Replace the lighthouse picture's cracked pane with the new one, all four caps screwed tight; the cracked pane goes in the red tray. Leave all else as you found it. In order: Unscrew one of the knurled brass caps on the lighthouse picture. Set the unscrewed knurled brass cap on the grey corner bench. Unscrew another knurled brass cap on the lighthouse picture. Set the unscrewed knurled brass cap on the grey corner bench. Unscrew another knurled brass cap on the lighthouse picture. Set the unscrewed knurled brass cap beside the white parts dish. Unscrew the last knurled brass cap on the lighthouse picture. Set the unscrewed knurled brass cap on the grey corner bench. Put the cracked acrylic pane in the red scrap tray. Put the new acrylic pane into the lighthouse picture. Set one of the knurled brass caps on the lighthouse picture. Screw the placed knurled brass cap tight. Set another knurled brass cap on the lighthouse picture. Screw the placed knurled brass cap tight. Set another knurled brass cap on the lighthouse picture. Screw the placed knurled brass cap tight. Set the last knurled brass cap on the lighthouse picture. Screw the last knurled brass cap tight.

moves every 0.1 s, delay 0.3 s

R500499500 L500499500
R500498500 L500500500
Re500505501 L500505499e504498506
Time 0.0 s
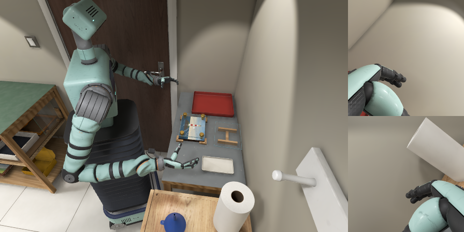C542 R511671380570483569571522433080t513490603i518589604m503590605e392675360 L489665506528493404406517471080t513510603i518411604m503411605e387660561

Re500511502 L500510499e506500510
Re500516502 L500513500e506505510
Re501517502 L501513500e506506509
Re501516503 L501513500e505506508
R500498499e501514502 L500511500e505505507
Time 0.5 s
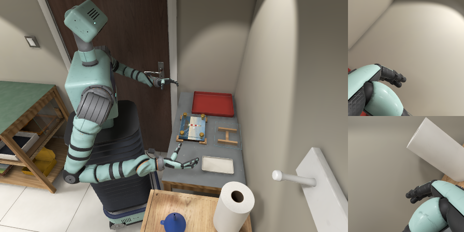C542 R511671380570483569571523433080t513490603i518589604m503590605e392677360 L489668506529493404406517471080t513510603i518411604m503411605e388660563

R500499499e501510501 L499507500e504501506
Re500504501 L499502499e504497505
Le503496503
hold
hold
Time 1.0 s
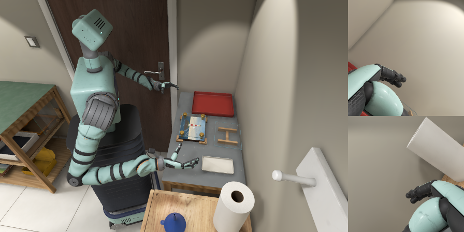C542 R512671380570483569571522433080t513490603i518589604m503590605e392685361 L489675506529493404406517471080t513510603i518411604m503411605e391663568

hold
B500499498
B499496489
B498491475
B496485461
B495481449
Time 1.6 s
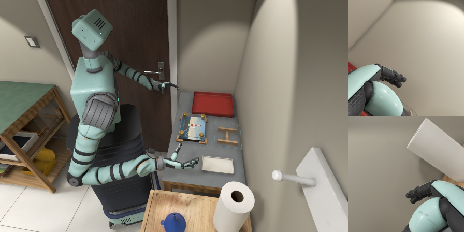C542 R511671380571483569571522433080t513490603i518589604m503590605e392686361 L489675506528493404406517471080t513510603i518411604m503411605e392662568

R499500496 B494478440
B493475433
B493474429
B493474429
B493475432
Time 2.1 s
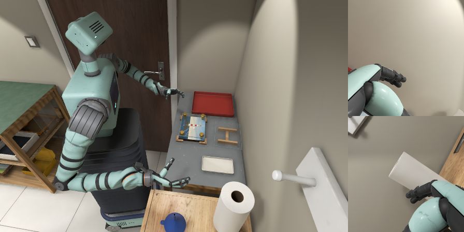C542 R500671355581483556559522422080t513490603i518589604m503590605e379685356 L498675483512493401402517487080t513510603i518411604m503411605e412662560

B493477439
B494480448
B496485459
B498490473
B499495488
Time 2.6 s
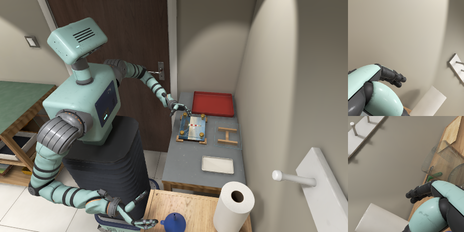C542 R472671319593483534537523410080t513490603i518589604m503590605e355685351 L503675443486493401402517512080t513510603i518411604m503411605e440662540

hold
hold
hold
hold
hold
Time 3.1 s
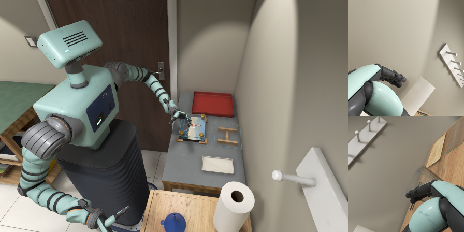C542 R460671308595483525529523407080t513490603i518589604m503590605e347685351 L502675429478493403404517521080t513510603i518411604m503411605e449662531

hold
hold
Li501500500
Li502500500m501500500
Lm502500500
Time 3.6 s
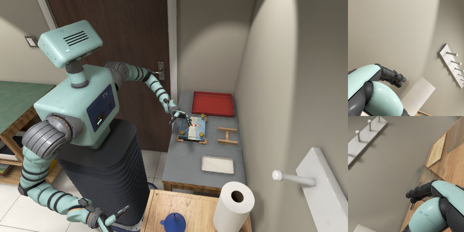C542 R461671309595483525529522407080t513490603i518589604m503590605e348686351 L503675430478493403404517521080t513510603i518411604m503411605e449662532

hold
hold
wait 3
L502499500501499499500
L507501503506496495500
L515503507512492490500e500495503
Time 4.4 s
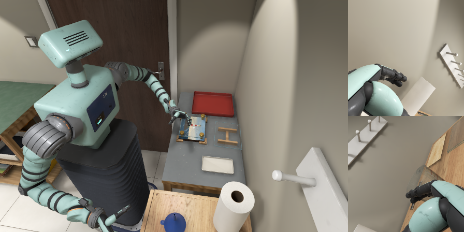C542 R461671309595483525529522407080t513490603i518589604m503590605e348685351 L503675430478493403404517521080t513510603i520411604m505411605e449662532

L524505511519488485500e501492504
L531507516527486481500e500492505
L533510522535487478500e499491506
L531511529541490477500
L527510534544495478500e498488507
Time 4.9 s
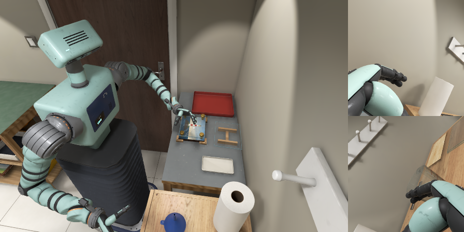C542 R461671309595483525529522407080t513490603i518589604m503590605e348685351 L512678434493518402406531513080t513510603i520411604m505411605e449660533

L521508537546501480500e498488507
L512505537547508482500e498488506
L506501537545513484500e498488506
L500497533541518487500e499489505
L495495528535520490500e499490504
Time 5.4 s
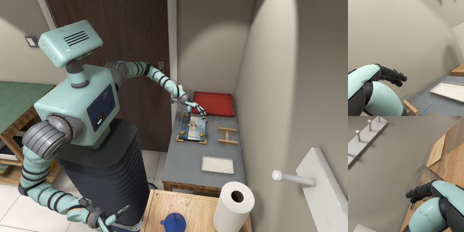C542 R461671309595483525529522407080t513490603i518589604m503590605e348685351 L528686453522580445423549540080t513510603i520411604m505411605e449653537

L494493522528519493500e500490504
L495493516520516495500e501492503
L496494510513511497500e501496501
L498496504506506498500e500497501
Le501498500
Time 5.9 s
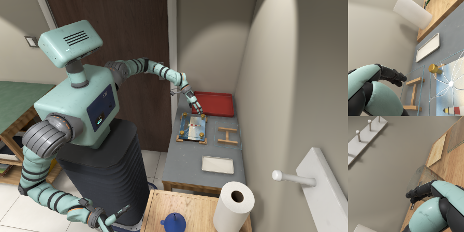C542 R461671309595483525529522407080t513490603i518589604m503590605e348685351 L527685470532594494453521586080t513510603i520411604m505411605e448647539

hold
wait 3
L499497499
hold
hold
hold
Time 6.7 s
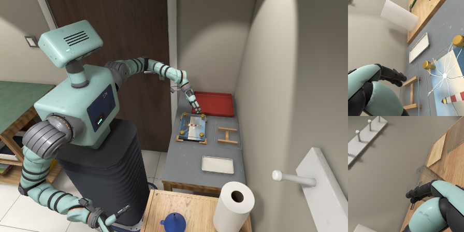C542 R461671309595483525529522407080t513490603i518589604m503590605e348686351 L526684472534594499461515591080t513510603i520411604m505411605e448645540

L501499500501505501500t500495501i500508501m500506500
L504501501503511502500t500489501i500514501m500511500
L507503503504517504500t500489501i500514501m500512500
L509503503504523505500t500487500i500511500m500512500
L510503503504527505500t500488500i500511500m500512500
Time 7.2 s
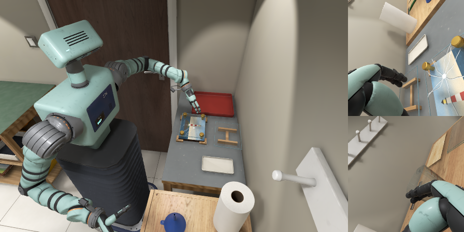C542 R461671309595483525529522407080t513490603i518589604m503590605e348686351 L527684472534594499466513593080t513508604i520415605m505413605e448645540

L510503503505528505500t500488500i500504500m500511500
L510503503505528505500t500494500i500504500m500505500
L510503503505528505500t500496500i500503500m500504500
L510504503506528505500t500489499i500508499m500506499
L510504503506528506500t500499500i500502500m500502500
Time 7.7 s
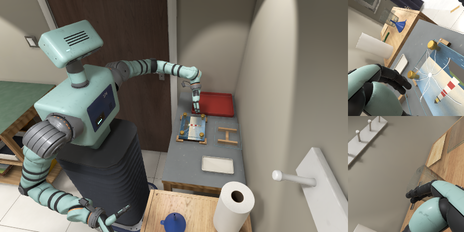C542 R461671309595483525529522407080t513490603i518589604m503590605e348686351 L532687474523597493512504599046t513490605i520431606m505431605e461646533

L510504503506528506500t501489498i500506499m500506499
L510504503507528505500t500504500i500498500m500498500
L509504503507528505500i500498500
L509505503506527505500
L508510502506523503500
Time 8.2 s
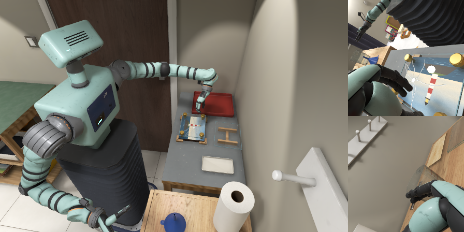C542 R461671309595483525529522407080t513490603i518589604m503590605e348686351 L537690476509599493562500578032t513482604i520438605m505437605e480645518

L505515501505517502500
L502517501504510502500
L500515501
L498509501
L498502501501500499500
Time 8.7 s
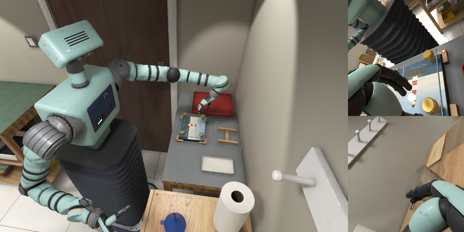C542 R461671309595483525529523407080t513490603i518589604m503590605e348686351 L542696477500600499589501546040t513487604i520435605m505434605e493642497

hold
L499499500500500500500
hold
hold
L498504501t500497500i500503500m500502500
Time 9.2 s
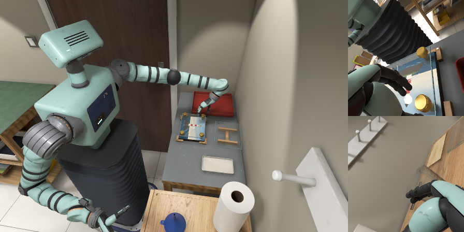C542 R461671309595483525529522407080t513490603i518589604m503590605e347685351 L542700478500600500590500544040t513487604i520435605m505434605e494643493

L497509503t500491500i500508500m500508500
L497510503t500488500i500512500m500511500
L498508501t500495500i500505500m500506500
L499503500500499499500t500494499i500503499m500502499
L499499500500498499500t501485496i499507498m500505498
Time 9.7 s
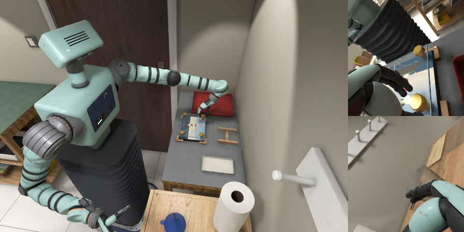C542 R461671309595483525529522407080t513490603i518589604m503590605e347685351 L541703478500600500590500544031t513483604i520439605m505438605e494644492

L499498500500497500500t502476491i498512496m499510496
L499498500500495500500t503476491i498512496
L499498499500491500500t503476491i498513496m500509497
L498497499500485500500i499514496
L498497499500470500500t503485495i499511497m500505499
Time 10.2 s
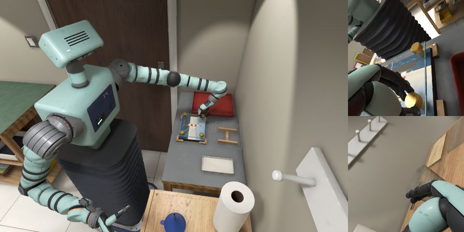C542 R461671309595483525529522407080t513490603i518589604m503590605e347685351 L541705479500600500588500548017t512475603i520444605m505446603e494646492

L498497500500455499500t504484494
L498497501500448499500t505481493i498511497m499507498
L498498500499446499500t505478491i498512496m500508497
L498498500499446499500t505477491i498513496
L499498500499447499500t505475490i498514495m500509496
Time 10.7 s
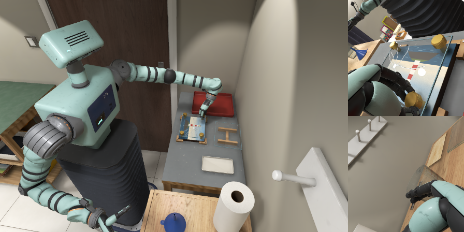C542 R461671309595483526529522407080t513490603i518589604m503590605e347685351 L541705478500600501558499582016t511475604i520445605m505446604e487648504

L499498499499447499500
L499498499500446499500
L498498499500448499500t505476491i497513496m500508497
L498498498499449499500t505478492i497512497m500507498
L498498497499449499500m500506498
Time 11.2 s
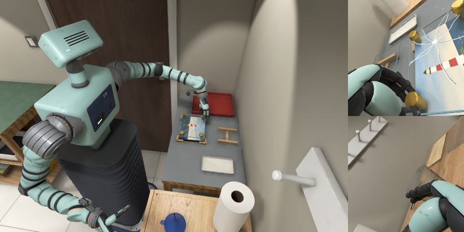C542 R461671309595483526529522407080t513490603i518589604m503590605e348686351 L541706479499600501451498587015t512475604i521446605m505448604e468649527

L499498497500447499500t505480493i498511497
L500498497500446499500t505483494i498509497m500505498
L500498498500446499500t506486496i498507498m500503499
L501498498501446499500t506488497i498506498m500502499
L501498498502446500500t505489497
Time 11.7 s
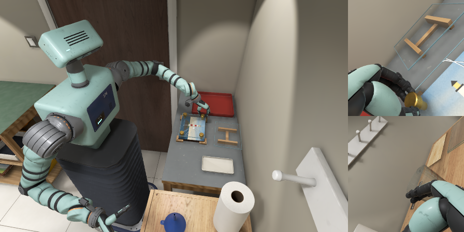C542 R461671309595483525529522407080t513490603i518589604m503590605e348686351 L541705479499600500400499506015t511475604i521446605m505448604e463648531

L501498498502446500500t504487497
L501498498502449500500t504485496i499509498m500503499
L501498498502467500500t504479493i498511497m500506498
hold
L501498499501498500500t505482494i498510497
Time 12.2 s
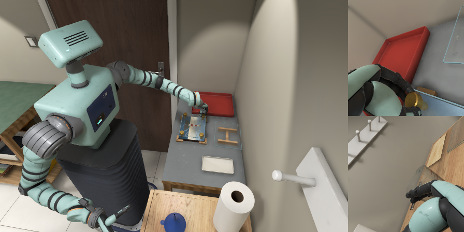C542 R461671309595483525529522407080t513490603i518589604m503590605e348686351 L541705479500600499443499418017t513476604i520446605m505447604e471664513

Lt506485495i499509497m500505498
Lt505488496i499507498m500504498
L501498500501502500500t502495499i500503499m500501499
L501498500500504500500t499500500i500499500m500499500
L501498499500511500500t500501500
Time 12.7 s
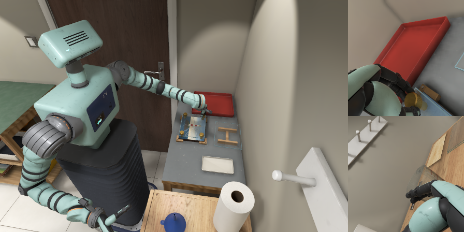C542 R461671309595483525529522407080t513490603i518589604m503590605e348686351 L541705479500600500460500408016t512475604i520446605m505447604e474669504

L500498499500520500500t500501500i500498500m500498500
L500498500500534500500t500502500i499498500m500498500
L499498501500547500500t500503500i499496500m500497500
L498498501500553500500t500503500i500498500m500497500
L498498500499555500500m500499500
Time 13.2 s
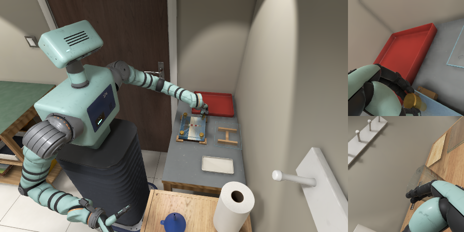C542 R461671309595483525529522407080t513490603i518589604m503590605e348686351 L541705478500600500439500421021t511478605i520443605m505444605e472667509

L499498500499555501500t501501500
L499498500499555501500m501500500
L499499501499553501500
L500498501499550500500m500499500
L501498502499550500500
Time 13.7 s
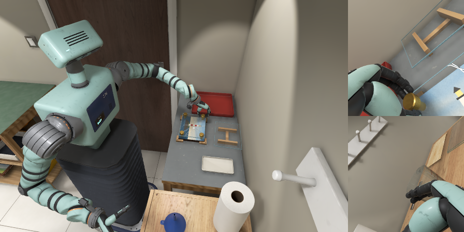C542 R461671309595483525529522407080t513490603i518589604m503590605e348686351 L541705478499600501401499510026t512480605i520441605m505442605e464652529

L501498501499551500500
L501497499498553501500
L500497498498554501500
L499498498499555501500
L499498498500555501500
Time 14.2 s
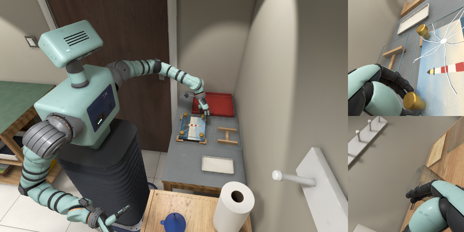C542 R461671309595483525529522407080t513490603i518589604m503590605e348686351 L541705479500600502453498588027t512480605i520441605m505441605e466645530

L499498498500555501500
L499498499501555501500
L499497499501555500500
L499497498501555500500
L498497499502555500500
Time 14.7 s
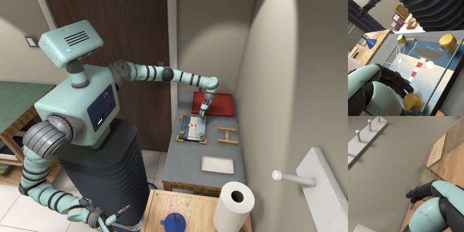C542 R461671309595483525529522407080t513490603i518589604m503590605e348686351 L541706479500600499552500585027t512480605i520441605m505441605e484649510

L498497499502555500500
L499498499502541501500
L499498500502519501500
hold
hold
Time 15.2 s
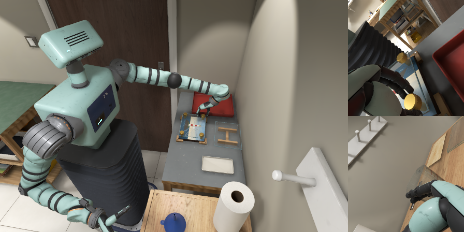C542 R461671309595483525529523407080t513490603i518589604m503590605e347686351 L541705478501600499600499501027t512480605i520441605m505441605e495645487

hold
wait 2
L498498500
hold
hold
Lt501499500i500501500
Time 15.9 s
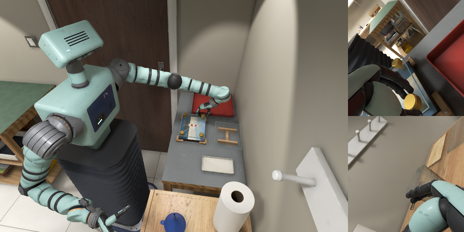C542 R461671309595483525529522407080t513490603i518589604m503590605e347685351 L541705479500600501600500492027t512480605i520441605m505441605e496645484

L498498500500499500500t501495500i500505500m500504500
L498498499500497500500
L499499500500495500500t500498500m500504500
L499499500499494500500t500497499i500501499m500499500
L499498500500490499500t501491498i500503499m500501499
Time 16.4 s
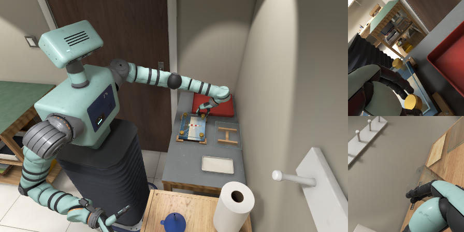C542 R461671309595483525529522407080t513490603i518589604m503590605e347685351 L541705479500600501600500493023t513479605i520443606m505442605e495645485

L499498500500484499500
L498498500500469500500t501492498
L498498500500455500500i499504499m500502500e493499527
L498498500500449500500t501491498i499505499m500502500
L498498501499448499500t502490498m500503500
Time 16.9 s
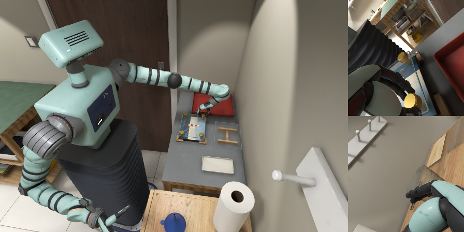C542 R461671309595483525529522407080t513490603i518589604m503590605e347685351 L541705478500600500599500517019t512477604i520445605m505444604e495645486

L498498501499448499500t503488497i499506498m500503499
L498498500499447499500t503487496i499507498m500504498
L498498500499447499500t504486496i499508498m500505498
L498497500499448499500t504485495
L498497500499448499500
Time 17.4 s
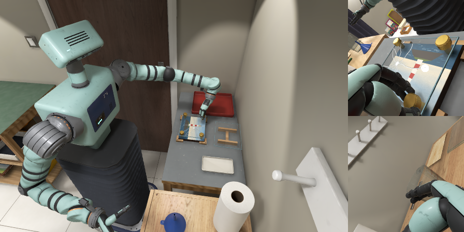C542 R461671309595483526529522407080t513490603i518589604m503590605e347685351 L541705479500600501542499591018t511476604i520445605m505445605e486647508

L498498500499448499500i498509497
L498498499500450499500
L498498499500453499500
L498498498499455499500
L498498498499456499500e493509502
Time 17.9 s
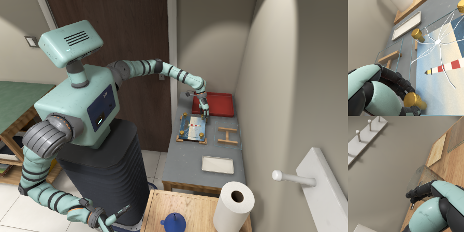C542 R461671309595483525529522407080t513490603i518589604m503590605e348686351 L541705479499600502446498584017t512475604i521445605m505446604e468644529

L498498498500454499500
L499497499500450499500
L500497499501448499500
L500497498501447499500
L500497499501447499500
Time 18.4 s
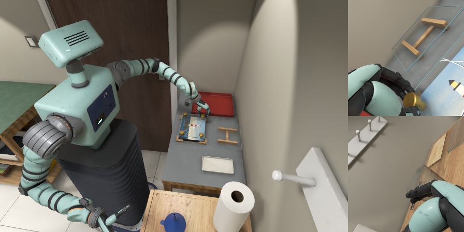C542 R461671309595483525529522407080t513490603i518589604m503590605e348686351 L541705479499600500401499512017t512475604i520445605m505446604e464644532

L500497499502447500500
L500497499502458500500
L500497498502479499500
L499497499t505486496
hold
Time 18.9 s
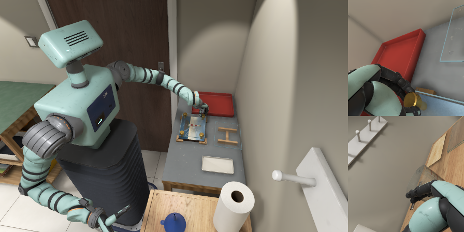C542 R461671309595483525529522407080t513490603i518589604m503590605e348686351 L541705479500600499435499424017t512475604i520445605m505446604e472659517

L499497500t505489497i498508498m500504498
Lt503491498i499507498m500502499
hold
L500496499i499507498
hold
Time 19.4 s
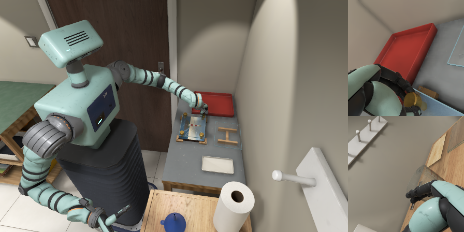C542 R461671309595483525529522407080t513490603i518589604m503590605e348686351 L541705479500600500444500417017t514475604i520445605m505446604e474661512

Lt503489497i498508498m500503499
Lt503487496m500504498
Lt503485496i499509498m500505498
Lt502488497i499508498m500504498
L500497500500501500500t501496499i500503499m500501499
L500497500500504500500t500501500i500499500m500499500
L499497500500508500500t500501500i500498500m500498500
L499497499500513500500t501502500i500498500m500498500
L499498499500528500500t501502500i500498500m500497500
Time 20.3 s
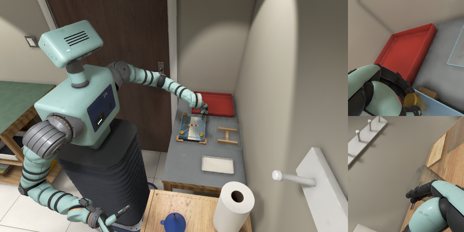C542 R461671309595483525529522407080t513490603i518589604m503590605e348686351 L541705479500600500443500418018t513476604i520445605m505446604e475661512

L499499500499544501500
L498498501499552501500
L498498501499554500500
L499498500499554500500t499501500m500500501
L499499500499553500500i500499500m500499501
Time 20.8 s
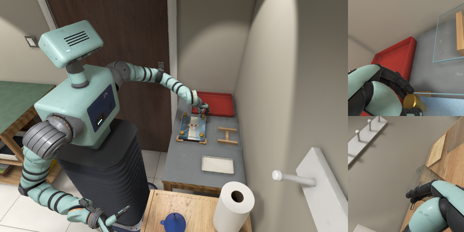C542 R461671309595483525529523407080t513490603i518589604m503590605e348686351 L541705478500600501419500442023t514479605i520442605m505442604e470656522

L499499501499550500500
L500498501499547500500
L501497501499548501500
L501497500499550501500
L500497498498552500500
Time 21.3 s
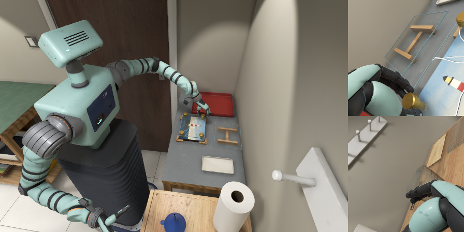C542 R461671309595483525529522407080t513490603i518589604m503590605e348686351 L541705479499600502411499546026t513480605i520441605m505441605e465642532

L499498498498554501500
L499498499499554501500
L499498498500553501500
L499498498500553501500
L499498498501554501500
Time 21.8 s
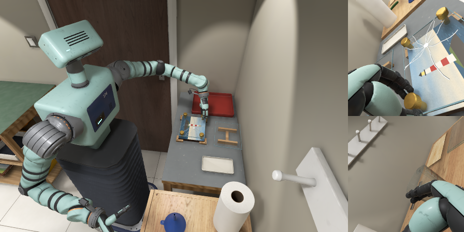C542 R461671309595483525529522407080t513490603i518589604m503590605e348686351 L541705479500600501487499599026t513480605i520441605m505441605e473646524

L498498498501554500500
L498497499501553500500
L499497499502553500500
L499498499502554500500
L498498499502540501500
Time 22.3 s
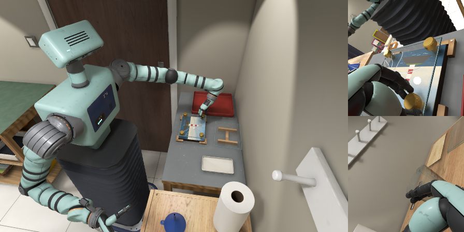C542 R461671309595483525529522407080t513490603i518589604m503590605e348686351 L541705479501600499578500563026t513480605i520441605m505441605e491646498

L498498500501518501500
hold
hold
hold
hold
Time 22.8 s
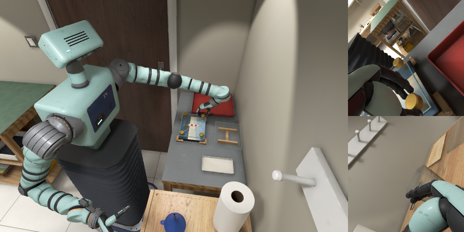C542 R461671309595483525529523407080t513490603i518589604m503590605e347685351 L541705478500600500600500492026t513480605i520441605m505441605e496645485

hold
L498499500
hold
hold
Lt500499500i500501500m500501500
L499499500500499500500t500498500i500503500m500503500
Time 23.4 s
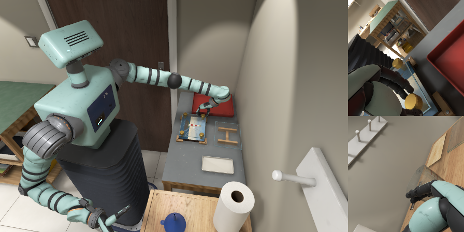C542 R461671309595483525529522407080t513490603i518589604m503590605e347685351 L541705479500600500600500492026t513480605i520441605m505441605e496645485

L499499500500497500500t500494499i500503499m500502499
L499498500500495499500t500498500i500502500m500502500
L499498500500494499500t500497500i500502500
L498498500500490500500t500492498i500504499m500504499
L498498500500484500500t501485496i499507498m500506498
L499498500500469500500t502484495i499507498m500507497
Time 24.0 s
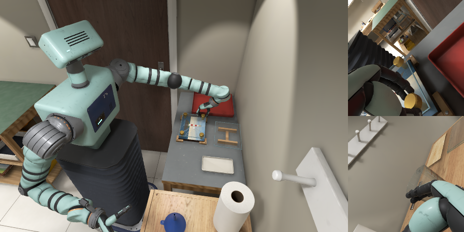C542 R461671309595483525529522407080t513490603i518589604m503590605e347685351 L541705478500600500600500497022t513478605i520443605m505443605e496645486

L498498500500455500500t502484495i499507498m500506498
L498498500500449500500i499508498
L498497501500448499500e477505550
L498497501499448499500t504485496
L498498500499447499500
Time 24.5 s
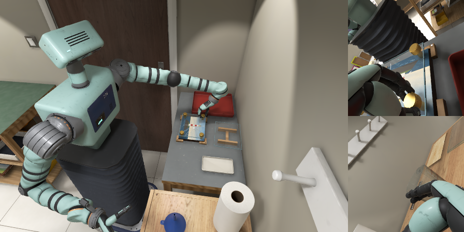C542 R461671309595483525529523407080t513490603i518589604m503590605e347685351 L541705478500600501586500551017t511475604i520445605m505447604e494645491

L498498499499447499500
L498498499499447499500e465496543
L498498499499448499500
L498498499500449499500t504487496i498507498m500504499
L498498499500450499500t504488496i498506498m500503499
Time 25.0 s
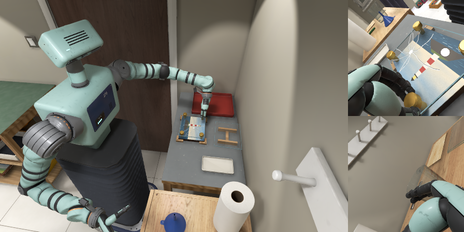C542 R461671309595483526529522407080t513490603i518589604m503590605e347685351 L541705479500600501502499600016t511475604i521446605m505447604e478648518

L498498499499453499500t504489497
L498499498499455499500e491495508
L498498497499456499500t503487496i499508498e492513502
L498498497500454499500t503485495m500505498
L499498498500450499500
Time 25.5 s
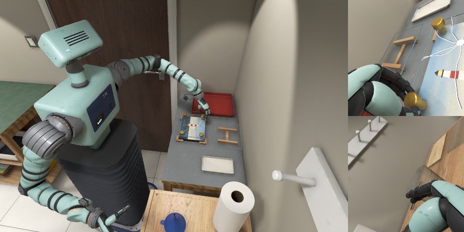C542 R461671309595483525529522407080t513490603i518589604m503590605e348685351 L541705479499600501420498560017t513475604i520445605m505447604e466639532

L500498498500448499500
L500498498501447499500
L500498498502447499500
L500498498502447499500
L500497499501458500500
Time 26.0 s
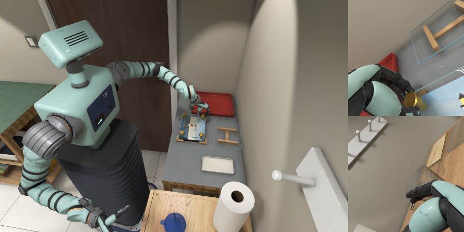C542 R461671309595483525529522407080t513490603i518589604m503590605e348686351 L541705479499600499404499472016t512475604i520445605m505447604e466649528

L500497499501479500500
hold
hold
L500498500501502500500t504488497i499507498m500504499
L500498500501505500500t501496499i499503499m500501499
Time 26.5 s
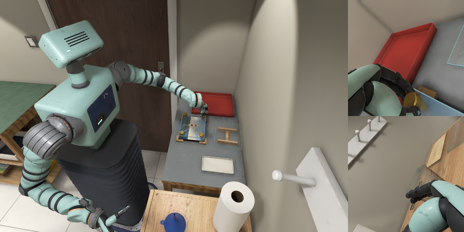C542 R461671309595483525529523407080t513490603i518589604m503590605e348686351 L541705479500600500444500417016t512475604i520445605m505447604e474661513

L500497500500508500500t500501500i500499500m500499500
L500498500500514500500m500498500
L499498500500530500500t500501500i500498500m500498500
L498498500499545501500t500501500i500498500m500498500
L498498500499552501500t500502500i500498500m500498500
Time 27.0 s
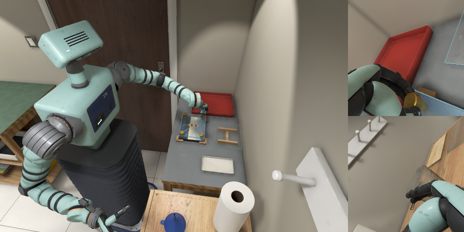C542 R461671309595483525529522407080t513490603i518589604m503590605e348686351 L541705479500600500436500423019t512477604i520444605m505446604e474660514

L499498500499554500500e483469529
L499499500499554500500
L498499500499553500500m500499500
L499498500499550500500
L500497501499547500500
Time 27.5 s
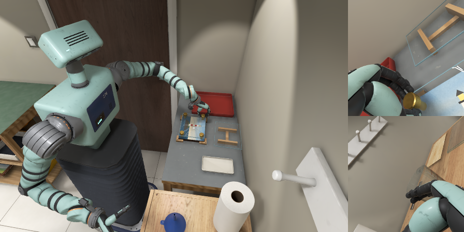C542 R461671309595483525529522407080t513490603i518589604m503590605e348686351 L541705479499600501400499501024t512479604i520442605m505443605e466649529

L501497501499548501500
L500498500499551501500
L499498499498553501500
L499497498498553501500
L499498498499553501500
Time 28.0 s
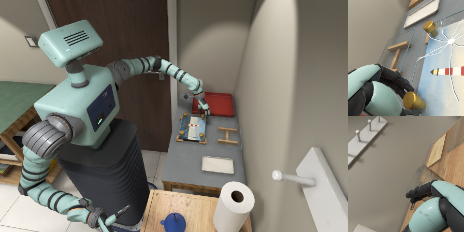C542 R461671309595483525529522407080t513490603i518589604m503590605e348685351 L541705479500600502442498582025t512479604i520441605m505442605e467640531

L499498498500553500500
L499498498500554500500
L499498499501554501500
L499497499502553501500t500501500m500499500
L499497499502553500500i500499500
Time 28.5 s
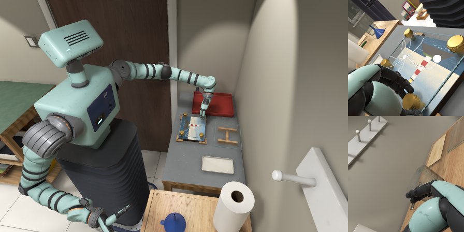C542 R461671309595483525529522407080t513490603i518589604m503590605e348685351 L541705479501600499539500592025t512479604i520441605m505442605e481647514

L498498499502554500500
L498498499502553500500
L499497500502537500500
L499498500502515500500
L499499501501503500500
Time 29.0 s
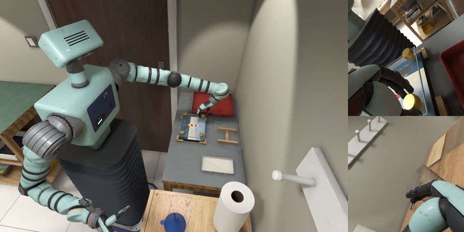C542 R461671309595483525529523407080t513490603i518589604m503590605e347685351 L541705478501600499599500515026t512480604i520441605m505441605e495644488

hold
Lt500499500i500501500
Lt500495500i500505500m500504500
L498498499500498500500
L498498500500496500500
L499498501500494500500t500498500i499500500m500499500
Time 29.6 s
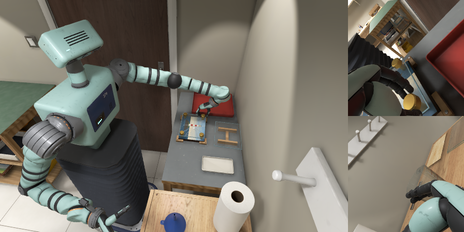C542 R461671309595483525529522407080t513490603i518589604m503590605e347685351 L541705479500600500600500492027t512480604i520441605m505441605e496645485

L499498500500491500500t501492498i499502499m500501499
L498498500500487500500t502486496i499505498m500504498
L498498500500474500500t502486495i499506498m500505498
L498498500500458500500t502488496
L498498500500450499500t502487496i499507498m500504499
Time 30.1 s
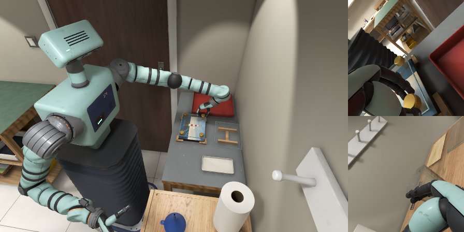C542 R461671309595483525529522407080t513490603i518589604m503590605e347685351 L541705479500600500600500502020t512477605i520444605m505443605e496644485

L498497500500448499500
L498497500499448500500e474505551
L498498500499448500500t503487496
L498498500499447499500
L499497500499447499500t504486496i499508498m500505499
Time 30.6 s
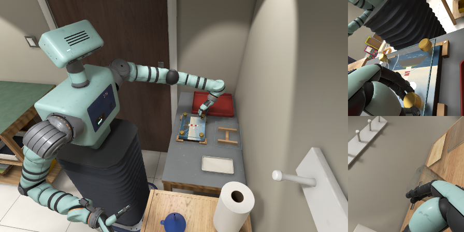C542 R461671309595483526529522407080t513490603i518589604m503590605e347685351 L541705479500600501571499570017t511475604i520445605m505446604e490646500

L499497500499448499500
L499498499500448499500
L498498499500449499500e479477525
L498498499500452499500
L497498498499455499500
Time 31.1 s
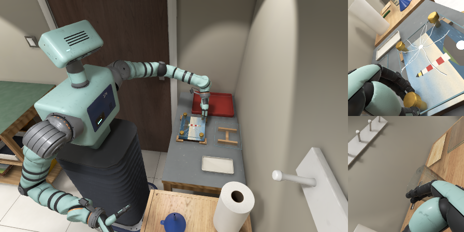C542 R461671309595483526529522407080t513490603i518589604m503590605e347685351 L541705479499600501479499598016t511475604i520445605m505446604e472646525

L497498498499457499500e491508504
L498498498500456499500
L499498498501453499500
L500498498501449499500
L500498499501447499500t505486496m499505498
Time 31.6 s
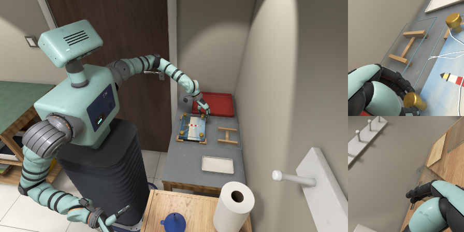C542 R461671309595483525529522407080t513490603i518589604m503590605e348685351 L541705479499600500410499544016t511475604i521445605m505446604e465639533

L500498499501447499500
L501498499501448499500
L501498499502452499500
L500498499502470500500
hold
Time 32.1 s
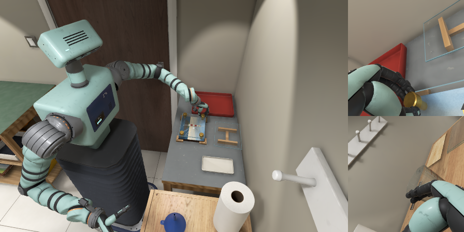C542 R461671309595483525529522407080t513490603i518589604m503590605e348685351 L541705479499600499413499451016t512475604i521445605m505447604e470653523

L499497500501498500500
hold
L500498499t503488497m501502499
Lt503491497i498506498m501501499
Lt502493498i499505499
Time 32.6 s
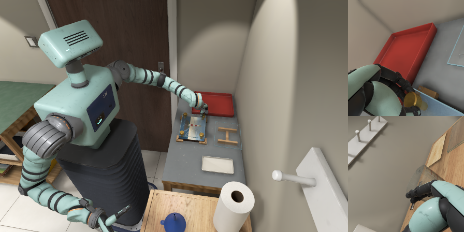C542 R461671309595483525529522407080t513490603i518589604m503590605e348685351 L541705479500600500444500417016t513475604i520445605m504447604e475660513

L500498500500502500500t501498500i500502500m500501500
L500497500500505500500t500501500i501500500m499500500
L499498500500509500500t500501500i500499500m499499500
L499498499500514500500t500501500i500498500m499498500
L499498500500530500500t500502500i500497500m500498500
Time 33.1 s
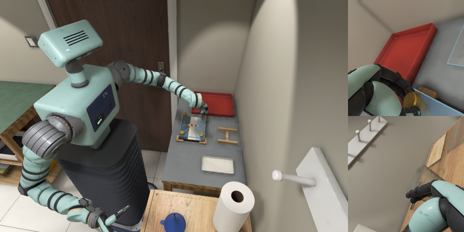C542 R461671309595483525529522407080t513490603i518589604m503590605e348685351 L541705479500600500443500418017t512476604i520445605m505446604e475660513

L499499500500545500500m500498500
L499498500499552500500i500499500
L498498500499554500500
L498498500499553501500m501499500
L499498500499553501500t500501500m501499500
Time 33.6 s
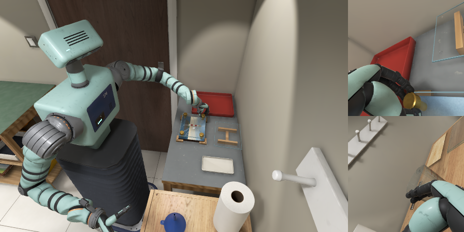C542 R461671309595483525529522407080t513490603i518589604m503590605e348685351 L541705479500600501412500452023t512479604i521442605m504444604e470654522

L500498500499551500500m501499500
L500497501499547500500
L501497501499547500500
L500498500498551500500
L499497499498553501500
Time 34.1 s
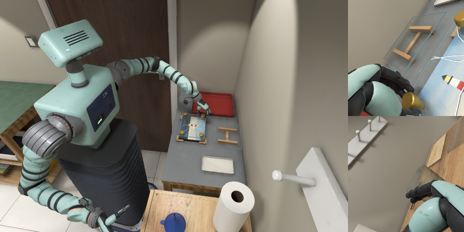C542 R461671309595483525529522407080t513490603i518589604m503590605e347685351 L541706479499600502412498548025t512479604i521442605m505442605e465640532

L499497498499553501500
L500498498499553501500i499499500
L500498498500553501500
L499498498501554501500
L498497499501554501500
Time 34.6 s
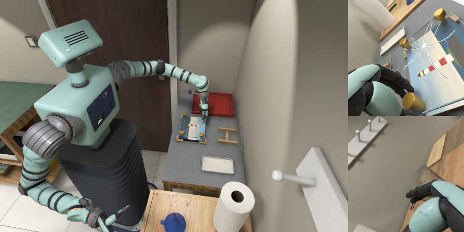C542 R461671309595483525529522407080t513490603i518589604m503590605e348685351 L541705479501600501489499599026t512480604i521442605m505441605e474646523

L499497499501553500500
L499497499501553500500
L498497499502554500500
L498498499502553500500
L499498500502537500500
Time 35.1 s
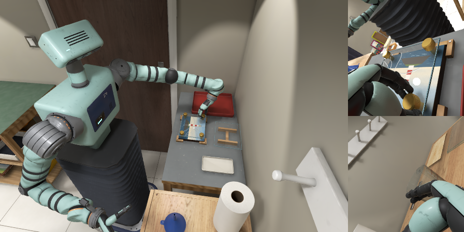C542 R461671309595483525529522407080t513490603i518589604m503590605e348685351 L541705479501600499579500562026t512480604i520441605m505441605e491645497

L499498500502516500500
hold
hold
L499498500500498500500t501499500i500501500
L499498500500497500500t501496500i500505500m500504500
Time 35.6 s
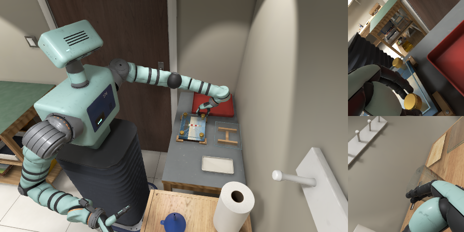C542 R461671309595483525529523407080t513490603i518589604m503590605e347685351 L541705478500600500600500492026t512480604i520441605m505441605e495645486

L499498500500496500500
L498498500500494500500
L498498500500490500500i500500499m500499500
L499498500500483500500t501492498i500502499m500501499
L499498500500469500500t501485496i499505498m500504498
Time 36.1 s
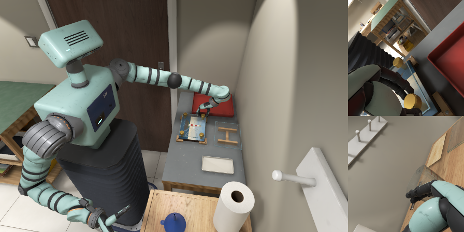C542 R461671309595483525529522407080t513490603i518589604m503590605e347685351 L541705479500600500600500495021t513478604i520444605m505444605e496644485

L498499500500455500500t501489497i500504499m500503499
L498499501500449499500t502490497i499505499m500503499
L498498501499448499500t503489497i499506499e477505553
L498498501499448500500t503488496i499507498m500504499
L498498500499447500500
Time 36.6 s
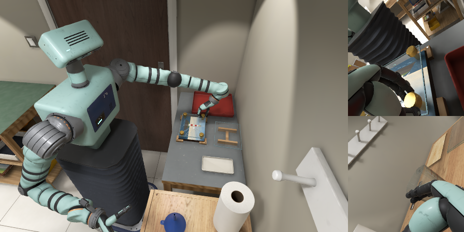C542 R461671309595483525529523407080t513490603i518589604m503590605e347685351 L541705478500600501590500543017t512475604i520445605m505446604e494645491

L498498500499447499500t504486496i499508498m500505499
L498498500499448499500
L498498499499448499500
L498498499500448499500
L498498499500451499500
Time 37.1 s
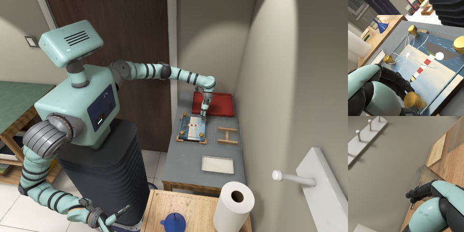C542 R461671309595483526529522407080t513490603i518589604m503590605e347685351 L541705479500600501512499599016t511475604i520445605m505446604e479647518

L497499499499455499500
L497499498499457499500
L498499497500457499500e493507503
L498499497500456499500
L499498498500452499500
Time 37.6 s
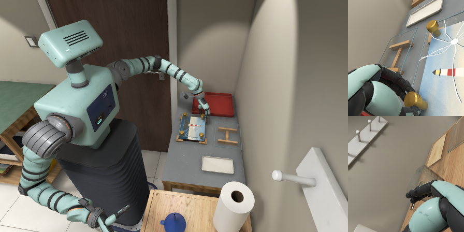C542 R461671309595483525529522407080t513490603i518589604m503590605e348685351 L541705479499600501427499568016t512475604i520445605m505447604e467638532

L500498498500448499500
L500498498501447499500
L500498498501447499500
L500498498501448499500t505486496
L500498499502455500500
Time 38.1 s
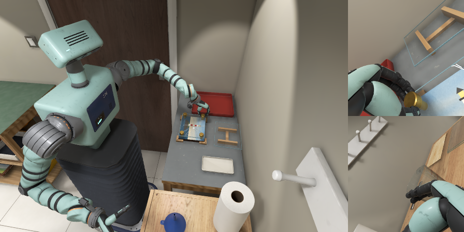C542 R461671309595483525529522407080t513490603i518589604m503590605e348686351 L541705479499600499401499486016t512475604i520445605m505447604e467647529

L500498499502474500500
hold
hold
hold
L500498499500502500500t503491498i499505499m500503499
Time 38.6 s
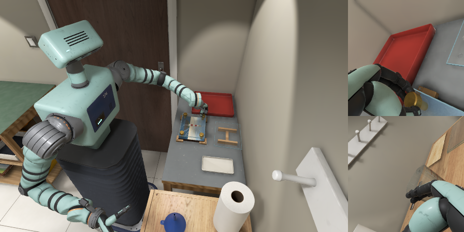C542 R461671309595483525529523407080t513490603i518589604m503590605e348686351 L541705479500600500443500418016t513475604i520445605m505447604e475659514

L500498499500504500500t500498500i500501500m500501500
L500498500500508500500t500501500i500499500m500499500
L500498499500515500500t500501500i500499500m500498500
L500499499500531501500t500501500i500498500m500497500
L499499500500545500500t500502500i500498500m500497500
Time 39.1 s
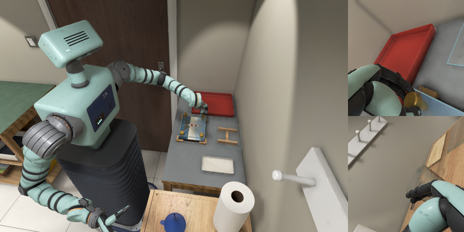C542 R461671309595483525529522407080t513490603i518589604m503590605e348686351 L541705479500600500442500419017t513476604i520445605m505447605e475659514

L498498500500552500500i500498500
L498498500500554500500t500502500i500499500
L498498500499554500500m500499500
L499498500499553501500m500499500
L499498500499550501500
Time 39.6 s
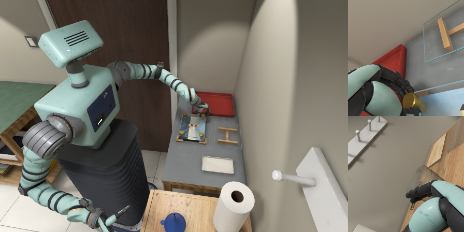C542 R461671309595483525529522407080t513490603i518589604m503590605e348686351 L541705478499600501404500470023t513479605i520442605m505443605e468651526

L500497501498547500500
L501497501499548500500
L501497500499551500500
L500498499498553501500
L499498498498553501500
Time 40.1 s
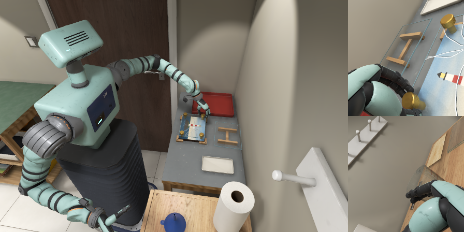C542 R461671309595483525529522407080t513490603i518589604m503590605e348686351 L541705479499600502422498563025t513480605i520442605m505441605e466639532

L499497498499553501500
L499497498500553501500t500501500i500499500
L499498498501554500500
L499498499501554500500m500499500
L499498499501553501500
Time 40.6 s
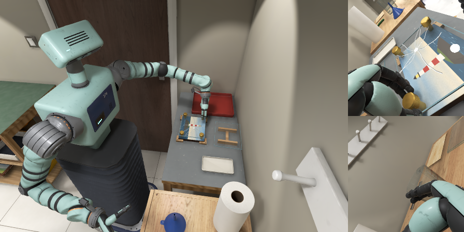C542 R461671309595483525529522407080t513490603i518589604m503590605e348686351 L541705479500600500509500600025t513480605i520442605m505441605e477647519

L498497499502553501500
L498497499502554500500
L499497500502553500500
L499498500502537500500
L499498500502516500500
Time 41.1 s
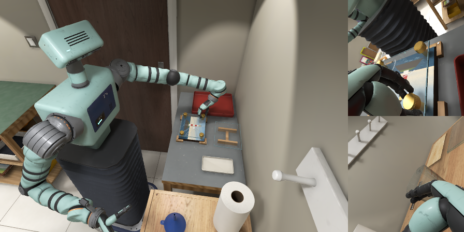C542 R461671309595483525529523407080t513490603i518589604m503590605e348686351 L541705479500600498590501544027t513480605i520441605m505441605e494645492

hold
hold
L499499500500498500500t500499500i500502500
L498498500500496500500t500495500i500505500m500504500
L498498500500495500500
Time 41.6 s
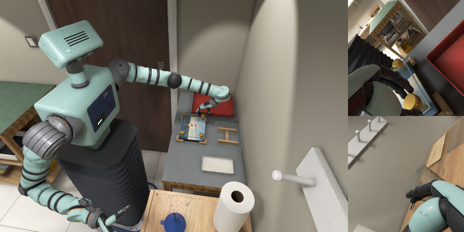C542 R461671309595483525529522407080t513490603i518589604m503590605e347685351 L541705479500600500600500491027t513480605i520441605m505441605e496644486

L499498500500494500500m500504500
L499498500500490500500t500498499m500499500
L498498500500484499500t501492498i499503499m500501499
L498499500500470499500t502486496i499507498m500504498
L499499500500455500500t502484495i499507498m500506498
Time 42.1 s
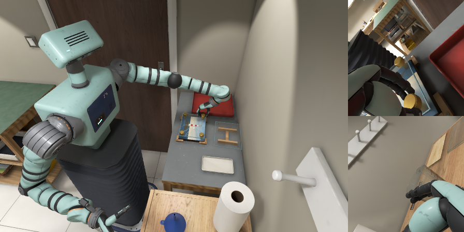C542 R461671309595483525529522407080t513490603i518589604m503590605e347685351 L541705479500600500600500499021t512478605i520445606m505444605e496644485

L498498501500448500500t503484495i499508497m500506498e487502540
L498498501499448500500
L498498501499448499500i498509498
L498498500499447499500
L498498500499447499500
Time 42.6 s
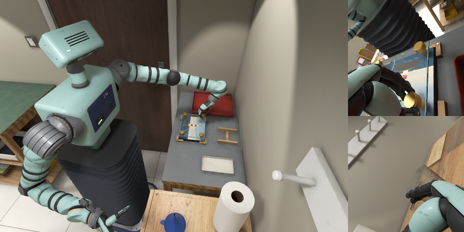C542 R461671309595483525529522407080t513490603i518589604m503590605e347685351 L541705479500600501580499560016t511475604i520446605m505446604e492645497

L498498500499447499500
L498498499499448499500
L498498499500448499500e475481529
L498498499500451499500
L498498499499455499500
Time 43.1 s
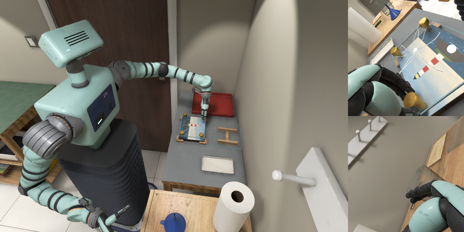C542 R461671309595483526529522407080t513490603i518589604m503590605e347685351 L541705479500600501492499600016t511475604i520446606m505446604e475646522

L498499498499457499500t504486496e492492508
L498499498499457499500e492510503
L498498498500456499500
L499498498500452499500t505487496i499508497m500504499
L500498498500448499500t505488497
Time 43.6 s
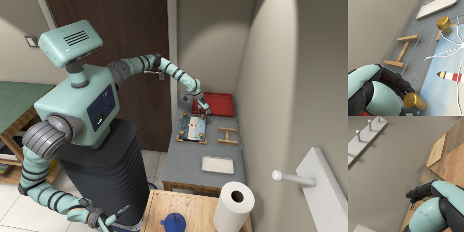C542 R461671309595483525529522407080t513490603i518589604m503590605e348685351 L541705479499600501417499555016t511475604i520446606m505446604e466637532

L500498499501447499500
L500498498501447499500t504486496
L500498498501447499500t503485496
L500498498502455500500
L500498499502475500500
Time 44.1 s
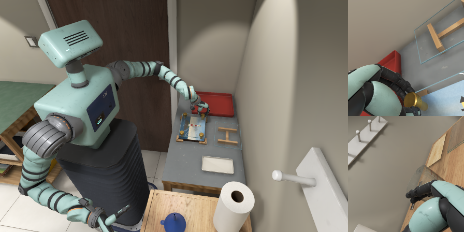C542 R461671309595483525529522407080t513490603i518589604m503590605e348686351 L541705479499600499406499466017t513476604i520446605m506447604e469649526

L500498499t504486496
L499498500501498500500t504487496
Lt504489497i499507498m499503499
hold
hold
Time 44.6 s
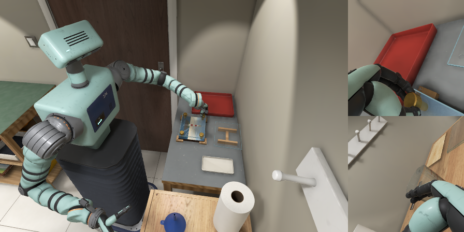C542 R461671309595483525529523407080t513490603i518589604m503590605e348686351 L541705479500600500443500418016t512475604i520446605m505446604e476658514

L500498500500502500500t503490497i499506498m500502499
L500498500500505500500t501496499i499503499m500501499
L500498500500509500500t500501500i500499500m501500500
L499498500500514500500m500499500
L499498500500529500500t500501500i500498500m500498500
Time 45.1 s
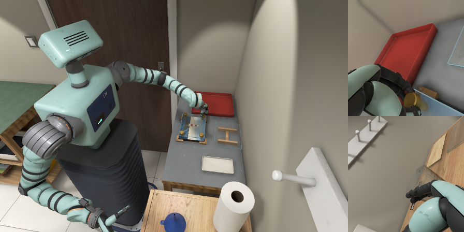C542 R461671309595483525529522407080t513490603i518589604m503590605e348685351 L541705479500600500443500418017t513476604i520446605m505447604e476658514

L499499500499545500500t500502500i500498500m500497500
L499498500499552500500i500498500m500497500
L498498500500554500500t500502500e483470528
L498498500499554500500
L499498500498553501500
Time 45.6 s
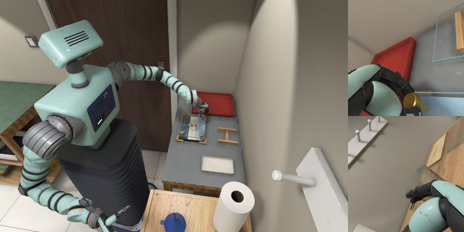C542 R461671309595483525529522407080t513490603i518589604m503590605e348685351 L541705479500600500413500451021t513478604i520443605m505444604e470653523

L499498500499549501500t500501500
L500498500499546500500m500500501
L501498501499546500500
L501497500499549500500
L500497499498553501500
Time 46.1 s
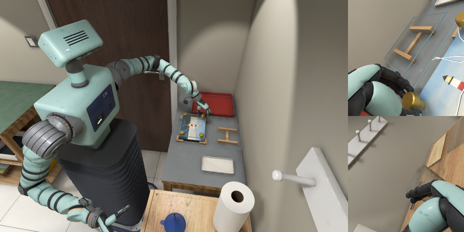C542 R461671309595483525529522407080t513490603i518589604m503590605e347685351 L540705479499600502412498547025t513480604i520441605m505442604e466638533

L499497498498554501500
L499498498499553501500
L499498498500553501500
L499498498500553501500
L499498499501553501500m501499500
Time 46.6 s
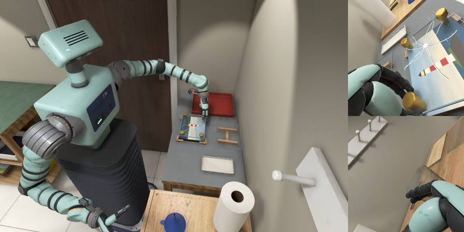C542 R461671309595483525529522407080t513490603i518589604m503590605e348685351 L541705479500600501478499597026t513480604i520441605m505442605e474644524

L499497499502553500500
L499497499502553500500
L498497499502554500500
L498497499502554500500
L499498500502539501500
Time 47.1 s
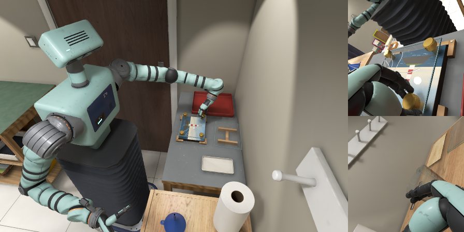C542 R461671309595483525529522407080t513490603i518589604m503590605e348685351 L541705479500600499571501571026t513480604i520441605m505441605e491645498

L499498500501517501500
L499498500501504500500
hold
Lm500501500
L499498500500499500500t500495500i500505500m500505500
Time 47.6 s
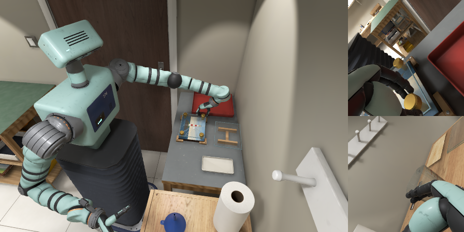C542 R461671309595483525529523407080t513490603i518589604m503590605e347685351 L541705478500600499600500492026t513480604i520441605m506441605e496644485

L499498500500498500500
L498498500500496500500i500505500m500506500
L498498500500495500500t500499500i500501500m500501500
L499499500500492500500t501492498i499503499m499503498
L499499500500487499500t501486496i499505498m499505497
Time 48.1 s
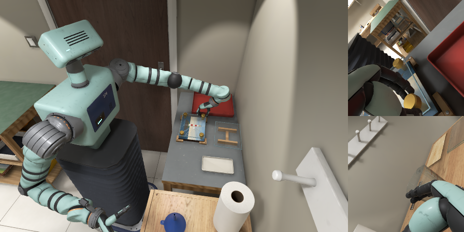C542 R461671309595483525529522407080t513490603i518589604m503590605e347685351 L541705479500600500600500493021t513478605i520444605m506444606e496644485

L499498500500475499500t502484495i499507498m499507497
L498497500500460500500t502483495i499508498m500507498
L498497500500451500500t503484495
L498496501500448500500e480504549
L498496501499447499500e474504554
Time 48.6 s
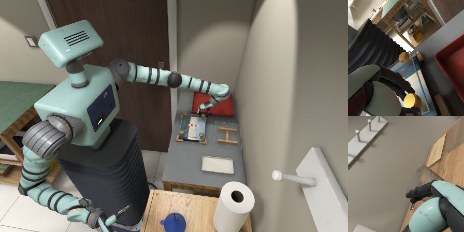C542 R461671309595483525529523407080t513490603i518589604m503590605e347685351 L541705479500600500598500519017t512476604i520446605m505446604e495644487

L498497500499447499500e469503552
L499497500499447499500
L499497500499447499500
L498497500499447499500
L498497500500448499500
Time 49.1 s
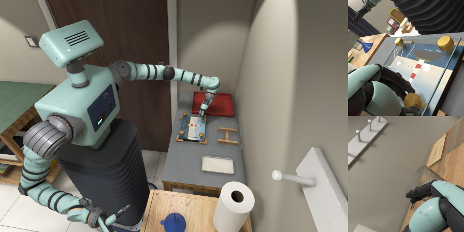C542 R461671309595483525529522407080t513490603i518589604m503590605e347685351 L541705479500600501540499592016t512476604i521446605m505447605e484646512

L499497499500450499500
L499497499499454499500
L498498499499456499500
L497498498499457499500i498509497e493500505
L498498498500457499500
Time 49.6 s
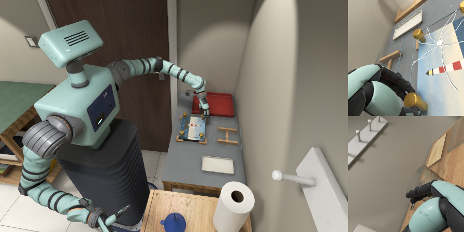C542 R461671309595483525529522407080t513490603i518589604m503590605e348686351 L541704479499600502445498583016t513475604i521446605m505447605e468640530

L499498498500453499500
L500497499500450499500
L500497499501448499500
L500498498501447499500
L500498499502447499500
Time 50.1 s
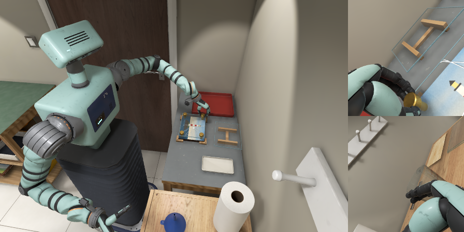C542 R461671309595483525529522407080t513490603i518589604m503590605e348686351 L541704479499600500401499513016t512475604i520446605m505447605e466641532

L500498499502449500500
L500497498502467500500
L500496499502487500500
L499494500
L498491500
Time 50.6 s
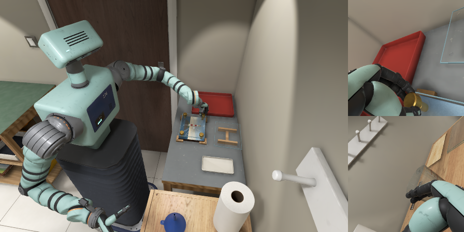C542 R461671309595483525529522407080t513490603i518589604m503590605e348686351 L541704479500600499435499424016t513475604i520446605m505447605e475655517

L498492500t502489497i499507498m500503499
Lt502490498
hold
hold
L498492498500503500500
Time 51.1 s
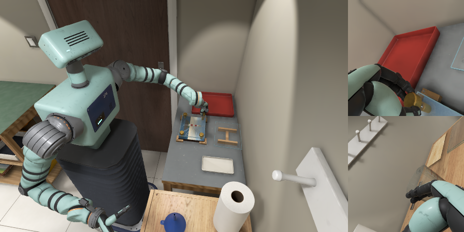C542 R461671309595483525529522407080t513490603i518589604m503590605e348686351 L541702479501600500444500417016t513475604i520446605m505447605e477655514

L497486494500508500500
L493486486500519498500
L489489478501531497500
L487490473501537497500t501489497
L487491471501539496500t501487496i498508497m500504498
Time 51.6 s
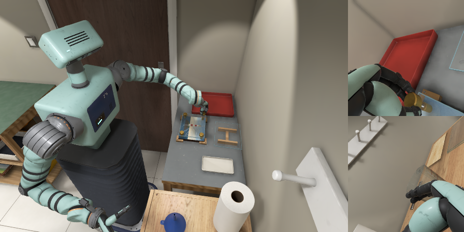C542 R461671309595483525529522407080t513490603i518589604m503590605e348686351 L541699477500600500440500420017t513476605i520446605m505447605e477654515

L487492470502540495500t502485495i498509497m500505498
L486494470503540494500
L486496471503539493500i499510497e493488512
L486497471503539492500
L487498471504539491500
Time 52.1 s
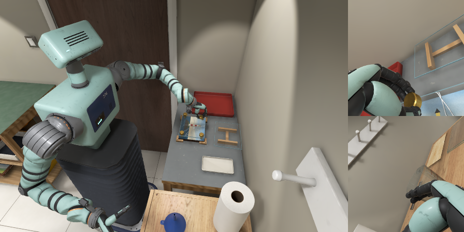C542 R461671309595483525529522407080t513490603i518589604m503590605e348686351 L535695463508600501403508476016t513475604i520445605m505447605e472651523

L487499472504539490500
L487499472504539492500
L487500472504539494500
L488502471504539498500
L489503471505539502500
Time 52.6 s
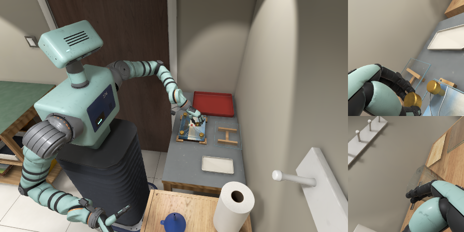C542 R461671309595483525529522407080t513490603i518589604m503590605e348686351 L528694447524597498415522548016t513475604i521446605m505447605e469646527

L490503473507537506500
L492503475508534509500
L494504475509533511500
L493505473510533511500
L492514477507528510500
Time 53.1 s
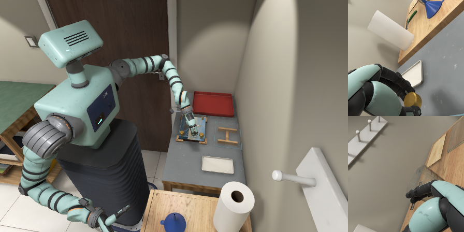C542 R461671309595483525529522407080t513490603i518589604m503590605e348686351 L521696431521597490471516594016t513475604i521446605m505447605e481632521

L494526486504519507500
L496530494502509503500
L498529498
L499522500501500500500
L499514501
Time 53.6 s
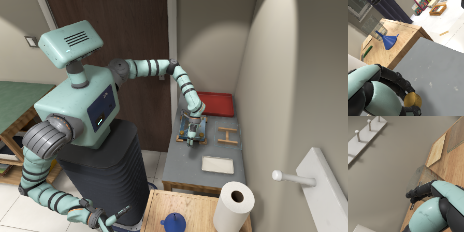C542 R461671309595483525529523407080t513490603i518589604m503590605e348686351 L517705420501600499522501598016t513475604i521446605m505447605e493634502

L499507500t501487496i498509497m500504498
Lt501490497i498508498m500503499
Lt501489497
Lt501490497
Lt501491497i499506498m500502499
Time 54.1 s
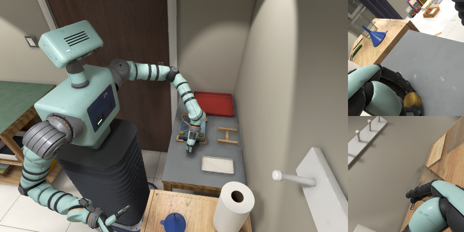C542 R461671309595483525529522407080t513490603i518589604m503590605e348686351 L517716419500600500524500597016t513475604i521446605m505447605e493642498

Lt501496499i500503499m500501499
Lt500501500i500499500m500499500
Lm500499500
Lt500502500i500498500m500498500
Lt500502500i500497500m500497500
Lt500504500i500495500m500495500
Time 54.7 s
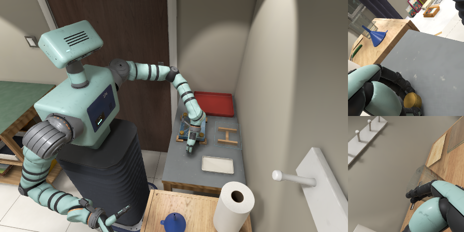C542 R461671309595483525529522407080t513490603i518589604m503590605e348686351 L517716419500600500524500597019t512477604i520445605m505446605e493642498

Lt500510500i500489500m500490500
Lt501512500i499488500
Lt501510500i499489500
Lt500503500i499492500
Lt500499500
L499498500i500498500m500499501
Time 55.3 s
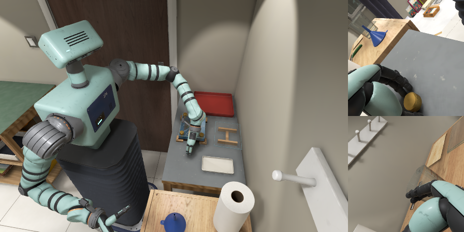C542 R461671309595483525529522407080t513490603i518589604m503590605e348686351 L517716419500600500524500597039t513487604i520434605m505436605e493642498

L499491500t500498500i501500500e502492501
L499481501i501504500e502485504
L499469503500501499500i501505500e501480509
L498461505499504497500e500476512
L496464515499511492500
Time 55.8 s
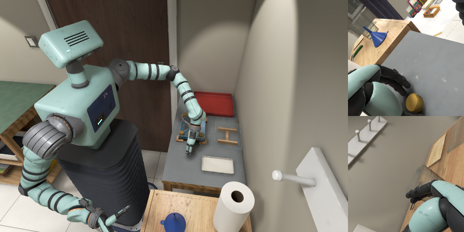C542 R461671309595483525529523407080t513490603i518589604m503590605e348686351 L517714419500600500524500597043t513488604i520429605m505434606e493641498

L495472527499520487500i500501500
L495481538500527484500
L494487546501532483500
L494492549504535486500
L495495551509535490500
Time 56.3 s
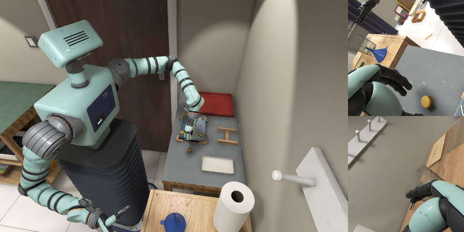C542 R461671309595483525529523407080t513490603i518589604m503590605e347685351 L516697428516599497545496589041t513487604i520434605m505434606e491629508

L495497551513536495500
L496500551515536499500
L497503550514536505500e502491498
L498505549512535511500
L499507546510533515500
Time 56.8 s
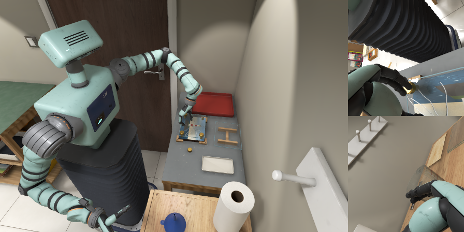C542 R461671309595483525529522407080t513490603i518589604m503590605e348685351 L514694455531595493587474541040t513487604i520434605m505434606e482623520

L499508542509530517500
L499509530507522514500
L499510516504513509500
L499507507502506504500
hold
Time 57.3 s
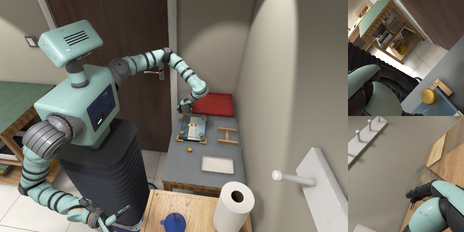C542 R461671309595483525529522407080t513490603i518589604m503590605e348685351 L513698480506600498598494480040t513487604i520434605m505434606e484622518

hold
hold
hold
Le498507502
Le495517505
Le493522505
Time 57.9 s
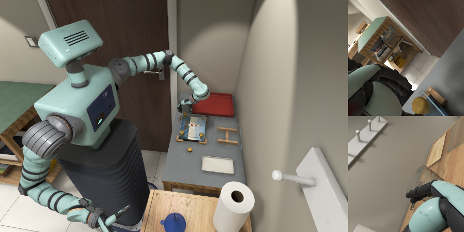C542 R461671309595483525529522407080t513490603i518589604m503590605e348685351 L513701483500600500596500472040t513487604i520434605m505434606e486625516

Le493524504
Le493523502
Le493524501
L499500500t500496500i500504500m500505499e494521500
L499506500t500491500i500509500m500510499e497516498
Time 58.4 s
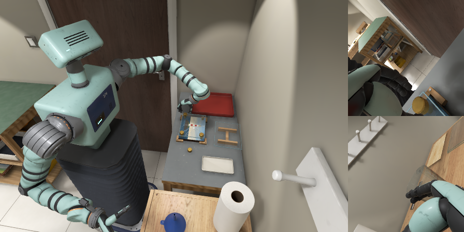C542 R461671309595483525529522407080t513490603i518589604m503590605e348685351 L513701483500600500596500472040t513487604i520434605m505434606e483633518

L499508500501501500500t500488500i500512500m500512500e499511496
L499508499t500499500i500501500m500501500
L500506499500500500500t500491498i499504499m500504499
L499503500500498500500t501483495i499508498m500508497
L499499500500497500500t503473490i498514496m499514495
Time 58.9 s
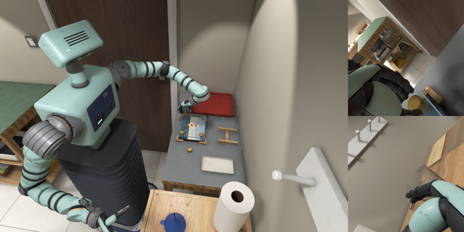C542 R461671309595483525529522407080t513490603i518589604m503590605e348685351 L513704483500600500596500471023t513479604i520443605m505444605e480643517

L499498500500497500500
L498498500500495499500t503476491i498511497
L498497500500491499500
L499497500500483500500m500511496
L499497500500467500500i499512496
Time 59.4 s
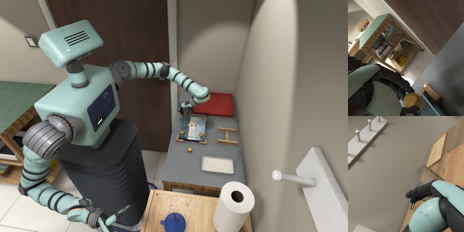C542 R461671309595483525529522407080t513490603i518589604m503590605e348685351 L513706483500600500597500476016t513475603i520445605m505446604e480645517

L499497500500454500500
L499498500500449499500
L499498500500448499500t503478491
L498497500500448500500t503479492i498511497m500510496
L499497500499448499500t503480492i498510497m500509496
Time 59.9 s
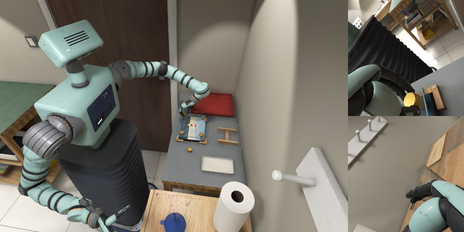C542 R461671309595483525529522407080t513490603i518589604m503590605e347685351 L513705483500600501594500533016t512474604i521445605m505446605e477645521

L499498499500448499500
L499498499500448499500t502481493
L499498499500448499500t502482493i498509497m500508496
L499498499500449499500t502481493
L499498500500452499500
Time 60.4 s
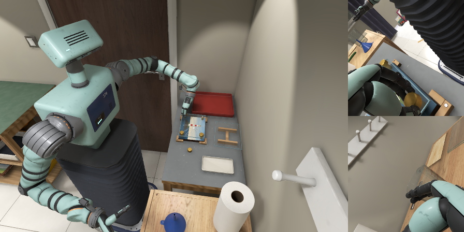C542 R461671309595483526529522407080t513490603i518589604m503590605e348685351 L513705483499600501523499597016t513475604i521445605m505446605e461642534

L499498500500455499500t503478491i498511496m499510496
L498498498499459499500t504477491m499511496e490488505
L498498496499462499500e482519504
L498498497499460499500e477541501
L500498499500454499500
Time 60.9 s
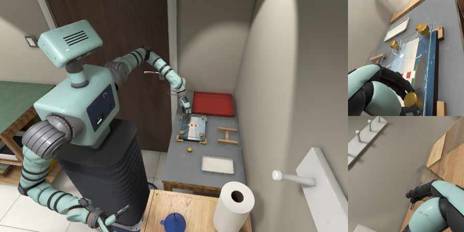C542 R461671309595483525529522407080t513490603i518589604m503590605e348685351 L513705484499600502437498578016t512475604i521445605m506446604e450629542

L501498499501449499500
L501498499501448499500
L501498499501448499500
L501498499501447499500e512558459
L500497498501453499500
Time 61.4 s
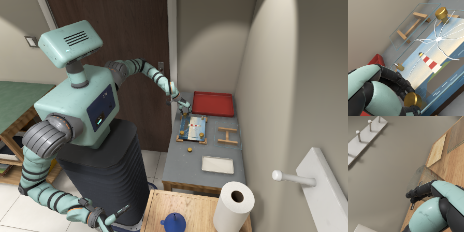C542 R460671309595483525529522407080t513490603i518589604m503590605e348686351 L513705483499600500400499503016t513475604i521446604m505447605e441648541

L500497498502473499500
L500497498502491500500t503478491i498510497m500509496
L500497499
hold
L500498499500501500500t503485495i498507498m499506497
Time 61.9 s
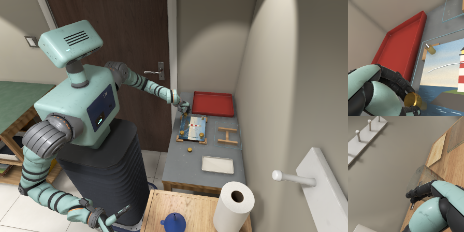C542 R461671309595483525529522407080t513490603i518589604m503590605e348685351 L513705483500600500424500435016t513475604i521446604m505447605e445674523

L500498499500502500500t501496499i499502499m500502499
L500497500500505500500t500501500i500499500m500499500
L500498500500509500500t500502500
L500498499500516500500t500502500i501498500m500498500
L500498500500531500500t500502500i500498500m500498500
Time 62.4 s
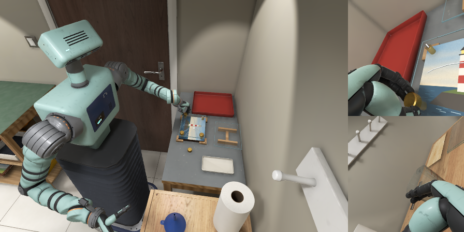C542 R461671309595483525529522407080t513490603i518589604m503590605e348685351 L513705483500600500423500436018t513475604i520444605m505446605e445674523

L499499500499545500500i500498500m500498500
L499498500499552501500i500499500
L499498500499553501500t500502500i500501500m500499500
L499499499499553500500i500501500m500499500
L499499499498552500500
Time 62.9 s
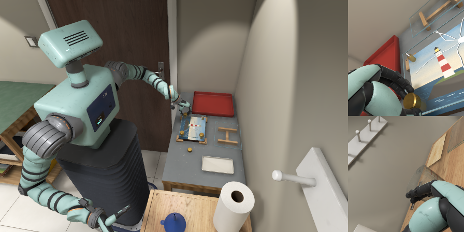C542 R461671309595483525529522407080t513490603i518589604m503590605e348685351 L513705483499600501401499487024t513479604i520442605m505443605e442659535

L500497500498547501500e524450501
L502497502499541500500i500499500
L503498502500542500500
L501498500499547501500
L499497498498551501500
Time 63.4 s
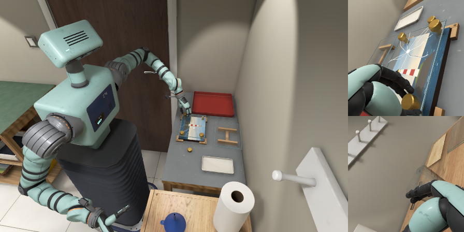C542 R461671309595483525529522407080t513490603i518589604m503590605e348685351 L513705483499600502432498573025t513480604i520443605m505441605e447631543

L499497498498553501500
L499498498499554501500
L500498498500553501500
L500498498501553501500
L499498498501553501500
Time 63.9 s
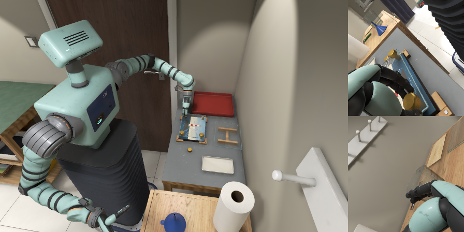C542 R461671309595483525529522407080t513490603i518589604m503590605e348686351 L513705484501600500518500598026t513480604i520442605m505441605e456640538

L499498499501553501500
L499498499501553500500e528496476
L499498499501553500500i499499500
L499498500501553500500
L500498499501541500500e513494488
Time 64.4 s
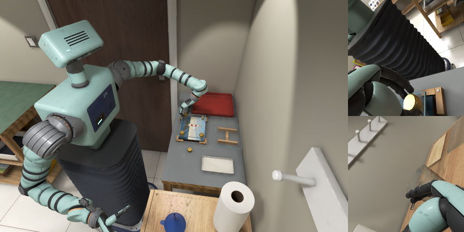C542 R461671309595483525529522407080t513490603i518589604m503590605e348686351 L513705483500600500593500538026t513480604i520442605m505441605e473645524

L500498499501520501500
hold
hold
L499498500500498499500t500498500i500501500m500503500
L499498500500497499500t500496500i500503500m500505500
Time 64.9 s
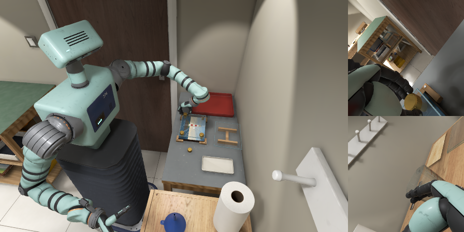C542 R461671309595483525529523407080t513490603i518589604m503590605e348686351 L513705483500600500596500471026t513480604i520441605m505441605e481642517

L499498500500496500500m500504500
L499498500500494500500i500503500
L499498500500490500500t500502501i500503501m500500499
L499499500500483500500t500497499i500499500m500503499
L498499500500469500500t501493499i500501500m500504499
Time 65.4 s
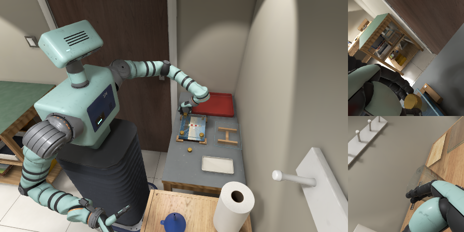C542 R461671309595483525529522407080t513490603i518589604m503590605e348686351 L513705483500600500597500476021t513478604i520443605m505445605e481642517

L498498500500456500500
L499498500500450499500t502492498i500502499m500504499
L499498501500448499500t502491497i500502499
L498498501500448500500t502489497i500503499m499505498
L498498500499449500500t502488497i499504499m499506497
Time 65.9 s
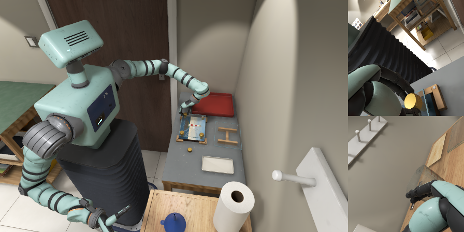C542 R461671309595483525529523407080t513490603i518589604m503590605e348685351 L513705483500600501595500532020t512477604i520444605m506446605e478642521

L499498500499449499500t503487497m499507497
L499498500500448499500t503487496i499505499m500507497
L498498500500448499500t502486496i499507498m500508497
L498498499500449499500
L499498499500456499500
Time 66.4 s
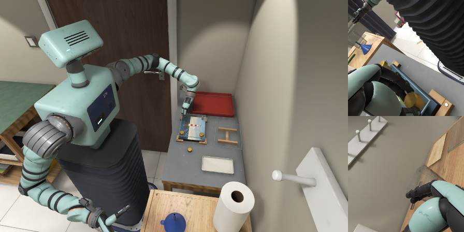C542 R461671309595483526529522407080t513490603i518589604m503590605e348685351 L513705483500600501525499597017t513476604i519444605m505446605e463638534

L499498499500462499500
L499498499500465499500
L498498498499468499500
L498498497499470500500e488509505
L499498497499469500500e484527505
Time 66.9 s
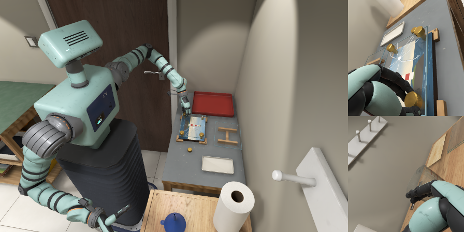C542 R461671309595483525529522407080t513490603i518589604m503590605e348686351 L513705484499600502444498583017t513476604i519445604m505447604e453625541

L499499498500462499500
L500498499501454499500
L500498499501449499500
L501498498501448499500
L501498499501448499500
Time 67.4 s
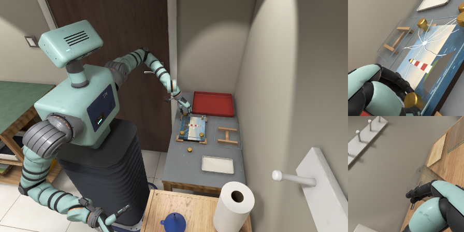C542 R461671309595483525529522407080t513490603i518589604m503590605e348686351 L513705483499600500408499539017t512476604i519445604m505447604e447631543

L501498499502449499500
L500498498502464499500
L500498498502486500500
hold
L500497499501500500500
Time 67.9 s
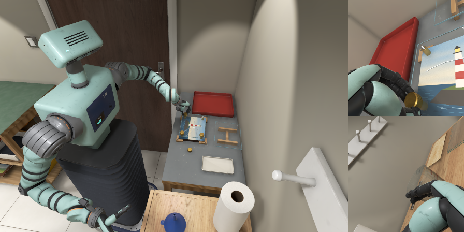C542 R461671309595483525529522407080t513490603i518589604m503590605e348686351 L513705483500600499420500440017t512476604i519445604m505448604e450659532

hold
Lt502486496i500505499m500506498
L500498499500501500500t501494499i500502500m500503499
L500498499500503500500t500501500i500499500m500500499
L500498499500507500500m500499500
L500498499500512501500t500502500i500498500m500498500
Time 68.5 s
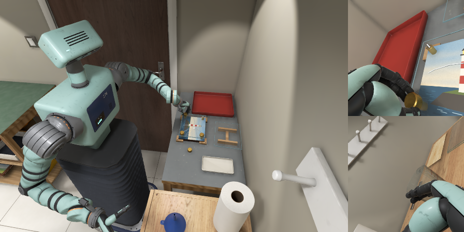C542 R461671309595483525529522407080t513490603i518589604m503590605e348686351 L513705483500600500424500435017t512476604i519445604m505447605e452663529

L500498499500525501500t500502500i500498500m500498500
L499499499500541500500
L499499500500550500500
L498498500499553500500i500502500
L499498500499554501500i500502500
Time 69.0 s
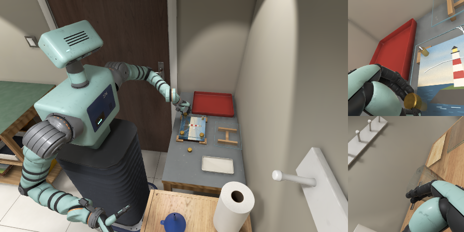C542 R461671309595483525529522407080t513490603i518589604m503590605e348686351 L513705483499600500412500453022t512479604i520443605m505445605e450657534

L499498499499553501500e512443505
L500498499498547501500
L501497501498538500500
L501497502499533499500
L501498501500536500500m500499500e503518498
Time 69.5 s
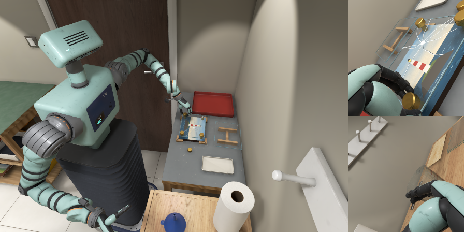C542 R461671309595483525529522407080t513490603i518589604m503590605e348686351 L512706483499600502413498548024t512480604i520443605m505443605e449629543

L500498500500545501500
L499498500499551501500
L499498499499553501500
L499498499499553501500
L500498499500552501500i499502499
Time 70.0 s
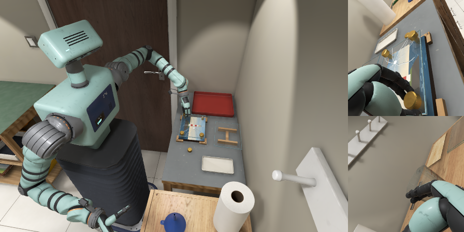C542 R461671309595483525529522407080t513490603i518589604m503590605e348685351 L513705483500600502469498595024t512480604i520442605m505443605e453630541

L500498499501552500500
L500499499501553500500
L500498500502553500500
L500498500502552500500
L500498500502552500500e523495479
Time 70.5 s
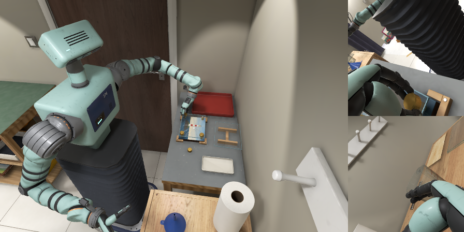C542 R461671309595483525529522407080t513490603i518589604m503590605e348685351 L513705483500600499564501577024t512480604i519444604m505443605e468642530

L500498500502552500500i501501500
L500498500502540500500
L500498500501520499500
hold
hold
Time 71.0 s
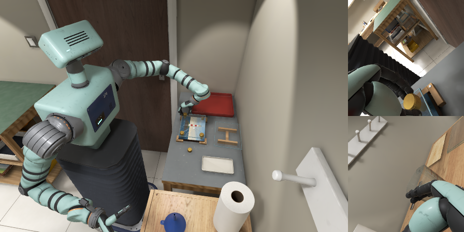C542 R461671309595483525529522407080t513490603i518589604m503590605e348686351 L513705483499600499599501488024t512480604i519444604m505443605e480642518

hold
hold
L499498500501498500500t501497500i500500501m500502500
L499498500501497500500t501498500i500498501m501500500
L499499500500496500500t501493499i500501500m500502500
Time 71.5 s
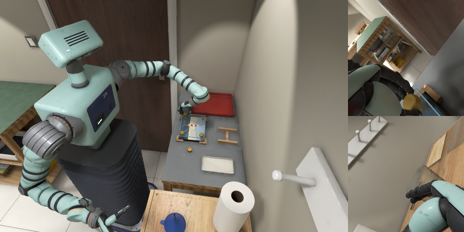C542 R461671309595483525529522407080t513490603i518589604m503590605e348686351 L513705483500600500596500471023t512480604i520444604m505443605e481642517

L499499500500494500500t502488497i499504499m500505499
L499498500500490500500t501493498i500503499m500503499
L499498500500484500500t501494499m500503499
L498498500500469499500t501493499i500503500m500504499
L498498500500455499500t501491498i499504499m500505498
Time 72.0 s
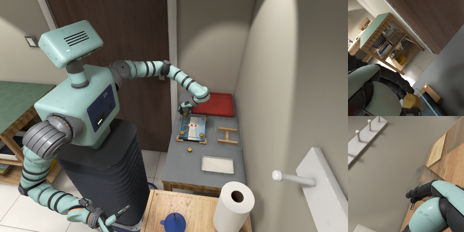C542 R461671309595483525529522407080t513490603i518589604m503590605e348686351 L513705483500600501597500478020t512476604i520444605m505444605e481642517

L499498500500450500500t502489497i499504499m500506498
L499498500500449500500t502488497i499505499
L499498500500448499500t502487496m499507498
L499498499499448499500t502486495i499506498
L499498499499448499500t502487496i499507498
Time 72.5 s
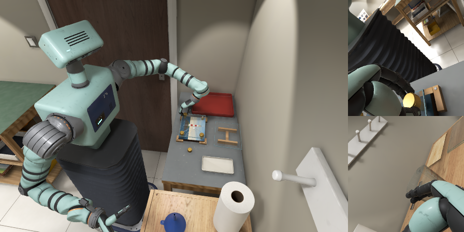C542 R461671309595483525529522407080t513490603i518589604m503590605e347686351 L513705483500600501591500541018t512476604i520445605m506444605e476641523

L499498500500448499500t501485496i499508498m500508498
L499498499500449499500
L499498499499450499500
L500499500499455499500
L500499500500462499500t502488496i499506498m500506497
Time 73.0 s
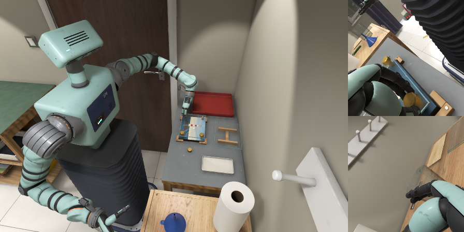C542 R461671309595483526529522407080t513490603i518589604m503590605e348686351 L513705483500600501515499599017t513475604i520445605m505445605e460635537

L499499500500465500500t501492498i499504499m500504498
L498499499499468500500t501494498i499503499m500503498
L498499498499469500500e487512505
L499499498500469499500t502490497i499505498m499505498e482529506
L499499499501462499500t503485496i499506499m499507498
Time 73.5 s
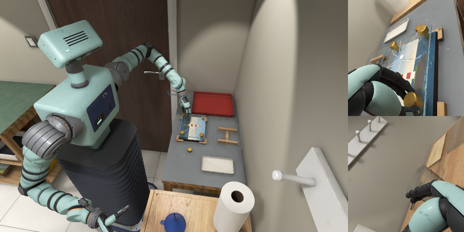C542 R461671309595483525529522407080t513490603i518589604m503590605e348686351 L513705483499600501438499579017t512475604i520445605m506445605e453622541

L499499499501454499500t503484495i499507498
L500498499501449499500
L501498499501447499500i499508498
L501499500501448499500
L500499500501449499500
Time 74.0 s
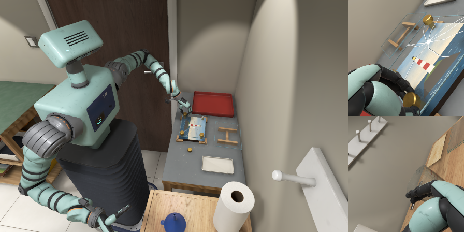C542 R461671309595483525529522407080t513490603i518589604m503590605e348686351 L513705483499600500402499521017t512474604i520445605m505445605e446637543

L500498499502464499500
L500498499502486500500
L500498499501497500500
Lt503487496
L500498500t503488497i499506498m500506498
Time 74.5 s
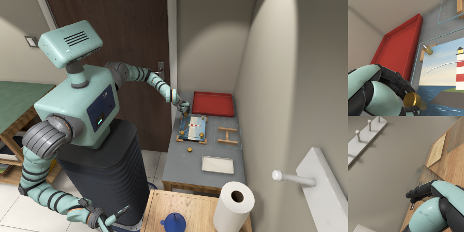C542 R461671309595483525529523407080t513490603i518589604m503590605e348686351 L513705483500600499423500436017t512475604i520445605m505446605e451663530

L500498500500502500500t501495499i499503499m500503499
L500498500500503500500t499500500i500499500m500499500
L500498500501507500500t500501500
L500499499500512500500t500501500i500498500m500498500
L499499500500525501500t500501500i500498500m500497500
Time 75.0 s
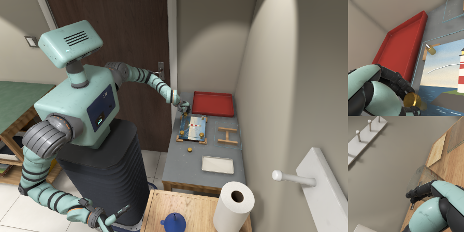C542 R461671309595483525529522407080t513490603i518589604m503590605e348686351 L513705483500600500424500435017t512475604i520445605m505446605e452663529

L499499500500541501500t500502500i500497500m500497500
L499499500499550500500
L499498500499552500500i500499500
L499498499499553501500t500502500
L499499498498553501500
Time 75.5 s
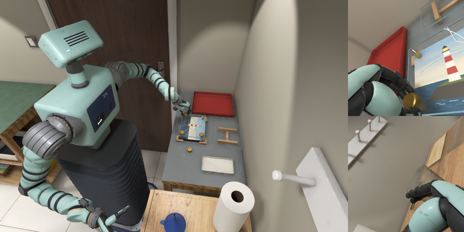C542 R461671309595483525529522407080t513490603i518589604m503590605e348686351 L513705483499600501405500470023t512478604i520442605m505442605e448652537

L500498500498547500500t501501500e516453499
L501497502499538500500m501500500
L502497502499532500500
L502499501499536500500e503519498
L500498499499545501500
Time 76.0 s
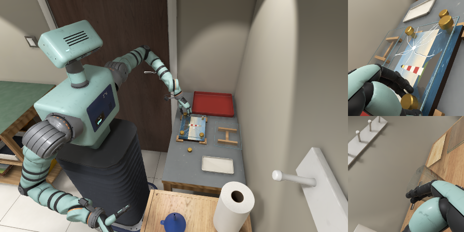C542 R461671309595483525529522407080t513490603i518589604m503590605e348685351 L512706483499600501422499563026t512480604i520441605m505441605e450626543

L498498499499551501500
L500497498499553500500
L500498498500553500500
L500499499501553501500
L500499499501553501500
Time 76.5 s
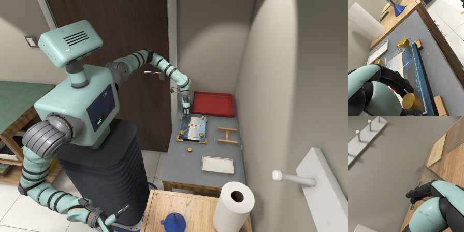C542 R461671309595483525529522407080t513490603i518589604m503590605e348686351 L513705484500600501488499599026t513480604i520441605m506441605e455633540

L500498499501553500500
L499498500502553500500
L499498500502552500500
L500498500502552500500e523495479
L500498500502552500500
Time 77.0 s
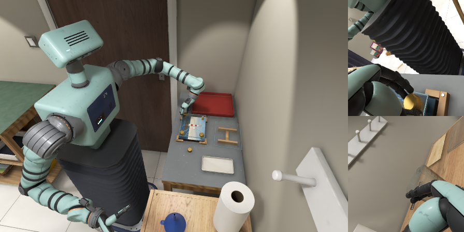C542 R461671309595483525529522407080t513490603i518589604m503590605e348686351 L513705483500600498578501563026t513480605i520441605m506441605e471643527

L500498500502541500500
L500498500501520499500
L499498500501505499500
hold
hold
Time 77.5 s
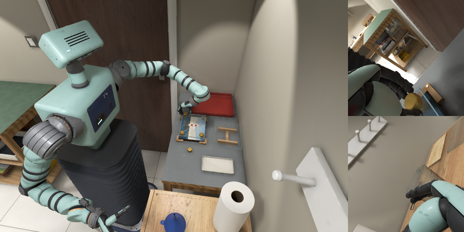C542 R461671309595483525529523407080t513490603i518589604m503590605e348686351 L513705483499600499597500475026t513480604i520441605m506441605e481642517

L499499500500498500500t500495500i500504500m500505500
L499498500500497500500
L499498500501496500500t500496500i500504500
L499498500501494500500t500496499i500501500m500500499
L499498500500490500500t501491497i499502499m499502498
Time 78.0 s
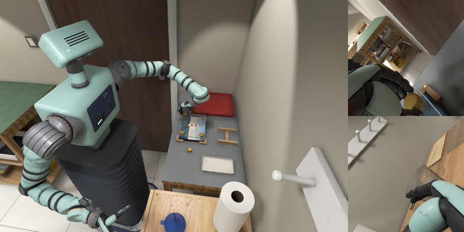C542 R461671309595483525529522407080t513490603i518589604m503590605e348686351 L513705483500600500596500472025t513479604i520442605m506442605e481642517

L499498500500484500500t501486496i499505499m499504498
L499498501500469499500t502486496i499505498m499505498
L498498501500455499500t502487496i499506498m500505498
L498498500500450499500t503486496i499508498m500507498
L498498500500449499500
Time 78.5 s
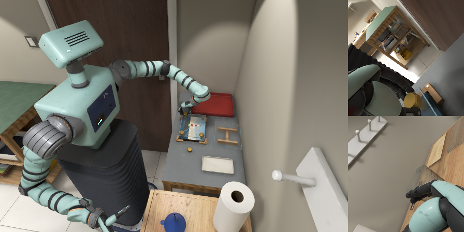C542 R461671309595483525529522407080t513490603i518589604m503590605e348686351 L513705483499600501599501489018t512475604i520444605m505445604e481642518

L499498500499448500500
L499498500499448500500e470488526
L499498500500448499500
L499498500500448499500
L498498499500448499500
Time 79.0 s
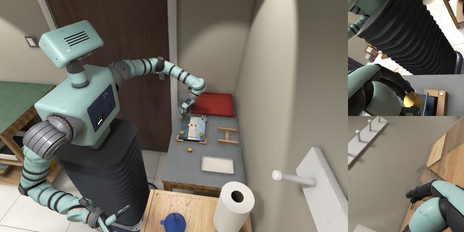C542 R461671309595483525529522407080t513490603i518589604m503590605e347686351 L513705483500600501568500573016t512475604i520445605m505447604e470640529

L499498499500450499500t502487496i499507498m500504498
L499498499500456499500i499506498
L499499499500463499500t502488497m500503499
L499499499499466499500
L498498498499469499500t503486496i499507498m500504499
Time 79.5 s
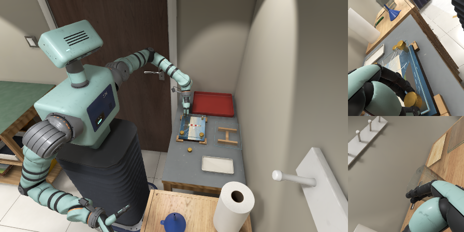C542 R461671309595483525529522407080t513490603i518589604m503590605e348685351 L513705483499600501477498597016t512475604i520445605m505447604e455629540

L498499497499471500500t503485495m500505498e492506503
L499499497500470500500e485522506
L500499499501464500500t504486496
L500499499500455499500i499506499
L501498499501449498500
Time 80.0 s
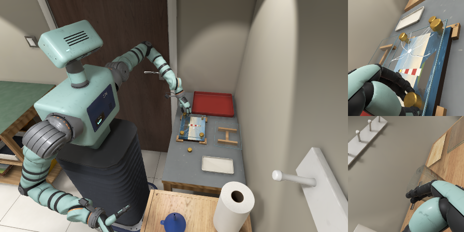C542 R461671309595483525529522407080t513490603i518589604m503590605e348686351 L513705483499600500423499564016t511475604i520446605m505447604e452622542

L501498499501448499500
L501499499501448500500
L501499499501448500500t503488497i499506498m500503499
L500498498502461500500t503490497i499505498
L500498498502482500500t502491498i499504499m500502500
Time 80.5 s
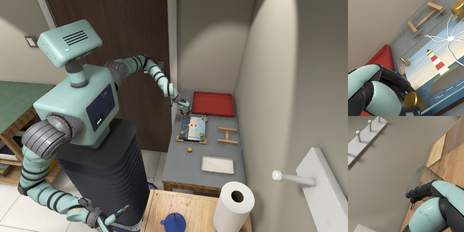C542 R460671309595483525529522407080t513490603i518589604m503590605e348685351 L513705483500600499401500485016t512475604i520445605m505447604e448645540

Lt503492498
Lt503491498
hold
L500499500501501501500t502495499i499502499m500501499
L500498500501503501500t499500500i500500499m500500499
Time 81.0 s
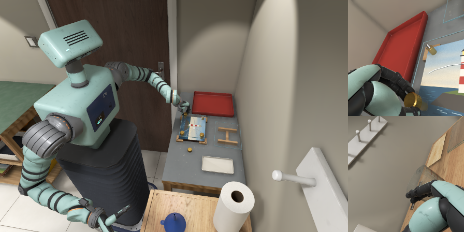C542 R461671309595483525529522407080t513490603i518589604m503590605e348685351 L513705483501600500424500434017t512476604i520445605m505446605e453661530

L500498499500507501500t500501500i500499500m500499500
L500499499500511501500t500502500i500498500m500498500
L499499500500521500500i500497500m500497500
L499499500500538500500t501503500i500497500m500497500
L499499500500549501500t500502500i500498500
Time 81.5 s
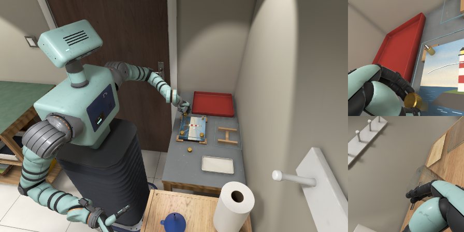C542 R461671309595483525529522407080t513490603i518589604m503590605e348685351 L513705483500600500421500438019t511477605i520444605m505446605e452660531

L499498500500552501500m500498500
L499498500499553501500t500501499
L498499499498554501500t501501500
L499498500498549500500e516453498
L501497502499538500500
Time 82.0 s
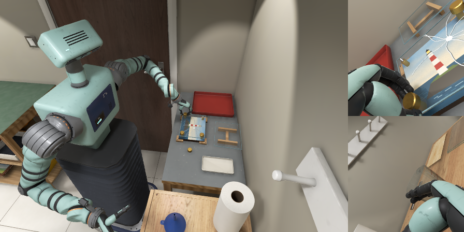C542 R461671309595483525529522407080t513490603i518589604m503590605e348685351 L513705483499600501400499505025t512480605i520441605m505442605e447641541

L503497502500532500500
L502498501500534500500e504512498
L500498499499542501500
L498497499498549501500
L499497498498552501500
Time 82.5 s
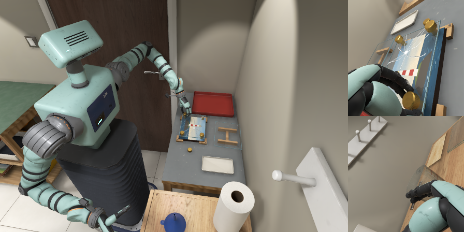C542 R461671309595483525529522407080t513490603i518589604m503590605e348686351 L513705483500600502437498578027t513481605i520441605m505441605e453621541

L500498498500553501500
L501499499501553500500
L500499499501553500500
L499498499501553501500
L500498500501553501500
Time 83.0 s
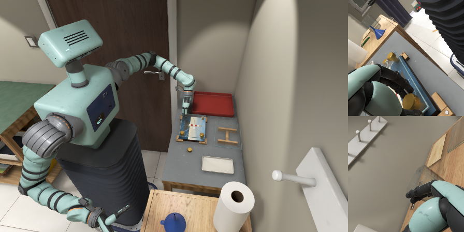C542 R461671309595483525529522407080t513490603i518589604m503590605e348685351 L513705483500600500522500597027t513481605i520441605m505441605e460637536

L500498500502552500500
L500498500502552499500e523497479
L499499500502553499500
L499498500502546500500
L500497501502526500500
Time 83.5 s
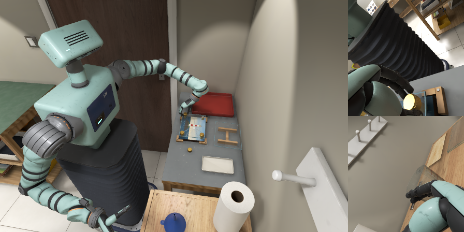C542 R461671309595483525529522407080t513490603i518589604m503590605e348685351 L513705483500600499594501534027t513481605i520441605m505441605e476643523

hold
hold
hold
L499499500500499500500t500498500
L499498499500497500500t500495500i500504500m500504500
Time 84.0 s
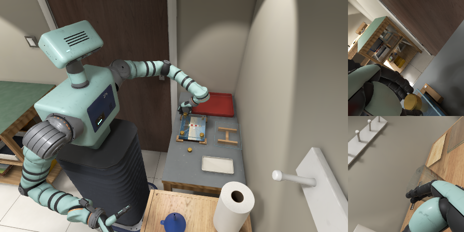C542 R461671309595483525529522407080t513490603i518589604m503590605e348686351 L513705483500600500596500471027t513481605i520441605m505441605e481642517

L499498500500496499500t500495500
L499498500500494499500
L499498500500490500500t500497499i500499500m500499500
L499498500500484500500t501492497i500501499m500501499
L499499500500469500500t502486496i499504499m500504498
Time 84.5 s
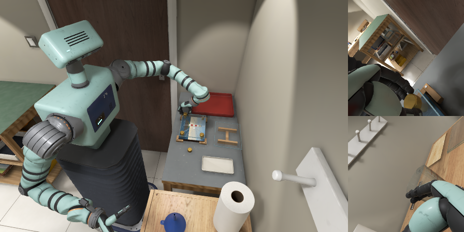C542 R461671309595483525529522407080t513490603i518589604m503590605e348686351 L513705483500600500597500475022t513478605i520444605m505444605e481642517

L498499500500455500500t502484495i499506498m500506498
L498498501500450499500i499506499
L498498501500448499500i499507498m500506498
L499498500500448500500
L499498500500448500500
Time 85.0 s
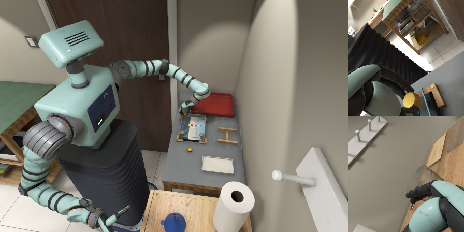C542 R461671309595483525529523407080t513490603i518589604m503590605e348686351 L513705483500600500597500523017t512475604i520444605m505445604e478641521

L499498500500448499500
L499498500500448499500
L499498500499449499500
L499498500499450499500
L500498499500456499500
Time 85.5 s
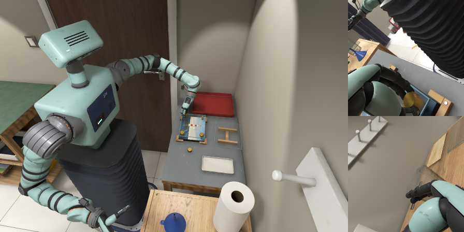C542 R461671309595483526529522407080t513490603i518589604m503590605e348686351 L513705483499600501534499594017t512475604i520445605m506445604e463637534

L500498499500463499500
L499498500500466499500
L499499499500468499500
L499498498500470500500e490508504
L499498498499470500500e485524505
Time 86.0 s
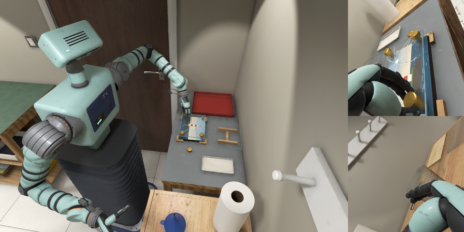C542 R460671309595483525529522407080t513490603i518589604m503590605e348686351 L513705483499600501450499587017t512475604i520445604m506446604e453624541

L499499499500465499500
L500499499501456499500
L501498499501449499500
L501498500501447499500t504486496i499506499
L501498500501448499500
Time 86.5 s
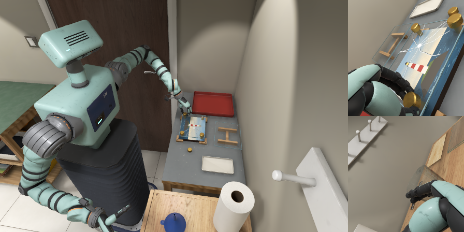C542 R461671309595483525529522407080t513490603i518589604m503590605e348686351 L513705483499600500409499542017t511475604i520445604m506446604e448629543

L500498499501448500500
L500498499502460500500
L501498499502482500500
hold
hold
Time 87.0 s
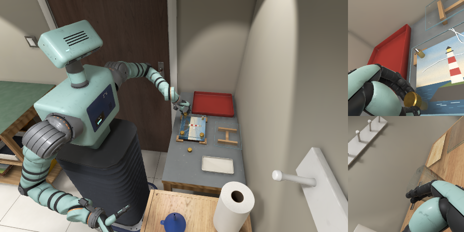C542 R461671309595483525529522407080t513490603i518589604m503590605e348686351 L513705483500600498415499448017t513475604i520445605m506446604e450657534

hold
L500498500501502501500t502493498i500503499m500502499
L500498500501504501500t499500500i500501500m500500501
L500498500501508501500t500501500i500499500m500499500
L500498500500515501500t500501500i500498500m500498500
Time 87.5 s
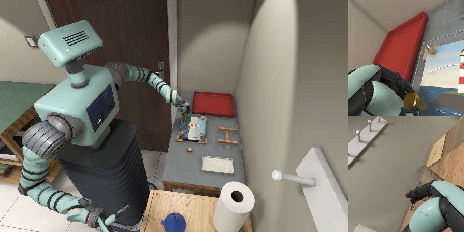C542 R461671309595483525529522407080t513490603i518589604m503590605e348686351 L513705483501600500424500435017t512475604i520445605m506446604e452662530

L499499500500530501500t500501500i500497500m500497500
L499499500500545500500t500501500m500498500
L499499500499552500500
L499498500499553501500i500501500e494443519
L499498500499553501500i500501500
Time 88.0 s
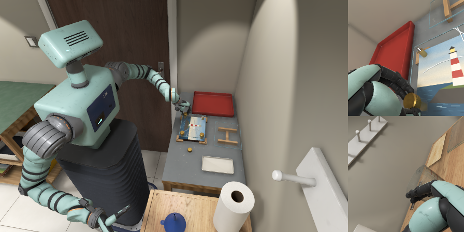C542 R461671309595483525529522407080t513490603i518589604m503590605e348686351 L513705483499600501409500458021t512478604i520443605m506444604e450655535

L499499499499552501500t500501500i499500500
L500498500499544500500i500499500
L501497502499535500500i500499500
L501497502499533500500t500501500
L501498500499539501500e503522498
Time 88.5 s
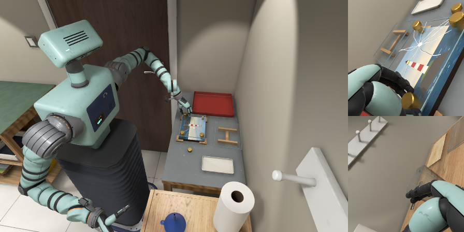C542 R461671309595483525529522407080t513490603i518589604m503590605e348685351 L512705483499600502415498553024t512478604i520442605m505442605e449628543

L500498499499547501500
L499498499498552501500m500499500
L500498498499553501500
L500498498500553500500
L499499499501553500500t501501500
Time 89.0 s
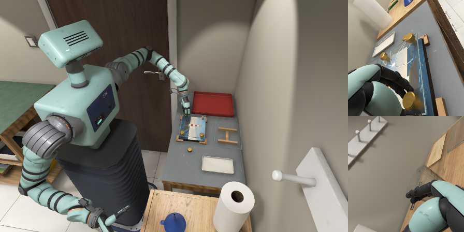C542 R461671309595483525529522407080t513490603i518589604m503590605e348686351 L513705484500600501474499597025t512479604i520441605m505442605e454630541

L499499499501553501500
L499498500501553501500
L500498500502553500500
L500498500502553500500e525496477
L499498500502552500500
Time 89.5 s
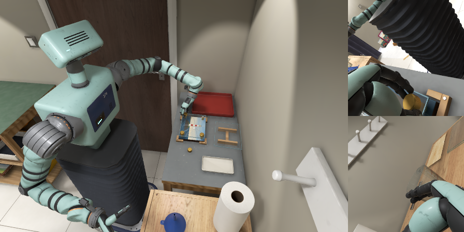C542 R461671309595483525529522407080t513490603i518589604m503590605e348686351 L513705483500600499568501573026t512480604i520441605m506441605e469642529

L499498500502551500500
L500498500501535500500
L500499500501514500500
hold
hold
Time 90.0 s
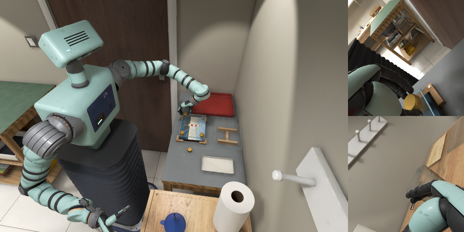C542 R461671309595483525529522407080t513490603i518589604m503590605e348686351 L513705483500600499599500483026t513480604i520441605m506441605e480642518

hold
hold
L499498500500498499500t500496500i500504500m500503500
L499498500500497499500m500504500
L499498500500496500500t500496500i500504500
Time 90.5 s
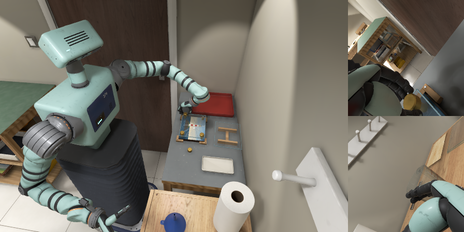C542 R461671309595483525529522407080t513490603i518589604m503590605e348686351 L513705483499600500596501471026t513480604i520441605m506441605e481642517

L499498500500494500500t500498500i500501500m500499500
L499498500500490500500t501493498i500502499m500501499
L499498500500484500500t501487496i499505498m500504498
L498498500500469500500
L498498500500455500500t502487497i499506499m500505499
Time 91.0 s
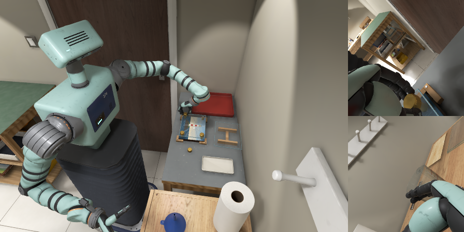C542 R461671309595483525529522407080t513490603i518589604m503590605e348686351 L513705483500600500598500480021t512478604i520445605m506444605e481642517

L498498500500450499500t503487497
L499498500500448499500t503487496i499508498m499506498
L499498500500448500500t503486496m499507498
L499498500500448500500i499509498
L499498500500448499500
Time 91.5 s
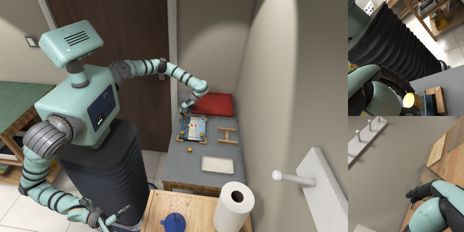C542 R461671309595483525529522407080t513490603i518589604m503590605e347685351 L513705483500600501587500550017t512475604i520445605m506445604e475641524

L499498500500449499500
L499498500500449499500
L499499500499449499500
L499499500500455499500
L499499500500462499500t503488497i498507498m500504499
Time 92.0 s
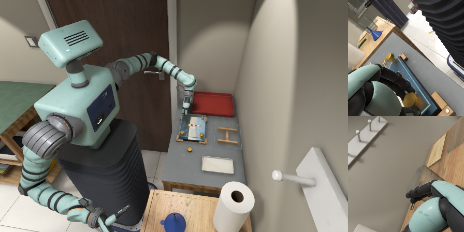C542 R461671309595483525529522407080t513490603i518589604m503590605e348685351 L513705483499600501506499600016t512475604i521446605m505446604e460636537

L499499500500465499500t503489497
L499499499500468500500t502490497
L499499498499470500500i499507498m500504499e490508504
L499499498500469499500t502491498i499506498m500503499e483526506
L499499499501462499500t503489497
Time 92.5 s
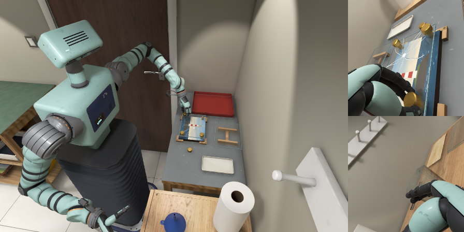C542 R461671309595483525529522407080t513490603i518589604m503590605e348686351 L513705483499600501434498575017t513475604i520445605m505446605e453622542

L499499499501453499500t503488497m500504498
L500499499501449499500i499507498
L500499499501448499500t503486496i498508498m500505498
L500499499501448499500t503485496m500505498
L500499499501449499500
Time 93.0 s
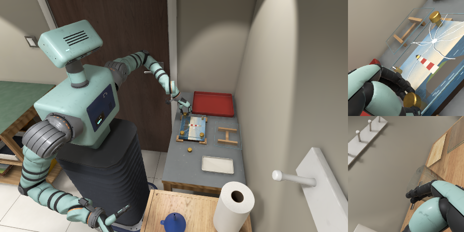C542 R461671309595483525529522407080t513490603i518589604m503590605e348685351 L513705483499600500401499511017t512475604i520445605m505446605e447636543

L501498499502465499500
L501498499502486500500t502487496
Lt502489496i499506498m500504498
Lt502490497m500503499
Lt502491497
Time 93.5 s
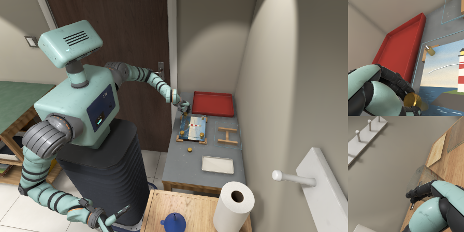C542 R461671309595483525529522407080t513490603i518589604m503590605e348686351 L513705483501600500424500435017t513475604i519446605m505446604e452662530

Lt502488497i499507498m500504499
Lt502485496i499508498m500505498
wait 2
L500499499500499500500t502487496
Lt502488497i499507498m500504498
Lt502490497
L500498500500501500500t502493498i500504499m500503499
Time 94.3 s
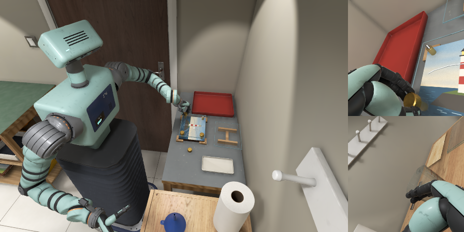C542 R461671309595483525529522407080t513490603i518589604m503590605e348685351 L513705483500600501424500435017t512475604i520445605m505446605e452663529

L500498500500503500500t500498500i500501500m500501500
L500498499500505500500t500501500i500499500m500499500
L500498499500509500500i500498500m500498500
L500499500500517500500t500501500i500498500m500498500
L500499500500533501500t500502500i500497500m500497500
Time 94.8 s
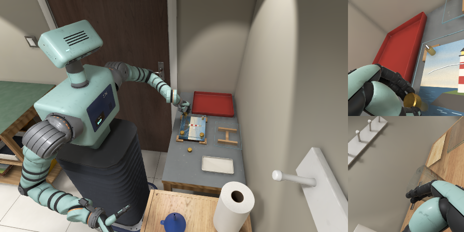C542 R461671309595483525529522407080t513490603i518589604m503590605e348685351 L513705483500600500423500437018t512477604i520445605m505446605e452662529

L499499500500546501500t500502500
L499498500499552500500
L499498500499553500500
L499498499499553501500t500501500
L500498499498551501500m500499500e515449501
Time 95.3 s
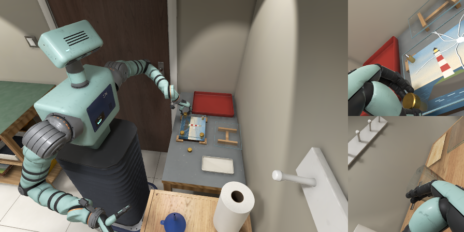C542 R461671309595483525529522407080t513490603i518589604m503590605e348685351 L513705483499600501401499489024t512479605i520441605m505442605e448649538

L501497501498542500500
L502497502499534499500
L502498501499533500500e505505498
L501498500499541501500
L499498499499549501500
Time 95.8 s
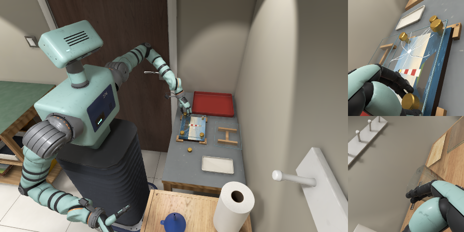C542 R461671309595483525529522407080t513490603i518589604m503590605e348686351 L513705483500600502430499572026t512480604i520441605m505441605e451624542

L499497498499552500500
L500498498499553500500
L500498499500553501500
L500498499501553501500
L500499499502553500500
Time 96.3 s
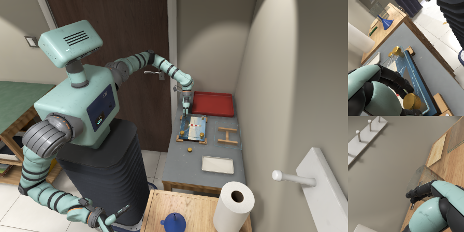C542 R461671309595483525529522407080t513490603i518589604m503590605e348686351 L513705483501600500508500600026t512480604i520441605m505441605e456634539

L499499500502553500500
L499498500502552500500
L500498500502552500500e525497477
L500498500502553500500
L500498500502549500500
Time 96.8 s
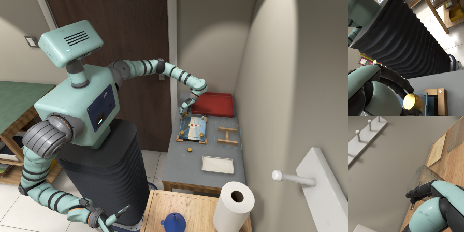C542 R461671309595483525529522407080t513490603i518589604m503590605e348686351 L513705483500600499589500546026t512480604i520441605m505441605e473643526

L500498500502530500500
L499498501501511500500
L499498501
L499499501501500499500
hold
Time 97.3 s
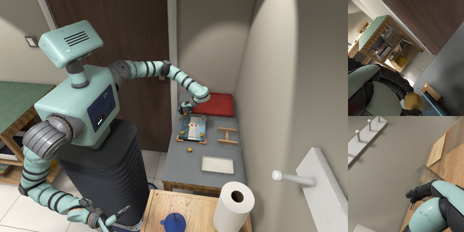C542 R461671309595483525529523407080t513490603i518589604m503590605e348686351 L513705483499600500596501472026t512480604i520441605m505441605e481642517

hold
L499498499500499500500t501497500i500503500m501502500
L499498500500497500500t501495500i500505500m501504500
L499498500500495500500i500505500m500504500
L499498500500494500500t500496500i500504500m500504500
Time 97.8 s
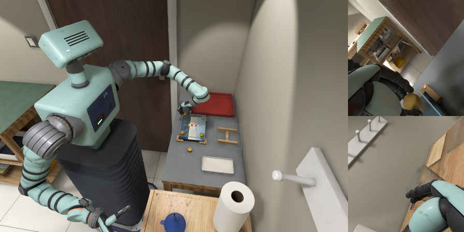C542 R461671309595483525529522407080t513490603i518589604m503590605e348686351 L513705483500600500596500471026t512480604i520441605m505441605e481642517

L499498500500490500500t500497499i500502499m500501500
L499498500500484500500t501491497i499505498m500503498
L499498500500470499500t502485495i499507497m500505497
L499497500500456499500t503484495i499508498
L499496500500449500500i499508498m499505498
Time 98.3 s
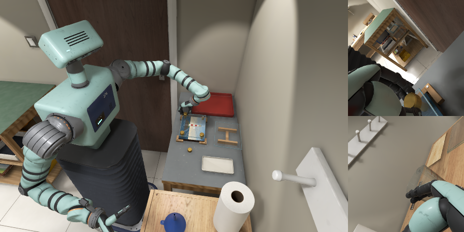C542 R461671309595483525529522407080t513490603i518589604m503590605e348686351 L513705483500600500599500486019t512477605i520445606m506445605e481642517

L498496500500448500500
L498496500500448499500
L499497500500448499500e471487526
L499497500499448499500
L499497500499448499500
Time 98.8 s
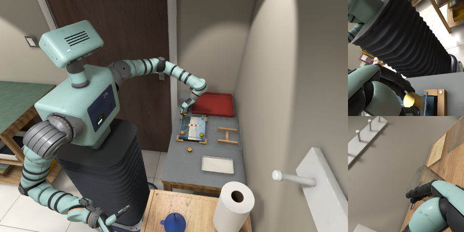C542 R461671309595483525529522407080t513490603i518589604m503590605e347686351 L513705483499600501575500566016t512475604i521445605m505446604e473641526

L499497499500449499500
L499497499500450499500
L499497499500456499500i498510497
L499498499500463499500
L499499499500466499500
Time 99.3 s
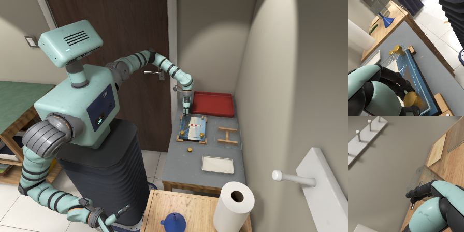C542 R461671309595483525529522407080t513490603i518589604m503590605e348685351 L513705483499600501486498599016t513475604i521445605m505446604e458632539

L499498498499469499500
L499498498499470500500e492505503
L499498498499470500500e485521506
L499498498500465499500
L500498499501455499500
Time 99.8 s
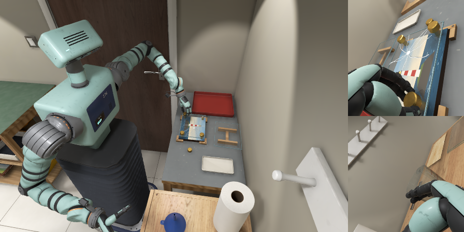C542 R461671309595483525529522407080t513490603i518589604m503590605e348685351 L513704483499600501427499568016t512475604i520445605m505447604e453620541

L501498500501449499500
L501498499501448499500
L501498499502448499500m501503500
L501498500502448500500
L500498499502460500500
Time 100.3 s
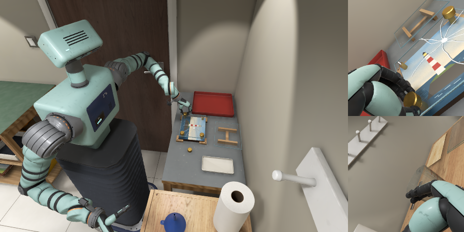C542 R460671309595483525529522407080t513490603i518589604m503590605e348685351 L513704483499600499400499495016t512475604i520445605m505447604e448638542

L500497499502482500500
L500495500
L500492500
L499492500501500500500t503488497i498509498
hold
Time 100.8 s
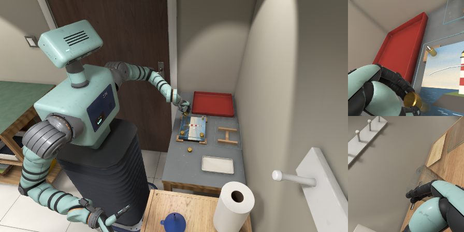C542 R461671309595483525529522407080t513490603i518589604m503590605e348685351 L513704483500600499424500435016t512475604i520445605m505446605e454659531

hold
Lt502491497i499508497m500502499
hold
L499495498500502500500
L499489496500505500500
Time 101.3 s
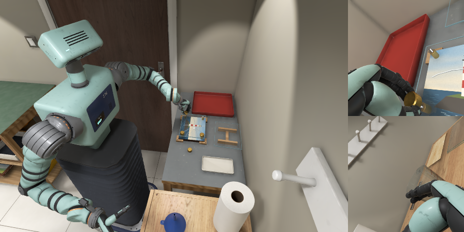C542 R461671309595483525529522407080t513490603i518589604m503590605e348685351 L513702483500600500424500435016t513475604i520445606m505446605e454659530

L497486489501513498500
L495488478502526495500
L493490471502535494500t501490497
L492491467502539493500t501488497i498509498m500503499e497481511
L492492466502540493500t501486496i498510497
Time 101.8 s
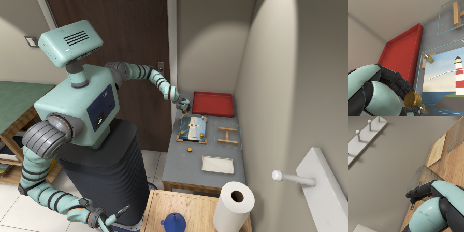C542 R461671309595483525529522407080t513490603i518589604m503590605e348685351 L513698479503600501415503447017t513475604i520445605m505446605e455657531

L492493466503541493500m500504499
L492495467503541492500t502486496
L492496467503541492500
L492498466504541492500
L493499467504541493500
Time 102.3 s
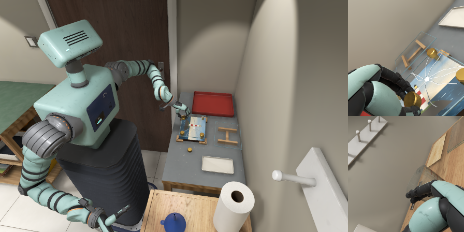C542 R461671309595483525529522407080t513490603i518589604m503590605e348685351 L509694461517599500403517519016t513475604i520445605m505446605e454649536

L494500467505540495500
L494501467505540498500
L494503468506540503500
L495504468507539507500
L497505468509538510500
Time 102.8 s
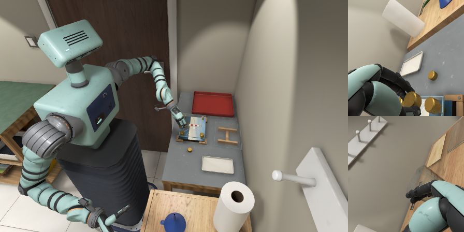C542 R461671309595483525529522407080t513490603i518589604m503590605e348685351 L505695443526596493447521582016t513475604i520445605m505446605e460642535

L498505469510536512500
L497511472509531511500
L496522479506523508500
L497529488503514505500
L498530496
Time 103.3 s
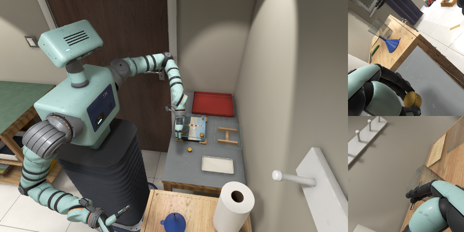C542 R461671309595483525529523407080t513490603i518589604m503590605e348685351 L502699426507600496512503599016t513475604i520445605m505446605e484629518

L499526500501501500500
L499518501
L499509501
Lt502489497i499509498m500503499
L499500500t501490498i499508498m500502499
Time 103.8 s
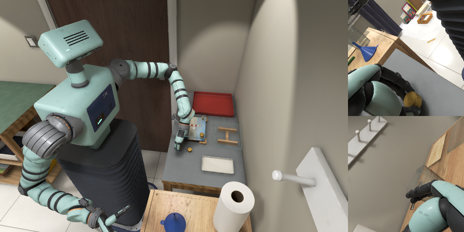C542 R461671309595483525529522407080t513490603i518589604m503590605e347685351 L501714422499600501530500595016t513475604i520445605m505446605e489640506

Lt502488497m500503499
Lt502486496i499509497m500503498
Lt501493498i499504499m500502499
Lt500500499i499500500m500500501
Lt500501500i500499500m500499500
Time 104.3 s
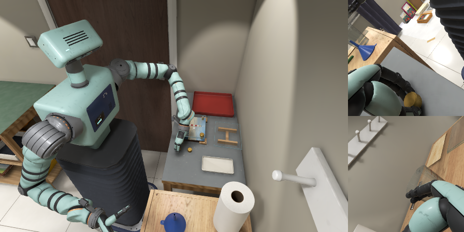C542 R461671309595483525529522407080t513490603i518589604m503590605e348685351 L501716422500600500530500595016t513475604i520446605m505447605e489642505

Lt500502500i500498500m500498500
Lt500501500i500497500m500497500
Lt500502500i500496500m500496500
Lt500509500i500489500m500491500
Lt500512500i500487500m500490500
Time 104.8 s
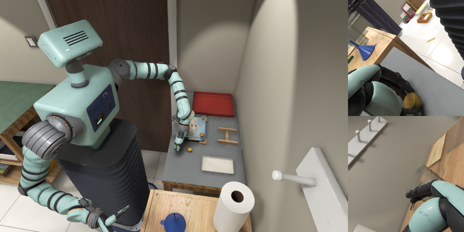C542 R461671309595483525529522407080t513490603i518589604m503590605e348685351 L501716422500600501530500595020t512478604i520445605m505445605e489642505

Lt501513500i500487500
Lt501510500i500490500
Lt500503500m500497501
Lt500498500
L499494500t500496500i500499500
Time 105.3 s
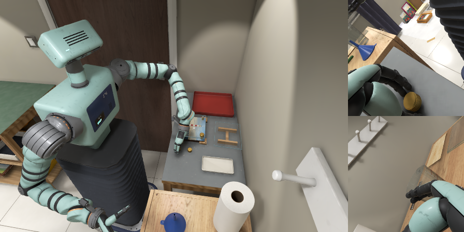C542 R461671309595483525529522407080t513490603i518589604m503590605e348685351 L501716422500600501530500595042t513489604i520433605m505435604e489642505

L499484500m500497501
L500472500500501499500i500505500m500500501
L501462501499503498500m500501500
L505462503498509494500i500505501
L510470507498518488500
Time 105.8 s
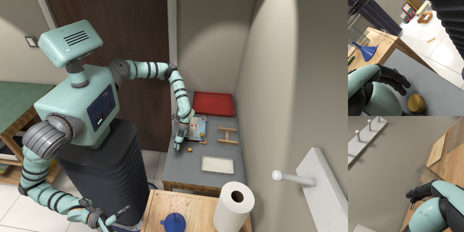C542 R461671309595483525529523407080t513490603i518589604m503590605e348685351 L501712422500600501530499595044t513488604i520429605m505433605e489640506

L515478510497526484500
L519486512498532482500
L522491513501535484500
L524494513505536488500e509494487
L525497513509537491500
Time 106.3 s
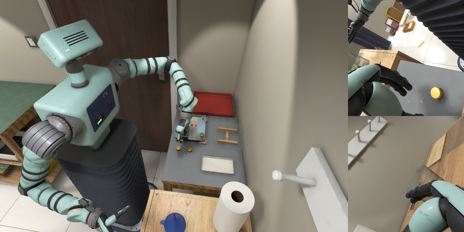C542 R461671309595483525529522407080t513490603i518589604m503590605e348685351 L508696425520598493558494581040t513487604i520434606m505434605e489631510

L526499512512537494500
L526501512514537500500
L526504512514536506500
L525506511514534510500
L524507510514532514500
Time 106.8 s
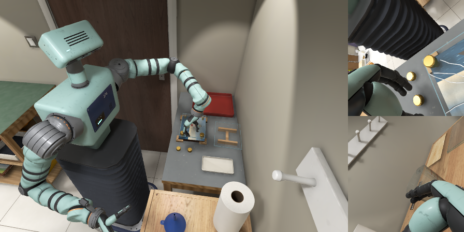C542 R461671309595483525529522407080t513490603i518589604m503590605e348686351 L522694432528595486594475522040t513487604i520435606m505434605e494630501

L519508507511525513500
L511509503507515508500
L504507502505507503500
hold
hold
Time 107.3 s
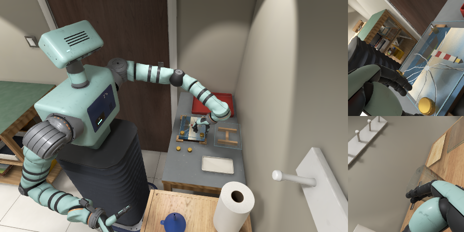C542 R461671309595483525529523407080t513490603i518589604m503590605e348686351 L534699437501600497593498463040t513487604i520435606m505434605e500632472

hold
hold
hold
L499499501
L499500502
hold
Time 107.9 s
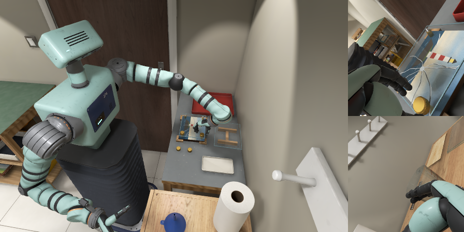C542 R461671309595483525529523407080t513490603i518589604m503590605e347685351 L535701438500600500592500460040t513487604i520435606m505434605e500634465

L499499501500501500500
hold
hold
L500503500t500495501i500507500m500506500
L501508501t500489501i500512500m500512500
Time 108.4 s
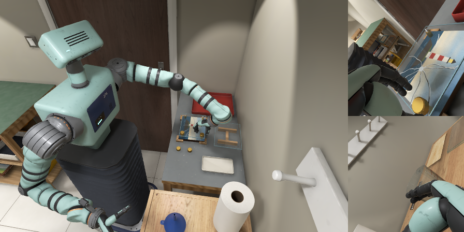C542 R461671309595483525529522407080t513490603i518589604m503590605e347685351 L535701438500600500591500459040t513487604i520435606m505434605e500635465

L500508501t499489500i500507499
L499506500t499495500i500507500m500506500
L499502501500499499500t500497499i500502499
L499500501500498499500t501491497i500506499m500504498
L499499501500496500500t502480494i499510497m499509496
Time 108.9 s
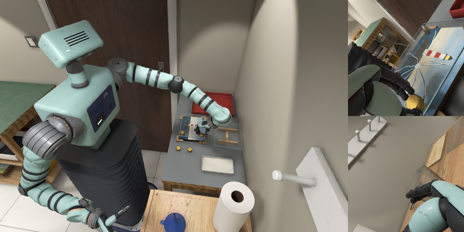C542 R461671309595483525529523407080t513490603i518589604m503590605e347685351 L535704438500600500591501459022t513479605i520444605m505444606e499637463

L499499500500495500500t503474490i498514495m499512494
L499498500500492500500
L499497501500486500500t503475490i498514495m500511495
L499497501499470499500t503478492i498512496m500509496e500507514
L498498501499455499500t503483494i498510497m500507497e498514529
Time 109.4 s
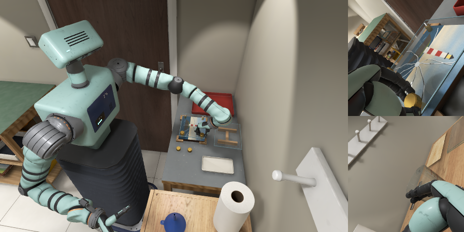C542 R461671309595483525529523407080t513490603i518589604m503590605e347685351 L535705438500600501594500466016t513476604i520446605m505447604e499638463

L498498501500449500500e495516540
L499498501500448500500
L499498501499448500500
L499497501499448499500
L499497501499448499500t504481494i498511497
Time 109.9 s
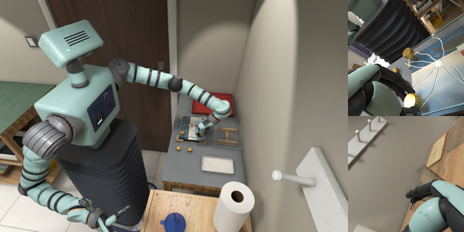C542 R461671309595483525529523407080t513490603i518589604m503590605e347685351 L535705438500600501593500537016t512476604i520447605m505447604e498643474

L499498501499448500500t504480493m500508497
L499498500499448500500
L499498500500448499500t504481493
L498498501500450499500t503482494
L498499500499453499500t502484495i499510497m500506498e491489519
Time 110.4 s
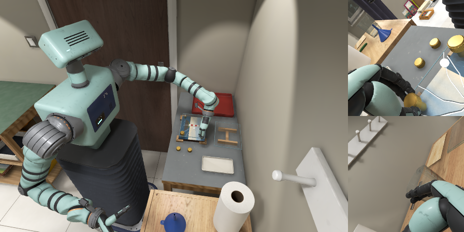C542 R461671309595483526529522407080t513490603i518589604m503590605e347685351 L535705438500600501529499596016t512476604i520446605m505447604e489645502

L497499499499454499500t502485496e490504511
L497498499500453499500t503486496i499509497m500505498e490518504
L498499499500452499500t504487496i498508497m500505498
L499498499500449498500t504488497i498507498
L499498499500448498500t504489497m500504499
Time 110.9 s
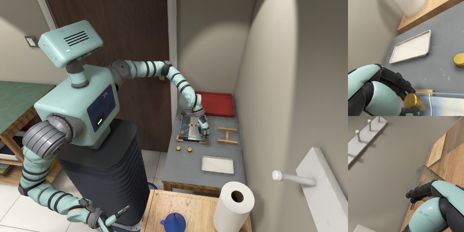C542 R461671309595483525529522407080t513490603i518589604m503590605e348686351 L535705438499600501433498574017t511476604i521447605m505446605e483642515

L499498499501448499500t504484495i498509497m499506498
L499498499501448499500t503482494i498510497
L499498499501448499500
L499498498502462499500
L499498498502483499500
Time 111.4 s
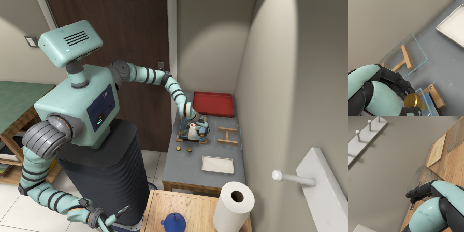C542 R461671309595483525529522407080t513490603i518589604m503590605e348686351 L535705438499600499401499486017t513476604i520447605m505447605e482655507

hold
Lt504484495
Lt504487496i499509497m500505498
L499498500500502500500t502494499i499504499m500502499
L499498500500503500500t499500500i499500500m500499500
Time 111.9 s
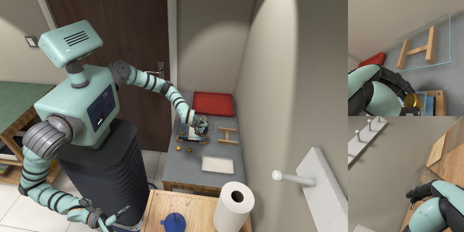C542 R461671309595483525529522407080t513490603i518589604m503590605e348686351 L535705438500600500417500444016t512476604i520446605m505447605e484663493

L499498500500506501500t500501500i500499500
L499498500500511501500t500501500i500498500m500498500
L499498500500523500500t500502500i500498500m500498500e500487521
L499498500500539500500t500503500i500497500m500497500
L498499501500550500500
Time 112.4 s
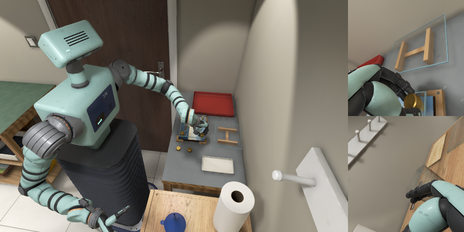C542 R461671309595483525529523407080t513490603i518589604m503590605e348685351 L535705438500600500413500451020t512478604i520445606m504445605e484662495

L498498501499553500500t500501500m500498500
L499498501499553501500
L499498501499553501500m501499500
L499498501499551501500
L500498501499549501500
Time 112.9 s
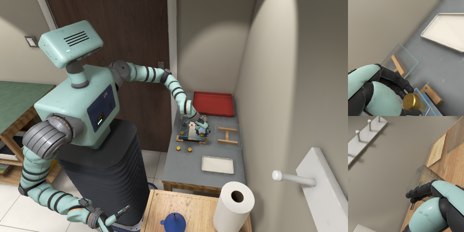C542 R461671309595483525529522407080t513490603i518589604m503590605e348686351 L535705438500600501404499530026t512480604i520441606m504442605e482653510

L502498501499548500500
L502498500499550500500
L500498499499552501500
L499497499498552502500t501500500
L499497499499553501500
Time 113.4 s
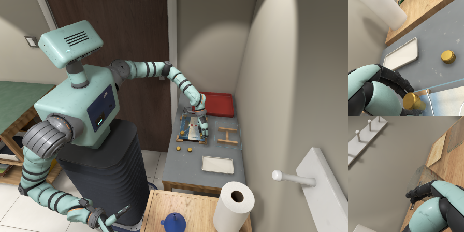C542 R461671309595483525529522407080t513490603i518589604m503590605e348686351 L535705439501600502469498595026t512480604i520441606m505441605e483642514

L498498499500553501500
L498497498500553501500
L499497499501553500500
L499498499501553500500
L499498499501552500500
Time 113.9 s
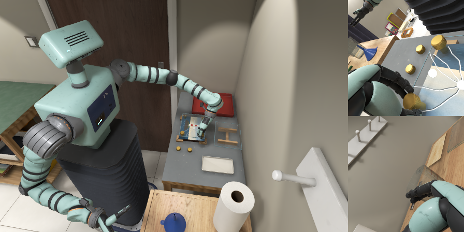C542 R461671309595483525529522407080t513490603i518589604m503590605e348686351 L535705438500600500564500577026t513480604i520441606m505441605e492646496

L498498500501552500500
L498498500502553500500
L499498500501543500500
L499498500501522500500
L499498501
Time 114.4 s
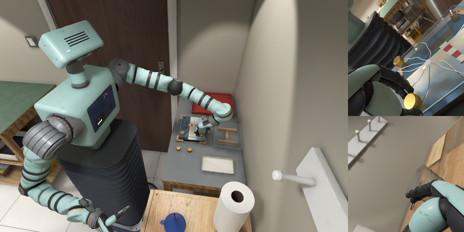C542 R461671309595483525529523407080t513490603i518589604m503590605e348686351 L535705438500600499599500489026t513480604i520441606m505441605e497644468

hold
hold
hold
hold
L498498501
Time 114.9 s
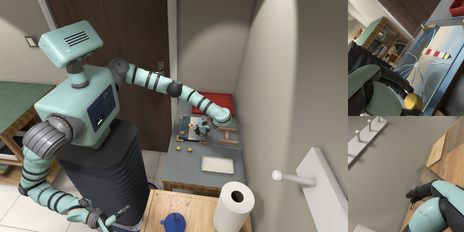C542 R461671309595483525529523407080t513490603i518589604m503590605e347686351 L535705438500600500592500460026t513480604i520441606m505441605e497644463

hold
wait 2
L499499500500499499500t500495500i500505500m500505500
L499498500500497499500t500496499i500503499m500502499
L499498501500496500500t500498500i500503500m500502500
L499498501500494500500t500497500i500502500m500501500
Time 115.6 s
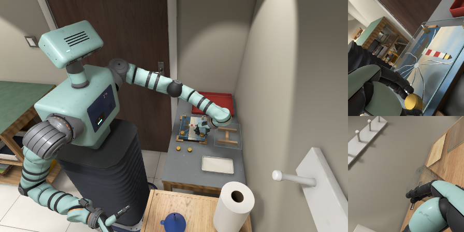C542 R461671309595483525529523407080t513490603i518589604m503590605e347686351 L535705438500600500592500460026t513480604i520441606m505441605e497644464

L498498501500490500500t501491498i499505499m500504499
L498499501500484500500t501485496i499508498m500507498
L499499501499469500500t502483495m500507497
L499498501499455500500i499508498m499507498e501499527
L499498501500450500500t503484495
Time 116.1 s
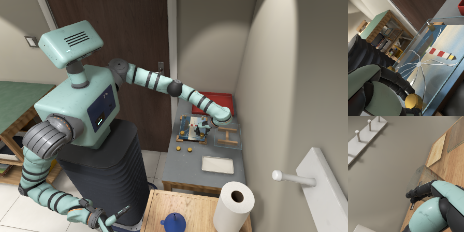C542 R461671309595483525529523407080t513490603i518589604m503590605e347686351 L535705438500600501596500470020t512478605i520445606m505445605e497644465

L498498501500449500500
L498498501499448499500m500505498
L499498501499448499500t504486496
L499498501499448500500t504487496i499506498m500504498e482501551
L499498501499448500500t504489497
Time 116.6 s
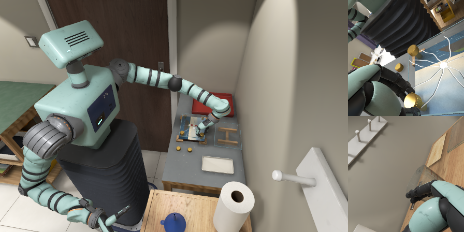C542 R461671309595483525529523407080t513490603i518589604m503590605e347685351 L535705438500600501588500548016t511476604i520446605m505447605e496645481

L499498501499448499500t503490498i499505499m500503499
L498498501499448499500i499506498
L498498501500450499500t503488497i499508498m500504499
L498499500500452499500t502490497i499507498
L497499499499453499500t502492498i499506499m500503499e490505510
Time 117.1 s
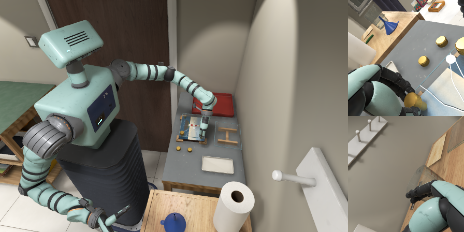C542 R461671309595483525529522407080t513490603i518589604m503590605e347686351 L535705438500600501508499600017t512476604i520446605m505447605e487644507

L497498499499452499500t502494498i499505499m500502499
L499498499499450499500t503494499i499504499
L499498499500449498500t503495499m500502499
L499498499500448498500t503493498i499505498
L500498499500448499500t503490497i499506498m500503499
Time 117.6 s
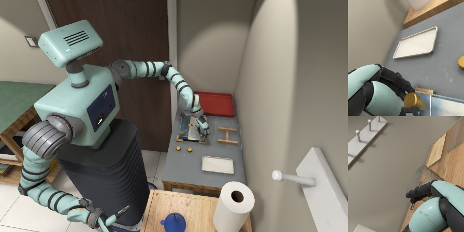C542 R461671309595483525529522407080t513490603i518589604m503590605e348685351 L535705438499600501425498566017t512476604i520445605m505446605e482643516

L500498499501448499500
L499498499502448499500t503485496i499507498m500505498
L499497499502464499500t503484495i498508498
L500497499501486499500i498509498m500505498
L500497499501497499500
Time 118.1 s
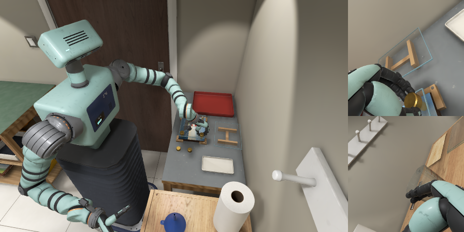C542 R461671309595483525529522407080t513490603i518589604m503590605e348685351 L535705438499600499404499474017t513476604i520446605m505447605e484657502

hold
Lt503487496i499508497
Lt502493498i499505498m500502499
L499498500500501500500t501497500i500502500m500501500
L499498500500503500500t500499500i500500501m500499500
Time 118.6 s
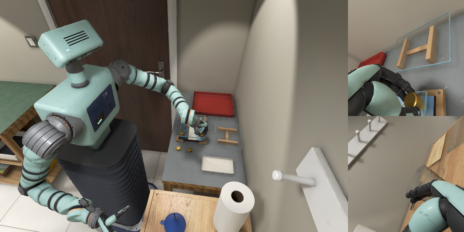C542 R461671309595483525529522407080t513490603i518589604m503590605e348685351 L535705438500600500417500444016t512476604i520446605m505447605e485661494

L499497500500507500500t500501500i500499500
L499498500500512500500t500501500i500498500m500498500
L499499500500525500500t500502500m500498500
L499499500500541501500t500502500i500497500m500497500
L499498501499550501500e494475539
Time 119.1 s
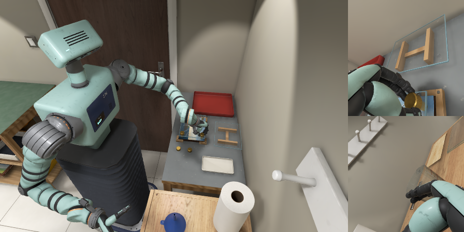C542 R461671309595483525529522407080t513490603i518589604m503590605e348685351 L535705438500600500413500451020t512478604i520444606m505445605e485661495

L498498501499552501500
L498498501499553500500m500499500
L499498501499553501500m500499500
L499498501499551501500t501501500
L500498501498548501500
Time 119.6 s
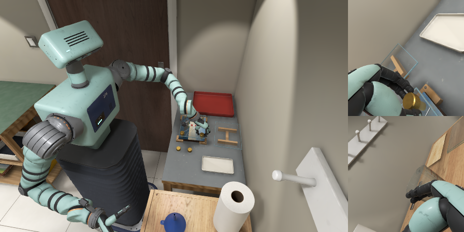C542 R461671309595483525529522407080t513490603i518589604m503590605e348686351 L535705438499600502405499531025t512480604i520441606m505442605e482651510

L501498501499548501500
L501497500499550500500
L500497499498552501500
L499498499499553501500
L499498499499553501500
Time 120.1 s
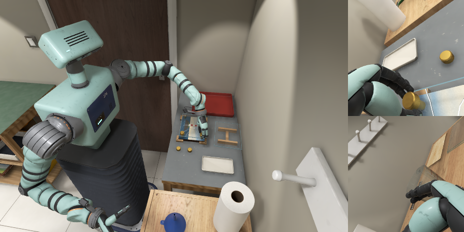C542 R461671309595483525529522407080t513490603i518589604m503590605e348686351 L535705439500600502471498596026t513480604i520441606m505441605e484641514

L499497498500553501500
L498497498501553501500
L498498499501553501500
L499498500501553500500
L499497500501553500500
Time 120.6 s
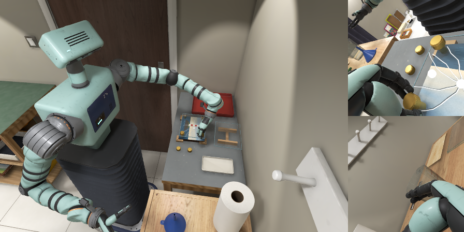C542 R461671309595483525529522407080t513490603i518589604m503590605e348686351 L535705438501600500565500576027t513480604i520441606m505441605e492646495

L498498500501553500500
L498498499501552500500
L499498500501540500500
L499498500501520500500
hold
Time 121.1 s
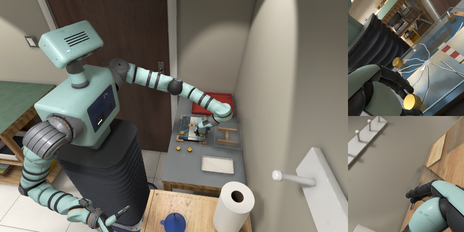C542 R461671309595483525529523407080t513490603i518589604m503590605e348686351 L535705438500600499599500486027t513480604i520441606m505441605e498644469

L499499501
hold
Lt500495500i500505500m500505500
L499498501500498499500t500495499i500504499m500502499
L499498501500496499500t500498500i500503500m500501500
L499499501500495500500t500498500i500502500m500501500
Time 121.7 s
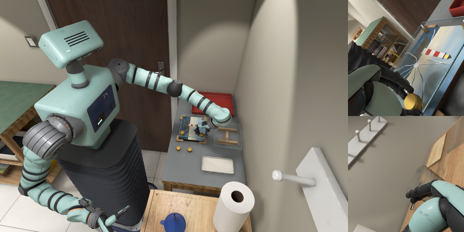C542 R461671309595483525529523407080t513490603i518589604m503590605e347686351 L535705438500600500592500460027t513480604i520441606m505441605e497644464

L499499501500492500500t501492498i499505499m500504499
L498498500500488500500t501486496i499508498m500507498
L498498501500477500500t501489497i499506498m500505498
L499498501500461500500t501489497i499506498e501498518
L499498501500452500500t502488497i499506498m500504499
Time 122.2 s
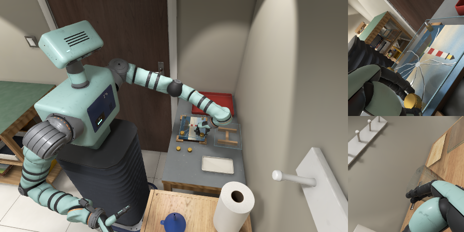C542 R461671309595483525529523407080t513490603i518589604m503590605e347686351 L535705438500600500595500468020t513477604i520445606m505444605e497644465

L499498501500449500500t502487496i499507498m500505498
L499498501499448500500t503485496i499508498m500506498
L499498501499448499500e487504556
L499498501499448499500
L498498501499448499500
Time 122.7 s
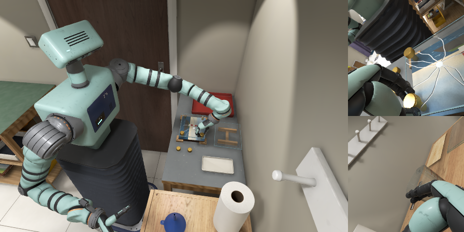C542 R461671309595483525529523407080t513490603i518589604m503590605e347685351 L535705438500600501592500539017t512476604i520446605m505446605e497644478

L499498501499448500500
L499498501499448500500
L499499501500450499500t503487496e487483530
L498499500500453499500t503488497m500505498
L497499500499455499500t502490497i499507498e492493514
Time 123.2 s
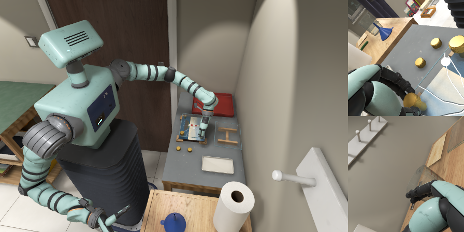C542 R461671309595483525529522407080t513490603i518589604m503590605e347685351 L535705438500600501517499598017t512475604i520446605m505446605e488645505

L497499500499454499500e490512508
L498499500500451499500t503491497
L499498500500449499500
L499498500500448498500t504488497i498507498
L499498500500448498500t504486496i498508498m499506498
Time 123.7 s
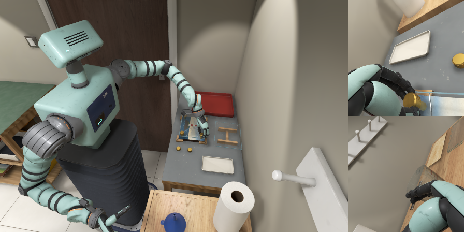C542 R461671309595483525529522407080t513490603i518589604m503590605e348686351 L535705438499600501433498574017t511475604i521446605m505446605e483641516

L499498499501448499500
L499498499501448499500i498509497
L500498499502453499500
L500498499502472499500
hold
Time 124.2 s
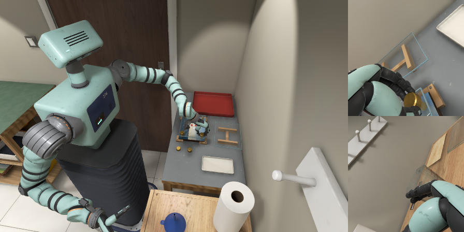C542 R461671309595483525529522407080t513490603i518589604m503590605e348686351 L535705438499600499401499485017t513476604i520445605m505446604e484654505

hold
Lt502486496i499508498
L499498501500502500500t501493498i500504499m500502499
L499498500500504500500t500501500i499500500m500499500
L499498500500508500500i500499500
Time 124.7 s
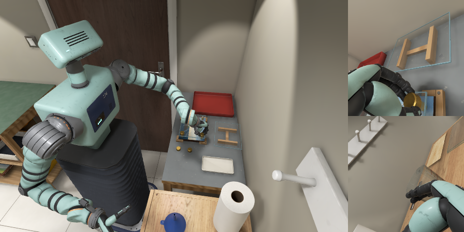C542 R461671309595483525529523407080t513490603i518589604m503590605e348686351 L535705438500600500417500444017t513476604i520446605m505447604e486660494

L499498500500515500500t500502500i500498500m500498500
L499498501500530500500t500502500i500498500m500498500
L499499501500544500500t500502500m500498500e494479536
L499498501500551500500
L499498501499553501500i500499500m500499500
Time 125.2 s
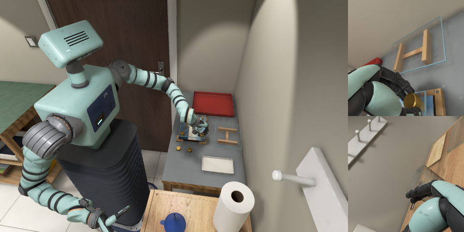C542 R461671309595483525529523407080t513490603i518589604m503590605e348686351 L535705438500600500410500456020t513478604i520444605m504445605e485659497

L499498501499553501500i500499500m501498500
L499498500499553501500t500501500
L499498500499551501500
L501497501499548500500
L502497501499548500500
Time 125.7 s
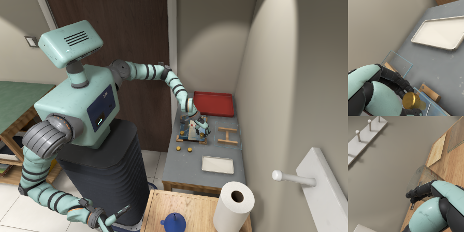C542 R461671309595483525529522407080t513490603i518589604m503590605e348686351 L535705438500600502411499546025t513479604i520442605m505442605e482647514

L501497500499550501500
L499498499498552502500
L499498499498553502500
L499497498499553501500
L498497498500553500500
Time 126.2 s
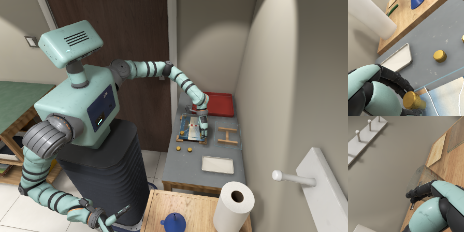C542 R461671309595483525529522407080t513490603i518589604m503590605e348686351 L535705439501600502486498599026t513480604i520441605m505441605e486642512

L498497499501553500500
L499498499501553500500
L499498499501553500500
L498497500502553500500
L498497500502553500500
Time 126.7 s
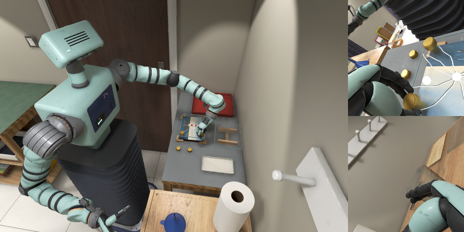C542 R461671309595483525529522407080t513490603i518589604m503590605e348686351 L535705438501600499576500565026t513480604i520441605m505441605e495645488

L499498500501551500500
L499498500501535500500
hold
L499498500501503500500
hold
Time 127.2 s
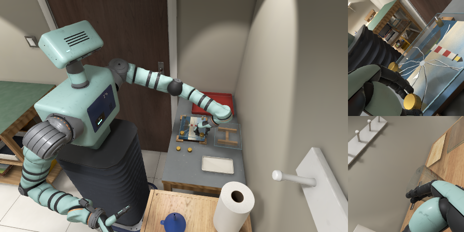C542 R461671309595483525529523407080t513490603i518589604m503590605e347686351 L535705438500600499596500471026t513480604i520441605m505441605e497643465

hold
L499499501500498500500t500499500i500502500m500501500
L499499501500497500500t500496500i500505500m500504500
L499498501500496500500
L499498501500494499500t500499500i500501500m500499500
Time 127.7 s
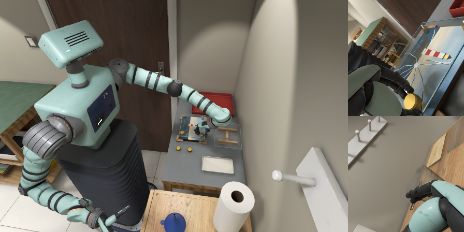C542 R461671309595483525529523407080t513490603i518589604m503590605e347686351 L535705438500600500592500460026t513480604i520441605m505441605e497643464

L499498501500490499500t500496499i500502499m500501500
L499498500500483500500t501490497i499505498m500503498
L499499500500469500500t501486496i499507498m500506498
L498499501500456500500e501499527
L498498501499450500500t502487496i499508498m500505499
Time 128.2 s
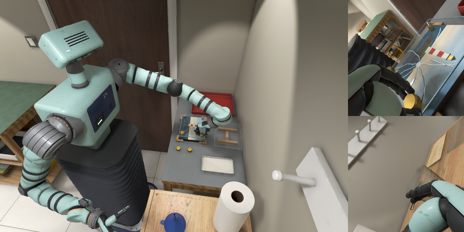C542 R461671309595483525529523407080t513490603i518589604m503590605e347686351 L535705438500600500596500470022t513478604i520444606m505443605e497643465

L499498501499449499500t503486496
L499498501499448499500
L498498501499448500500
L499498501499448500500e482500551
L499498501499448499500
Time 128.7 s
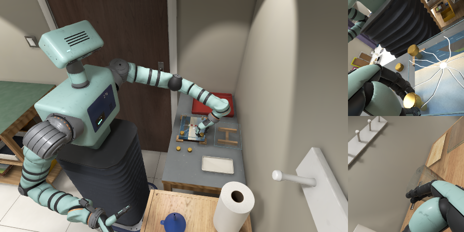C542 R461671309595483525529523407080t513490603i518589604m503590605e347685351 L535705438500600501592500539017t512476604i520446605m506446604e497644481

L498498501499449499500
L498499501500449499500
L499499501500451499500
L498499500499454499500
L497499499499456500500e492501510
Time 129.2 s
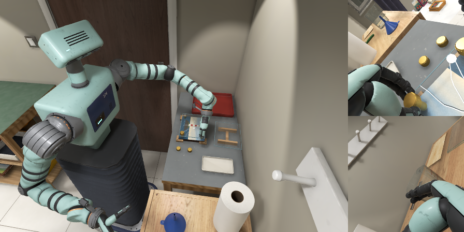C542 R461671309595483525529522407080t513490603i518589604m503590605e347685351 L535705438500600501508499600017t512475604i520446605m506446604e487643508

L497499499499455500500
L499499500500452499500
L499498500500449498500t505487496i499509498m499506498
L499498500501448498500
L500499499501448499500
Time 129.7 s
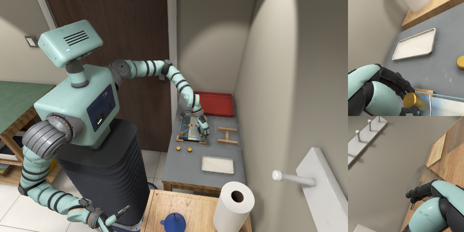C542 R461671309595483525529522407080t513490603i518589604m503590605e348685351 L535705438498600501427498568017t512475604i520445605m506445604e483641515

L500499499501448499500
L499498499501448499500t502486496m500503499
L500498499502460499500
L500498499502482499500
hold
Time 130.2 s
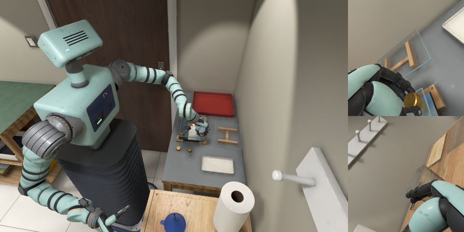C542 R461671309595483525529522407080t513490603i518589604m503590605e348685351 L535705438499600499403499477016t514476604i521446605m505447604e485654503

hold
L500498500501502500500t503490498i499505499m500502499
L500498500500504500500t501497499i499502499m500501499
L499498500500508500500t500501500i500499500m500499500
L499498500500515500500t500501500i500499500m500499500
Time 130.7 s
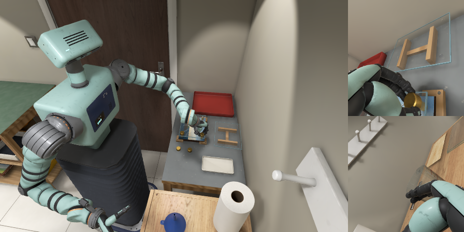C542 R461671309595483525529522407080t513490603i518589604m503590605e348685351 L535705438500600500417500444017t512476604i521446605m505447604e486659494

L499499500500530501500t500502500i500498500m500498500
L499499501500544501500t500502500i500498500m500497500
L499498501500551500500t500502500i500498500e492476537
L499498501499553500500
L498498501499553501500i500498500
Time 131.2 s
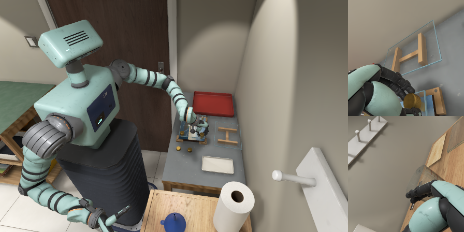C542 R461671309595483525529523407080t513490603i518589604m503590605e348685351 L535705438500600500405500469021t512478604i521444606m505445605e485656501

L498498501499553501500m500499500
L500498501499551501500
L501498501499548501500
L501497501499548501500
L500497500498550501500
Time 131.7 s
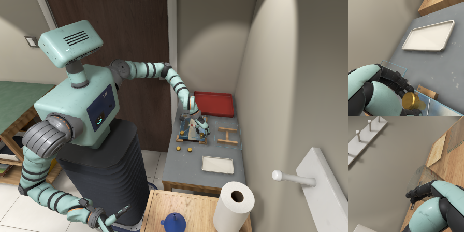C542 R461671309595483525529522407080t513490603i518589604m503590605e348685351 L534705438499600502423498563025t512480604i520441606m505442605e482643515

L499497498498553501500
L499498498499553501500
L499498499499553501500m501499501
L499498499500553501500
L498498499501553500500
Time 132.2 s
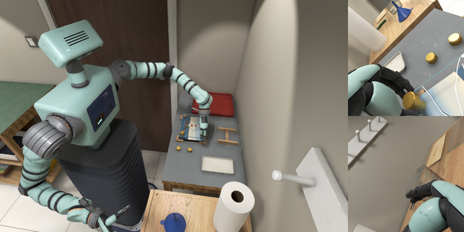C542 R461671309595483525529522407080t513490603i518589604m503590605e348685351 L535705439500600501507499600026t512480604i521441606m505442605e487643508

L498497499501553500500t500501500
L498497499501552501500
L498498499501552500500
L499498500501553500500
L499498500502552500500
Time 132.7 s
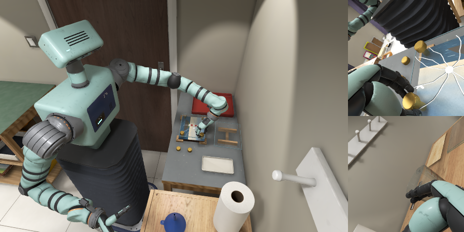C542 R461671309595483525529523407080t513490603i518589604m503590605e348685351 L535705438501600499588500548026t512480604i521441606m506440606e496644482

L499498500502535500500
L499498501501514500500
hold
L499499501
Lt500499501i499503500m500503500
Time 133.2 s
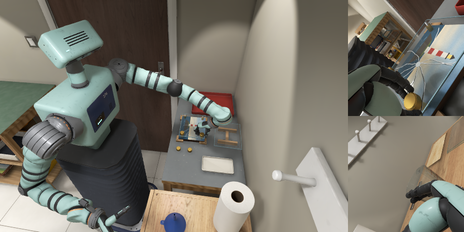C542 R461671309595483525529523407080t513490603i518589604m503590605e347685351 L535705438500600500593500462027t512481604i521441606m506440606e497643464

L499498500500499499500t500496501i499505500m500505500
L498498501500498499500t500495500
L498498501500496500500t501497499i500502499m500502499
L499499501500494500500t501493498i500504499m500503498
L499499500500491500500t501487496i499506498m499505497
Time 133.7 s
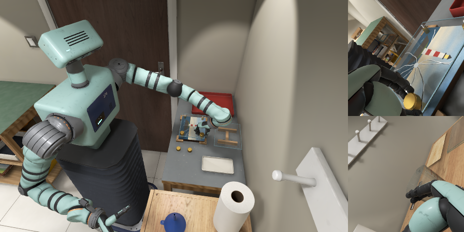C542 R461671309595483525529523407080t513490603i518589604m503590605e347685351 L535705438500600500592500461024t512480605i520443606m506443606e497643464

L499498500500486500500t502485495i499507498m499507497
L499498501500472500500i499507498
L499498501500458500500t502486496i499508498e501498524
L499497501499451500500
L499497501499448499500
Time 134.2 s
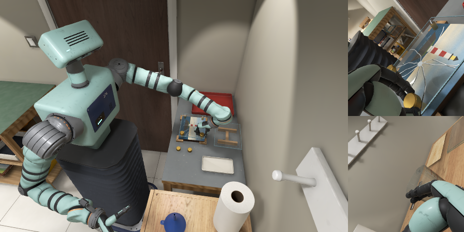C542 R461671309595483525529523407080t513490603i518589604m503590605e347685351 L535705438500600500597500476017t512476604i520445605m505446604e497643465

L499498501500448499500m500505499
L499498501499448500500
L499498501499448500500e482500553
L499498501499448499500
L499498501499448499500
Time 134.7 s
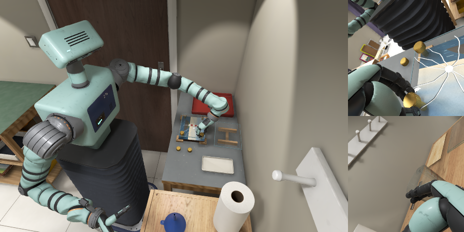C542 R461671309595483525529522407080t513490603i518589604m503590605e347685351 L535705438500600502579499561017t512475604i520446605m505446604e496644486

L499498501499448499500
L499499501500451499500
L498499500499454499500
L497499499499455500500e493496511
L497499499499455500500
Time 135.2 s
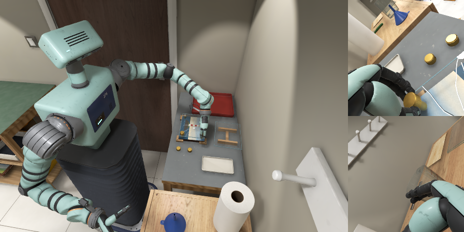C542 R461671309595483525529522407080t513490603i518589604m503590605e348686351 L535705438500600502492498600016t512475604i520445605m505446605e486642510

L498499500500453499500e494522498
L499498500500450499500
L499498500500448498500
L499498499501448498500
L499498499501448499500
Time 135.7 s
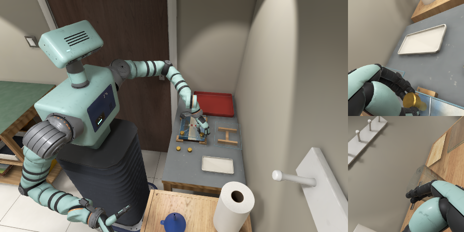C542 R461671309595483525529522407080t513490603i518589604m503590605e348686351 L535705438499600500418499557016t511475604i520446605m505446605e483642515

L499498500501448499500e511520459
L499498500502456499500t504487496i498509497
L499498499502477499500
hold
hold
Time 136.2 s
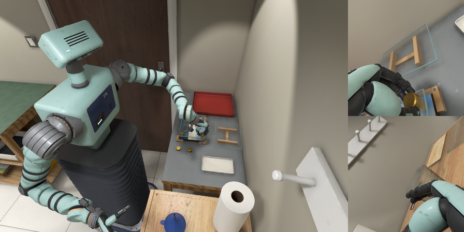C542 R461671309595483525529523407080t513490603i518589604m503590605e348686351 L535705438500600499407499462016t512475604i520446605m505446605e486655500

L499498500500500500500
hold
hold
hold
hold
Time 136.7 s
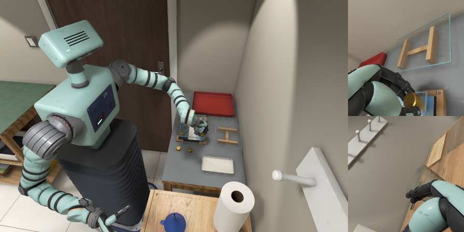C542 R461671309595483525529522407080t513490603i518589604m503590605e348686351 L535705438500600500417500444016t512475604i520446605m505446605e487657495

L500498499500501500500t502492498i499505499m500503499
L500497499500504500500t500499500i500501500m500501500
L499497500500509500500t500501500i500499500m500499500
L499498500500515500500t500501500i500499500m500498500
L499498500500529501500t500502500i500498500m500498500
L499498500500544501500i500498500m500498500
L498498501499551500500t500502500m500498500e491477536
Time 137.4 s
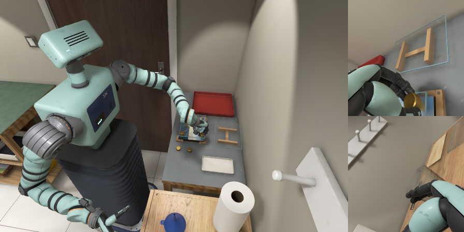C542 R461671309595483525529522407080t513490603i518589604m503590605e348686351 L535705438500600500413500450019t512477604i520444605m505446605e487657496

L499499501499553500500
L499499501499553501500
L499498501499552501500m500499500
L499498501499550501500
L501498501499547500500
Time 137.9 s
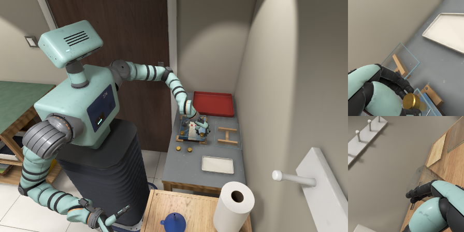C542 R461671309595483525529522407080t513490603i518589604m503590605e348686351 L535705438500600501404499527024t512479604i520442605m505442605e483648511

L502497501499547500500i500499500m501500500
L501497500499550501500
L499497499498552502500t501501500
L498498499499552501500
L499498499499553501500m500499500
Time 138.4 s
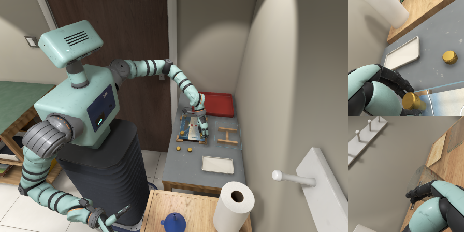C542 R461671309595483525529522407080t513490603i518589604m503590605e348686351 L535705438501600502466498594025t512480604i520442605m505441605e485639514

L499498499500553501500
L498497498501553501500
L498497499501553500500
L499498500501553500500
L499498500501552500500
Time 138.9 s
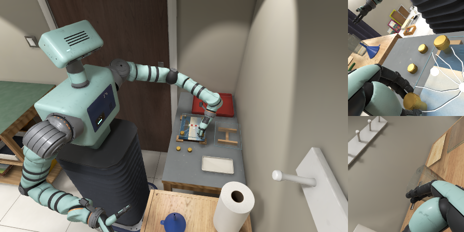C542 R461671309595483525529522407080t513490603i518589604m503590605e348686351 L535705438500600499560500580027t513480604i520441605m505441605e493645494

L498498500501552500500
L498498500502552500500
L499498500502537500500
L499498500501516500500
hold
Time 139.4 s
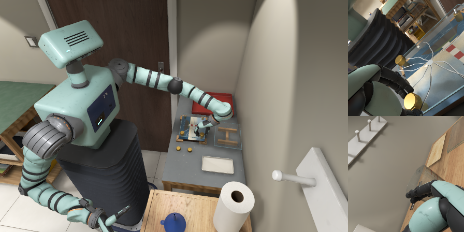C542 R461671309595483525529523407080t513490603i518589604m503590605e347686351 L535705438500600498600500492027t513480604i520441605m505440605e498643468

hold
hold
hold
L499499501
L499499502
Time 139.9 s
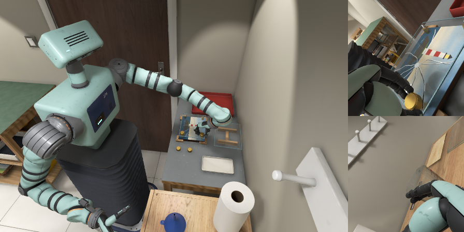C542 R461671309595483525529523407080t513490603i518589604m503590605e347685351 L535705438500600500592500460027t513480604i520441605m505440605e497643464

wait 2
L499498501500499500500i500502500m500501500
L499498500500497500500t500496500i500505500m500505500
L499498500500495499500
L499498501500494499500
L498499501500490500500m500501499
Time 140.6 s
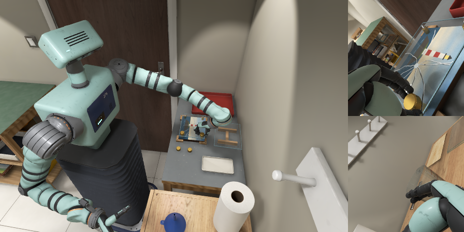C542 R461671309595483525529523407080t513490603i518589604m503590605e347685351 L535705438500600500592500460027t513480604i520441605m505441605e497643464

L499499501500484500500t501492498i500505498m500503498
L499499501500469500500t501486496i499507498m500506497
L499499501500455500500t502485496i499507498e501498527
L499498501499450500500t503485496i499507498m500507498
L498498501499449500500i499508498
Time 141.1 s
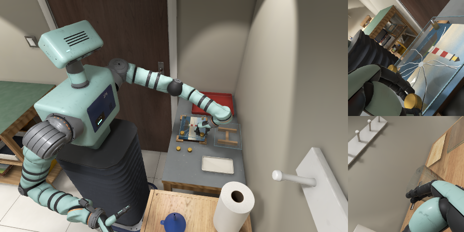C542 R461671309595483525529523407080t513490603i518589604m503590605e347685351 L535705438500600501597500477020t512478604i520445605m505445605e498643465

L498498501499448500500
L498498501499448499500m499506498
L499498502499448499500
L499498501499448500500e481496546
L499498501499448500500t503487496i499507498m500505498
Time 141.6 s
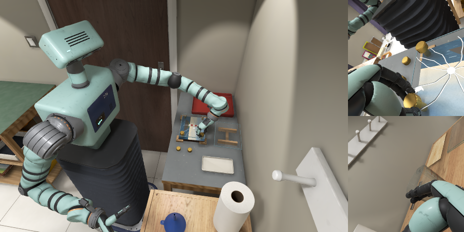C542 R461671309595483525529522407080t513490603i518589604m503590605e347686351 L535705438500600501577499564017t512476604i520447605m506447604e496644487

L498499501499449499500t503488497i499506498m500504499
L498499501500452499500t503489497
L498499501499455499500t503490497
L497499500499457500500e493499510
L497499500499455500500
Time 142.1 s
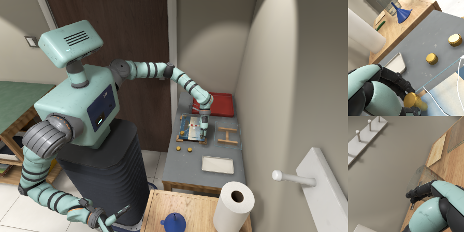C542 R461671309595483525529522407080t513490603i518589604m503590605e347685351 L535705438500600502488498599017t512476604i521446605m505447605e486641511

L498499499500452499500t503489497i498508498m500505498
L498498499500450498500t503487497m500506498
L499498499500448498500t503487496
L499498499501448499500
L499498499501448499500t503488496m500505498
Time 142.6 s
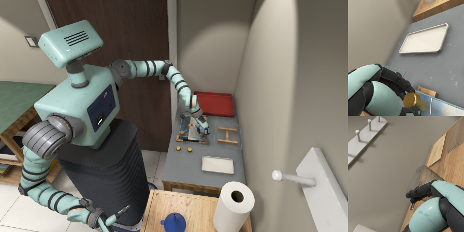C542 R461671309595483525529522407080t513490603i518589604m503590605e348685351 L535705438499600501417498555017t513476604i520446605m505446605e483641515

L500498499501448499500t502489497i499507498m500504498
L500498499501458499500t502490497m500503498
L499498499502479499500m500503499
Li499506498
Lt503488496i499507498m500504498
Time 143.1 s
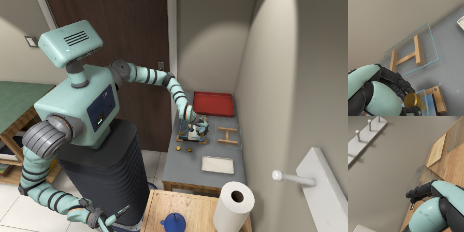C542 R461671309595483525529522407080t513490603i518589604m503590605e348686351 L535705438499600499408499460017t513476604i520446605m505447605e487654500

L499498500500500500500t503492498i499505499m500503499
L499498500500501500500t502496499i499503499m500501499
L500498500500503500500t500499500i500501500m500500501
L500498500500506500500t500501500i500499500m500499500
L499498500500510500500t500501500i500498500m500498500
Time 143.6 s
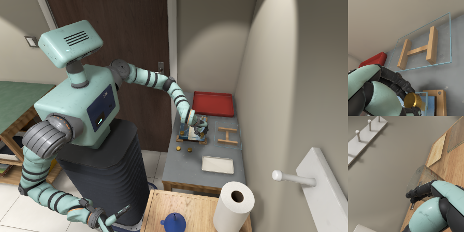C542 R461671309595483525529522407080t513490603i518589604m503590605e348686351 L535705438500600500417500444017t513476604i520446605m505447605e488657495

L499498500500520500500t500502500i500498500m500498500
L499498500500536500500t500502500i500497500m500497500
L499499501499547501500t500502500i500498500e491479536
L498499501499552501500t500501500i500498500m500498500
L499498501499553500500m500498500
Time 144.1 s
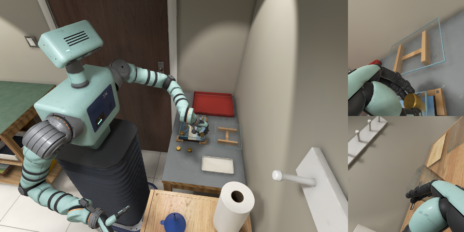C542 R461671309595483525529523407080t513490603i518589604m503590605e348685351 L535705438500600501408500461022t513479604i520444605m505444605e487655499

L499498501499553500500
L499498501499551501500
L500498501499548501500
L501497501499546501500
L502497501499547501500
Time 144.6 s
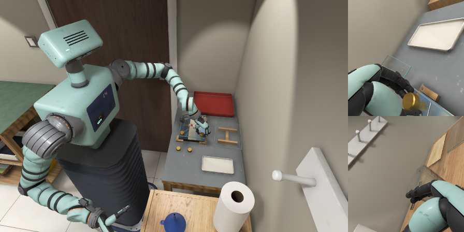C542 R461671309595483525529522407080t513490603i518589604m503590605e347685351 L534705438500600502416499554026t513480604i520441605m505441605e483643514

L500497499498549501500
L499497499498551501500
L499498499499552501500
L499498498500552501500
L498498499500553501500
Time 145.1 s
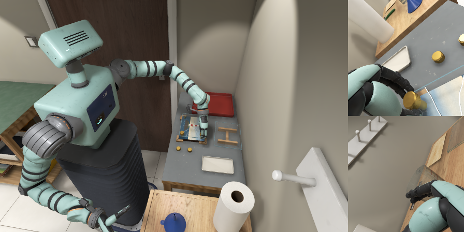C542 R461671309595483525529522407080t513490603i518589604m503590605e348685351 L535705438500600501491499600026t513480604i520441605m505441605e486640511

L498498499501553501500
L498498499501552500500
L499497499501552500500
L499497500501553500500
L498498500502553499500
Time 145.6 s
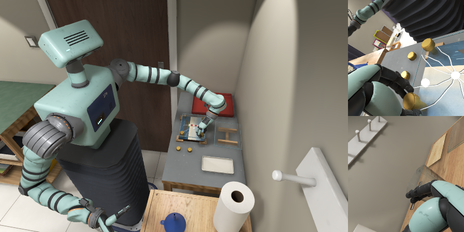C542 R461671309595483525529523407080t513490603i518589604m503590605e348685351 L535705438500600499579500561026t513480604i520441605m505441605e495644487

L498498500502549499500
L499498501501530500500
L499499501501511500500
hold
hold
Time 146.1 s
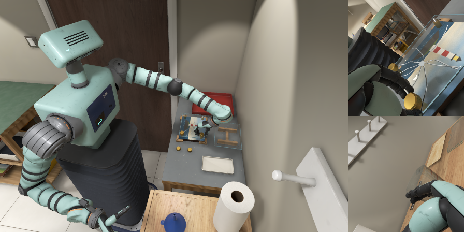C542 R461671309595483525529523407080t513490603i518589604m503590605e347685351 L535704438500600499595500469026t513480604i520441605m505441605e497643465

L499498501501498500500t500498500i500503500m500503500
L499498501500497500500t500496500i500506500m500505500
L499498500500496500500
L499498501500494500500t500496500m500504500
L499498501500490500500t500498499m500501499
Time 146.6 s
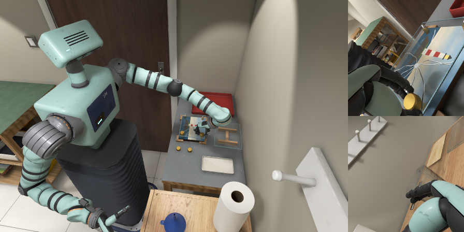C542 R461671309595483525529523407080t513490603i518589604m503590605e347685351 L535705438500600500592500461026t513480604i520442605m505441605e497643464

L499499501500483500500t501491498i499505498m500503498
L499498500500469499500t502485496i498508497m500506497e502497515
L499497500500456499500t502485496
L499497501500450500500t503485496i498509498m500507498
L499496502499448500500
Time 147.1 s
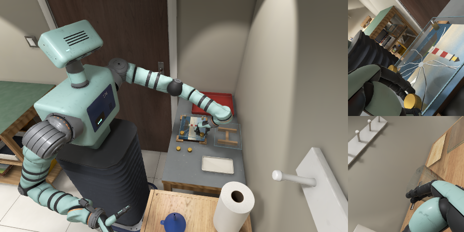C542 R461671309595483525529523407080t513490603i518589604m503590605e347685351 L535705438500600500598500478019t512477604i520446606m505445605e497643465

L499497502499448500500
L498497501499448500500i499509497e486501554
L498497501499448499500
L499497501499448499500
L499497501499448499500
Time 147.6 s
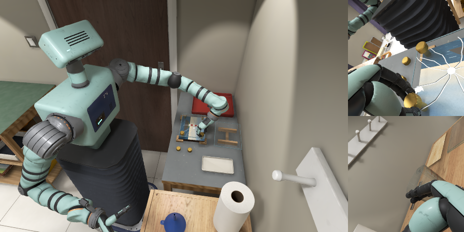C542 R461671309595483525529522407080t513490603i518589604m503590605e347685351 L535704438500600501577499564017t512476604i520446606m506447605e495644487

L499497501499449499500
L498498500499452499500
L498498500499455499500
L497498500499457500500e494496510
L497498499499455500500
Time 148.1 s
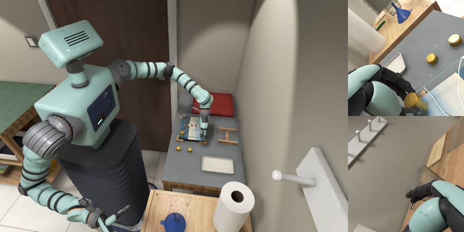C542 R461671309595483526529522407080t513490603i518589604m503590605e347685351 L535704438500600502498498600016t512476604i520446605m506447605e486640511

L498498499500452499500
L499497499500450498500
L499497499500449498500
L499497499501448498500
L500498499501448499500
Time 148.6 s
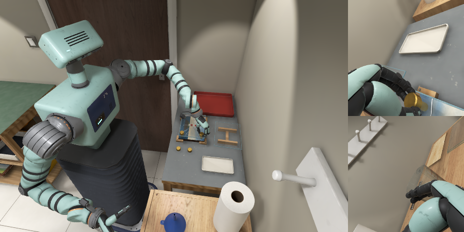C542 R461671309595483525529522407080t513490603i518589604m503590605e348686351 L535704438498600501416498555016t513476604i520446605m506447605e484640515

L500498499501448499500
L500497499502458499500
L500496499502479499500
L499494499t503484495m499505498
L499491500
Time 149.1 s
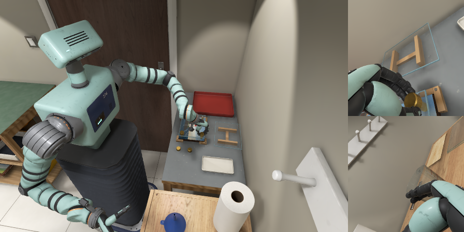C542 R461671309595483525529522407080t513490603i518589604m503590605e348686351 L535704438499600499408498460016t513476604i520446605m506447605e487653500

L499491501t503486496i498508498m499504499
Lt502490497i499507498m500502499
L499497500
hold
Lt501490497
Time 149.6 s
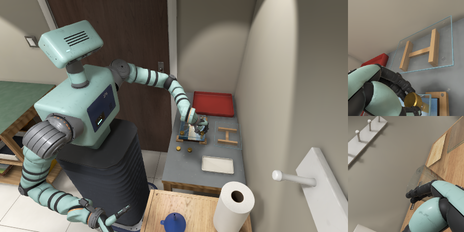C542 R461671309595483525529522407080t513490603i518589604m503590605e348686351 L535702438500600500417500444016t513476604i520446605m505447605e489653495

L499495500500501499500
L499489499500505499500
L499486496500514498500
L498487492500527497500
L497489489500536496500
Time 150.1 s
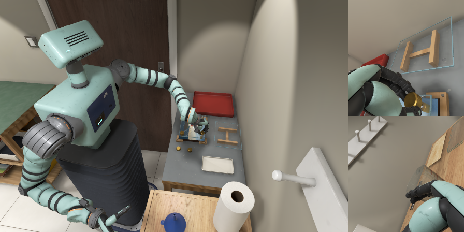C542 R461671309595483525529523407080t513490603i518589604m503590605e348686351 L535701438500600500417500445017t513476604i521446606m505447605e489653495

L497490488500540494500t502488497m500504499e493486525
L497491488501542492500t502486496i498509497e493484525
L497493488502542490500t502485495m500505498e492486523
L496496488503542489500i498510497e492488520
L496498488503541488500e493487517
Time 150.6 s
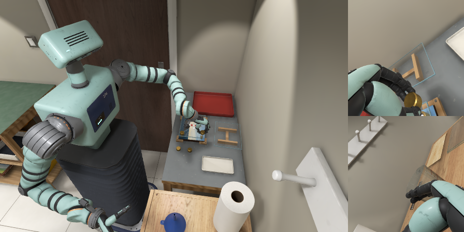C542 R461671309595483525529522407080t513490603i518589604m503590605e347685351 L534695433507600499400507494017t513476604i521446606m505447605e487648504

L497499488503541488500e497484513
L497500488504541492500e504476506
L498501490504536496500e509470499
L500500493503525500500e512470492
L500500495503517502500e513470488
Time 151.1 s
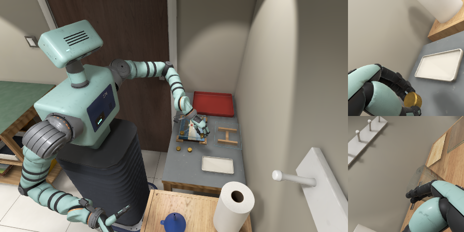C542 R461671309595483525529522407080t513490603i518589604m503590605e348686351 L534694426526596493429523567016t513475604i521446606m505447605e484641514

L498501495503515503500
L497500495503515504500
L500500496504514503500e515461472
L503499498504512503500e510478478
L501499496504511504500e504501491
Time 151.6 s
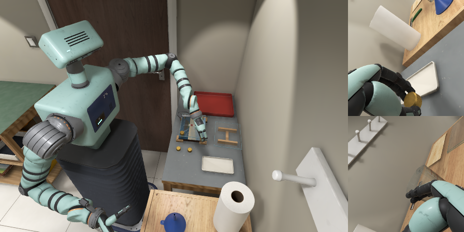C542 R461671309595483525529522407080t513490603i518589604m503590605e348686351 L533696422522597488468518593016t513475604i521446606m505447605e491625509

L498500495504512504500e502518497
L498501497504512504500t501488496i498509497m500504499e501522498
L499501497504511505500t501489497m500503499
L499502496504511505500t501487497m500504499
L500509495504512505500t502486496i498510497m500505498
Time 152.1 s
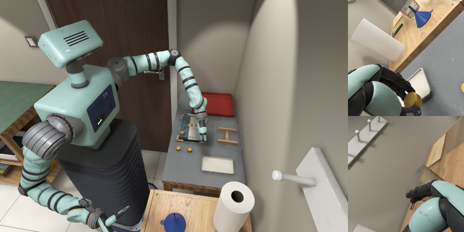C542 R461671309595483525529523407080t513490603i518589604m503590605e348685351 L533697419513599491491510599016t513475604i521446606m505447605e495618500

L500521494505515505500
L499530496505513504500
L499532498503506502500i499510497
L499527500
L499518501e499511494
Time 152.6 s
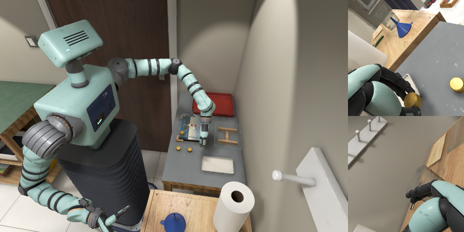C542 R461671309595483525529522407080t513490603i518589604m503590605e348685351 L533702417502600498515502599016t513476604i520446605m505447605e497629493

L499510501e500505496
Lt502488496i498509497m500503499
L499499500t501490498i498507498m500502500
Lt501490497
hold
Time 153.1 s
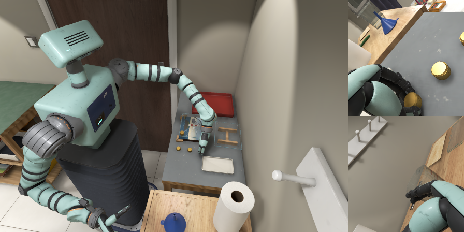C542 R461671309595483525529522407080t513490603i518589604m503590605e347685351 L533715417500600500520500598016t513476604i521446605m505447605e497639487

Lt501494498i500504499m500501499
Lt501500500i501500500m500500499
Lt500501500i500499500m500499500
Lt500501500i500498500m500498500
Lt500502500i499497500m500497500
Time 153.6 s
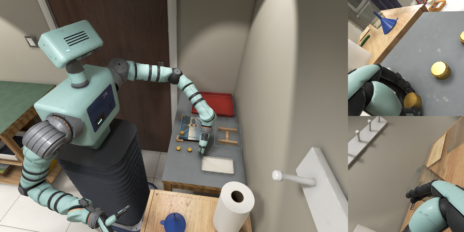C542 R461671309595483525529522407080t513490603i518589604m503590605e348685351 L533716417500600500520500598017t512476604i520446605m506447605e497639487

Lt500502500i500497500m500497500
Lt500509500i500489500m500491500
Lt500508500i500487499m500491500
Li500487499
hold
Li500500501m500498500
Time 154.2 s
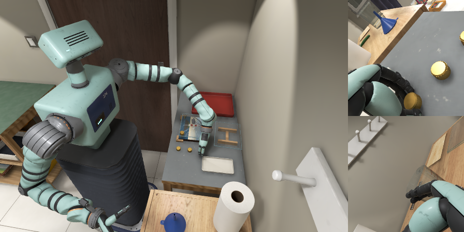C542 R461671309595483525529522407080t513490603i518589604m503590605e348685351 L533716417500600500520500598026t512480604i520442605m506442605e497639487

Li500504501m500498501
L499493500
L499483500
L499472501500501499500
L497462502499504498500m500501500
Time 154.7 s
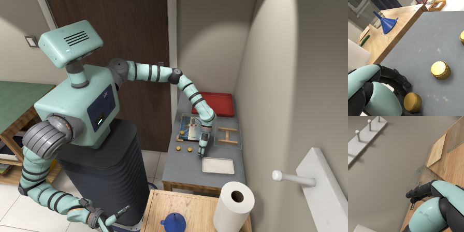C542 R461671309595483525529522407080t513490603i518589604m503590605e347685351 L533716417500600500520500598041t512487604i520431605m506435605e497639487

L493462505499511495500e500476513
L489471509499520489500e498481515
L485480513499529485500e495489518
L482486516499535483500e494494518
L481491517501537484500e494495515
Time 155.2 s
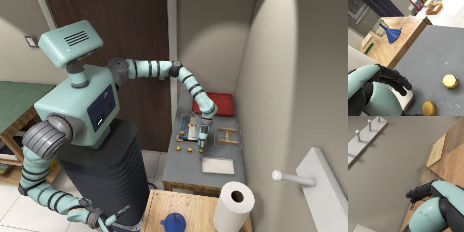C542 R461671309595483525529522407080t513490603i518589604m503590605e347685351 L532701418505600499528499596040t512487604i520434605m506434606e497629492

L481494517504538487500e497495508
L481496518508540491500e500494501
L482498518511540494500e503492494
L482499517513540496500
L481500516514540499500
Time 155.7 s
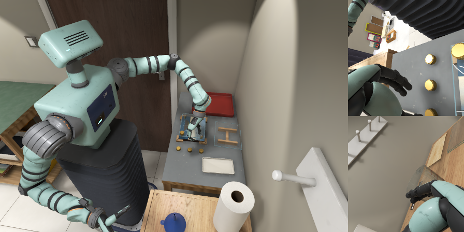C542 R461671309595483525529522407080t513490603i518589604m503590605e347685351 L524694426530595488577483561040t512487604i520434605m506434606e495624501

L482502516514539503500
L484504516513538508500
L485507516513537512500
L486508514513535513500
L489508511511528512500
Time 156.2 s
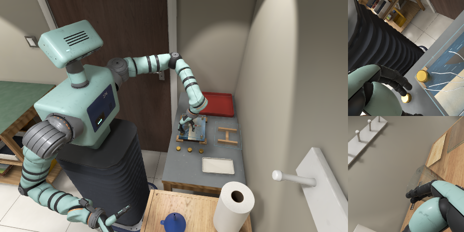C542 R461671309595483525529522407080t513490603i518589604m503590605e348685351 L514694435526596487595473487040t512487604i520434605m506434606e497620496

L493509506507518508500
L496507503504509504500
L497503502
L498500501500501500500
hold
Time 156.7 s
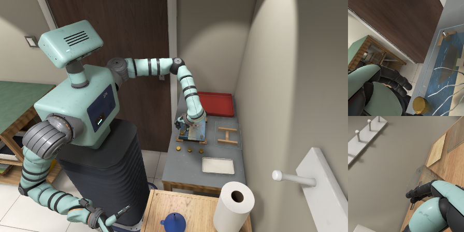C542 R461671309595483525529523407080t513490603i518589604m503590605e348685351 L507699442501600499575498434040t512487604i520434605m506434606e500623485

hold
L500504500t500494501i500506500m500506500
L500509499t500489501i500511500m500512500e500505497
L499509500t500488500i500512500e500505497
L499507501t501493498i499504499m500504498e500505498
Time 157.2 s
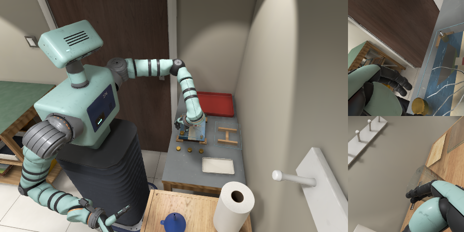C542 R461671309595483525529522407080t513490603i518589604m503590605e347685351 L507700443500600500573500432040t512487604i520434605m506434606e500624484

L499503500500499500500t500498500i500502500m500502500
L499500500500498500500t501494498i500503499m500505498
L499499501500497500500t501484496i499509498m499510497
L499499501500495500500t502475491i498514496m499514495
L499499500500492500500t502474490i498513496m499513495
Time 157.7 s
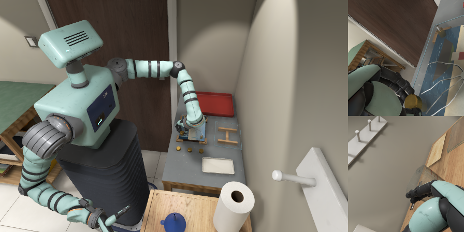C542 R461671309595483525529523407080t513490603i518589604m503590605e348685351 L507705442500600500574500433021t513478604i520444605m506444605e500626483

L499499500500486500500m500513495
L499499500500470499500
L499498501500455499500t503477491i498511496
L499498501499449500500t502479493i498510497m499511496
L499498501499448500500t502483494i498508497m499509496e490498532
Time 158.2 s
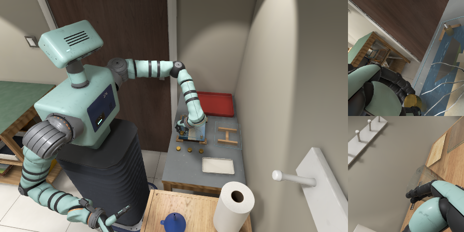C542 R461671309595483525529522407080t513490603i518589604m503590605e348685351 L507705442500600500583501444017t512476604i520447605m505446605e500627484

L499498500500448500500t502486496i499506498m499508497
L499499500500448500500t501489497i499505499m499507498
L500498500499448500500t501490497i499504499m499506498e483493535
L500498500499449499500t501489497i499505499
L500499501500448499500t501488497i499506498m500507497
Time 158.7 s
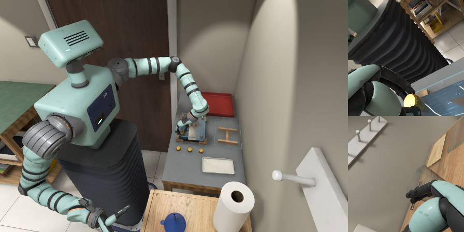C542 R461671309595483525529522407080t513490603i518589604m503590605e347685351 L507705442500600500597500524017t512476604i520447605m506445605e495626500

L500499501500450500500t501484495i499508497m500509496e485483522
L500499500499464500500t501482494i498510497m500511496
L499498500499478499500t501480493i498510497
L499498500499483500500t501478492i498511496m499512495
L499498500500485500500
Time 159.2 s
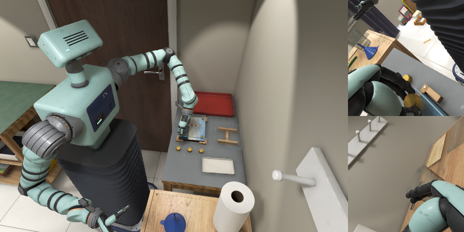C542 R461671309595483525529522407080t513490603i518589604m503590605e348685351 L507705442500600501524499597017t513476604i520446605m505445605e486620516

L500498500500485499500t501483494i499509497m499510496
L496498498499486501500t501486495i499506498m500508497e501494497
L497498499500484501500e487522518
L500498501501477500500t502486496i499504499e478537528
L501498502501471499500t503483495i499504499m500508497e478538524
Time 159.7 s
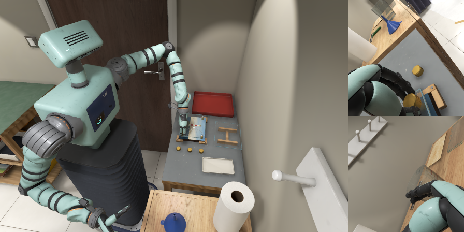C542 R461671309595483525529522407080t513490603i518589604m503590605e348685351 L507705442500600500488500599016t512476604i520448605m505446605e486612515

L500498502501469499500t503478493i498508498m500511496e481535517
L500498501501462499500t502477492i498509497
L500498500501453499500t502479493
L501498500500448498500t502481493i499508497m499510496
L500498500500447498500t502484495i499506498m499509497
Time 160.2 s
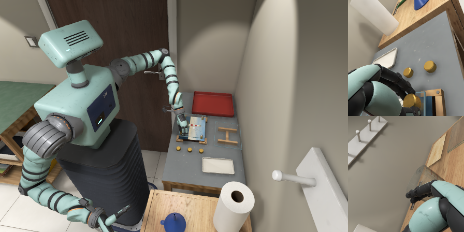C542 R461671309595483525529522407080t513490603i518589604m503590605e348686351 L506705442499600500446499584016t512476604i520448605m505446605e477628525

L500498500501447499500t501486496i499505499m499508498e512538470
L499498500501449500500t501488497i499504499m500507498
L499498499502466500500t501489497
L499498499502488500500t501491498i499503499m500505498
Lt501493498i499502499
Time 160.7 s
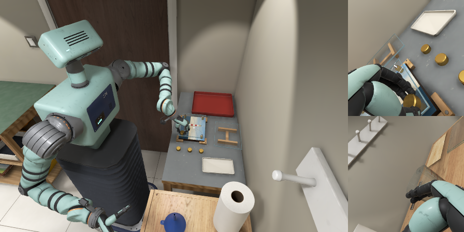C542 R461671309595483525529522407080t513490603i518589604m503590605e348686351 L507705443500600499400500504016t512476604i520448605m505446605e478647518

L498498501501500500500t501494498i499501499m500504498
hold
L499498500t501493498i499502499
L499498500500501500500t500497500i500501500m500502500
L499498500500503500500t500500501i500500501m500500501
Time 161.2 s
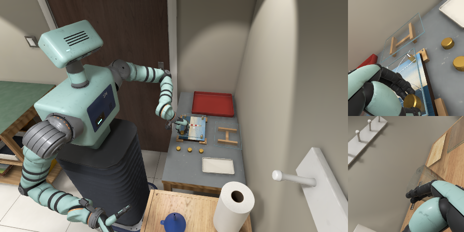C542 R461671309595483525529522407080t513490603i518589604m503590605e348686351 L507705442500600500403500475018t512477604i520447605m505445606e480654511

L499498500500508500500t500501500i500499500m500499500
L499498500500513500500t500502500i500498500m500498500
L499499501500526500500t500503499i500497499m500498499
L499499501500542501500t500503500i500497500m500497500e491468529
L499498501499550501500
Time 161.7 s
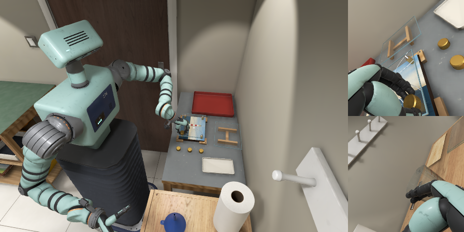C542 R461671309595483525529522407080t513490603i518589604m503590605e348685351 L507705442500600500401500483020t512478605i520446605m506444606e480653512

L499498501499553500500i500498500m500498500
L499498500499553500500t501500500
L499498500499551501500
L500498500499544501500e514459493
L501497500499536501500
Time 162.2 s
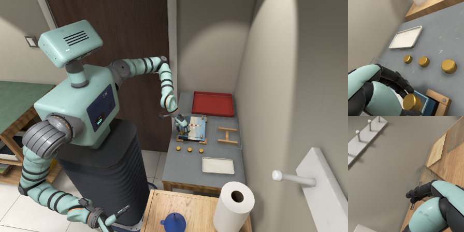C542 R461671309595483525529522407080t513490603i518589604m503590605e348685351 L506705443500600502422499562027t512481605i520442605m506441606e476638525

L502497500499531501500i500499501e516475484
L502498500500532500500e508500491
L501498500500541500500
L499498500499548501500
L498498499499551501500
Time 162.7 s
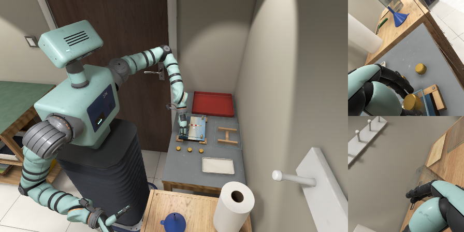C542 R461671309595483525529523407080t513490603i518589604m503590605e348686351 L507705443501600501485499599027t513481604i520441605m506441605e482620521

L499498499500553501500
L499498499501553501500
L499498499501553500500e522505462
L500499500501553500500
L500499500501553500500
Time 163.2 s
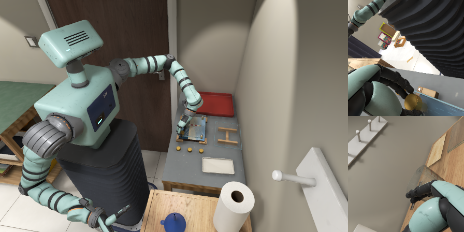C542 R461671309595483525529522407080t513490603i518589604m503590605e348686351 L507705443500600499571500571028t513481604i520441606m506441605e487630513

L499498500501552499500
L499498501501552499500e511497468
L500499501501553499500
L500499500502547499500
L500499500502526499500
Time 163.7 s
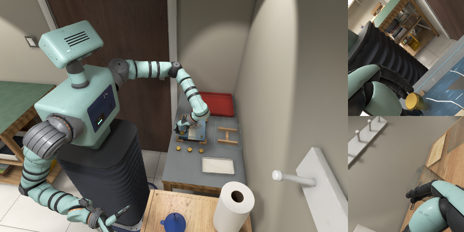C542 R461671309595483525529523407080t513490603i518589604m503590605e348686351 L507705442499600498598500479028t513481604i520441606m506441605e496632494

hold
hold
L499499501500500499500
L499498501
Lt500496500i500505500m500504500
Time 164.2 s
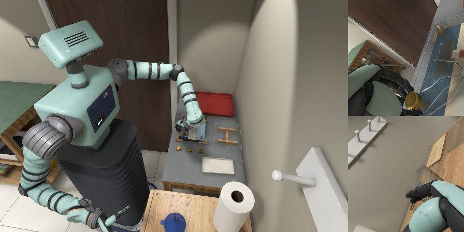C542 R461671309595483525529523407080t513490603i518589604m503590605e348686351 L507705442499600500573501432028t513481604i520441606m506441605e499632485

L499499500500498500500t500495500m500505500
L499499500500497500500t500497500i500503500m500502500
L500499501500496500500t500496499i500503499m500501499
L500499501500493500500t501491498i499505498m500503498
L499498500500489499500t501493498
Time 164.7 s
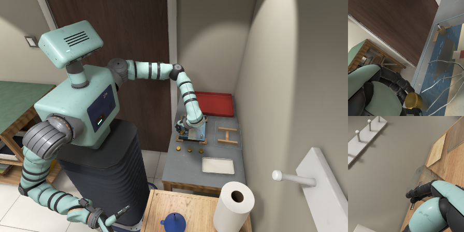C542 R461671309595483525529523407080t513490603i518589604m503590605e348686351 L507705442500600500575500434021t513478605i520444606m506444605e499632485

L499498500500481499500
L499498501500466500500t501493498i499505499
L499498501500454500500t501491498m499503499
L499498501500450500500i499506499m499504499
L499498500499449500500t502489497i499506498e488498532
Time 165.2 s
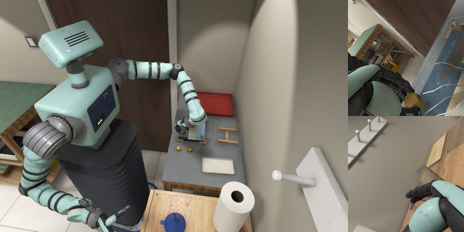C542 R461671309595483525529523407080t513490603i518589604m503590605e348686351 L507705442500600500589500455019t513476604i520445605m506445604e498632487

L499498500499448500500t502487496i499507498m500505498
L499498500500448500500t502486496
L498498500500448500500t502485496i499509498m500507498
L498498500499448499500e479489535
L498498501499449499500
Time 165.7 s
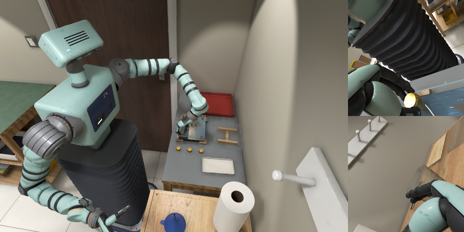C542 R461671309595483525529522407080t513490603i518589604m503590605e347685351 L507705442500600501587500548018t512476604i520445605m505445604e493631503

L499499501499452500500
L499499500499460500500t503487496i499507498m500505498
L499499500500467499500t503489497i499506498m500504499e497478505
L498499500500470500500t503491498
L497499499500470501500t502492498i498505499m500503499e492503509
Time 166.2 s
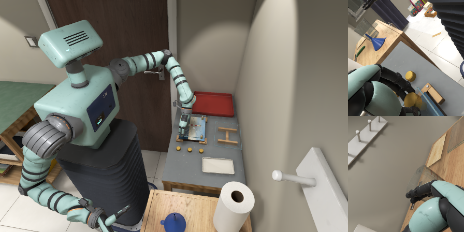C542 R461671309595483525529522407080t513490603i518589604m503590605e348685351 L507705443500600501512499599017t512476604i521446606m505446605e483626520

L497499499500469500500e483527517
L499499501500467499500i499504499
L499499501500462499500
L499499500500454499500
L500499500500449499500t502491497i499505498m500504499
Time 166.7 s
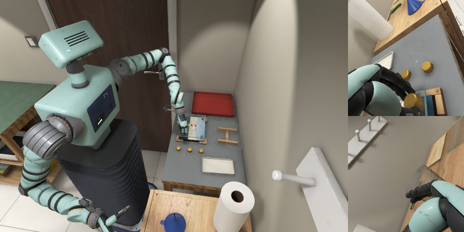C542 R461671309595483525529522407080t513490603i518589604m503590605e348686351 L507705442499600501454499589018t512476604i520446606m505445605e479625524

L500499500501448499500t503489497i499506498m500505499
L500499500501448499500t503487496i499507498
L500499500501448499500t502485495i498508498m500506498
L500498499502462499500t502484495
L500498499502484499500t502483495i498508498
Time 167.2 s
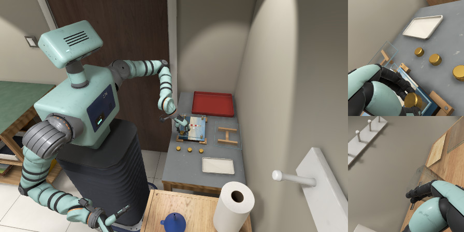C542 R461671309595483525529522407080t513490603i518589604m503590605e348686351 L507705443499600499402499519018t513476604i520446605m505446605e477643522

Lt502484495
hold
L499498501501500500500t502486496i499507498
L499498500501501500500t501493498i500503499m500502499
L499498500500503500500t499500500i499500500m500499500
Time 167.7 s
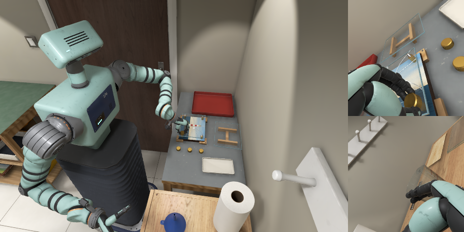C542 R461671309595483525529522407080t513490603i518589604m503590605e348686351 L507705442500600499403500475017t513476604i520446605m506446605e479655511

L499498501500506500500t500501500i500499500
L499499501500511500500t500502500i500498500m500499500
L499499500500523501500t500502500i500498500m500498500
L499499501500539501500t500502500i500497500m500497500
L499499501500550500500t500502500e490461530
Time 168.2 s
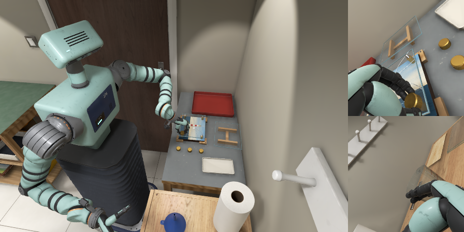C542 R461671309595483525529522407080t513490603i518589604m503590605e348686351 L507705442501600500402500482020t513478604i520445606m506445605e479654512

L499498501499553500500t500501500i500498500m500498500
L499498500499552501500
L499498500499551501500
L500498500499547501500e512461496
L501498500499539501500
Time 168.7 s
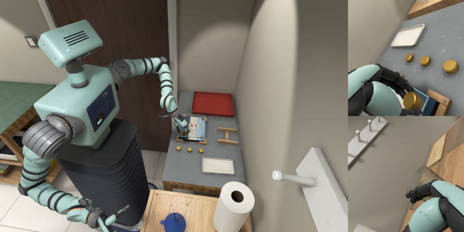C542 R461671309595483525529522407080t513490603i518589604m503590605e348685351 L506705443500600501419499559026t513480604i520441606m506442605e475639524

L501497500499532501500
L502497500500533500500e509493491
L501498500500542500500
L498498499499550501500
L498498499499552501500
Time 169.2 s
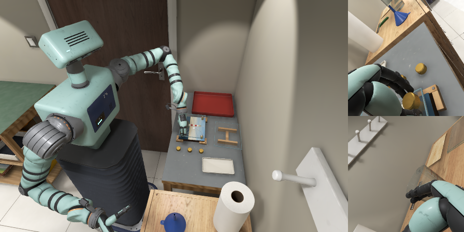C542 R461671309595483525529523407080t513490603i518589604m503590605e348686351 L507705443500600501484499599026t513480604i520441606m506441605e481621522

L499498499500553501500
L500498499500553501500
L500498499501552500500
L499499500501552500500
L499499500501553500500e518500461
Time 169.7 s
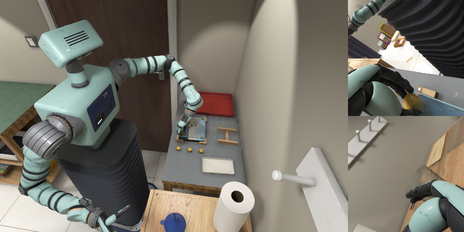C542 R461671309595483525529522407080t513490603i518589604m503590605e348686351 L507705443500600499571500571026t513480604i520441606m506441605e487630513

L499498500501553499500
L499498500502553499500
L499499500502553499500
L500499501501546499500
L500498501501526499500
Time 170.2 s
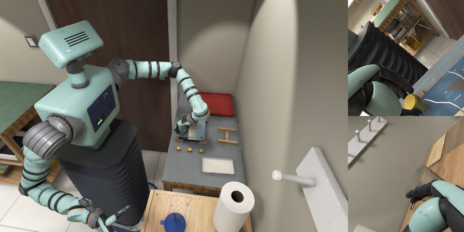C542 R461671309595483525529523407080t513490603i518589604m503590605e348686351 L507705442499600498598500479026t513480604i520441606m506441605e496633494

hold
hold
hold
hold
L499499500500499500500t500499500i500502500m500501500
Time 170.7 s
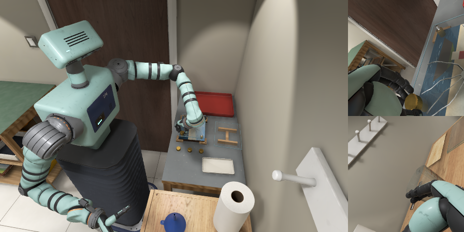C542 R461671309595483525529523407080t513490603i518589604m503590605e348686351 L507705442500600500573500432026t513480604i520441606m506441605e499633486

L499499500500497500500i500501500
L499499501500495499500t500495499i500503499m500502499
L499499501500494499500t500498500i500503500m500502500
L499499501500490500500t500498500i500502500m500501500
L499498501500484500500t501492498i500504499m500503499
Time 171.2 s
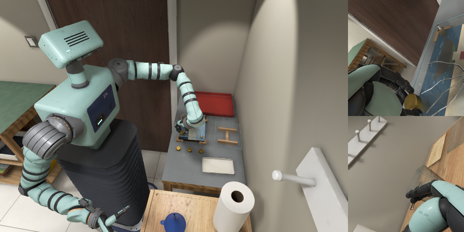C542 R461671309595483525529523407080t513490603i518589604m503590605e348686351 L507705442500600500576500434025t513480604i520442606m506442605e499633486

L499498501500470500500t501486496i499506498m500505498
L499499500500455500500t502484496i499506498m500506498
L499498501500449500500i499507498m499506498
L499498501499449500500e488498532
L499498501499449499500t502486496i499508498m499506498
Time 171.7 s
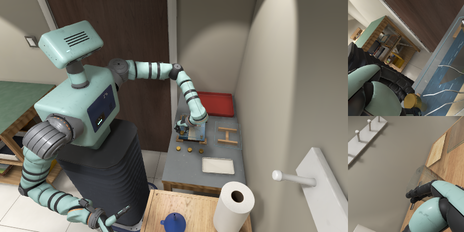C542 R461671309595483525529523407080t513490603i518589604m503590605e348686351 L507705442500600501595500468018t512476604i520446605m506445604e498633489

L499498500500448499500
L499498500500448500500
L500498500499448500500e480491534
L500498501499448499500
L499498501500450499500
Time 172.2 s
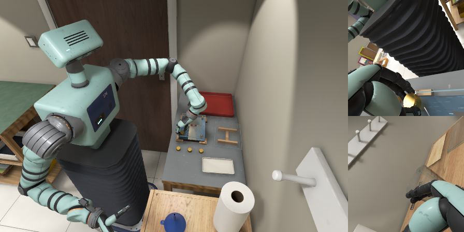C542 R461671309595483525529522407080t513490603i518589604m503590605e347685351 L507705442500600501579499562017t512476604i520446605m505445604e491632507

L499499501499457499500
L499499500499464499500
L499499500500467500500
L498499500500468500500
L498499500499467500500e484523514
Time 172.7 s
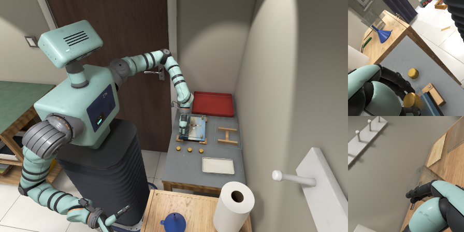C542 R461671309595483525529522407080t513490603i518589604m503590605e348686351 L507705443500600501500499600017t512475604i520446605m505445604e482626521

L499499500499465499500
L499499501501460499500
L499499500501453499500
L500499499500449499500
L500498500500448498500
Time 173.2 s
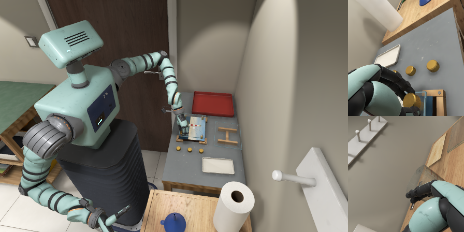C542 R461671309595483525529522407080t513490603i518589604m503590605e348686351 L507705442499600500440499580017t512475604i520446605m505445604e476630526

L500498500501448499500
L500499499501449499500
L500498499502466499500
L499498499502488499500
hold
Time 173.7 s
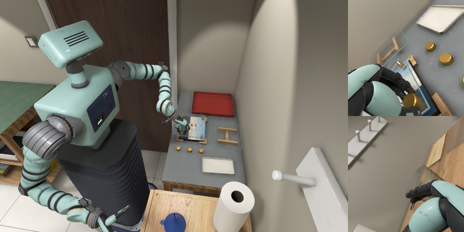C542 R461671309595483525529522407080t513490603i518589604m503590605e348686351 L507705443499600499400499495017t513475604i520446605m505445604e477650518

hold
L499498500500502500500t501492498i499505499m500504499
L499498500500504500500t500499500i500501500m500501500
L499498500500508500500t500501500i500499500m500499500
L499499500500515500500t500501500i500499500m500498500
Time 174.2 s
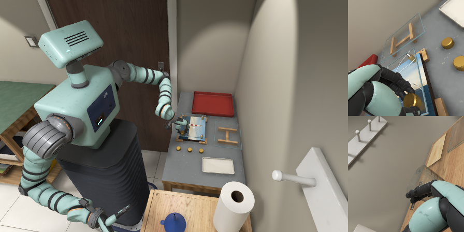C542 R461671309595483525529522407080t513490603i518589604m503590605e348686351 L507705442500600500403500475017t512475604i520446605m505445604e478658511

L499499501500530501500t500502500i500498500m500498500
L499499501500544501500i500498500m500498500e492464530
L499498501500551500500m500499500
L499498501499553500500m500501500
L499498500499552501500
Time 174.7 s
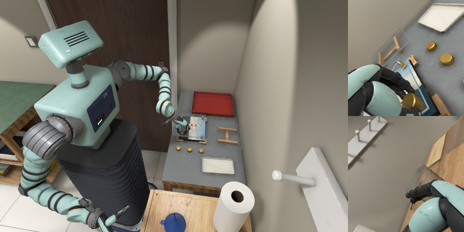C542 R461671309595483525529523407080t513490603i518589604m503590605e348686351 L507705442499600500401499511022t512478604i520444605m505443605e477652517

L500498500499550501500
L501497500498545501500e515460493
L501497500498538501500m500501499
L502497501500535500500m500502499
L501498500501540500500m500501499e507509492
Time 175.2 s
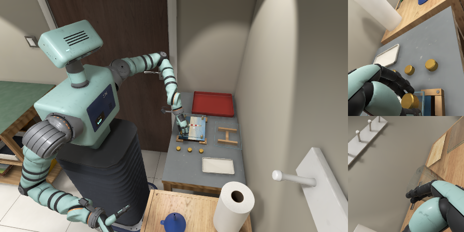C542 R461671309595483525529522407080t513490603i518589604m503590605e348686351 L506706443500600501453499588023t512478604i520443605m504442605e476632526

L500498499500548501500
L498497499498552502500t500501500i500499500
L499497499499553501500m500499501
L500498499500553500500
L500498499501553500500t500501500i500499500
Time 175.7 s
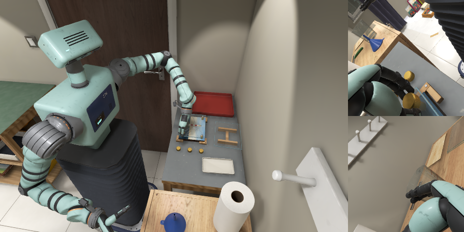C542 R461671309595483525529522407080t513490603i518589604m503590605e348685351 L507705443501600501531499595022t512478604i520443605m504444604e482628520

L499498499501553500500m501499500e521502461
L499498499501552500500m501499500
L499498500501552500500
L499499500502553500500
L500498500502553499500
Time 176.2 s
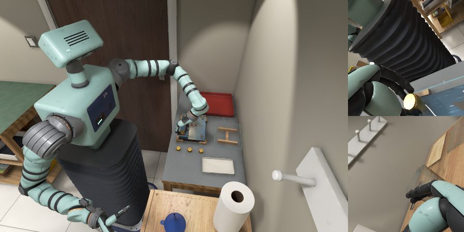C542 R461671309595483525529523407080t513490603i518589604m503590605e348685351 L507705442500600499597500524025t512480604i520442605m505442605e492634503

L500498500501550499500m500499500
L500498500501533499500i500499500
hold
L499499501
hold
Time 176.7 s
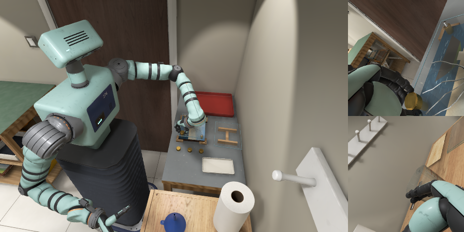C542 R461671309595483525529523407080t513490603i518589604m503590605e348685351 L507705442499600499577500436026t512480604i520442605m505441605e498634487

Lt500498500i500502500m500501500
L499499500500499500500t500496500i500505500m500504500
L499498500500497500500
L499498501500496500500m500504500
L499499501500495499500t501497499i499501499m500499500
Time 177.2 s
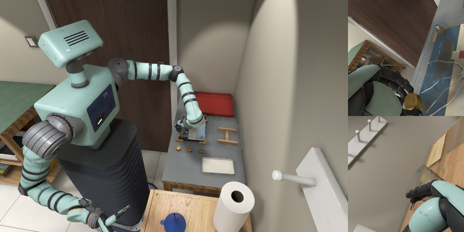C542 R461671309595483525529522407080t513490603i518589604m503590605e348685351 L507705442500600500574500432025t512479604i520441605m505441605e498634486

L499499501500491499500t501490497i499503499m500501499
L500498501500485500500t502484495i499506498m500504498
L499498501500470500500
L499498501500456500500t502491498m500504499
L499498501500450500500t502490498m500505499
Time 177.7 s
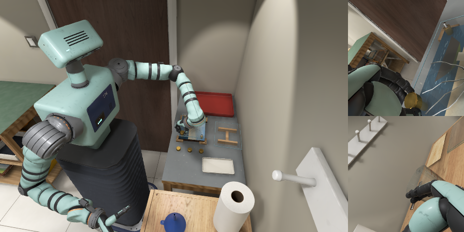C542 R461671309595483525529523407080t513490603i518589604m503590605e347685351 L507705442500600500582500443019t512477604i520444605m505444604e498634487

L499498501499448500500t503488497i498507498e489498532
L499498500499448500500t503486496i498508498m499506498
L499498500500449500500
L499499500500449499500t502485495i499508498
L499499500499448499500m500506498e479492535
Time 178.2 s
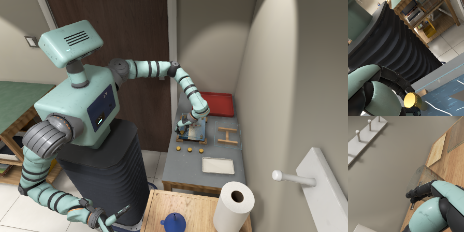C542 R461671309595483525529522407080t513490603i518589604m503590605e347685351 L507705442500600500597500525018t512476604i520445605m506445605e494634499

L499498500499448500500
L499499500500449500500
L499499500500454499500
L499498500499460499500
L498499500499464499500
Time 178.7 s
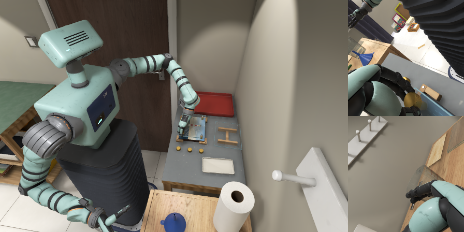C542 R461671309595483525529522407080t513490603i518589604m503590605e348686351 L507705443500600501533499594017t512475604i520445605m505446604e484631517

L497499499499465500500e488508511
L498499499499465500500e483528512
L499499499500462499500
L499499499501455499500
L500499499500450499500
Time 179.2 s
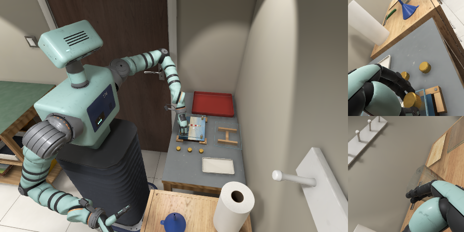C542 R461671309595483525529522407080t513490603i518589604m503590605e348685351 L507705443499600500460499592017t511475604i520446605m505446604e478626525

L500499499500448499500
L500499499501448499500
L500499499501448499500
L501498499501455499500t504485496i498508498
L500498499502475499500
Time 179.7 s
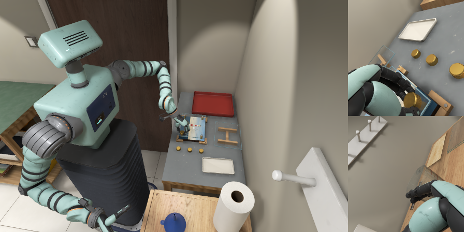C542 R460671309595483525529522407080t513490603i518589604m503590605e348686351 L507705443499600499403499526017t511475604i521446605m505446604e474645524

hold
L500498500501499499500
hold
Lt504486496i499507498m500505498
L500499500500501500500t502491498i499505499m500503499
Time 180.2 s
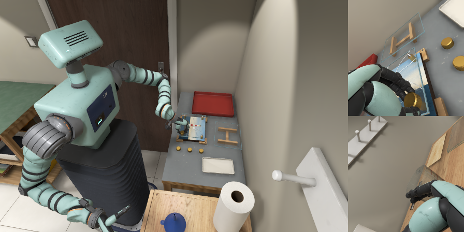C542 R461671309595483525529522407080t513490603i518589604m503590605e348686351 L507705442500600500403500474017t512475604i520446605m505446604e476660511

L500499500500502500500t500498500i500501500m500501500
L500498500500505500500t500501500i500499500m500499500
L500498500500509500500t500501500i500498500m500498500
L499499500500517501500t500502500i500498500m500498500
L499499500500533501500t500502500i500497500m500497500e497472525
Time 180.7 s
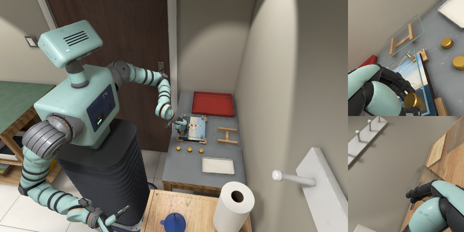C542 R461671309595483525529522407080t513490603i518589604m503590605e348686351 L507705442500600500403500477018t512477605i520445605m505446605e476660511

L499499501500547500500
L499498501500552500500t500502500m500499500
L499498501499552501500m500499500
L499499501499552501500t501501500
L500498500499550501500e510459501
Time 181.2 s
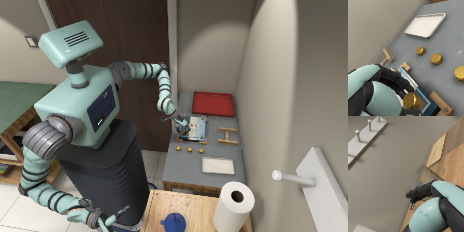C542 R461671309595483525529522407080t513490603i518589604m503590605e348686351 L507705442500600501406499534025t512479605i521442605m505442605e474649521

L501497500498544501500
L501497501499539501500m501500500
L502498501500539500500
L501498500499544500500
L499498499499548501500
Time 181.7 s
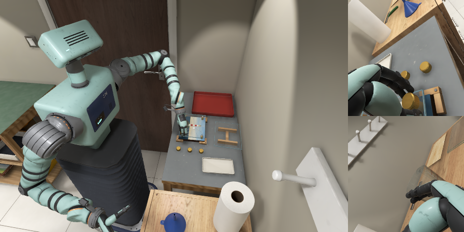C542 R461671309595483525529522407080t513490603i518589604m503590605e348685351 L507705443500600501470499595026t513480605i520441605m505441605e477629526

L498498499499551502500
L499498498500553502500
L499498498500553501500
L499498499500553500500e522504463
L499498499501553500500
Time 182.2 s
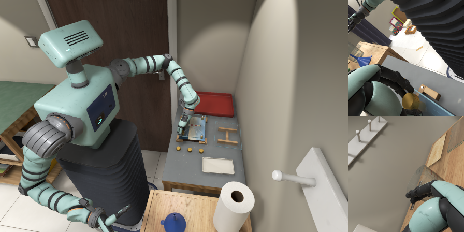C542 R461671309595483525529522407080t513490603i518589604m503590605e348685351 L507705443500600500555500584026t513480605i521441605m506441605e484631517

L498498500501553500500
L498498500501553500500
L499498500501552500500
L499498500501552500500
L499498500501547500500
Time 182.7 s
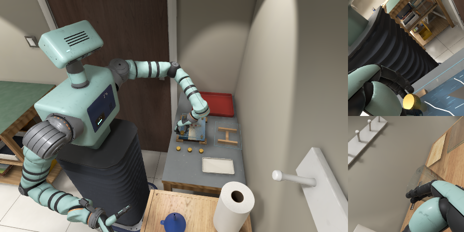C542 R461671309595483525529523407080t513490603i518589604m503590605e348686351 L507705443500600499600500498026t513480605i521441605m506441605e494635498

L499498500501527500500
hold
hold
L499499501500498500500t500499500i499502500
L499499500500497500500t500495500i499505500m500504500
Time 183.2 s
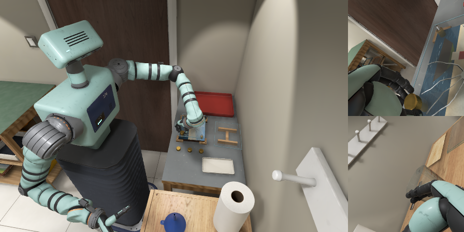C542 R461671309595483525529523407080t513490603i518589604m503590605e348686351 L507705442500600500573500432026t513480605i521441605m506441605e498635487

L499499500500496499500
L499499500500494499500t500499500i500503500m500504500
L499499501500490500500t500496499m500499500
L499498501500484500500t501492498i500503499m500501499
L499498501500469500500t501488496i499504498m499503498
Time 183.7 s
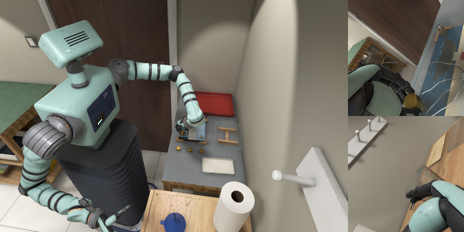C542 R461671309595483525529523407080t513490603i518589604m503590605e348686351 L507705442500600500577500436021t513478605i520445606m506444605e498635487

L499499501500455500500t501488496i499505498
L499498501500450500500t502488496i499506498e492498526
L499498501499449500500t502487496i499507498m500505498
L499498500499448500500
L499498500500448500500t502486496i499508498
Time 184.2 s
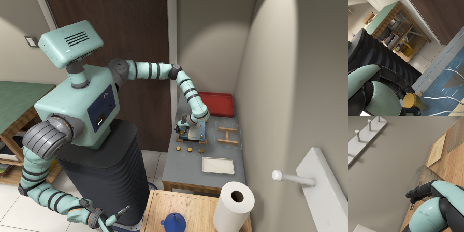C542 R461671309595483525529523407080t513490603i518589604m503590605e348686351 L507705442500600501599500487018t512476604i520446605m505445604e496635492

L499498500500448499500e480494537
L499498500499448499500
L499498500499448499500
L499498501499449500500e481484526
L499498501499455500500
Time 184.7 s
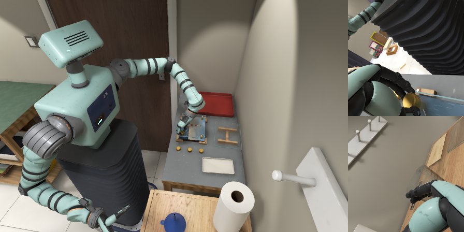C542 R461671309595483526529522407080t513490603i518589604m503590605e347686351 L507705442500600501565499576017t512475604i520446605m505445604e488633511

L500499500500460499500
L499499500500463499500e493492508
L498498499499464500500e486514512
L498498499499462500500e481531514
L499499500500458499500
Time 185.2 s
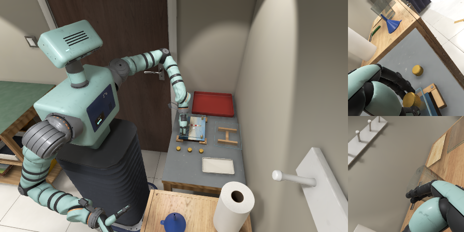C542 R461671309595483525529522407080t513490603i518589604m503590605e348685351 L507705443500600501484499599017t512475604i521446605m505444604e480625523

L499499500501453499500
L500498500500449498500t504487497m500506499
L500498500500448498500
L500499500501448499500
L500499500501448499500
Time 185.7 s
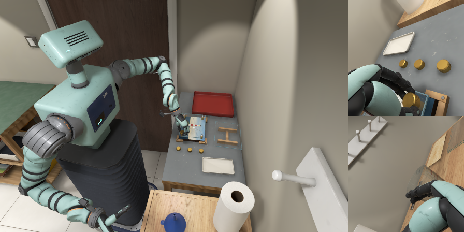C542 R461671309595483525529522407080t513490603i518589604m503590605e348686351 L507705442498600500418499557017t512475604i521446605m505444604e473639527

L500498499501461499500
L499498499502482499500
Lt502488496i498506498m500504498
Lt501492498i499505499m500503499
Lt501494498i499504499m500502499
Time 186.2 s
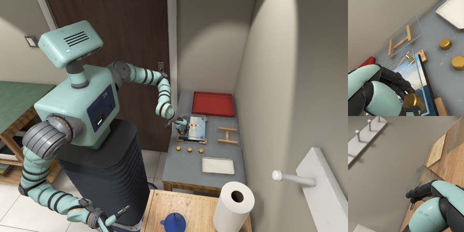C542 R461671309595483525529523407080t513490603i518589604m503590605e348686351 L507705442500600499403500476017t513475604i520446605m505445605e475660513

L499498500500501500500t501497500i500502500m500501500
L499498500500503500500t500499500i500501500
L499499500500506500500t500501500i500499500m500499500
L499499500500510500500t500501500m500499500
L499499501500521501500t500502500i500498500m500498500e499479518
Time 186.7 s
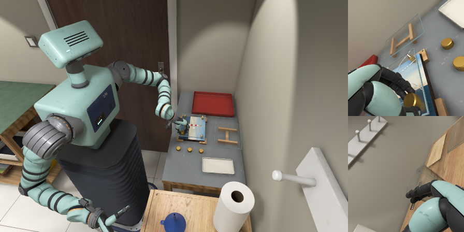C542 R461671309595483525529522407080t513490603i518589604m503590605e348686351 L507705442500600500403500475018t513476604i520446605m505444605e476661511

L499499501500538501500t500503500i500497500m500497500
L500498500500549500500m500498500
L500498500499553500500m500500499
L499498501499553501500t500501500m500501500
L499498501499551501500m500500501
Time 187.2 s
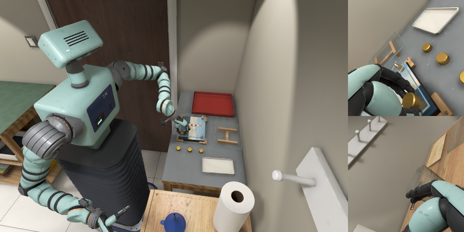C542 R461671309595483525529523407080t513490603i518589604m503590605e348686351 L507705442500600501402499521024t513479605i520443606m505442605e475652519

L500497500499548501500e513459498
L501497500498543501500
L502497500499538501500
L502497500500540500500
L500497500499547501500
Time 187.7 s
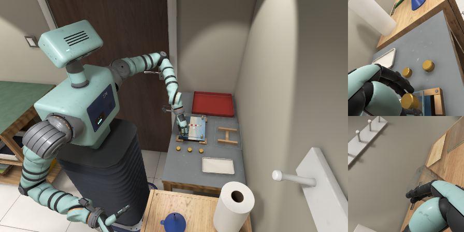C542 R461671309595483525529522407080t513490603i518589604m503590605e348686351 L506705443500600502461498592026t513480605i520442606m505441606e476631526

L499497499499552502500i500499500
L499498498499553501500
L499498498499553501500
L499498498500553501500
L499498499501553500500
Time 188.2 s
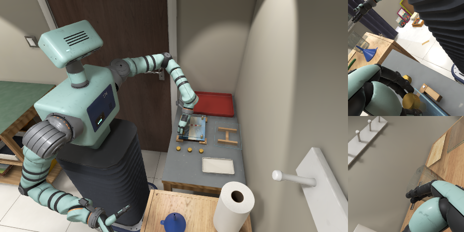C542 R461671309595483525529522407080t513490603i518589604m503590605e348686351 L507705443501600501545499589026t513480605i520441606m505441606e483630519

L499498499501552500500e520500461
L499498500501552500500
L499497500501553500500
L499498500501553500500
L499498500501553499500
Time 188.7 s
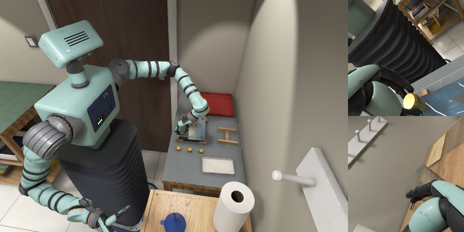C542 R461671309595483525529523407080t513490603i518589604m503590605e348686351 L507705442500600499599500511026t513480605i520441606m505441606e493635501

L499498500501539500500
L499498499501517500500
L499499500
hold
Lt500499500i500501500m500501500
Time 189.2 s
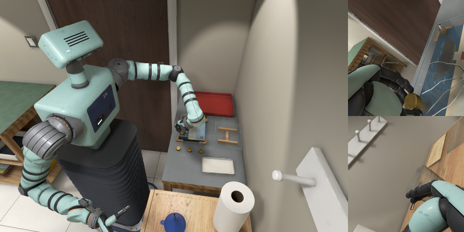C542 R461671309595483525529523407080t513490603i518589604m503590605e348686351 L507705442499600500574500433026t513480605i520441606m505441606e498635487

Lt500498500
L499498500500498500500t500494499i499503499m500503499
L499498500500496500500t500497500i500503500m500504500
L499499501500495500500t500496499m500503499
L499499501500492500500t501491497i500504499m500504498
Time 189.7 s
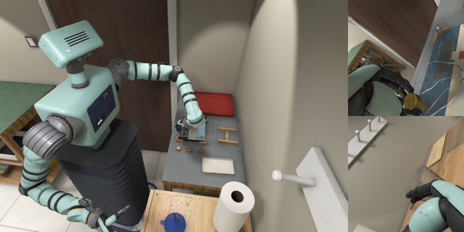C542 R461671309595483525529523407080t513490603i518589604m503590605e348686351 L507705442500600500574500433025t513479605i520441605m505442606e498635486

L499498501500487499500t501484495i499507498m500506497
L499498501500475499500
L499498501500460500500i499506498m500507498
L499498501499452500500t502487496m499506498
L499498501499449500500t502486496m499507498
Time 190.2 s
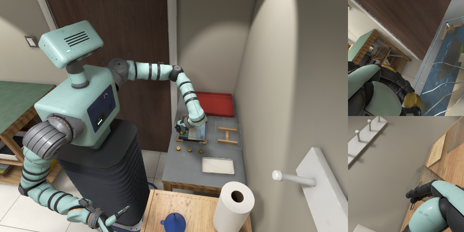C542 R461671309595483525529523407080t513490603i518589604m503590605e348686351 L507705442500600500585500448018t512476604i520445605m505445604e498635488

L499498500500448500500e486498533
L498498500500448500500
L499498500499448499500m500506498
L499498500499448499500
L499498500499448500500e479489533
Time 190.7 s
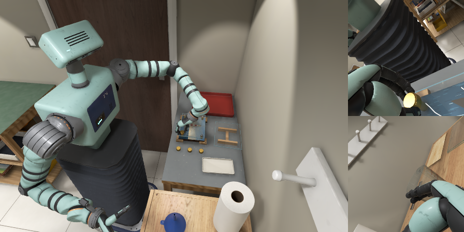C542 R461671309595483525529522407080t513490603i518589604m503590605e347685351 L507705442500600501593500537017t512476604i520445605m505446605e493635502

L499499500499449500500
L499499500500453499500
L499498500500458499500
L499498500499462500500
L498499499499463500500e489505510
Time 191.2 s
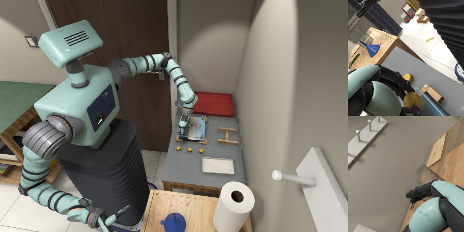C542 R461671309595483525529522407080t513490603i518589604m503590605e348686351 L507705443500600501520499598017t512475604i520445604m505446605e482630520

L497499499500463500500e482527513
L498499499500461499500
L499499500500455499500
L499499499500450499500
L500499499500448498500t504486496
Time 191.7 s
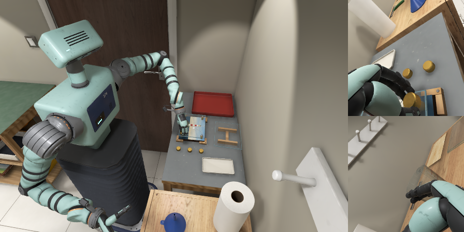C542 R461671309595483525529522407080t513490603i518589604m503590605e348685351 L507705443499600501449498586017t511475604i520445604m505445605e476630526

L500499499501448498500
L500499499501448499500
L500498499501454499500e507538464
L500498499501473499500
hold
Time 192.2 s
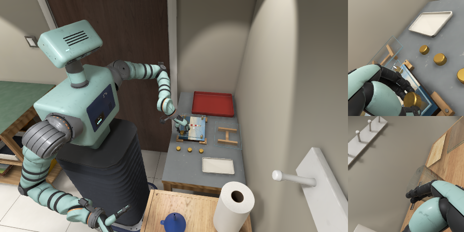C542 R461671309595483525529522407080t513490603i518589604m503590605e348685351 L507705443499600499402499518017t513475604i520445604m505445605e474651521

hold
hold
L500498500501502500500t501490497i499504499m500505498
L500498500501504500500t500497500i500501500m500501500
L500498500500508500500t500501500i500499500m500499500
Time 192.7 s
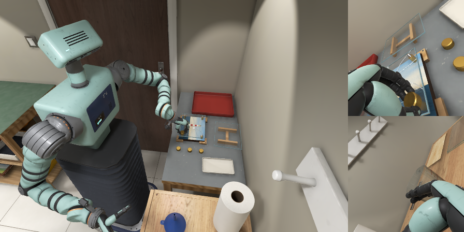C542 R461671309595483525529522407080t513490603i518589604m503590605e348685351 L507705442500600499403500474017t513475604i520445605m505446605e475661511

L500498500500515500500t500501500i500498500m500498500
L499499501500530501500t500501500i500498500m500498500
L499499501500544501500t500501500i500498500m500498500
L499499501500552500500i500499500e493457531
L499499501499553500500t500502500m500499500
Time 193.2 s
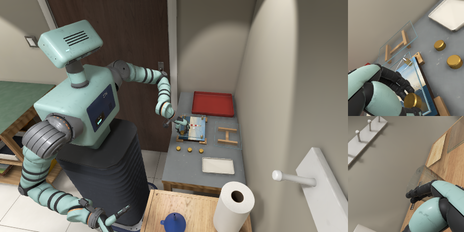C542 R461671309595483525529522407080t513490603i518589604m503590605e348685351 L507705442500600500400500494021t513478604i520444605m505444605e475658514

L499498500499552501500i500501500m500499500
L499498500499551501500
L500497500499546501500e515462495
L501497500499540501500
L502498501499540501500
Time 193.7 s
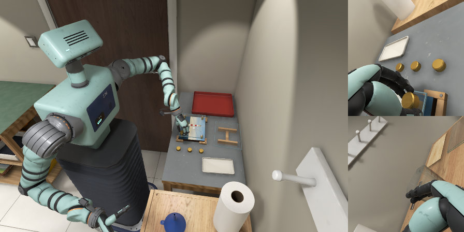C542 R461671309595483525529522407080t513490603i518589604m503590605e348685351 L506705442500600502431499572024t513479604i520442605m505442605e473638527

L501498500499545501500i500499500
L500497499499550501500
L499497499499553501500
L499498499499553501500
L499498499500553501500
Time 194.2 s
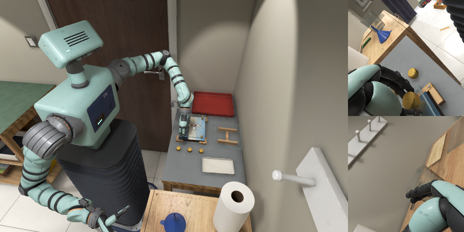C542 R461671309595483525529522407080t513490603i518589604m503590605e348686351 L507705443501600501517499598025t513480604i520442605m505441605e480628522

L499498499501553500500
L499498499501553500500t500501500i500499500m501500500
L498498499501553500500
L498498499501553500500e515497463
L499498500501553500500
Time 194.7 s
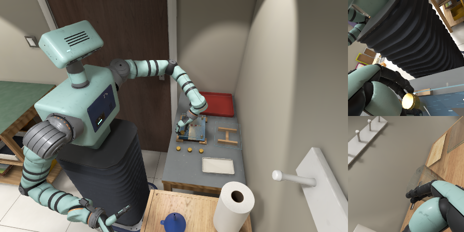C542 R461671309595483525529523407080t513490603i518589604m503590605e348686351 L507705443501600499592500538025t513480604i520442605m505441605e490635507

L499498500501553500500
L499498500501546500500
L499498500501526500500
hold
hold
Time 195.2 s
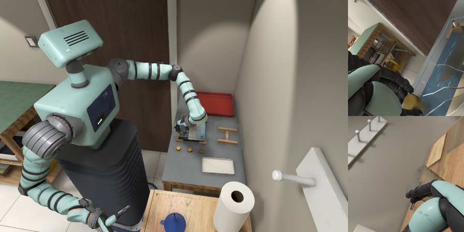C542 R461671309595483525529523407080t513490603i518589604m503590605e348685351 L507705442500600499583500443026t513480604i520441605m506441605e497635489

L499499501500499500500t500496500i500502500m500504500
L499499500500497500500t500495500i500503500m500505500
L499499500500496500500t500495500
L499499500500494500500t500501500i500503501m500503500
L499498501500490500500i500503501m499500500
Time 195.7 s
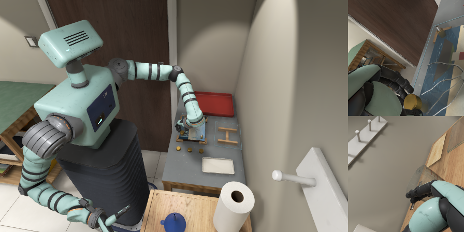C542 R461671309595483525529522407080t513490603i518589604m503590605e348685351 L507705442500600500574500433024t513479605i520442605m506443605e498635487

L499498501500484499500t500498499i500499500m500501499
L499498501500469499500t500491498i499501499m500504499
L499498501500455500500t501485496i499504498m500507497
L499498501500450500500t502482495i499506498m499508497
L500497501499449500500
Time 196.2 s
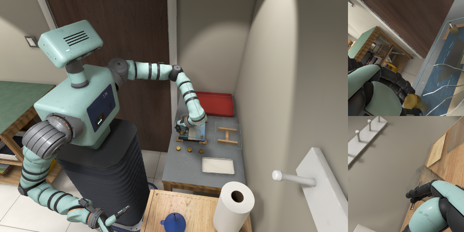C542 R461671309595483525529523407080t513490603i518589604m503590605e347685351 L507704442500600500588500452021t513479604i520445605m505445605e498635488

L499497501499448500500i499507498m499508497
L499497501500448500500t503486496e482496537
L499497501499448500500
L499497500499448499500
L499497500500449499500e479487531
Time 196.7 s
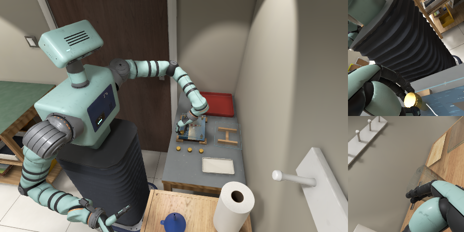C542 R461671309595483526529522407080t513490603i518589604m503590605e347685351 L507704442500600501589500545016t512475604i520445605m505447605e492635504

L499497500499449499500
L499498501499454499500
L498499501499459500500
L498498499499461500500
L497498498499462500500e486515511
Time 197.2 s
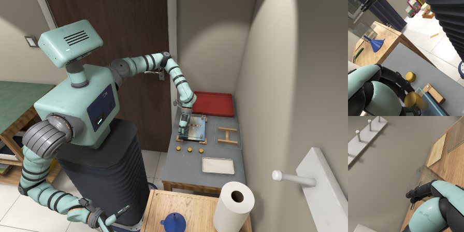C542 R461671309595483525529522407080t513490603i518589604m503590605e347685351 L507704443500600501522499598016t513475604i520445605m504448605e481630521

L497498499500461499500e481532513
L499498500500457499500
L499498499500451498500
L500498499500448498500
L500497499500448498500m501505498
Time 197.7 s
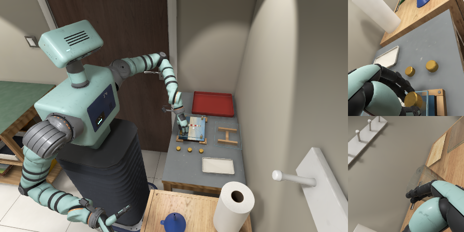C542 R461671309595483525529522407080t513490603i518589604m503590605e348685351 L507704443499600501442498581016t513475604i520445605m504448605e474633527

L500498499501448499500
L501498499501448499500
L501497498501464498500
L500496498501486498500
L500494499
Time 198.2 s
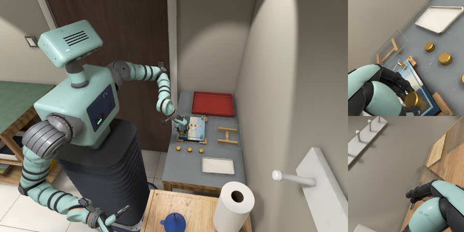C542 R461671309595483525529522407080t513490603i518589604m503590605e348686351 L506704443498600499400498497016t513475604i520445605m505448604e474653519

L500491500t502487496
L500492500t502487496
Lt502490498i499505499m499503499
hold
hold
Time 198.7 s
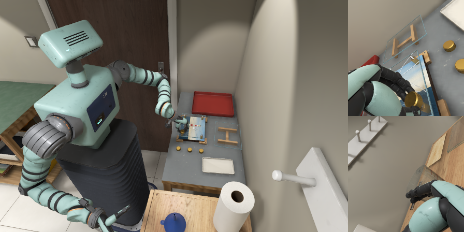C542 R461671309595483525529522407080t513490603i518589604m503590605e348686351 L507702442500600500403500475016t513475604i520445605m506448605e475661511

L499492498500503499500
L499486496500508498500
L499486490500519496500e504486508
L499488483499531493500e503481512
L499490479499537492500t501490497i499507498e501480515
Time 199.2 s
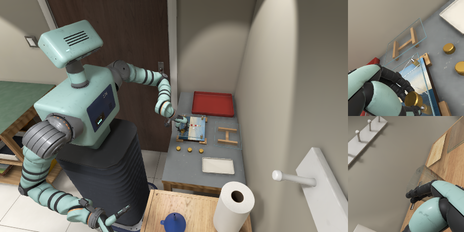C542 R461671309595483525529522407080t513490603i518589604m503590605e348686351 L507700442501600500402501478016t513475605i520444605m505448605e476660511

L499490479500539491500t501488496i499508498m500505498e500478515
L499492479501540490500t501486495i498509497
L499495478501540490500
L499497478501540490500t501485495i498510497m500507497
L500498479502540490500
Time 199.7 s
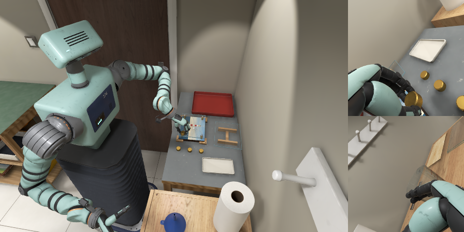C542 R461671309595483525529522407080t513490603i518589604m503590605e348686351 L507694432514599496409514539016t513475604i520444605m505448605e477651517

L500500479503540492500e515471495
L500502479505539496500e523464485
L501503480506536501500
L500503480507533505500
L500502484507527506500
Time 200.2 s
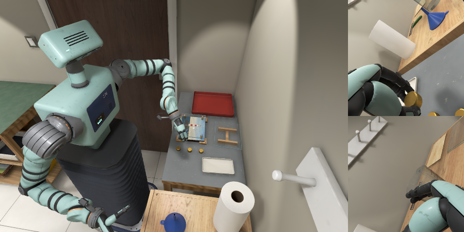C542 R461671309595483525529522407080t513490603i518589604m503590605e348686351 L507695419524596487464522591015t513475604i520444605m505448605e481639518

L505500491506516504500e521446453
L506499494506510503500
L501500494505511504500
L499501494504512504500
L500502495505512504500
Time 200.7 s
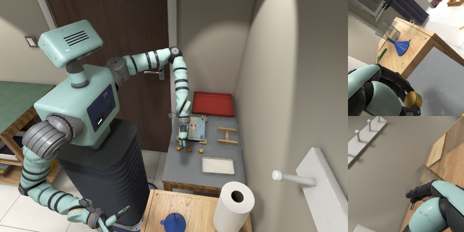C542 R461671308595483525529523407080t513490603i518589604m503590605e348685351 L508697411512599490509509599015t513475604i520444605m505448605e496612497

L500510493505512504500
L500523492505512504500
L500530493504509503500e504527480
L499530497502504501500e501523487
L498525501500501500500e499519493
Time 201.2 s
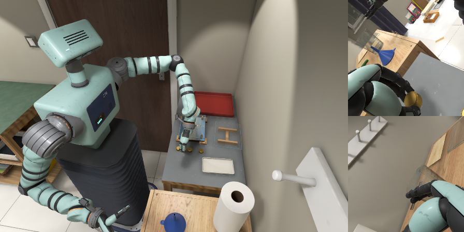C542 R461671309595483525529522407080t513490603i518589604m503590605e348685351 L508701408502600497532502595015t513475604i520444605m505448605e498622492

L499517501
L499510501
hold
hold
Lt501489497i499508498m500505499
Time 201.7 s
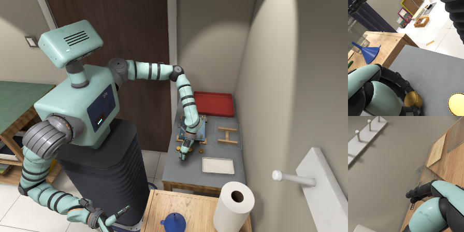C542 R461671309595483525529522407080t513490603i518589604m503590605e347685351 L508716406500600500538500593015t513475604i520445605m505448605e498634486

Lt500496499i500503499m500502499
Lt500501500i500499500m500499500
Lt500501500i500498500m500498500
Lt500501500i500498500m500498500
Lt500502500i500498500m500497500
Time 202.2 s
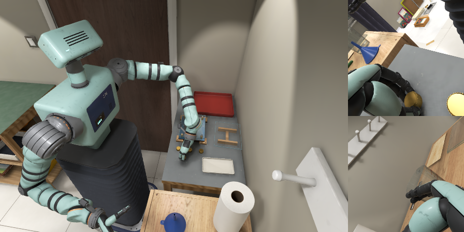C542 R461671309595483525529523407080t513490603i518589604m503590605e348685351 L508716406500600500538500593017t512476604i520445605m505448605e498634486

Lt500506500i500495500m500493500
Lt500508500i500495500
Lt500509500i500494500
Lt501508500m501498500
L500497501i500496500m501499500
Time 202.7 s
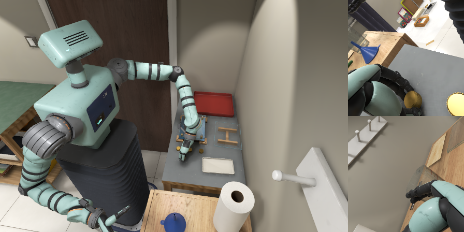C542 R461671309595483525529523407080t513490603i518589604m503590605e348685351 L508716406500600500538500593024t512478604i520440605m505442605e498634485

L499489501t501504501i500497501
L499478501t500499500i500499500
L498467504502503499500t500490500i500504500m500503500
L497460510504507497500t500497500i500502500m500499500
L495463523509514494500t500497500m500501500e500462509
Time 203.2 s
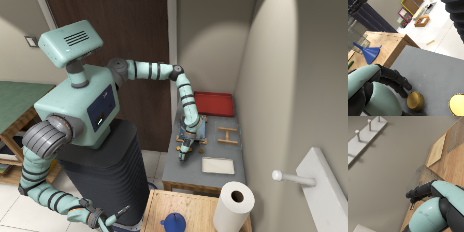C542 R461671309595483525529523407080t513490603i518589604m503590605e348685351 L508713407500600500538500593038t513487604i520434605m506439605e498633486

L494470536514521491500t500502500i500501500m500498500e498460508
L492479544517526488500i500502500
L491487549518528484500
L491496552518529481500
L490503553517529478500
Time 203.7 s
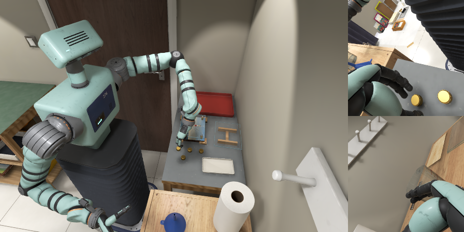C542 R461671309595483525529522407080t513490603i518589604m503590605e347685351 L507695419514598514558481579032t513483604i520437605m506439605e498616491

L490509552516528477500
L491511548514526477500
L493509537510520482500
L494506525507513488500
L496502513504507494500
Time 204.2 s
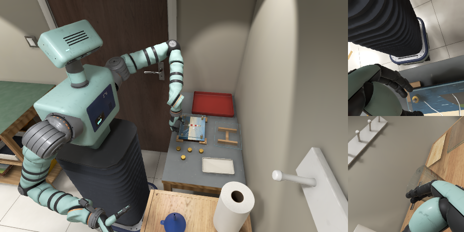C542 R461671309595483525529522407080t513490603i518589604m503590605e347685351 L504696447561577521571436530032t513483604i520439605m506438605e494605500

hold
L499499500
hold
L499501500500500499500t500498500i500503500m500502500
L498508500501500495500t500496500i500505500m500504500
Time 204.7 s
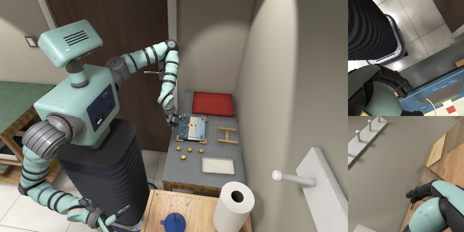C542 R461671309595483525529522407080t513490603i518589604m503590605e348685351 L503698456575565514563424512032t513483604i520439605m506438605e491607506

L497515500502500492500m500504500
L498518499501500491500t500498500i500501500m500501500
L499516499501500492500t500494499i500503499m500502499
L500510500501500494500t500499500i500501500m500502500
L502503501501500495500t500495499i500503499
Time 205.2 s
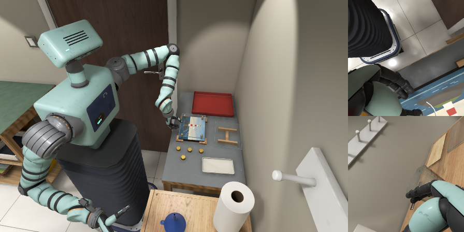C542 R461671309595483525529522407080t513490603i518589604m503590605e348685351 L502703456580558516557418511025t513480604i520443605m506442605e493611504

L504500502501500495500t501487496i499507498m499507498
L506499502501500495500t500498500i500501500m500501500
L508499502501500495500t499503501i500497501m500499501
L510498502501500496500
L509497502i500497501
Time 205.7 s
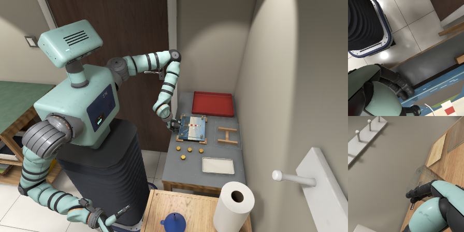C542 R461671309595483525529522407080t513490603i518589604m503590605e348685351 L504707456586548517547412509012t514472602i520448604m505446604e495618501

L507497502500500499500
L504498501
Li500501500
hold
hold
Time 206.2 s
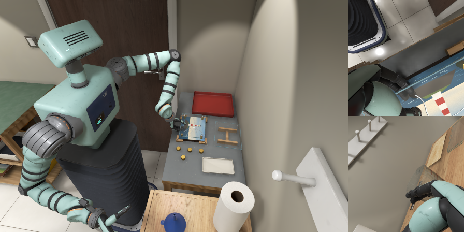C542 R461671309595483525529522407080t513490603i518589604m503590605e348685351 L509707457588544517543410508021t512477604i520443606m505444605e495618501

Lt501489500
Lt503479494
Lt504478493
Lt504478490
Lt503483492
Lt503485492
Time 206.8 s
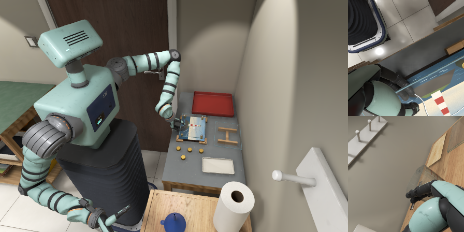C542 R461671309595483525529522407080t513490603i518589604m503590605e348685351 L509707457588544517543410508009t514465602i520444606m505444605e495618501

Lt503484490
Lt503483488
hold
hold
L497499500503500497500t502485489m500502499
L497497499507501493500i500503499
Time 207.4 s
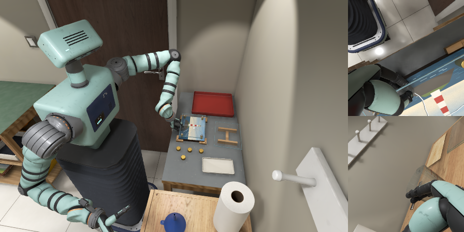C542 R461671309595483525529522407080t513490603i518589604m503590605e348685351 L510706457588544517543410508000t517451597i520442606m505442606e495618501

L497497499511501492500t502487491e510507474
L497496498513501491500
L498493497512501491500
L498490498511501492500
L498487499508501496500
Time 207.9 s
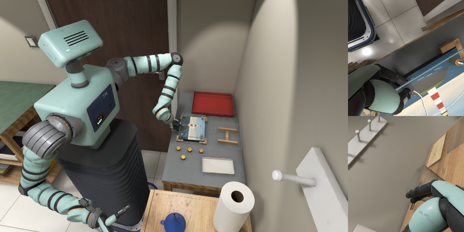C542 R461671309595483525529523407080t513490603i518589604m503590605e348685351 L509705457592533521534406497000t517447595i521439606m506440606e497619495

L499483499
L500479500501499502500t501491493
L500479501500499503500i499508499
L499487501499499502500
L499495500
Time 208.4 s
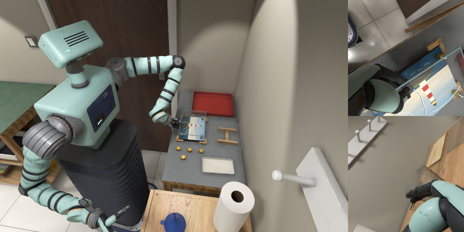C542 R461671309595483525529523407080t513490603i518589604m503590605e348686351 L509698456595522523527405483000t518446595i521437606m506440606e500619486

hold
L500498500
L500498502
L505497508499500499500
L512495516498500499500
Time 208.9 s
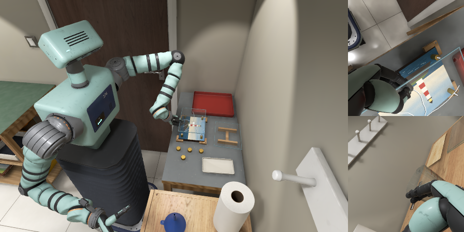C542 R461671309595483525529522407080t513490603i518589604m503590605e348686351 L509694456594526524530406484000t518446595i521437606m506440606e499614488

L519494527497500499500
L526495535497500499500
L530496539
L531496541500501499500
L531496541
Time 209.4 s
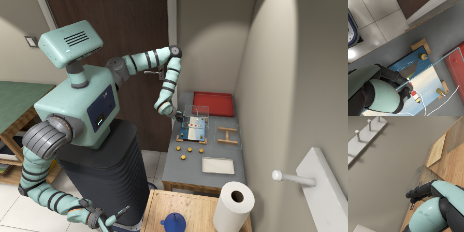C542 R461671309595483525529523407080t513490603i518589604m503590605e348686351 L516693465594526523529405487000t518446595i521437606m506440606e496611498

L531497541500501500500
L531499540
L532501540
L532503540e489504513
L531505540
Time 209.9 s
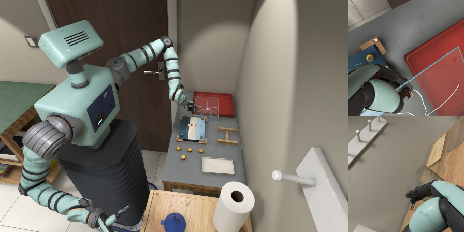C542 R461671309595483525529522407080t513490603i518589604m503590605e348686351 L535692488594525522528405488000t518446595i520437606m506440606e484606517

L529507537
L526508534
L520506526
L512504516
L505501507
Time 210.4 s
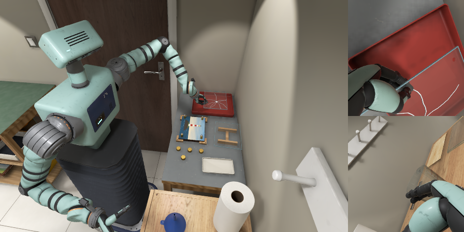C542 R461671309595483525529522407080t513490603i518589604m503590605e348686351 L552696509594525522528405488000t518446595i520437606m506440606e479608523

L501499501
L499498499
hold
hold
hold
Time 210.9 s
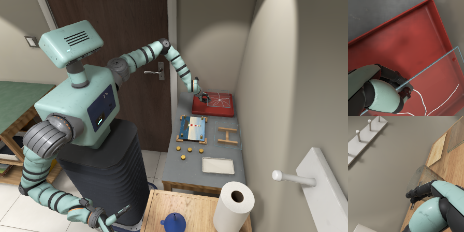C542 R461671309595483525529522407080t513490603i518589604m503590605e348686351 L558698516594525522528405488000t518446595i520437606m506440606e480611522

L499498499
L499498498
hold
hold
hold
L499500500501501503500
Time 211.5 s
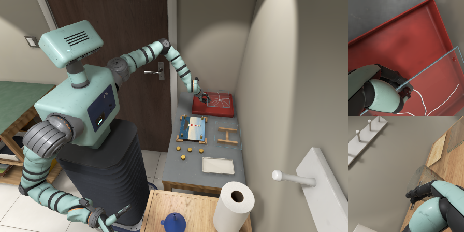C542 R461671309595483525529522407080t513490603i518589604m503590605e348686351 L558698515594525522529405488000t518446595i520437606m506440606e480611522

L499504500501501506500
L499506499502500507500e504502495
L499506499502500508500e505504495
L499506500502500508500e507504493
L500506499502500508500e507506493
L500505499501500508500e505506495
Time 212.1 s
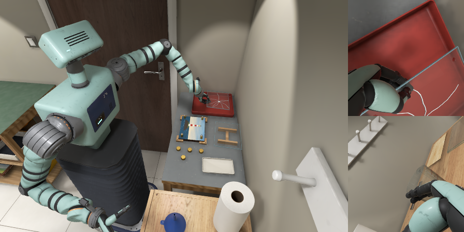C542 R461671309595483525529522407080t513490603i518589604m503590605e348686351 L558701515592532522535408486000t518446595i520437606m506440606e482611520

L499505499501500506500e505506495
L499505500501500505500
L500504500501500505500
L500504499501500505500
L500504499501500505500
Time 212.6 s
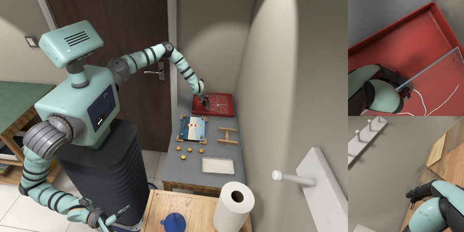C542 R461671309595483525529522407080t513490603i518589604m503590605e348686351 L558706515586545523549414483000t518446595i520437606m506440606e485614517

L500505499501500505500
L500504500501500505500
Lm500503499
L499499499i499509499
hold
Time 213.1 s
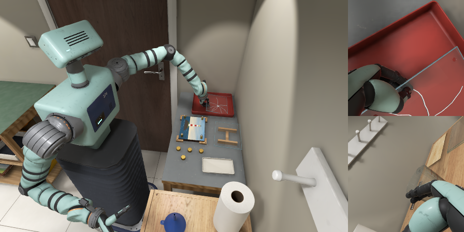C542 R461671309595483525529522407080t513490603i518589604m503590605e348686351 L558709515582553523557420482000t518446595i520436606m506441606e488616514

L499499500
Lt500493495i500507500m500502500
L500498500499499501500t500498498i500502500m500501500
L501497500498499502500t500501500i500499500m500499500
L502496501496498505500m500499500
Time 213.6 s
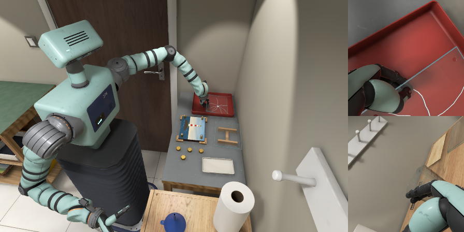C542 R461671309595483525529522407080t513490603i518589604m503590605e348686351 L558710515581554524559421482000t518446595i520435606m506441606e488617513

L502496502494497508500t500502501i500499500m500498500
L502496502492496509500t500503501i500498500m500497500
L501496503490496510500t499511503i500495499m500494499
L500497503489496511500t497529508i500491499m500490499
L500498503489495511500t496537508i499485498m500486499
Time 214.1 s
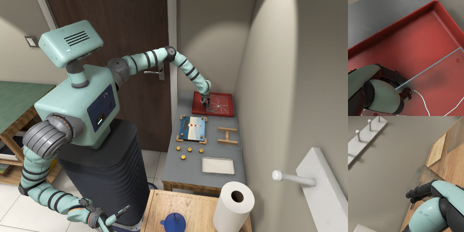C542 R461671309595483525529522407080t513490603i518589604m503590605e348686351 L559710516574563522566426490000t518448595i520433606m506439606e488618513

L499498503490495510500t496538506i500485499m499481499
L498498503491496509500t497526502i500487499
L496498503493498507500t498516501i500488499m499489499
L495499503496498505500i500490498m500494499
L494499504498499503500m500499500
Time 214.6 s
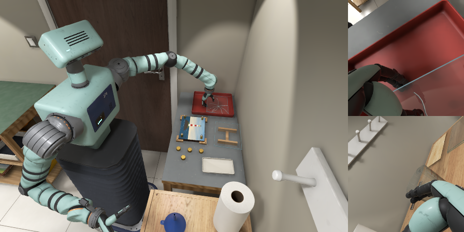C542 R461671309595483525529522407080t513490603i518589604m503590605e348686351 L559709517558580513580441510052t514486604i520422606m506421605e490625511

L493498503i501495498m500505501e495500508
L492495502m500508501e492497513
L492490502i501500500m500508501
L493483501i500504500
L494477500i500503500
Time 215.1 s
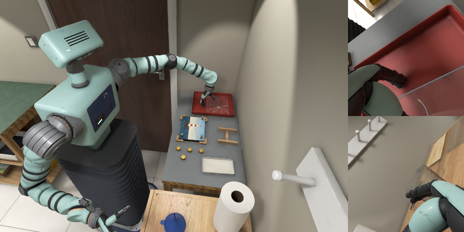C542 R461671309595483525529522407080t513490603i518589604m503590605e348686351 L556709519552585509584448515071t512498605i520412605m505416605e489628510

L496474499i500503500
L497475500i500503499
L498484500
Li500504499
Li500502499
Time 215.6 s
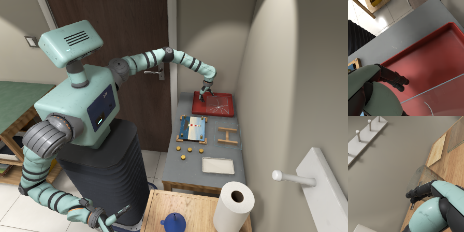C542 R461671309595483525529522407080t513490603i518589604m503590605e348686351 L554699519552585509583447515064t512498605i520419607m505423606e485621517

hold
L499497498t500499500m500503500
L499496490500500499500t500494500i500505500m500508500
L499494481500502498500t500490500i500511500m500512500
L499493469500504496500t500490500i500511500m500512500
L499493459500506495500t500491500i500511500m500512500
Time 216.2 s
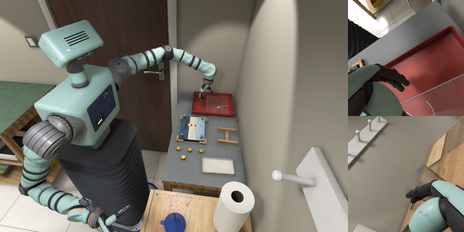C542 R461671309595483525529522407080t513490603i518589604m503590605e348686351 L553697519552585509584447515062t513498605i520423605m505423606e485619518

L499494453500507494500t500491500i500512500m500506500e502490496
L498496450500508494500t500490500i500505500m500506500e505493493
L498498449499509493500t500497500i500506500e507495491
L499498449499509493500t500495500
L499499450500509493500t500494498i500506499m500504498
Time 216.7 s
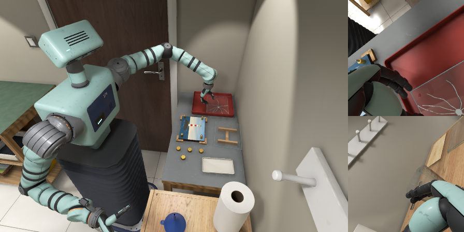C542 R461671309595483525529522407080t513490603i518589604m503590605e348685351 L554694501559580505580441508034t513485605i520438606m505439606e485614517

L499501450500509493500t500497500i500501500m500501500
L499505451499508493500t500499500
L499508452499508494500
L499511455500507495500t500501500
L499512460500506495500e512509476
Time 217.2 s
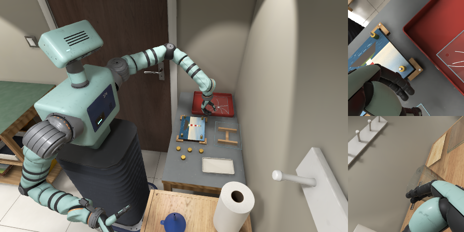C542 R461671309595483525529522407080t513490603i518589604m503590605e348686351 L554694472569572494572430495019t513477604i520445605m505444605e490614510

L498510470499504496500e508506482
L498506480499502497500
L499502490
L499500498500501500500
hold
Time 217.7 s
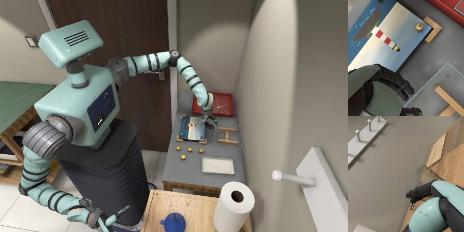C542 R461671309595483525529523407080t513490603i518589604m503590605e348686351 L554701449575565485564424487022t513478605i520444606m505443606e496618498

hold
hold
hold
hold
L499499501
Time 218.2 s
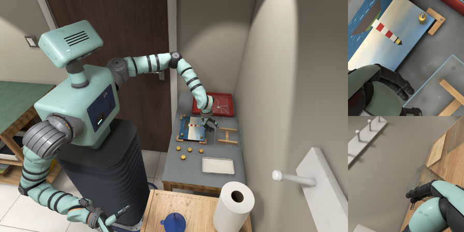C542 R461671309595483525529522407080t513490603i518589604m503590605e348685351 L554702446575564484563423487022t513478605i520444606m505443606e497619497

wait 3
L500507501
L501516502
L501519501
L501517500
L501510500500499498500
L501503499499500496500
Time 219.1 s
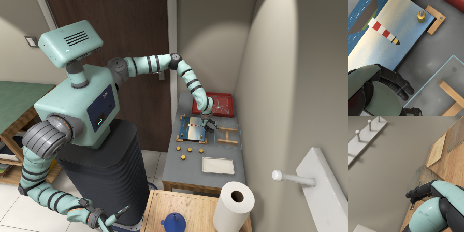C542 R461671309595483525529522407080t513490603i518589604m503590605e348685351 L554706447575564484563423487022t513478605i520444606m505443606e497622496

L500500500499500494500
L500499500498500491500
L503499500498500488500
L506500499498500488500
L508499498498500493500
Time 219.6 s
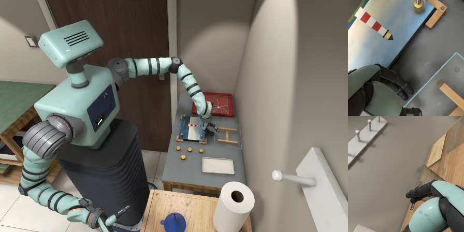C542 R461671309595483525529522407080t513490603i518589604m503590605e348685351 L556711447578560484559420488022t513478605i520444606m505443606e497626495

L508498498499500497500
L506497498499500497500
L503495499499500496500
hold
hold
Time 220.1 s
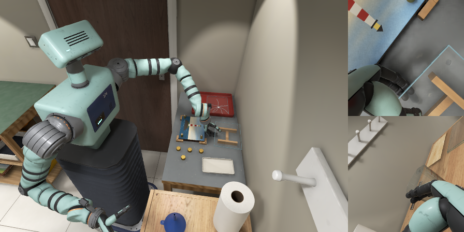C542 R461671309595483525529522407080t513490603i518589604m503590605e348686351 L559711446586547482546412490022t513478605i520444606m505443606e496628496

hold
hold
Lt501487500
Lt503478494
Lt504476492
Lt505476489
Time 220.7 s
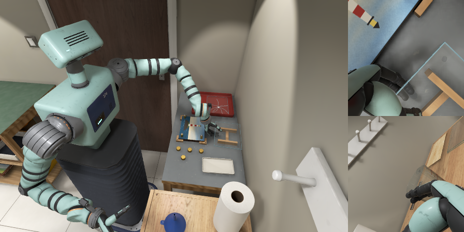C542 R461671309595483525529522407080t513490603i518589604m503590605e348686351 L561710446588544482543410491022t513478605i520444606m505443606e496628497

Lt503484492
Lt503482489
Lt503481485
Lt503481484
Li500503499m500501499
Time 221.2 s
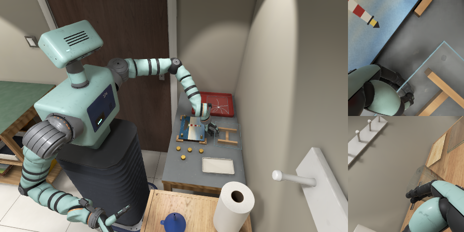C542 R461671309595483525529522407080t513490603i518589604m503590605e348685351 L561710446588544482543410491000t516454598i520443606m505443606e496628497

Lt503484486m500502499
Lt503485487
hold
hold
L498500501502500498500
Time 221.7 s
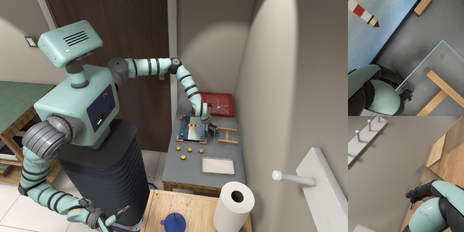C542 R461671309595483525529523407080t513490603i518589604m503590605e348686351 L561709446588543482542410491000t517450596i520441605m505442606e496628497

L497498501504500496500
L497496500506500493500
L497493499508501490500
L496490498508501489500
L497487498507501489500t502489491i499507499
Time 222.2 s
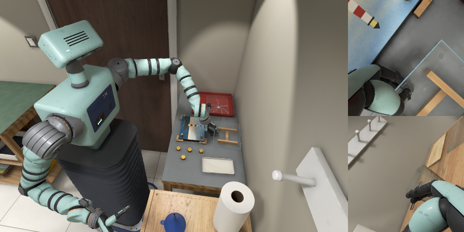C542 R461671309595483525529523407080t513490603i518589604m503590605e348686351 L561709446590540483538409487000t517448594i521440606m505441606e496628496

L498483499505501492500t501490492m500505499
L498479500502501496500t501491492
L498478500501500498500
L499480500
L500487500
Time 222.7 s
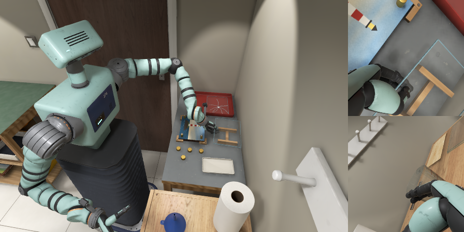C542 R461671309595483525529523407080t513490603i518589604m503590605e348686351 L560702445595526485522406475000t518446593i520438606m505440606e496628496

hold
hold
hold
L490497503499500500500e498495505
L479496507497499501500
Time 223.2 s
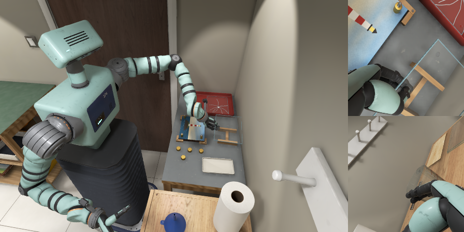C542 R461671309595483525529522407080t513490603i518589604m503590605e348685351 L560695445596525486521406475000t518446593i520438606m505440606e496623497

L469496511496498501500
L461497514496498501500
L457497515497498501500
L456498515498498501500
L456500514
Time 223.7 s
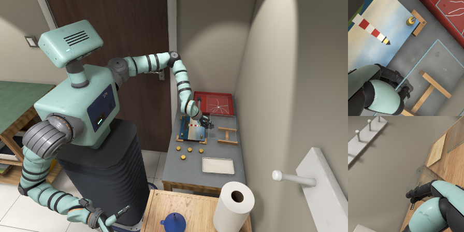C542 R461671309595483525529522407080t513490603i518589604m503590605e347685351 L550695449596526486523405479000t518446593i520438606m505440606e494621503

L456501514499499500500
L456501514499498500500
L457503514
L464505512500499500500
L474507509
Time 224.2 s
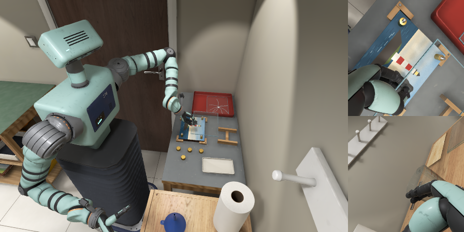C542 R461671309595483525529522407080t513490603i518589604m503590605e348685351 L526695457596527488525405483000t518446593i520438606m505440606e487621514

L486510505e500507499
L494511502e502507497
L498506500
L499501500
hold
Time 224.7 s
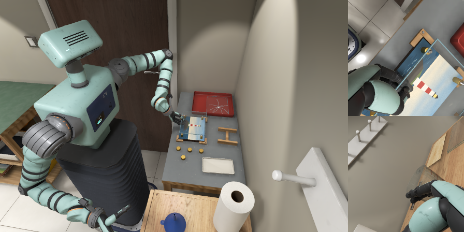C542 R461671309595483525529522407080t513490603i518589604m503590605e348685351 L511700462596527489525405484000t518446593i520438606m505440606e483625519

hold
L497499499501499500500
L496499499
L498499499
L499500500501500499500
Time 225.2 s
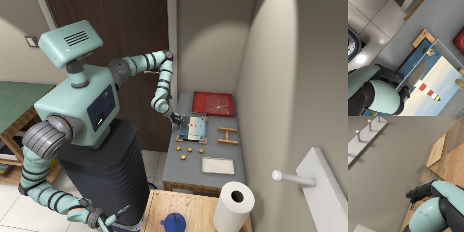C542 R461671309595483525529522407080t513490603i518589604m503590605e348686351 L511701462596527489525405484000t518446593i520438606m505440606e484626519

L499502500
L499503500
L499503500
L499503500
L499503499
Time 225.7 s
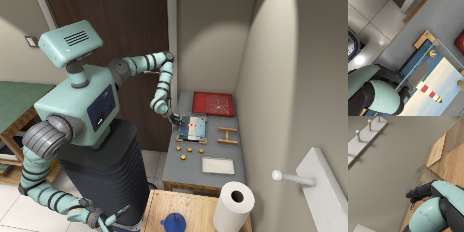C542 R461671309595483525529522407080t513490603i518589604m503590605e348686351 L510702462596527490525405482000t518446593i520438606m505440606e484628518

L499502499
L499500500
hold
hold
Lt500495496i500504499m500503499
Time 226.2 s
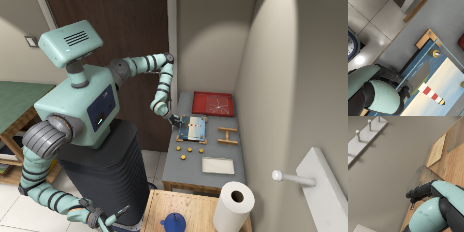C542 R461671309595483525529522407080t513490603i518589604m503590605e348686351 L510705461596527490525405482000t518446593i520438606m505440606e485629517

L500499500t501500500i500501500m500501500
Lt500501500i500499500m500499500
Lt500502500i500498500m500498500
Lt500502500i500498500m500497500
Lt499504501i500497500m500497500
Lt497523508i500494499m500492499
Lt496528510i499497500m500492499
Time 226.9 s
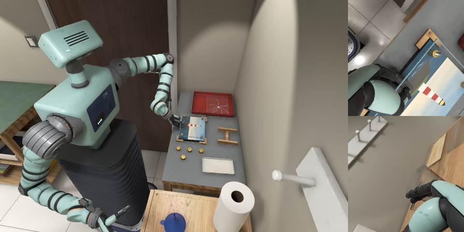C542 R461671309595483525529522407080t513490603i518589604m503590605e348686351 L511705462596527490525405482000t518448593i521436606m505439606e485630517

Lt496528509i499500500m500491499
Lt497519505i500504500m500491499
Lt498511502i500505499m500491499
Li500505500m500490500
Li500503500
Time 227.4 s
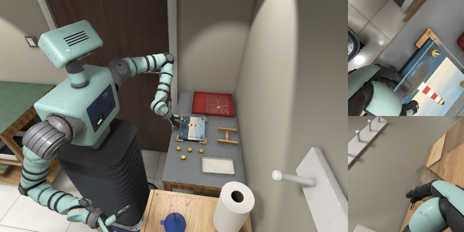C542 R461671309595483525529522407080t513490603i518589604m503590605e348686351 L511704461596527490525405482025t515472602i520431606m505437605e485629517

Lt500502500i500503500m500489501
L495501502499500503500m500488501
L488502503498499508500
L483503504498499511500m499488501
L481503504498499513500
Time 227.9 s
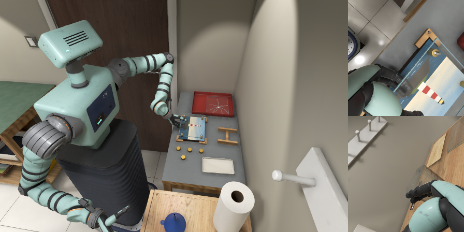C542 R461671309595483525529522407080t513490603i518589604m503590605e348686351 L511704461596527490525405482034t513483604i520436606m506436604e485629517

L486497504498499515500m499494501
L493488502498499519500m500503500
L500480499499497524500i500499500m501510500
L505472493498494529500m501511500
L507472481495486529500m500509500
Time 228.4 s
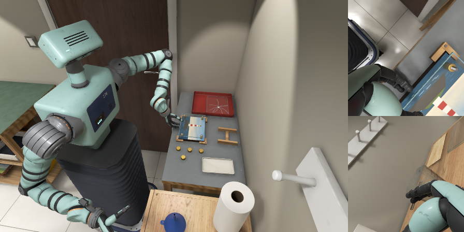C542 R461671309595483525529522407080t513490603i518589604m503590605e348686351 L503706463588546491545412487040t513484604i520438605m505424605e482624520

L507480468494475524500
L506488459495468519500
L506492455495465517500
L506495454493465516500
L505498454492467515500e515508473
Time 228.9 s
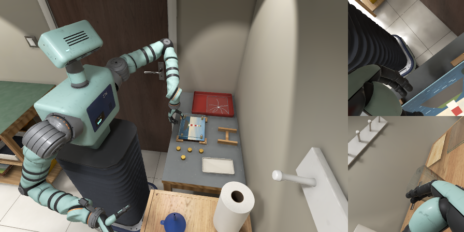C542 R461671309595483525529522407080t513490603i518589604m503590605e348686351 L504695457558581502581442507035t513484604i520437605m505436606e486609515

L505501453490469514500e513512474
L506504452488471512500e510517479
L505508452487473511500e508522482
L504511452487475510500e506525484
L504516459488479508500e504527485
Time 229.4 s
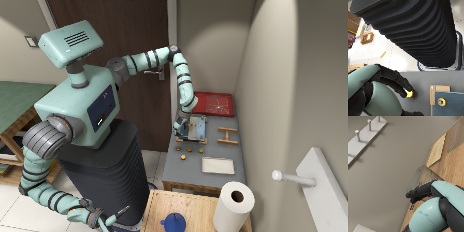C542 R461671309595483525529523407080t513490603i518589604m503590605e348686351 L506695432523596517572472564034t513484604i520437605m505437605e496612498

L503524472491485505500
L501527484494491502500
L499524494
L499516500
L499506501
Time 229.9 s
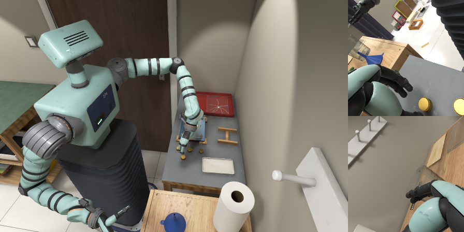C542 R461671309595483525529523407080t513490603i518589604m503590605e348685351 L508703408501600503541497591034t513484604i520437605m505437605e499625488

hold
hold
L499504499t500496500i500505500m500505500
L499510498t500490500i500510500
L499510499i500507500m500505500
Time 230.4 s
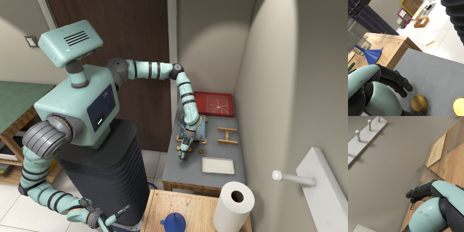C542 R461671309595483525529522407080t513490603i518589604m503590605e347685351 L508711407500600500538500592034t513484604i520437605m505437605e498632487

L499508500t500496500i500505500m500506500
L499504500500499500500t500502500i499500500m500505500
Lt500498499i500502499m500501499
Lt501491498i499505499m500501499
Lt501485496i499508498m500504498
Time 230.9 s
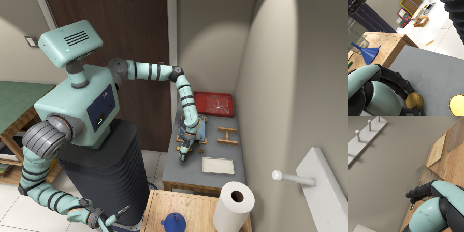C542 R461671309595483525529523407080t513490603i518589604m503590605e348685351 L508715406500600500538500592021t513477605i520444606m505443606e498635486

L499499501500499500500t502485496i499508498m500505498
Lt502486496i499510497m500506498
L499498501i499511497
L499496501
L499488500
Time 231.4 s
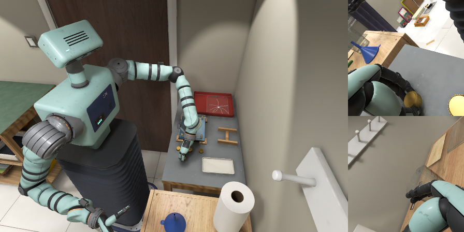C542 R461671309595483525529523407080t513490603i518589604m503590605e348685351 L508716406500600500537500593016t512475604i520445605m505447604e498635486

L499478500500499500500t502491498i498508498m500501500e503483502
L499468501499498499500e502474508
L499463504498495498500e500470513
L499467509495486496500t503488497m500503499e496466521
L499477513492479493500t503487496i498509497e495459517
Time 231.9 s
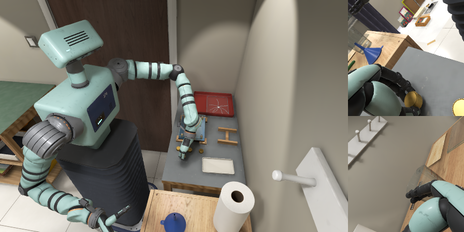C542 R461671309595483525529522407080t513490603i518589604m503590605e348685351 L508711406500600500536500593016t512475604i521445605m505448604e499631487

L497486512492481494500t503485495i498510497m500504498e497458503
L494493509494488498500e496483508
L495496506495490499500e492516524
L499496506496489497500t502489497i499510497m500502499e488533533
L500496507496488496500t502490497i499509497e487532529
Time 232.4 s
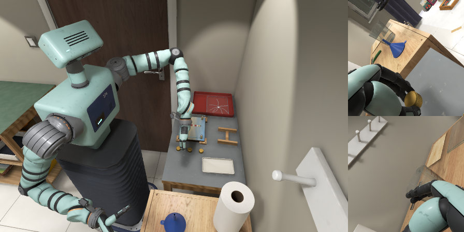C542 R461671309595483525529522407080t513490603i518589604m503590605e348686351 L508697410511599491511508599016t513475604i520445606m505447604e497610493

L499496507496488497500t502489497i499510497e486530526
L498495509495483497500t502490497i499509497
L498496515494473497500t502488496i499510497
L498495520493465499500t502487496i498510497m500503499
L499495521495462503500t502486496m500504499
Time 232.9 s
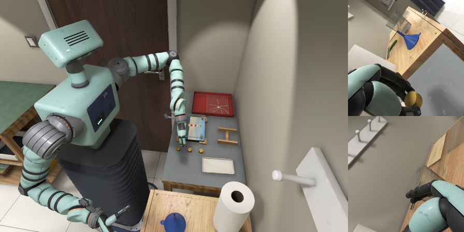C542 R461671309595483525529522407080t513490603i518589604m503590605e348685351 L507695414517598486490516598016t513475604i520445605m505447604e491624508

L499497520497462507500i498511497
L499499519497462510500t503486496
L499500519498461510500
L499501520499461510500
L499503520500461509500e502519486
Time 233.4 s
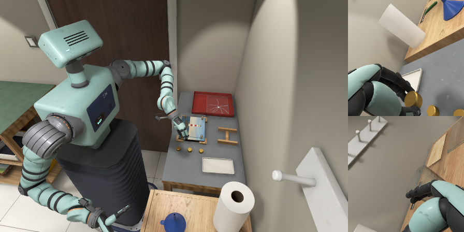C542 R461671309595483525529522407080t513490603i518589604m503590605e348686351 L507694424521597490434522572016t512475604i520445605m505448604e480643519

L498505520501461508500e503519483
L498506519501462507500
L499506518502464507500
L499508514502472505500
L499509508502483503500
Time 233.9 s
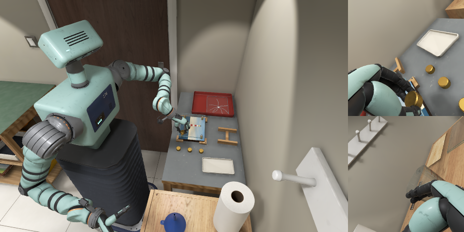C542 R461671309595483525529522407080t513490603i518589604m503590605e348686351 L507695436507600497400508506015t513475604i521445606m505448604e478654514

L498507504501492502500
L498503502
L499500501501499500500
hold
hold
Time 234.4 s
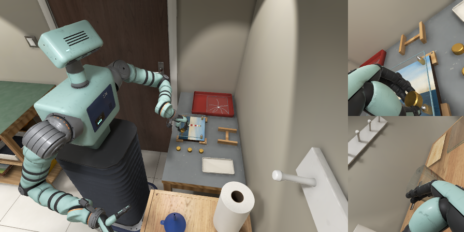C542 R461671309595483525529523407080t513490603i518589604m503590605e348685351 L507700442500600499407500463015t513475604i521445606m505448604e478661508

hold
L498503500
L497507501
L498507501
L499505501
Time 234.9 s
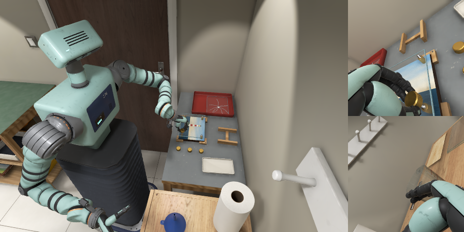C542 R461671309595483525529522407080t513490603i518589604m503590605e348685351 L507700442500600500408500462015t513475604i521445606m505448604e478661508

L499503500499500500500
L499502500
L499502500
L499502500500501500500
L500500499500504500500
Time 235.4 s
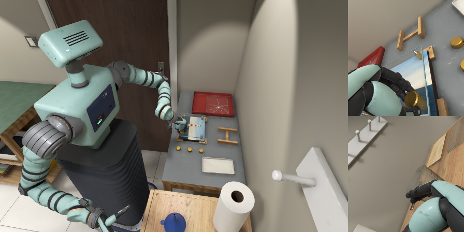C542 R461671309595483525529522407080t513490603i518589604m503590605e348685351 L506704443500600500408500462015t513475604i521445606m505448604e476663508

L500499499500510500500
L501499498500523500500
L501499498500537501500
L501499499500546501500e495461534
L500499499499551500500
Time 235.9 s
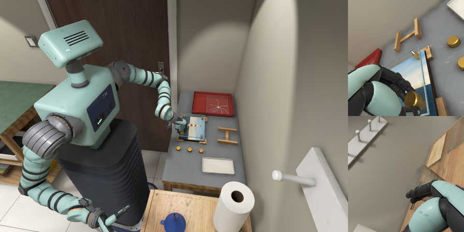C542 R461671309595483525529522407080t513490603i518589604m503590605e348685351 L506705443500600500405500469015t512475604i520445606m505448604e476662510

L499499498499553501500t505485495
L499499498499552501500
L498499499499548501500
L497499498499545501500e513463497
L498499499499541501500
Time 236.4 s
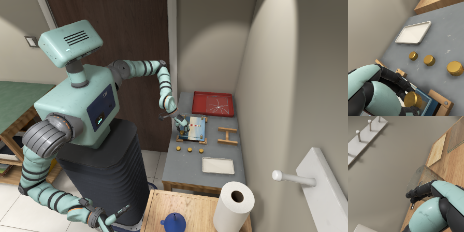C542 R461671309595483525529522407080t513490603i518589604m503590605e348685351 L507705443500600501415500552015t512475604i520446605m505448604e473642525

L500499500500538500500
L500499500500538500500
L499499500500543500500
L498499500500549500500
L498498500500552501500t502486496i498512496m500502499
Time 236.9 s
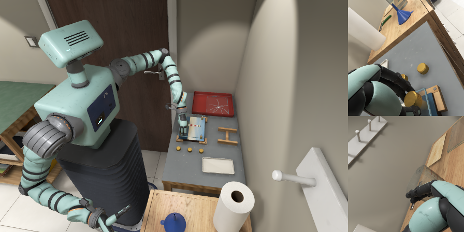C542 R461671309595483525529523407080t513490603i518589604m503590605e348685351 L507705443500600500481500598015t513475604i520445606m505448604e479625524

L498498500500553501500
L498498500500553500500
L498498500500552499500
L499498500501552499500
L499498500501552499500e517498463
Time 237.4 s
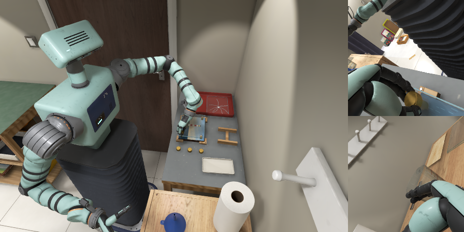C542 R461671309595483525529523407080t513490603i518589604m503590605e348686351 L507705442500600500559500581016t514475604i520445606m505448604e487633513

L499499500501552499500
L500498500501552499500
L500498501501553499500
L499498501501552499500
L500498500501536499500
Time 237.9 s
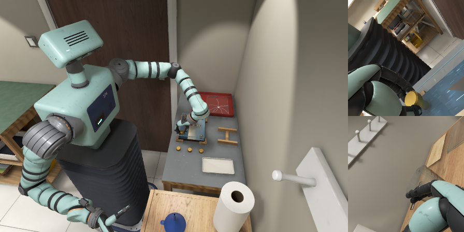C542 R461671309595483525529523407080t513490603i518589604m503590605e348685351 L506705442500600499600500494016t514475604i520445606m505448604e496635494

L500498500500514499500
L500498501500503499500t501486496
hold
Lt501488496i498511496
L499498501500498500500t501494499i499505499m500501500
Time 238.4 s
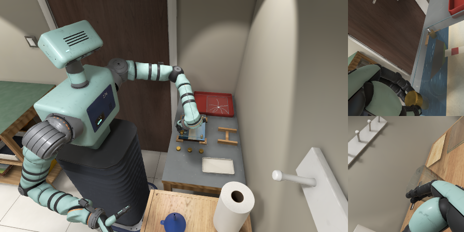C542 R461671309595483525529523407080t513490603i518589604m503590605e348685351 L507705442500600500562500422016t514475604i520445606m505448604e498635485

L499499501500496500500t501500500i500499500m500501500
L500499501500489500500t501501500m500499500
L499498501500480500500t501502500i500498500m500498500
L499499501500467500500t501502500i500498500m500497500
L499499501500454500500t501503500i500496500m500496500
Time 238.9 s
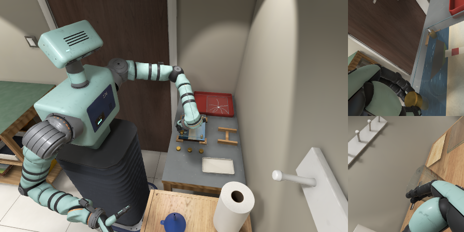C542 R461671309595483525529523407080t513490603i518589604m503590605e348686351 L507705442500600500564500423017t513476605i520444606m505447605e498635485

L499498501500447499500i500497500m500497500
L499499501499445499500
L499499501499445500500m500499500
L499498501499446500500e483498538
L499499501499445500500i500501500
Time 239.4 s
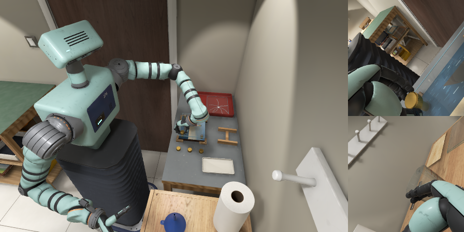C542 R461671309595483525529523407080t513490603i518589604m503590605e348685351 L507705442500600501598500482025t514480605i520440606m505443605e496634493

L499499500499445500500
L499498500499445500500t499500500m500499500e478489534
L499498500499445500500
L499499501499451500500
L498498500499458499500
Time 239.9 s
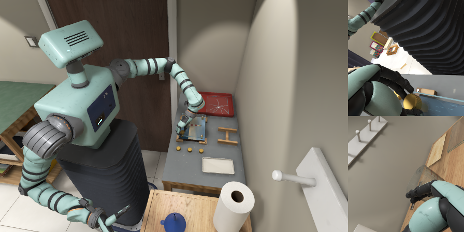C542 R461671309595483525529522407080t513490603i518589604m503590605e347686351 L507705442500600501565499576027t514481605i520440606m505442605e487633513

L498498499499462499500
L497498499499464500500e489504510
L497498498499463500500e482526514
L499498500500461499500
L500498501500455499500
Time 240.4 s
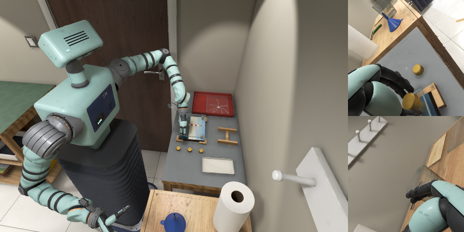C542 R461671309595483525529522407080t513490603i518589604m503590605e348686351 L507705443500600501482499598027t513481605i520441606m505441605e479625523

L500498499500448499500
L500498499500445498500
L500498499501445498500
L499498499501445499500
L499499499502448499500
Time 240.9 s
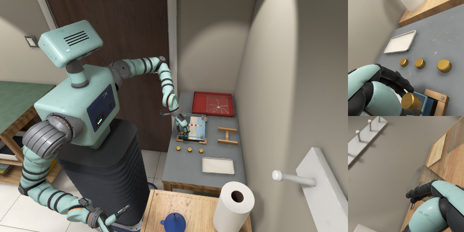C542 R461671309595483525529522407080t513490603i518589604m503590605e348686351 L506705443498600500422498562027t513481605i520441606m505441605e473641526

L499498499502467499500
hold
L499499500501498500500
hold
L499499501
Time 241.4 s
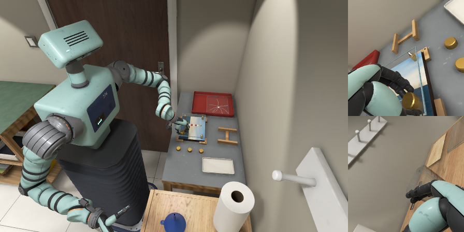C542 R461671309595483525529523407080t513490603i518589604m503590605e348686351 L507705442500600499406499466027t513481605i520441606m505441605e475663509

hold
hold
L499499500500502500500t500495500i500505500m500504501
L499499500500503500500
L500499500500504500500m500502500
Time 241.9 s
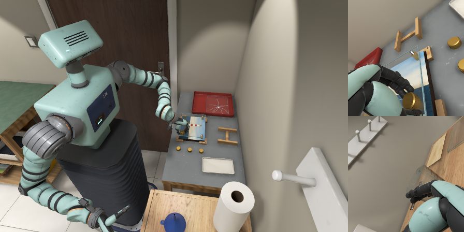C542 R461671309595483525529522407080t513490603i518589604m503590605e348686351 L507705442500600499407500464027t513481605i520441606m505441605e475664508

L499499500500506500500t500497499i499501499m500501499
L499498500500510500500t501493498i499503499m500503498
L499498500500517500500t500499499m500502499
L499499500500532500500t500494499i500506499m500505499e498472526
L499499501500546500500t500488497i499508498m500507498
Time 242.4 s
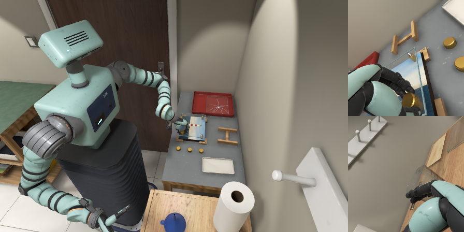C542 R461671309595483525529522407080t513490603i518589604m503590605e348686351 L507705442500600500404500473019t513476604i520444605m505443605e475662510

L499498501499553500500t500485496i499509498m500508498
L499498501499555501500t500485495
L498499501499556501500i499507498
L499499500499554501500t501488496i499506498m500506498e510455504
L500498500499547501500t501491497i499505498m500505498
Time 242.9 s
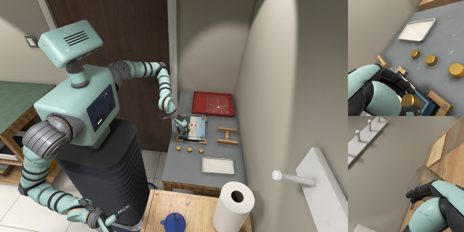C542 R461671309595483525529522407080t513490603i518589604m503590605e348686351 L507705442500600501411499546016t513474604i520447605m505444605e473647523

L501497500499540500500t501492498i500503499
L502498500499538500500
L502498500500543501500t500488496i499505498m500505498
L500498499500550501500t500485495i499506498m499506498
L500498498499554501500t499486496
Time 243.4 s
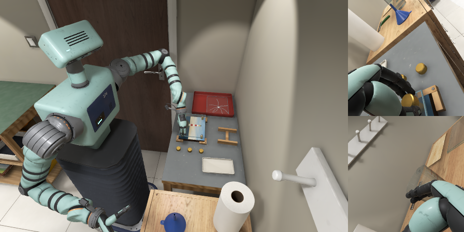C542 R461671309595483525529522407080t513490603i518589604m503590605e348686351 L506705443501600501482499598016t514475604i520447605m505445605e478627525

L500497498499555501500t499485495i499507498
L499497497500555501500m500506498
L499497497500554501500
L499497498501554500500
L498497498501555500500e519498459
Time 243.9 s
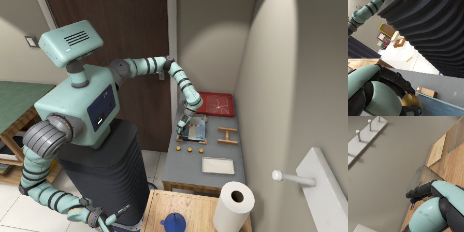C542 R461671309595483525529522407080t513490603i518589604m503590605e348686351 L507705443501600499571500570016t514474604i520447605m505445605e486633514

L498497498501556500500t499487496i499506499
L498497498501556500500
L498497498501555500500t498488496
L498497498501551500500t498489497i499505498m500505498
L498497499501531500500t498492498i499504499m500504499
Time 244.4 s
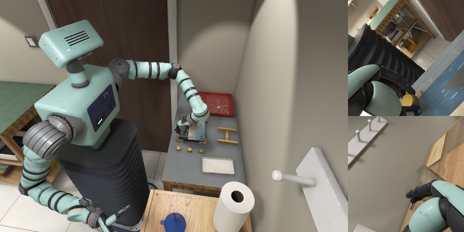C542 R461671309595483525529522407080t513490603i518589604m503590605e348685351 L507705443500600499597500474016t514474604i521447605m505445605e496635494

L498497499500511500500t498494498i499503499m500503499
hold
Lt498496499i499503499m500502499
Lt498497499i500502499
L499498499501498499500t499499500i500501500m500501500
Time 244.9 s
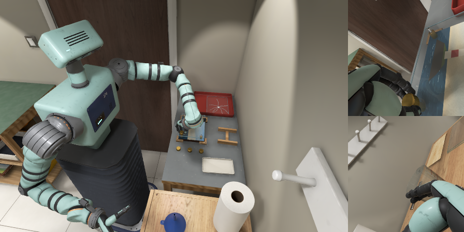C542 R461671309595483525529522407080t513490603i518589604m503590605e347685351 L507705442499600499565500424017t513475604i520446606m505444605e498635486

L499498499500495499500t501500500i500499500m500499500
L499498500500489500500t500501500i500499500m500499500
L499498500500481500500t500502500i500498500m500498500
L499498500500466500500t500503500i500498500m500498500
L499499501500453500500t500503500i500497500m500497500
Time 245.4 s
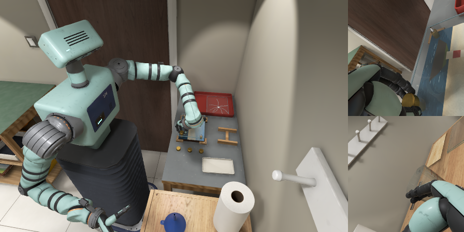C542 R461671309595483525529522407080t513490603i518589604m503590605e347685351 L507705442500600500570500428019t514476604i521445606m505443606e498635486

L500499501500447500500m500498500
L499499501499446500500m500500499
L499499501499446500500i499498500m500501500
L499498501500445500500i499499500e482496539
L499498501499445500500t499501500
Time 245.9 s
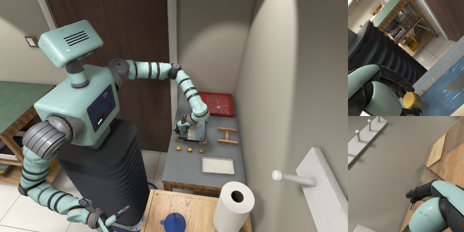C542 R461671309595483525529523407080t513490603i518589604m503590605e347685351 L507705442500600500600500499026t513479604i521442606m505440606e496635494

L499499501499446500500
L499499501499446500500
L499499500499447499500e481483527
L499498500500453499500
L498498500499460499500
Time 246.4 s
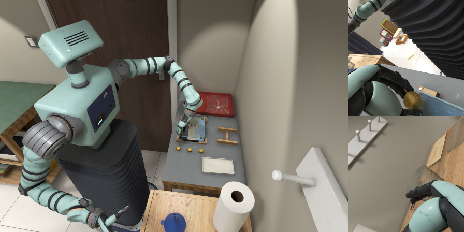C542 R461671309595483525529522407080t513490603i518589604m503590605e348686351 L507705442500600501551499586026t513480604i520440606m505441606e486633514

L497498500499464500500
L496498499499464500500e486513512
L498499499500463500500e480533514
L500499500500459499500
L500498500500453499500
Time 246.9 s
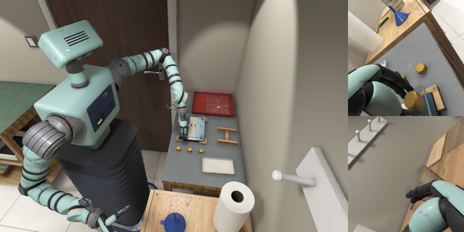C542 R461671309595483525529522407080t513490603i518589604m503590605e348686351 L507705442499600501472499596027t513480604i520440606m505441606e479625524

L500498500500447499500
L500498500501445498500
L500498499501445498500
L499499499501445499500
L499499499502452499500e506541459
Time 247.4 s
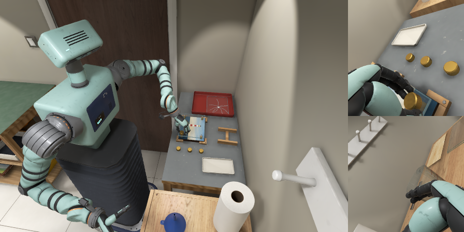C542 R461671309595483525529522407080t513490603i518589604m503590605e348685351 L507705443498600499408499539027t513480604i520440606m505441606e473644525

L499498498502474499500
hold
hold
hold
L499499501501500500500
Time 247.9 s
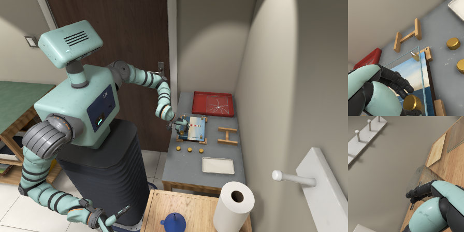C542 R461671309595483525529523407080t513490603i518589604m503590605e348686351 L507705442500600498407500464027t512481604i520440606m505441606e475664509

Lt500496500i500505500m500505500
L500499500500502500500t500495500
L500499500500503500500t500498500i500503499m500502499
L499498501500504500500t501496499i500501499m500501499
L500498501500507500500t501490497i500503498m500502498
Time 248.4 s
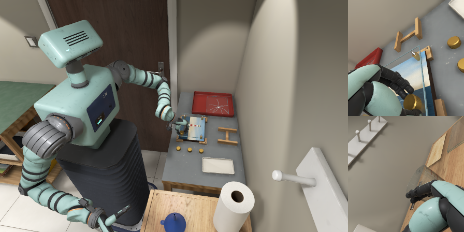C542 R461671309595483525529522407080t513490603i518589604m503590605e348686351 L507705442500600500406500465024t512479604i520442606m505443606e475664508

L500499500500511500500t502485495i499506498m500506497
L500499500500519500500m500505498
L500498501500535500500t501486496i499506499m500506498
L500498501500549501500t500487497
L500498501499554501500
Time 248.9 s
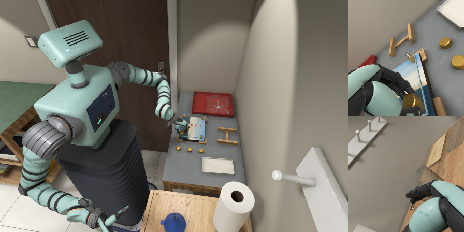C542 R461671309595483525529522407080t513490603i518589604m503590605e348686351 L507705442500600500402500480017t513476604i520446604m505445604e475662511

L499499501499555501500t498488496e496454525
L499499501499556501500
L499499501499554501500e511456502
L500498501498547500500
L502498501499540500500
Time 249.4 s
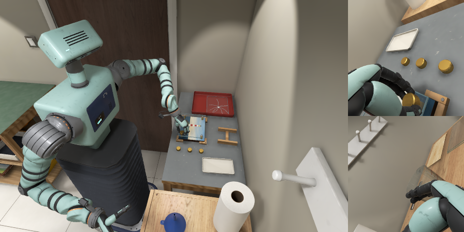C542 R461671309595483525529522407080t513490603i518589604m503590605e348685351 L506705442499600502426498567016t514475604i520446605m505445604e473642526

L502498501500540500500
L501498500500548501500
L500497499499554501500
L500497498498555501500
L499497498499555501500
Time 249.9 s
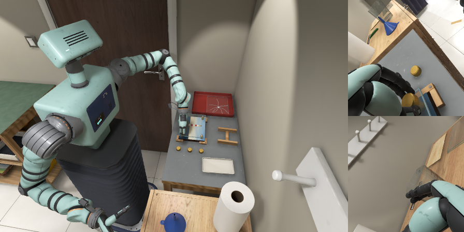C542 R461671309595483525529522407080t513490603i518589604m503590605e348685351 L507706443501600502504498600016t514475603i520446605m505445604e479627523

L499497498500555501500
L499497497501555500500
L498497498501555500500
L498497499501555500500e517497462
L499497499500555500500
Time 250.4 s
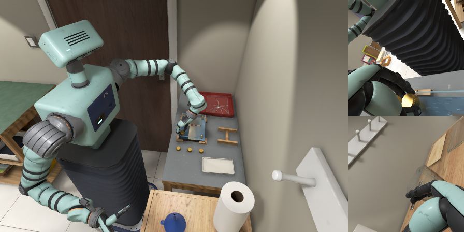C542 R461671309595483525529522407080t513490603i518589604m503590605e348685351 L507705443500600499588500547016t514475603i520447605m505445604e489635509

L498497499500555500500t498489497m500507498
L498497499501555499500
L499497499501545499500
L499497499501523500500
hold
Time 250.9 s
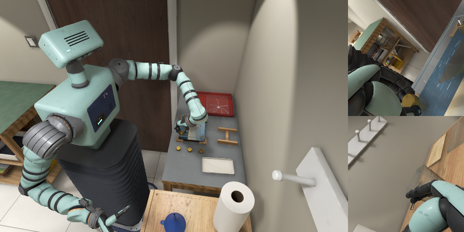C542 R461671309595483525529523407080t513490603i518589604m503590605e348685351 L507705443500600499585500448016t514475603i520447605m505445605e497635490

hold
L499497500500498500500t499494498i500503499m500504498
L499497500500495500500t500499500i500501500m500501500
L499498500500489499500t500501500i500499500m500499500
L499498500500481499500t500502500i500498500m500499500
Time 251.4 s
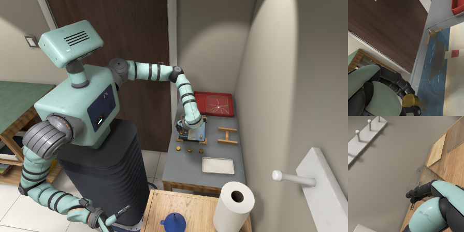C542 R461671309595483525529522407080t513490603i518589604m503590605e348685351 L507705442500600500566500425016t513475604i520447605m505445605e498635486

L499498500500466500500t500502500i500497500m500498500
L499498500499452500500
L499498500499447500500t500501500i499499500
L499499501500446500500
L499499501500446500500
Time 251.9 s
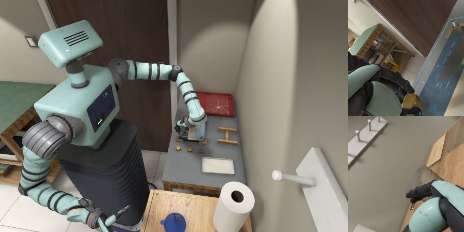C542 R461671309595483525529523407080t513490603i518589604m503590605e348685351 L507705442500600500591500459022t513478604i520444605m505443605e498635488

L499499501499446500500e482497538
L499499501499445500500
L499499501499445500500t500501500
L499499501499446500500
L499499500499447499500e480483529
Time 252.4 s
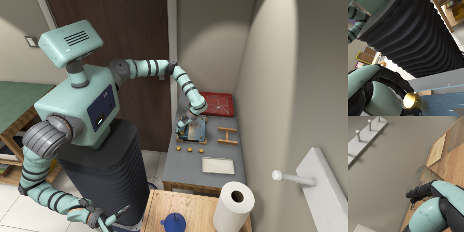C542 R461671309595483525529522407080t513490603i518589604m503590605e347685351 L507705442500600501582499558023t513478604i519443605m505442605e491635506

L499499500499453499500i501500500
L498498500499459499500
L498498500500462500500e491493510
L497498499499463500500e485515512
L498498499499462499500e481530513
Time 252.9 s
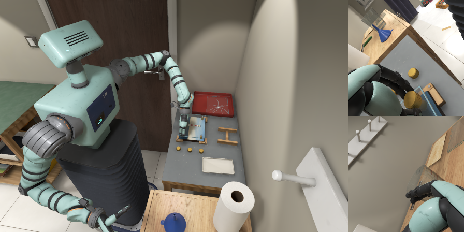C542 R461671309595483525529522407080t513490603i518589604m503590605e348686351 L507706443500600501498499600024t513479604i520442605m505442605e480628522

L499499500500459499500i500499500m500499500
L499499500500452499500t500501501
L500498500500447498500
L501498500501445498500
L500498499501445499500
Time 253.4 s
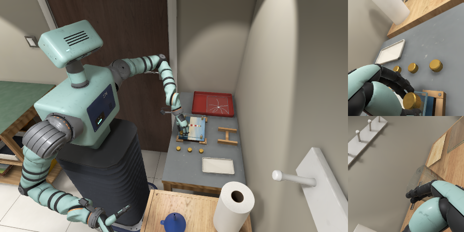C542 R461671309595483525529522407080t513490603i518589604m503590605e348686351 L506705442498600500430499571025t513479604i520442605m505441605e473636527

L499498499502445499500
L499498499502455499500
L500498499502477498500
hold
hold
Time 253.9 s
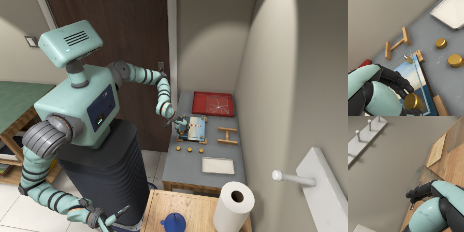C542 R461671309595483525529522407080t513490603i518589604m503590605e348686351 L507705442499600498403499476026t513480605i520441605m505441605e474660514

hold
L499499500
Lt500495500i500504500m500505500
L499498500500501501500t500495499i499502500m500502500
L499498500500503501500t501489497i499504499m500504498
L500499501500505500500t501485496i499505499m500505498
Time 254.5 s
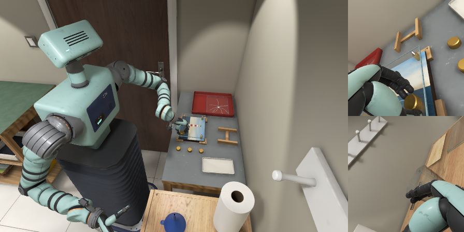C542 R461671309595483525529522407080t513490603i518589604m503590605e348686351 L507705442501600500406500465027t513481605i520441605m505441605e474666508

L500499501500507499500t501484495i499506498m500505497
L500498501500511500500i499506498m500506498
L500498501500521500500t501486496i499507498
L500498500500537500500e499466530
L500498501500549501500t500486496
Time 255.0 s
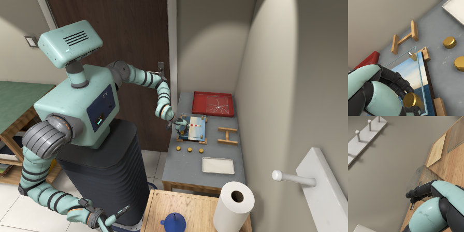C542 R461671309595483525529522407080t513490603i518589604m503590605e348686351 L507705442500600500404500472018t513475604i520444605m505445604e474664510

L499498501499554501500
L499499500499556500500
L498499500499556500500
L499498500499553501500e513455501
L500498500499546501500
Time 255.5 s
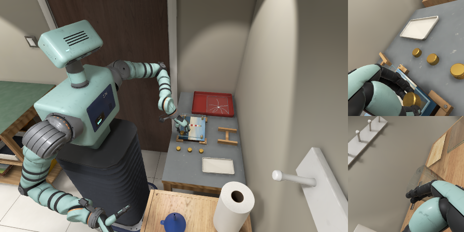C542 R461671309595483525529522407080t513490603i518589604m503590605e348685351 L507705442499600501409499542017t513474604i519444605m505445604e473647524

L502498500499540500500
L502498500499541500500
L501498500500548501500
L500498499499554501500
L499498499499555501500
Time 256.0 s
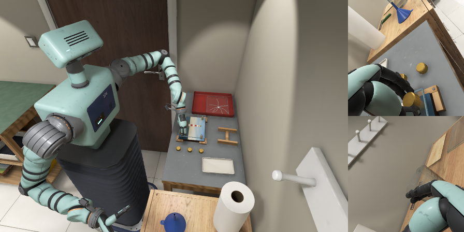C542 R461671309595483525529522407080t513490603i518589604m503590605e348686351 L506705443500600501480499598017t513474604i519444605m505445604e478627524

L499498498499555501500
L499498498500555501500
L499497498501555500500
L499497499501555499500
L498498499500555500500e517497462
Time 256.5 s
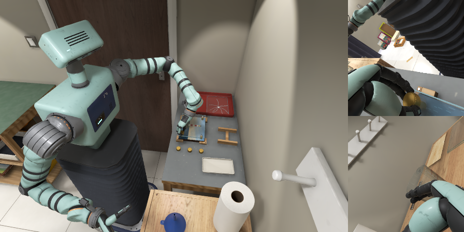C542 R461671309595483525529522407080t513490603i518589604m503590605e348686351 L507705443500600499571500571017t513474604i519444605m505445604e487635512

L498498499500555500500
L499497499501555500500
L499497500501555499500
L499498500501543499500
L499497500501521500500
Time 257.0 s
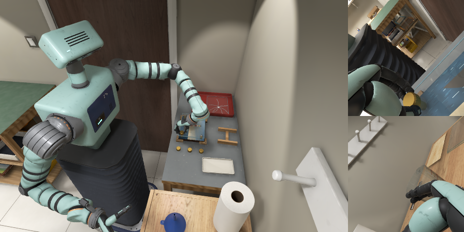C542 R461671309595483525529523407080t513490603i518589604m503590605e348686351 L507705442500600499597500474017t513474604i519444605m505445604e496635493

hold
hold
L499498500500498500500t500490497i500506499m500504499
L499498500500495500500t500497499i500502499m500502499
L499498500500489500500t500501500i500499500m500499500
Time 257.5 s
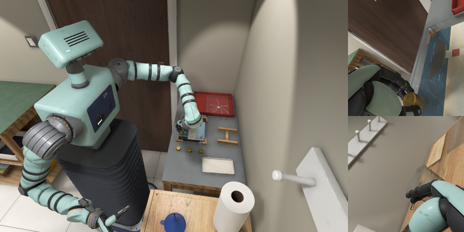C542 R461671309595483525529523407080t513490603i518589604m503590605e348686351 L507705442500600500565500424017t513474604i519444605m505445604e498635486

L499498500500481500500t500501500m500499500
L499498500500466500500t500502500i499498500m500498500
L499498501500452499500i500498500
L499498501500446499500
L499499501499445500500i500499500
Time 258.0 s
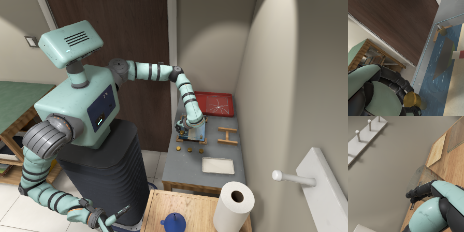C542 R461671309595483525529523407080t513490603i518589604m503590605e348686351 L507705442500600500578500437020t513476604i520443605m505443605e498635487

L499499501499446500500t501500500i500501500
L499498501499446500500i500502500
L499498501499445500500e479495539
L499499501499445500500
L499499501499446500500
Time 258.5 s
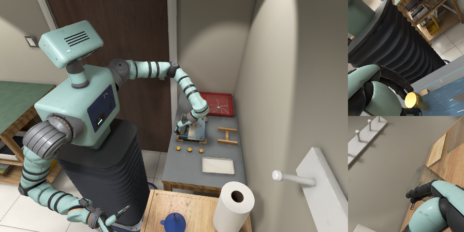C542 R461671309595483525529522407080t513490603i518589604m503590605e348686351 L507705442500600501596499529024t513478604i520441605m505442605e493636502

L499499501499447500500
L498499500499452499500
L498498500499459499500
L498498499499462500500t500501500
L497498498499462500500e487510511
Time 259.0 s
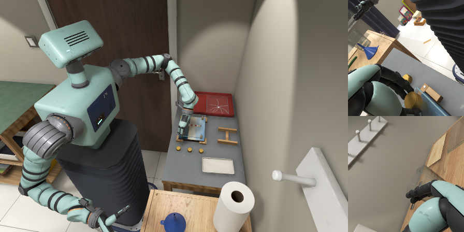C542 R461671309595483525529522407080t513490603i518589604m503590605e348686351 L507705443500600501523499597023t513478604i520443605m505442605e481631521

L497498499500461500500e481530512
L499498500500457499500
L500498500500451498500
L501498500500446498500t500501500i500499500
L501498499501444498500m500499500
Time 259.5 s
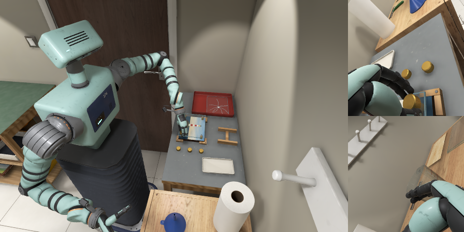C542 R461671309595483525529522407080t513490603i518589604m503590605e348686351 L506705442498600501450499586024t513479604i520443605m505442605e474633527

L500498499501445499500i500498500
L500498499501445499500
L499498499502456499500t499501500e503539461
L499498499502479498500
hold
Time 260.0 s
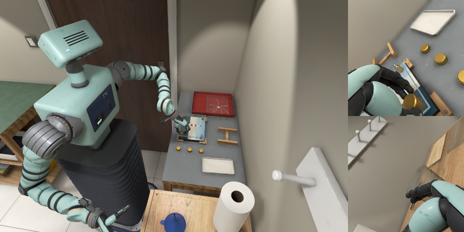C542 R461671309595483525529522407080t513490603i518589604m503590605e348685351 L507705442499600498400499504025t513480604i520442605m505441605e473656518

hold
L499499501501500500500
hold
Lt500495500i500504500m500504500
L500498500500502500500
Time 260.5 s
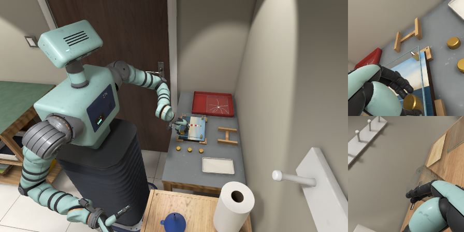C542 R461671309595483525529522407080t513490603i518589604m503590605e348685351 L507705442500600499406500465027t513481604i520441605m505441605e474666508

L500498500500504500500i500504500
L499499500500505500500t500498500i500499500m500499500
L499499500500507500500t501493498i500501499m500502499
L500498501500511500500t501487496i499504499m500505498
L500498501500522500500t501485495i499506498m500506497
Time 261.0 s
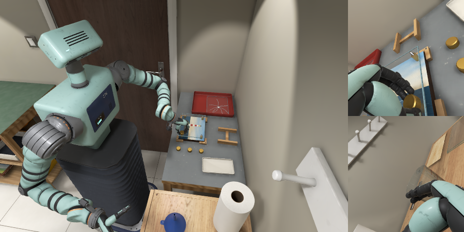C542 R461671309595483525529523407080t513490603i518589604m503590605e348685351 L507705442500600500405500467021t513478605i520444605m505444605e474665509

L500499500499539501500t500485496i499506499m500507498
L499498501499550501500
L499498501499554500500t500487496e495453532
L499498501499555500500m500507498
L499498500499554501500
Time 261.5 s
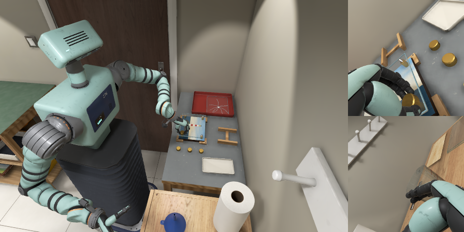C542 R461671309595483525529523407080t513490603i518589604m503590605e348685351 L507705442499600500400499505016t514474604i519446604m505445604e473656518

L500498500499551501500
L500498500499545500500e517464492
L501498500499540500500
L502498500500542500500e512496489
L501498499500548501500
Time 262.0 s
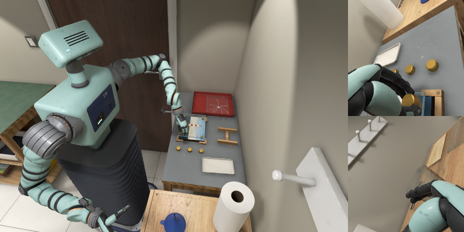C542 R461671309595483525529522407080t513490603i518589604m503590605e348686351 L506705442499600501444499583016t514474604i519446605m505444605e474633527

L500498498499553501500t498487496
L499498498499555501500
L499497498500555501500
L499497498500555501500
L499497498500555500500e523501460
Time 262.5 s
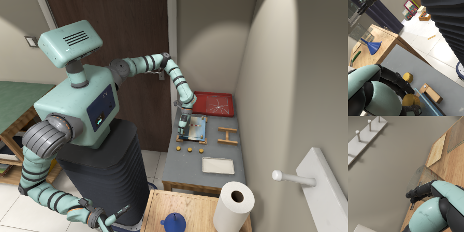C542 R461671309595483525529522407080t513490603i518589604m503590605e348686351 L507705443501600501536499593016t515474604i519446605m505445605e482632519

L498497498500555500500
L498497498501555500500
L498497498501555500500
L498497498501555500500
L498497499501556499500
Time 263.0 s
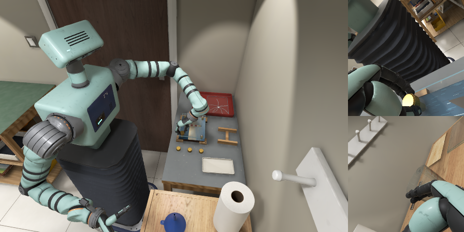C542 R461671309595483525529522407080t513490603i518589604m503590605e348686351 L507705443500600499599500516016t514475604i519446605m505445605e493636500

L499497499500543499500
L499497499500520500500
Lt498487496
L498498500501501500500
hold
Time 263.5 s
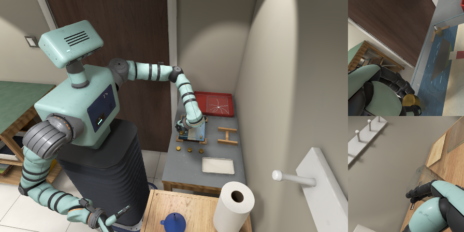C542 R461671309595483525529523407080t513490603i518589604m503590605e347685351 L507705442500600499573500431016t514475604i519446605m505445605e498636487

L499497499
hold
Lt499494498i500503499m500504498
L499497500499497500500t500501500i500501500m500501500
L499497500499492500500i500499500m500499500
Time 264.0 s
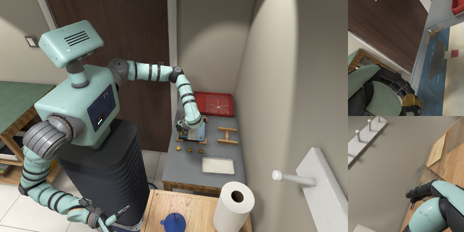C542 R461671309595483525529522407080t513490603i518589604m503590605e347685351 L507705442500600500565500424016t513474604i519446605m506444605e498636486

L499497500500486499500t500502500i500498500m500499500
L499498500500474499500t500502500i500498500m500498500
L498499500500458500500t500502500i500498500
L499499501500448501500m500499500
L499499501500446501500i499499500
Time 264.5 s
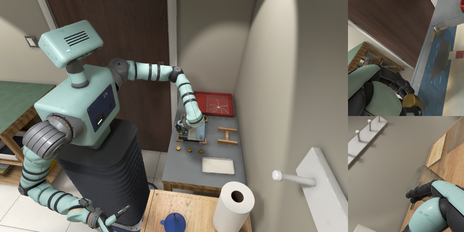C542 R461671309595483525529522407080t513490603i518589604m503590605e347685351 L507705442500600500574500433020t513476604i520444605m506442606e498636487

L499499501500446500500t500501500
L499498501499446500500t500501500
L499498501499446500500i500501500e480496539
L499499501500446500500t500501500
L499499501500445500500t500501500i501500500
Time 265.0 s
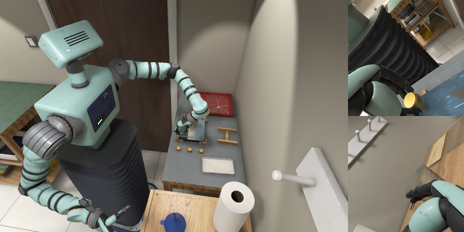C542 R461671309595483525529522407080t513490603i518589604m503590605e347685351 L507705442500600501598500520024t513478604i519442605m506441606e493636500

L499499500499445499500
L499499500499449499500
L499499501499456499500e489481516
L498499500500460499500t500501500
L496498499499462500500e488504511
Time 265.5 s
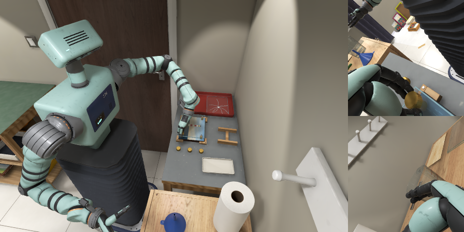C542 R461671309595483525529522407080t513490603i518589604m503590605e348685351 L507705442500600501532499595025t513479604i520442605m506441606e482632520

L497498498499462500500e480528514
L499499500500459499500
L500499501500453499500
L500498500500447499500
L500498499501445498500
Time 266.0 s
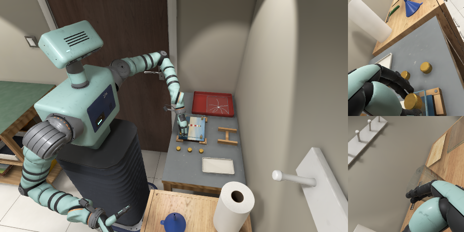C542 R461671309595483525529523407080t513490603i518589604m503590605e348686351 L506705442498600500455499589026t513480604i520441605m506441605e475632527

L500498499501445498500
L500498500501445499500
L499499500502450499500
L499498499503470499500
L500498499502490499500t499500500
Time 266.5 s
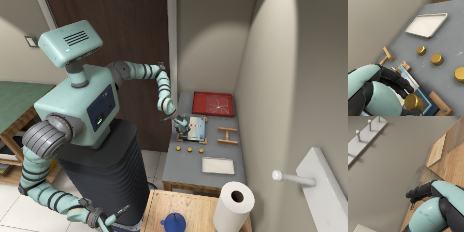C542 R461671309595483525529522407080t513490603i518589604m503590605e348686351 L507705442499600498401499512026t513480604i520441605m506441605e473654520

hold
hold
L499499501501500500500t500499500
L499499500
L499499500500501500500t500500501i500505500m500505500
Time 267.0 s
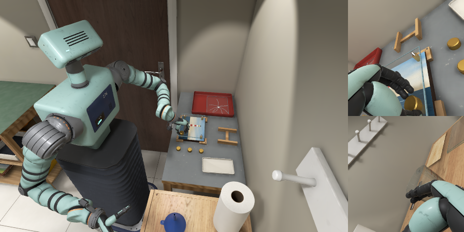C542 R461671309595483525529523407080t513490603i518589604m503590605e348686351 L507705442500600499407500464027t513481604i520441605m506441605e473667508

L499499500500502500500t500496499i500502499m500503499
L499499500500503500500t501489498i499505499m499505498
L500499501500505500500t502482495i499507498m499507497
L500498501500508500500m499507498
L500498500500512500500m500507498
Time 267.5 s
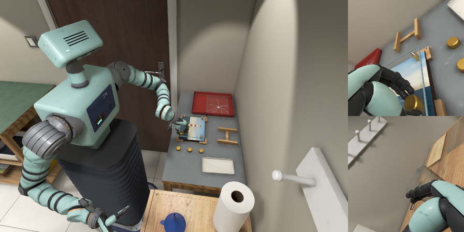C542 R461671309595483525529523407080t513490603i518589604m503590605e348686351 L507705442500600500406500466024t513481605i520444605m506444605e473667508

L500498501500524500500t500486496i499506499
L499498501500540500500
L499498501500551500500
L499498501499555501500i499506498e496451532
L499498501499555501500
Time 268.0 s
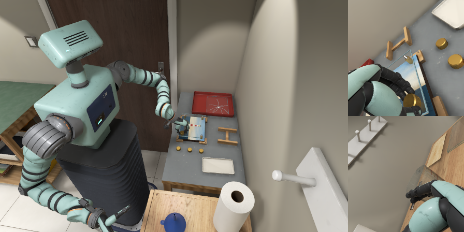C542 R461671309595483525529522407080t513490603i518589604m503590605e348686351 L507705442500600500401500489017t515476604i520446605m505446604e473661514

L499498500499554501500
L500498500499550501500e513459500
L501497501499545501500t498487496
L502497501499541500500
L503498500499544500500
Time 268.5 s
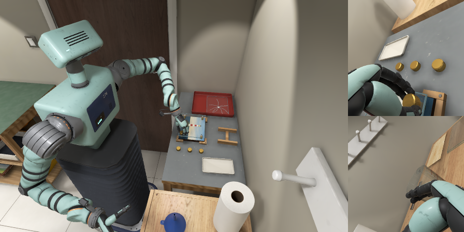C542 R461671309595483525529522407080t513490603i518589604m503590605e348686351 L506706442500600501438499578016t514475604i520447605m505445605e473638527

L501497499499550501500
L500497498499554501500
L500497498499555501500
L499497498500555501500
L499497497500555500500
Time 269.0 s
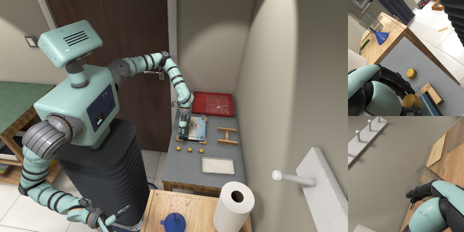C542 R461671309595483525529522407080t513490603i518589604m503590605e348686351 L507706443501600501520499598016t514475604i520447604m505445605e480631522

L499497497500555500500
L498496498501555500500
L498496498501555500500e517496462
L499497498501555500500t497487496m500507497e514495465
L499496498501555499500
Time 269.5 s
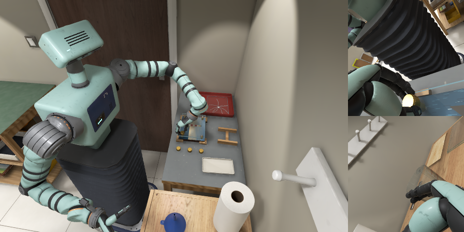C542 R461671309595483525529522407080t513490603i518589604m503590605e348686351 L507706443500600499595500532016t514475604i520447604m505445605e491637504

L498496499501555499500
L498496499501539500500
L499497499501516500500
L499497499500504500500
hold
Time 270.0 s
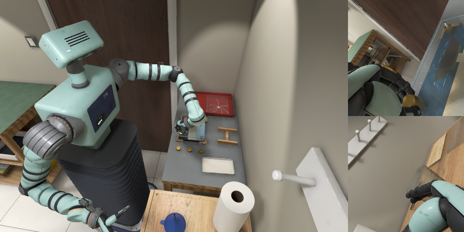C542 R461671309595483525529523407080t513490603i518589604m503590605e348686351 L507705443500600499575499434016t513475604i520447604m505445605e498636488

Lt498491497i500503499m500506498
L499497499500499500500t499496499i500501500m500503499
L499497499500496500500t500501500i500499500m500499500
L499497499500491499500
L499498500500484499500t500502500i500499500m500499500
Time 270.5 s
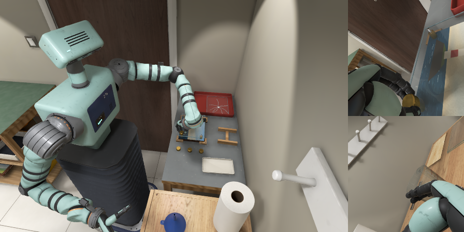C542 R461671309595483525529522407080t513490603i518589604m503590605e348686351 L507705443500600500565500424016t512475604i520447604m505445605e498636486

L498498500500470500500t500502500i500499500m500499500
L498498500500455500500
L499499501500448500500i499500499
L500499501499446500500
L499499501499446500500
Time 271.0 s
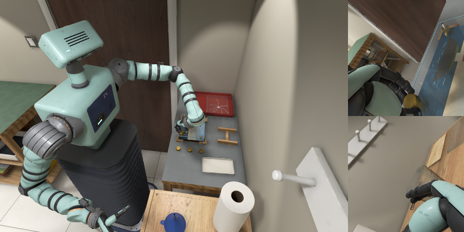C542 R461671309595483525529523407080t513490603i518589604m503590605e348686351 L507705442500600500584500446022t513477604i520444605m505442605e497636488

L499499501500447500500
L500499501499462501500
L500498500499484500500
hold
Li499502500
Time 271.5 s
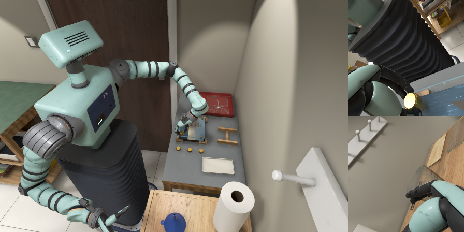C542 R461671309595483525529522407080t513490603i518589604m503590605e348686351 L507705442500600501590499543023t513478604i520443604m505442605e491637505

L499499500i500498501m500501500
L499499500500501500500
L499499500500502500500t501493499i500502500m500504499
L498498500500504500500t502483495i500508498m500508497
L498498500500506500500t503475491i499513496m499512495
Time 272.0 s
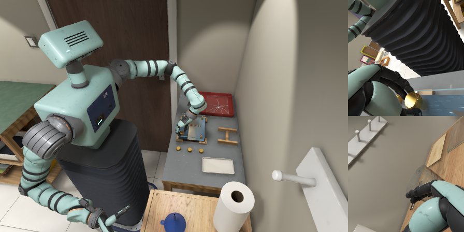C542 R461671309595483525529523407080t513490603i518589604m503590605e348686351 L507705442500600500583500555024t513478604i519442605m505442605e489637508

L499498500500509500500t502477491m499512495
L499498500500514500500t502477491i498511497
L498498500500527500500e510498480
L498497499500543500500t502479492
L498497499500551500500i499511497m501509497
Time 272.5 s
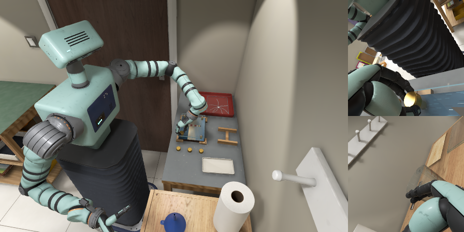C542 R461671309595483525529522407080t513490603i518589604m503590605e348686351 L507705442500600500588500547017t513474603i520443605m505445604e490637506

L498498500500554500500t501477491i499512497
L499498501500554500500m500509496
L499497500500553499500t499478491i499512496m500509496
L499497500501538499500i499513496
L500498501501516499500t497483493i500511497m500505498
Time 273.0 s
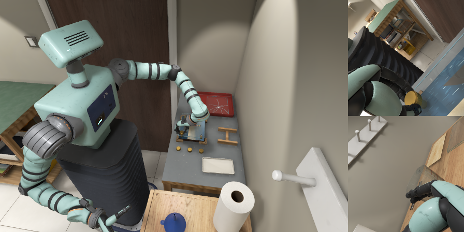C542 R461671309595483525529523407080t513490603i518589604m503590605e347685351 L507705442500600499595500470016t515474604i519443605m505446604e496637492

Lt496484494m500503499
Lt496481492i499512496m500504498
hold
L499498502500498500500t498491497i500505499m500502499
L499498502500496500500t501500500i501500500m500499500
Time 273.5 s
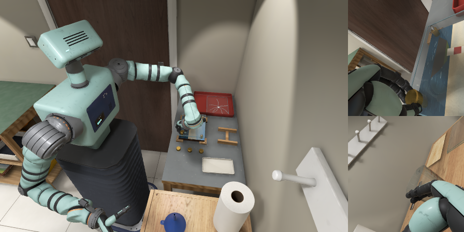C542 R461671309595483525529523407080t513490603i518589604m503590605e348685351 L506705442500600500566500425015t516473604i520443605m505449604e498637486

L500498501499493500500t500501500i500499500
L500497501499489500500t500501500i500498500m500498500
L499497502500481500500t500501500i500498500m500498500
L499498501500474500500t500501500i500498500m500498500
L499499501500470500500
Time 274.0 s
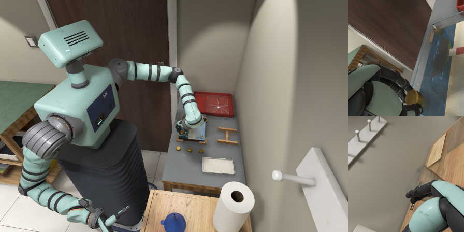C542 R461671309595483525529523407080t513490603i518589604m503590605e348685351 L507705442500600500570500429018t517475604i520441605m505447604e498637486

L499499501500469500500t501500499i500501500
L499499501500478500500i500503500
hold
L499498500500498500500t501498499
hold
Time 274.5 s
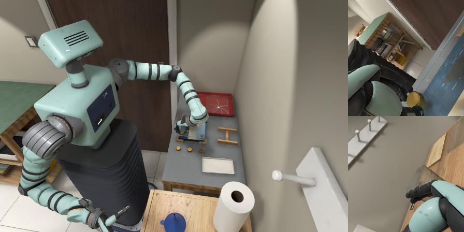C542 R461671309595483525529523407080t513490603i518589604m503590605e348685351 L507705442500600500595500469023t516478604i520439605m505445604e496636491

Lt497502500m501499501
L500499501500501500500t497502501i500504500m501502501
L501499503500502500500t497502501
L501498503499504500500i500504500
L501498501500505499500t499495499i500501499m500501499
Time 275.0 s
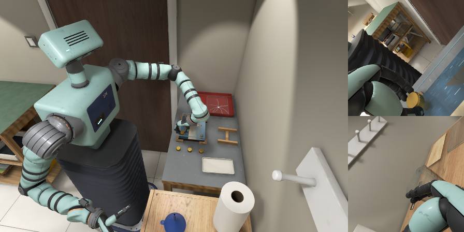C542 R461671309595483525529523407080t513490603i518589604m503590605e348685351 L507705442500600500597500477023t516479604i520442605m505445604e496636492

L501499500500509499500t500486496i499505498m500505497
L500499501500514500500t502478493i499510497m499510495
L500498501500527500500t502477492i498512496m499512495
L500498501500543500500i499513496m499512495
L500497501500536500500m500512495
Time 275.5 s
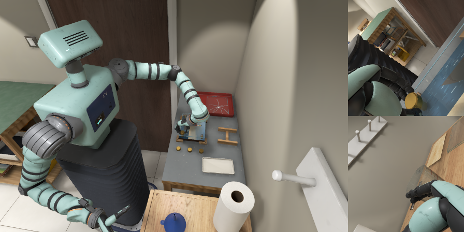C542 R461671309595483525529522407080t513490603i518589604m503590605e348685351 L507705443500600500595500468020t513477604i520443605m506445605e496636491

L500497501500515499500t499479492i499514496
Lm501510496
L501499502500501500500t496478491
hold
L502498502t496480492i498512496m500508496
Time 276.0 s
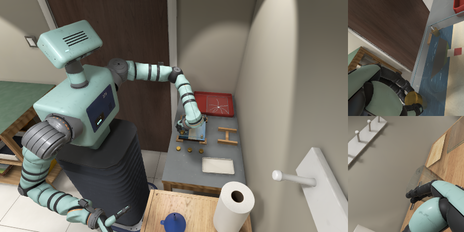C542 R460671308595483525529523407080t513490603i518589604m503590605e348685351 L507705442500600500567500426016t517475604i520444605m504448604e498637487

Lt498491498i499505499m500504499
L502497502500500499500t502500500i501500500m499500500
Lt503501500i501499500m500499500
Lt502502500i500499500m500498500
L501498502t501502500i500498500m501498500
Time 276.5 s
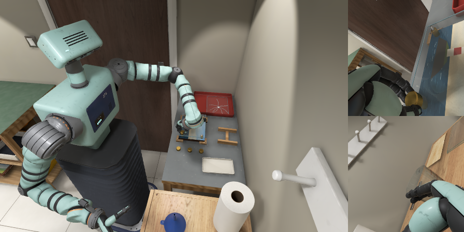C542 R461671309595483525529523407080t513490603i518589604m503590605e348685351 L507705442499600500566500425016t515475604i519444605m505448604e498637486

Lt501504500i500497500m500497499
Lt498509500i500491500m501490499
Lt497509500i500493500m501488499
Lt496507500m501490500
Li500499500m500497501
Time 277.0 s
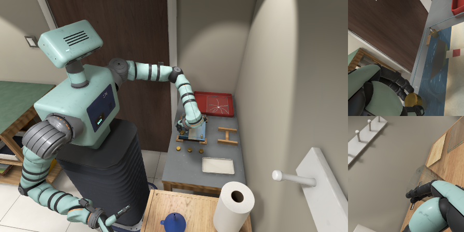C542 R461671309595483525529523407080t513490603i518589604m503590605e348685351 L507705443500600500566500425023t517478604i520441605m505444605e498636486

hold
hold
L499493500500499500500m500501500
L499484500499497499500
L500480497496489495500
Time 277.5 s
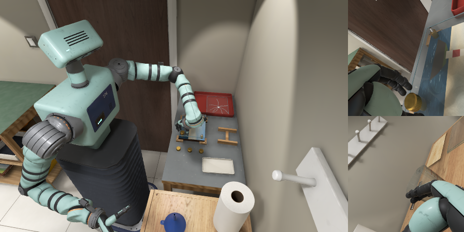C542 R461671309595483525529523407080t513490603i518589604m503590605e348685351 L508705443500600500566500425040t513487604i520434606m505433605e498636486

L502482493493478491500
L502485490490470490500
L503488488488465489500
L504491487488462491500
L504494486488461494500
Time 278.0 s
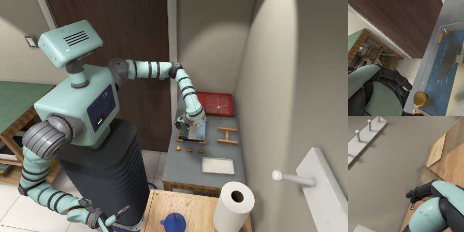C542 R461671309595483525529523407080t513490603i518589604m503590605e348685351 L509697440511599493582488444040t513487604i520434606m505434605e497632491

L505496485487460498500
L505497485486460502500
L506499485487461505500
L506501485489461507500
L506502484492461510500
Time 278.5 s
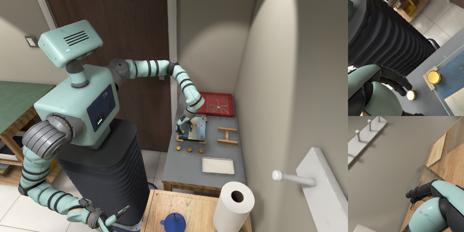C542 R461671309595483525529522407080t513490603i518589604m503590605e348685351 L512694432529595487595473517040t513487604i520434606m505434605e493634502

L506504484496461512500
L506507485499462515500
L506510485501464518500e504502492
L506517488501471515500
L504526492501481510500
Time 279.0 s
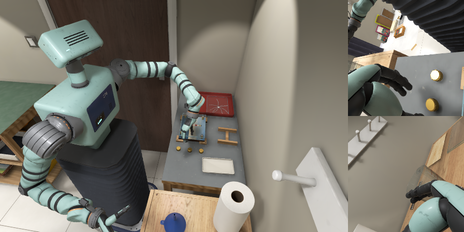C542 R461671309595483525529522407080t513490603i518589604m503590605e348685351 L516696424519598494559493581040t513487604i520434606m505434605e489639507

L501529497500490505500
L499524499500496501500
L498515500
hold
hold
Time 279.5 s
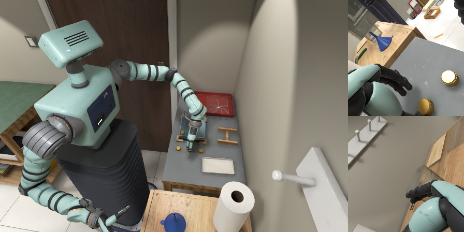C542 R461671309595483525529523407080t513490603i518589604m503590605e348686351 L518708419500600500524500597040t513487604i520434606m505434605e490644502

L500505500t499499500i500502500m500501500
L500511500t499493500i500507500m500507500
L499510499t500488500i500513500m500512500
L499507499m500512500
L499504501t500494500i500506500m500505500
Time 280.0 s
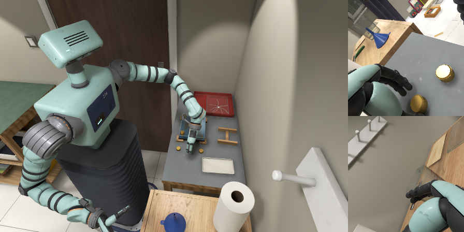C542 R461671309595483525529523407080t513490603i518589604m503590605e348686351 L518713419500600500524500597039t513487604i520435606m505434605e490647501

L499500501t500502500m500501500
L499500501500499500500t500496499i499504499m500501499
Lt501490497i499507498m500505498
Lt501485496i498509497m500507497
L499499501
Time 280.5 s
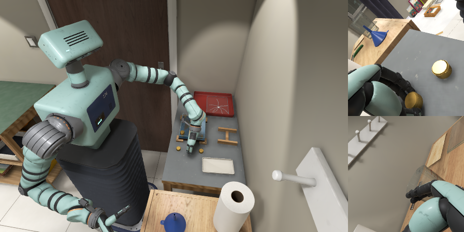C542 R461671309595483525529523407080t513490603i518589604m503590605e348686351 L518716419500600500524500597021t513479604i521445606m505445605e489650499

Lt502486496i498511497m500506498
L499496501
L499487501
L499477500500499500500t502491498i499508498m500502499
L500467502499497499500
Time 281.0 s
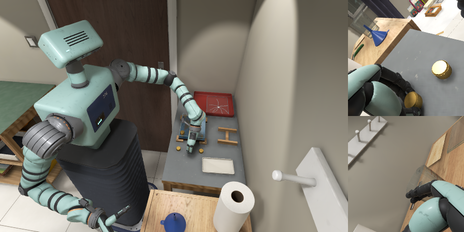C542 R461671309595483525529523407080t513490603i518589604m503590605e348686351 L517716419500600500523500597016t512476604i520446605m505448604e489650500

L501461506498493498500
L503468513496483495500t502489497m499503499
L507478521493473492500t502487496i499509497m499504499
L508486527490467490500t502485496i498510497
L507490529489464489500m500505498
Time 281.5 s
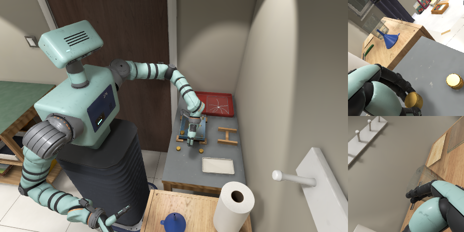C542 R461671309595483525529523407080t513490603i518589604m503590605e348686351 L518701421503600498514502599016t512477604i520447606m506448604e489642505

L507492528490462491500t502485496i498511497m500506498
L509493527491461494500
L511495528493460498500
L512497529495459503500
L513498530496459507500t502486496m500504498
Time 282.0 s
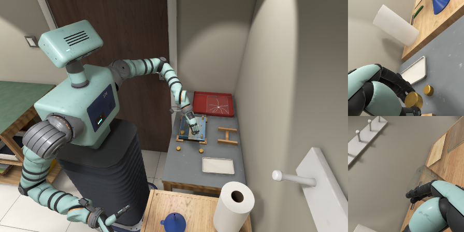C542 R461671309595483526529522407080t513490603i518589604m503590605e348686351 L524695435524596490452521585015t512476604i520447606m505449604e475640524

L514499530496459509500t502487497i498509497m500503499
L513500530496459510500t502489497i498508497
L513500530497459510500m500502499
L513501530497459509500t502490498
L512503530498459508500
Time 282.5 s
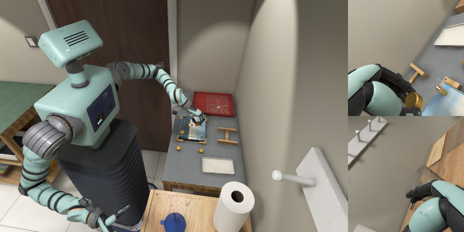C542 R461671309595483525529522407080t513490603i518589604m503590605e348686351 L531694452518598497405519525015t512477604i521447606m505449605e467652526

L512505531499458506500t502487496i499510497m500504498
L512505530500458505500t502485495
L511506529500460505500t502486496
L510506526500464504500
L507508518500474503500t502485496i497511497m500505499e508506484
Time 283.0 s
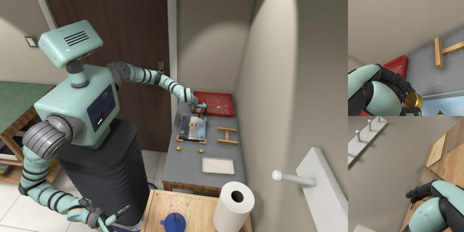C542 R461671309595483525529522407080t513490603i518589604m503590605e348686351 L538695469505600499414504449016t512477604i521447606m505449604e470660518

L502509510501485502500m500505498
L500505504501494501500
Lt502489497i498509497m500503498
Lt502493499i499506498m500501500
Lt502494499m500500501
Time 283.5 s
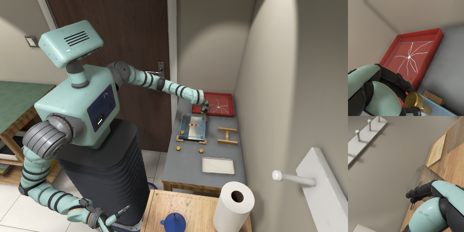C542 R461671309595483525529523407080t513490603i518589604m503590605e348686351 L542700479500600499449500414015t512476604i521447606m505449605e474665509

Lt502494499
L498500502496500501500t501494499
L498501503492500502500t501495499i499505499m500500499
L497501503491500502500t501496499
L497501503491500502500
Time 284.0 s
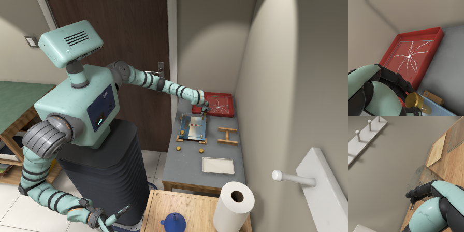C542 R461671309595483525529522407080t513490603i518589604m503590605e348686351 L542700479500600499449499414017t513477605i521447606m505448606e474665508

L498502503
L499502501498500500500t501494498m500501500
L499503499t502491498i499507498m500502500
L499503499t502489497m500503499
L499502500t502487497i498509497m500504498
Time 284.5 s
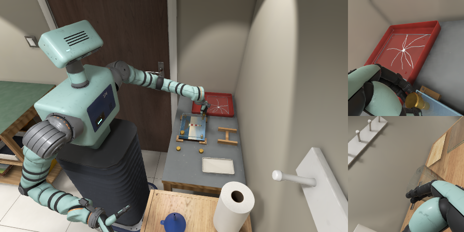C542 R461671309595483525529522407080t513490603i518589604m503590605e348686351 L541702480497599486449486415017t513478605i521447606m505448605e472665512

L499502500t502488497
L499502500t502487497
L499502500t502484496i498510497m500503499
L499502501500505500500t502483495m500504499
L500502501500510500500
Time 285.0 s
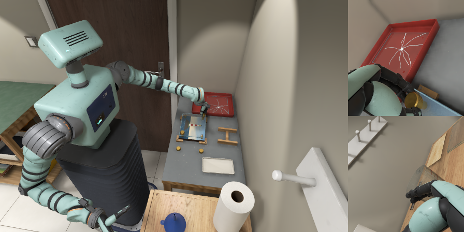C542 R461671309595483525529522407080t513490603i518589604m503590605e348686351 L541704480497599485449486415016t513477604i520447606m505450604e471666512

L500502501500517501500t502485496
L500502500500524501500
L501502500501535500500t502487496i499509497m500502499
L501502500501544499500t501488497i499508497
L501502499501548498500t501489497m500501500
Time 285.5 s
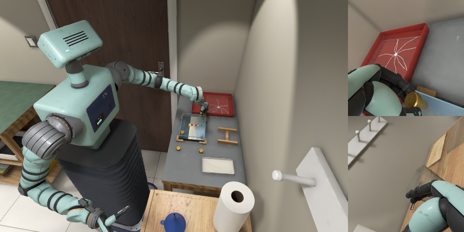C542 R461671309595483525529522407080t513490603i518589604m503590605e348686351 L541704480494599486433486427015t513477604i520447606m505450604e470664515

L501502498501550497500t501487497
L500501498501550496500t502484495i498510497m499504499
L499498498500549495500t503484495
L499499498499549496500t504484495i498511497m499506498
L499499498499549496500
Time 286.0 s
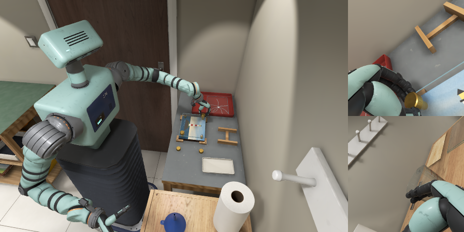C542 R461671309595483525529522407080t513490603i518589604m503590605e348686351 L542705480489599497401489502016t512477604i521447605m506449605e464658525

L498498498498549496500t503485496m500504498e507502494
L498498499497548497500t503486496i498510497
L498498499498548498500t502488497i498509497m501503499
L498498499499549498500t502489497m501502499
L499498499499549499500t501490498i498508498m500501500
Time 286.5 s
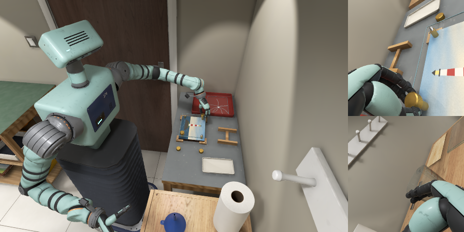C542 R461671309595483525529522407080t513490603i518589604m503590605e348686351 L542705479497600501442497582015t513476604i521447606m505450605e464655527

L499498500500549500500t501491498
L499498500501549500500i499508498
L500499500501548500500t501492498i499508498
L500499500502548500500t500494499i499507498m500501499
L500498501502549500500t500496499
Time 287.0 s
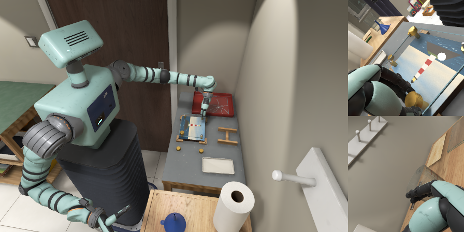C542 R461671309595483525529522407080t513490603i518589604m503590605e348686351 L541705479500600499531501595016t513476604i520446606m505449605e479654513

L500498501502549500500t499496499m500500499
L500498501502549499500
L500498501502549499500t500493498i499510497m500503499e506494482
L500498501502545499500t500489497i498511497m500505499e502494497
L499498502502528500500t501486496i498513496m500506498
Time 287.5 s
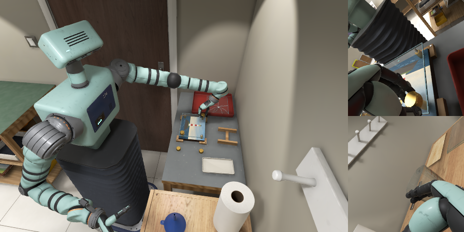C542 R461671309595483525529523407080t513490603i518589604m503590605e348686351 L541705479500600498595501532017t513476604i520445606m505448605e494646488

L499499502501510500500t501486496i498514496
L500499501t502487496i498511496
Lt502489497i498510497m500504498
Lt501492498i498507498m500503499
L501498501501498499500t500497500i500503500m500501500
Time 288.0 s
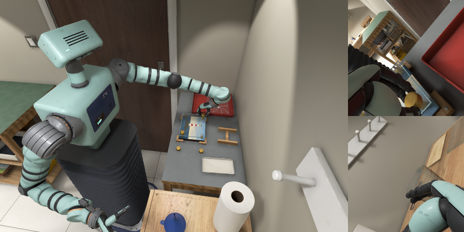C542 R461671309595483525529523407080t513490603i518589604m503590605e348685351 L541705479499600499598500479015t512476604i521446606m505449605e496644485

L501498502502495499500t500501500i501500500m500499500
L500498502502490499500i501499500
L500498502501483499500t501502499i500499499m500499499
L500499501500467499500t501503500i500498500m500499500
L499499501500452499500t501505500i499495499m500496499
L499499501501447500500i499495499m500495499
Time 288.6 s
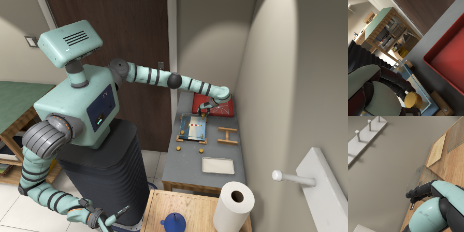C542 R461671309595483525529523407080t513490603i518589604m503590605e348685351 L542705479500600500599500486019t511477604i521444607m505447605e496644484

L499498501500446500500t500501500i499497499
L499498501499445499500i499500499m500498500e474506558
L498498502499444499500t500499500i500501500
L498499501499444500500
L498498500499445500500
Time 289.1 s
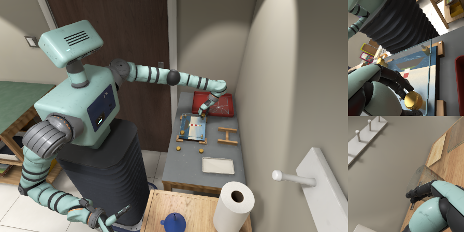C542 R461671309595483525529522407080t513490603i518589604m503590605e347685351 L542705479500600501576499565028t512481604i520439605m505441604e492645497

L499498500499445499500i500501500
L499498500500446499500e469484535
L498498500500449499500
L498498499499452498500
L497498498499455498500
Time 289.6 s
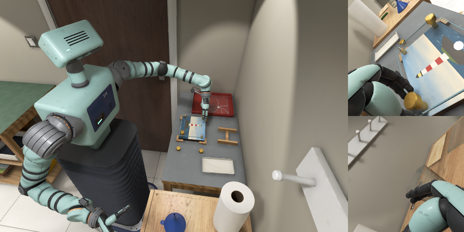C542 R461671309595483526529522407080t513490603i518589604m503590605e348685351 L542705480499600501482498598027t512480604i520440605m505441605e474645524

L497498497499457499500e492502505
L498498497499456499500
L499498498500451498500
L500498499500447498500
L501497499500445498500
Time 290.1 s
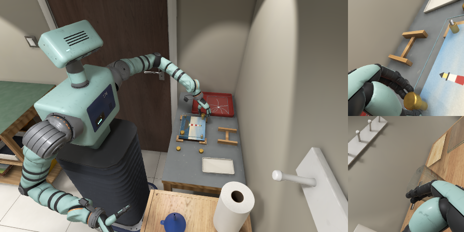C542 R461671309595483525529522407080t513490603i518589604m503590605e348686351 L542705480498600501412498547027t512480604i520441605m505441605e466637532

L500497499501445498500
L499498498502445499500
L499498498502450499500
L500497498502471499500
hold
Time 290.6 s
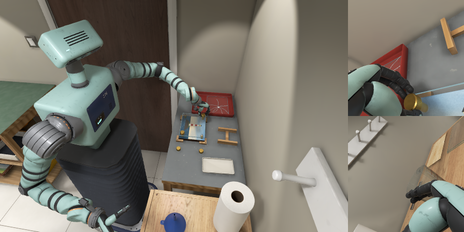C542 R461671309595483525529522407080t513490603i518589604m503590605e348686351 L542705480500600499413499451027t512480604i520441605m505441605e471651524

L498498500501499500500
hold
L499499500500500500500
Lt500497500i500503500m501502500
L499499499500501500500t500496500i500505500m501504500
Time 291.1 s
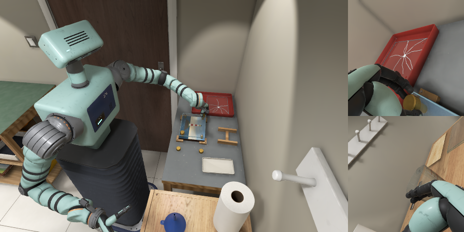C542 R461671309595483525529523407080t513490603i518589604m503590605e348686351 L542705479500600500445501417027t512480604i520441605m505441605e476657514

L499499499500503500500
L499498500500505500500t501500500i499500500m500499500
L499498501500507500500t501495499i499502500m500501500
L499498501500510500500t501489498i499504499m499504499
L499498500500518500500t501484496i499508498m499508498
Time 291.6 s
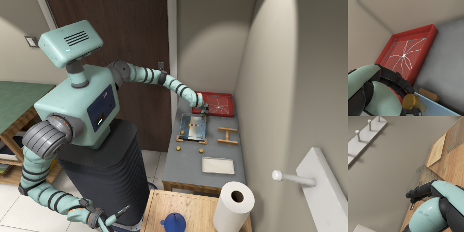C542 R461671309595483525529522407080t513490603i518589604m503590605e348686351 L542705479500600500443501418021t512478604i520445605m506444605e476657514

L499498500500534500500
L499498501499548500500t500485495i499507498m500507498
L499498501499554500500
L499498501500555500500
L499499501500555501500
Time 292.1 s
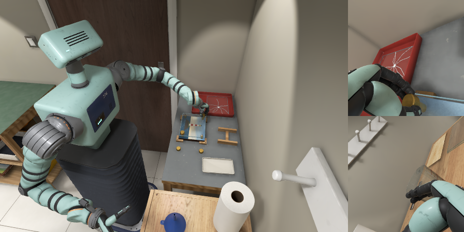C542 R461671309595483525529523407080t513490603i518589604m503590605e348686351 L542705479500600501419500441016t514475604i519447605m505445604e472653521

L500499501499554501500e499467511
L500498501499550500500
L501498502499545500500
L502498502499546500500
L502498501499551500500
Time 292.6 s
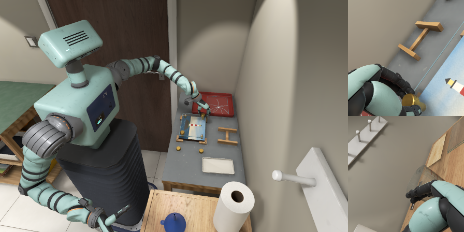C542 R461671309595483525529522407080t513490603i518589604m503590605e348685351 L541705479499600502408498540016t514475604i519447605m505445605e466638532

L502498500499554501500t497486496i499508498
L502498499499555501500
L501498499499555500500
L501498499500555500500
L501498499501555501500t496489496i500506498m500505498
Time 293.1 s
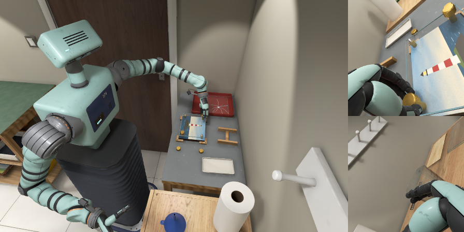C542 R460671309595483525529522407080t513490603i518589604m503590605e348685351 L541705480500600501478499598016t516475604i519446605m505446605e473643525

L501498498501555501500t496491497i500505498m500504498
L501498498501555500500t496493498i500504499m500503499
L500497498501555500500m500504499
L500497498501555500500t498489497i499507498m500507498
L500497497501555500500t499486496e504498487
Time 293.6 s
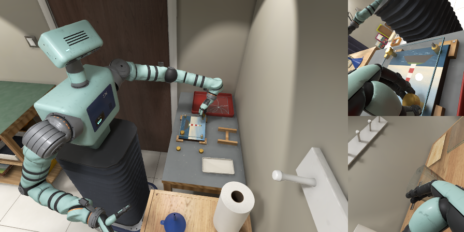C542 R461671309595483525529522407080t513490603i518589604m503590605e348685351 L541705480500600499573500568016t514475604i520446605m505445605e491645499

L499497498502541500500t499487496
L499497499501519500500t498489496i498506498
L499497499t498491497i498505499m500505498
Lt499493498i499504499
Lt499493498
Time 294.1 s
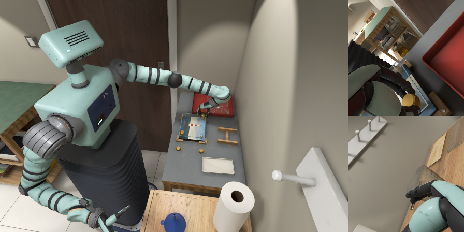C542 R461671309595483525529523407080t513490603i518589604m503590605e348686351 L542705480500600500598500479016t513475604i521447605m506444605e496643486

L499498499500498500500t500497499i500502499m500502499
L499498499500497500500t500499500i500500499m499500500
L499498499500494500500t500501500i500499500m500499500
L499498499500489500500t500501500i500498500m500498500
L499498499500477499500t500502500i500498500m500498500
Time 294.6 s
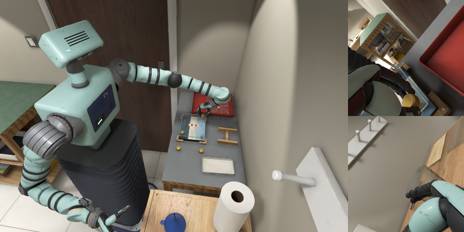C542 R461671309595483525529522407080t513490603i518589604m503590605e348686351 L542705480500600500597500477018t512475604i520446605m506444605e496643485

L499498500500461499500t500503500i500497500m500497500
L499498501500452500500i499498500
L499498501500449500500m500499500
L498499501500449499500m500501500
L498498501499449499500
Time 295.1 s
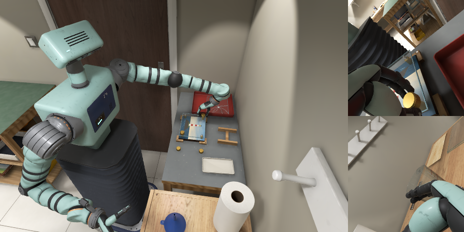C542 R461671309595483525529523407080t513490603i518589604m503590605e348686351 L542705479500600500597499524024t512478604i521442605m506441605e496643485

L498498501499449499500e471501553
L498498500499449499500
L498498500499449499500
L499498500499449499500t500501500
L498499500499449499500
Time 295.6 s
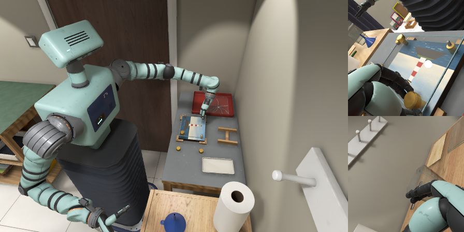C542 R461671309595483526529522407080t513490603i518589604m503590605e347685351 L542705479500600502534498594025t512479604i520441605m506441605e486644510

L498499500499449498500e478477526
L498499500499452498500i500499500
L497498499499458499500
L497498497499461499500e494495506
L498498497500458499500
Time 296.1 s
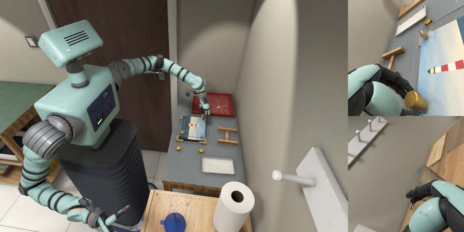C542 R461671309595483525529522407080t513490603i518589604m503590605e348685351 L542705480499600502441498581026t512480604i520441605m506441605e470637529

L499499499500453499500
L500498500500450498500
L500497499500448499500
L499498499501448499500
L499499499502449500500
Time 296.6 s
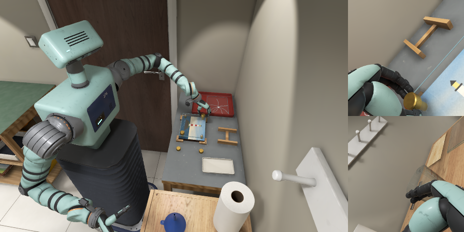C542 R461671309595483525529522407080t513490603i518589604m503590605e348686351 L542705479499600500401499510026t512480604i520441605m506441605e468636532

L499498499502449500500
L499498499502451500500
L499498499502469500500
hold
L498499500501498501500
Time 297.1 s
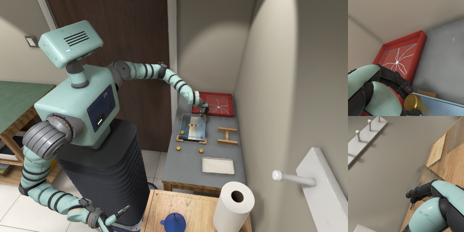C542 R461671309595483525529522407080t513490603i518589604m503590605e348686351 L542705480501600499436500423027t512481604i520441605m506441605e476649519

hold
L499499500500500500500
hold
Lt500498500i500502500m500502500
L499498500500502500500t500495500i500505500m500505500
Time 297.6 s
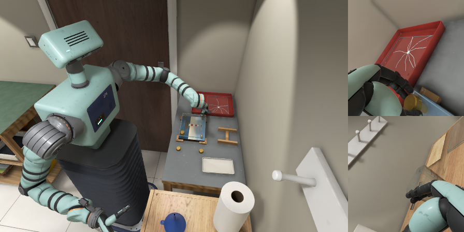C542 R461671309595483525529522407080t513490603i518589604m503590605e348686351 L542705479500600501452501412027t512481604i520441605m506441605e480652513

L499498500500503500500
L499499500500504500500t501499500i501500500m499500500
L499499501500505500500t501495499i500500499m500501499
L499498501500510500500t501489497i500502499m500503498
L499498500500516500500t501485496i499505499m500506498
L499499501500530500500t501485496i499505499
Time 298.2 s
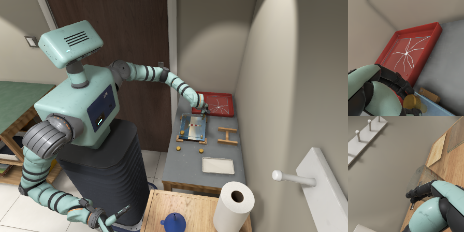C542 R461671309595483525529522407080t513490603i518589604m503590605e348686351 L542705479500600500448501414021t512479605i520445605m506445605e479652514

L499499501500546500500t501485496i499506499m500507498
L499498501500554500500
L500498501499555501500t499485496
L500499501499554501500
L499499500499553500500e493471513
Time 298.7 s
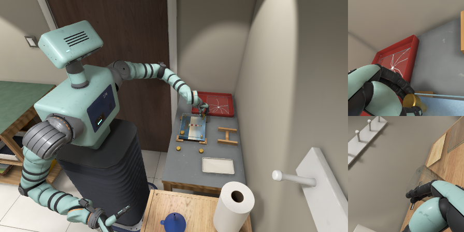C542 R461671309595483525529523407080t513490603i518589604m503590605e348686351 L542705479500600501415501447018t514476604i519446605m505446604e473648523

L499499500499549500500
L500498501499543500500
L501498502500541500500
L501499502500545500500
L501498500499551501500
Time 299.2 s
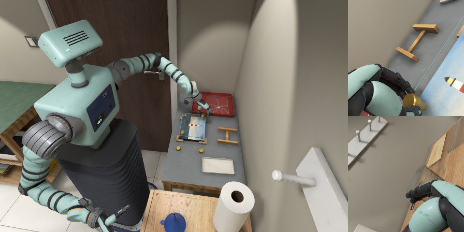C542 R461671309595483525529522407080t513490603i518589604m503590605e348685351 L541705479499600501410499544017t514476604i520446605m506446605e468634532

L501498500498554501500t498487496
L501498499499555500500
L500498499500555500500t497489496m499506498
L500498499500555501500i499506498
L501498499501555501500t497490497
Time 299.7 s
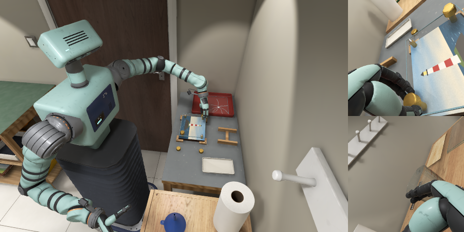C542 R461671309595483525529522407080t513490603i518589604m503590605e348685351 L541705480500600501478499598017t515475604i520445605m506446605e474641525

L501498498501555500500t498488496i499507498m500507497
L500498498501555500500t498488496m500508497
L500498498501555500500t498487496
L500497499501555500500
L500497499501551500500
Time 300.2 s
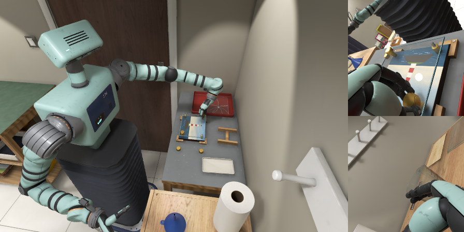C542 R461671309595483525529522407080t513490603i518589604m503590605e348685351 L542705480500600499573500568017t514475604i520445605m505445605e491644499

L500497498501532500500
L499497499501512500500
hold
Lt498490497i499506498m501507497
Lt498492498i499505499m501506498
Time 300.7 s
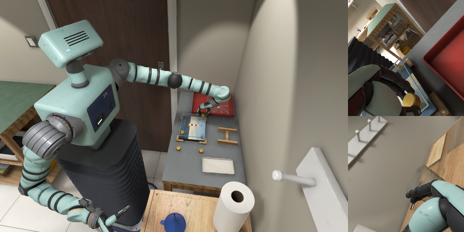C542 R461671309595483525529523407080t513490603i518589604m503590605e348685351 L542705480500600500599500485017t513475604i520445605m505445605e496643484

Lt498491497
L499498499500499499500t499495499i500503499m500503499
L500498499500497499500t500499500i500501500m499500500
L500498499500492500500t500501500i500499500m499499500
L499498499500485500500t500501500i500498500m499499500
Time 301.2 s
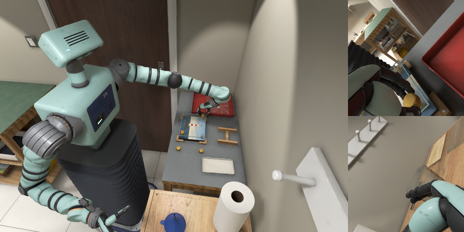C542 R461671309595483525529522407080t513490603i518589604m503590605e347685351 L542705480500600500599500483018t513476604i520445605m506445605e496644484

L499498499500473500500t500502500i500498500m500498500
L499498500500458499500t500502500i500498500
L499498500500449499500
L498499501499446500500
L498499502499445500500
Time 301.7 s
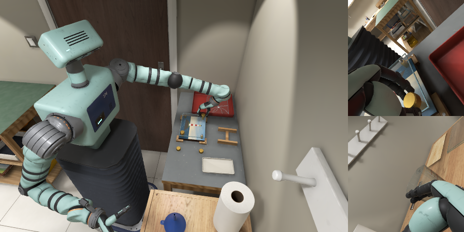C542 R461671309595483525529523407080t513490603i518589604m503590605e348685351 L542705479500600501600500509021t512477604i520443605m504443605e496643483

L498498502499445499500t500501500
L498498500499445499500m500499500
L499498500499446499500t500502500e464496548
L499498500499446499500
L498498500499445499500
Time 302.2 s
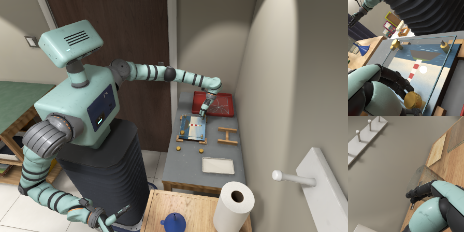C542 R461671309595483526529522407080t513490603i518589604m503590605e347685351 L542705479500600502544499590024t513479604i520441605m505442605e485646509

L498498500499448498500
L497498499499454498500
L497498499499458499500
L498498498499459499500e494497505
L498499497499459499500
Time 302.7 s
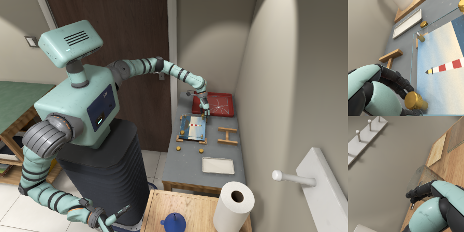C542 R461671309595483525529522407080t513490603i518589604m503590605e348685351 L542705480499600502446498584027t512480604i520441605m505441605e469640530

L499498498500456499500e498521496
L500498500501451499500
L500498500501447499500
L500497499501445499500
L499498499501445499500
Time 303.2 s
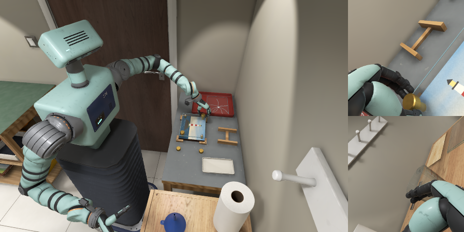C542 R461671309595483525529522407080t513490603i518589604m503590605e348686351 L542705479499600500402499518027t512481604i520441605m505441605e466640532

L499498499501445500500
L499499499502454500500
L499499499502476500500
hold
L498498500
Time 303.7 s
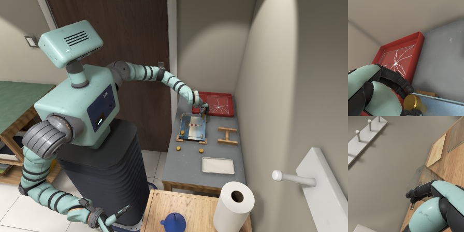C542 R461671309595483525529522407080t513490603i518589604m503590605e348686351 L542705480501600498435499424027t512481604i520441605m505441605e475655517

hold
Lt500496500i500505500m501505500
L499499500500502501500i499502499m500502499
L499499500500504501500t500499500i500502500m500501500
L499498500500505500500t500499500i500501500m500501500
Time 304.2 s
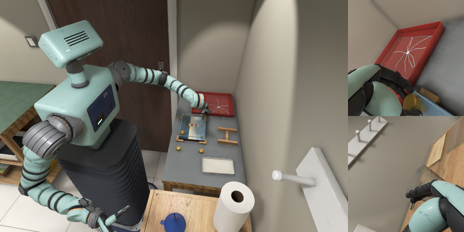C542 R461671309595483525529522407080t513490603i518589604m503590605e348686351 L542705479501600500452500412027t512481604i520441605m505441605e478657512

L499498500500507500500t501494498i500504499m500504499
L499498500500511500500t501487497i499507499m500507498
L499498500500521500500t501486496i499507498m500507497
L499498501500537500500i499505499m500506498
L499498501500549500500t500486496i499506498m500507498e480475534
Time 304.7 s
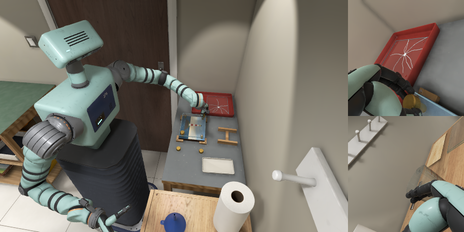C542 R461671309595483525529522407080t513490603i518589604m503590605e348686351 L542705479500600500445500417020t513478604i520445605m505444605e477657513

L499498501500554500500
L499498501499556500500
L499499501499556501500
L499499501499553501500e497470512
L499498501499547500500
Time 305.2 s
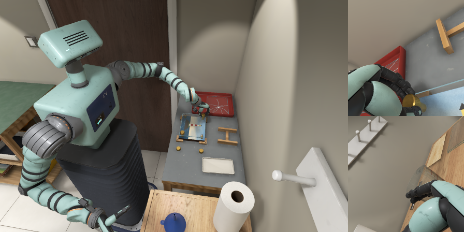C542 R461671309595483525529522407080t513490603i518589604m503590605e348685351 L542705479500600501403500474016t514476604i520448605m505446605e469647527

L501498502499543500500
L501498502500545500500
L501498501499551500500
L501498501498554501500t497486495
L501498500499555501500
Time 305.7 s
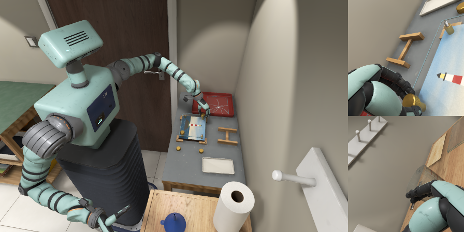C542 R461671309595483525529522407080t513490603i518589604m503590605e348686351 L541705479499600502423498564016t515476604i520447605m505446605e468635532

L502498499499555500500
L501497499500555501500
L501497499501555501500
L501498498501555500500t497488496
L501497498501555500500
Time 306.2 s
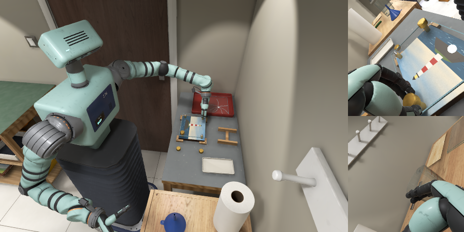C542 R461671309595483525529522407080t513490603i518589604m503590605e348686351 L541705480501600500513500599016t515475604i520446605m506446605e479645518

L501497498501555500500
L500497498501555500500
L500497498502555500500
L500497498502539500500
L499497498501516500500
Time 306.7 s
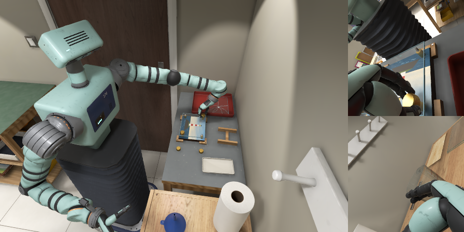C542 R461671309595483525529522407080t513490603i518589604m503590605e348686351 L542705480501600499592500538016t514475604i520446605m506445605e495644489

hold
hold
L499497499500498500500t498489497
L499497499500495500500t499495499i500503500m500504499
L499497498500489500500t501500500i500499500m500499500
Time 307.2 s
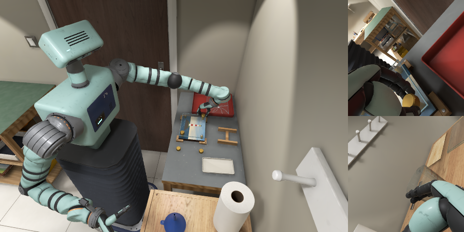C542 R461671309595483525529522407080t513490603i518589604m503590605e348686351 L542705480500600500599500484016t513475604i520447605m506445605e496644485

L499497498500480499500t501501500
L499498499500465499500t501502500i500498500m500498500
L499498500500452500500t500502500i500498500m500498500
L499498500500447500500t500502500
L499498500499446499500e480504555
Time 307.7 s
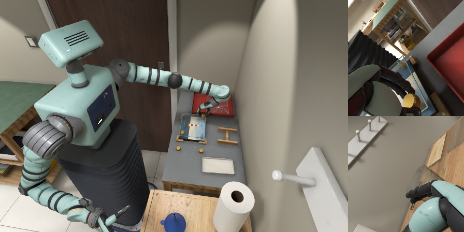C542 R461671309595483525529522407080t513490603i518589604m503590605e348685351 L542705479500600500600500502019t513476604i521445605m506443606e496644484

L499498501499446499500
L498498501499445499500
L498498500499445499500i499500499
L499498500499446499500
L499498500499446499500
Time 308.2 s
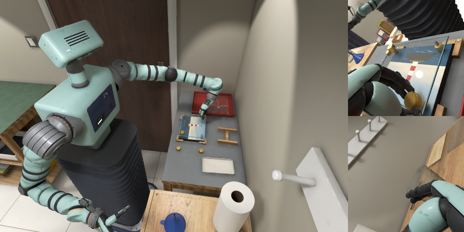C542 R461671309595483526529522407080t513490603i518589604m503590605e347685351 L542705479500600502554498584024t513478604i521442605m506441606e488645506

L498499500499446499500
L498499500499451498500
L498498499499456498500
L497498498499458499500
L497499498499459499500e494504503
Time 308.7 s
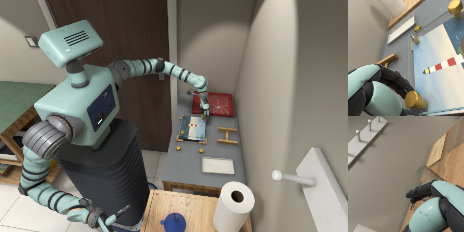C542 R461671309595483525529522407080t513490603i518589604m503590605e348685351 L542705480499600502454498589024t513479604i520442605m506441606e470641528

L499499498500459499500
L500498499500454499500t500501500i500499500
L500497500501448499500i500499500m500500499
L500498500501445499500i500499500
L500498500501445499500i500500501
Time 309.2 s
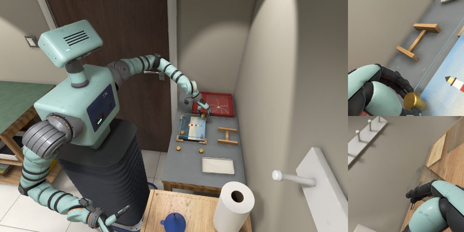C542 R461671309595483525529522407080t513490603i518589604m503590605e348685351 L541705479499600500404499527024t513479604i520442604m506441606e466638532

L500498499502445499500
L499498499502447500500
L499498499502465500500
L499499499502487501500
hold
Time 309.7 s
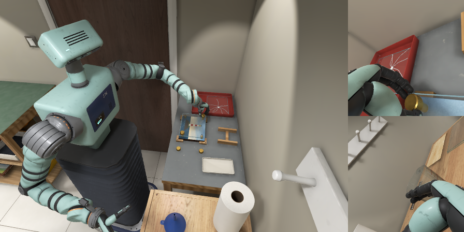C542 R461671309595483525529522407080t513490603i518589604m503590605e348685351 L542705480501600498427499432027t512481604i520441605m506441605e474652519

hold
L499498500
hold
Lt500496500i500504500m500504500
L499498500500502500500
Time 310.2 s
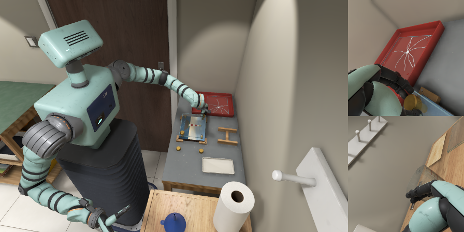C542 R461671309595483525529522407080t513490603i518589604m503590605e348685351 L542705479500600500452500412026t513480604i520441605m506441605e478656512

L499498500500503500500t500499501i500504500m500504501
L499498500500504500500t500497500i500501500m500499500
L499499500500507500500t501491498i500503499m499501499
L499499501500512500500t501485496i499505498m499504497
L499498501500521500500t501486496i499505498m499505498
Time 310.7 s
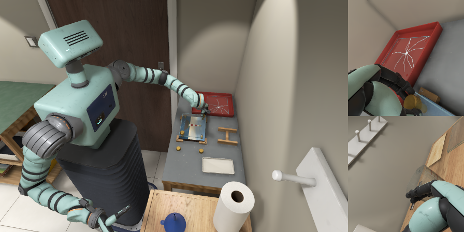C542 R461671309595483525529522407080t513490603i518589604m503590605e348685351 L542705479500600500449500414022t513479605i520445606m506445606e478656512

L499498501500537500500t501485495i499507498m500507498
L499498501500550500500t500486496m500507498e480476535
L499498502499554500500
L499497501499555500500
L499498501499556501500
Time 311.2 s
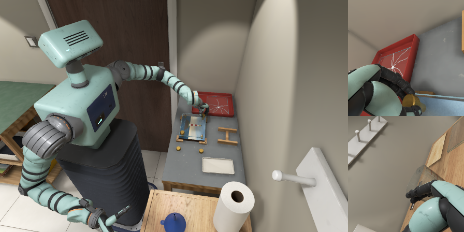C542 R461671309595483525529523407080t513490603i518589604m503590605e348685351 L542705479500600501416500446016t514475604i520447605m505445604e473653520

L499498501499554501500t498486496e496469512
L500498501499548500500
L501497502499543499500
L502497502499545500500
L502498501499550500500t498488496
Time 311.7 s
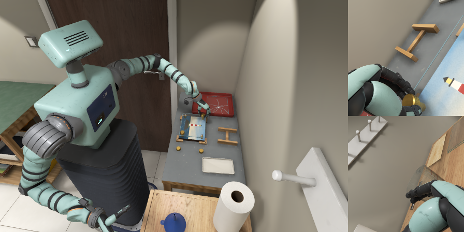C542 R461671309595483525529522407080t513490603i518589604m503590605e348686351 L541705479499600501410498544016t514475604i520447605m505445604e467637532

L502497500499554500500t496489496i499506498m500505498
L502497500499555500500i499505499
L502497500499555501500
L502497499500555501500t497488496i499507498m500506498
L502497498500555500500t497488496m500507498
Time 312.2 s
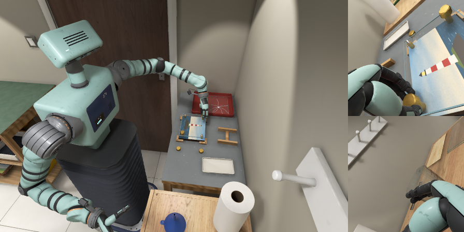C542 R460671309595483525529522407080t513490603i518589604m503590605e348686351 L541705480500600501482499598016t515475604i520447605m505445604e472642527

L501497498501555500500
L501497498501555500500
L501497498501555500500
L500497497502555500500
L500496497502555500500
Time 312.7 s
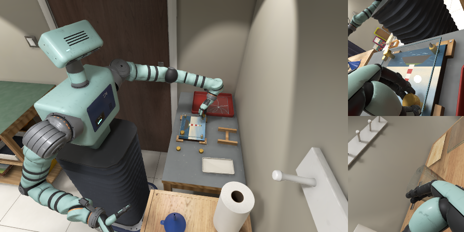C542 R461671309595483525529522407080t513490603i518589604m503590605e348686351 L541706480501600499576500565016t514474604i520447605m505445605e490645501

L500496498501539500500
L499497499501516500500
L499497499
hold
Lt498489497i499506498
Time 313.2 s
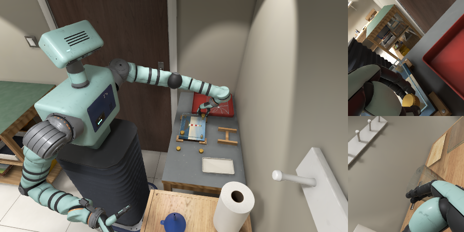C542 R461671309595483525529522407080t513490603i518589604m503590605e348686351 L542705480500600500599500485016t513475604i520447605m505444605e496644485

L499497499500499500500t499495499i499503499m500503499
L499497499500497500500t500501500i500499500m500499500
L499497499500491499500
L499497499500483499500t500501500i500498500m500498500
L499498499500470500500t500502500i500498500m500498500
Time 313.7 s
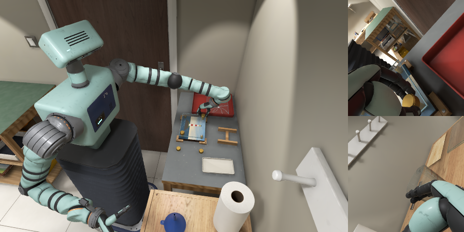C542 R461671309595483525529522407080t513490603i518589604m503590605e347685351 L542705480500600501599501485017t513475604i520447605m505444605e496644484

L499498499500455500500t500502500i500498500
L499498500500448499500
L499498502499446499500e480504555
L498498502499446499500
L498499501499445499500i499501499
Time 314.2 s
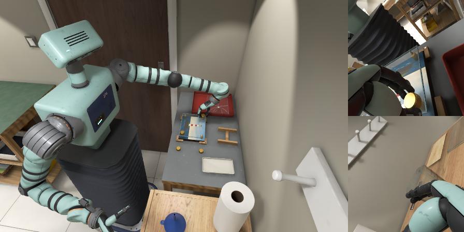C542 R461671309595483525529523407080t513490603i518589604m503590605e348685351 L542705479500600501591500541023t513478604i521443605m505441605e496643486

L499499500499445499500
L499498500499446499500e464495547
L498498500499446499500i500502500
L498498501499445499500
L498498500499450498500i500502500
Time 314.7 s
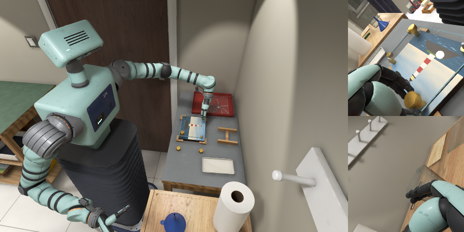C542 R461671309595483526529522407080t513490603i518589604m503590605e347685351 L542705479500600502521498598024t513478604i520442605m505441605e481645516

L497498500499456498500
L498498499499459499500
L498499498499460499500e495498504
L498499498500460499500
L499498499500456499500i500499500e498521496
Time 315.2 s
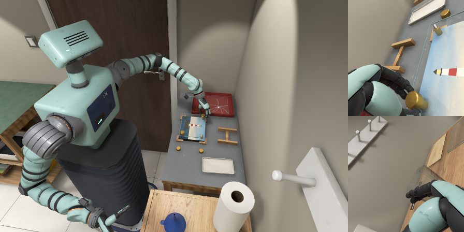C542 R461671309595483525529522407080t513490603i518589604m503590605e348686351 L542705480499600501425498566024t513479604i520443605m505441605e468636531

L499498500500450499500i500499500
L500498500501446499500
L500498499502445499500
L500498499502445499500
L500498499502446500500t501498499
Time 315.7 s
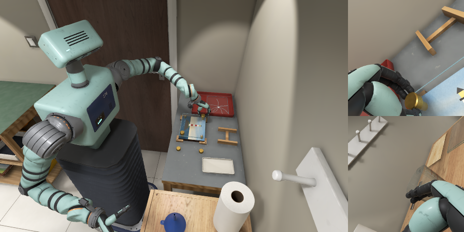C542 R461671309595483525529522407080t513490603i518589604m503590605e348686351 L542705480499600499401499486024t512479604i520443605m505441605e468642530

L499498499502457500500
L499498499502478500500t502497499
Lt502497499
Lt502497500
hold
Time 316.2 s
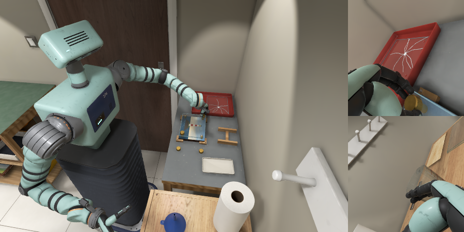C542 R461671309595483525529523407080t513490603i518589604m503590605e348686351 L542705479501600499450500413025t512480604i520443605m505441605e477655514

L499498500501501500500t500501501i500503501m500505500
L500498500500502500500t500498500i500501500m500502499
L500498500500504500500t500492498i499503499m500504498
L499499500500505500500t501486496i499505498m500505497
L499499501500507500500t501485496m500505498
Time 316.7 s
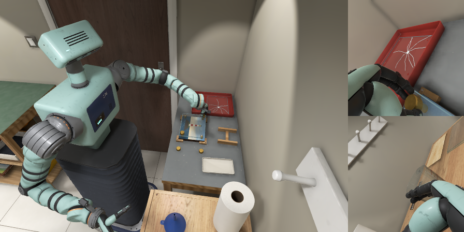C542 R461671309595483525529522407080t513490603i518589604m503590605e348686351 L542705479500600501451501413024t513480604i520444605m505443605e478655512

L499498501500512500500t502485497i499505499m500505499
L499498501500523500500
L499498501500539501500i499506499m500506499e485482528
L499499501500550501500t500486496
L499499501499554500500
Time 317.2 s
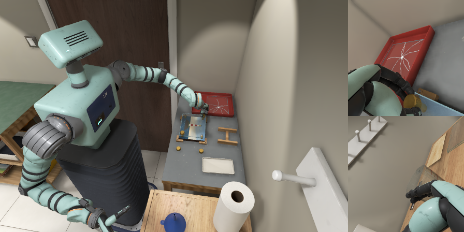C542 R461671309595483525529523407080t513490603i518589604m503590605e348686351 L542705479500600500437501423018t513477604i519446605m505445604e477655515

L499499501499556500500t499486496
L499499501499556501500
L499499501499553501500e498469510
L500499501499548500500
L501498502499543500500
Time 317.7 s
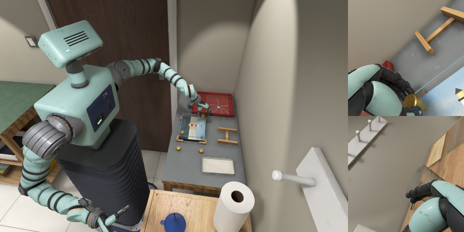C542 R461671309595483525529522407080t513490603i518589604m503590605e348686351 L541705479499600501400499508018t514476604i519446605m505446605e468643530

L501498502500545500500
L501498501500551500500t498487496i499507498
L501498500499555500500
L501498500498556500500
L501498499499555501500
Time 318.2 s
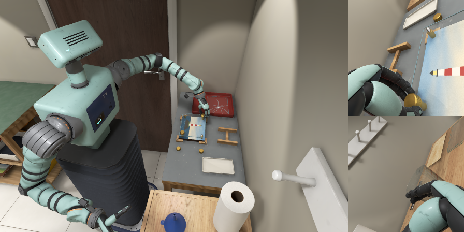C542 R461671309595483525529522407080t513490603i518589604m503590605e348686351 L541705480500600502445498583018t514476604i520445605m505446605e469636531

L501498499500555501500
L500498499500555500500
L500498499501555500500
L500498499501555500500
L500497498501555500500
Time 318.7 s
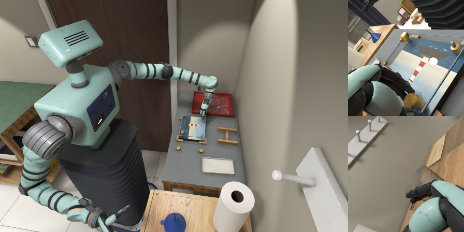C542 R461671309595483525529522407080t513490603i518589604m503590605e348686351 L542705480500600500545500589017t514476604i520445605m505445605e484645512

L500497498502555500500
L500497499502554500500
L499497499501537500500t498489497m500507497
hold
L499498499500503500500
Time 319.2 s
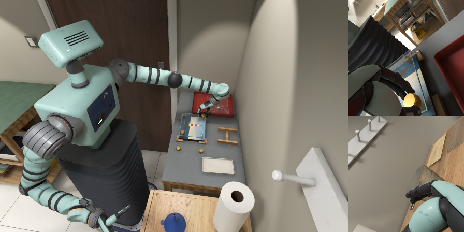C542 R461671309595483525529523407080t513490603i518589604m503590605e348686351 L542705480500600500600500506018t513475604i520445605m505445605e496643485

hold
hold
L499497499500498500500t500490497i499506498m500506497
L499497499500495500500t500496499i500503499m500503499
L499497499500489500500t500501500i500499500m500499500
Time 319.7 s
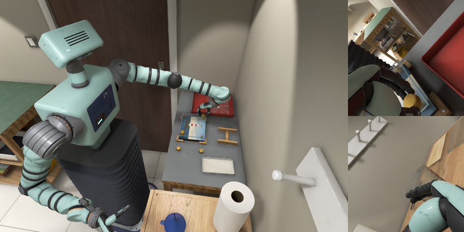C542 R461671309595483525529522407080t513490603i518589604m503590605e348685351 L542705480500600500599500483018t512476604i520445605m505445605e496644485

L499497499500481500500i500499500
L499498499500466499500t500502500i500498500m500499500
L499498499500453499500t500502500i500498500m500498500
L499498501500447500500t500502500
L499499501499445500500i499499500e480503553
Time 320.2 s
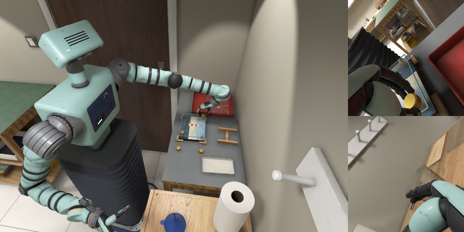C542 R461671309595483525529522407080t513490603i518589604m503590605e348685351 L542705479500600500600500508021t512477604i520443605m506443605e496643484

L498499501499445499500
L498498501499449499500
L498497501498469499500t501501500
L498498500498489500500i501500500
hold
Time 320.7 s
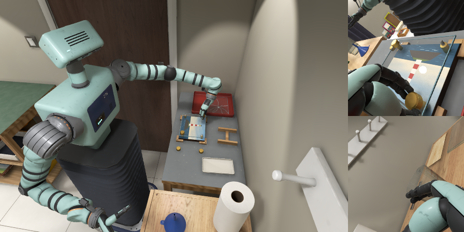C542 R461671309595483526529522407080t513490603i518589604m503590605e347686351 L542705479500600502546498589025t511479604i519441605m506441605e488644506

hold
hold
hold
L499498501500502499500t500496500i500505500m500505500
L500498501500503500500
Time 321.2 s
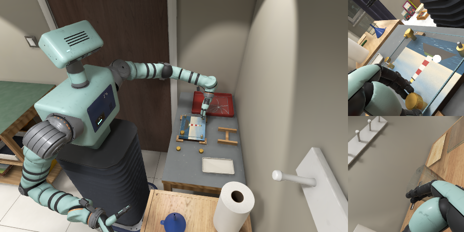C542 R461671309595483525529523407080t513490603i518589604m503590605e348686351 L542705479500600500529500596026t512480604i520442605m506441605e483645514

L500498500500504500500m500505500
L500498500501506500500t500499500i499503499m500501499
L499498500501511500500t501490497i499507497m499505497
L499499500500517500500t502480493i498512496m499509496
L499499500500532500500t503475490i498514495m499511495
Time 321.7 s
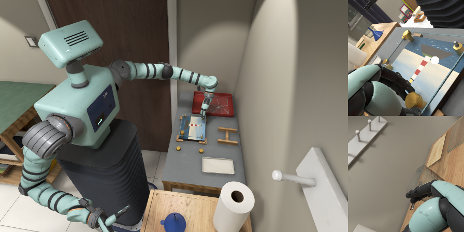C542 R461671309595483525529522407080t513490603i518589604m503590605e348686351 L542705479500600500534500594020t512477604i521443606m506445606e483645513

L499498500500546500500t502477491i498514496
L500498500501552500500i498515496m500511496
L499497500501554500500
L498497501501554500500i497516495
L499498501501550500500
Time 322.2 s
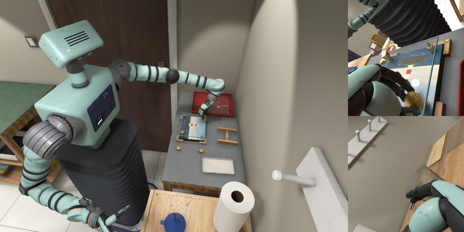C542 R461671309595483525529522407080t513490603i518589604m503590605e348686351 L542705479500600499580500559016t512473603i521444605m504446604e492644498

L499498502501531499500t503481492i497514495m500510495
L499498502501511499500t503483494i498513496m500510496
Lt503484494m501509496
Li498512496
L500498502500499500500t502487496i498509497m500506497
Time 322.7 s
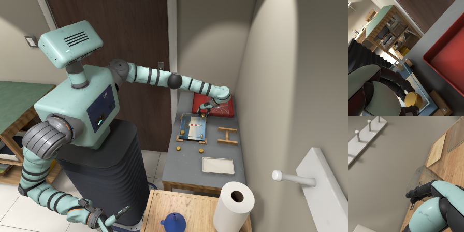C542 R461671309595483525529523407080t513490603i518589604m503590605e347686351 L542705479500600500599500484016t511474603i520444606m504446605e496644484

L500498503500497500500t501496499i499503499m500502499
L500498503500495500500t500501500i500499500m499500500
L500498502500491500500t501501500i500499500m500499500
L499498501500485499500t501502500i500498500m500499500
L499498501501472499500t501502500i500498500m500499500
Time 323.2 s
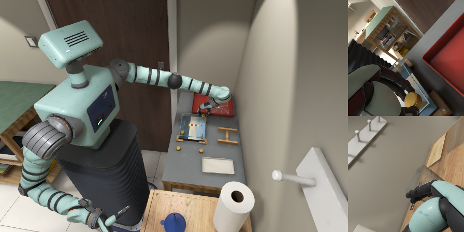C542 R461671309595483525529523407080t513490603i518589604m503590605e348686351 L542705479500600500599500486018t511475604i521443605m504445605e496644484

L499498501500459500500t500503500i500497500m500498500
L499498500500454500500i500499500m500499499
L499499500500452499500e486503546
L499499501499452499500t500501500
L498498501499452499500t501501500
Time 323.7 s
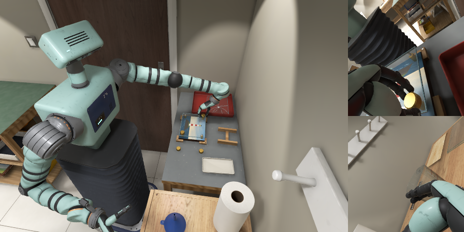C542 R461671309595483525529523407080t513490603i518589604m503590605e348686351 L542705479500600501593500536024t511478604i521440606m504442606e496643485

L498498500499452499500t501501501
L498498500498456499500i499501500m501500501
L499497500498472500500t501501501
L499498499
hold
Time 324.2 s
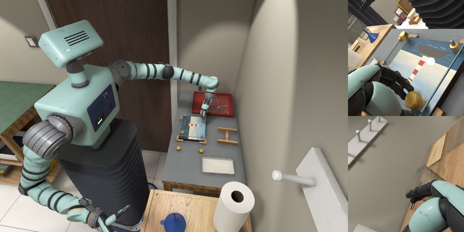C542 R461671309595483526529522407080t513490603i518589604m503590605e347685351 L542705480500600502530498595026t512480604i521440606m504441605e485645511

hold
Lm500499500
hold
Lt500495500i500506500m500505500
L498498500500502499500t501493499i500504499m500504499
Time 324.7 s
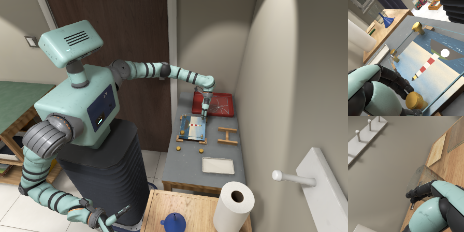C542 R461671309595483525529522407080t513490603i518589604m503590605e348686351 L542705479500600500514500599026t513480605i520441606m505441606e480645517

L499498500500504499500t500498500i500503500m500502500
L499498500500505500500t500497499i500504499m500502499
L499498500500508500500t501487496i499509498m500506498
L499498500500512500500t502477492i498514496m500511496
L499498500501524500500t502475490i498515495m499512495
L499498500501540500500i498516495
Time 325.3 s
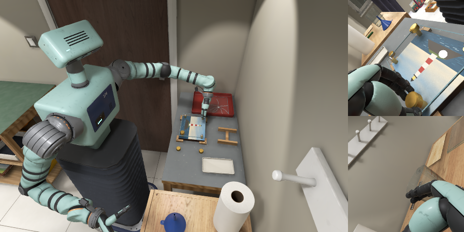C542 R461671309595483525529522407080t513490603i518589604m503590605e348686351 L542705480500600500519500598021t513477604i520443606m505444605e480645516

L499498500501550500500
L499497500501553500500
L499497500501541500500t501478491m501512495
L498497501501520500500t500480492m501511495
Lt499482493i497514495m501509496
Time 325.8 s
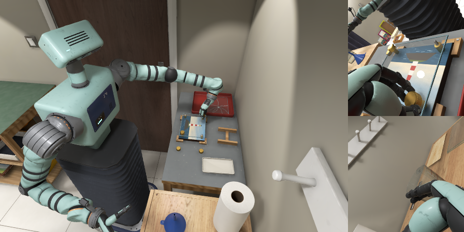C542 R461671309595483525529523407080t513490603i518589604m503590605e348686351 L542705480501600500570500572016t514474604i521444606m504446605e491645500

Lt497484494i497512496m501507497
Lt497487496i498511497m501506498
L498497502501499500500t498493498i499506499m500503499
L499498502501497500500t501500500i501500500m500501500
L499498502500494500500t501500500i501499500m499500500
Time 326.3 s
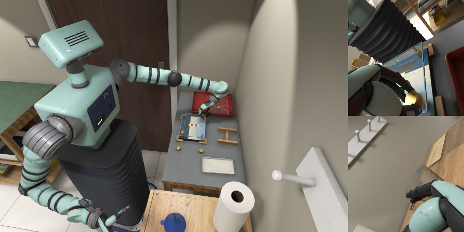C542 R461671309595483525529523407080t513490603i518589604m503590605e347685351 L542705479500600500591500541016t515474604i520444606m504447605e495643489

L498498502500490500500t501501500i501499500m500499500
L498498502500481500500t501502500i500499500m500499499
L499498502500470500500t501502500i500498500m500498499e488501532
L499499501500464500500t501503500i500497500m500498499
L498499500499462500500
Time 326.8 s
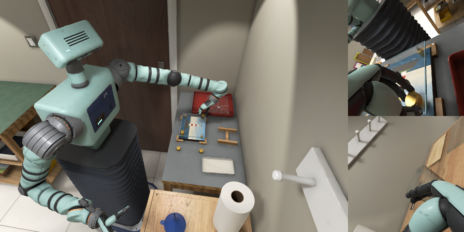C542 R461671309595483525529523407080t513490603i518589604m503590605e347685351 L542705479500600500587500549020t515476604i521442606m504445606e495644491

L498498500499461499500t500501500
L499498500499461499500t499501500i500501499
L499498500499470500500t498501500i499502499m501499500
L499498499499485500500t497501500
L499498499t498501500m501499501
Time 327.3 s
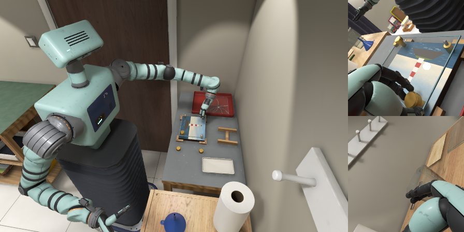C542 R461671309595483526529522407080t513490603i518589604m503590605e348685351 L542705480500600501547499588025t516479604i521439606m504442605e485645511

hold
hold
L499498500500501500500t499496500i500505500m500505500
L498498500500503500500
L498498499500504500500m500505500
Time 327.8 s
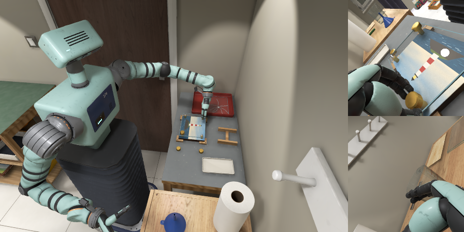C542 R461671309595483525529522407080t513490603i518589604m503590605e348686351 L542705480500600501514499599026t514480604i520440605m505441605e480645518

L499498500500506500500t500501500i500501500m500501500
L499498500500510500500t501491498i499505499m500505498
L499498500500517500500t502482494i498510497m500509496
L499498500500532500500t503475490i498514495m500512494
L499498500500546500500t502478491
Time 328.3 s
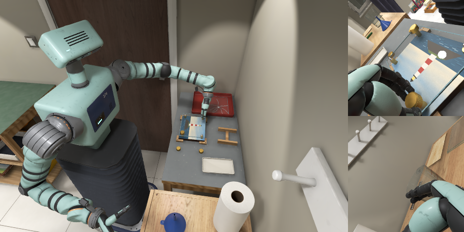C542 R461671309595483525529522407080t513490603i518589604m503590605e348686351 L542705480500600500520500598020t513477604i520443606m505445606e481645516

L499497500501552500500t500478491i498515495m500512495
L498497501502549500500i498517495
L498497502501531500500t499480492m499510496
L497497505501511500500i499520494
L497497507t504486495i499516496m500502500
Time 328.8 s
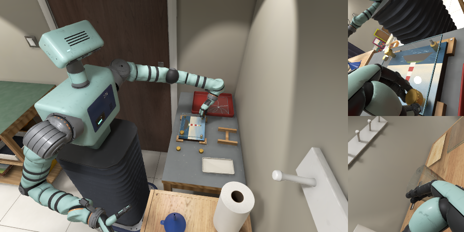C542 R461671309595483525529523407080t513490603i518589604m503590605e348686352 L543705479500600499577501564014t515472603i520442605m505448604e493644496

Lt506493499i499514497
Lt506498500i499511497m501497502
Lt505499500i500508498m500498501
L498499507501498500500t501499499i500503499m500499500
L498499507501495500500t499499499i500500499
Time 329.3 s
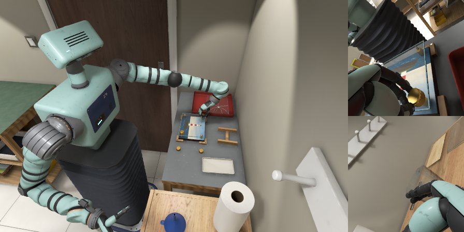C542 R461671308595483525529523407080t513490603i518589604m503590605e347685351 L542705478500600499591500541005t508467602i520442606m505456602e496643487

L498499507501491500500t500500499i500499500
L498499506501486500500t500501500i500499500m500499500
L497499506500476500500t501502500i500499500m500498500
L497500506500466499500t501506501i500497499m500493500e485502541
L497500505500462500500t504510502m501489501
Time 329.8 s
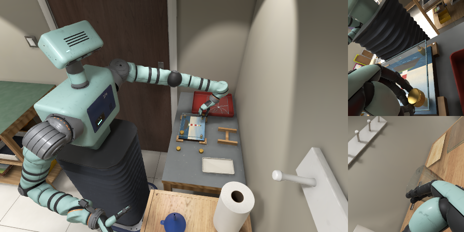C542 R461671308595483525529523407080t513490603i518589604m503590605e347685351 L543705478500600500588500547009t507468602i520440606m505454602e495643489

L497499503500461500500t505510502i500499499m501488502
L498499502500461500500t504507502i500502500m501488503
L498498500499464500500i500504500m501492503
L498498499499477499500m500499501
L499498499m500503500
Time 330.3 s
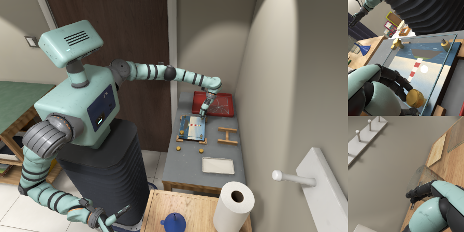C542 R461671309595483526529522407080t513490603i518589604m503590605e347685351 L542705480500600501547499588024t510477603i520437605m505444603e486644509

L500498499499498500500
Lm500503500
hold
L498498500t500498500i500503500m500502500
L496498500500501500500t500496500i500505500m500505500
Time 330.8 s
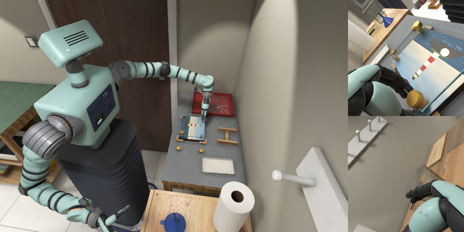C542 R461671309595483525529522407080t513490603i518589604m503590605e348685351 L542705480500600501514499599028t512480604i520440605m506439605e480645518

L496498500500503500500m500505500
L497498500500505500500t500496500i500499500
L498498500500506500500i500503499m500501499
L499498500500510500500t501489497i499507498m500504498
L499498500500517500500t502487496i499509498m500506497
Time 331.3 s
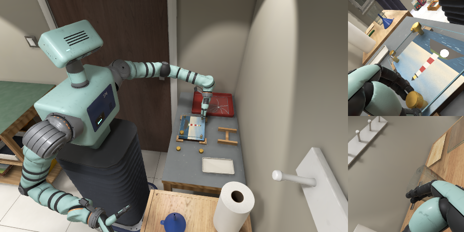C542 R461671309595483525529522407080t513490603i518589604m503590605e348685351 L541705480500600500516500599022t512478604i520442606m506444605e480645518

L499498500500532500500t502485495i499509498m499507497
L499498500501546500500t501486495i499510497m499507497
L498497499501552500500t500484494i499512497m500508497
L498497500501549500500t499482493i499514496m500508497
L498496502501531500500t499480492i498515495
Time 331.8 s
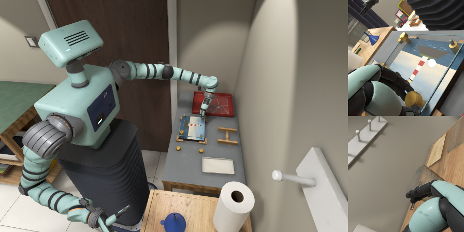C542 R461671309595483525529522407080t513490603i518589604m503590605e348685351 L541705480500600500547500589017t514474604i520443605m505446604e486645509

Li498516495
Lt497478491i498519494m500507497
hold
Lt502485494i499515496m500505498
L497498505501498500500t504497499i500505499m500501500
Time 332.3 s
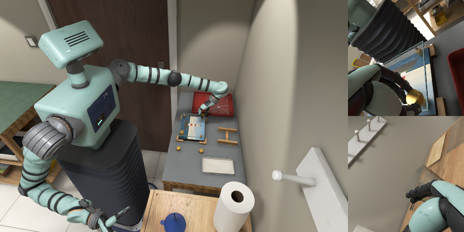C542 R461671308595483525529523407080t513490603i518589604m503590605e347685351 L542705479500600499591500541014t514473603i519442606m504450603e495644490

L497498505501496500500t505504501i500499500m500498500
L498498505501492500500t505504501i500498500m500497500
L498498505500486500500t504503501i500497500m500497500
L497498504500475500500t503503501i500498500m500498500
L497499503500466500500t501502500i500498500m500498500e484501538
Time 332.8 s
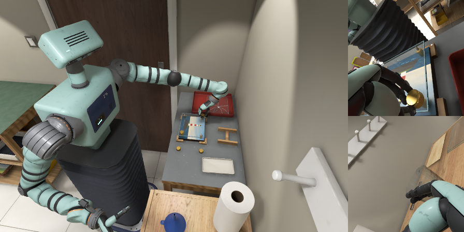C542 R461671308595483525529523407080t513490603i518589604m503590605e347685351 L542705479500600500590500543012t508471602i519442606m504450604e494644491

L498499502500462499500t501502500i500499500
L498498501500461499500i500501500m501500499
L498498500499461500500m501501499
L499498500499463500500m501502499
L499498500499477500500t500499500
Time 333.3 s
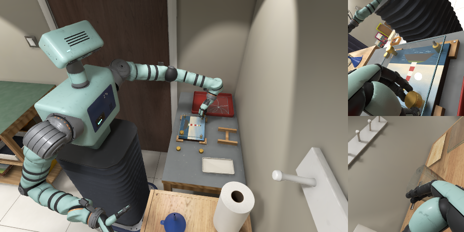C542 R461671309595483526529522407080t513490603i518589604m503590605e347686351 L541705480500600501560499580022t512476603i519438606m504445604e488644506

Lm500503499
L499497499499498499500
hold
Lm499502499
hold
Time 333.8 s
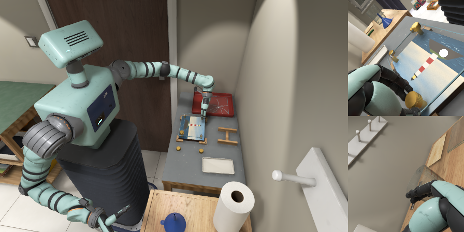C542 R461671309595483525529522407080t513490603i518589604m503590605e348686351 L541705480500600501515499599021t512476603i519440606m505445604e479644518

hold
hold
L498498499t500499499m500502500
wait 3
L498498500500501500500t501504502i501507500m502496502
L498498500500503500500
L498498500500504500500t501499501i501503499m501499501
L499498500500506500500t502487497i499506498m500506498
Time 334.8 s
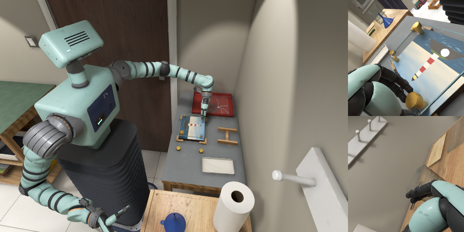C542 R461671309595483525529522407080t513490603i518589604m503590605e348686351 L541705480501600501514499599021t512477603i519440606m504447603e479644519

L499498500500510500500t502477492i498510496m500511496
L499498500500517500500m500510496
L499498500500532500500t501484495i499510497m500509497
L499497499501546500500
L499497499501552500500t499483494i499512496m500510496
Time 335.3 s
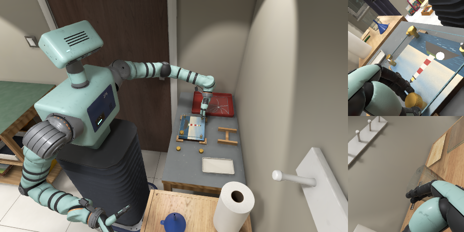C542 R461671309595483525529522407080t513490603i518589604m503590605e348686351 L541705480500600500525500597018t513476604i520444605m505446605e481645516

L498497500501549500500t498480493i499513496m500511496
L498496501501531500500t498478491i499515495m500510495
Lm500508496
L497497504501502500500t497477491i498517495
L497497505t497477491i498517495
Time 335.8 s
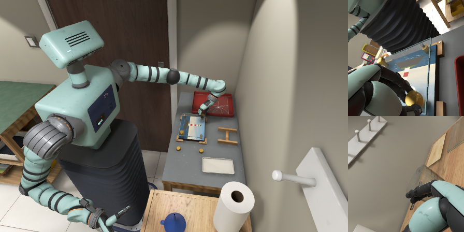C542 R461671308595483525529523407080t513490603i518589604m503590605e348686352 L541705479500600499587500549015t516474604i519443605m505449604e493644495

Lt501479492m500505498
Lt504487496i500511497m500504499
L497497506501498500500t504498500i500503499m500501500
L498498506501495500500t505505502i500499500m500499500
L498498506501491500500t505505501i499498500m500498500
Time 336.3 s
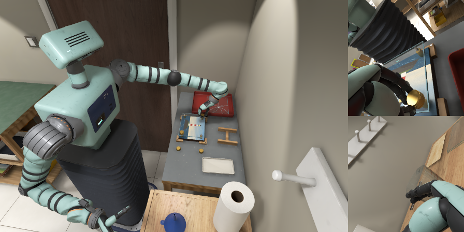C542 R461671308595483525529523407080t513490603i518589604m503590605e347686351 L541705478500600499591500540009t507470602i519444606m505452603e494644492

L498498505500486500500t504505501i499498500m500498500
L498498505500476499500t503503500i500498500m500498499
L497499504500466499500t502503500i500497500m500497499e485500536
L497499503500462500500t502503500e481500538
L498498502500461500500t502503500i500499500
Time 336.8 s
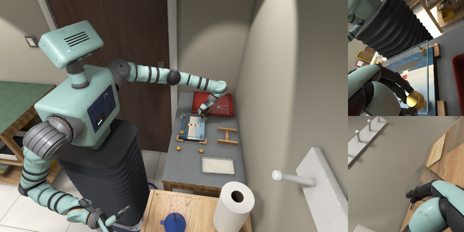C542 R461671309595483525529523407080t513490603i518589604m503590605e347686351 L541705479500600500586500552017t508475603i519442606m505449604e493644494

L499498501499461500500t501501500i500501500m501501499
L499498500499464499500
L499498500499477499500t499499500m500503499
L499498500499491500500m500503499
hold
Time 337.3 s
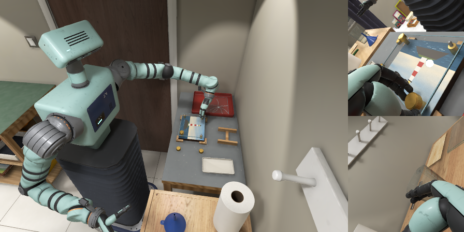C542 R461671309595483526529522407080t513490603i518589604m503590605e348686351 L541705480500600501534499594024t511479603i519439606m505444604e483644514

Lm500503499
Lt503500501i501504499m500498501
L498498500500501500500t503498501i501507499m500497501
L498498500500503500500m500497502
L499498500500504500500t501497500i500501500m500500501
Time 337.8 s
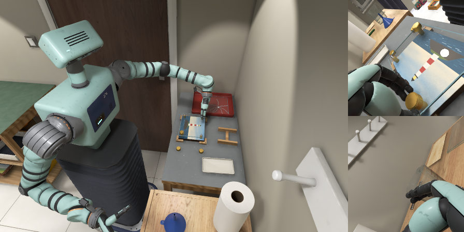C542 R461671309595483525529522407080t513490603i518589604m503590605e348686351 L541705480500600501514499599022t510478603i519440606m505445603e479644519

L499498500500506500500t501489497i499505499m500505499
L499498499500510500500t502481493i498509497m500510496
L500498499500517500500t502482494
L499498499500532500500t502484494m500507497
L499497499500546500500t501482493i499510496m499508497
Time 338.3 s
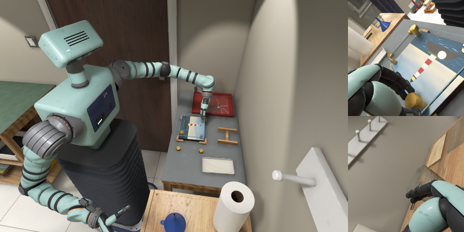C542 R461671309595483525529522407080t513490603i518589604m503590605e348686351 L541705480500600500521500598020t512476604i520443605m505444605e480645517

L499497499501552500500t499480492i499512496m499509496
L499496499501550500500t497480492m500510496
L498496500501531500500i498514496m500508497
L498496501501511500500t496480492
hold
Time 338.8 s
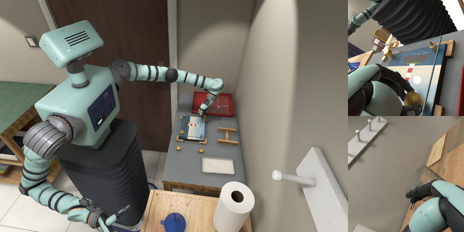C542 R461671309595483525529522407080t513490603i518589604m503590605e348686351 L541706480500600500577500564016t517474603i520443605m504446604e491645499

L498497502
Lt495485494i499511497m501504498
L498497501501498499500t498495498i500504499m501501499
L497497501501495499500t500501500i500499500m500499500
L498497501500492500500t500501500
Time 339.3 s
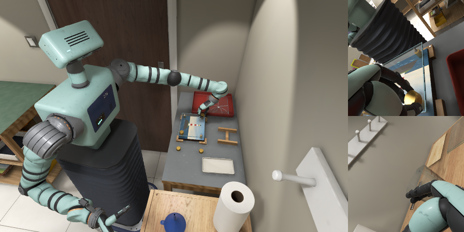C542 R461671309595483525529522407080t513490603i518589604m503590605e347685351 L541705479500600500591500541015t517473603i520443605m503448604e494644491

L498497501500487500500t500501500i500498500m500498500
L498498501500476500500t500501500i500498500m500498500
L498498500500467499500e487500533
L499498500500464499500i500501500
L499499500499466500500
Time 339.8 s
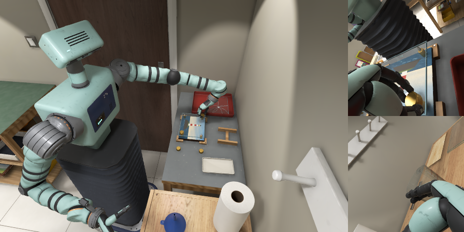C542 R461671309595483525529522407080t513490603i518589604m503590605e347685351 L541705480500600500586500552020t517476604i520442605m503446604e493644495

L499499500499478500500
L499498499
L499498499499498500500
hold
Lt495503501i500502500m502500501
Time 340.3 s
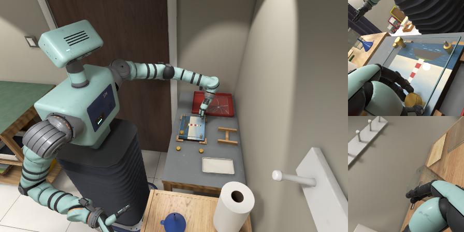C542 R461671309595483525529522407080t513490603i518589604m503590605e348685351 L541705480500600501546499589021t517477604i520442605m503444604e485644510

L499498500500501500500i500504500m502502501
L499498500500503500500i500505500
L499498500500504500500t499491498i499504499m501503499
L499498500500506499500t501480494i499508497m500507496
L499498501500510499500t503473490i498511496m500510495
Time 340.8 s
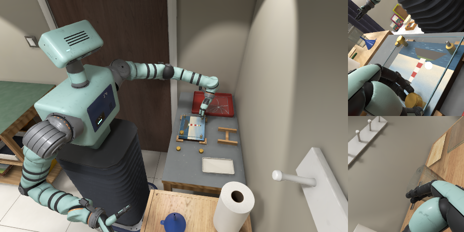C542 R461671309595483525529522407080t513490603i518589604m503590605e348685351 L541705480500600500545500589023t514479604i520443605m505444605e485644511

L499498501500515500500t503476491
L499498500500523500500t502477491i498514496m499511496
L498498500501530500500
L498498500501532500500
L498498501501530500500t498478491
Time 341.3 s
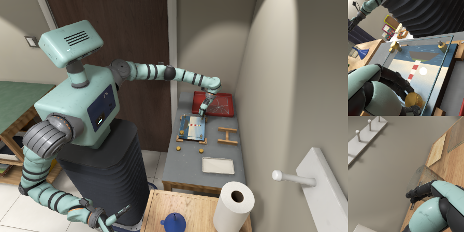C542 R461671309595483525529522407080t513490603i518589604m503590605e348685351 L541705480500600500559500581017t514474604i520444605m505446604e488645506

L497498502501519500500
L497498503501507500500t496478491i499516494m501506497
hold
Lt495479492i498515495m501505498
Lt497484495i498511497m501504499
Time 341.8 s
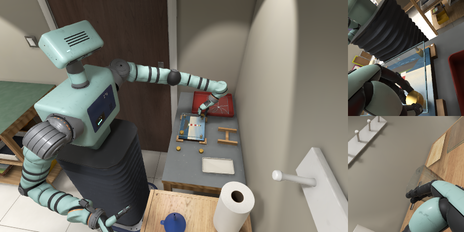C542 R461671308595483525529523407080t513490603i518589604m503590605e347685351 L541705479500600500591500542015t517474604i520443606m504450604e494644492

Lt499495498i499504499m500501499
Lt500501500i500499500m500500499
L498498503m500500499
Lt501501500i500498500m500499500
Lt500502500i500498500m500499500
L499498501500500500500t500506500i500495500m500494500
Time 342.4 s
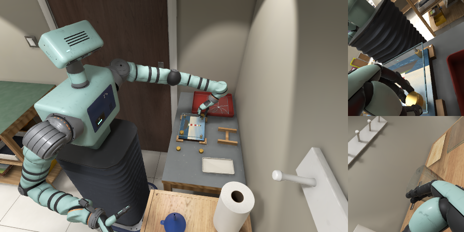C542 R461671309595483525529523407080t513490603i518589604m503590605e347685351 L541705479500600500591499541018t515476604i520443605m503448604e494644492

Lt498510500i500492500m501488500
Li500495500m501487500
L498499500t498506501m502492501
Lm502498501
hold
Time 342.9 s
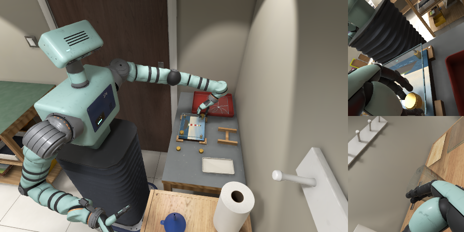C542 R461671309595483525529522407080t513490603i518589604m503590605e347685351 L541705480500600500591500540033t515483604i520436605m504438604e494643492

L499497499t499500500
L499489498500499499500m500501500
L498481494499497497500
L495480481497492490500
L492482468496486483500
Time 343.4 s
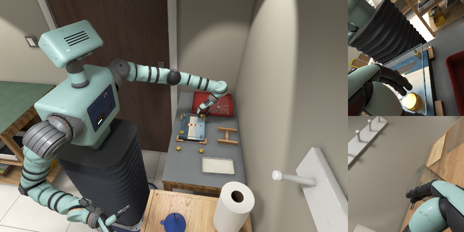C542 R461671309595483525529522407080t513490603i518589604m503590605e348685351 L541704479500600500591499541040t513487605i520435605m506434605e494643492

L490484458494481481500e477503539
L490488450491479482500
L491492445489478488500
L492495444487477495500
L493499444488477503500
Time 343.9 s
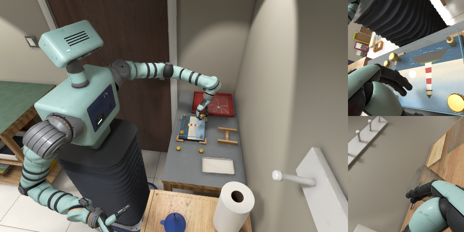C542 R461671309595483525529522407080t513490603i518589604m503590605e347685351 L539695464526597498576481562040t513487605i520435605m506434605e486642511

L494502444491477509500
L495506444496477515500
L496511446500477521500
L497520457501482520500
L498528472501488514500
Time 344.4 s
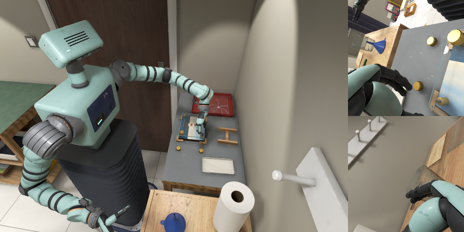C542 R461671309595483525529522407080t513490603i518589604m503590605e348686351 L535695433526596495542494590040t513487605i520435605m506434605e484650508

L498528486501493507500
L498524496
L499514500
L499505501
hold
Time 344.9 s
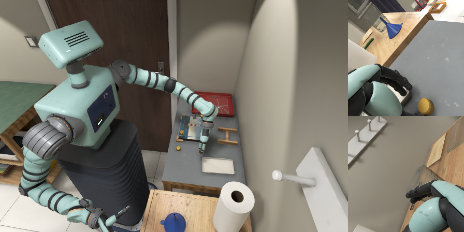C542 R461671309595483525529523407080t513490603i518589604m503590605e348686351 L533708417500600501520499598040t513487605i520435605m506434605e490655490

hold
hold
L499498500
L499500500t500495500i500505500m500505500
L499505500t500490500i500511500m500510500
L498509500t500488500i500512500m500512500
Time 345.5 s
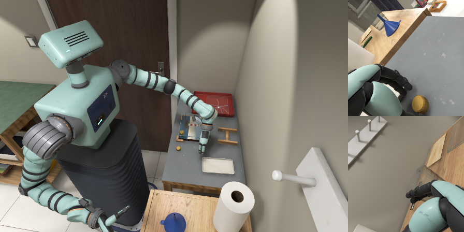C542 R461671309595483525529523407080t513490603i518589604m503590605e348686351 L533711417500600500520500598040t513487605i520435605m506434605e489657489

L498509500t500496499i499502499m500502499
L499506500t500499500i500502500m500501500
L499503500t500498499i499502499m500501499
L499500500500499500500t500492498i500507499m500506499
Lt501486496i499508498m500508498
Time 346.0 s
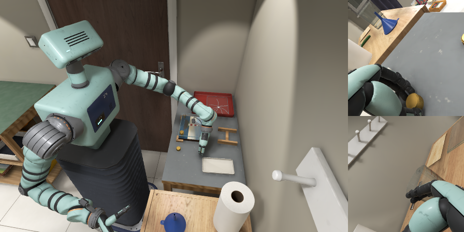C542 R461671309595483525529522407080t513490603i518589604m503590605e348686351 L533715417500600500520500598022t513479605i520444605m506443605e488659488

Lt501484496i499509498m499508498
L499498501500499500500t501489498i499507499m499504499
Lt501491498
L500497500
L500493500
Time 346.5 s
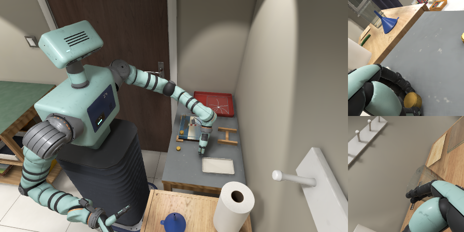C542 R461671309595483525529523407080t513490603i518589604m503590605e348686351 L533716417500600500519500598016t512476604i520446605m505447605e488659488

L499484500
L498474501499499499500
L499465502499497499500
L499463504497491497500t502490497i499507497
L499471507493481493500t502488496i498508497m500504498
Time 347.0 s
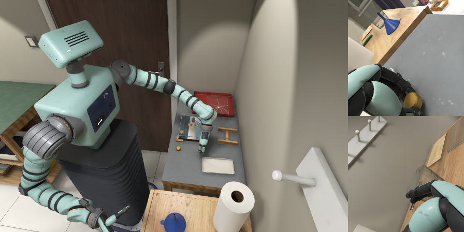C542 R461671309595483525529523407080t513490603i518589604m503590605e348686351 L533711417500600500518500598017t512476604i520446606m505447605e489658489

L498480510490472490500t502486496m500505498
L497487512489466489500
L497490512488464490500t502486496i499509497e471517528
L497492511490463493500e470529514
L499494511492462498500e474535499
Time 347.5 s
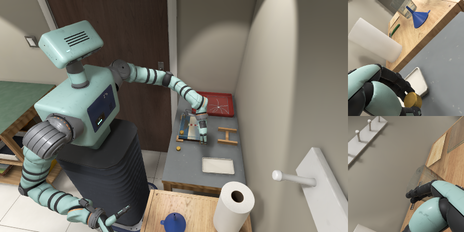C542 R461671309595483525529523407080t513490603i518589604m503590605e348686351 L533697419512599493490508599016t513476604i520446605m505448604e485654504

L501496511494461503500
L502498511496460508500
L503499512497459511500
L502500512498460512500
L501501512498460511500
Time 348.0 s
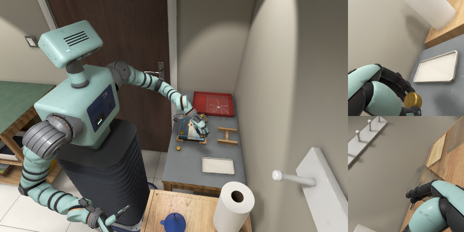C542 R461671309595483525529522407080t513490603i518589604m503590605e348686351 L533693426524597492424524561016t513476604i520446605m505448604e471667510

L501502512499459510500
L501505512500458508500
L500506512500459506500
L500506512501461505500
L499508510502467504500
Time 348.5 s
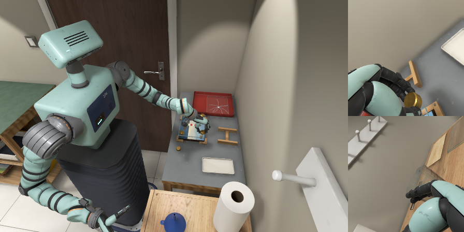C542 R461671309595483525529522407080t513490603i518589604m503590605e348686351 L534694434507600497401507488016t513476604i520446605m505448604e469680491

L498510505502478503500
L499509503501489502500
L499504502501496501500
Lt501490498i498507498m501503499
Lt501491498m501502499
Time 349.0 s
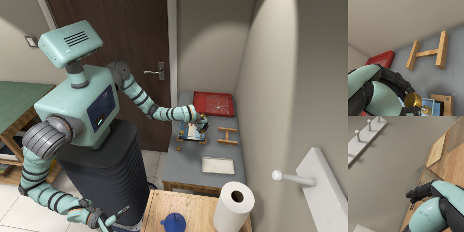C542 R461671309595483525529523407080t513490603i518589604m503590605e348686351 L535699438501600499424500435016t513476604i520446605m505448604e464686467

hold
hold
L499499500
hold
L500499501
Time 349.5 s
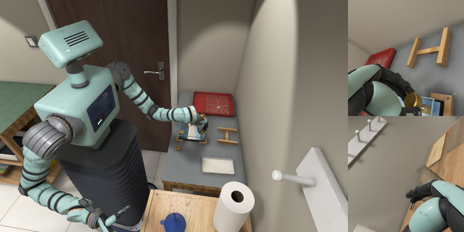C542 R461671309595483525529523407080t513490603i518589604m503590605e348686351 L535700439500600500425500434017t513476604i519446605m506447604e464686466

hold
hold
L497502501
L496506502e498501507
L497506502
L498505501
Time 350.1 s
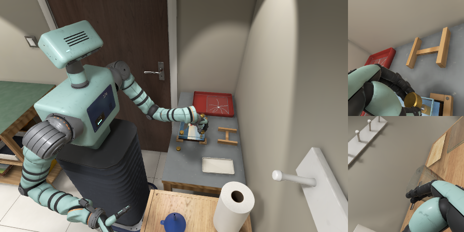C542 R461671309595483525529523407080t513490603i518589604m503590605e348686351 L535700439500600500425500434017t513476604i519446605m506447604e464686466

L499504501
L499503501
hold
L499501500t501490497
L500501500500504500500t501488497i499508498m499504499
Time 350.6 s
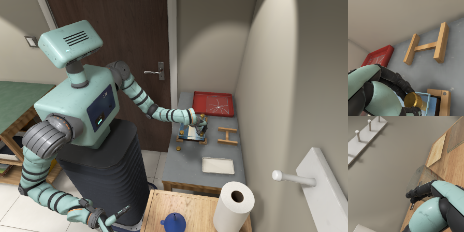C542 R461671309595483525529523407080t513490603i518589604m503590605e348686351 L534704439500600500425500434017t513476604i519446605m506447604e463687469

L500501500500510500500t501487496i499509497
L501499500499523500500t501489497
L501498500499537501500t501492498i499507498m500503499e511487555
L500498500500546501500t502490497
L500498500500551501500t502488497i499508498m500504499
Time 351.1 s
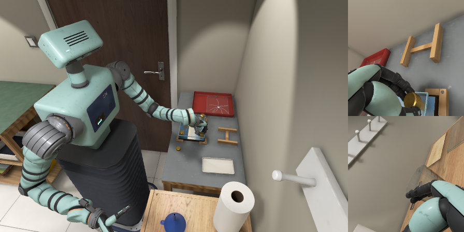C542 R461671309595483525529523407080t513490603i518589604m503590605e348686351 L534705439500600500418501443016t512476604i519446605m505447605e463687472

L499498500499553501500t502487496i499509497m500504498
L499498500498553501500t501486496m500505498
L499498500498553501500
L499498501499553500500
L499498501499553500500
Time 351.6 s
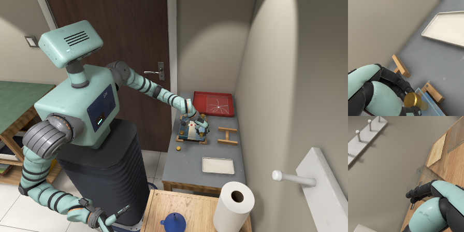C542 R461671309595483525529522407080t513490603i518589604m503590605e348686351 L534705439500600501405499531016t513476604i519446605m505448604e468675502

L499498501499553501500e517485494
L499498501499553501500
L499498501499553500500
L499498501500553500500
L499498500500552500500
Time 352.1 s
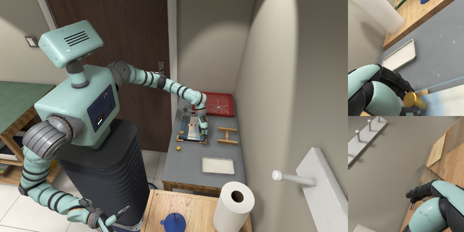C542 R461671309595483525529523407080t513490603i518589604m503590605e348686351 L535705439500600501465499594016t513475604i519445605m505447605e475663510

L499498500500552501500
L499497500501552500500
L499497500501552500500
L498498501501552500500
L499498501501552499500
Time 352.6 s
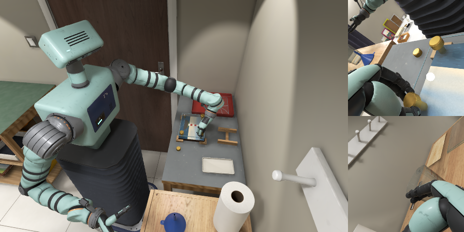C542 R461671309595483525529523407080t513490603i518589604m503590605e348686351 L535705439500600499569501573016t512475604i519445605m505447605e489656492

L499497500501553499500
L499497501501553499500e505486477
L499498501501548499500e505485491
L499498501501530500500
hold
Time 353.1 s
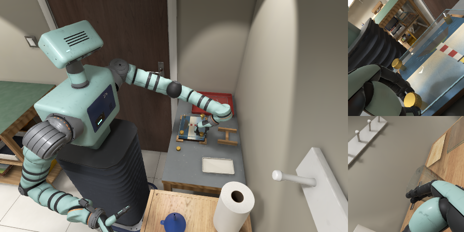C542 R461671309595483525529523407080t513490603i518589604m503590605e347685352 L534705439500600499598500480016t513475604i519446605m505447605e496648468

hold
L499498501500498499500t501490497i499508498m500504498
L499498501500495499500t500497499i500503499m500501499
L499498501500486500500t500501500i500499500m500499500
L500498501500476500500t500501500i500498500m500499500
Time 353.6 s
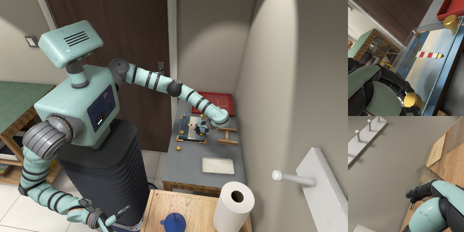C542 R461671309595483525529523407080t513490603i518589604m503590605e347685351 L534705439500600500585500447016t513476604i519446605m505447605e497644465

L499498501500463499500t501501500i500497500m500498500
L499498501500452499500t501502500i500497500m500498500e501498524
L499499502500446500500t501502500m500498500
L499499502499445500500
L499498502499445500500m500498500
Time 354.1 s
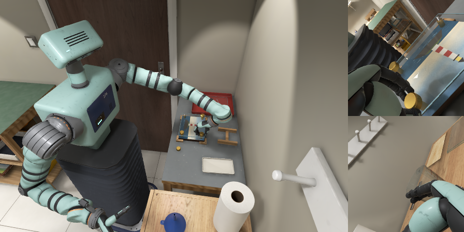C542 R461671309595483525529523407080t513490603i518589604m503590605e348685351 L535705439501600501600499491022t512478604i520443605m505445605e497644468

L499498501499445500500m500498500e485504555
L499499501498446499500
L498499501498446499500
L498498500499445500500m500499500
L499499500499445500500
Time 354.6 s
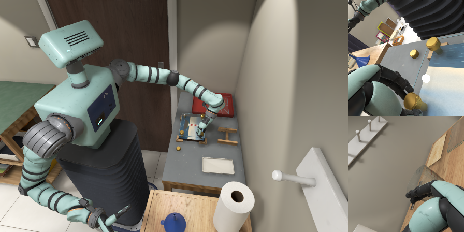C542 R461671309595483526529522407080t513490603i518589604m503590605e347685351 L535705439500600502558498582025t512480604i520441605m505442605e494645492

L498499500499449499500
L497498500499453499500
L496498499499454499500e491500511
L497498498499453499500e489521504
L499498499499450499500
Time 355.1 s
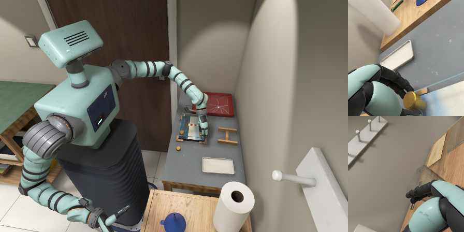C542 R461671309595483525529522407080t513490603i518589604m503590605e348686351 L535705440499600502462498592026t512480604i520441605m505441605e484641514

L500498500500447498500
L500498499501446498500
L500498499501445498500
L500498499501445499500
L499498499501445499500
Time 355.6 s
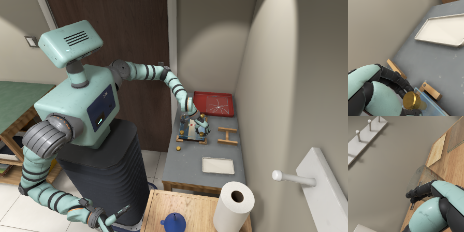C542 R461671309595483525529522407080t513490603i518589604m503590605e348686351 L534705439498600500403499523026t512480604i520441605m505441605e481649514

L498497499502456499500
L498497499502478499500
hold
hold
hold
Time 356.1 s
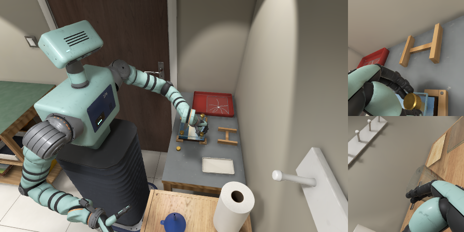C542 R461671309595483525529523407080t513490603i518589604m503590605e348686351 L535705439500600499423499437026t512480604i520441605m505441605e484663493

L499499500501502500500t500496500i500504500m500504500
L500499500501503500500
L500499500500504500500t500496500i500504500m500504500
L499499501500506500500i500501500m501500500
L498498501500510500500t501492498i500503499m500502499
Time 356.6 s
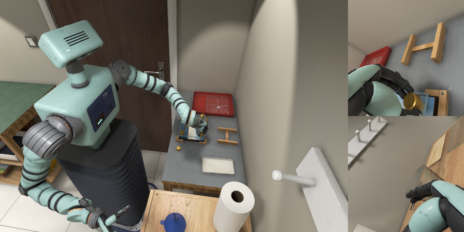C542 R461671309595483525529522407080t513490603i518589604m503590605e348686351 L535705439500600500423500437023t513479604i520443605m505443605e484664491

L499498501500517500500t501486496i499506498m500505498e500490516
L499499501499532500500t501485496i499507498m500506498
L499498501499546501500t500485496i499507498m500507498
L499498502500553501500
L500498501499555500500i499507498
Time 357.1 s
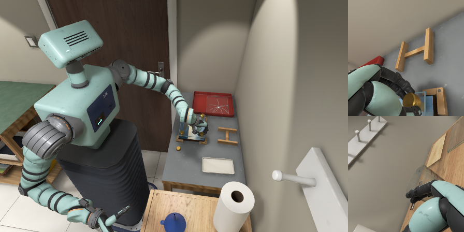C542 R461671309595483525529523407080t513490603i518589604m503590605e348686351 L535705439500600501410500457017t513475604i520446605m505445605e484661496

L499499501499556500500e495470529
L499499501499555501500
L499498501499552501500t500488496
L500498501499549500500t500489497i499506499m500506498
L501498501499549500500t500490497i499505499
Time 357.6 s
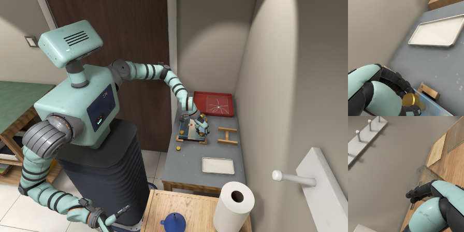C542 R461671309595483525529522407080t513490603i518589604m503590605e348686351 L534705439500600502416499554016t513474604i520446605m505445605e481648514

L501498501499552501500
L500498500499554501500t499490497m500505498
L500498499499555501500t498491497
L500498499499555501500
L500498499500555500500
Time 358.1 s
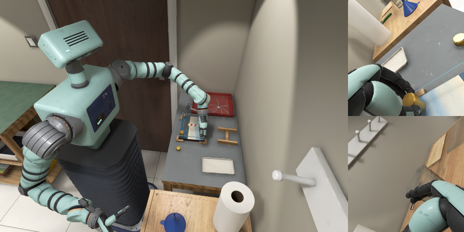C542 R461671309595483525529522407080t513490603i518589604m503590605e348686351 L534705439500600501497499600017t514475604i519445605m505445605e485642512

L499498499500555500500t499489496i500506498m500506498
L499497498501555500500t499486496i500507498m500507498
L499497498501555500500
L499497499501555500500t500485495
L498497499501555500500
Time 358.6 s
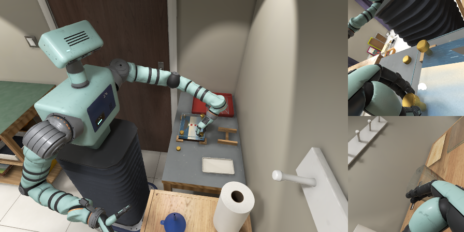C542 R461671309595483525529522407080t513490603i518589604m503590605e348686351 L535705439500600499585500553017t513475604i520446605m505445605e495645488

L498497499501554499500t500487496
L499497500501539499500t499488497i499505499
L499497500501517500500t499489497m499506498
Lt499489497i499504499
Lt499491498i499503499m500504499
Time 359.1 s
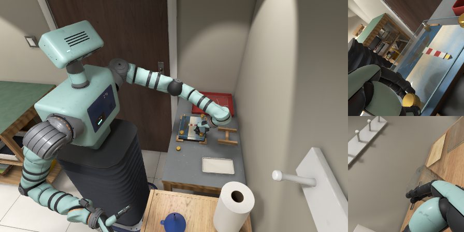C542 R461671309595483525529523407080t513490603i518589604m503590605e347686351 L535705439500600499590500457016t513475604i521447605m506445605e497644467

Lt499494498i499502499m500503499
Lt499495499i499501500m500502499
Lt499497499m500502499
L498497500t499495499m500503499
Lt499494499i500503499m500504499
hold
Lt499495499i500502499m500502499
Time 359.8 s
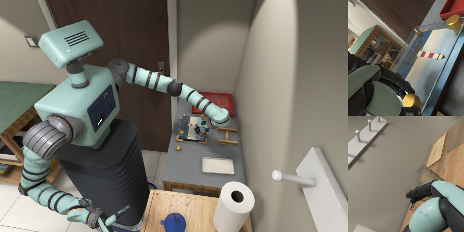C542 R461671309595483525529523407080t513490603i518589604m503590605e347686351 L535705439500600500587500450018t512476604i520445606m505444605e497644466

Lt499496499
Lt499497499i500501500m500501499
L498497500500498500500t500499500i500501500m500501500
L498498500500494500500t500501500i500499500m500499500
L499498500500487500500t500501500i500498500
L499498500500478500500t500502500i500497500m500498500
L499498501500463499500t500502500i500497500m500497500
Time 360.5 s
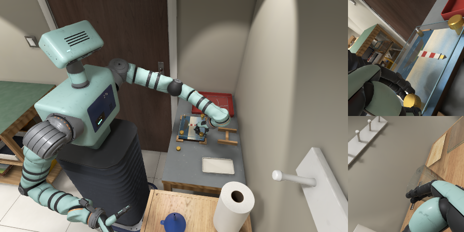C542 R461671309595483525529523407080t513490603i518589604m503590605e347686351 L535705439500600500588500452019t513477605i520446605m505444605e497644466

L499499501500451499500t500503500i500497500m500496500
L499499501499447500500t500503500m500498500e498501538
L499499502499446500500t500502500
L499498502499445500500m500501500
L498498501499445500500
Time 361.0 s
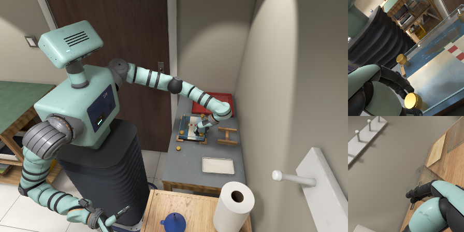C542 R461671309595483525529523407080t513490603i518589604m503590605e347686351 L534705438501600501599499516026t512480605i520442605m505440605e497644472

L498499501499445500500t500499500
L499499501499445499500e478498549
L499498501499446499500
L498499501499447499500
L498499500499450499500
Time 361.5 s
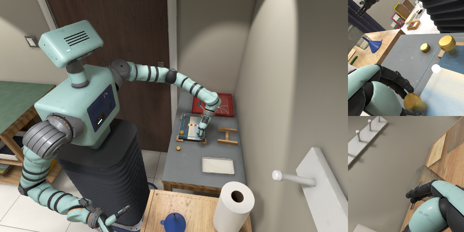C542 R461671309595483526529522407080t513490603i518589604m503590605e347685351 L535705439500600502536498593027t512481605i520441605m505441605e491646500

L498498499499453499500
L497498499499454499500e491506510
L497499499499453499500
L499498499499449499500
L500497499500446498500
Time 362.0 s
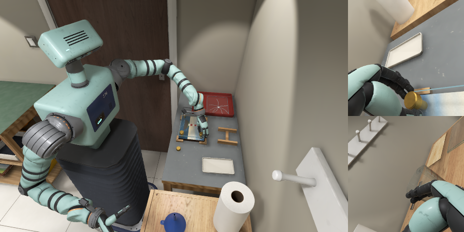C542 R461671309595483525529522407080t513490603i518589604m503590605e348685351 L534705439499600502444498583027t512480605i520441605m505441605e483639515

L500498500501445498500
L500498499501445498500
L499498499501445499500
L499498499502446499500
L499498499502461499500
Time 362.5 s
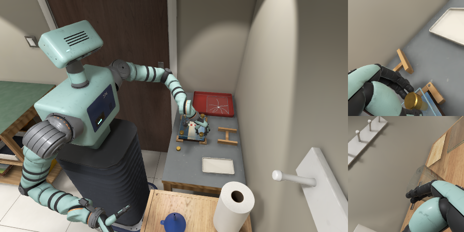C542 R461671309595483525529522407080t513490603i518589604m503590605e348686351 L534705439499600499400499497027t512480605i520441605m505441605e482651510

L499498499502483499500
hold
hold
hold
hold
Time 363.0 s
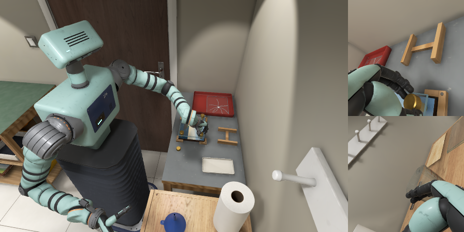C542 R461671309595483525529523407080t513490603i518589604m503590605e348686351 L535705439500600500424500435027t512480605i520441605m505441605e485662492

hold
L500499501
hold
L499499501
hold
hold
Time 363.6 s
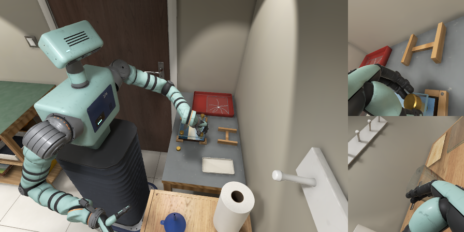C542 R461671309595483525529523407080t513490603i518589604m503590605e348686351 L535705439500600500423500436027t512480605i520441605m505441605e485662492

L499498500500501500500t500495500i500504500m500504500
L499499500500503500500t501495499i499502500m500502500
L499499500500504500500t501490498i499505499m500504499
L499498501500506500500t501486496i499506499m500505498
L500498501500510500500t502484495i499507498m500506497
L500498501500516500500
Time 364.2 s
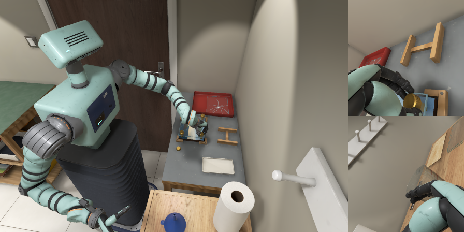C542 R461671309595483525529523407080t513490603i518589604m503590605e348686351 L535705439500600500422500438022t513478605i520443605m505443605e485662492

L499498501499531500500t501485495i499508498m500506498
L499498501499547500500e493477539
L499498501500554500500
L499498501499555500500
L499499500499555501500
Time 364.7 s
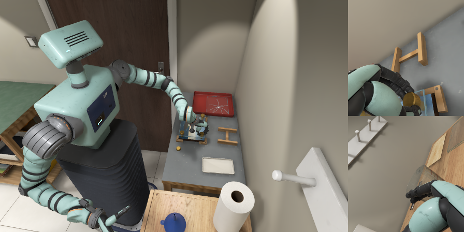C542 R461671309595483525529523407080t513490603i518589604m503590605e348686351 L535705439500600500404500473017t513475604i520444605m505445604e484659500

L498499500499554501500
L498498500499551501500e506469508
L500498501499547500500
L501498501499547500500
L501498501500550501500
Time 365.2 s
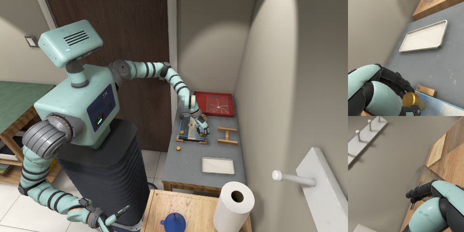C542 R461671309595483525529522407080t513490603i518589604m503590605e348685351 L534705439499600501428499569017t513474604i520444605m505445605e481644516

L500498500499552501500
L500498499499554501500
L499497499499555501500
L499497499500555500500
L499497499500555500500
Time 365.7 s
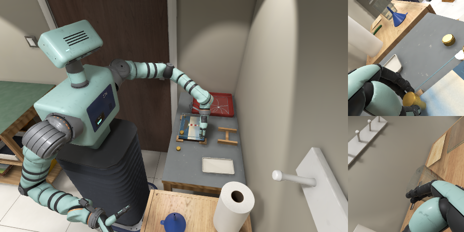C542 R461671309595483525529522407080t513490603i518589604m503590605e348685351 L535705439500600501514499599017t514474604i520444605m505445605e486642510

L498497499501555500500
L498498499501555500500
L499497499501555500500
L498497499501555500500
L498497500501555499500t500486496e503494476
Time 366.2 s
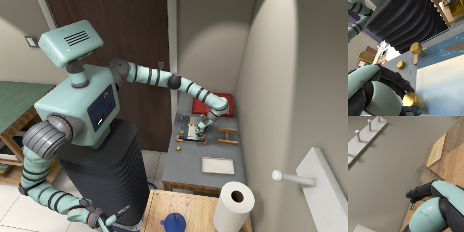C542 R461671309595483525529523407080t513490603i518589604m503590605e348685351 L535705439500600499593500538017t513474604i520444605m505445605e496644483

L499497500501542499500
L499497501501520500500
hold
hold
Lt500488496m500505498
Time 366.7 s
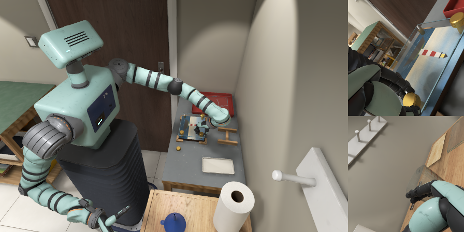C542 R461671309595483525529523407080t513490603i518589604m503590605e347685351 L535705439500600500588500452017t513475604i520444605m505445605e498642466

Lt500489497i499507498
Lm500504499
L498496501i499506498
Lt500490497
hold
Lt500490497
hold
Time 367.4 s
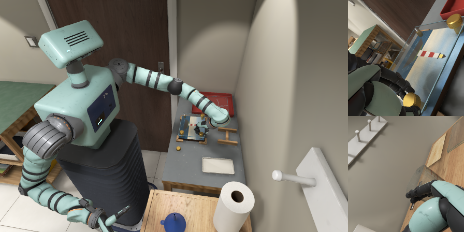C542 R461671309595483525529523407080t513490603i518589604m503590605e347685351 L535705439500600500587500450017t513475604i520445605m505445605e498642466

Lt500495498i500503499m500502499
L499497501500498500500t500499500i500499500m500499500
L499497501500492500500t500501500
L499497501500485500500t500501500i500498500m500498500
L499498501500474500500t500501500i500498500m500498500
L499499501500459499500t500502500i500497500m500497500
L499499501500449499500i500498500m500498500
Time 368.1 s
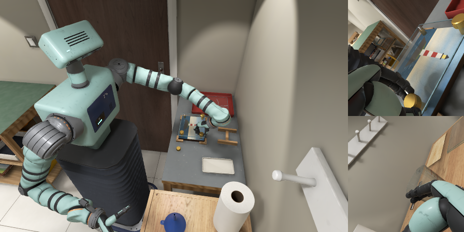C542 R461671309595483525529523407080t513490603i518589604m503590605e347685351 L535705439500600500591500458021t512477605i520444605m505444605e498642466

L499499501499446500500i500499500m500499500
L499499501499445500500t501502500
L499498502499445500500e488501555
L499498501499446500500
L498499501499446500500
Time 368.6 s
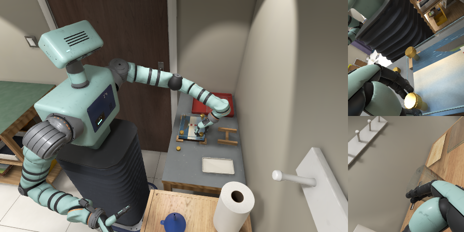C542 R461671309595483525529523407080t513490603i518589604m503590605e347685351 L535705439500600501591499542026t512479605i520441605m505441605e497642478

L498499501499445499500
L499498501499445499500
L499498501499448499500e487480530
L498498500499454499500
L497499499499458499500
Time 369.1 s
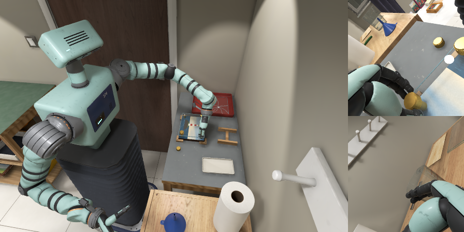C542 R461671309595483526529522407080t513490603i518589604m503590605e347685351 L535705439500600502509498600027t513481605i520441605m505441605e489642506

L497499498499458499500e492509508
L498498498499456499500e488531505
L499498500500452499500
L500497500500448498500
L500497499501446498500
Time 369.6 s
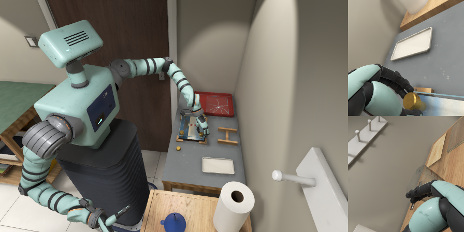C542 R461671309595483525529523407080t513490603i518589604m503590605e348685351 L534705439498600501430498571027t513481605i520441605m505441605e484636516

L499498499501445499500
L500498499501445499500
L499498500502445499500
L499498500503459499500
L499498499502481499500
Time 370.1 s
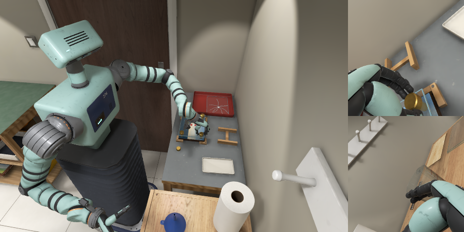C542 R461671309595483525529522407080t513490603i518589604m503590605e348686351 L534705439499600498402498478027t513481605i520441605m505441605e485651507

hold
hold
hold
hold
L499499500
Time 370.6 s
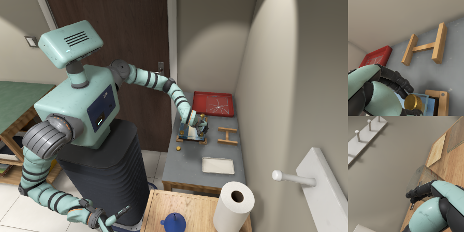C542 R461671309595483525529523407080t513490603i518589604m503590605e348686351 L535705439500600499424500435027t513481605i520441605m505441605e487658493

L499500500
L499500500
hold
hold
L499498500500501500500t500497500i500502500m500503500
L499498500500503500500t500495500i500505500m500505500
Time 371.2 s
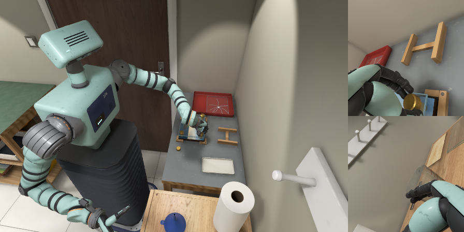C542 R461671309595483525529523407080t513490603i518589604m503590605e348686351 L535705439500600500424500435027t513481605i520441605m505441605e487658493

L499498500500505500500
L499499501500506500500i500501500m500501500
L499499501500510500500t500492498i500502499m500503498
L499498501500516500500t501486496i499504499m500506498
L499498501500531500500t501484495i499506498m500507497e495487526
L500498502500547500500t500485495
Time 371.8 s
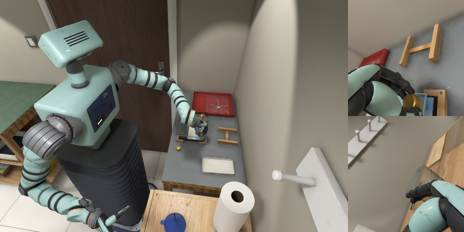C542 R461671309595483525529523407080t513490603i518589604m503590605e348686351 L535705439500600500420500441020t513477605i520445605m505445606e487658494

L499498502499554501500t500485495i499506498m500508497
L499498502499555501500t499485495
L499499501499555500500
L499499501499554500500
L499498501499550500500e507468506
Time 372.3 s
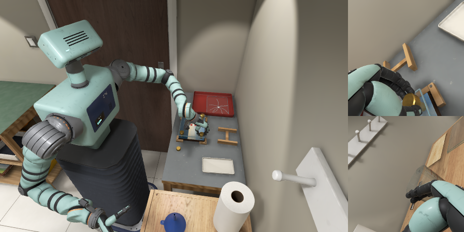C542 R461671309595483525529522407080t513490603i518589604m503590605e348685351 L534705439499600501400499504016t515475604i520446604m506445605e484650509

L500498501499546500500
L502498501500545501500e507497492
L502498501500548501500
L500498500499552501500
L500498500498554501500
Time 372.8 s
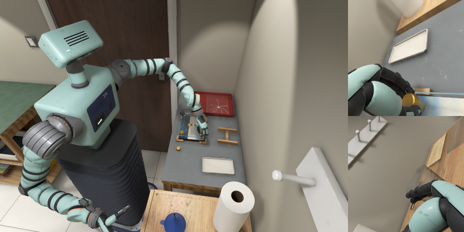C542 R461671309595483525529522407080t513490603i518589604m503590605e348686351 L534705439500600501448499585016t514475604i519446604m506445605e484636516

L500497499499555501500
L500497499500555500500t498486496
L499497499500555500500
L499497499500555500500
L499498498501555500500
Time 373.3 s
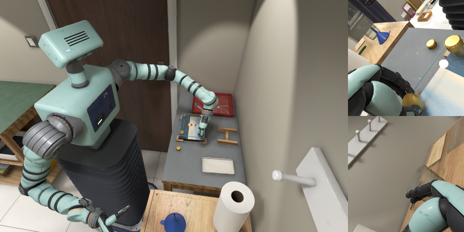C542 R461671309595483525529522407080t513490603i518589604m503590605e348686351 L535705439500600500542500591016t514475604i520446604m506445605e491644501

L499497498501555500500
L498497499501555500500
L498497499501555499500
L499497499501544499500i500504499m499508497e500496485
L499497500501522500500
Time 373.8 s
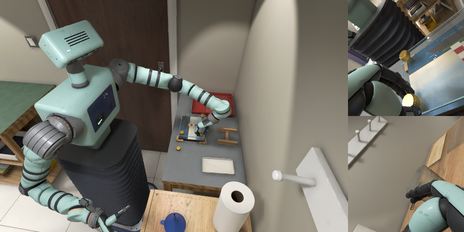C542 R461671309595483525529523407080t513490603i518589604m503590605e348686352 L535705439500600499600500510016t513475604i519446604m506445605e498643473

L499497500501507500500
Lt499487496m500507497
Lt499488496i499504499
Lt499489497m500506498
Lt499490497i500503500
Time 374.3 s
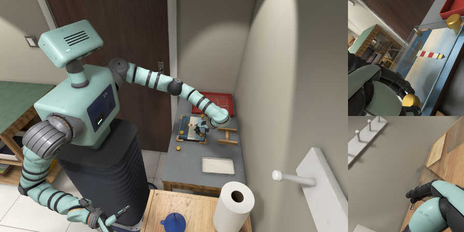C542 R461671309595483525529523407080t513490603i518589604m503590605e347685351 L535705439500600500587500450016t513475604i520446604m505445605e498642465

L498496501i500503499
hold
Lt498491497i499502499m500505498
Lt498492498
Lt499491497m500506498
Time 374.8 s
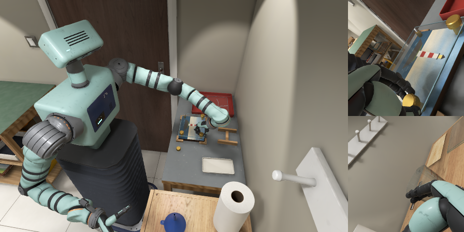C542 R461671309595483525529523407080t513490603i518589604m503590605e347685351 L535705439500600500587500450017t513475604i520446605m505445605e498642466

Lm500505498
L498497500500498500500t500496499i500501500m500502499
L498497500500496500500t500501500i500499500m500499500
L498497500500490500500t500501500m500498500
L499497501500482500500t500502500i500498500m500498500
L499498501500468500500t500502500i500497500m500497500
L498498500500453500500
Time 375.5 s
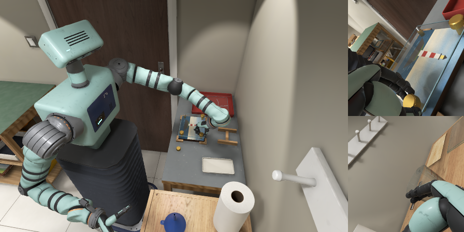C542 R461671309595483525529523407080t513490603i518589604m503590605e347685351 L535705439500600500589500455020t513477605i520445605m505444605e498642466

L499499501500447500500
L499499502499446499500i500501500
L499499502499445499500t500501500i501500500
L499499502499445500500i500499500e486502556
L499498501499445500500
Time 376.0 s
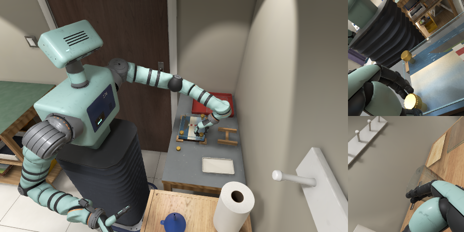C542 R461671309595483525529523407080t513490603i518589604m503590605e347685351 L535705439500600501596499530025t513479605i520442605m505441605e498642474

L499498500499445500500
L499499501499446499500
L498499501499446499500
L498499501499450499500e489480526
L498499500499456499500
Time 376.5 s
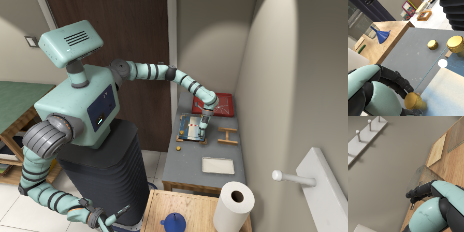C542 R461671309595483525529522407080t513490603i518589604m503590605e347685351 L535705439500600502521498598026t513480605i520441605m505441605e490642503

L497498499499458499500e494494510
L497498498499457499500i500502501e489519507
L498498499499455499500e489531501
L500498500500451498500i500501500
L500498500500447498500i500499500
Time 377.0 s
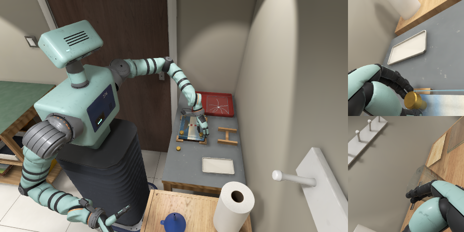C542 R461671309595483525529522407080t513490603i518589604m503590605e348686351 L534705439499600502437498578027t513480605i520441605m505441605e484635516

L500498500500445499500
L499499500501445499500i500499500
L499499499502445499500
L499498499502448500500e511519456
L499498499502467500500
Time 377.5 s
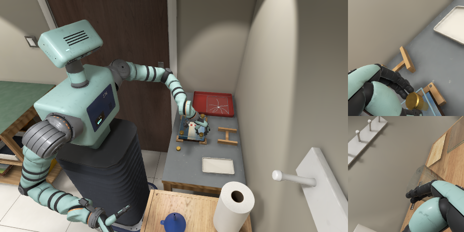C542 R461671309595483525529522407080t513490603i518589604m503590605e348685351 L535705439499600498400499491026t513480605i520441606m505441605e483651509

hold
hold
L498498501501500500500
hold
hold
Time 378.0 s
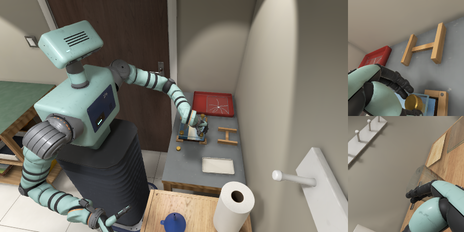C542 R461671309595483525529523407080t513490603i518589604m503590605e348686351 L535705439500600499424500435027t513481605i520441605m505441605e487659493

hold
hold
L499499501
L499500501
hold
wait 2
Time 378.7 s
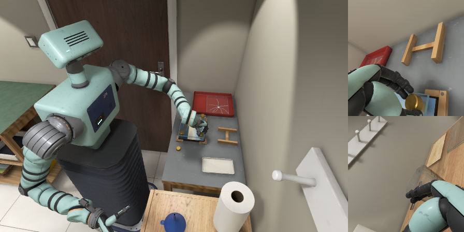C542 R461671309595483525529523407080t513490603i518589604m503590605e348686351 L535705439500600500424500435027t513481605i520441605m505441605e487659493

L499498501500501500500t500495500i500505500m500505500
L499498501500503500500t500495499i500502499m500502499
L499499501500504500500t501490498i499505499m500505499
L499499501500506500500t501485495i499506498m500505497
L500498501500510500500t501485496m500505498
L500498501500517500500t501485496i499507498m500505498
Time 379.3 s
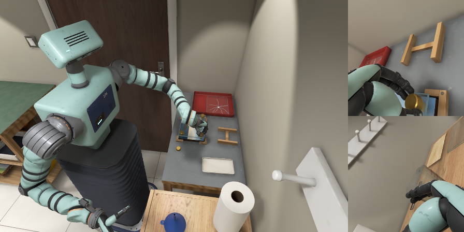C542 R461671309595483525529523407080t513490603i518589604m503590605e348686351 L534705439500600500422500437023t513479605i520444605m505443605e487659493

L499498501499532500500t501487496i499508498
L499498500499546500500t501486496
L499498500499553500500e491475539
L498498501499555500500t501487496m499505499
L498498500500556501500
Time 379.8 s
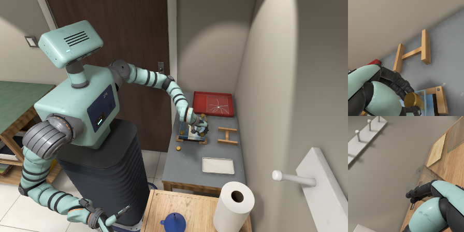C542 R461671309595483525529523407080t513490603i518589604m503590605e348686351 L535705439500600500407500464017t513475604i519444605m506446604e485656501

L498498500500555501500
L499498500499551501500e505470507
L500498501499547501500
L501498501499547501500
L500498501499551501500
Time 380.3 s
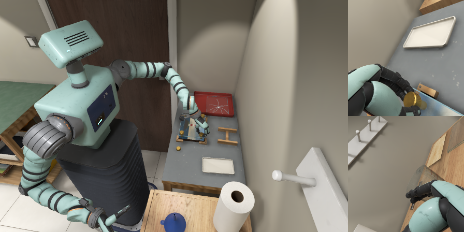C542 R461671309595483525529522407080t513490603i518589604m503590605e348686351 L534705439500600502422499562017t513475604i520444605m505446604e482642516

L499497500498554501500
L499497499499555501500
L498497499499555500500
L498497499500555500500
L498497499501555500500
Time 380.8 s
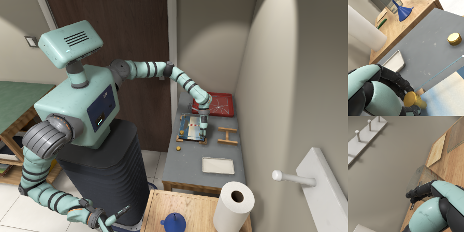C542 R461671309595483525529523407080t513490603i518589604m503590605e348686351 L535705439500600501505499600017t513474604i520444605m504446605e487642509

L498497499501554500500
L498497500501554500500
L498497500502555499500
L498497500502555499500
L499497501501554499500
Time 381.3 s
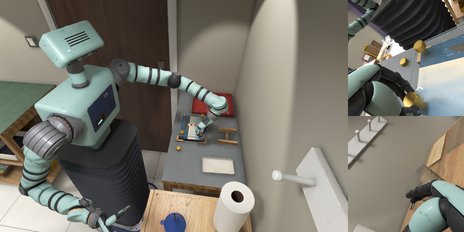C542 R461671309595483525529523407080t513490603i518589604m503590605e348686352 L535705439500600499589501545017t512475604i520444605m504446605e496644483

L499497501501540499500
L499497501502518500500
L499497501501504500500
hold
Lt501488497
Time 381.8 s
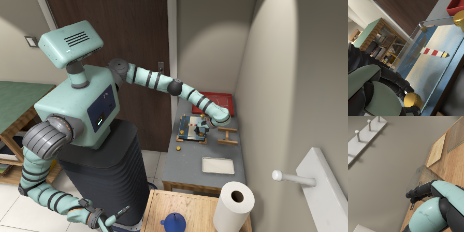C542 R461671309595483525529523407080t513490603i518589604m503590605e347686351 L534705439500600499588500453017t512475604i519444605m504447605e497643466

L499497501500499499500t500494499i500504499m500502499
L499497501500497499500t500501500i500499500m500499500
L499498501500491500500
L500498501500485500500t500501500i500498500m500498500
L499498501500472500500t501501500i500498500m500498500
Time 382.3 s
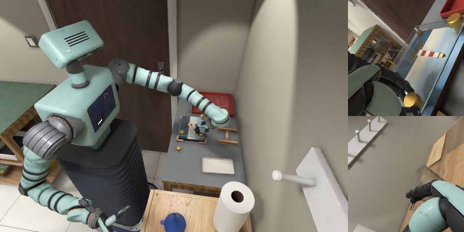C542 R461671309595483525529523407080t513490603i518589604m503590605e347686351 L534705439500600500587500451017t512475604i520444605m504447605e498643466

L499498501500457500500i500498500
L499498501500448500500i500499500e500499530
L499499502499446500500i500501500
L499499501499445500500
L499498501499445500500
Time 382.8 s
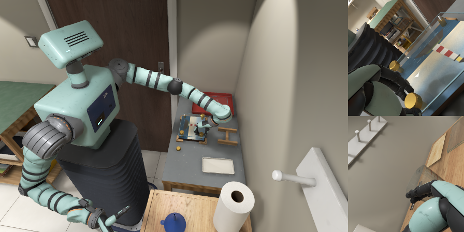C542 R461671309595483525529523407080t513490603i518589604m503590605e347686351 L535705439500600501600500493023t512478604i520442605m504444605e498643469

L498498501499445499500e482501556
L498498501499445499500
L498499500499446500500
L499499500499445499500
L499499500499448499500t500501500m500499500
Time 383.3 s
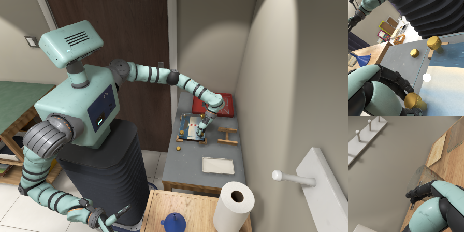C542 R461671309595483526529522407080t513490603i518589604m503590605e347685351 L535705439500600502556498583023t513478604i520442605m504443605e493644496

L498498500498453499500
L497498499498456499500i499500500
L496499498499456500500i500499500m500499500e491512507
L498498498499454499500e489531501
L500498500500449498500t500501500m501499500
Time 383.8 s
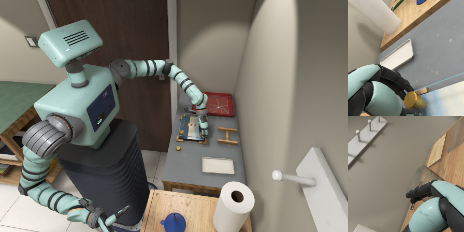C542 R461671309595483525529522407080t513490603i518589604m503590605e348685351 L535705440500600502461498592023t513479604i520442605m504443605e485638515

L500497500500446498500
L500497499500446498500
L499498499501445499500t500501500
L499499499502445499500
L499498499502447499500e509522454
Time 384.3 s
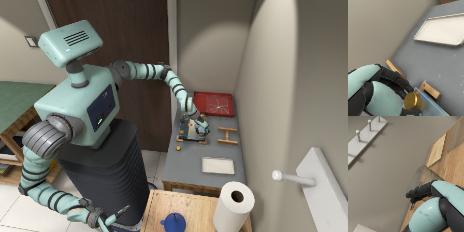C542 R461671309595483525529522407080t513490603i518589604m503590605e348685351 L534705439499600499403499524025t513480604i520441605m505442605e482649513

L499498499502465499500
L499498498502487499500
hold
hold
L498499501500501500500t500499500i500501500m500501500
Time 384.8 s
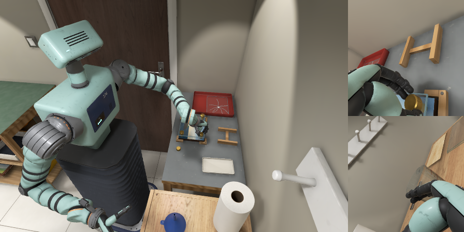C542 R461671309595483525529523407080t513490603i518589604m503590605e348686351 L535705439500600499422500437026t513481604i520441605m505441605e485661493

L499499501500503501500t500495500i500504500m500504500
L499499500500505501500
L499498500500506500500t500497500i500501500m500501500
L499498501500510499500t501493498i500502499m500502499
L499498501500516500500t501488497i499504499m500505498
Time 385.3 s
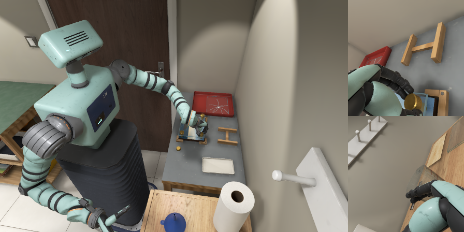C542 R461671309595483525529522407080t513490603i518589604m503590605e348686351 L535705439500600500422500437024t513480604i520442605m505442605e486661493

L499498501500531501500t501485495i499506498m500506497
L500498501499547500500t500485496i499507499m500507498
L500498501499554500500e491473541
L499498502499555500500
L499498501499555500500
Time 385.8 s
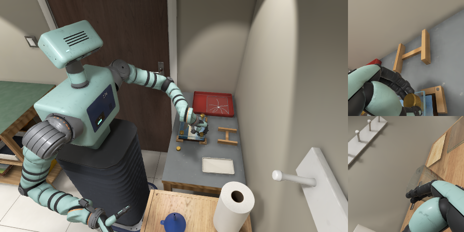C542 R461671309595483525529523407080t513490603i518589604m503590605e348686351 L534705439499600501407500464018t514476604i519445605m505445605e484658500

L499498501499555501500i499506498
L500498501499552501500e506470508
L501498501499547500500
L501498501499546500500t499488496
L501498501499549500500
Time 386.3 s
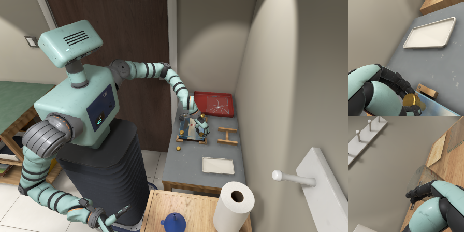C542 R461671309595483525529522407080t513490603i518589604m503590605e348685351 L534705439499600501415499553017t514475604i520446605m506445605e481644516

L501497500499552500500t499487495m499507497
L501497499499554501500
L500497499499555501500
L500497499500555500500
L499497498501555500500
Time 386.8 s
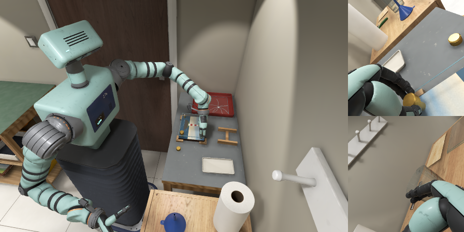C542 R461671309595483525529522407080t513490603i518589604m503590605e348686351 L534705439501600501503499600017t514475604i520445605m505445605e486642510

L499497498501555500500t498487496
L499497498501555500500
L499496499501555500500
L499496499501555500500e503493459
L499496499501555500500e501493472
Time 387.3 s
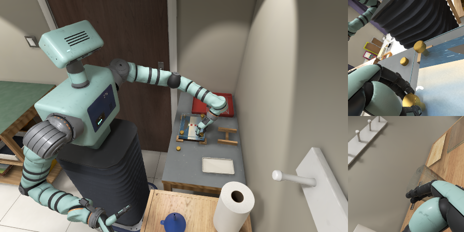C542 R461671309595483525529523407080t513490603i518589604m503590605e348686352 L535706439500600500588500547017t514475604i519446605m505445605e496644483

L499496499501543500500e499496487
L498497500500521500500
L498497500
hold
hold
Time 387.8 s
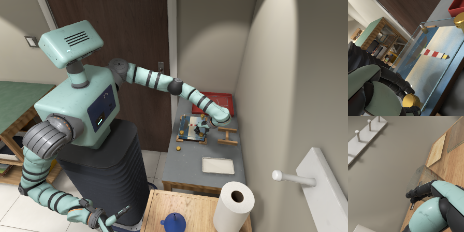C542 R461671309595483525529523407080t513490603i518589604m503590605e347685351 L535705439500600500589500454017t513475604i519446605m505445605e498642466

L498497500500498499500t499493498i500503499m500503499
L498497500500495499500t500501500i500501500m500501500
L499497500500489500500i500499500m500499500
L499497500500482500500t500501500i500498500m500498500
L499497500500467500500t500501500i500497500m500498500
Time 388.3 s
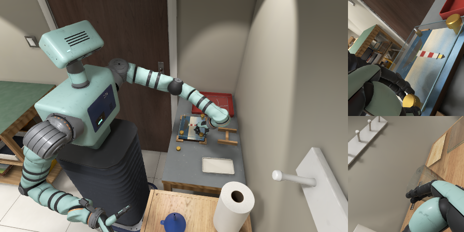C542 R461671309595483525529523407080t513490603i518589604m503590605e347685351 L535705439500600500587500451017t513476604i519446605m505445605e498642466

L499498500500453500500t500501500
L499499501500447500500
L499499502499446500500i499500500
L499498502499445500500
L499498502499449500500
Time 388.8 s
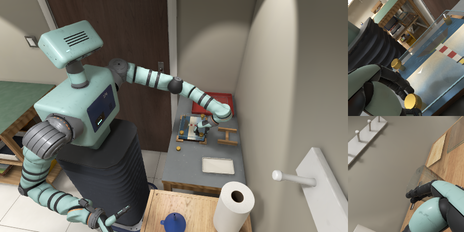C542 R461671309595483525529523407080t513490603i518589604m503590605e347686351 L535705439500600501600500500023t512478604i520443605m505443605e498642470

L499498501499469500500
L499499500499489500500
hold
L499499500i500501499
hold
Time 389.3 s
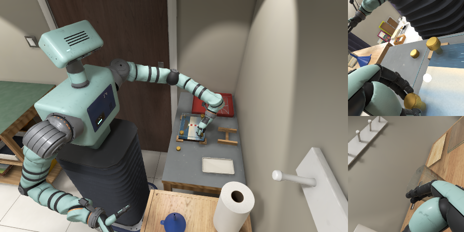C542 R461671309595483525529522407080t513490603i518589604m503590605e347686351 L535705439500600501563499578024t512479604i519442605m505442605e493644494

Lt500498500i501500500m501503500
L499498500500501500500m501501500
L499498500500503500500t501490498i500504500m500505499
L499499500500505500500t502482494i499508498m500509496
L499499500500506500500i499508498
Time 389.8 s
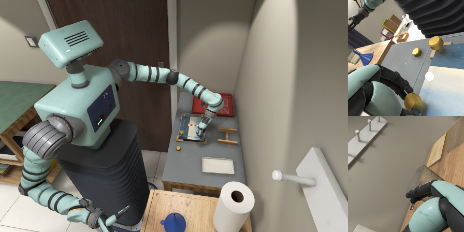C542 R461671309595483525529523407080t513490603i518589604m503590605e348686351 L535705439500600500561500579023t512478604i519442605m505442605e493644495

L499498500500510500500t502483495i499508498m500509497
L499497500500517499500i499508498
L498498500500532499500t501483495i499509498
L498498500500546500500t501483494m499509496
L499498499501552500500t501481493i499510497m500510496
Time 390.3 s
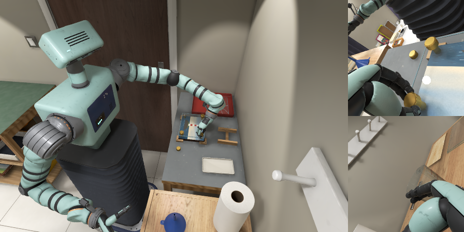C542 R461671309595483525529523407080t513490603i518589604m503590605e348686351 L535705439500600500570500572018t513474603i520444605m505444605e494644491

L499498500501554500500t501478492i499511497
L498498501501555500500t499476490i499512496m500511495
L498498501501551500500
L499497501500531500500t494477490
L499497501500511499500
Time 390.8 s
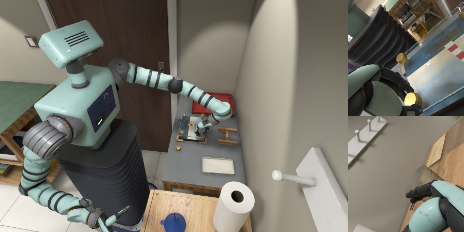C542 R461671309595483525529523407080t513490603i518589604m503590605e348686352 L535705439500600499600500497017t517474604i520444605m505446605e498643470

hold
Lt492479491
Lt495484494i499508497m501507497
Lt497494498i500503499m500503499
Lt500501500i500499500m500499500
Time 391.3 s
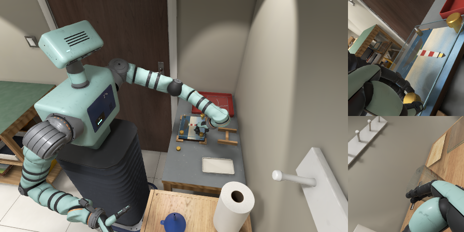C542 R461671309595483525529523407080t513490603i518589604m503590605e347686351 L535705439500600500587500450014t519473603i520445605m504447604e497643466

Li500499500
Lt499501500i500498500m500498500
Lt499501500i500498500m500498500
Lt498507500i500494500m500494500
Lt495512500i500491500m501489500
Lt494512500i500494500m501492500
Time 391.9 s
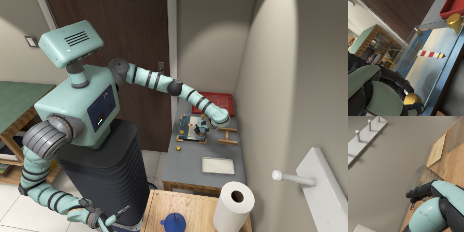C542 R461671309595483525529523407080t513490603i518589604m503590605e347686351 L535705439500600500587500450019t520475604i520443605m504444605e497643466

Lt495507500
Lm501499500
Li500499500
L499497500
L498489500500499499500
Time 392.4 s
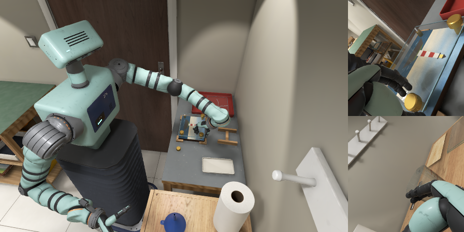C542 R461671309595483525529523407080t513490603i518589604m503590605e348686351 L535705439500600500587500450039t514487604i520435605m505435605e497643466

L496482500499496498500
L489481497495487493500
L482482494491477488500
L477484493488470486500
L474488491486465487500
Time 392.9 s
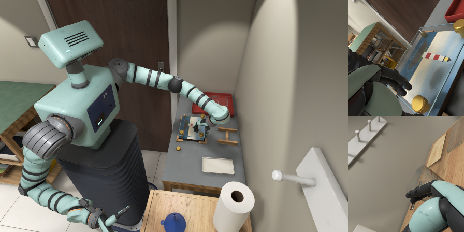C542 R461671309595483525529523407080t513490603i518589604m503590605e348686351 L534700438504600499589496455040t513488604i520434605m505435605e498641469

L473492489486462492500
L474495487486462498500
L474498486486462503500
L474500486487461507500
L474501487491461511500
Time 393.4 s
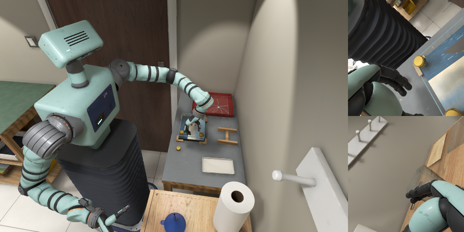C542 R461671309595483526529522407080t513490603i518589604m503590605e347686351 L521694432530595488594472519040t513488604i520434605m505435605e492644497

L475504487495462515500
L477508487499464518500
L480512488501467519500
L486521491502475515500
L491529494501484510500
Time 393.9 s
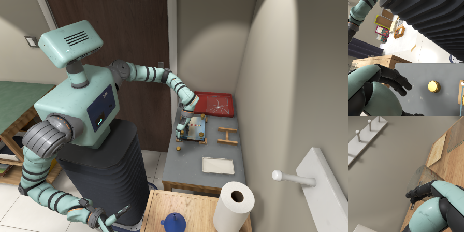C542 R461671309595483525529522407080t513490603i518589604m503590605e348686351 L508696425520598494559493580040t513488604i520434605m505435605e483651509

L495527498500492505500
L497521500
L499511500
hold
hold
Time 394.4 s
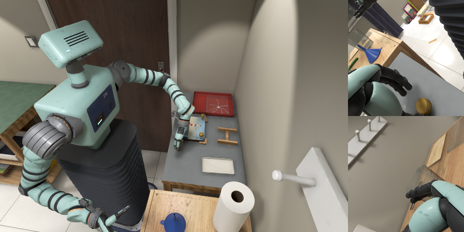C542 R461671309595483525529523407080t513490603i518589604m503590605e348686351 L501709422500600500529500596040t513488604i520434605m505435605e479658509

hold
hold
L499505500t499497500i500502500m500502500
L499510500t499491500i500508500m500508500
L499510500t499488500i500512500m500512500
L499507500t500489500i500511500m500511500
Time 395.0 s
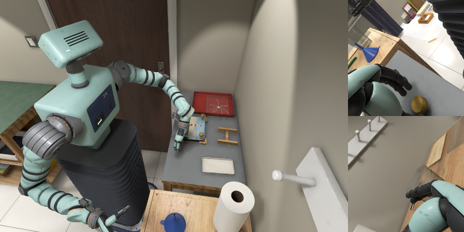C542 R461671309595483525529522407080t513490603i518589604m503590605e348686351 L501711422500600500529500596040t513488604i520434605m505435605e479660508

L500504500t501497500i500501500m500501500
Lt501493498i499502499m500502498
L499499500t501487496i499505498m500504497
L499499500500499500500t501486496
Li499507499m499506499
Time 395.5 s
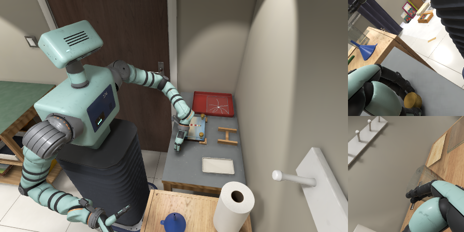C542 R461671309595483525529522407080t513490603i518589604m503590605e348686351 L501716422500600500529500596020t513477604i520444605m505445605e477662507

L499498500500499500500t501491498i499506499m499505499
L499497500t501494498i499505499m500504499
L499495500
L499488500t501493498m500503499
L500479501t501491498i499506499m500504499
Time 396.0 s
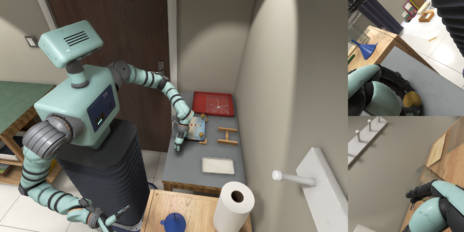C542 R461671309595483525529522407080t513490603i518589604m503590605e348686351 L501716422500600500528500596017t513475604i520444605m505446604e477663507

L500468502499498499500
L500462505498494498500
L500467513496485496500t501490498
L501476521493476493500t501489497i499507498m500505498e474493535
L502485526491469491500t501487496m500506498e462500538
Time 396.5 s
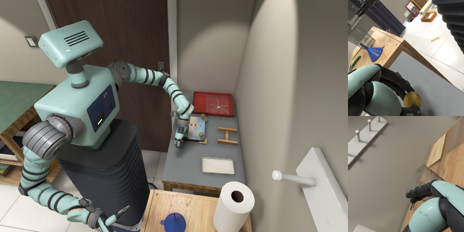C542 R461671309595483525529523407080t513490603i518589604m503590605e348686351 L502705422501600499525501597017t513475604i520445605m505446605e479658509

L502490530490465490500t501486496i499508498e454506535
L502493530491463491500m499507498e450514527
L503494529492462494500i499509498e450523516
L505495530493461497500e454528506
L506497531495460501500e461531497
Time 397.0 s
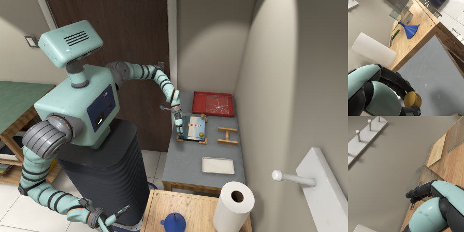C542 R461671309595483526529522407080t513490603i518589604m503590605e348686351 L504695435519598490474515595016t512475604i520445605m506446605e464655527

L506498531496460505500
L507499531496460507500
L507500531496460508500
L507501531497460508500
L507502531497460508500
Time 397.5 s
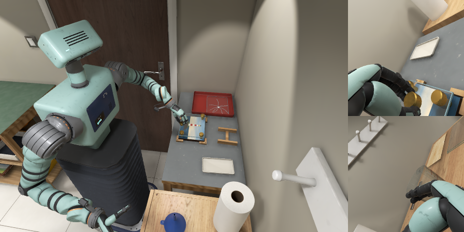C542 R461671309595483525529522407080t513490603i518589604m503590605e348686351 L507693452522597495417522551016t512475604i520445606m505447605e442668530

L506503531497460507500
L506504532499459507500
L506506531499460507500
L507506529499462505500
L505507527500465505500
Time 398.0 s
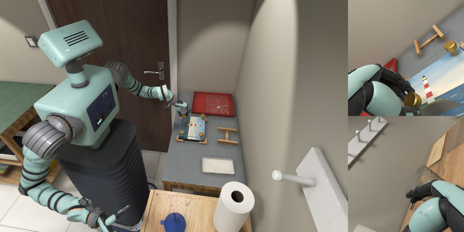C542 R461671309595483525529522407080t513490603i518589604m503590605e348686351 L510695470510600499403509477016t512475604i520445606m505447605e437682517

L503508518501475504500e505511468
L501509509501486503500
L500506505
L499501502501499500500t502491498i499506498m500504499
hold
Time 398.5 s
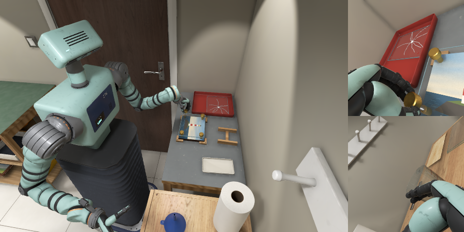C542 R461671309595483525529523407080t513490603i518589604m503590605e348686351 L513699483501600499432500427016t512475604i520445606m505447605e439693494

hold
Lt501490497
hold
L500499500
L501499500
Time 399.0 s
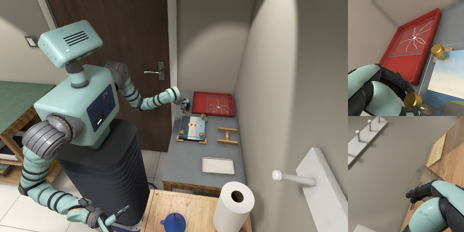C542 R461671309595483525529522407080t513490603i518589604m503590605e348686351 L513700484500600500434500425017t513476604i520445605m505447605e439693493

hold
hold
hold
L498503500
L496507501
L497507501
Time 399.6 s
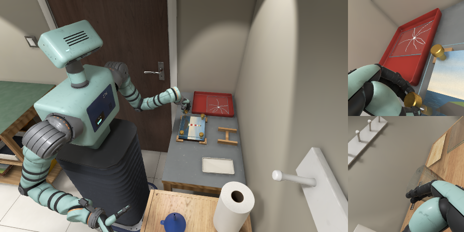C542 R461671309595483525529522407080t513490603i518589604m503590605e348686351 L513700484500600500434500425017t513475604i520445605m505447605e439693493

L499505500499500500500
L500504500
L500503500
L499502500
hold
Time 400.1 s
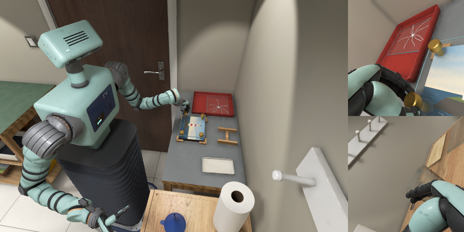C542 R461671309595483525529522407080t513490603i518589604m503590605e348686351 L512703484500600500434500425017t513475604i520445605m505447605e437693496

L501499499500504500500t501489497m501504498
L501499499500510500500t501490498e500492521
L501499499500523500500t501489497
L502499499499537501500t501490497m500504498
L501499500499547501500t502488497i499506498m500505498
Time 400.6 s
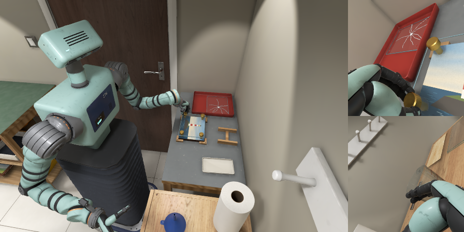C542 R461671309595483525529522407080t513490603i518589604m503590605e348686351 L512705484500600500432500426017t512476604i520445605m505447605e436692498

L500499500499551500500t502486496i499507498
L500499499499553500500t502485496i499508498m499506498
L499499499499553500500
L499499499499553500500e506456527
L500499500499553500500
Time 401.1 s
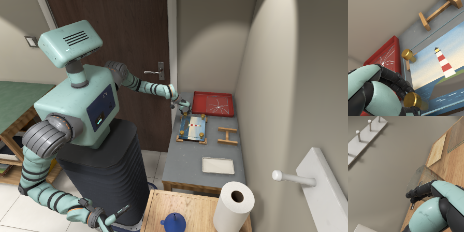C542 R461671309595483526529522407080t513490603i518589604m503590605e348686351 L513705484500600501401500488016t512476604i520445605m506447605e433674527

L501499500499552500500e520476507
L501499501499552500500
L500498500499553501500e528501491
L500499500499553501500
L500499500499553500500
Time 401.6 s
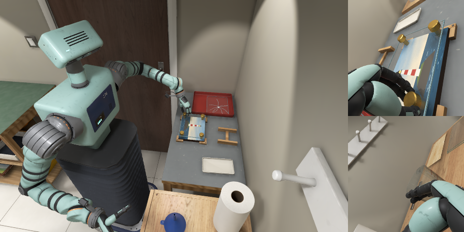C542 R461671309595483525529522407080t513490603i518589604m503590605e348686351 L513705484500600501437499578016t513475604i520445605m505447605e438653540

L500498500500553500500
L500498500500553500500
L500498500500553500500
L500498500501553500500
L500498500501553500500
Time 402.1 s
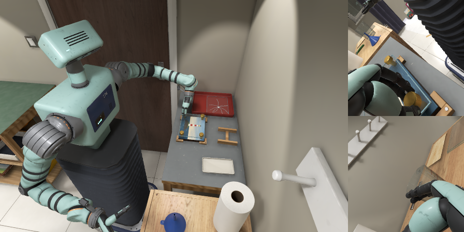C542 R461671309595483525529522407080t513490603i518589604m503590605e348686351 L513705484500600499532501595016t513474604i520445605m505447605e457653532

L500498500501553499500
L500498500501553499500e525482484
L500498500501553500500e523474488
L500498501500549500500e518476491
L500498501500531500500
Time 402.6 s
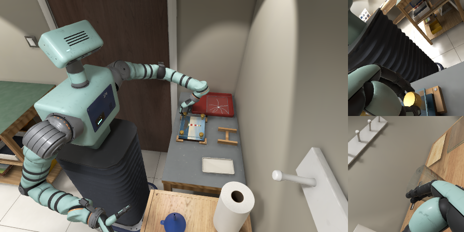C542 R461671309595483525529523407080t513490603i518589604m503590605e348686351 L513705483500600499594501534016t513475604i520445605m505447605e474650521

hold
hold
L500498501500498500500t501490497i499507498m500505498
L500499501500495500500t500496499i500502499m500502499
L500499500500486499500t501500500i500499500m500499500
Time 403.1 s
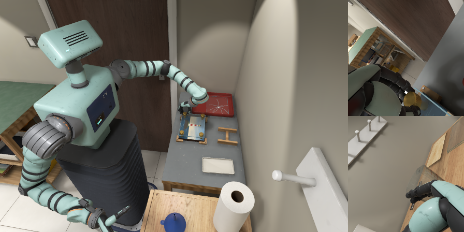C542 R461671309595483525529523407080t513490603i518589604m503590605e348685351 L513705483500600500591500458016t512475604i520445605m504447605e482641517

L500498500501476499500t501501500i500498500m500499500
L500498500500463500500t501502500i500498500m500498500
L500499500500451500500t501502500i500497500m500498500
L500499501500446500500t501503500i500497500m500497500
L499498500500445499500i500497500m500497500
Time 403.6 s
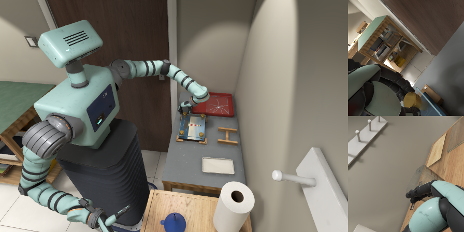C542 R461671309595483525529522407080t513490603i518589604m503590605e348685351 L513705484500600500597500478019t511476604i520444605m504445605e481641518

L499498500500445499500i500499500m500498500
L499498500499446499500
L499498500499446499500i500501500m501500500
L499498499499445500500t500501500
L499498499499445500500e473472520
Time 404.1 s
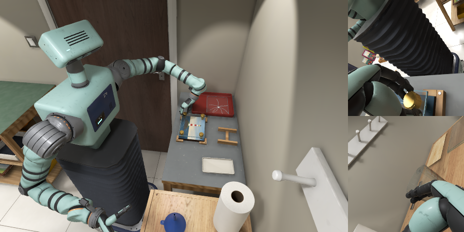C542 R461671309595483525529522407080t513490603i518589604m503590605e348685351 L513705484500600501572500570026t512479604i520440605m504441605e471639528

L499498500500447499500
L499498499500456499500
L500498498499466499500
L500499499499470499500
L499498499500472499500
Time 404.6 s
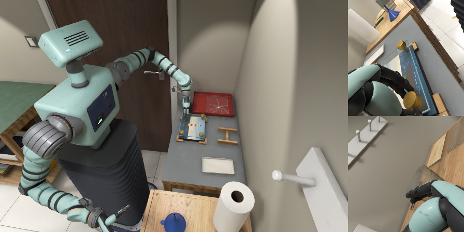C542 R461671309595483525529522407080t513490603i518589604m503590605e348686351 L513705484499600501477498597027t512480604i520441605m505441605e456627540

L498498497499473500500
L498498497499473500500e488513505
L500498499500472499500e485524506
L501498501501467499500
L500499500501457500500e490541500
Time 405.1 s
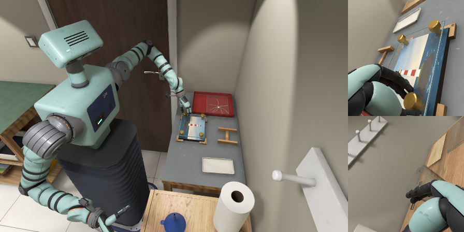C542 R461671309595483525529522407080t513490603i518589604m503590605e348686351 L513705484499600500427499568027t512480604i520441605m505441605e453619541

L501498500501448499500
L501498500501445499500
L500498499501445499500
L500499499502445500500
L500499498502454500500e520542468
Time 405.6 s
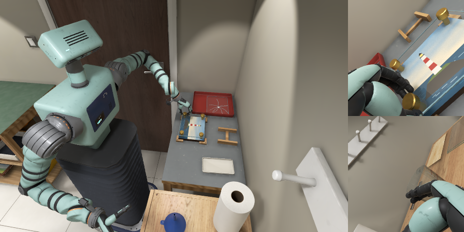C542 R461671309595483525529522407080t513490603i518589604m503590605e348686351 L513705484499600499400499501027t512480604i520441605m505441605e448638542

L500498498502477500500
L500499499502494501500
L499499500501499501500
hold
hold
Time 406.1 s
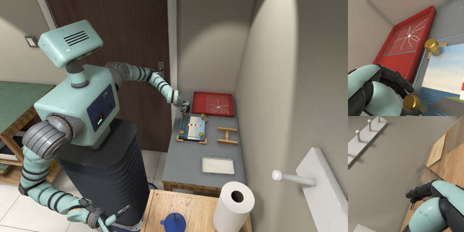C542 R461671309595483525529523407080t513490603i518589604m503590605e348685351 L513705484501600499432500426027t512481604i520441605m505441605e455661529

L500499499500502500500t500495500i500505500m500505500
L500499499500503500500t501496500i500502500m500502500
L499499500500504500500t501491498i499504499m500504499
L499499500500506500500t500499500i500501500m500501500
L499499500500511500500t500494498i499503499m500503499
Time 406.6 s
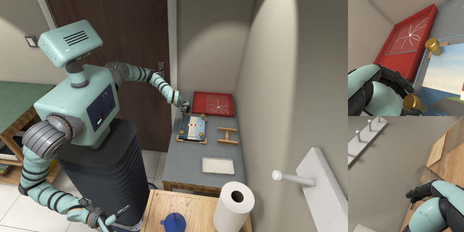C542 R461671309595483525529522407080t513490603i518589604m503590605e348685351 L513705484500600500432500426025t512480604i520441605m505442605e455661529

L500499500500517500500t501489497i499505499m500505498
L500499501500531500500t501484495i499507498m499508497
L499499501500546500500
L500498501499554500500t499485496
L500498501499556501500m500506498
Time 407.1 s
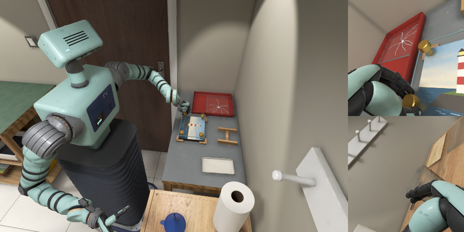C542 R461671309595483525529522407080t513490603i518589604m503590605e348685351 L513705483500600500420500440018t514476604i519446605m505445605e453657532

L500499500499555501500t498486496
L500499500499552500500e511451501
L501498501499543499500
L502498502499534500500
L502498502499530500500
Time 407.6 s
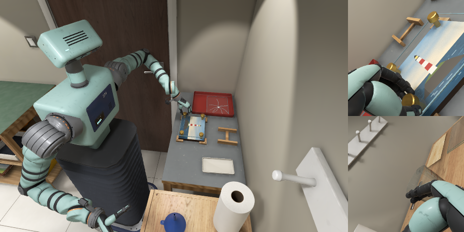C542 R460671309595483525529522407080t513490603i518589604m503590605e348685351 L512705483499600501405498532016t515475604i520447604m505446605e448631543

L503498501500532500500e503511499
L503498500500541500500t497487496
L501498500498551501500
L501498500498555501500
L501498499499555500500
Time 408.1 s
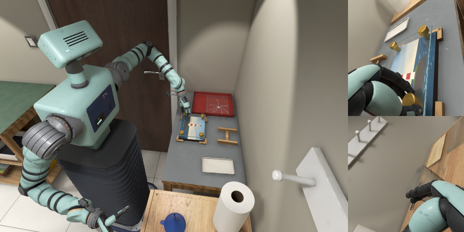C542 R460671309595483525529523407080t513490603i518589604m503590605e348686351 L513705484500600502448498586016t516475604i520446605m505446605e454622541

L501498498500555500500
L501498498500555500500
L501497498500555500500t497487496m500508497
L500497498501555500500
L500498497501555500500
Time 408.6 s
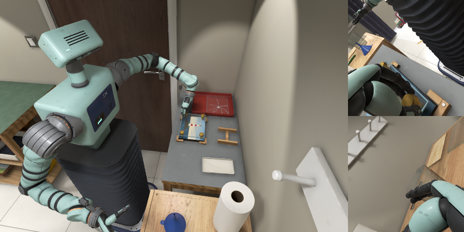C542 R461671309595483525529522407080t513490603i518589604m503590605e348685351 L513705484500600500545500589016t514474604i520446605m505445605e464638533

L500498497501555501500e523498477
L499497498501555500500
L499497498501548500500
L499497498501527500500
L499497498500509500500t498488496m500507497
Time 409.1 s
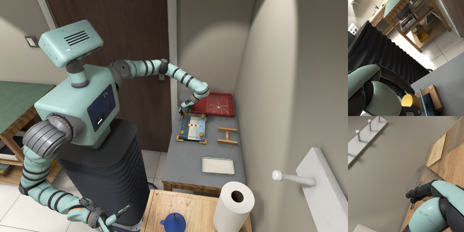C542 R461671309595483525529522407080t513490603i518589604m503590605e348686351 L513705484500600499600500506016t513475604i520447604m505445605e479641520

hold
Lt498489496
hold
Lt499488496m500508497
L498496499
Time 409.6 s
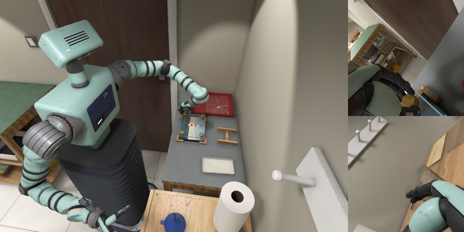C542 R461671309595483525529522407080t513490603i518589604m503590605e348686351 L513705484500600500592500462016t512475604i520447604m505445605e482641517

hold
L498496499
Lt500487496
hold
hold
L499497499500498500500t500494498i500503499m500504498
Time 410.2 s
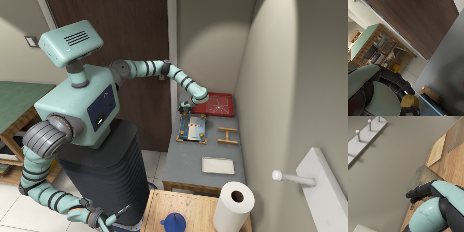C542 R461671309595483525529522407080t513490603i518589604m503590605e348686351 L513705483500600500592500462016t512475604i520447604m505445605e482641517

L499497499500495500500t499500500i500501500m500501500
L499497499500489500500t500501500i500499500m500499500
L498497499500481500500t500502500i500498500m500499500
L498498499500466500500t500502500i500497500m500498500
L499498500500453500500
L499498501500447499500
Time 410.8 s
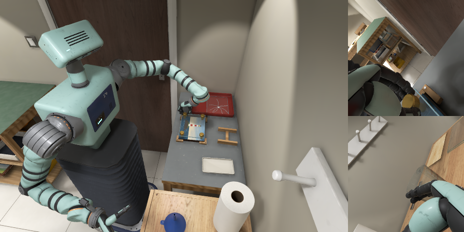C542 R461671309595483525529522407080t513490603i518589604m503590605e348686351 L513705483500600500597500474019t512476604i520446605m505443606e482641517

L499498500500446499500
L499498500500446500500t500501500
L499498500499446500500
L499498500499445499500
L499498500500445499500i499501500
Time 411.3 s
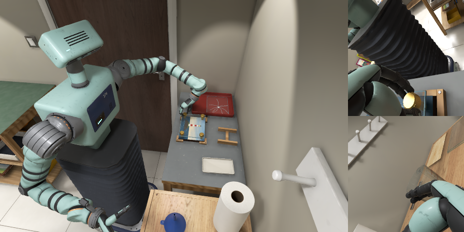C542 R461671309595483525529522407080t513490603i518589604m503590605e348685351 L513705483500600501579500562023t512478604i520443605m505441605e474639526

L499498500500446500500
L499499500499448499500
L499499500499456499500
L499498500500465499500i500502499
L499499500500469499500
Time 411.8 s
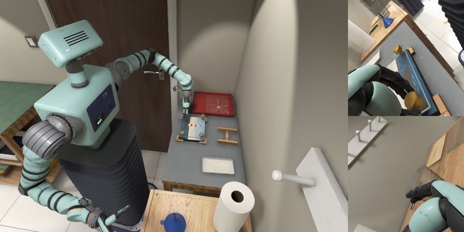C542 R461671309595483525529522407080t513490603i518589604m503590605e348685351 L513705483499600501486499599024t512479604i520442605m505441605e458631539

L499499499500471500500
Re499500500 L498499498499472500500e493502503
L498498498499471499500i499502500e485519506
L499498499500470499500e482531506
L500499500501462500500i500501500
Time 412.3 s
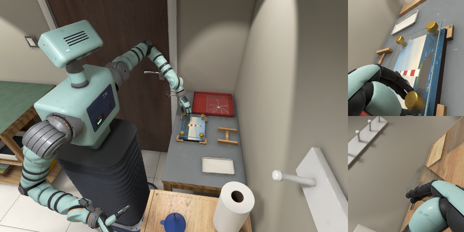C542 R461671309595483525529522407080t513490603i518589604m503590605e348686351 L513705483499600501429499570024t512479604i520443604m505441605e453620541

L500498500501452500500i501500500
L500498500501447499500
L500498500501445499500
L500499499501445500500
L500499499502446500500
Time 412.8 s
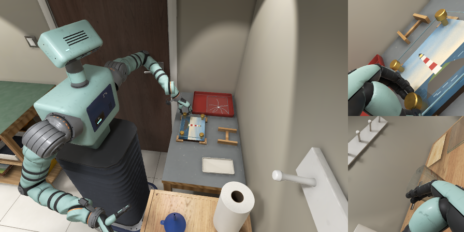C542 R461671309595483525529522407080t513490603i518589604m503590605e348685351 L512705483499600499400499503023t512479604i520444605m505441605e447637543

L500499498502462500500t501499500
hold
L500499499502497501500
Lt502498499
hold
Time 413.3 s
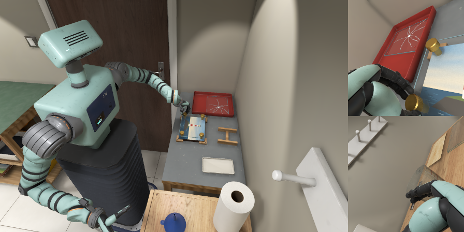C542 R461671309595483525529523407080t513490603i518589604m503590605e348685351 L513705483501600498433499426025t511480604i520444605m505441605e453664528

Lt502497499
hold
Lt501497500
L501499500
hold
L500499501
Lt501496500
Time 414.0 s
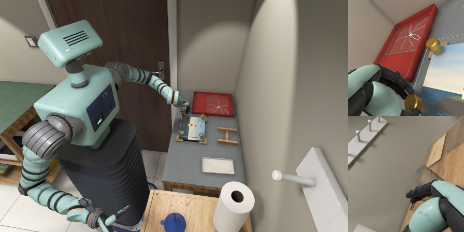C542 R461671309595483525529522407080t513490603i518589604m503590605e348685351 L513705483500600500433500426024t512480604i520444605m505441605e454665527

L500499500
L500499500500501500500t501500500i500502501m500504500
L500499500500502500500t501497499i500499500m500502499
L500499500500503500500t501492498i499502499m500504498
L500499500500505500500t501485497i499504499m500505498
L500498500500507500500t501484496i499505499m500506498
L500498500500511500500i499506499
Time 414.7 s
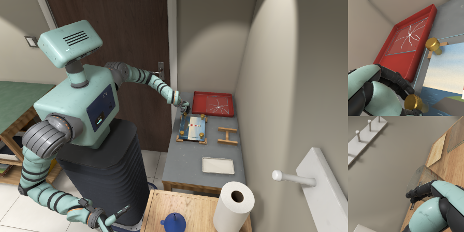C542 R461671309595483525529522407080t513490603i518589604m503590605e348685351 L513705483500600500432500427023t513480604i520444605m505444605e453664527

L500499500500519500500t501487496i499508498m500506498
L500499500499535500500t501489497m500505499
L499499500499548500500t501487496m500506498
L499499500500554500500
L499499499499555501500
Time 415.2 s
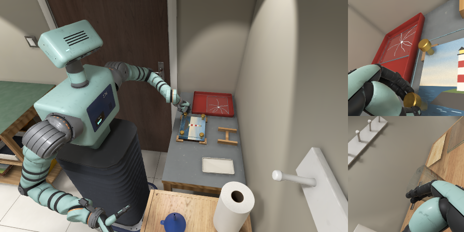C542 R461671309595483525529522407080t513490603i518589604m503590605e348685351 L513705483500600500419500442017t513475604i519445605m505446604e451659532

L498499499499556501500
L498499499499552501500e513448502
L500498500499542500500
L501498502499534500500
L501498502499531500500
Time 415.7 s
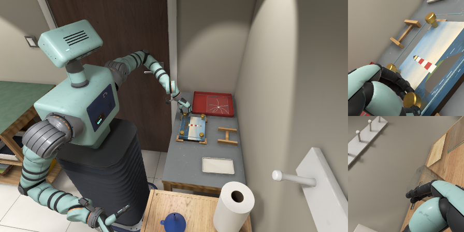C542 R461671309595483525529522407080t513490603i518589604m503590605e348685351 L513705483499600501407499537017t513475604i520445605m505446604e447632543

L501499501500537500500e503522498
L500498499499548501500
L499498499498554501500
L500498499499555500500
L500498499500555500500
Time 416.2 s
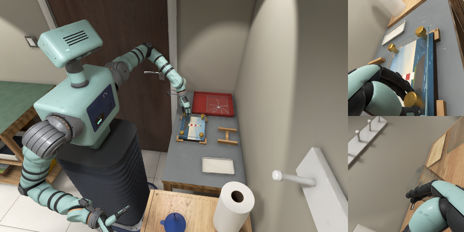C542 R461671309595483525529522407080t513490603i518589604m503590605e348685351 L513705484500600502455499589017t514475604i520445605m505447604e453625541

L500498498500555501500
L499498498500555501500
L499498499501555500500
L499497499501555500500
L499497499501555500500e525497477
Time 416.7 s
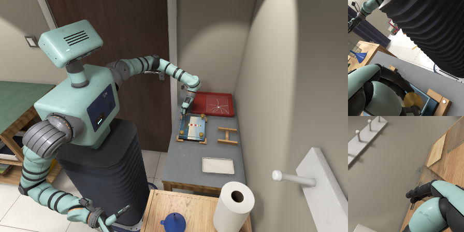C542 R461671309595483525529522407080t513490603i518589604m503590605e348685351 L513705484500600499554501584017t513475604i520445605m505446604e466641532

L500498500501555500500
L500497500501554500500
L500497500501538500500
L500498500500516500500
L500498500500504500500t500490497m500505498
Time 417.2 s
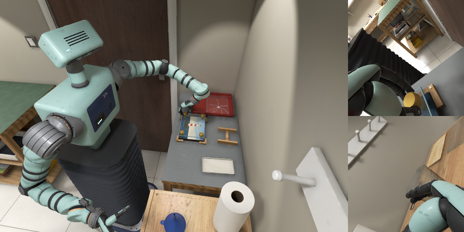C542 R461671309595483525529523407080t513490603i518589604m503590605e348685351 L513705483500600499600500495017t513475604i520445605m505446604e479642519

Lt500488497i499508498m500506498
Lt500489497m500505498
L500497500500498499500t501495499i500503499m500502499
L500497500500496499500t501500500i500499500m500499500
L500498500500491500500t501501500i500499500
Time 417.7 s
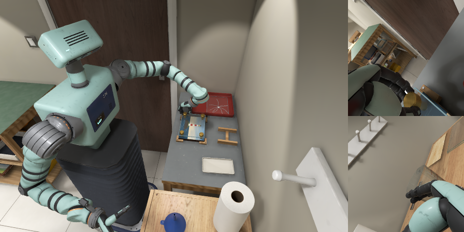C542 R461671309595483525529522407080t513490603i518589604m503590605e348685351 L513705483499600500592500462017t512475604i520445605m505446604e481642517

L499498500500484500500t501502500i500498500m500499500
L499498500500471500500t501502500i500498500m500499500
L499498500500456500500
L499498500500447500500i499500500
L499498500500445500500i500501500
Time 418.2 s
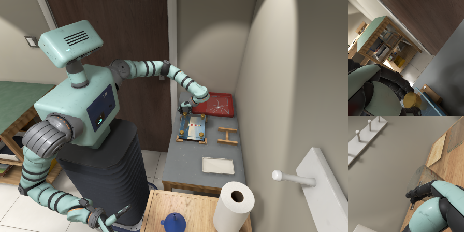C542 R461671309595483525529522407080t513490603i518589604m503590605e348685351 L513705483500600500597500475021t512477604i520443605m506444605e481642518

L499498500500445500500t500501500m500499500e475492525
L498498500500446499500i501500500
L498498500499446499500i500499500
L499499500499445499500
L499499500499445500500
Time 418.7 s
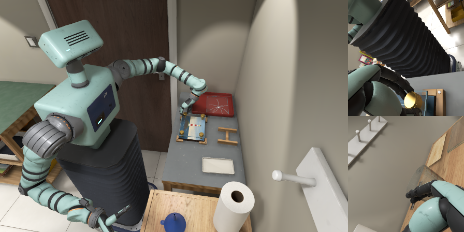C542 R461671309595483525529522407080t513490603i518589604m503590605e348685351 L513705483499600501576500565023t513478604i520442605m506443605e472640527

L499498499499446500500t500501500m500499500e476469517
L499498499500453499500
L499498499500463499500
L499498499499469499500
L498499499499471499500
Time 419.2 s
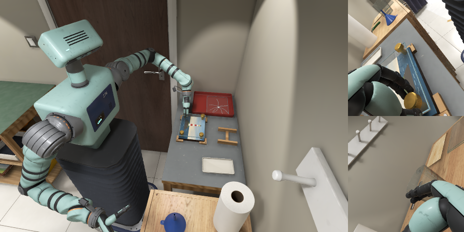C542 R461671309595483526529522407080t513490603i518589604m503590605e348685351 L513705484499600501492499600024t513479604i520441605m506442605e456629540

L498499498499472500500
L498498497500472500500e488513505
L499498498500471499500e484526506
L500498501500468499500
L501499501501458500500
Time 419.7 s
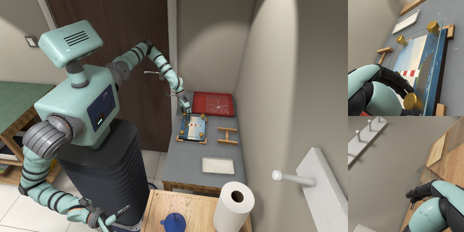C542 R461671309595483525529522407080t513490603i518589604m503590605e348686351 L513705484499600500428499570025t513480604i520441605m506441605e453619541

L501498500501448500500
L501498500501445499500
L501498500502445499500
L500499500502445500500
L499499499502452500500
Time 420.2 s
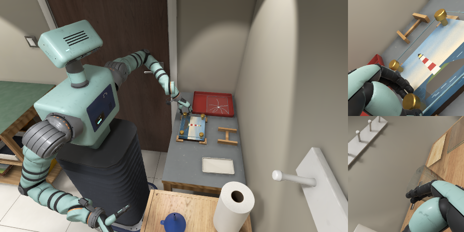C542 R461671309595483525529522407080t513490603i518589604m503590605e348686351 L513705483499600499400499503025t513480604i520441605m506441605e448637542

L500498498502474500500
hold
L499499500501499501500
hold
hold
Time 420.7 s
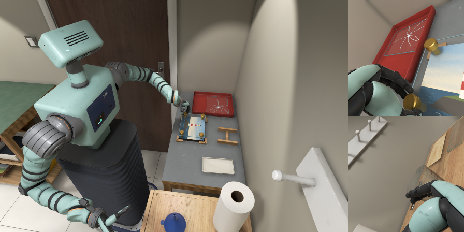C542 R461671309595483525529523407080t513490603i518589604m503590605e348686351 L513705483501600499432499426026t513480604i520441605m506441605e455661529

L499499500501502500500t500497500i500503500m500503500
L500499500501503500500t500496500i500504500m500504500
L500498500500504500500i500504500m500504500
L499498499500506500500t500499500i500499500m499500500
L499499500500510500500t500494499i500501499m500501499
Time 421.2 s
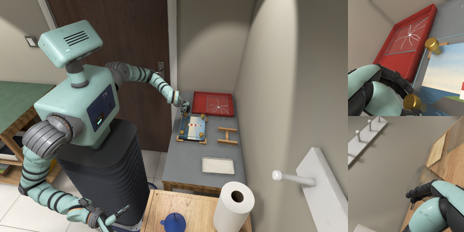C542 R461671309595483525529522407080t513490603i518589604m503590605e348686351 L513705484500600500432500427025t513480604i520442605m506442605e455662528

L499499500500517500500t501488497i499504499m500504498
L500498500499532500500t501486496i499506499m500506498
L500499501499546500500i499505499
L500498501500553500500t500486496i500506499m500507498
L500498500500555500500i500506498
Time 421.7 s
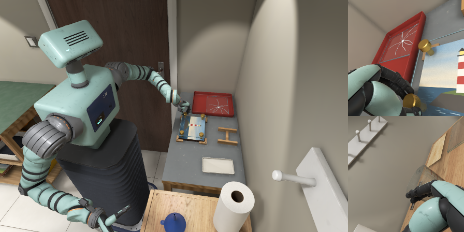C542 R461671309595483525529522407080t513490603i518589604m503590605e348686351 L513705483500600500420500440019t514476604i520445605m505444605e453658532

L500499500499555501500t499486496
L499499499498553501500e511448502
L500498500498544500500
L501497501499534499500
L502498501500530499500
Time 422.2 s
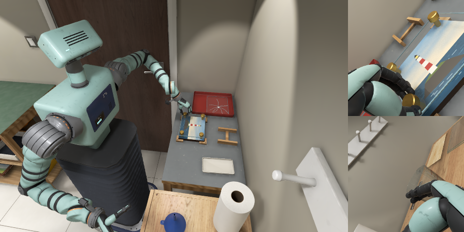C542 R460671309595483525529522407080t513490603i518589604m503590605e348685351 L512705483499600501405498532016t514475604i520447605m505445605e448632543

L502498501500533500500e503513499
L501498500499543501500
L501498500498552501500
L501498499498555501500
L501497498499555500500
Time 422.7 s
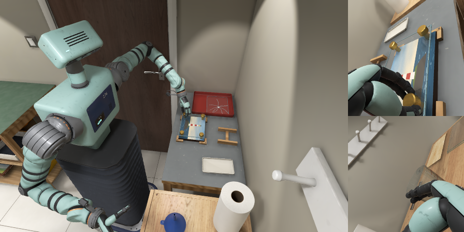C542 R461671309595483525529522407080t513490603i518589604m503590605e348686351 L513705484500600502449499586016t515475604i520446605m506445605e453623541

L501497498500555500500
L500498498501555500500
L500497498501555500500
L499497498501555501500
L499497497501555500500e527498474
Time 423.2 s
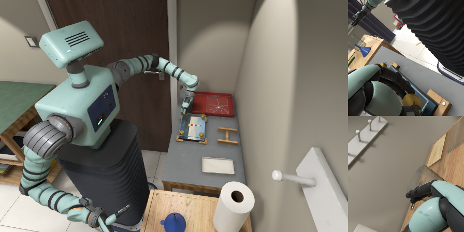C542 R461671309595483525529522407080t513490603i518589604m503590605e348686351 L513705484500600499547500588016t514475604i520446605m506445605e465639533

L499497498500555500500
L499497498501555500500
L499497498501546500500
L499497499501525500500e507496494
hold
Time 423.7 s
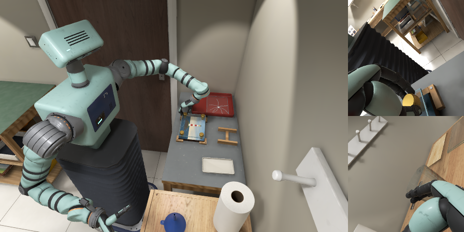C542 R461671309595483525529522407080t513490603i518589604m503590605e348685351 L513705484500600499600500504016t514475604i520446605m506445605e479641520

L499497500500501500500
hold
Lt498487496m499508497
L499497499
hold
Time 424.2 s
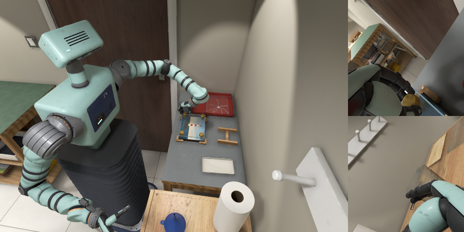C542 R461671309595483525529522407080t513490603i518589604m503590605e348685351 L513705484500600500592500462016t514475604i520446605m506445605e482640517

L498496499
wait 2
L498496499500498500500t499489497i499505499m500507498
L498497499500495500500t500495499i500502500m500503499
L499497499500489500500t500501500i500499500m500499500
L499497499500481500500
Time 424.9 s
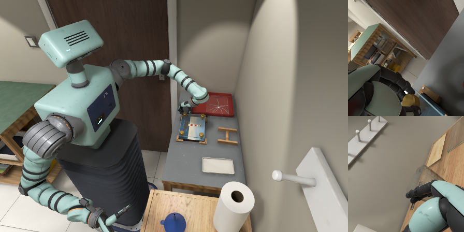C542 R461671309595483525529522407080t513490603i518589604m503590605e348685351 L513705484500600500593500462016t513475604i520446605m505445605e482640517

L499497500500466499500t500502500i500498500m500499500
L499497500500453500500t500502500i500498500m500499500
L499498500500447500500m500499500
L499498500500446500500i500499499m500499499
L499498500500446500500
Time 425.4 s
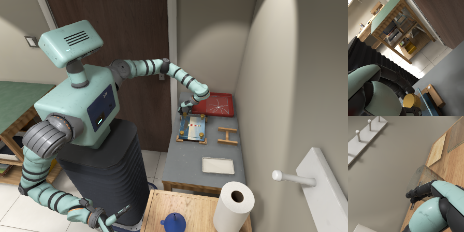C542 R461671309595483525529522407080t513490603i518589604m503590605e348685351 L513705483500600500600500504021t513477604i520444605m505442606e480640519

L499499500500446500500
L498499500499445499500i499500500
L498498500499445499500
L499498500500446499500i499501500
L499499500500448499500i500501500
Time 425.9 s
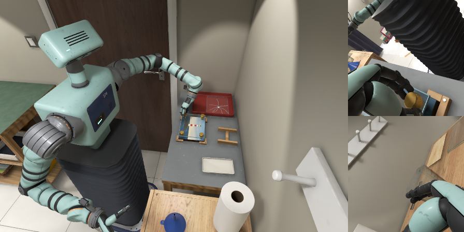C542 R461671309595483525529522407080t513490603i518589604m503590605e348685351 L513705483499600501547500588024t513478604i521442604m505441605e468637531

L499499500499457499500
L499498500499467499500
L498499499500471500500i500501500
L498499499500472500500
L498498498499472500500i500502500
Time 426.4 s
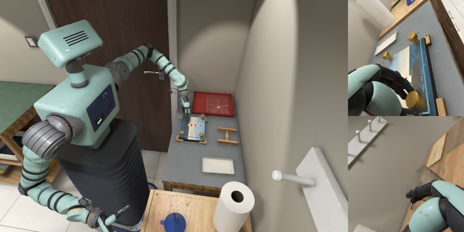C542 R461671309595483525529522407080t513490603i518589604m503590605e348685351 L513705484500600501457499590024t513478604i520442605m505441605e455624541

L499498498500472500500i500501500e488511505
L500499499500472499500e485526506
L500499500501468499500t501500500e485532505
L500499500501457500500
L501498500501448499500t500501500
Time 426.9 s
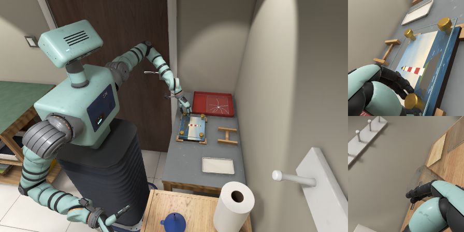C542 R461671309595483525529522407080t513490603i518589604m503590605e348685351 L512705483499600500417499556024t513479604i520443605m505441605e452621542

L501498500501445499500
L500498500501445499500
L500498499502445500500
L500498498502454500500
L500499498502476500500
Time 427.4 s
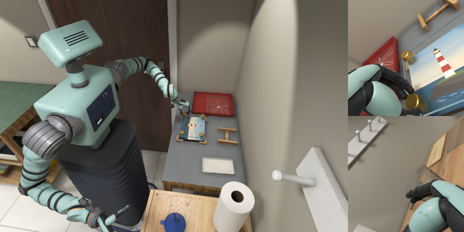C542 R461671309595483525529522407080t513490603i518589604m503590605e348686351 L513705484500600498405499470025t513480604i520443605m505441605e449644540

L500499499t501498499
hold
hold
hold
L500499500t501498500
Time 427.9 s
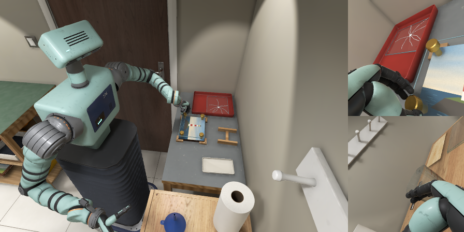C542 R461671309595483525529522407080t513490603i518589604m503590605e348686351 L513705483501600499433500426025t513480604i520443605m505441605e455662528

L501500500
hold
hold
L500499501500501500500t500499500m501501500
L500499501500503500500t499501501i500503501m501504501
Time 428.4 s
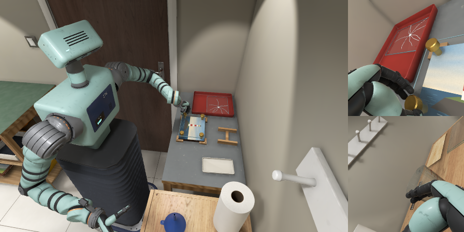C542 R461671309595483525529522407080t513490603i518589604m503590605e348686351 L513705483500600500433500426026t513480604i520443605m505441605e455662528

L499499500500505500500t499501500
L499499500500506500500t499499500i500499500m500499500
L500499500500510500500t500492499i499502499m500502499
L500498500500516500500t501486497i499504498m500505498
L499498500500531500500t501481495i499508498m499508497
L499499500500547500500
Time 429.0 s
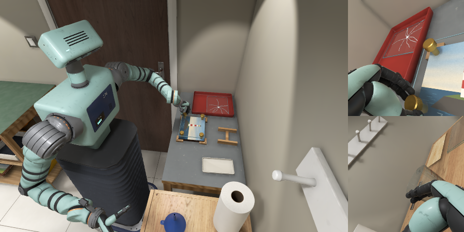C542 R461671309595483525529522407080t513490603i518589604m503590605e348686351 L513705484500600500428500431024t513482605i520445605m506444606e454660530

L500498501499554500500m500506498
L499498501499555500500m500506498
L499498500499554501500i499506498
L499499499499552501500t499487496i499507498e513448501
L500498500499544500500
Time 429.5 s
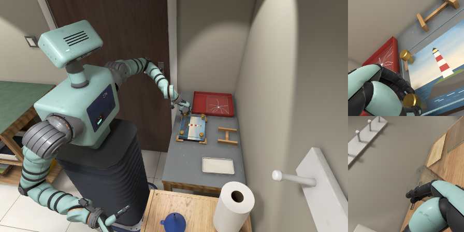C542 R461671309595483525529522407080t513490603i518589604m503590605e348686351 L513705483500600500400500491016t514476604i520447605m505446604e448643541

L501497502499534500500
L502497502499530500500
L501498501500534500500e501514500
L500498500499543500500
L500497500498551501500
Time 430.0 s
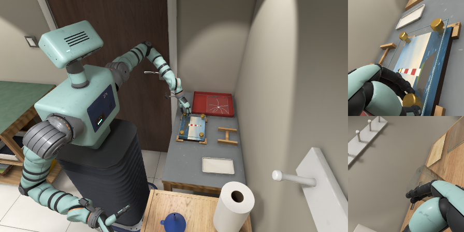C542 R461671309595483525529522407080t513490603i518589604m503590605e348686351 L512706483499600501430499571016t514475604i520447605m505446604e453621542

L501497499499555501500
L500497498499556500500
L500497498500555500500
L500497498501555500500
L500497498501555500500t498488497
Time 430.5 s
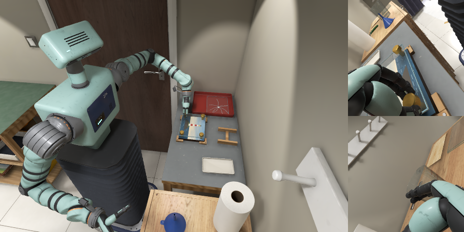C542 R461671309595483525529522407080t513490603i518589604m503590605e348686351 L513706484500600500507500600016t514475604i520447605m505445605e458634538

L499497498501555501500
L499497498501555501500e527498474
L499497498500555500500
L499497498500555500500
L499497498501546500500e512496488
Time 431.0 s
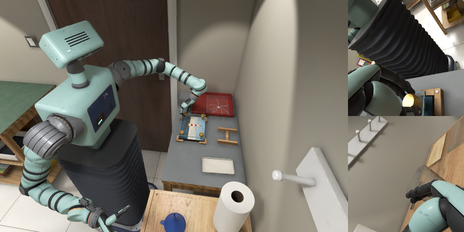C542 R461671309595483525529522407080t513490603i518589604m503590605e348686351 L513706484500600499590500544016t514476604i520447605m505446605e474642525

L499497499501525500500
hold
L499497499
Lt499489496i499505498m500506498
hold
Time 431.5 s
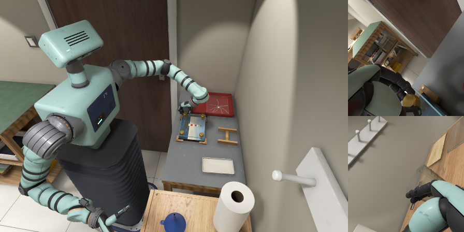C542 R461671309595483525529522407080t513490603i518589604m503590605e348686351 L513706484500600499593500463016t513475604i520447605m505446605e482641517

hold
L498495499t499488496i499506498
Lt499487496m500507497
hold
hold
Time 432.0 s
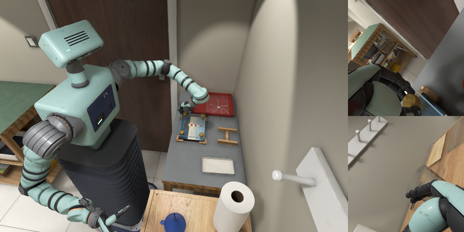C542 R461671309595483525529522407080t513490603i518589604m503590605e348686351 L513705484500600500593500462016t513475604i520447604m505445605e482641517

L499497499500499500500t499492498i499504499m500504499
L499497499500496500500t500499500i500501500m500501500
L499497499500489499500t500501500i500499500m500499500
L499497499500480499500t500501500i500498500m500499500
L498497500500466500500t500502500i500498500m500498500
L498498500500453500500
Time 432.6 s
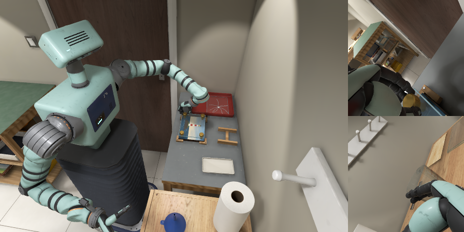C542 R461671309595483525529522407080t513490603i518589604m503590605e348686351 L513705483500600500594500467018t513476604i520446605m505445605e482640517

L499498500500447500500
L499498501500446500500
L499498501500445500500
L499498500499445500500
L499498500499446499500i499500499
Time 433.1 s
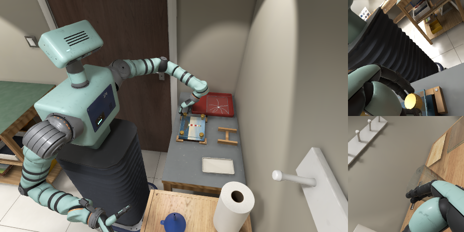C542 R461671309595483525529522407080t513490603i518589604m503590605e348686351 L513705483500600500590500544023t513479604i520444605m505442605e477639523

L499499500500446499500
L499499500500445500500
L499499500499447499500
L499498500499457499500i500501500
L499498500500466499500i500502500
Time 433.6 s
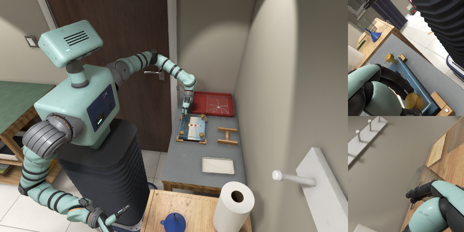C542 R461671309595483525529522407080t513490603i518589604m503590605e348686351 L513705483499600501507499600023t513479604i520443604m505442605e461633537

L499499500500470499500
L498499499499472500500
L498499498499473500500i500503500
L499499498500473500500e489511505
L500498499500472499500e485525506
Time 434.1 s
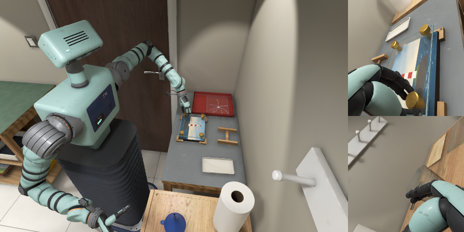C542 R461671309595483525529522407080t513490603i518589604m503590605e348686351 L513705484500600501438499578023t513479604i520443605m505442605e454620541

L500498500501467499500i500500499e483533506
L500499500501457500500
L501498501501448499500
L501498500501445499500
L500498499501445499500i500501501
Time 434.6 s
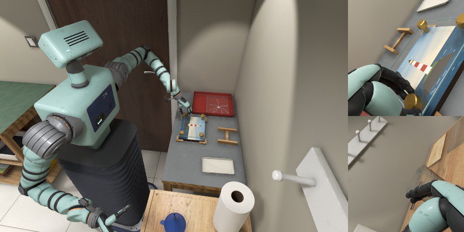C542 R461671309595483525529522407080t513490603i518589604m503590605e348686351 L512705483499600500405499531023t513479604i520444604m505442605e448628543

L499499499501445500500i500500501
L500499498502454500500
L501498498502477501500t501499499
L500499499502494501500
hold
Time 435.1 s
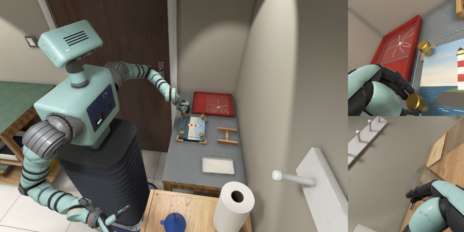C542 R461671309595483525529522407080t513490603i518589604m503590605e348686351 L512705484500600498424499435024t512479604i520444605m505442605e452657533

hold
L500498500500502500500t500501501i500502501m500504500
L500498499500503500500t500497500i499500500m500502499
L499499499500504500500t501491499i499503499m500505498
L499499500500506500500t501484496i499507498m500507497
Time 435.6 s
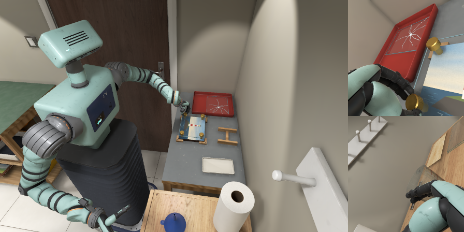C542 R461671309595483525529522407080t513490603i518589604m503590605e348686351 L513705484500600500433500426024t513480604i520444605m505442605e455663528

L500499500500510500500t501484496m500507498
L500499500500517500500
L500499500500532500500i499507498
L500499500500547501500
L500499500499554501500e486443527
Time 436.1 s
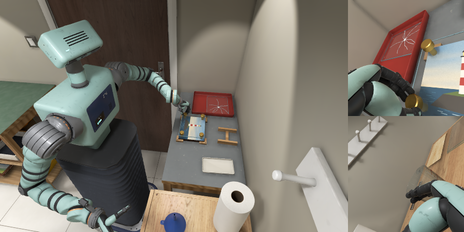C542 R461671309595483525529522407080t513490603i518589604m503590605e348686351 L513705483500600500423500436018t513477604i520446605m505446604e453660530

L499499500499555500500
L499499500499554500500
L498499499499552501500
L499498500498544500500e517458496
L501498501498535500500
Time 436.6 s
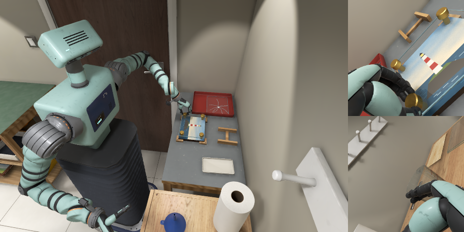C542 R461671309595483525529522407080t513490603i518589604m503590605e348685351 L512705483499600501402499522018t513476604i520445605m505446605e447637542

L502498502500530500500e508495497
L501498501500533500500e501515500
L500499500499543500500
L499498499498551501500
L499498499499555501500
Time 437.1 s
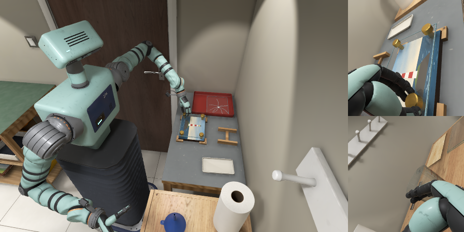C542 R461671309595483525529522407080t513490603i518589604m503590605e348686351 L513705484500600502444498583018t514476604i520445605m505446605e453620541

L500498498499555500500
L500498498500555500500
L499498499501555500500
L499498499501555501500
L500498499501555501500
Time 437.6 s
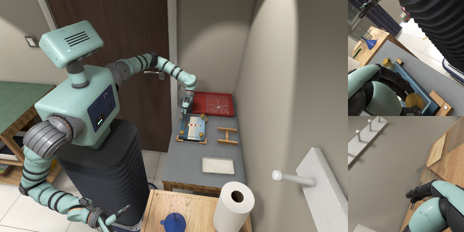C542 R461671309595483525529522407080t513490603i518589604m503590605e348686351 L513705484501600499537501593018t514476604i520445605m505446605e461637536

L500498499501555500500e526499475
L499498499501555500500
L499498500501555500500
L500498500501546500500e512495488
L500498499501525500500
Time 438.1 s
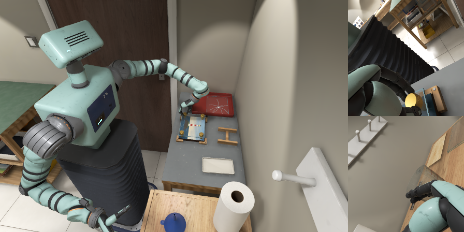C542 R461671309595483525529522407080t513490603i518589604m503590605e348686351 L513705483500600499599500514018t513476604i520445605m505446605e477642522

hold
hold
hold
Lt499487496m500507497
hold
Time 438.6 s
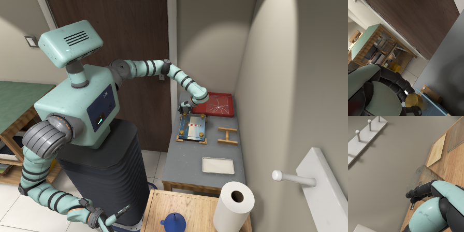C542 R461671309595483525529522407080t513490603i518589604m503590605e348686351 L513705483500600500592500462018t514476604i520445605m505446605e482640517

hold
L500499500
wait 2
L499498500500498500500t500492498i499505499m500504499
L499498500500495500500t500499500i500501500m500501500
L500499499500490499500t500501500i500499500m500499500
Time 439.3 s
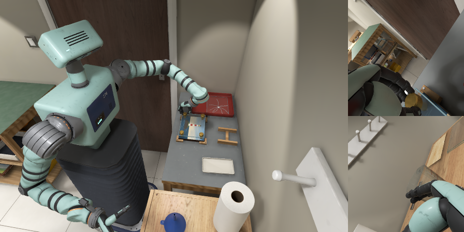C542 R461671309595483525529522407080t513490603i518589604m503590605e348686351 L513705483500600500593500462018t513476604i520445605m505446605e482640517

L499499499500482499500t500501500i500498500m500499500
L499498500500466500500t500502500i500498500m500498500
L499498500500452500500t500502500
L499499500500447500500
L499499501500446500500m500499500
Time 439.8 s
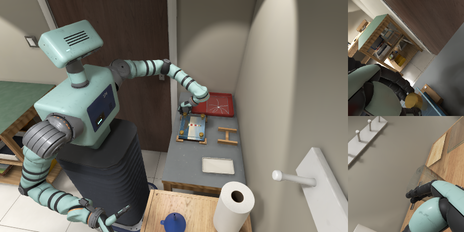C542 R461671309595483525529522407080t513490603i518589604m503590605e348686351 L513705483500600500598500478021t512477604i520443605m505444605e481640518

L499498501499445500500
L498498501499449499500m500499500
L499498500499469499500t500501500i500499500
L499498500499490500500
hold
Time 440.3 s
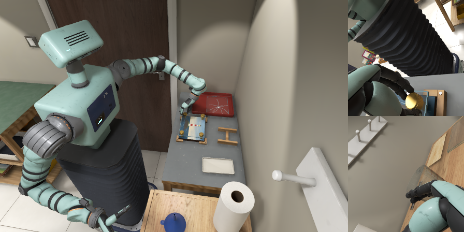C542 R461671309595483525529522407080t513490603i518589604m503590605e348685351 L513705483499600500572500569024t512479604i520442605m505442605e472638528

L500499499500500500500m500499500
Lt500498500i500503500m500503500
L499498499500501500500t500496500i500505500m500505500
L499498500500503500500i500505500
L499498500500505500500t500499501
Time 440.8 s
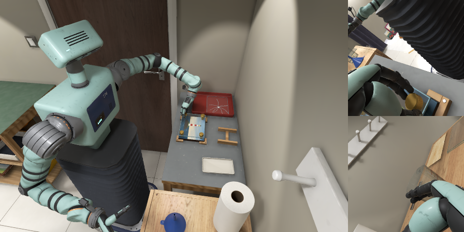C542 R461671309595483525529522407080t513490603i518589604m503590605e348686351 L513705484500600500550500586026t512480604i520441605m505442605e467636532

L499498500500506500500t501492498i499505498m500504498
L499498500500510500500t502482494i498509497m500508496
L499498500500517500500t503474489i498513495m500511494
L499498499500532500500t503476491
L499498499500546499500t502476490i498514495m500512495
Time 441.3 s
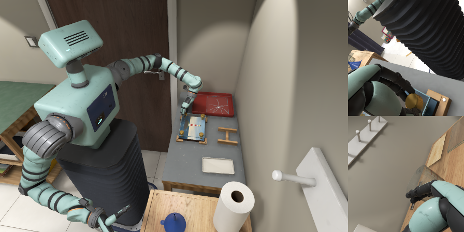C542 R461671309595483525529522407080t513490603i518589604m503590605e348686351 L513705484500600500556501583020t512478605i520445606m505446605e468637531

L499497499500552499500t502476491
L499497500501554500500
L499498500501554500500
L500497501501550500500t499478491m500511495
L500497501500531500500t496481493i498513496m500510496
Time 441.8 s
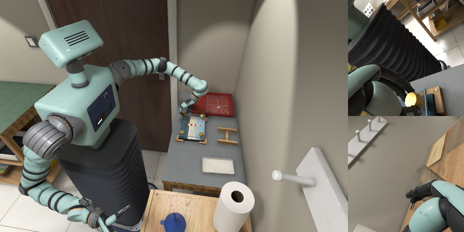C542 R461671309595483525529522407080t513490603i518589604m503590605e348686351 L513705483500600499595500530016t514475604i520445605m505447605e477640523

Lt495483494i499512497m500508497
Lt494484494i499511497m500507497
Lt494485495m500506498
Lt496489496i500508498m500504498
L500497503501498499500t502497499i500503499m500501499
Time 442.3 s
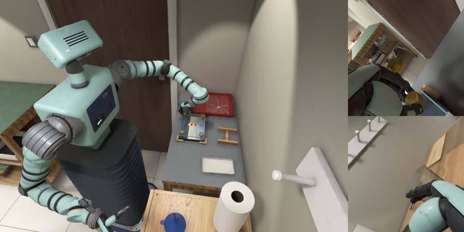C542 R461671309595483525529523407080t513490603i518589604m503590605e348686351 L513705483500600499593500462016t517475604i519444605m505448605e482641517

L500497503501496499500t505501500i500499500m500499500
L500498502500492500500t505501500m500499500
L500498502500486500500t504502500i499498500m500498500
L499498502500475500500t502502500i500498500m500498500
L499498501500466500500t501503500i500497500m500497499
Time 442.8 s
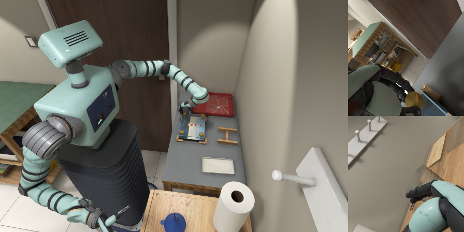C542 R461671309595483525529523407080t513490603i518589604m503590605e348686351 L513705483500600500593500464017t513475604i520443606m505447605e482641517

L499498500500462500500i500498500
L499498500500461500500t500502500i500500499
L498498500500461500500t499501500i500501500m500499500
L499498500500464500500t497501501
L499498500499477499500t497501500
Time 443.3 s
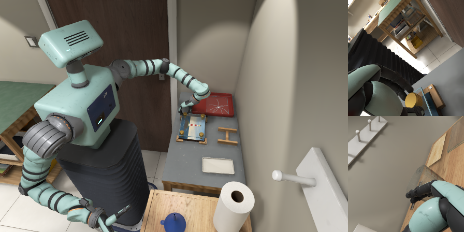C542 R461671309595483525529522407080t513490603i518589604m503590605e348686351 L513705484500600500599500513025t517479604i520440606m505443605e479640520

Lt497500500m501499501
Lt498500500
hold
Lt499498500i500504500m500503500
L499499500500501500500t499495500i500506500m500505500
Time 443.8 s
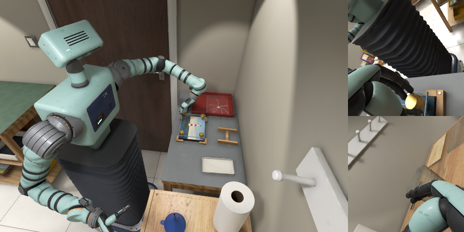C542 R461671309595483525529522407080t513490603i518589604m503590605e348686351 L513705484500600500581500559026t514480604i520440606m505442605e473639527

L499499500500503500500m500505500
L500498500500505500500t500499500i500502500m500501500
L500498500500506500500t501491498i500506498m500504498
L499498499501510500500t502481494i499511496m499508496
L499498499501517500500t503475490i498514495m499512494
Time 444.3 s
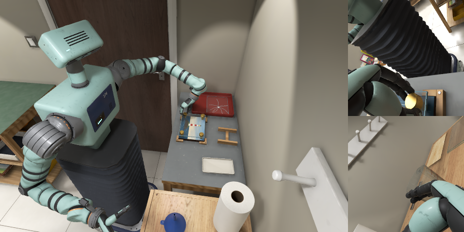C542 R461671309595483525529522407080t513490603i518589604m503590605e348686351 L513705484500600499582500557021t513478605i520444606m505445606e473639526

L499498500500532500500
L499498500500546500500t502475490i498515495m500511496
L499498500500552500500t499476490
L499497501500549500500t496477491
L499497503501530500500t494478491m501508497
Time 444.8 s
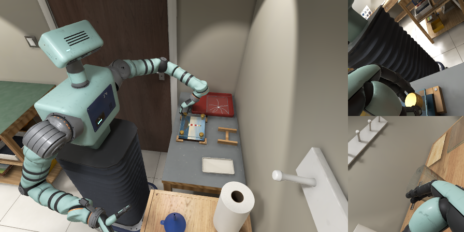C542 R461671309595483525529522407080t513490603i518589604m503590605e348686351 L513705483500600500596500528016t516475604i520445605m504447604e477640522

L500498504501511500500t494481493i498514496m501505498
Lt495485495i498512496m501501499
Lt500492498i498510497m501499500
L501498505500499499500t501495499i499507498m501498500
L500497505500497499500t501499500i500503500m500499500
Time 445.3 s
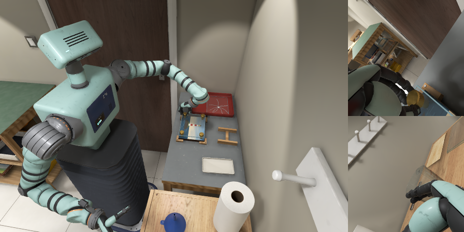C542 R461671308595483525529523407080t513490603i518589604m503590605e347685351 L513705482499600500593501462013t512473603i521444606m504451604e482641516

L500498505501495500500t501500500i501500500
L501498505501491500500t501501500i500499500m500499500
L501498504500486500500t501501499i500498499m500498500
L500498504500476500500t501502500i500498500m500498500
L499499504500466499500t501504500i500496500m500496500
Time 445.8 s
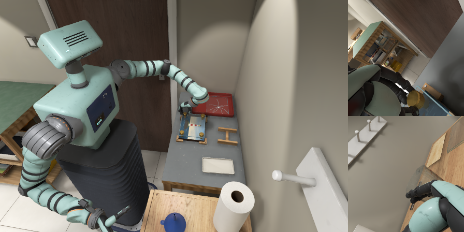C542 R461671308595483525529523407080t513490603i518589604m503590605e348686351 L513705482500600500594500465015t510474604i521442606m504450604e482641517

L499499503500462499500t501504500i500497500
L499498501500461500500t501503500m501497500
L499498500500460500500t500501500
L499498500500463500500t500499500
L499498500500477500500t500499500i500501500
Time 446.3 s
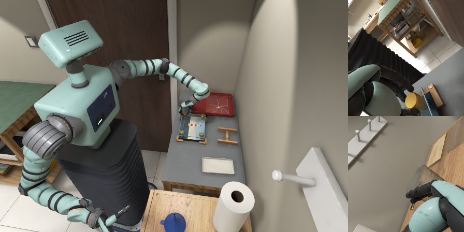C542 R461671309595483525529522407080t513490603i518589604m503590605e348685351 L513705483500600500599500513024t511478604i521438606m504445604e479640521

hold
L500498499499498500500
hold
Lt501500501i499505500m501501501
L499499500500501500500t501498501i499507500m501503501
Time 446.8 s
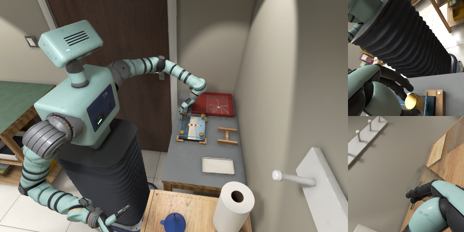C542 R461671309595483525529522407080t513490603i518589604m503590605e348686351 L513705484500600500581500559025t511479603i521438606m505444604e473639526

L499499500500503500500i499507500
L499498499500504500500t501496500m500499500
L499498500500506500500t501493498i499505498m500503498
L500498500500510500500t502484495i499508497m500507497
L500498500500517500500t502482494i499510496m500509496
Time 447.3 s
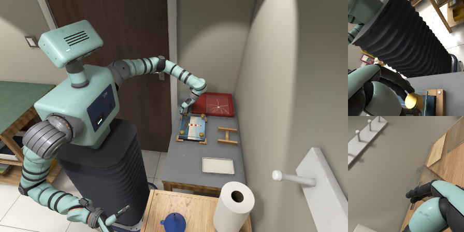C542 R461671309595483525529522407080t513490603i518589604m503590605e348686351 L513705484500600500582501557021t512478604i520444606m505445606e474639526

L499498500500532499500t502484495
L499498500500546499500t501484495i499511497m499509497
L499498500501551500500t499481493i498512496m499509497
L499498501501549500500t498479492i498514496m500509497
L500498503501531500500t499477491i497516495m500509497
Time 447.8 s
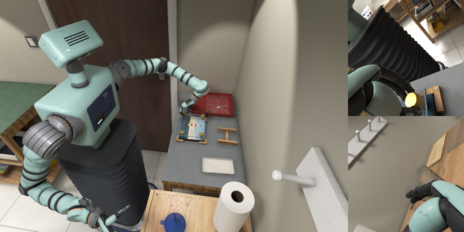C542 R461671309595483525529522407080t513490603i518589604m503590605e348686351 L513705483500600499596500529017t514475604i520444605m505446604e477640522

Li498517494m501507497
L501498505500502500500t503479492i497519494
Lt503481493i498516495m501505498
Lt502485495i498514496m500503499
L501498505501499499500t502490497i499510497m500502499
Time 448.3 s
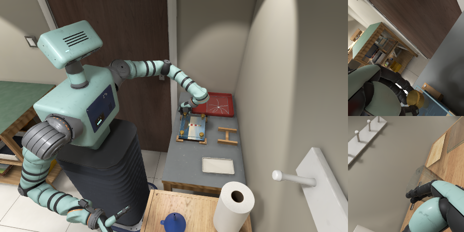C542 R461671308595483525529523407080t513490603i518589604m503590605e348686351 L513705482500600500593500463013t511473603i520443606m504451604e482641516

L501498505501497499500t500497499i500503499m500501499
L501498505500495500500t500501500i500499500m500499500
L500498505500492500500
L500498505501486500500t500501500i500499500m501498500
L500498504501476500500t500502500i500498500m501497500
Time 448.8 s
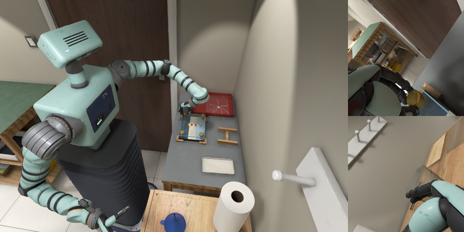C542 R461671308595483525529523407080t513490603i518589604m503590605e348686351 L513705482500600500593500464014t511473603i520443606m504451604e482641517

L500498504500467499500t501503500i500496500m501496500
L499499503500462499500t501503500m501496500
L499499502500461500500t501503500i500499500
L499498501500461500500t500501500
L499498500500463500500m500500499
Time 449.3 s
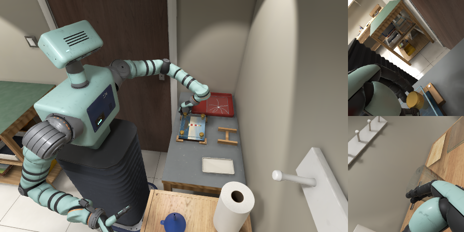C542 R461671309595483525529523407080t513490603i518589604m503590605e348686351 L513705483500600500600500492020t510476604i520440606m504447604e480640519

L499498500500477500500t500499500m500501499
hold
L500498499499498500500m499502500
hold
Lt502500501i500506499m500500501
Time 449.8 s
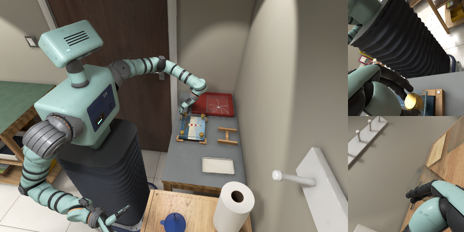C542 R461671309595483525529522407080t513490603i518589604m503590605e348686351 L513705484500600501582500558025t511479604i520438606m505444604e474639526

L499498500500501500500t501498501i500508499m501502501
L499498500500503500500t501497501
L499499499500504500500t501497499i500502499m501500500
L499499500500506500500t501490497i499505498m500503498
L500498500500510500500t502483494i499508497m500506497
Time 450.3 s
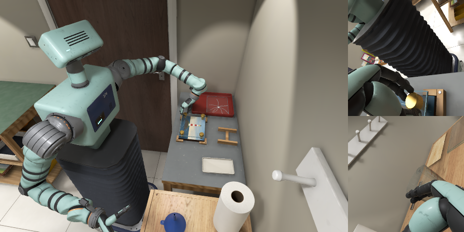C542 R461671309595483525529522407080t513490603i518589604m503590605e348686351 L513705484500600500581501559022t512478604i520443606m505444605e474639526

L500498500500517499500t502482494i499509498m499508497
L499498500500532499500t502482494i499510497m500508497
L498498500501546500500t501482494i498512497m500509497
L499498500501552500500t500479492i498513496m500509496
L499498501500549500500t497477491i498514496m500510496
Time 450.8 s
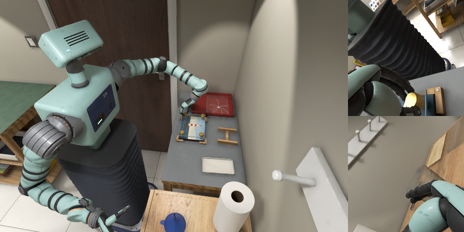C542 R461671309595483525529522407080t513490603i518589604m503590605e348686351 L513705484500600499590500543017t513475604i520444605m505445604e476639524

L500498503500530500500i498515495
L500498504501511500500t499477491i498517495
Li497518494
hold
L501498505500499499500t502485495i498513496m500505498
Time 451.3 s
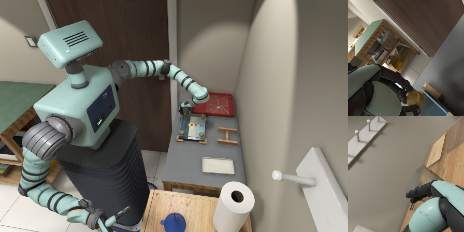C542 R461671308595483525529523407080t513490603i518589604m503590605e348686351 L513705482499600499594500465014t512473603i521443606m504449604e482641517

L501498505500497499500t501495498i500505499m500502499
L500498505501495500500t500501500i501500500m500499500
L500498504501491500500t500501500i500499500
L501498504500486500500t500501500i500498500m500497500
L500498504500476499500t501501500i500497500m500497500
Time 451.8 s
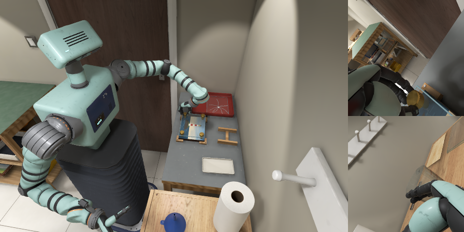C542 R461671308595483525529523407080t513490603i518589604m503590605e348686351 L513705482500600499593500463013t511473603i520443606m504450604e482641517

L499499503500466499500t501503500i500497500m501497500
L499499502500462500500i500498500m501498500
L499498501500461500500i500501500m501498500
L499498501500461500500
L499498500500464500500
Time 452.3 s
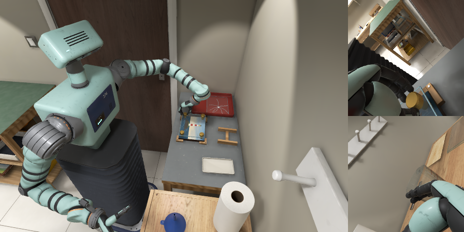C542 R461671309595483525529523407080t513490603i518589604m503590605e348686351 L513705483500600500600500500021t510476604i521439606m503446604e480640519

L500498500500477500500t500499500m500501500
L500498500499491500500
hold
hold
L499498499500501500500t502498501i499507500m501498501
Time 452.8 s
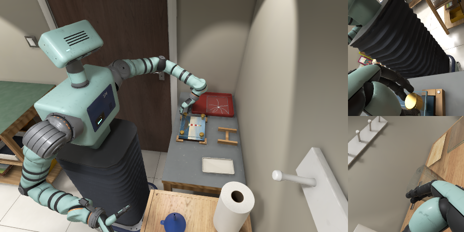C542 R461671309595483525529522407080t513490603i518589604m503590605e348686351 L513705484500600501582500557023t511478603i521440606m504444604e474639526

L499498499500503499500
L499498499500504499500t502501501i499502500m501499501
L499499500500506500500t501493498i499504498m500504499
L499499500500510500500t502484495i499508497m500508497
L499498500500516500500t502477492i499511496m500511496
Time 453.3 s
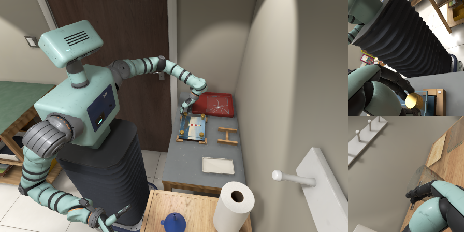C542 R461671309595483525529522407080t513490603i518589604m503590605e348686351 L513705484500600500582500558021t512477604i520443606m505443605e474639526

L499498500500531500500t502479492m500509497
L499498499500546500500t501483495m500507498
L499498500501552500500t499481493i499511497m500508497
L499498501501549500500t497479492i498514496m500508497
L499498503501531500500t498477490i498516495m500508496
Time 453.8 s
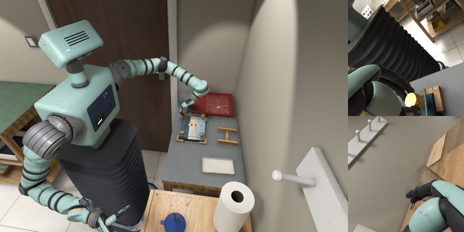C542 R461671309595483525529522407080t513490603i518589604m503590605e348686351 L513705483500600499596500529017t514475604i520444605m505446604e477640522

Lm500507497
Lt503479492i498518495
L501498505500500499500t507483494
L502498505t510488496i498513496m500503499
Lt509496500i498510497m500501500
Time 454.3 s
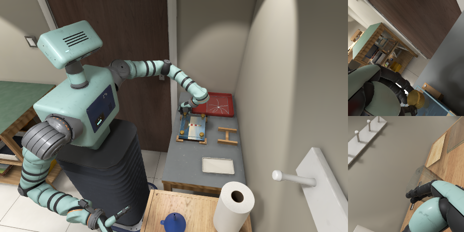C542 R461671308595483525529523407080t513490603i518589604m503590605e348685351 L513705482499600500593501463010t507470602i520443606m505451603e482640516

Lt506500501i499506498m501500500
L503500505500497500500t502500500i500502499m501500500
L503500505500494500500t500500499i501500500m500499500
L503500505501491500500t500501500i500499500
L502500505501486500500t500502500i500499500m500498500
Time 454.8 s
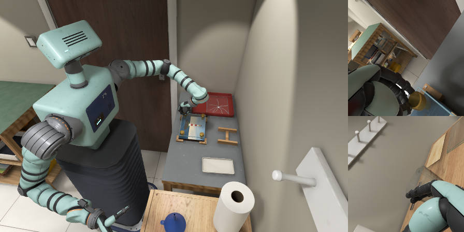C542 R460671308595482525529523407080t513490603i518589604m503590605e348686351 L512704482500600500593500462002t505463600i520445606m505452603e482640517

L501500504500475499500t501503501i499498500m500498500
L501500504500466499500t502509502i500496499m500494500
L501500504500462500500t507515504i500497499m501492501e489502512
L500500502500461500500t511519506i500499500m501491502
L499500501500460500500t513518505m502492502
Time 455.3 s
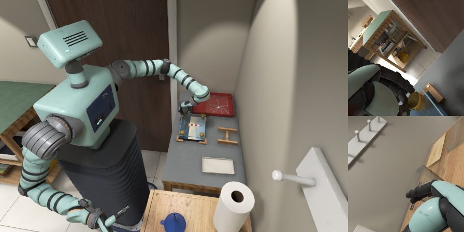C542 R461671308595483525529523407080t513490603i518589604m503590605e348686351 L513704483500600500599500486005t503464599i521442606m504449603e481640518

L499499501500463500500t512513502m501498501
L499498500500477500500t502502500m500501500
Lt498496500i500501500
Lt496494500
hold
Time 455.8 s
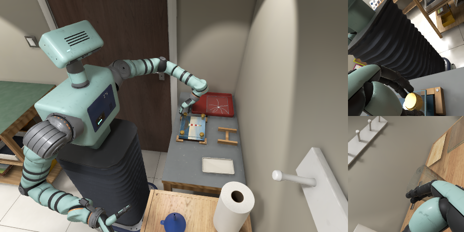C542 R461671309595483525529522407080t513490603i518589604m503590605e348686351 L513705484500600500585500553033t515485605i520440606m506438605e474640525

Lt499497500i500504500m500502501
L499498500500501500500t499494500i500506500m500504501
L499498500500502500500m500505500
L499498500500504500500t500498499i499502499m500501499
L500498500500506500500t501491497i499506498m500504498
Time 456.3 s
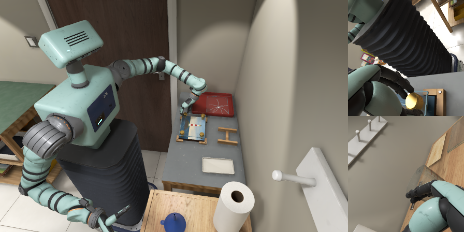C542 R461671309595483525529522407080t513490603i518589604m503590605e348686351 L513705483500600500581500559027t513481605i520441606m505441605e473639526

L500498500500510500500t502483494i498509497m500507497
L499498500500517499500t502479492i498512496m499509496
L499498499500532499500t502480493i498513496m499509496
L499498499500546500500t501483494m500508497
L499498500500552500500t499481494
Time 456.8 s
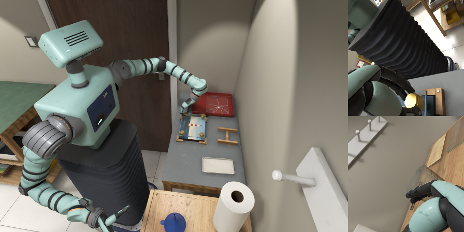C542 R461671309595483525529522407080t513490603i518589604m503590605e348686351 L513705484500600500587501550019t513476604i520444605m505445605e475640525

L499498500501549500500t497479492i498515495m501508497
L500498502501531500500t496477491i498517494
hold
Lt501480492m500505498
Lt503483494i497516495m500503499
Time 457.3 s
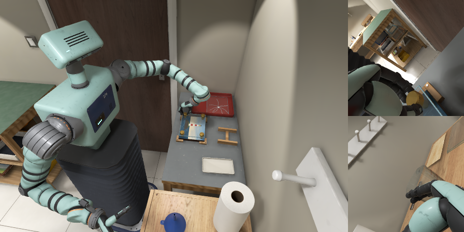C542 R461671308595483525529523407080t513490603i518589604m503590605e348686351 L513705482500600499596500472015t516474604i520443606m504448604e482641517

Lt502488496i498511497m500502499
L500498505501498499500t501496499i499504499m500501500
L500498505501496499500t500501500i501500500m500499500
L500498505501492500500i501499500
L500498505500486500500t500501500i500498500m501497500
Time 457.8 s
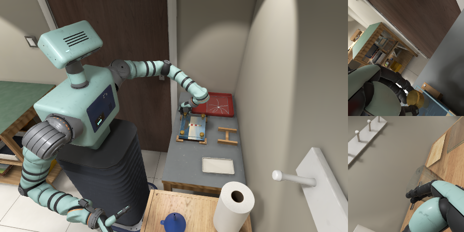C542 R461671308595483525529523407080t513490603i518589604m503590605e348686351 L513705482499600499593500463013t511473603i520443606m504449603e482641516

L500498504500475500500t500501500i500498500m501497500
L499498504500466500500t500502500i500497500m501496500
L499499502500462500500t501502499i500498499
L499499501500461500500
L499498500500461500500m500500499
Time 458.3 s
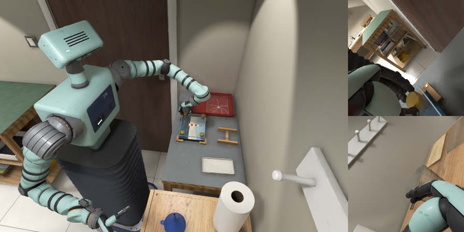C542 R461671309595483525529523407080t513490603i518589604m503590605e348686351 L513705483500600500599500486020t510476604i521441606m504446604e481640518

L499498500500463500500
L499498500500477500500
Lt502502501i499501500m501497501
Lt503493500i498505500m501501501
L499498499500499500500t503488498i498507499m500504500
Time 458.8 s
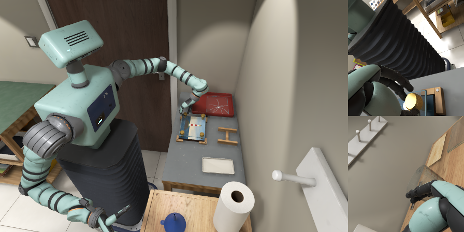C542 R461671309595483525529522407080t513490603i518589604m503590605e348686351 L513705484500600500585500553024t511478603i521439605m505444603e475639525

Lt502485497i499508499m500507499
Lt500503501i501499500m500498501
L499498500500501500500t501495499i500503499m500502499
L499498500500503499500t502484495i499508498m500507498
L499499500500504499500t503476491i498512497m499512496
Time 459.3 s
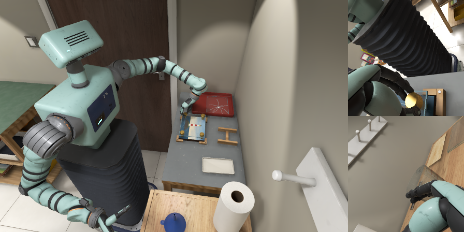C542 R461671309595483525529522407080t513490603i518589604m503590605e348686351 L514705484500600500581500559019t513475603i519443605m505444604e474639526

L499499500500506500500
L499498500500510500500t502477491i499513497m500511496
L499498500500517500500t502477491i499513496
L499499500500532500500
L499498500500546500500
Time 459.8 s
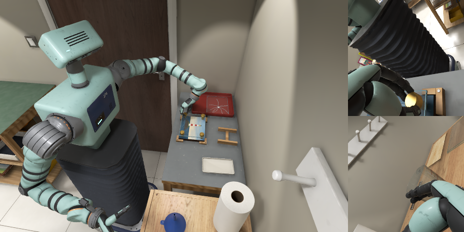C542 R461671309595483525529522407080t513490603i518589604m503590605e348686351 L514705484500600500584500554017t513474604i519443605m504446604e474639526

L499498501500552500500
L499499502501549500500t496477491i498514496
L500499503501531499500
L500498505i498516495m500506497
L501499506500502500500t502482492i498517495m500504498
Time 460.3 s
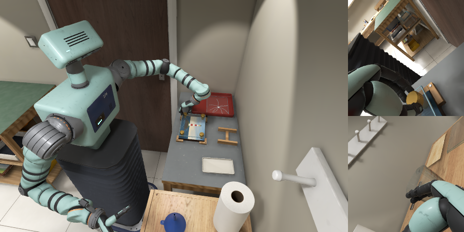C542 R461671308595483525529523407080t513490603i518589604m503590605e348686351 L514705483500600499599500490016t518473604i520442605m505448604e481641518

Lt506485495i498518495m500504499
Lt507492498i499513497
Lt505495499i500509498m500502500
L503501506501497500500t502498499i500503499m500500499
L503501506501495500500t500500499i500500499m500499499
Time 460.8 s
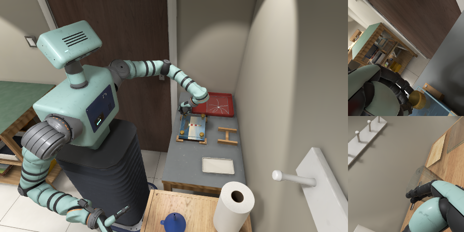C542 R460671308595482525529523407080t513490603i518589604m503590605e348686351 L513704482500600499593500463003t507464600i519443606m505452602e482641516

L502501506500492499500t500501500i499499500m500498500
L502501506500486499500t501503500i500499499m500498500
L501501505501475500500t501504501i500498500m500497501
L501501505501466500500t502505501i500497499m501497500
L501501504500462500500t502505501m501497500
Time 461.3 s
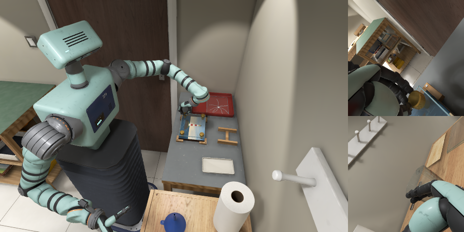C542 R461671308595483525529523407080t513490603i518589604m503590605e348686351 L513704482500600499596500472006t506464600i519441606m504451602e482640517

L500501503500461500500t503505501i499500500
L499500502500461500500i500503500
L499500502500464500500t504502501
L499499502500477500500t504501501
L499499501t504500501
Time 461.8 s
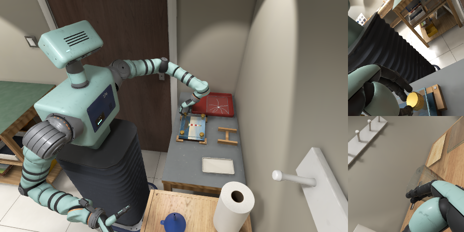C542 R461671309595483525529523407080t513490603i518589604m503590605e348686351 L514705483500600500594500535015t505470600i519438605m505446603e478640522

Lt504499501m500502500
Lt504498501
Lt509508503i501501500m500496502
L499500501500500500500t507508503i501504500
L498500501500502500500m500496502
L498499500500504500500t502498500i500501500m500501500
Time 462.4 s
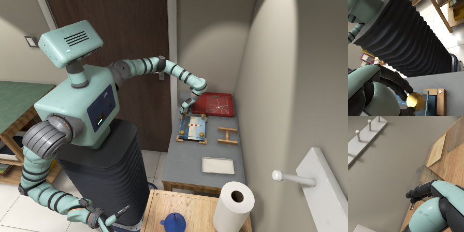C542 R461671309595483525529522407080t513490603i518589604m503590605e348686351 L514704483500600500581500559016t506472601i519441605m505445603e474639526

L499498499500506500500t501486497i499505499m500506499
L500498499500510500500t502476492i499509497m500511496
L499498500500516500500i499510497
L499498499500531499500t501479492i499511496m500509496
L499498499500546499500t501478491m500510496
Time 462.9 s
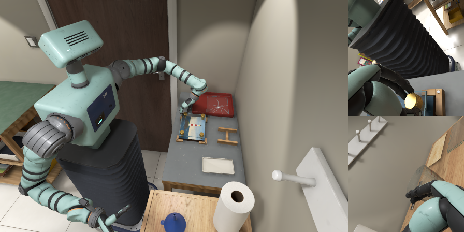C542 R461671309595483525529522407080t513490603i518589604m503590605e348686351 L513705484500600500585500553021t513477604i520443605m505443605e474639525

L498498500500552500500i498512496
L499498501501549500500t497479492
L499498503501530500500m500507497
L499498505500511500500t498478491i498517495m500507497
hold
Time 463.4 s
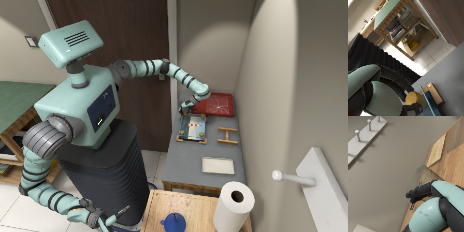C542 R461671308595483525529523407080t513490603i518589604m503590605e348686351 L513705483500600499599500490016t517474603i520443605m504447604e481640518

Lt505479492i499518495
Lt505484495i499513497m500504499
L502499505501497499500t504497500i500504499m500501500
L502500505501495500500t503506502i499498500m500498501
L502501505500491500500t503507502i500497500m500497501
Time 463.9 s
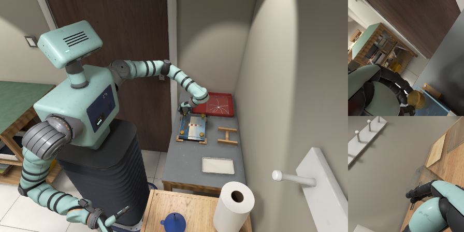C542 R461671308595483525529523407080t513490603i518589604m503590605e348686351 L513705482499600499593500463008t506468602i519443605m504451602e482641517

L502501505500486500500t503507502i500497500m500496501
L501501505501475500500t503507501i500497499m500495500
L500501504501466500500i500498500
L500500503500462500500t503503500i499500500
L499499502500461499500i500502500m501499501e485502515
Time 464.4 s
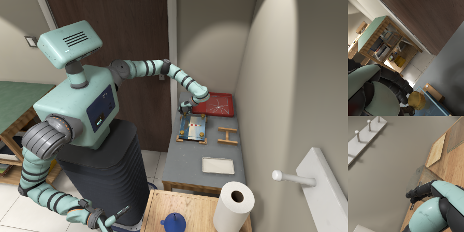C542 R461671308595483525529523407080t513490603i518589604m503590605e348686351 L513704483500600499597500475013t506471602i519441605m504450603e482640517

L499499501500460499500t502500500i500504500
L499498500500463500500
L499498500500477500500
Lm500502499
Lt501498500
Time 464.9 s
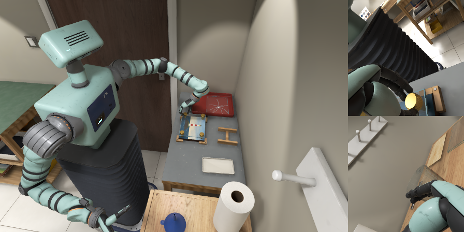C542 R461671309595483525529522407080t513490603i518589604m503590605e348686351 L513705484500600500591500542021t509477603i519441605m504444604e476640524

Lm499503499
Lt504503501i501502500m501497501
L499498500500500500500t504499501m501499501
L499498500500502500500t504488498i500506499m501503500
L500498500500504500500t503478493i499511497m500509497
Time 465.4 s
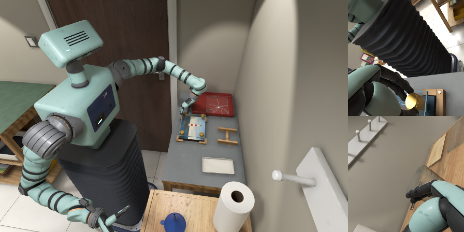C542 R461671309595483525529522407080t513490603i518589604m503590605e348686351 L513705484500600500581500559020t509477603i519442605m505445603e473640526

L500499500500506500500t502487496i499507498m500505498
L499499499500510500500t501487496i499508498m500506498
L498498500500517500500t501486496i499509497
L499498500500532500500t501484495i499511497m500508498
L499499500500546500500t501482494
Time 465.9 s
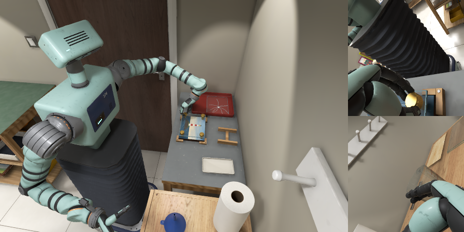C542 R461671309595483525529522407080t513490603i518589604m503590605e348686351 L514705484500600500584500554018t513475604i520444605m505445604e474640525

L499499500500552500500t500480493i498512497m500509497
L499498500500549500500t498478491i498513496m500510496
L499498499500530499500t496477491m500512495
L499499498500511499500t494478491
Lt494479491i499507498m499515494
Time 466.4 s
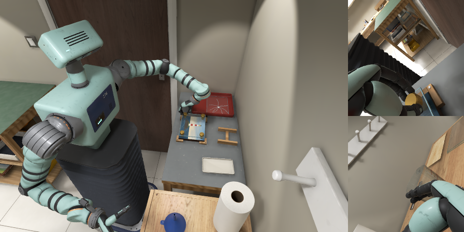C542 R461671309595483525529523407080t513490603i518589604m503590605e348686351 L513705484500600499599500490016t518474604i520445605m505445605e480641518

hold
Lt495486495i499503499m499511496
L498498497t499495499i499500500m501504499
L498498497500499500500t501501500i500499500m501500500
L498498497t501501500i500498500m501499500
Lt500502500i500498500m500498500
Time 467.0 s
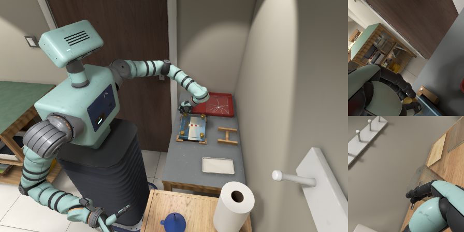C542 R461671309595483525529522407080t513490603i518589604m503590605e348686351 L514705484500600500593500462011t517471603i520452604m505444605e482641517

Lt499502500i500498500
Lt498507500i500494500m500495499
Lt496515500i500485500m500489499
Lt495521500i500476500m500485500
Lt496521501i500478501m500482501
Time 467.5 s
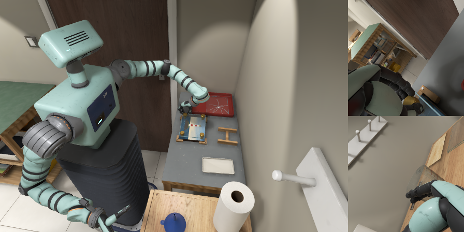C542 R461671309595483525529522407080t513490603i518589604m503590605e348686351 L514705484500600500593500463017t518475604i520447604m506441606e482641517

Lt498519501i500481501m500482501
Lt499514500i500490501m500487500
Li500493500
hold
L499497500
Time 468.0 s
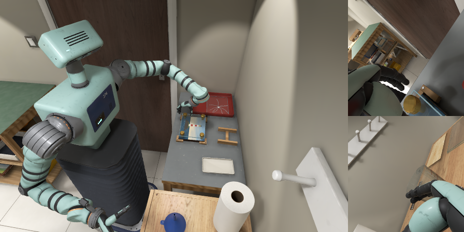C542 R461671309595483525529522407080t513490603i518589604m503590605e348686351 L513705484500600500593500463070t513502605i520419606m506419606e482641517

L499489500
L499480499500498500500
L497472498499491499500
L496468497498483497500
L495470496496473495500
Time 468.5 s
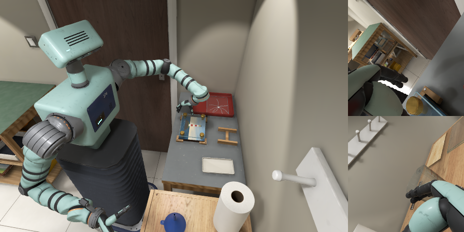C542 R461671309595483525529522407080t513490603i518589604m503590605e348686351 L513702484500600500593500464080t513507604i520414605m506414605e482640517

L493474494495465494500
L492476493494461494500
L492477493493460494500
L492476492493460494500
L492476492494460494500
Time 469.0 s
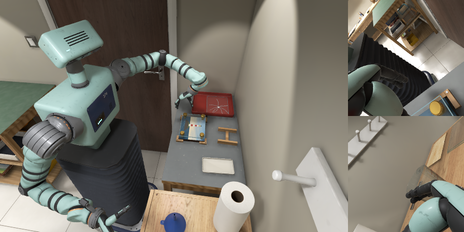C542 R461671309595483525529522407080t513490603i518589604m503590605e348686351 L511687481510599496599490510080t513507604i520414605m506414605e477629525

L493478492494462494500e468466518
L494480492494466494500e471466513
L495484494495473495500
L496488496497482497500
L498493498498491498500
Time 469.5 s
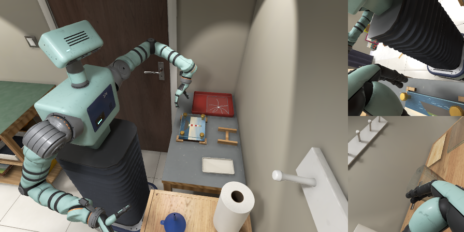C542 R461671309595483525529522407080t513490603i518589604m503590605e348686351 L508675477525597498565485575080t513507604i520414605m506414605e461616537

L500497499
hold
hold
hold
hold
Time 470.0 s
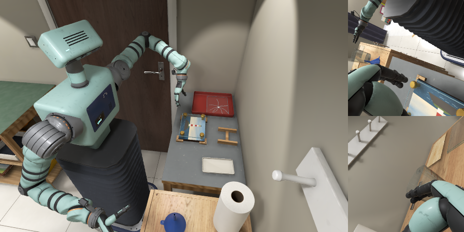C542 R461671309595483525529522407080t513490603i518589604m503590605e348685351 L507671476529596501545486588080t513507604i520414605m506414605e454607539

hold
hold
hold
hold
hold
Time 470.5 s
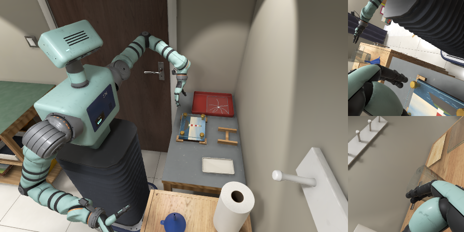C542 R461671309595483525529522407080t513490603i518589604m503590605e348685351 L507672476529596501545486588080t513507604i520414605m506414605e454607539

hold
hold
hold
hold
hold
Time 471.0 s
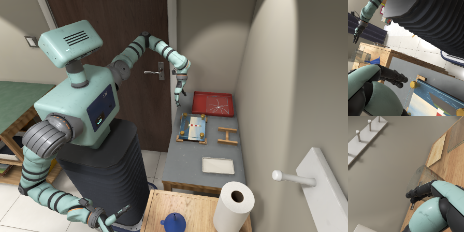C542 R461671309595483525529522407080t513490603i518589604m503590605e348685351 L507672476529596501545486588080t513507604i520414605m506414605e454607539

done
